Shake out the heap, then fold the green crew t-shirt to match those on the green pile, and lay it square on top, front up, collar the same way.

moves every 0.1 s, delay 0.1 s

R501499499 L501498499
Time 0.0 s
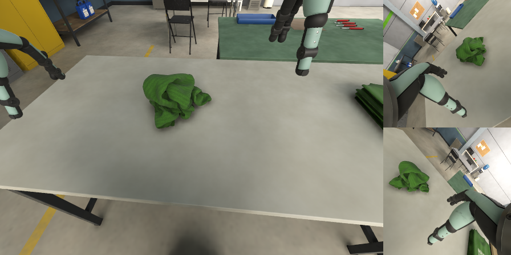C548 R531528306500600500505500600080t513490603i518589604m503590605e599498256 L436542304500600500495500400081t513510603i518411604m503410605e373528251 E503533

E491500
E467500
E433500
E401500
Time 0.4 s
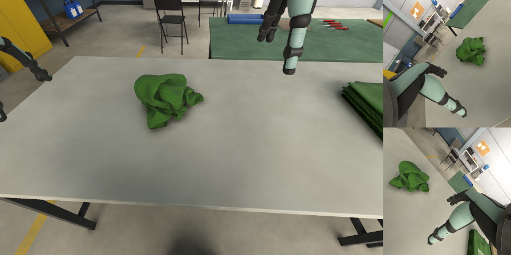C548 R522528310500600500493500600080t513490603i518589604m503590605e595498268 L428542296500600500507500400081t513510603i518411604m503410605e371528237 E496533

E378500
E371500
E378500
R501498499 L501499499 E401500
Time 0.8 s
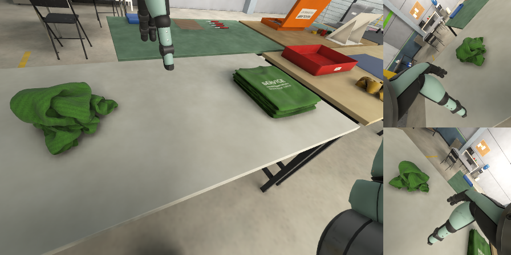C545 R479529310500600500444500583080t513490603i518589604m503590605e563499311 L404543252500600500556500417081t513510603i518411604m503410605e385529172 E465533

E435500
hold
hold
hold
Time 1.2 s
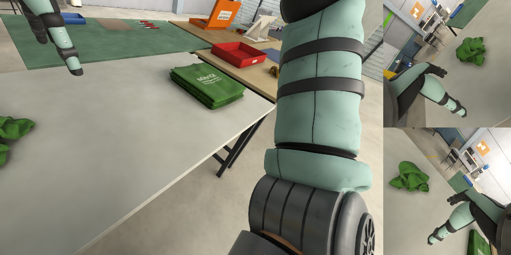C542 R462530304500600500428500569080t513490603i518589604m503590605e544500323 L402544231500600500573500431081t513510603i518411604m503410605e400530149 E452533

hold
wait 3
E511500
E537500
E570500
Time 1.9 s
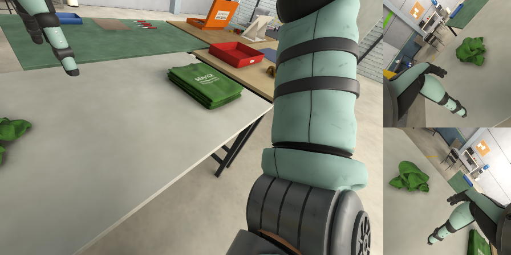C542 R463530305500600500429500570080t513490603i518589604m503590605e546500322 L402544232500600500571500430081t513510603i518411604m503410605e399530150 E454533

E601500
E620500
E625500
E613500
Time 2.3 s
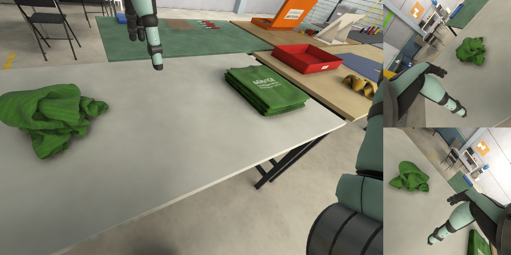C547 R497528313500600500464500593080t513490603i518589604m503590605e580498294 L412543272500600500536500407081t513510603i518411604m503410605e375529199 E478533

E586500
E551500
hold
hold
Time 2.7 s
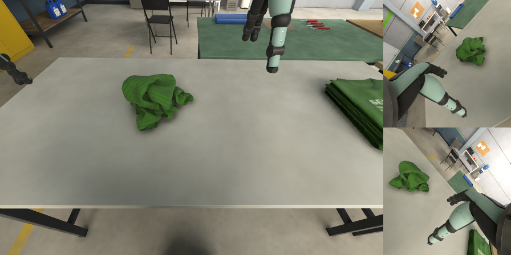C548 R526528308500600500498500600080t513490603i518589604m503590605e597498263 L432542299500600500502500400081t513510603i518411604m503410605e372528243 E499533

hold
hold
hold
hold
R499503504500499500500 L503501502500503500500
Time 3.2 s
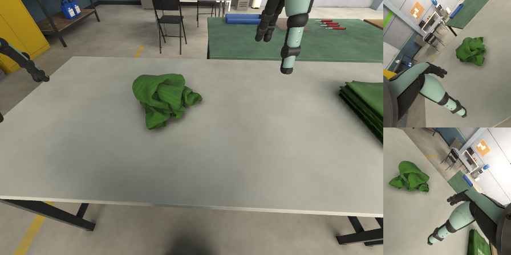C548 R527528308500600500500500600080t513490603i518589604m503590605e598498261 L433542300500600500500500400081t513510603i518411604m503410605e372528245 E500533

R496507511500498500500 L505504505500506500500
R494511517500497500500 L508507509500509500500
R493514521500497500500 L510508512500511500500
R493515524501496501500 L511509513501513500500
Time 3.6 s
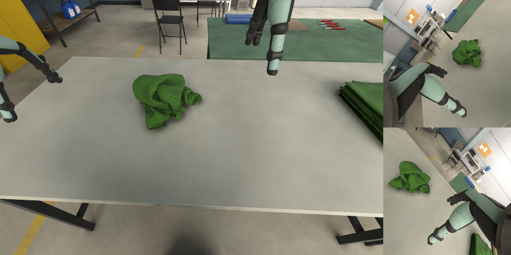C548 R524533315500600499496501600080t513490603i518589604m503590605e595500267 L436546305500600499487499401081t513510603i518411604m503410605e373531249 E500533

R493516525501496501500 L511510513501514500500
R492516525500496500500 L511510512500514500500
R492517525500495500500 L512510513500514500500
R492517526501496500500 L512511514500514500500
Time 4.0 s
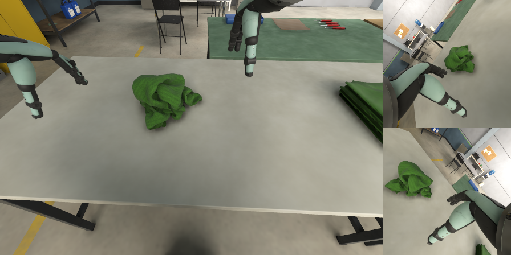C548 R521540326500600499490501599080t513490603i518589604m503590605e593505273 L440550310500600500469500405081t513510603i518411604m503410605e373535254 E500533

R492517526501496500500 L512511513500514500500
R492517525501495501500 L511510513501513499500
R492517525501496501500 L511510513501513499500
R492516525501496500500 L512510513501514500500
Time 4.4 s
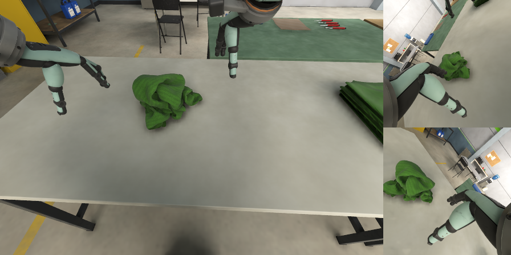C548 R517548338500600499483500599080t513490603i518589604m503590605e589511280 L445556317500600500449500414081t513510603i518411604m503410605e376543261 E500533

R492516525501496500500 L512510514500514500500
R492517526500496500500 L512511514500514500500
R492517526500495500500 L512511513501514500500
R492517525501495501500 L511510513501513500500e515520518
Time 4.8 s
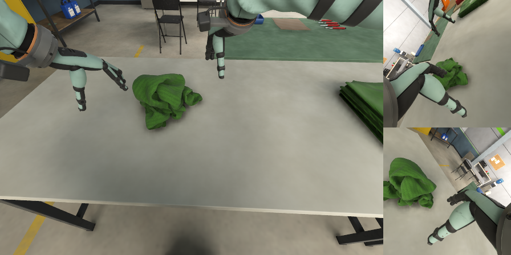C548 R513557351501600499476501597080t513490603i518589604m503590605e581520289 L451562324500600500430500429081t513510603i518411604m503410605e382553270 E500533

R492516525501496501500 L511509513500513500500e517519518
R492516526501496500500 L512510513500514500500
R492516525501496500500 L512510513501514500500
R493515522501496500500 L510510512501512500500
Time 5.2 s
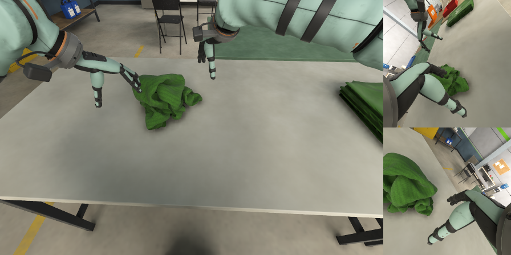C548 R509566363500600499470501595080t513490603i518589604m503590605e573528294 L455567331500600500416500446081t513510603i518411604m503410605e389560277 E500533

R494512519501497500500 L509508510500510500500
R495508514501498501500 L508505507500508500500
R497506510501498501500 L506502505501506500500
R499502504 L503500502
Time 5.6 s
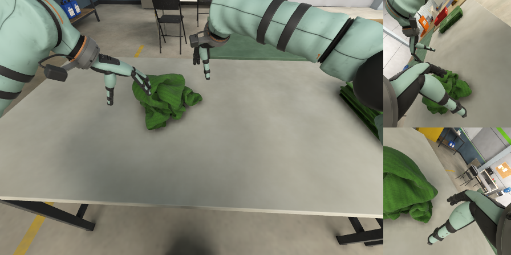C548 R506571371500600500465500594080t513490603i518589604m503590605e567534296 L459570335500600500410500457081t513510603i518411604m503410605e393563281 E500533

R500499500
hold
hold
hold
hold
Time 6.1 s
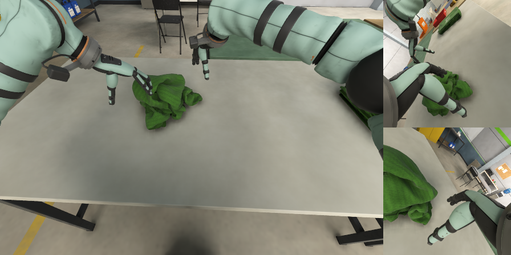C548 R506571371500600500465500594080t513490603i518589604m503590605e567534296 L459571335500600500410500457081t513510603i518411604m503410605e394563281 E500533

R501498497 L501498498
R502497497 L501497498
L501497498
hold
R501498498
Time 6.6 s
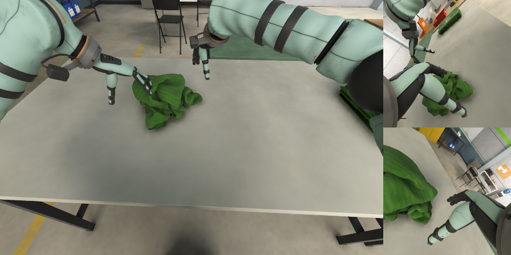C548 R506570371500600500465500594080t513490603i518589604m503590605e567534296 L459570335500600500410500457081t513510603i518411604m503410605e393563281 E500533

hold
R500501500500501500500 L502500500500501500500
R497506502500502500500 L506506503500504500500
R495512504500504500500 L509512506500506501500
R494517506500505500500 L510517509500507501500
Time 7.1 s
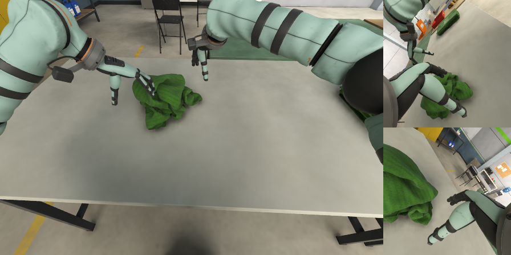C548 R505574373500600500469500595080t513490603i518589604m503590605e564535297 L461573337500600500407500462081t513510603i518411604m503410605e396565283 E500533

R493521507500506500500 L511521509500509500500
R494524506500507500500 L510525508500510500500
R495525504501506500500 L507526506500509500500
R497527501501505500500 L505527504501507500500
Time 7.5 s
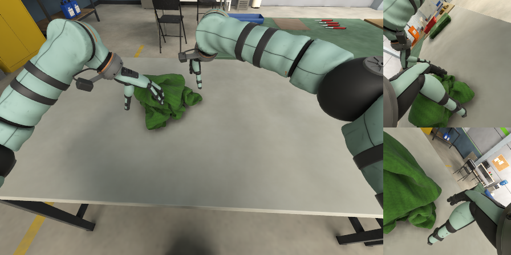C548 R502585376500600500478500597080t513490603i518589604m503590605e558541298 L465585341500600499403500476081t513510603i518411604m503410605e402571285 E500533

R498526499500503500500e491513501 L504526502501505500500
R500524499500502500500e492512501 L503524501500503500500e509519499
R500520499 L502520500500502500500
R500516498500501500500 L501516499500502501500
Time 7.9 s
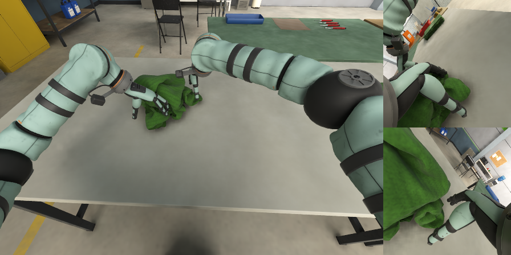C548 R501596376500600499481501598080t513490603i518589604m503590605e557545299 L466596342500600499402500482081t513510603i518411604m503410605e405579284 E500533

R501509498 L500509499
R501503498 L501503499
hold
hold
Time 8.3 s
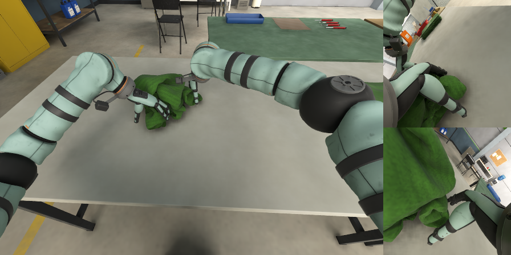C548 R501599376500600499482501598080t513490603i518589604m503590605e556547299 L466599342499600500402499483081t513510603i518411604m503410605e405580283 E500533

hold
R501500499 L500500499
R501502499 L500502498
R501503498 L501502498
R501503498 L501502499
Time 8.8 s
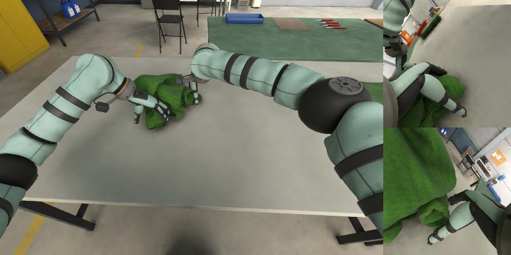C548 R501600376500600499482501598080t513490603i518589604m503590605e556547299 L466600342499600500402499483081t513510603i518411604m503410605e405581283 E500533

R501502498 L501503499
R501502498 L501503499
R501503498 L500503499
R501503498 L500503499
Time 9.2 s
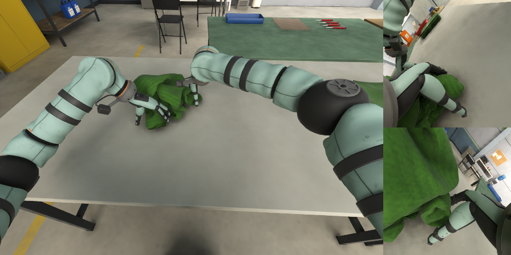C548 R501602376500600499482501598080t513490603i518589604m503590605e556549299 L466603342499600499402499482081t513510603i518411604m503410605e405582283 E500533

R501503498 L501503498
R501503498 L501503498
R501503498 L500503499
R501503498 L500503499
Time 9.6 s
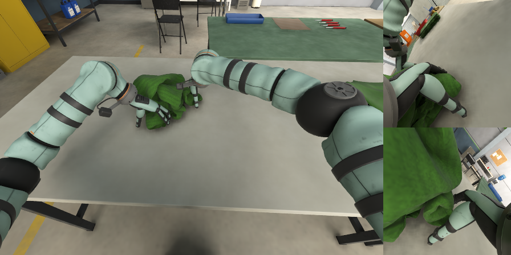C548 R501605376500600499482501598080t513490603i518589604m503590605e556550299 L466605342499600500402499483081t513510603i518411604m503410605e405583282 E500533

R501503499 L500503499
R501504499 L501503499
R501505499 L501503499
R501499499 L500499500
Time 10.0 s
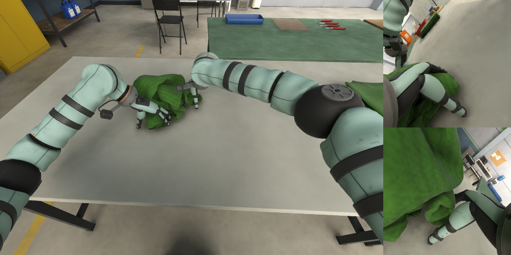C548 R501606377500600501482499598080t513490603i518590604m503590605e556551300 L466606342500600500402500482081t513510603i518411604m503410605e406584283 E500533

hold
Ri500498501
R501499498
hold
hold
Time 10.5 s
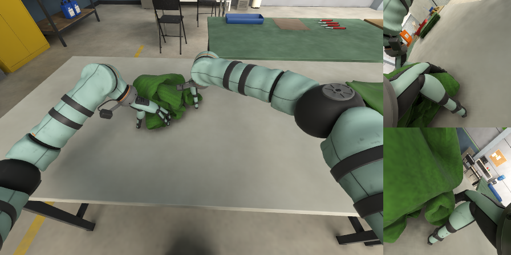C548 R501605377500600500482500598080t513490603i518590604m503590605e556551299 L466606342500600500402500483081t513510603i518411604m504410605e405584282 E500533

R501499498t500504501i500494501m500495500 L501497499t500495501i500505501m500506500
R501498498 L501496499
R501497498t500504501m500495500 L501496499t500496501i500505501
Rt500507500i500492501m500495500 L501496499t500494500i500505500m500506500
Rt500506500i500492501m500495500 Lt500494500i500505500m500506500
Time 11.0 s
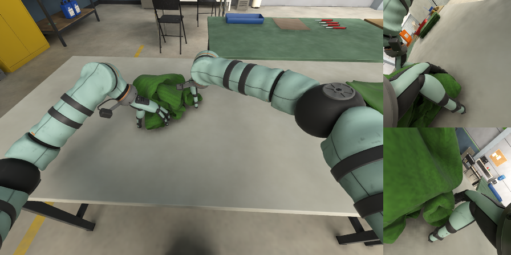C548 R501605377500600500482500598079t513494604i517586604m503585605e556550299 L466605342499600500402499483077t513506604i518416605m504416605e405583282 E500533

Ri500492501m500495500 Li500504500m500506500
R501498498t500505500i500493500m500495500 Lt500495500i500504500m500505500
Rt500506500i500494500m500495500 Lt500495500i500505500m500505500
Ri500494500m500495500 Lt500495500m500505500
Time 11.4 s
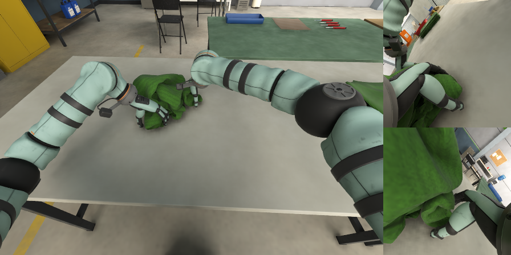C548 R501604376500600500482500598067t513500604i517579605m503580605e556550299 L466605342499600500402499483065t513500604i518421605m504422605e405583282 E500533

Rt500505500i500494500m500495500 Lt500495500i500505500m500505500
Rt500505500i500494500m500495500 Lt500495500i500505500m500505500
Rt500505500i500494500m500495500 Lt500495500i500505500m500505500
Rt500505500i500494500m500495500 Lt500495500i500505500m500505500
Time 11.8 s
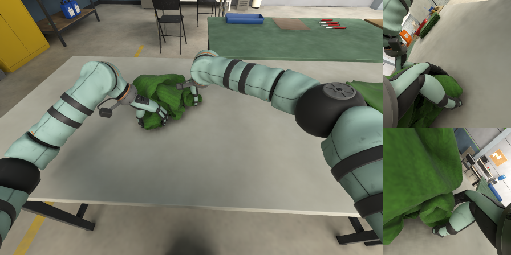C548 R501604376500600500482500598053t513507604i517572605m504573605e556550299 L466605342499600500402499483052t513493604i518428605m504428605e405583282 E500533

Rt500504500i501494500m500495500 Lt500496500i500505500m500505500
Rt500504500m500495500 Lt500496500i500505500m500505500
Rt500504500i500495500m500495500 Lt500496500i500505500m500505500
Rt500504500i500495500m500495500 Lt500496500i500505500m500505500
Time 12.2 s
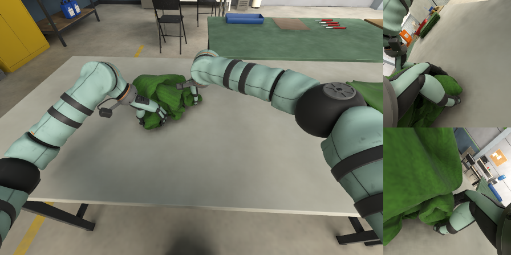C548 R501604376500600500482500598044t513511604i518567605m504568605e556550299 L466605342499600500402499483043t513489604i518433605m504433605e405583282 E500533

Rt500504500m500495500 Lt500496500i500505500m500505500
Rt500504500i500496500m500495500 Lt500496500i500505500m500505500
Rt500504500i500496500m500495500 Lt500496500i500505500m500505500
Rt500504500i500496500m500495500 Lt500496500i500505500m500505500
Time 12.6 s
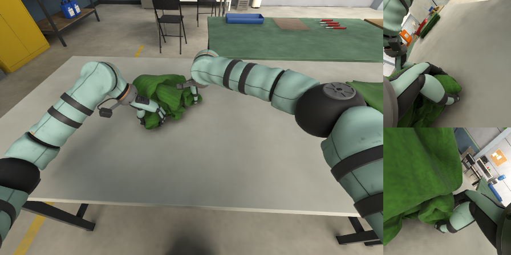C548 R501604376500600500482500598034t513515604i518563605m504562605e556550299 L466605342499600500402499483033t513485604i518439605m504439605e405583282 E500533

Rt500504500i500496500m500495500 Lt500496500i500506500m500505500
Rt500504500i500496500m500495500 Lt500496500i500506500m500505500
Rt500504500i500496500m500495500 Lt500495500i500506500m500505500
Rt500504500i500496500m500495500 Lt500495500i500506500m500505500
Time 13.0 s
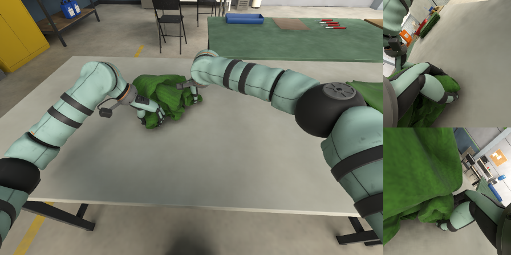C548 R501604377500600500482500598024t513520605i518558605m504555605e556550299 L466605342499600500402499483022t513480605i518446606m504445605e405583282 E500533

Rt500505500i500496500m500495500 Lt500495500i500506500m500505500
Rt500505500i500496500m500495500 Lt500495500i500507500m500505500
Rt500505500i500496500m500495500 Lt500494500i500507500m500505500
Rt500505500i500495500m500495500 Lt500494500i500507499m499505500
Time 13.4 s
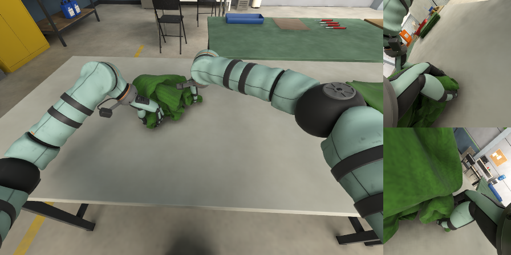C548 R501604377500600500482500598014t513525605i518555605m504549605e556550299 L466605342499600500402499483012t513476605i518452606m504451606e405583282 E500533

Rt500505500i500495500m500495500 Lt500493500i500508498m500506500
Rt500505500i500495500m500495500 Lt500492499i500507497m500506499
Rt500506500i500494500m500494500 Lt500492499i500506498m500507499
Rt500507500i500494500m500494500 Lt500496499m500507499
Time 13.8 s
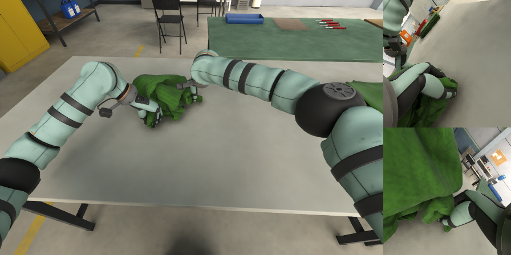C548 R501604377500600500482500598006t513528605i518551606m504544606e556550299 L466605342499600500402499483005t513473606i518457605m504455606e405583282 E500533

Rt500508499i500493499m500494499 Li499500500m500507499
Rt500504499i500492499 Lt501477492i498511495m501508495
Rt500508498i500495499m500496498 Lt504462482i497521489m501512492
Rt502526491i498485494m501491495 Lt506454471i496528482m501515489
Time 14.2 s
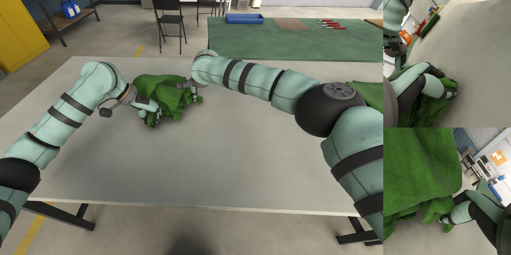C548 R501604377500600500482500598004t513528606i518547607m503542607e556550299 L466605342499600500402499483002t513472606i518458605m504458606e405583282 E500533

Rt505541479i497476486m501486491
Rt507549469i497471481m502482488
hold
Ri497471482
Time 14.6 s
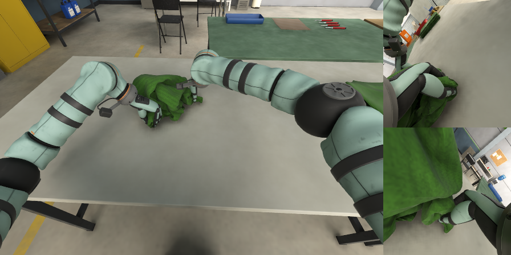C548 R501604377500600499482501598002t512530606i518545606m503543607e556550299 L466604342499600500402499483001t514471605i518457606m504457606e405583282 E500533

Rm502480488
hold
hold
R501499498 L500497499
R502493498 L500492499
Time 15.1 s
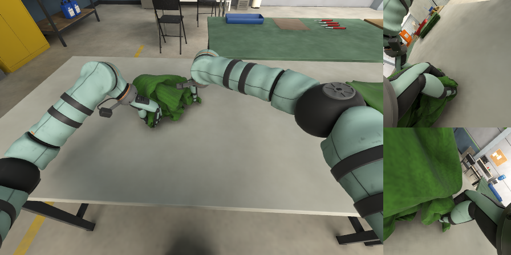C548 R501604376500600499482501598001t512530606i518545606m503542607e556550299 L466604342499600500402499483001t514471605i518457606m504457606e405583282 E500533

R503485498 L500485500
R505478497 L499477499501499500500m501516490
R507473496501499500500 L498472499501498500500
R507469496 L498469500
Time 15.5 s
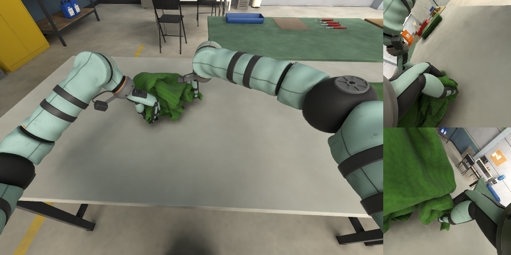C548 R503596376500600500481500598001t513530606i518545606m503542607e559545298 L465596342499600500402499481000t513470605i518457606m503457606e404578283 E500533

R508468496500499500500 L498468500500499499500
R509469496500498501500 L497468501500498499500i496529482
R510468496502498501500 L496468501501496498500
R511469495503497501500 L496468501502495497500
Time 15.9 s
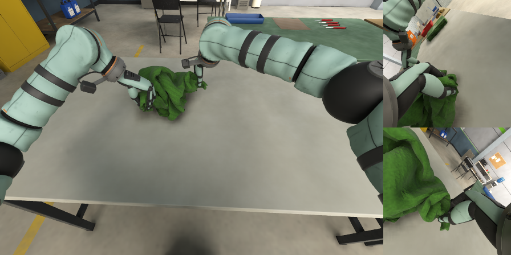C548 R506582375500600502479498598001t513530606i518545606m503542607e564539297 L463582343501600501403502478000t513470605i518457606m503457606e402570285 E500533

R510469494504496502500e515485495 L496469501502494496500
R511469494505496502500e516486495 L496469501503493496500
R512469493505496502500 L496469501503493495500
R512470493505496502500 L496470502503493495500
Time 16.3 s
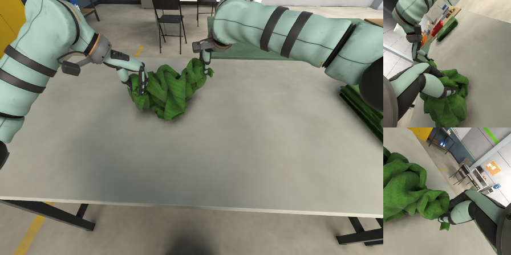C548 R511569373496600509473491596001t513530606i518545606m503542607e573532295 L462568344508600505406509468000t513470605i518457606m503457606e400564285 E500533

R512469494505497502500 L496470503503493495500
R513470493505497502500 L495470502503493495500
R513470492505496502500 L495470503503493496500e502491502
R514470491505496502500 L495470503503493496500
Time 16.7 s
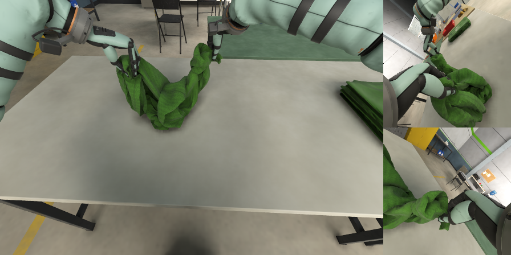C548 R516556370493598516468482593001t513530606i518545606m503542607e581528291 L459556346514598511411517459000t513470605i518457606m503457606e398559285 E500533

R515471491505496502500 L495470504503493495500
R515472491505496502500 L495471504502493495500
R515471491504496502500 L495471504503493495500
R516471491504496502500 L494472505503493496500
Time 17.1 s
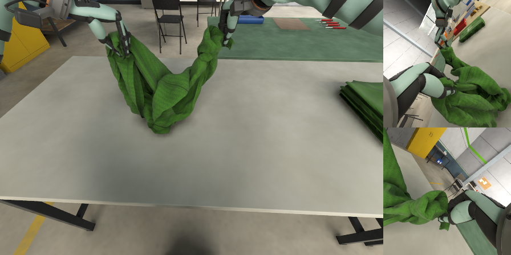C548 R522544367489597523463474589001t513530606i518545606m503542607e589525287 L457543348520597516417526450000t512469605i518457606m503457606e398554285 E500533

R516471490505496502500 L494472505503493496500
R516472490505496502500 L494472505503493495500
R517473490505497502500 L494472505503493495500
R518473489505497502500 L494472506503492495500
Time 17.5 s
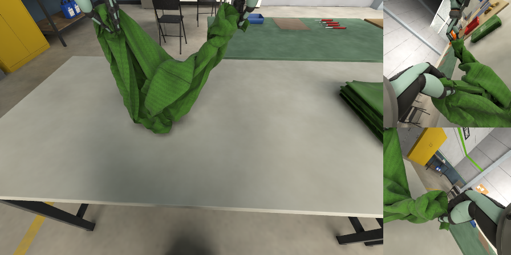C548 R530532364485594530459466585001t513530606i518545606m503542607e596523282 L454531352525594522425533443000t512469605i518457606m503457606e398548285 E500533

R517473488505496502500 L494473506503493495500
R516475489504496502500 L494475506503494496500
R514479491504497502500e509497491 L494479505503494497500t507458473
R512484493503498502500 L496484503502495497500
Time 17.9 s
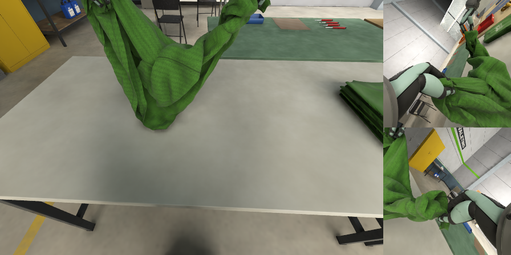C548 R536521360480591535456459580001t513530606i518545606m503542607e602521277 L452521355529592528433540437000t512469605i518457606m503457606e399543286 E500533

R508487494502498501500 L497488502501497498500
R504492496 L498493501501498499500
hold
hold
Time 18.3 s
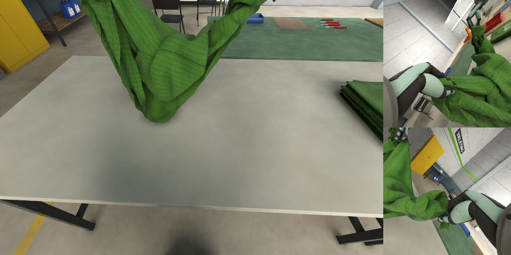C548 R539518358479591537455458578001t513530606i518545606m503542607e603521275 L451518356530591530436542436000t512469605i518457606m503457606e399542286 E500533

L500498498
hold
hold
hold
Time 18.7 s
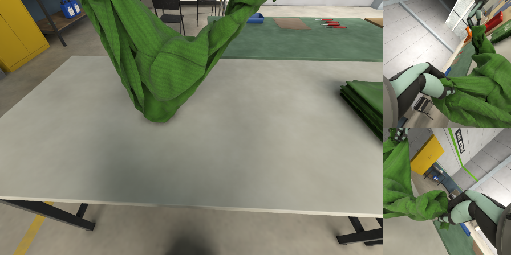C548 R539518358479591536455458579001t513530606i518545606m503542607e603521275 L451518356530591530436542436000t512469605i518457606m503457606e399542286 E500533

R499498498 L500498498
hold
hold
hold
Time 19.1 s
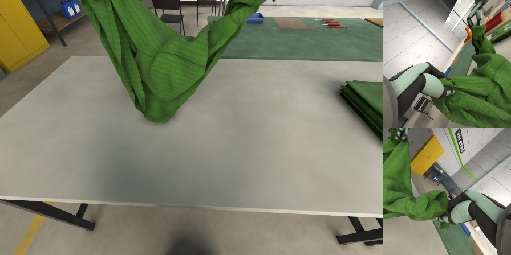C548 R538518358479591536455458579001t513530606i518545606m503542607e603521275 L451518356530591530436542436000t512469605i518457606m503457606e399542285 E500533

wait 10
R503491499502500501500 L498491499501500499500
R506482500503499502500 L496482500503499498500
R509475500504499503500 L495475500504498497500
R510470500506499503500 L494470501505497496500
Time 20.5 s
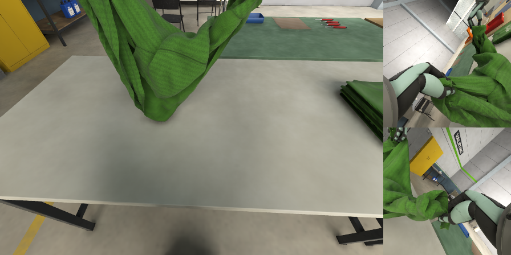C548 R540513359477589539455455577001t513530606i518545606m503542607e603520275 L450513356531589533438545436000t512469605i518457606m503457606e400539285 E500533

R511466500507499504500 L493466502506497496500
R512464501506499504500 L493464502506497495500
R513463502506499504500 L492463502506497495500
R512464501507498504500 L492463502506497495500
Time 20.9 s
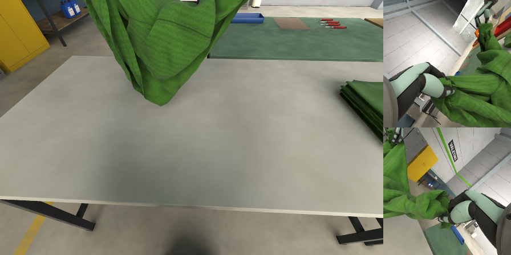C548 R545498360471584546456445572001t513531606i518545606m503542608e601517275 L447498358536584541444555438000t512469604i518457606m503457606e404531286 E500533

R512464501507498504500 L493464501506496495500
R513463501507499504500 L493464501506496495500
R512463501507499504500 L492463502506497495500m502517489
R512464500507499504500 L492464502507497496500
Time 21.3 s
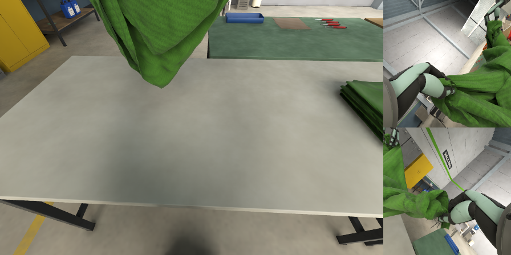C548 R551482362464577553458436564001t513531606i518545606m503542608e597514276 L443482360540577550451564440000t512468604i518457606m503457606e408521285 E500533

R512464501507499504500e483486503 L492464502507496496500
R512464501507499504500e480484502 L492464502506496495500
R511467500506499504500 L493467501506497495500
R509472500505499503500 L495472501505497496500
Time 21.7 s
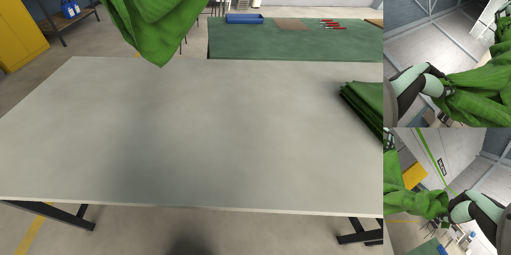C548 R556467363459569559461428557001t513531606i518546606m503542608e589507277 L440467362543569558459572444000t512468604i518457606m503456607e415510282 E500533

R507478501505500502500 L495478500504498497500
R505484500504500502500 L497484499503498498500
R503491498 L498491499
hold
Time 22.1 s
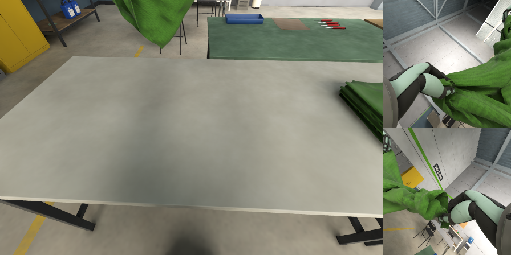C548 R559459364456564562463423552001t513531606i518546606m503542608e580500276 L438458364544565562463576447000t512468604i518457606m503456607e421501277 E500533

hold
hold
hold
hold
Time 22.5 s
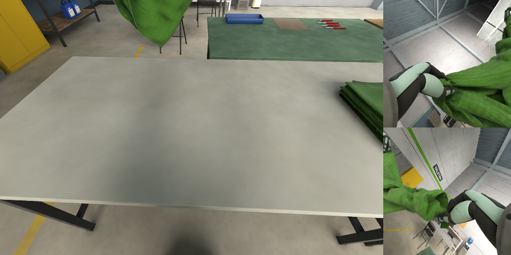C548 R559458364456564563463423552001t513531606i518546606m503542608e579500276 L438458364544565563463576447000t512468604i518457606m503456607e421501277 E500533

hold
hold
hold
hold
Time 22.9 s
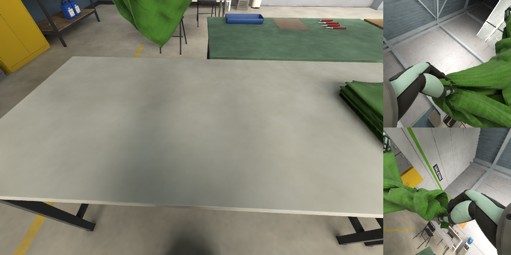C548 R559458364456564563463423552001t513531606i518546606m503542608e580500276 L438458364544565563463576447000t512468604i518457606m503456607e421501277 E500533

hold
hold
E500493
E500471
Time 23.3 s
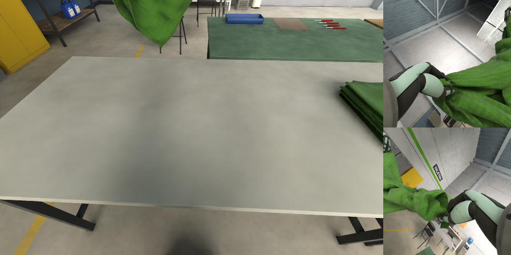C548 R559458364456564563463423552001t513531606i518546606m503542608e580500276 L438458364544565563463576447000t512468604i518457606m503456607e421501277 E500533

E500439
E500408
E500390
E500391
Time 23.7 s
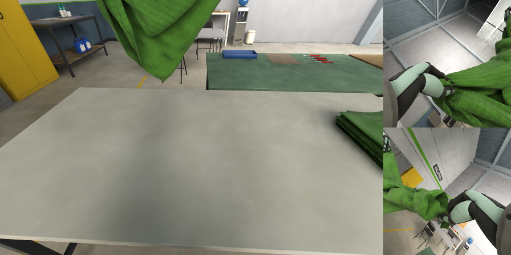C532 R559464362456564563463423552001t513531606i518546606m503542608e580506274 L438464362544565563463576447000t512468604i518457606m503456607e421506276 E500517

E500411
E500445
hold
hold
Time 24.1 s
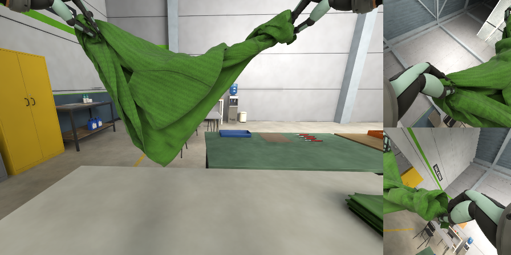C512 R560471363456564563463423553001t513531606i518546606m503542608e580513274 L439471363544565562463576447000t512468604i518457606m503456607e421514277 E500496

hold
hold
hold
hold
R500508490499500500500 L500508490499500500500
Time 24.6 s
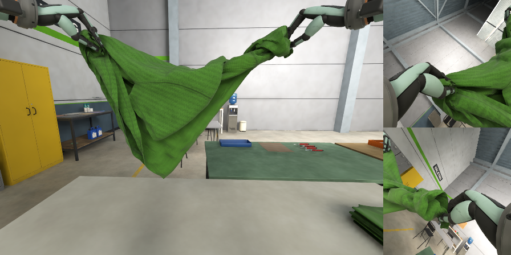C510 R560471363456564563463423553001t513531606i518546606m503542608e580513274 L439471363544565562463576447000t512468604i518457606m503456607e421514277 E500495

R500518483497500500500 L500518483498500500500
R500524481496500500500 L500524481497500500500
R500523480497500500500 L500523480496501499500
R500522479497499500500 L500522479496501499500
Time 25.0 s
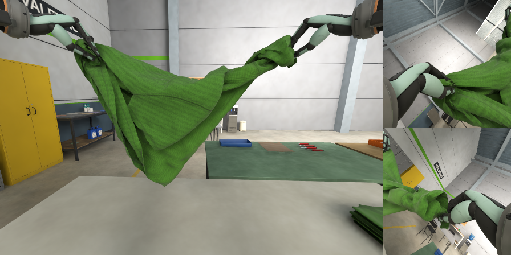C511 R559480356457567561464425556001t513531606i518546606m503542608e595523273 L439480357543567560463574444000t512468604i518457606m503456607e410528281 E500495

R500522479496499500500 L500522479496501500500
R500522481496499500500e522512486 L500522481496501500500
R500523482496499500500 L499522482496500500500
R500523481496500500500 L499523481496500500500
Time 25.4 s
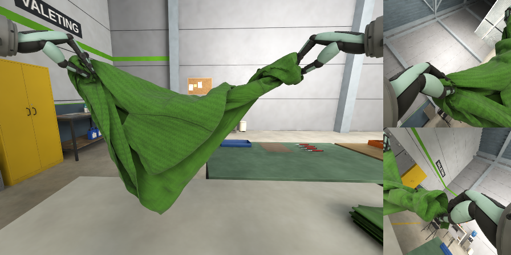C510 R559490349457569557463428559001t513531606i518546606m503542608e607530267 L439490349544570557463571441000t512468604i518457606m503456607e399540281 E500495

R500522481496500500500 L500523481496501500500
R500516486497499500500 L500516486497501500500
R500506493
R500494502 L499493502500500500500
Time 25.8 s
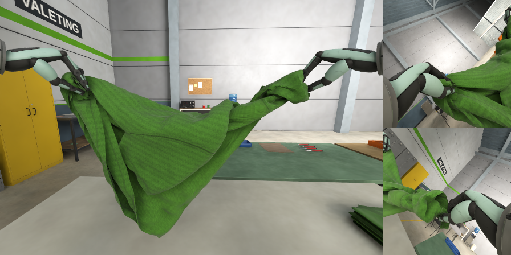C510 R559499343456572554463431562001t513531606i518545606m503542608e615534260 L439499343544572553463569438000t512468604i518457606m503457606e391548277 E500495

R500482511502500500500 L499483510502500500500
R500476515504500500500 L500477515503500500500
R500475516504500500500 L500475515504500500500
R500474515504500500500 L500474515504500500500
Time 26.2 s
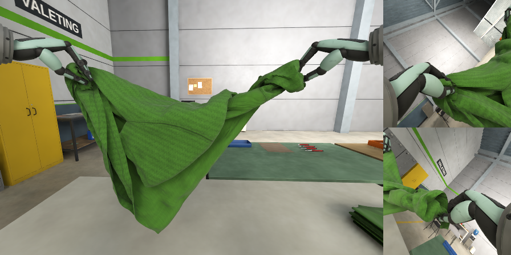C510 R559491349456570556463429560001t513531606i518546606m503542608e608531267 L439490349544570556462571440000t512468604i518457606m503457606e398541281 E500495

R500475514504501500500 L500474514504500500500
R500475514504501501500 L500475514505499500500
R500475515504500501500 L500475515505499500500
R499475515504500500500 L499475515504499500500
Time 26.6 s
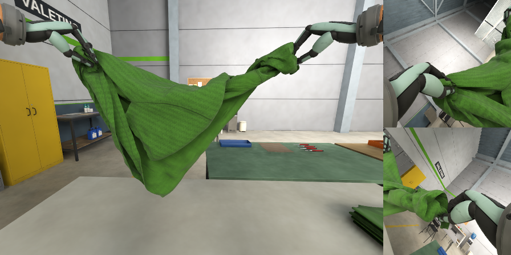C510 R560480357456567560463426556001t513531606i518546606m503542608e596524273 L439480357544567559462574445000t512468604i518457606m503457606e409530282 E500495

R500474515504501500500 L499474515504499499500
R500478512504501500500 L500478512504499500500
R498488505 L501488505
R500498498 L500498497501499500500
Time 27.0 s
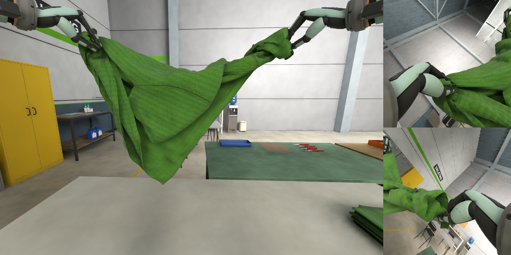C510 R559472363456564562463423553001t513531606i518546606m503542608e580514275 L439472363544565562462576448000t512467604i518457606m503457606e421515277 E500495

R501510490499501500500 L499509490499499500500
R501520484497501500500 L500519485497499500500
R500523481497500500500e540524492 L501524481497500500500
R500522480497499500500 L500523479497501500500
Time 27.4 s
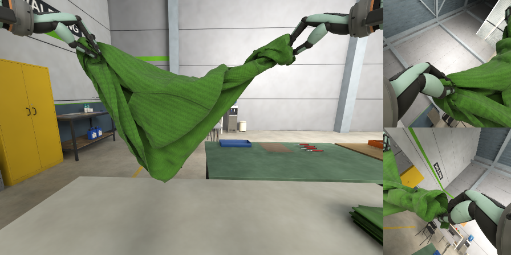C511 R559479357457566561463425555001t513531606i518546606m503542608e596523272 L439479357543567561463575445000t512467604i518457606m503457606e409529282 E500495

R500521479496499501500 L499521479496501499500
R500521479496499501500 L499521479496501499500
R500522480496499500500 L499522480496501500500
R500522481496500500500 L499522482496500500500
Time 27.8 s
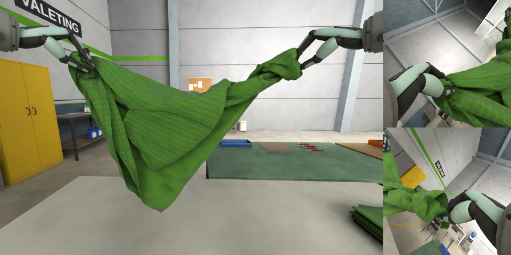C510 R559489349456569557463428559001t513531606i518546606m503542608e608530267 L439489349544570557463572441000t512467604i518457606m503457606e399540281 E500495

R500523481496500500500 L500522482496500500500
R500522481496499500500 L500522481496501500500
R500513487497499500500 L499514486
L499503494
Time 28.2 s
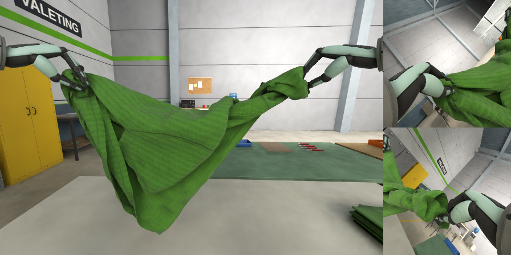C510 R559498343457572554464431562001t513531606i518545606m503542608e614534261 L439498343544572554463569438000t512468604i518457606m503457606e393547278 E500495

R500491504501500500500 L500491504500500500500
R500481512502500500500 L500481512502500500500
R500476516503500500500 L500476515503500500500
R500475516504500500500 L499476516504500500500
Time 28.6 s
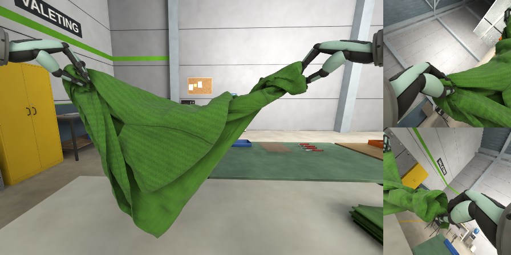C510 R559492347456571555463430561001t513531606i518545606m503542608e610531265 L439492348544571555463570439000t512468604i518457606m503457606e397542280 E500495

R500475514504500500500 L499475515504500500500
R500475514504500500500 L500474514504499500500
R500475515504501500500 L500474514505499500500
R500475515504501501500 L500475515505499500500
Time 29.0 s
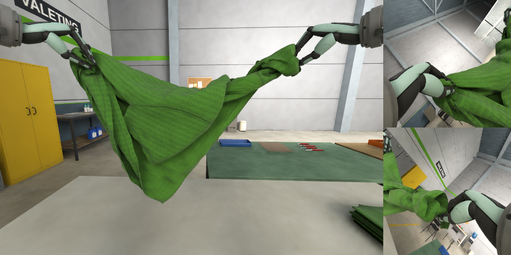C510 R559482355456568559463427557001t513531606i518546606m503542608e599525272 L439481355544568559462573444000t512467604i518457606m503457606e407532282 E500495

R500475515505500501500 L500475515504499500500
R500474515505501500500 L499474515504499500500
R499480511 L500479511504499500500
R499490503
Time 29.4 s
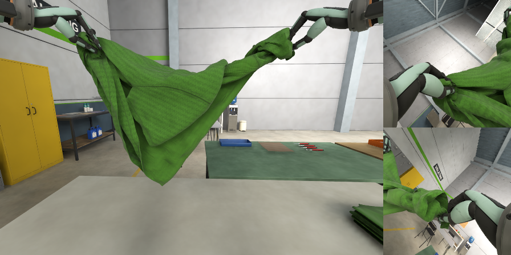C511 R559472362456565562463424553001t513531606i518546606m503542608e581514274 L439472362545565562462576447000t512467604i518457606m503457606e420515277 E500495

R500500496 L499500495500499500500
R501512489499500500500 L499512489499499500500
R501521484497500500500e545529496 L501521484498500500500
R501524481497500500500 L501524481496500499500
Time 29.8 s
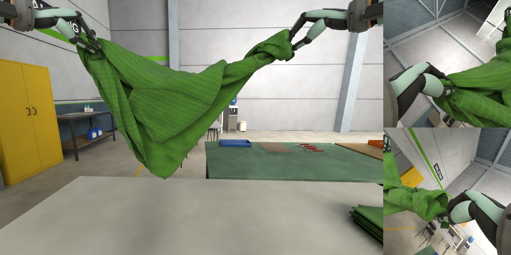C511 R559476359457566562463425555001t513531606i518546606m503542608e592521274 L439477359544566561463575446000t512467604i518457606m503457606e412526282 E500495

R500523478497499500500 L500522479496500499500
R500521478496499501500 L499521479497501500500
R500522479496499501500 L499522480496501500500
R500523481496499500500 L499522481496501500500
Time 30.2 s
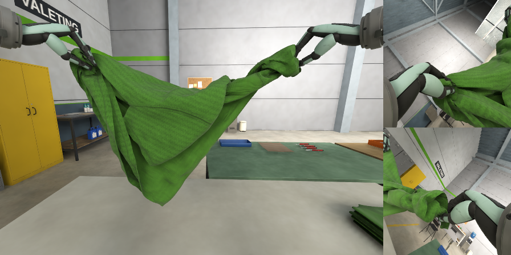C510 R559487351456568558464427558001t513531606i518546606m503542608e606529268 L439487351544569558463572442000t512467604i518457606m503457606e402539282 E500495

R500523482496500500500 L500522482496501500500e485523497
R499523481496500500500 L500523482496500500500
R500522482496499500500 L499521482496500500500
R500513488497499500500 L499511488
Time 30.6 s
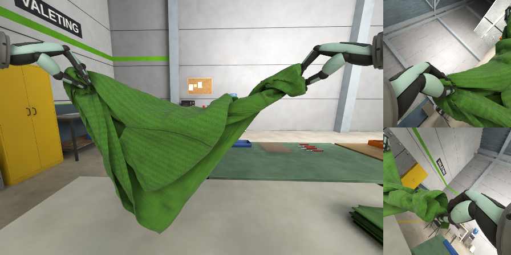C510 R559498344456571555464430562001t513531606i518545606m503542608e614534261 L439498344544572554463569438000t512467604i518457606m503457606e394548279 E500495

R500501496 L500501496
R500488506501500500500 L499489506501501500500
R500478514503500500500 L499478514503501500500
R500475517503500500500 L500474517504500500500
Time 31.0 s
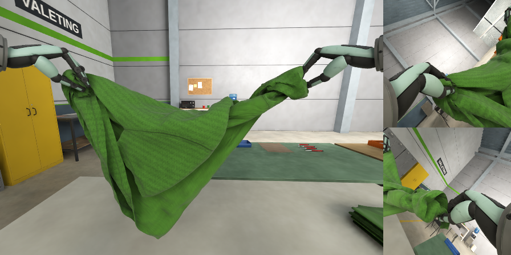C510 R559496345456571555463430562001t513531606i518545606m503542608e614534262 L439496346544571554463570439000t512467604i518457606m503457606e394547280 E500495

R500474516504500500500 L500473516504499500500
R500473515505500500500 L500473515504499500500
R500473515504501500500 L500473515504500500500
R500474516504501500500 L500473515505500500500
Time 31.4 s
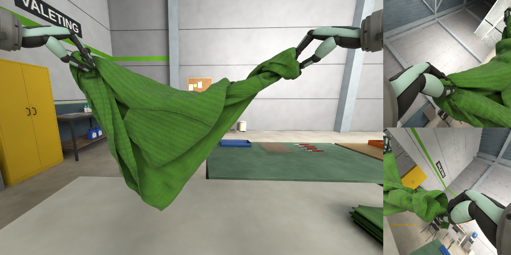C510 R560483354456568558463427557001t513531606i518546606m503542608e600527272 L439483355545568558462573443000t512467604i518457606m503457606e407534283 E500495

R499473516505500500500 L500473516505499500500
R500473517505501500500 L498473517505498500500
R500477514504501500500 L499476513504499500500
R499487505 L501487505
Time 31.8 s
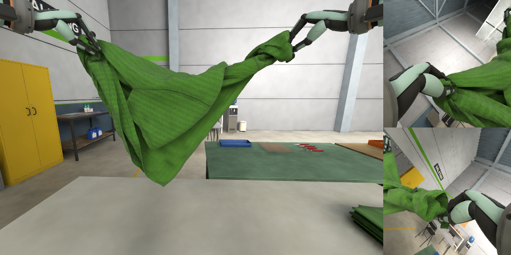C510 R560472362456565562463424553001t513531606i518546606m503542608e582515275 L439472362545565561462576447000t512467604i518457606m503457606e420516278 E500495

hold
R500499498
hold
hold
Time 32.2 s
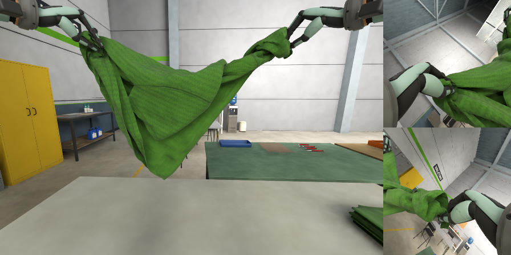C510 R559472363456564563463424553001t513531606i518546606m503542608e579514275 L439472363544565562462576447000t512467604i518457606m503457606e421514277 E500495

hold
hold
hold
R500499496 L500499496
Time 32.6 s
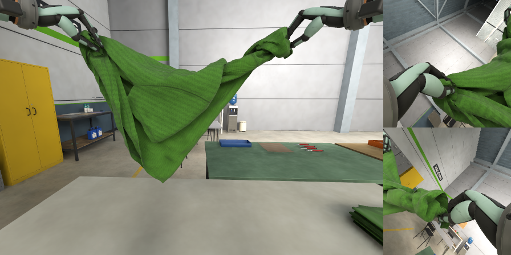C510 R559471363456564563463423553001t513531606i518546606m503542608e580514275 L439471363544565562463576447000t512467604i518457606m503457606e421514277 E500495

R500500496 L500500496
L500500496
R500499497
hold
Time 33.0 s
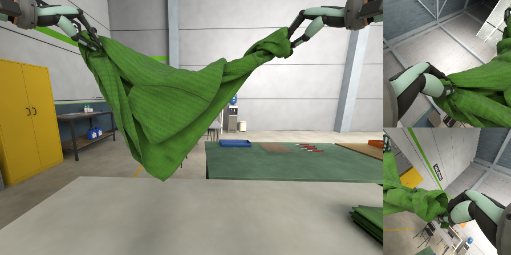C510 R559472362456564563463424553001t513531606i518546606m503542608e581514275 L439472363544565562463576447000t512467604i518457606m503457606e420515278 E500495

hold
hold
hold
hold
hold
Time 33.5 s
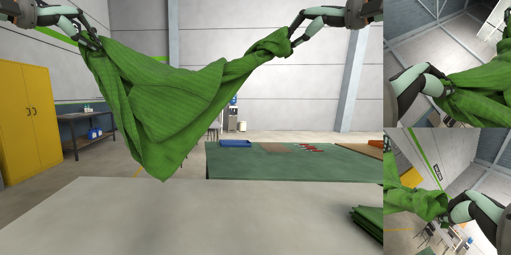C510 R559471362456564563463423553001t513531606i518546606m503542608e581514275 L439472363544565562463576447000t512467604i518457606m503457606e420515278 E500495

hold
hold
hold
hold
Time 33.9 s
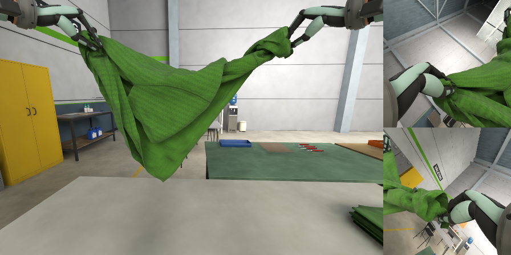C510 R559471362456564563463424553001t513531606i518546606m503542608e581514275 L439472363544565562463576447000t512467604i518457606m503457606e420515278 E500495

hold
hold
hold
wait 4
R500503486 L499502487
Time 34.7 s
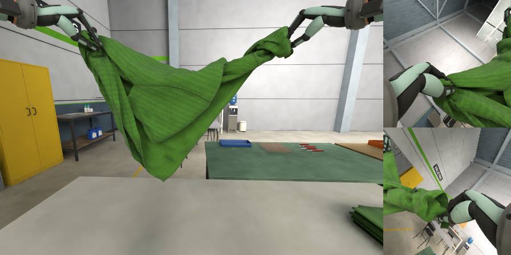C510 R559471362456564563463424553001t513531606i518546606m503542608e581514275 L439472363544565562463576447000t512467604i518457606m503457606e420515278 E500495

R500507475498500499500 L499507475498500501500
R501511467497499498500e539518488 L501512467497501502500
R501513460497498497500 L500514461496501503500
R501516457495498497500 L499516458495501503500
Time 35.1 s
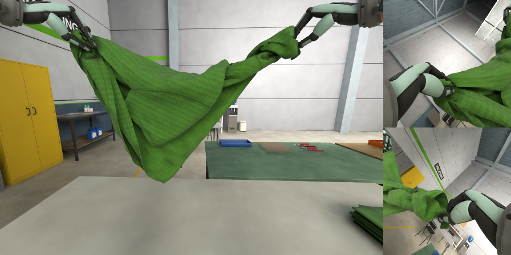C511 R560476351458567561461426555001t513531606i518545606m503542608e599522269 L439475352543567560461574445000t512467604i518457606m503457606e408529281 E500495

R501517458495499497500 L499518458495502503500e476520497
R500519461495499497500 L498520462495502504500e479520495
R500520465494498497500 L499521466495502504500
R501522470494498496500 L499522470494502504500
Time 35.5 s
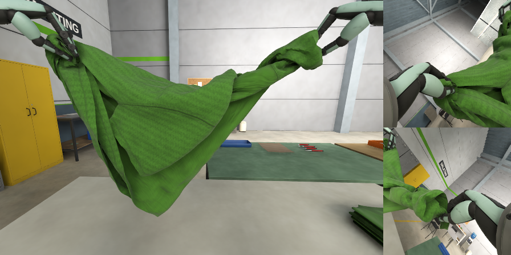C511 R560484334461573556457432559001t513531606i518545606m503542608e612527260 L438484335539573556456568441000t512467604i518457606m503457606e397538279 E500495

R500521472495498496500e517505480 L499521472494501503500
R500521474495498497500 L499522475494501503500
R501521476494498497500 L499522477495502504500
R501523481494499496500 L499524482495502504500
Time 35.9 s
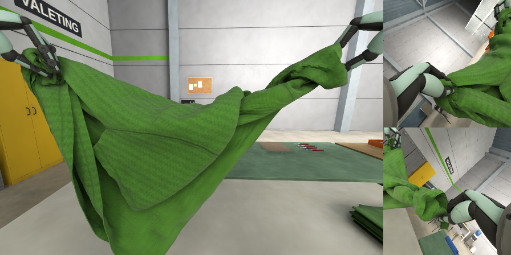C510 R560495323464579550453438563001t513531606i518545606m503542608e619531251 L438495324536579549452561437000t512467604i518457606m503457606e388543273 E500495

R500524487495499496500 L500524487494501503500
R500524490495498497500 L500525490494501504500e491511493
R500524492495499497500 L500524492495501504500e493513496
R500525496495499496500 L500524496495501503500
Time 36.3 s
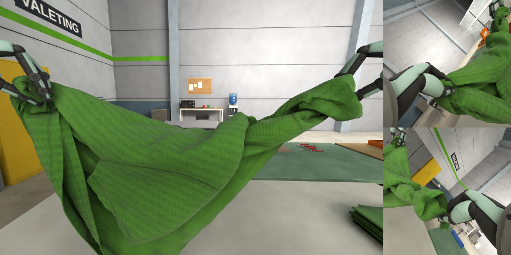C510 R560507318467584543449446567001t513531606i518545606m503542608e623534245 L438507318532584543448554433000t512468604i518457606m503457606e383549269 E500495

R500525500496499497500 L500525500495501503500
R499526504496500497500 L500527504496501503500
R500528508496500497500 L500529508497500503500
R500530512497499498500 L499530512497500503500e500521504
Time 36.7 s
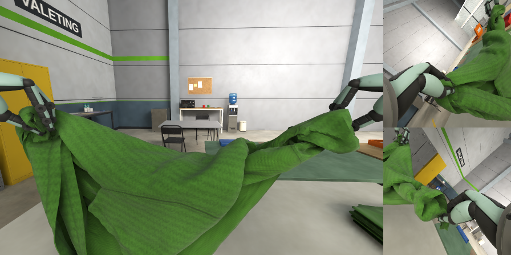C510 R560519319471588538446453570001t513531606i518545606m503542607e624536243 L438519319529588537445547431000t512468604i518457606m503457606e380555267 E500495

R500531515497500498500 L500530515497500502500e503522507
R500531517497500497500 L500531517497500502500e504522507
R500531517497500497500 L500531517497500503500e504521506
R500529518497500498500 L500530517497500503500e505519506
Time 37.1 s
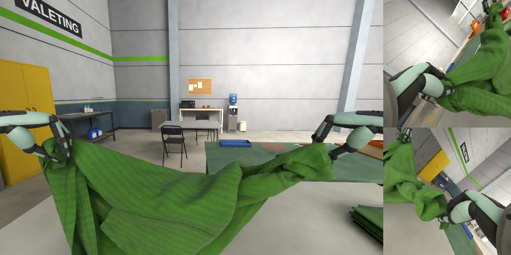C510 R560532325474590534444457571001t513531606i518545606m503542607e625539244 L438532326527590533444543429000t512468604i518457606m503457606e381563269 E500495

R500528518497500498500 L500528517497500502500e506518507
R500528517498501498500 L500527517498499502500e507519507
R500526516 L500526517499498501500
R500525516500502500500 L500525517500498500500
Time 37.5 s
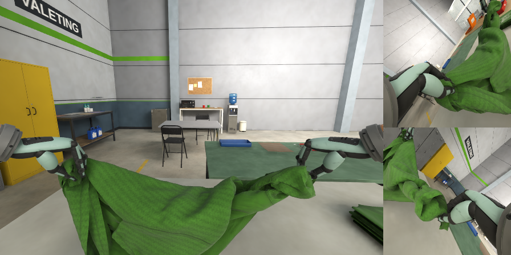C510 R560548335477593530444462574000t513531606i518545606m503542607e624542250 L438548335523593529443537427000t512468604i518457606m503457606e384574272 E500495

R500525517500502500500 L500526517500498501500
R500525518500502499500 L500526518500498501500
R500526519 L500525519
R500526520500502500500e495508515 L499525520500498500500e513521507
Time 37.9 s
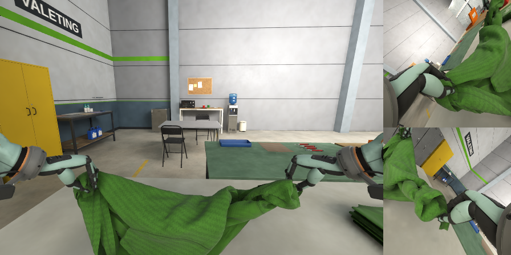C510 R560560343478593530445463575001t513530606i518545606m503542607e623547255 L438560344522593529445537425000t512468604i518457606m503457606e387582273 E500495

R500525520500502500500 L499525520e514520507
R500523520500502500500 L500524520500498501500e514517506
R500523520 L500523520500498501500
R501524521500502499500 L499523521500498500500
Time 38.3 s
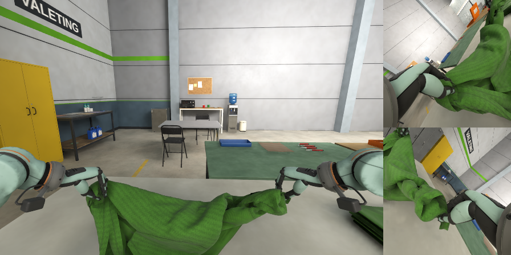C510 R560572353479593530447464577001t513530606i518545606m503542607e620551261 L438572353521593529446536424000t512468604i518457606m503457606e392590276 E500495

R501524522500502499500 L499524522500498500500
R500523523500502500500 L500523523500498501500
R500522523500502500500 L500522524500498501500
R501522524 L499522524501498500500
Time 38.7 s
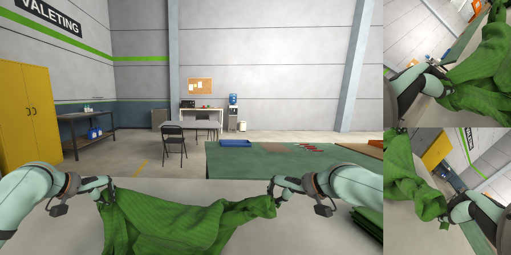C510 R561583364480593529449464578001t513530606i518545606m503542607e616557269 L437584364520594529448535422000t512468604i518457606m503457606e398594278 E500495

R501522524500502500500 L499522524501498500500
R500522525 L499521525500498501500
R500520525501502499500 L499520525500498501500
R500520526501502499500 L499520526500498500500
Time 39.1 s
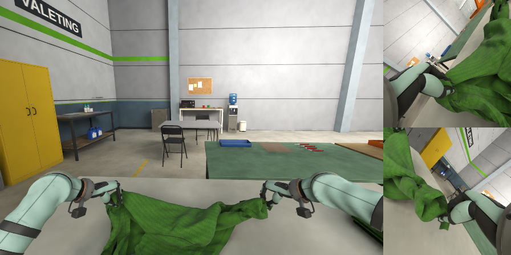C510 R561594375481594529451465580001t513530606i518545606m503542607e608565277 L437594376519594529450535421000t512468604i518457606m503457606e405595282 E500495

R501519526500502499500 L499519526500498500500
R501517524500502499500 L499516525501498501500
R500514521500502500500 L499513521501498501500
R500510516 L499509515
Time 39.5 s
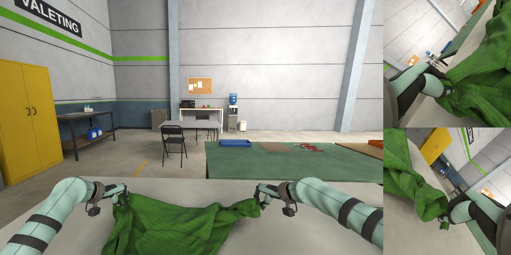C510 R562603387482594529452466581001t513530606i518545606m503542607e597571285 L437603388518594529451534420000t512468604i518457606m503457606e413591288 E500495

R500506511 L500506511
R500502505 L500502505
L500499499500499500500
R499498497501501499500
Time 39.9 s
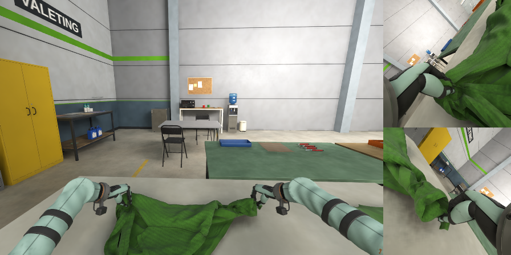C510 R562607392482594529453466581001t513530606i518545606m503542607e592573288 L437607392518594530452534419000t512468604i518457606m503457606e416588290 E500495

hold
hold
hold
hold
R499497499 L500497499
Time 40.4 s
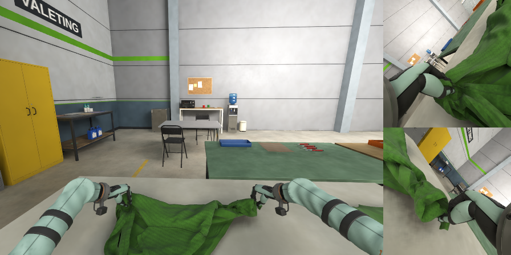C510 R562607392483594530453465581001t513530606i518545606m503542607e592573288 L437607392518594530453534419000t512468604i518457606m503457606e416588290 E500495

L500497500
hold
hold
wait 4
E500508
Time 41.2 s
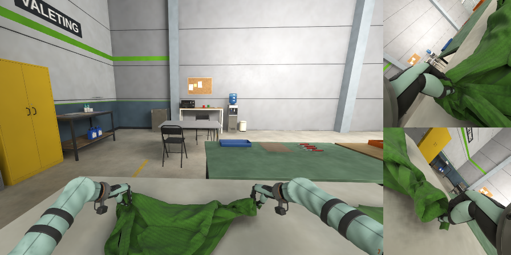C510 R562606392483594530453465581001t513530606i518545606m503542607e592573288 L437606393518594530453534419000t512468604i518457606m503457606e417587290 E500495

E500532
E500565
E500595
E500610
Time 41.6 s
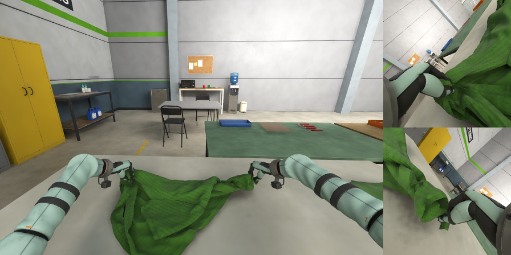C524 R561602392483594530453465581001t513530606i518545606m503542607e592568288 L436602392518594530453534419000t512468604i518457606m503457606e417583289 E500508

E500607
E500586
E500552
hold
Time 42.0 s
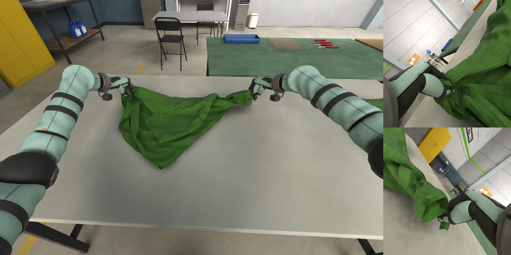C547 R561594394483594530453465581001t513530606i518545606m503542607e592560290 L436594393517594530453534419000t512468604i518457606m503457606e417575291 E500531

hold
hold
hold
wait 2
L500499498t507461475i496528483m501516490
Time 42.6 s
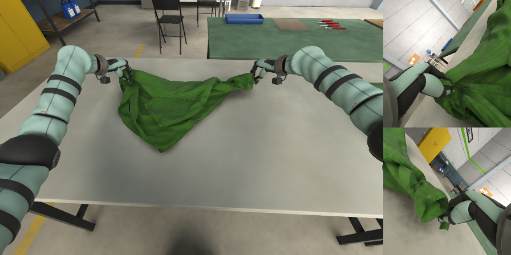C548 R561593394483594530453465581001t513530606i518545606m503542607e592560290 L436593394517594530453534419000t512468604i518457606m503457606e417574291 E500533

L499500498t503478491i498510496m500500498
L498500497t501516503i500477503m500472502
L498500497t501540500i500458500m500456500
Lt502548497i501457498m501459498
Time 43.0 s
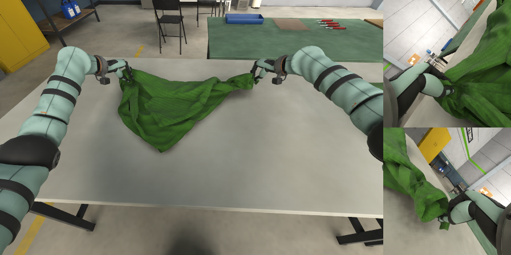C548 R561593394483594530453465581001t513530606i518545606m503542607e592560290 L435594393517594530453534419028t512478607i517440609m503435609e416575291 E500533

Lt501535496i500468495m501476497
L500498498t500514496i500487496m500490497
Lt500503499i500496499m500497499
hold
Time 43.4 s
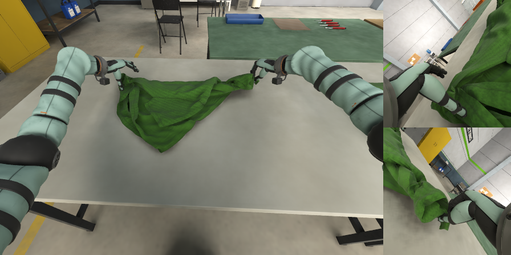C548 R561593394483594530453465581001t513530606i518545606m503542607e591560290 L435594394517594530453534419081t513511603i518410604m504410605e416575291 E500533

hold
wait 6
L498492497
L495486496499501501500
L493481495
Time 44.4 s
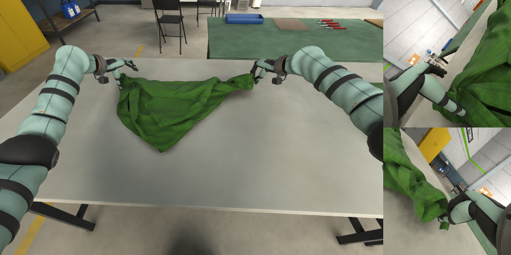C548 R561593394483594530453465581001t513530606i518545606m503542607e592560290 L434592393517594529452533419081t513511603i518410604m504410605e416573291 E500533

L491478495498501501500
L489476494498501502500
L488475492498502502500
L488475491497503502500
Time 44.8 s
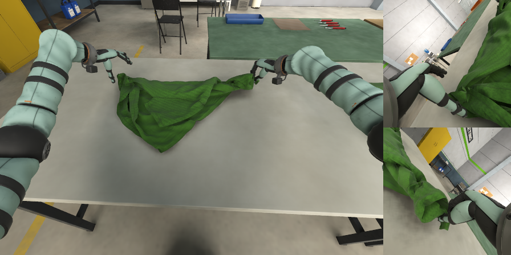C548 R561593394483594530453465581001t513530606i518545606m503542607e592560290 L429582391515595526450530419081t513511603i518410604m504410605e414567292 E500533

L488477490497504502500
L487477488497504502500
L487478486497504502500
L487478484497504502500
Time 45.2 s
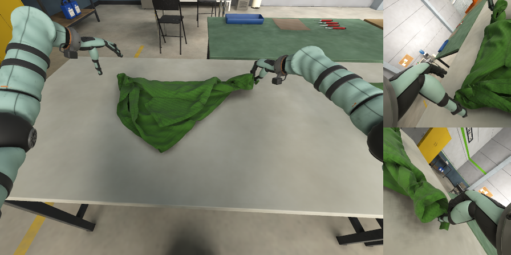C548 R561593394483594530453465581001t513530606i518545606m503542607e592560290 L423573387514597521444525421081t513511603i518410604m504410605e412559292 E500533

L487479483497504502500
L488481484497504502500
L490485485497504502500
L492488487498503502500
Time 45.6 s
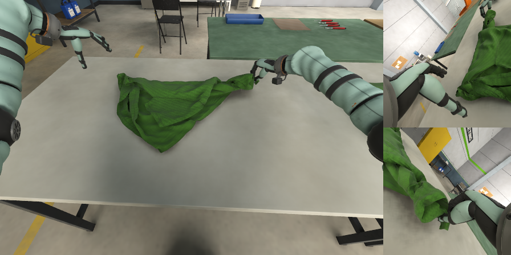C548 R561593394483594530453465581001t513530606i518545606m503542607e592560290 L418565381512598515438519424081t513511603i518410604m504410605e409554291 E500533

L494491489498502501500
L497495493
hold
hold
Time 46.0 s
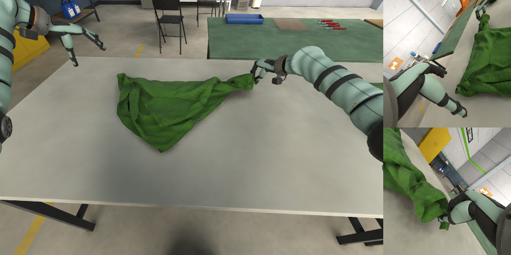C548 R561593394483594530453465581001t513530606i518545606m503542607e592560290 L416563379511598513437517424081t513511603i518410604m504410605e408552291 E500533

hold
L501498497
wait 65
E500505
E500524
E500554
E500582
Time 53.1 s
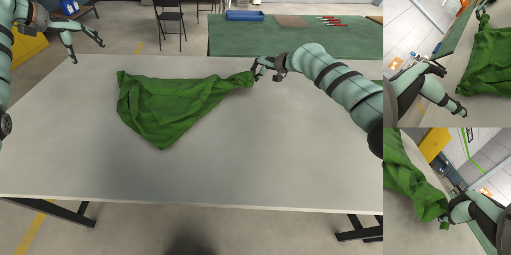C552 R561592394483594530453465581001t513530606i518545606m503542607e592559290 L416562379511598513437517424081t513511603i518410604m504410605e408551292 E500536

E500595
E500587
E500559
hold
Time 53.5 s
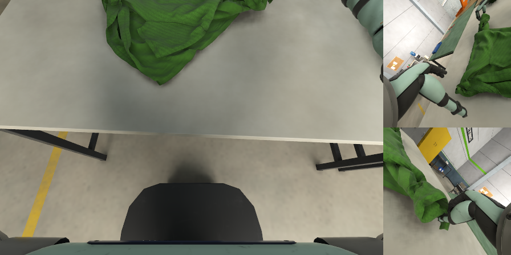C573 R560586399483594530452465581001t513530606i518545606m503542607e591553296 L415556384511598513437517424081t513511603i518410604m504410605e408545296 E500558

hold
hold
hold
hold
hold
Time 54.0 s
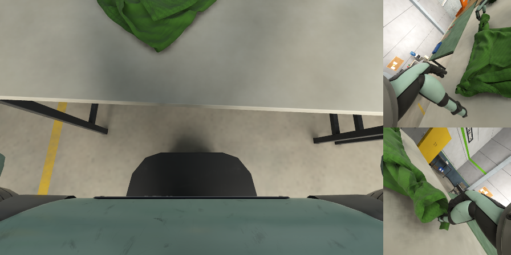C577 R560585400483594530452465581001t513530606i518545606m503542607e591552297 L415555385511598513437517424081t513511603i518410604m504410605e408544297 E500562

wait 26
E500488
E500462
E500431
E500409
E500407
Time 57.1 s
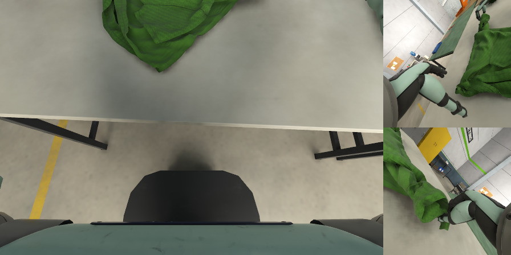C567 R560588398483594530452465581001t513530606i518545606m503542607e591554294 L415558382511598513437517424081t513511603i518410604m504410605e408547294 E500551

E500425
hold
hold
hold
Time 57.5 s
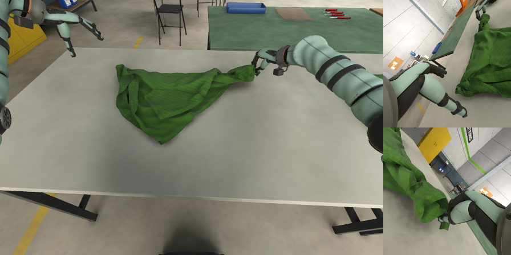C549 R561593394483594530453465581001t513530606i518545606m503542607e592559290 L416563379511598513437517424081t513511603i518410604m504410605e408552291 E500534

hold
hold
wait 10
L502499497t499497501i500503501m500501500
L508499496500497500500t499490501i500508501m500506500
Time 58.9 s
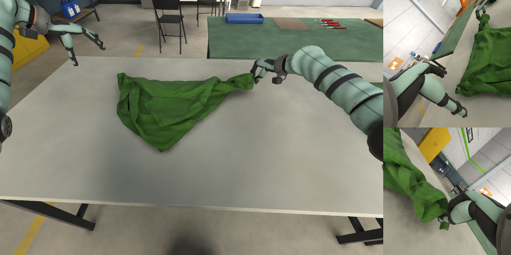C548 R561593394483594530453465581001t513530606i518545606m503542607e592560290 L416563379511598513437517424081t513511603i518411604m504410605e408553291 E500533

L516499495500493500500i500508501m500512500
L524499494500490500500i500506500m500512500
L530499493501488500500t500495500i500505500m500505500
L534500493501487500500t500495500m500501500
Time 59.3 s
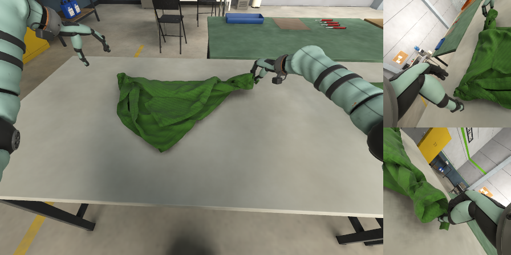C548 R561593394483594530453465581001t513530606i518545606m503542607e592560290 L426563377508598515449517416067t512501604i518420605m504422605e407562289 E500533

L536500493500486499500t501484501i500510501m500504500
L535501493500485499500t500495500i500503500m500502500
L535501493500485499500t500502500i500501500
L536501493500485499500i500497500
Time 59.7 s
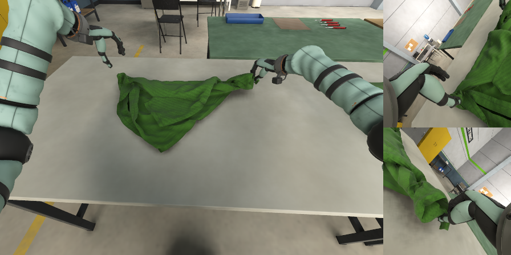C548 R561593394483594530453465581001t513530606i518545606m503542607e591560290 L439564375505598517467518407054t513491605i518426606m504424605e408567289 E500533

L536502494500485500500i500498500
L535503494500485500500
L535503493500485500500
L535503493499485499500
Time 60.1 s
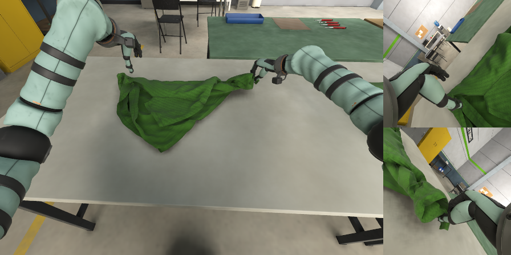C548 R561593394483594530453465581001t513530606i518545606m503542607e591560290 L457567372501598518492518402061t512498605i518424606m504424605e418569293 E500533

L534503494500485499500e532502508
L534505494500486500500
L534506494500486500500
L534507493500486500500
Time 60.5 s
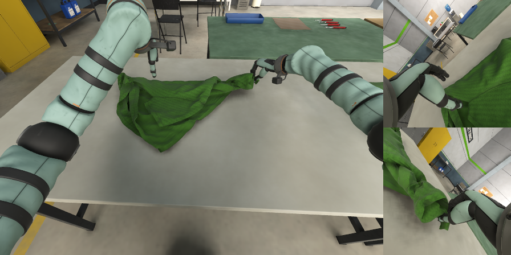C548 R561593394483594530453465581001t513530606i518545606m503542607e591560290 L472569370497598517515517403061t512498605i518424606m504424605e432570296 E500533

L534510493500486500500
L533513494500486500500
L533515494500486500500
L533516494500486500500
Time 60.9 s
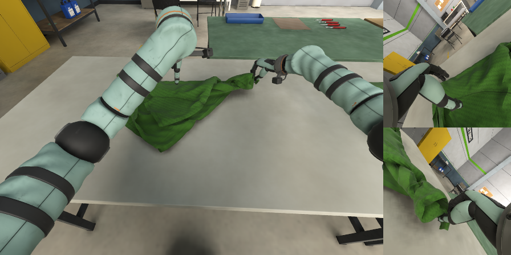C548 R561593394483594530453465581001t513530606i518545606m503542607e591560290 L488575368493599516535517408061t513498605i518424606m504424605e448570295 E500533

L532517494500487500500
L529516494501488500500
L524514494501489500500
L518511495500492500500
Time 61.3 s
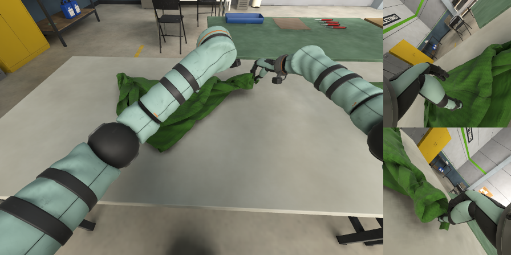C548 R560593394483594530453465581001t513530606i518545606m503542607e591560290 L501583367490598515553518417061t513498605i518424606m504424605e464568293 E500533

L513507496500495500500
L506503497
L501499498500499499500
hold
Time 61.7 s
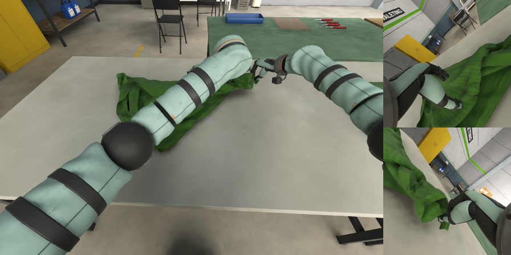C548 R560593394483594530453465581001t513530606i518545606m503542607e591560290 L505586366489598514557518419061t513498605i518424606m504424605e469566291 E500533

hold
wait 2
L498499498
L497499498
hold
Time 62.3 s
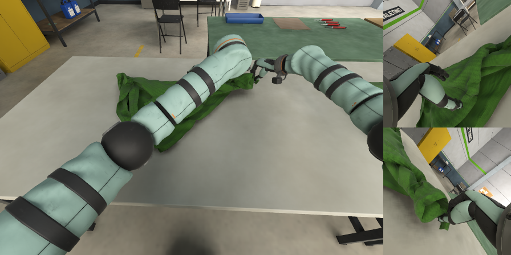C548 R560593394483594530453465581001t513530606i518545606m503542607e591560290 L504586366489598514557517420061t513498605i518424606m504424605e469565291 E500533

hold
hold
L499502498
L499507498
L499512499499500499500
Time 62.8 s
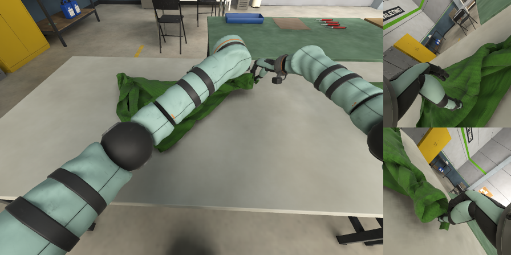C548 R560593394483594530453465581001t513530606i518545606m503542607e591560290 L505586366490599514557517420061t513498605i518424606m504424605e469566291 E500533

L499516500
L499517500499501499500
L499517500499501498500
L499518500499500498500
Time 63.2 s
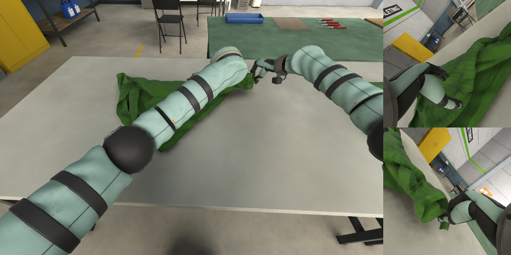C548 R560593394483594530453465581001t513530606i518545606m503542607e591560290 L505595367491599512557515419061t513498605i518424606m504424605e468569291 E500533

L499517500499500499500
L499512500499500499500
L499507499
hold
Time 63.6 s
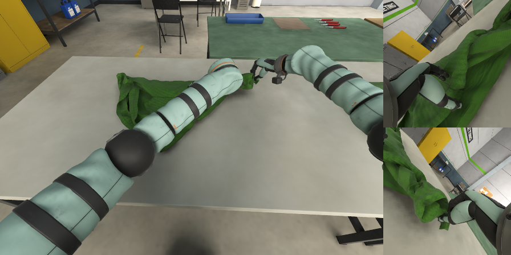C548 R560593394483594530453465581001t513530606i518545606m503542607e591560290 L505602368493599510557513419061t513498605i518424606m504424605e469570290 E500533

L499499498
hold
hold
Lt500497500i500502500m500503500
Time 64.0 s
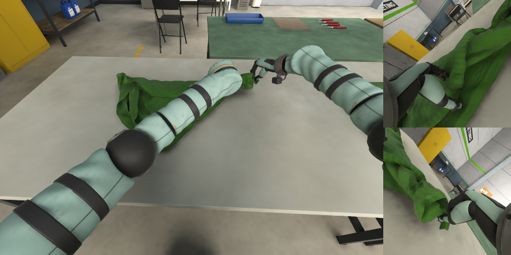C548 R560593394483594530453465581001t513530606i518545606m503542607e591560290 L505603368493599510557513419061t513497605i518424606m504424605e469570290 E500533

Lt500495500i500504500m500505500
Li500504500
Lt500495500i500504500m500505500
Lt500496500i500504500m500505500
Lt500496500i500504500m500505500
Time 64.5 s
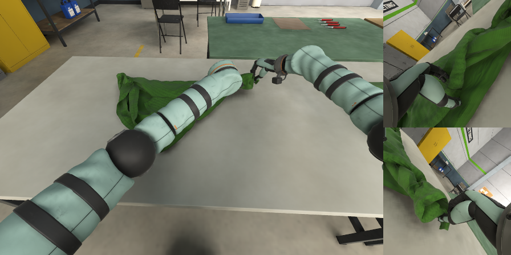C548 R560593394483594530453465581001t513530606i518545606m503542607e591560290 L505603368493599510557513419050t513492605i518429605m504430605e469570290 E500533

Lt500496500i500504500m500505500
Lt500496500i500505500m500505500
Lt500496500i500505500m500505500
Lt500496500i500505500m500505500
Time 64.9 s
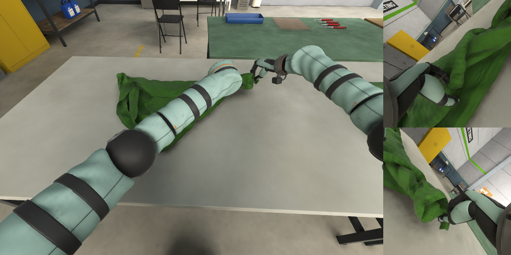C548 R560593394483594530453465581001t513530606i518545606m503542607e591560290 L505603368493599510557513419040t513488605i518434606m504436605e469570290 E500533

Lt500496500i500506500m500505500
Lt500496500i500506500m500505500
Lt500496500i500506500m500505500
Lt500496500i500506500m500505500
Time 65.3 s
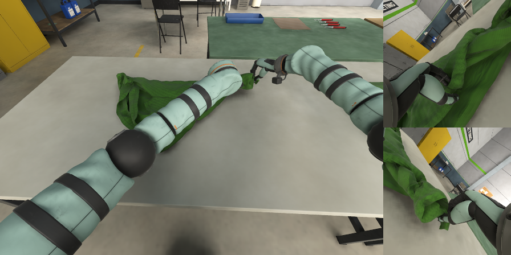C548 R560593394483594530453465581001t513530606i518545606m503542607e591560290 L505603368493599510557513419029t513483605i518441606m504442605e469570290 E500533

Lt500496500i500506500m500505500
Lt500495500i500506500m500505500
Lt500495500i500506500m500505500
Lt500495500i500506500m500505500
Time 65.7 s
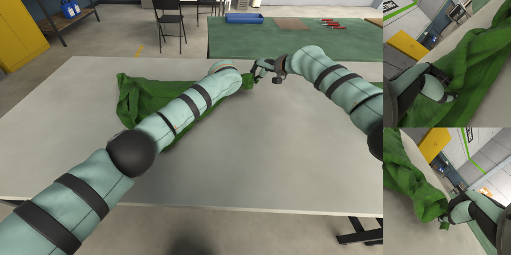C548 R560593394483594530453465581001t513530606i518545606m503542607e591560290 L505603368493599510557513419018t513478605i518448606m504448605e469570290 E500533

Lt500495500i500506500m500505500
Lt500495500i500507500m500505500
Lt500495500i500507500m500505500
Lt500495500i500507499m500505500
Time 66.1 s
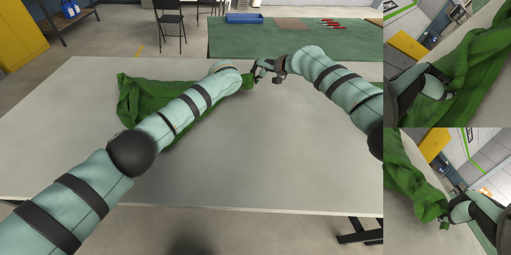C548 R560593394483594530453465581001t513530606i518545606m503542607e591560290 L505603368493599510557513419006t513473605i518454606m504454606e469570290 E500533

Lt500494500i500508498m500505500
Lt500494500m500506500
Lt500493499m500506499
L499498497t500489497i499507498m500504498
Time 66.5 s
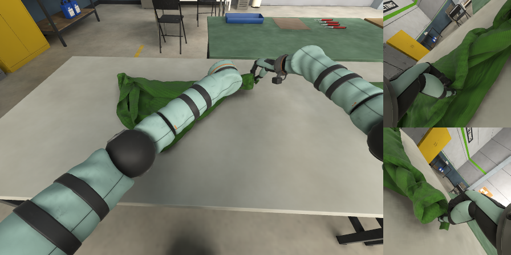C548 R560593394483594530453465581001t513530606i518545606m503542607e591560290 L505603368493599510557513419001t513471606i518458606m504457607e469570290 E500533

Lt502472488i497518491m500510494
Lt505459476i495527484m501515490
Lt506456471i495529481m502517489
Lm503514491
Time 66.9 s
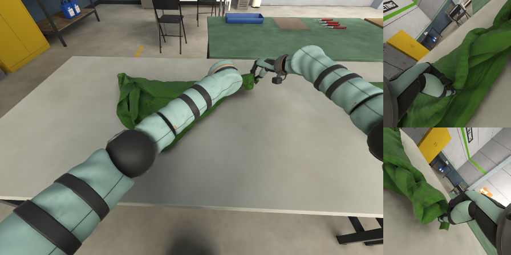C548 R560593394483594530453465581001t513530606i518545606m503542607e591560290 L505603368493599510557513419000t513470605i518459605m503461605e469570290 E500533

hold
hold
hold
hold
Li494530480
hold
hold
Lt506456471
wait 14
R499492496500500501500 L496489497501501500500e494496504
R499485494 L494479497501503500500
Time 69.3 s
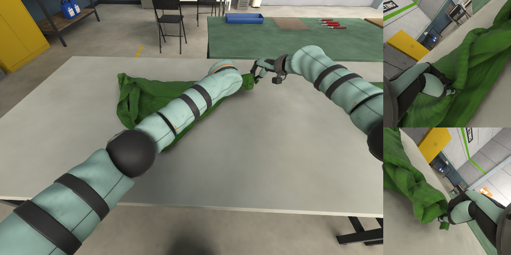C548 R560593394483594530453465581001t513530606i518545606m503542607e591560290 L505602368493599511557513419000t514469605i519458605m503461605e469570290 E500533

R498480492501500501500 L492472497501504501500
R499476491502500501500 L490466496502505501500
R500473490502500501500e510487495 L488462495503506501500
R499471489502500501500 L487461496502506501500
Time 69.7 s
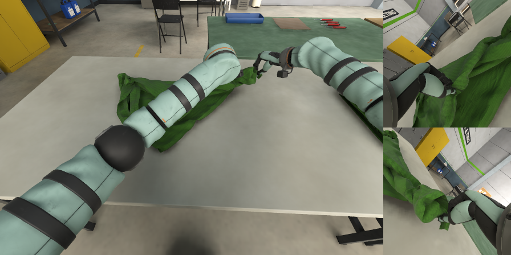C548 R560583391481593532454463580001t513530606i518545606m503542607e597554287 L501587367492599515550517415000t514469605i519458605m503461605e462569293 E500533

R499470488502500501500 L486461496502505502500
R499470488502500501500 L485461495503506502500
R499469487503500502500 L484462494505507502500e482492505
R499468486504500502500 L482463494506508501500
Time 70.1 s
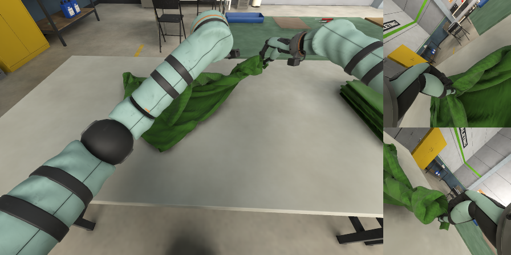C548 R560570386479591536455458579001t513531606i518545606m503542607e603548283 L495570366491597521541522411000t514469605i519458605m503461605e455567295 E500533

R499469485505500503500 L480465492507508501500
R499469484505500503500 L477466491508508501500
R499468482505500503500 L475466491509509501500
R499467481506500503500 L474467490509509501500
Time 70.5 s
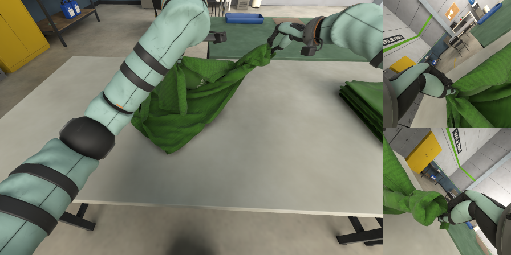C548 R561559381476588542456452576001t513531606i518545606m503542607e608544279 L487557364493595532530532410000t514469605i519459605m503461605e447567296 E500533

R499467481506501503500 L472468489508508502500e467495502
R499467480505501503500 L470467489508508502500
R499467480505500503500e508488488 L470468489508509501500
R499465481505500504500e507486487 L470468488509509501500
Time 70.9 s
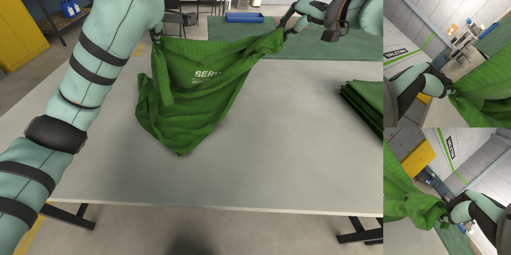C549 R561542372472582551460442571001t513531606i518545606m503542607e615537269 L473540359497589546515546413000t514469605i519459605m503461605e430565296 E500533

R499466481505500504500e506489488 L470468488509509501500
R499466481506500503500e506493490 L471468489508509501500
R500465483506501503500 L473468490508509501500
R500465484505501503500 L474468492509508501500
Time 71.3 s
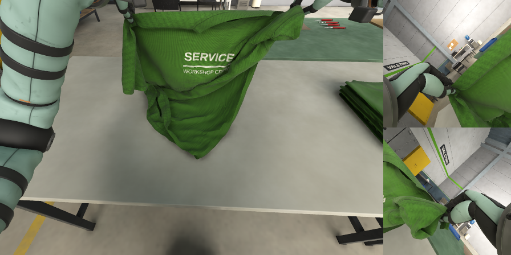C548 R561527364468575558464434566000t513531606i518545606m503542607e618533264 L461527355503582558502558418000t514469605i519459605m503461605e416562294 E500533

R500465486505500503500 L475467493509508501500
R500464488506500503500 L477466493509509501500
R501463489506501503500 L480465495509509501500
R501463491506501503500 L483464497509507501500m502514491
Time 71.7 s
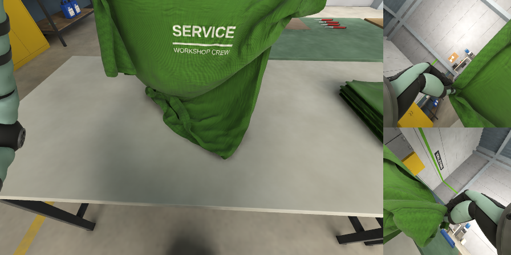C548 R560514360465570563467428561000t513531606i519546606m503542607e619530261 L453514353510574567492567426000t514469605i519458605m503461605e409558292 E500533

R502463493507501503500 L485463498509505499500i494530480
R502463495507501503500 L486463498509503498500
R502462495507501504500 L486463498509502498500
R503461495508502504500e495492503 L486461499509502498500
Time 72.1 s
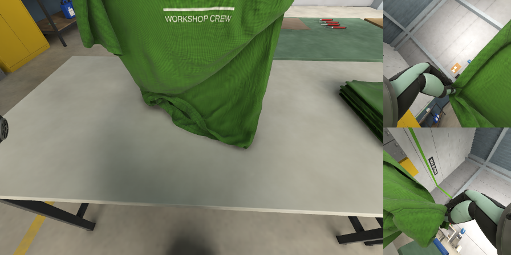C548 R560498357462561570471421554000t513531606i519546606m503542608e618527262 L448498353516564575487577437000t514469605i519458605m503462605e407553291 E500533

R503460495508502503500e494491503 L486461499509502498500
R503460494507501503500 L486460498509502497500
R503460495507502503500 L487460498508502497500
R503459496508502504500 L487460499509501498500
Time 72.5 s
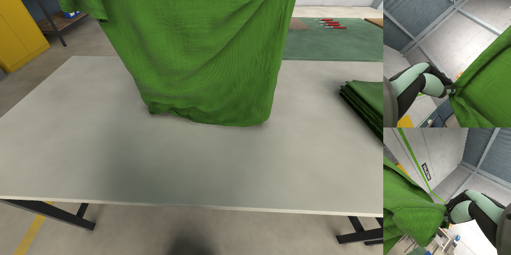C548 R559480355460551576476414545000t513531606i519547607m503542608e615523263 L444480353522553582488585448000t514469605i519458606m503462605e407545291 E500533

R503459496508502504500 L487459499509501498500
R504458496508502503500 L487459499509502497500
R504457496508502504500 L488459498509502497500
R504457497508502504500 L489458499509501498500
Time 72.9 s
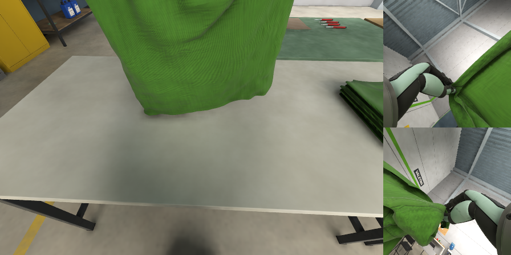C548 R558460354458538582483408534000t513532606i519547607m503542608e609518268 L441460353528540587490592462000t515468605i519458606m503462604e411533290 E500533

R504457497508502504500 L489457499509501498500
R504457497507502504500 L490458498509502498500
R505460497507503503500e481484506 L491461498508501498500
R505466498506503503500e482485505 L492466499507501498500
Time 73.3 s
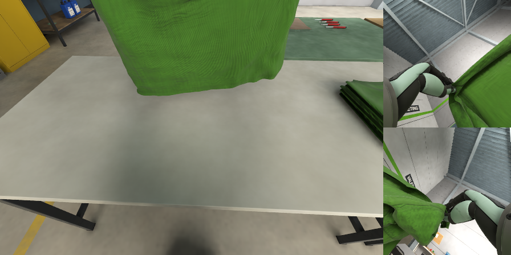C548 R557442354457527586488404524000t514532606i519547607m503542608e600511272 L439442353532527591491596474000t516468605i519457606m503463604e415522288 E500533

R505472498505502503500e484489505 L494473499506501498500
R506480499504502502500 L495481499504500498500t503459472m501508494
R506489499 L495490499
R507496499
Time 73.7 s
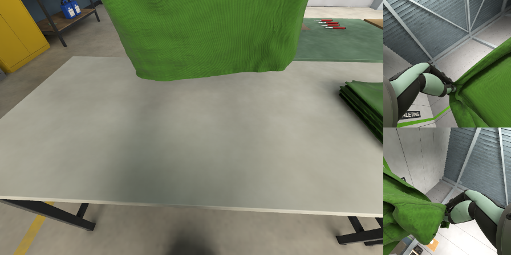C548 R557434354457521588491402519000t514532606i519547607m503542608e595507273 L439434353534521592493598480000t517467605i519456606m504467602e418516287 E500533

L495499499
hold
hold
hold
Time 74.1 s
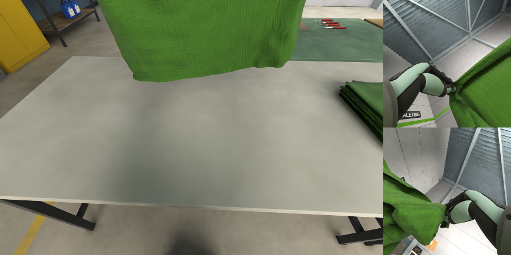C548 R557433354457521588491402519000t514532606i519547607m503542608e594507273 L439433353534521592493598481000t517467605i519456606m504467602e418516287 E500533

hold
hold
hold
hold
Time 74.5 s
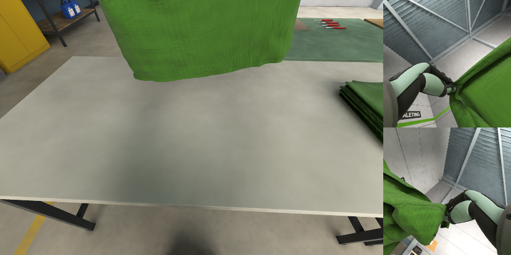C548 R557433354458521588491402519000t514532606i519547607m503543608e594507273 L439433353534521592493598481000t517467605i519456606m504467602e418516287 E500533

hold
E500496
E500477
E500447
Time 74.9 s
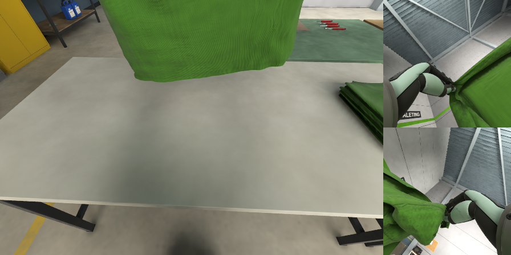C548 R557433353458521588491402519000t513532606i519547607m503543608e594507273 L439434353534521592493598481000t517467605i519456606m504467602e418516287 E500532

E500414
E500388
E500377
E500381
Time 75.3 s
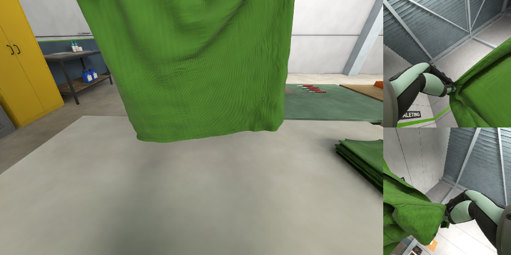C522 R557442352458521588491402519000t513532606i519547607m503543608e595516271 L439442352535521592493598481000t517467605i519456606m504467602e419525285 E500507

E500402
E500435
hold
hold
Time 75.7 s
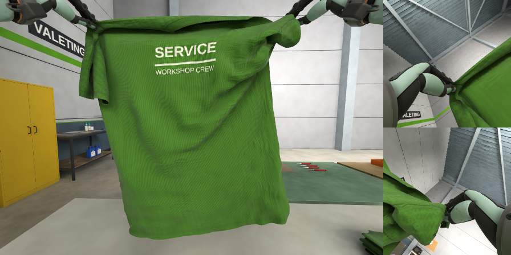C502 R557449353458521588491402519000t513532606i519547607m503543608e595523272 L440449353535521591493598481000t517467605i519456606m504467602e419532287 E500487

hold
hold
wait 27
R504497496 L497498496
R502496494500502500500 L499496494
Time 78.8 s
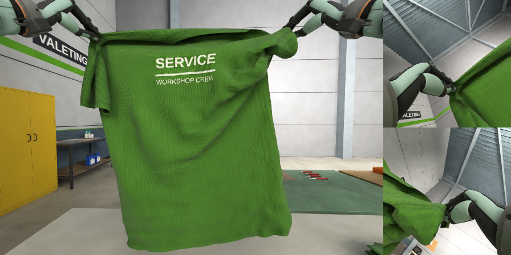C501 R557449353458521588491402519000t513532606i519547607m503543608e595523272 L440449353535521591493598481000t517466605i519456606m504468601e419532287 E500486

R500494490500503500500 L501494491500500500500
R498492488500504501500 L504493488
R497492487500504501500 L505492487499501501500
R496492487500504500500 L505492488
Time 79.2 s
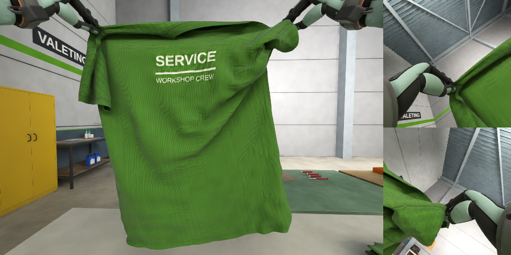C501 R555447348462520590492402519000t513532606i519547607m503543608e595521270 L442447349536521591492598481000t517466605i519456606m504468601e420530286 E500486

R497494491 L504494491
R498496494500502500500 L503496494
R499498497
R501499499
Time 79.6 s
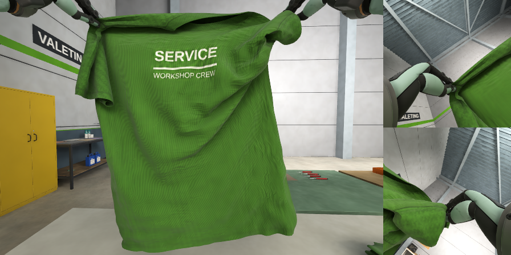C501 R553445346464520591493402519000t513532606i519546607m503543608e595520269 L444445346536521591492598481000t517466605i519456606m504468601e420529286 E500486

hold
hold
hold
hold
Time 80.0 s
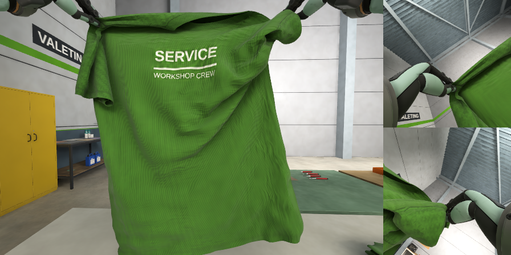C501 R553445346464520591493402519000t513532606i519546607m503543608e595520269 L444445346536521591492598481000t517466605i519456606m504468601e420529286 E500486

hold
R501504494498500500500 L500504494498501500500
R501525467490500499500 L500526467490501499500
R502545442483501499500e546514464 L499546442483500499500
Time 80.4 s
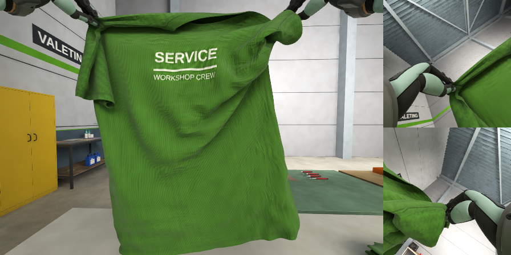C501 R553450340464526589493404525000t513532606i519546607m503543608e601521265 L444450340537526589492596475000t517466605i519456606m504468601e417532286 E500486

R503535453487501500500 L499535453487499501500
R503509484495500500500 L499510484495500501500
R501477529506500499500 L499477530506501500500
R500454563515500499500 L498454563515500500500
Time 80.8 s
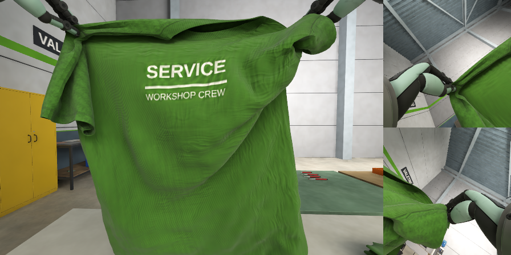C501 R553454334464531588493405530000t513532606i519546606m503543608e605523264 L444454335537531588492595470000t517466605i519456606m504468601e414535289 E500486

R501466552513501500500 L498466551512499500500
R502490515505501501500 L499490514504499500500
R503518466493501500500 L500518465493500499500
R503542433485501500500e547514464 L501542434484500499500
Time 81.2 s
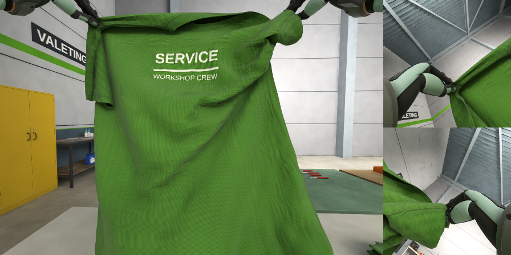C502 R553450340464526589492404525000t513532606i519546606m503543608e600521264 L444450340537526589492596475000t517466605i519456606m504468601e418532285 E500486

R503535449488501500500 L500535450487499500500
R502511487 L498511487495499501500
R500479534505500499500 L498480534505500500500
R500454564515500500500 L498455564514501500500
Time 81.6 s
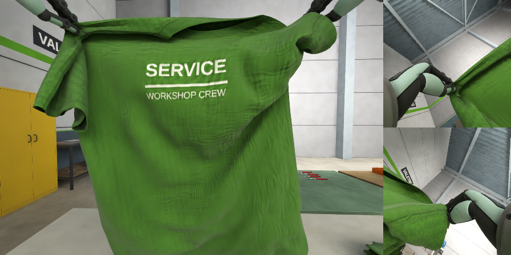C501 R553454334464531588492405530000t513532606i519546606m503543608e604522263 L444454335537531588492595470000t517466605i519456606m504468601e415535289 E500486

R501465550513501500500 L498465549512499500500
R502489513505501500500 L499489512
R503517465494501500500 L500518465494500500500
R503542434484501500500e548514464 L500543434484500500500
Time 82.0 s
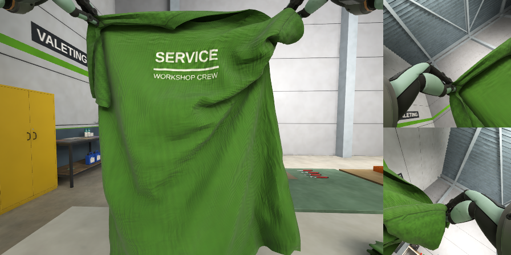C502 R553449339464526590492403525000t513532606i519546606m503543608e600521264 L444449340537526589492597475000t517466605i519456606m504468601e418531285 E500486

R503537450487501500500 L500536450487499500500
R502512486 L499511487
R501479534506500500500 L498480534505501500500
R500454565515500500500 L498455564515501500500
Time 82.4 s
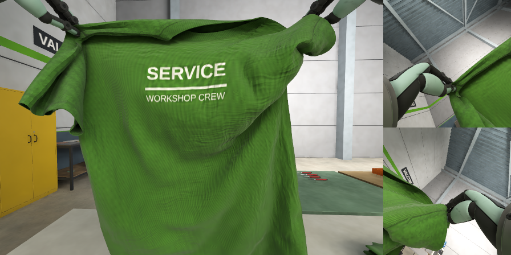C501 R553454334464530588493405530000t513532606i519546606m503543608e605523264 L444454335537531588492595470000t517466605i519456606m504468601e416535289 E500486

R501465550512501500500 L498465550512499500500
R502486516 L498486516
L500493494
hold
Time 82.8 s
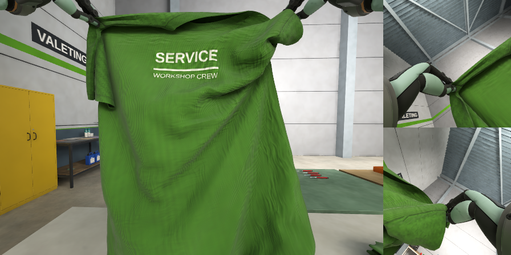C501 R553445345464521591493402520000t513532606i519546607m503543608e595519268 L444445346537522590492598480000t517466605i519456606m504468601e422528285 E500486

R502499498501501500500
R501501504
L499502504500500500500
hold
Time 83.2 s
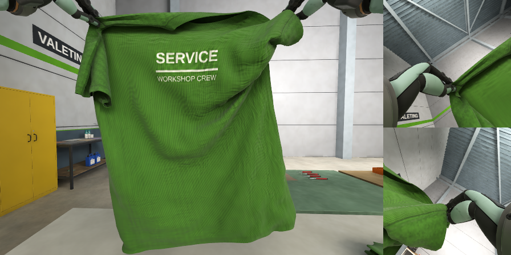C501 R553445346464521591493402519000t513532606i519546607m503543608e595520269 L444445346536521591492598480000t517466605i519456606m504468601e422529286 E500486

L499499498
hold
hold
hold
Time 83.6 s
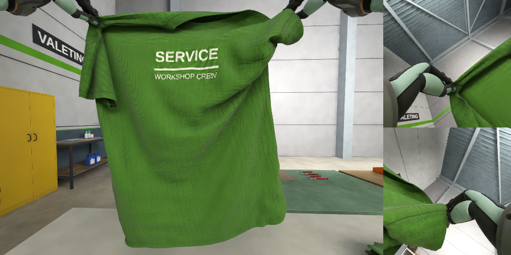C501 R553445346464520591493402519000t513532606i519546607m503543608e595520269 L444445346537521591492598481000t517466605i519456606m504468601e422529287 E500486

hold
hold
hold
hold
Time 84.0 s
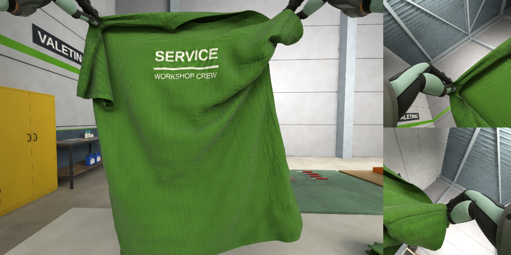C501 R553445346464520591493402519000t513532606i519546607m503543608e595520269 L444445346537521591492598481000t517466605i519456606m504468601e422529286 E500486

hold
hold
hold
hold
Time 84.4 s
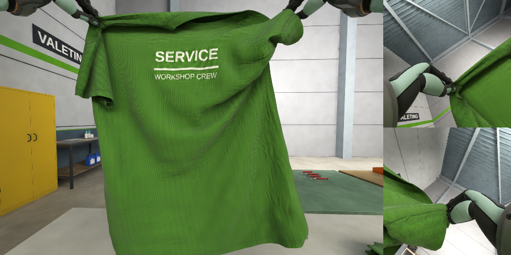C501 R553445346464520591493402519000t513532606i519546607m503543608e595520269 L444445346537521591492598481000t517466605i519456606m504468601e422529286 E500486

hold
hold
hold
hold
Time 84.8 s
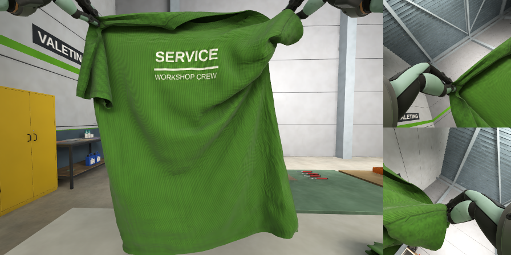C501 R553445346464520591493402519000t513532606i519546607m503543608e595520269 L444445346537521591492598481000t517466605i519456606m504468601e422529286 E500486

hold
hold
hold
hold
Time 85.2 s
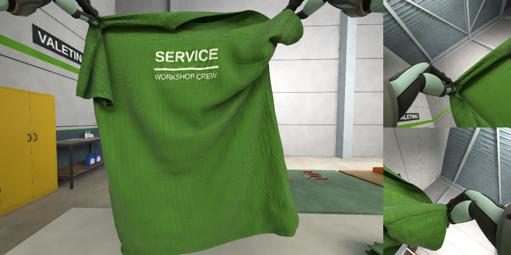C501 R553445346464520591493402519000t513532606i519546607m503543608e595520269 L444445346537521591492598481000t517466605i519456606m504468601e422529286 E500486

hold
hold
hold
hold
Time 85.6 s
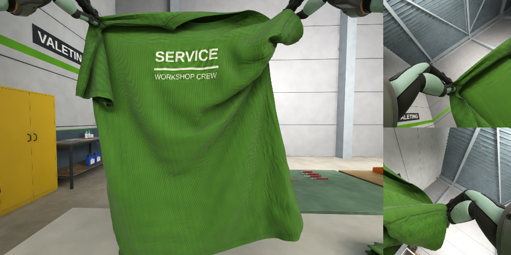C501 R553445346464520591493402519000t513532606i519546607m503543608e595520269 L444445346537521591492598481000t517466605i519456606m504468601e422529286 E500486

hold
hold
hold
hold
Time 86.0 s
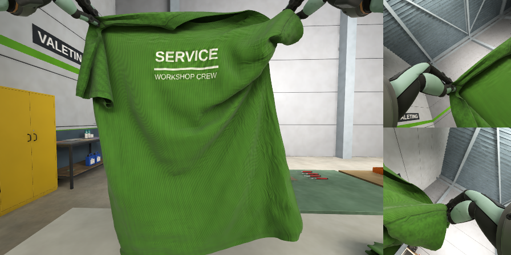C501 R553445346464520591493402519000t513532606i519546607m503543608e595520269 L444445346537521591492598481000t517466605i519456606m504468601e422529286 E500486

hold
hold
hold
hold
R500505490499500499500 L500502490499500500500
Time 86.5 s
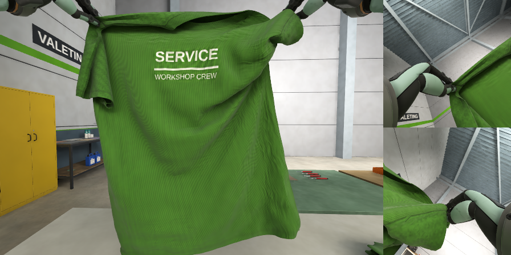C501 R553445346464520591493402519000t513532606i519546607m503543608e595520269 L444445346537521591492598481000t517466605i519456606m504468601e422529286 E500486

R499511480498500499500 L500504479498500500500
R498515473497499499500 L501507472497501501500
R497519469496498498500 L501509468497502502500
R496523468496498498500e524509482 L501512467496502502500
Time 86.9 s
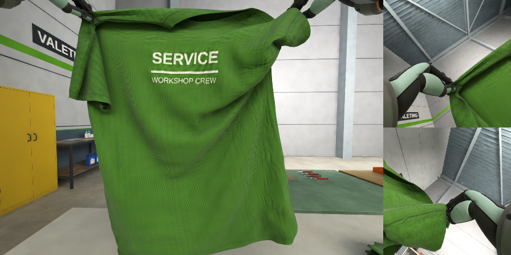C501 R552450337463524590491403522000t513532606i519546606m503543608e604523264 L445447337537523590491597479000t517466605i519456606m504468601e418532287 E500486

R495525468496498498500 L501514468495502501500
R496527471495498497500 L501516471495502501500
R496528474495498497500 L501517475496502502500
R496528477495498497500 L501519479496503502500
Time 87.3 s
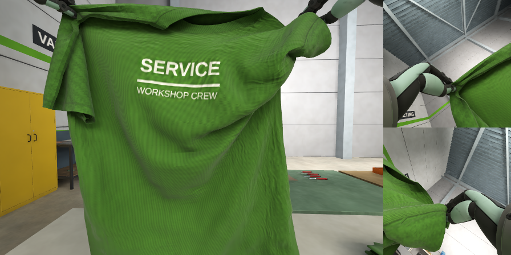C501 R549463324462530587488404527000t513532606i519546606m503543608e613528256 L445454324539528588488596474000t517466605i519456606m504468601e412536287 E500486

R496527480495498498500 L501520481495503501500i494533479
R496528483495498498500 L501520484495502501500
R497528486495498497500 L501521486495502502500
R498529489495498497500 L501522490495502502500
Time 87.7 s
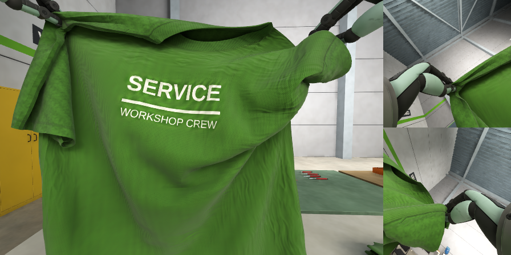C501 R548474316460535585485406532000t513532606i518546606m503543608e618531250 L446462317541533585486594470000t517466605i519456606m504468601e408539286 E500486

R498529492495498498500 L500523493496502501500
R499529495495498498500 L500523496496503501500e494516502
R500529498495498497500 L500524499495502502500
R500530502494499497500 L500526503494501502500
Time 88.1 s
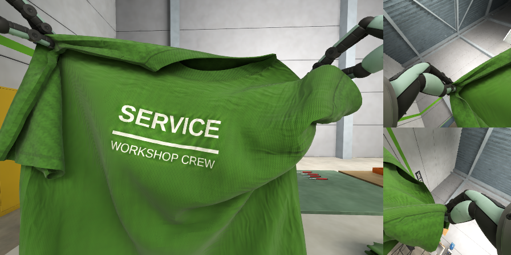C501 R547489313459542581480409538000t513531606i518546606m503543608e623536242 L446475313543539581482592465000t517466605i519456606m504468601e402548286 E500486

R500531506494500497500 L499529508494501503500
R500532509494500497500 L499531512494500503500e496524503
R499532512494500497500 L499532516494500503500
R500530513495500497500 L500531518495500503500
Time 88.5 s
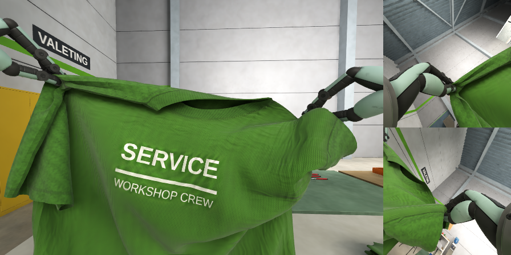C501 R547504316461551576476414545000t513531606i518546606m503542608e625539239 L446489318541548578478588458000t517466605i519456606m504468601e400558287 E500486

R500528513495500497500 L500529517495500503500
R500527513496500498500 L500528517496500502500e503525503
R500525515497501498500 L500526518497499501500e507526505
R500525517497501498500 L499524520497499501500
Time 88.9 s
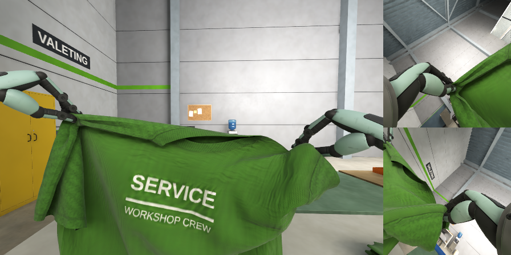C501 R547517323463557573474418551000t513531606i518546606m503542608e626540240 L446503326539554575475584452000t517466605i519456606m504468601e400569288 E500486

R500525519497501499500 L499524523497499501500
R500523521497501499500e497502513 L500524524497499501500
R500523523498501499500 L500523525498499502500
R499522523498502499500 L499521526498499502500
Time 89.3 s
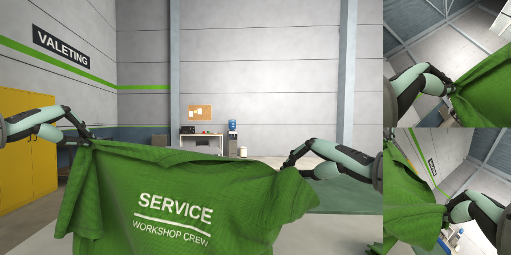C501 R547528331464561571473421554000t513531606i518546606m503542608e625542244 L446513336538557573475582449000t517466605i519456606m504468601e402576288 E500486

R500522524497502498500 L499521527497499501500e512518504
R500521526 L500521528497499501500
R500521527498501499500 L500521529498498501500
R500520528497501499500 L499520529498498501500
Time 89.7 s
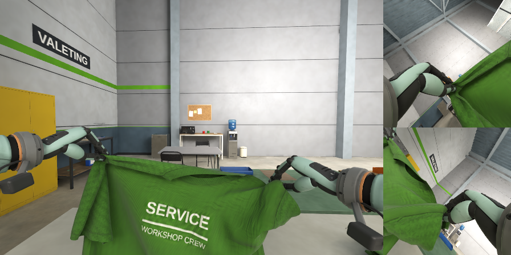C501 R547538342467564570472423557000t513531606i518546606m503542608e623545252 L446523348536561571473579445000t517466605i519456606m504468601e407584289 E500486

R500520527498501499500 L499520528498499501500
R500520527498502499500 L499520529498499501500
R500519528498502498500e489507522 L500520529498499501500e513507504
R500519528498501498500e488506521 L500520529498499501500e514506504
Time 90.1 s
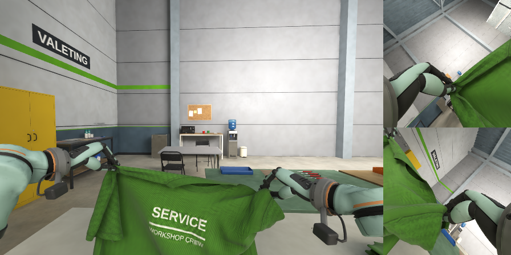C501 R547550357469567567472426561000t513531606i518546606m503542608e618549263 L446535364533565569473576441000t517466605i519456606m504468601e412589290 E500486

R500519528498501499500 L499520528498498502500
R500519527498502499500 L499520527498498502500
R500520526497502499500 L499520527498499501500
R500520525497501499500 L500520526498499501500
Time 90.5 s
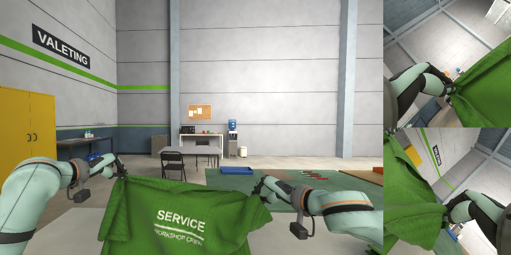C501 R547560370472571565472429565000t513531606i518546606m503542608e613553271 L446545377530568567472573438000t517466605i519455606m504468601e416590291 E500486

R500519524498501499500 L500520524498498501500
R499520522498501499500 L499521522498498501500
R499520520498501498500 L499522521498499501500
R500520519498502498500 L499523519497499501500
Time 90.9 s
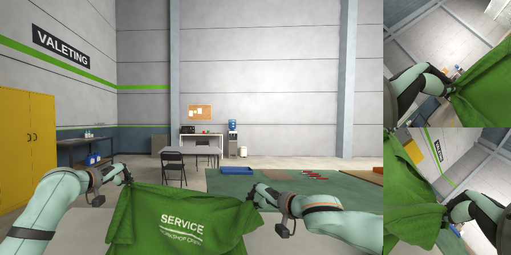C501 R547570381474574562471433568000t513531606i518546606m503542608e607557278 L446556389528571565472571435000t517466605i519455606m504468601e419590292 E500486

R500520517498502499500 L499523517497499501500
R500521515498501499500 L500524515498499501500
R500522513498501499500 L500525512498499501500
R500522510497501498500 L499527510497499501500
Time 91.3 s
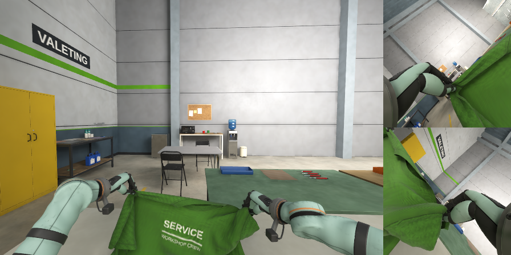C501 R547581389476576560471436571000t513531606i518546606m503542608e602561283 L447568397526574562472567432000t517466605i519455606m504468601e422591293 E500486

R500522509497501498500 L499528509497499502500
R500523508497500498500e484500511 L500529508496500502500
R500524507496500498500 L500531508496500501500
R500524507496501498500 L500532507496500501500
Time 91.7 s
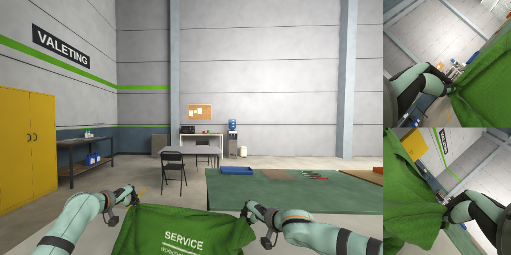C501 R547592393478580556470440574000t513531606i518546606m503542608e596562287 L447582401524578558471563428000t517466605i519455606m504468601e424592293 E500486

R499524506496501499500 L499532505496500502500
R499522503496500499500 L499529504497500502500
R499518502497500498500 L500525503497500501500
R500514500498500498500 L500519501497500501500
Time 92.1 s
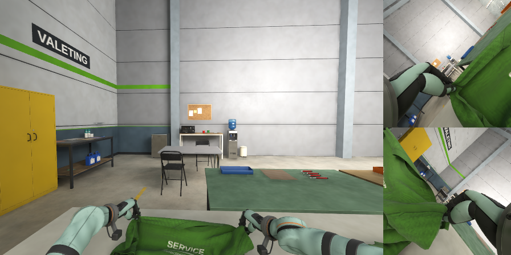C501 R547603397480584551469445578000t513531606i518546606m503542608e590562290 L446597404522581554469558425000t517466605i519455606m504468601e426592293 E500486

R499510498498500499500 L500513499
R499505497 L500506498
hold
L500498497
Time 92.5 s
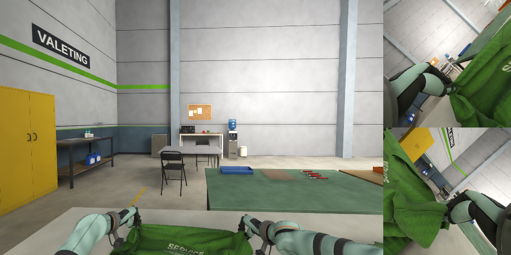C501 R547607398481585549468447579000t513531606i518546606m503542607e587560291 L447603405522583552469556423000t517466605i519455606m504468601e427592293 E500486

hold
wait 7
E500507
E500528
E500560
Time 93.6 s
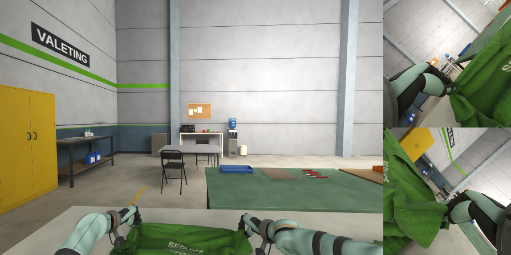C504 R547607397481585549468447579000t513531606i518546606m503542607e587560291 L446602405521583552469556423000t517466605i519455606m504468601e427592293 E500488

E500592
E500617
E500627
E500623
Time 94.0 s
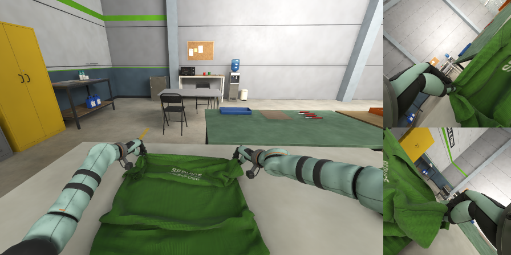C530 R547597396481585549468447579000t513531606i518546606m503542607e587551290 L446593404521583552469556423000t517466605i519455606m504468601e427583291 E500514

E500602
E500569
hold
hold
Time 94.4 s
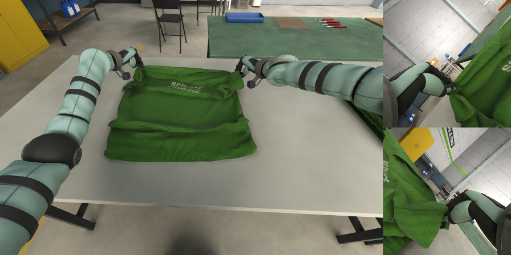C551 R546590399480585549468447579000t513531606i518546606m503542607e587543293 L445586405521583552470556423000t517466605i519455606m504468601e426576293 E500535

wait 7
Lt503460473
R499500496t505540476i497475486m502486490 L500499497t501466479i495528484m500501498
R500501496t501515493i499496496m500505497 L500500496t498491495i498506497m499484504
R500502495t500485500i499520500m500524499 L500502496t496520501i500480501m499465505
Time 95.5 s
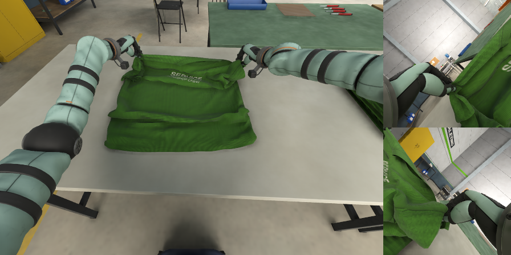C552 R546590399480585549467447579000t513531606i518546606m503542607e587544293 L445586405521583552470556423000t517466604i519455606m504467601e426576293 E500536

R500503495t500475499i499521499m501525499 L500503496t496529500i500472499m499463504
R500502495t500469498i499526498m502523498 L500503496t496532499i499473497m500471500
R498500495t500481499i500514499m501514499 Lt498518499i499485498m500487499
R498500496t499493499i500506499m500506499 L500500497t499506499i499496499
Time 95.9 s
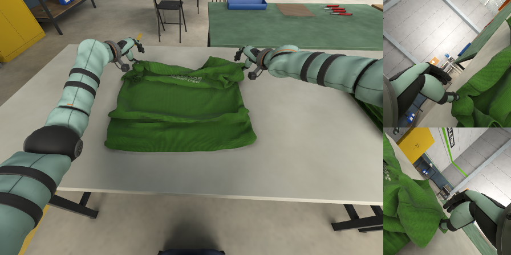C552 R547592398481585549467447579047t513509605i517570605m504568605e588546292 L445588405521583552470556423050t513492605i518429605m503430605e426577292 E500536

hold
Rt500501500i500499500 Lt500499500
Rt500501500
Lm500501500
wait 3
R499499496
R499499495 L501497497
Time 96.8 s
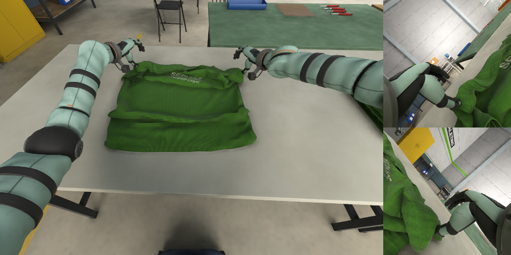C552 R546592398481585549467447579053t513506604i517572605m503572605e588546292 L445588405521583552469556423053t512494604i518428605m503428605e426577292 E500536

hold
L501498497
R499499496
hold
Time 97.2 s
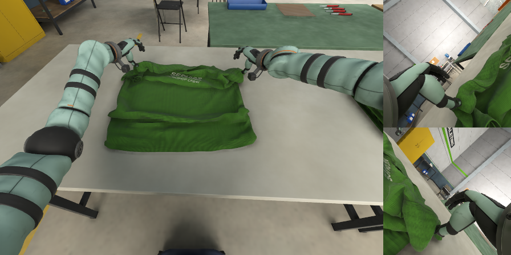C552 R546592398481585549467447579053t513506604i517572605m503572605e589546292 L445588405521583552469556423053t512494604i518428605m503428605e426577292 E500536

hold
Re499509500
R499500496
Re502518499
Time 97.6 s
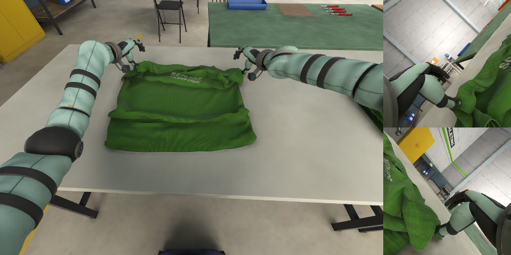C551 R546592398481585549468448579053t513506604i517572605m503572605e589549292 L445588405521583552469556423053t512494604i518428605m503428605e426577292 E500536

R498499496e503526498
Re501526498
Re499526498
Re496527498
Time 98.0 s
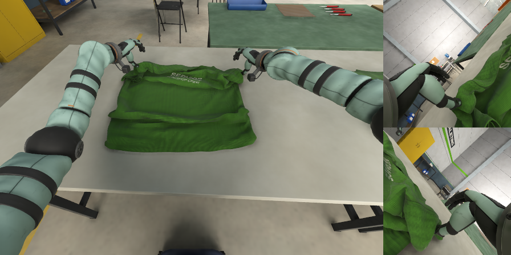C551 R546593398481585549467448579053t513506604i517572605m503572605e591560290 L445588405521583552469556423053t512494604i518428605m503428605e426577292 E500536

R499498497e493527498
Re490527499
Re488527499
Re485526499
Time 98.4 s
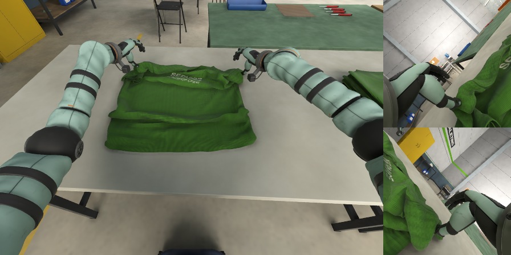C551 R546592398481585549467448579053t513506604i517572605m503572605e589571289 L445588405521583552469556423053t512494604i518428605m503428605e426578293 E500536

R502494497e487518500 L499494497499500501500
R506485495499500500500e496502501 L496485495498500501500
R510475493497499499500 L493476492497501501500
R514468490496499498500 L490469489496502502500
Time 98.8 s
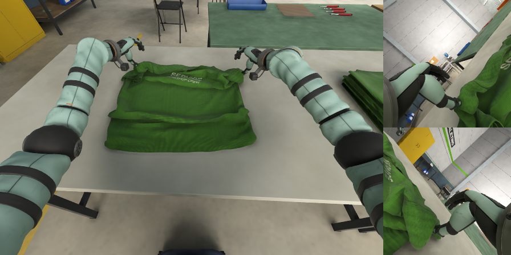C551 R548589396481586547467449579053t513506604i517572605m503572605e588574288 L444585404520584550469554422053t512494604i518428605m503428605e425575293 E500536

R515465487495498498500 L489467487495502502500
R514467485494497498500 L489469485494502503500
R510472483494497498500 L490475482494503503500
R505480480494497497500 L491483479494504503500
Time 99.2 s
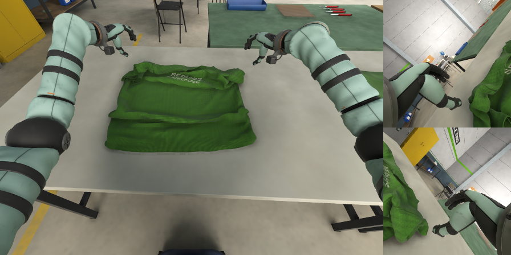C551 R554575391482590540462457582053t513506604i517572605m503572605e594566288 L439572399518589543464546419053t512494604i518428605m503428605e420570293 E500536

R501486477494496497500 L493490475493504503500
R498490474495495497500 L494494471493505503500
R497492471495495497500 L494495466494505504500e490510494
R496492468494495497500 L495495462494506504500
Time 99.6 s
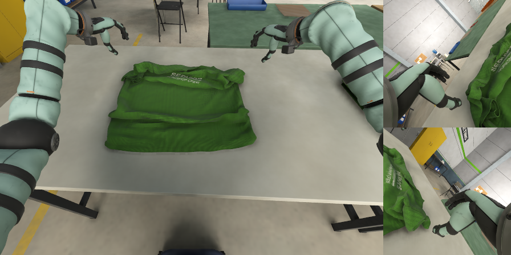C551 R555570380485594531455465583053t513506604i517572605m503572605e601563284 L436568387516593533456536418053t512494604i518428605m503428605e415573291 E500536

R496493465494494497500 L496496459493506504500
R495494464494494497500 L496496457493505503500
R494495464494495497500 L496497455493505503500
R494496464494495497500 L497498455493506503500
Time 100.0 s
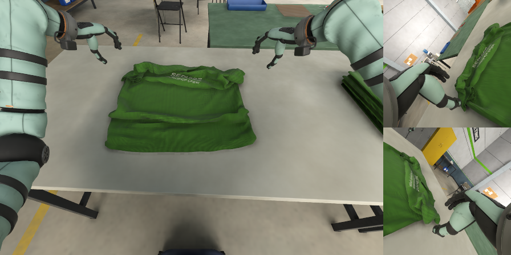C551 R553568365488597522447475581053t513506604i517572605m503572605e608560279 L434567369512597523448526419053t512494604i518428605m503428605e406578285 E500536

R494497464493494497500 L498498457493506503500
R493497465493494497500 L499498459493506504500
R493499467494495497500 L500500461493506503500e482499488
R493503469496495497500 L500503463494505502500e483502487
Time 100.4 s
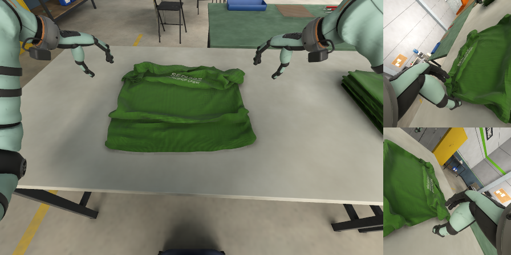C551 R551568350491599512440485578053t513506604i517572605m503572605e613556275 L433567350508599513440515421053t512494604i518428605m503428605e396579278 E500536

R493507470496496497500 L501507464495504502500e483504484
R493511470496496497500 L502511464496504502500e484506482
R492515470496496498500 L501515464496504502500e485509480
R491519471496496498500 L502519465496504502500e487511480
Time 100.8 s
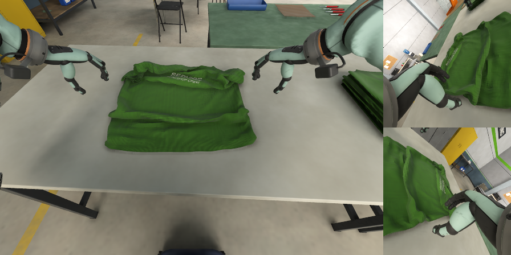C551 R548572336496600507434492575053t513506604i517572605m503572605e617556270 L434572334504600507435508424053t512494604i518428605m503428605e388582270 E500536

R491521473497496497500 L503521468496504502500e489512480
R493520476497497498500 L502520472496504502500e492511482
R494516480497498499500 L502517476497503502500e495510485
R495513485498498499500 L502513481498502501500
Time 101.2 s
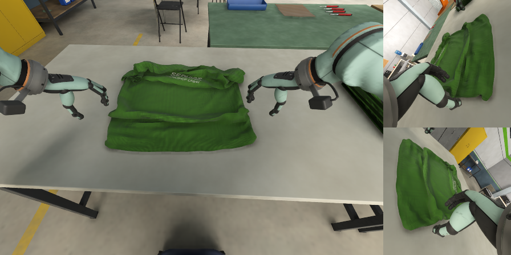C551 R544581325499600502431498572053t513506604i517572605m503572605e620558267 L434581321500600502431502428053t512494604i518428605m503428605e384587261 E500536

R497509490499498499500 L502508488498501500500
R498503495499499499500 L501503495
hold
hold
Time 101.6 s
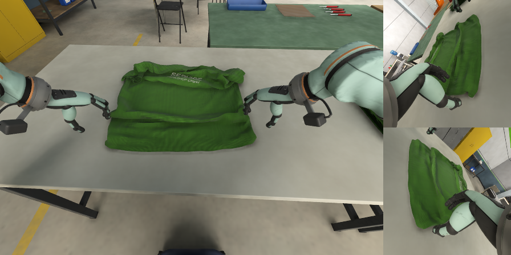C551 R543585321501600500429500571053t513506604i517572605m503572605e620559266 L435584317500600500430500429053t512494604i518428605m503428605e383588259 E500536

hold
hold
hold
R501498501
R502498502 L500499500
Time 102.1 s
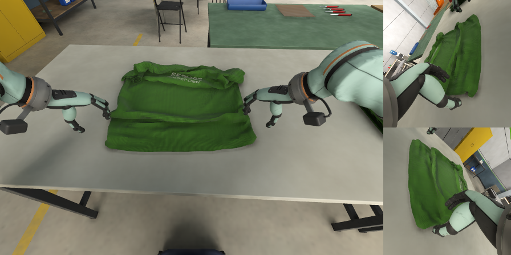C551 R543585322500600500429500571053t513506604i517572605m503572605e620559267 L435584317500600500430500429053t512494604i518428605m503428605e383588259 E500536

hold
hold
hold
R500503498 L501503499
R499508498 L502508499
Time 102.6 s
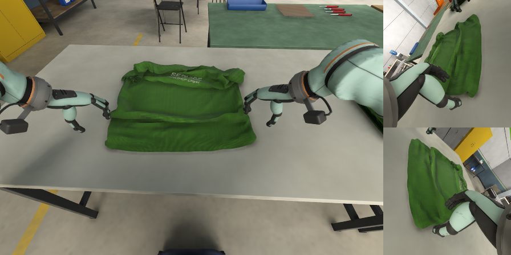C551 R544585322500600500429500571053t513506604i517572605m503572605e620559266 L435584317500600500430500429053t512494604i518428605m503428605e383588259 E500536

R499513497 L503513499
R499518496 L503517499e510518496
R499519496 L504520498e512520495
R499519496 L504520498e511519494
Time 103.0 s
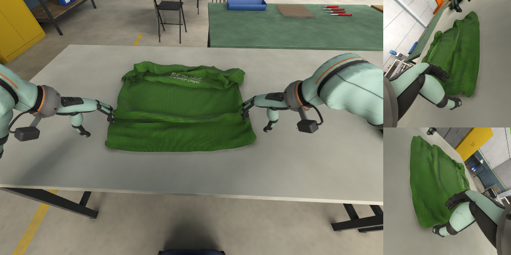C551 R543592321500600500429500571053t513506604i517572605m503572605e620564265 L436592317500600500430500429053t512494604i518428605m503428605e387596256 E500536

R500519496 L503519498e511517494
R499518496 L503518499e512516494
R499514497 L503513499
R500509498 L502509498
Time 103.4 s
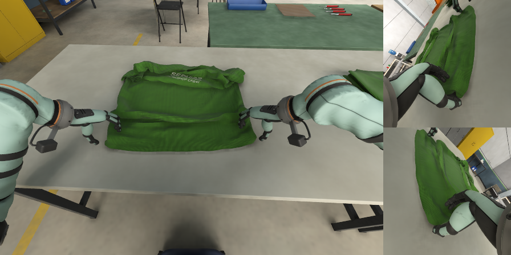C551 R543601320500600500429500571053t513506604i517572605m503572605e620568263 L438601317500600500430500429053t512494604i518428605m503428605e391603253 E500536

R500503498
hold
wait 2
L500499499
R500500499 L500500499
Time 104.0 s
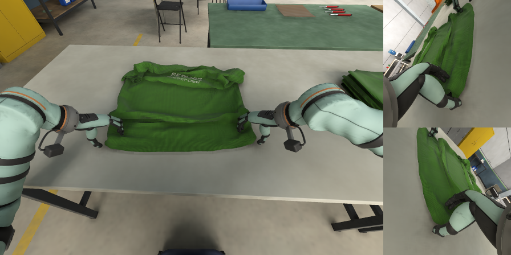C551 R543603320500600500429500571053t513506604i517572605m503572605e620569263 L438603316500600500430500429053t512494604i518428605m503428605e391604252 E500536

R500501499 L500500499
R500501499 L500500499
R500501499 L500501499
R500501499 L500501499
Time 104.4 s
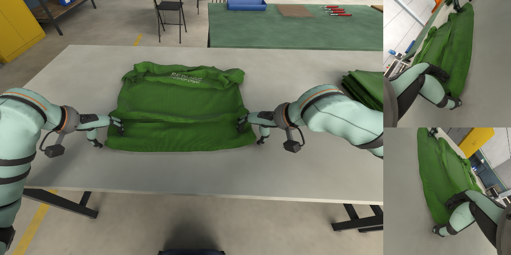C551 R543604320500600500429500571053t513506604i517572605m503572605e620570263 L438603316500600500430500429053t512494604i518428605m503428605e392604252 E500536

R500501499 L500501499
R500501499
R500501500m500500501 L500500500
R500501500i500499501 L500501500m500499500
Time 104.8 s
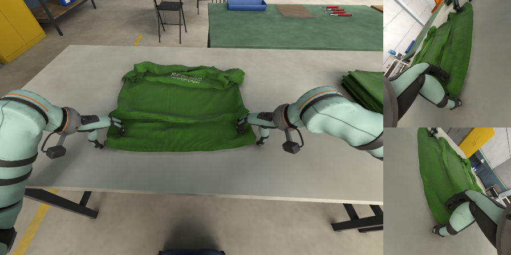C551 R543604320500600501429500571053t513506604i517572605m503572604e620570263 L438604317500600500430500429053t512494604i518428605m503428605e392605252 E500536

hold
Lm500499501
Ri501500500
Rt500503500i500498500m500497500 Lt500496500i500503500m500502501
Rt500505500i500496500m500495500 Lt500494500i500506500m500505500
Rt500505500
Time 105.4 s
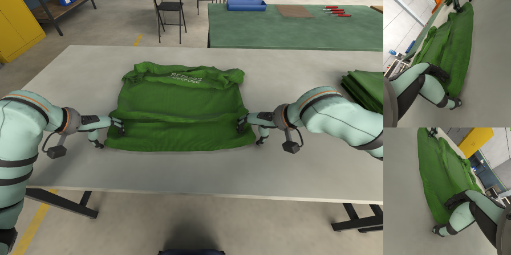C551 R543604320500600501429499571051t513508604i518572606m503571605e620570263 L438604317500600500430500429051t512492604i518429605m503429605e392605252 E500536

Rt500505500i500496500m500495500 Lt500495500i500505500m500505500
Rt500504500i500496500m500495500 L500500499t500496500i500505500m500504500
Rt500504500i500496500m500495500 Lt500496500i500505500m500504500
Rt500504500i500495500m500495500 Lt500496500i500505500m500504500
R501500499t500504500i500495500m500495500 Lt500496500i500505500m500504500
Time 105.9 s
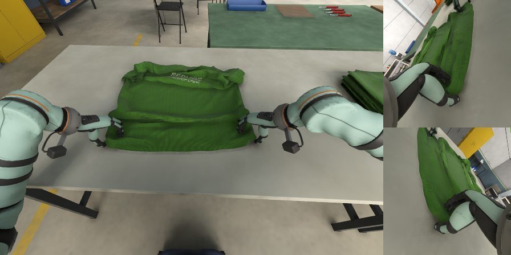C551 R543604320500600501429499571040t513514604i517568605m503565605e620570263 L438604317500600500430500429038t512486604i517434605m503435605e392605252 E500536

Ri500495500m500495500 Li500505500m500504500
R500501499t500504500i500495500m500495500 Lt500497500i500505500m500504500
Ri500495500m500495500 Lt500497500i500505500m500504500
Rt500504500i500494500m500495500 L500501499t500497500i500505500m500504501
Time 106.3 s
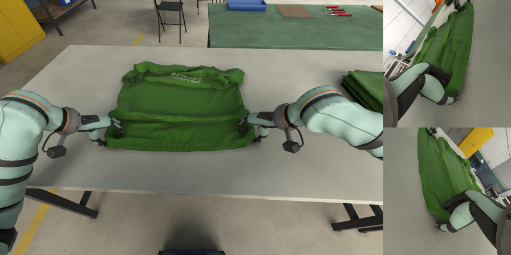C551 R543604320500600501429499571031t513518604i517563605m504560605e620570263 L438604317500600500430500429030t513482604i517439605m503440605e392605252 E500536

Rt500504500i500495500m500495500 Lt500496500i500505500m500504501
Rt500504500i500494500m500495500 Li500505500m500504500
Rt500504500i500494500m500495500 L499501499t500496500i500505500m500505500
Rt500504500i500494500m500495500 Lt500496500i500505500m500505500
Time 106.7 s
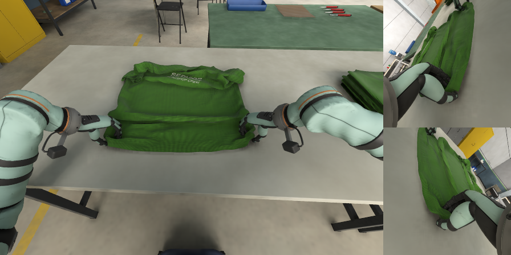C551 R543604320500600501429499571021t513522604i517558605m504555605e620570263 L438604317500600500430500429022t513479604i517443605m503445605e392605252 E500536

Rt500504500i500494500m500495500 Lt500496500i500505500
Rt500504500i500494500m500495500 Lt500496500i500505500m500504500
Rt500504500i500494500m500495500 L499500499t500496500i500506500m500504500
Rt500504500i500494500m500495500 Lt500496500i500506500m500504500
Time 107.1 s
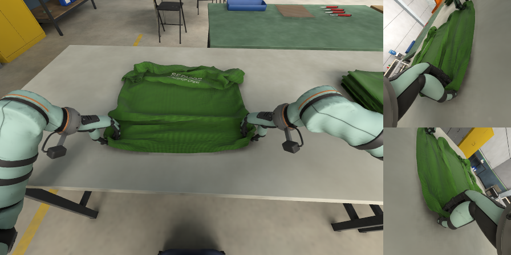C551 R543604320500600501429500571011t513526605i517551606m504549605e620570263 L438604317500600500430500429013t513474604i517448606m503450605e392605252 E500536

Rt499505500i500494500m500495500 Lt500496500i500506499m500505500
Rt499505500i500493500m500495500 L500501500t500496500i500507499m500505500
Rt500505500i500493499m500494500 Lt500495500i500507500m500505500
Rt500507499i500492498m500494499 L500500499t500495500m500505500
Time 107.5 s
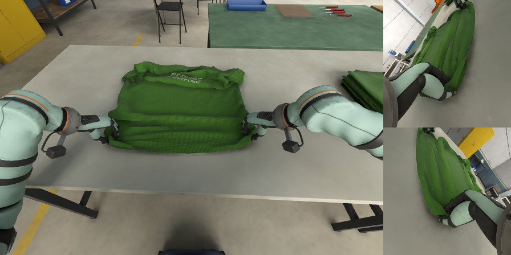C551 R543604320500600501429500571004t513529605i518546606m503545606e620570263 L438604317500600500430500429005t513471605i518453606m503455605e392605252 E500536

Rt501511497i500492497m500496498 Lt500494500i500506499m500505500
Rt503528488i498482492m501491495 Lt500492500i500507498m500506500
R501501499t506541476i496473484m501486491 Lt501488496i499508497m501504498
Rt507544471i496470481m501484490 Lt503470487i497519491m501511495
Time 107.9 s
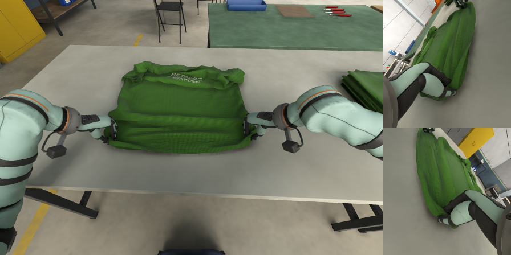C551 R543604320500600501429500571001t513530605i518543606m504543606e620570263 L438604317500600500430500429001t512471607i518457606m503457607e392605252 E500536

Lt506456473i496527483m502516490
R500501499 Lt507453470i495530481m502518490
Li495529481
L499501500
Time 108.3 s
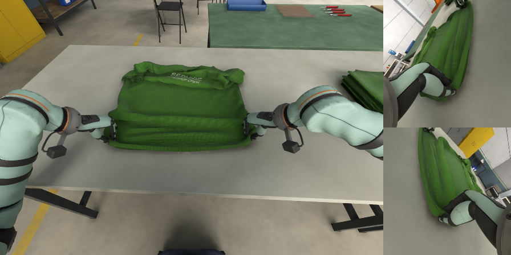C551 R543604320500600501429500571000t513530605i518542606m504543606e620570263 L438604317500600500430500429000t512470606i518459605m503458606e392605252 E500536

hold
Lt507453469
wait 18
R501493500500501501500 L499492500
R501484501501501501500 L499483501501500499500
R500475502502501501500 L500474502502499498500m502517489
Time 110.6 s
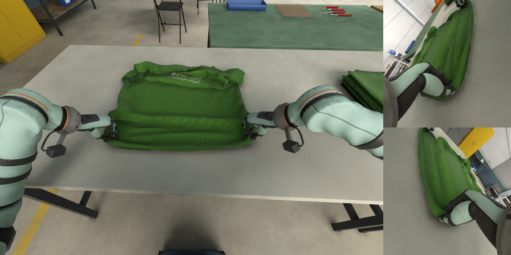C551 R543603320500600501430499571000t513530605i518542606m504544606e620569263 L438603317500600500430500429000t512470606i518460605m503459606e391603252 E500536

R500468502502501502500 L500467502502499498500e494482515
R500463502502501503500 L500464502502499498500e494480517
R500461503502502503500 L501462504503498498500e494477516
R501462504503502503500 L500461505504498496500e496479515
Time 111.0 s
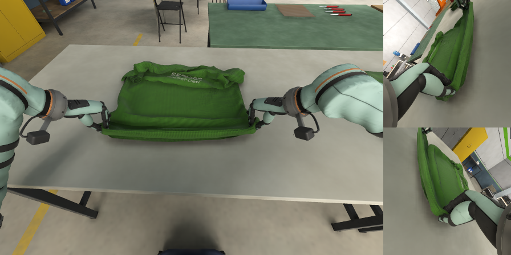C551 R543588322496600504431494572000t513531605i518542606m504544606e621560264 L438588318503600504431505427000t512470606i518460605m503459606e387592260 E500536

R501461505506502504500 L500461505506498495500e499484513
R501462505507502506500 L500462506507498495500e501487513
R502462505507502506500 L500462507507498494500
R502462506508503506500 L501462507508498494500
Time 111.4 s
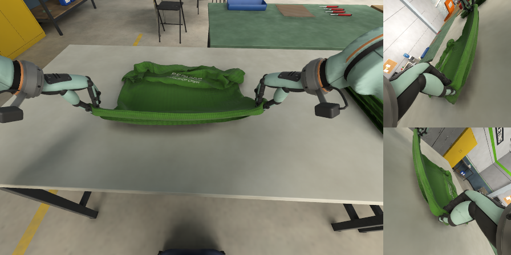C551 R543571325489599513434483574000t513531605i518542606m504544606e622555264 L439571322510599513435516426000t512470606i518460605m503459606e386585265 E500536

R502462507508503506500 L501462508508497494500e505489514
R502463507507502506500 L500463509508497494500e508490515
R502463508507502506500 L501463509508498494500e508489515
R502462508508503506500 L501462509508498494500e508488515
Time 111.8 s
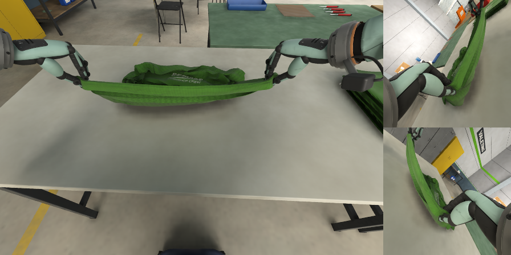C551 R543555329481595524439469573000t513531605i518542606m504544606e622550264 L439554327518595525439531427000t512470606i518460605m503459606e388579271 E500536

R502463508508503506500 L501463509508497494500e509488515
R503463507508502506500 L501463509508497494500e510488515
R503463507508502506500 L501463509508498494500e511487515
R502463508508503506500t507542472 L501462509508498494500e512487515
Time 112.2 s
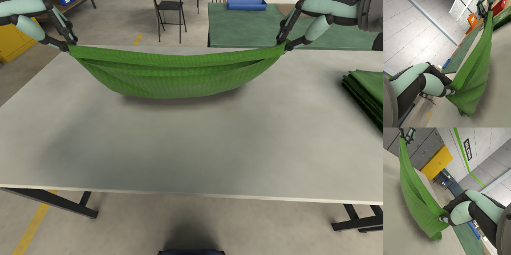C551 R544538333474590536446455571000t513531605i518542606m504544606e620547266 L440538331525590536446544429000t512470606i518460605m503459606e391572277 E500536

R502462508508503506500 L500462509508497494500e513487515
R502462507508502506500 L500463508508497494500e513487514
R502463506508502505500 L501463507508497494500t508454470e513486513
R501463505508503505500 L501462506508497494500e513485512
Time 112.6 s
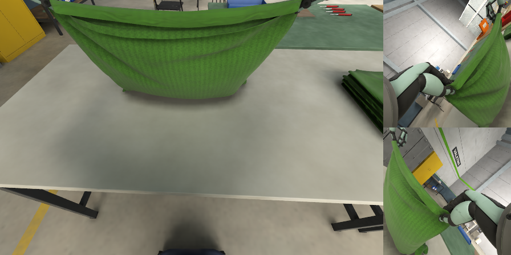C551 R545521337467582547453443567000t512531605i518542606m504544606e618544269 L440521336532582547453557433000t511469605i518461605m503460606e396565283 E500536

R501462505508503506500 L501462505508498495500e513485512
R501462505508502506500 L500462505508498495500e513484511
R501462504508502505500 L500463505508498495500e513484510
R501462503508502504500 L501462503508498496500e514483510
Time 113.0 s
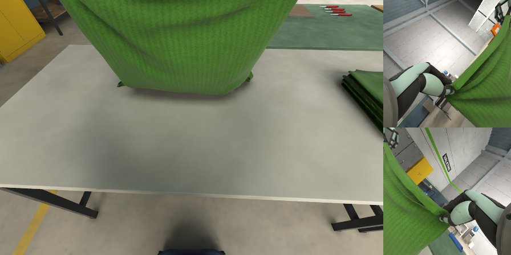C551 R545505340463573557460432562000t512531605i518542606m504544606e614540273 L441504340536574557460568438000t511469605i518461604m503459606e401556288 E500536

R501462503508502504500 L501462503508497496500
R501462503508502504500 L501462503508497496500
R500462503508502504500 L500462503508498496500
R500461503508503504500 L500461503508498496500
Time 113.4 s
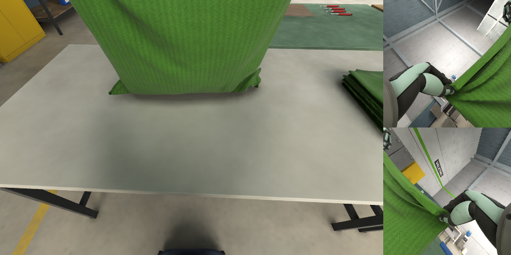C552 R546488342460564566466423554000t512531605i518542606m504544606e609534277 L441488342538564566466576445000t511468605i518462604m503459606e406546290 E500536

R501461503507503504500 L500461503508498496500e517480506
R501462503507502504500 L501462503508498496500
R501462503508502504500 L501462503508498496500
R500462503508502504500 L500462502508497496500
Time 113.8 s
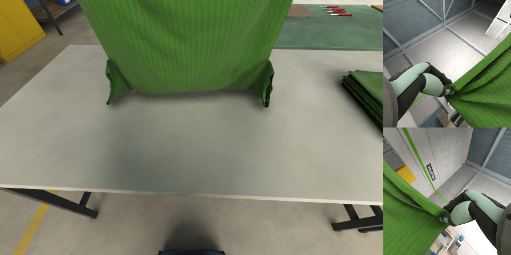C551 R546471345459554573473416547000t512531605i518542606m504544606e602528280 L441471345540554574472584453000t511468605i518462604m503459606e412536292 E500536

R500462502508502504500 L500461502508497495500
R500462502508503504500 L501461502508498495500
R500461502508503505500 L501461501508498496500
R500461501508502505500 L500462501508497496500
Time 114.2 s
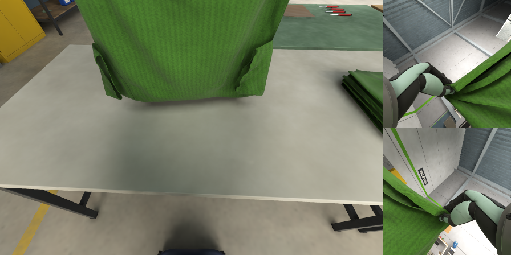C551 R546454347459543580479410538000t512531605i518542605m504544606e594520283 L442453347541543580479590462000t511468605i518462604m503459606e417525291 E500536

R500461501508502504500 L500462501508497496500
R501461501508503504500 L501461501508498496500
R500462501508503504500 L500462500508498496500
R500466501508502504500 L500465499507498496500
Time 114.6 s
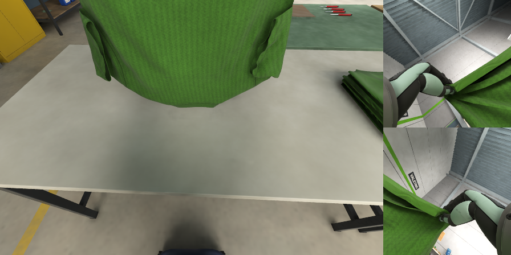C551 R546437348459531586486405528000t512531605i518542605m504544606e585511283 L442436348540532586486595472000t511468605i518462604m503459606e422513287 E500536

R500470500507502503500 L500470499506498496500
R500476499505502502500 L500476499505498497500
R500482499504501502500 L500482499504498498500
R500490499 L500490499
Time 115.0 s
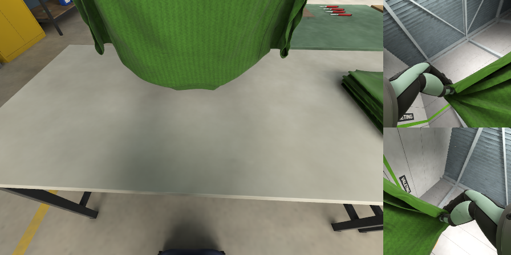C551 R546425349460523589491403521000t512531605i518542605m504544606e579504281 L442424349539523589491597479000t511468605i518462604m503459606e425505283 E500536

hold
hold
hold
hold
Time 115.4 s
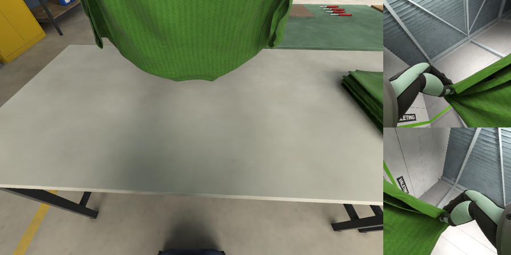C551 R546423350460521589492402519000t512531605i518542605m504544606e579504281 L442423349539522590491598480000t511468605i518462604m503459606e425505283 E500536

R500498497
R500498496 L501499497
R500498496 L501499496
hold
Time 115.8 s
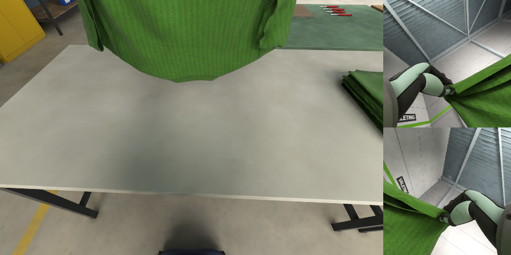C551 R546423349460521589492402519000t512531605i518542605m504544606e579504281 L442423349539522590491598480000t511468605i518462604m503459606e425505283 E500536

hold
hold
hold
hold
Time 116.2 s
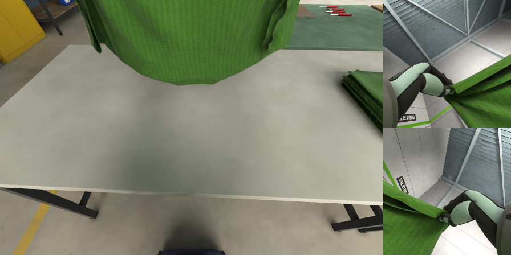C551 R546423349460521589492402519000t512531605i518542605m504544606e579504281 L442423349539522590491598480000t511468605i518462604m503460606e425505283 E500536

hold
E500494
E500473
E500441
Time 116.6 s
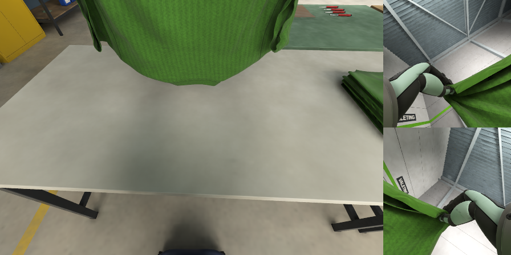C551 R546423349460521589492402519000t512531605i518542605m504544606e579504281 L442423349539522590491598480000t511468605i518462604m503460606e425505283 E500535

E500410
E500390
E500388
E500405
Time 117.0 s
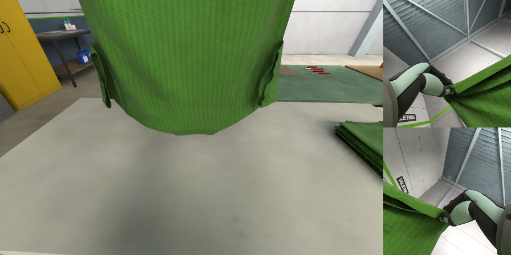C532 R547430347460521589492402519000t512531605i518542605m504544606e579510279 L442430347539522589491598480000t511468605i518462604m503460606e426511282 E500517

E500437
hold
hold
hold
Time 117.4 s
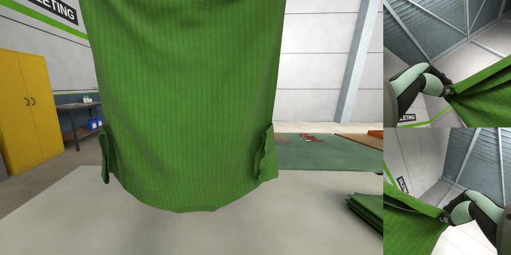C513 R547436347460521589492402519000t512531605i518542605m504544606e579517278 L443436347539522589491598480000t511468605i518462604m503460605e426518282 E500498

hold
hold
hold
hold
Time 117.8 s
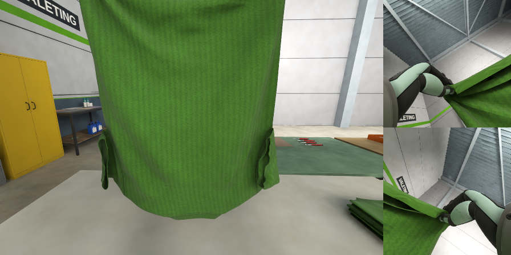C512 R547437347460521589492402519000t512531605i518542605m504544606e579517278 L443437347539522589491598480000t511468605i518462604m503460605e426519282 E500497

hold
hold
hold
hold
hold
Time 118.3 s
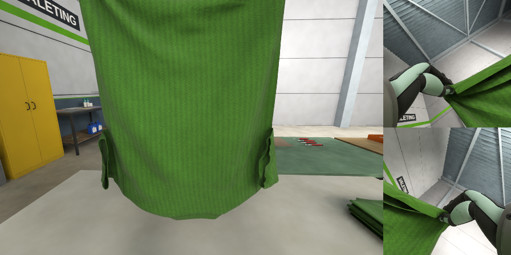C512 R547437347460521589492402519000t512531605i518542605m504544606e579517279 L443437347539522589491598480000t511468605i518462604m503460605e426519282 E500497

hold
hold
hold
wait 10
B500501499
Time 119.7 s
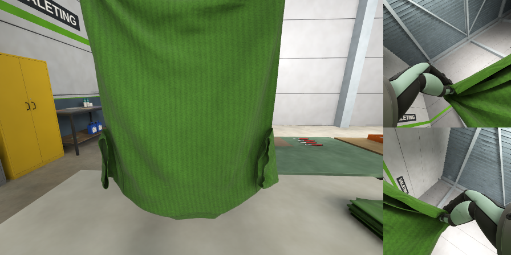C512 R547437347460521589492402519000t512531605i518542605m504544606e579517279 L443437347539522589491598480000t511468605i518462604m503459606e426519282 E500497

B499505496
B497511490
B496519484
B494526478
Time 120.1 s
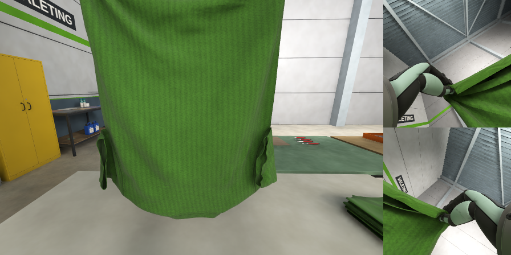C512 R547437347460521589492402519000t512531605i518542605m504544606e578517278 L443436347539522589491598480000t511468605i518462604m503459606e424518282 E500497

B493533473
B492539468
B491545462
B489550458
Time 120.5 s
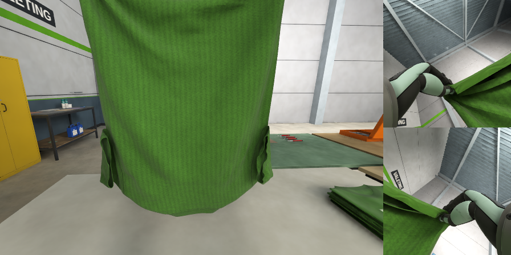C512 R547437347460521589492402519000t512531605i518542605m504544606e578517279 L442437347539522589491598480000t511468605i518462604m503459606e425519282 E500497

B489555454
B489559450
Ri496471482 B488562447
B487564446
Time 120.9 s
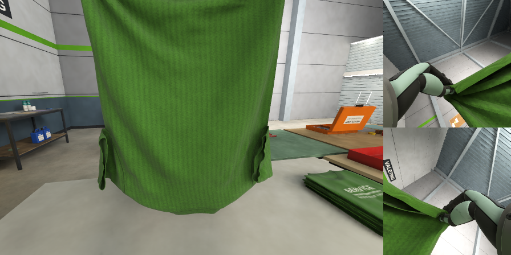C512 R547437347460521589492402519000t512532605i518542605m504544606e579517279 L443437347539522589491598480000t511468605i518462604m503459606e425519282 E500497

B487567444
Rm501483490 B487568443
B487568443
B487568443
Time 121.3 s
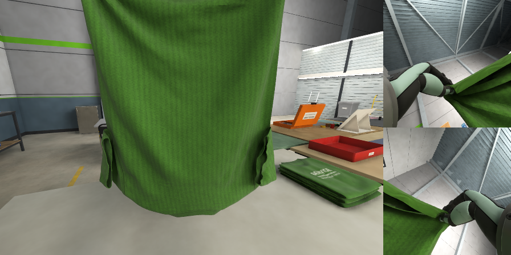C512 R547437347460521589492402519000t512531605i518542605m504544606e579517279 L443437347539522589491598480000t511468605i518463604m503459606e426519282 E500497

Rt507542472 B488567444
B488565446
B488562448
B489558451
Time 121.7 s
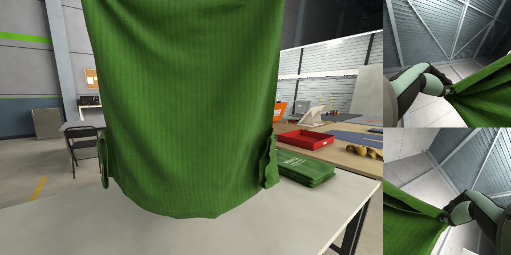C512 R547437347460521589492402519000t512531605i518542605m504544606e579518279 L442437348539522589491598480000t510468605i518462604m503459606e426519282 E500497

B489554454
B490549458
B491543463
B492538468
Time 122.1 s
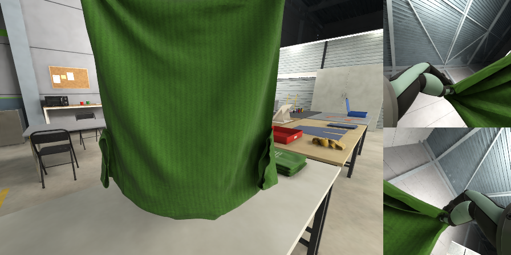C512 R547437347460521589491402519000t512531605i518542605m504544606e580517279 L442437347539521589491598480000t510468605i518463604m503459606e426519282 E500497

B493532474
B495525479
B496517485
L504498499 B497510491
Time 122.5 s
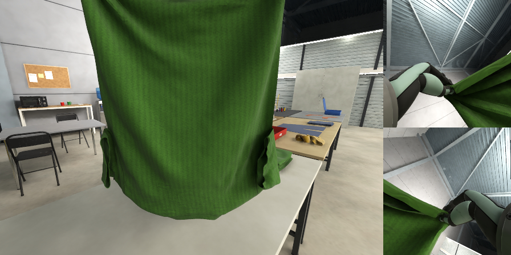C512 R547437347460521589491402519000t512531605i518542605m504544606e580517279 L442437347539521589492598480000t510467605i518463604m503459606e427519282 E500497

B499504497
hold
hold
hold
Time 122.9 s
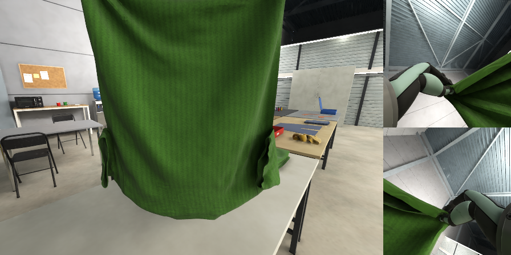C512 R547437347460521589492402519000t512531605i518542605m504544606e579517279 L443437348539522589491598480000t510467605i518463604m503459606e425518282 E500497

hold
hold
hold
hold
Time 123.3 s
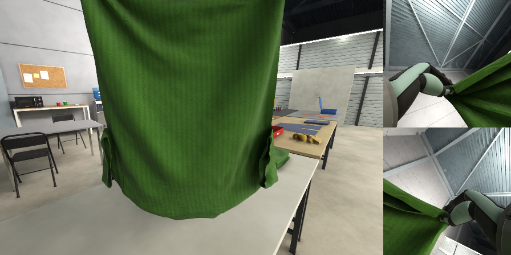C512 R547437347460521589492402519000t512531605i518542605m504544606e579517279 L442437347539522589491598480000t510467605i518463604m503459606e426518282 E500497

hold
hold
hold
hold
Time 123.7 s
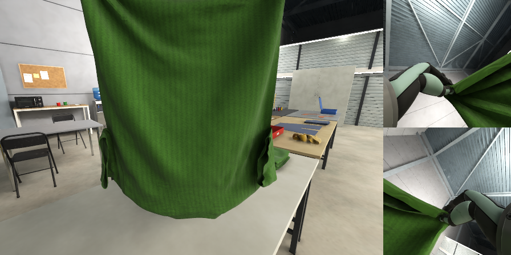C512 R547437347460521589492402519000t512531605i518542605m504544606e579517279 L442437347539522589491598480000t510467605i518463604m503459606e426518282 E500497

hold
hold
hold
hold
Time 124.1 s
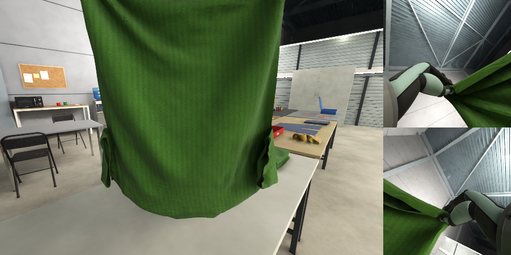C512 R547437347460521589492402519000t512531605i518542605m504544606e579517279 L442437347539522589491598480000t510467605i518463604m503459606e426518282 E500497

hold
hold
hold
hold
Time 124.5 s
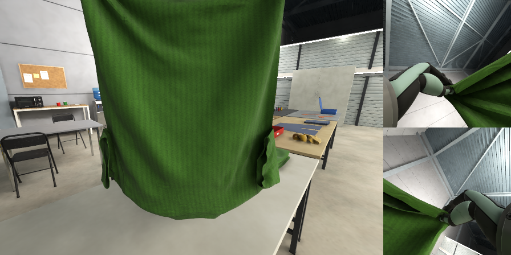C512 R547437347460521589492402519000t512531605i518542605m504544606e579517279 L442437347539522589491598480000t510467605i518463604m503459606e426518282 E500497

hold
hold
hold
hold
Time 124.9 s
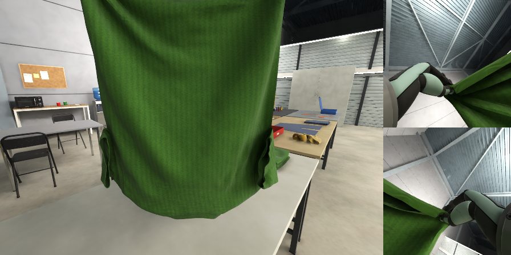C512 R547437347460521589492402519000t512532605i518542605m504544606e579517279 L442437347539522589491598480000t510467605i518463604m503459606e426518282 E500497

hold
hold
hold
hold
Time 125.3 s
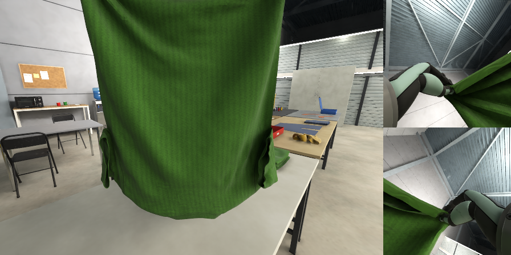C512 R547437347460521589492402519000t512532605i518542605m504544606e579517279 L442437347539522589491598480000t510467605i518463604m503459606e426518282 E500497

hold
hold
hold
hold
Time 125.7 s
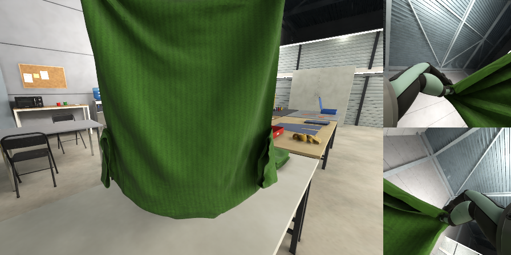C512 R547437347460521589492402519000t512532605i518542605m504544606e579517279 L442437347539522589491598480000t510467605i518463604m503459606e426518282 E500497

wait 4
E509508
E532527
E562552
E583570
E585571
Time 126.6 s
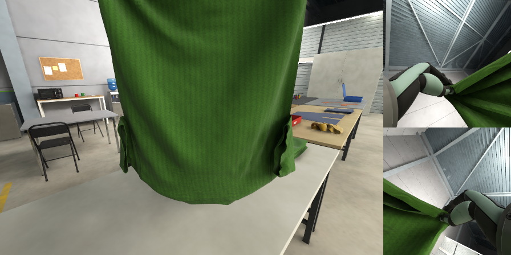C520 R565434338475521594495402520000t512532605i518542605m504544606e585515265 L461434354553522582488598482000t510467605i518463604m503459606e435516292 E509505

E564554
hold
hold
hold
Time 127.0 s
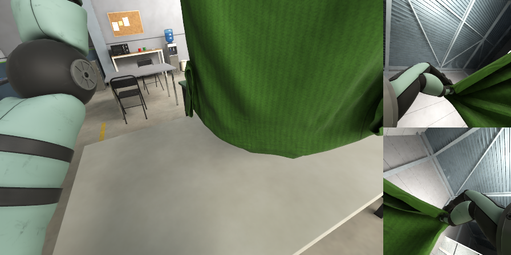C531 R590430318499521598500402521000t512532605i518542605m504544607e592510242 L494430360572522566484598485000t510467605i518463604m503459606e453512307 E525518

hold
hold
hold
R498499498
R493500496500499500500 L497500500500499500500
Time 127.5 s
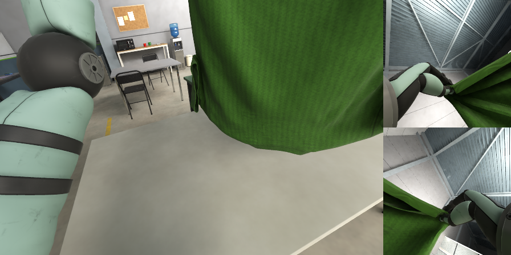C532 R591430317500521598500402521000t512532605i518542605m504544607e592510241 L495430360572522566484598486000t510467605i518463604m503459606e453511307 E525518

R487501495499497500500 L495501503
R481503494498496499500 L493503505500498500500
R475504492498495499500 L492504507500498500500
R473504491498494499500 L491504509499498500500
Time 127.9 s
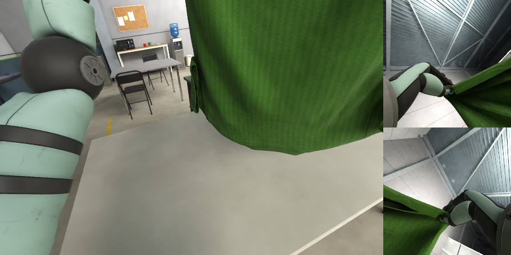C532 R583432315495523597498403523000t512532605i518542605m504544607e593512242 L493431363571522567484598485000t510467605i518463604m503459606e452513308 E525518

R471504491498494500500 L491505509499497500500
R471504491498494500500 L491505508500497501500
R471505491498494499500 L491505509500497501500
R471505491498494499500 L491505509500497500500
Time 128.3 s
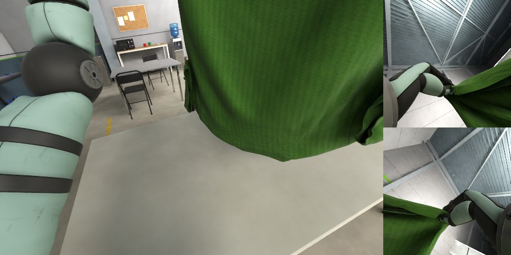C532 R570434311487526596496403526000t512532605i518542605m504544607e594513243 L489434368567523570484597483000t510467605i518463604m503459606e450514309 E525518

R471504491498494499500 L491505509499497500500
R471504491498494499500 L491505509499497500500
R471504491498493499500 L491504508500497500500
R471505491498493499500 L491504508500497501500
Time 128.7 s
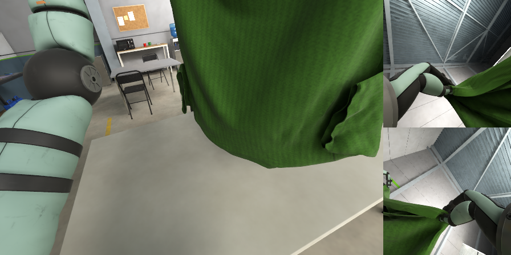C532 R558437309479529594492404528000t512532605i518542605m504544607e593513244 L486437372565524572485597482000t510467605i518463604m503459606e449516310 E525518

R471505491498494500500 L491505509500497501500
R471505491498494500500 L491505509500497500500
R471504491498494499500 L491505509499497500500
R471504491498494499500 L492505509499497500500
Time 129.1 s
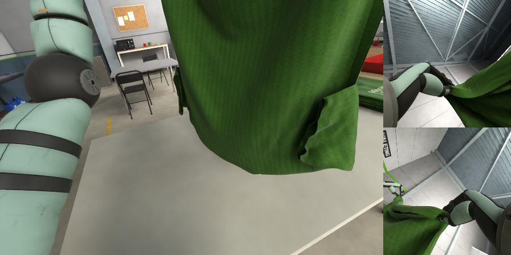C532 R543440305470532590489405530000t512532605i518542605m504544607e590513246 L481440378561525575485597480000t510467605i518463604m503459606e447517311 E525518

R472504490498494499500 L492505508500497500500
R472505490498494499500 L492505508500497501500
R472505491498493499500 L492505509499496501500
R471504491498493499500 L491504509
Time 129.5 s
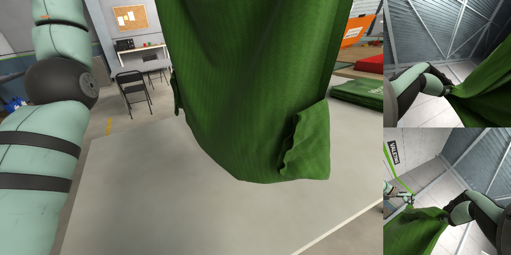C532 R532443302463535586485406532000t512532605i518542605m504544607e588512247 L478443382558526578484597479000t510467605i518463604m503459606e446518312 E525518

R472504491498494500500 L491504508500497500500
R471505491498494500500 L491504508500497500500
R472505491498494499500 L492505508500497500500
R475504491498494499500 L493504507500497501500
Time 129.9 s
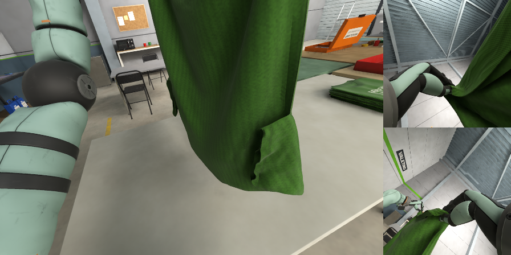C532 R517446298455539581481408533000t512532605i518542605m504544607e583511249 L473446388554526580486596478000t510467605i518463604m503459606e444520313 E525518

R479503492499495499500 L494503506499497501500
R484502494499497500500 L496502504
R489501495499497500500 L497501502500499500500
R495499496
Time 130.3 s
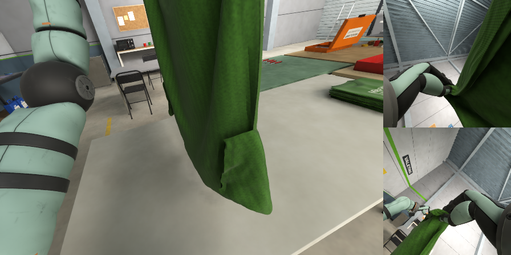C532 R509448296451541577478409534000t512532605i518542605m504544607e580510251 L471448391552528581485596477000t510467605i518462604m503459606e443519313 E525518

R499498497 L500499499
hold
hold
L501498497
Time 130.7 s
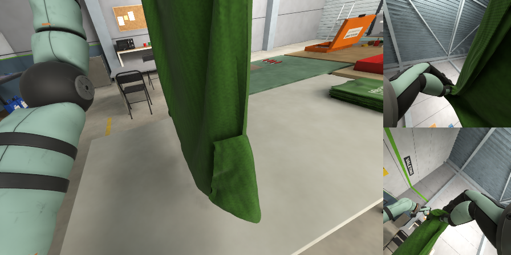C532 R509448296450541577478409534000t512532605i518542605m504544606e580510251 L471448391551528581485596477000t510467605i518462604m503459606e443519313 E525518

hold
R502499498
hold
hold
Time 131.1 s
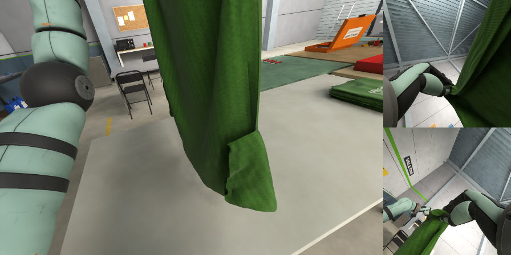C532 R509448296450541577478409534000t512532605i518542605m504544606e580510251 L471448391551528581485596477000t510467605i518462604m503459606e443519313 E525518

hold
R501498497
hold
hold
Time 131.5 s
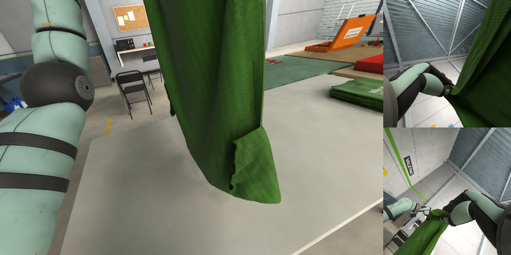C532 R509448296450541577478409534000t512532605i518542605m504544606e580510251 L471448391551528581485596477000t510467605i518462604m503459606e443519313 E525518

hold
hold
hold
hold
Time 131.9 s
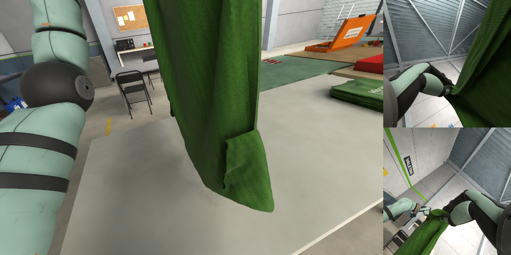C532 R509448296450541577478409534000t512532605i518542605m504544606e580510251 L471448391551528581485596477000t510467605i518462604m503459606e443519313 E525518

hold
hold
hold
hold
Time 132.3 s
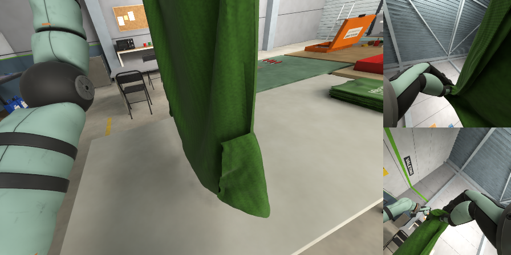C532 R509448296450541577478409534000t512532605i518542605m504544606e580510251 L471448391551528581485596477000t510467605i518462604m503459606e443519313 E525518

hold
hold
hold
hold
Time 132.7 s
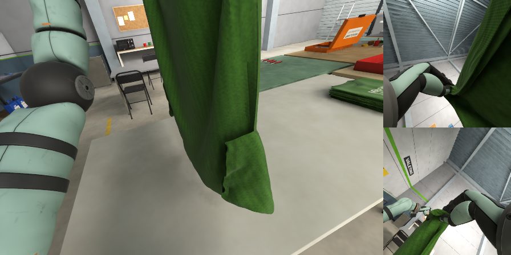C532 R509448296450541577478409534000t512532605i518542605m504544606e580510251 L471448391551528581485596477000t510467605i518462604m503459606e443519313 E525518

hold
hold
hold
hold
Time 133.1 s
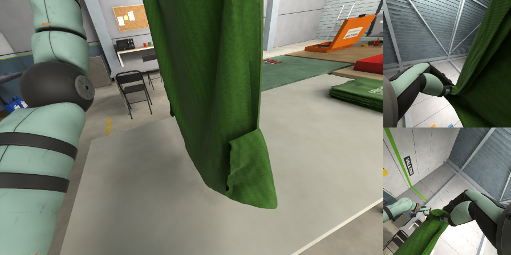C532 R509448296450541577478409534000t512532605i518542605m504544606e580510251 L471448391551528581485596477000t510467605i518462604m503459606e443519313 E525518

hold
hold
hold
hold
hold
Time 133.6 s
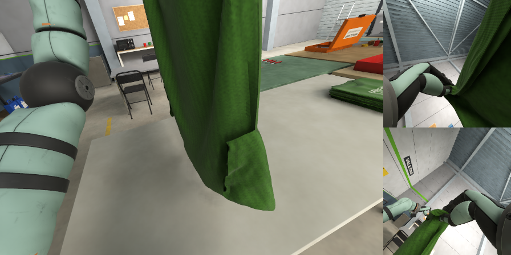C532 R509448296450541577478409534000t512532605i518542605m504544606e580510251 L471448391551528581485596477000t510467605i518462604m503459606e443519313 E525518

hold
hold
hold
hold
R504504498499501500500 L503504499499500501500
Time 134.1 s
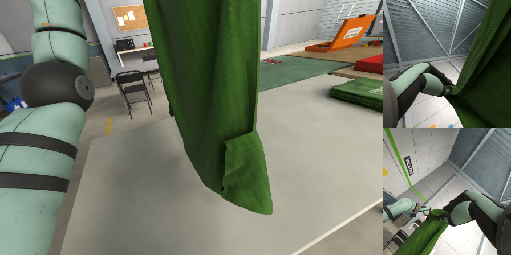C532 R509448296450541577478409534000t512532605i518542605m504544606e580510251 L471448391551528581485596477000t510467605i518462604m503459606e443519313 E525518

R507510498499501499500 L506509501498500502500
R510514498498501499500 L509514503498501502500
R511517498497501499500 L511517503497501502500
R511520499497501498500 L511520503496501503500
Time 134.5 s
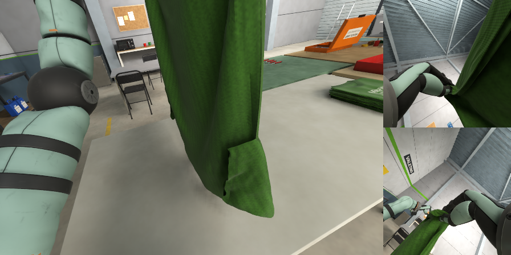C532 R512452296452542577478409536000t512532605i518542605m504544606e583512251 L473452392551531580483595474000t510467605i518462604m503459606e443522314 E525518

R511522499497502497500 L510522503496502503500
R510523500496502497500 L510523503496502503500
R509523501495502497500 L509523502496502503500
R509523501494502497500 L509524502496502503500
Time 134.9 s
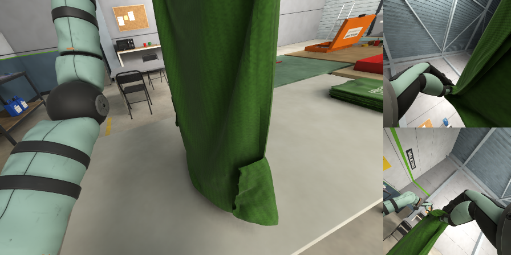C532 R517464297456549576476413542000t512532605i518542605m504544606e591519249 L478464395552539576478592468000t510467605i518462604m503458606e444531318 E525518

R508523500494502497500 L509524502496502502500
R508523501494502497500 L508524502496502502500
R507524501494502497500 L507524501496502503500
R507525501494502497500 L507524501497502503500
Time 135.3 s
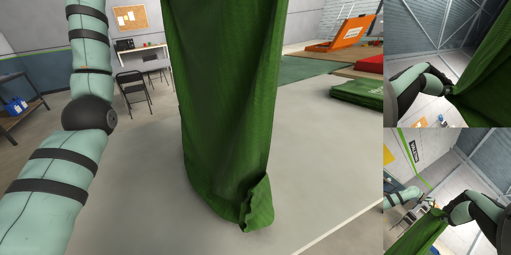C532 R520476299461557572473418550000t512532605i518542605m504544606e596522248 L482476396552545572474589463000t510467605i518462604m503458606e443539320 E525518

R506524500495502497500 L507524501497502503500
R506521500495502497500 L506522500497501502500
R505518500495502497500 L505519500497501502500
R503514500496501498500 L503515500497501502500
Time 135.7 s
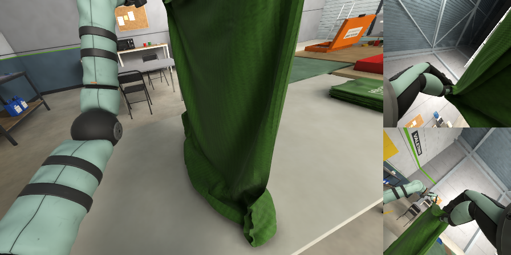C532 R523487300466564569472423558000t512532605i518542605m504544606e600526246 L484487397552550569469586460000t510467605i518462604m503458606e443547321 E525518

R502510499498501499500 L502510499498501501500
R501505498499500499500 L501504498
hold
hold
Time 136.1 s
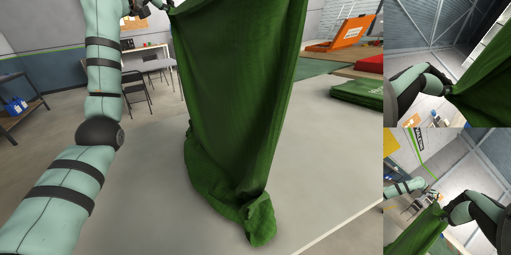C532 R524491300468567567471425560000t512532605i518542605m504544606e601527245 L485491397552553567468585458000t510467605i518462604m503458606e442549321 E525518

hold
hold
L501498499
R499498499
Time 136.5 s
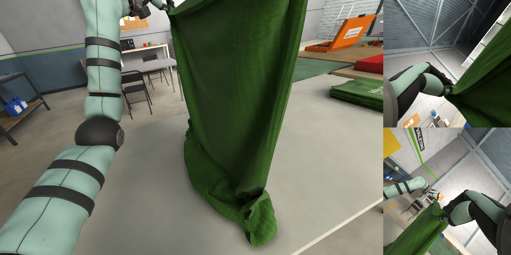C532 R524491300468567567471426560000t512532605i518542605m504544606e601527245 L485491397552553567468585458000t510467605i518462604m503458606e442549321 E525518

hold
hold
hold
hold
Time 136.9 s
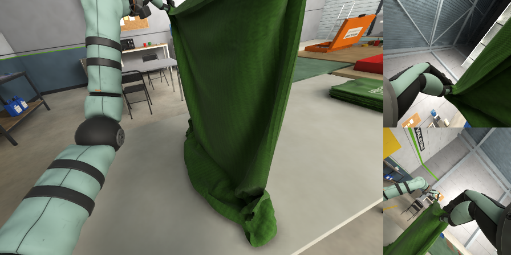C532 R524491300467567567471426560000t512532605i518542605m504544606e600527246 L485491397552553567468585458000t510467605i518462604m503458606e442549321 E525518

hold
hold
hold
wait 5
B503497500
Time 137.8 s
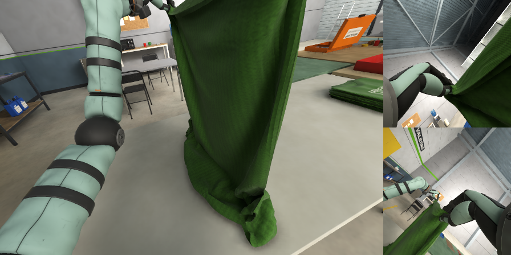C532 R524491300467567567471426560000t512532605i518542605m504544606e600527246 L485491397552553567468585458000t510467605i518462604m503458606e442549321 E525518

B510490500
B518482500
L508500501500500501500 B525474500
B532467499
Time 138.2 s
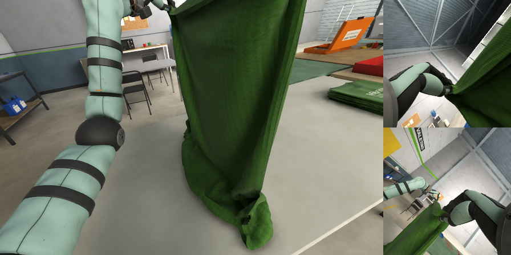C532 R524491301468567567471426560000t512532605i518542605m504544606e605527247 L486491398552552567468585458000t510467605i518462604m503458606e447549323 E525518

B538462499
R501498497500500500500 B541458500
B543456500
B545455499
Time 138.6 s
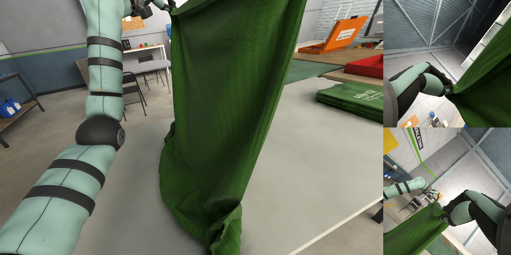C532 R524491301468567567471426560000t512532605i518542605m504544606e604527247 L486492398552553567467585458000t510467605i518462604m503458606e446548322 E525518

B545455499
B542457500
B538461500
B534466499
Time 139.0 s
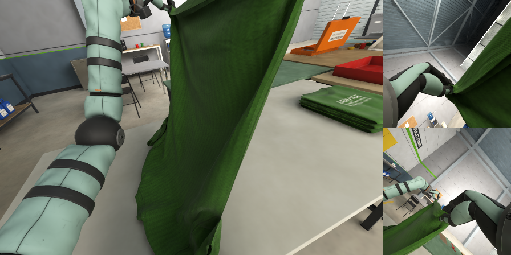C532 R524491300467567567471426560000t512532605i518542605m504544606e600526245 L485492398552553567467585458000t510467605i518462604m503458606e442548321 E525518

B527472499
B520479500
B513487500
B506495500
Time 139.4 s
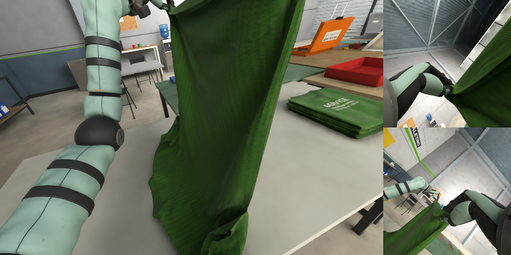C532 R523491300467567567471426560000t512532605i518542605m504544606e599526245 L485491397552553567467585458000t510467605i518462604m503458606e441548321 E525518

hold
hold
hold
hold
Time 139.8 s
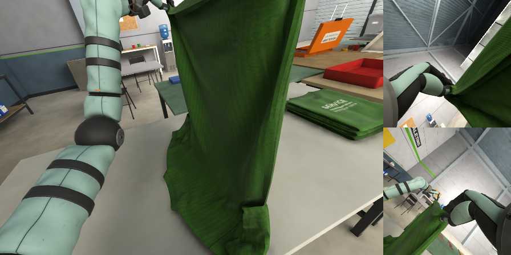C532 R523491300468567567471426560000t512532605i518542605m504544606e601526246 L485491397552553567468585459000t510467605i518462604m503458606e443549321 E525518

hold
hold
hold
hold
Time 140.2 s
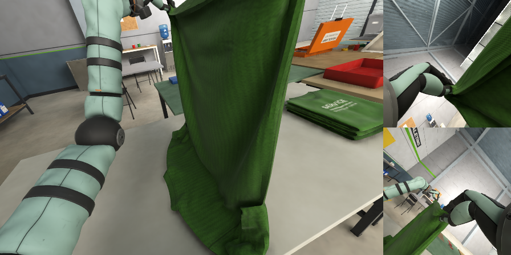C532 R524491300468567567471426560000t512532605i518542605m504544606e600526245 L485491398552553567467585458000t510467605i518462604m503458606e442548321 E525518

hold
hold
R501499499
hold
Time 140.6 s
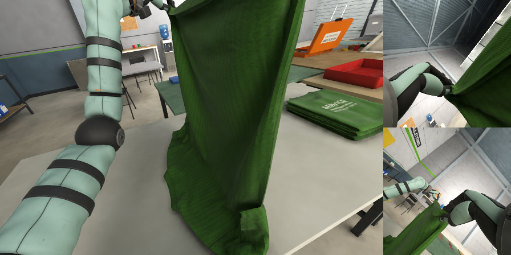C532 R524491300468567567471426560000t512532605i518542605m504544606e600526246 L485491398552553567467585458000t510467605i518462604m503458606e443548321 E525518

hold
L500498498
hold
hold
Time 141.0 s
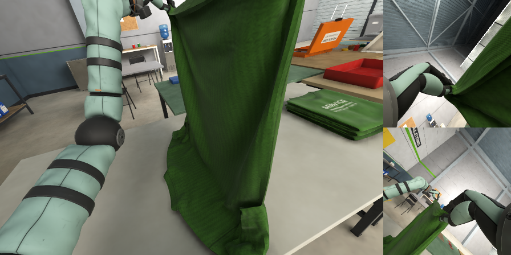C532 R524491300468567567471426560000t512532605i518542605m504544606e600527246 L485491398552553567467585458000t510467605i518462604m503458606e442548321 E525518

hold
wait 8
R503505499499500500500 L503505499499500501500
R506512500498501499500 L506512500
R509517502498502499500 L509518502498500501500
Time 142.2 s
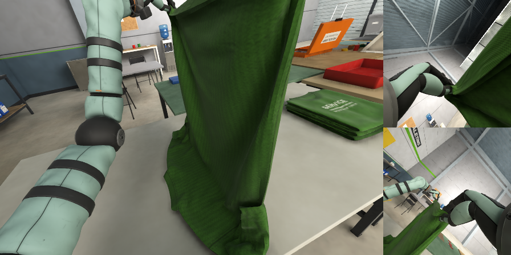C532 R525493301468568566471426561000t512532605i518542605m504544606e602528245 L486493398552554567467584458000t510467605i518462604m503458606e443551322 E525518

R511521503498502499500 L511521503498500502500
R512525503497502499500 L513525503497500503500
R513527503496502498500 L513527503497500502500
R513527503496502498500 L513527504497500502500
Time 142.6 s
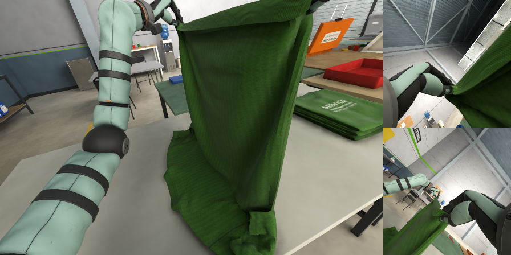C532 R529504303471571564472429565000t512532605i518542605m504544606e606535243 L491505400550558564464582454000t510466605i518462604m503458607e444557322 E525518

R512527503496502498500 L513527504497500503500
R513527504496502498500 L512527503497500503500t510457471i495525483
R513527504496502499500 L513527503497501502500
R513527503496502499500 L513527504497501502500
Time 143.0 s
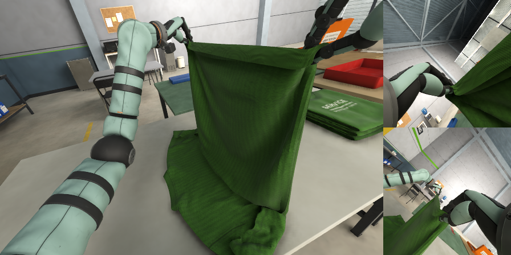C532 R535518305475575561472434570000t512532605i518542605m504544606e611542239 L497518402548563562461578451000t509466605i518463604m503458607e445564321 E525518

R513527503497502498500 L513527504497500502500m503519488
R512527504497502498500e506522496 L513527503497500502500
R512528504496502499500 L513527503497500503500
R513528504496502499500 L512528504497500503500
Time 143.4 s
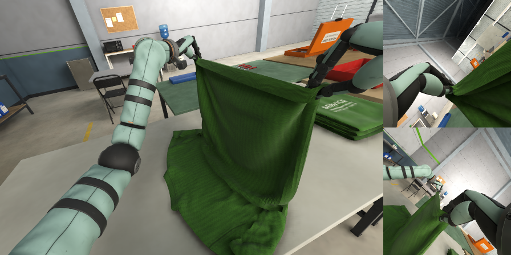C532 R541531307478579558473438574000t512532605i518542605m504544606e614551236 L503531404546567558458574448000t509466605i518463604m502458607e447569321 E525518

R513527504496502498500 L512527504497501502500
R513527504496502498500 L513527504497501502500
R512527504496502498500 L513527504497500503500
R512528504496502498500 L513527503497500502500
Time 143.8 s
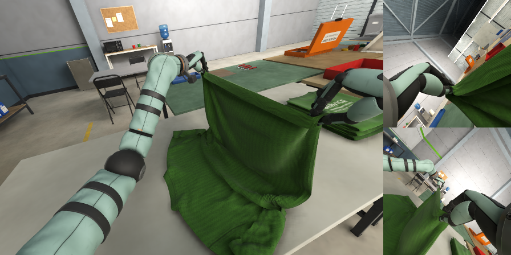C532 R547544310482582554474443578000t512532605i518542605m504544606e616557232 L509544407544572554455570444000t509466605i518463604m502457607e450573320 E525518

R512527504497502498500 L512527503497500502500
R511524503497502499500 L511524503498500502500
R510521502497502499500 L509520503498500502500
R507516502498502499500 L507515502
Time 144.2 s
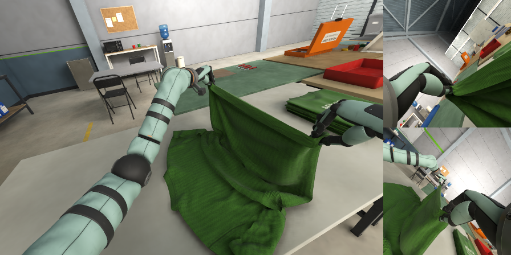C532 R553557312485585550476448582000t512532605i518542605m504544606e618563229 L514557409541575552453566442000t509466605i518463604m502457607e453576319 E525518

R505511501498501499500 L505510500499500501500
R502505500 L502505499
L500500499
hold
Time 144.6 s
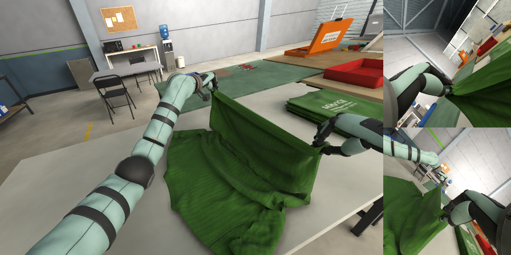C532 R555561313486587548476450583000t512532605i518542605m504544606e618565228 L516561409541576550452565441000t509466605i518463604m502457607e454577318 E525518

hold
hold
hold
hold
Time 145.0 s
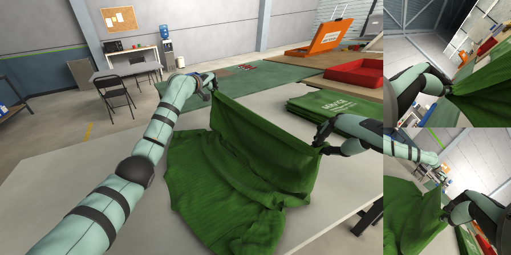C532 R555561313486587548476450583000t512532605i518542605m504544606e618565228 L516561410541576550452565441000t509466605i518463604m502457607e454577318 E525518

R499498500
hold
hold
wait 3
B503497500
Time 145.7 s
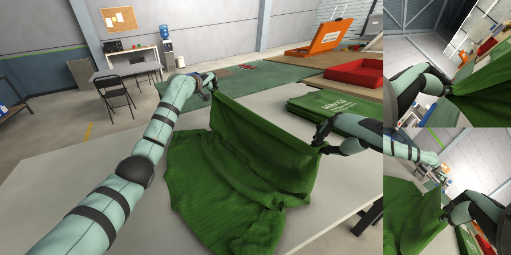C532 R555561313486587548476450583000t512532605i518542605m504544606e618565229 L516561410541576550452565441000t509466605i518463604m502457607e454577318 E525518

B511490500
B522479501
B531470502
B537465502
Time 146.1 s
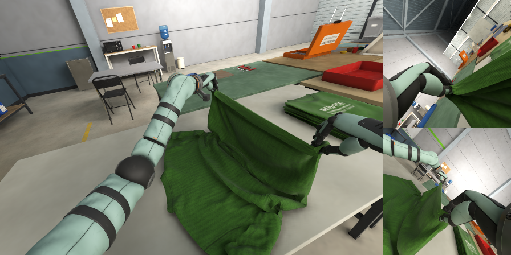C532 R556561313487587548476450583000t512532605i518542605m504544606e623566230 L517561410541576550452565441000t509466605i518463604m502457607e459576320 E525518

L503499499 B539464501
B537466501
B530472501
B520481501
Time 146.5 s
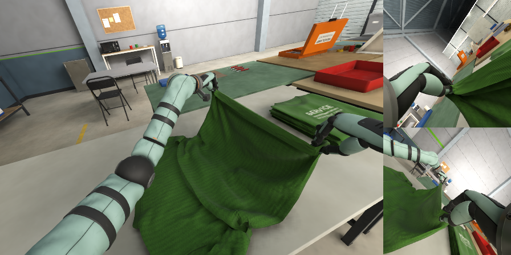C532 R554561313486587548476450583000t512532605i518542605m504544606e618565229 L516562409540577550452564440000t509466605i518463604m502457607e454576318 E525518

B508492500
hold
hold
hold
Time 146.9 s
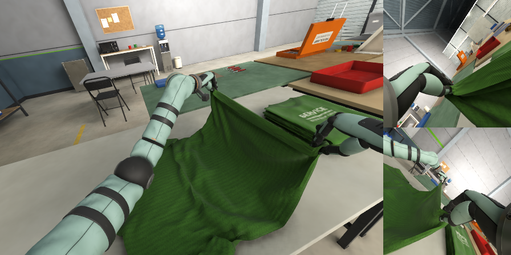C532 R554561312487587548476450583000t512532605i518542605m504544606e618565229 L515561409541576551452565441000t509466605i518463604m502457607e453577318 E525518

hold
hold
hold
hold
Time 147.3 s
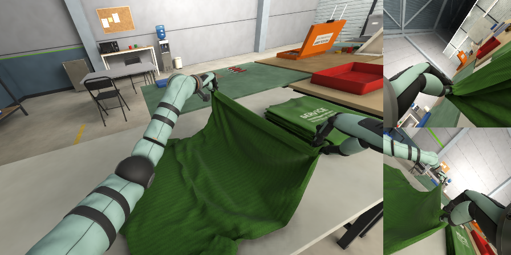C532 R555561313486587548476450583000t512532605i518542605m504544606e617565228 L516561410540576550452564441000t509466605i518463604m502457607e453576318 E525518

hold
hold
hold
hold
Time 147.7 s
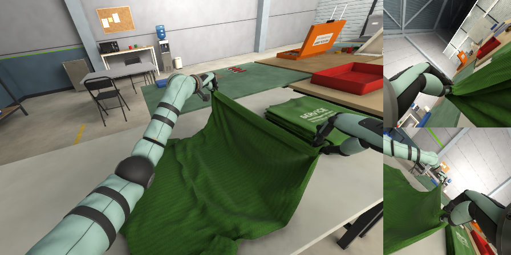C532 R555561313486587548476450583000t512532605i518542605m504544606e618565229 L516561410541576550452565441000t509466605i518463604m502457607e454577318 E525518

hold
hold
hold
hold
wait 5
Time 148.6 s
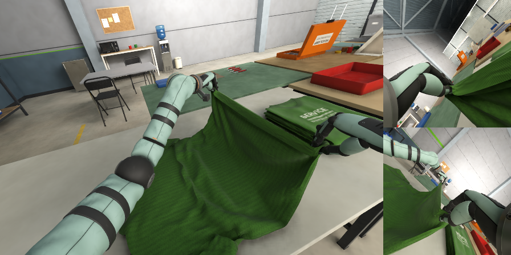C532 R555561313486587548476450583000t512532605i518542605m504544606e618565228 L516561410540576550452565441000t509466605i518463604m502457607e454577318 E525518

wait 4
R500504499499501500500 L500504498
R500512499 L500511499499500501500
R500518499498502499500 L500517499498500502500
R500521499497503499500 L501521499498500502500
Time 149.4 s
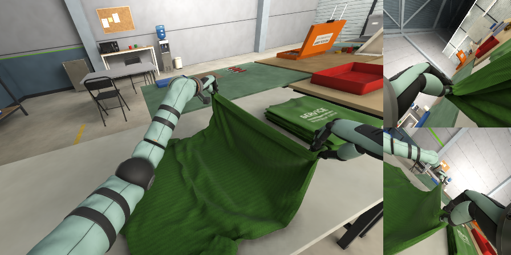C532 R555566313488588547478452585000t512532605i518542605m504544606e618567228 L516566410539578549451563440000t509466605i518463604m502457607e454579318 E525518

R499524499497503500500 L501525499497500502500
R500526499497503499500 L501527499497500502500
R500527499496504499500 L501526499498500502500
R500528499496504499500 L501527499497500502500
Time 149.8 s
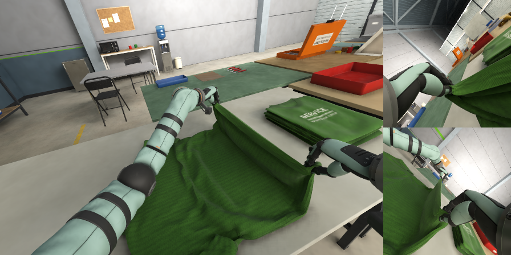C532 R555579313491590542482457588000t512532605i518542605m504544606e617573228 L517579410537581546449559437000t509466605i518463604m502457607e454583316 E525518

R500527499497503499500 L501527499497500502500
R501527499497503499500 L501526499497500502500
R501527499497504499500 L501527499497500502500
R500527499496504500500 L501526499498500502500
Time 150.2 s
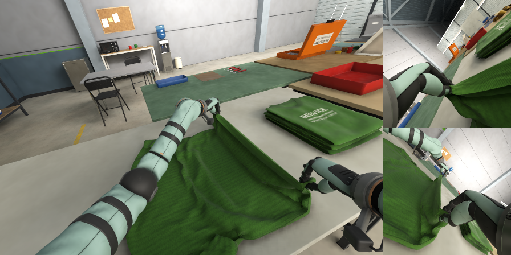C532 R556590313494592539485461591000t512532605i518542605m504544606e616579227 L518590410535584542447555435000t509466605i518463604m502457607e454585315 E525518

R500524499496503500500 L501524499498500502500
R500520499497502499500 L501520499498500502500
R500515499498502499500 L500515499498500502500
R500511499 L500510498
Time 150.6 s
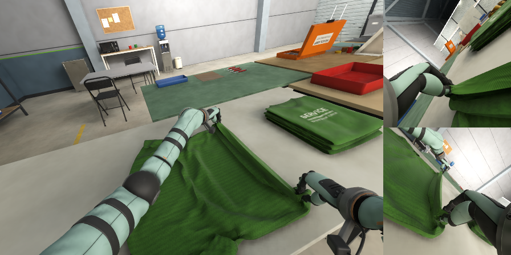C532 R556602313496594534490465593000t512532605i518542605m504544606e614586226 L518602410532586539445550433000t509466605i518463604m502457607e456586314 E525518

R500505499 L500504498
R499500499
hold
hold
hold
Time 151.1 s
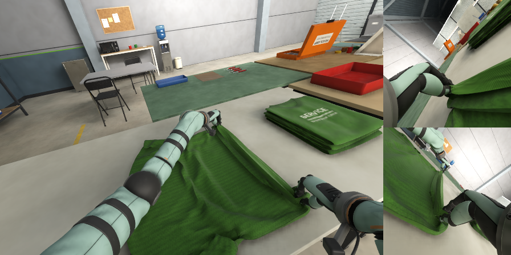C532 R556604313496594534490466593000t512532605i518542605m504544606e613587226 L518604410531587539445550433000t509466605i518463604m502457607e457587314 E525518

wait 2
B501499500
B506494500
B515485500
B525475501
B534467501
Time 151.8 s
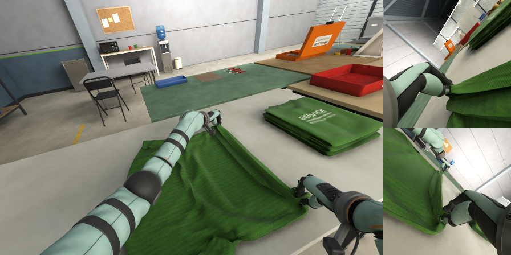C532 R557603313497594534490466593000t512532605i518542605m504544606e618587228 L520603411532586539446551433000t509466605i518463604m502457607e462586316 E525518

B539463501
B540461501
B537463501
B532468501
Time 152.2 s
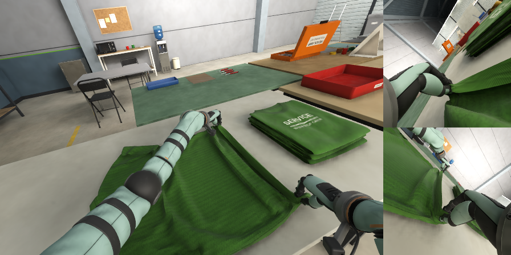C532 R556604313496594534490466593000t512532605i518542605m504544606e615587227 L518604410531587539445550433000t509466605i518463604m502457607e458586315 E525518

B525476501
B515486500
hold
hold
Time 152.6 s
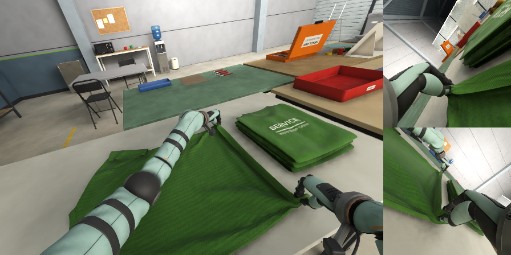C532 R555604312496594534490466593000t512532605i518542605m504544606e611586226 L517604410531587539445550433000t509466605i518463604m502457607e454587313 E525518

hold
R501499500500501500500
hold
hold
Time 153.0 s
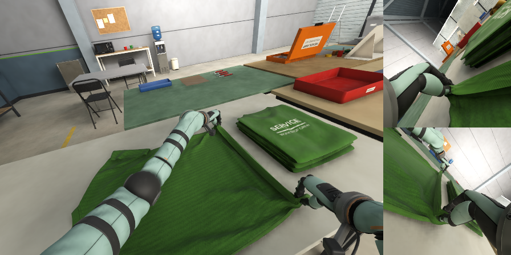C532 R557604313497594534491466593000t512532605i518542605m504544606e614587227 L519604411532587539445550433000t509466605i518462604m502457607e457587315 E525518

hold
hold
hold
hold
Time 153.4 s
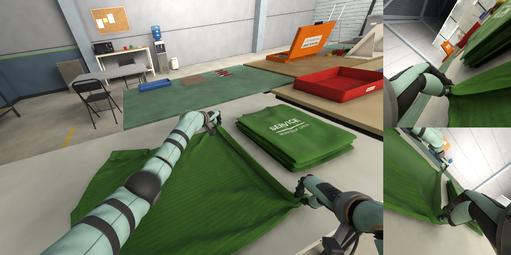C532 R556604313497594534491466593000t512532605i518542605m504544606e613587226 L518604410532587539445550433000t509466605i518462604m502457607e457587314 E525518

hold
hold
hold
E505505
E526525
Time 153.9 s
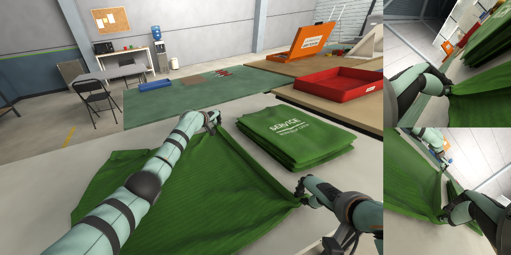C532 R557604313497594534491466593000t512532605i518542605m504544606e613587226 L519604410532587539445550433000t509466605i518463604m502457607e457586315 E525518

E553553
E572572
E570571
E548548
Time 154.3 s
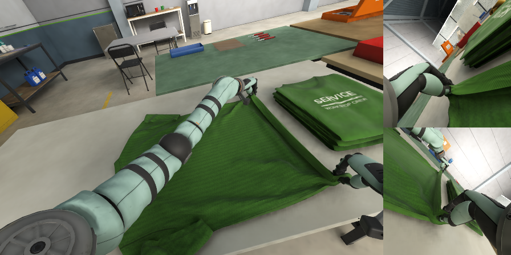C544 R577599297505594534515466593000t512532605i518542605m504544606e610582199 L564599401540587530430550449000t509466605i518463604m502457607e480582323 E540533

hold
hold
hold
hold
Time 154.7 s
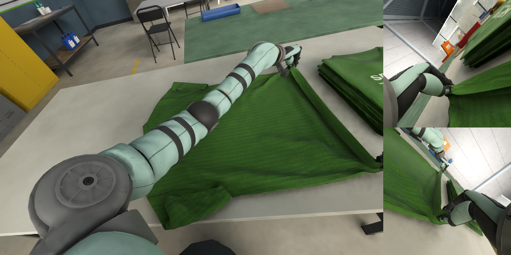C547 R582598291508594533522466591000t512532605i518542605m504544606e607581190 L579598395543587526426550455000t509466605i518463604m502457607e489581325 E545538

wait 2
R500500499 L499500498
R500503498 L500503499
R501506498 L500505499
R501508498 L500507499
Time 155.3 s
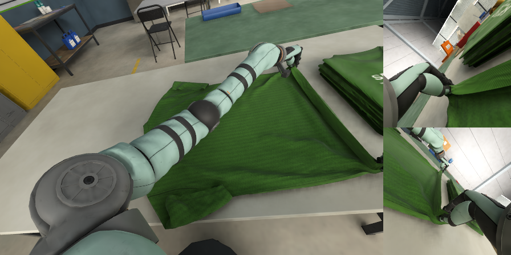C547 R583600291508594533522466591000t512532605i518542605m504544606e607582189 L579600396543587526426550455000t509466605i518463604m502457607e489581325 E545538

R501507498 L500506499
R501503498 L500503499
hold
R499499499
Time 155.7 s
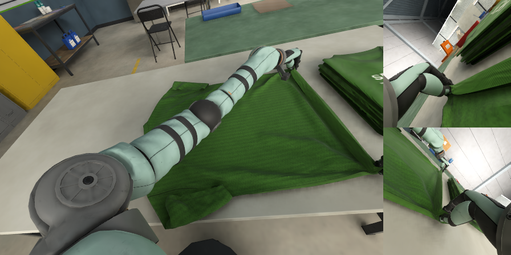C547 R583602290508594533522466591000t512532605i518542605m504544606e606583188 L580602396543587526426550455000t509466605i518463604m502457607e490580325 E545538

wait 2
R500499499t507541474i496472483 L499498498t510458472i495524483m503519488
R501499498t505528485i498484491m500493494 L500498499t507471484i498512492m502508493
R501498497t501499499i500509501m500513500 L500498500t504502499i500488502m501486500
Rt501477501i500524501m500528500 L500497499t504526500i500467502m501474498
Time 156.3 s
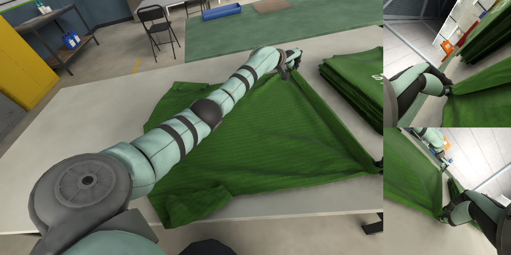C547 R584602290508594533522466591000t512532604i518544606m503546606e606583187 L580603396543587526426550455000t508465604i518461604m504453607e491579325 E545538

Rt501472500i500527499m501526499 L499497499t505531500i500466501m500476498
R500498499t501472500i499528497m501519499 Lt504530500i499471499m500481498
Rt500488499i500513498m500507499 Lt501515499i499489499m500491499
Rt500497500i500504500 Lt500511499i500498500m500497500
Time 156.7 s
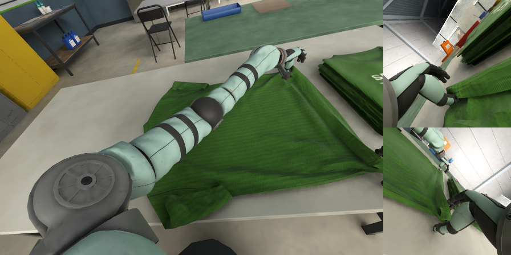C547 R584602289508594533522466591053t513506605i518572605m504571605e606583187 L581602397543586526426550455048t513488604i518427605m504429605e491578325 E545538

Ri500498501 L498501498t500510499
R499499500
Rt500501500 Lt499510500
hold
Lt499509500
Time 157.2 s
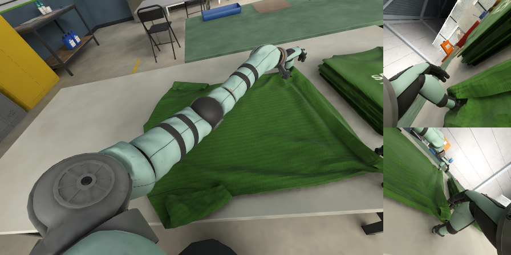C547 R584602290508594533522466591053t513506605i518572605m503572605e606583187 L581601397543586526426550455052t513492604i518428605m504428605e492578325 E545538

Lt500509500
hold
Lt500509500
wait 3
Lt500509499
hold
hold
R498491501 L498496499
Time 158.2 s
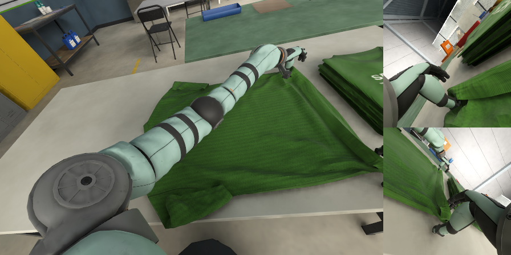C547 R584602290508594533522466591053t513507605i518572605m503572605e606583187 L581601397543587526426550455053t513493604i518428605m504428605e492578325 E545538

R497483500499501500500 L497488500499499501500t500509500
R496476499 L496479501499498502500
R495471498499501500500 L496472501499498502500t500498501
R496469497499502500500 L494470500498498502500t500493500
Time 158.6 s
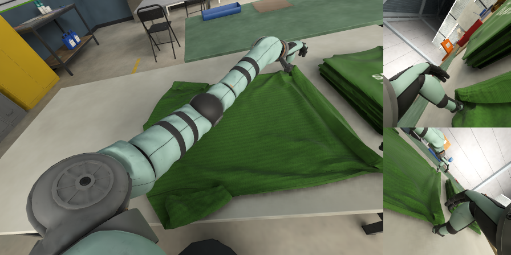C547 R582593289508594532524467591053t513507605i518572605m503572605e608577190 L580594398540588526426547452061t513501604i518428605m504428605e492574326 E545538

R498470497498502501500 L493470500498498503500t500492500
R499472498498502501500 L493472499499498503500
R501473498499502500500 L492474498499498502500
R503475496499503500500 L490475498498498502500
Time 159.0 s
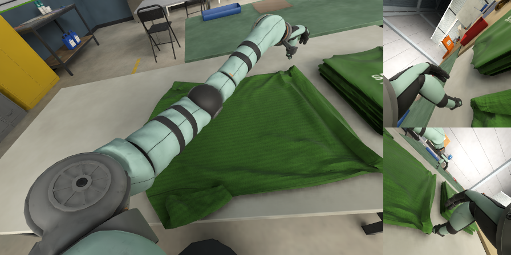C547 R583581288509595530527469591053t513507605i518572605m503572605e610569194 L577582398536590525426543449054t513494604i518428605m504428605e491570328 E545538

R505475495499504501500 L488476497498498502500
R508476495500503501500 L486476496498499502500
R511477494500503500500 L484477496498499502500
R514477493499503500500 L483477495498498502500
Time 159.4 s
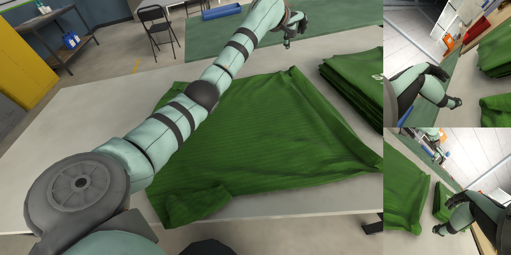C547 R587571286509595528532470590053t513507605i518572605m503572605e612561193 L572572397532592522426539446053t513494604i518428605m504428605e489568330 E545538

R517477492499503500500 L480478494499498503500
R519478492499504500500 L478479494499498503500
R521480491499504500500 L476480494498498502500
R524480490499503500500 L474480493498499502500
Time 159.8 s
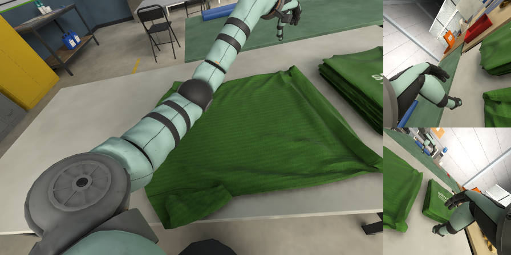C547 R595561283511596526537472589053t513507605i518572605m503572605e613554188 L562563395528594522426535443053t513494604i518428605m504428605e484568332 E545538

R527481490500503500500 L473481492498499503500
R529482489500504500500 L470482492498498503500
R531483489499504500500 L469482491498498502500
R533485488499503500500 L467483490498498502500
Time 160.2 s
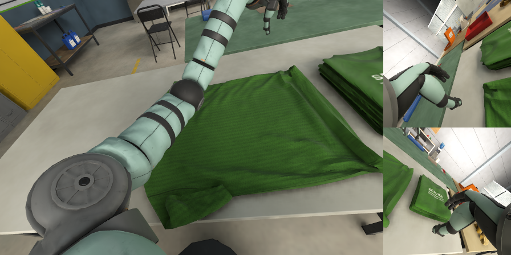C547 R609554278511596525542473587053t513507605i518572605m503572605e613550182 L549555392524595520427531440053t513494604i518428605m504428605e479569335 E545538

R534486487499503500500 L466486490498499503500
R533488488499503500500 L468487491498499502500
R530490490500503499500 L472489491498499502500
R523493492500503499500 L477492492498499502500
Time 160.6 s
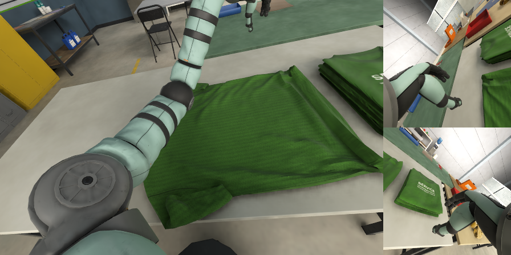C547 R624549273512597523545474585053t513507605i518572605m503572605e612548178 L535550388521596518427528438053t513494604i518428605m504428605e472570337 E545538

R517495493 L483494494
R509497496 L491497496
hold
L499498499
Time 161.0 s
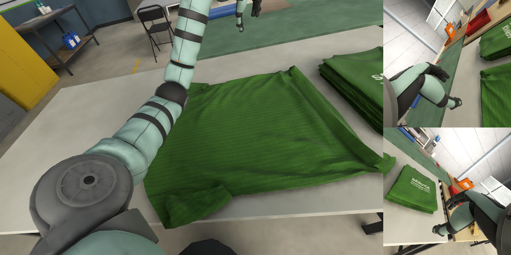C547 R629548272513597523547474585053t513507605i518572605m503572605e612548177 L531549386520596517427526437053t513494604i518428605m504428605e469570337 E545538

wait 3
R499498499
hold
R498498499
hold
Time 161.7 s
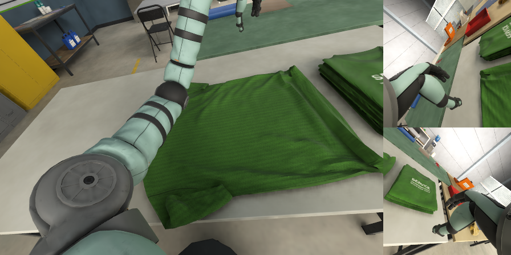C547 R629548272513597523547474585053t513507605i518572605m503572605e612548177 L531549386520597517427526437053t513494604i518428605m504428605e469570337 E545538

R499498499
hold
B501499503
B503496512
B505491525
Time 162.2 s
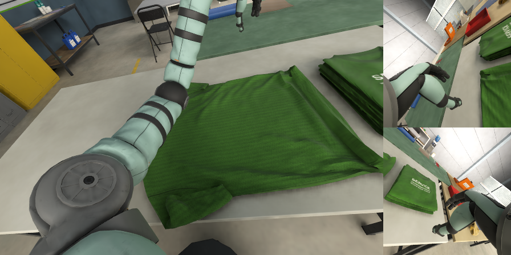C547 R629548272513597523546474585053t513507605i518572605m503572605e613548178 L531549386520596517427526437053t513494604i518428605m504428605e469570337 E545538

B508487537
B511484548
B513481557
L499499500 B514478564
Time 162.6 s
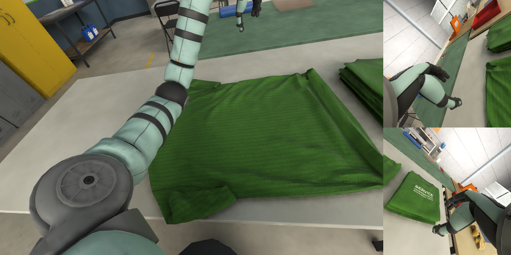C547 R629548272513597523547474585053t513507605i518572605m503572605e614548180 L531549386520596517427526437053t513494604i518428605m504428605e468570337 E545538

B516477570
B517476573
B517476574
B516476572
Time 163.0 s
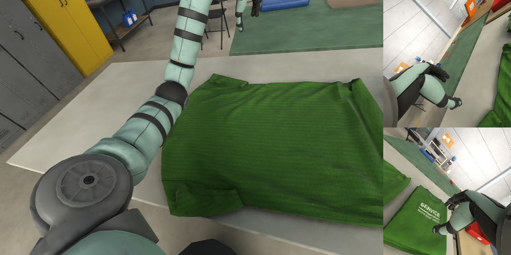C547 R629548272513597523547474585053t513507605i518572605m503572605e614548181 L531549386520596517427526437053t513494604i518428605m504428605e467570337 E545538

B515477568
B514480561
B512483552
B509486542
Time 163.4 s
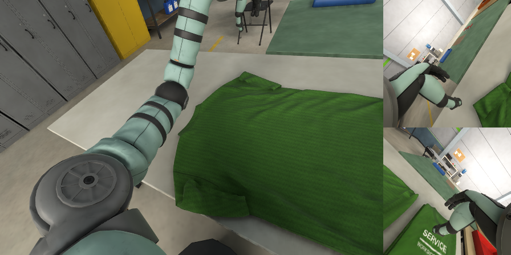C547 R629548272513597523547474585053t513507605i518572605m503572605e613548179 L531549386520596517427526437053t513494604i518428605m504428605e468570337 E545538

B507489531
B504494518
hold
hold
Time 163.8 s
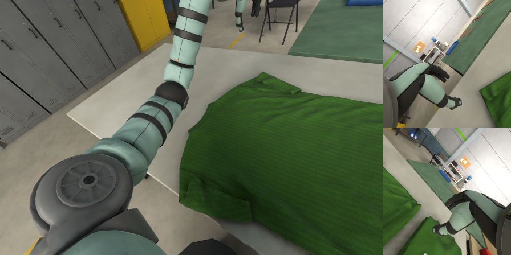C547 R628548272513597523547474585053t513507605i518572605m503572605e612547177 L531549386520597517427526437053t513494604i518428605m504428605e469570337 E545538

hold
hold
hold
E496500
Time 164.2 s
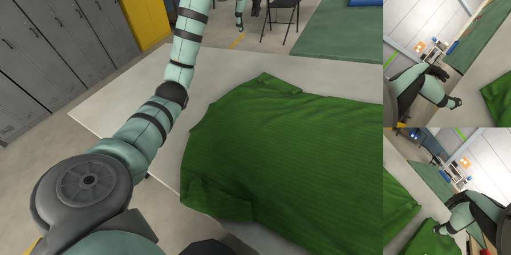C547 R629548272513597523547474585053t513507605i518572605m503572605e612548177 L531549386520596517427526437053t513494604i518428605m504428605e469570337 E545538

E476501
E445503
E413505
E391506
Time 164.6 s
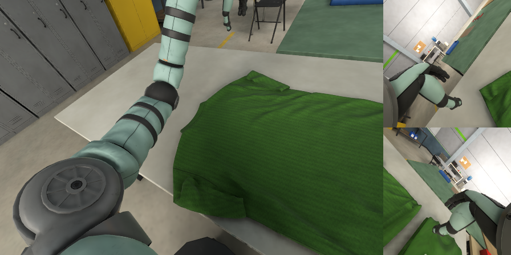C549 R624548283511597524539474589053t513507605i518572605m503572605e617547188 L516549389518597519433526431053t513494604i518428605m504428605e460570334 E540538

E387506
E402505
E434503
hold
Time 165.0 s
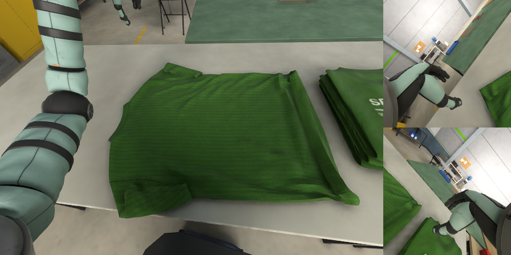C554 R588546334499597526495474596053t513507605i518572605m503572605e623546244 L444547380508597525471526408053t513494604i518428605m504428605e417568306 E513540

hold
hold
hold
hold
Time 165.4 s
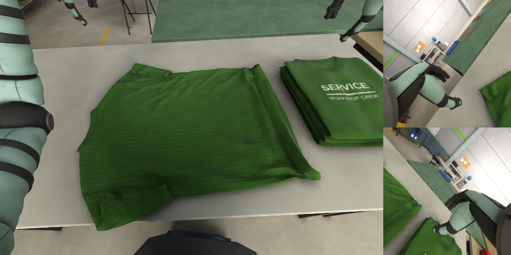C555 R575546343496597526484474595053t513507605i518572605m503572605e621546259 L427547373505597526481526405053t513494604i518428605m504428605e409568296 E506540

hold
R498502503m500499500 L501502500t500498500i500501500m500501500
R495507508499501500500t500504500i500496500m500495500 L502507502499499500500
R493512513498501500500 L503512503498498500500t500489500i500506500m500504500
R492515516498501499500i500496500m500495500 L504514504497498500500t500497500i500502500m500502500
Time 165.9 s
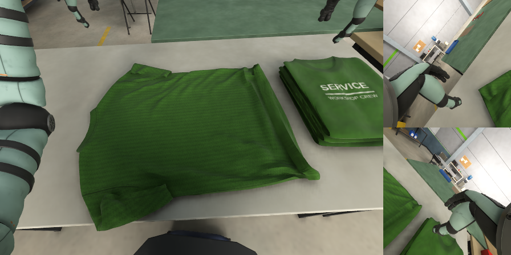C555 R573550347496597524485476596048t513509605i518570606m503569605e618547262 L428551374504597524483525405049t513491604i518429605m504429605e410570296 E506540

R491516517497502499500t500499500i501500500m500499500 L505516505497498500500t500492500i500504500m500503500
R491517518497502500500t500508499i500495499m500497499 L506517506497498501500t500503500i500500499m500501500
R491518519498502500500t500501500i500498500m500499500 L506517506497497501500i500500499
R490518519498502500500t500506499i500495499m500497499 L506516505498497500500i500499500
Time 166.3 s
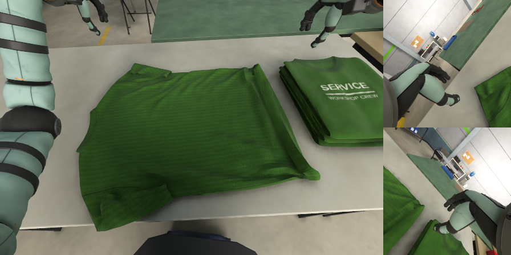C555 R569558356497598520488480597040t513513604i518566605m503566605e613551269 L431559377503598519486520403044t513488604i518432605m504431605e412572296 E506540

R490518519498502500500t500499500i500501500m500501500 L506517505498498500500
R490517520498502499500 L505517506497498500500
R490518520497501499500 L505517506497498500500
R490518519497501500500 L506517506498498500500
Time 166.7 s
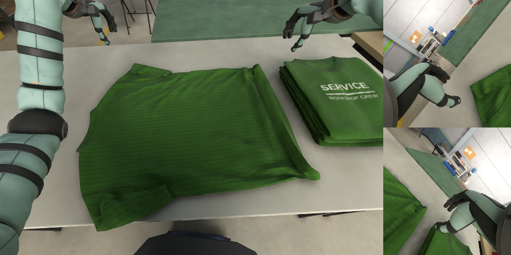C555 R565567365498599515490485598041t513513604i518566605m503567605e605554277 L433567380502599515489516402046t513490604i518431605m504431605e414574296 E506540

R491518519498502500500t500499500 L505517505497497501500
R491517519498502499500 L505517505497497501500
R490517519498502499500 L506517505497498500500
R490518518498502500500 L506517506498498500500
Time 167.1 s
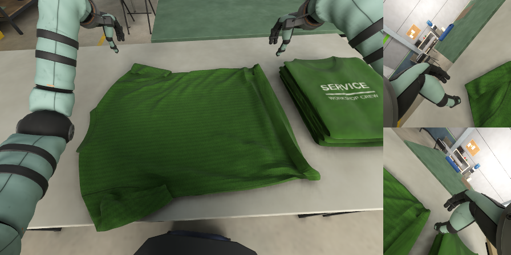C555 R561576374499599510492490599042t513512604i518567605m503567605e595557283 L436576383501599511493511401046t513490604i518431605m504431605e417576297 E506540

R491516517498501500500 L505515505498498500500
R493513514499501499500 L504512504498498500500
R495509510499501500500 L504509502
R496506507499501500500 L503506501499499500500
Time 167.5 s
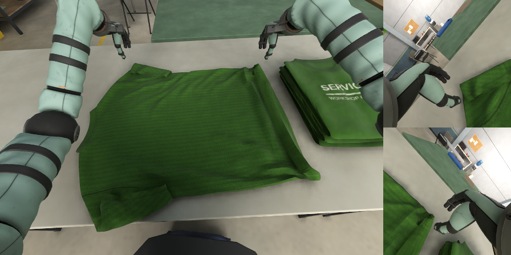C555 R558582381500600507494493600042t513512604i518567605m503567605e587557287 L438582385501600508496508400046t513490604i518431605m504431605e419577297 E506540

hold
R500500499 L500499499
hold
hold
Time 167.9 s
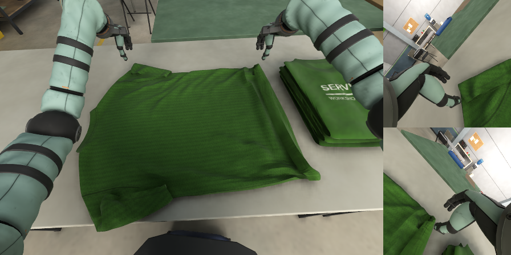C555 R557584382500600507495493600042t513512604i518567605m503567605e585557288 L438583386501600507497507400046t513490604i518431605m504431605e420577297 E506540

R498500496t500497500i500503500m500503500
R495501494t500491500i500508500m500508500
R493502493t500486500i500514500m500514500
R491503491499500500500t500483500i500517500m500517500
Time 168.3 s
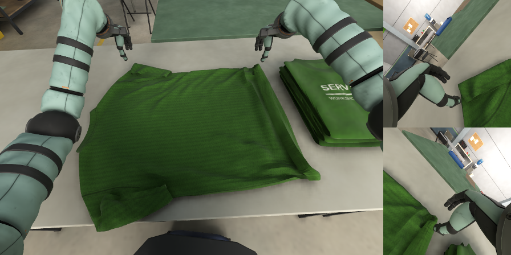C555 R555585381500600507495493600056t513505605i518574605m503574605e586559288 L438583386501600507497507400046t513490604i518431605m504431605e420577297 E506540

R490504490t500484498i500515499m500516500
R490505490499500501500t500490498
R490505489
R489505489499500500500
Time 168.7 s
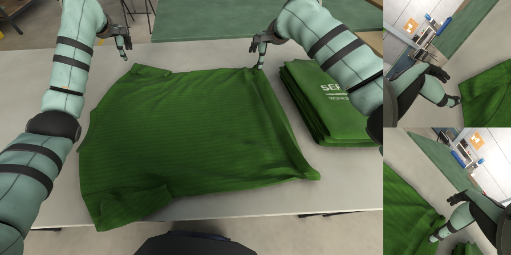C555 R551588377500600505495495600080t513490603i518589604m503589605e587561287 L438583386501600507497507400046t513490604i518431605m504431605e420577297 E506540

R489505490t500499500
R490505490499500500500
R490505489
R490505490499500500500
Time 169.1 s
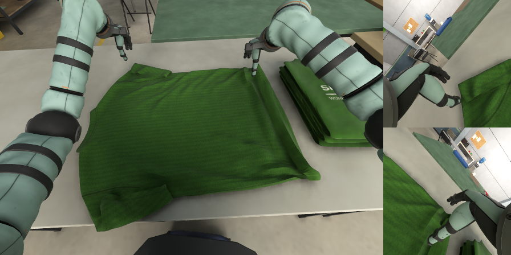C555 R546591372500600504495496600080t513489603i518589604m503590605e587563286 L438583386501600507497507400046t513490604i518431605m504431605e420577297 E506540

R491504491498500500500
R492503491
R493502493
R495501495
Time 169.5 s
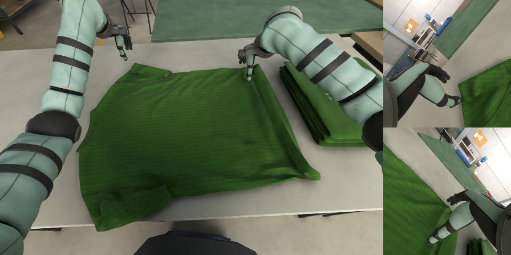C555 R542593369500600503495497600080t513489603i518589604m503590605e587565286 L438583386501600507497507400046t513490604i518431605m504431605e420577297 E506540

hold
R500499498
hold
hold
R500502498
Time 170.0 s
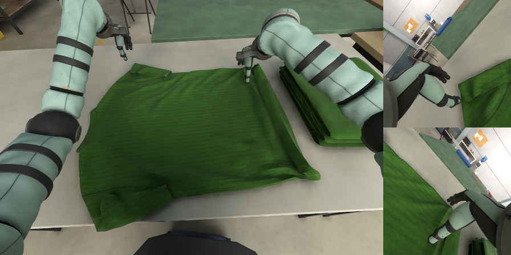C555 R541593369500600502495498600080t513489603i518589604m503590605e587565286 L438583386501600507497507400046t513490604i518431605m504431605e420577297 E506540

R500507498
R501511499
R502513499
R503512499
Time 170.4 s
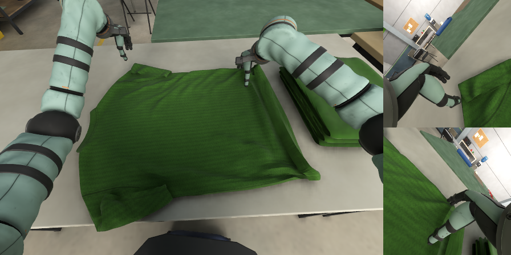C555 R542599369500600502495498600080t513489603i518589604m503590605e587568285 L438583386501600507497507400046t513490604i518431605m504431605e420577297 E506540

R503508499
R504504498
R506501498
R509499499
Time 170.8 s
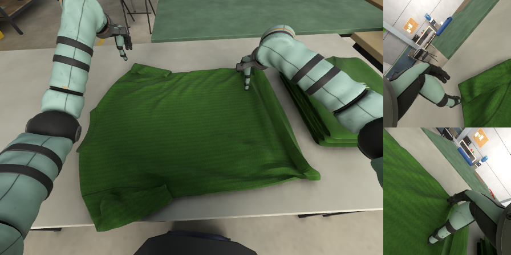C555 R544602369500600502495498600080t513489603i518589604m503590605e588569284 L438583386501600507497507400046t513490604i518431605m504431605e420577297 E506540

R511498499
R514498500
R515498500
R516498499
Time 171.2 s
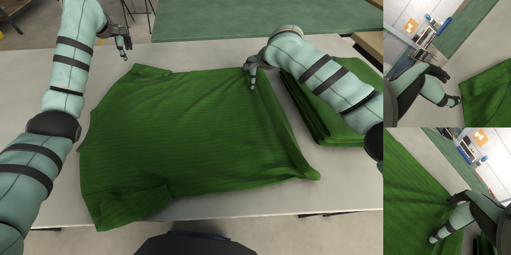C555 R549602369500600502495498600080t513489603i518589604m503590605e591569283 L438583386501600507497507400046t513490604i518431605m504431605e420577297 E506540

R518498499
R518499500
R518499500
R519498499
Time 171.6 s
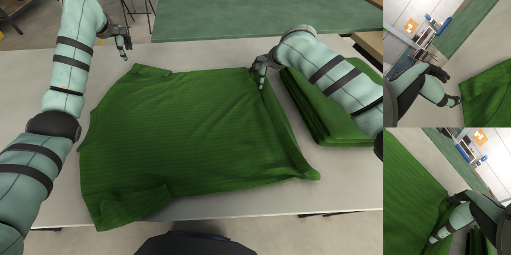C555 R557602370500600502495498600080t513489603i518589604m503590605e595569281 L438583386501600507497507400046t513490604i518431605m504431605e420577297 E506540

R518498499
R517498500
R516498500
R516497499
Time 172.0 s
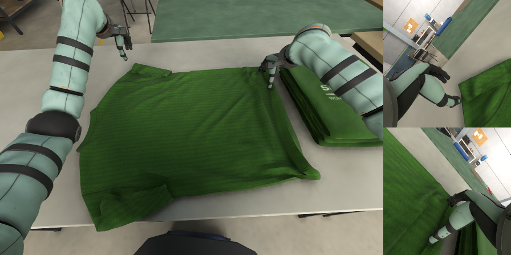C555 R565602370500600502495498600080t513489603i518589604m503590605e598569279 L438583386501600507497507400046t513490604i518431605m504431605e420577297 E506540

R516496499
R511494499
R505492498
R502489497
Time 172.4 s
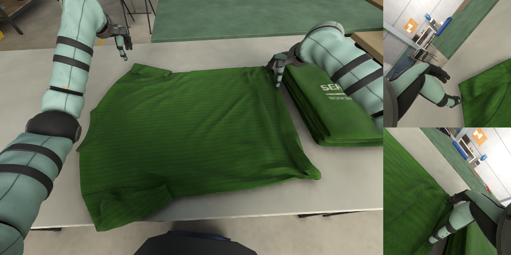C555 R570600370500600502495498600080t513489603i518589604m503590605e600568278 L438583386501600507497507400046t513490604i518431605m504431605e419577297 E506540

R500488497
R500485496
R500483496
R500484496
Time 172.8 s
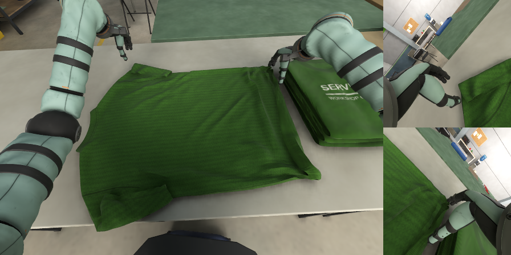C555 R570594369500600502495498600080t513489603i518589604m503590605e601565278 L438583386501600507497507400046t513490604i518431605m504431605e420577297 E506540

R499484495
R500486496
R500489497
hold
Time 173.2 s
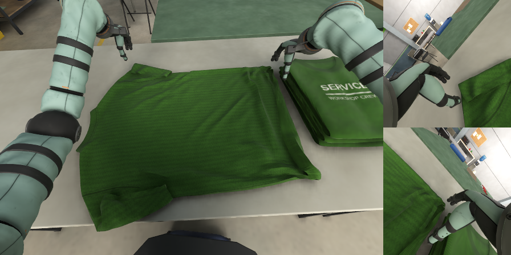C555 R570589368500600502495498600080t513489603i518589604m503590605e602563278 L438583386501600507497507400046t513490604i518431605m504431605e420577297 E506540

R500497498
hold
hold
R497498495
R494498491
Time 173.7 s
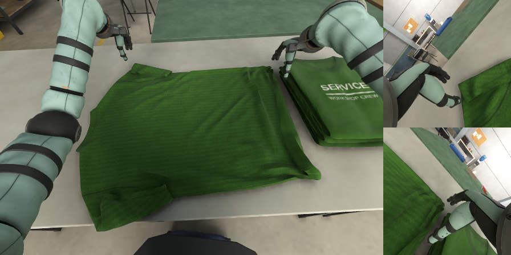C555 R570588368500600502495498600080t513489603i518589604m503590605e602562277 L438583386501600507497507400046t513490604i518431605m504431605e420577297 E506540

R492499487
R491499484e505499496
R490499483
R489499482
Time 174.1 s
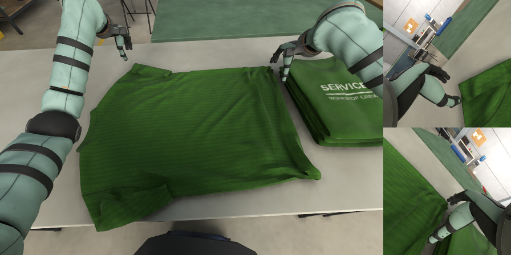C555 R566589362500600503495497600080t513489603i518589604m503590605e606562275 L438583386501600507497507400046t513490604i518431605m504431605e420577297 E506540

R489500482
R489500482499500500500
R490500482
R491500482
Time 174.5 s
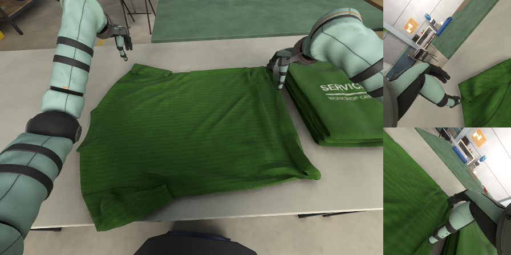C555 R562589354500600502495498600080t513489603i518589604m503590605e608563272 L438584386501600507497507400046t513490604i518431605m504431605e420577297 E506540

R491501482
R491501482
R492501482
R492502482
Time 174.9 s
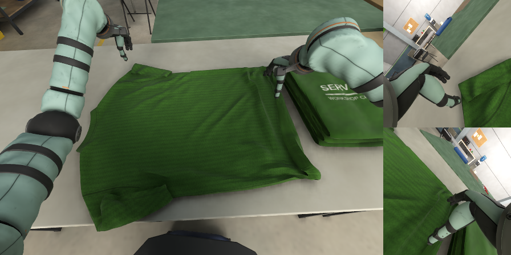C555 R558590347500600502495498600080t513489603i518589604m503590605e611563270 L438584386501600507496507400046t513490604i518431605m504431605e420577297 E506540

R492503481
R492505480
R493507479
R494509481
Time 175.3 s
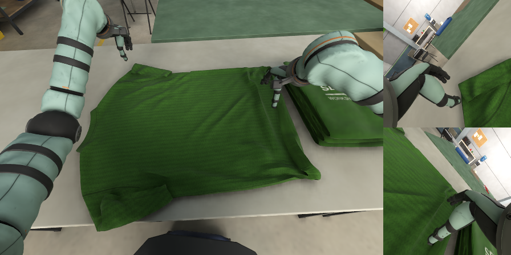C555 R554593338500600502495498600080t513489603i518589604m503590605e613564267 L438584386501600507496507400046t513490604i518431605m504431605e420577297 E506540

R496511486
R498512492
R502514496
R506513499
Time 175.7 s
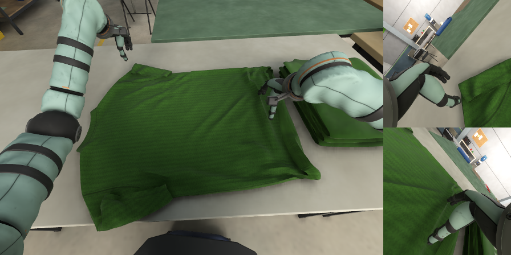C555 R553599334500600502495498600080t513489603i518589604m503590605e614567265 L438584386501600507497507400046t513490604i518431605m504431605e420577297 E506540

R511507500
R516500500
R520499499
R522498500
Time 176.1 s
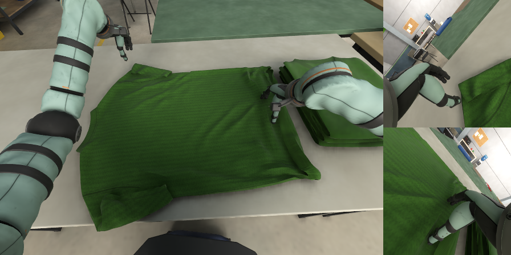C555 R559602334500600502495498600080t513489603i518589604m503590605e618567260 L438584386501600507496507400046t513490604i518431605m504431605e420577297 E506540

R522498500
R522498500
R521497500
R518494500
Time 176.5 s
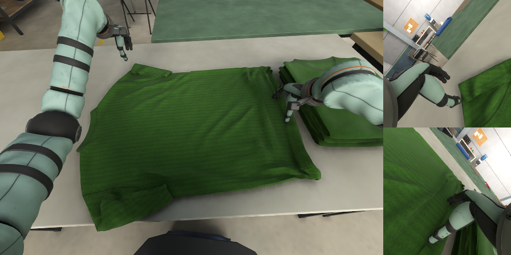C555 R569602334500600502495498600080t513489603i518589604m503590605e622565255 L438584386501600507496507400046t513490604i518431605m504431605e420577297 E506540

R510487498
R502481496
R498479494
R497480492500499500500
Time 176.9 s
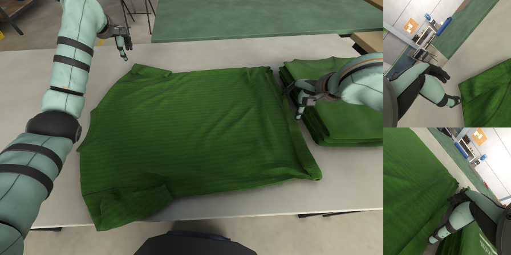C555 R573597334500600502495498600080t513489603i518589604m503590605e623561253 L438584386501600507496507400046t513490604i518431605m504431605e419577297 E506540

R496487490500496500500
R496494488499494500500
R495497486499493500500
R493497484500492500500
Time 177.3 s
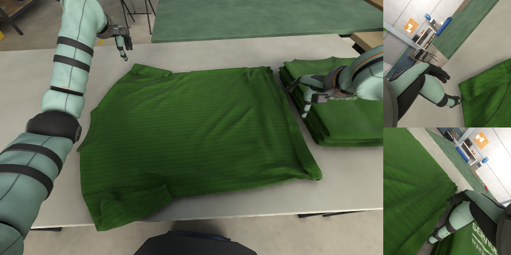C555 R571592329500600501488499599080t513489603i518589604m503590605e625557251 L438584386501600507496507400046t513490604i518431605m504431605e420577298 E506540

R492497482500492500500
R491497480499492500500
R490498478499492500500
R490498478500492500500
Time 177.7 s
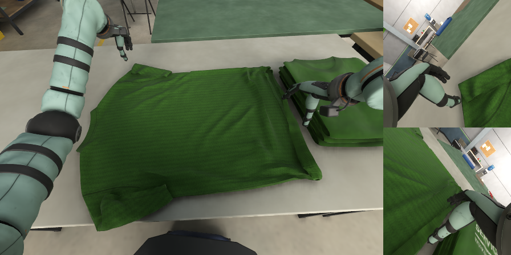C555 R567591321500600501476499597080t513489603i518589604m503590605e627555246 L438584386501600507496507400046t513490604i518431605m504431605e420577298 E506540

R490498478499492500500
R490498478499492500500
R490498478499492500500
R491498479499492500500
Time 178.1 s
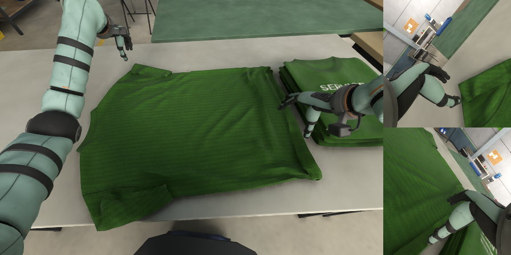C555 R563591311500600500464500593080t513489603i518589604m503590605e629552242 L438584386501600507496507400046t513490604i518431605m504431605e420577298 E506540

R491499480500493501500
R492501480500495501500
R492503479500495500500
R492506479499495500500
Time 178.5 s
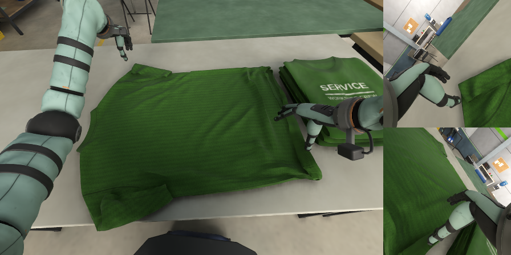C555 R559592303500600500455500589080t513489603i518589604m503590605e630550237 L438584386501600507496507400046t513490604i518431605m504431605e420577298 E506540

R493509481499496500500
R495511485500496500500
R498514491500497500500
R501516496500498500500
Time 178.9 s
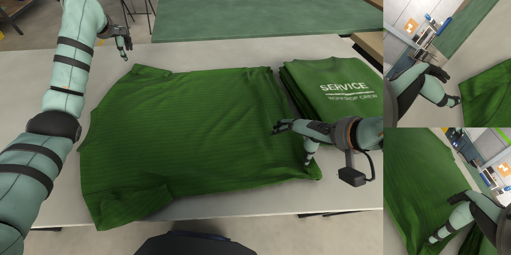C555 R557597296500600500449500586080t513489603i518589604m503590605e631551234 L438584386501600507496507400046t513490604i518431605m504431605e420577298 E506540

R505512498
R510506499500499500500
R514501500
R519499499500499500500
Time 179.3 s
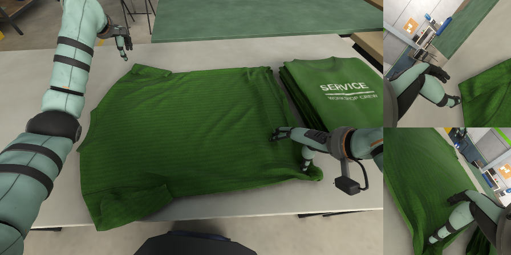C555 R560602295500600500448500585080t513489603i518589604m503590605e632549230 L438584386501600507496507400046t513490604i518431605m504431605e420577298 E506540

R522499499500498500500
R523500499
R523499499500499500500
R523498499500498500500
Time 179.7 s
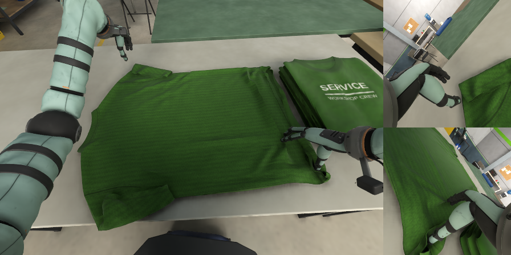C555 R570602295500600500446500584080t513489603i518589604m503590605e631537223 L438584386501600507496507400046t513490604i518431605m504431605e420577298 E506540

R523498499500498500500
R523498499500498499500
R517497499
R509495499500499500500
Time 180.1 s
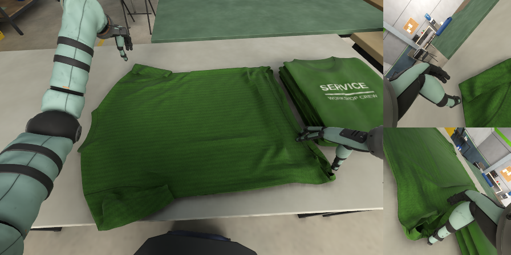C555 R580602296500600500443500582080t513489603i518589604m503590605e628527220 L438584386501600507496507400046t513490604i518431605m504431605e420577298 E506540

R504492499500499500500
R501487499
R499482498
R498478498
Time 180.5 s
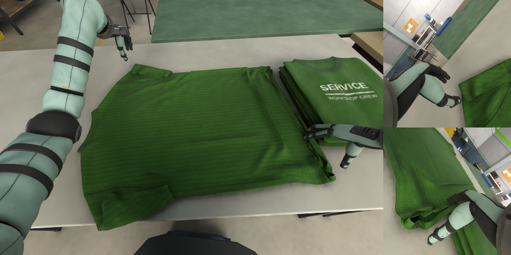C555 R581598296500600500443500582080t513489603i518589604m503590605e626522218 L438584386501600507496507400046t513490604i518431605m504431605e419577298 E506540

R498477498
R497477499
R497481499
R499486498
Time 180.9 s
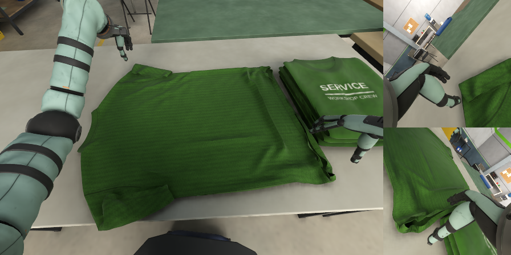C555 R580590296500600500443500582080t513489603i518589604m503590605e624518217 L438584386501600507497507400046t513490604i518431605m504431605e420577298 E506540

R499491498
hold
hold
hold
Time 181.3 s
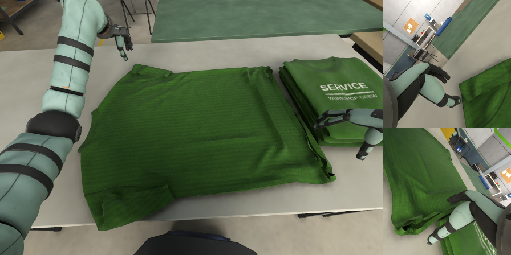C555 R580586296500600500443500582080t513489603i518589604m503590605e623516215 L438584386501600507496507400046t513490604i518431605m504431605e420577298 E506540

R498498505500501500500t500505501i500492501m500494500
R494497512500502500500t500511501i500486501m500488500
R493497518500503500500t500511501i500486501m500487500 L500499499
R493496523501505500500t500513500i500489500m500488500 L501499499500501500500
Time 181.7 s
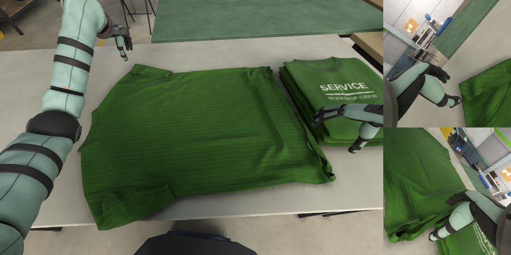C555 R578586301500600499445501583067t513498605i518577605m503580605e629528221 L438584387501600507497507400046t513490604i518431605m504431605e420577298 E506540

R493496527502506500500t500512500i500490500m500488500e512568534 L501499499
R490496529501506500500t500511500i500496500m500493500e501550539 L500500499499501500500
R488496529501505500500t500506500i500496500m500495500
R489496529501505500500t500501500i500499500m500499500 L499500498500501500500
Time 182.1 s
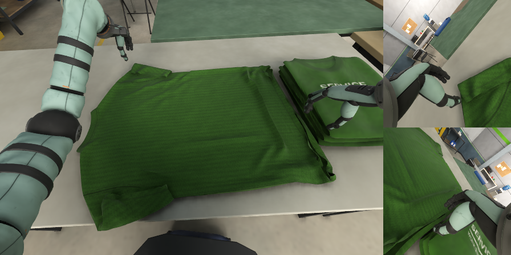C555 R574584314499600500452499588046t513510605i518569606m503570605e630550236 L438584386500600506495506400046t513490604i518431605m504431605e420577298 E506540

R490497528501506500500t500508499i500493499m500497500 L500500498
R491498529501506500500t500501500i500499500m500498500 L500500498500501500500
R493498529501505500500t500508499i500495499m500497499 L500501499
R493498529501505500500t500498500i500502500m500499500 L500501499
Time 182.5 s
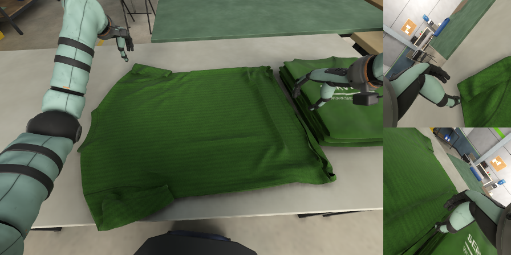C555 R570584328499600501460499592039t513514604i518565605m503567605e625557250 L438585386500600506494506400046t513490604i518431605m504431605e420577297 E506540

R493498529502505499500 L500501498499501500500
R494498529502505499500 L500502498
R495498529501506500500 L500501499500501500500
R496499528501506500500 L500501499
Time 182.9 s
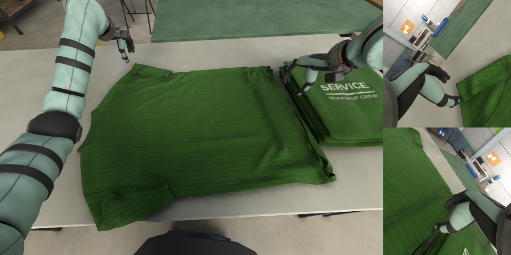C555 R567584341499600502468498595041t513513604i518566605m503567605e618559261 L439586386500600505492505400046t513490604i518431605m504431605e420577297 E506540

R496499529502505500500 L501501498500501500500
R497499530502505500500 L501501498
R498499531501506500500 L500502499500501500500
R498501533501506500500 L500502499499501500500
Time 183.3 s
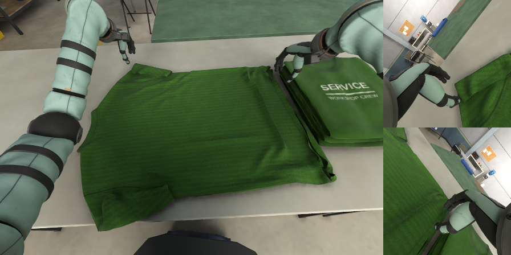C555 R566584354499600503475497597041t513513604i518566605m503567605e612561269 L439587386500600505491505401046t513490604i518431605m504431605e420578297 E506540

R499503535501505500500 L501502499
R500504536501505500500 L501502499500501500500
R500506536501506500500 L500503499500501500500
R500507534501506499500 L500503499
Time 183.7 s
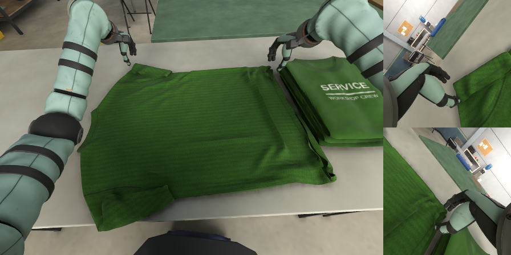C555 R565586372499600502484498599041t513513604i518566605m503567605e597560281 L439590386500600504490504401046t513490604i518431605m504431605e420578297 E506540

R501509530501506499500 L501504499499501500500
R502510525501505500500 L501505499
R502512518502505500500 L501507499500501500500
R502514511501505499500 L501508498
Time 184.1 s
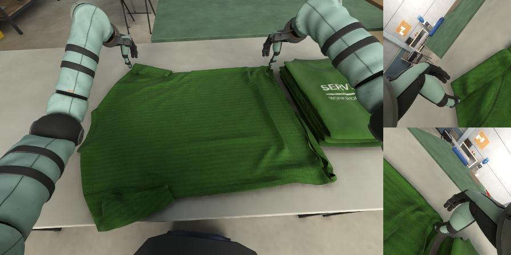C555 R565590383499600502491498600041t513513604i518566605m503567605e587559287 L439592387500600503489503401046t513490604i518431605m504431605e420579297 E506540

R503517506 L501511498
R502519503 L501514498
R501518501500500500500 L501513499
R501514499 L501509499
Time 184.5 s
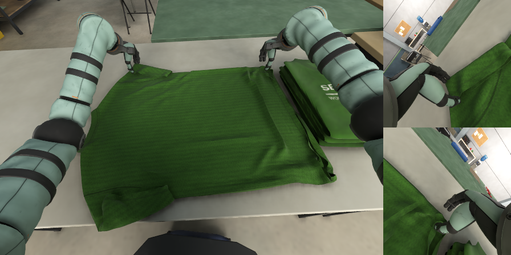C555 R565599386500600502495498600041t513513604i518566605m503567605e580560289 L440598387500600504488503401046t513490604i518431605m504431605e420582295 E506540

R501507497 L500505498
hold
hold
hold
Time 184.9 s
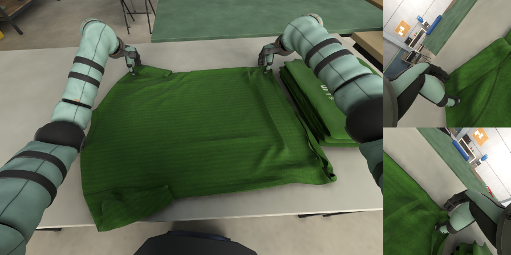C555 R566602387500600502495498600041t513513604i518566605m503567605e579562289 L440601387500600504488503401046t513490604i518431605m504431605e420583295 E506540

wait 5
R500498497 L500498499t500494500i500505500m500505500
L500498500
Li500505500m500505500
Lt500496500i500505500m500505500
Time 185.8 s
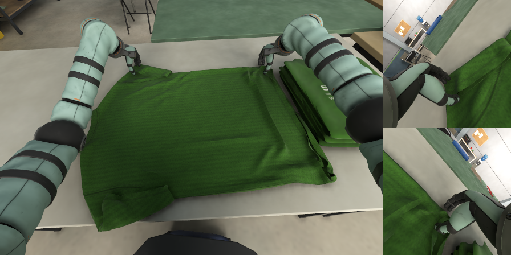C555 R566602387500600502495498600041t513513604i518566605m503567605e580562289 L440601387500600504488503401037t513485604i518436605m504436605e420583295 E506540

Lt500496500i500505500m500505500
Li500505500m500505500
Lt500496500i500505500m500505500
Lt500496500i500505500m500505500
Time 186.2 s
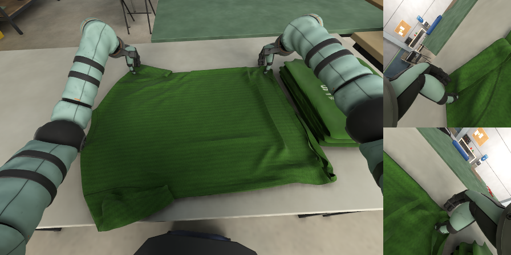C555 R566602387500600502495498600041t513513604i518566605m503567605e580562289 L440601387500600504488503401027t513481604i518441605m504441605e420583295 E506540

Lt500496500i500505500m500505500
Lt500496500i500505500m500505500
R500499497 Lt500496500i500505500m500505500
R500500497 Lt500496500i500505500m500505500
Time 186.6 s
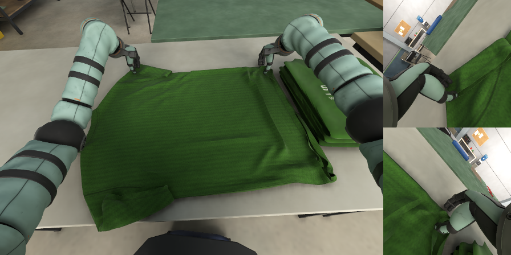C555 R566602387500600502495498600041t513513604i518566605m503567605e580562289 L440601387500600504488503401018t513478605i518447605m504447605e420583295 E506540

R500501497 Lt500496500i500505500m500505500
R500501497 Lt500495500i500506500m500505500
R500502497 Lt499495500i500506500m500506500
L501499499t499495500i500506500m500506500
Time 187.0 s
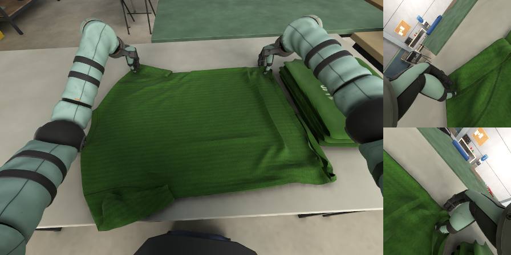C555 R566603387500600502495498600040t513513604i518566605m503567605e580563289 L440601387500600504488504401006t513472605i518454606m504453606e420583295 E506540

Rt500498501 Lt500495500i500506499m500506500
Lt500495500i500506499m500506500
Rt500497501 Lt500495500i500505499m500505500
R500502498500500500500 Lt500494500m500504499
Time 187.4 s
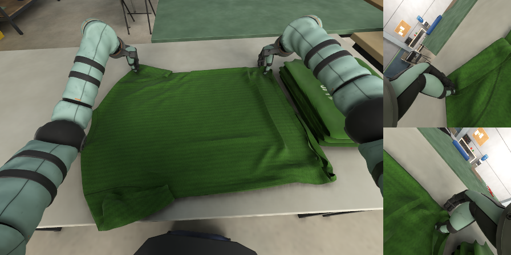C555 R566603387500600502495498600040t512514605i518566605m503567605e579562290 L440601387500600504488504401000t513468605i518459605m504459606e421583295 E506540

Lt500493500i500503499
Rt501496500 Lt500491499
Lt501489496i499504498m500505497
Lt503471487i497517491m501510494
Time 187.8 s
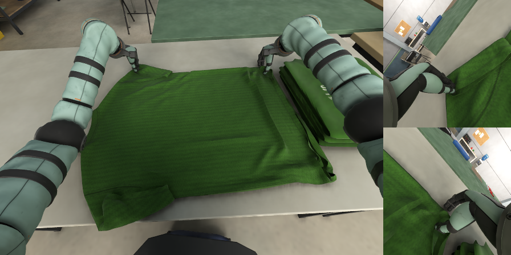C555 R565603387500600501495499600041t512513604i518566605m503567605e579562290 L440601387500600504488504401000t512466606i518459605m503460606e421583295 E506540

Rt501503500i500496500m500496500 Lt506458475i495526484m502515490
R501501496t501504500i500495500m500495500 Lt507455471i495528481m502516490
R501501495m500495500 Lt508458472
Rt500504500i500495500m500495500 Lt508462473i495524483
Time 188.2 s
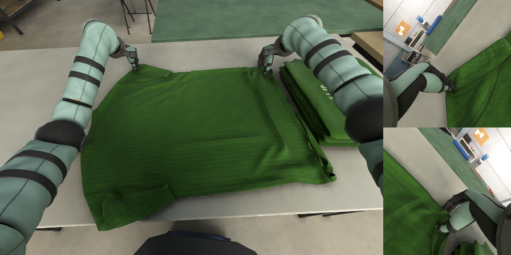C555 R566603386500600501495499600034t513515604i518562605m504562605e580563289 L440601387500600504488504401000t512456603i518463604m503459607e421583295 E506540

R500501496t500504500i500496500m500495500
R500501495i500496500m500495500
R501501495t501504500i500496500m500495500
R501501496t501503500i500496500m500495500
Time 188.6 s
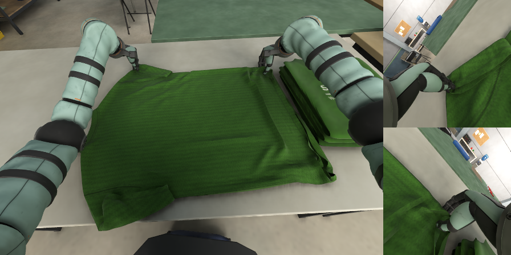C555 R566603385500600502495498600025t512519604i518558605m504557605e582564289 L440601387500600504488504401000t512456603i518463604m503459607e420583295 E506540

R501501496t501503500i500496500m500495500
R501502496t500503500i500496500m500495500
R500502496t500503500i500496500m500495500
R500501496i500496500m500495500
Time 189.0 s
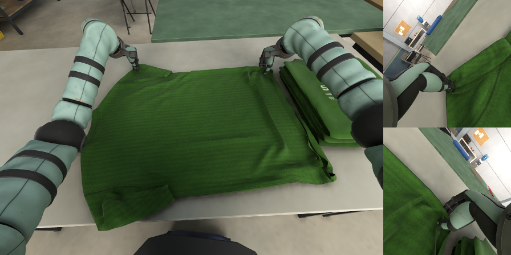C555 R566603384500600502495498600018t512522604i518554605m504552605e583564288 L440601387500600504488504401000t512456603i518463604m503459607e421583295 E506540

R501501496t501503501i500495500m500495500
R501502496i500495500m500495500
R501502496t501503501i500495500m500495500
R501502496t501504501i500495500m500494500
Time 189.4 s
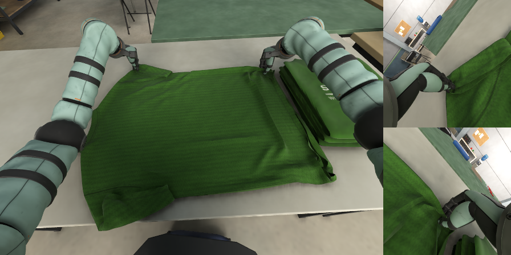C555 R566603383500600502494498600008t512527604i518548605m504546606e585565287 L440601387500600504488504401000t512456603i518463604m503459607e421583295 E506540

R501502496t500504500i500494500m500494499
Rt500505500i500494499m500493499
Rt500506500i500493499
R501502498t500505500i500494498
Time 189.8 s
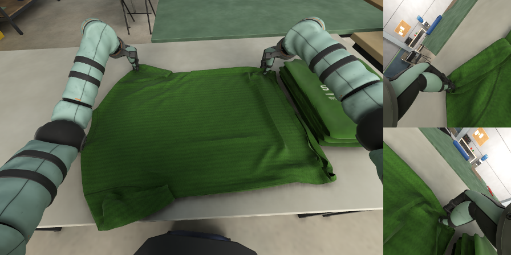C555 R566603383500600502495498600001t513529605i518543606m503542607e585565287 L440601387500600504488504401000t512456603i518463604m503459607e421583295 E506540

R501502498t501516494i499490496m501494496
Rt504531484i497479489m501487492
R501502498t507543472i495471482m502482489
hold
Rm501482489
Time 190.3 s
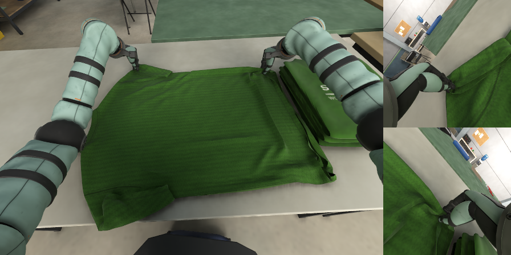C555 R566602383500600502495498600000t513530605i518540605m504542607e586565287 L440601387500600504488504401000t512456603i518463604m503459607e420583295 E506540

Ri496473482m502482489
Rt507543472
L500497499
R501501498 L500495498
R501500498 L501493498
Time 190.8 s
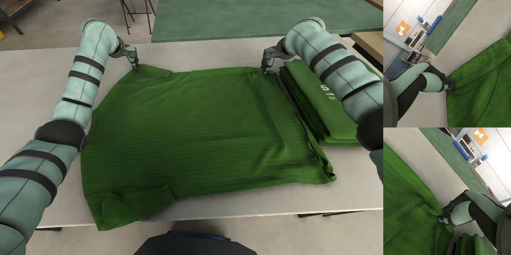C555 R566602383500600502495498600000t513530605i518540605m503541607e586565287 L440600387500600504488504401000t512456603i518463604m503459607e421583295 E506540

R501498497 L501490498
R502497497 L501487498
R502496497 L502486497
R501495497 L501486497
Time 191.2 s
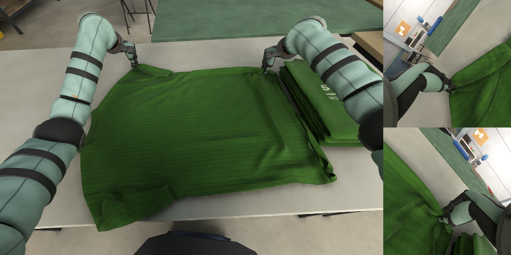C555 R566602382500600502495498600000t513530605i518540605m503540606e586565286 L440596386500600504488504401000t512456603i518463604m503459607e420581296 E506540

R500495497 L501487498
R500496497 L501488498
R500497497 L501491498
R500497498 L500494498
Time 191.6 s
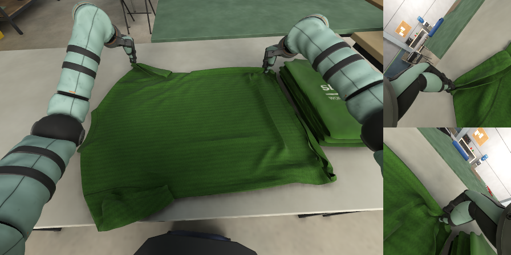C555 R566601381500600502495498600000t513530605i518540605m503540606e587565286 L440591386500600504488504401000t512456603i518463604m503459607e421579297 E506540

hold
L500498498
hold
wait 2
R500496496501500500500 L501493495500501500500
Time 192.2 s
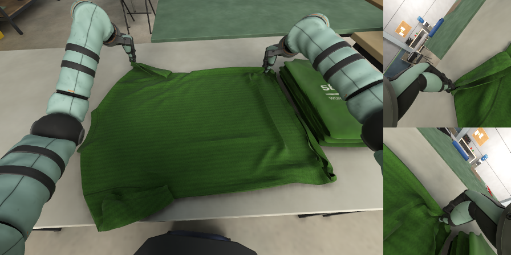C555 R566601382500600502495498600000t513530605i518540605m503540606e587564286 L440591386500600504488504401000t512456603i518463604m503459607e421579297 E506540

R500494495501501500500 L502487492500502500500
R501493494502501500500 L503481489501503500500
R501491494503501500500 L504479486501503500500
R500491493503501500500 L504478484500503500500
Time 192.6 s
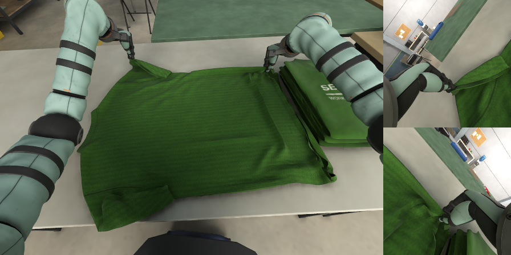C555 R566598380500600505496495600000t513530605i518540605m503540606e590565284 L442584382500600505484505401000t512456603i518463604m503459607e420579296 E506540

R501491493503502500500 L504477483500504499500
R501491493503502500500 L504479483501504499500
R500492492503501500500 L504482482501503500500
R500493492503501501500 L504485481500503500500
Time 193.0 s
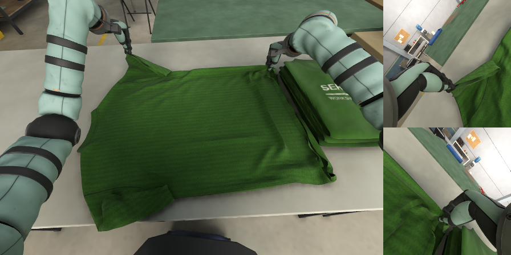C555 R566595377500600510498490600000t513530605i518540605m503539606e595565282 L444575375501600506479506402000t512456603i518463604m503459607e418579296 E506540

R501494492503501501500 L504488480500504499500
R501495492503501500500 L504492480500505499500
R500497491503501500500 L504496480500505500500
R501497491503502500500 L504498478500505500500
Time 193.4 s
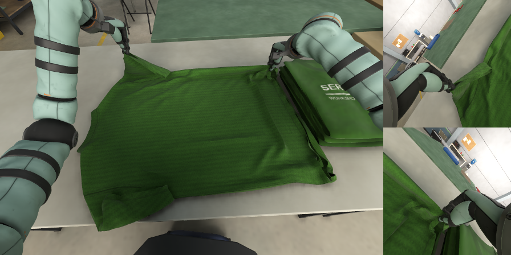C555 R567593374500599514500486599000t513530605i518540605m503539606e599567279 L445572367502600507472507404000t512456603i518463604m503459607e416581294 E506540

R501497491504501500500 L504499477500506500500
R501498491504501500500 L504500476499506500500e497509494
R500498490503501500500 L504500475499506500500
R501498490503501500500 L504501475499507500500
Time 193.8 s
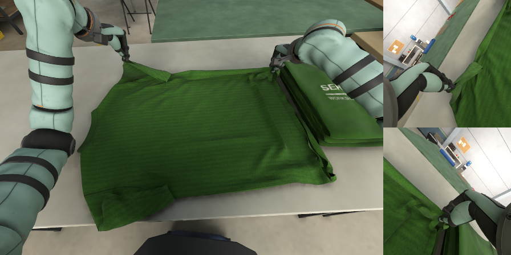C555 R567593371500598520502480598000t513530605i518540605m503538606e603568275 L447573356502600507464507407000t512456603i518463604m503459607e413585291 E506540

R501498490503501500500 L504502475499507500500
R500498490503501500500 L505502474499506500500
R501498490504502500500 L504503474499506500500m502517488e492506492
R501498491504502500500 L504503475499507500500e493507492
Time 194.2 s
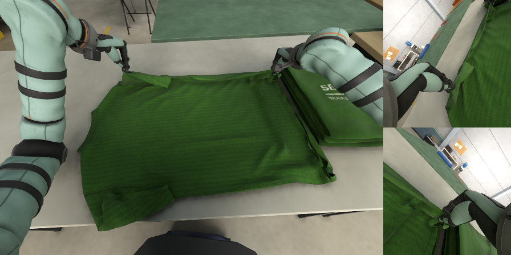C555 R568593367501597525504475597000t513530605i518540605m503538606e607570272 L449575345502600506455506411000t512456603i518463604m503459607e407588287 E506540

R500498491503501500500 L504503476499507500500e492505492
R501499491503501500500 L503504477499506500500e492505492
R501499492504501500500 L503504478499506500500e493506492
R500500492503500499500 L503506479499506500500e495507492
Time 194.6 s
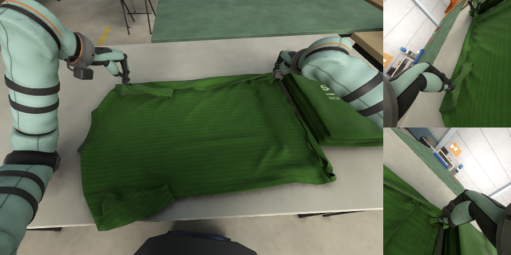C555 R568593364501595531506469595000t513530605i518540605m503538606e609572269 L451576335502600505446506416000t512456603i518463603m503459607e403590283 E506540

R500501493503501499500 L502509479498506500500e496509490
R497498500500500500500 L497499499500500500500
R497495503
L497498500
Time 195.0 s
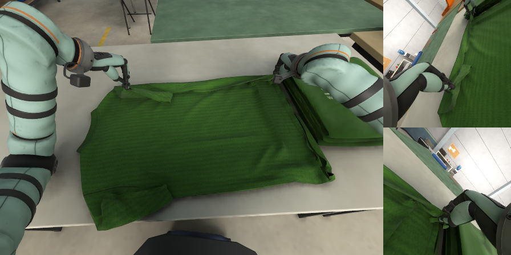C555 R568593364501595531506469595000t513530605i518540605m503538606e609572268 L451577334502600505445505417000t512456603i518463603m503459607e401591282 E506540

L498498500500500499500
hold
hold
hold
hold
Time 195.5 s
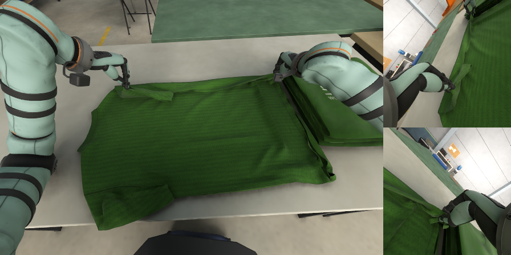C555 R568593364502595531506469595000t513530605i518540605m503538606e609572269 L451577334502600506445506417000t512456603i518463603m503459607e402590282 E506540

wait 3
Le490493498
Le473479494
Le465467491
Le466462490
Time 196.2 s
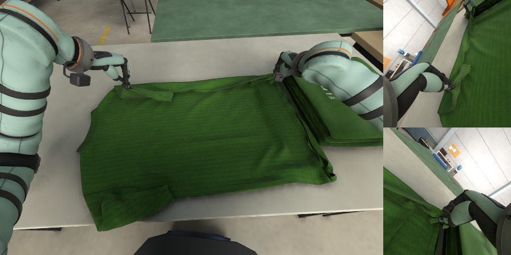C555 R568593364502595531506469595000t513530605i518540605m503538606e610572268 L451577334502600505445505417000t512456603i518463603m503459607e392581279 E506540

Le470459489
Le475457489
Le479455489
Le484456490
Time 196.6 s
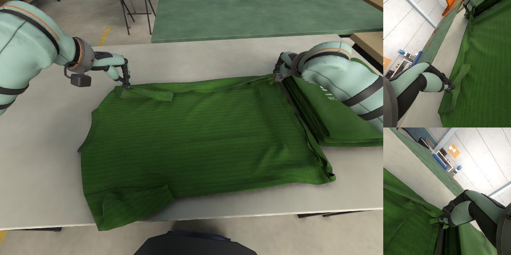C555 R568593364502595531506469595000t513530605i518540605m503538606e610572268 L451577334502600505445505417000t512456603i518463603m503459607e382567276 E506540

Le491459492
Le496473495
hold
hold
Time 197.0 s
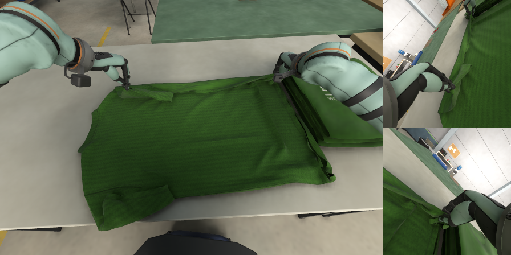C555 R568593364502595531506469595000t513530605i518540605m503538606e610572268 L451577334502600505445506417000t512456603i518463603m503459607e377550272 E506540

hold
hold
hold
hold
R500499497 L500502496
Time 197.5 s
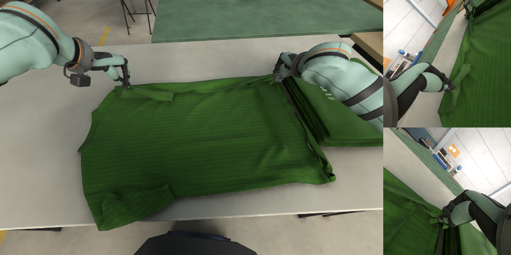C555 R568593364502595531506469595000t513530605i518540605m503538606e610572268 L451577334503600505445506417000t512456603i518463603m503459607e377550272 E506540

R500500496501500500500 L500505492500501500500
R501501496 L501506489500502500500
R501501495502501500500 L502508487
R500501494 L502510485500502500500
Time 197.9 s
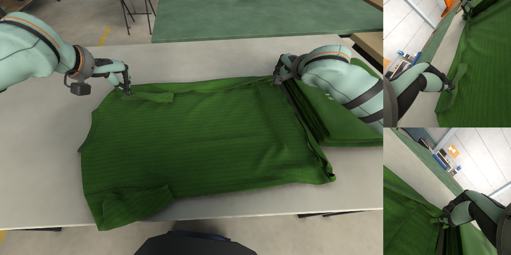C555 R568594362502594533506467594000t513530605i518540605m503538606e611573267 L452580330503600505444506418000t512456603i518463603m503459607e375550269 E506540

R500501494502501500500 L502511484
R500502494502501500500 L502511484499502500500
R500502494502500500500 L502511484499502500500
R501502494502500500500 L501511484500502500500i495523484
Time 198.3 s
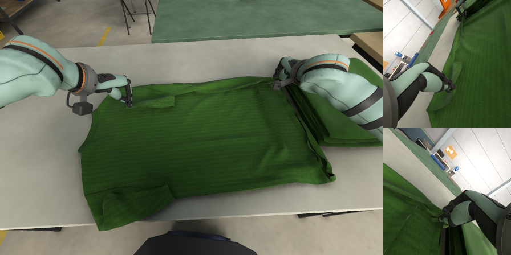C555 R568595360502593536507464593000t513530605i518540605m503538606e612575265 L453586323503600505441505419000t512456603i518463603m503459607e373550266 E506540

R501502494502501500500 L502510484500502500500
R500502494502501500500 L502510484499502500500
R500502494502500499500 L502511485499502500500
R500502494502500499500 L502510486500502500500
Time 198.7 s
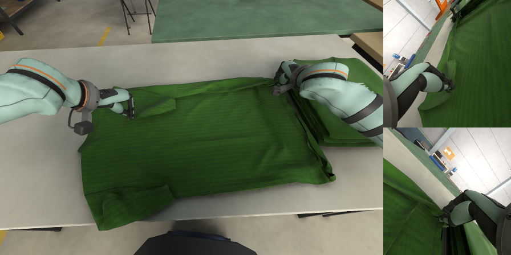C555 R568597358503592539507461592000t513530605i518540605m503538606e613577263 L453591317503600504439505421000t512456603i518463604m503459607e372551263 E506540

R500501495 L501508487500502500500
R500500496501501500500 L501506490
R500500497 L501504493500501500500
L500501496
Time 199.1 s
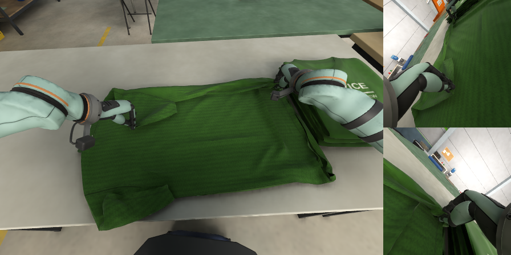C555 R568598357504592540508460591000t513531605i518540605m503538606e613578262 L454595313503600504437505422000t512456603i518463604m503459607e371551261 E506540

hold
L500499499
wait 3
R501498499
R501498500 L500499499
hold
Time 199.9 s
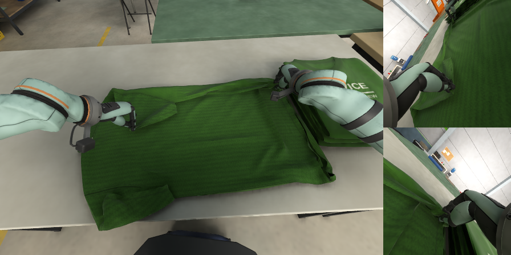C555 R569598357504592540508460591000t513531605i518540605m503538606e613578262 L454595313503600504437505423000t512456603i518463604m503459607e371551261 E506540

hold
hold
R501499497 L500499498500501500500
R502498494500499500500 L500499497499502500500
R502497492499498500500 L499500495499502501500
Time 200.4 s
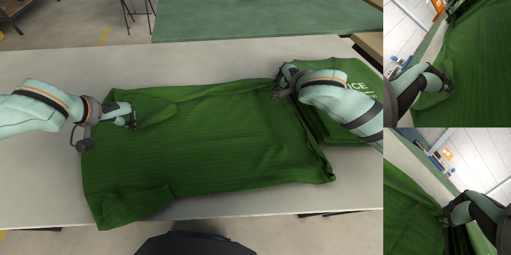C555 R569598357504592540508460591000t513531605i518540605m503538606e614577261 L454595312503600504436505423000t512456603i518463604m503459607e371551260 E506540

R502497491499498500500 L499500494499503501500
R502498490499498501500 L499500494499504501500
R503498489498498501500 L498501494499504501500
R503497489498498500500 L498501493499504501500
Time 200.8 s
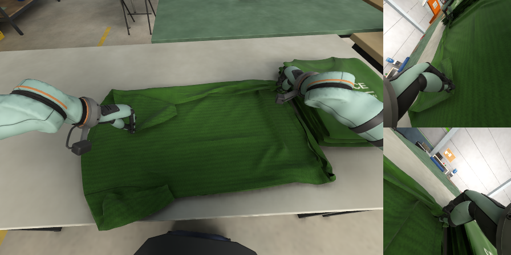C555 R570597353502592538505462592000t513531605i518540605m503538606e617576258 L453596310502600502432503426000t512456603i518463604m503459607e370550259 E506540

R503497490498498500500 L499500493499504501500
R502498490498498500500 L499500494499503501500
R502499491 L499501495499503501500
R502498493499499500500 L499501496
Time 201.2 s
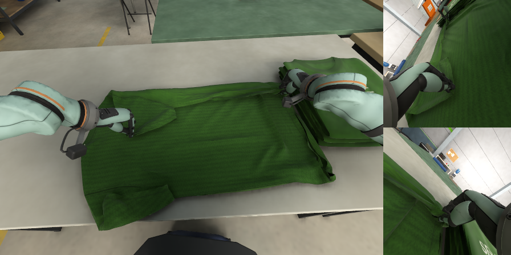C555 R570597349501593536503464593000t513531605i518540605m503538606e619574256 L453597308501600500429501430000t512456603i518463604m503459607e370549259 E506540

R501498495 L499500496500502500500
hold
hold
hold
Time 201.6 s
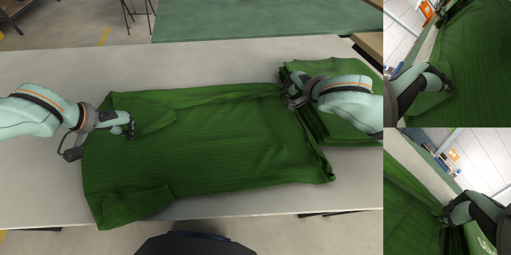C555 R571597347501594535502465594000t513531605i518540605m503538606e620573254 L453598307500600500427500432000t512456603i518463604m503459607e369548258 E506540

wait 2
R500500499498499500500 L500500499
R499502499496499500500 L499503499500502500500
R499504499495500500500 L499504499
R499504500495500500500 L500503498500502500500
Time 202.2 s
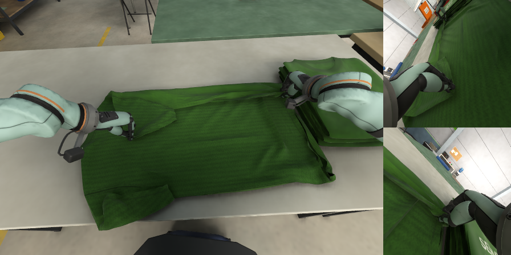C555 R571599347500595530501470595000t513531605i518540605m503538606e619573256 L452599307500600500426500433000t512456603i518463604m503459607e369549258 E506540

R499501500 L500502498
hold
hold
hold
R500499498t505539477i496476485m502489492 L500498499t507469479i496520487m502514491
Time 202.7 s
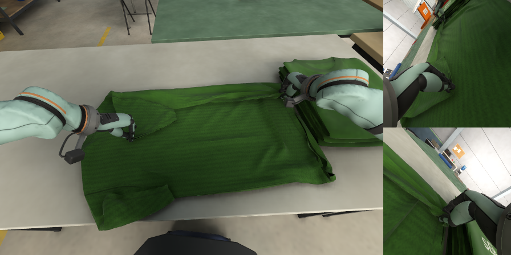C555 R571599347500596528501472596000t513531605i518540605m503538606e619573256 L452600307500600500425500434000t512456603i518463604m503459607e369550257 E506540

R500498497t502520491i499494496m500503498 L500497499t503490494i499504497m501499497
R500497496t500494499i500515501m500517501 L499497498t501517501i500483502m500482500
R500497496t500484500i500522501m500527502 L499497497t501529502i500475502m501481500
R500497495t500480500i499523499m501523499 L499497498t501535502i499482501m501482499
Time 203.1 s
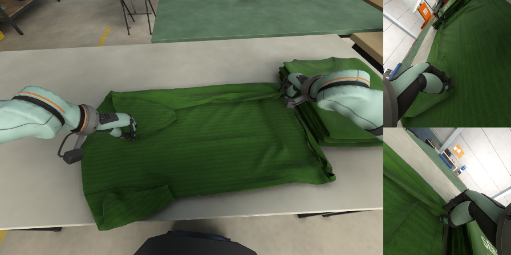C555 R570599346500596528501472596010t513528604i518551606m503552606e619572256 L452599306500600500425500434000t511462602i519453605m503447606e369549257 E506540

R500497495t500485500i499515499m501513498 L499497498t502528501i499484500m501486498
R500497496t500494500i500505500m501503499 L499497498t500510500i499493500m500494499
R500497496t500499500 L499497498t500501500
R500497496m500499501 L499498498i500498500m500501501
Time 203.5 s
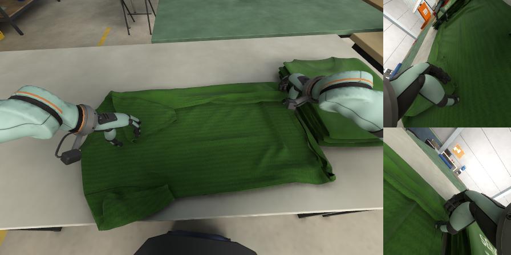C555 R570598345500596528501472596038t513514604i518565605m504564605e620572255 L452599306500600500425500434038t513487604i518437606m504435605e369547256 E506540

Ri500499500 L499498498
hold
hold
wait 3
R500493497499499500500t500497500i500503500m500503500 L499493500t500505500i500495500m500495499
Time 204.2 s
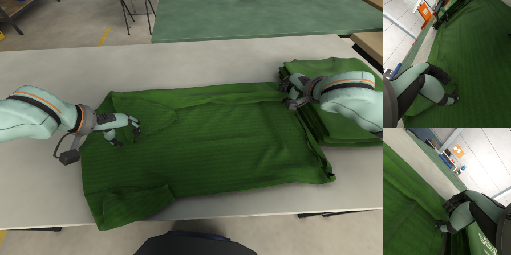C555 R570598344500596528501472596036t513515604i518564606m504564605e620572255 L451599306500600500425500434036t513485604i518436605m504436606e369547256 E506540

R500487496498498500500 L497486500
R500482495497498500500t500498500 L495481500m500496500
R500478494496497500500 L494478501
R500476494496496500500 L493476502
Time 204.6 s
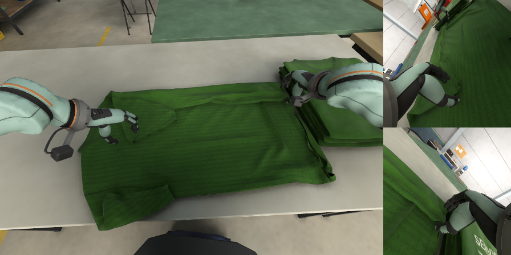C555 R570594343500597525499475597041t513512604i518566606m504566606e621568255 L450594306500600500425500434045t513489604i518432605m504432605e369543254 E506540

R500475494496496500500 L492476503
R499475493496496500500 L491476504
R499476493496495500500 L490476504
R499477492496493500500 L489477504
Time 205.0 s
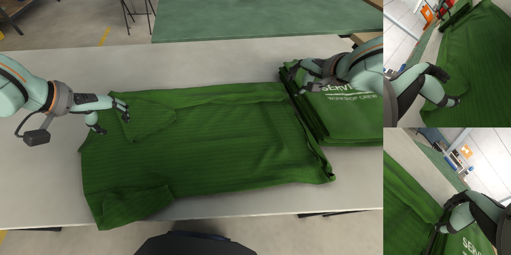C555 R570582340499598518492482598041t513512604i518566606m504567606e622559256 L446582308500600500425500434046t513490604i518431605m504432605e369532249 E506540

R500478492497491499500 L488478505
R499478492497490499500 L487478506500499500500
R498478492497490499500 L486479507
R498479491497490499500 L485479507500499500500
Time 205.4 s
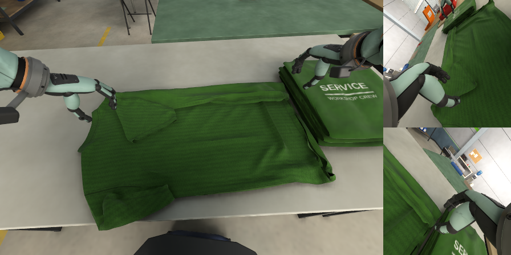C555 R569573337498599512478487597041t513512604i518566606m504567606e623553255 L441573311500600500425500434046t513490604i518431605m504432605e370526245 E506540

R498480491497491500500 L485480508
R498480491498491500500 L484481509501499501500
R497481491498491499500 L483481510
R497483491497491499500 L484483509500499500500
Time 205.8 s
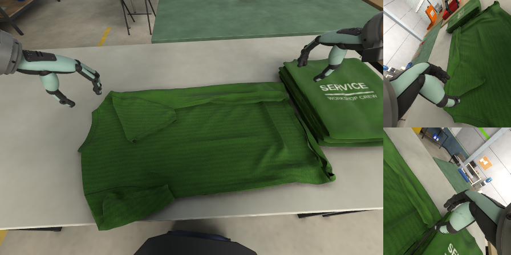C555 R568565333497600508464491593041t513512604i518566606m504567606e623549255 L434564316500600500426500433046t513490604i518431605m504432605e371523244 E506540

R498486492497492500500 L485487507
R498489494498494500500 L488490506
R499491495499496500500 L492492504
L495495501
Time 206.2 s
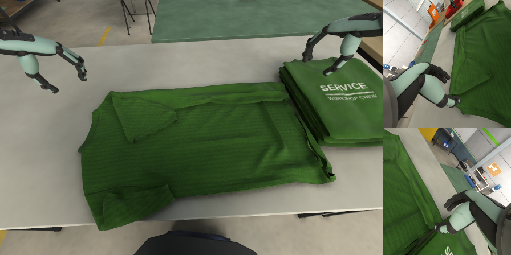C555 R567559330497600505454495589041t513512604i518566606m504567606e623546256 L429559320500600500426500432046t513490604i518431605m504432605e371524244 E506540

hold
hold
hold
B497499501
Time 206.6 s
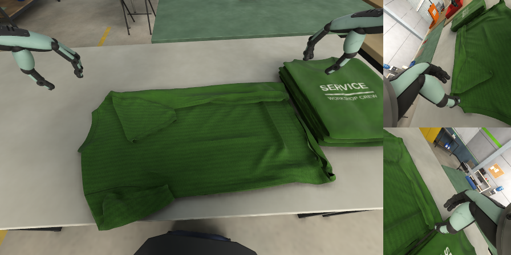C555 R567559330497600504453495588041t513512604i518567606m504567606e623546256 L428559320500600500426500432046t513490604i518431605m504432605e371524244 E506540

B488495504
B476490510
B464485515
R502495492 B455480518
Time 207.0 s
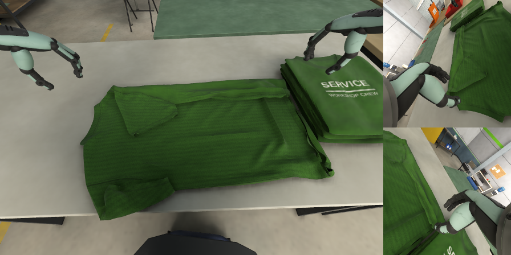C556 R567559328497600504453495588041t513512604i518567606m504567606e623546254 L428559319500600499427500432046t513490604i518431605m504432605e371523244 E506540

B449477521
R501500499500500500500 B446477523
R501501502 B447477522
B450478520
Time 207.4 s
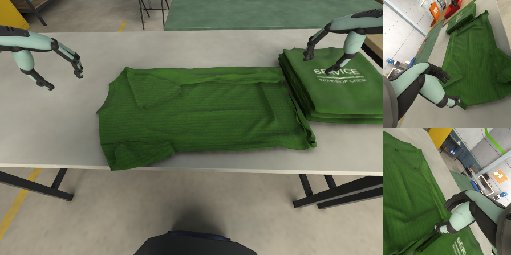C555 R567559330497600504453495588041t513512604i518567606m504567606e623546256 L428559320500600500426500432046t513490604i518431605m504432605e371524245 E506540

B456481518
B465485515
B476490510
B488495505
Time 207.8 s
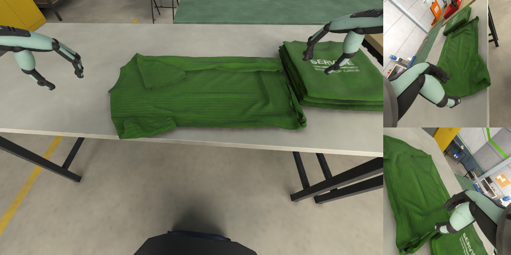C555 R567559330497600505453495588041t513512604i518566606m504567606e622547258 L428559321500600501426500432046t513490604i518431605m504432605e370525247 E506540

hold
hold
hold
hold
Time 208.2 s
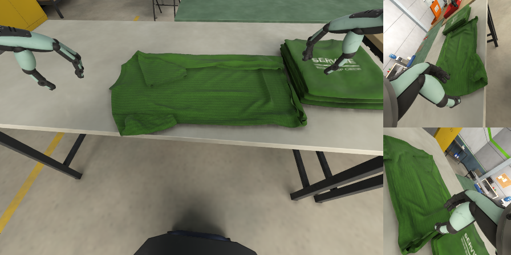C555 R567559330497600504453495588041t513512604i518567606m504567606e623546255 L428559320500600500426500432046t513490604i518431605m504432605e371524243 E506540

hold
hold
R500499500
hold
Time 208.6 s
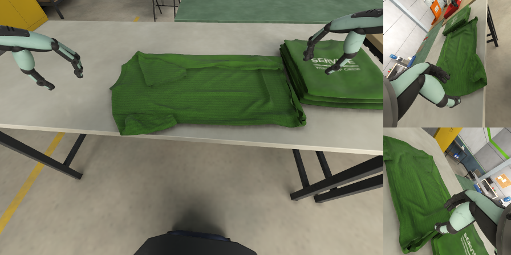C555 R567559330497600504453495588041t513512604i518567606m504567606e623546256 L428559320500600500426500432046t513490604i518431605m504432605e371524244 E506540

hold
hold
E493495
E481487
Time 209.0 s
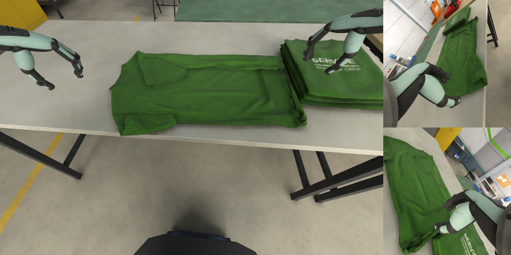C555 R567559330497600504453495588041t513512604i518567606m504567606e623546256 L427559319500600500427500432046t513490604i518431605m504432605e371524243 E506540

E473482
E478486
hold
hold
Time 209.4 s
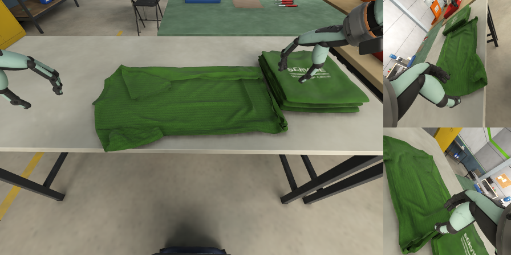C552 R558560335497600504445495584041t513512604i518566606m504567606e620547266 L420560312500600500433500426046t513490604i518431605m504432605e370525232 E500536

hold
hold
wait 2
R501503497500502500500 L503504499500497500500
R501509494500505500500 L507509501500494500500
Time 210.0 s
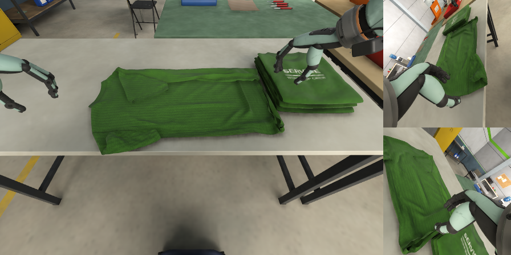C551 R557561335497600504446495584041t513512604i518567606m504567606e620548267 L420561312500600500435500424046t513490604i518431605m504432605e370526231 E500536

R502513492499508500500 L510513502500491500500
R503516491499509499500 L512516503500489500500
R503519489499510499500 L514519503500488500500
R503521489498511500500 L515521504501487500500
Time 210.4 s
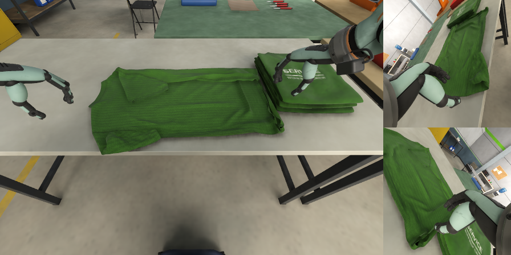C551 R558567332498600503456496590041t513512604i518567606m504567606e622548264 L424567313500600499446499416046t513490604i518431605m504432605e369530234 E500536

R502520489498511500500 L516521504501487500500
R502520489499511499500 L516520504500487500500
R503518490499510499500 L514518504500488500500
R503516491499509499500 L511515503500489500500
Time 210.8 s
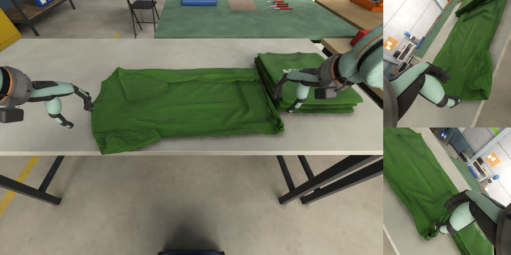C551 R559578327499600501474499596041t513512604i518567606m504567606e624548260 L432578316500600500466500406046t513490604i518431605m504432605e368542245 E500536

R502512492499507500500 L509512502500492500500
R501508494499505500500 L507508501501494500500
R500503497 L504503500
hold
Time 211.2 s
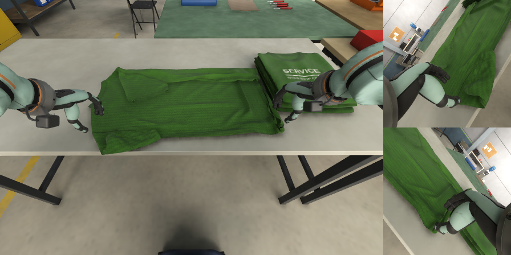C551 R560583325500600500481500598041t513512604i518567606m504567606e625549259 L435583317500600500475500403046t513490604i518431605m504432605e369546249 E500536

hold
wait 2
R501503499500501500500 L501503499500499500500
R502508499500502500500 L501508500500498500500
R502512499500503500500 L501511501500498500500
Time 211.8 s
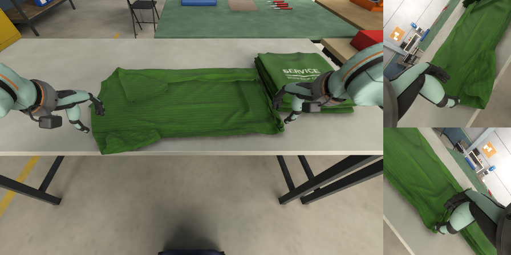C551 R560584325500600500482500598041t513512604i518567606m504567606e625550259 L435584317500600500476500403046t513490604i518431605m504432605e369547250 E500536

R502516499500503500500 L502514500500497499500
R502518499501503500500 L503517500500497500500
R502518499501503500500 L503517501500497500500
R503519499500504500500 L502517501500496500500
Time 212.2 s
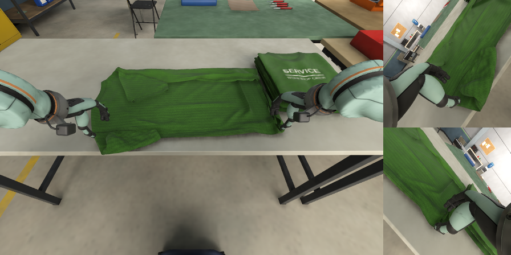C551 R561592325500600500487500599041t513512604i518567606m504567606e625553258 L436591318500600500480500402046t513490604i518431605m504432605e370552252 E500536

R503519499500504500500 L502518501500496500500
R502517499500503500500 L502516501500497500500
R502514499500503500500 L502514500500498500500
R502511499 L502510500500498500500
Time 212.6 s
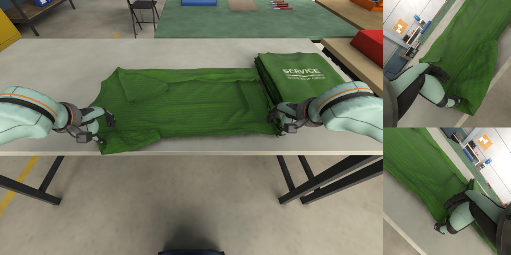C551 R562600325500600500492500600041t513512604i518567606m504567606e625557258 L437599319500600499485499401046t513490604i518431605m504432605e371557254 E500536

R501508499500501500500 L501506500
L500502499500499500500
hold
L500499499
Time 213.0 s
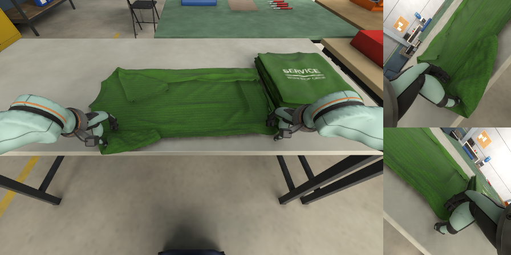C551 R562604325500600500494500600041t513512604i518567606m504567605e625559258 L437602319500600499487499401046t513490604i518431605m504432605e371559254 E500536

R500499499
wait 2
Rm499500500
Lt500494500i500505500m500505500
hold
Li500505500m500505500
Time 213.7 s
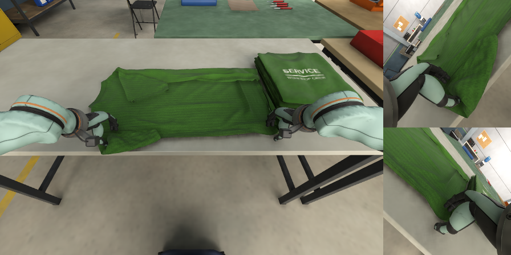C551 R562604325500600500494500600042t513512604i518567606m503567605e625559258 L437602319500600499487499401039t513487604i518435605m504435605e371559255 E500536

Lt500496500i500505500m500505500
Rm500500499 Lt500497500i500505500m500505500
Rm501500499 Lt500497500m500505500
Lt500497500i500505500m500505500
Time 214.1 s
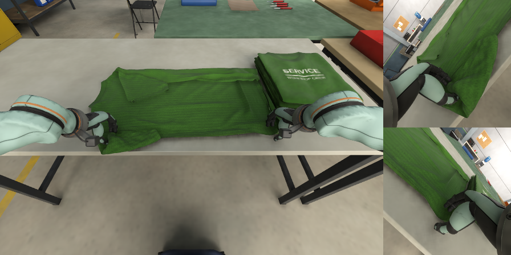C551 R562604325500600500494500600041t513512604i518567606m503566605e625559258 L437602319500600499487499401030t513483604i518440605m504441605e371559255 E500536

Lt500497500i500504500m500505500
Rm500500501 Lt499497500i500504500m500505500
Lt499497500i500505500m500505500
Lt500497500m500505500
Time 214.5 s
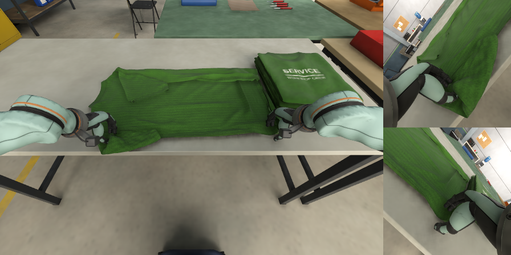C551 R562604325500600500494500600042t513512604i518567606m504566605e625559258 L437602319500600499487499401021t513480604i518445605m504446605e371559254 E500536

Lt500496500i500505500m500505500
Li500505500m500505500
Lt500496500i500505500m500505500
Lt500496500i500505500m500505500
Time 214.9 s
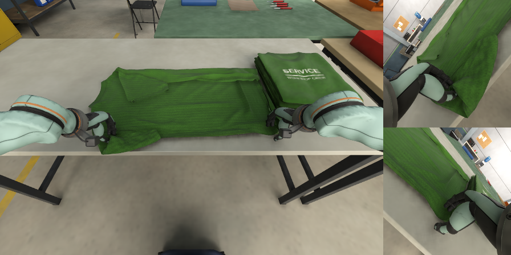C551 R562604325500600500494500600041t513512604i518567606m504566605e625559258 L437602319500600499487499401012t513476604i518451605m504452606e371559255 E500536

Rm500501500 Lt500496500i500505500m500506500
Lt500496500i500505500m500506499
Lt500496500i500505499m500506499
Lt500496500i500506499m500505499
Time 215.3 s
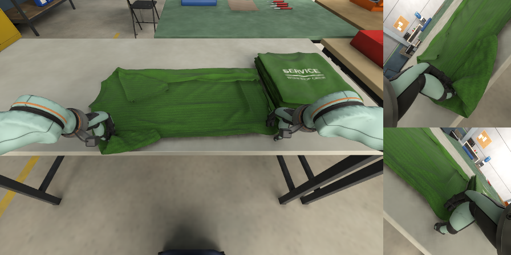C551 R562604325500600500494500600042t513512604i518567606m504567605e625559258 L437602319500600499487499401001t513472604i518456605m504459605e371559255 E500536

Lt500496500i500505499m500503500
Lt500495500
Lt500494500i500504499
Lt500493500
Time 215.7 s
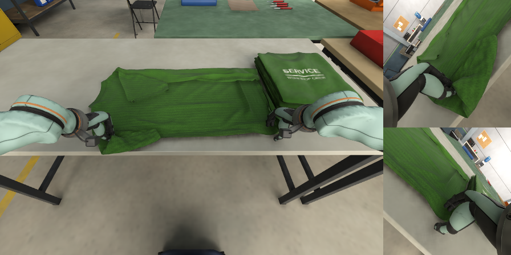C551 R562604325500600500494500600042t513512604i518567606m504567605e625559258 L437602319500600499487499401000t513471605i518458605m504461606e371559255 E500536

Lt501489496i499508497m500504498
Lt503472487i496519490m501510494
Lt506459475i494528483m501515491
Lt506457471i494529480m502514490
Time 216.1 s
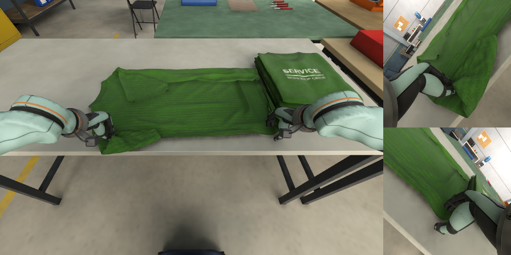C551 R562604325500600500494500600042t513512604i518567606m504567605e625559258 L437602319500600499487499401000t513468605i519459605m503463604e371559255 E500536

Rm500500499 Lt507460472m501510493
Lt508461473
hold
Rm500500501 Li494528481
Rm500500501
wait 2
R500499499
R500500499
R500501499
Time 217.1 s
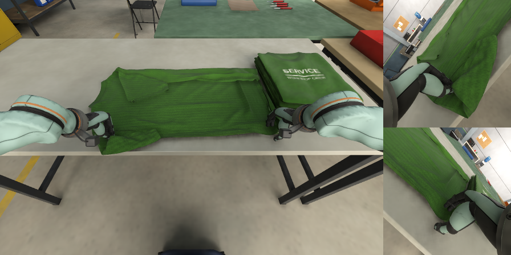C551 R562604325500600500494500600042t513512604i518567606m504567605e625559258 L437602319500600499487499401000t511465604i519460605m504466603e371559255 E500536

R500501499
R500501499
hold
hold
hold
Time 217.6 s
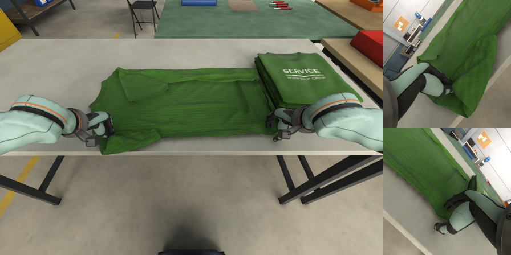C551 R562604325500600500494500600042t513512604i518567606m503566605e625559258 L437602319500600499487499401000t511465604i519460605m504466603e371559255 E500536

hold
R500500499
Rt500505500i500495500m500495500
R500500500500500500500
R500500501t500505500i500495500
R500500502t500504500i500494500m500495500
Rt500504500i500494499
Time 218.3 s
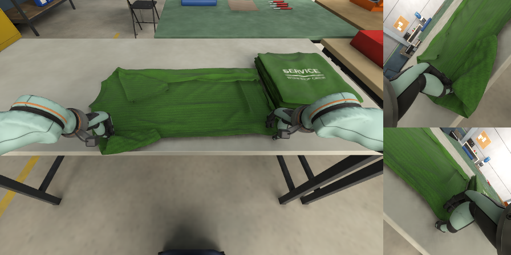C551 R562605326500600501494499600032t513517604i518562606m503562605e625560258 L437602319500600499487499401000t511465604i519460605m504466603e371559255 E500536

R500500501i500494500m500496501
R500500501t500504500i500495500m500496500
R500500501i500496500m500496500
R500501501t500504500i500495500m500496500
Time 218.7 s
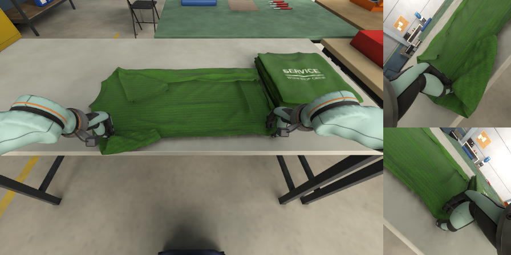C551 R562605327500600500494500600022t513521604i518555605m503556605e624560259 L437602319500600499487499401000t511465604i519460605m504466603e371559255 E500536

R500501501t500504500i500495500m500496501
R501501501t500504500i500495500m500496501
R501501501t500504500i500494500m500496500 L501499499
R500502501t500504500i500494500m500495500
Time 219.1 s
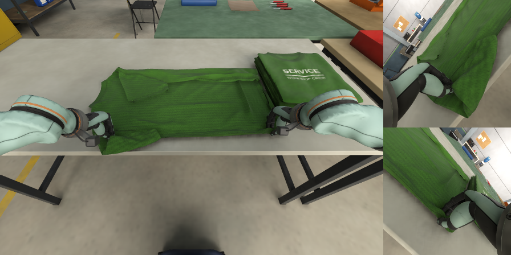C551 R562605328500600501494499600012t513525604i518550605m504551605e624561259 L437603319500600499487499401000t511465604i519460605m504466603e372559255 E500536

R500502501t499504500i500494500m500496500
R500502501t499504500i500494500m500496501
R500501501t500505500i500494499m500496500
Rt500505500i500494499m500496501
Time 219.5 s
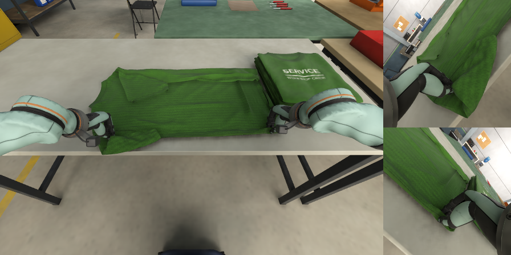C551 R562605329500600500494499600003t513529605i518543606m504546605e624561260 L437603319500600499487499401000t511465604i519460605m504466603e372559255 E500536

Rt500506500i500495498m500496500
Rt500507500m500496501
Rt500502499i500498499m500495500
Rt500504499i499497499m500497500
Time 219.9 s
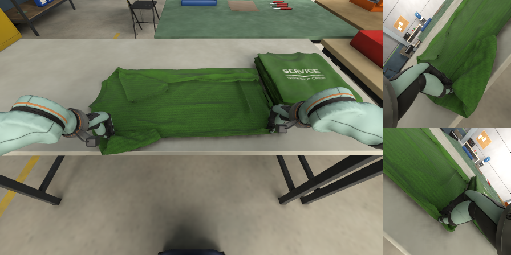C551 R562604329500600500494500600000t513529606i518541605m503542606e624561260 L437603319500600499487499401000t511465604i519460605m504466603e372559255 E500536

R501502499t502522492i498488495m500494497
Rt505538482i496479488m501490494
Rt507547470i495472481m501487491
hold
hold
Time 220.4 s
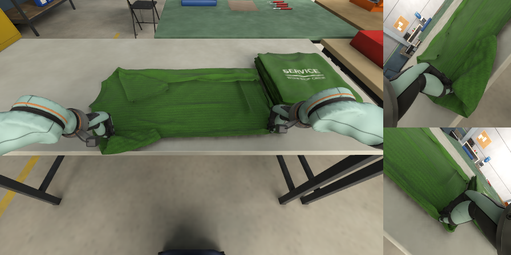C551 R562605329500600500494500600000t512532605i518539605m504541605e624561260 L437603319500600499487499401000t511465604i519460605m504466603e372559255 E500536

hold
hold
R501500500 L500495500
R501499500 L500492500
R501497501 L501488500
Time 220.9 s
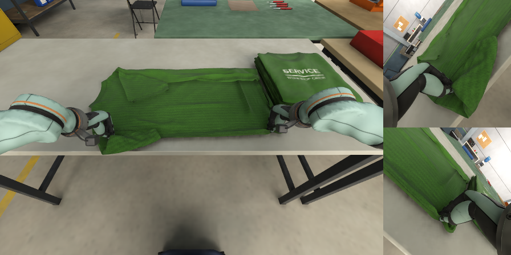C551 R562604329500600500494500600000t512532605i518539605m504541605e624561260 L437601319500600499487499401000t511465604i519460605m504466603e372558255 E500536

R501496501 L501485500
R501494500 L501484500
R500493500 L501484500
R500494500 L500485500
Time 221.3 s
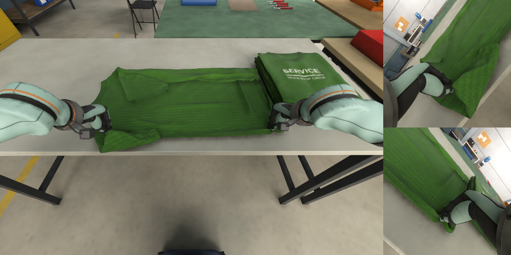C551 R562603330500600500494500600000t512532605i518539604m504541605e624560260 L438595320500600499487499401000t511465604i519460605m504466603e372555256 E500536

R501495500 L500485500
R501495500 L501488500
L500492500
R500498499
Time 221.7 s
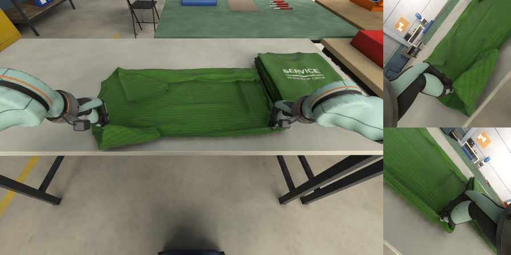C551 R563601330500600500494500600000t512532605i518539604m504541605e624559260 L438590320500600499487499401000t511465604i519460605m504466603e372552256 E500536

L500498499
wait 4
L500498499
hold
R500498500 L500497500
R500496501 L501493503
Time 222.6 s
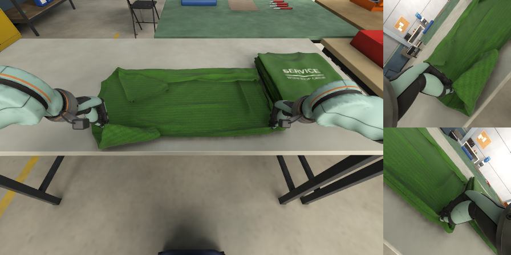C551 R563601330500600500494500600000t512532605i518539604m504541605e624559260 L438590320500600499487499401000t511465604i519460605m504466603e372552256 E500536

R500493503 L501488506
R500491505 L501483509501500500500
R500490507 L502479512
R500490508 L503479514
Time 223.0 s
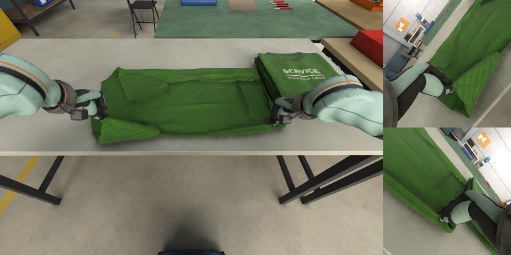C551 R563599332500600500494500600000t512532605i518539604m504541605e623558262 L438584324500600500487500401000t511465604i519460605m504466603e374551260 E500536

R500490508 L502480516
R500491508 L502482517
R500492509 L502486517
R501495509 L502491518
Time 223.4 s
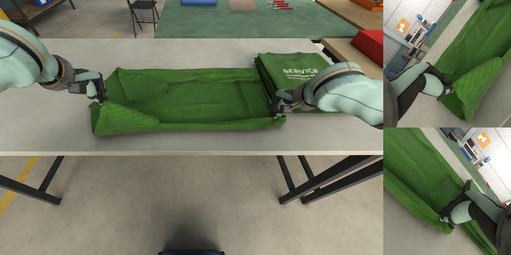C551 R563595336500600500494500600000t512532605i518539604m504541605e621558265 L439576332500600500487500401000t511465604i519460605m504466603e378550266 E500536

R500496508 L502495519501500500500
R500497508499500500500 L502498520
R500497509 L502499522
R500497509499500499500 L502500523
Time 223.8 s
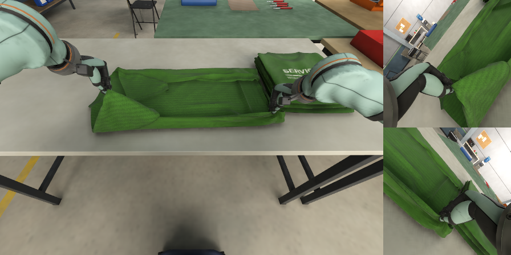C551 R563594340500600499494501600000t512532605i518539604m504541605e619559268 L440575341500600500487500401000t511465604i519460605m504466603e382552272 E500536

R500497509 L502501523
R501498509499500500500 L502500524
R501498509 L502501524
R500498509499500500500 L501501524
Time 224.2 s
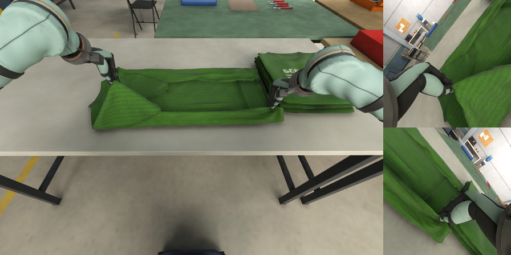C551 R563594345500600497494503600000t512532605i518539604m504541605e617559270 L441576352501600500487500401000t511465604i519460605m504466603e389555279 E500536

R500498509 L501502523
R500498509499500500500 L501502522
R500498508499501500500 L501502521
R501499508 L501504519
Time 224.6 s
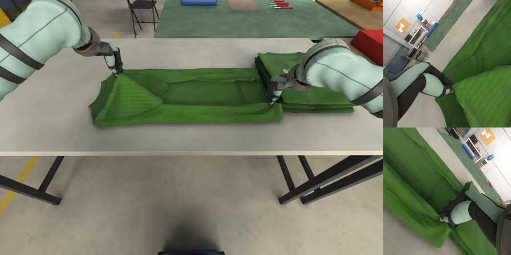C551 R563593349500600495494505600000t512532605i518539604m504541605e614560273 L441577363501600500487500401000t511465604i519460605m504466603e396556284 E500536

R500500508499501500500 L500506519
R500500508 L500509518
R500501508499501500500 L501512518
R500502507499502500500 L501513518
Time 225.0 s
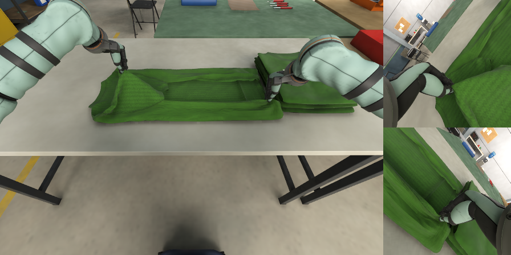C551 R563594353500600493495507600000t512532605i518539604m504541605e611561276 L441582372500600500487500401000t511465604i519460605m504466603e402558288 E500536

R501502507499502499500t508543471 L500515517
R500503508 L500517516
R500503508499501500500 L500517515
R500503506 L500516513
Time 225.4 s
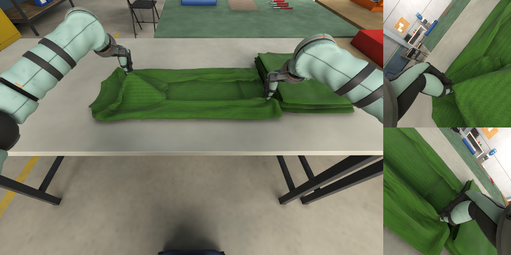C551 R563596357501600491498509600000t512532605i518539604m504541605e608561279 L442590380501600500487500401000t511465604i519460605m504466603e409561291 E500536

R500502505499501500500 L500514511
R500501504 L500511507
R500501502 L499507504
L500503501
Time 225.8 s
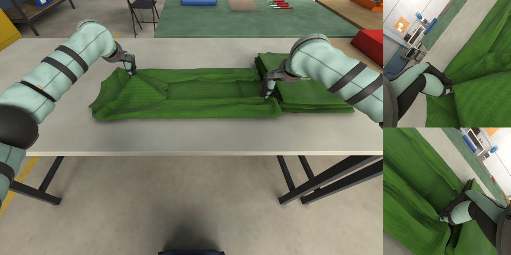C551 R563598360500599490499510599000t512532605i518539604m504541605e606562280 L442596385500600500487500401000t511465604i519460605m504466603e413562293 E500536

hold
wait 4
L499498498
hold
hold
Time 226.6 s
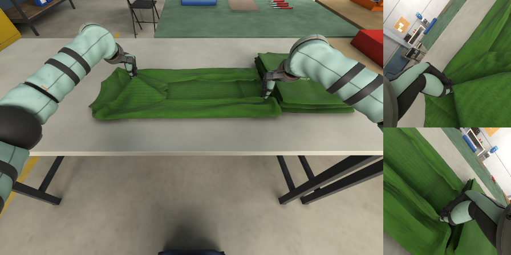C551 R563598360500599490499510599000t512532605i518539604m504541605e606562280 L441597386500600500487500401000t511465604i519460605m504466603e414563293 E500536

hold
R500498501 L500498500
R499499503i495474482 L499498502501500500500
R499499505 L499499504
R499499507 L500500506501500500500
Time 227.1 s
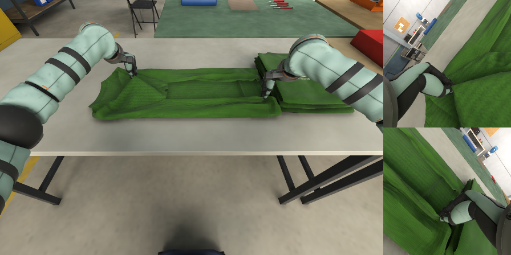C551 R563598361500599490499510599000t512532605i518539604m504541605e606563281 L441597387500600501487501401000t511465604i519460605m504466603e414562293 E500536

R499499507 L500500506
R499499507 L499500506502500500500
R499499507500501500500 L499499506
R498499507 L499499506
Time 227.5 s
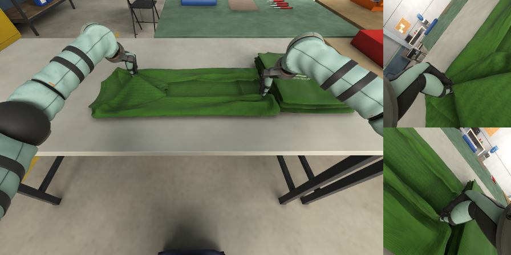C551 R563599365500599490499510599000t512532605i518539604m504541605e602563284 L441598391500600503487503401000t511465604i519460605m504466603e420561295 E500536

R499499505 L500500504501500500500
R500499503 L500499502
hold
hold
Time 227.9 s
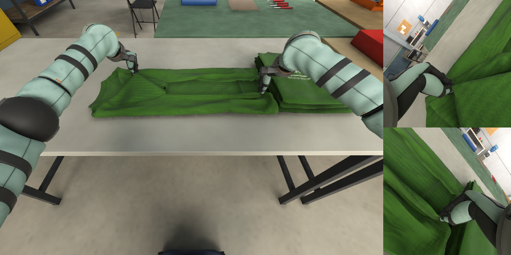C551 R563599368500599490500510599000t512532605i518539604m504541605e600563285 L441598393500600503487503401000t511465604i519461605m504466603e423560296 E500536

hold
hold
hold
R499498498 L500498496
hold
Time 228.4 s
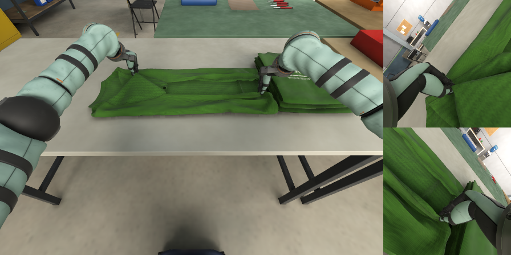C551 R563599367500599490500510599000t512532605i518539604m504541605e600563285 L441598393500600504487504401000t511465604i519461605m504466603e423560296 E500536

hold
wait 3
R499500499 L500500497
R499501499 L500502497
R500502499 L499502497
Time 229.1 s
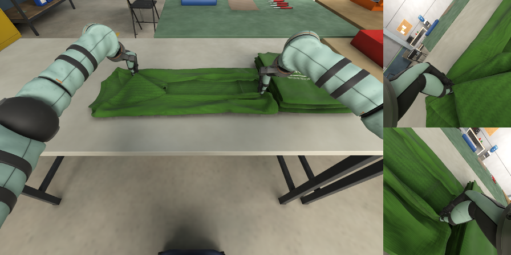C551 R562599368500599490500510599000t512532605i518539604m504541605e600563285 L441598393500600504487504401000t511465604i519461605m504466603e423560296 E500536

R500502499 L500502497
hold
hold
hold
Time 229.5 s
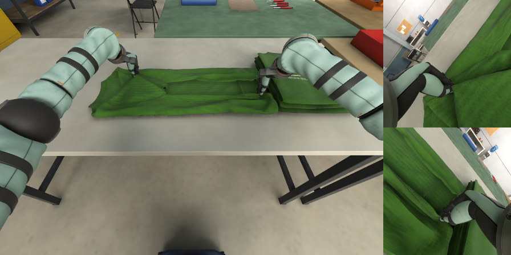C551 R562600368500599490500510599000t512532605i518539604m504541605e600564285 L441600393500600504487504401000t511465604i519461605m504466603e422561296 E500536

L499498497
R500498499t507539476i496477485m500489493 Lt507465477i495523485m501506495
R500498500t503519491i499495496m500502498 L500498498501500500500t504484491i498506496m499492501
R500497501t501493499i500516501m499514500 L500497499502499500500t502509500i500484501m499480503
R500497501t501482499i501523501m499517500 L500497499502499500500t501521501i500477501m499474503
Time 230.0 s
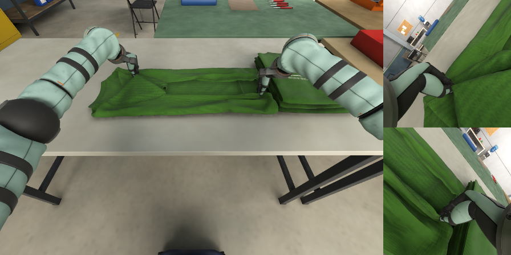C551 R563600368500599490500510599000t511533604i519542605m504546604e600564285 L441600393500600505487505401000t511464603i518457605m503461602e422561296 E500536

R500497501t503478500i499524500m499519500 L500497499502500500500t502525502i499475500m499479503
R500496502t501484501i499516500 L500496500502500500500i499484500m501485501
R500496502t500494500i499506500m500507500 L500496500503500499500t500507500i499495500m501493500
R500497502 L500497500503500499500t500501500i500501500
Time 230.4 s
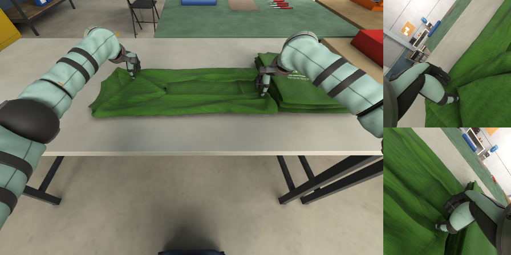C551 R563600369500599490500510599037t513514604i518565605m503563605e599563286 L441599395501600508487508401037t513486605i518434605m503439605e422561296 E500536

R499497502t500501500i500499500m500500501 L500497499502500500500t500498500
L500497498501500500500
R500498499i500499500 L500498498
R500498499
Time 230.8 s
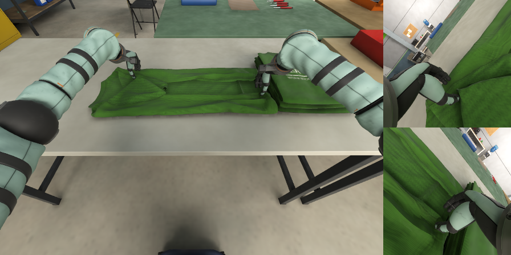C551 R563599370500599490500510599037t513515604i518564605m503564605e598563286 L441599395501599510488510401036t513485605i518436605m504437605e422562296 E500536

hold
hold
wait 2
R500491498500498500500t500495500i500505500m500505500 L500491495501500500500t500505500i500495500m500495500
R500484498501496500500 L501484494
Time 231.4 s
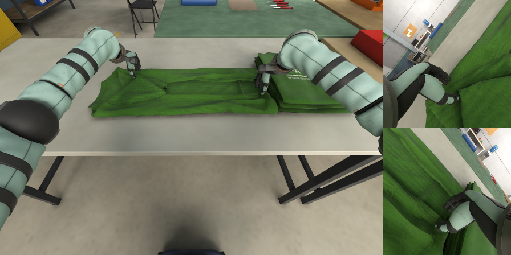C551 R563598370500599490498510599038t513514605i518564605m503565606e598562286 L441597395501599511487511401037t513485605i518436605m504436605e421561295 E500536

R499478498502494500500 L500480492500499500500
R498475497502493501500t500498500 L501476491
R498473496502493501500 L500474491500499500500
R498473496502492500500 L500474490500498500500
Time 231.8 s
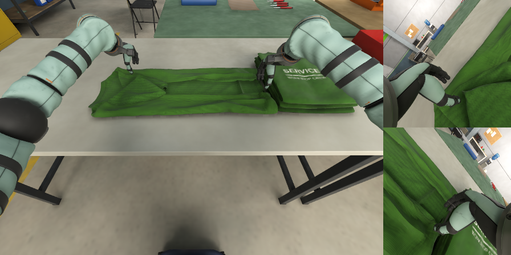C551 R562588370500600493489507599046t513510605i518568605m503569606e599559286 L441588393501599511489511401045t513489605i518431605m504432605e417559295 E500536

R497476496502491500500 L500476489
R497478495502489500500 L500479489500498499500
R496479493501488501500 L500480489499498499500
R493480491501487501500 L500481488499498500500
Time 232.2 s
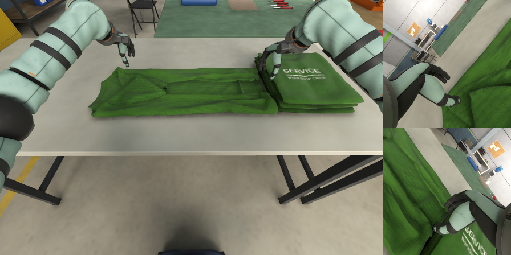C551 R561579368501600495472505596046t513510605i518568605m503569606e601556286 L442579388501599510492510401045t513490605i518431605m504432605e413556293 E500536

R491481490501487500500 L498482488499498500500
R489482488501487501500 L498482488499498500500
R487483486501487501500 L497483488499498500500
R486483484501487501500 L497483487499498500500
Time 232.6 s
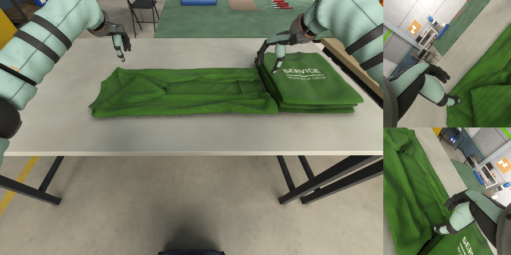C551 R556571363501600497453503588046t513510605i518568605m503569606e601554285 L441571384500600509495509401045t513490605i518431605m504432605e409553292 E500536

R484484482501486501500 L496484487499498500500
R483485481500486500500 L496485487499498500500
R481487480500487500500 L496487486498499500500
R480489479501487501500 L495488486498498500500
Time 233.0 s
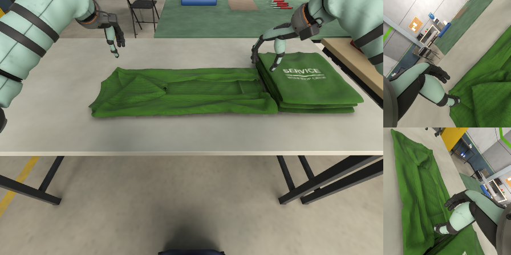C551 R548565355501600499436502577046t513510605i518568605m503569606e602552285 L439565378500600507498507400045t513490605i518431605m504432605e406551290 E500536

R481491480501488501500 L495490487
R483493482500490501500 L496493488499499500500
R486495485500492501500 L497495491499499500500
R490496489500494500500 L497496493
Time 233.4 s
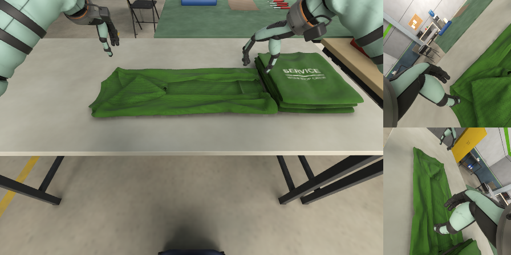C551 R541563348500600500424500565046t513510605i518568605m503569606e602552285 L437563374500600506500506400045t513490605i518431605m504432605e402550289 E500536

R495497493
R498498497 L500498498
hold
hold
L500498498
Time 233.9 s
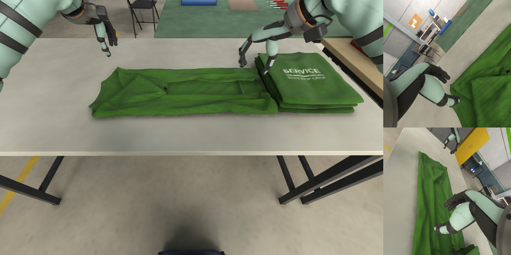C551 R539562347501600500423500564046t513510605i518568605m503569606e602552285 L437562373500600506500506400045t513490605i518431605m504432605e402550288 E500536

hold
B501501497
B503505490
B506511479
B510517467
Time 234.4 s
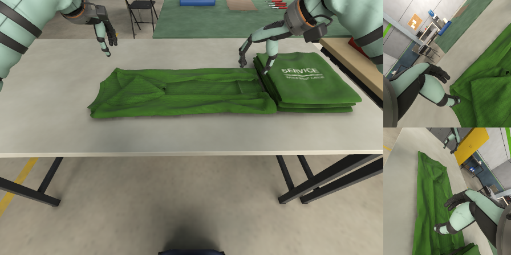C551 R539562347500600500423500564046t513510605i518568605m503569606e601552285 L437562373500600506500506400045t513490605i518431605m504432605e401550290 E500536

B514521457
B517525448
B520529440
B522532433
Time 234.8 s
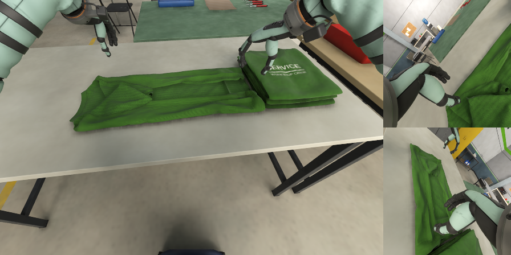C551 R539562347500600500423500564046t513510605i518568605m503569606e602552285 L437562373500600506500506400045t513490605i518431605m504432605e402550289 E500536

B524534429
B525536426
B525537424
B525536424
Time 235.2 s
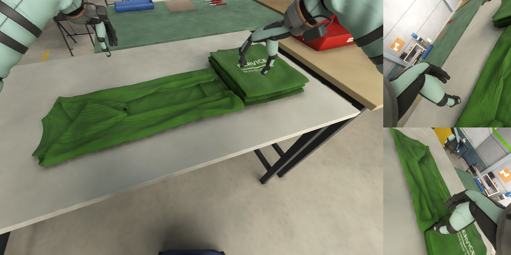C551 R539562347500600500423500564046t513510605i518568605m503569606e602552283 L437562373500600506500506400045t513490605i518431605m504432605e403550293 E500536

B525535427
B524533430
R501499499 B521531435
B518528443
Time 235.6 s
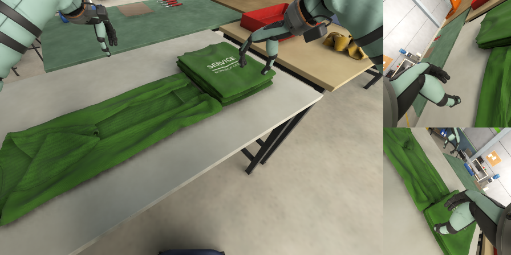C551 R539562347501600500423501564046t513510605i518568605m503569606e602552283 L437563373500600506500506400045t513490605i518431605m504432605e403550291 E500536

B516524451
B513519461
B509514471
B506509482
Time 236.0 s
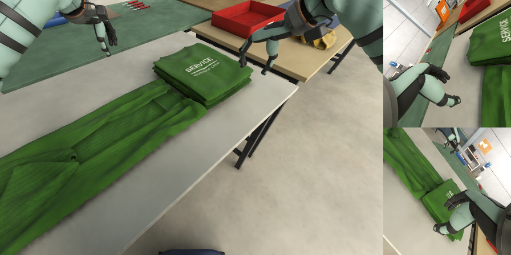C551 R540562346501600500423501564046t513510605i518568605m503569606e602552284 L437562373500600506500506400045t513490605i518431605m504432605e402550289 E500536

B502503493
hold
hold
hold
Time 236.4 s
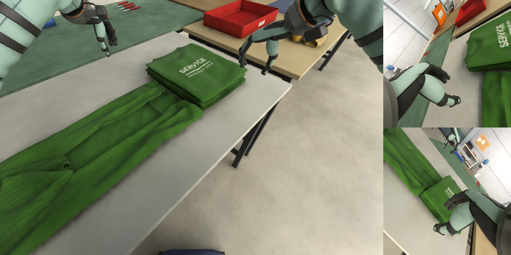C551 R539562346500600500423500564046t513510605i518568605m503569606e602552285 L437562373500600506500506400045t513490605i518431605m504432605e401550288 E500536

hold
hold
hold
hold
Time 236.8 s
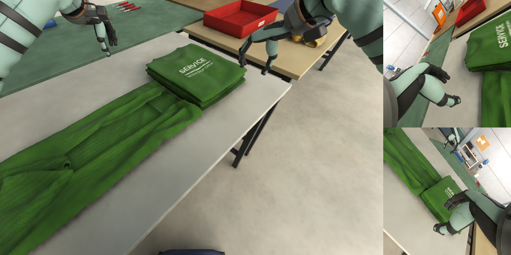C551 R539562347501600500423501564046t513510605i518568605m503569606e602552285 L437563373500600506500506400045t513490605i518431605m504432605e402550288 E500536

hold
hold
E503500
E519500
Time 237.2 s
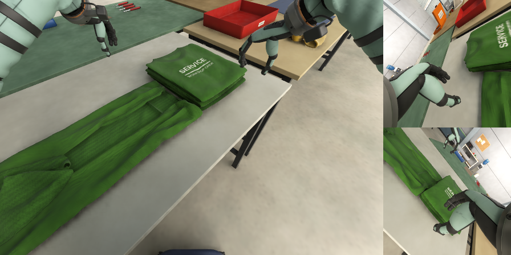C551 R540562346500600500423500564046t513510605i518568605m503569606e602552285 L437562373500600506500506400045t513490605i518431605m504432605e402550288 E500536

E545500
E570500
E579500
E565500
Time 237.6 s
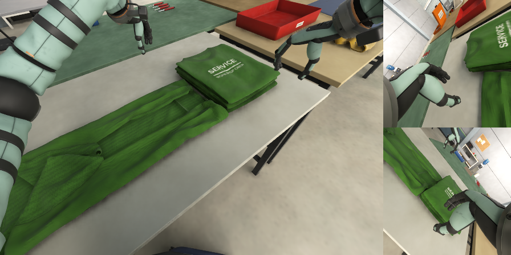C551 R566562334500600500440500580046t513510605i518568605m503569606e612552259 L473562383501600506477506403045t513490605i518431605m504432605e418550310 E514536

hold
hold
hold
hold
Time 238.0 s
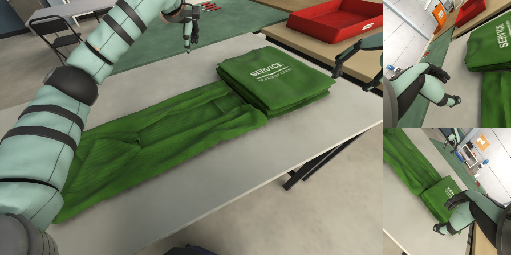C550 R579563324500600500451500587046t513510605i518568605m503569606e615552244 L493563385502600505464506407045t513490605i518431605m504432605e429550319 E522536

hold
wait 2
R494501500500498500500 L502501499500499500500
R489505501500497500500 L505504499500498500500
R484508502500495500500 L507507499499497500500
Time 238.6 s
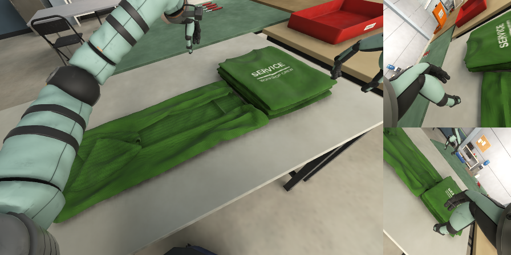C550 R577564324500600500449501586046t513510605i518568605m503569606e614553245 L494564386502600505466506406045t513490605i518431605m504432605e430550320 E522536

R481509502500494500500 L508510499499496500500
R478510503500493500500 L509511499500495500500
R476511503500493500500 L510511499499495500500
R476512503501493500500 L510512499499495500500
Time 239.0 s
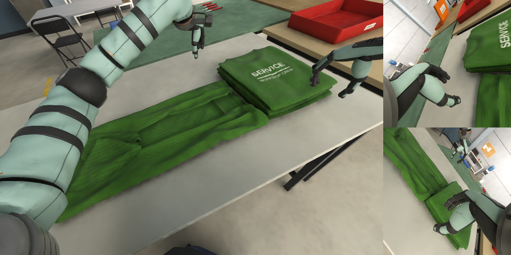C550 R567569326501600499440501580046t513510605i518568605m503569606e611556249 L498569386502600504472504404045t513490605i518431605m504432605e434552320 E522536

R476512503501493501500 L510511499499495500500
R476512503500492501500 L510511498499495501500
R477512503500492500500 L510512499500495501500
R477512503500493500500 L510512499500495500500
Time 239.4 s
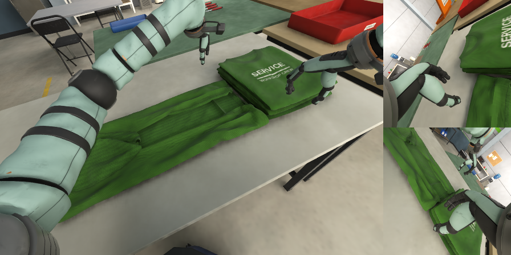C550 R557575328500600500431500573046t513510605i518568605m503569606e606561254 L503575386500600502480503402045t513490605i518431605m504432605e439554320 E522536

R476512503500493500500 L510512499499495500500
R476511503501493500500 L510511499499495500500
R476511503501493501500 L510511499499495500500
R479511503500493501500 L509510498499495500500
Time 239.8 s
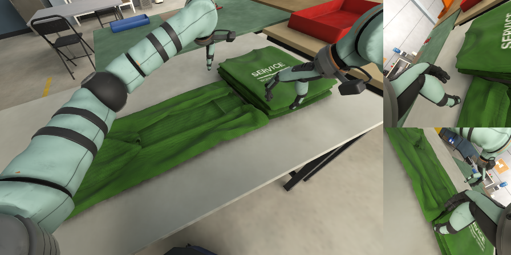C550 R546581330500600500424500565046t513510605i518568605m503569606e601564259 L508581386500600501488501401045t513490605i518431605m504432605e445556320 E522536

R482509502500494500500 L508509498500496500500
R485506501500496500500 L506506499500497500500
R490504501500497500500 L504504499500498500500
R495501500 L502501498500499500500
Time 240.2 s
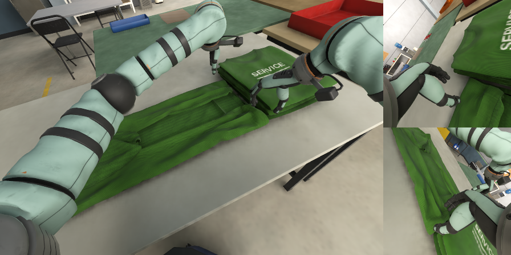C550 R540585331500600500419500559046t513510605i518568605m503569606e596567262 L511585386500600500493500400045t513490605i518431605m504432605e449557320 E522536

hold
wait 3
L500498499
L500498500
hold
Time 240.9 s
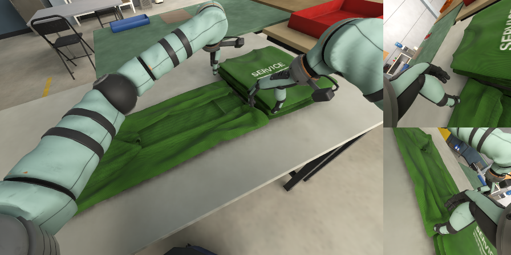C550 R539585331500600500419500559046t513510605i518568605m503569606e596567262 L511585386500600500493500400045t513490605i518431605m504432605e449557320 E522536

hold
hold
R501503499 L500503499500499500500
R501508499500501500500 L500508499500498500500
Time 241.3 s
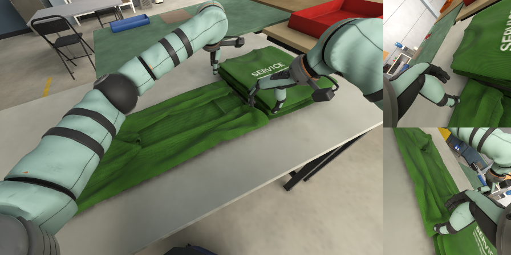C550 R540586331500600500419500559046t513510605i518568605m503569606e596567262 L511586387500600500494500400045t513490605i518431605m504432605e450557320 E522536

R501514499500502500500 L500513499500498500500
R501517498501503500500 L500517500500497500500
R501519498501503500500 L500519500501496500500
R502519499500503500500 L501519500501497500500
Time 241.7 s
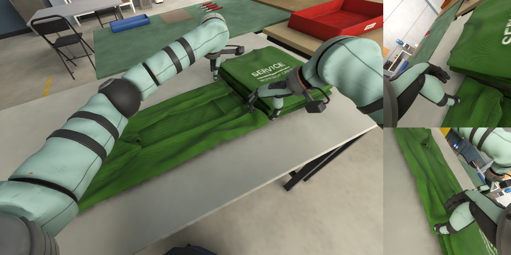C550 R540594331500600500421500562046t513510605i518568605m503569606e597572260 L511594387500600500498500400045t513490605i518431605m504432605e451561319 E522536

R502519499500503500500 L500519500500497500500
R501518499500503500500e496516496 L500518500500497500500
R500513499 L500514499500497500500
R500508498500501500500 L500508499
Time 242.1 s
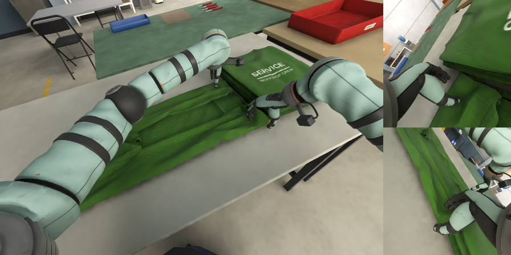C550 R541602331500600500424500565046t513510605i518568605m503569606e596578258 L511603388500600500503500400045t513490605i518431605m504432605e452565318 E522536

R500504498 L500502499
hold
L499498498
R500498499
hold
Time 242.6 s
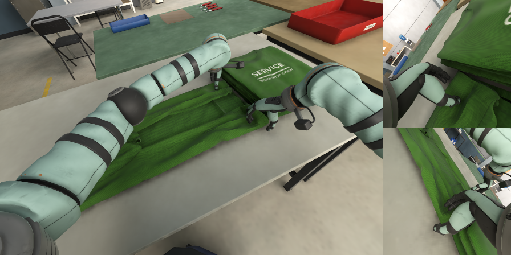C550 R541604331500600500424500565046t513510605i518568605m503569606e596579257 L512604388500600500503500400045t513490605i518431605m504432605e453565318 E522536

R500499499 L499499499
R500501499 L499500499
R500502499 L500501498
R500501499 L500501498
R500502499 L499501498
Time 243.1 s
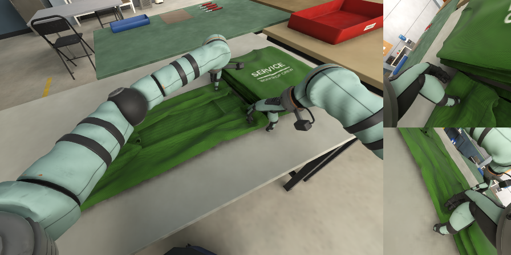C550 R541604331500600500424500565046t513510605i518569605m503569605e596579257 L512604388500600500503500400046t513490605i518431605m504432605e453566318 E522536

L499502499
Rm501500500
hold
Rm501499500 Lt499501500
hold
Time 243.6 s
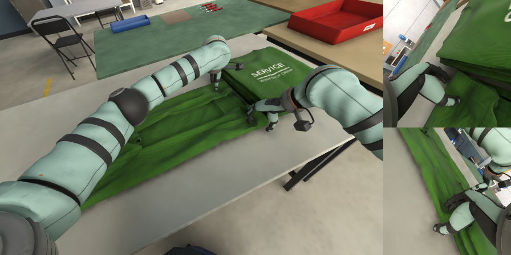C550 R541605332499600501424499565046t513510605i518569605m504569605e596580257 L512605389500600500503500400046t513490604i518431605m504432605e453566319 E522536

hold
Rt500505500i500495500m500495500 L500501498t500495500i500505500m500505500
R499501500 L500501497
R498501501t500505500i500495500 L500501497t500495500i500505500m500505500
R498501501t500504500i500495500m500496501 L499501497t500495500i500505500m500505500
Rt500504500i500495500m500496501 L499501497i500505500m500505500
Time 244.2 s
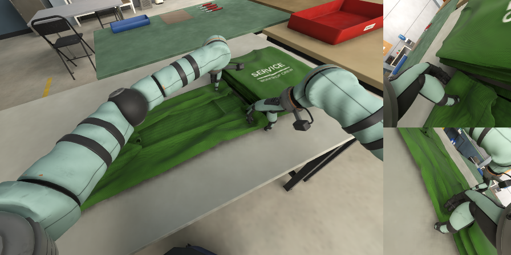C550 R541605332499600501424499565038t513514605i518565605m504565605e596580258 L512605388500600500503500400038t513487604i518436605m504437605e453566319 E522536

R499501500t500504500i500495500m500496500 L499501497t500496500i500505500m500505500
R498501501t500504500i500495500m500495500 L499501497t500496500i500505500m500505500
Rt500504500i500495500m500495500 L499501497t500496500i500505500m500505500
R499501501500500499500t500504500i500495500 L499502497t500496500i500505500m500505500
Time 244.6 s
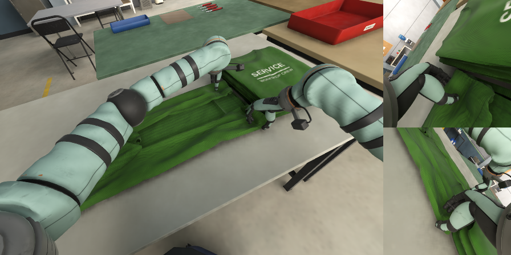C550 R540605333499600500424499565029t513519605i518560605m504560605e595580258 L512605387500600500503500400028t513483604i518442605m504443605e452566319 E522536

R499502501t500504500i500495500m500496500 L500502497t500495500i500505500m500505500
R498502501t500505500i500495500m500496500 L500501497i500505500m500505500
Rt500505500i500495500m500496500 L499501497t500495500i500505500m500505500
R499502501t500505500i500495500m500496501 L499502497t500495500i500506500m500505500
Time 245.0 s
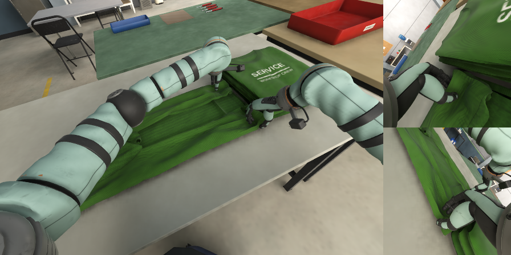C550 R539605333500600501424499565019t513523605i518555605m504555605e594579259 L512605386500600500503500400019t513479604i518448605m504449605e451567319 E522536

Rt500505500i500495500m500496501 Lt500495500i500506500m500505500
R499502500t499505500i500495500m500496500 L499501497t500495500i500506500m500506500
R499502501t499506500i500494500m500495500 Lt500495500i500506500m500506500
Rt499506500i500494500m500495500 L500502498t499495500i500506499m500506500
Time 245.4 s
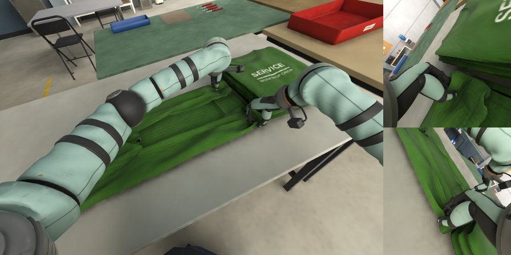C550 R538605334500600501424499565010t513528605i518550606m504551605e594579260 L512605385500600500503500400009t513475605i518454606m504454606e451567319 E522536

R500502500t500506499i500494499m500495500 Lt499494500i500507498m500506499
Rt500507499i500493499m500495500 Lt499493499i500506498m500506499
Rt499507500i500493499m500495500 Lt501482494i499511495m500506496
Ri500499500m500495500 Lt503467484i497521489m501511493
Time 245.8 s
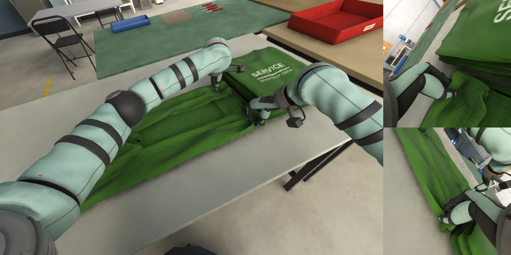C550 R538604334500600501424499565002t513532605i518546606m503546606e594579260 L512605385500600500503500400002t513474605i518458605m504459606e451567319 E522536

Rt499502499i499500499m500494500 L500501499t506457473i495528482m501515489
Rt500515496i499490497m500494498 Lt506459474m502515490
Rt503533487i497480491m501489495 Lt506459474
Rt506547474i496472483m501486491 Lm502516491
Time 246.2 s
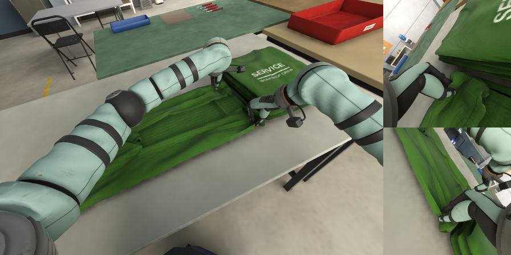C550 R538604334500600501424500565000t513532606i518543606m503543606e594579260 L512605385500600500503500400000t513471605i518459605m503460605e451567319 E522536

Rt507549468i495470480m501484490 Lt506458473i495528481
Lm502516490
Li495529481m502516490
hold
hold
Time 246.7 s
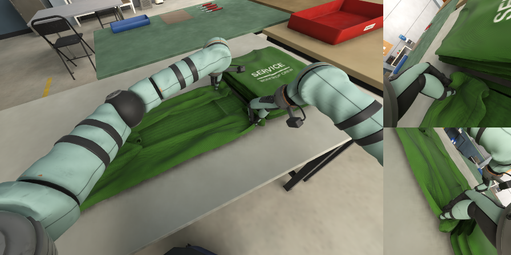C550 R538604334500600501424500565000t513537605i519544606m503542605e594579260 L512605385500600500503500400000t513472605i518460605m503461606e451567319 E522536

Lt506457473
hold
Lm502516489
R500500499 L499499499
R500496499 L499495499
R499490499 L498489498
R498483498 L497482497
R497478497 L497477497
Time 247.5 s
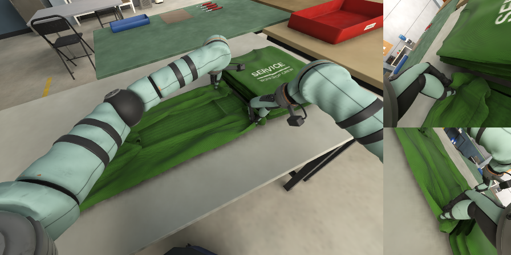C550 R538602333500600500424500565000t513537605i519544606m503542605e594576260 L511602384500600500503500400000t513471605i518460605m503461606e449565318 E522536

R496476496499500500500 L496475497500499500500
R496476497499501499500 L496475497500499499500
R496476498501501498500 L497476497501500498500
R497476498501500497500 L496475497502500497500
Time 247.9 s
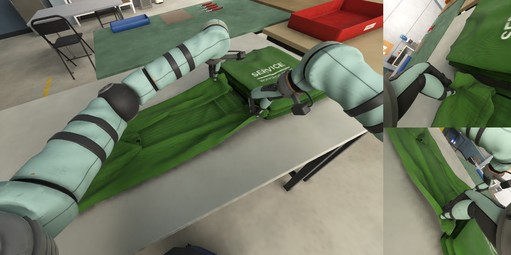C550 R536592333501600500425501566000t513537605i519544606m503542605e594570262 L510591384501600501504500400000t513471605i518460605m503461606e448561319 E522536

R497475497501500497500 L496475497502500496500
R496475497502500497500 L496475497502500496500
R496475497502500497500 L496474497501500496500
R497475497501500497500 L496475497501500496500
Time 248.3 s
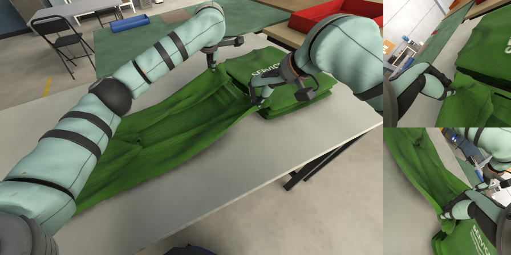C550 R535581332506600502425503566000t513537605i519544606m503542605e594562265 L509581383507600503504503400000t513471605i518460605m503461606e444558320 E522536

R497475497501500497500 L496475497502500496500
R496475497502500497500 L497475496502500496500
R496475497502500497500 L496475497502500496500
R497475496501500496500 L496475497502500496500
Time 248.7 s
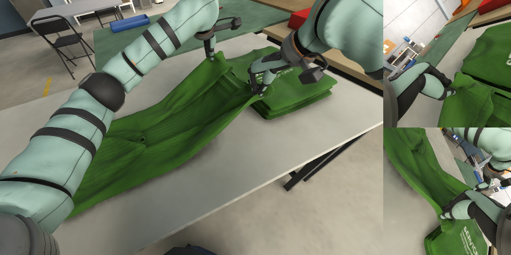C550 R534570331511599505425505566000t513537605i519544606m503542605e592553266 L507570382513599506504506400000t513471605i518460605m503461606e441554320 E522536

R497475497501500496500 L497475497502500496500
R496475497502500497500 L497474496502500496500
R496475497502500497500 L496475496501500496500
R497475497502500497500i494468480 L496475497501500496500
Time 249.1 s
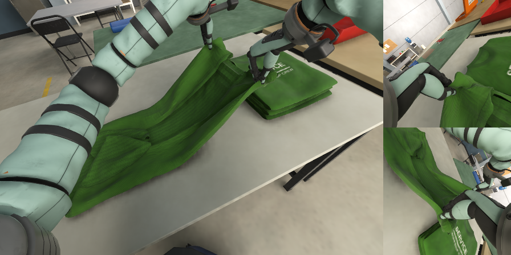C550 R532560331516598507425508566000t513537605i519544606m503542605e590544268 L506559381519598509505508400000t513471605i518460605m503461606e439550320 E522536

R497475497502500497500 L496475497502500496500
R497475496501500497500t507544470 L497476497502500497500
R497478497501500497500 L498477497502500497500
R498481497501500497500 L498481497502500497500
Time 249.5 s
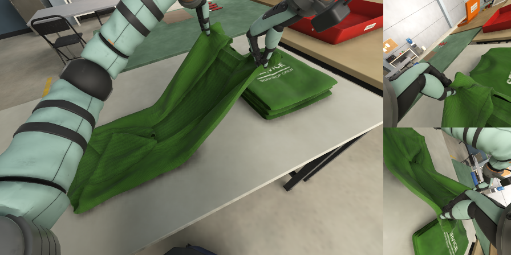C550 R531549330521597509426510566000t513537605i519544606m503542605e587536268 L504549381525596511505510401000t513471605i518460605m503461606e438546320 E522536

R498485497501500498500 L498486497501500498500
R499489498501500499500 L499489498
L499493498500500499500
L500497498
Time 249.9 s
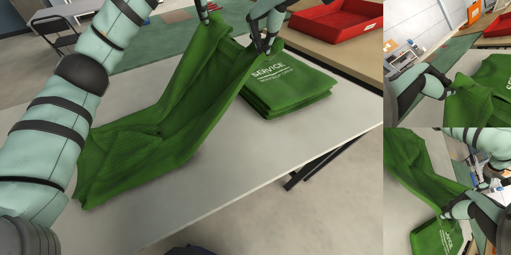C550 R530544329524597510426511566000t513537605i519544606m503542605e586533268 L504543381528595512505511401000t513471605i518460605m503461606e438544320 E522536

hold
hold
R500498498
Re497505503
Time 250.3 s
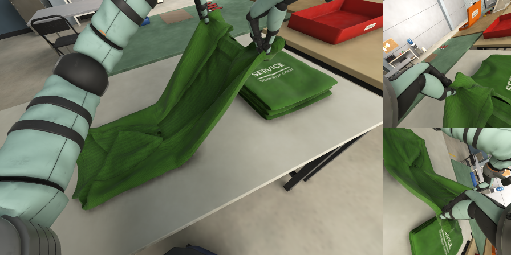C550 R530544329523597510426511566000t513537605i519544606m503542605e586532268 L504543380528595512505511401000t513471605i518460605m503461606e438545320 E522536

R500498498
hold
L501498498
hold
hold
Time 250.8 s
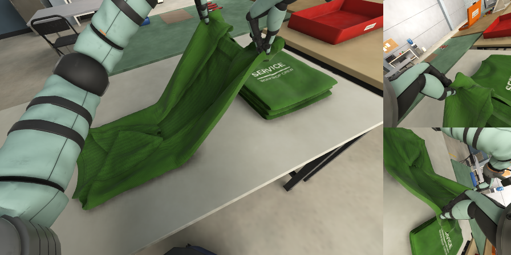C550 R530544329523597510426511566000t513537605i519544606m503542605e586533268 L504543380528595512505511401000t513471605i518460605m503461606e438545320 E522536

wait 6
B499501500
B495505500
L499498498 B487513500
B478522500
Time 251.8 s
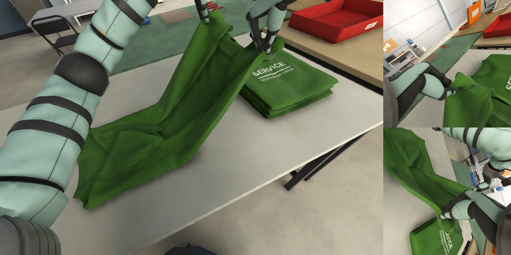C550 R530544329523597510426511566000t513537605i519544606m503542605e584533268 L503544380527595512505511401000t513471605i518460605m503461606e436544319 E522536

B470529500
B464535500
B460540500
B457543500
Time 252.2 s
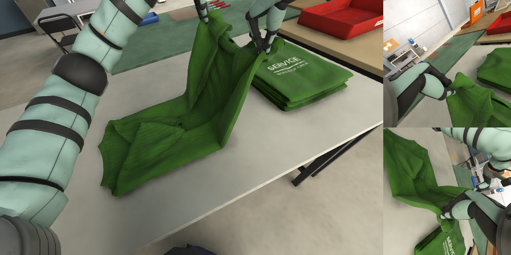C550 R530544329523597510426511566000t513537605i519544606m503542605e585533268 L504543380528595512505511401000t513471605i518460605m503461606e437544320 E522536

B456544500
B457543500
B459540500
B463536500
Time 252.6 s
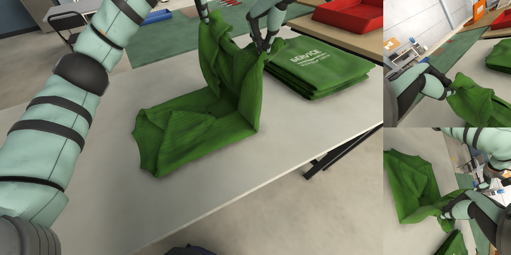C550 R530544329524597510426511566000t513537605i519544606m503542605e586533269 L504543381528595512505511401000t513471605i518460605m503461606e439545320 E522536

B469531500
B476524500
B484515500
B493507500
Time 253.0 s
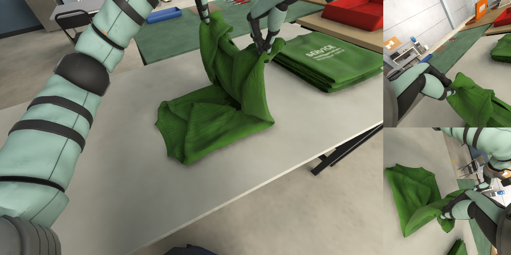C550 R531544330524597510426511566000t513537605i519544606m503542605e588534269 L505543381528595512505511401000t513471605i518460605m503461606e440545321 E522536

hold
hold
hold
hold
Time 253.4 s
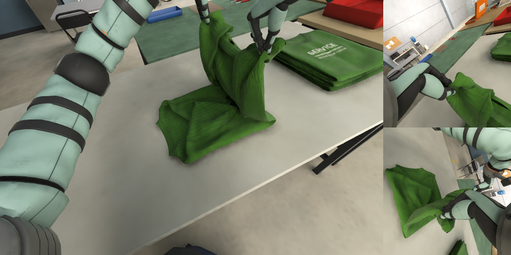C550 R530544329523597510426511566000t513537605i519544606m503542605e585533268 L504544380528595512505511401000t513471605i518460605m503461606e437544320 E522536

hold
hold
hold
hold
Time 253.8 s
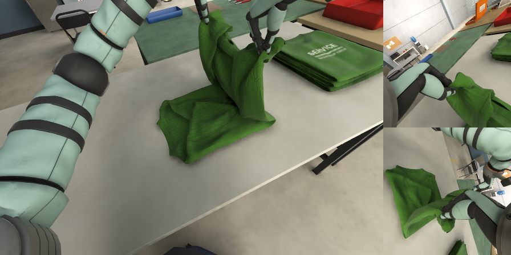C550 R530544329524597510426511566000t513537605i519544606m503542605e586533269 L504543381528595512505511401000t513471605i518460605m503461606e438545320 E522536

hold
hold
hold
hold
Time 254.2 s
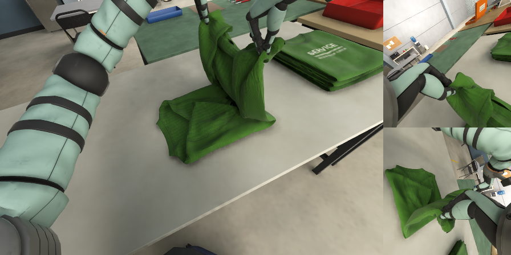C550 R530544329524597510426511566000t513537605i519544606m503542605e586533268 L504543380528595512505511401000t513471605i518460605m503461606e438545320 E522536

hold
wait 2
E494500
E480500
E467500
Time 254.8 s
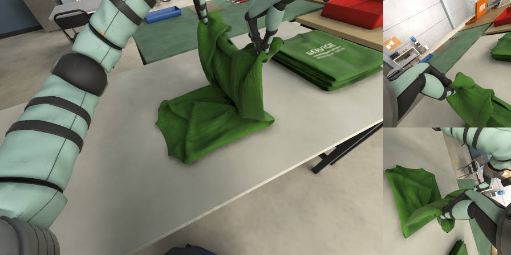C550 R528544330523597510424511564000t513537605i519544606m503542605e584533271 L500543381528595513508511401000t513471605i518460605m503461606e435544318 E520536

E468500
hold
hold
hold
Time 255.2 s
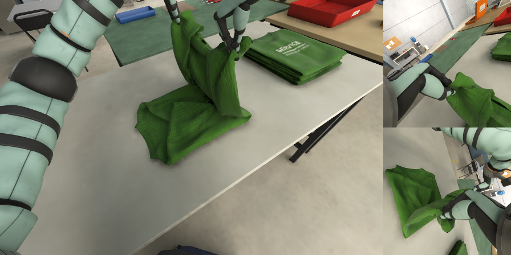C551 R517544333522597513418511556000t513537605i519544606m503542605e580533280 L484543380526595516518511402000t513471605i518460605m503461606e426544311 E514536

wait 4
R500499498 L500499498
R497501496501500499500 L497501496501500499500
R493504494501500498500 L493504494502500498500
R489507491502500498500 L489507491502500497500
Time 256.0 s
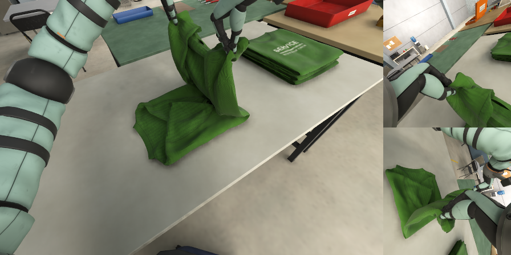C551 R516544332523597513418511556000t513537605i519544606m503542605e579533280 L483544379527595516519512402000t513471605i518459605m503461606e425545311 E514536

R487509490502500497500 L486510490502500496500
R486511489502500496500 L486511489502500495500
R484512488502500496500 L485511489503500495500
R484512488503500497500 L484512488503500496500
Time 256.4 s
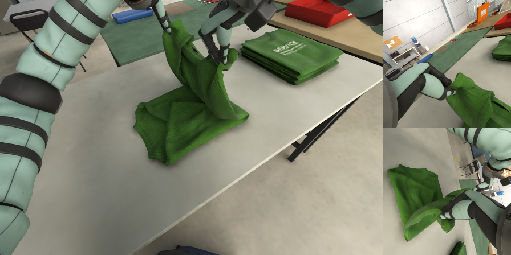C551 R510550328528595517419514556000t513537605i519544606m503542605e577534281 L477549375533592521520514403000t513471605i518459605m503461606e412553307 E514536

R484512487503499497500 L484513488503500495500
R484512487502499496500 L485512488503500495500
R485512488502500496500 L485512488502500496500
R487510489502500497500 L486510490502500496500
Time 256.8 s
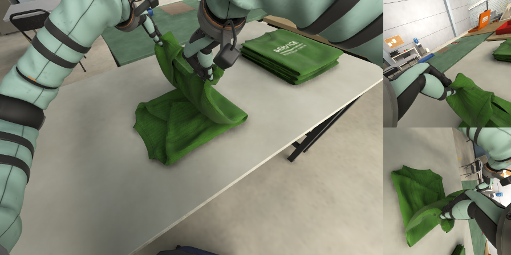C551 R502556323533592520419517556000t513537605i519544606m503542605e573534282 L470556371540588525521518404000t513471605i518459605m503461606e401559301 E514536

R488508490502500497500 L489509491502501496500
R491506492 L492507492502501497500
R494504494501500499500 L494504494
R498502496 L497501497
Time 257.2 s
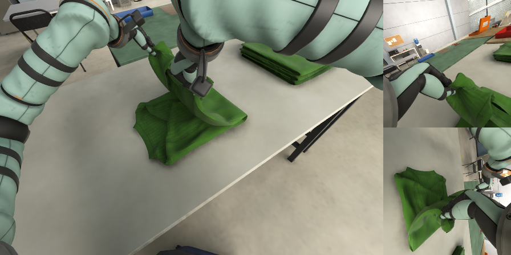C551 R498560320537590522420518557000t513537605i519544606m503542605e570534283 L465560368545585528521520404000t513471605i518459605m503461606e395562296 E514536

L500499498500500500500
hold
hold
R500498499
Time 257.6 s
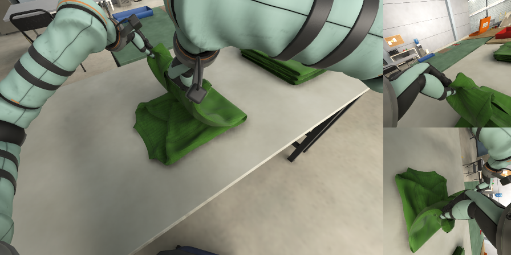C551 R497560320537590523420518557000t513537605i519544606m503542605e569534283 L464560367545585528522520404000t513471605i518459605m503461606e394562296 E514536

hold
hold
R501499498
R499503497501500499500 L499502497501500499500
R497507496501500498500 L497507496502500498500
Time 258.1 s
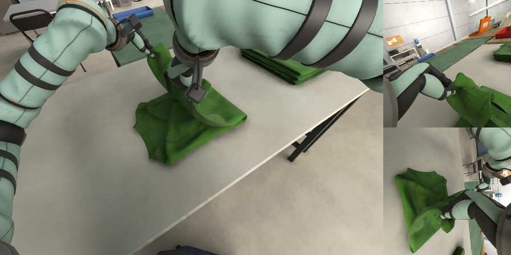C551 R497560320537590523420518557000t513537605i519544606m503542605e569534283 L464560367545585528522520404000t513471605i518459605m503461606e394562296 E514536

R494510494501500498500 L495511495502499497500
R493513493502500498500 L493514494502499496500
R493516493502499497500 L493516493502500496500
R492517493502500497500e492511503 L493517493502500496500
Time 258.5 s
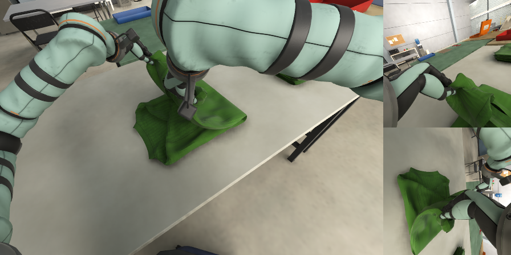C551 R494567318540588525421520557000t513537605i519544606m503542605e566536284 L462567365549582531523521405000t513471605i518459605m503461606e389567290 E514536

R492518492502500497500e490512503 L493517493503500496500
R492518492502500497500e490511503 L492518493503500496500
R492518492502500497500 L492518493502500496500
R492518493502500497500 L493518493502500496500
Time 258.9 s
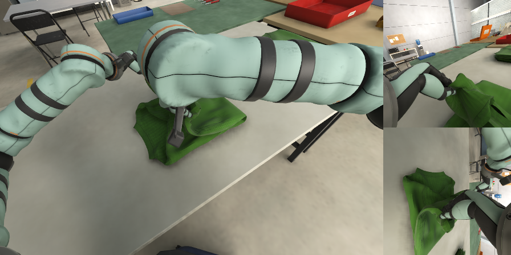C551 R490575315544585527422522558000t513537605i519544606m503542605e562540285 L458575363554577534525524406000t513471605i518459605m503461606e384573282 E514536

R491517493502500497500 L493517493503500496500
R492518492502499497500 L492518493503500496500
R492518492502499497500 L492518493503500496500
R492517493502500497500 L493517493502500496500
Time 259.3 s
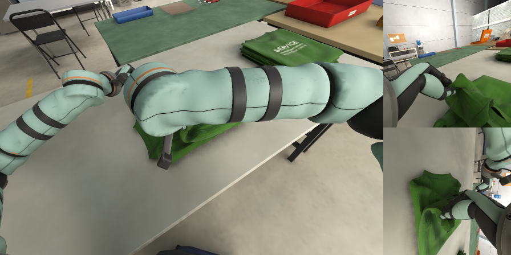C551 R487584312548582530422524558000t513537605i519544606m503542605e557543286 L455584360559572537526526407000t513471605i518459605m503461606e381580274 E514536

R493515493502500497500 L494516494502499497500
R494513494502500498500 L495514495502499497500
R495510495501500499500 L496510496502500498500
R497507496501500499500 L497507497501500499500
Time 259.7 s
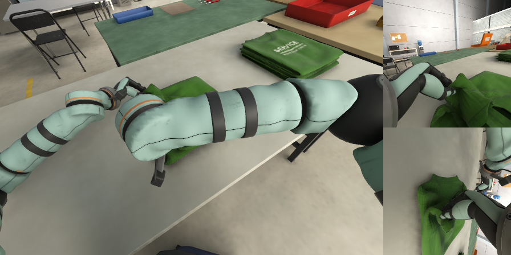C551 R483591310552579532423526559000t513537605i519544606m503542605e552546286 L452591359562568539528527408000t513471605i518459605m503461606e380586268 E514536

L499503497501500499500
R500499498 L500499498
L500498499500500500500
hold
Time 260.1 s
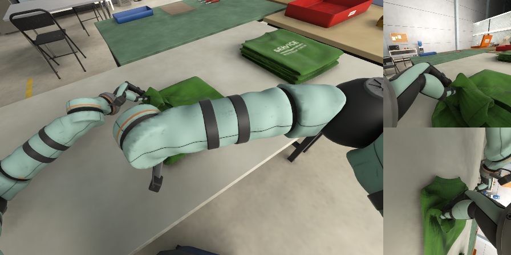C551 R483593310552579533424526559000t513537605i519544606m503542605e551546286 L451593358563567540528528408000t513471605i518459605m503461606e379587267 E514536

L501498499
hold
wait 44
Le496490503
Le490471506
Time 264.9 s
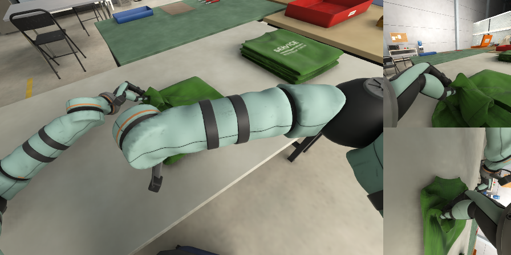C551 R483593310552579533424526559000t513537605i519544606m503542605e551546286 L451593358563567540528528408000t513471605i518459605m503461606e380587267 E514536

Le488459508
Le490458508
L501498498e494459509
L501498499e497462509
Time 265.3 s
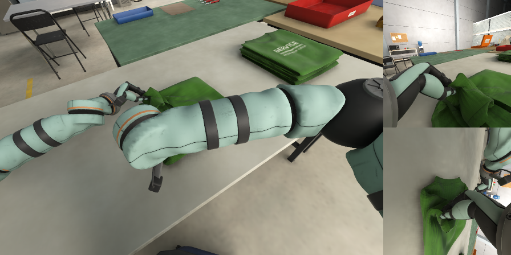C551 R483593310552579533424526559000t513537605i519544606m503542605e551546286 L451593358563567540528528408000t513471605i518459605m503461606e374567271 E514536

Le500468508
hold
hold
hold
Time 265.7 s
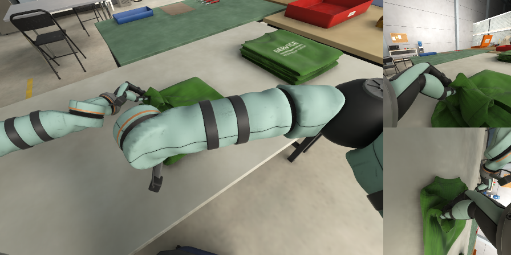C551 R483593310552579533424526559000t513537605i519544606m503542605e551546286 L451593358563567540528528408000t513471605i518459605m503461606e374559273 E514536

hold
hold
hold
L500498498
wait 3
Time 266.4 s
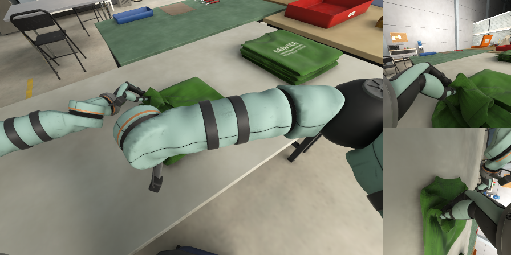C551 R483593310552579533424526559000t513537605i519544606m503542605e551546286 L451593358563567540528528408000t513471605i518459605m503461606e374559272 E514536

L501498499
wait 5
R501498499
R503494500 L503494500
R505490502 L506489502
R508486503 L508485503
R510483504 L510483504
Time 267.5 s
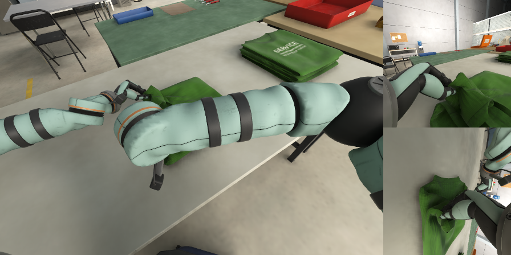C551 R484590311552579533424526559000t513537605i519544606m503542605e554544286 L453590359563567540528528408000t513471605i518459605m503461606e375558274 E514536

R511481505 L512481505
R512480506e510496500 L512480506
R512480506 L512480507e508495513
R513481506500500499500 L513480507e509496513
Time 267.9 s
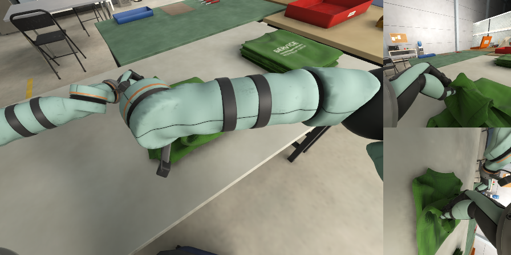C551 R489582314552579533424526559000t513537605i519544606m503542605e558541286 L458582362563567539528528408000t513471605i518459605m503461606e378556279 E514536

R513480506 L513479506
R513481506 L513480506
R513482506 L514482506
R514482507 L515482507
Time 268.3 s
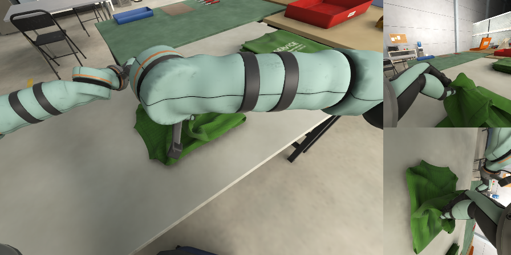C551 R494575317553579533424526559000t513537605i519544606m503542605e563537285 L463575366563567539528528408000t513471605i518459605m503461606e382556285 E514536

R514482507 L514482507
R514483507 L514482507
R514483507 L514482507
R515483507 L515483507500501500500
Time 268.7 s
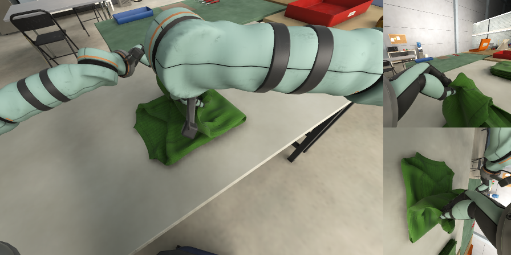C551 R500567321552579533424526559000t513537605i519544606m503542605e568534283 L470568370563567539528528408000t513471605i518459605m503461606e388556291 E514536

R515484507 L516483508
R515484508 L516483508
R515485508 L516484507
R516485508 L516485507
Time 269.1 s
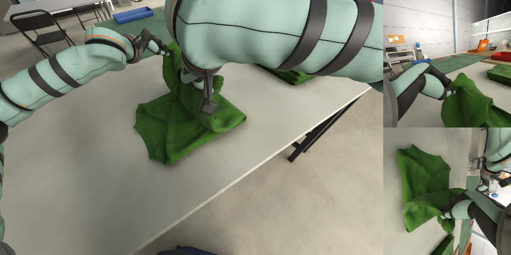C551 R507561325553579533424526559000t513537605i519544606m503542605e572532282 L476561374563567538527527408000t513471605i518459605m503461606e394555297 E514536

R516485508 L516485508
R517485508 L516485509
R517485508 L516485509
R517486508e507504499 L517485508
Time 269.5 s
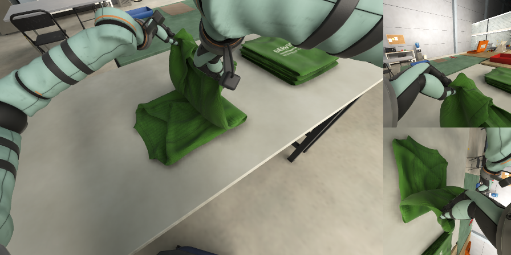C551 R514555329553579533424526559000t513537605i519544606m503542605e577531280 L483555378563567539527527408000t513471605i518459605m503461606e402554302 E514536

R517486509 L517485508
R518486510 L517486509
R518486509 L518486509
R518488508 L518487508
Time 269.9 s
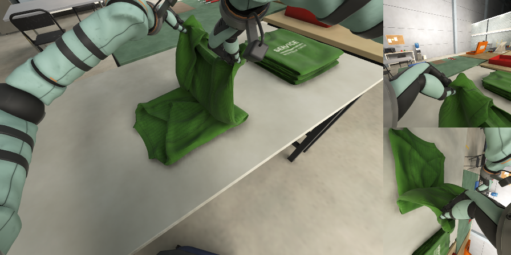C551 R521549334552579533424526559000t513537605i519544606m503542605e580530279 L490549383563567538527527408000t513471605i518459605m503461606e411552306 E514536

R517489508 L516488508e521493508
R514490507 L514489507
R511492505 L511491504
R508494503 L508494503
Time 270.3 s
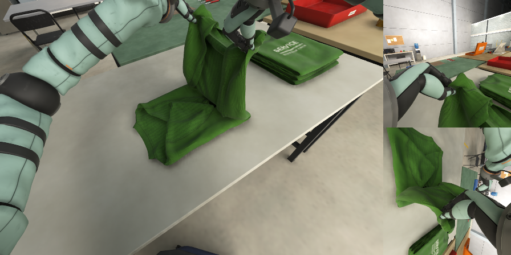C551 R528545338552579533424526559000t513537605i519544606m503542605e582530278 L497545387563567539527527408000t513471605i518459605m503461606e418549309 E514536

R504496501 L504496501
hold
hold
hold
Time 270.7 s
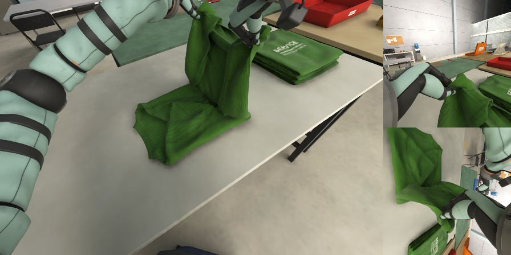C551 R529544339553579533424526559000t513537605i519544606m503542605e582530278 L499544388563567539527527408000t513471605i518459605m503461606e420549310 E514536

hold
hold
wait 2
R502496499 L502495500
R504494500 L505491502
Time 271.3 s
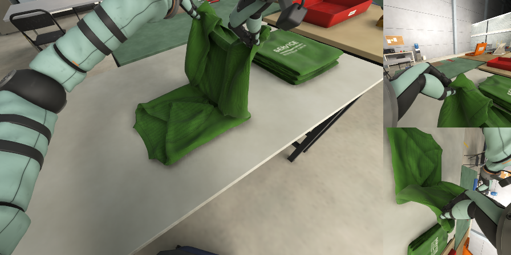C551 R529544339553578533424527559000t513537605i519544606m503542605e582530278 L499544388563567539527527408000t513471605i518459605m503461606e420549309 E514536

R505493501 L508489503
R506493502 L509488503
R506493502500500501500 L510489504
R506493501 L511491505501499500500
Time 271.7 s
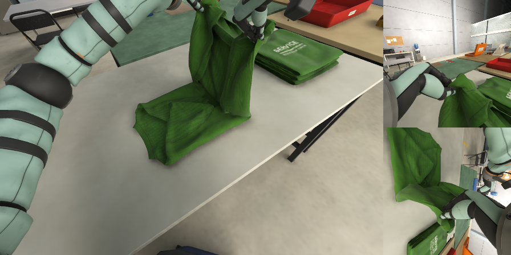C551 R531542340552579533424526559000t513537605i519544606m503542605e582529278 L502540390563567539527527408000t513471605i518459605m503461606e424547311 E514536

R506495502 L511493505
R506497502 L511496505
R506498502501501500500 L511499505
R506499502 L510500505
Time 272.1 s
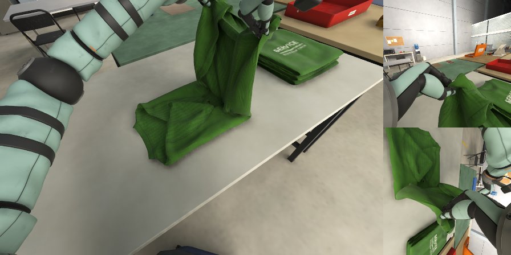C551 R534540342552579532424526559000t513537605i519544606m503542605e583529277 L507538393563567539528528408000t513471605i518459605m503461606e430545312 E514536

R506501502 L510503505
R505501502 L511506505
R505502501 L510507504
R504502501 L509507503
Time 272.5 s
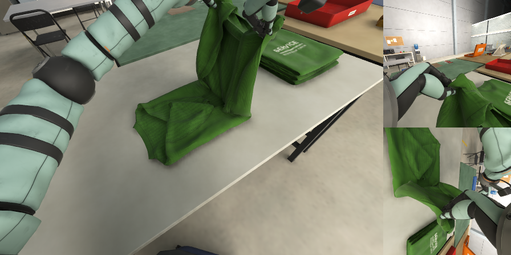C551 R537542343552579532424525560000t513537605i519544606m503542605e584531277 L512541396563567539528528408000t513471605i518459605m503461606e437546312 E514536

R503501500 L506506502
R502501500 L505505501
R501500499
hold
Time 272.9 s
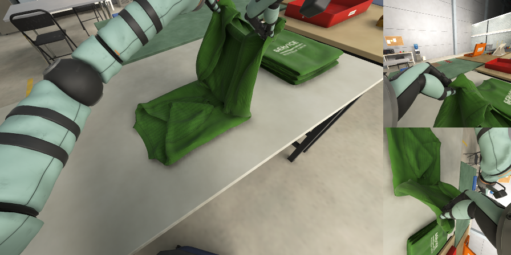C551 R538543344552579532424525560000t513537605i519544606m503542605e585532277 L514544398563567540528528408000t513471605i518459605m503461606e440547312 E514536

hold
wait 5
R497501497 L496500496
R494503494 L492502494
R491505492 L488504492
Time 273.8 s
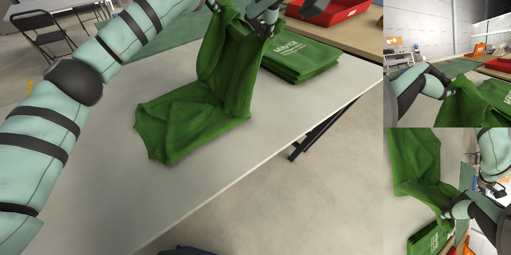C551 R537544343552579533424525560000t513537605i519544606m503542605e585532277 L513545397563567540528528408000t513471605i518459605m503461606e437548312 E514536

R489506491 L486505490
R487508491499499500500 L485507490
R487509490 L484507490
R487509490 L484508489e481504497
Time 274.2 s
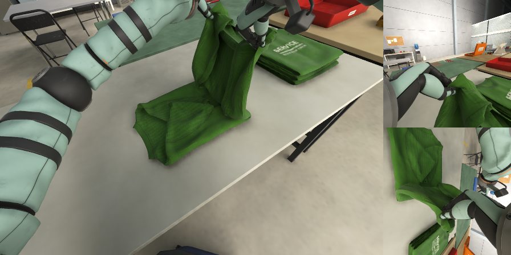C551 R532548340552579532424526559000t513537605i519544606m503542605e584533278 L507548393563567540528528408000t513471605i518459605m503461606e428551312 E514536

R487509490 L485509489
R486509490 L485509489
R487510490 L485509490499501500500
R488510490 L485509491
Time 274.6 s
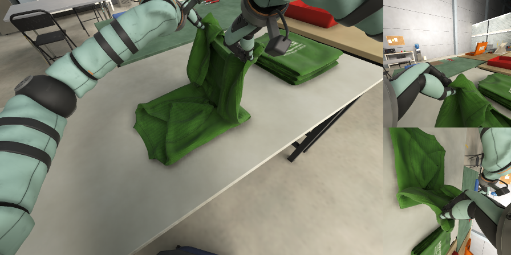C551 R526553336552579532424526559000t513537605i519544606m503542605e583534279 L500553389563567540528528408000t513471605i518459605m503461606e419554309 E514536

R488511490 L486510490
R487511490 L486510490
R487511490 L486510490
R488511490 L487511490
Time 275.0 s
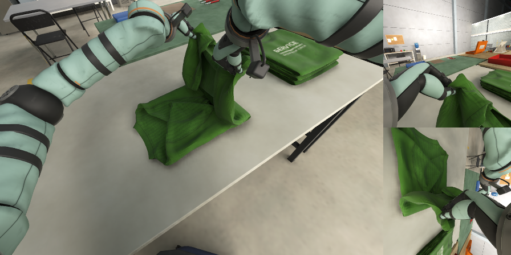C551 R520558332552579532424526559000t513537605i519544606m503542605e580536280 L494558385563567539528528408000t513471605i518459605m503461606e411557306 E514536

R488511491 L487511490
R488512491 L487511490
R488512490e491511505 L487512491
R488512490e493510504 L488512491
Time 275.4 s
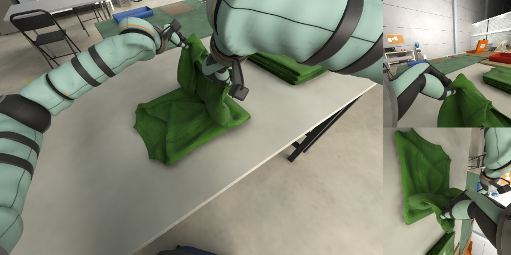C551 R514564329552579532424526559000t513537605i519544606m503542605e578538282 L488564382563567539528528408000t513471605i518459605m503461606e404560303 E514536

R489512491e491507504 L488512491
R489512491 L488512491
R489513490 L488513491
R489513491 L488513491
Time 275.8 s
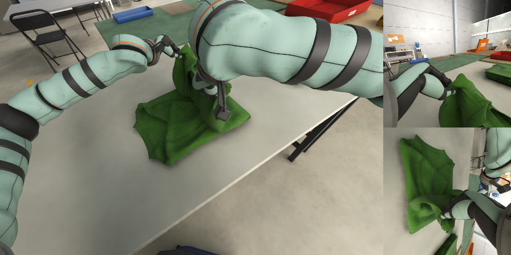C551 R509570325552579532424526559000t513537605i519544606m503542605e574540283 L482570378563567539528528408000t513471605i518459605m503461606e398562299 E514536

R489513491 L489514491
R490512492 L490512492e491502493
R491510493 L491510493
R494508493 L494508494
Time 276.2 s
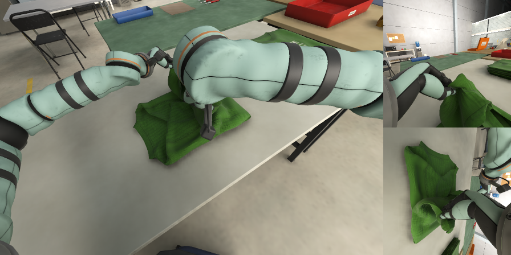C551 R504577322552579532424526559000t513537605i519544606m503542605e571543284 L477576375563567539528528408000t513471605i518459605m503461606e393563295 E514536

R496505495 L496506496
R498502497 L498502497
R500500498500500499500
hold
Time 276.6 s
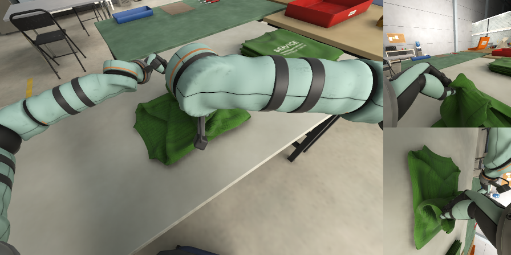C551 R502579321552579532424526559000t513537605i519544606m503542605e570543284 L475579374563567539528527408000t513471605i518459605m503461606e392564293 E514536

hold
R501498499
hold
hold
hold
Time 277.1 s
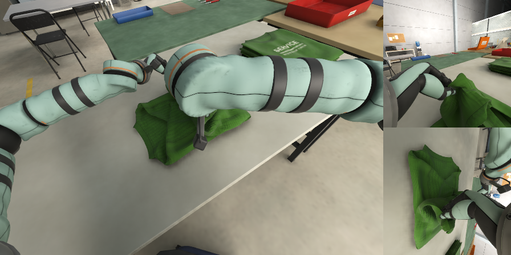C551 R502579321553579532424527559000t513537605i519544606m503542605e570543284 L475579374563567539527527408000t513471605i518459605m503461606e392564293 E514536

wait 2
Ri494469480
hold
R500498498
R497499496 L499499498
R494500494 L496500496
R492501493 L494501495
R490502492 L493501494
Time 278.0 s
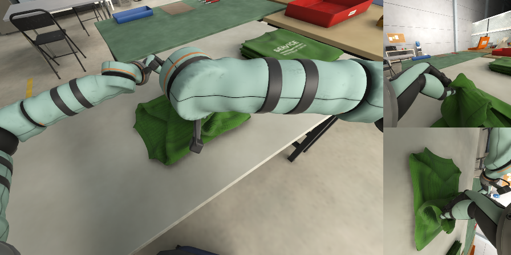C551 R500580319553579532424527559000t513537605i519544606m503542605e567543285 L473580373563567539527527408000t513471605i518459605m503461606e390563292 E514536

R488503491 L493502493
R488503491501500501500 L492503493501500501500
R488504491 L491504493
R488505491 L491505493
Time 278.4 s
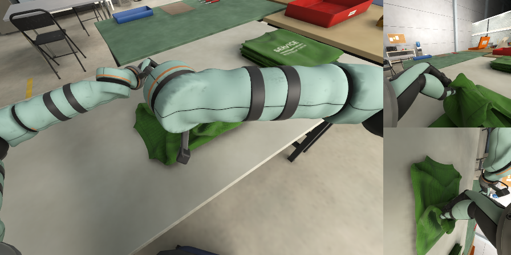C551 R494582316552579533424526559000t513537605i519544606m503542605e563543285 L469582370563567539527528408000t513471605i518459605m503461606e387563289 E514536

R489505491 L491505493
R489505491 L491505493
R489506491 L491506493
R490507491 L490507492
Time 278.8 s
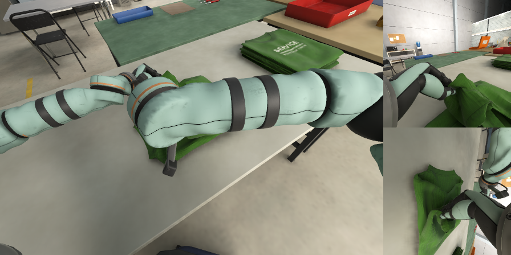C551 R489585312552579533424526559000t513537605i519544606m503542605e557543286 L465585368563567539527528408000t513471605i518459605m503461606e383563285 E514536

R490508492 L490508492
R490508493 L490508492
R491508493 L492507493
R493507493 L493507494
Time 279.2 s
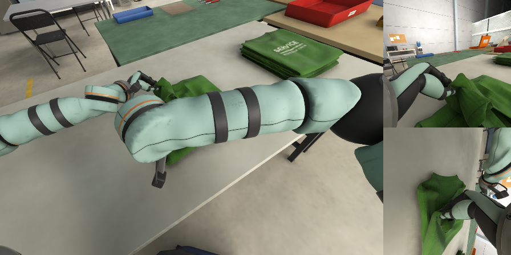C551 R484590310552579533424526559000t513537605i519544606m503542605e553545286 L461590365563567539527528408000t513471605i518459605m503461606e380563281 E514536

R495505494e494509500 L494505495
R497503496 L496503496
L498501497500499500500
hold
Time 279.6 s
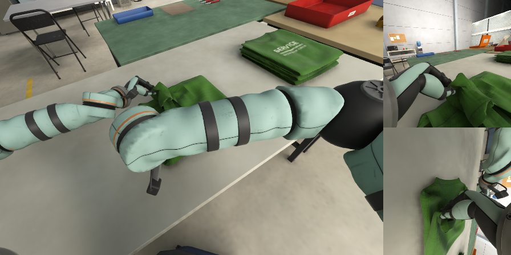C551 R482592308552579533424526559000t513537605i519544606m503542605e551547286 L458592363563567540528528408000t513471605i518459605m503461606e379564279 E514536

hold
hold
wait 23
R500500498 L500499499e500498501
R499502497 L499501499
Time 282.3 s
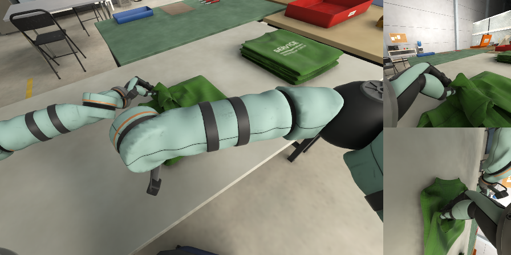C551 R482592308552579533424526559000t513537605i519544606m503542605e551547286 L458592363563567540528528408000t513471605i518459605m503461606e379563279 E514536

R499505497 L497503498
R498506496 L496505498
R498506495 L496505498
R498506496 L497504498500501500500
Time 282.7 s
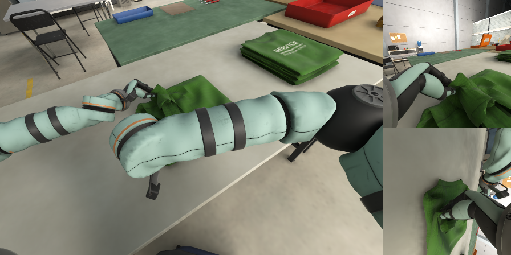C551 R481595307552579533424526559000t513537605i519544606m503542605e550549286 L457595363563567540528528408000t513471605i518459605m503461606e378564278 E514536

R499504497 L498503499
R499502497 L499501499
hold
L500499498
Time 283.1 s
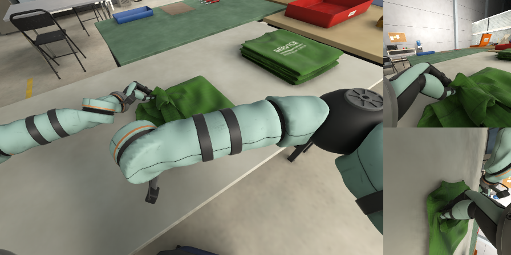C551 R481597306552579533424526559000t513537605i519544606m503542605e549550286 L456597363563567539527528408000t513471605i518459605m503461606e378564277 E514536

hold
hold
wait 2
R501499499500500499500
Lt506458474
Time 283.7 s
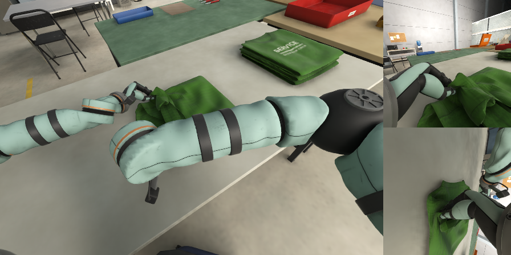C551 R481597306552579533424526559000t513537605i519544606m503542605e549550286 L456597363563567539527528408000t513471605i518459605m503461606e378564277 E514536

R500498498t505535480i496476487m501492494 L500497499t504465481i497521487m501509493
R500497498t501510494i498500498m500508499 Lt501489495i499500498m500492498
R500497498t500483500i500518500m499516500 L500497498t500512500i500480501m500480500
Rt499475500i499521500m498520501 L500497498500499500500t499518500i500476500m500479500
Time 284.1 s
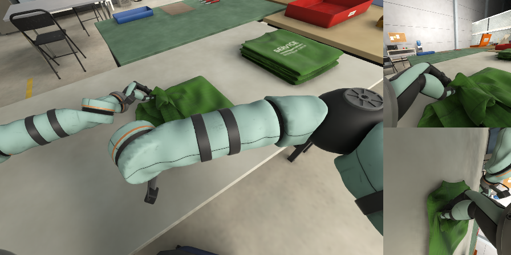C551 R480597306553578533424526559000t513538604i519549606m504548604e548550286 L455596363563567539527528408003t513469603i518454605m503453605e378564277 E514536

R500498498t499470499i498521498m498521501 Lt500522501i500475499m500480500
Rt499483499i499510498m500512500 Lt500512500i500488499m500489499
Rt500494499i499502499m500504500 Lt500504500i500497500m500495500
Lt500499500m500499500
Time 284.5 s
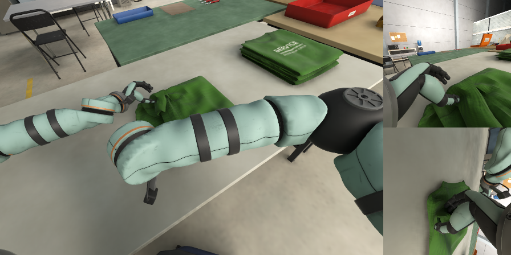C551 R480597306553578533424526559042t513512604i518567605m503567605e548550286 L455596363563567539528528408042t513488604i518432605m503434605e378564277 E514536

hold
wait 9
R497493496t500497500i500503500m500503499 L496493496t500503500i500497500m500497500
R493487493499501500500t500492500i500509500m500509499 L490487493t500509500i500492500m500492500
R490482490t500487500i500514500m500514500 L487483491t500514500i500487500m500487500
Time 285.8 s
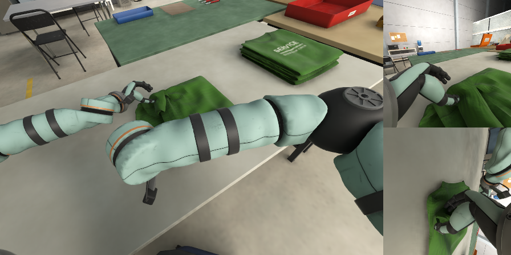C551 R480596306553578533424526559041t513512604i517566605m503566605e547549286 L454595362563567539528528408041t513487604i518434605m503434605e377563276 E514536

R488479489t500483500i500517500m500517500 L486480491500500499500t500517500i500483500m500483500
R490478491t500483499i500513500m500516500 L487479492t500517499i500484499m500483500
R494478493500500501500i500510499 L491478493
R498478496500501503500 L495479496499500502500
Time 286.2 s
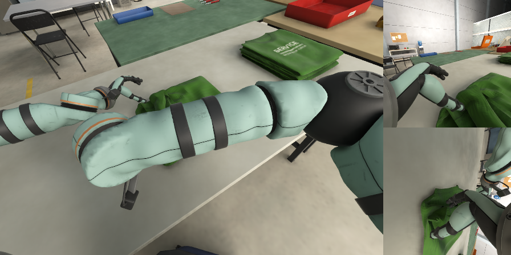C551 R475587302553579532424527560080t513492604i517586605m503586605e542540285 L448587359563567539528528408081t513507604i518413605m503414606e373550271 E514536

R502478499499502505500 L500479500497500505500
R508479503497502507500 L505478503496500508500
R513479506497503508500e521502503 L508478505495500509500
R518479508497504509500 L512479507494500510500
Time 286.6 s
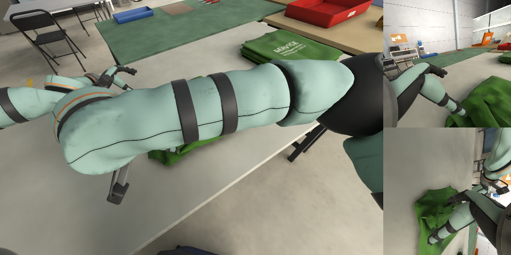C551 R476578302547584528424522561080t513489603i518589604m503589605e548537285 L448578360557574536526525407081t513510603i518412605m503410605e375544273 E514536

R521480511497504509500 L515479509494500510500
R524481512497504509500 L517480509494501510500
R525482513496504509500 L518482510494500510500
R526484514496504508500 L519483511494500509500e526502531
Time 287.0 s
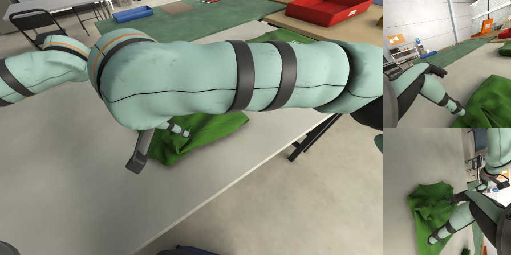C551 R485569307536591521425514565080t513489603i517589604m503589605e562537285 L454570364545585528522520405081t513511603i518412605m503410605e382546284 E514536

R527488514497504508500 L520486511494500509500
R526491513497503509500 L519490511495500510500
R525494513497503509500 L519493510495500510500
R524496513497504508500 L518495510495500509500
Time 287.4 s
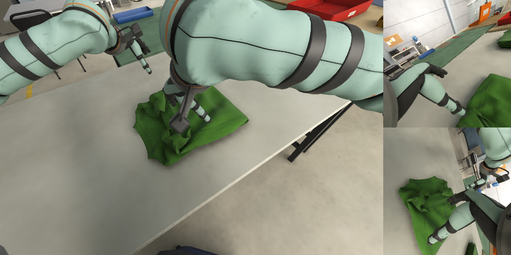C551 R496565314524596514427508568080t513489603i517589604m503589605e574542283 L462566369532593520519514403081t513511603i518412605m503410605e394545296 E514536

R523497513497503507500 L518497510495500509500
R522498513496503506500e517517495 L518498510495499509500
R523499513496503506500 L519498510495499509500
R524499513497503507500 L520498510495500509500
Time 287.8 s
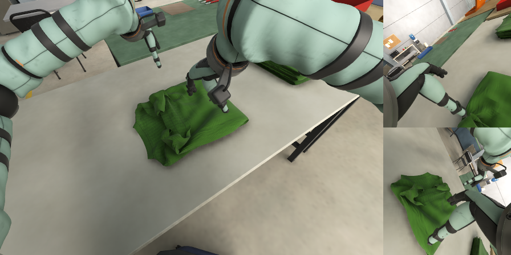C551 R505565320514599507430505571080t513489603i517589604m503589605e583548281 L469565374519598511518508402081t513511603i518412605m503410605e408544305 E514536

R524499512497502507500 L520497510495500509500
R522499511497502506500 L519497509496500509500
R519498510497502505500 L516498507497500507500
R515498508498502504500 L512498505497500505500
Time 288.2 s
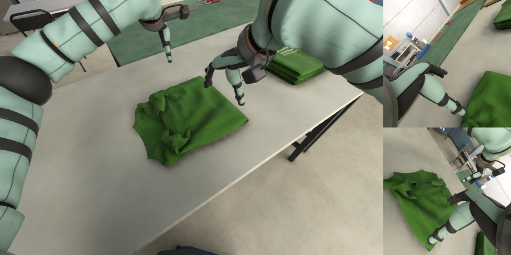C551 R515565326504600502432501573080t513489603i517589604m503589605e589553278 L477565379505600503517502402081t513511603i518412605m503410605e422541310 E514536

R510498505498502503500 L509498504498500504500
R505498502
L501498499
hold
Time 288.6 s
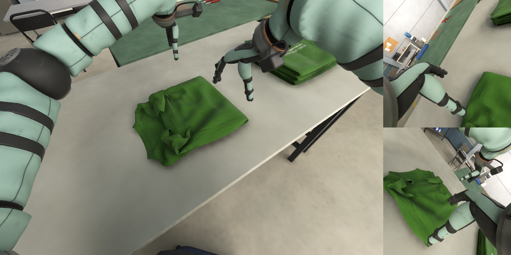C551 R519565328500600499434501575080t513489603i517589604m503589605e590553277 L480565381500600500517500402081t513511603i518412605m503410605e427541311 E514536

L500498498500500500500
hold
hold
hold
R500499499
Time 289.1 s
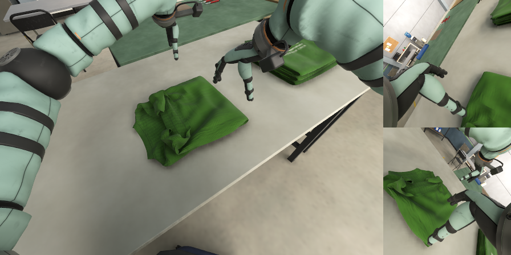C551 R519565328500600499434501575080t513489603i517589604m503589605e590553277 L480565381500600500517500402081t513511603i518412605m503410605e427541311 E514536

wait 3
R497502500500501500500t500505501i500491501m500494500 L499502497500501500500t500490501i500506501m500506500
R494507501500502500500t500511501i500486501m500488500 L499507496500503500500t500484501i500511501m500511500
R492510501500503500500t500513501i500486501m500487500 L498510495500504500500i500511500m500512500
R491513502501504500500t500513500i500488500m500488500 L498513494500505500500t500495500m500511500
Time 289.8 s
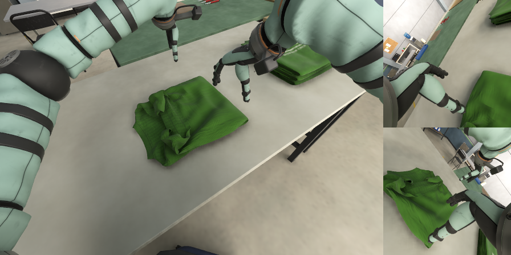C551 R517567329500600499435501576076t513494604i517581605m503584605e589554277 L480567380501600500515500401074t513503604i518418606m503415605e426542311 E514536

R489515502501505500500t500512500i500488500m500488500 L498515493500506500500t500497500i500500499m500505500
R489516503500505500500t500513500i500489500m500488500 L497516492500506500500i500499500m500501500
R488516503500505500500t500506500i500498500m500498500 L498516492500506500500t500493500i500503500m500499500
R488516503501505500500t501520497i500490498m500495499 L498516492500506500500t500499500i500503500m500502500
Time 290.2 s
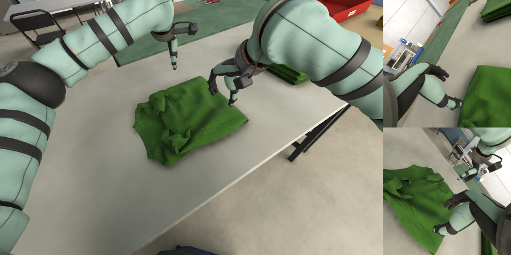C551 R513574330500600499440501580046t513509604i517566605m503569605e586558279 L479574378500600500507500400059t513495604i518423605m503425605e421546310 E514536

R488516503501505500500t500502500i500498500m500496500e489515503 L498516492500506500500t500496500m500502500
R489516503500505501500t500507499i500493499m500496500 L498516492500506500500t500502500i500501500m500503500
R489516503500505500500t501518495i500487497m500491498 L498516493500506500500
R489516502501505500500t500497500i500502500m500499500 L498515493500507500500m500501500
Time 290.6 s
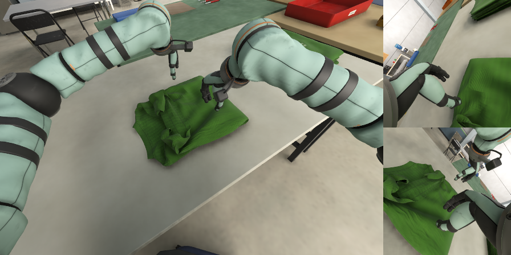C551 R507582332500600499447500585031t513518604i517561605m503564605e582563280 L478582375500600500497500400053t513492604i518426605m503426605e416551308 E514536

R490514502501504500500t500493501 L499514493500506500500
R491512502500504500500 L499512493500504500500
R493509501500503500500 L499509495500503500500
R495506500501502500500 L499506496500503500500
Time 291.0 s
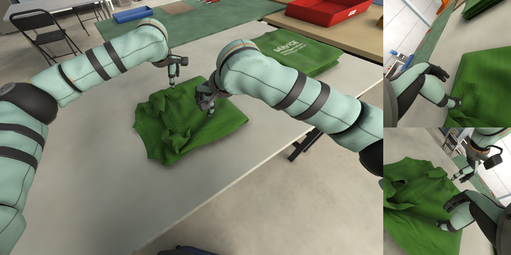C551 R502590334500600500453500588033t513517604i517562605m503563605e576566281 L477590372500600501488501401055t513494604i518426605m503427605e412555307 E514536

R498503499 L500502497
hold
R501498499
hold
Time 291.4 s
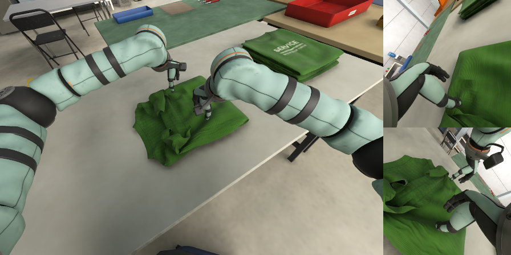C551 R501591334500600500454500589034t513515604i517563605m503563605e576567281 L477591371500600501486501401055t513494604i518426605m503427605e411556306 E514536

hold
hold
R500500498 L501500498
R499503498 L502503497
R499505498 L502505497
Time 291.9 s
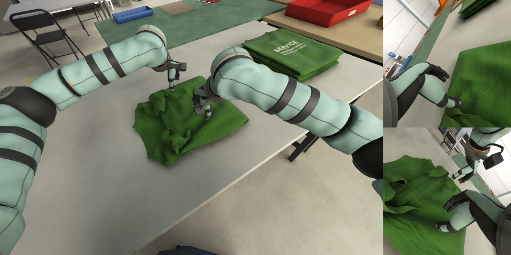C551 R501592334500600500454500589035t513515604i517563605m503563605e576568281 L477592371500600501486501401055t513494604i518426605m503427605e411556306 E514536

R498507499 L502507497
R497508499500501500500 L502508496499500500500
R497509498 L502508496
R498509498 L502508497
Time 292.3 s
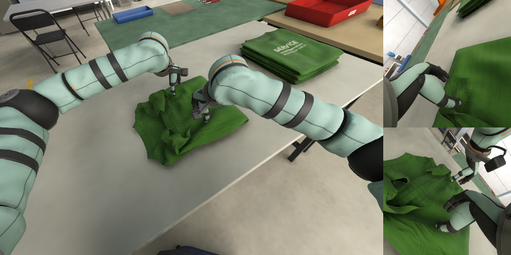C551 R500596334500600500455500589035t513515604i517563605m503563605e575570281 L478596370500600500486500401055t513494604i518426605m503427605e411558306 E514536

R498508498 L502507497
R499505498500500501500 L501505497
R499503498 L501502497
L501500498
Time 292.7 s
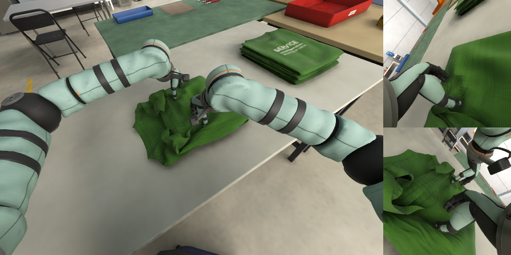C551 R499600334500600500455500589035t513515604i517563605m503563605e574572280 L478600369500600500486500401055t513494604i518426605m503427605e411560306 E514536

hold
R501498499
hold
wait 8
R499498497 L498498497
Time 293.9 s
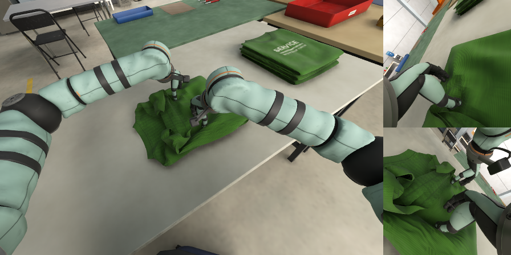C551 R498600334500600500455500589035t513515604i517563605m503563605e574572280 L478600369500600500486500401055t513494604i518426605m503427605e411560306 E514536

R498498496 L496498496
R496498494 L495498495
R494498493 L493498494500500501500
R493499493 L492498494
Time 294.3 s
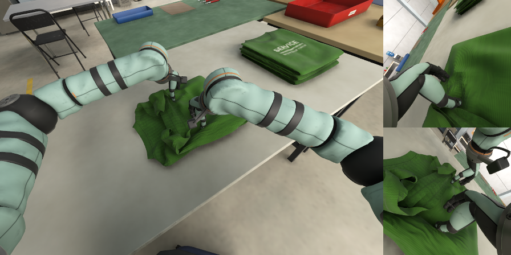C551 R497600332499600500455500589035t513515604i517563605m503563605e573572280 L475600368500600500486500401055t513494604i518426605m503427605e408559305 E514536

R493499493 L492498494
R493498493 L492499493
R492498492 L491499493
R492498492 L491498493
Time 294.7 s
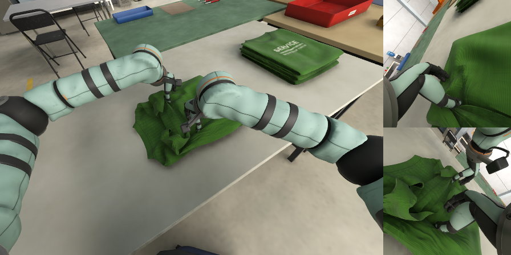C551 R494600330500600500455500589035t513515604i517563605m503563605e572572281 L472600366500600500486500401055t513494604i518426605m503427605e405559303 E514536

R493498492 L492498493
R493499492 L492498494
R493499493 L491498494
R493498493500500499500 L491498493
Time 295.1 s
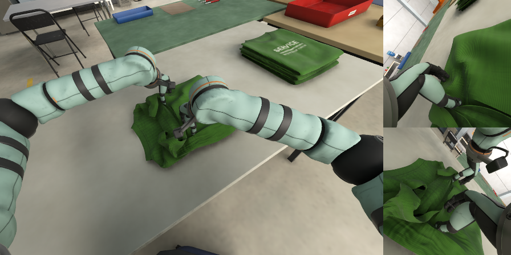C551 R490600327500600500455500589035t513515604i517563605m503563605e569572281 L467600363499600500486500401055t513494604i518426605m503427605e400558300 E514536

R492498492 L492498493
R492498492 L492498494
R493498492i501501501 L492498493
R493498492 L491498493
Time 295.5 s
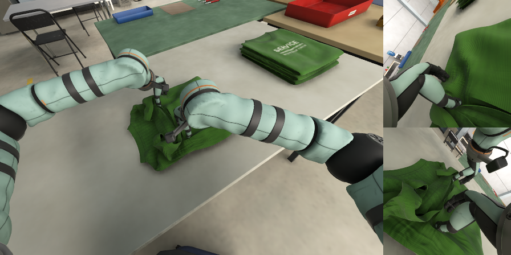C551 R486600324501600500455500589035t513515604i517563605m503563605e566572282 L463600361500600500486500401055t513494604i518426605m503427605e396557298 E514536

R492499492 L491499493
R492499493 L491498494
R493498493i500499500 L492498494
R494498493 L492498494
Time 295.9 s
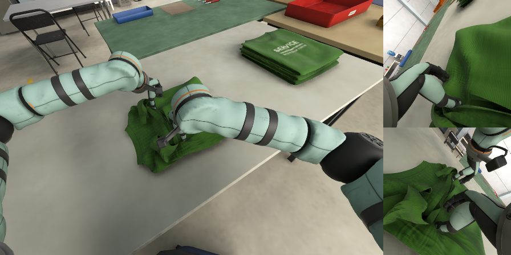C551 R483600321500600500455500589035t513515604i518564606m503563605e564572282 L460600358500600500486500401055t513494604i518426605m503427605e393556296 E514536

R495498494 L494498495
R496498495 L495498496t499501500
R497499496 L497498497
L499498498
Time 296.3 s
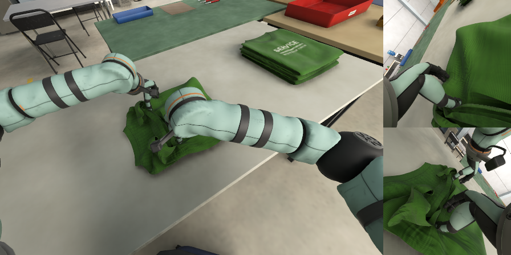C551 R480600319500600500455500589035t513515604i518563606m503563605e562571283 L457600357500600500486500401055t513494604i518426605m503427605e391555293 E514536

Le501498501
hold
R501498498 L500498498
hold
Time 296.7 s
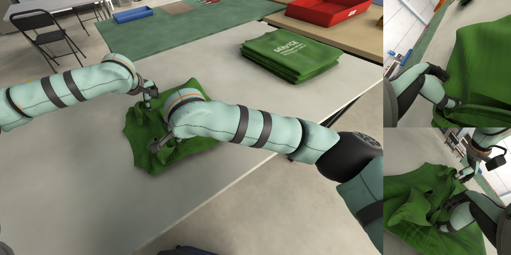C551 R480600319500600500455500589035t513515604i518563606m503563605e562571283 L457600357500600500486500401055t513494605i518426605m503427605e390554293 E514536

hold
hold
hold
hold
hold
hold
hold
hold
hold
Lt499501500
hold
hold
Lt499500500
hold
hold
hold
hold
hold
hold
hold
hold
Lt499499500
hold
hold
hold
hold
Lt500500499
hold
hold
Lt500501500
hold
hold
Lt500500501
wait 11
R500498499 Lt500500499
R499497498 L499497498
R498496497 L498495497501500500500
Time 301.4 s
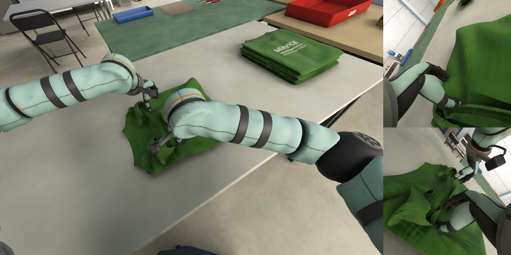C551 R480600319500600500455500589035t513515604i518563606m503563605e562571283 L457600357499600500486499401055t513494605i518426605m503427605e390554293 E514536

R496495496 L497493496t500501500
R495494495 L495493495
R495495495 L494495495
R494497494 L494497495
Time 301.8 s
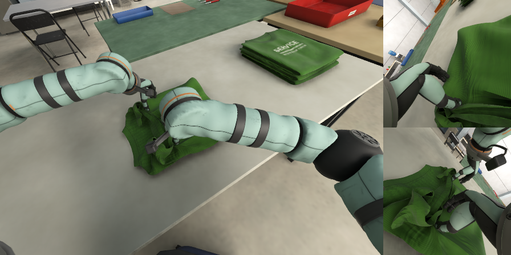C551 R478598318500600500455500589035t513515604i518563606m503563605e560570283 L454598355500600501486500401056t513495604i518426605m503427605e388552291 E514536

R494498494 L494498495
R493498494 L493498494
R493498494 L493497494
R494499493 L493497494
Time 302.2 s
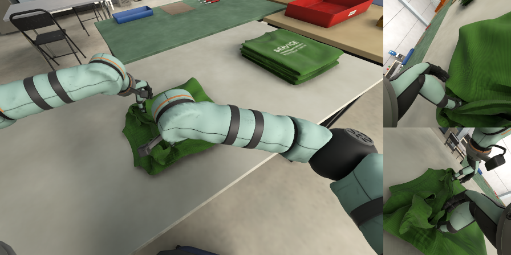C551 R475598316500600500455500589035t513515604i518563606m503563605e557569284 L451598353500600500486500401056t513495604i518426605m503427605e385550288 E514536

R494499493499500501500 L493498494
R493498493 L492498495
R493498493 L492498494
R493498493 L492498494
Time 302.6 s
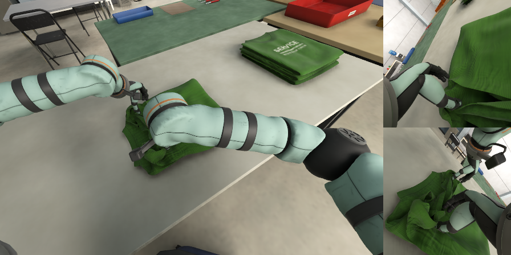C551 R472598313500600499455501589035t513515604i518563606m503563605e555569284 L448597351500600500486500401056t513495604i518426605m503427605e382548285 E514536

R493498493 L492498494
R493498492 L492498494
R493498492 L492498494
R493498492 L491498494
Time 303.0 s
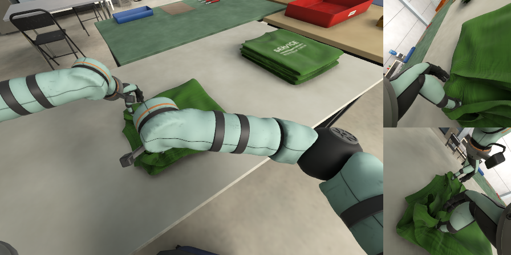C551 R468598310500600499455501589035t513515604i518563606m503563605e552569284 L444597349500600500486500401056t513495604i518426605m503427605e380546281 E514536

R492498491 L491498494
R492498491 L491498494
R493499492 L492499494
R495499493 L493499495
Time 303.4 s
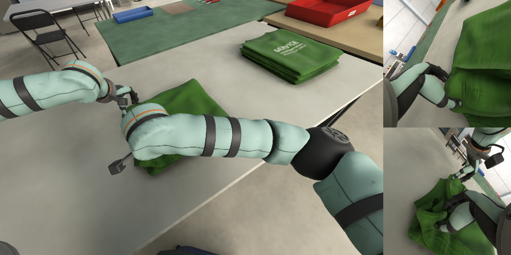C551 R464598307500600499455501589035t513515604i518563606m503563605e548568284 L440597347500600501486500401056t513495604i518426605m503427605e377543277 E514536

R496498494 L495498496
R497498495 L496498497
L498498497
L500498498
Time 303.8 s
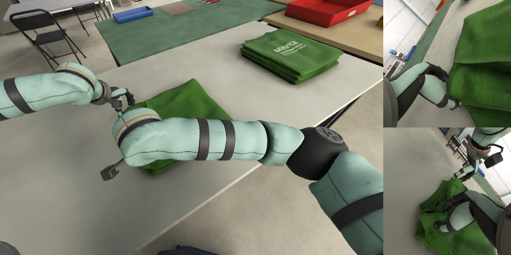C551 R463598305500600499455501589035t513515604i518563606m503563605e547568284 L437597346500600500486500401056t513495604i518426605m503427605e376542275 E514536

R500498499
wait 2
R500499497 L500498498
R498499495 L499497498
R496498494 L498496498
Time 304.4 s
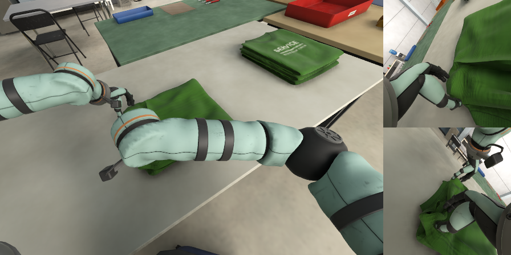C551 R462598305500600499455501589035t513515604i518563606m503563605e546568283 L437597346500600500486500401056t513495604i518426605m503427605e376542275 E514536

R495498493 L498496498
R494499492501500500500 L498496498500500499500
R494499492 L498496498
R494498492 L497496498
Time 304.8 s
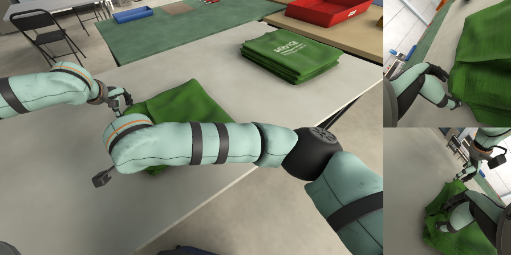C551 R459598302500600500455500589035t513515604i518563606m503563605e543568283 L436596345500600500486500401056t513495604i518426605m503427605e376540274 E514536

R494498492 L498495498
R494499492 L498495498
R494499492 L498496497
R494498492 L497496497
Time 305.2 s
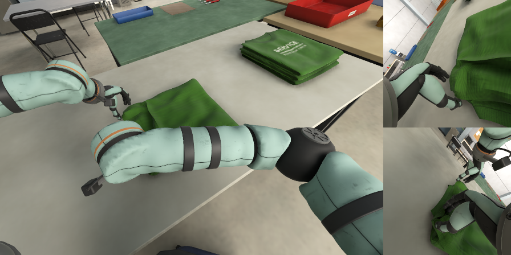C551 R457598300500600500455500589035t513515604i518563606m503563605e541567283 L435595345501600500486500401056t513495604i518426605m503427605e375539273 E514536

R494498492e494494500 L497495498
R495499492500499499500e495490501 L498496498
R496499493e496490501 L499496498
R497498495e497491501 L499497498
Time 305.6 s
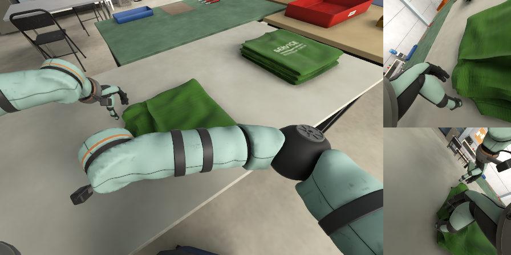C551 R454598296501600500454500589035t513515604i518563606m503563605e538563283 L433594344501600500486500401056t513495604i518426605m503427605e375538271 E514536

R498498496e498492501 L499497499
Re499496500
hold
hold
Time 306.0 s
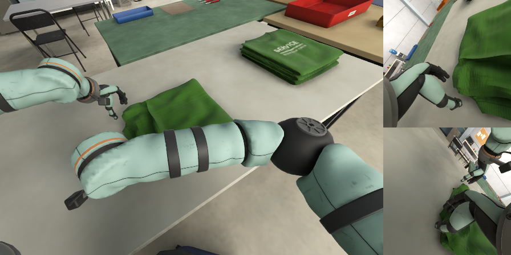C551 R453599295501600500454500589035t513515604i518563606m503563605e537561283 L433594344501600500486500401056t513495604i518426605m503427605e375537271 E514536

hold
R501491498 L501493499500501500500
R501484498 L501487499500502500500
R502478497 L500483499500503500500
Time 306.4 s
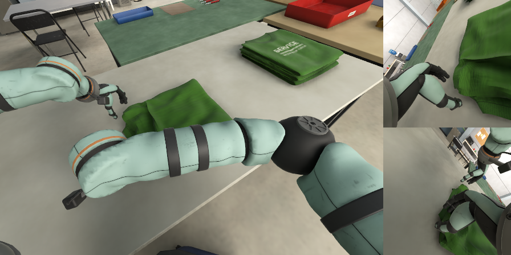C551 R453595295501600500454500589035t513515604i518563606m503563605e537559284 L433592344501600500484500401056t513495604i518426605m503427605e375537270 E514536

R503474497500501501500 L500481499500503501500
R504473498 L500479499500503501500
R504473497 L500479500500503500500
R504477497 L500481500500504500500
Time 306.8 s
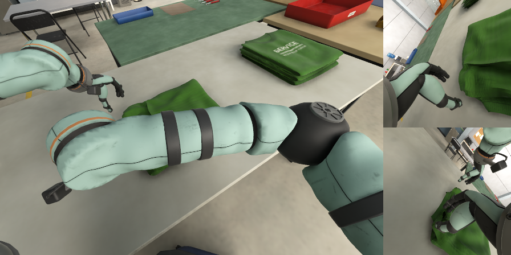C551 R454584295500600500455500589035t513515604i518563606m503563605e538552284 L432584345500600500480500402056t513495604i518426605m503427605e375534269 E514536

R505481498 L500483500500504500500
R506484499501501500500 L501485500500503500500
R508486500 L501487501500503500500
R510487500500501500500 L502488502500504500500
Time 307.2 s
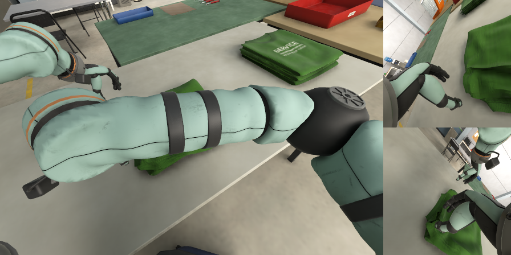C551 R456577295500600501456499590035t513515604i518563606m503563605e540547285 L432578345500600500474500403056t513495604i518426605m503427605e375533269 E514536

R512488501500501500500 L503488502500504500500
R515488504500502500500 L504488503500504500500
R517488505 L505488504500503500500
R519489506500501500500 L506489504500503500500
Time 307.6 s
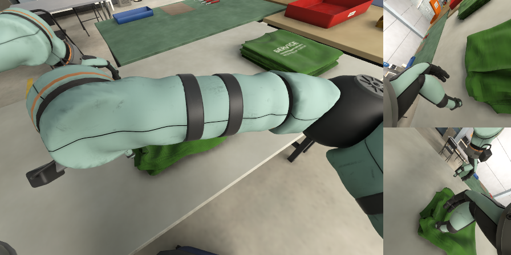C551 R462573296499600501458499591035t513515604i518563606m503563605e544544285 L433574347500600499469500405056t513495604i518426605m503427605e375534270 E514536

R521490507500501500500e518502502 L507490504500504500500
R523490508500501500500e519504502 L507490505501504501500
R524491510500501500500 L508490506501503501500
R526492510500501500500 L509491507500503500500
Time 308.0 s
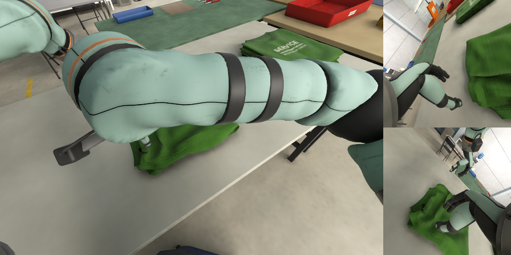C551 R472568301499600501459499591035t513515604i518563606m503563605e555543286 L436569350499600500463500407056t513495604i518426605m503427605e378536275 E514536

R528492511500502500500 L509492507500504500500
R529493512 L510492507500504500500
R531494513500501499500 L510493508500503500500
R533495514500501499500 L511494509501503500500
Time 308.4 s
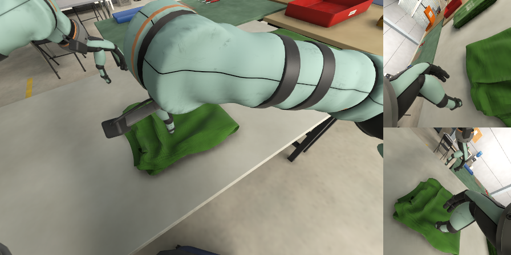C551 R483566306499600501461499592035t513515604i518563606m503563605e563543285 L440566353500600499459499409056t513495604i518426605m503427605e380538279 E514536

R534495515500501500500e526511495 L512495508501503500500
R531496514500501500500e523512495 L511496508500503500500
R528497512e519510495 L510497507500503500500
R522498509500501500500e515508495 L507498505
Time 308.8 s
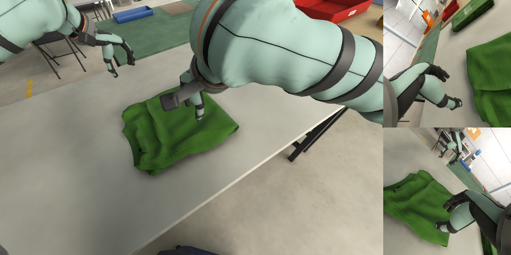C551 R497565313499600500462499592035t513515604i518563606m503563605e575547283 L444565358500600499454499411056t513495604i518426605m503427605e384540285 E514536

R516498506e510506496 L505497503501502500500
R509498502
R503499500 L501498499
hold
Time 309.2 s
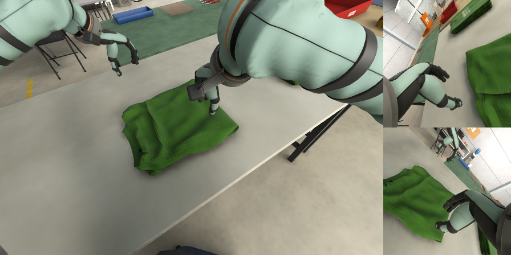C551 R503565316499600500463500593035t513515604i518563606m503563605e580549282 L446565360500600500452500412056t513495604i518426605m503427605e386541288 E514536

hold
B499501500
B494505495
B484514488
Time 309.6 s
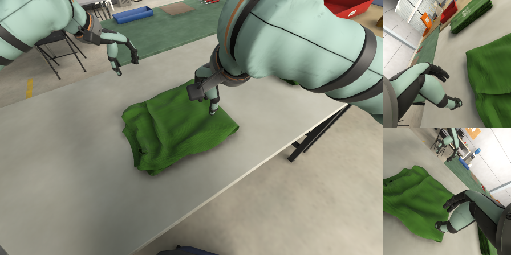C551 R503565315499600500463500593035t513515604i518563606m503563605e579549281 L446565359500600500452499412056t513495604i518426605m503427605e385541287 E514536

B473523480
B464531474
B459536470
B458537469
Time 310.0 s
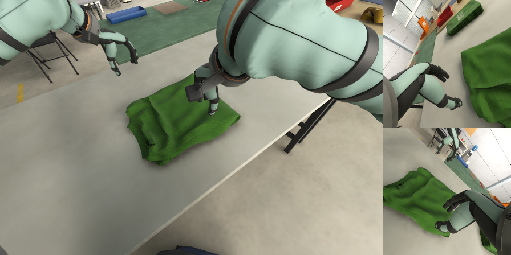C551 R503565315499600500463499593035t513515604i518563606m503563605e580549282 L446565359500600500452500412056t513495604i518426605m503427605e385541287 E514536

B461534470
L503501503 B466529474
B474522481
B485514489
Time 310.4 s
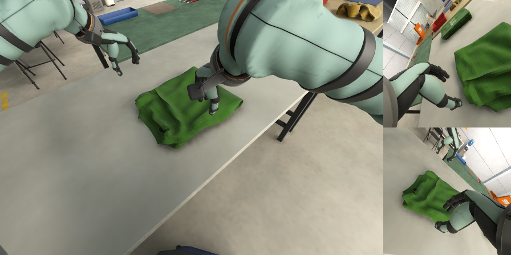C550 R503565316499600500463500593035t513515604i518563606m503563605e581550282 L447565360500600500452500412056t513495604i518426605m503427605e387542289 E514536

hold
hold
hold
hold
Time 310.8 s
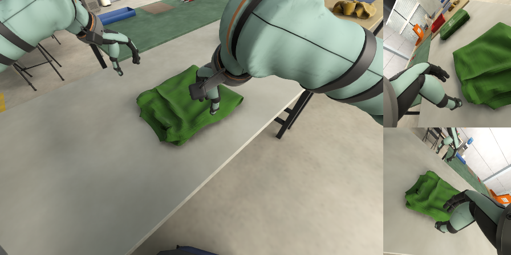C551 R503566316499600500463500593035t513515604i518563606m503563605e580550281 L447566360499600499452499412056t513495604i518426605m503427605e386541288 E514536

hold
hold
hold
hold
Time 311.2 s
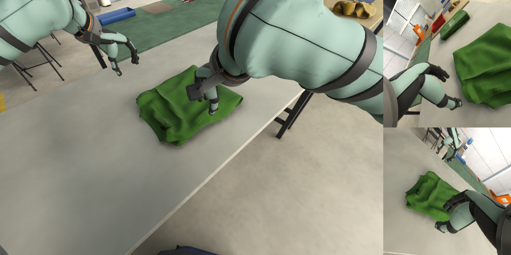C551 R503565316499600500463499593035t513515604i518563606m503563605e580549282 L446565360500600500452500412056t513495604i518426605m503427605e386541288 E514536

hold
hold
R497501498501503500500t500496500i500504499m500505500 L500501498501502500500t500502500i500498500m500497500
R493504499501507500500t500490500i500510499m500510500 L500504498501505499500
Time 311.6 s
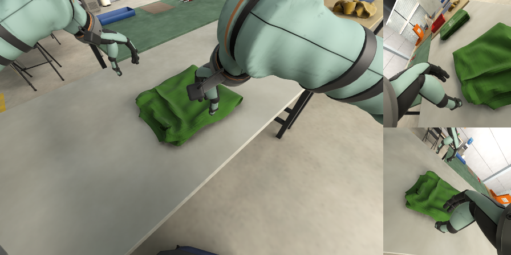C551 R502566316499600501465499594036t513515604i518564606m503564605e580549282 L446566360500600500451500413056t513495604i518426605m503427605e385542288 E514536

R490507499501509500500t500488500i500512499m500512500 L500507498501507499500m500498500
R488510500502511500500i500509500 L500509498501508499500
R486511500502513500500 L500510498501509498500
R485511500502514500500 L500511498502510498500
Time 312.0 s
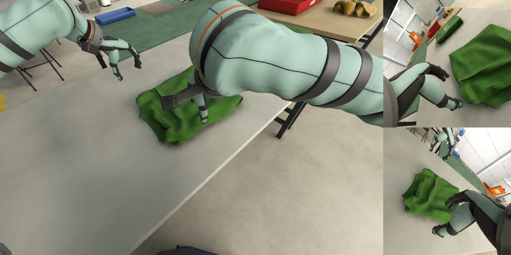C551 R497571316500600503481497598059t513504604i518575605m503575605e573546284 L446571359502600501441502419059t513497604i518425605m503424605e384544286 E514536

R484511499503515500500 L500511498502511499500
R484511499503515499500 L500511498501511499500
R485512500502514500500 L501511498501510498500
R485512500502514500500 L500512498502510498500
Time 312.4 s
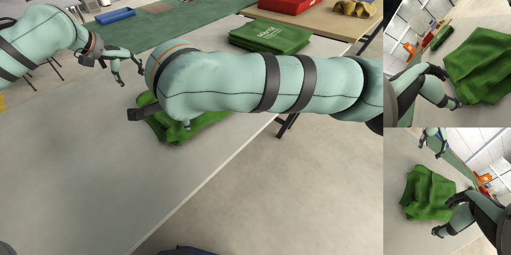C551 R490577317501600506504494600060t513503604i518576605m503575605e563542285 L446576359505600503429506430060t513497604i518425605m503424605e383548285 E514536

R485511500502514500500e472498502 L500512498502510498500
R484511499502514500500 L500511498501510498500
R484512499502514500500 L501511498501511499500
R485511500503514500500 L500511498502510499500
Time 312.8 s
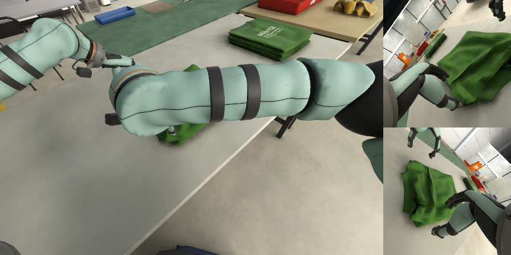C551 R482582317504600508526491596060t513503604i518576605m503575605e550539285 L446582359508600505418509443060t513497604i518425605m503424605e383552285 E514536

R486510499503513500500 L500510498502509498500
R488508499502511500500 L500508498501508498500
R491506499501508500500 L501506498501506499500
R494504499501506500500 L501504499501504500500
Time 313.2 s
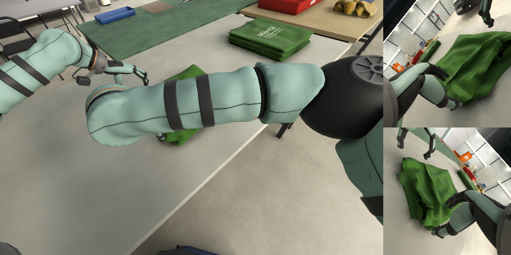C551 R477586318505599511541488591060t513503604i518576605m503575605e541537284 L446586359511599505413512453060t513497604i518425605m503424605e383555285 E514536

L501501499
L501499498500501500500
hold
hold
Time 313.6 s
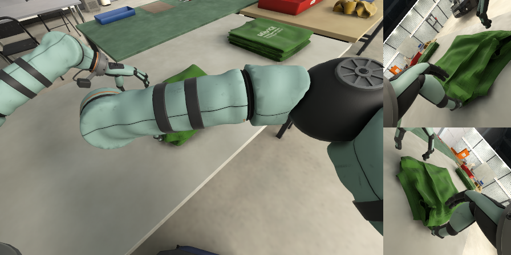C551 R476587318506599511544487589060t513503604i518576605m503575605e537537283 L446588359511599505411513456060t513497604i518425605m503424605e383557285 E514536

R500501499 L500500499
R500504499 L499503499
R501507499 L499506499
R501508499 L499507499
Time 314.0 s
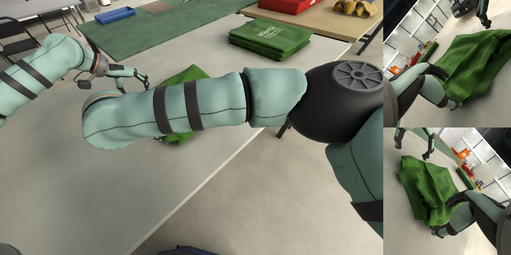C551 R476590318506599511544488589060t513503604i518576605m503575605e537539283 L445590359511599505411513456060t513497604i518425605m503424605e383558285 E514536

R501509498 L498509499
R501509498e500513501 L498510500
R501510499 L498510500
R501510499 L498510499
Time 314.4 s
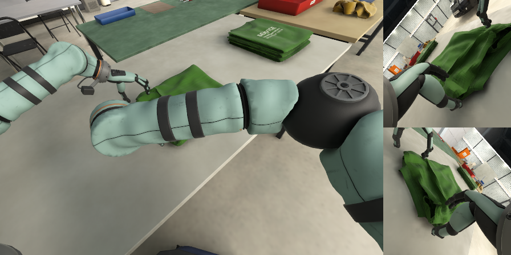C551 R476595318506599511544488589060t513503604i518576605m503575605e537543284 L444595359511599505411513456060t513497604i518425605m503424605e383560285 E514536

R502510499 L498510499
R501509499500501501500 L498509499
R501509499 L498508499500500501500
R501508499 L499507499
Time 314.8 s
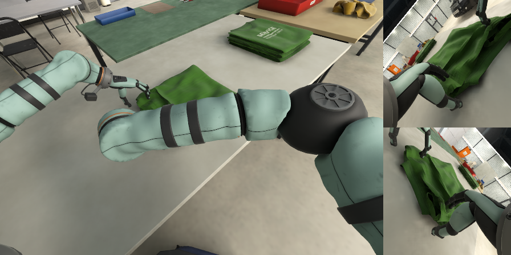C551 R476600318505599511545488589060t513503604i518576605m503575605e537546284 L443600359511599505411512456060t513497604i518425605m503424605e383562284 E514536

R501505499 L500505499
R501503499 L500503499
L500501499
hold
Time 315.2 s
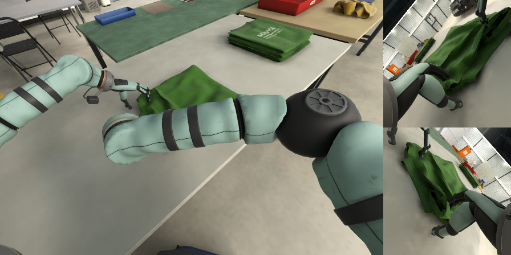C551 R476602319505599511545488589060t513503604i518576605m503575605e537548284 L443602360511599505411512456060t513497604i518425605m503424605e383564284 E514536

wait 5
R501499498
R501500498 L500499499
R501500499 L501500499
R501500499 L501501498
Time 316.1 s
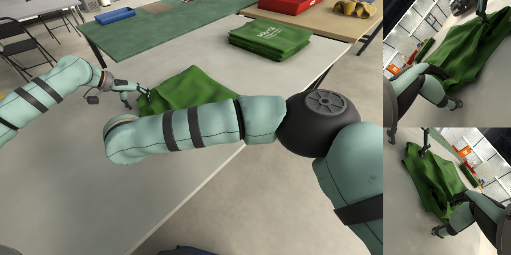C551 R476603318505599511545488589060t513503604i518576605m503575605e537548284 L443602360511599505411512456060t513497604i518425605m503424605e383564284 E514536

R501500499
R500500499 L501500499
R500501499 L501501499
R501501499 L501501499
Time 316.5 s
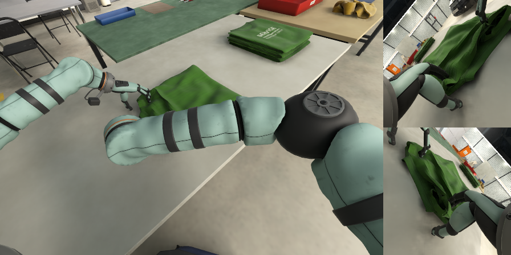C551 R476604319505599511545488589060t513503604i518576605m503575605e536549284 L443604360511599505411512456060t513497604i518425605m503425605e383564284 E514536

R501500499 L501500499
Ri499500500
hold
Rm501501501 Lm500499500
hold
R501499499
R501500499 L501500499
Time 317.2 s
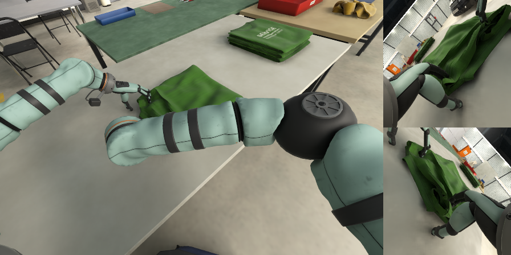C551 R476604319505599511545488589060t513503604i517576605m504576606e536549284 L443604360511599505411512456060t513497604i518425605m503424605e383565284 E514536

hold
R501500499 L500500499
hold
R501501499 L501500499
Rm499500500 L501501499
Rt500500501i501499501
hold
Rt499500501
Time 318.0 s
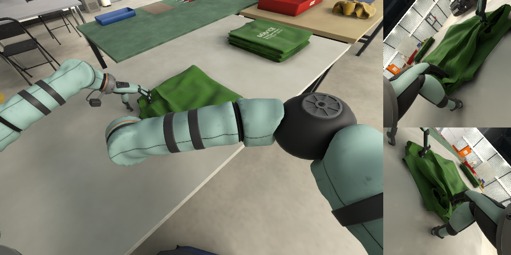C550 R476604319505599511545488589060t513503605i518575606m503576605e537549284 L443605360511599506411512456060t512497604i518424605m503424605e383565285 E514536

hold
Rt500502500i500498500m500496500 Lt500494500i500505500m500505500
R501501500i500498499m500495499 L502501500
R502501501 Lt500494500i500505500m500505500
R502501502i500497500m500495500 L502500500t500494500i500505500m500505500
R502501501i500495500m500495501 L503500500t500495500i500505500m500505500
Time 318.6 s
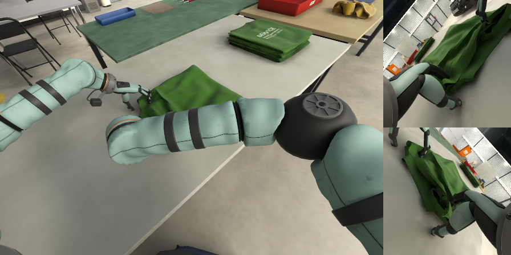C551 R477604319505599511545488589058t513503605i518574605m503573605e537549285 L443605360511599506411512456053t513493604i518428605m503427605e383565285 E514536

R502501501i500495500m500495501 L503501500t500495500i500505500m500505500
R502501501i500496500m500495500 L502501500t500496500i500505500m500505500
R502501501t500504500i500495500m500495500 L502501500t500496500i500505500
R502501501500499499500i500495500m500495500 L502501500t500496500i500505500m501504501
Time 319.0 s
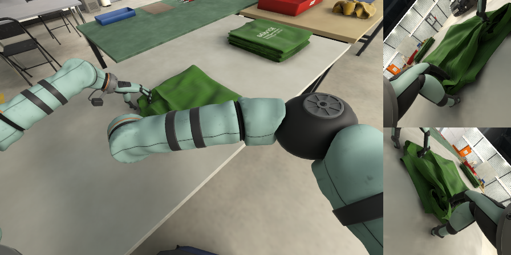C551 R477604320505599511545488589053t513503605i518569605m503568605e537550285 L444604361511599506411512456042t513487604i518433605m503432605e384566286 E514536

R502502501i500495500m500495500 L502501500t500496500i500505500m501504501
R501502501t500504500i500495500m500495500 L502501500t500496500i500505500m500504501
R501501501i500495500m500495500 L502501500i500505500m500505500
R502502501t500505500i500495500m500495500 L502502500t500497500i500505500m500505500
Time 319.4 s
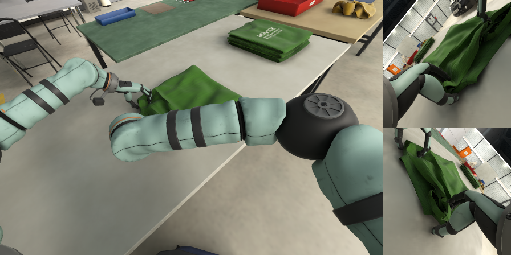C550 R477604321506599511544488589048t513504605i518566605m503565605e537550285 L445604361511599506411513456035t513483604i518437605m503435605e385566286 E514536

Rt500505500i500495500m500495500 L502502500t500497500i500505500m500505500
R501502500i500495500m500495500 L502501500t500497500i500506500
R501502501t500505500i500494500m500495500 L502501500t500497500i500506500m500504500
Rt500505500i500494500m500495500 L502501500t500497500i500506499m500504500
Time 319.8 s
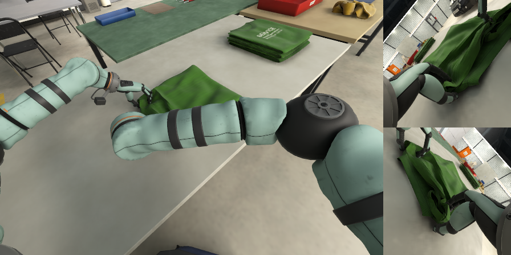C551 R478604322506599511544487589038t513510605i518561606m503560605e538550285 L446604362511599506411513456027t513480604i518442606m503439605e385566287 E514536

R501502500t500505500i500494500m500495500 L502502500t500496500i500507499m500504500
R502502500t500505500i500493500m500495500 L502502500i500506500m500504501
R502502500t500506500i500493500m500495500 L502501499t500496500m500504501
R501502500t499506500i500492500m500495500 Lt500496500i500505500m500504501
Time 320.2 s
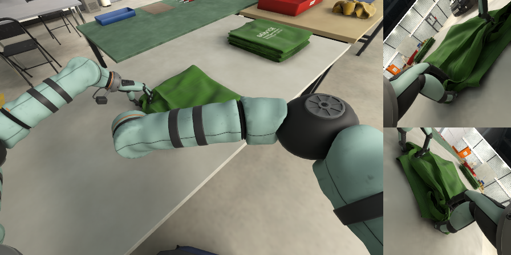C551 R478604323506599512544487589028t513515605i518556606m503555605e538550285 L447604362511599506411513456019t513477604i518447606m503443605e386566288 E514536

Rt499506500i500491499m500495500 L501502499i500507499m500505500
Rt499506500i500497499m500494500 Lt500496500i500507499m500505500
R500502498t500506500m500494500 Lt499495500i500506500m500505500
Rt500507500m500494500 L499502499i500506500m500505500
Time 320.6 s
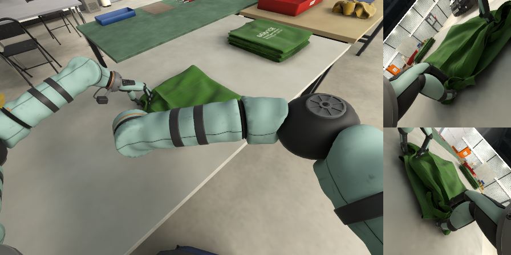C550 R478604324506599512544487589018t513521605i518552606m503551606e538550285 L447604362511599506411512456012t513474605i518452606m503448605e386566288 E514536

Rt500507499m500499499 Lt499494499i500507499m501500500
Rt500508500 Lt500493500i500508498m500499500
Rt499508499 L500502499
Lt501494498i499506498m500502500
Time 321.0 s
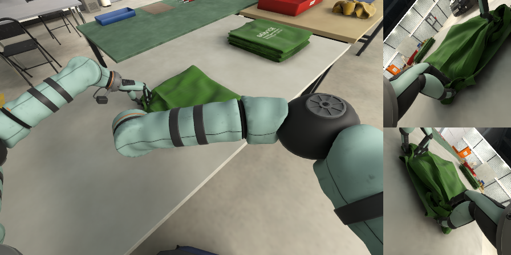C551 R478604323506599511544487589013t513525605i518552606m503551606e538550285 L447604362511599506411512456007t513472605i519456606m504449605e386566288 E514536

Rt499508499m500499500 Lt502476489i497517492m500509497
Lt505462478i496526485m501514494
Rt500507500 Lt507458473i495530481m501516493
Rt500508498i500495499m500497499 Lm501512494
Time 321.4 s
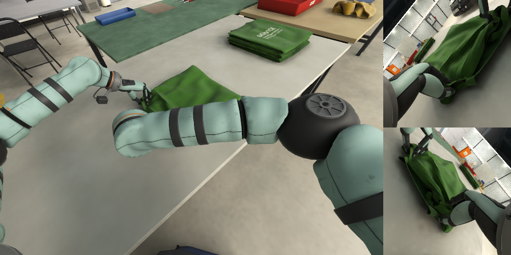C551 R478604323506599511544487589009t513530606i518553606m503552606e538550285 L447604362511599506411512456000t512469605i518458606m504455603e386566288 E514536

Rt502524489i499484494m501491496 Lm500508496
Rt505538477i498473487m501485493
Rt506541472i498471484m501484492
Rt505539473i498472485
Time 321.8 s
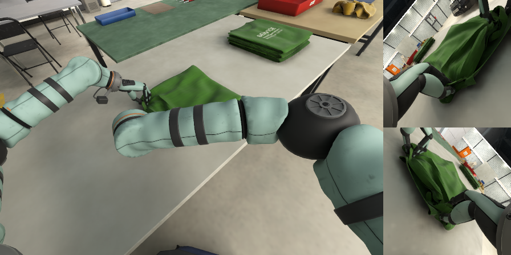C551 R478604323506599511544487589003t514535604i518550605m504550605e538550285 L447604362511599505411512456000t513468605i518458606m506458602e386566288 E514536

Li495530480m498507496
R501501499
hold
Rm497486493
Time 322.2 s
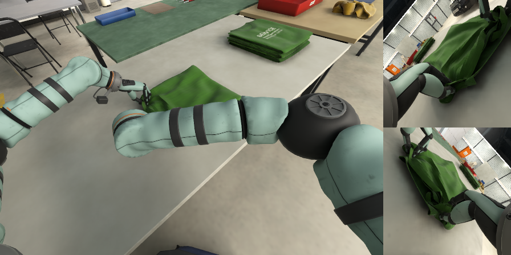C551 R478604323506599511544487589002t515535604i518549605m507549604e538550285 L447604362511599505411512456000t513468604i518458606m504458602e386566288 E514536

hold
hold
hold
Rm504487494
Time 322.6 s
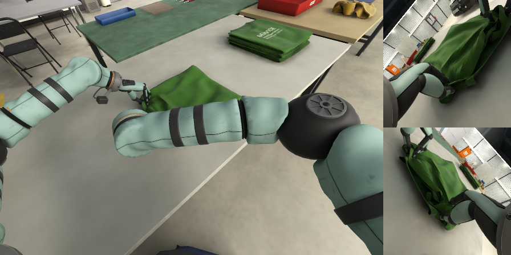C551 R478604323506599511544487589001t513535604i517550605m500548604e538550285 L447604362511599505411512456000t513468604i518458606m504458602e386566288 E514536

hold
hold
Rm501486493
hold
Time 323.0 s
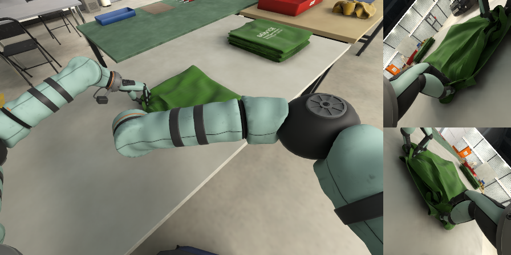C551 R478604323506599511544487589002t514535604i518549605m505549605e538550285 L447604362511599505411512456000t512468604i518458606m504458602e386566288 E514536

hold
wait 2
R501500499 L500499500
R501498499 L500497500
R501496500 L501495500
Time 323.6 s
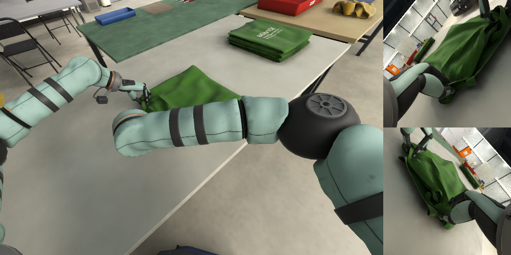C551 R478604323506599511544488589002t515534605i518549605m508549604e538550285 L447604362511599505411512456000t512468604i518458606m504458602e386566288 E514536

R501494499 L501492499t507460473
R502492499 L501490498
R502490499500500501500 L501489498
R501490498 L501490499i495529481
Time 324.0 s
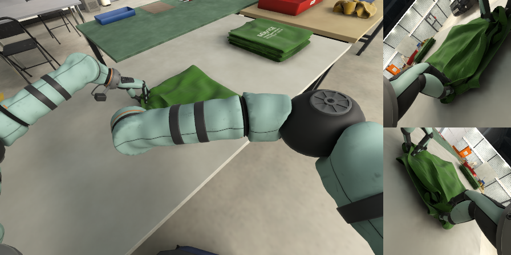C551 R479601323506599511544488589002t515534605i518549605m508549605e539548284 L448601362511599505411512456000t511467604i518459605m504458602e386564287 E514536

R501490499 L501490499t508461474
R501490499 L501490499
R501491499 L501490500
R502491499 L501490500
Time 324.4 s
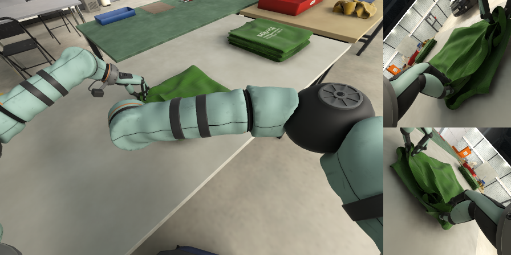C551 R479597323505599511544488589002t515534605i518549605m508549605e539545284 L448597362511599505411512456000t511467604i518459605m504458602e386562288 E514536

R502490500 L501490499
R502490500 L502490499
R501490499 L502490499
R501490499 L502490499
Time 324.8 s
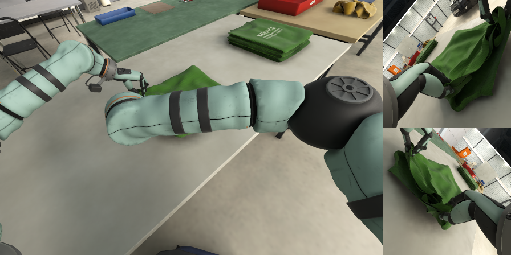C551 R479594323505599511544488589002t515534605i518549605m508549605e540543284 L448594362511599505411512456000t511466604i518459605m504458602e386561288 E514536

R502490499 L501490499
R502490499 L501491500
R501491499 L502492500
R501493499 L501494499
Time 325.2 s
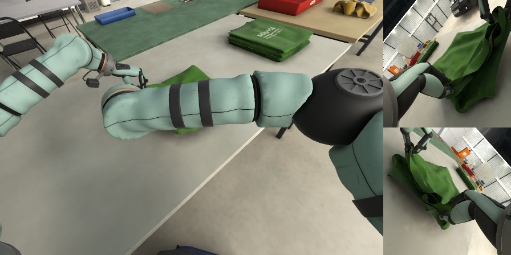C551 R480590324505599511544488589002t515534605i518549605m508549605e540540284 L448590363511599505411512456000t511466604i518459605m504458602e387559289 E514536

R501495499 L501495499
L501496499
hold
hold
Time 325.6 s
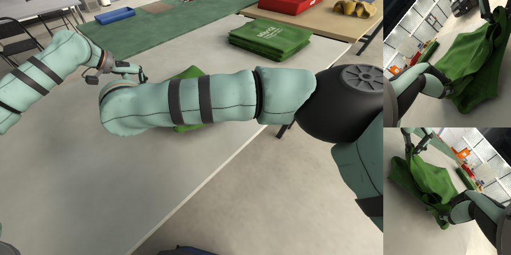C551 R480589324505599511544488589002t515534605i518549605m508549605e540540284 L449589363511599505411512456000t511466604i518459605m504458602e387559289 E514536

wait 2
R501500498 L501500499
R501502498 L501503500
R501504498 L502505500
R501505498 L503506500
R500506498 L503507501
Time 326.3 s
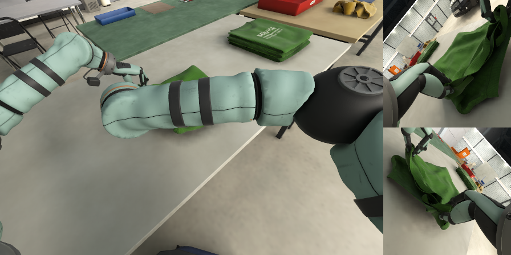C551 R480591324505599511544488589002t515534605i518549605m508549605e540541284 L449591363511599505411512456000t511466604i518459605m504458602e388561290 E514536

R500507498 L502508501
R500507498 L502508501
R500507498500500499500 L503508501
R501507498 L503508501500501500500
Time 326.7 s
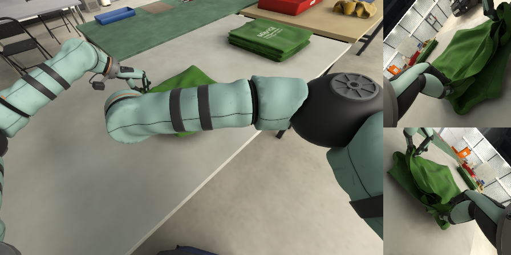C551 R479594323505599511544488589002t515534605i518549605m508549605e540543284 L450595365511599505411512456000t511466604i518459605m504458602e389563291 E514536

R501507498 L502508501
R501506498 L502507501
R501505498 L503506501
R500503499 L502504500
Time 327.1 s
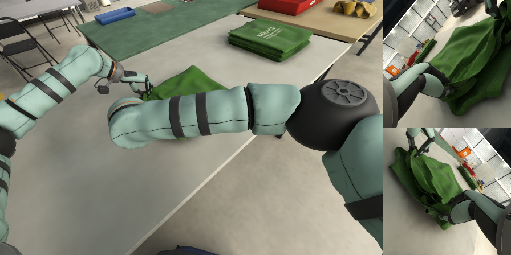C551 R479598323506599510544488589002t515534605i518549605m508549605e539545284 L451599366511599505411512456000t511466604i518459605m504458602e390565291 E514536

R500502499 L501502500
L501501499
hold
hold
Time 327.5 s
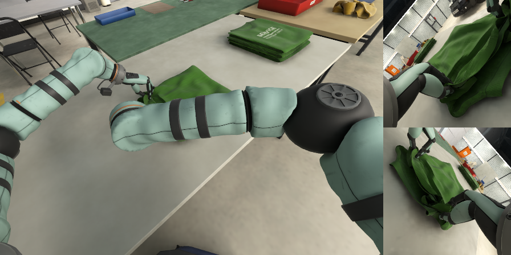C551 R479599323506599511544488589002t515534605i518549605m508549605e539546284 L451601366511599505411512456000t511466604i518459605m504458602e390566291 E514536

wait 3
L499498498500500499500t507466479i496524485m500504498
L498498498t504489494i499504497m500489503
L498499498t502519501i500477501m500474504
L498499497501500500500t502532501i501468500m500470503
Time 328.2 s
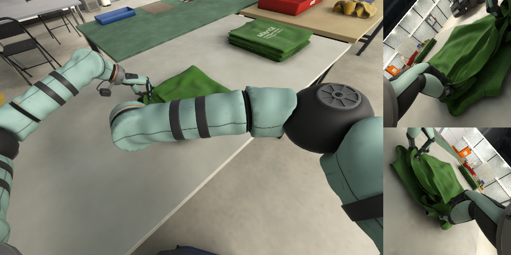C551 R479599323506599511544488589002t515534605i518549605m508549605e539546284 L450601366512599505411513456000t510465603i518458605m503453603e390566291 E514536

L497498497501499499500t503537500i499467499m501477501
L497498497t501522500i499480499m500486500
L498498497t500507499i499492499m500494500
L498498497t501500500
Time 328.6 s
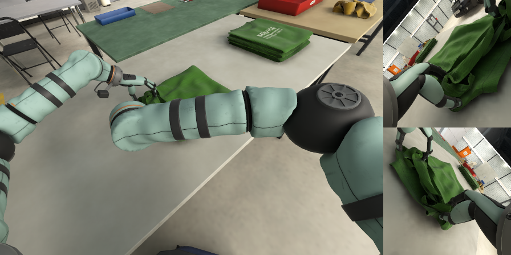C551 R479599323506599511544488589002t515534605i518549605m508549605e539546284 L449601365513599506411514456061t513499604i518424605m503425605e388566289 E514536

L498499498501500499500t500498500
L498498498
L498498497
L498499497i500501500
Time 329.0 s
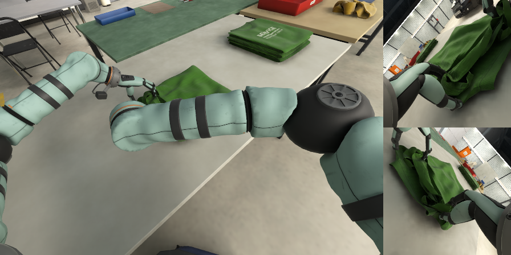C551 R479599323506599510544488589002t515534605i518549605m508549605e539546284 L448601364514599507412515456061t513497604i518424605m503424605e387566288 E514536

L497499497501500499500
L497498497
L498498497
L498498498
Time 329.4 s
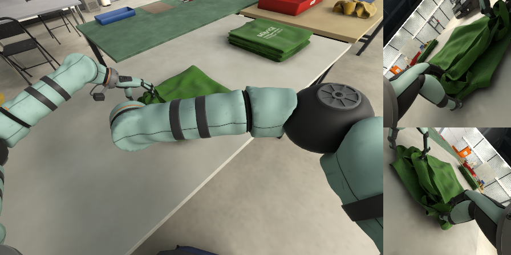C551 R479599323506599511544488589002t515534605i518549605m508549605e539546284 L446601364515599507412516456060t513497604i518425605m503424605e386566287 E514536

L498498498500500499500
L498498497
L498499497
L498499497501500500500
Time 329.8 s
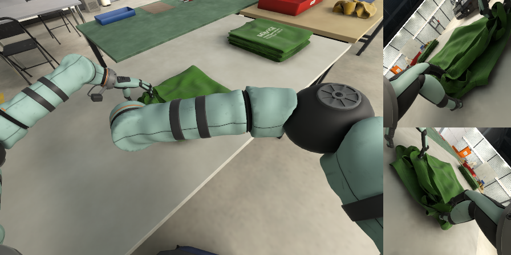C551 R479599323506599510544488589002t515534605i518549605m508549605e539546284 L445601363516599507412517456060t513497604i518425605m503424605e385566286 E514536

hold
hold
hold
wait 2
L500499499
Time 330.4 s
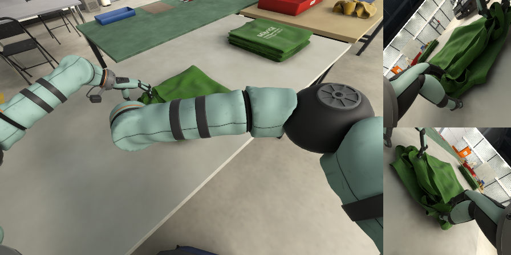C551 R479599323506599511544488589002t515534605i518549605m508549605e539546284 L445602363516598508412518456060t513497604i518425605m503424605e385567286 E514536

L500501499
L501502498
L501501498
L501500498
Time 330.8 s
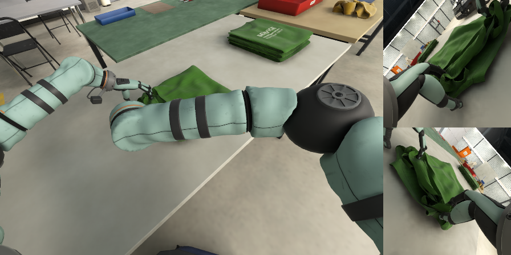C551 R479599323506599511544488589002t515534605i518549605m508549605e539546284 L444603363516598508412518456060t513497604i518425605m503424605e385567285 E514536

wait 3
Lm500501500
hold
L501499499
L501500499
L501500499
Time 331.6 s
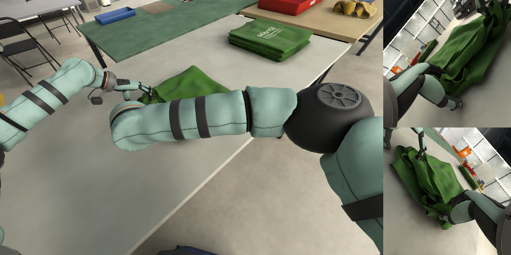C551 R479599323506599511544488589002t515534605i518549605m508549605e539546284 L445603363516598508412518456060t513497604i518425605m503424605e385567285 E514536

hold
L501500499
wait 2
R501499499 L501501499
Lm501500499
hold
Li500500501
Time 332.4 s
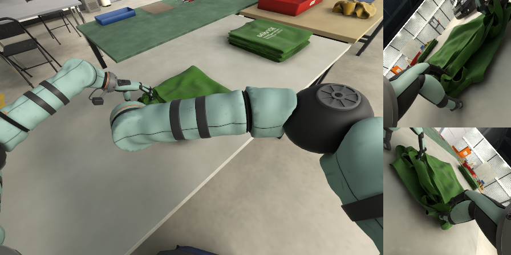C551 R479600324506599511544488589002t515534605i518549605m508549605e539546285 L445604363515599508412517456060t513497604i518425605m504425604e385568286 E514536

hold
L500501499500500499500t500496501i500504501m499503501
L501501499500500498500t500491500i500510500m499509501
L502501500501500497500t500487500m499512500
L503501500502500497500t500488500i500509499m500512500
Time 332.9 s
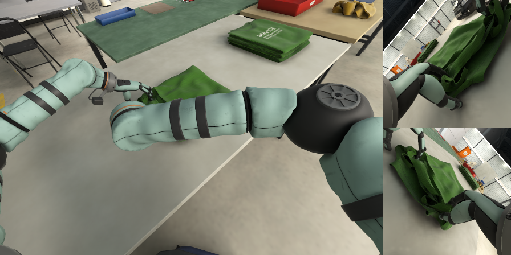C551 R479600324506599511544488589002t515534605i518549605m508549605e539546285 L445604363517598508412519456048t513493605i518432606m503431605e385568286 E514536

L502501500502500497500t500489500m500505500
L502500500502500497500t500497500i500505500m500505500
L502501500502500496500t500497500i500504500
L502501500502500496500t500495499
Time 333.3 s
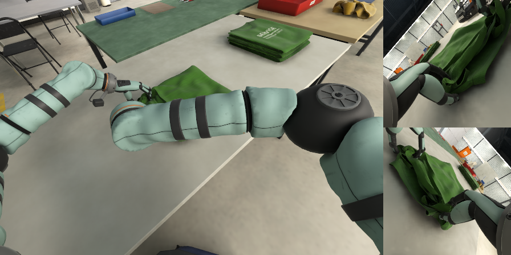C551 R479600323506599511544488589002t515534605i518549605m508549605e539546285 L446604364521597510413524457035t513485605i518437605m503437605e385570285 E514536

L503501500501500497500t502477495i499514497m500508498
L503501500501500497500t503465487i499522493m500512496
L502499500502500497500t503473490i499519494
L501499499t501489496i500510497m500507498
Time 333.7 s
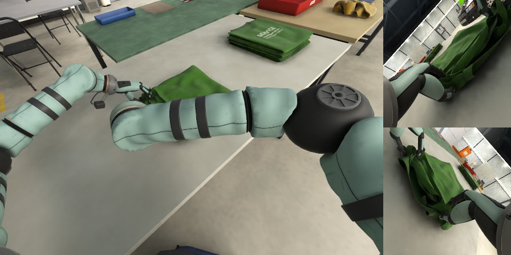C551 R479599323506599510544488589002t515534605i518549605m508549605e539546284 L447604364527596513414530457005t515464600i517448603m503446603e385572284 E514536

Lt499499500i500506499m501504500
L500501499t499503502i500504500m501503501
Lt499503502i500502500
Lt499503501i500501500
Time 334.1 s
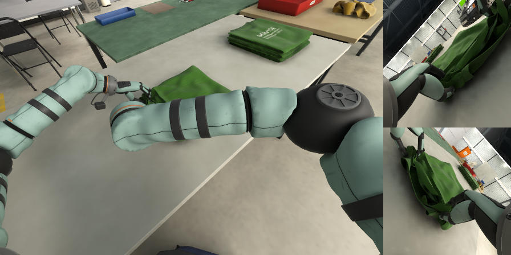C551 R479599323506599511544488589002t515534605i518549605m508549605e539546285 L447604364527595513415530458009t514470603i517449604m504447605e385573284 E514536

Lt499502501m500502500
Lt499502501i500500501
L500501499t499502501i500499501m500501500
Lt499502501
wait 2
Lt499498500i500501500m500502500
Lt501486495i500510497m500507498
L501501500500500500500t503472486i499519492m500512495
Lt505464478i499525487m500516493
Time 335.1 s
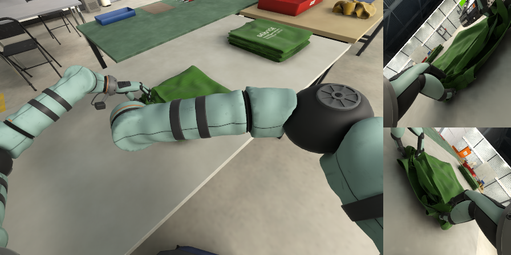C551 R479600324506599511544488589002t515534605i518549605m508549605e539546285 L447604364527595513415530458007t514469603i517450604m504448605e385573284 E514536

L501502499500500500500
Lt504469480
L500501499500500499500t504469479i500525487m503513494
Lt503468479
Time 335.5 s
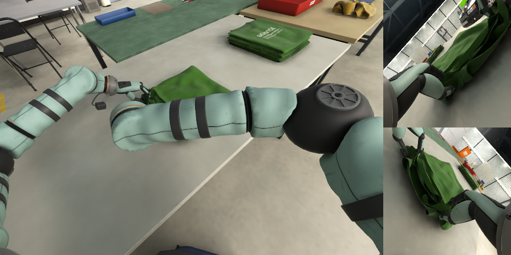C551 R479599324506599511544488589002t515535605i518549605m508549605e539546285 L448604365528595514415532458001t515465602i517451604m501452604e385574284 E514536

L501502500501499500500t503468479
Li498526486m499514494
L501501498
Lt502467478
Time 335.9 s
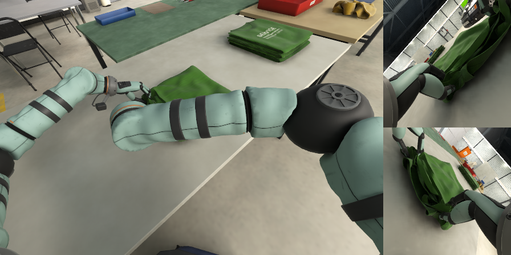C551 R479599324506599511544488589002t515534605i518549605m508549605e539546285 L448604365529594515416533458001t517466602i518452605m507452604e385574284 E514536

L501501499t502466478m497514493
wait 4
Li497526486
hold
hold
R501498499 L501499499t502465477i497526485m497514493
R501497499 L501497499499501501500
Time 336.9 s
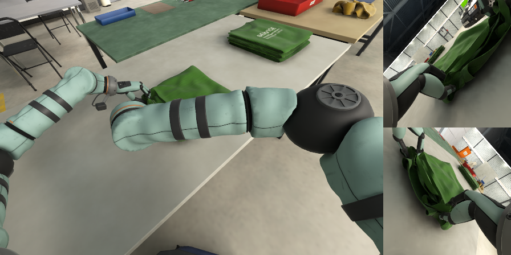C551 R479599324506599511544488589002t515534605i518549605m508549605e539546285 L448604365529594515416533458001t517467603i518453605m507453605e385574284 E514536

R501496499501501501500 L501494499t502464477
R501495500 L501491499m502513493
R501494500 L501489498
R501493499 L501488498500500501500t502464476i498527484m503513493
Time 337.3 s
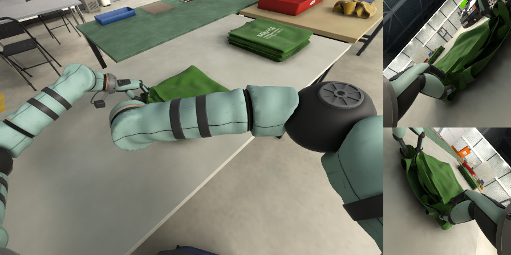C551 R479598324505599511545488588002t515535605i518549605m508549605e539545284 L448602364529595514415532458000t517466603i518453605m501456604e385572284 E514536

R501493498501500499500 L501488499
R501493499 L502488499499500501500
R502492499 L502488499
R502491499501500500500e502502500 L502488499
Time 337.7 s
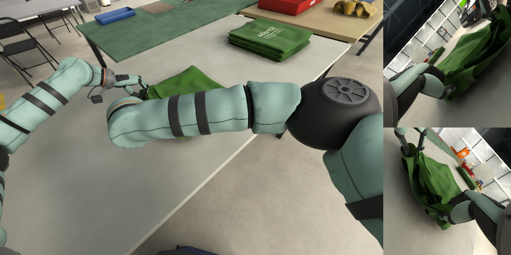C551 R480596324506599512545487588002t515535605i518549605m508549605e539543284 L448597364527595513414530458000t517466603i517453605m505456605e385569285 E514536

R501491499e501502500 L501488499500500501500
R501492499 L501488499
R502491500 L501488499
R502490500501500499500 L501487499500499501500
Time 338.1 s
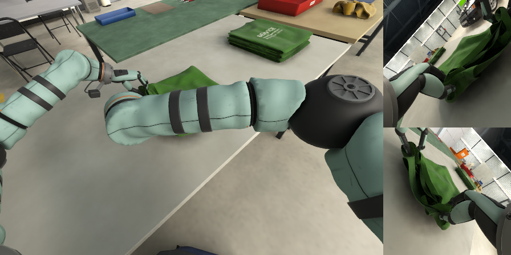C551 R480593324506599513545486588002t515535605i518549605m508549605e540542284 L449593365526596512414529458000t517466603i517453605m505456605e385566286 E514536

R501490499 L502488499
R501489499501500500500 L502488499500500501500
R502489499 L501488499
R502488499 L501488499499500501500
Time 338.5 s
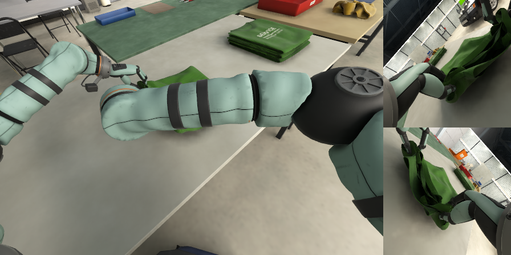C551 R480589325507599514545484588002t515535605i518549605m508549605e540539284 L449588365525596512414528457000t517466603i517453605m505456605e385564287 E514536

R502488499 L501488499
R502488500501500499500 L501488499
R502487500 L502487499500500501500
R502486499 L502488499
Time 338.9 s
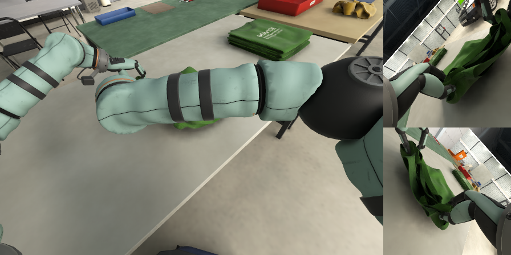C551 R481584325508599515545483588002t515535605i518549605m508549605e540536284 L449583365524596511414527457000t517466603i517453605m505456605e386561288 E514536

R502487499 L501489499
R502489499501500500500 L501490499
R502490499 L501492499500500501500
R501492499 L501494499
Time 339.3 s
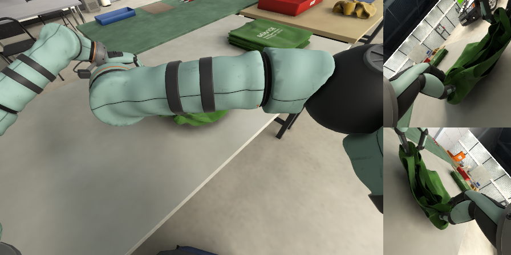C551 R481579325508598516545483588002t515535605i518549605m508549605e541533283 L449580365523597511414526457000t517466603i517453605m505456605e387559289 E514536

hold
hold
hold
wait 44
R502493499 L501493499
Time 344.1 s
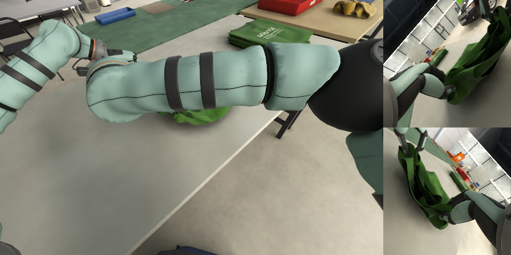C551 R481578325508598516545483588002t515535605i518549605m508549605e541533283 L450579365523597511413525457000t517466603i517453605m505456605e387559289 E514536

R503488500 L502487500
R503484500 L503483500
R504481501 L503480500
R504479502 L503478501
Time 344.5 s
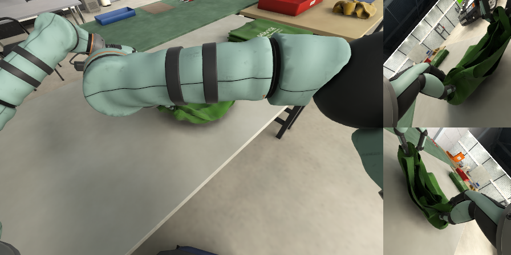C551 R482573326508598516545483588002t515535605i518549605m508549605e542529282 L450574366523597511413525457000t517466603i517453605m505456605e388557291 E514536

R504478502e501495499 L504477501
R505477501e502495499 L504476501
R505477501e501495499 L503476501
R504476501 L503476501
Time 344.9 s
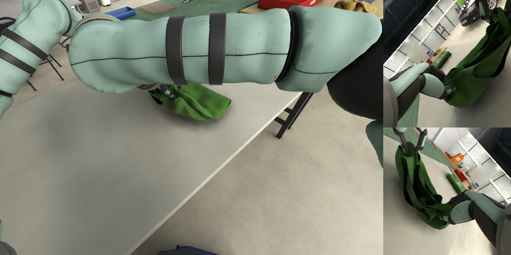C551 R484564327508598515545483588002t515535605i518549605m508549605e543525281 L451564367523597511413525457000t517466603i517453605m505456605e391552293 E514536

R504477501 L503477501
R505477501 L503476501
R505477501 L504476500
R505477501500501500500 L503476500
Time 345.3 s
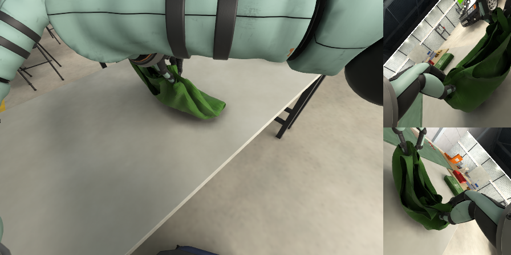C551 R485554329508598515545483588002t515535605i518549605m508549605e544520280 L452554368523597511413525457000t517466603i517453605m505456605e394548296 E514536

R505477501 L503476500
R505477501 L503476500500499499500
R505476501501499500500 L504476501
R505475500 L504476500501499500500
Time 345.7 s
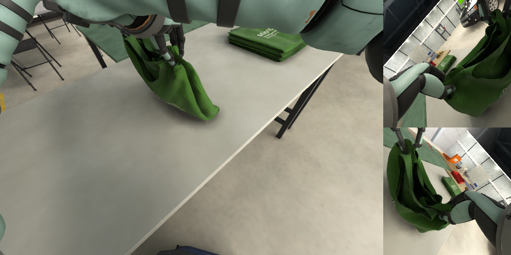C551 R487545330508599515546483587002t515535605i518549605m508549605e543517278 L453545369523597511414526457000t517466603i517453605m505456605e397544298 E514536

R505475500500499500500 L504475500
R505474499500499500500e498497498 L504474499500498500500
R506474500500499500500 L505473499
R507475500 L506473499
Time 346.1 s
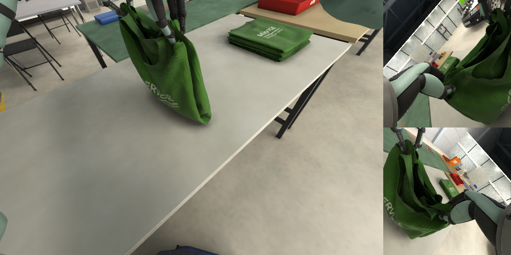C551 R489533331507599515544483588002t515535605i518549605m508549605e543512276 L455533369523597512415526455000t517466603i517453605m505456605e402537300 E514536

R507475499501499500500 L506475498501499501500
R507476498501498500500 L505476497501498500500
R507478498 L505477497500498500500
R507480499 L505480496
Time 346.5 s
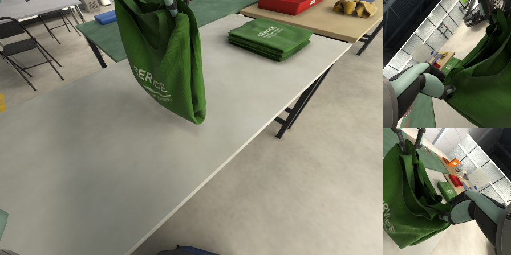C551 R492523331507598516542483589002t515535605i518549605m508549605e544508274 L457523369523597512415526453000t517466603i517453605m505456605e407530302 E514536

R508483499500498500500 L505483495501498500500
R509485498500496500500 L505485494501496500500
R512487496501495500500 L506486492500495500500
R515488494501494500500 L509487488500495500500
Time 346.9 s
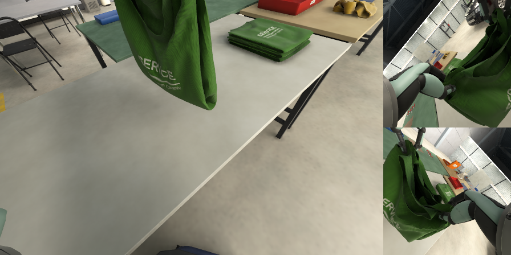C551 R495516331506599516538483591002t515535605i518549605m508549605e547506273 L459517368522597513417526450000t517466603i517453605m505456605e408527301 E514536

R518487493500494500500 L511488485500494500500
R520488491500494500500 L513488483500494500500
R521489489500494500500 L513488481500494500500e495492494
R522490489500494500500 L514489479500494500500e494492493
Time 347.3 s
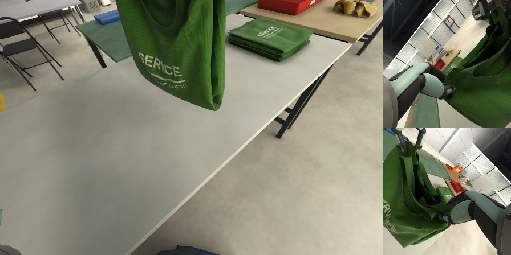C551 R503512329505598517530482594002t516535605i518549605m508548605e557505272 L464512362521597515422526443000t517466603i517453605m505456605e406524298 E514536

R523491488500494500500 L515490478500493500500e497494496
R524492488499494500500e524506501 L516492477500494500500
R524492488499493500500 L516493477500494500500
R523495489500493499500 L516494478500494500500t502464476
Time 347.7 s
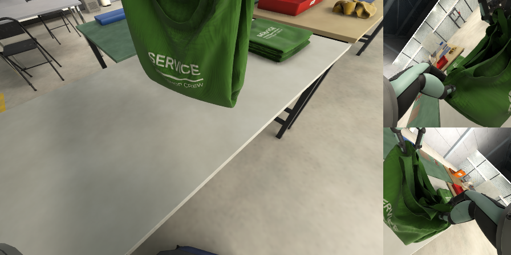C551 R513509324503598517520482596001t516535605i518549605m508548605e569507272 L470509353519597518428526435000t517466603i517453605m505456605e403522296 E514536

R522496489500494499500 L516495479500494499500
R521497490500494500500 L515497480500494499500
R520498491500494500500 L514498481500494500500
R519498491499494500500 L514498482499494500500
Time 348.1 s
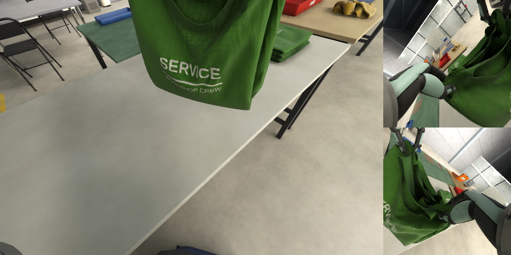C551 R521508321502598518511482598001t516535605i518549605m508548605e577509271 L476508346518596519435527429000t517466603i517453605m505456605e403520295 E514536

R519498491499494500500e517512499 L514498482499494500500
R519498491500494500500e517513499 L514497481500494500500
R519498491500494500500e516513499 L514498481500494500500
R518498491500494500500 L514498480500494500500
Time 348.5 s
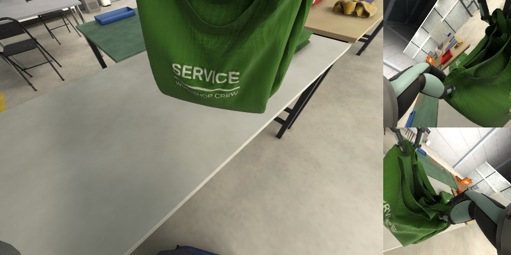C551 R530508317500598518501482598001t516535605i518549605m508548604e588514269 L482508337516596521443526422000t517466603i517453605m505456605e405515294 E514536

R518499491500494500500 L515498480500494501500
R518498491500494500500 L515498481500494501500
R518498492499494500500 L515498482500494500500
R516499493499495500500 L513498483500495500500
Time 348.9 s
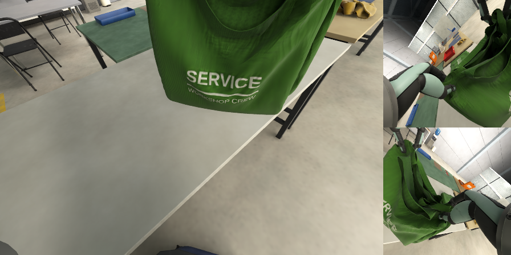C551 R538508314498598518492482598001t516535605i518549605m508548604e595518266 L489508329513597522450526417000t517465603i517453605m505456605e409510293 E514536

R513498493500496500500 L511498485500496500500
R510498494500496500500 L508498488500497500500
R507498496500497500500 L505498491500497500500
R503498498 L503498494
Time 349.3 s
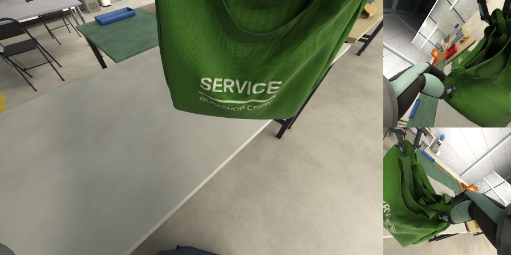C551 R543508312497598517486483597001t517535605i518549605m508548604e598520265 L493508324512597523455526415000t517465603i517453605m505456605e411507293 E514536

R501498498
hold
hold
hold
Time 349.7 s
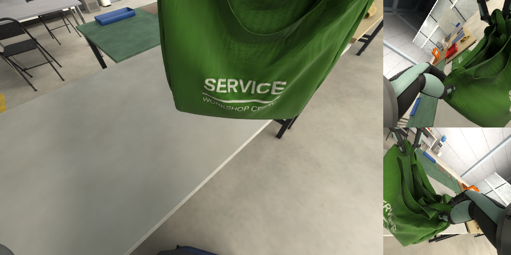C551 R544508312497598517485483597001t517535605i518549605m508548604e599520264 L494508323512597523456526414000t517465603i517453605m505456605e412506292 E514536

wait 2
R499499499
hold
R499498498
hold
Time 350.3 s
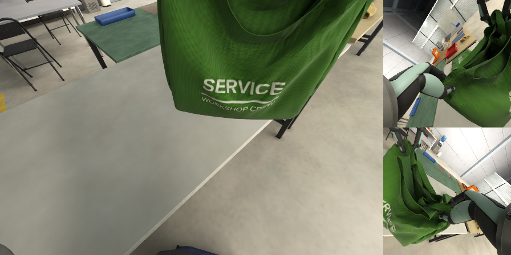C551 R544508312497598517485483597001t517535605i518549605m508548604e599520264 L494508323512597523456526414000t517465603i517453605m505456605e412506292 E514536

hold
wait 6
B500499501
B502496502
B504493504
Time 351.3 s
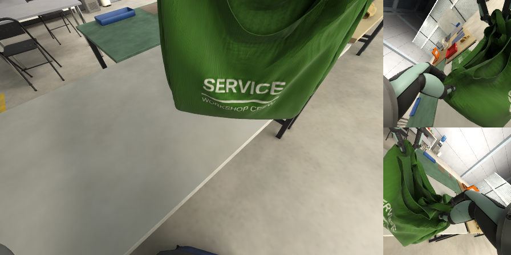C551 R544508312497598517485483597001t517535605i518549605m508548604e599520265 L494508323512597523456526414000t517465603i517453605m505456605e413506292 E514536

B506489507
B508484509
B510480511
B512477513
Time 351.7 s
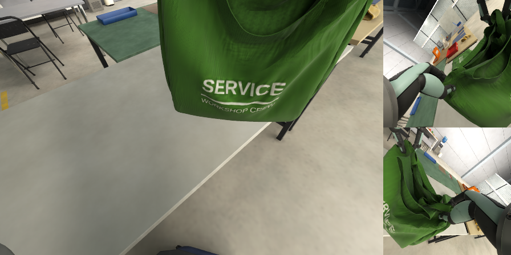C551 R544508312497598517485483597001t517535605i518549605m508548604e600521265 L494508323512597523456526414000t517465603i517453605m505456605e414506292 E514536

B514474516
B516470518
B517466520
B519463521
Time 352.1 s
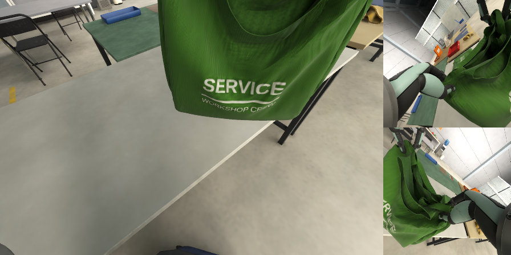C551 R544508312497598517485483597001t517535605i518549605m508548604e601521266 L494508323512597523456526414000t517465603i517453605m505456605e414506292 E514536

B521460523
B523457525
B525454527
B526452529
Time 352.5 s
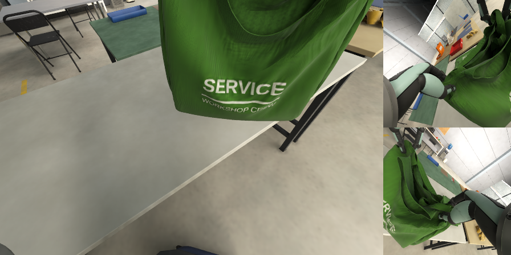C550 R544508312497598517485483597001t517535605i518549605m508547604e601521267 L494508323512597523456526414000t517465603i517453605m505456605e414506293 E514536

B527449530
B529447531
B530445533
Rt503539473 B531443534
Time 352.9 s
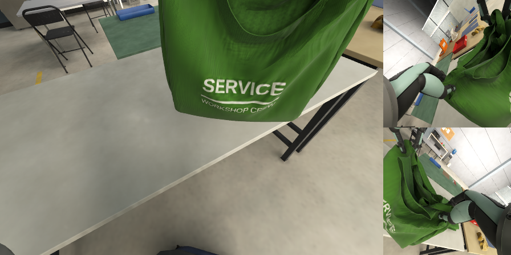C550 R544508312497598517485483597001t517535605i518549605m508547604e602521267 L494508323512597523456526414000t517465603i517453605m505456605e415506293 E514536

B532441535
B533440535
B533439536
B534438537
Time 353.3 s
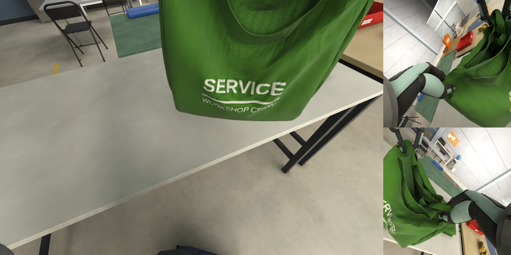C551 R544508312497598517485483597001t517535605i518549605m508547604e602521267 L494508323512597523456526414000t517465603i517453605m505456605e415506292 E514536

B535437538
B535436538
B535436538
B535436538
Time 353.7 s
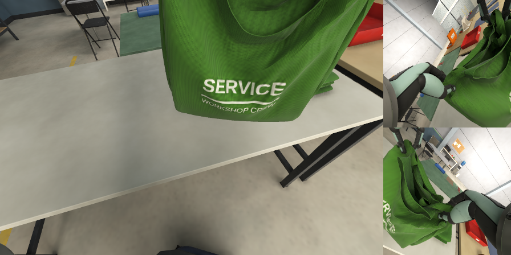C551 R544508312497598517485483597001t518535605i518549605m508547604e602521267 L494508323512597523456526414000t517465603i517453605m505456605e415506292 E514536

B535436538
B535436538
B534437537
B534438537
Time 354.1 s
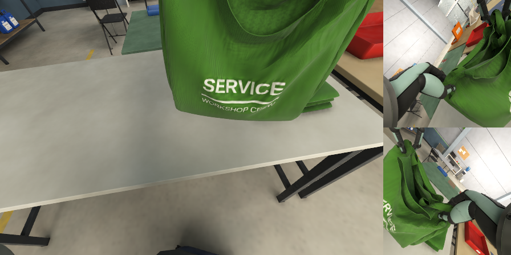C551 R544508312497598517485483597001t518535605i518549605m507547604e601520267 L494508323512597523456526414000t517465603i517453605m505456605e414506292 E514536

B534439536
B533440535
B532441535
Li498527484 B530443534
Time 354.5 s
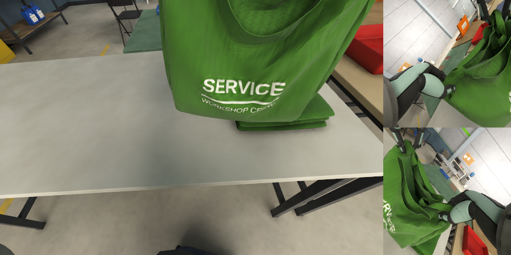C551 R544508312497598517485483597001t518535605i518549605m507547604e601520267 L494508323512597523456526414000t517465603i517453605m505456605e414506292 E514536

B529445532
B529447531
B527450530
B526452529
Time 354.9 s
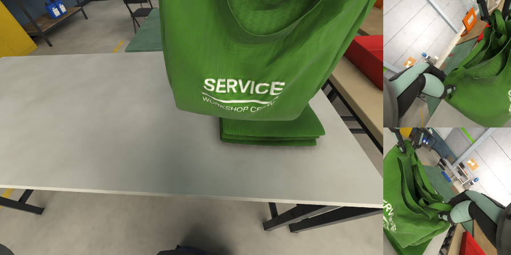C550 R544508312497598517485482597001t518535605i518549605m507546604e601520267 L494508323512597523456526414000t518465603i518453605m505456605e414506292 E514536

B524455527
B523458525
B521461523
B519464521
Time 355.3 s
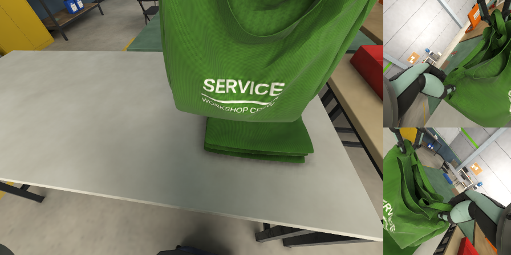C551 R544508312497598517485483597000t519535604i518549605m507546604e598520264 L494508323512597523456526414000t518465603i518453605m505456605e412506292 E514536

B517467519
B515470517
B514474516
B512478513
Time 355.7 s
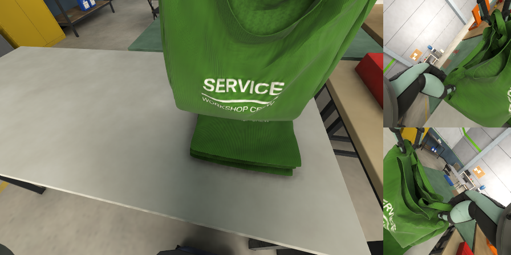C551 R544508311497598517485483597000t519535604i518549605m507546604e598520264 L494508323512597523456526414000t518465603i518453605m505456605e412506292 E514536

Rm497489494 B509481511
B507485509
B506490506
Rm498489494 B504493504
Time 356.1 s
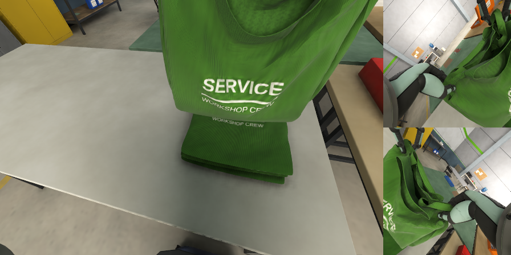C551 R544508311497598517485483597000t519535604i517549605m506545604e599520265 L494508323512597523456526414000t518465603i518453605m505456605e412506292 E514536

hold
hold
hold
Rt501540472i499472484
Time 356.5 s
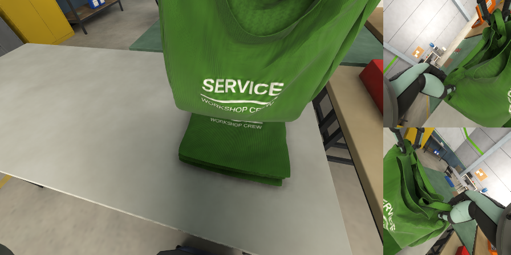C551 R544508311497598517485483597000t519535604i517550605m501543603e599520264 L494508323512597523456526414000t518465603i518453605m505456605e412506292 E514536

hold
hold
hold
hold
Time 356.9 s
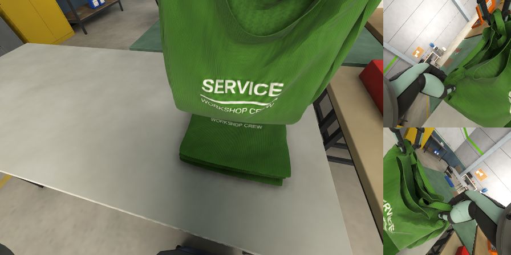C551 R544508312497598517485483597000t518535604i517550605m501543603e599520264 L494508323512597523456526414000t518465603i518453605m505456605e412506292 E514536

hold
hold
hold
E495504
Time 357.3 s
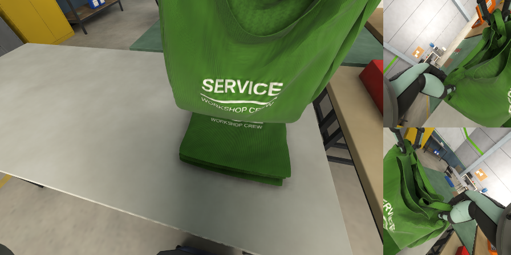C551 R544508312497598517485483597000t518535604i517550605m501543603e599520264 L494508323512597523456526414000t518465603i518453605m505456605e412506292 E514536

E477520
E455539
E444548
E454539
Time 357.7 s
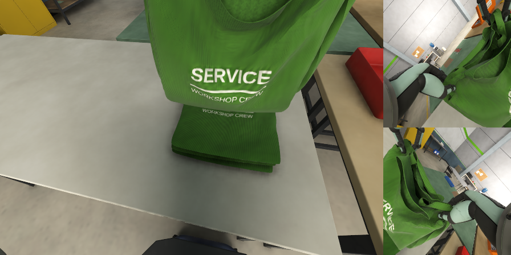C557 R534506317495598517474483595000t518535604i517550605m501543603e594519277 L483506323509597524466526410000t518465603i518453605m505456605e406504283 E507542

hold
hold
hold
hold
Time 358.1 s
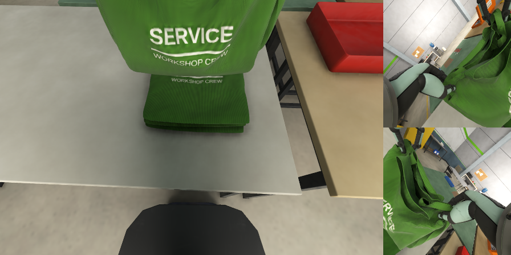C563 R524504322493598516463483591000t518535604i517550605m501543603e588517289 L472504322506597525477526406000t518465603i518453605m505456605e400502273 E500548

hold
hold
R501500496 L500499496
R501501493 L501501493
R501501490 L501502491
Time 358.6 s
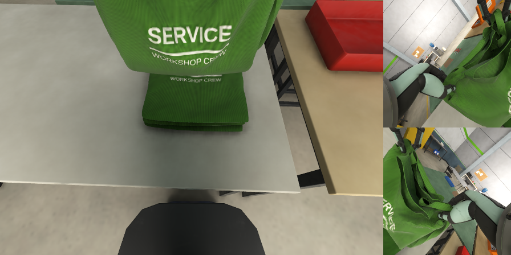C563 R524505321493598516462483591000t518535604i517550605m501543603e588517289 L472505321506597525478526406000t518465603i518453605m505456605e400502272 E500548

R502502489500501500500 L501502490
R502503488 L502503489500501500500
R502503487 L502504488
R502503487 L502503488
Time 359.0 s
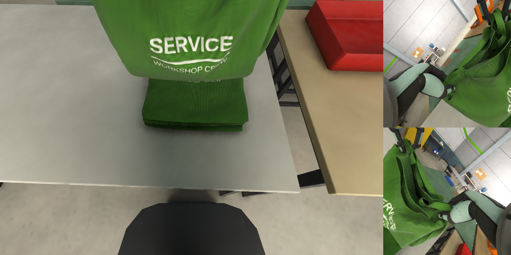C563 R524507316493598516463482591000t518535604i517550605m501543603e592516287 L473507316506597525477526406000t518465603i518453605m505456605e398502271 E500548

R502504487 L502503488
R502504486500501500500 L502504488
R503503487 L502504488500501500500
R502503487 L501503488
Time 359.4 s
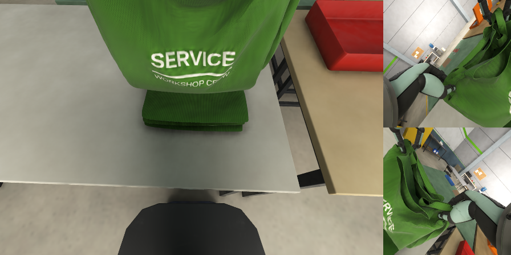C563 R525509311493598517464482592000t518535604i517550605m501543603e596515284 L474509312506596525476526407000t518465603i518453605m505456605e397502269 E500548

R502503487e503501498 L501503488
R502503487e503501498 L502504488
R502504487499501500500e504500497 L502504488
R502504487 L502503488500501500500
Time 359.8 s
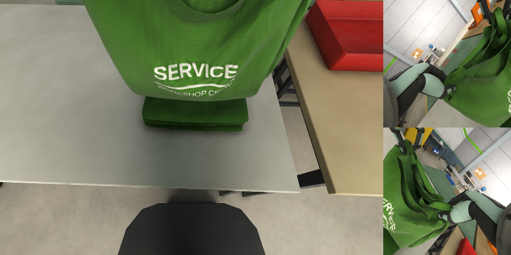C563 R526512306493598516465483592000t518535604i517550605m501543603e598515282 L475512307507596525476526407000t518465603i518453605m505456605e396501268 E500548

R502503487 L502503488
R502503488 L501503489
R502502490500501500500 L501502490
R501501492 L501502492
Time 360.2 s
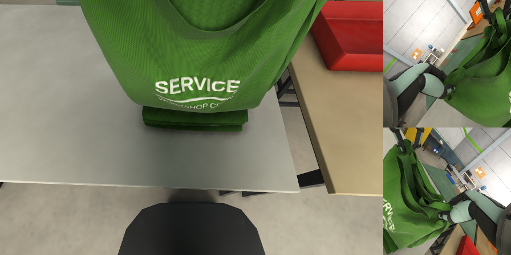C563 R527514301493598516466483592000t518535604i517550605m501543603e601514280 L475514302507596525475526407000t518465603i518453605m505456605e395501267 E500548

R501500494 L501501494
R500499496 L501499497499501500500
L500498498
hold
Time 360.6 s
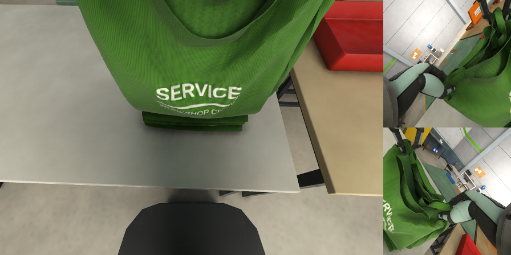C563 R527514300494599516466483592000t518535604i517550605m501543603e601514279 L476514301507597525474526407000t518465603i518453605m505456605e395500266 E500548

hold
hold
hold
hold
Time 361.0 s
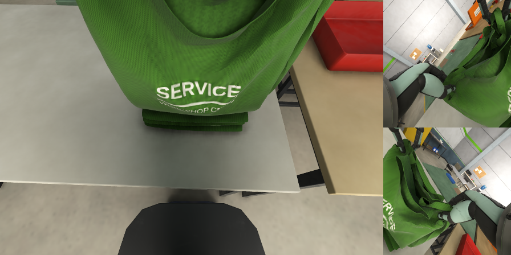C563 R527514300494599516466483592000t518535604i517550605m501543603e601514279 L475514301507597524474525407000t518465603i518453605m505456605e395500266 E500548

hold
hold
L499499499
hold
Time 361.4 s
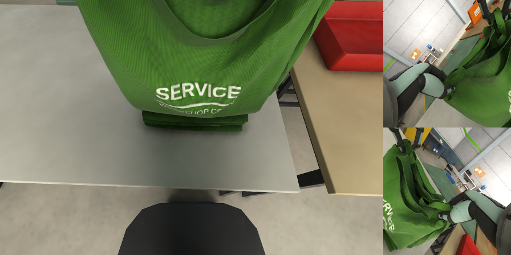C563 R527514300493599516466483592000t518535604i517550605m501543603e601514279 L475515301507597524474525407000t518465603i518453605m505456605e395501266 E500548

hold
L500498499
hold
hold
hold
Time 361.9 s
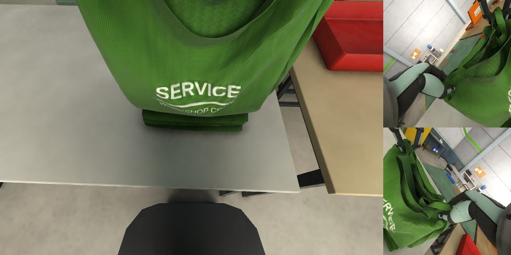C563 R527514300493599516466483592000t518535604i517550605m501543603e601514279 L475515301507597524474525407000t518465603i518453605m505456605e395501266 E500548

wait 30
R500501498 L500501498
R500504498 L500504498
R500506499 L500506499501499500500
R500508499 L500507499
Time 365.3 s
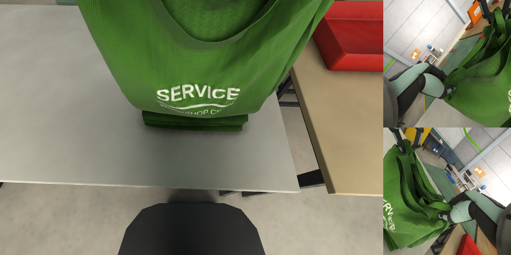C563 R527516300493598516466483592000t518535604i517550605m501543603e601514279 L475516301507597525474526407000t518465603i518453605m505456605e394501266 E500548

R500509499501500499500 L500508499
R500509499 L500509499
R500509499 L500509498
R500508499e500510505 L501508498
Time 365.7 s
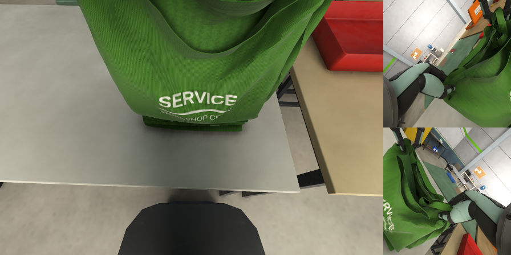C563 R527521300494598517466482592000t518535604i517550605m501543603e603518280 L475521301507596525475526407000t518465603i518453605m505456605e394503267 E500548

R500508499499499500500 L501507500500500501500
R500507500 L500507501
R500506501 L500507501499500500500
R500507502499500499500 L500507501
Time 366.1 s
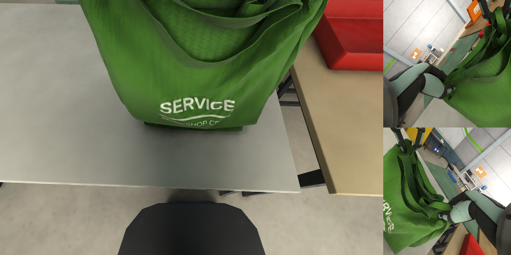C563 R527525300494599516465483592000t518535604i517550605m501543603e603520281 L476525302506597525474525407000t518465603i518453605m505456605e393504268 E500548

R500507503 L500507503
R500507504 L500507504
R501507506 L500507505499500501500
R501506506 L501506506
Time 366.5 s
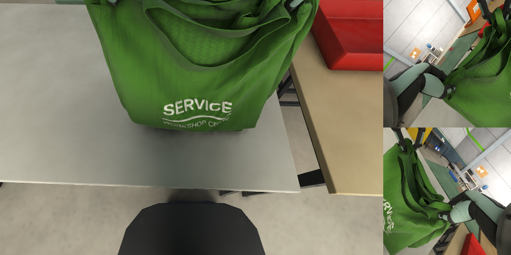C563 R528529303495599515465484592000t518535604i517550605m501543603e604524282 L476529304506597524474524407000t518465603i518453605m505456605e393506269 E500548

R500506506499501500500 L501506507
R500506507 L500505507
R500506508 L500505508499500500500
R500505509500500499500e496513507 L500505509
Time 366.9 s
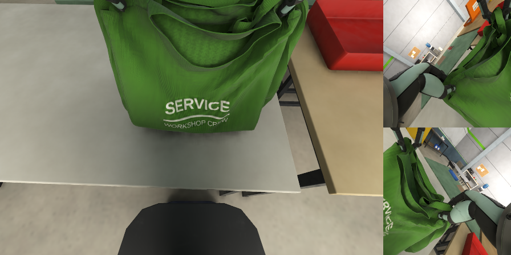C563 R528532307495599514466485593000t518535604i517550605m501543603e604527283 L476532308506597523474523406000t518465603i518453605m505456605e394508271 E500548

R500505510499500499500 L500505510
R500505511 L500505510
R500505511 L500505511499500500500
R501503511500500500500 L500504511
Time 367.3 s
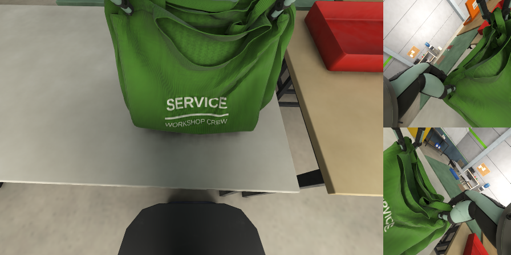C563 R528535312496599513465487593000t518535604i517550605m501543603e602532285 L476535313506597522474523406000t518465603i518453605m505456605e394510274 E500548

R501503510 L500504511
R500502509 L501502509
R500501507500500500500 L500501507
R500500504 L500500505
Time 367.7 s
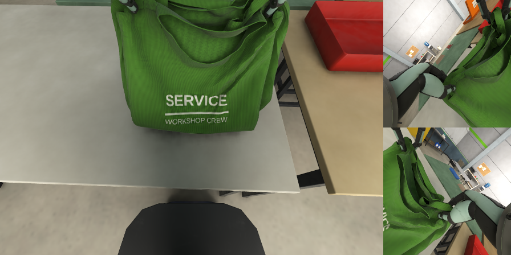C563 R528537317496599512465487593000t518535604i517550605m501543603e601536287 L476537318506598521474522406000t518465603i518453605m505456605e394513276 E500548

R500499501
L500499499
hold
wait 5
R500500502499500499500 L500500501499500501500
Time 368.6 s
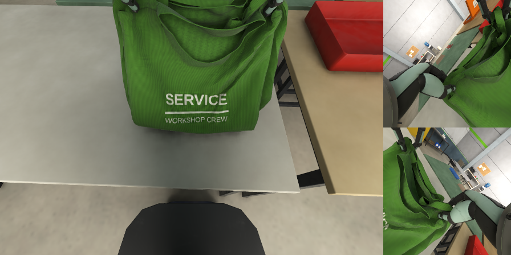C563 R528538317496599512465487593000t518535604i517550605m501543603e601536287 L476538319506598521474522406000t518465603i518453605m505456605e394513276 E500548

R500502505e495508505 L500502504
R500504507499500500500e494512506 L500503508498499500500
R500505509498500500500 L500504510498499500500
R500505510498500499500 L501505510498500501500
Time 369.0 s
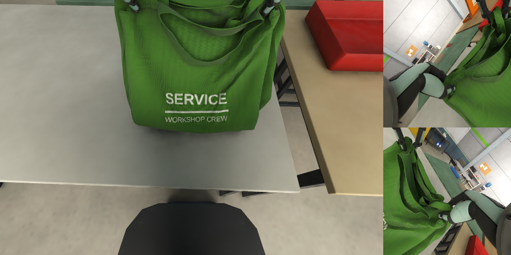C563 R528539320496599510465490593000t518535604i517550605m501543603e599539289 L476539322505598519474519405000t518465603i518453605m505456605e395515278 E500548

R500506510 L501506510
R500506510499500499500 L500506510499500500500
R500506511498500499500 L500506510498500500500
R500506511498500500500 L500506511498500501500
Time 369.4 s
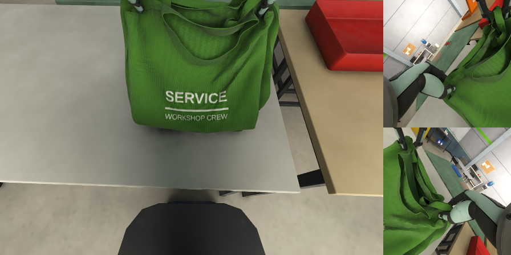C563 R528542325498600507465493593000t518535604i517550605m501543603e598542290 L476542327504599516474516405000t518465603i518453605m505456605e397517280 E500548

R501507511498500500500 L500507511498500501500
R501507510498500499500 L501507510498500500500
R500506510 L501506510498500500500
R500506510499500499500e492512505 L500506510498500501500
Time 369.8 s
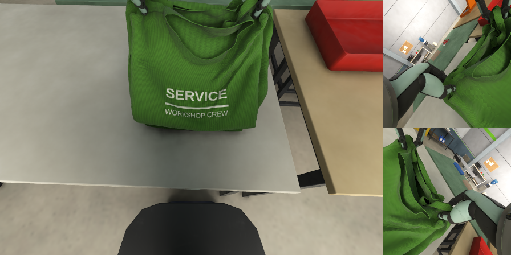C563 R528546330499600504465496594000t518535605i517550605m501543603e596546291 L476546332503599512474513404000t518465603i518453605m505456605e398520283 E500548

R500507510498500499500 L500507510
R500507510 L500507510499500500500
R500507510499500499500 L501507510498500500500
R500507510498500499500 L501507510498500501500
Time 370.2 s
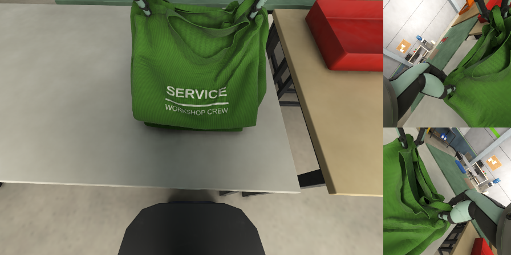C563 R528550335500600501465499594000t518535605i517550605m501543603e593549293 L476550337503600509473510404000t518465603i518453605m505456605e400522285 E500548

R500507509 L500507510498500501500
R500507509498500499500 L500507509498500500500
R501507510 L500507509498500500500
R500507509498500500500 L500507510498500501500
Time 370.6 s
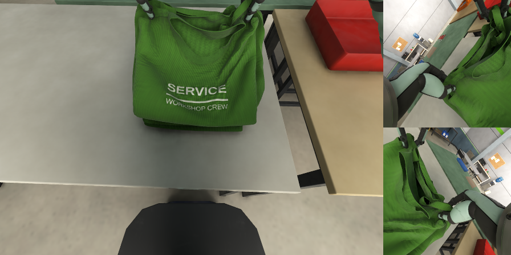C563 R528554340501600498465503593000t518535605i517549605m501543603e591552294 L476554342502600506473506404000t518465603i518453605m505456605e402525287 E500548

R500508509498500499500 L501507510498499501500
R500508509498500499500e490510504 L501508509498500501500
R500507509498500499500 L500508509498500501500
R500508509498500499500 L500508509498500501500
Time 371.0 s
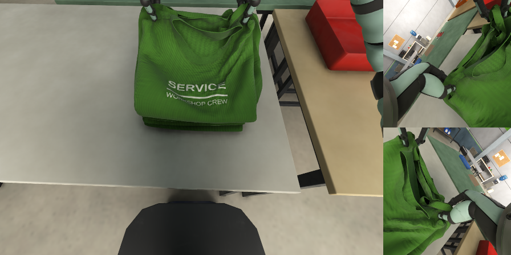C563 R529557344502600495465506593000t518535605i517549605m501543603e589554295 L477557346500600502473502404000t518465603i518453605m505456605e404527289 E500548

R501508509498500499500 L500507509498500500500
R500508509498500499500 L501508509498500500500
R500508509498501499500 L501508509498500501500
R500508509498500499500 L500508509497500501500
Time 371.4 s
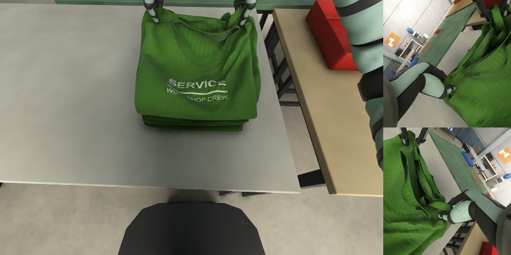C563 R529562350504599490465510593000t518535605i517549605m501543603e585557296 L477562351499600498473498404000t518465603i518453605m505456605e408530292 E500548

R500508508498500499500 L500508509
R501508508498500499500 L500508509498500501500
R500509508497500499500 L500509508497500501500
R500509509497500499500 L501509508
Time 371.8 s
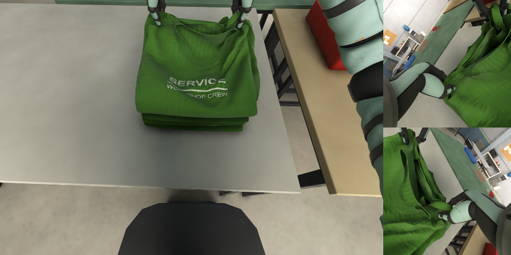C563 R529567354505599486465515592000t518535605i517549605m501543603e582558297 L477566355498600494473493404000t518465603i518453605m505456605e411533294 E500548

R501508509498500499500 L501509509498500501500
R500508508498500499500i499472485 L500509509497500501500
R500509508498500499500 L500509508498500501500
R500509508498500499500 L500509508498499501500
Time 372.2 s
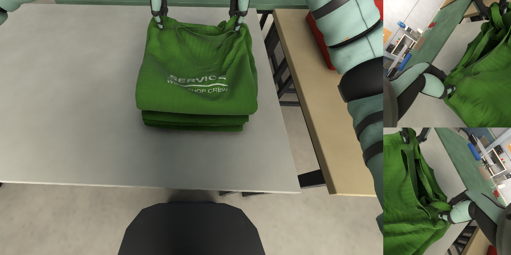C563 R529571358507598482465519592000t518535605i517549605m501543603e578559298 L477571360497599489473489404000t518465603i518453605m505456605e414535295 E500548

R500509507498500499500 L501509507498499501500
R501508507498501499500 L500508507498500501500
R500507505 L500507506498500500500
R500505504499500499500 L500505504499500500500
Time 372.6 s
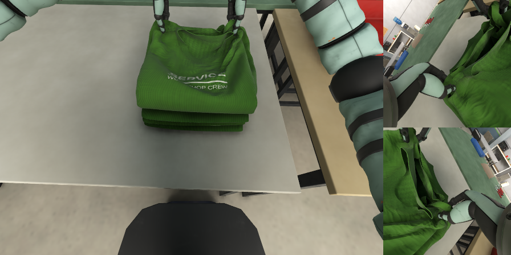C563 R529576362508597478466523591000t518534605i517549605m501543603e575560298 L477576363496599486474485405000t518465603i518453605m505456605e418538297 E500548

R500503502 L501503502
R500500500 L500500500500500500500
hold
L500498499
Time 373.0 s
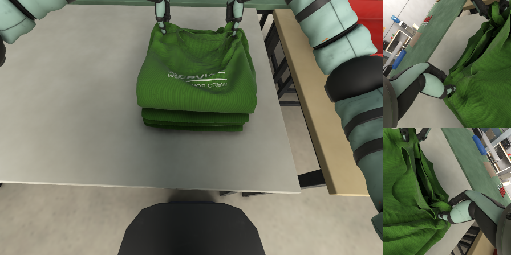C563 R529578363509597478466524591000t518534605i517549605m501543603e574560299 L477578365496599485474484405000t518465603i518453605m505456605e419538297 E500548

hold
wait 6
R500498499499500500500
hold
L500498499499500500500
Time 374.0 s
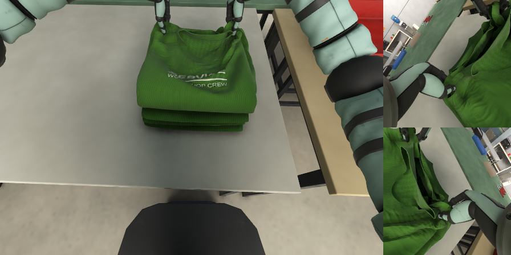C563 R529578363509597477466525591000t518534605i517549605m501543603e574560299 L477578365496599485474484405000t518465603i518453605m505456605e419538297 E500548

hold
hold
hold
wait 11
R500500498502500501500 L499500498502500500500
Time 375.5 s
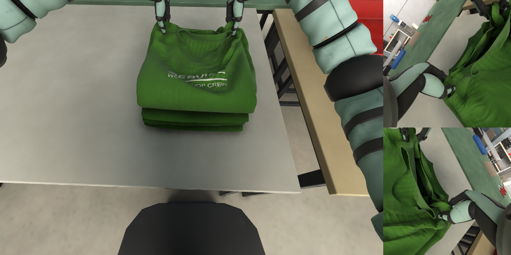C563 R529578363509597477466525591000t518534605i517549605m501543603e574560299 L477577365496599484474483405000t518465603i518453605m505456605e420538298 E500548

R501502498504500502500 L499502498503500499500
R501503498505500502500 L500503498504500499500
R501504498506500502500 L500504498506500499500
R501505497507500503500 L499505498506500498500
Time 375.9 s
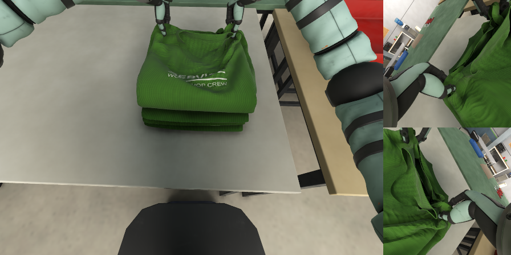C563 R529580363506599484465517592000t518534605i517549605m501543603e577564297 L477580365497600491474490404000t518465603i518453605m505456605e416540297 E500548

R500505497508500503500e505518493 L499505498506500498500
R500505498508500503500 L500506498507500498500
R500505498508500503500 L500506498507500498500
R501505498507500503500 L500505498506501498500
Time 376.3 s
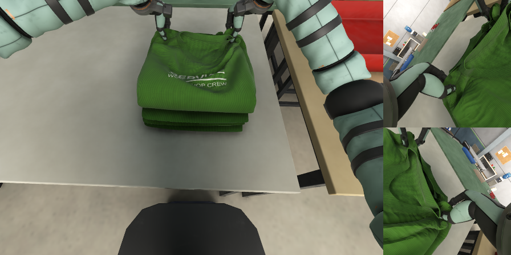C563 R529583364501600497465504594000t518535605i517550605m501543603e581572294 L477583365500600501473501404000t518465603i518453605m505456605e412543296 E500548

R501504498506500502500i499471484 L500505498505500498500
R500504498504500501500 L500504498504500499500
R500503498503500501500 L499502498503500500500
R501501499502500501500 L499501499501500500500
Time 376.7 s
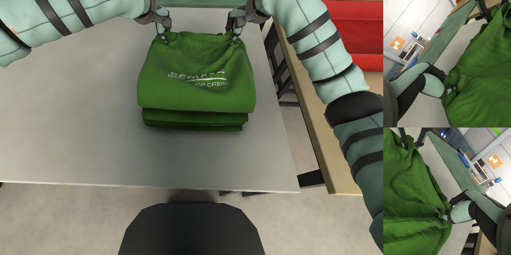C563 R529585363498600504465496593000t518535604i517550606m501543603e583575292 L477585365502600508473508404000t518465603i518453605m505456605e410545295 E500548

hold
R500501499
R500501499
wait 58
R500500501t501538475i499473485m503492496 L499500501501500500500t501466479i498526486m499512493
R500499502501501500500t498523487i500483492m502499499 L499499502t499480490i499514493m499504497
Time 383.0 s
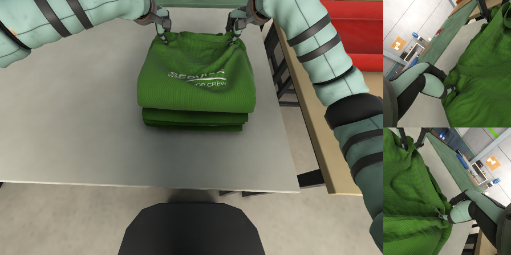C563 R529585364498600505465495593000t518535604i517550606m502543603e583576292 L477585365502600508473508404000t518465603i518453605m505456605e409546295 E500548

R500499502502501500500t495499498i501500498m501509502 L500499502501499500500t496502500i500498499m498492500
R500499502502501500500t494486500i500508500m499514502 L500498502502499500500t495514501i500489500m499487500
R499498502502501500500t493484500i499509500m500514502 L500497503502499499500t494516501i499488500m499487500
R499497501502501501500t494484500i499509500m500509501 L500497502t494517501i499489500m500490500
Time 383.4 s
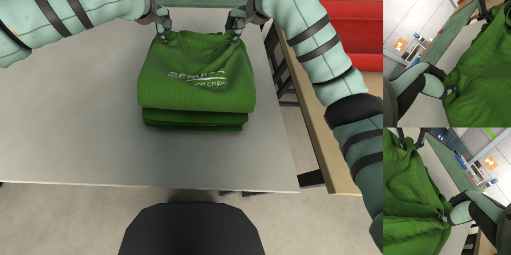C563 R529584365498600507466492594011t516529604i518554605m503553605e583576292 L477584366502599510474511404011t515470603i518447605m504447605e410546295 E500548

R500497501502501501500t495488500i500504500m500503500 L500497501502499500500t496513500i499496500m500497500
R500497501t497492500i501500500 L500496501t497509500i500500501
R499497501502501500500 L500497502502500500500i500502500
R499497501t501505500i500499500m500499500 L500497502502500499500t501493500i500503500
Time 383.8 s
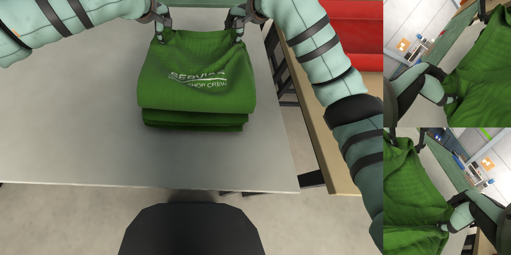C563 R529584366497599510468490594030t511516604i518559605m503559605e583576291 L478583367503599512475513404031t511484604i518440606m504441605e410546295 E500548

R500498500501501500500t503516498i499495499m500496499 Lt503480497i500508498m500503499
R500498500t504525494i499489497m500493498 Lt504470492i500514496m500507498
Rt503525492i499486496m500492497 Lt503472490i500515494m500509497
Rt501513496i500492498m500495499 Lt501487495i500508497m500506498
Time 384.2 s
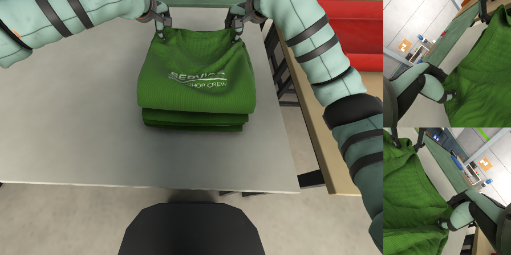C563 R529583367497599511469488594008t514532601i517552604m503554604e583576292 L478583368504599514475514404005t514465600i518450603m504446604e410546295 E500548

Rt500502500i500498500 Lt500497500i499503499m500502500
Rt500499501i500499500m500500501 Lt500501501i499501500m500499501
Rt500498501i500500501 Lt499503502i500500501
Rt500497502m500500501 Lt499504502m500500501
Rt500497502i500500501 Lt499504502i500499501m500500501
Rt500497501 Lt500504502
Lt500503501
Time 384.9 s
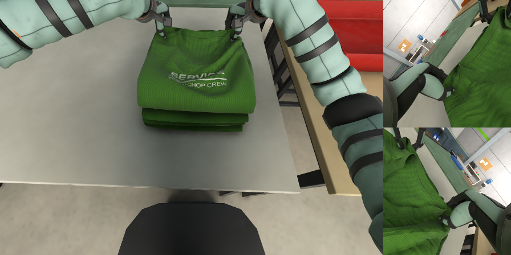C563 R529583367497599511469488594009t513530604i517552605m503551605e583576292 L478583368504599514475514404008t513469603i517448605m504448604e410546295 E500548

R500498500m500499500 L500498501
R500498502t500499501 L500498503
R500498504 L501498503t500501500i500499500
R500498504i500501500 L501498504
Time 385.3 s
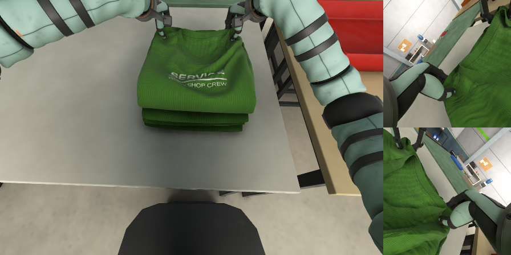C563 R529583368497599511469488594010t513529604i517552605m503551605e582575292 L478583370504599514475514404010t513470604i517448605m504448605e411546295 E500548

R500498504500500501500 L500498505t500501501
R500498505i501500500 L500498504500499500500
R501498505 L500498504
R501498504i500499500 L500499505
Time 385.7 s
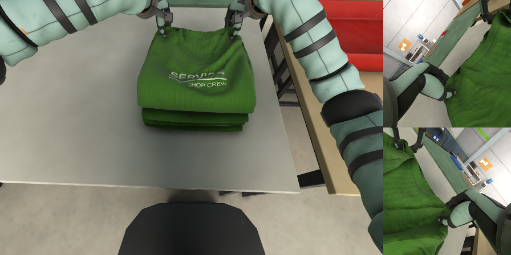C563 R529583371496599511469488594010t513529604i518553605m503551605e581574293 L478583372503599513476514404012t513472605i517447605m504448605e413546296 E500548

R500498504 L500499505
R500498505 L501498505
R500498505 L501498505
R501498504 L500498504
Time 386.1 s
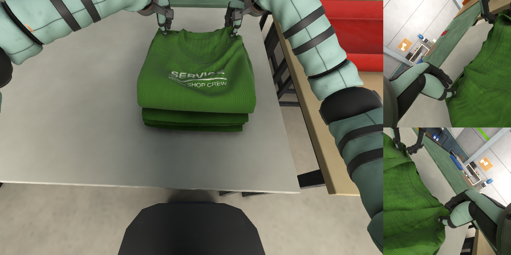C563 R529583373496599511469488594010t513529604i518552605m503551605e579573294 L478583375503599513476514404012t513472605i517447605m504448605e415546297 E500548

R500498503 L500498504t500507500i500495501m500495501
R500498503 L500498502t500508500m500494501
hold
L500499499
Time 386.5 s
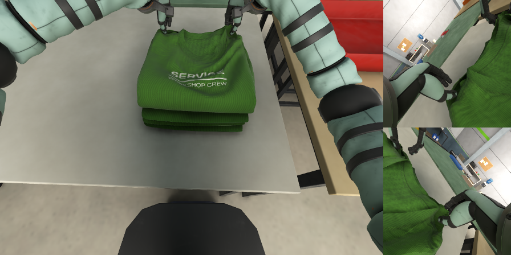C563 R529583375496599511469488594010t513529604i518552605m503551605e579573294 L478583376503599513476514404021t513477605i517443605m503443605e416546297 E500548

hold
L500498498
hold
L500498499i500499500
R500498500t500497500i500503500m500503501 L500498501t500506500i500493500m500494500
R500498503t499488501i500511501m500512502 L500498502t500512500i500488500m500489500
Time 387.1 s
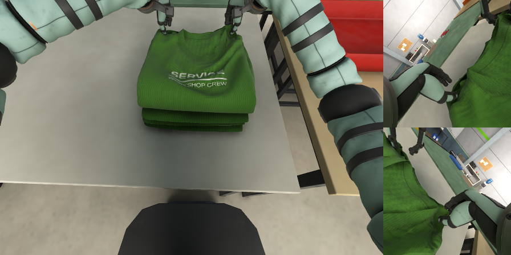C563 R529583375496599511469488594010t513529604i518552605m503551605e579573294 L478582377503599514476514404025t513479605i517442606m503442606e416546297 E500548

R500498504t500481500i500517500m500518500 L500498503t500512500i500488500m500489500
R499498504t500482500i500515500m500517500 L500499504
R500498504 L500498503
R500498503 L500498503
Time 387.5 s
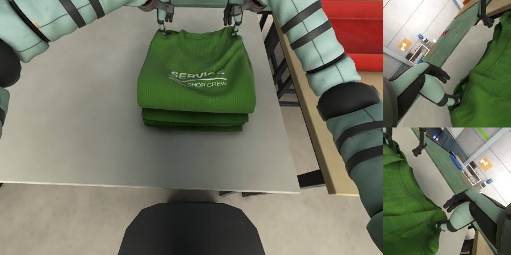C563 R529583377496599511469488594044t513511605i518568606m503568605e577571295 L478583379503599513476514404048t513491605i517430606m503430606e418547298 E500548

R500498503 L500498503
R500498504 L500498503
R499497504 L500498504
R499497503 L500498504
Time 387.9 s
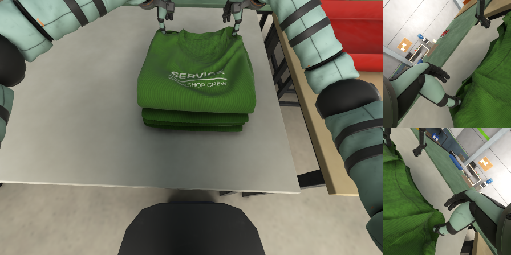C563 R529582380496599511469488594050t513508605i518570605m503571606e575570296 L478582381503599513476514404050t513492605i517429606m503430606e420547298 E500548

R500498503 L500498503
R500498504 L501498502500501500500
R500498504 L501498503
R500498504501500500500 L500498503
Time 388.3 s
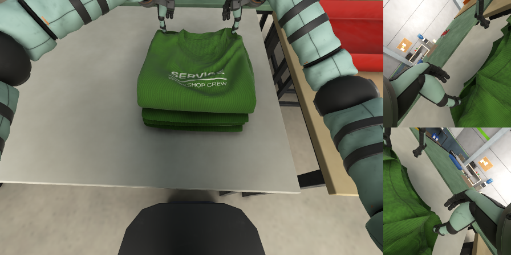C563 R529582382496599511469488594050t513508605i518570605m503571606e574569297 L478582383504599513475514404050t513492605i517429606m503430606e422547299 E500548

L500498502
hold
hold
hold
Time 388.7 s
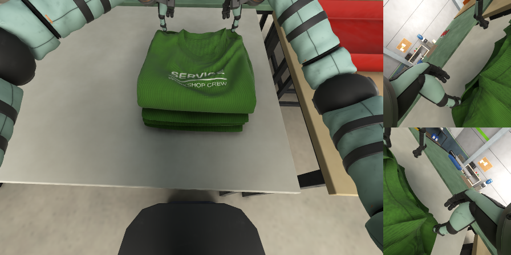C563 R529582383496599512469488594050t513508605i518570605m503571606e573568297 L478582384504599513475514404050t513492605i517429606m503430606e422547299 E500548

hold
R500494498 L499493498
R500489497499500500500 L499488497
R500484496 L499485496499500500500
R501482495499500499500 L499483495498500501500
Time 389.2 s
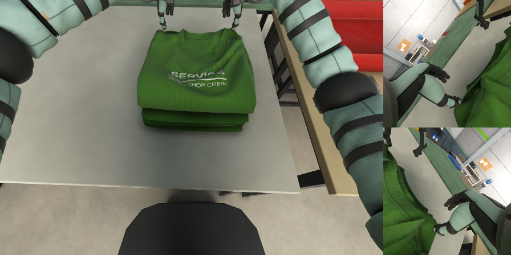C563 R529579383496599511469489594050t513508605i518570605m503571606e573566297 L478579384504599513475514404050t513492605i517429606m503430606e422545299 E500548

R501482494 L499482494498500501500
R500483493499500500500 L499483493498500501500
R500487491498500500500 L499487492
R500492491 L499491492498500500500
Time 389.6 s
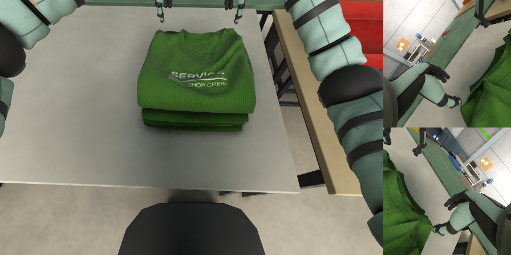C563 R529573380497600509469490594050t513508605i518570605m503571606e574563298 L478573382502599510475510404050t513492605i517429606m503430606e422541299 E500548

R500495490499500499500 L499495491
R501497489 L499497489499500501500
R500497487499501500500 L499497488
R500496485499501500500 L498497487499500500500
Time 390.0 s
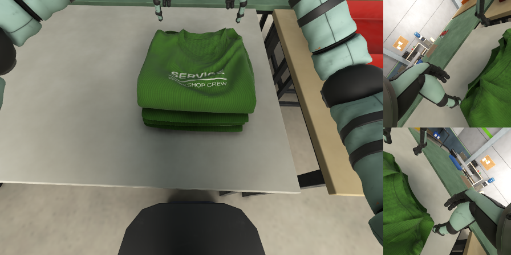C563 R529571376498600508469492595050t513508605i518570605m503571606e576564297 L477571378502600508475508404050t513492605i517429606m503430606e419540298 E500548

R500497484499501500500 L498497486
R500498483498501500500 L498497486499500500500
R500497482 L499498484498500501500
R500497481499500499500 L499498483
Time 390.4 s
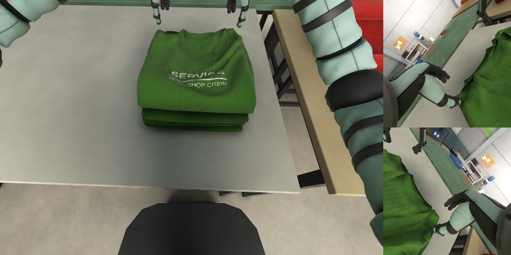C563 R529571369498600506470494595050t513508605i518570605m503571606e579566296 L477571372502600507475507403050t513492605i517429606m503430606e415539296 E500548

R500498480499500499500 L499498482499500500500
R500498479498501500500 L498498481499500500500
R500498480 L499498482
R500498482 L499498484499500500500
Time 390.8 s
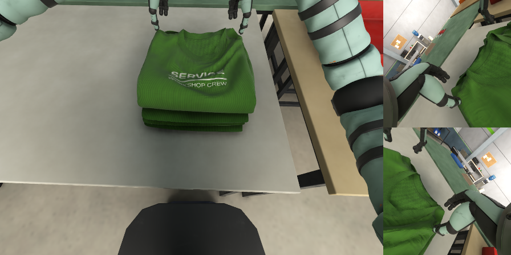C563 R529570361499600505471495596050t513508605i518570605m503571606e584568294 L476570364501600506475506403050t513492605i517429606m503430606e410538294 E500548

R500498485 L499498487498500500500
R500499489499500500500 L499499490
R500499494 Le499497499
L500498498
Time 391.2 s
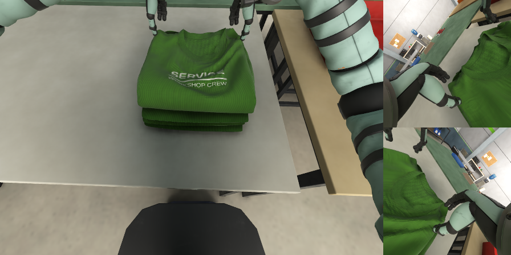C563 R530571356499600504471496596050t513508605i518570605m503571606e586568293 L476570360501600504475504403050t513492605i517429606m503430606e408538293 E500548

hold
hold
R500500498t500503500i500497500m500497500 L500501499t500497500i500502500m500503500
R500502498t500509500i500495500m500495500 L500503499t500495500i500507500m500505500
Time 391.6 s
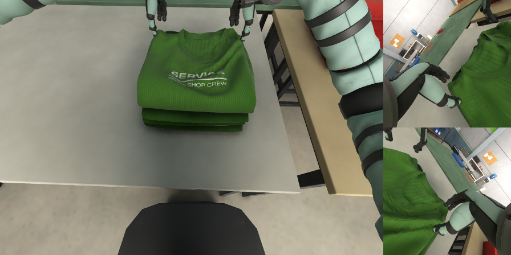C563 R530571355499600504471496596050t513508605i518570605m503571606e586568293 L476570360501600504475504403050t513492605i517429606m503430606e408537293 E500548

R500503499t500505500m500495500 L500504498i500510500m500505500
R500504499t500505500i500495500m500495500 L500505498t500495500i500504500m500506500
R500505498t500504500i500495500m500494500 L500505499t500496500i500505500m500505500
R500506498 L500506499t500496500
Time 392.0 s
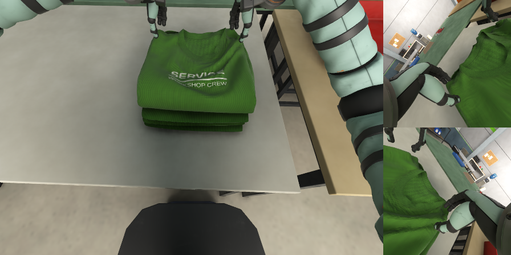C563 R530573355499600503471496596038t513514605i518564605m503565606e586570292 L476573359501600504475504403038t513487605i517437606m503436606e408538293 E500548

R500507499t500503499m500498499 L500507498t500496500
R499507499t501514497i500490498m500495498 L500507498t500493499i500505499m500503499
R499506498500501499500t500503499i500497499m500498499 L500506499t500498500i501500500m500501500
R500506498t500509498i500494498m500496499 L500506499i500499500
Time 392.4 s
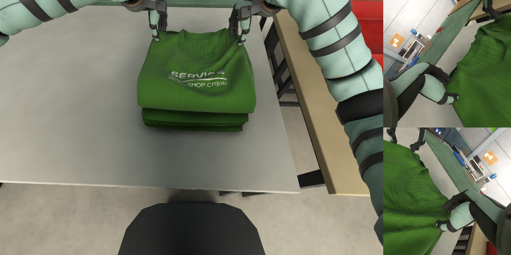C563 R529576355499600503471496596028t513519604i518560605m503561605e586572292 L476576359501600504475504403030t513482605i517440606m503439606e407540293 E500548

R500506498t499494501i500505501m500502501 L500507498i500498500
R500506498 L500507498
R500506499 L500506499
R500505499 L500505499
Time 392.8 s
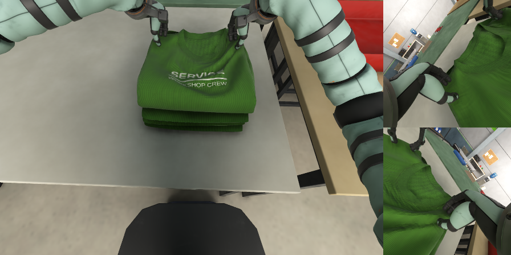C563 R529580355500600503472497596027t513520604i518560605m503560605e587574291 L476580359501600504475504403030t513482605i518440605m503440606e407542293 E500548

R500503498 L500503499
R500501498 L500502499
R500500499
hold
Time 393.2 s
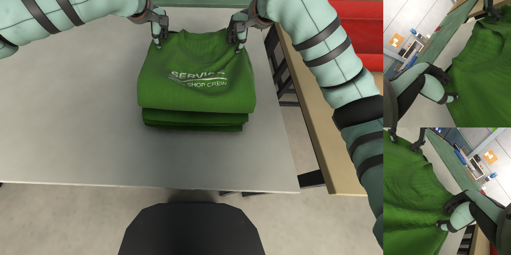C563 R530582355500600503472497596030t512518604i518561605m503561605e587575290 L476582359501600504475504403030t513482605i518440605m503440606e407543293 E500548

hold
hold
R500498500
R500498501 L500498501
R500499503 L500498502
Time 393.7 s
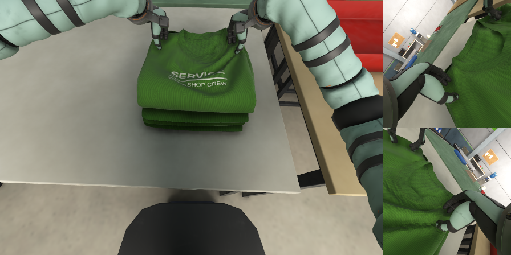C563 R529582355500600503472497596030t512518604i518561605m503561605e587575290 L476582360501600504475504403030t513482605i518440605m503440606e407543293 E500548

R501499504 L500499503
R501498504 L499499504
R501498505500500501500 L499498504
R501499505 L499498504
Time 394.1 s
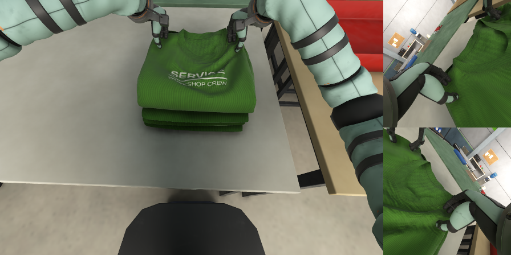C563 R530582357500600503472497596030t513518604i518561605m503561605e586575291 L476583362501600504475504403030t513482605i518440605m503440606e408544294 E500548

R501499505 L499499504
R501498505 L499499504
R501498505 L500498504
R501499505 L500498504
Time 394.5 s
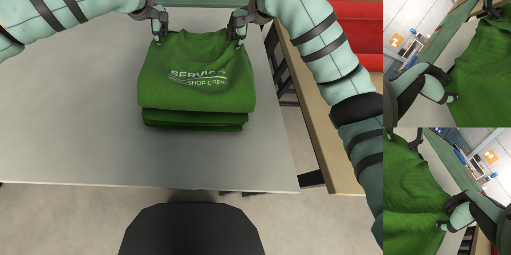C563 R530582360499600503472497596030t513517604i518561605m503561605e585574292 L475583364501600504475504403030t513482605i518440605m503440606e409544294 E500548

R501499505t500501500 L500499504
R500498505 L499499503499500500500
R500498505 L499498503
R500499504500499500500 L500498503
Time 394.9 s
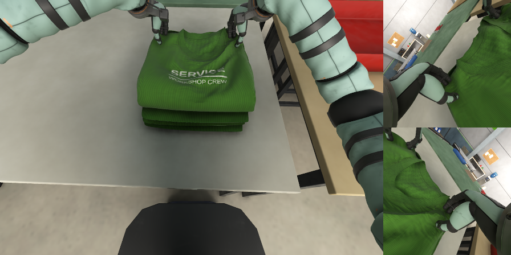C563 R530582363499600503472497596030t513518604i518561605m503561605e583573292 L475583366501600503475503403030t513482605i518440605m503440606e411544295 E500548

R501499503 L500498503
R501498502 L500498502
R501498502t500501501 L500499501
hold
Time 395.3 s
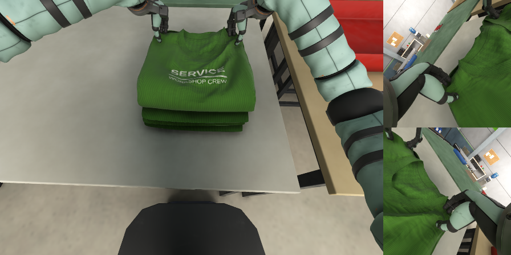C563 R531583365499600503471497596030t513518604i518561605m503561605e583573293 L475583368501600503475503403030t513482605i518440605m503440606e412544295 E500548

hold
hold
hold
Rt500500499
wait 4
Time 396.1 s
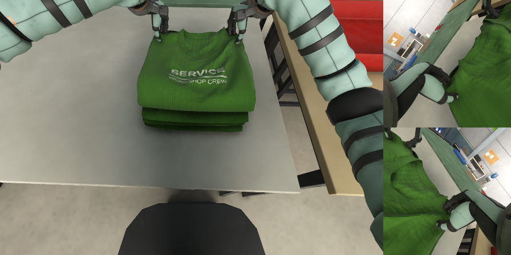C563 R531583365499600503471497596030t513518604i518561605m503561605e583573293 L475583368501600503475503403030t513482605i518440605m503440606e412544295 E500548

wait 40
R500498498502500501500 L500498499502500500500
R499498498503500501500 L500498498504500500500
R500499498505501501500 L499498498506500499500
R500499498506501502500 L499498498507500498500
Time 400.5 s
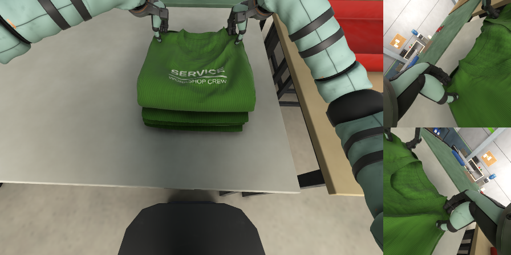C563 R531583365498600508472492596030t513518604i518561605m503561605e584575292 L475583368502600508475508404030t513482605i518440605m503440606e410545295 E500548

R500499498507500502500 L500498498508500498500
R499499497507500502500 L500498498508500498500t499500500
R499498497505500502500 L500499498506500498500
R500499498503500501500 L500498498504500499500
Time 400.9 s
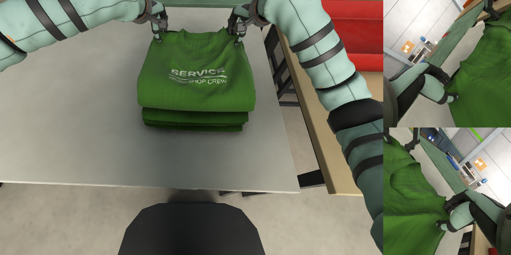C563 R530582365494598517473482594030t513518604i518561605m503561605e586578289 L475582368505598519475520405030t513482605i518440605m503440606e407547293 E500548

Rt500499500
R500498499 Lt500500499
hold
hold
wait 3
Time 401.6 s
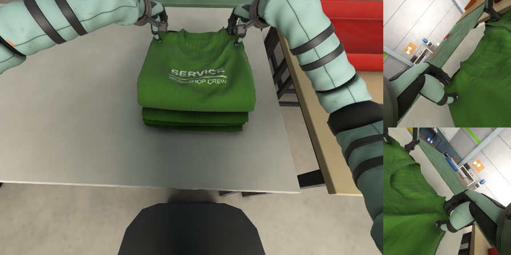C563 R530583365494598518473481594030t513518604i518561605m503561605e586578289 L475582368505598520476521405030t513482604i518440605m503440606e406547293 E500548

hold
R500499501 L500499500t499499501
R500499502t500501500 L500499501
R500499503t500501501 L499499503
R500498504 L499499504t500499500
R500498505 L500499504
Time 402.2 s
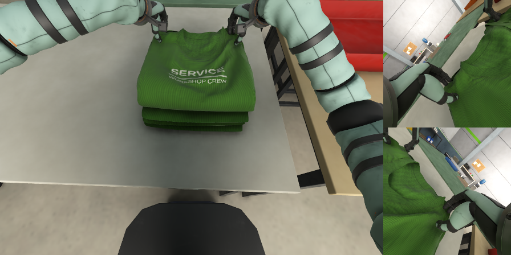C563 R531583367494598518473481594030t513518605i518561605m503561605e586578290 L475583369505598520476521405030t512482605i518440605m503440606e407548293 E500548

R501499505t500501500 L500498505
R501499505 L500498505
R501499505501500500500 L500499505
R501499505t500500499 L500499505
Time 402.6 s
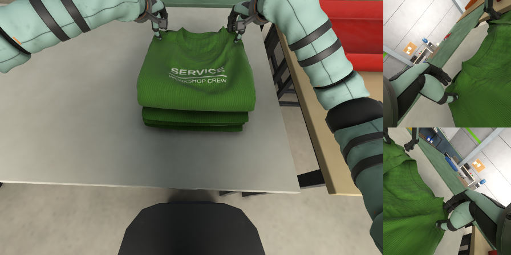C563 R531583369494598518473481594030t513518605i518561605m503561605e585577290 L475583372505598520476521405029t513482605i518440605m503440606e409548294 E500548

R501498505 L500499504500501499500
R500498505 L499499505
R500498505 L499499505500500500500
R501499505 L500498504
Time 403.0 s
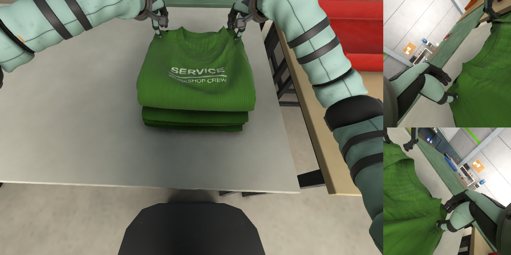C563 R531583372494598519472481594030t513518604i518561605m503561605e583576291 L475583374506598520475521405029t513482605i518440605m503440606e410548295 E500548

R500499504 L501498503
R500499502 L500499502
R500498501 L500499501
hold
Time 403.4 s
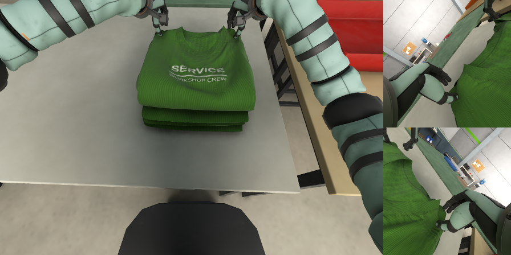C563 R531583374494598519473481594030t513518604i518561605m503561605e582576292 L475583376505598520475521405029t513482605i518440605m503440606e411549295 E500548

L500498499t500500499
hold
hold
R500496499 L500496499
R500492498 L500492498
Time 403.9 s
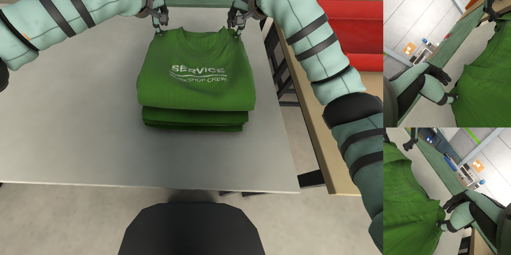C563 R531583374494598519472481594030t513518604i518561605m503561605e582575292 L475583376505598520475521405030t513482604i518440605m503440606e411548295 E500548

R500489498500499500500 L500489497t500500501
R500486498 L500486497
R500485497 L500485497
R500486497 L500486497
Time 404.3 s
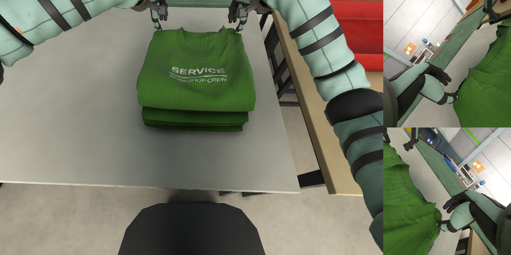C563 R531578374494598518472481594030t513518604i518561605m503561605e582573293 L475577376505598520475521405030t513482605i518440605m503440606e411546295 E500548

R500486497 L500486498
R500486497 L500486498
R500489498 L500489498
R500492499 L500492498
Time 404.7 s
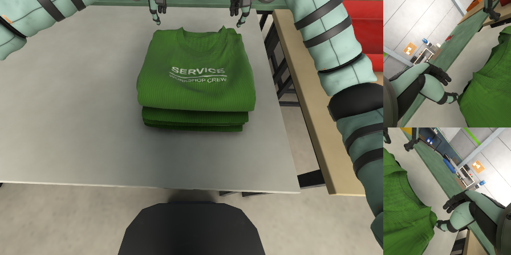C563 R531573373494598519472481594030t513518604i518561605m503561605e582570294 L475572375505598520475521405030t513482605i518440605m503440606e411543295 E500548

R500495499
hold
hold
R500495493499500499500t500497500i500503500m500503500 L500495493t500502500i500498500m500497500
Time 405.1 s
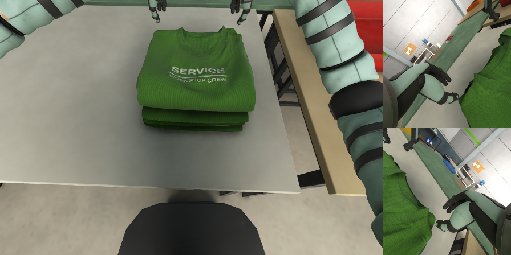C563 R531572373494598519472481594030t513518604i518561605m503561605e582570294 L475572375505598520475521405030t513482605i518440605m503440606e411543295 E500548

R499492488498501499500t500491500i500509500m500509500 L500492487499499500500t500508500i500492500m500492500
R499489483498501499500t500486500i500514500m500514500e499499500 L500489483498499500500t500513500i500487500m500487500
R498487480498501499500t500482500i500517500m500517500 L500487480497500501500t500517500i500483500m500483500
R498487478497501499500t500481500i500518500m500518500 L499486478497500501500t500519500i500482500m500482500
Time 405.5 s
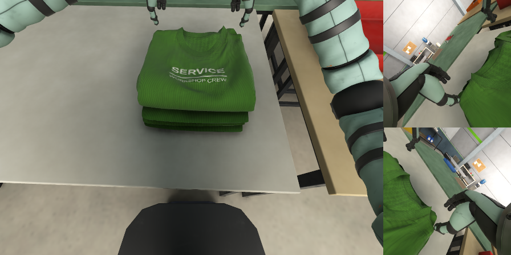C563 R531569368496599516472483595049t513509604i518571606m503571605e583569294 L475569370505598518476519405047t513490605i518430605m503430606e409541294 E500548

R498486477496501499500t500483499i500515499m500516500 L499487476497500501500t500518498i500484499m500483499e493487495
R499486476496502499500 L500487475497500501500i500489498
R499487475496502499500 L500487475497500501500i500495499
R498488475496501499500 L500488475496500501500
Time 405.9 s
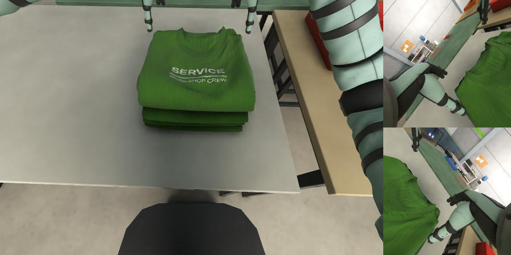C563 R530563357498599511475489596080t513490603i518588604m503589605e586565294 L475563358503599514476514404081t512510603i518411604m503411605e404534291 E500548

R498489475496501499500 L500489475496500501500m500499500
R498490475496501499500 L500491475497500501500
R498492475496501499500 L499492474497500500500
R498492475497501500500 L499492474497500500500
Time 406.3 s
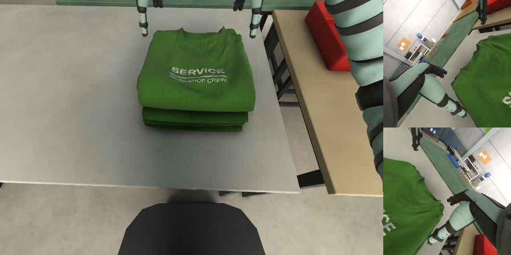C563 R530560346500600505477495597080t512489603i518589604m503589605e590559294 L475559347503600509476509403081t512511603i518411604m503410605e401530288 E500548

R498492474497501500500e507490499 L499493474498500501500
R498493474497501499500 L500493474498500501500
R498493474497500499500 L500493474
R499493474496500500500 L499494473498500500500
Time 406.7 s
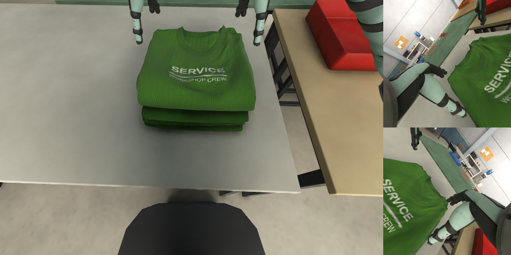C563 R529557334500600502478499597080t512489603i518589604m503589605e594552292 L474556335502600507476507403081t512511603i518411604m503410605e398525284 E500548

R499494473496501500500 L499494473497500501500
R498494473497501499500e506486497 L499494473
R498494473497500499500 L499495473498500501500
R498495473496500500500 L499496473
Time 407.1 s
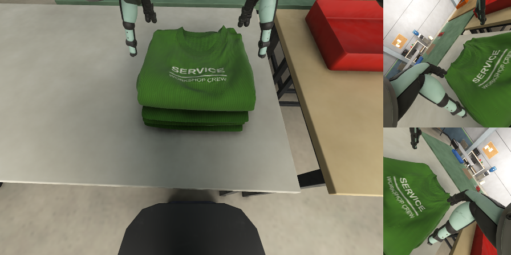C563 R528555324501600498479503598080t512489603i518589604m503589605e597546291 L474555325501600504476504403081t512511603i518411604m503410605e396522282 E500548

R498496473497501500500 L499496473498501500500
R498497475497501499500 L500497475497501500500
R499497479497500499500 L500497479
R499498484498500500500e501497499 L499498484
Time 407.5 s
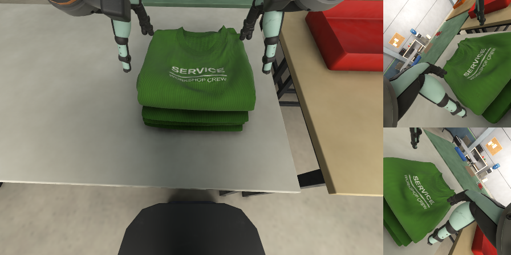C563 R528554312502600493480507598080t512489603i518589604m503589605e600537288 L474554313501600501475501403081t512511603i518411604m503410605e394518278 E500548

R499499488 L499499488499500501500
R500499493499500500500 L500499493
R500498497
hold
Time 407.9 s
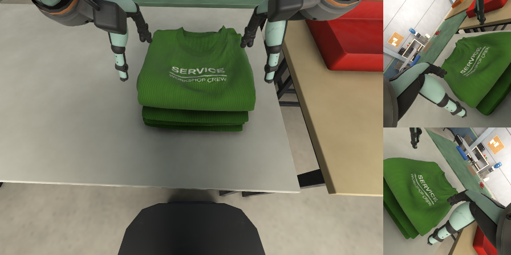C563 R527554309502600492480509598080t512489603i518589604m503589605e601536288 L474554310500600500475500403081t512511603i518411604m503410605e394517277 E500548

hold
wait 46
R500500501t500504501i500497501m500499500 L501500502t500496501i500501500m500502500
R499502505501501500500t500511501i500491501m500494500 L501502505500499500500t500488501i500506501m500507500
R499505508t500516501i500486501m500488500 L501504507t500483501i500512501m500513500
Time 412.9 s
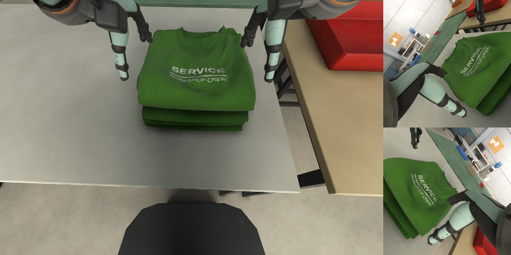C563 R527555309502600492480508598080t513491604i518587605m503589605e600537288 L474555311500600500475500403081t512509603i518412604m503411605e394517278 E500548

R499506509501501500500t500514500i500488500m500488500 L502506509t500486501i500514501m500513501
R499506510t500505500i500491500m500488500 L502507511500499500500t500494500i500512500m500513500
R499507511502501501500t500504500i500496500m500495500 L502507511t500496500i500504500m500505500
R499508510i500497500m500495500 L502508510i500504500m500505500
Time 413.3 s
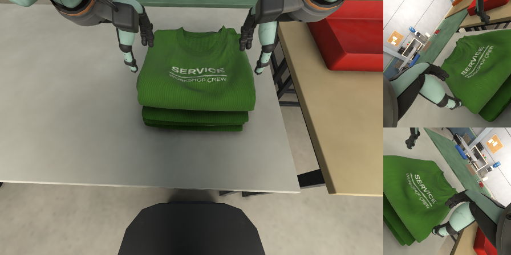C563 R527558314502600493482507598056t513505604i518573606m503575605e599541289 L475558316500600500477500403055t513494605i518427605m503427605e395520280 E500548

R499509509502501500500t500505500i500499500m501500500 L502508509500499499500t500491500i500504500m500501500
R499508508502501500500t501513499i500494499m500497499e495518504 L502508508t500499500i500502500m500502500
R499508508502501500500t500502500i500499500m500499500 L501509508t500493500i500504500m500503500
R499509507t500498500m500498500 L501509507501499500500t500503500i500499500m500501500
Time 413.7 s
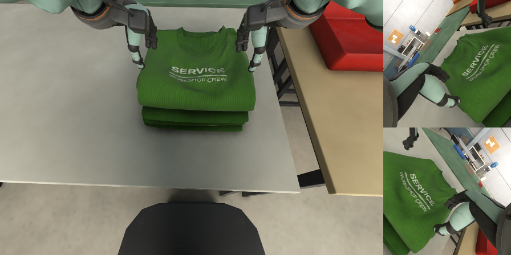C563 R526562319501600495483505598045t513513604i518569605m503572605e598548290 L475562320501600499478500403047t513490605i518430605m503429605e396523283 E500548

R499509506502501501500 L501509506
R499509504 L501509505500499500500m500499500
R499509503502501500500 L501509504
R500510502502501500500 L501510502500499500500
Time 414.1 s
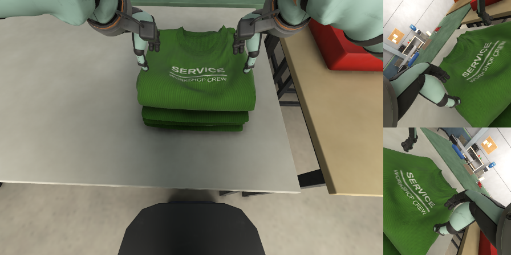C563 R526567322500600498484502599049t513509604i518570606m504571605e597553290 L476567323501600500479500402049t512491605i518429605m503430605e397526284 E500548

R500510501 L501510501
R500510500501501500500 L500510500
R499510499 L500510499
R499510499e498517498 L500510499
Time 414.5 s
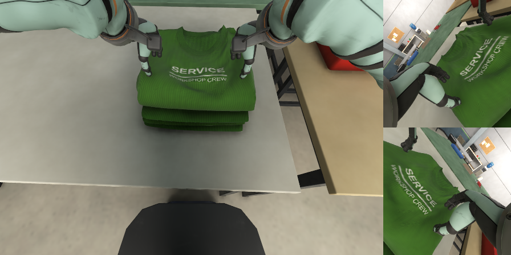C563 R526572323500600499486501599049t513509604i518570606m504571605e597557290 L476572324500600500480500402050t512492605i518429605m503430605e397529285 E500548

R500511499 L500511499
R500512499 L500512499
R500512499 L500512499
R500510499 L500511499
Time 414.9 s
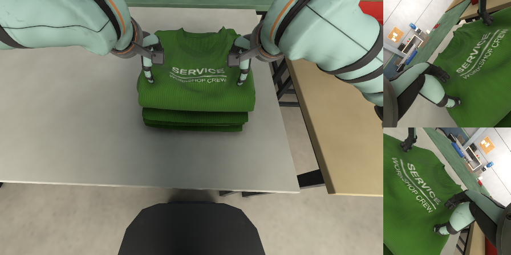C563 R526578323500600499486501599049t513509604i518570606m504571605e597564289 L476578325501600500480500402050t512492605i518429605m503430605e397533286 E500548

R500508499 L500509499
R500507499 L500507499
R500505499 L500504499
Rt500499500 L500502499
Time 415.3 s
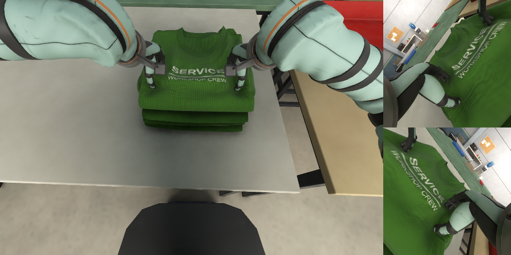C563 R526583323500600499486501599049t513509604i518570606m504571605e597567288 L476583325500600500480500402050t512492605i518429605m503430605e397535287 E500548

hold
Lt501500500
hold
hold
hold
Rt500499500
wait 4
R500499497 L500499498
R500499496 L500499496
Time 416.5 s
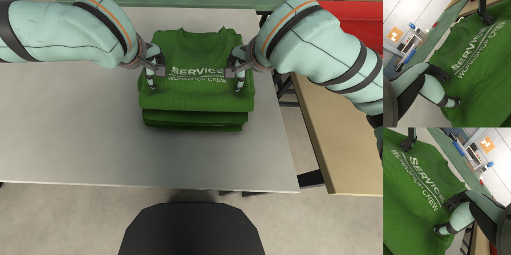C563 R526583323500600499486501599050t513508604i518570606m504571605e597567288 L476583324500600499480500402050t513492604i518429605m503430605e397535287 E500548

R500499495 L501499495i500501500
R500499494 L501499495
R500498494501500501500 L500499494t501500500
R500498493 L500499493501499500500i501500500
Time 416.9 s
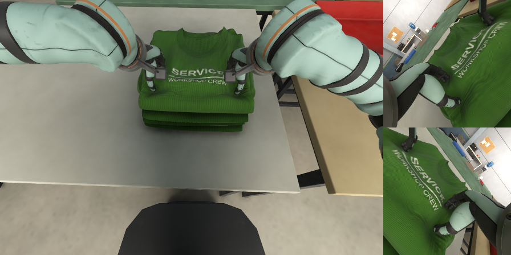C563 R526583321500600500486500599050t513508604i518570606m504571605e598567288 L476583323501600500480500402049t513492604i518430605m503429605e397535287 E500548

R500499493 L500499493i500499500
R500499493 L500499493
R500499494t500498501 L500499494t501501500
R499499495 L500499495
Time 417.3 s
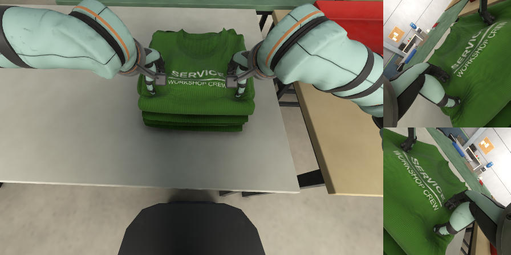C563 R526583319499600500486500599049t513508605i518570606m504571605e599566287 L476583320501600500481500402049t513491604i518429605m503429605e397534286 E500548

R499498495t500498500 L500499495i500501500
R500498496 L500499496t500502500
Rt500503500i500496500m500498500
Rt501512499i500490499m500494499
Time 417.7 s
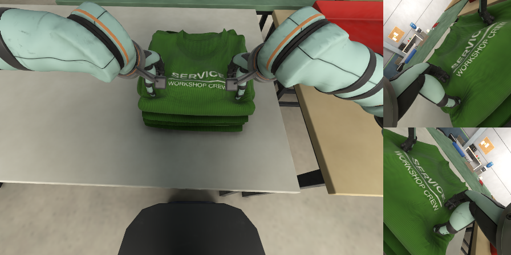C563 R526583318499600500486500599049t513509605i518570606m504571605e599565287 L476583319501600500481500402050t513492604i518429605m503429605e397534286 E500548

Rt501515498i500488499m500493499
Rt500510498i500492499m500493499
Rt500505499i500495499m500494500
Rt499500500m500495500
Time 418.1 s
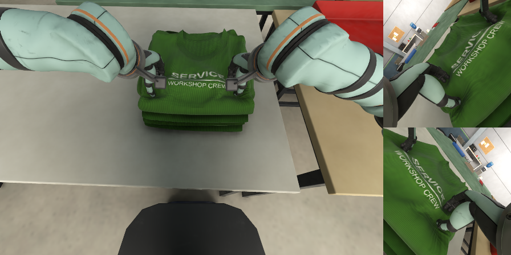C563 R526583318499600500486500599028t513521603i518559605m504563604e599565287 L476583319501600500481500402050t513492604i518429605m503429605e397534286 E500548

Rt500498500i500499500
Rt500498501
hold
Rt500498501
hold
Rm500498501 Lt499501501
Ri500500501
hold
Lt500502500
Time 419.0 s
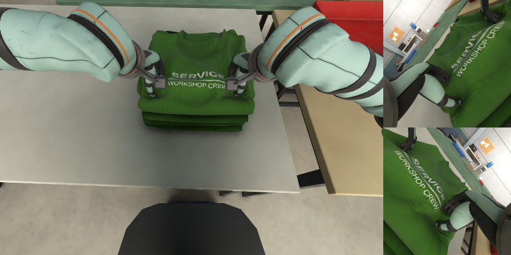C563 R526583318499600500486500599029t513518604i517559605m504560606e599565287 L476583319501600500481500402051t512492605i518429605m503429605e397534286 E500548

Rt500501500i500499500m500498500 Lt500495500i500504500m500502500
Ri500498500 Lt501486498i500510499m500505499
Lt502477496i500515498m500508499
Rm500498499 Lt501480496i500514498m500509499
Lt501489498m500509499
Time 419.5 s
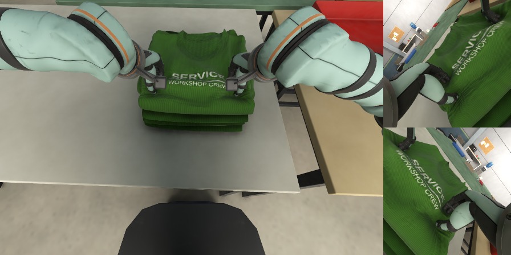C563 R526583318499600500486500599027t513519604i517557606m504559606e599565287 L476583319501600500481500402024t514476603i518442604m504436605e397534286 E500548

Lt500497500i500504500
Lt500501501m500505500
Lt499502501i500500501
Lt499502501
Lm500502500
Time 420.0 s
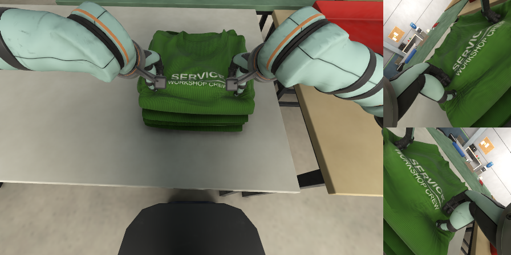C563 R526583318499600500486500599026t513519604i517557606m504558605e599565287 L476583319501600500481500402020t513477604i518444605m503443605e397534286 E500548

hold
Lt500501500m500502500
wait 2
Lt499501500
R500497498t499499500i500501500m500501500 L500498499t499503500i500498500m500500501
R500494498t499494500i500507500m500506500e498502502 L500495499500500501500t499509501i500492501m500493501
R500490499t499489500i500513500m500513500 L500490498t500515501i500485501m500486501
R500487499t500488500i500514500m500514500 L500487498t500515500i500485500m500485499
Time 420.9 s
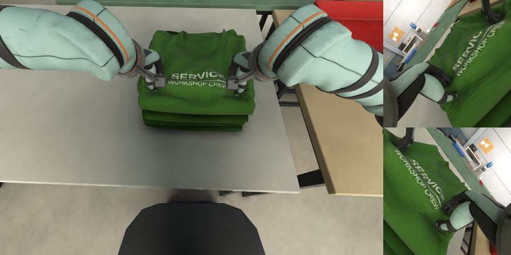C563 R526581317499600500485500599032t513516604i517561606m504561605e599564288 L476582319500600500481500402029t513481604i518440605m503440606e397532286 E500548

R500485499m500510500 L499484499t500512500
R500484499500500499500 L499484499t500506499m500495499
R499484499 L500484499500501500500t500502500i500498500
R499484499 L500485499
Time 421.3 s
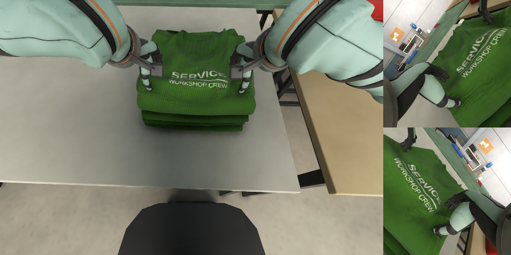C563 R526575317500600500486500599054t513506604i518572606m504573605e599557289 L476575319500600500480500402054t513494604i518428605m503427605e397528285 E500548

R500486499 L500487499
R500490499 L500490499
R500494499 L500493499
R500496498
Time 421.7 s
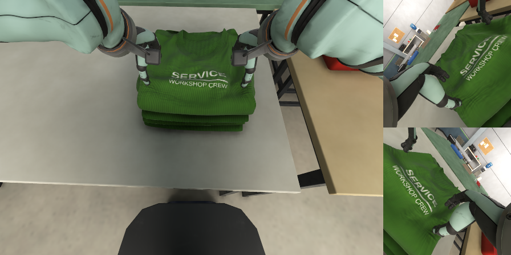C563 R526571318500600500486500599054t513506604i518573606m504573605e599553289 L476571319500600500480500402055t513494604i518427605m503427605e397526284 E500548

hold
R500499499
hold
R500499501t500506500i500496500m500495500 L500498501t500495500i500505500m500505500
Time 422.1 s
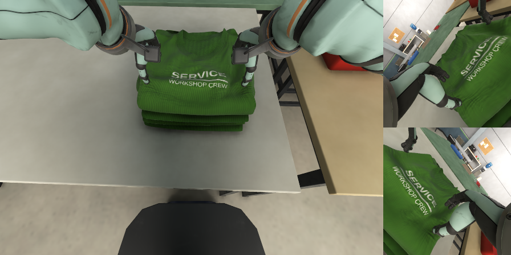C563 R526570317500600500486500599054t513506604i518573606m504573605e599553289 L476570319500600500480500402055t513494604i518427605m503427605e397526284 E500548

R501499506 L500499506
R501499511501499500500m500495500e495514501 L500499511t500495500i500505500m500505500
R501499514t500504500i500496500m500496500e494516501 L500499515t500499500i500501500m500501500
R502500517t500509499i500494499e494515501 L500500518501500500500t501490499i500507500m500503500
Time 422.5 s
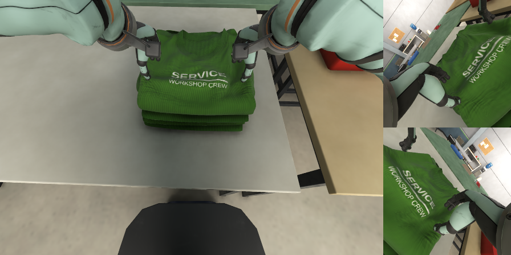C563 R526571322500600501485499599045t513511604i517569606m504568605e597557290 L476570323500600500480500402045t513490604i518432605m503432605e397528285 E500548

R502500519501499500500t500501500i500498500 L500500519t500499500i500502500m500502500
R502499519t500508499i500495499m500496499 L500499520t500493500i500505500m500503500
R502499520t500497500i500501500m500499500 L500499521501500499500t499502500i500499500m500501500
R501500520501499500500 L500500521
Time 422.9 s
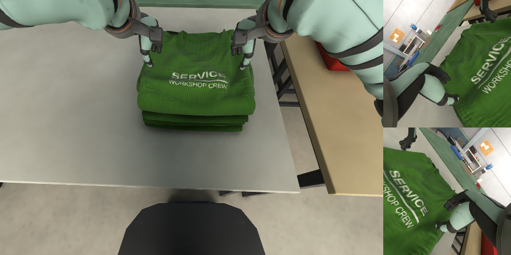C563 R527571331500600501484499599035t513517604i517564605m504565605e595562291 L476571332500600501480501402037t513485604i518436605m503434605e399531287 E500548

R501500519502499500500 L500499521502500500500
R502499519m500501500e490514502 L500499520
R502499519 L500499520
R502499518501499500500 L500499519
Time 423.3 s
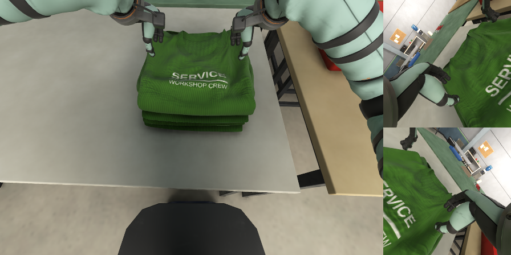C563 R528572340500600502483498598039t513513604i517566605m504565605e591566292 L475572342500600502480502402040t512487604i518434605m503434605e402533289 E500548

R502499517 L500499517501500499500
R501499513 L500499514
R500498509501500501500 L500499510502500500500
R501498505 L500499505
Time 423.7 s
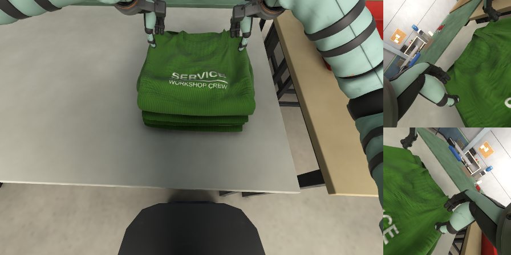C563 R528572347500600502482498598040t513513604i517566605m504566605e588567292 L476572350501600503480503402040t512487604i518434605m503434605e404535291 E500548

R500499501501499500500 L500498501
hold
R500498499
hold
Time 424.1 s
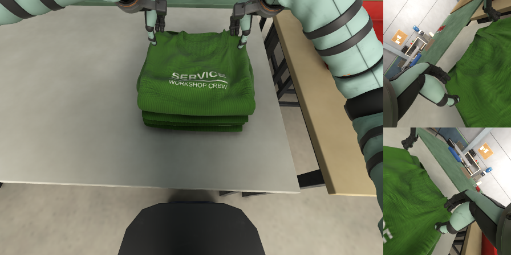C563 R528572349499600503481497598040t513513604i517566605m504566605e588568292 L476572351500600504480504402040t512487604i518434605m503434605e404535291 E500548

R500499499 L500500499
R500501498 L500502499
R500504498 L500504499
R500505499500501500500 L500505499
R500506499 L500506498
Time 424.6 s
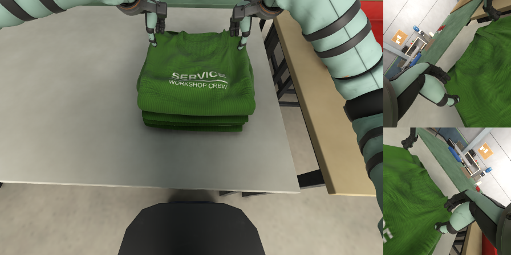C563 R528574349500600503481497598040t513513604i517566605m504566605e588569292 L475574351500600504480504402040t512487604i518434605m503434605e404536291 E500548

R500507498 L500507498
R500508498 L500508499
R500507499 L500508499
R500507499 L500508499
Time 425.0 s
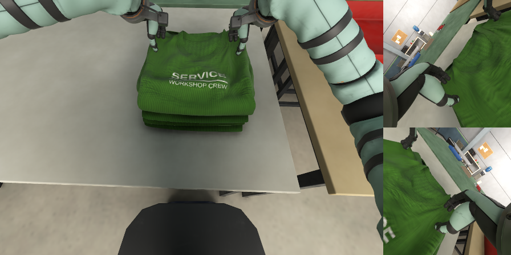C563 R528577348500600503482497598040t513513604i517566605m504566605e589571291 L475577351500600504480504402040t512487604i518434605m503434605e404538291 E500548

R500508498 L500508499
R500507499 L500507499
R500506499 L500506499
R500505498e497509498 L500505499
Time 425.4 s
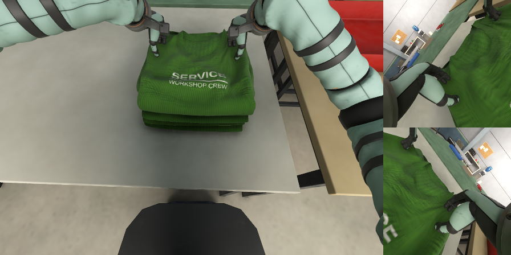C563 R528582349500600503482497598040t513513604i517566605m504566605e589574290 L475582351500600504480504402040t512487604i518434605m503434605e404541292 E500548

R500503499 L500504498
R500501499 L500502498
hold
hold
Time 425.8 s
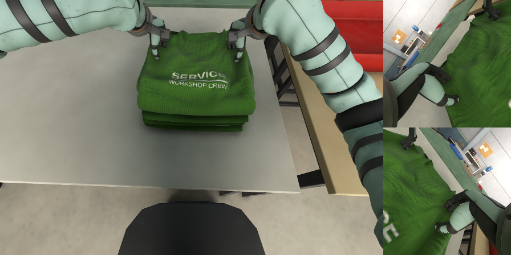C563 R529583348500600503482497598040t513513604i517566605m504566605e589576289 L475584351500600504480504402040t512487604i518434605m503434605e404541292 E500548

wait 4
R500499500 L499498501
R500499502 L499498502
R500498503 L500499503499499499500
R500498504 L500499505
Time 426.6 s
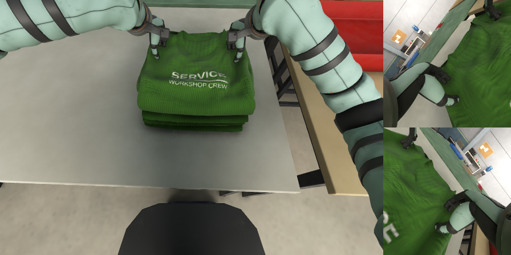C563 R528584349500600503482497598040t513513604i517566605m504566605e588576290 L475584352501600503480504402040t512487604i518434605m503434605e404542292 E500548

R501499505 L500498505500500500500
R501499505 L500498505
R501498505 L500498505
R500498506 L500499506
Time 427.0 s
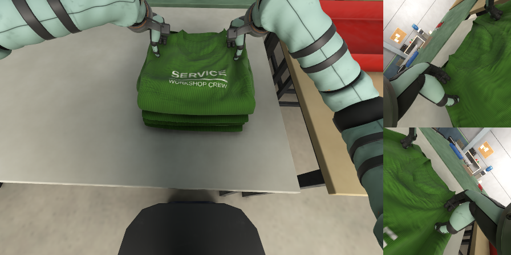C563 R529584352500600503482497598040t513513604i517566605m504566605e587575290 L475584355501600503481503402040t512487604i518434605m503434605e405542293 E500548

R500499506 L500499505
R500499505 L500498505
R501498505 L500498506
R501498505t499501501 L500498506
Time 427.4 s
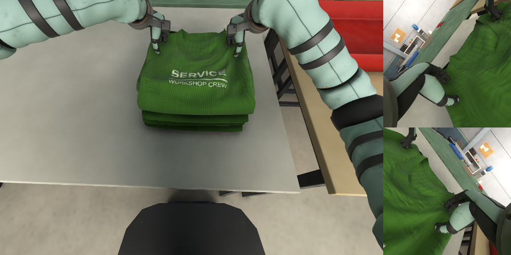C563 R529584355500600503482497598040t513513604i517566605m504566605e586575291 L475584358501600503480503402040t512487604i518434605m503434605e407543293 E500548

R500499505 L499499505
R500499505 L500499505
R500498505t500501500 L500498505
R501498506 L500498505
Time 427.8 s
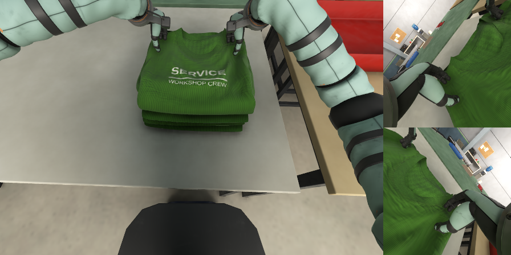C563 R529584358500600503482497598040t512513605i517566605m504566605e585574292 L475584361501600503480503402040t512487604i518434605m503434605e408543294 E500548

R501499505 L499499505
R501499504501501500500 L500499504
R500498503 L500498503
L500498502
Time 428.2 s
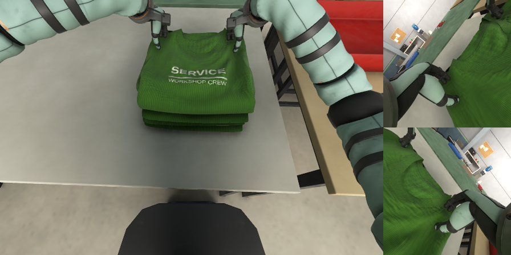C563 R529584360500600504483496598040t512513605i517566605m504566605e584574292 L475584363501600503481503402040t512487604i518434605m503434605e409543294 E500548

R500499500
hold
Rt500501499 Lt501500500
hold
hold
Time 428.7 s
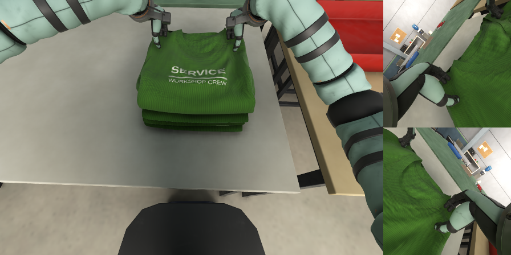C563 R529584361500600504483496598039t513513604i517566605m504566605e584574292 L475584364501600503480503402041t513488604i518434605m503434605e410543295 E500548

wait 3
R500498499501500501500 L500498499501500500500
R500498499503499501500 L500498500503500499500
R501498500504499501500 L500498500505500499500
R500497500505500501500t500500501 L500498499506500499500
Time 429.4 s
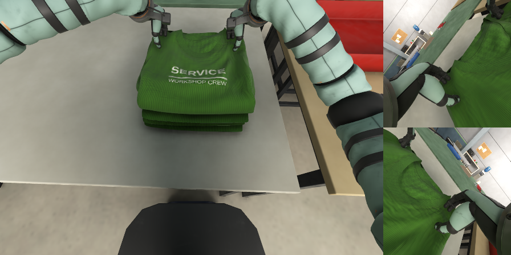C563 R529584361498600507482493598039t513513604i517566605m504566605e585575291 L475583364502600506481506402041t513488604i518434605m503434605e409544294 E500548

R501497500505500501500 L500498500506500499500
R501498500505500501500 L500498500506501499500t499499500
R501498500504500501500 L500498500505501499500
R500498500503500500500 L500499499503500499500
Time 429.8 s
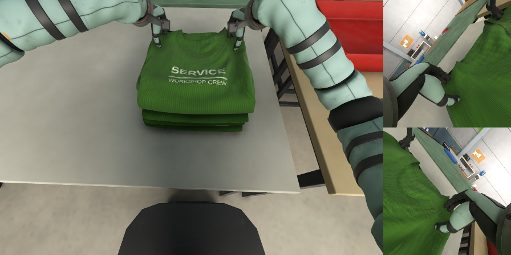C563 R530583362497599514482486597040t513513605i517566605m504566605e586577290 L475583365503599515480515403040t513487604i518434605m503434605e406546293 E500548

R500499499 L500499499
hold
hold
Rt501500499
Lt500499501
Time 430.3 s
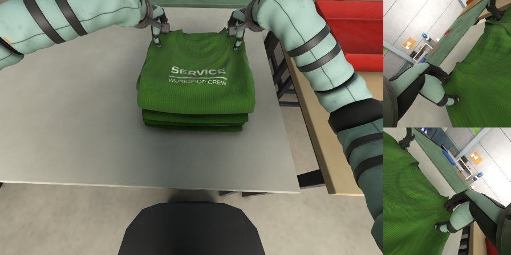C563 R530583362497599516482484597040t513513604i517566605m504566605e586577290 L475583365504599517480517403040t512487605i518434605m503434605e406546293 E500548

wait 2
R500498500 L500498500
R500499502 L500499502
R500499503t499500500 L500499503
R501499504 L500499504t500500499
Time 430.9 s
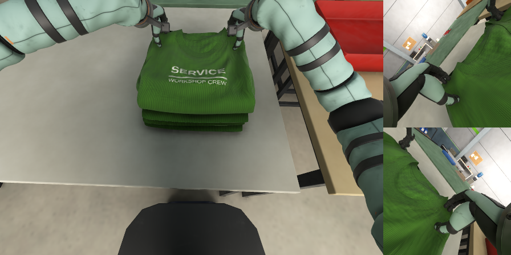C563 R530583363497599516482484597040t513513604i517566605m504566605e586577290 L475583366504599516480517403040t513487605i518434605m503434605e407546293 E500548

R501498505 L500498505
R500498505t499500501 L500498505
R500499505 L500499505
R500499505t500501501 L500499505
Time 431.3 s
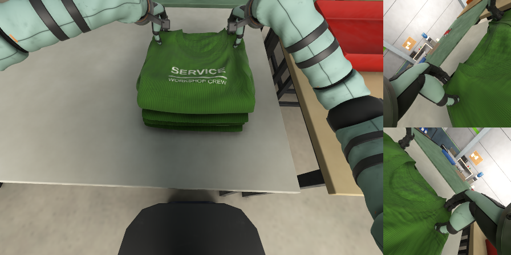C563 R530583366497599515482484597041t512512605i517566605m504566605e585576291 L475583369504599516480517403040t513487604i518434605m503434605e408546294 E500548

R500498505 L500499505501500501500
R501498505 L500498505
R501499505 L499498505
R500499505 L500499505
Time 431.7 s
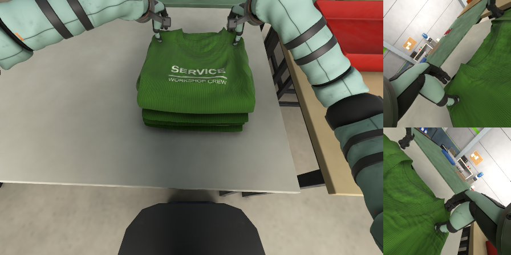C563 R530583369497599515482484597040t513513605i517566605m504566605e584575292 L475583371503599517480517404040t513487604i518434605m503434605e410547295 E500548

R500498505t500501499 L500499505t500499500
R501498505 L500498505
R501499505 L500498505
R500499505 L500499505
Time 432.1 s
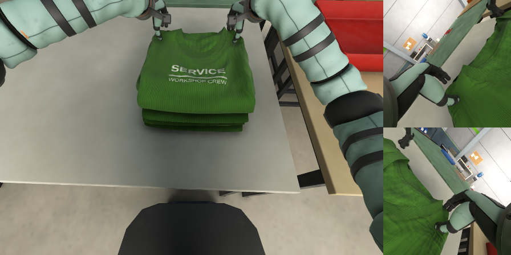C563 R531584372497599515482484597039t513514604i517566605m504566605e582575292 L475583374503599517480517404040t513487604i518434605m503434605e412547296 E500548

R500498505 L500499505
R500498505t500499500 L500498505
R500499505500500500500 L500498505
R501499505 L500499505
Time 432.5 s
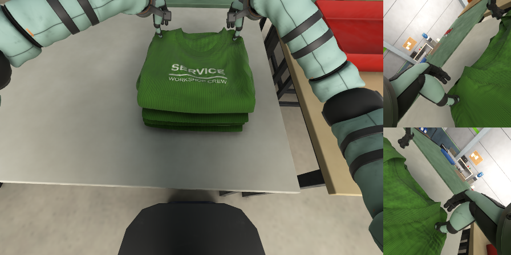C563 R531584374497599515482485597040t513513604i517566605m504566605e581573293 L475583377503599517480517404040t513487604i518434605m503434605e414547296 E500548

R501498504 L500499504
R500498503 L500498503
R500499502t500501500 L500498503
R500499501
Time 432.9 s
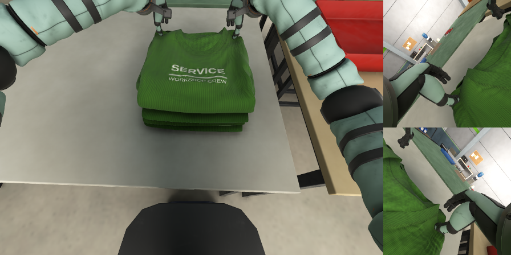C563 R531584376497599515482484597040t513512604i517566605m504566605e580573294 L475583379503598517480517404040t513487604i518434605m503434605e415547297 E500548

R500498500 L500499500
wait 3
R500499499
L500499498
R501500498 L500500498
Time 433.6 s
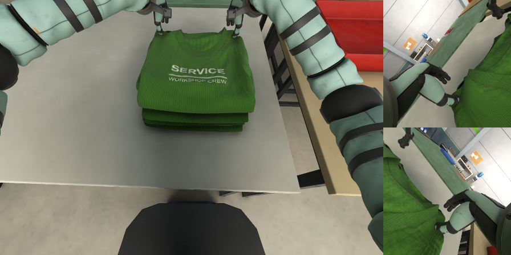C563 R531584377497599515482484597040t513513604i517566605m504566605e580573294 L475584380503598517480517404040t513487604i518434605m503434605e415548297 E500548

R501501498 L500500498
L500500498500500499500
L500500498t500501500
hold
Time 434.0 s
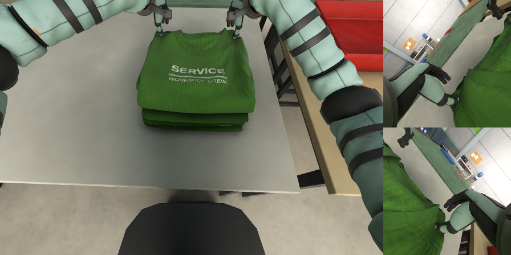C563 R531584377497599515482484597040t513513604i517566605m504566605e580573294 L475584379504598517480518404039t513486604i518434605m503434605e415548297 E500548

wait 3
Rt500499500
hold
Rt500499501
Lt500501501
hold
Rt499500500 Lt500502501
Lt500502500
hold
R500499499 L500499500
R500499500
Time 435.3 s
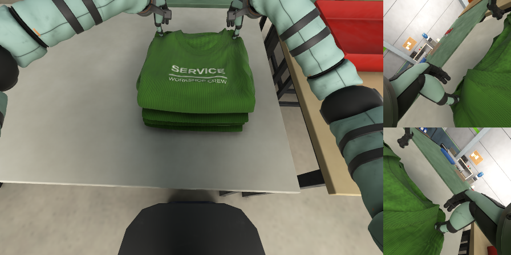C563 R531584377497599515482484597040t513513605i517566605m504566605e580573294 L475584379504598517480517404040t513487605i518434605m503434605e415548297 E500548

R500499502t499499500 L500499501
R500499502 L500499502
R500499502 L500499503
R500499503 L500499503
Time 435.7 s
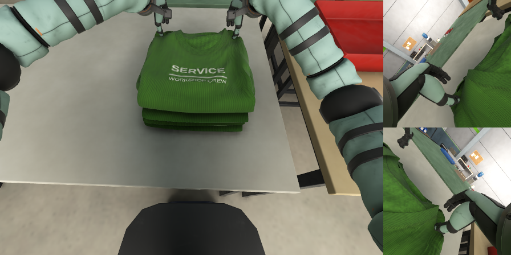C563 R531584378497599515482485597041t513512605i517566605m504566605e579573294 L475584381504598517480517404041t513488605i518434605m503434605e416548297 E500548

R500500503t500502499 L500499503
R500499503 L500498503t500499499
R500499503 L500498502
R500499502t500502500 L500498502
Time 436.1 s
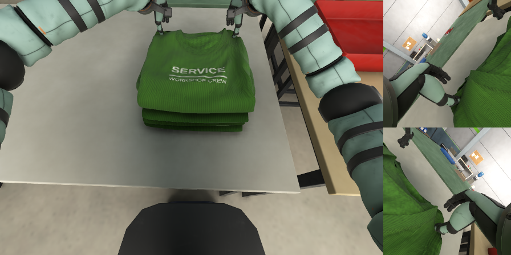C563 R531585380497599515482485597040t512512604i517566605m504566605e578572295 L475584382504598517480517404041t513488604i518434605m503434605e418548298 E500548

L500498501t500499500
R500498500 L500498500t500498500
hold
Rt500499500 Lt500498501
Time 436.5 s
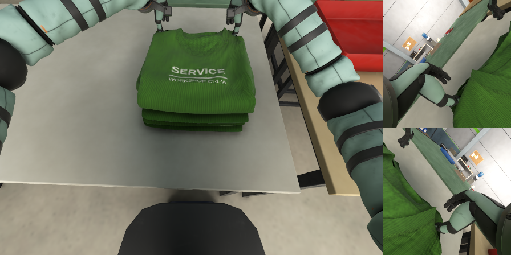C563 R531585380497599515482484597039t513514604i517566605m504566605e578572295 L475584383504598517480517404041t513488604i518434605m503434605e418548298 E500548

hold
hold
hold
hold
hold
hold
Lt500499499
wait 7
Lt499500500
hold
hold
hold
Lt500500501
hold
hold
Lt501500500
hold
hold
hold
hold
Lt500499499
hold
hold
R500496499 L500496500500500501500
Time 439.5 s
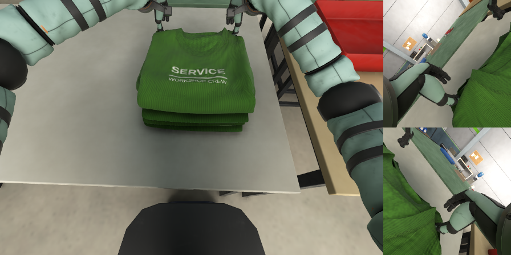C563 R531585380497599515482484597040t512513604i517566605m504566605e578572295 L475584383504598517480517404040t513487604i518434605m503434605e418548298 E500548

R500493500 L500493501499500501500
R500490501499500500500 L500491501
R499488501498500500500 L501489500499500500500
R499486501498500500500 L501487500498500500500t500500501
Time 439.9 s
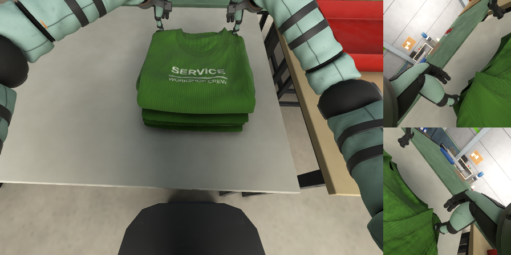C563 R531582381497599514482486597040t512513604i517566605m504566605e576569296 L475582384503599516480516403040t513487604i518434605m503434605e420547298 E500548

R500486501498500499500 L500486500498500501500
R500488500498500499500 L500488500498500501500
R500489499498500500500 L500490500497500501500
R500491499497500500500 L500491499497500500500
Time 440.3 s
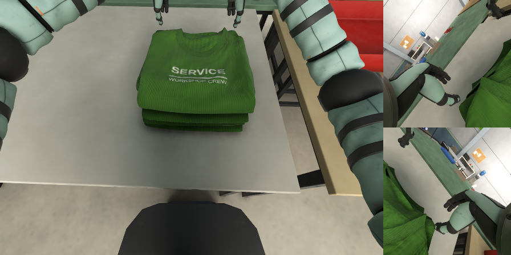C563 R531577382498599511482489598040t512513604i517566605m504566605e574565298 L475577385502599512480512403040t513487605i518434605m503434605e423544299 E500548

R500493499497500499500 L501494498497500501500
R500495497496500499500 L501496497496500501500
R499496495495500499500 L500496495495500501500
R499496492495500499500 L501495492495500501500
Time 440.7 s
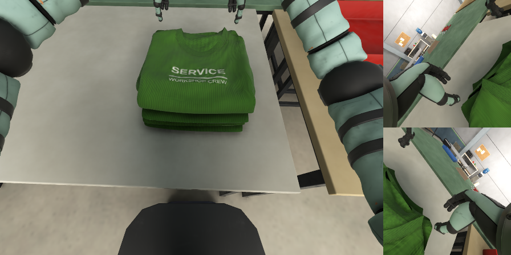C563 R531575381499600505482495598040t512513604i517566605m504566605e572561299 L475575384501600506480506402040t513487605i518434605m503434605e426542299 E500548

R499496490495500499500 L501496490495500501500
R500496489495500499500 L501497488494500502500
R499497487495500499500 L501497487494500502500
R499497487495500499500 L501497487495500501500
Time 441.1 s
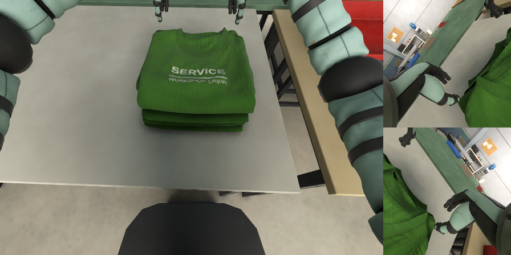C563 R531574378500600498482502598040t512513604i517566605m504566605e572561299 L476575381499600498480498402040t513487605i518434605m503434605e426541300 E500548

R499498487496500499500 L500497487495500501500e501495500
R499498489497500499500 L500498488496500501500
R499498491497500499500 L500498491497500500500
R499498494498500500500 L500498494
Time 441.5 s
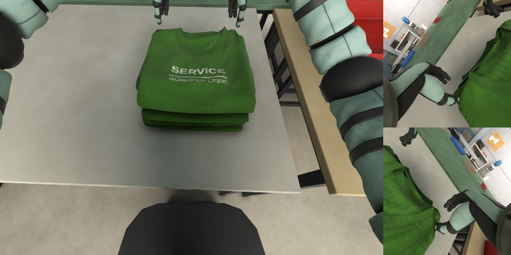C563 R530574372502600491482509598040t512513604i517566605m504566605e572560299 L476574375497600491480490403040t513487605i518434605m503434605e425538299 E500548

hold
hold
R501500498 L500500498
R501502497 L500502497
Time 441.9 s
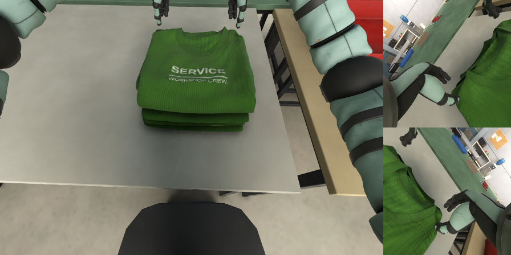C563 R530574372502599490482510598040t512513604i517566605m504566605e573561299 L476574374498599490480490403040t513487605i518434605m503434605e425538299 E500548

R501503496501500500500 L500503497501499500500
R500504495502500500500 L500504497502499500500
R500505495 L500506496502500500500
R501506495501500500500 L500506496
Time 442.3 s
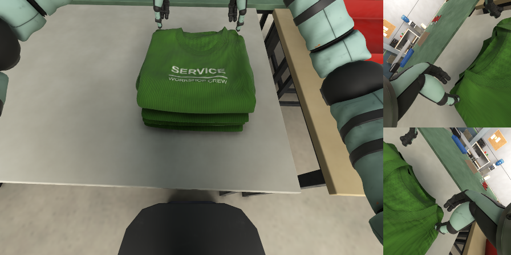C563 R530576371502600492482509598040t512513604i517566605m504566605e574563298 L476576373498600491481491402040t513487605i518434605m503434605e423539299 E500548

R502507495502500501500 L500506496502500499500
R501506495 L500506496
R501506495501500500500 L500506496501500500500
R501506495502500500500 L500506496502500500500
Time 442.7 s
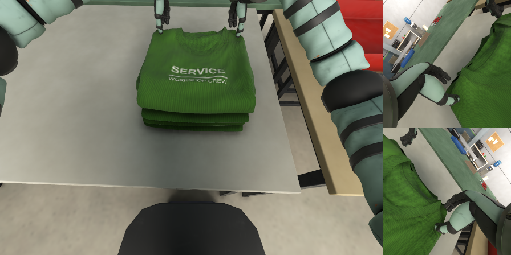C563 R531580369501600494482506598040t512513604i517566605m504566605e577567296 L476580372498600494480493402040t513487605i518434605m503434605e420542298 E500548

R501506495 L500505496502500499500
R501504496 L499504497
R500503497501500500500 L499503497
R500502497 L500502497501500500500
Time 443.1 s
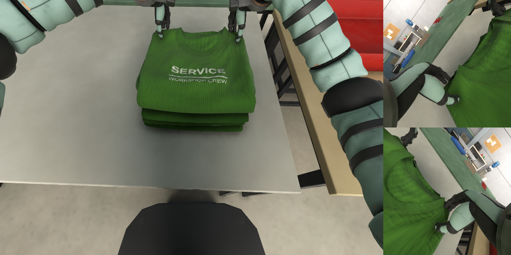C563 R531583368501600496482504598040t512513604i517566605m504566605e579570295 L476583371499600496480495402040t513487605i518434605m503434605e419543298 E500548

hold
L500499499
R500498499
hold
hold
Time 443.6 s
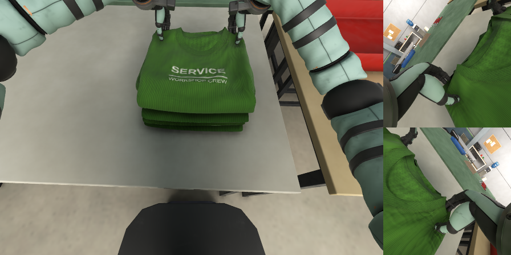C563 R531583367501600496482504598040t512513604i517566605m504566605e579570295 L476583371499600496480496402040t513487605i518434605m503434605e418544298 E500548

R500498498t500503500i500497500m500498500 L500498498t500497500i500503500m500502500
R500498497t500505500i500495500m500495500 L500498497t500494500i500505500m500505500
R500499497 L500499497i500505500
R500499497t500504500i500495500m500495500 L500499497t500495500i500505500m500505500
R500499497t500504500i500496500m500495500 L500499497t500495500i500505500m500505500
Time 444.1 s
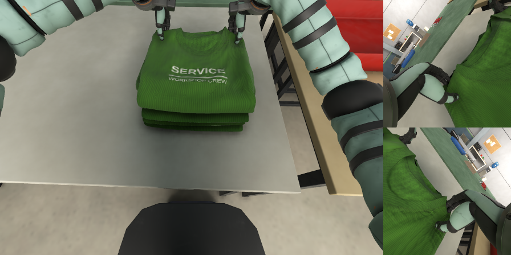C563 R531584367501600496482504598031t513517604i517561605m504561605e579571295 L476584371499600496480496402030t513482605i518440605m504439605e418544298 E500548

R500499497i500496500 L500499497t500495500i500505500
R499499497t500504500i500496500m500495500 L500498497t500494499i500506500m500505500
R499499497t500504500i500496500m500496500 L500498497t500494499i500506500m500505500
Rt500504500i500496500m500496500 L499499497i500506500
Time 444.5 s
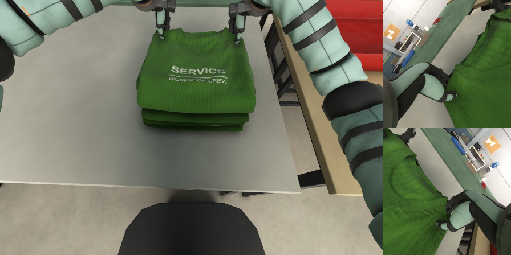C563 R531584366501600496482504598022t513521604i517556605m504555605e580571294 L477584370499600496480496402018t513476604i518446606m504445605e417543297 E500548

R500498497t500504500i500496500m500495500 L499499497t500497500i500506500m500505500
R500498497t500504500i500495500 L500499497t500497500i500506500m500505500
R500499497t500504500i500495500m500495500 L500499496t499497500i500506499
R499499497t500505500i500495500m500495500 Lt499496500i500507499m500505500
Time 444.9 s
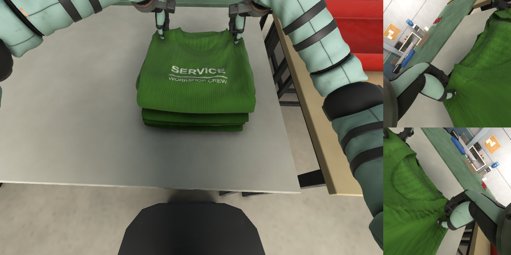C563 R531584366501600496482504598013t513525604i517551605m504550605e580571294 L476584369499600496480496402008t513472604i518452606m504450605e417544297 E500548

R499498497t500505500i500495500m500495500 L500499497t500496500i500506499m500505500
Rt500505500i500495500m500495500 Lt500496500i500505500m500505500
Rt500505500i500494500m500495500 Lt500495500i500505499m500505500
Rt500505500i500494500m500495500 Lt500494500i500506499m500505500
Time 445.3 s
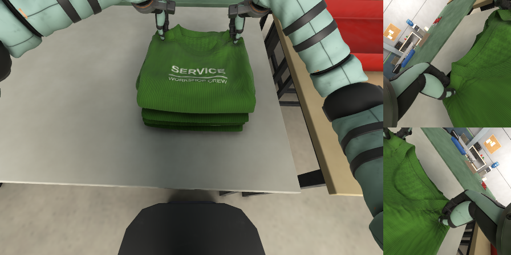C563 R531584365501600496482504598002t513530605i517546606m504545605e580571294 L476584369499600496480496402001t513470605i518457606m504455605e416544297 E500548

Rt500505500i500494499m500495500 Lt500494500m500505500
Rt500506500i500493498m500494500 Lt500492499m500506499
R500499498t500507499 Lt501486496i499508497m500504498
Rt501512496i499491497m500495497 Lt504469486i497518491m501510494
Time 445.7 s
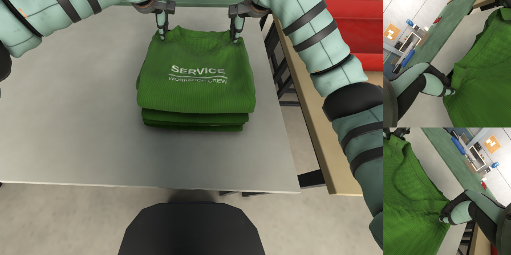C563 R531584365501600496482504598000t513531606i518542606m503541607e580571294 L476584369499600496480496402000t512469606i519458605m503459606e416544297 E500548

Rt503530486i497481490m501489493 Lt506457473i495527483m502514491
Rt506542474i495472482m502484489 Lt507454469i494530480m502515490
Rt507544470i495470480m502483489 Lt508456470
hold
Ri495472481 Lm502515491
R500498499 L500498499
R500497500t507542471 L500497500
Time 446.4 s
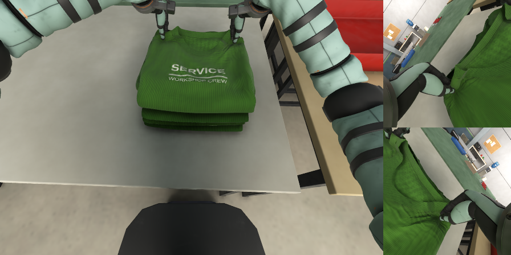C563 R531584365501600496482504598000t512533605i518540605m503540606e580571294 L476584369499600496480496402000t512466605i519459605m503460605e416544297 E500548

R500496500 L500496500
R500495500501501500500 L500495500500500499500
R500494500 L500494500
R500494500 L500493501
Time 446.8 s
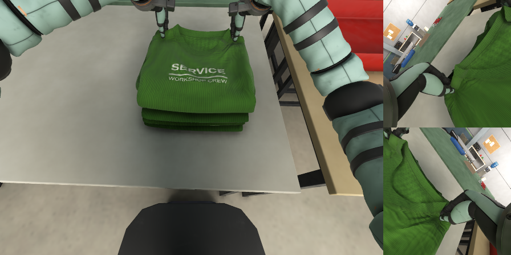C563 R531583366501600497483503598000t512533605i518540605m503540606e580571294 L476583369500600496480496402000t512466605i519459605m503460605e417543297 E500548

R500494501 L500493501
R500493501 L499493501
R500493500 L499494501
R500494500 L500495500500501500500
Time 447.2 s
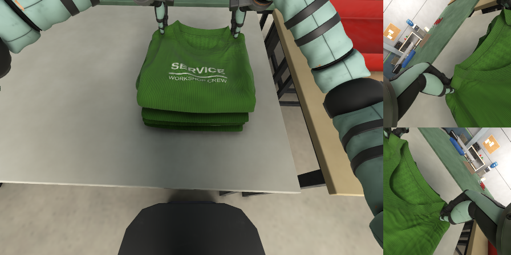C563 R531580367501600497483503598000t512533605i518540605m503540606e579569295 L476580370500600496480496402000t512466605i519459605m503460605e418542297 E500548

R500495500 L500495500
R500496500 L500495500
hold
R500497499
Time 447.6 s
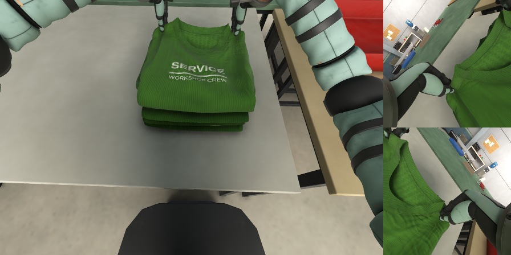C563 R531579367501600497483503598000t512533605i518540605m503540606e579568296 L477579371500600496479496402000t512466605i519459605m503460605e418542297 E500548

L499498499
hold
hold
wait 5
R500498500 L500498500501500500500
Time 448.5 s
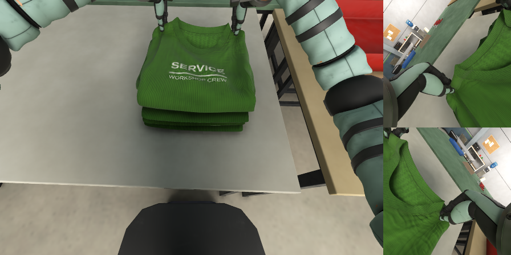C563 R531579367501600497483503598000t512533605i518540605m503540606e579568296 L476579371500600496480496402000t512466605i519459605m503460605e418541297 E500548

R500498501501500501500 L500498501
R500499502 L500499502501500500500
R500499503502500500500 L500499503502500500500
R500498504 L500498503502500499500
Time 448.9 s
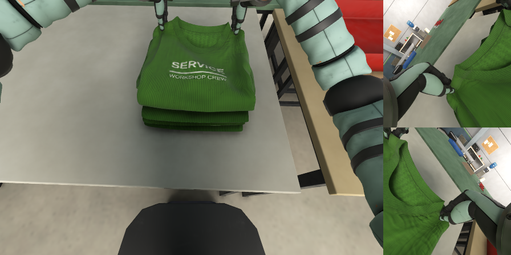C563 R531579369500600499482501598000t512533605i518540605m503540606e578568296 L476579372500600498480498402000t512466605i519459605m503460605e419542298 E500548

R501498505502500500500 L500498503502500499500
R500498505 L500499504502500500500
R500498504502499501500 L500499504502500500500
R501498504 L500498504503500500500
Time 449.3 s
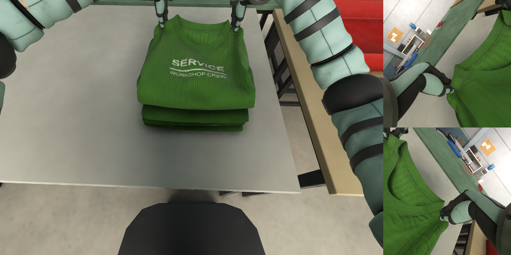C563 R531579371499600501482499598000t512533605i518540605m503540606e578568296 L476579375500600501480501402000t512466605i519459605m503460605e419542298 E500548

R501498505502500500500 L500498504
R500498505502500500500 L500499504502499499500
R500499504502500501500 L500498504502499499500
R500499504502500501500 L499498504502500500500
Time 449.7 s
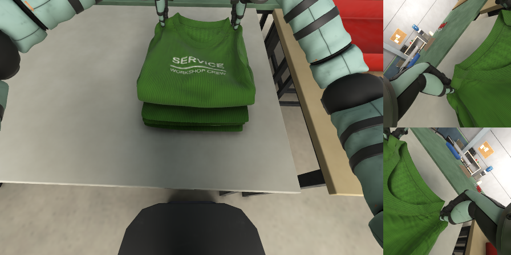C563 R532579374499600504482496598000t512533605i518539605m503540606e577568296 L476579377501600504480504402000t512466605i519459605m503461605e420543298 E500548

R500498505502500500500 L500498504502500500500
R500498504502500500500 L500499503502500500500
R500498503 L500499502502500500500
R500498502501500500500 L500498501
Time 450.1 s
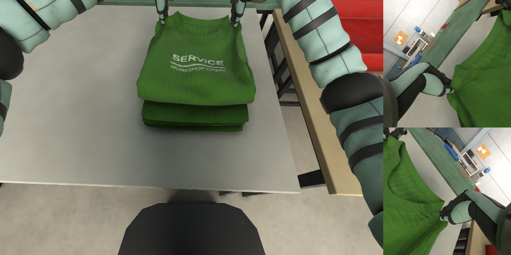C563 R532579377498600506482494598000t512533605i518539605m503540606e576567296 L476579379501600506480506402000t512466605i519459605m503461605e421544298 E500548

R500498501 L500498501501500499500
R500499500501500500500
hold
hold
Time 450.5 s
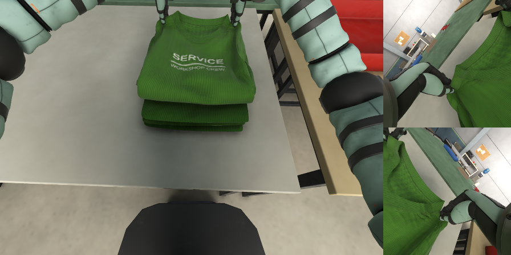C563 R532579378498600507481493598000t512533605i518539605m503540606e576567297 L476579380502600507480507402000t512466605i519459605m503461605e421544298 E500548

Li494529481
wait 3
R500498500 L500498500
R500498502 L500498502
R501499504 L500499503501500500500
R501499504501500500500 L499499504
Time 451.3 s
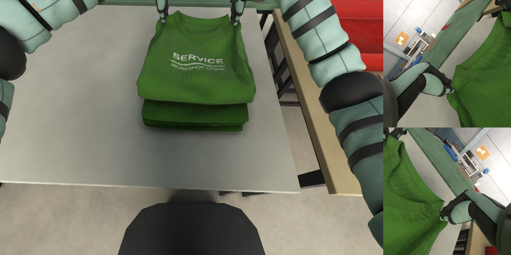C563 R532579379499600507482493598000t512533605i518539605m503540606e575567297 L477579381502600507480507402000t512466605i519460605m503461605e422544299 E500548

R500498505 L499499505501500500500
R500499505501500501500 L500499505
R500499505 L500499504501500500500
R501500504501501500500 L500500504502500500500
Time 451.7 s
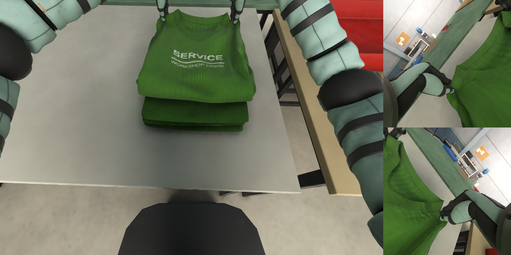C563 R532579381498600508481492598000t512533605i518539605m503540606e574566297 L476579384502600508480508402000t512466605i519460605m503461605e424544299 E500548

R501500504502501500500 L500500503
R500500503 L499500503
R500500503 L499500503501500500500
R500501503501500500500 L500501502
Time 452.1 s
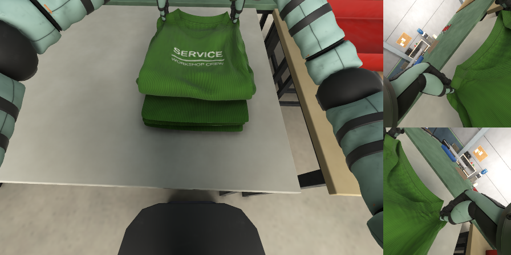C563 R532580384498600509482490598000t512533605i518539605m503540606e573565298 L476580386502600510480510402000t512466605i519460605m503461605e426545300 E500548

R500501502 L500501501
R500501502 L500501501
R500502501 L500503501
R500504501 L499504501
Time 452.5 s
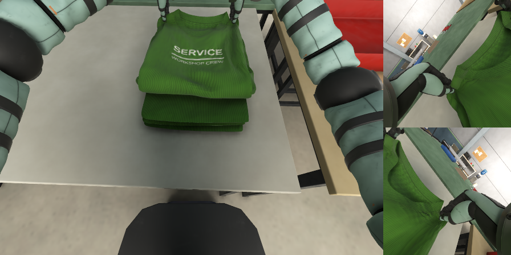C563 R532581386498599510482490598000t512533605i518539605m503540606e572566298 L476581387502599510480510403000t511466605i519460605m503461605e427546300 E500548

R500504501 L500504500
R500503500 L500503500
R501502499 L500502499
R500501499 L500501499
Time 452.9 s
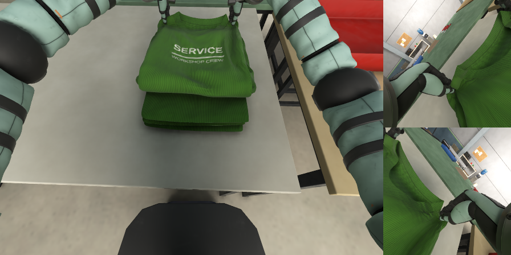C563 R532584386498599510482490598000t512533605i518539605m503540606e572566298 L476584388502599510480510402000t511466605i519460605m503461605e428547300 E500548

R500500499
hold
L499499498
hold
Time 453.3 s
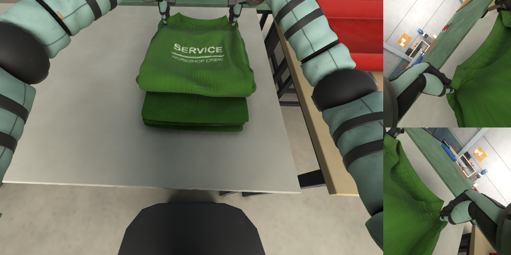C563 R532584387498599510482490598000t512533605i518539605m503540606e572566298 L476584388502599510480510403000t511466605i519460605m503461605e428547300 E500548

hold
R500497500501500500500t507542472i495474482m502485490 L500498499501500500500t508457472i494528482m502514491
R499497501t504529484i498485491m501495495 L500497500t505470484i497516491m501504496
R499497500501500500500t501500498i500509501m500516501 L500496500501500500500t502500498i500490501m500483501
R499496500t500477500i501527502m500526501 L500496500t501524500i500475502m500474501
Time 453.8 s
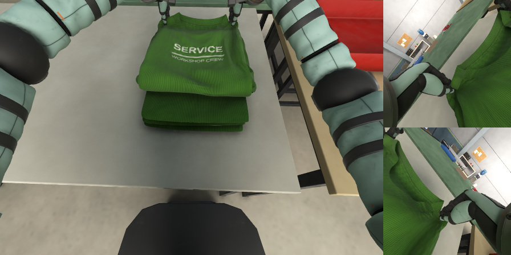C563 R532584387498599511482489598000t512534605i518540605m503542606e572566298 L476584389502599511480511403000t511466605i519459605m504460605e428547300 E500548

R499496501502500500500t501472499i500531500m500528499 L500496500502500499500t501530500i500472500m500471500
R499496501t501473500i499527499m500519499 L501496500t501528499i498475498m500480499
R499495500501500500500t500487499i499512498 L500497500t500512499i499488498m500491499
R500495500501500500500t500496500i500503500 L500497500501501500500i499496499
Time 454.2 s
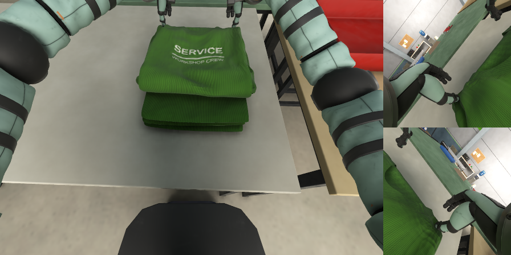C563 R532583388498599513482487598049t513509604i518571605m503570606e571565298 L477583390503599513480513403049t513492605i518430605m503430605e428547300 E500548

R500497499i500499500 L500497499t500499500
Rt500501501
Rt500501500i500499500 Li500501500
hold
hold
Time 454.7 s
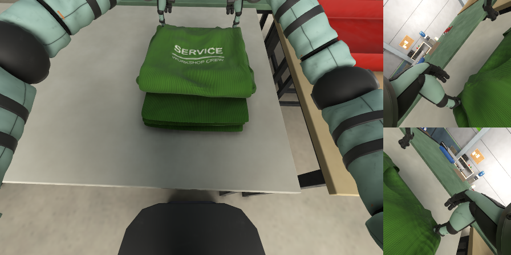C563 R532582389498599514482486597050t512508604i518571605m503571605e571565298 L477583390503599514480514403050t513492604i517429605m503429605e428547300 E500548

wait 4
L500498497
hold
hold
hold
R500492498t500495500i500505500m500505500 L500492497t500505500i500495500m500495500
R500486497 L500486497
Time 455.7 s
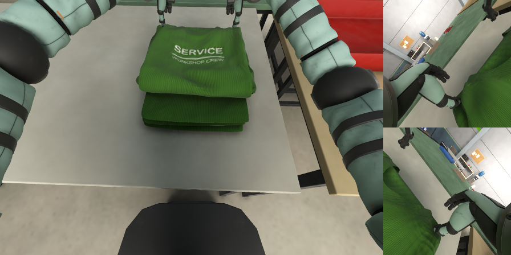C563 R532582389498599513482486597050t512508604i518571605m503571605e571565298 L477582390503599513480514403050t513492604i517429605m503429605e428547300 E500548

R500481495 L499480495
R501478494 L499477494
R500477492 L499478493500499499500e500488499
R500480491 L499480491
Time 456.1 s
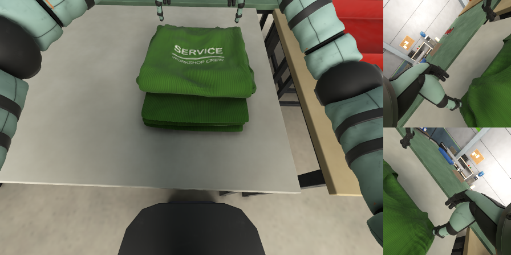C563 R532574387498599514482486597059t512503604i518575605m503576605e572561299 L476574388503599514480514403059t513497604i517425605m503425605e426542299 E500548

R500484489501500500500 L499484489
R500488487 L500488487501500500500
R499490485 L500489485
R499490482500501501500 L499490482
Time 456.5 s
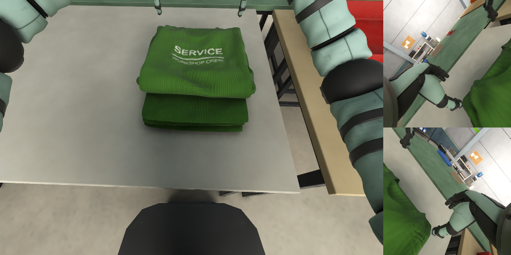C563 R532568383498599515482485597060t512503604i518575605m503576605e574562298 L476568384503599515481515403060t513497604i517425605m503424605e421539298 E500548

R498490479 L499491478
R498491476501500500500 L499491476501500500500
R498492475 L500492475
R497493474500501500500 L500493474
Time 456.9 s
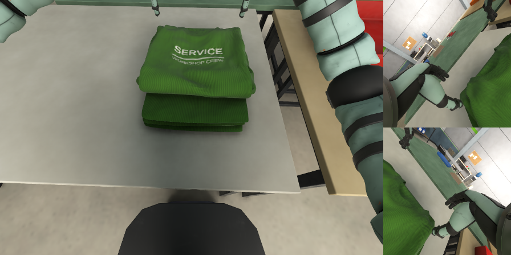C563 R531565374497599516483483597060t512503604i518576605m503576605e579565296 L476565375503599516481516403060t513497604i517425605m503424605e414537296 E500548

R497493473 L499493473
R497493472 L499493472500500500500
R497494472500500500500 L500494471
R497495472500501500500 L500495471500500500500
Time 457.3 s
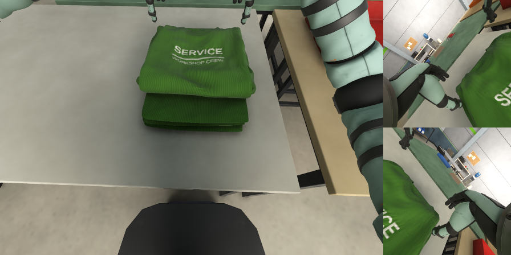C563 R530563362497599517484483597060t512503604i518576605m503576605e584566295 L476563363503599517481517403060t513497604i517425605m503424605e407535292 E500548

R497496472 L500496472
R497497473500500500500 L500497474
R498498474 L499498475500500500500
R498498475500501500500 L500498475501500500500
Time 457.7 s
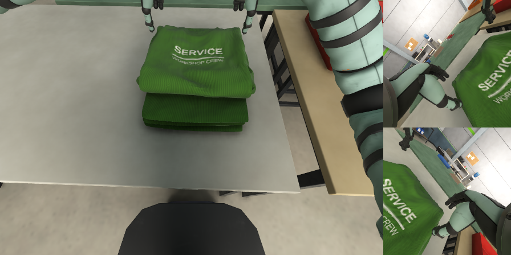C563 R529562350498598518485482597060t512503604i518576605m503576605e588567293 L476562352503598517481518403060t513497604i517425605m503424605e402533289 E500548

R498498476501501500500 L500498476501500499500
R498498476501501501500 L499499476
R498499476 L500499475501499500500
R498499476500500500500 L500499476
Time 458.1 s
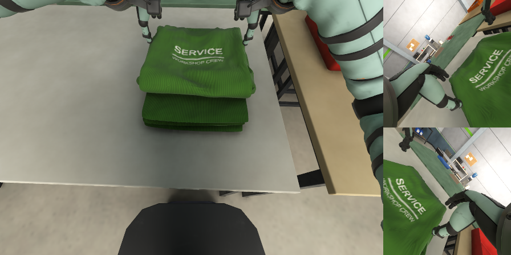C563 R528562340497598520486480597060t512503604i518576605m503576605e592565291 L476562341504598519482520404060t513497604i517425605m503424605e398531286 E500548

R498499476501501500500e505497498 L500499476501500500500
R498499476501501500500e505497498 L500499476501500500500
R498500475501500500500 L500500476501499500500
R498500475501500500500 L500501475
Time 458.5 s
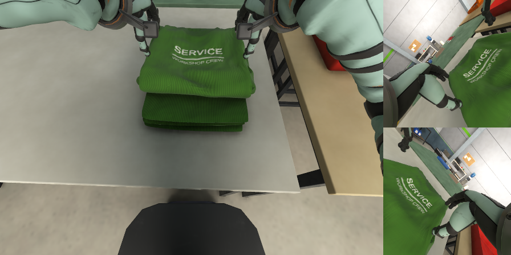C563 R527562330497598522487478597060t512503604i518576605m503576605e596562290 L476562331504598522482522404060t513497604i517425605m503424605e396529284 E500548

R498500476501501500500 L500501475501499500500
R498500476 L500501476
R498501478500500500500 L500501478
R498501481501500500500e502494500 L500501481501500500500
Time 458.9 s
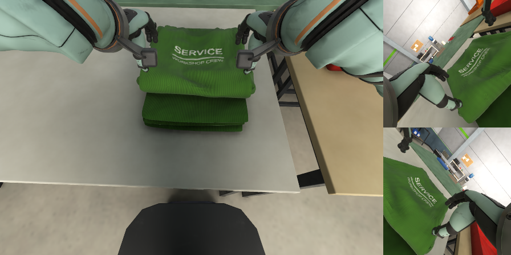C563 R526563319497597524488476596060t512503604i518576605m503576605e599556289 L476563320504597523484524404060t513497604i517425605m503424605e395526283 E500548

R499501485e500496500 L500501486e500495498
R499500489500501500500e500497501 L500501490500499500500
R499499493e499499501 L500500493
Re500502500 L500499497
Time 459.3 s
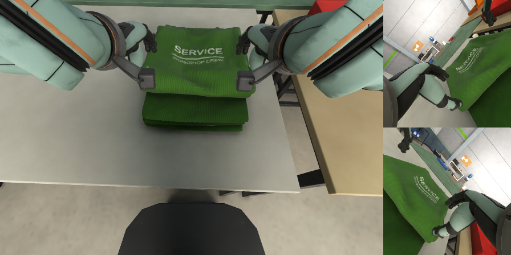C563 R526564314497597525489475596060t512503604i518576605m503576605e599553290 L476564315504597524484525404060t513497604i517425605m503424605e395524282 E500548

hold
hold
hold
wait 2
R499498499 L501498499
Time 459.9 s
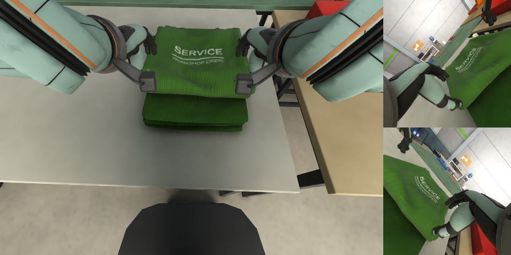C563 R526564314497597524489475596060t512503604i518576605m503576605e599553289 L476564315504597524484524404060t513497604i517425605m503424605e395524282 E500548

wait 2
L500499499
hold
R500498499 L500499500
R500498501 L500498502 B498500500
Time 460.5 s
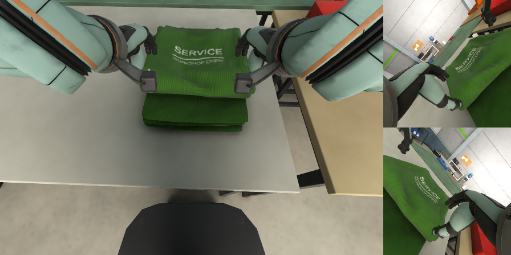C563 R526564314497597524489475596060t512503604i518576605m503576605e599553290 L476565315504597524484524404060t513497604i517425605m503424605e395524282 E500548

R500499504 L500498504 B495500500
R500498505 L500498505 B492500500
R500497507 L500498507 B491500500
R500498509 L500498509 B489500500
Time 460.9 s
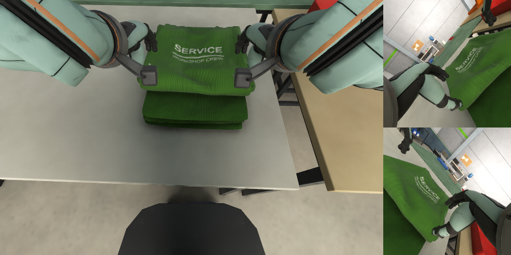C563 R526564316497597524489476596060t512503604i518576605m503576605e598554290 L476564318504597524484524404060t513497604i517425605m503424605e395525283 E500548

R499499512 L500499512 B487500500
R499499513 L500499513 B486500500
R500499513 L500498513 B486500500
R500498513e493517502 L501498513 B485500500
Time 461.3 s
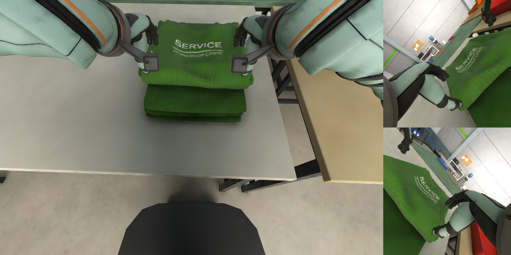C563 R525564323497597524489476596060t512503604i518576605m503576605e596560290 L476564325504597524484524404060t513497604i517425605m503424605e395527284 E500548

R500498513 L501498514 B485500500
R500499513 L500498513 B486500500
R500498512 L500498512 B487500500
R500499510 L500499511 B488500500
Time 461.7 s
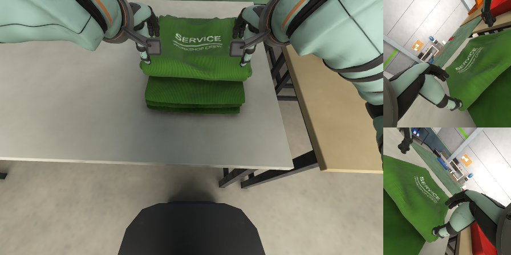C563 R525564330497597524489476596060t512503604i518576605m503576605e594564291 L476564331504597524484524404060t513497604i517425605m503424605e396529285 E500548

R500499509 L500499509 B489500500
R500498507 L500499507 B491500500
R500498505 L500499505 B494500500
L500499503 B497500500
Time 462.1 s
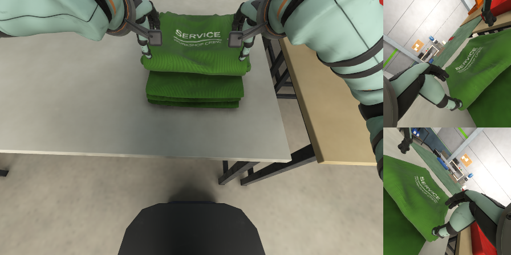C563 R525564333497597524489476596060t512503604i518576605m503576605e593565292 L476564334504597524484524404060t513497604i517425605m503424605e397530286 E500548

R500499501
hold
hold
hold
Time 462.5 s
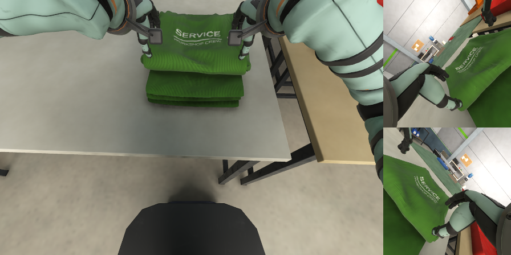C563 R525564334497597524489476596060t512503604i518576605m503576605e592565291 L476564335504597524484524404060t513497604i517425605m503424605e397530285 E500548

hold
R500501498 L500501498
R500503498499500500500 L500504499499500500500
R500505497 L500506499
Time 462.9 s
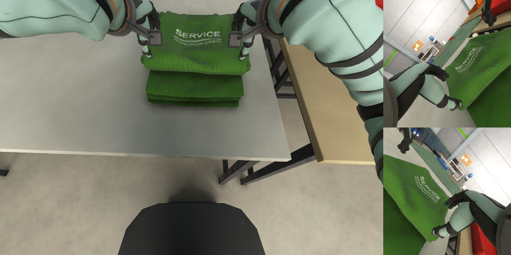C563 R525565333497597524489476596060t512503604i518576605m503576605e593566291 L476565335504597523484524404060t513497604i517425605m503424605e397531285 E500548

R500507497499500500500 L500507498499500500500
R500508496499500500500 L500508497499500501500
R500509496498500500500 L500508498499500501500
R500509496 L500508498498500500500
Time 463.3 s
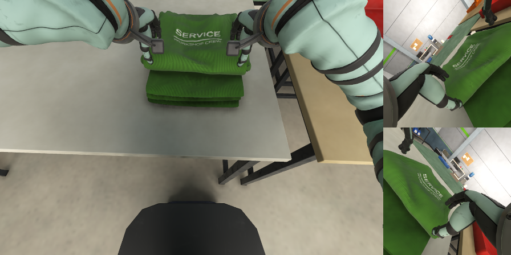C563 R526569332497598522489478597060t512503604i518576605m503576605e593568290 L476570334503598522484522404060t513497604i517425605m503424605e397533286 E500548

R500509496499500500500 L500509498498500500500
R500509496498500499500 L500509498
R500509496498500499500 L500509498499500500500
R500508496 L500509498498500500500
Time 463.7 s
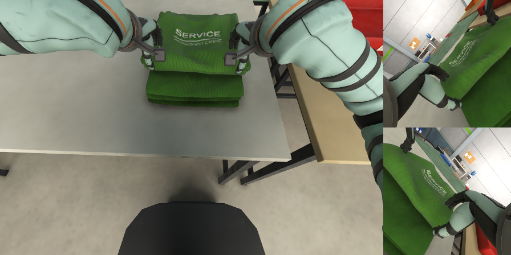C563 R526574331498598519489481597060t512503604i518576605m503576605e594571288 L476574334503598519484520403060t513497604i517425605m503424605e397535286 E500548

R500508497499500500500 L500509498498500501500
R500509497498500500500 L500509498498500501500
R500509496498500500500e498511497 L500509498
R500509496498500500500 L500509498499500500500
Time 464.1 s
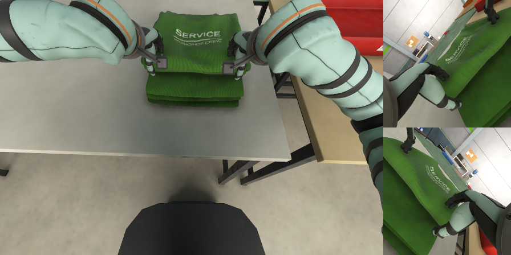C563 R526579330498599517489483598060t512503604i518576605m503576605e594574287 L475579333502599517484517403060t513497604i517425605m503424605e397537287 E500548

R500509496 L500508498498500500500
R500508496499500500500 L499507498
R500507497 L500507498499500500500
R500504498499500500500 L500505498
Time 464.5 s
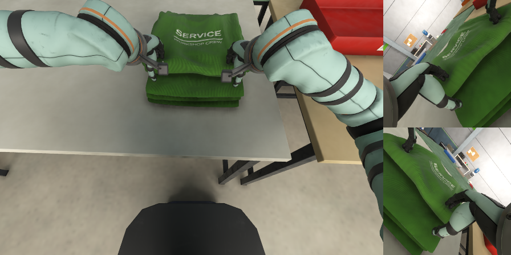C563 R526583329498599515489485598060t512503604i518576605m503576605e594577286 L475583333502599514484515402060t513497604i517425605m503424605e397539287 E500548

R500503498 L500503498
Rm500499500 L500502499
hold
Li500500501
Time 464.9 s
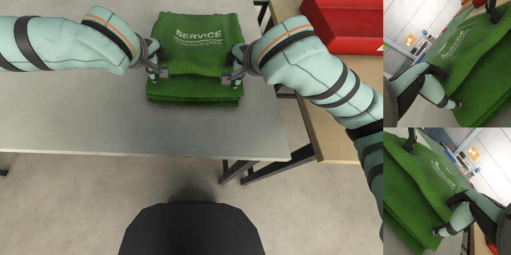C563 R526584329498599515489485598061t512503604i518576605m503577605e594578285 L475584333502599515484515402061t513497604i517424605m503424605e397540287 E500548

Rm501498499
Ri500499500 Lm500501501
hold
Rm500498500 Li501501500
hold
Ri500499501m500498501
Lm501501500
Rm500498501
hold
Ri500499500
Li499500499
L500499499499501500500
Ri500500499 Lm500501499
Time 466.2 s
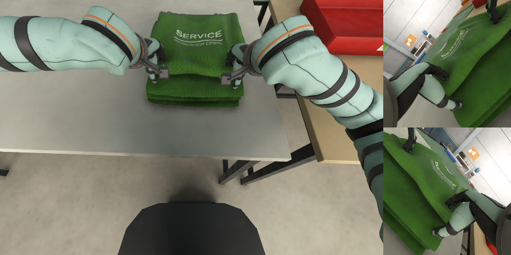C563 R526584329498599515489485598060t512503604i518575606m504576606e594578285 L475584333502599515484515402060t513497604i518425606m504424606e397540287 E500548

hold
hold
Rm499498499
Lm500501500
Re504491501 Li500501501
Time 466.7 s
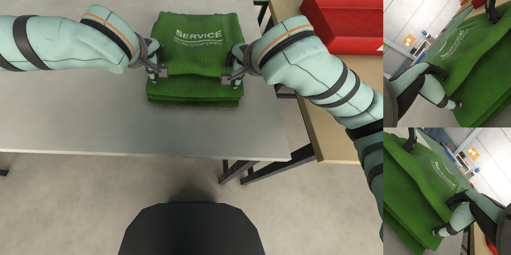C563 R526584329498599515489485598060t512503604i518575605m503575605e594578285 L475584333503599514483514402060t513497604i517424605m504424605e397540287 E500548

Rm500499500e512474503 Lm499501501
Re515464504
Re513462503
R500499499499500500500i500500501e510465501
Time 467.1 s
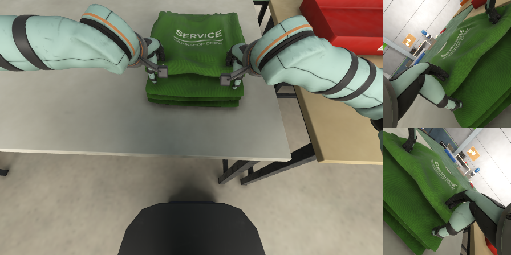C563 R526584329499599515489485598060t512503604i518575605m503575605e600563287 L475584333503599514483514402060t513497604i517425606m503424605e397540287 E500548

Re505480500
Lm501501500
R500499499
Rm500499501
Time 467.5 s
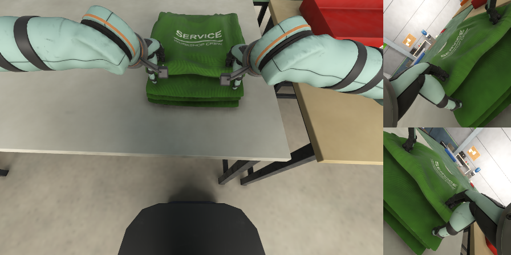C563 R526585329499599514489486598060t512503604i518576606m503576605e602558287 L475584333503599514483514402060t513497604i517425606m503425605e397540287 E500548

Li501500500
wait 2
Rm501499500
hold
Ri500499499
hold
Rm500499499 Li500500499
Rt500505500i500496500m500495499 Lt500494500i499504500m500505500
R500499500502500500500t500506500i500493500 L501500500501500500500i499505500
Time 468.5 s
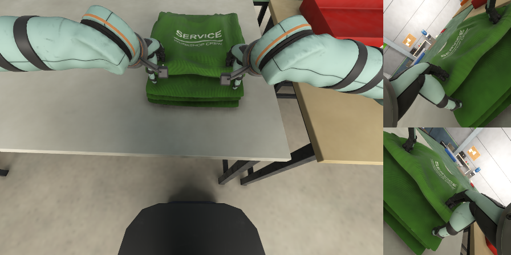C563 R526584329499599514489486598060t512503604i518575605m504576605e602558287 L475584333503599514483514402060t513497604i518425605m504425605e397540287 E500548

R500499501503500500500m500495500 L501500501503500500500t500494500i500506500m500505500
R500499501502500500500t500505500i500494500m500495500 L500500501503500500500t500495500i500505500m500505500
R499499501502500500500t500505500i500494500m500495500 L500500501502500500500t500495500i500505500m500505500
R499500502503500501500t500505500m500495500 L501500501502500499500t500495500i500505500m500505500
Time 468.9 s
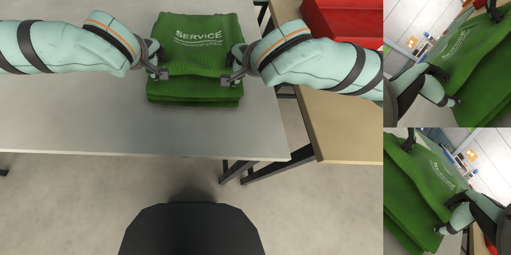C563 R526584330499598518489482598046t513510604i518568605m504570605e602559287 L475585334503598518484518403047t513489604i518430605m504430605e397541287 E500548

R500500502503500501500t500504500i500495500m500495500 L501500501503500499500t500496500i500505500m500505500
R500499501503500500500t500504500i500495500m500496500 L501500501503500500500t500496500i500505500m500505500
R499499501503500500500t500504500i500495500m500495500 L501500501503500500500t500497500i500505500m500505500
R499500501503500501500t500504500i500496500 L501500501503500499500t500496500i500505500m500505500
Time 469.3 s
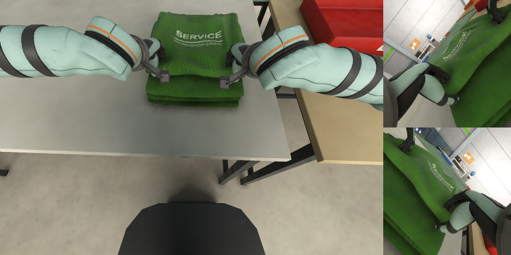C563 R525585331498597523489477597037t513515604i518563605m504565605e602560286 L476585335503597523484523404038t513485604i518435605m503435605e397542288 E500548

R500500501503500501500t500504500i500496500m500496500 L501500501502500499500i500505500m500505500
R500499502503500500500t500504500i500496500m500496500 L500500502502500500500t500497500i500505500m500505500
R500499502503500500500t500504500i500496500m500496500 L501500502503500500500t500497500i500505500m500505500
R500500502503500500500t500504500i500496500m500496500 L501500501503500499500t500496500i500505500m500505500
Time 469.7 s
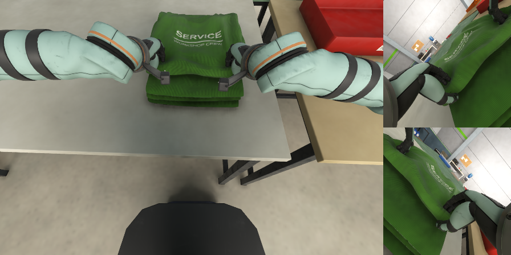C563 R525585333497596527489472596028t513519604i518559605m504561605e602562286 L476585337504596527484527405030t513482604i518439605m503439605e397544288 E500548

R499500501503500500500t500504500i500496500m500496500 L500501501503500499500i500505500m500505500
R499499501t500504500i500496500m499496500 L500501502503500500500t500496500i500506500m500505500
R500499502502499500500t500504500i500495500m499496500 L501501502502500500500t500496500i500506500m500505500
R500500502503499501500t500505500i500495500m500496500 L501501502502500499500i500506500m500505500
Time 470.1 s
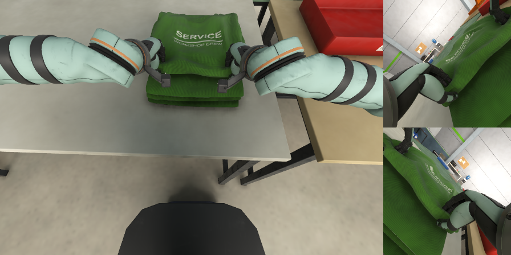C563 R525585334497595531489469594021t513522605i518556605m503557605e602563286 L476585338505595531484531406022t513479604i518444606m503444605e397545288 E500548

R500500502503500501500t500505500i500495500m500496500 L501501502503500499500t500496500i500507500m500505500
R499500502503500500500t500506500i500494500m500496500 L501501502503500500500t500495500i500507499m500505500
R499500502503500500500t500506499i500494499m500495500 L500501502502500500500i500508499m500506500
R500500501t500503499i500493499m500495500 Lt499494500i500508499m500506500
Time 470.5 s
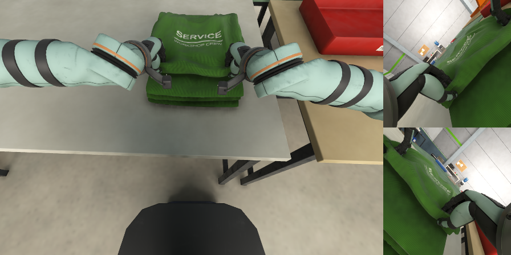C563 R525585335496593535489464593016t513524605i518551606m503553605e602565285 L476585339505593535485536408016t513478605i518449606m503448606e397546288 E500548

Ri500493499m500495500 Lt499498499m500506499
Rm500494500 Lt500492498i500506498m500503499
Ri500493499m500494499 L500502500t502475491i499516493m501509496
Rt500503499i500498499m500493499 Lt504461481i498525486m501513493
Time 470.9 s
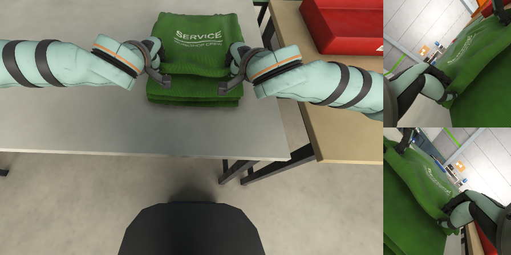C563 R525585335496593536489464593014t513522605i518548606m503550606e602565285 L476585339506593535485536408010t514475605i519453606m503451605e397547288 E500548

Rt500506498i499495498m500496498 Lt505458475i497528483m501515492
Rt502524493i498485494m501491496 Lt505461476i496527484
Rt504537482i498476487m501487492
Rt505542476i498472483m501484491 Li497528484m501514493
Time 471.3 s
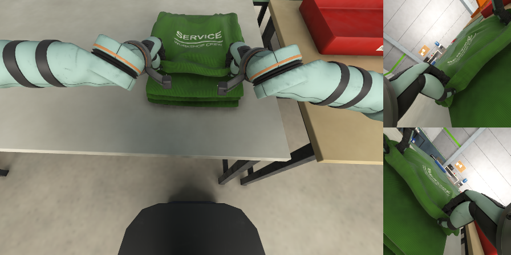C563 R525585335496593536489464593008t513527604i517547606m503548606e602565285 L476585339506593535485536408005t514470604i518453605m504453605e397547288 E500548

Ri499471483 Lt505462476i497529483
Lm502515493
Lt505461476i497530483
Rt505539476i497470482m500483491 Lt505460475
Lm504514493
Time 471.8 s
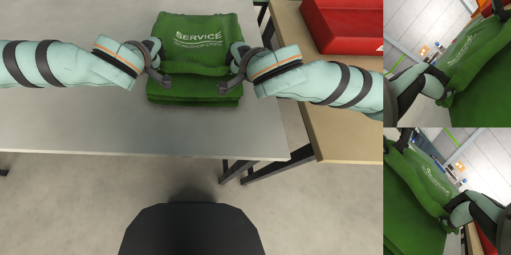C563 R525585335496593536489464593006t513529604i518547606m504548606e602565285 L476585339506593535484536408004t514471604i518454606m501455604e397547288 E500548

Ri497469482 Li497530482
Lt505459475
Li497531482
Ri497469482m501482491 Lm503515492
Lt505458474
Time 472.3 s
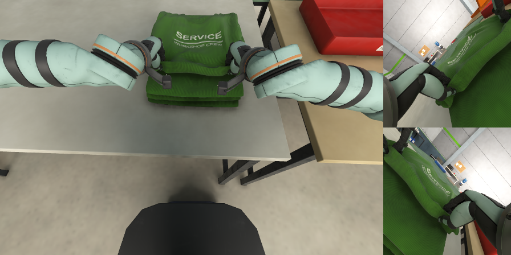C563 R525585335496593536489464592006t514528604i518547606m503547606e602565285 L476585339506593536485536408004t514472604i518455606m502455605e397547288 E500548

Rt505540476i497468482
Rm502482490 Lm502515491
Rt506541475i497468481 Lt505457473i496531481
Ri497468481
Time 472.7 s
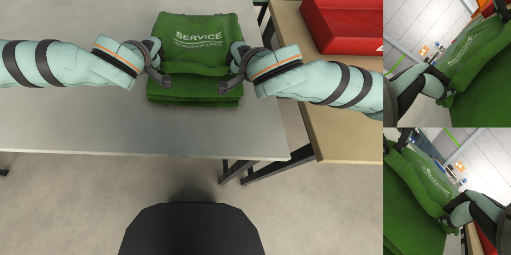C563 R525585335496593536489464592006t514528604i518546606m503546606e602565285 L476585339506593536485536408003t514471605i518455606m504455605e397547288 E500548

Lm501516491
Rm501482490 Lt505457473
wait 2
R500500499 L500501500
R500498499 L500499500
R500496499499501500500 L500497499
R500494498 L499495498
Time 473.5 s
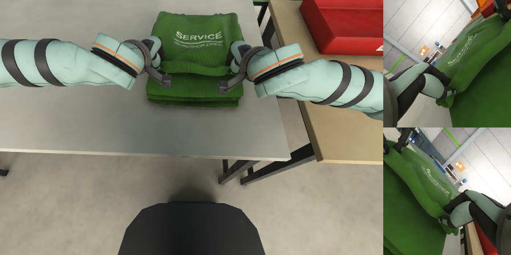C563 R525584335496593536489464593005t514528604i518546606m503546606e602564285 L477584339506593535485536408003t515472605i518455606m504456606e397546288 E500548

R499494498 L499495498
R499495497i496468481 L499495498
R500496497499500500500 L500496497
R500497497t505542474 L500497496499500500500
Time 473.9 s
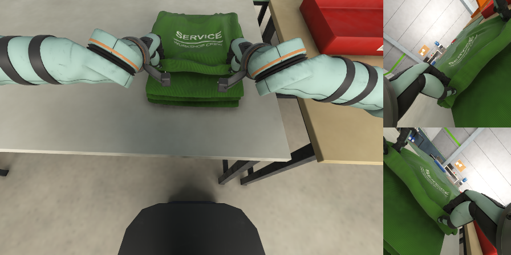C563 R525582334496593535490465593005t514527604i518545606m503546606e602563286 L476582338506593535485535408003t515471605i518455606m504456606e396545287 E500548

R500498496m501482490 L500498496
R500499496499500499500t506543474 L500499496
R500499496 L499499495
R500498495m501482489 L499499494499500500500
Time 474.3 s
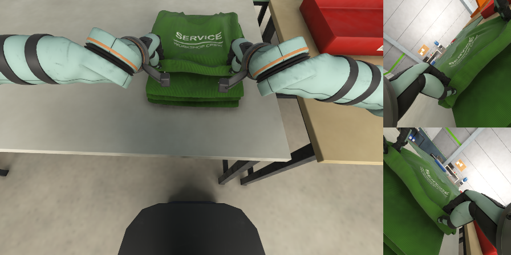C563 R525582333497594534489466593005t514527604i518544606m504545607e602562286 L476582337506594534484535407003t515471605i518455606m504456606e396544287 E500548

R499498494499500500500 L500498494
R499498494 L500498494499500500500
R500498494 L499499493
R500498494499500500500 L499499492
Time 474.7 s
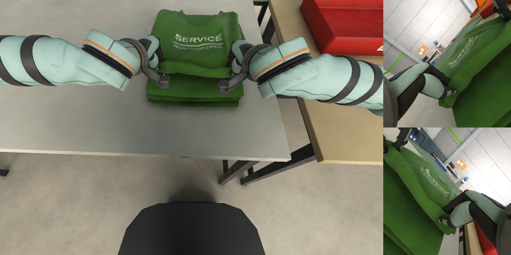C563 R525582331497594533489467594005t514527605i518544606m504545607e602562286 L476582335506594533484533407003t515471605i518455606m504456606e395544286 E500548

R500499493 L500499492499500500500
R500499493 L500498492e500496500
R500498492499500500500 L499498491
R500498492 L499499490499500500500
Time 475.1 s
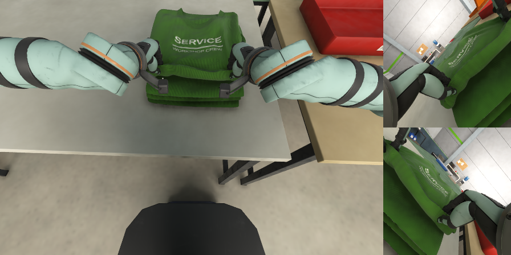C563 R525582328497595532489468594005t514527605i518544606m504545607e602561286 L476582331506594532484533407003t515471605i518455606m504456606e395542286 E500548

R499498492 L500499490
R499499491 L500499490499500501500
R500499492499500500500 L500499490
R500499492 L500499491499500500500
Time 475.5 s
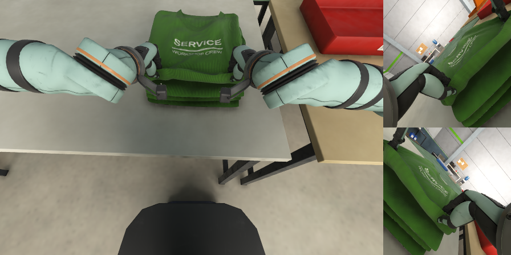C563 R525582325496595531489469594005t514527605i518544606m504545607e603561286 L476582327505595531484531406003t515471605i518455606m504456606e395542286 E500548

R500498493 L500498492
R499498495 L500498494
L500499496
hold
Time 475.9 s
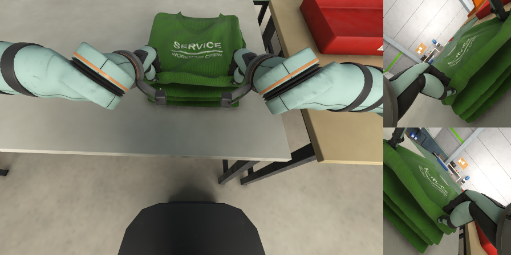C563 R525581323496595531489469594005t514527605i518544606m504545607e602561286 L475582325505595531484531406003t515471605i518455606m504456606e395541286 E500548

hold
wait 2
R500499499499500500500 L500499499499500500500
R500500499498500500500 L500500499
R500501499498500499500 L500500499498499500500
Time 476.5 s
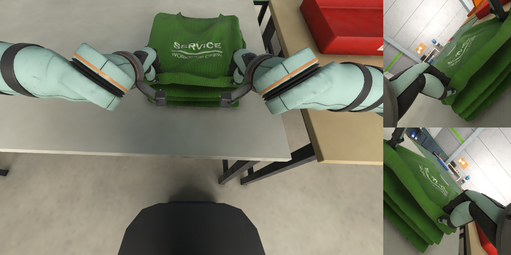C563 R525582323496595530489470595005t514527605i518544606m504545607e602561286 L475582325505595530484530406003t515471605i518455606m504456606e395541286 E500548

R500502499497500499500 L500501499497499501500
R500502499497500500500 L500502499497500501500
R500502499497500500500 L500502499497500500500
L500501499497500500500
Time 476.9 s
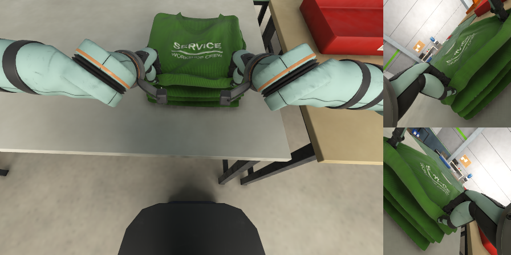C563 R525583323497597526489474596005t514527605i518544606m504545607e602560286 L475583325504597526484526405003t515471605i518456606m504456606e395541286 E500548

R500501499498500500500
hold
hold
hold
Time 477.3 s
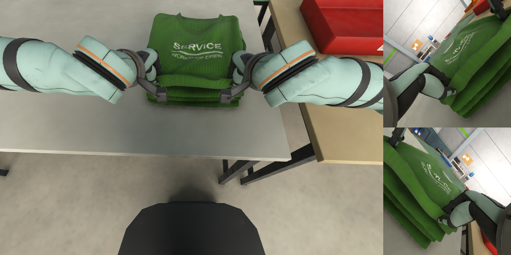C563 R525583323497597524489476597005t514527605i518544606m504545607e602560286 L475583325504597524484524404003t515472605i518456606m504456605e395541286 E500548

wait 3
R500500498499500499500 L500499498499500500500
R500500496498500499500t503533485i498480490m500492495 L500499497498500501500t502468484i497520490m500506496
R500499496498500500500t500503499i500506500m500514500 L499499496498500501500t499498499i499494500m500485501
R500499496498500500500t499478500i500529500m500528499 L499499495498500500500t498524500i500471500m500469500
R500499495498500500500t499472500i500532499m501526499 L500498496498500500500t498530500i499467499m500471500
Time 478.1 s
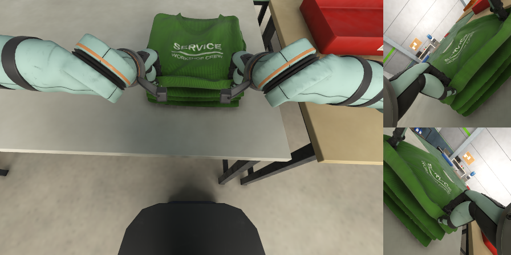C563 R525583322498598521489479597010t513527605i518549607m503552607e602559286 L475584324503598521484522404008t514471605i518452607m503449606e395540286 E500548

R500499496498500500500t499469498i499532496m501521499 L500498496498500500500t499532498i499467496m500478499
R500498497498500500500t500485499i500514498m500512499 L500498496498500500500t500515498i499485497m500484497
R500497496498500499500t500496499i500503499m500506499 L499498496498500501500t500504499i500497499m500492499
R500498495498500499500t500502500 L499498496498500501500m500498500
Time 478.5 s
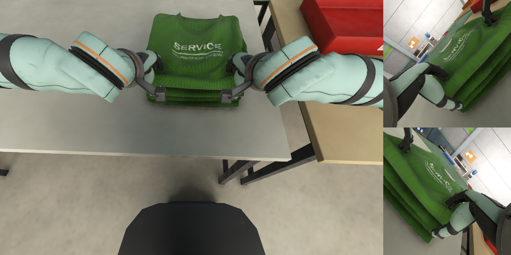C563 R525583321498598518489482598069t513498604i518581605m504577606e602558286 L475583322503598518484519403069t513502604i517419604m503421605e395539286 E500548

R500498496498500500500 L500498496498500500500t500498500m500503501
R500498496498500500500 L500498496498500500500
R500498496498500500500 L499498496498500500500t500499500
R500498496498500500500 L499498496498500500500
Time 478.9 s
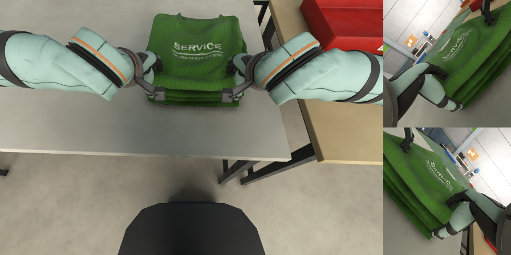C563 R525583319498599515489485598066t512500604i518579605m504579605e602557287 L475583321503599515484515403065t513499604i518421605m503421605e395538285 E500548

R500498496498500500500 L500498496498500501500
R500498496 L500498496498500501500
R500498496498500500500 L500498496498500500500
R500498495498500499500 L500498496498500500500
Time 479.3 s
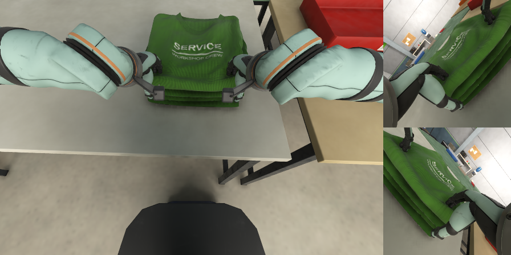C563 R525583318498599512489488599066t512500604i518579605m504579605e602556287 L475583319502599512484512402065t513499604i518421605m503422605e395537285 E500548

R500498495498500499500 L499498496498500501500
R500498496498500500500 L499499496498500501500
R500499496498500500500 L500499496498500500500
R500498496498500500500 L500498495498500500500
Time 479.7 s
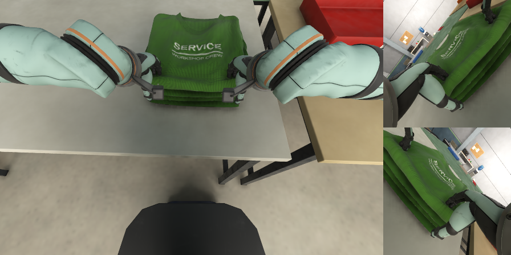C563 R525583316499600509489491599066t512500604i518579605m504579605e602554287 L474583318501600509484509402065t513499604i518421605m503422605e395536285 E500548

R500498496498500500500 L500498496498500500500
L500498497
hold
Rm500499500
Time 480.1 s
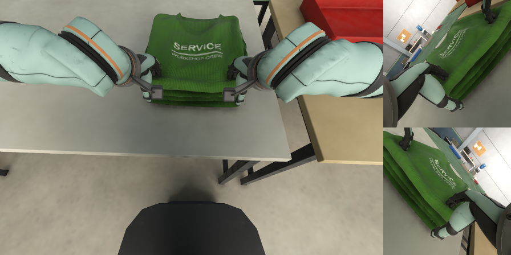C563 R525583315499600507489493599066t512500604i518579605m504579605e602554287 L474583317501600507484507402065t513499604i518421605m503422605e395536285 E500548

L500499499
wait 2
R500494498t500498500i500502500m500501501 L500494498t500502500i500499500m500498500
R500489498t500492500i500508500m500508501 L500489498t500508500i500493500m500493500
R500484498t500489499i500510499m500511500 L500484498t500511499i500493500m500489500
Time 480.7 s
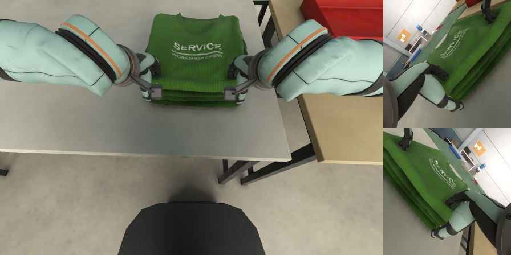C563 R525581315499600507489493599071t512498605i518581605m504581606e602552287 L474581316501600507484507402070t513502604i518419605m503420605e395534285 E500548

R500481498499500500500 L500481498499501501500i500493500
R500479498 L500479498i500495499
R500478498 L500479498
R500479498499500499500i500501500 L500479499499500500500
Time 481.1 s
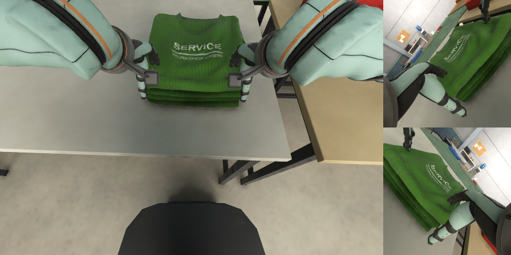C563 R526572315499600506489494599080t512489603i518589604m503590605e602544287 L474572316500600506483506402081t513510603i518411604m503411605e395529284 E500548

R501479498499499499500 L499479499
R502479499499498500500 L498480499499502500500
R503480499499498500500 L496480499
R505480499499498500500 L494480499499502500500
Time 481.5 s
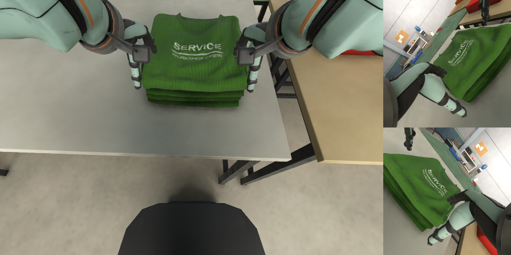C563 R526564315500600504487496599080t512489603i518589604m503590605e602538286 L473564316501600504481504402081t513510603i518410604m503411605e394524281 E500548

R507481499499497500500e504498496 L493481499499503501500
R509481499499497500500 L491481500499503501500
R511481499499498500500 L489481500499502500500
R512481500499498500500 L487481500499502500500
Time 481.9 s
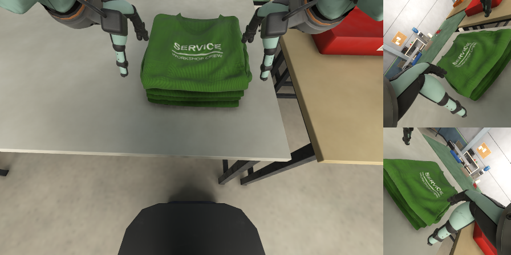C563 R530556315499600502483497598080t512489603i518589604m503590605e606535283 L469556316500600502477502403081t513510603i518410604m503411605e391522277 E500548

R513482500499498499500 L486482500499502500500
R514483499499498499500 L485483500499502500500
R515483499499498500500 L484483501499502500500
R515484500500498500500 L485485501499502501500
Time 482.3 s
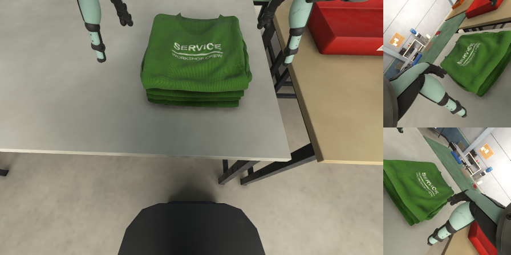C563 R537549315500600501479499598080t512489603i518589604m503590605e610533279 L462549317501600501474501404081t513510603i518410604m503411605e386520272 E500548

R513487500500498500500 L486487501500502501500
R511490500499498500500 L489489500500502500500
R508492499 L492492500
L495496500
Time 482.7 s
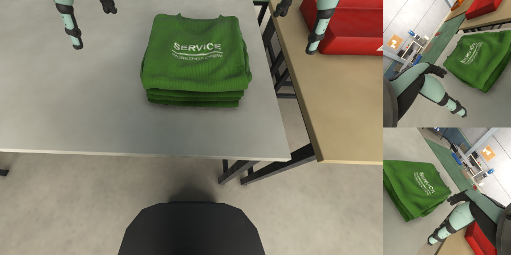C563 R542544315500600500477500597080t512489603i518589604m503590605e613532275 L457544318500600500471500404081t513510603i518410604m503411605e383520268 E500548

R501498499
hold
hold
hold
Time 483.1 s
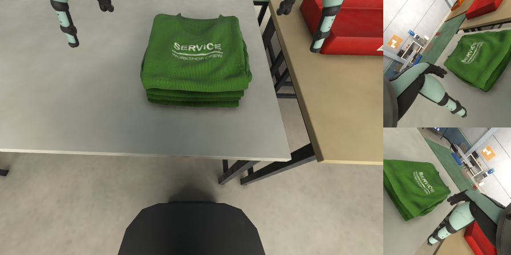C563 R542544315500600500477500597080t512489603i518589604m503590605e613532275 L457544318500600500471500404081t513510603i518410604m503411605e383520268 E500548

hold
hold
hold
hold
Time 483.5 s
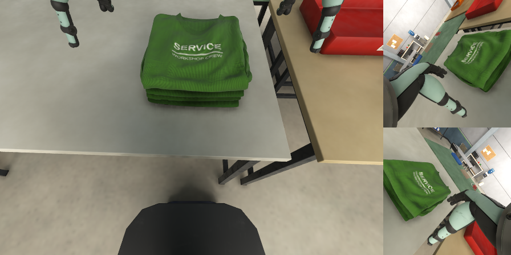C563 R542544315500600500477500597080t512489603i518589604m503590605e613532275 L457544318500600500471500404081t513510603i518410604m503411605e383520268 E500548

hold
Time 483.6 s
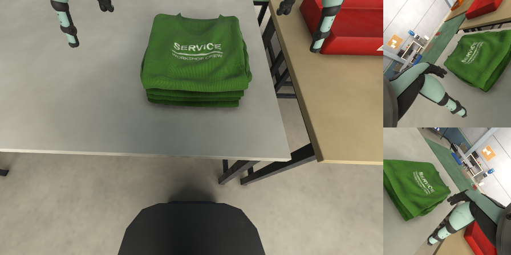C563 R542544315500600500477500597080t512489603i518589604m503590605e613532275 L457544318500600500471500404081t513510603i518410604m503411605e383520268 E500548

hold
hold
hold
hold
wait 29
done
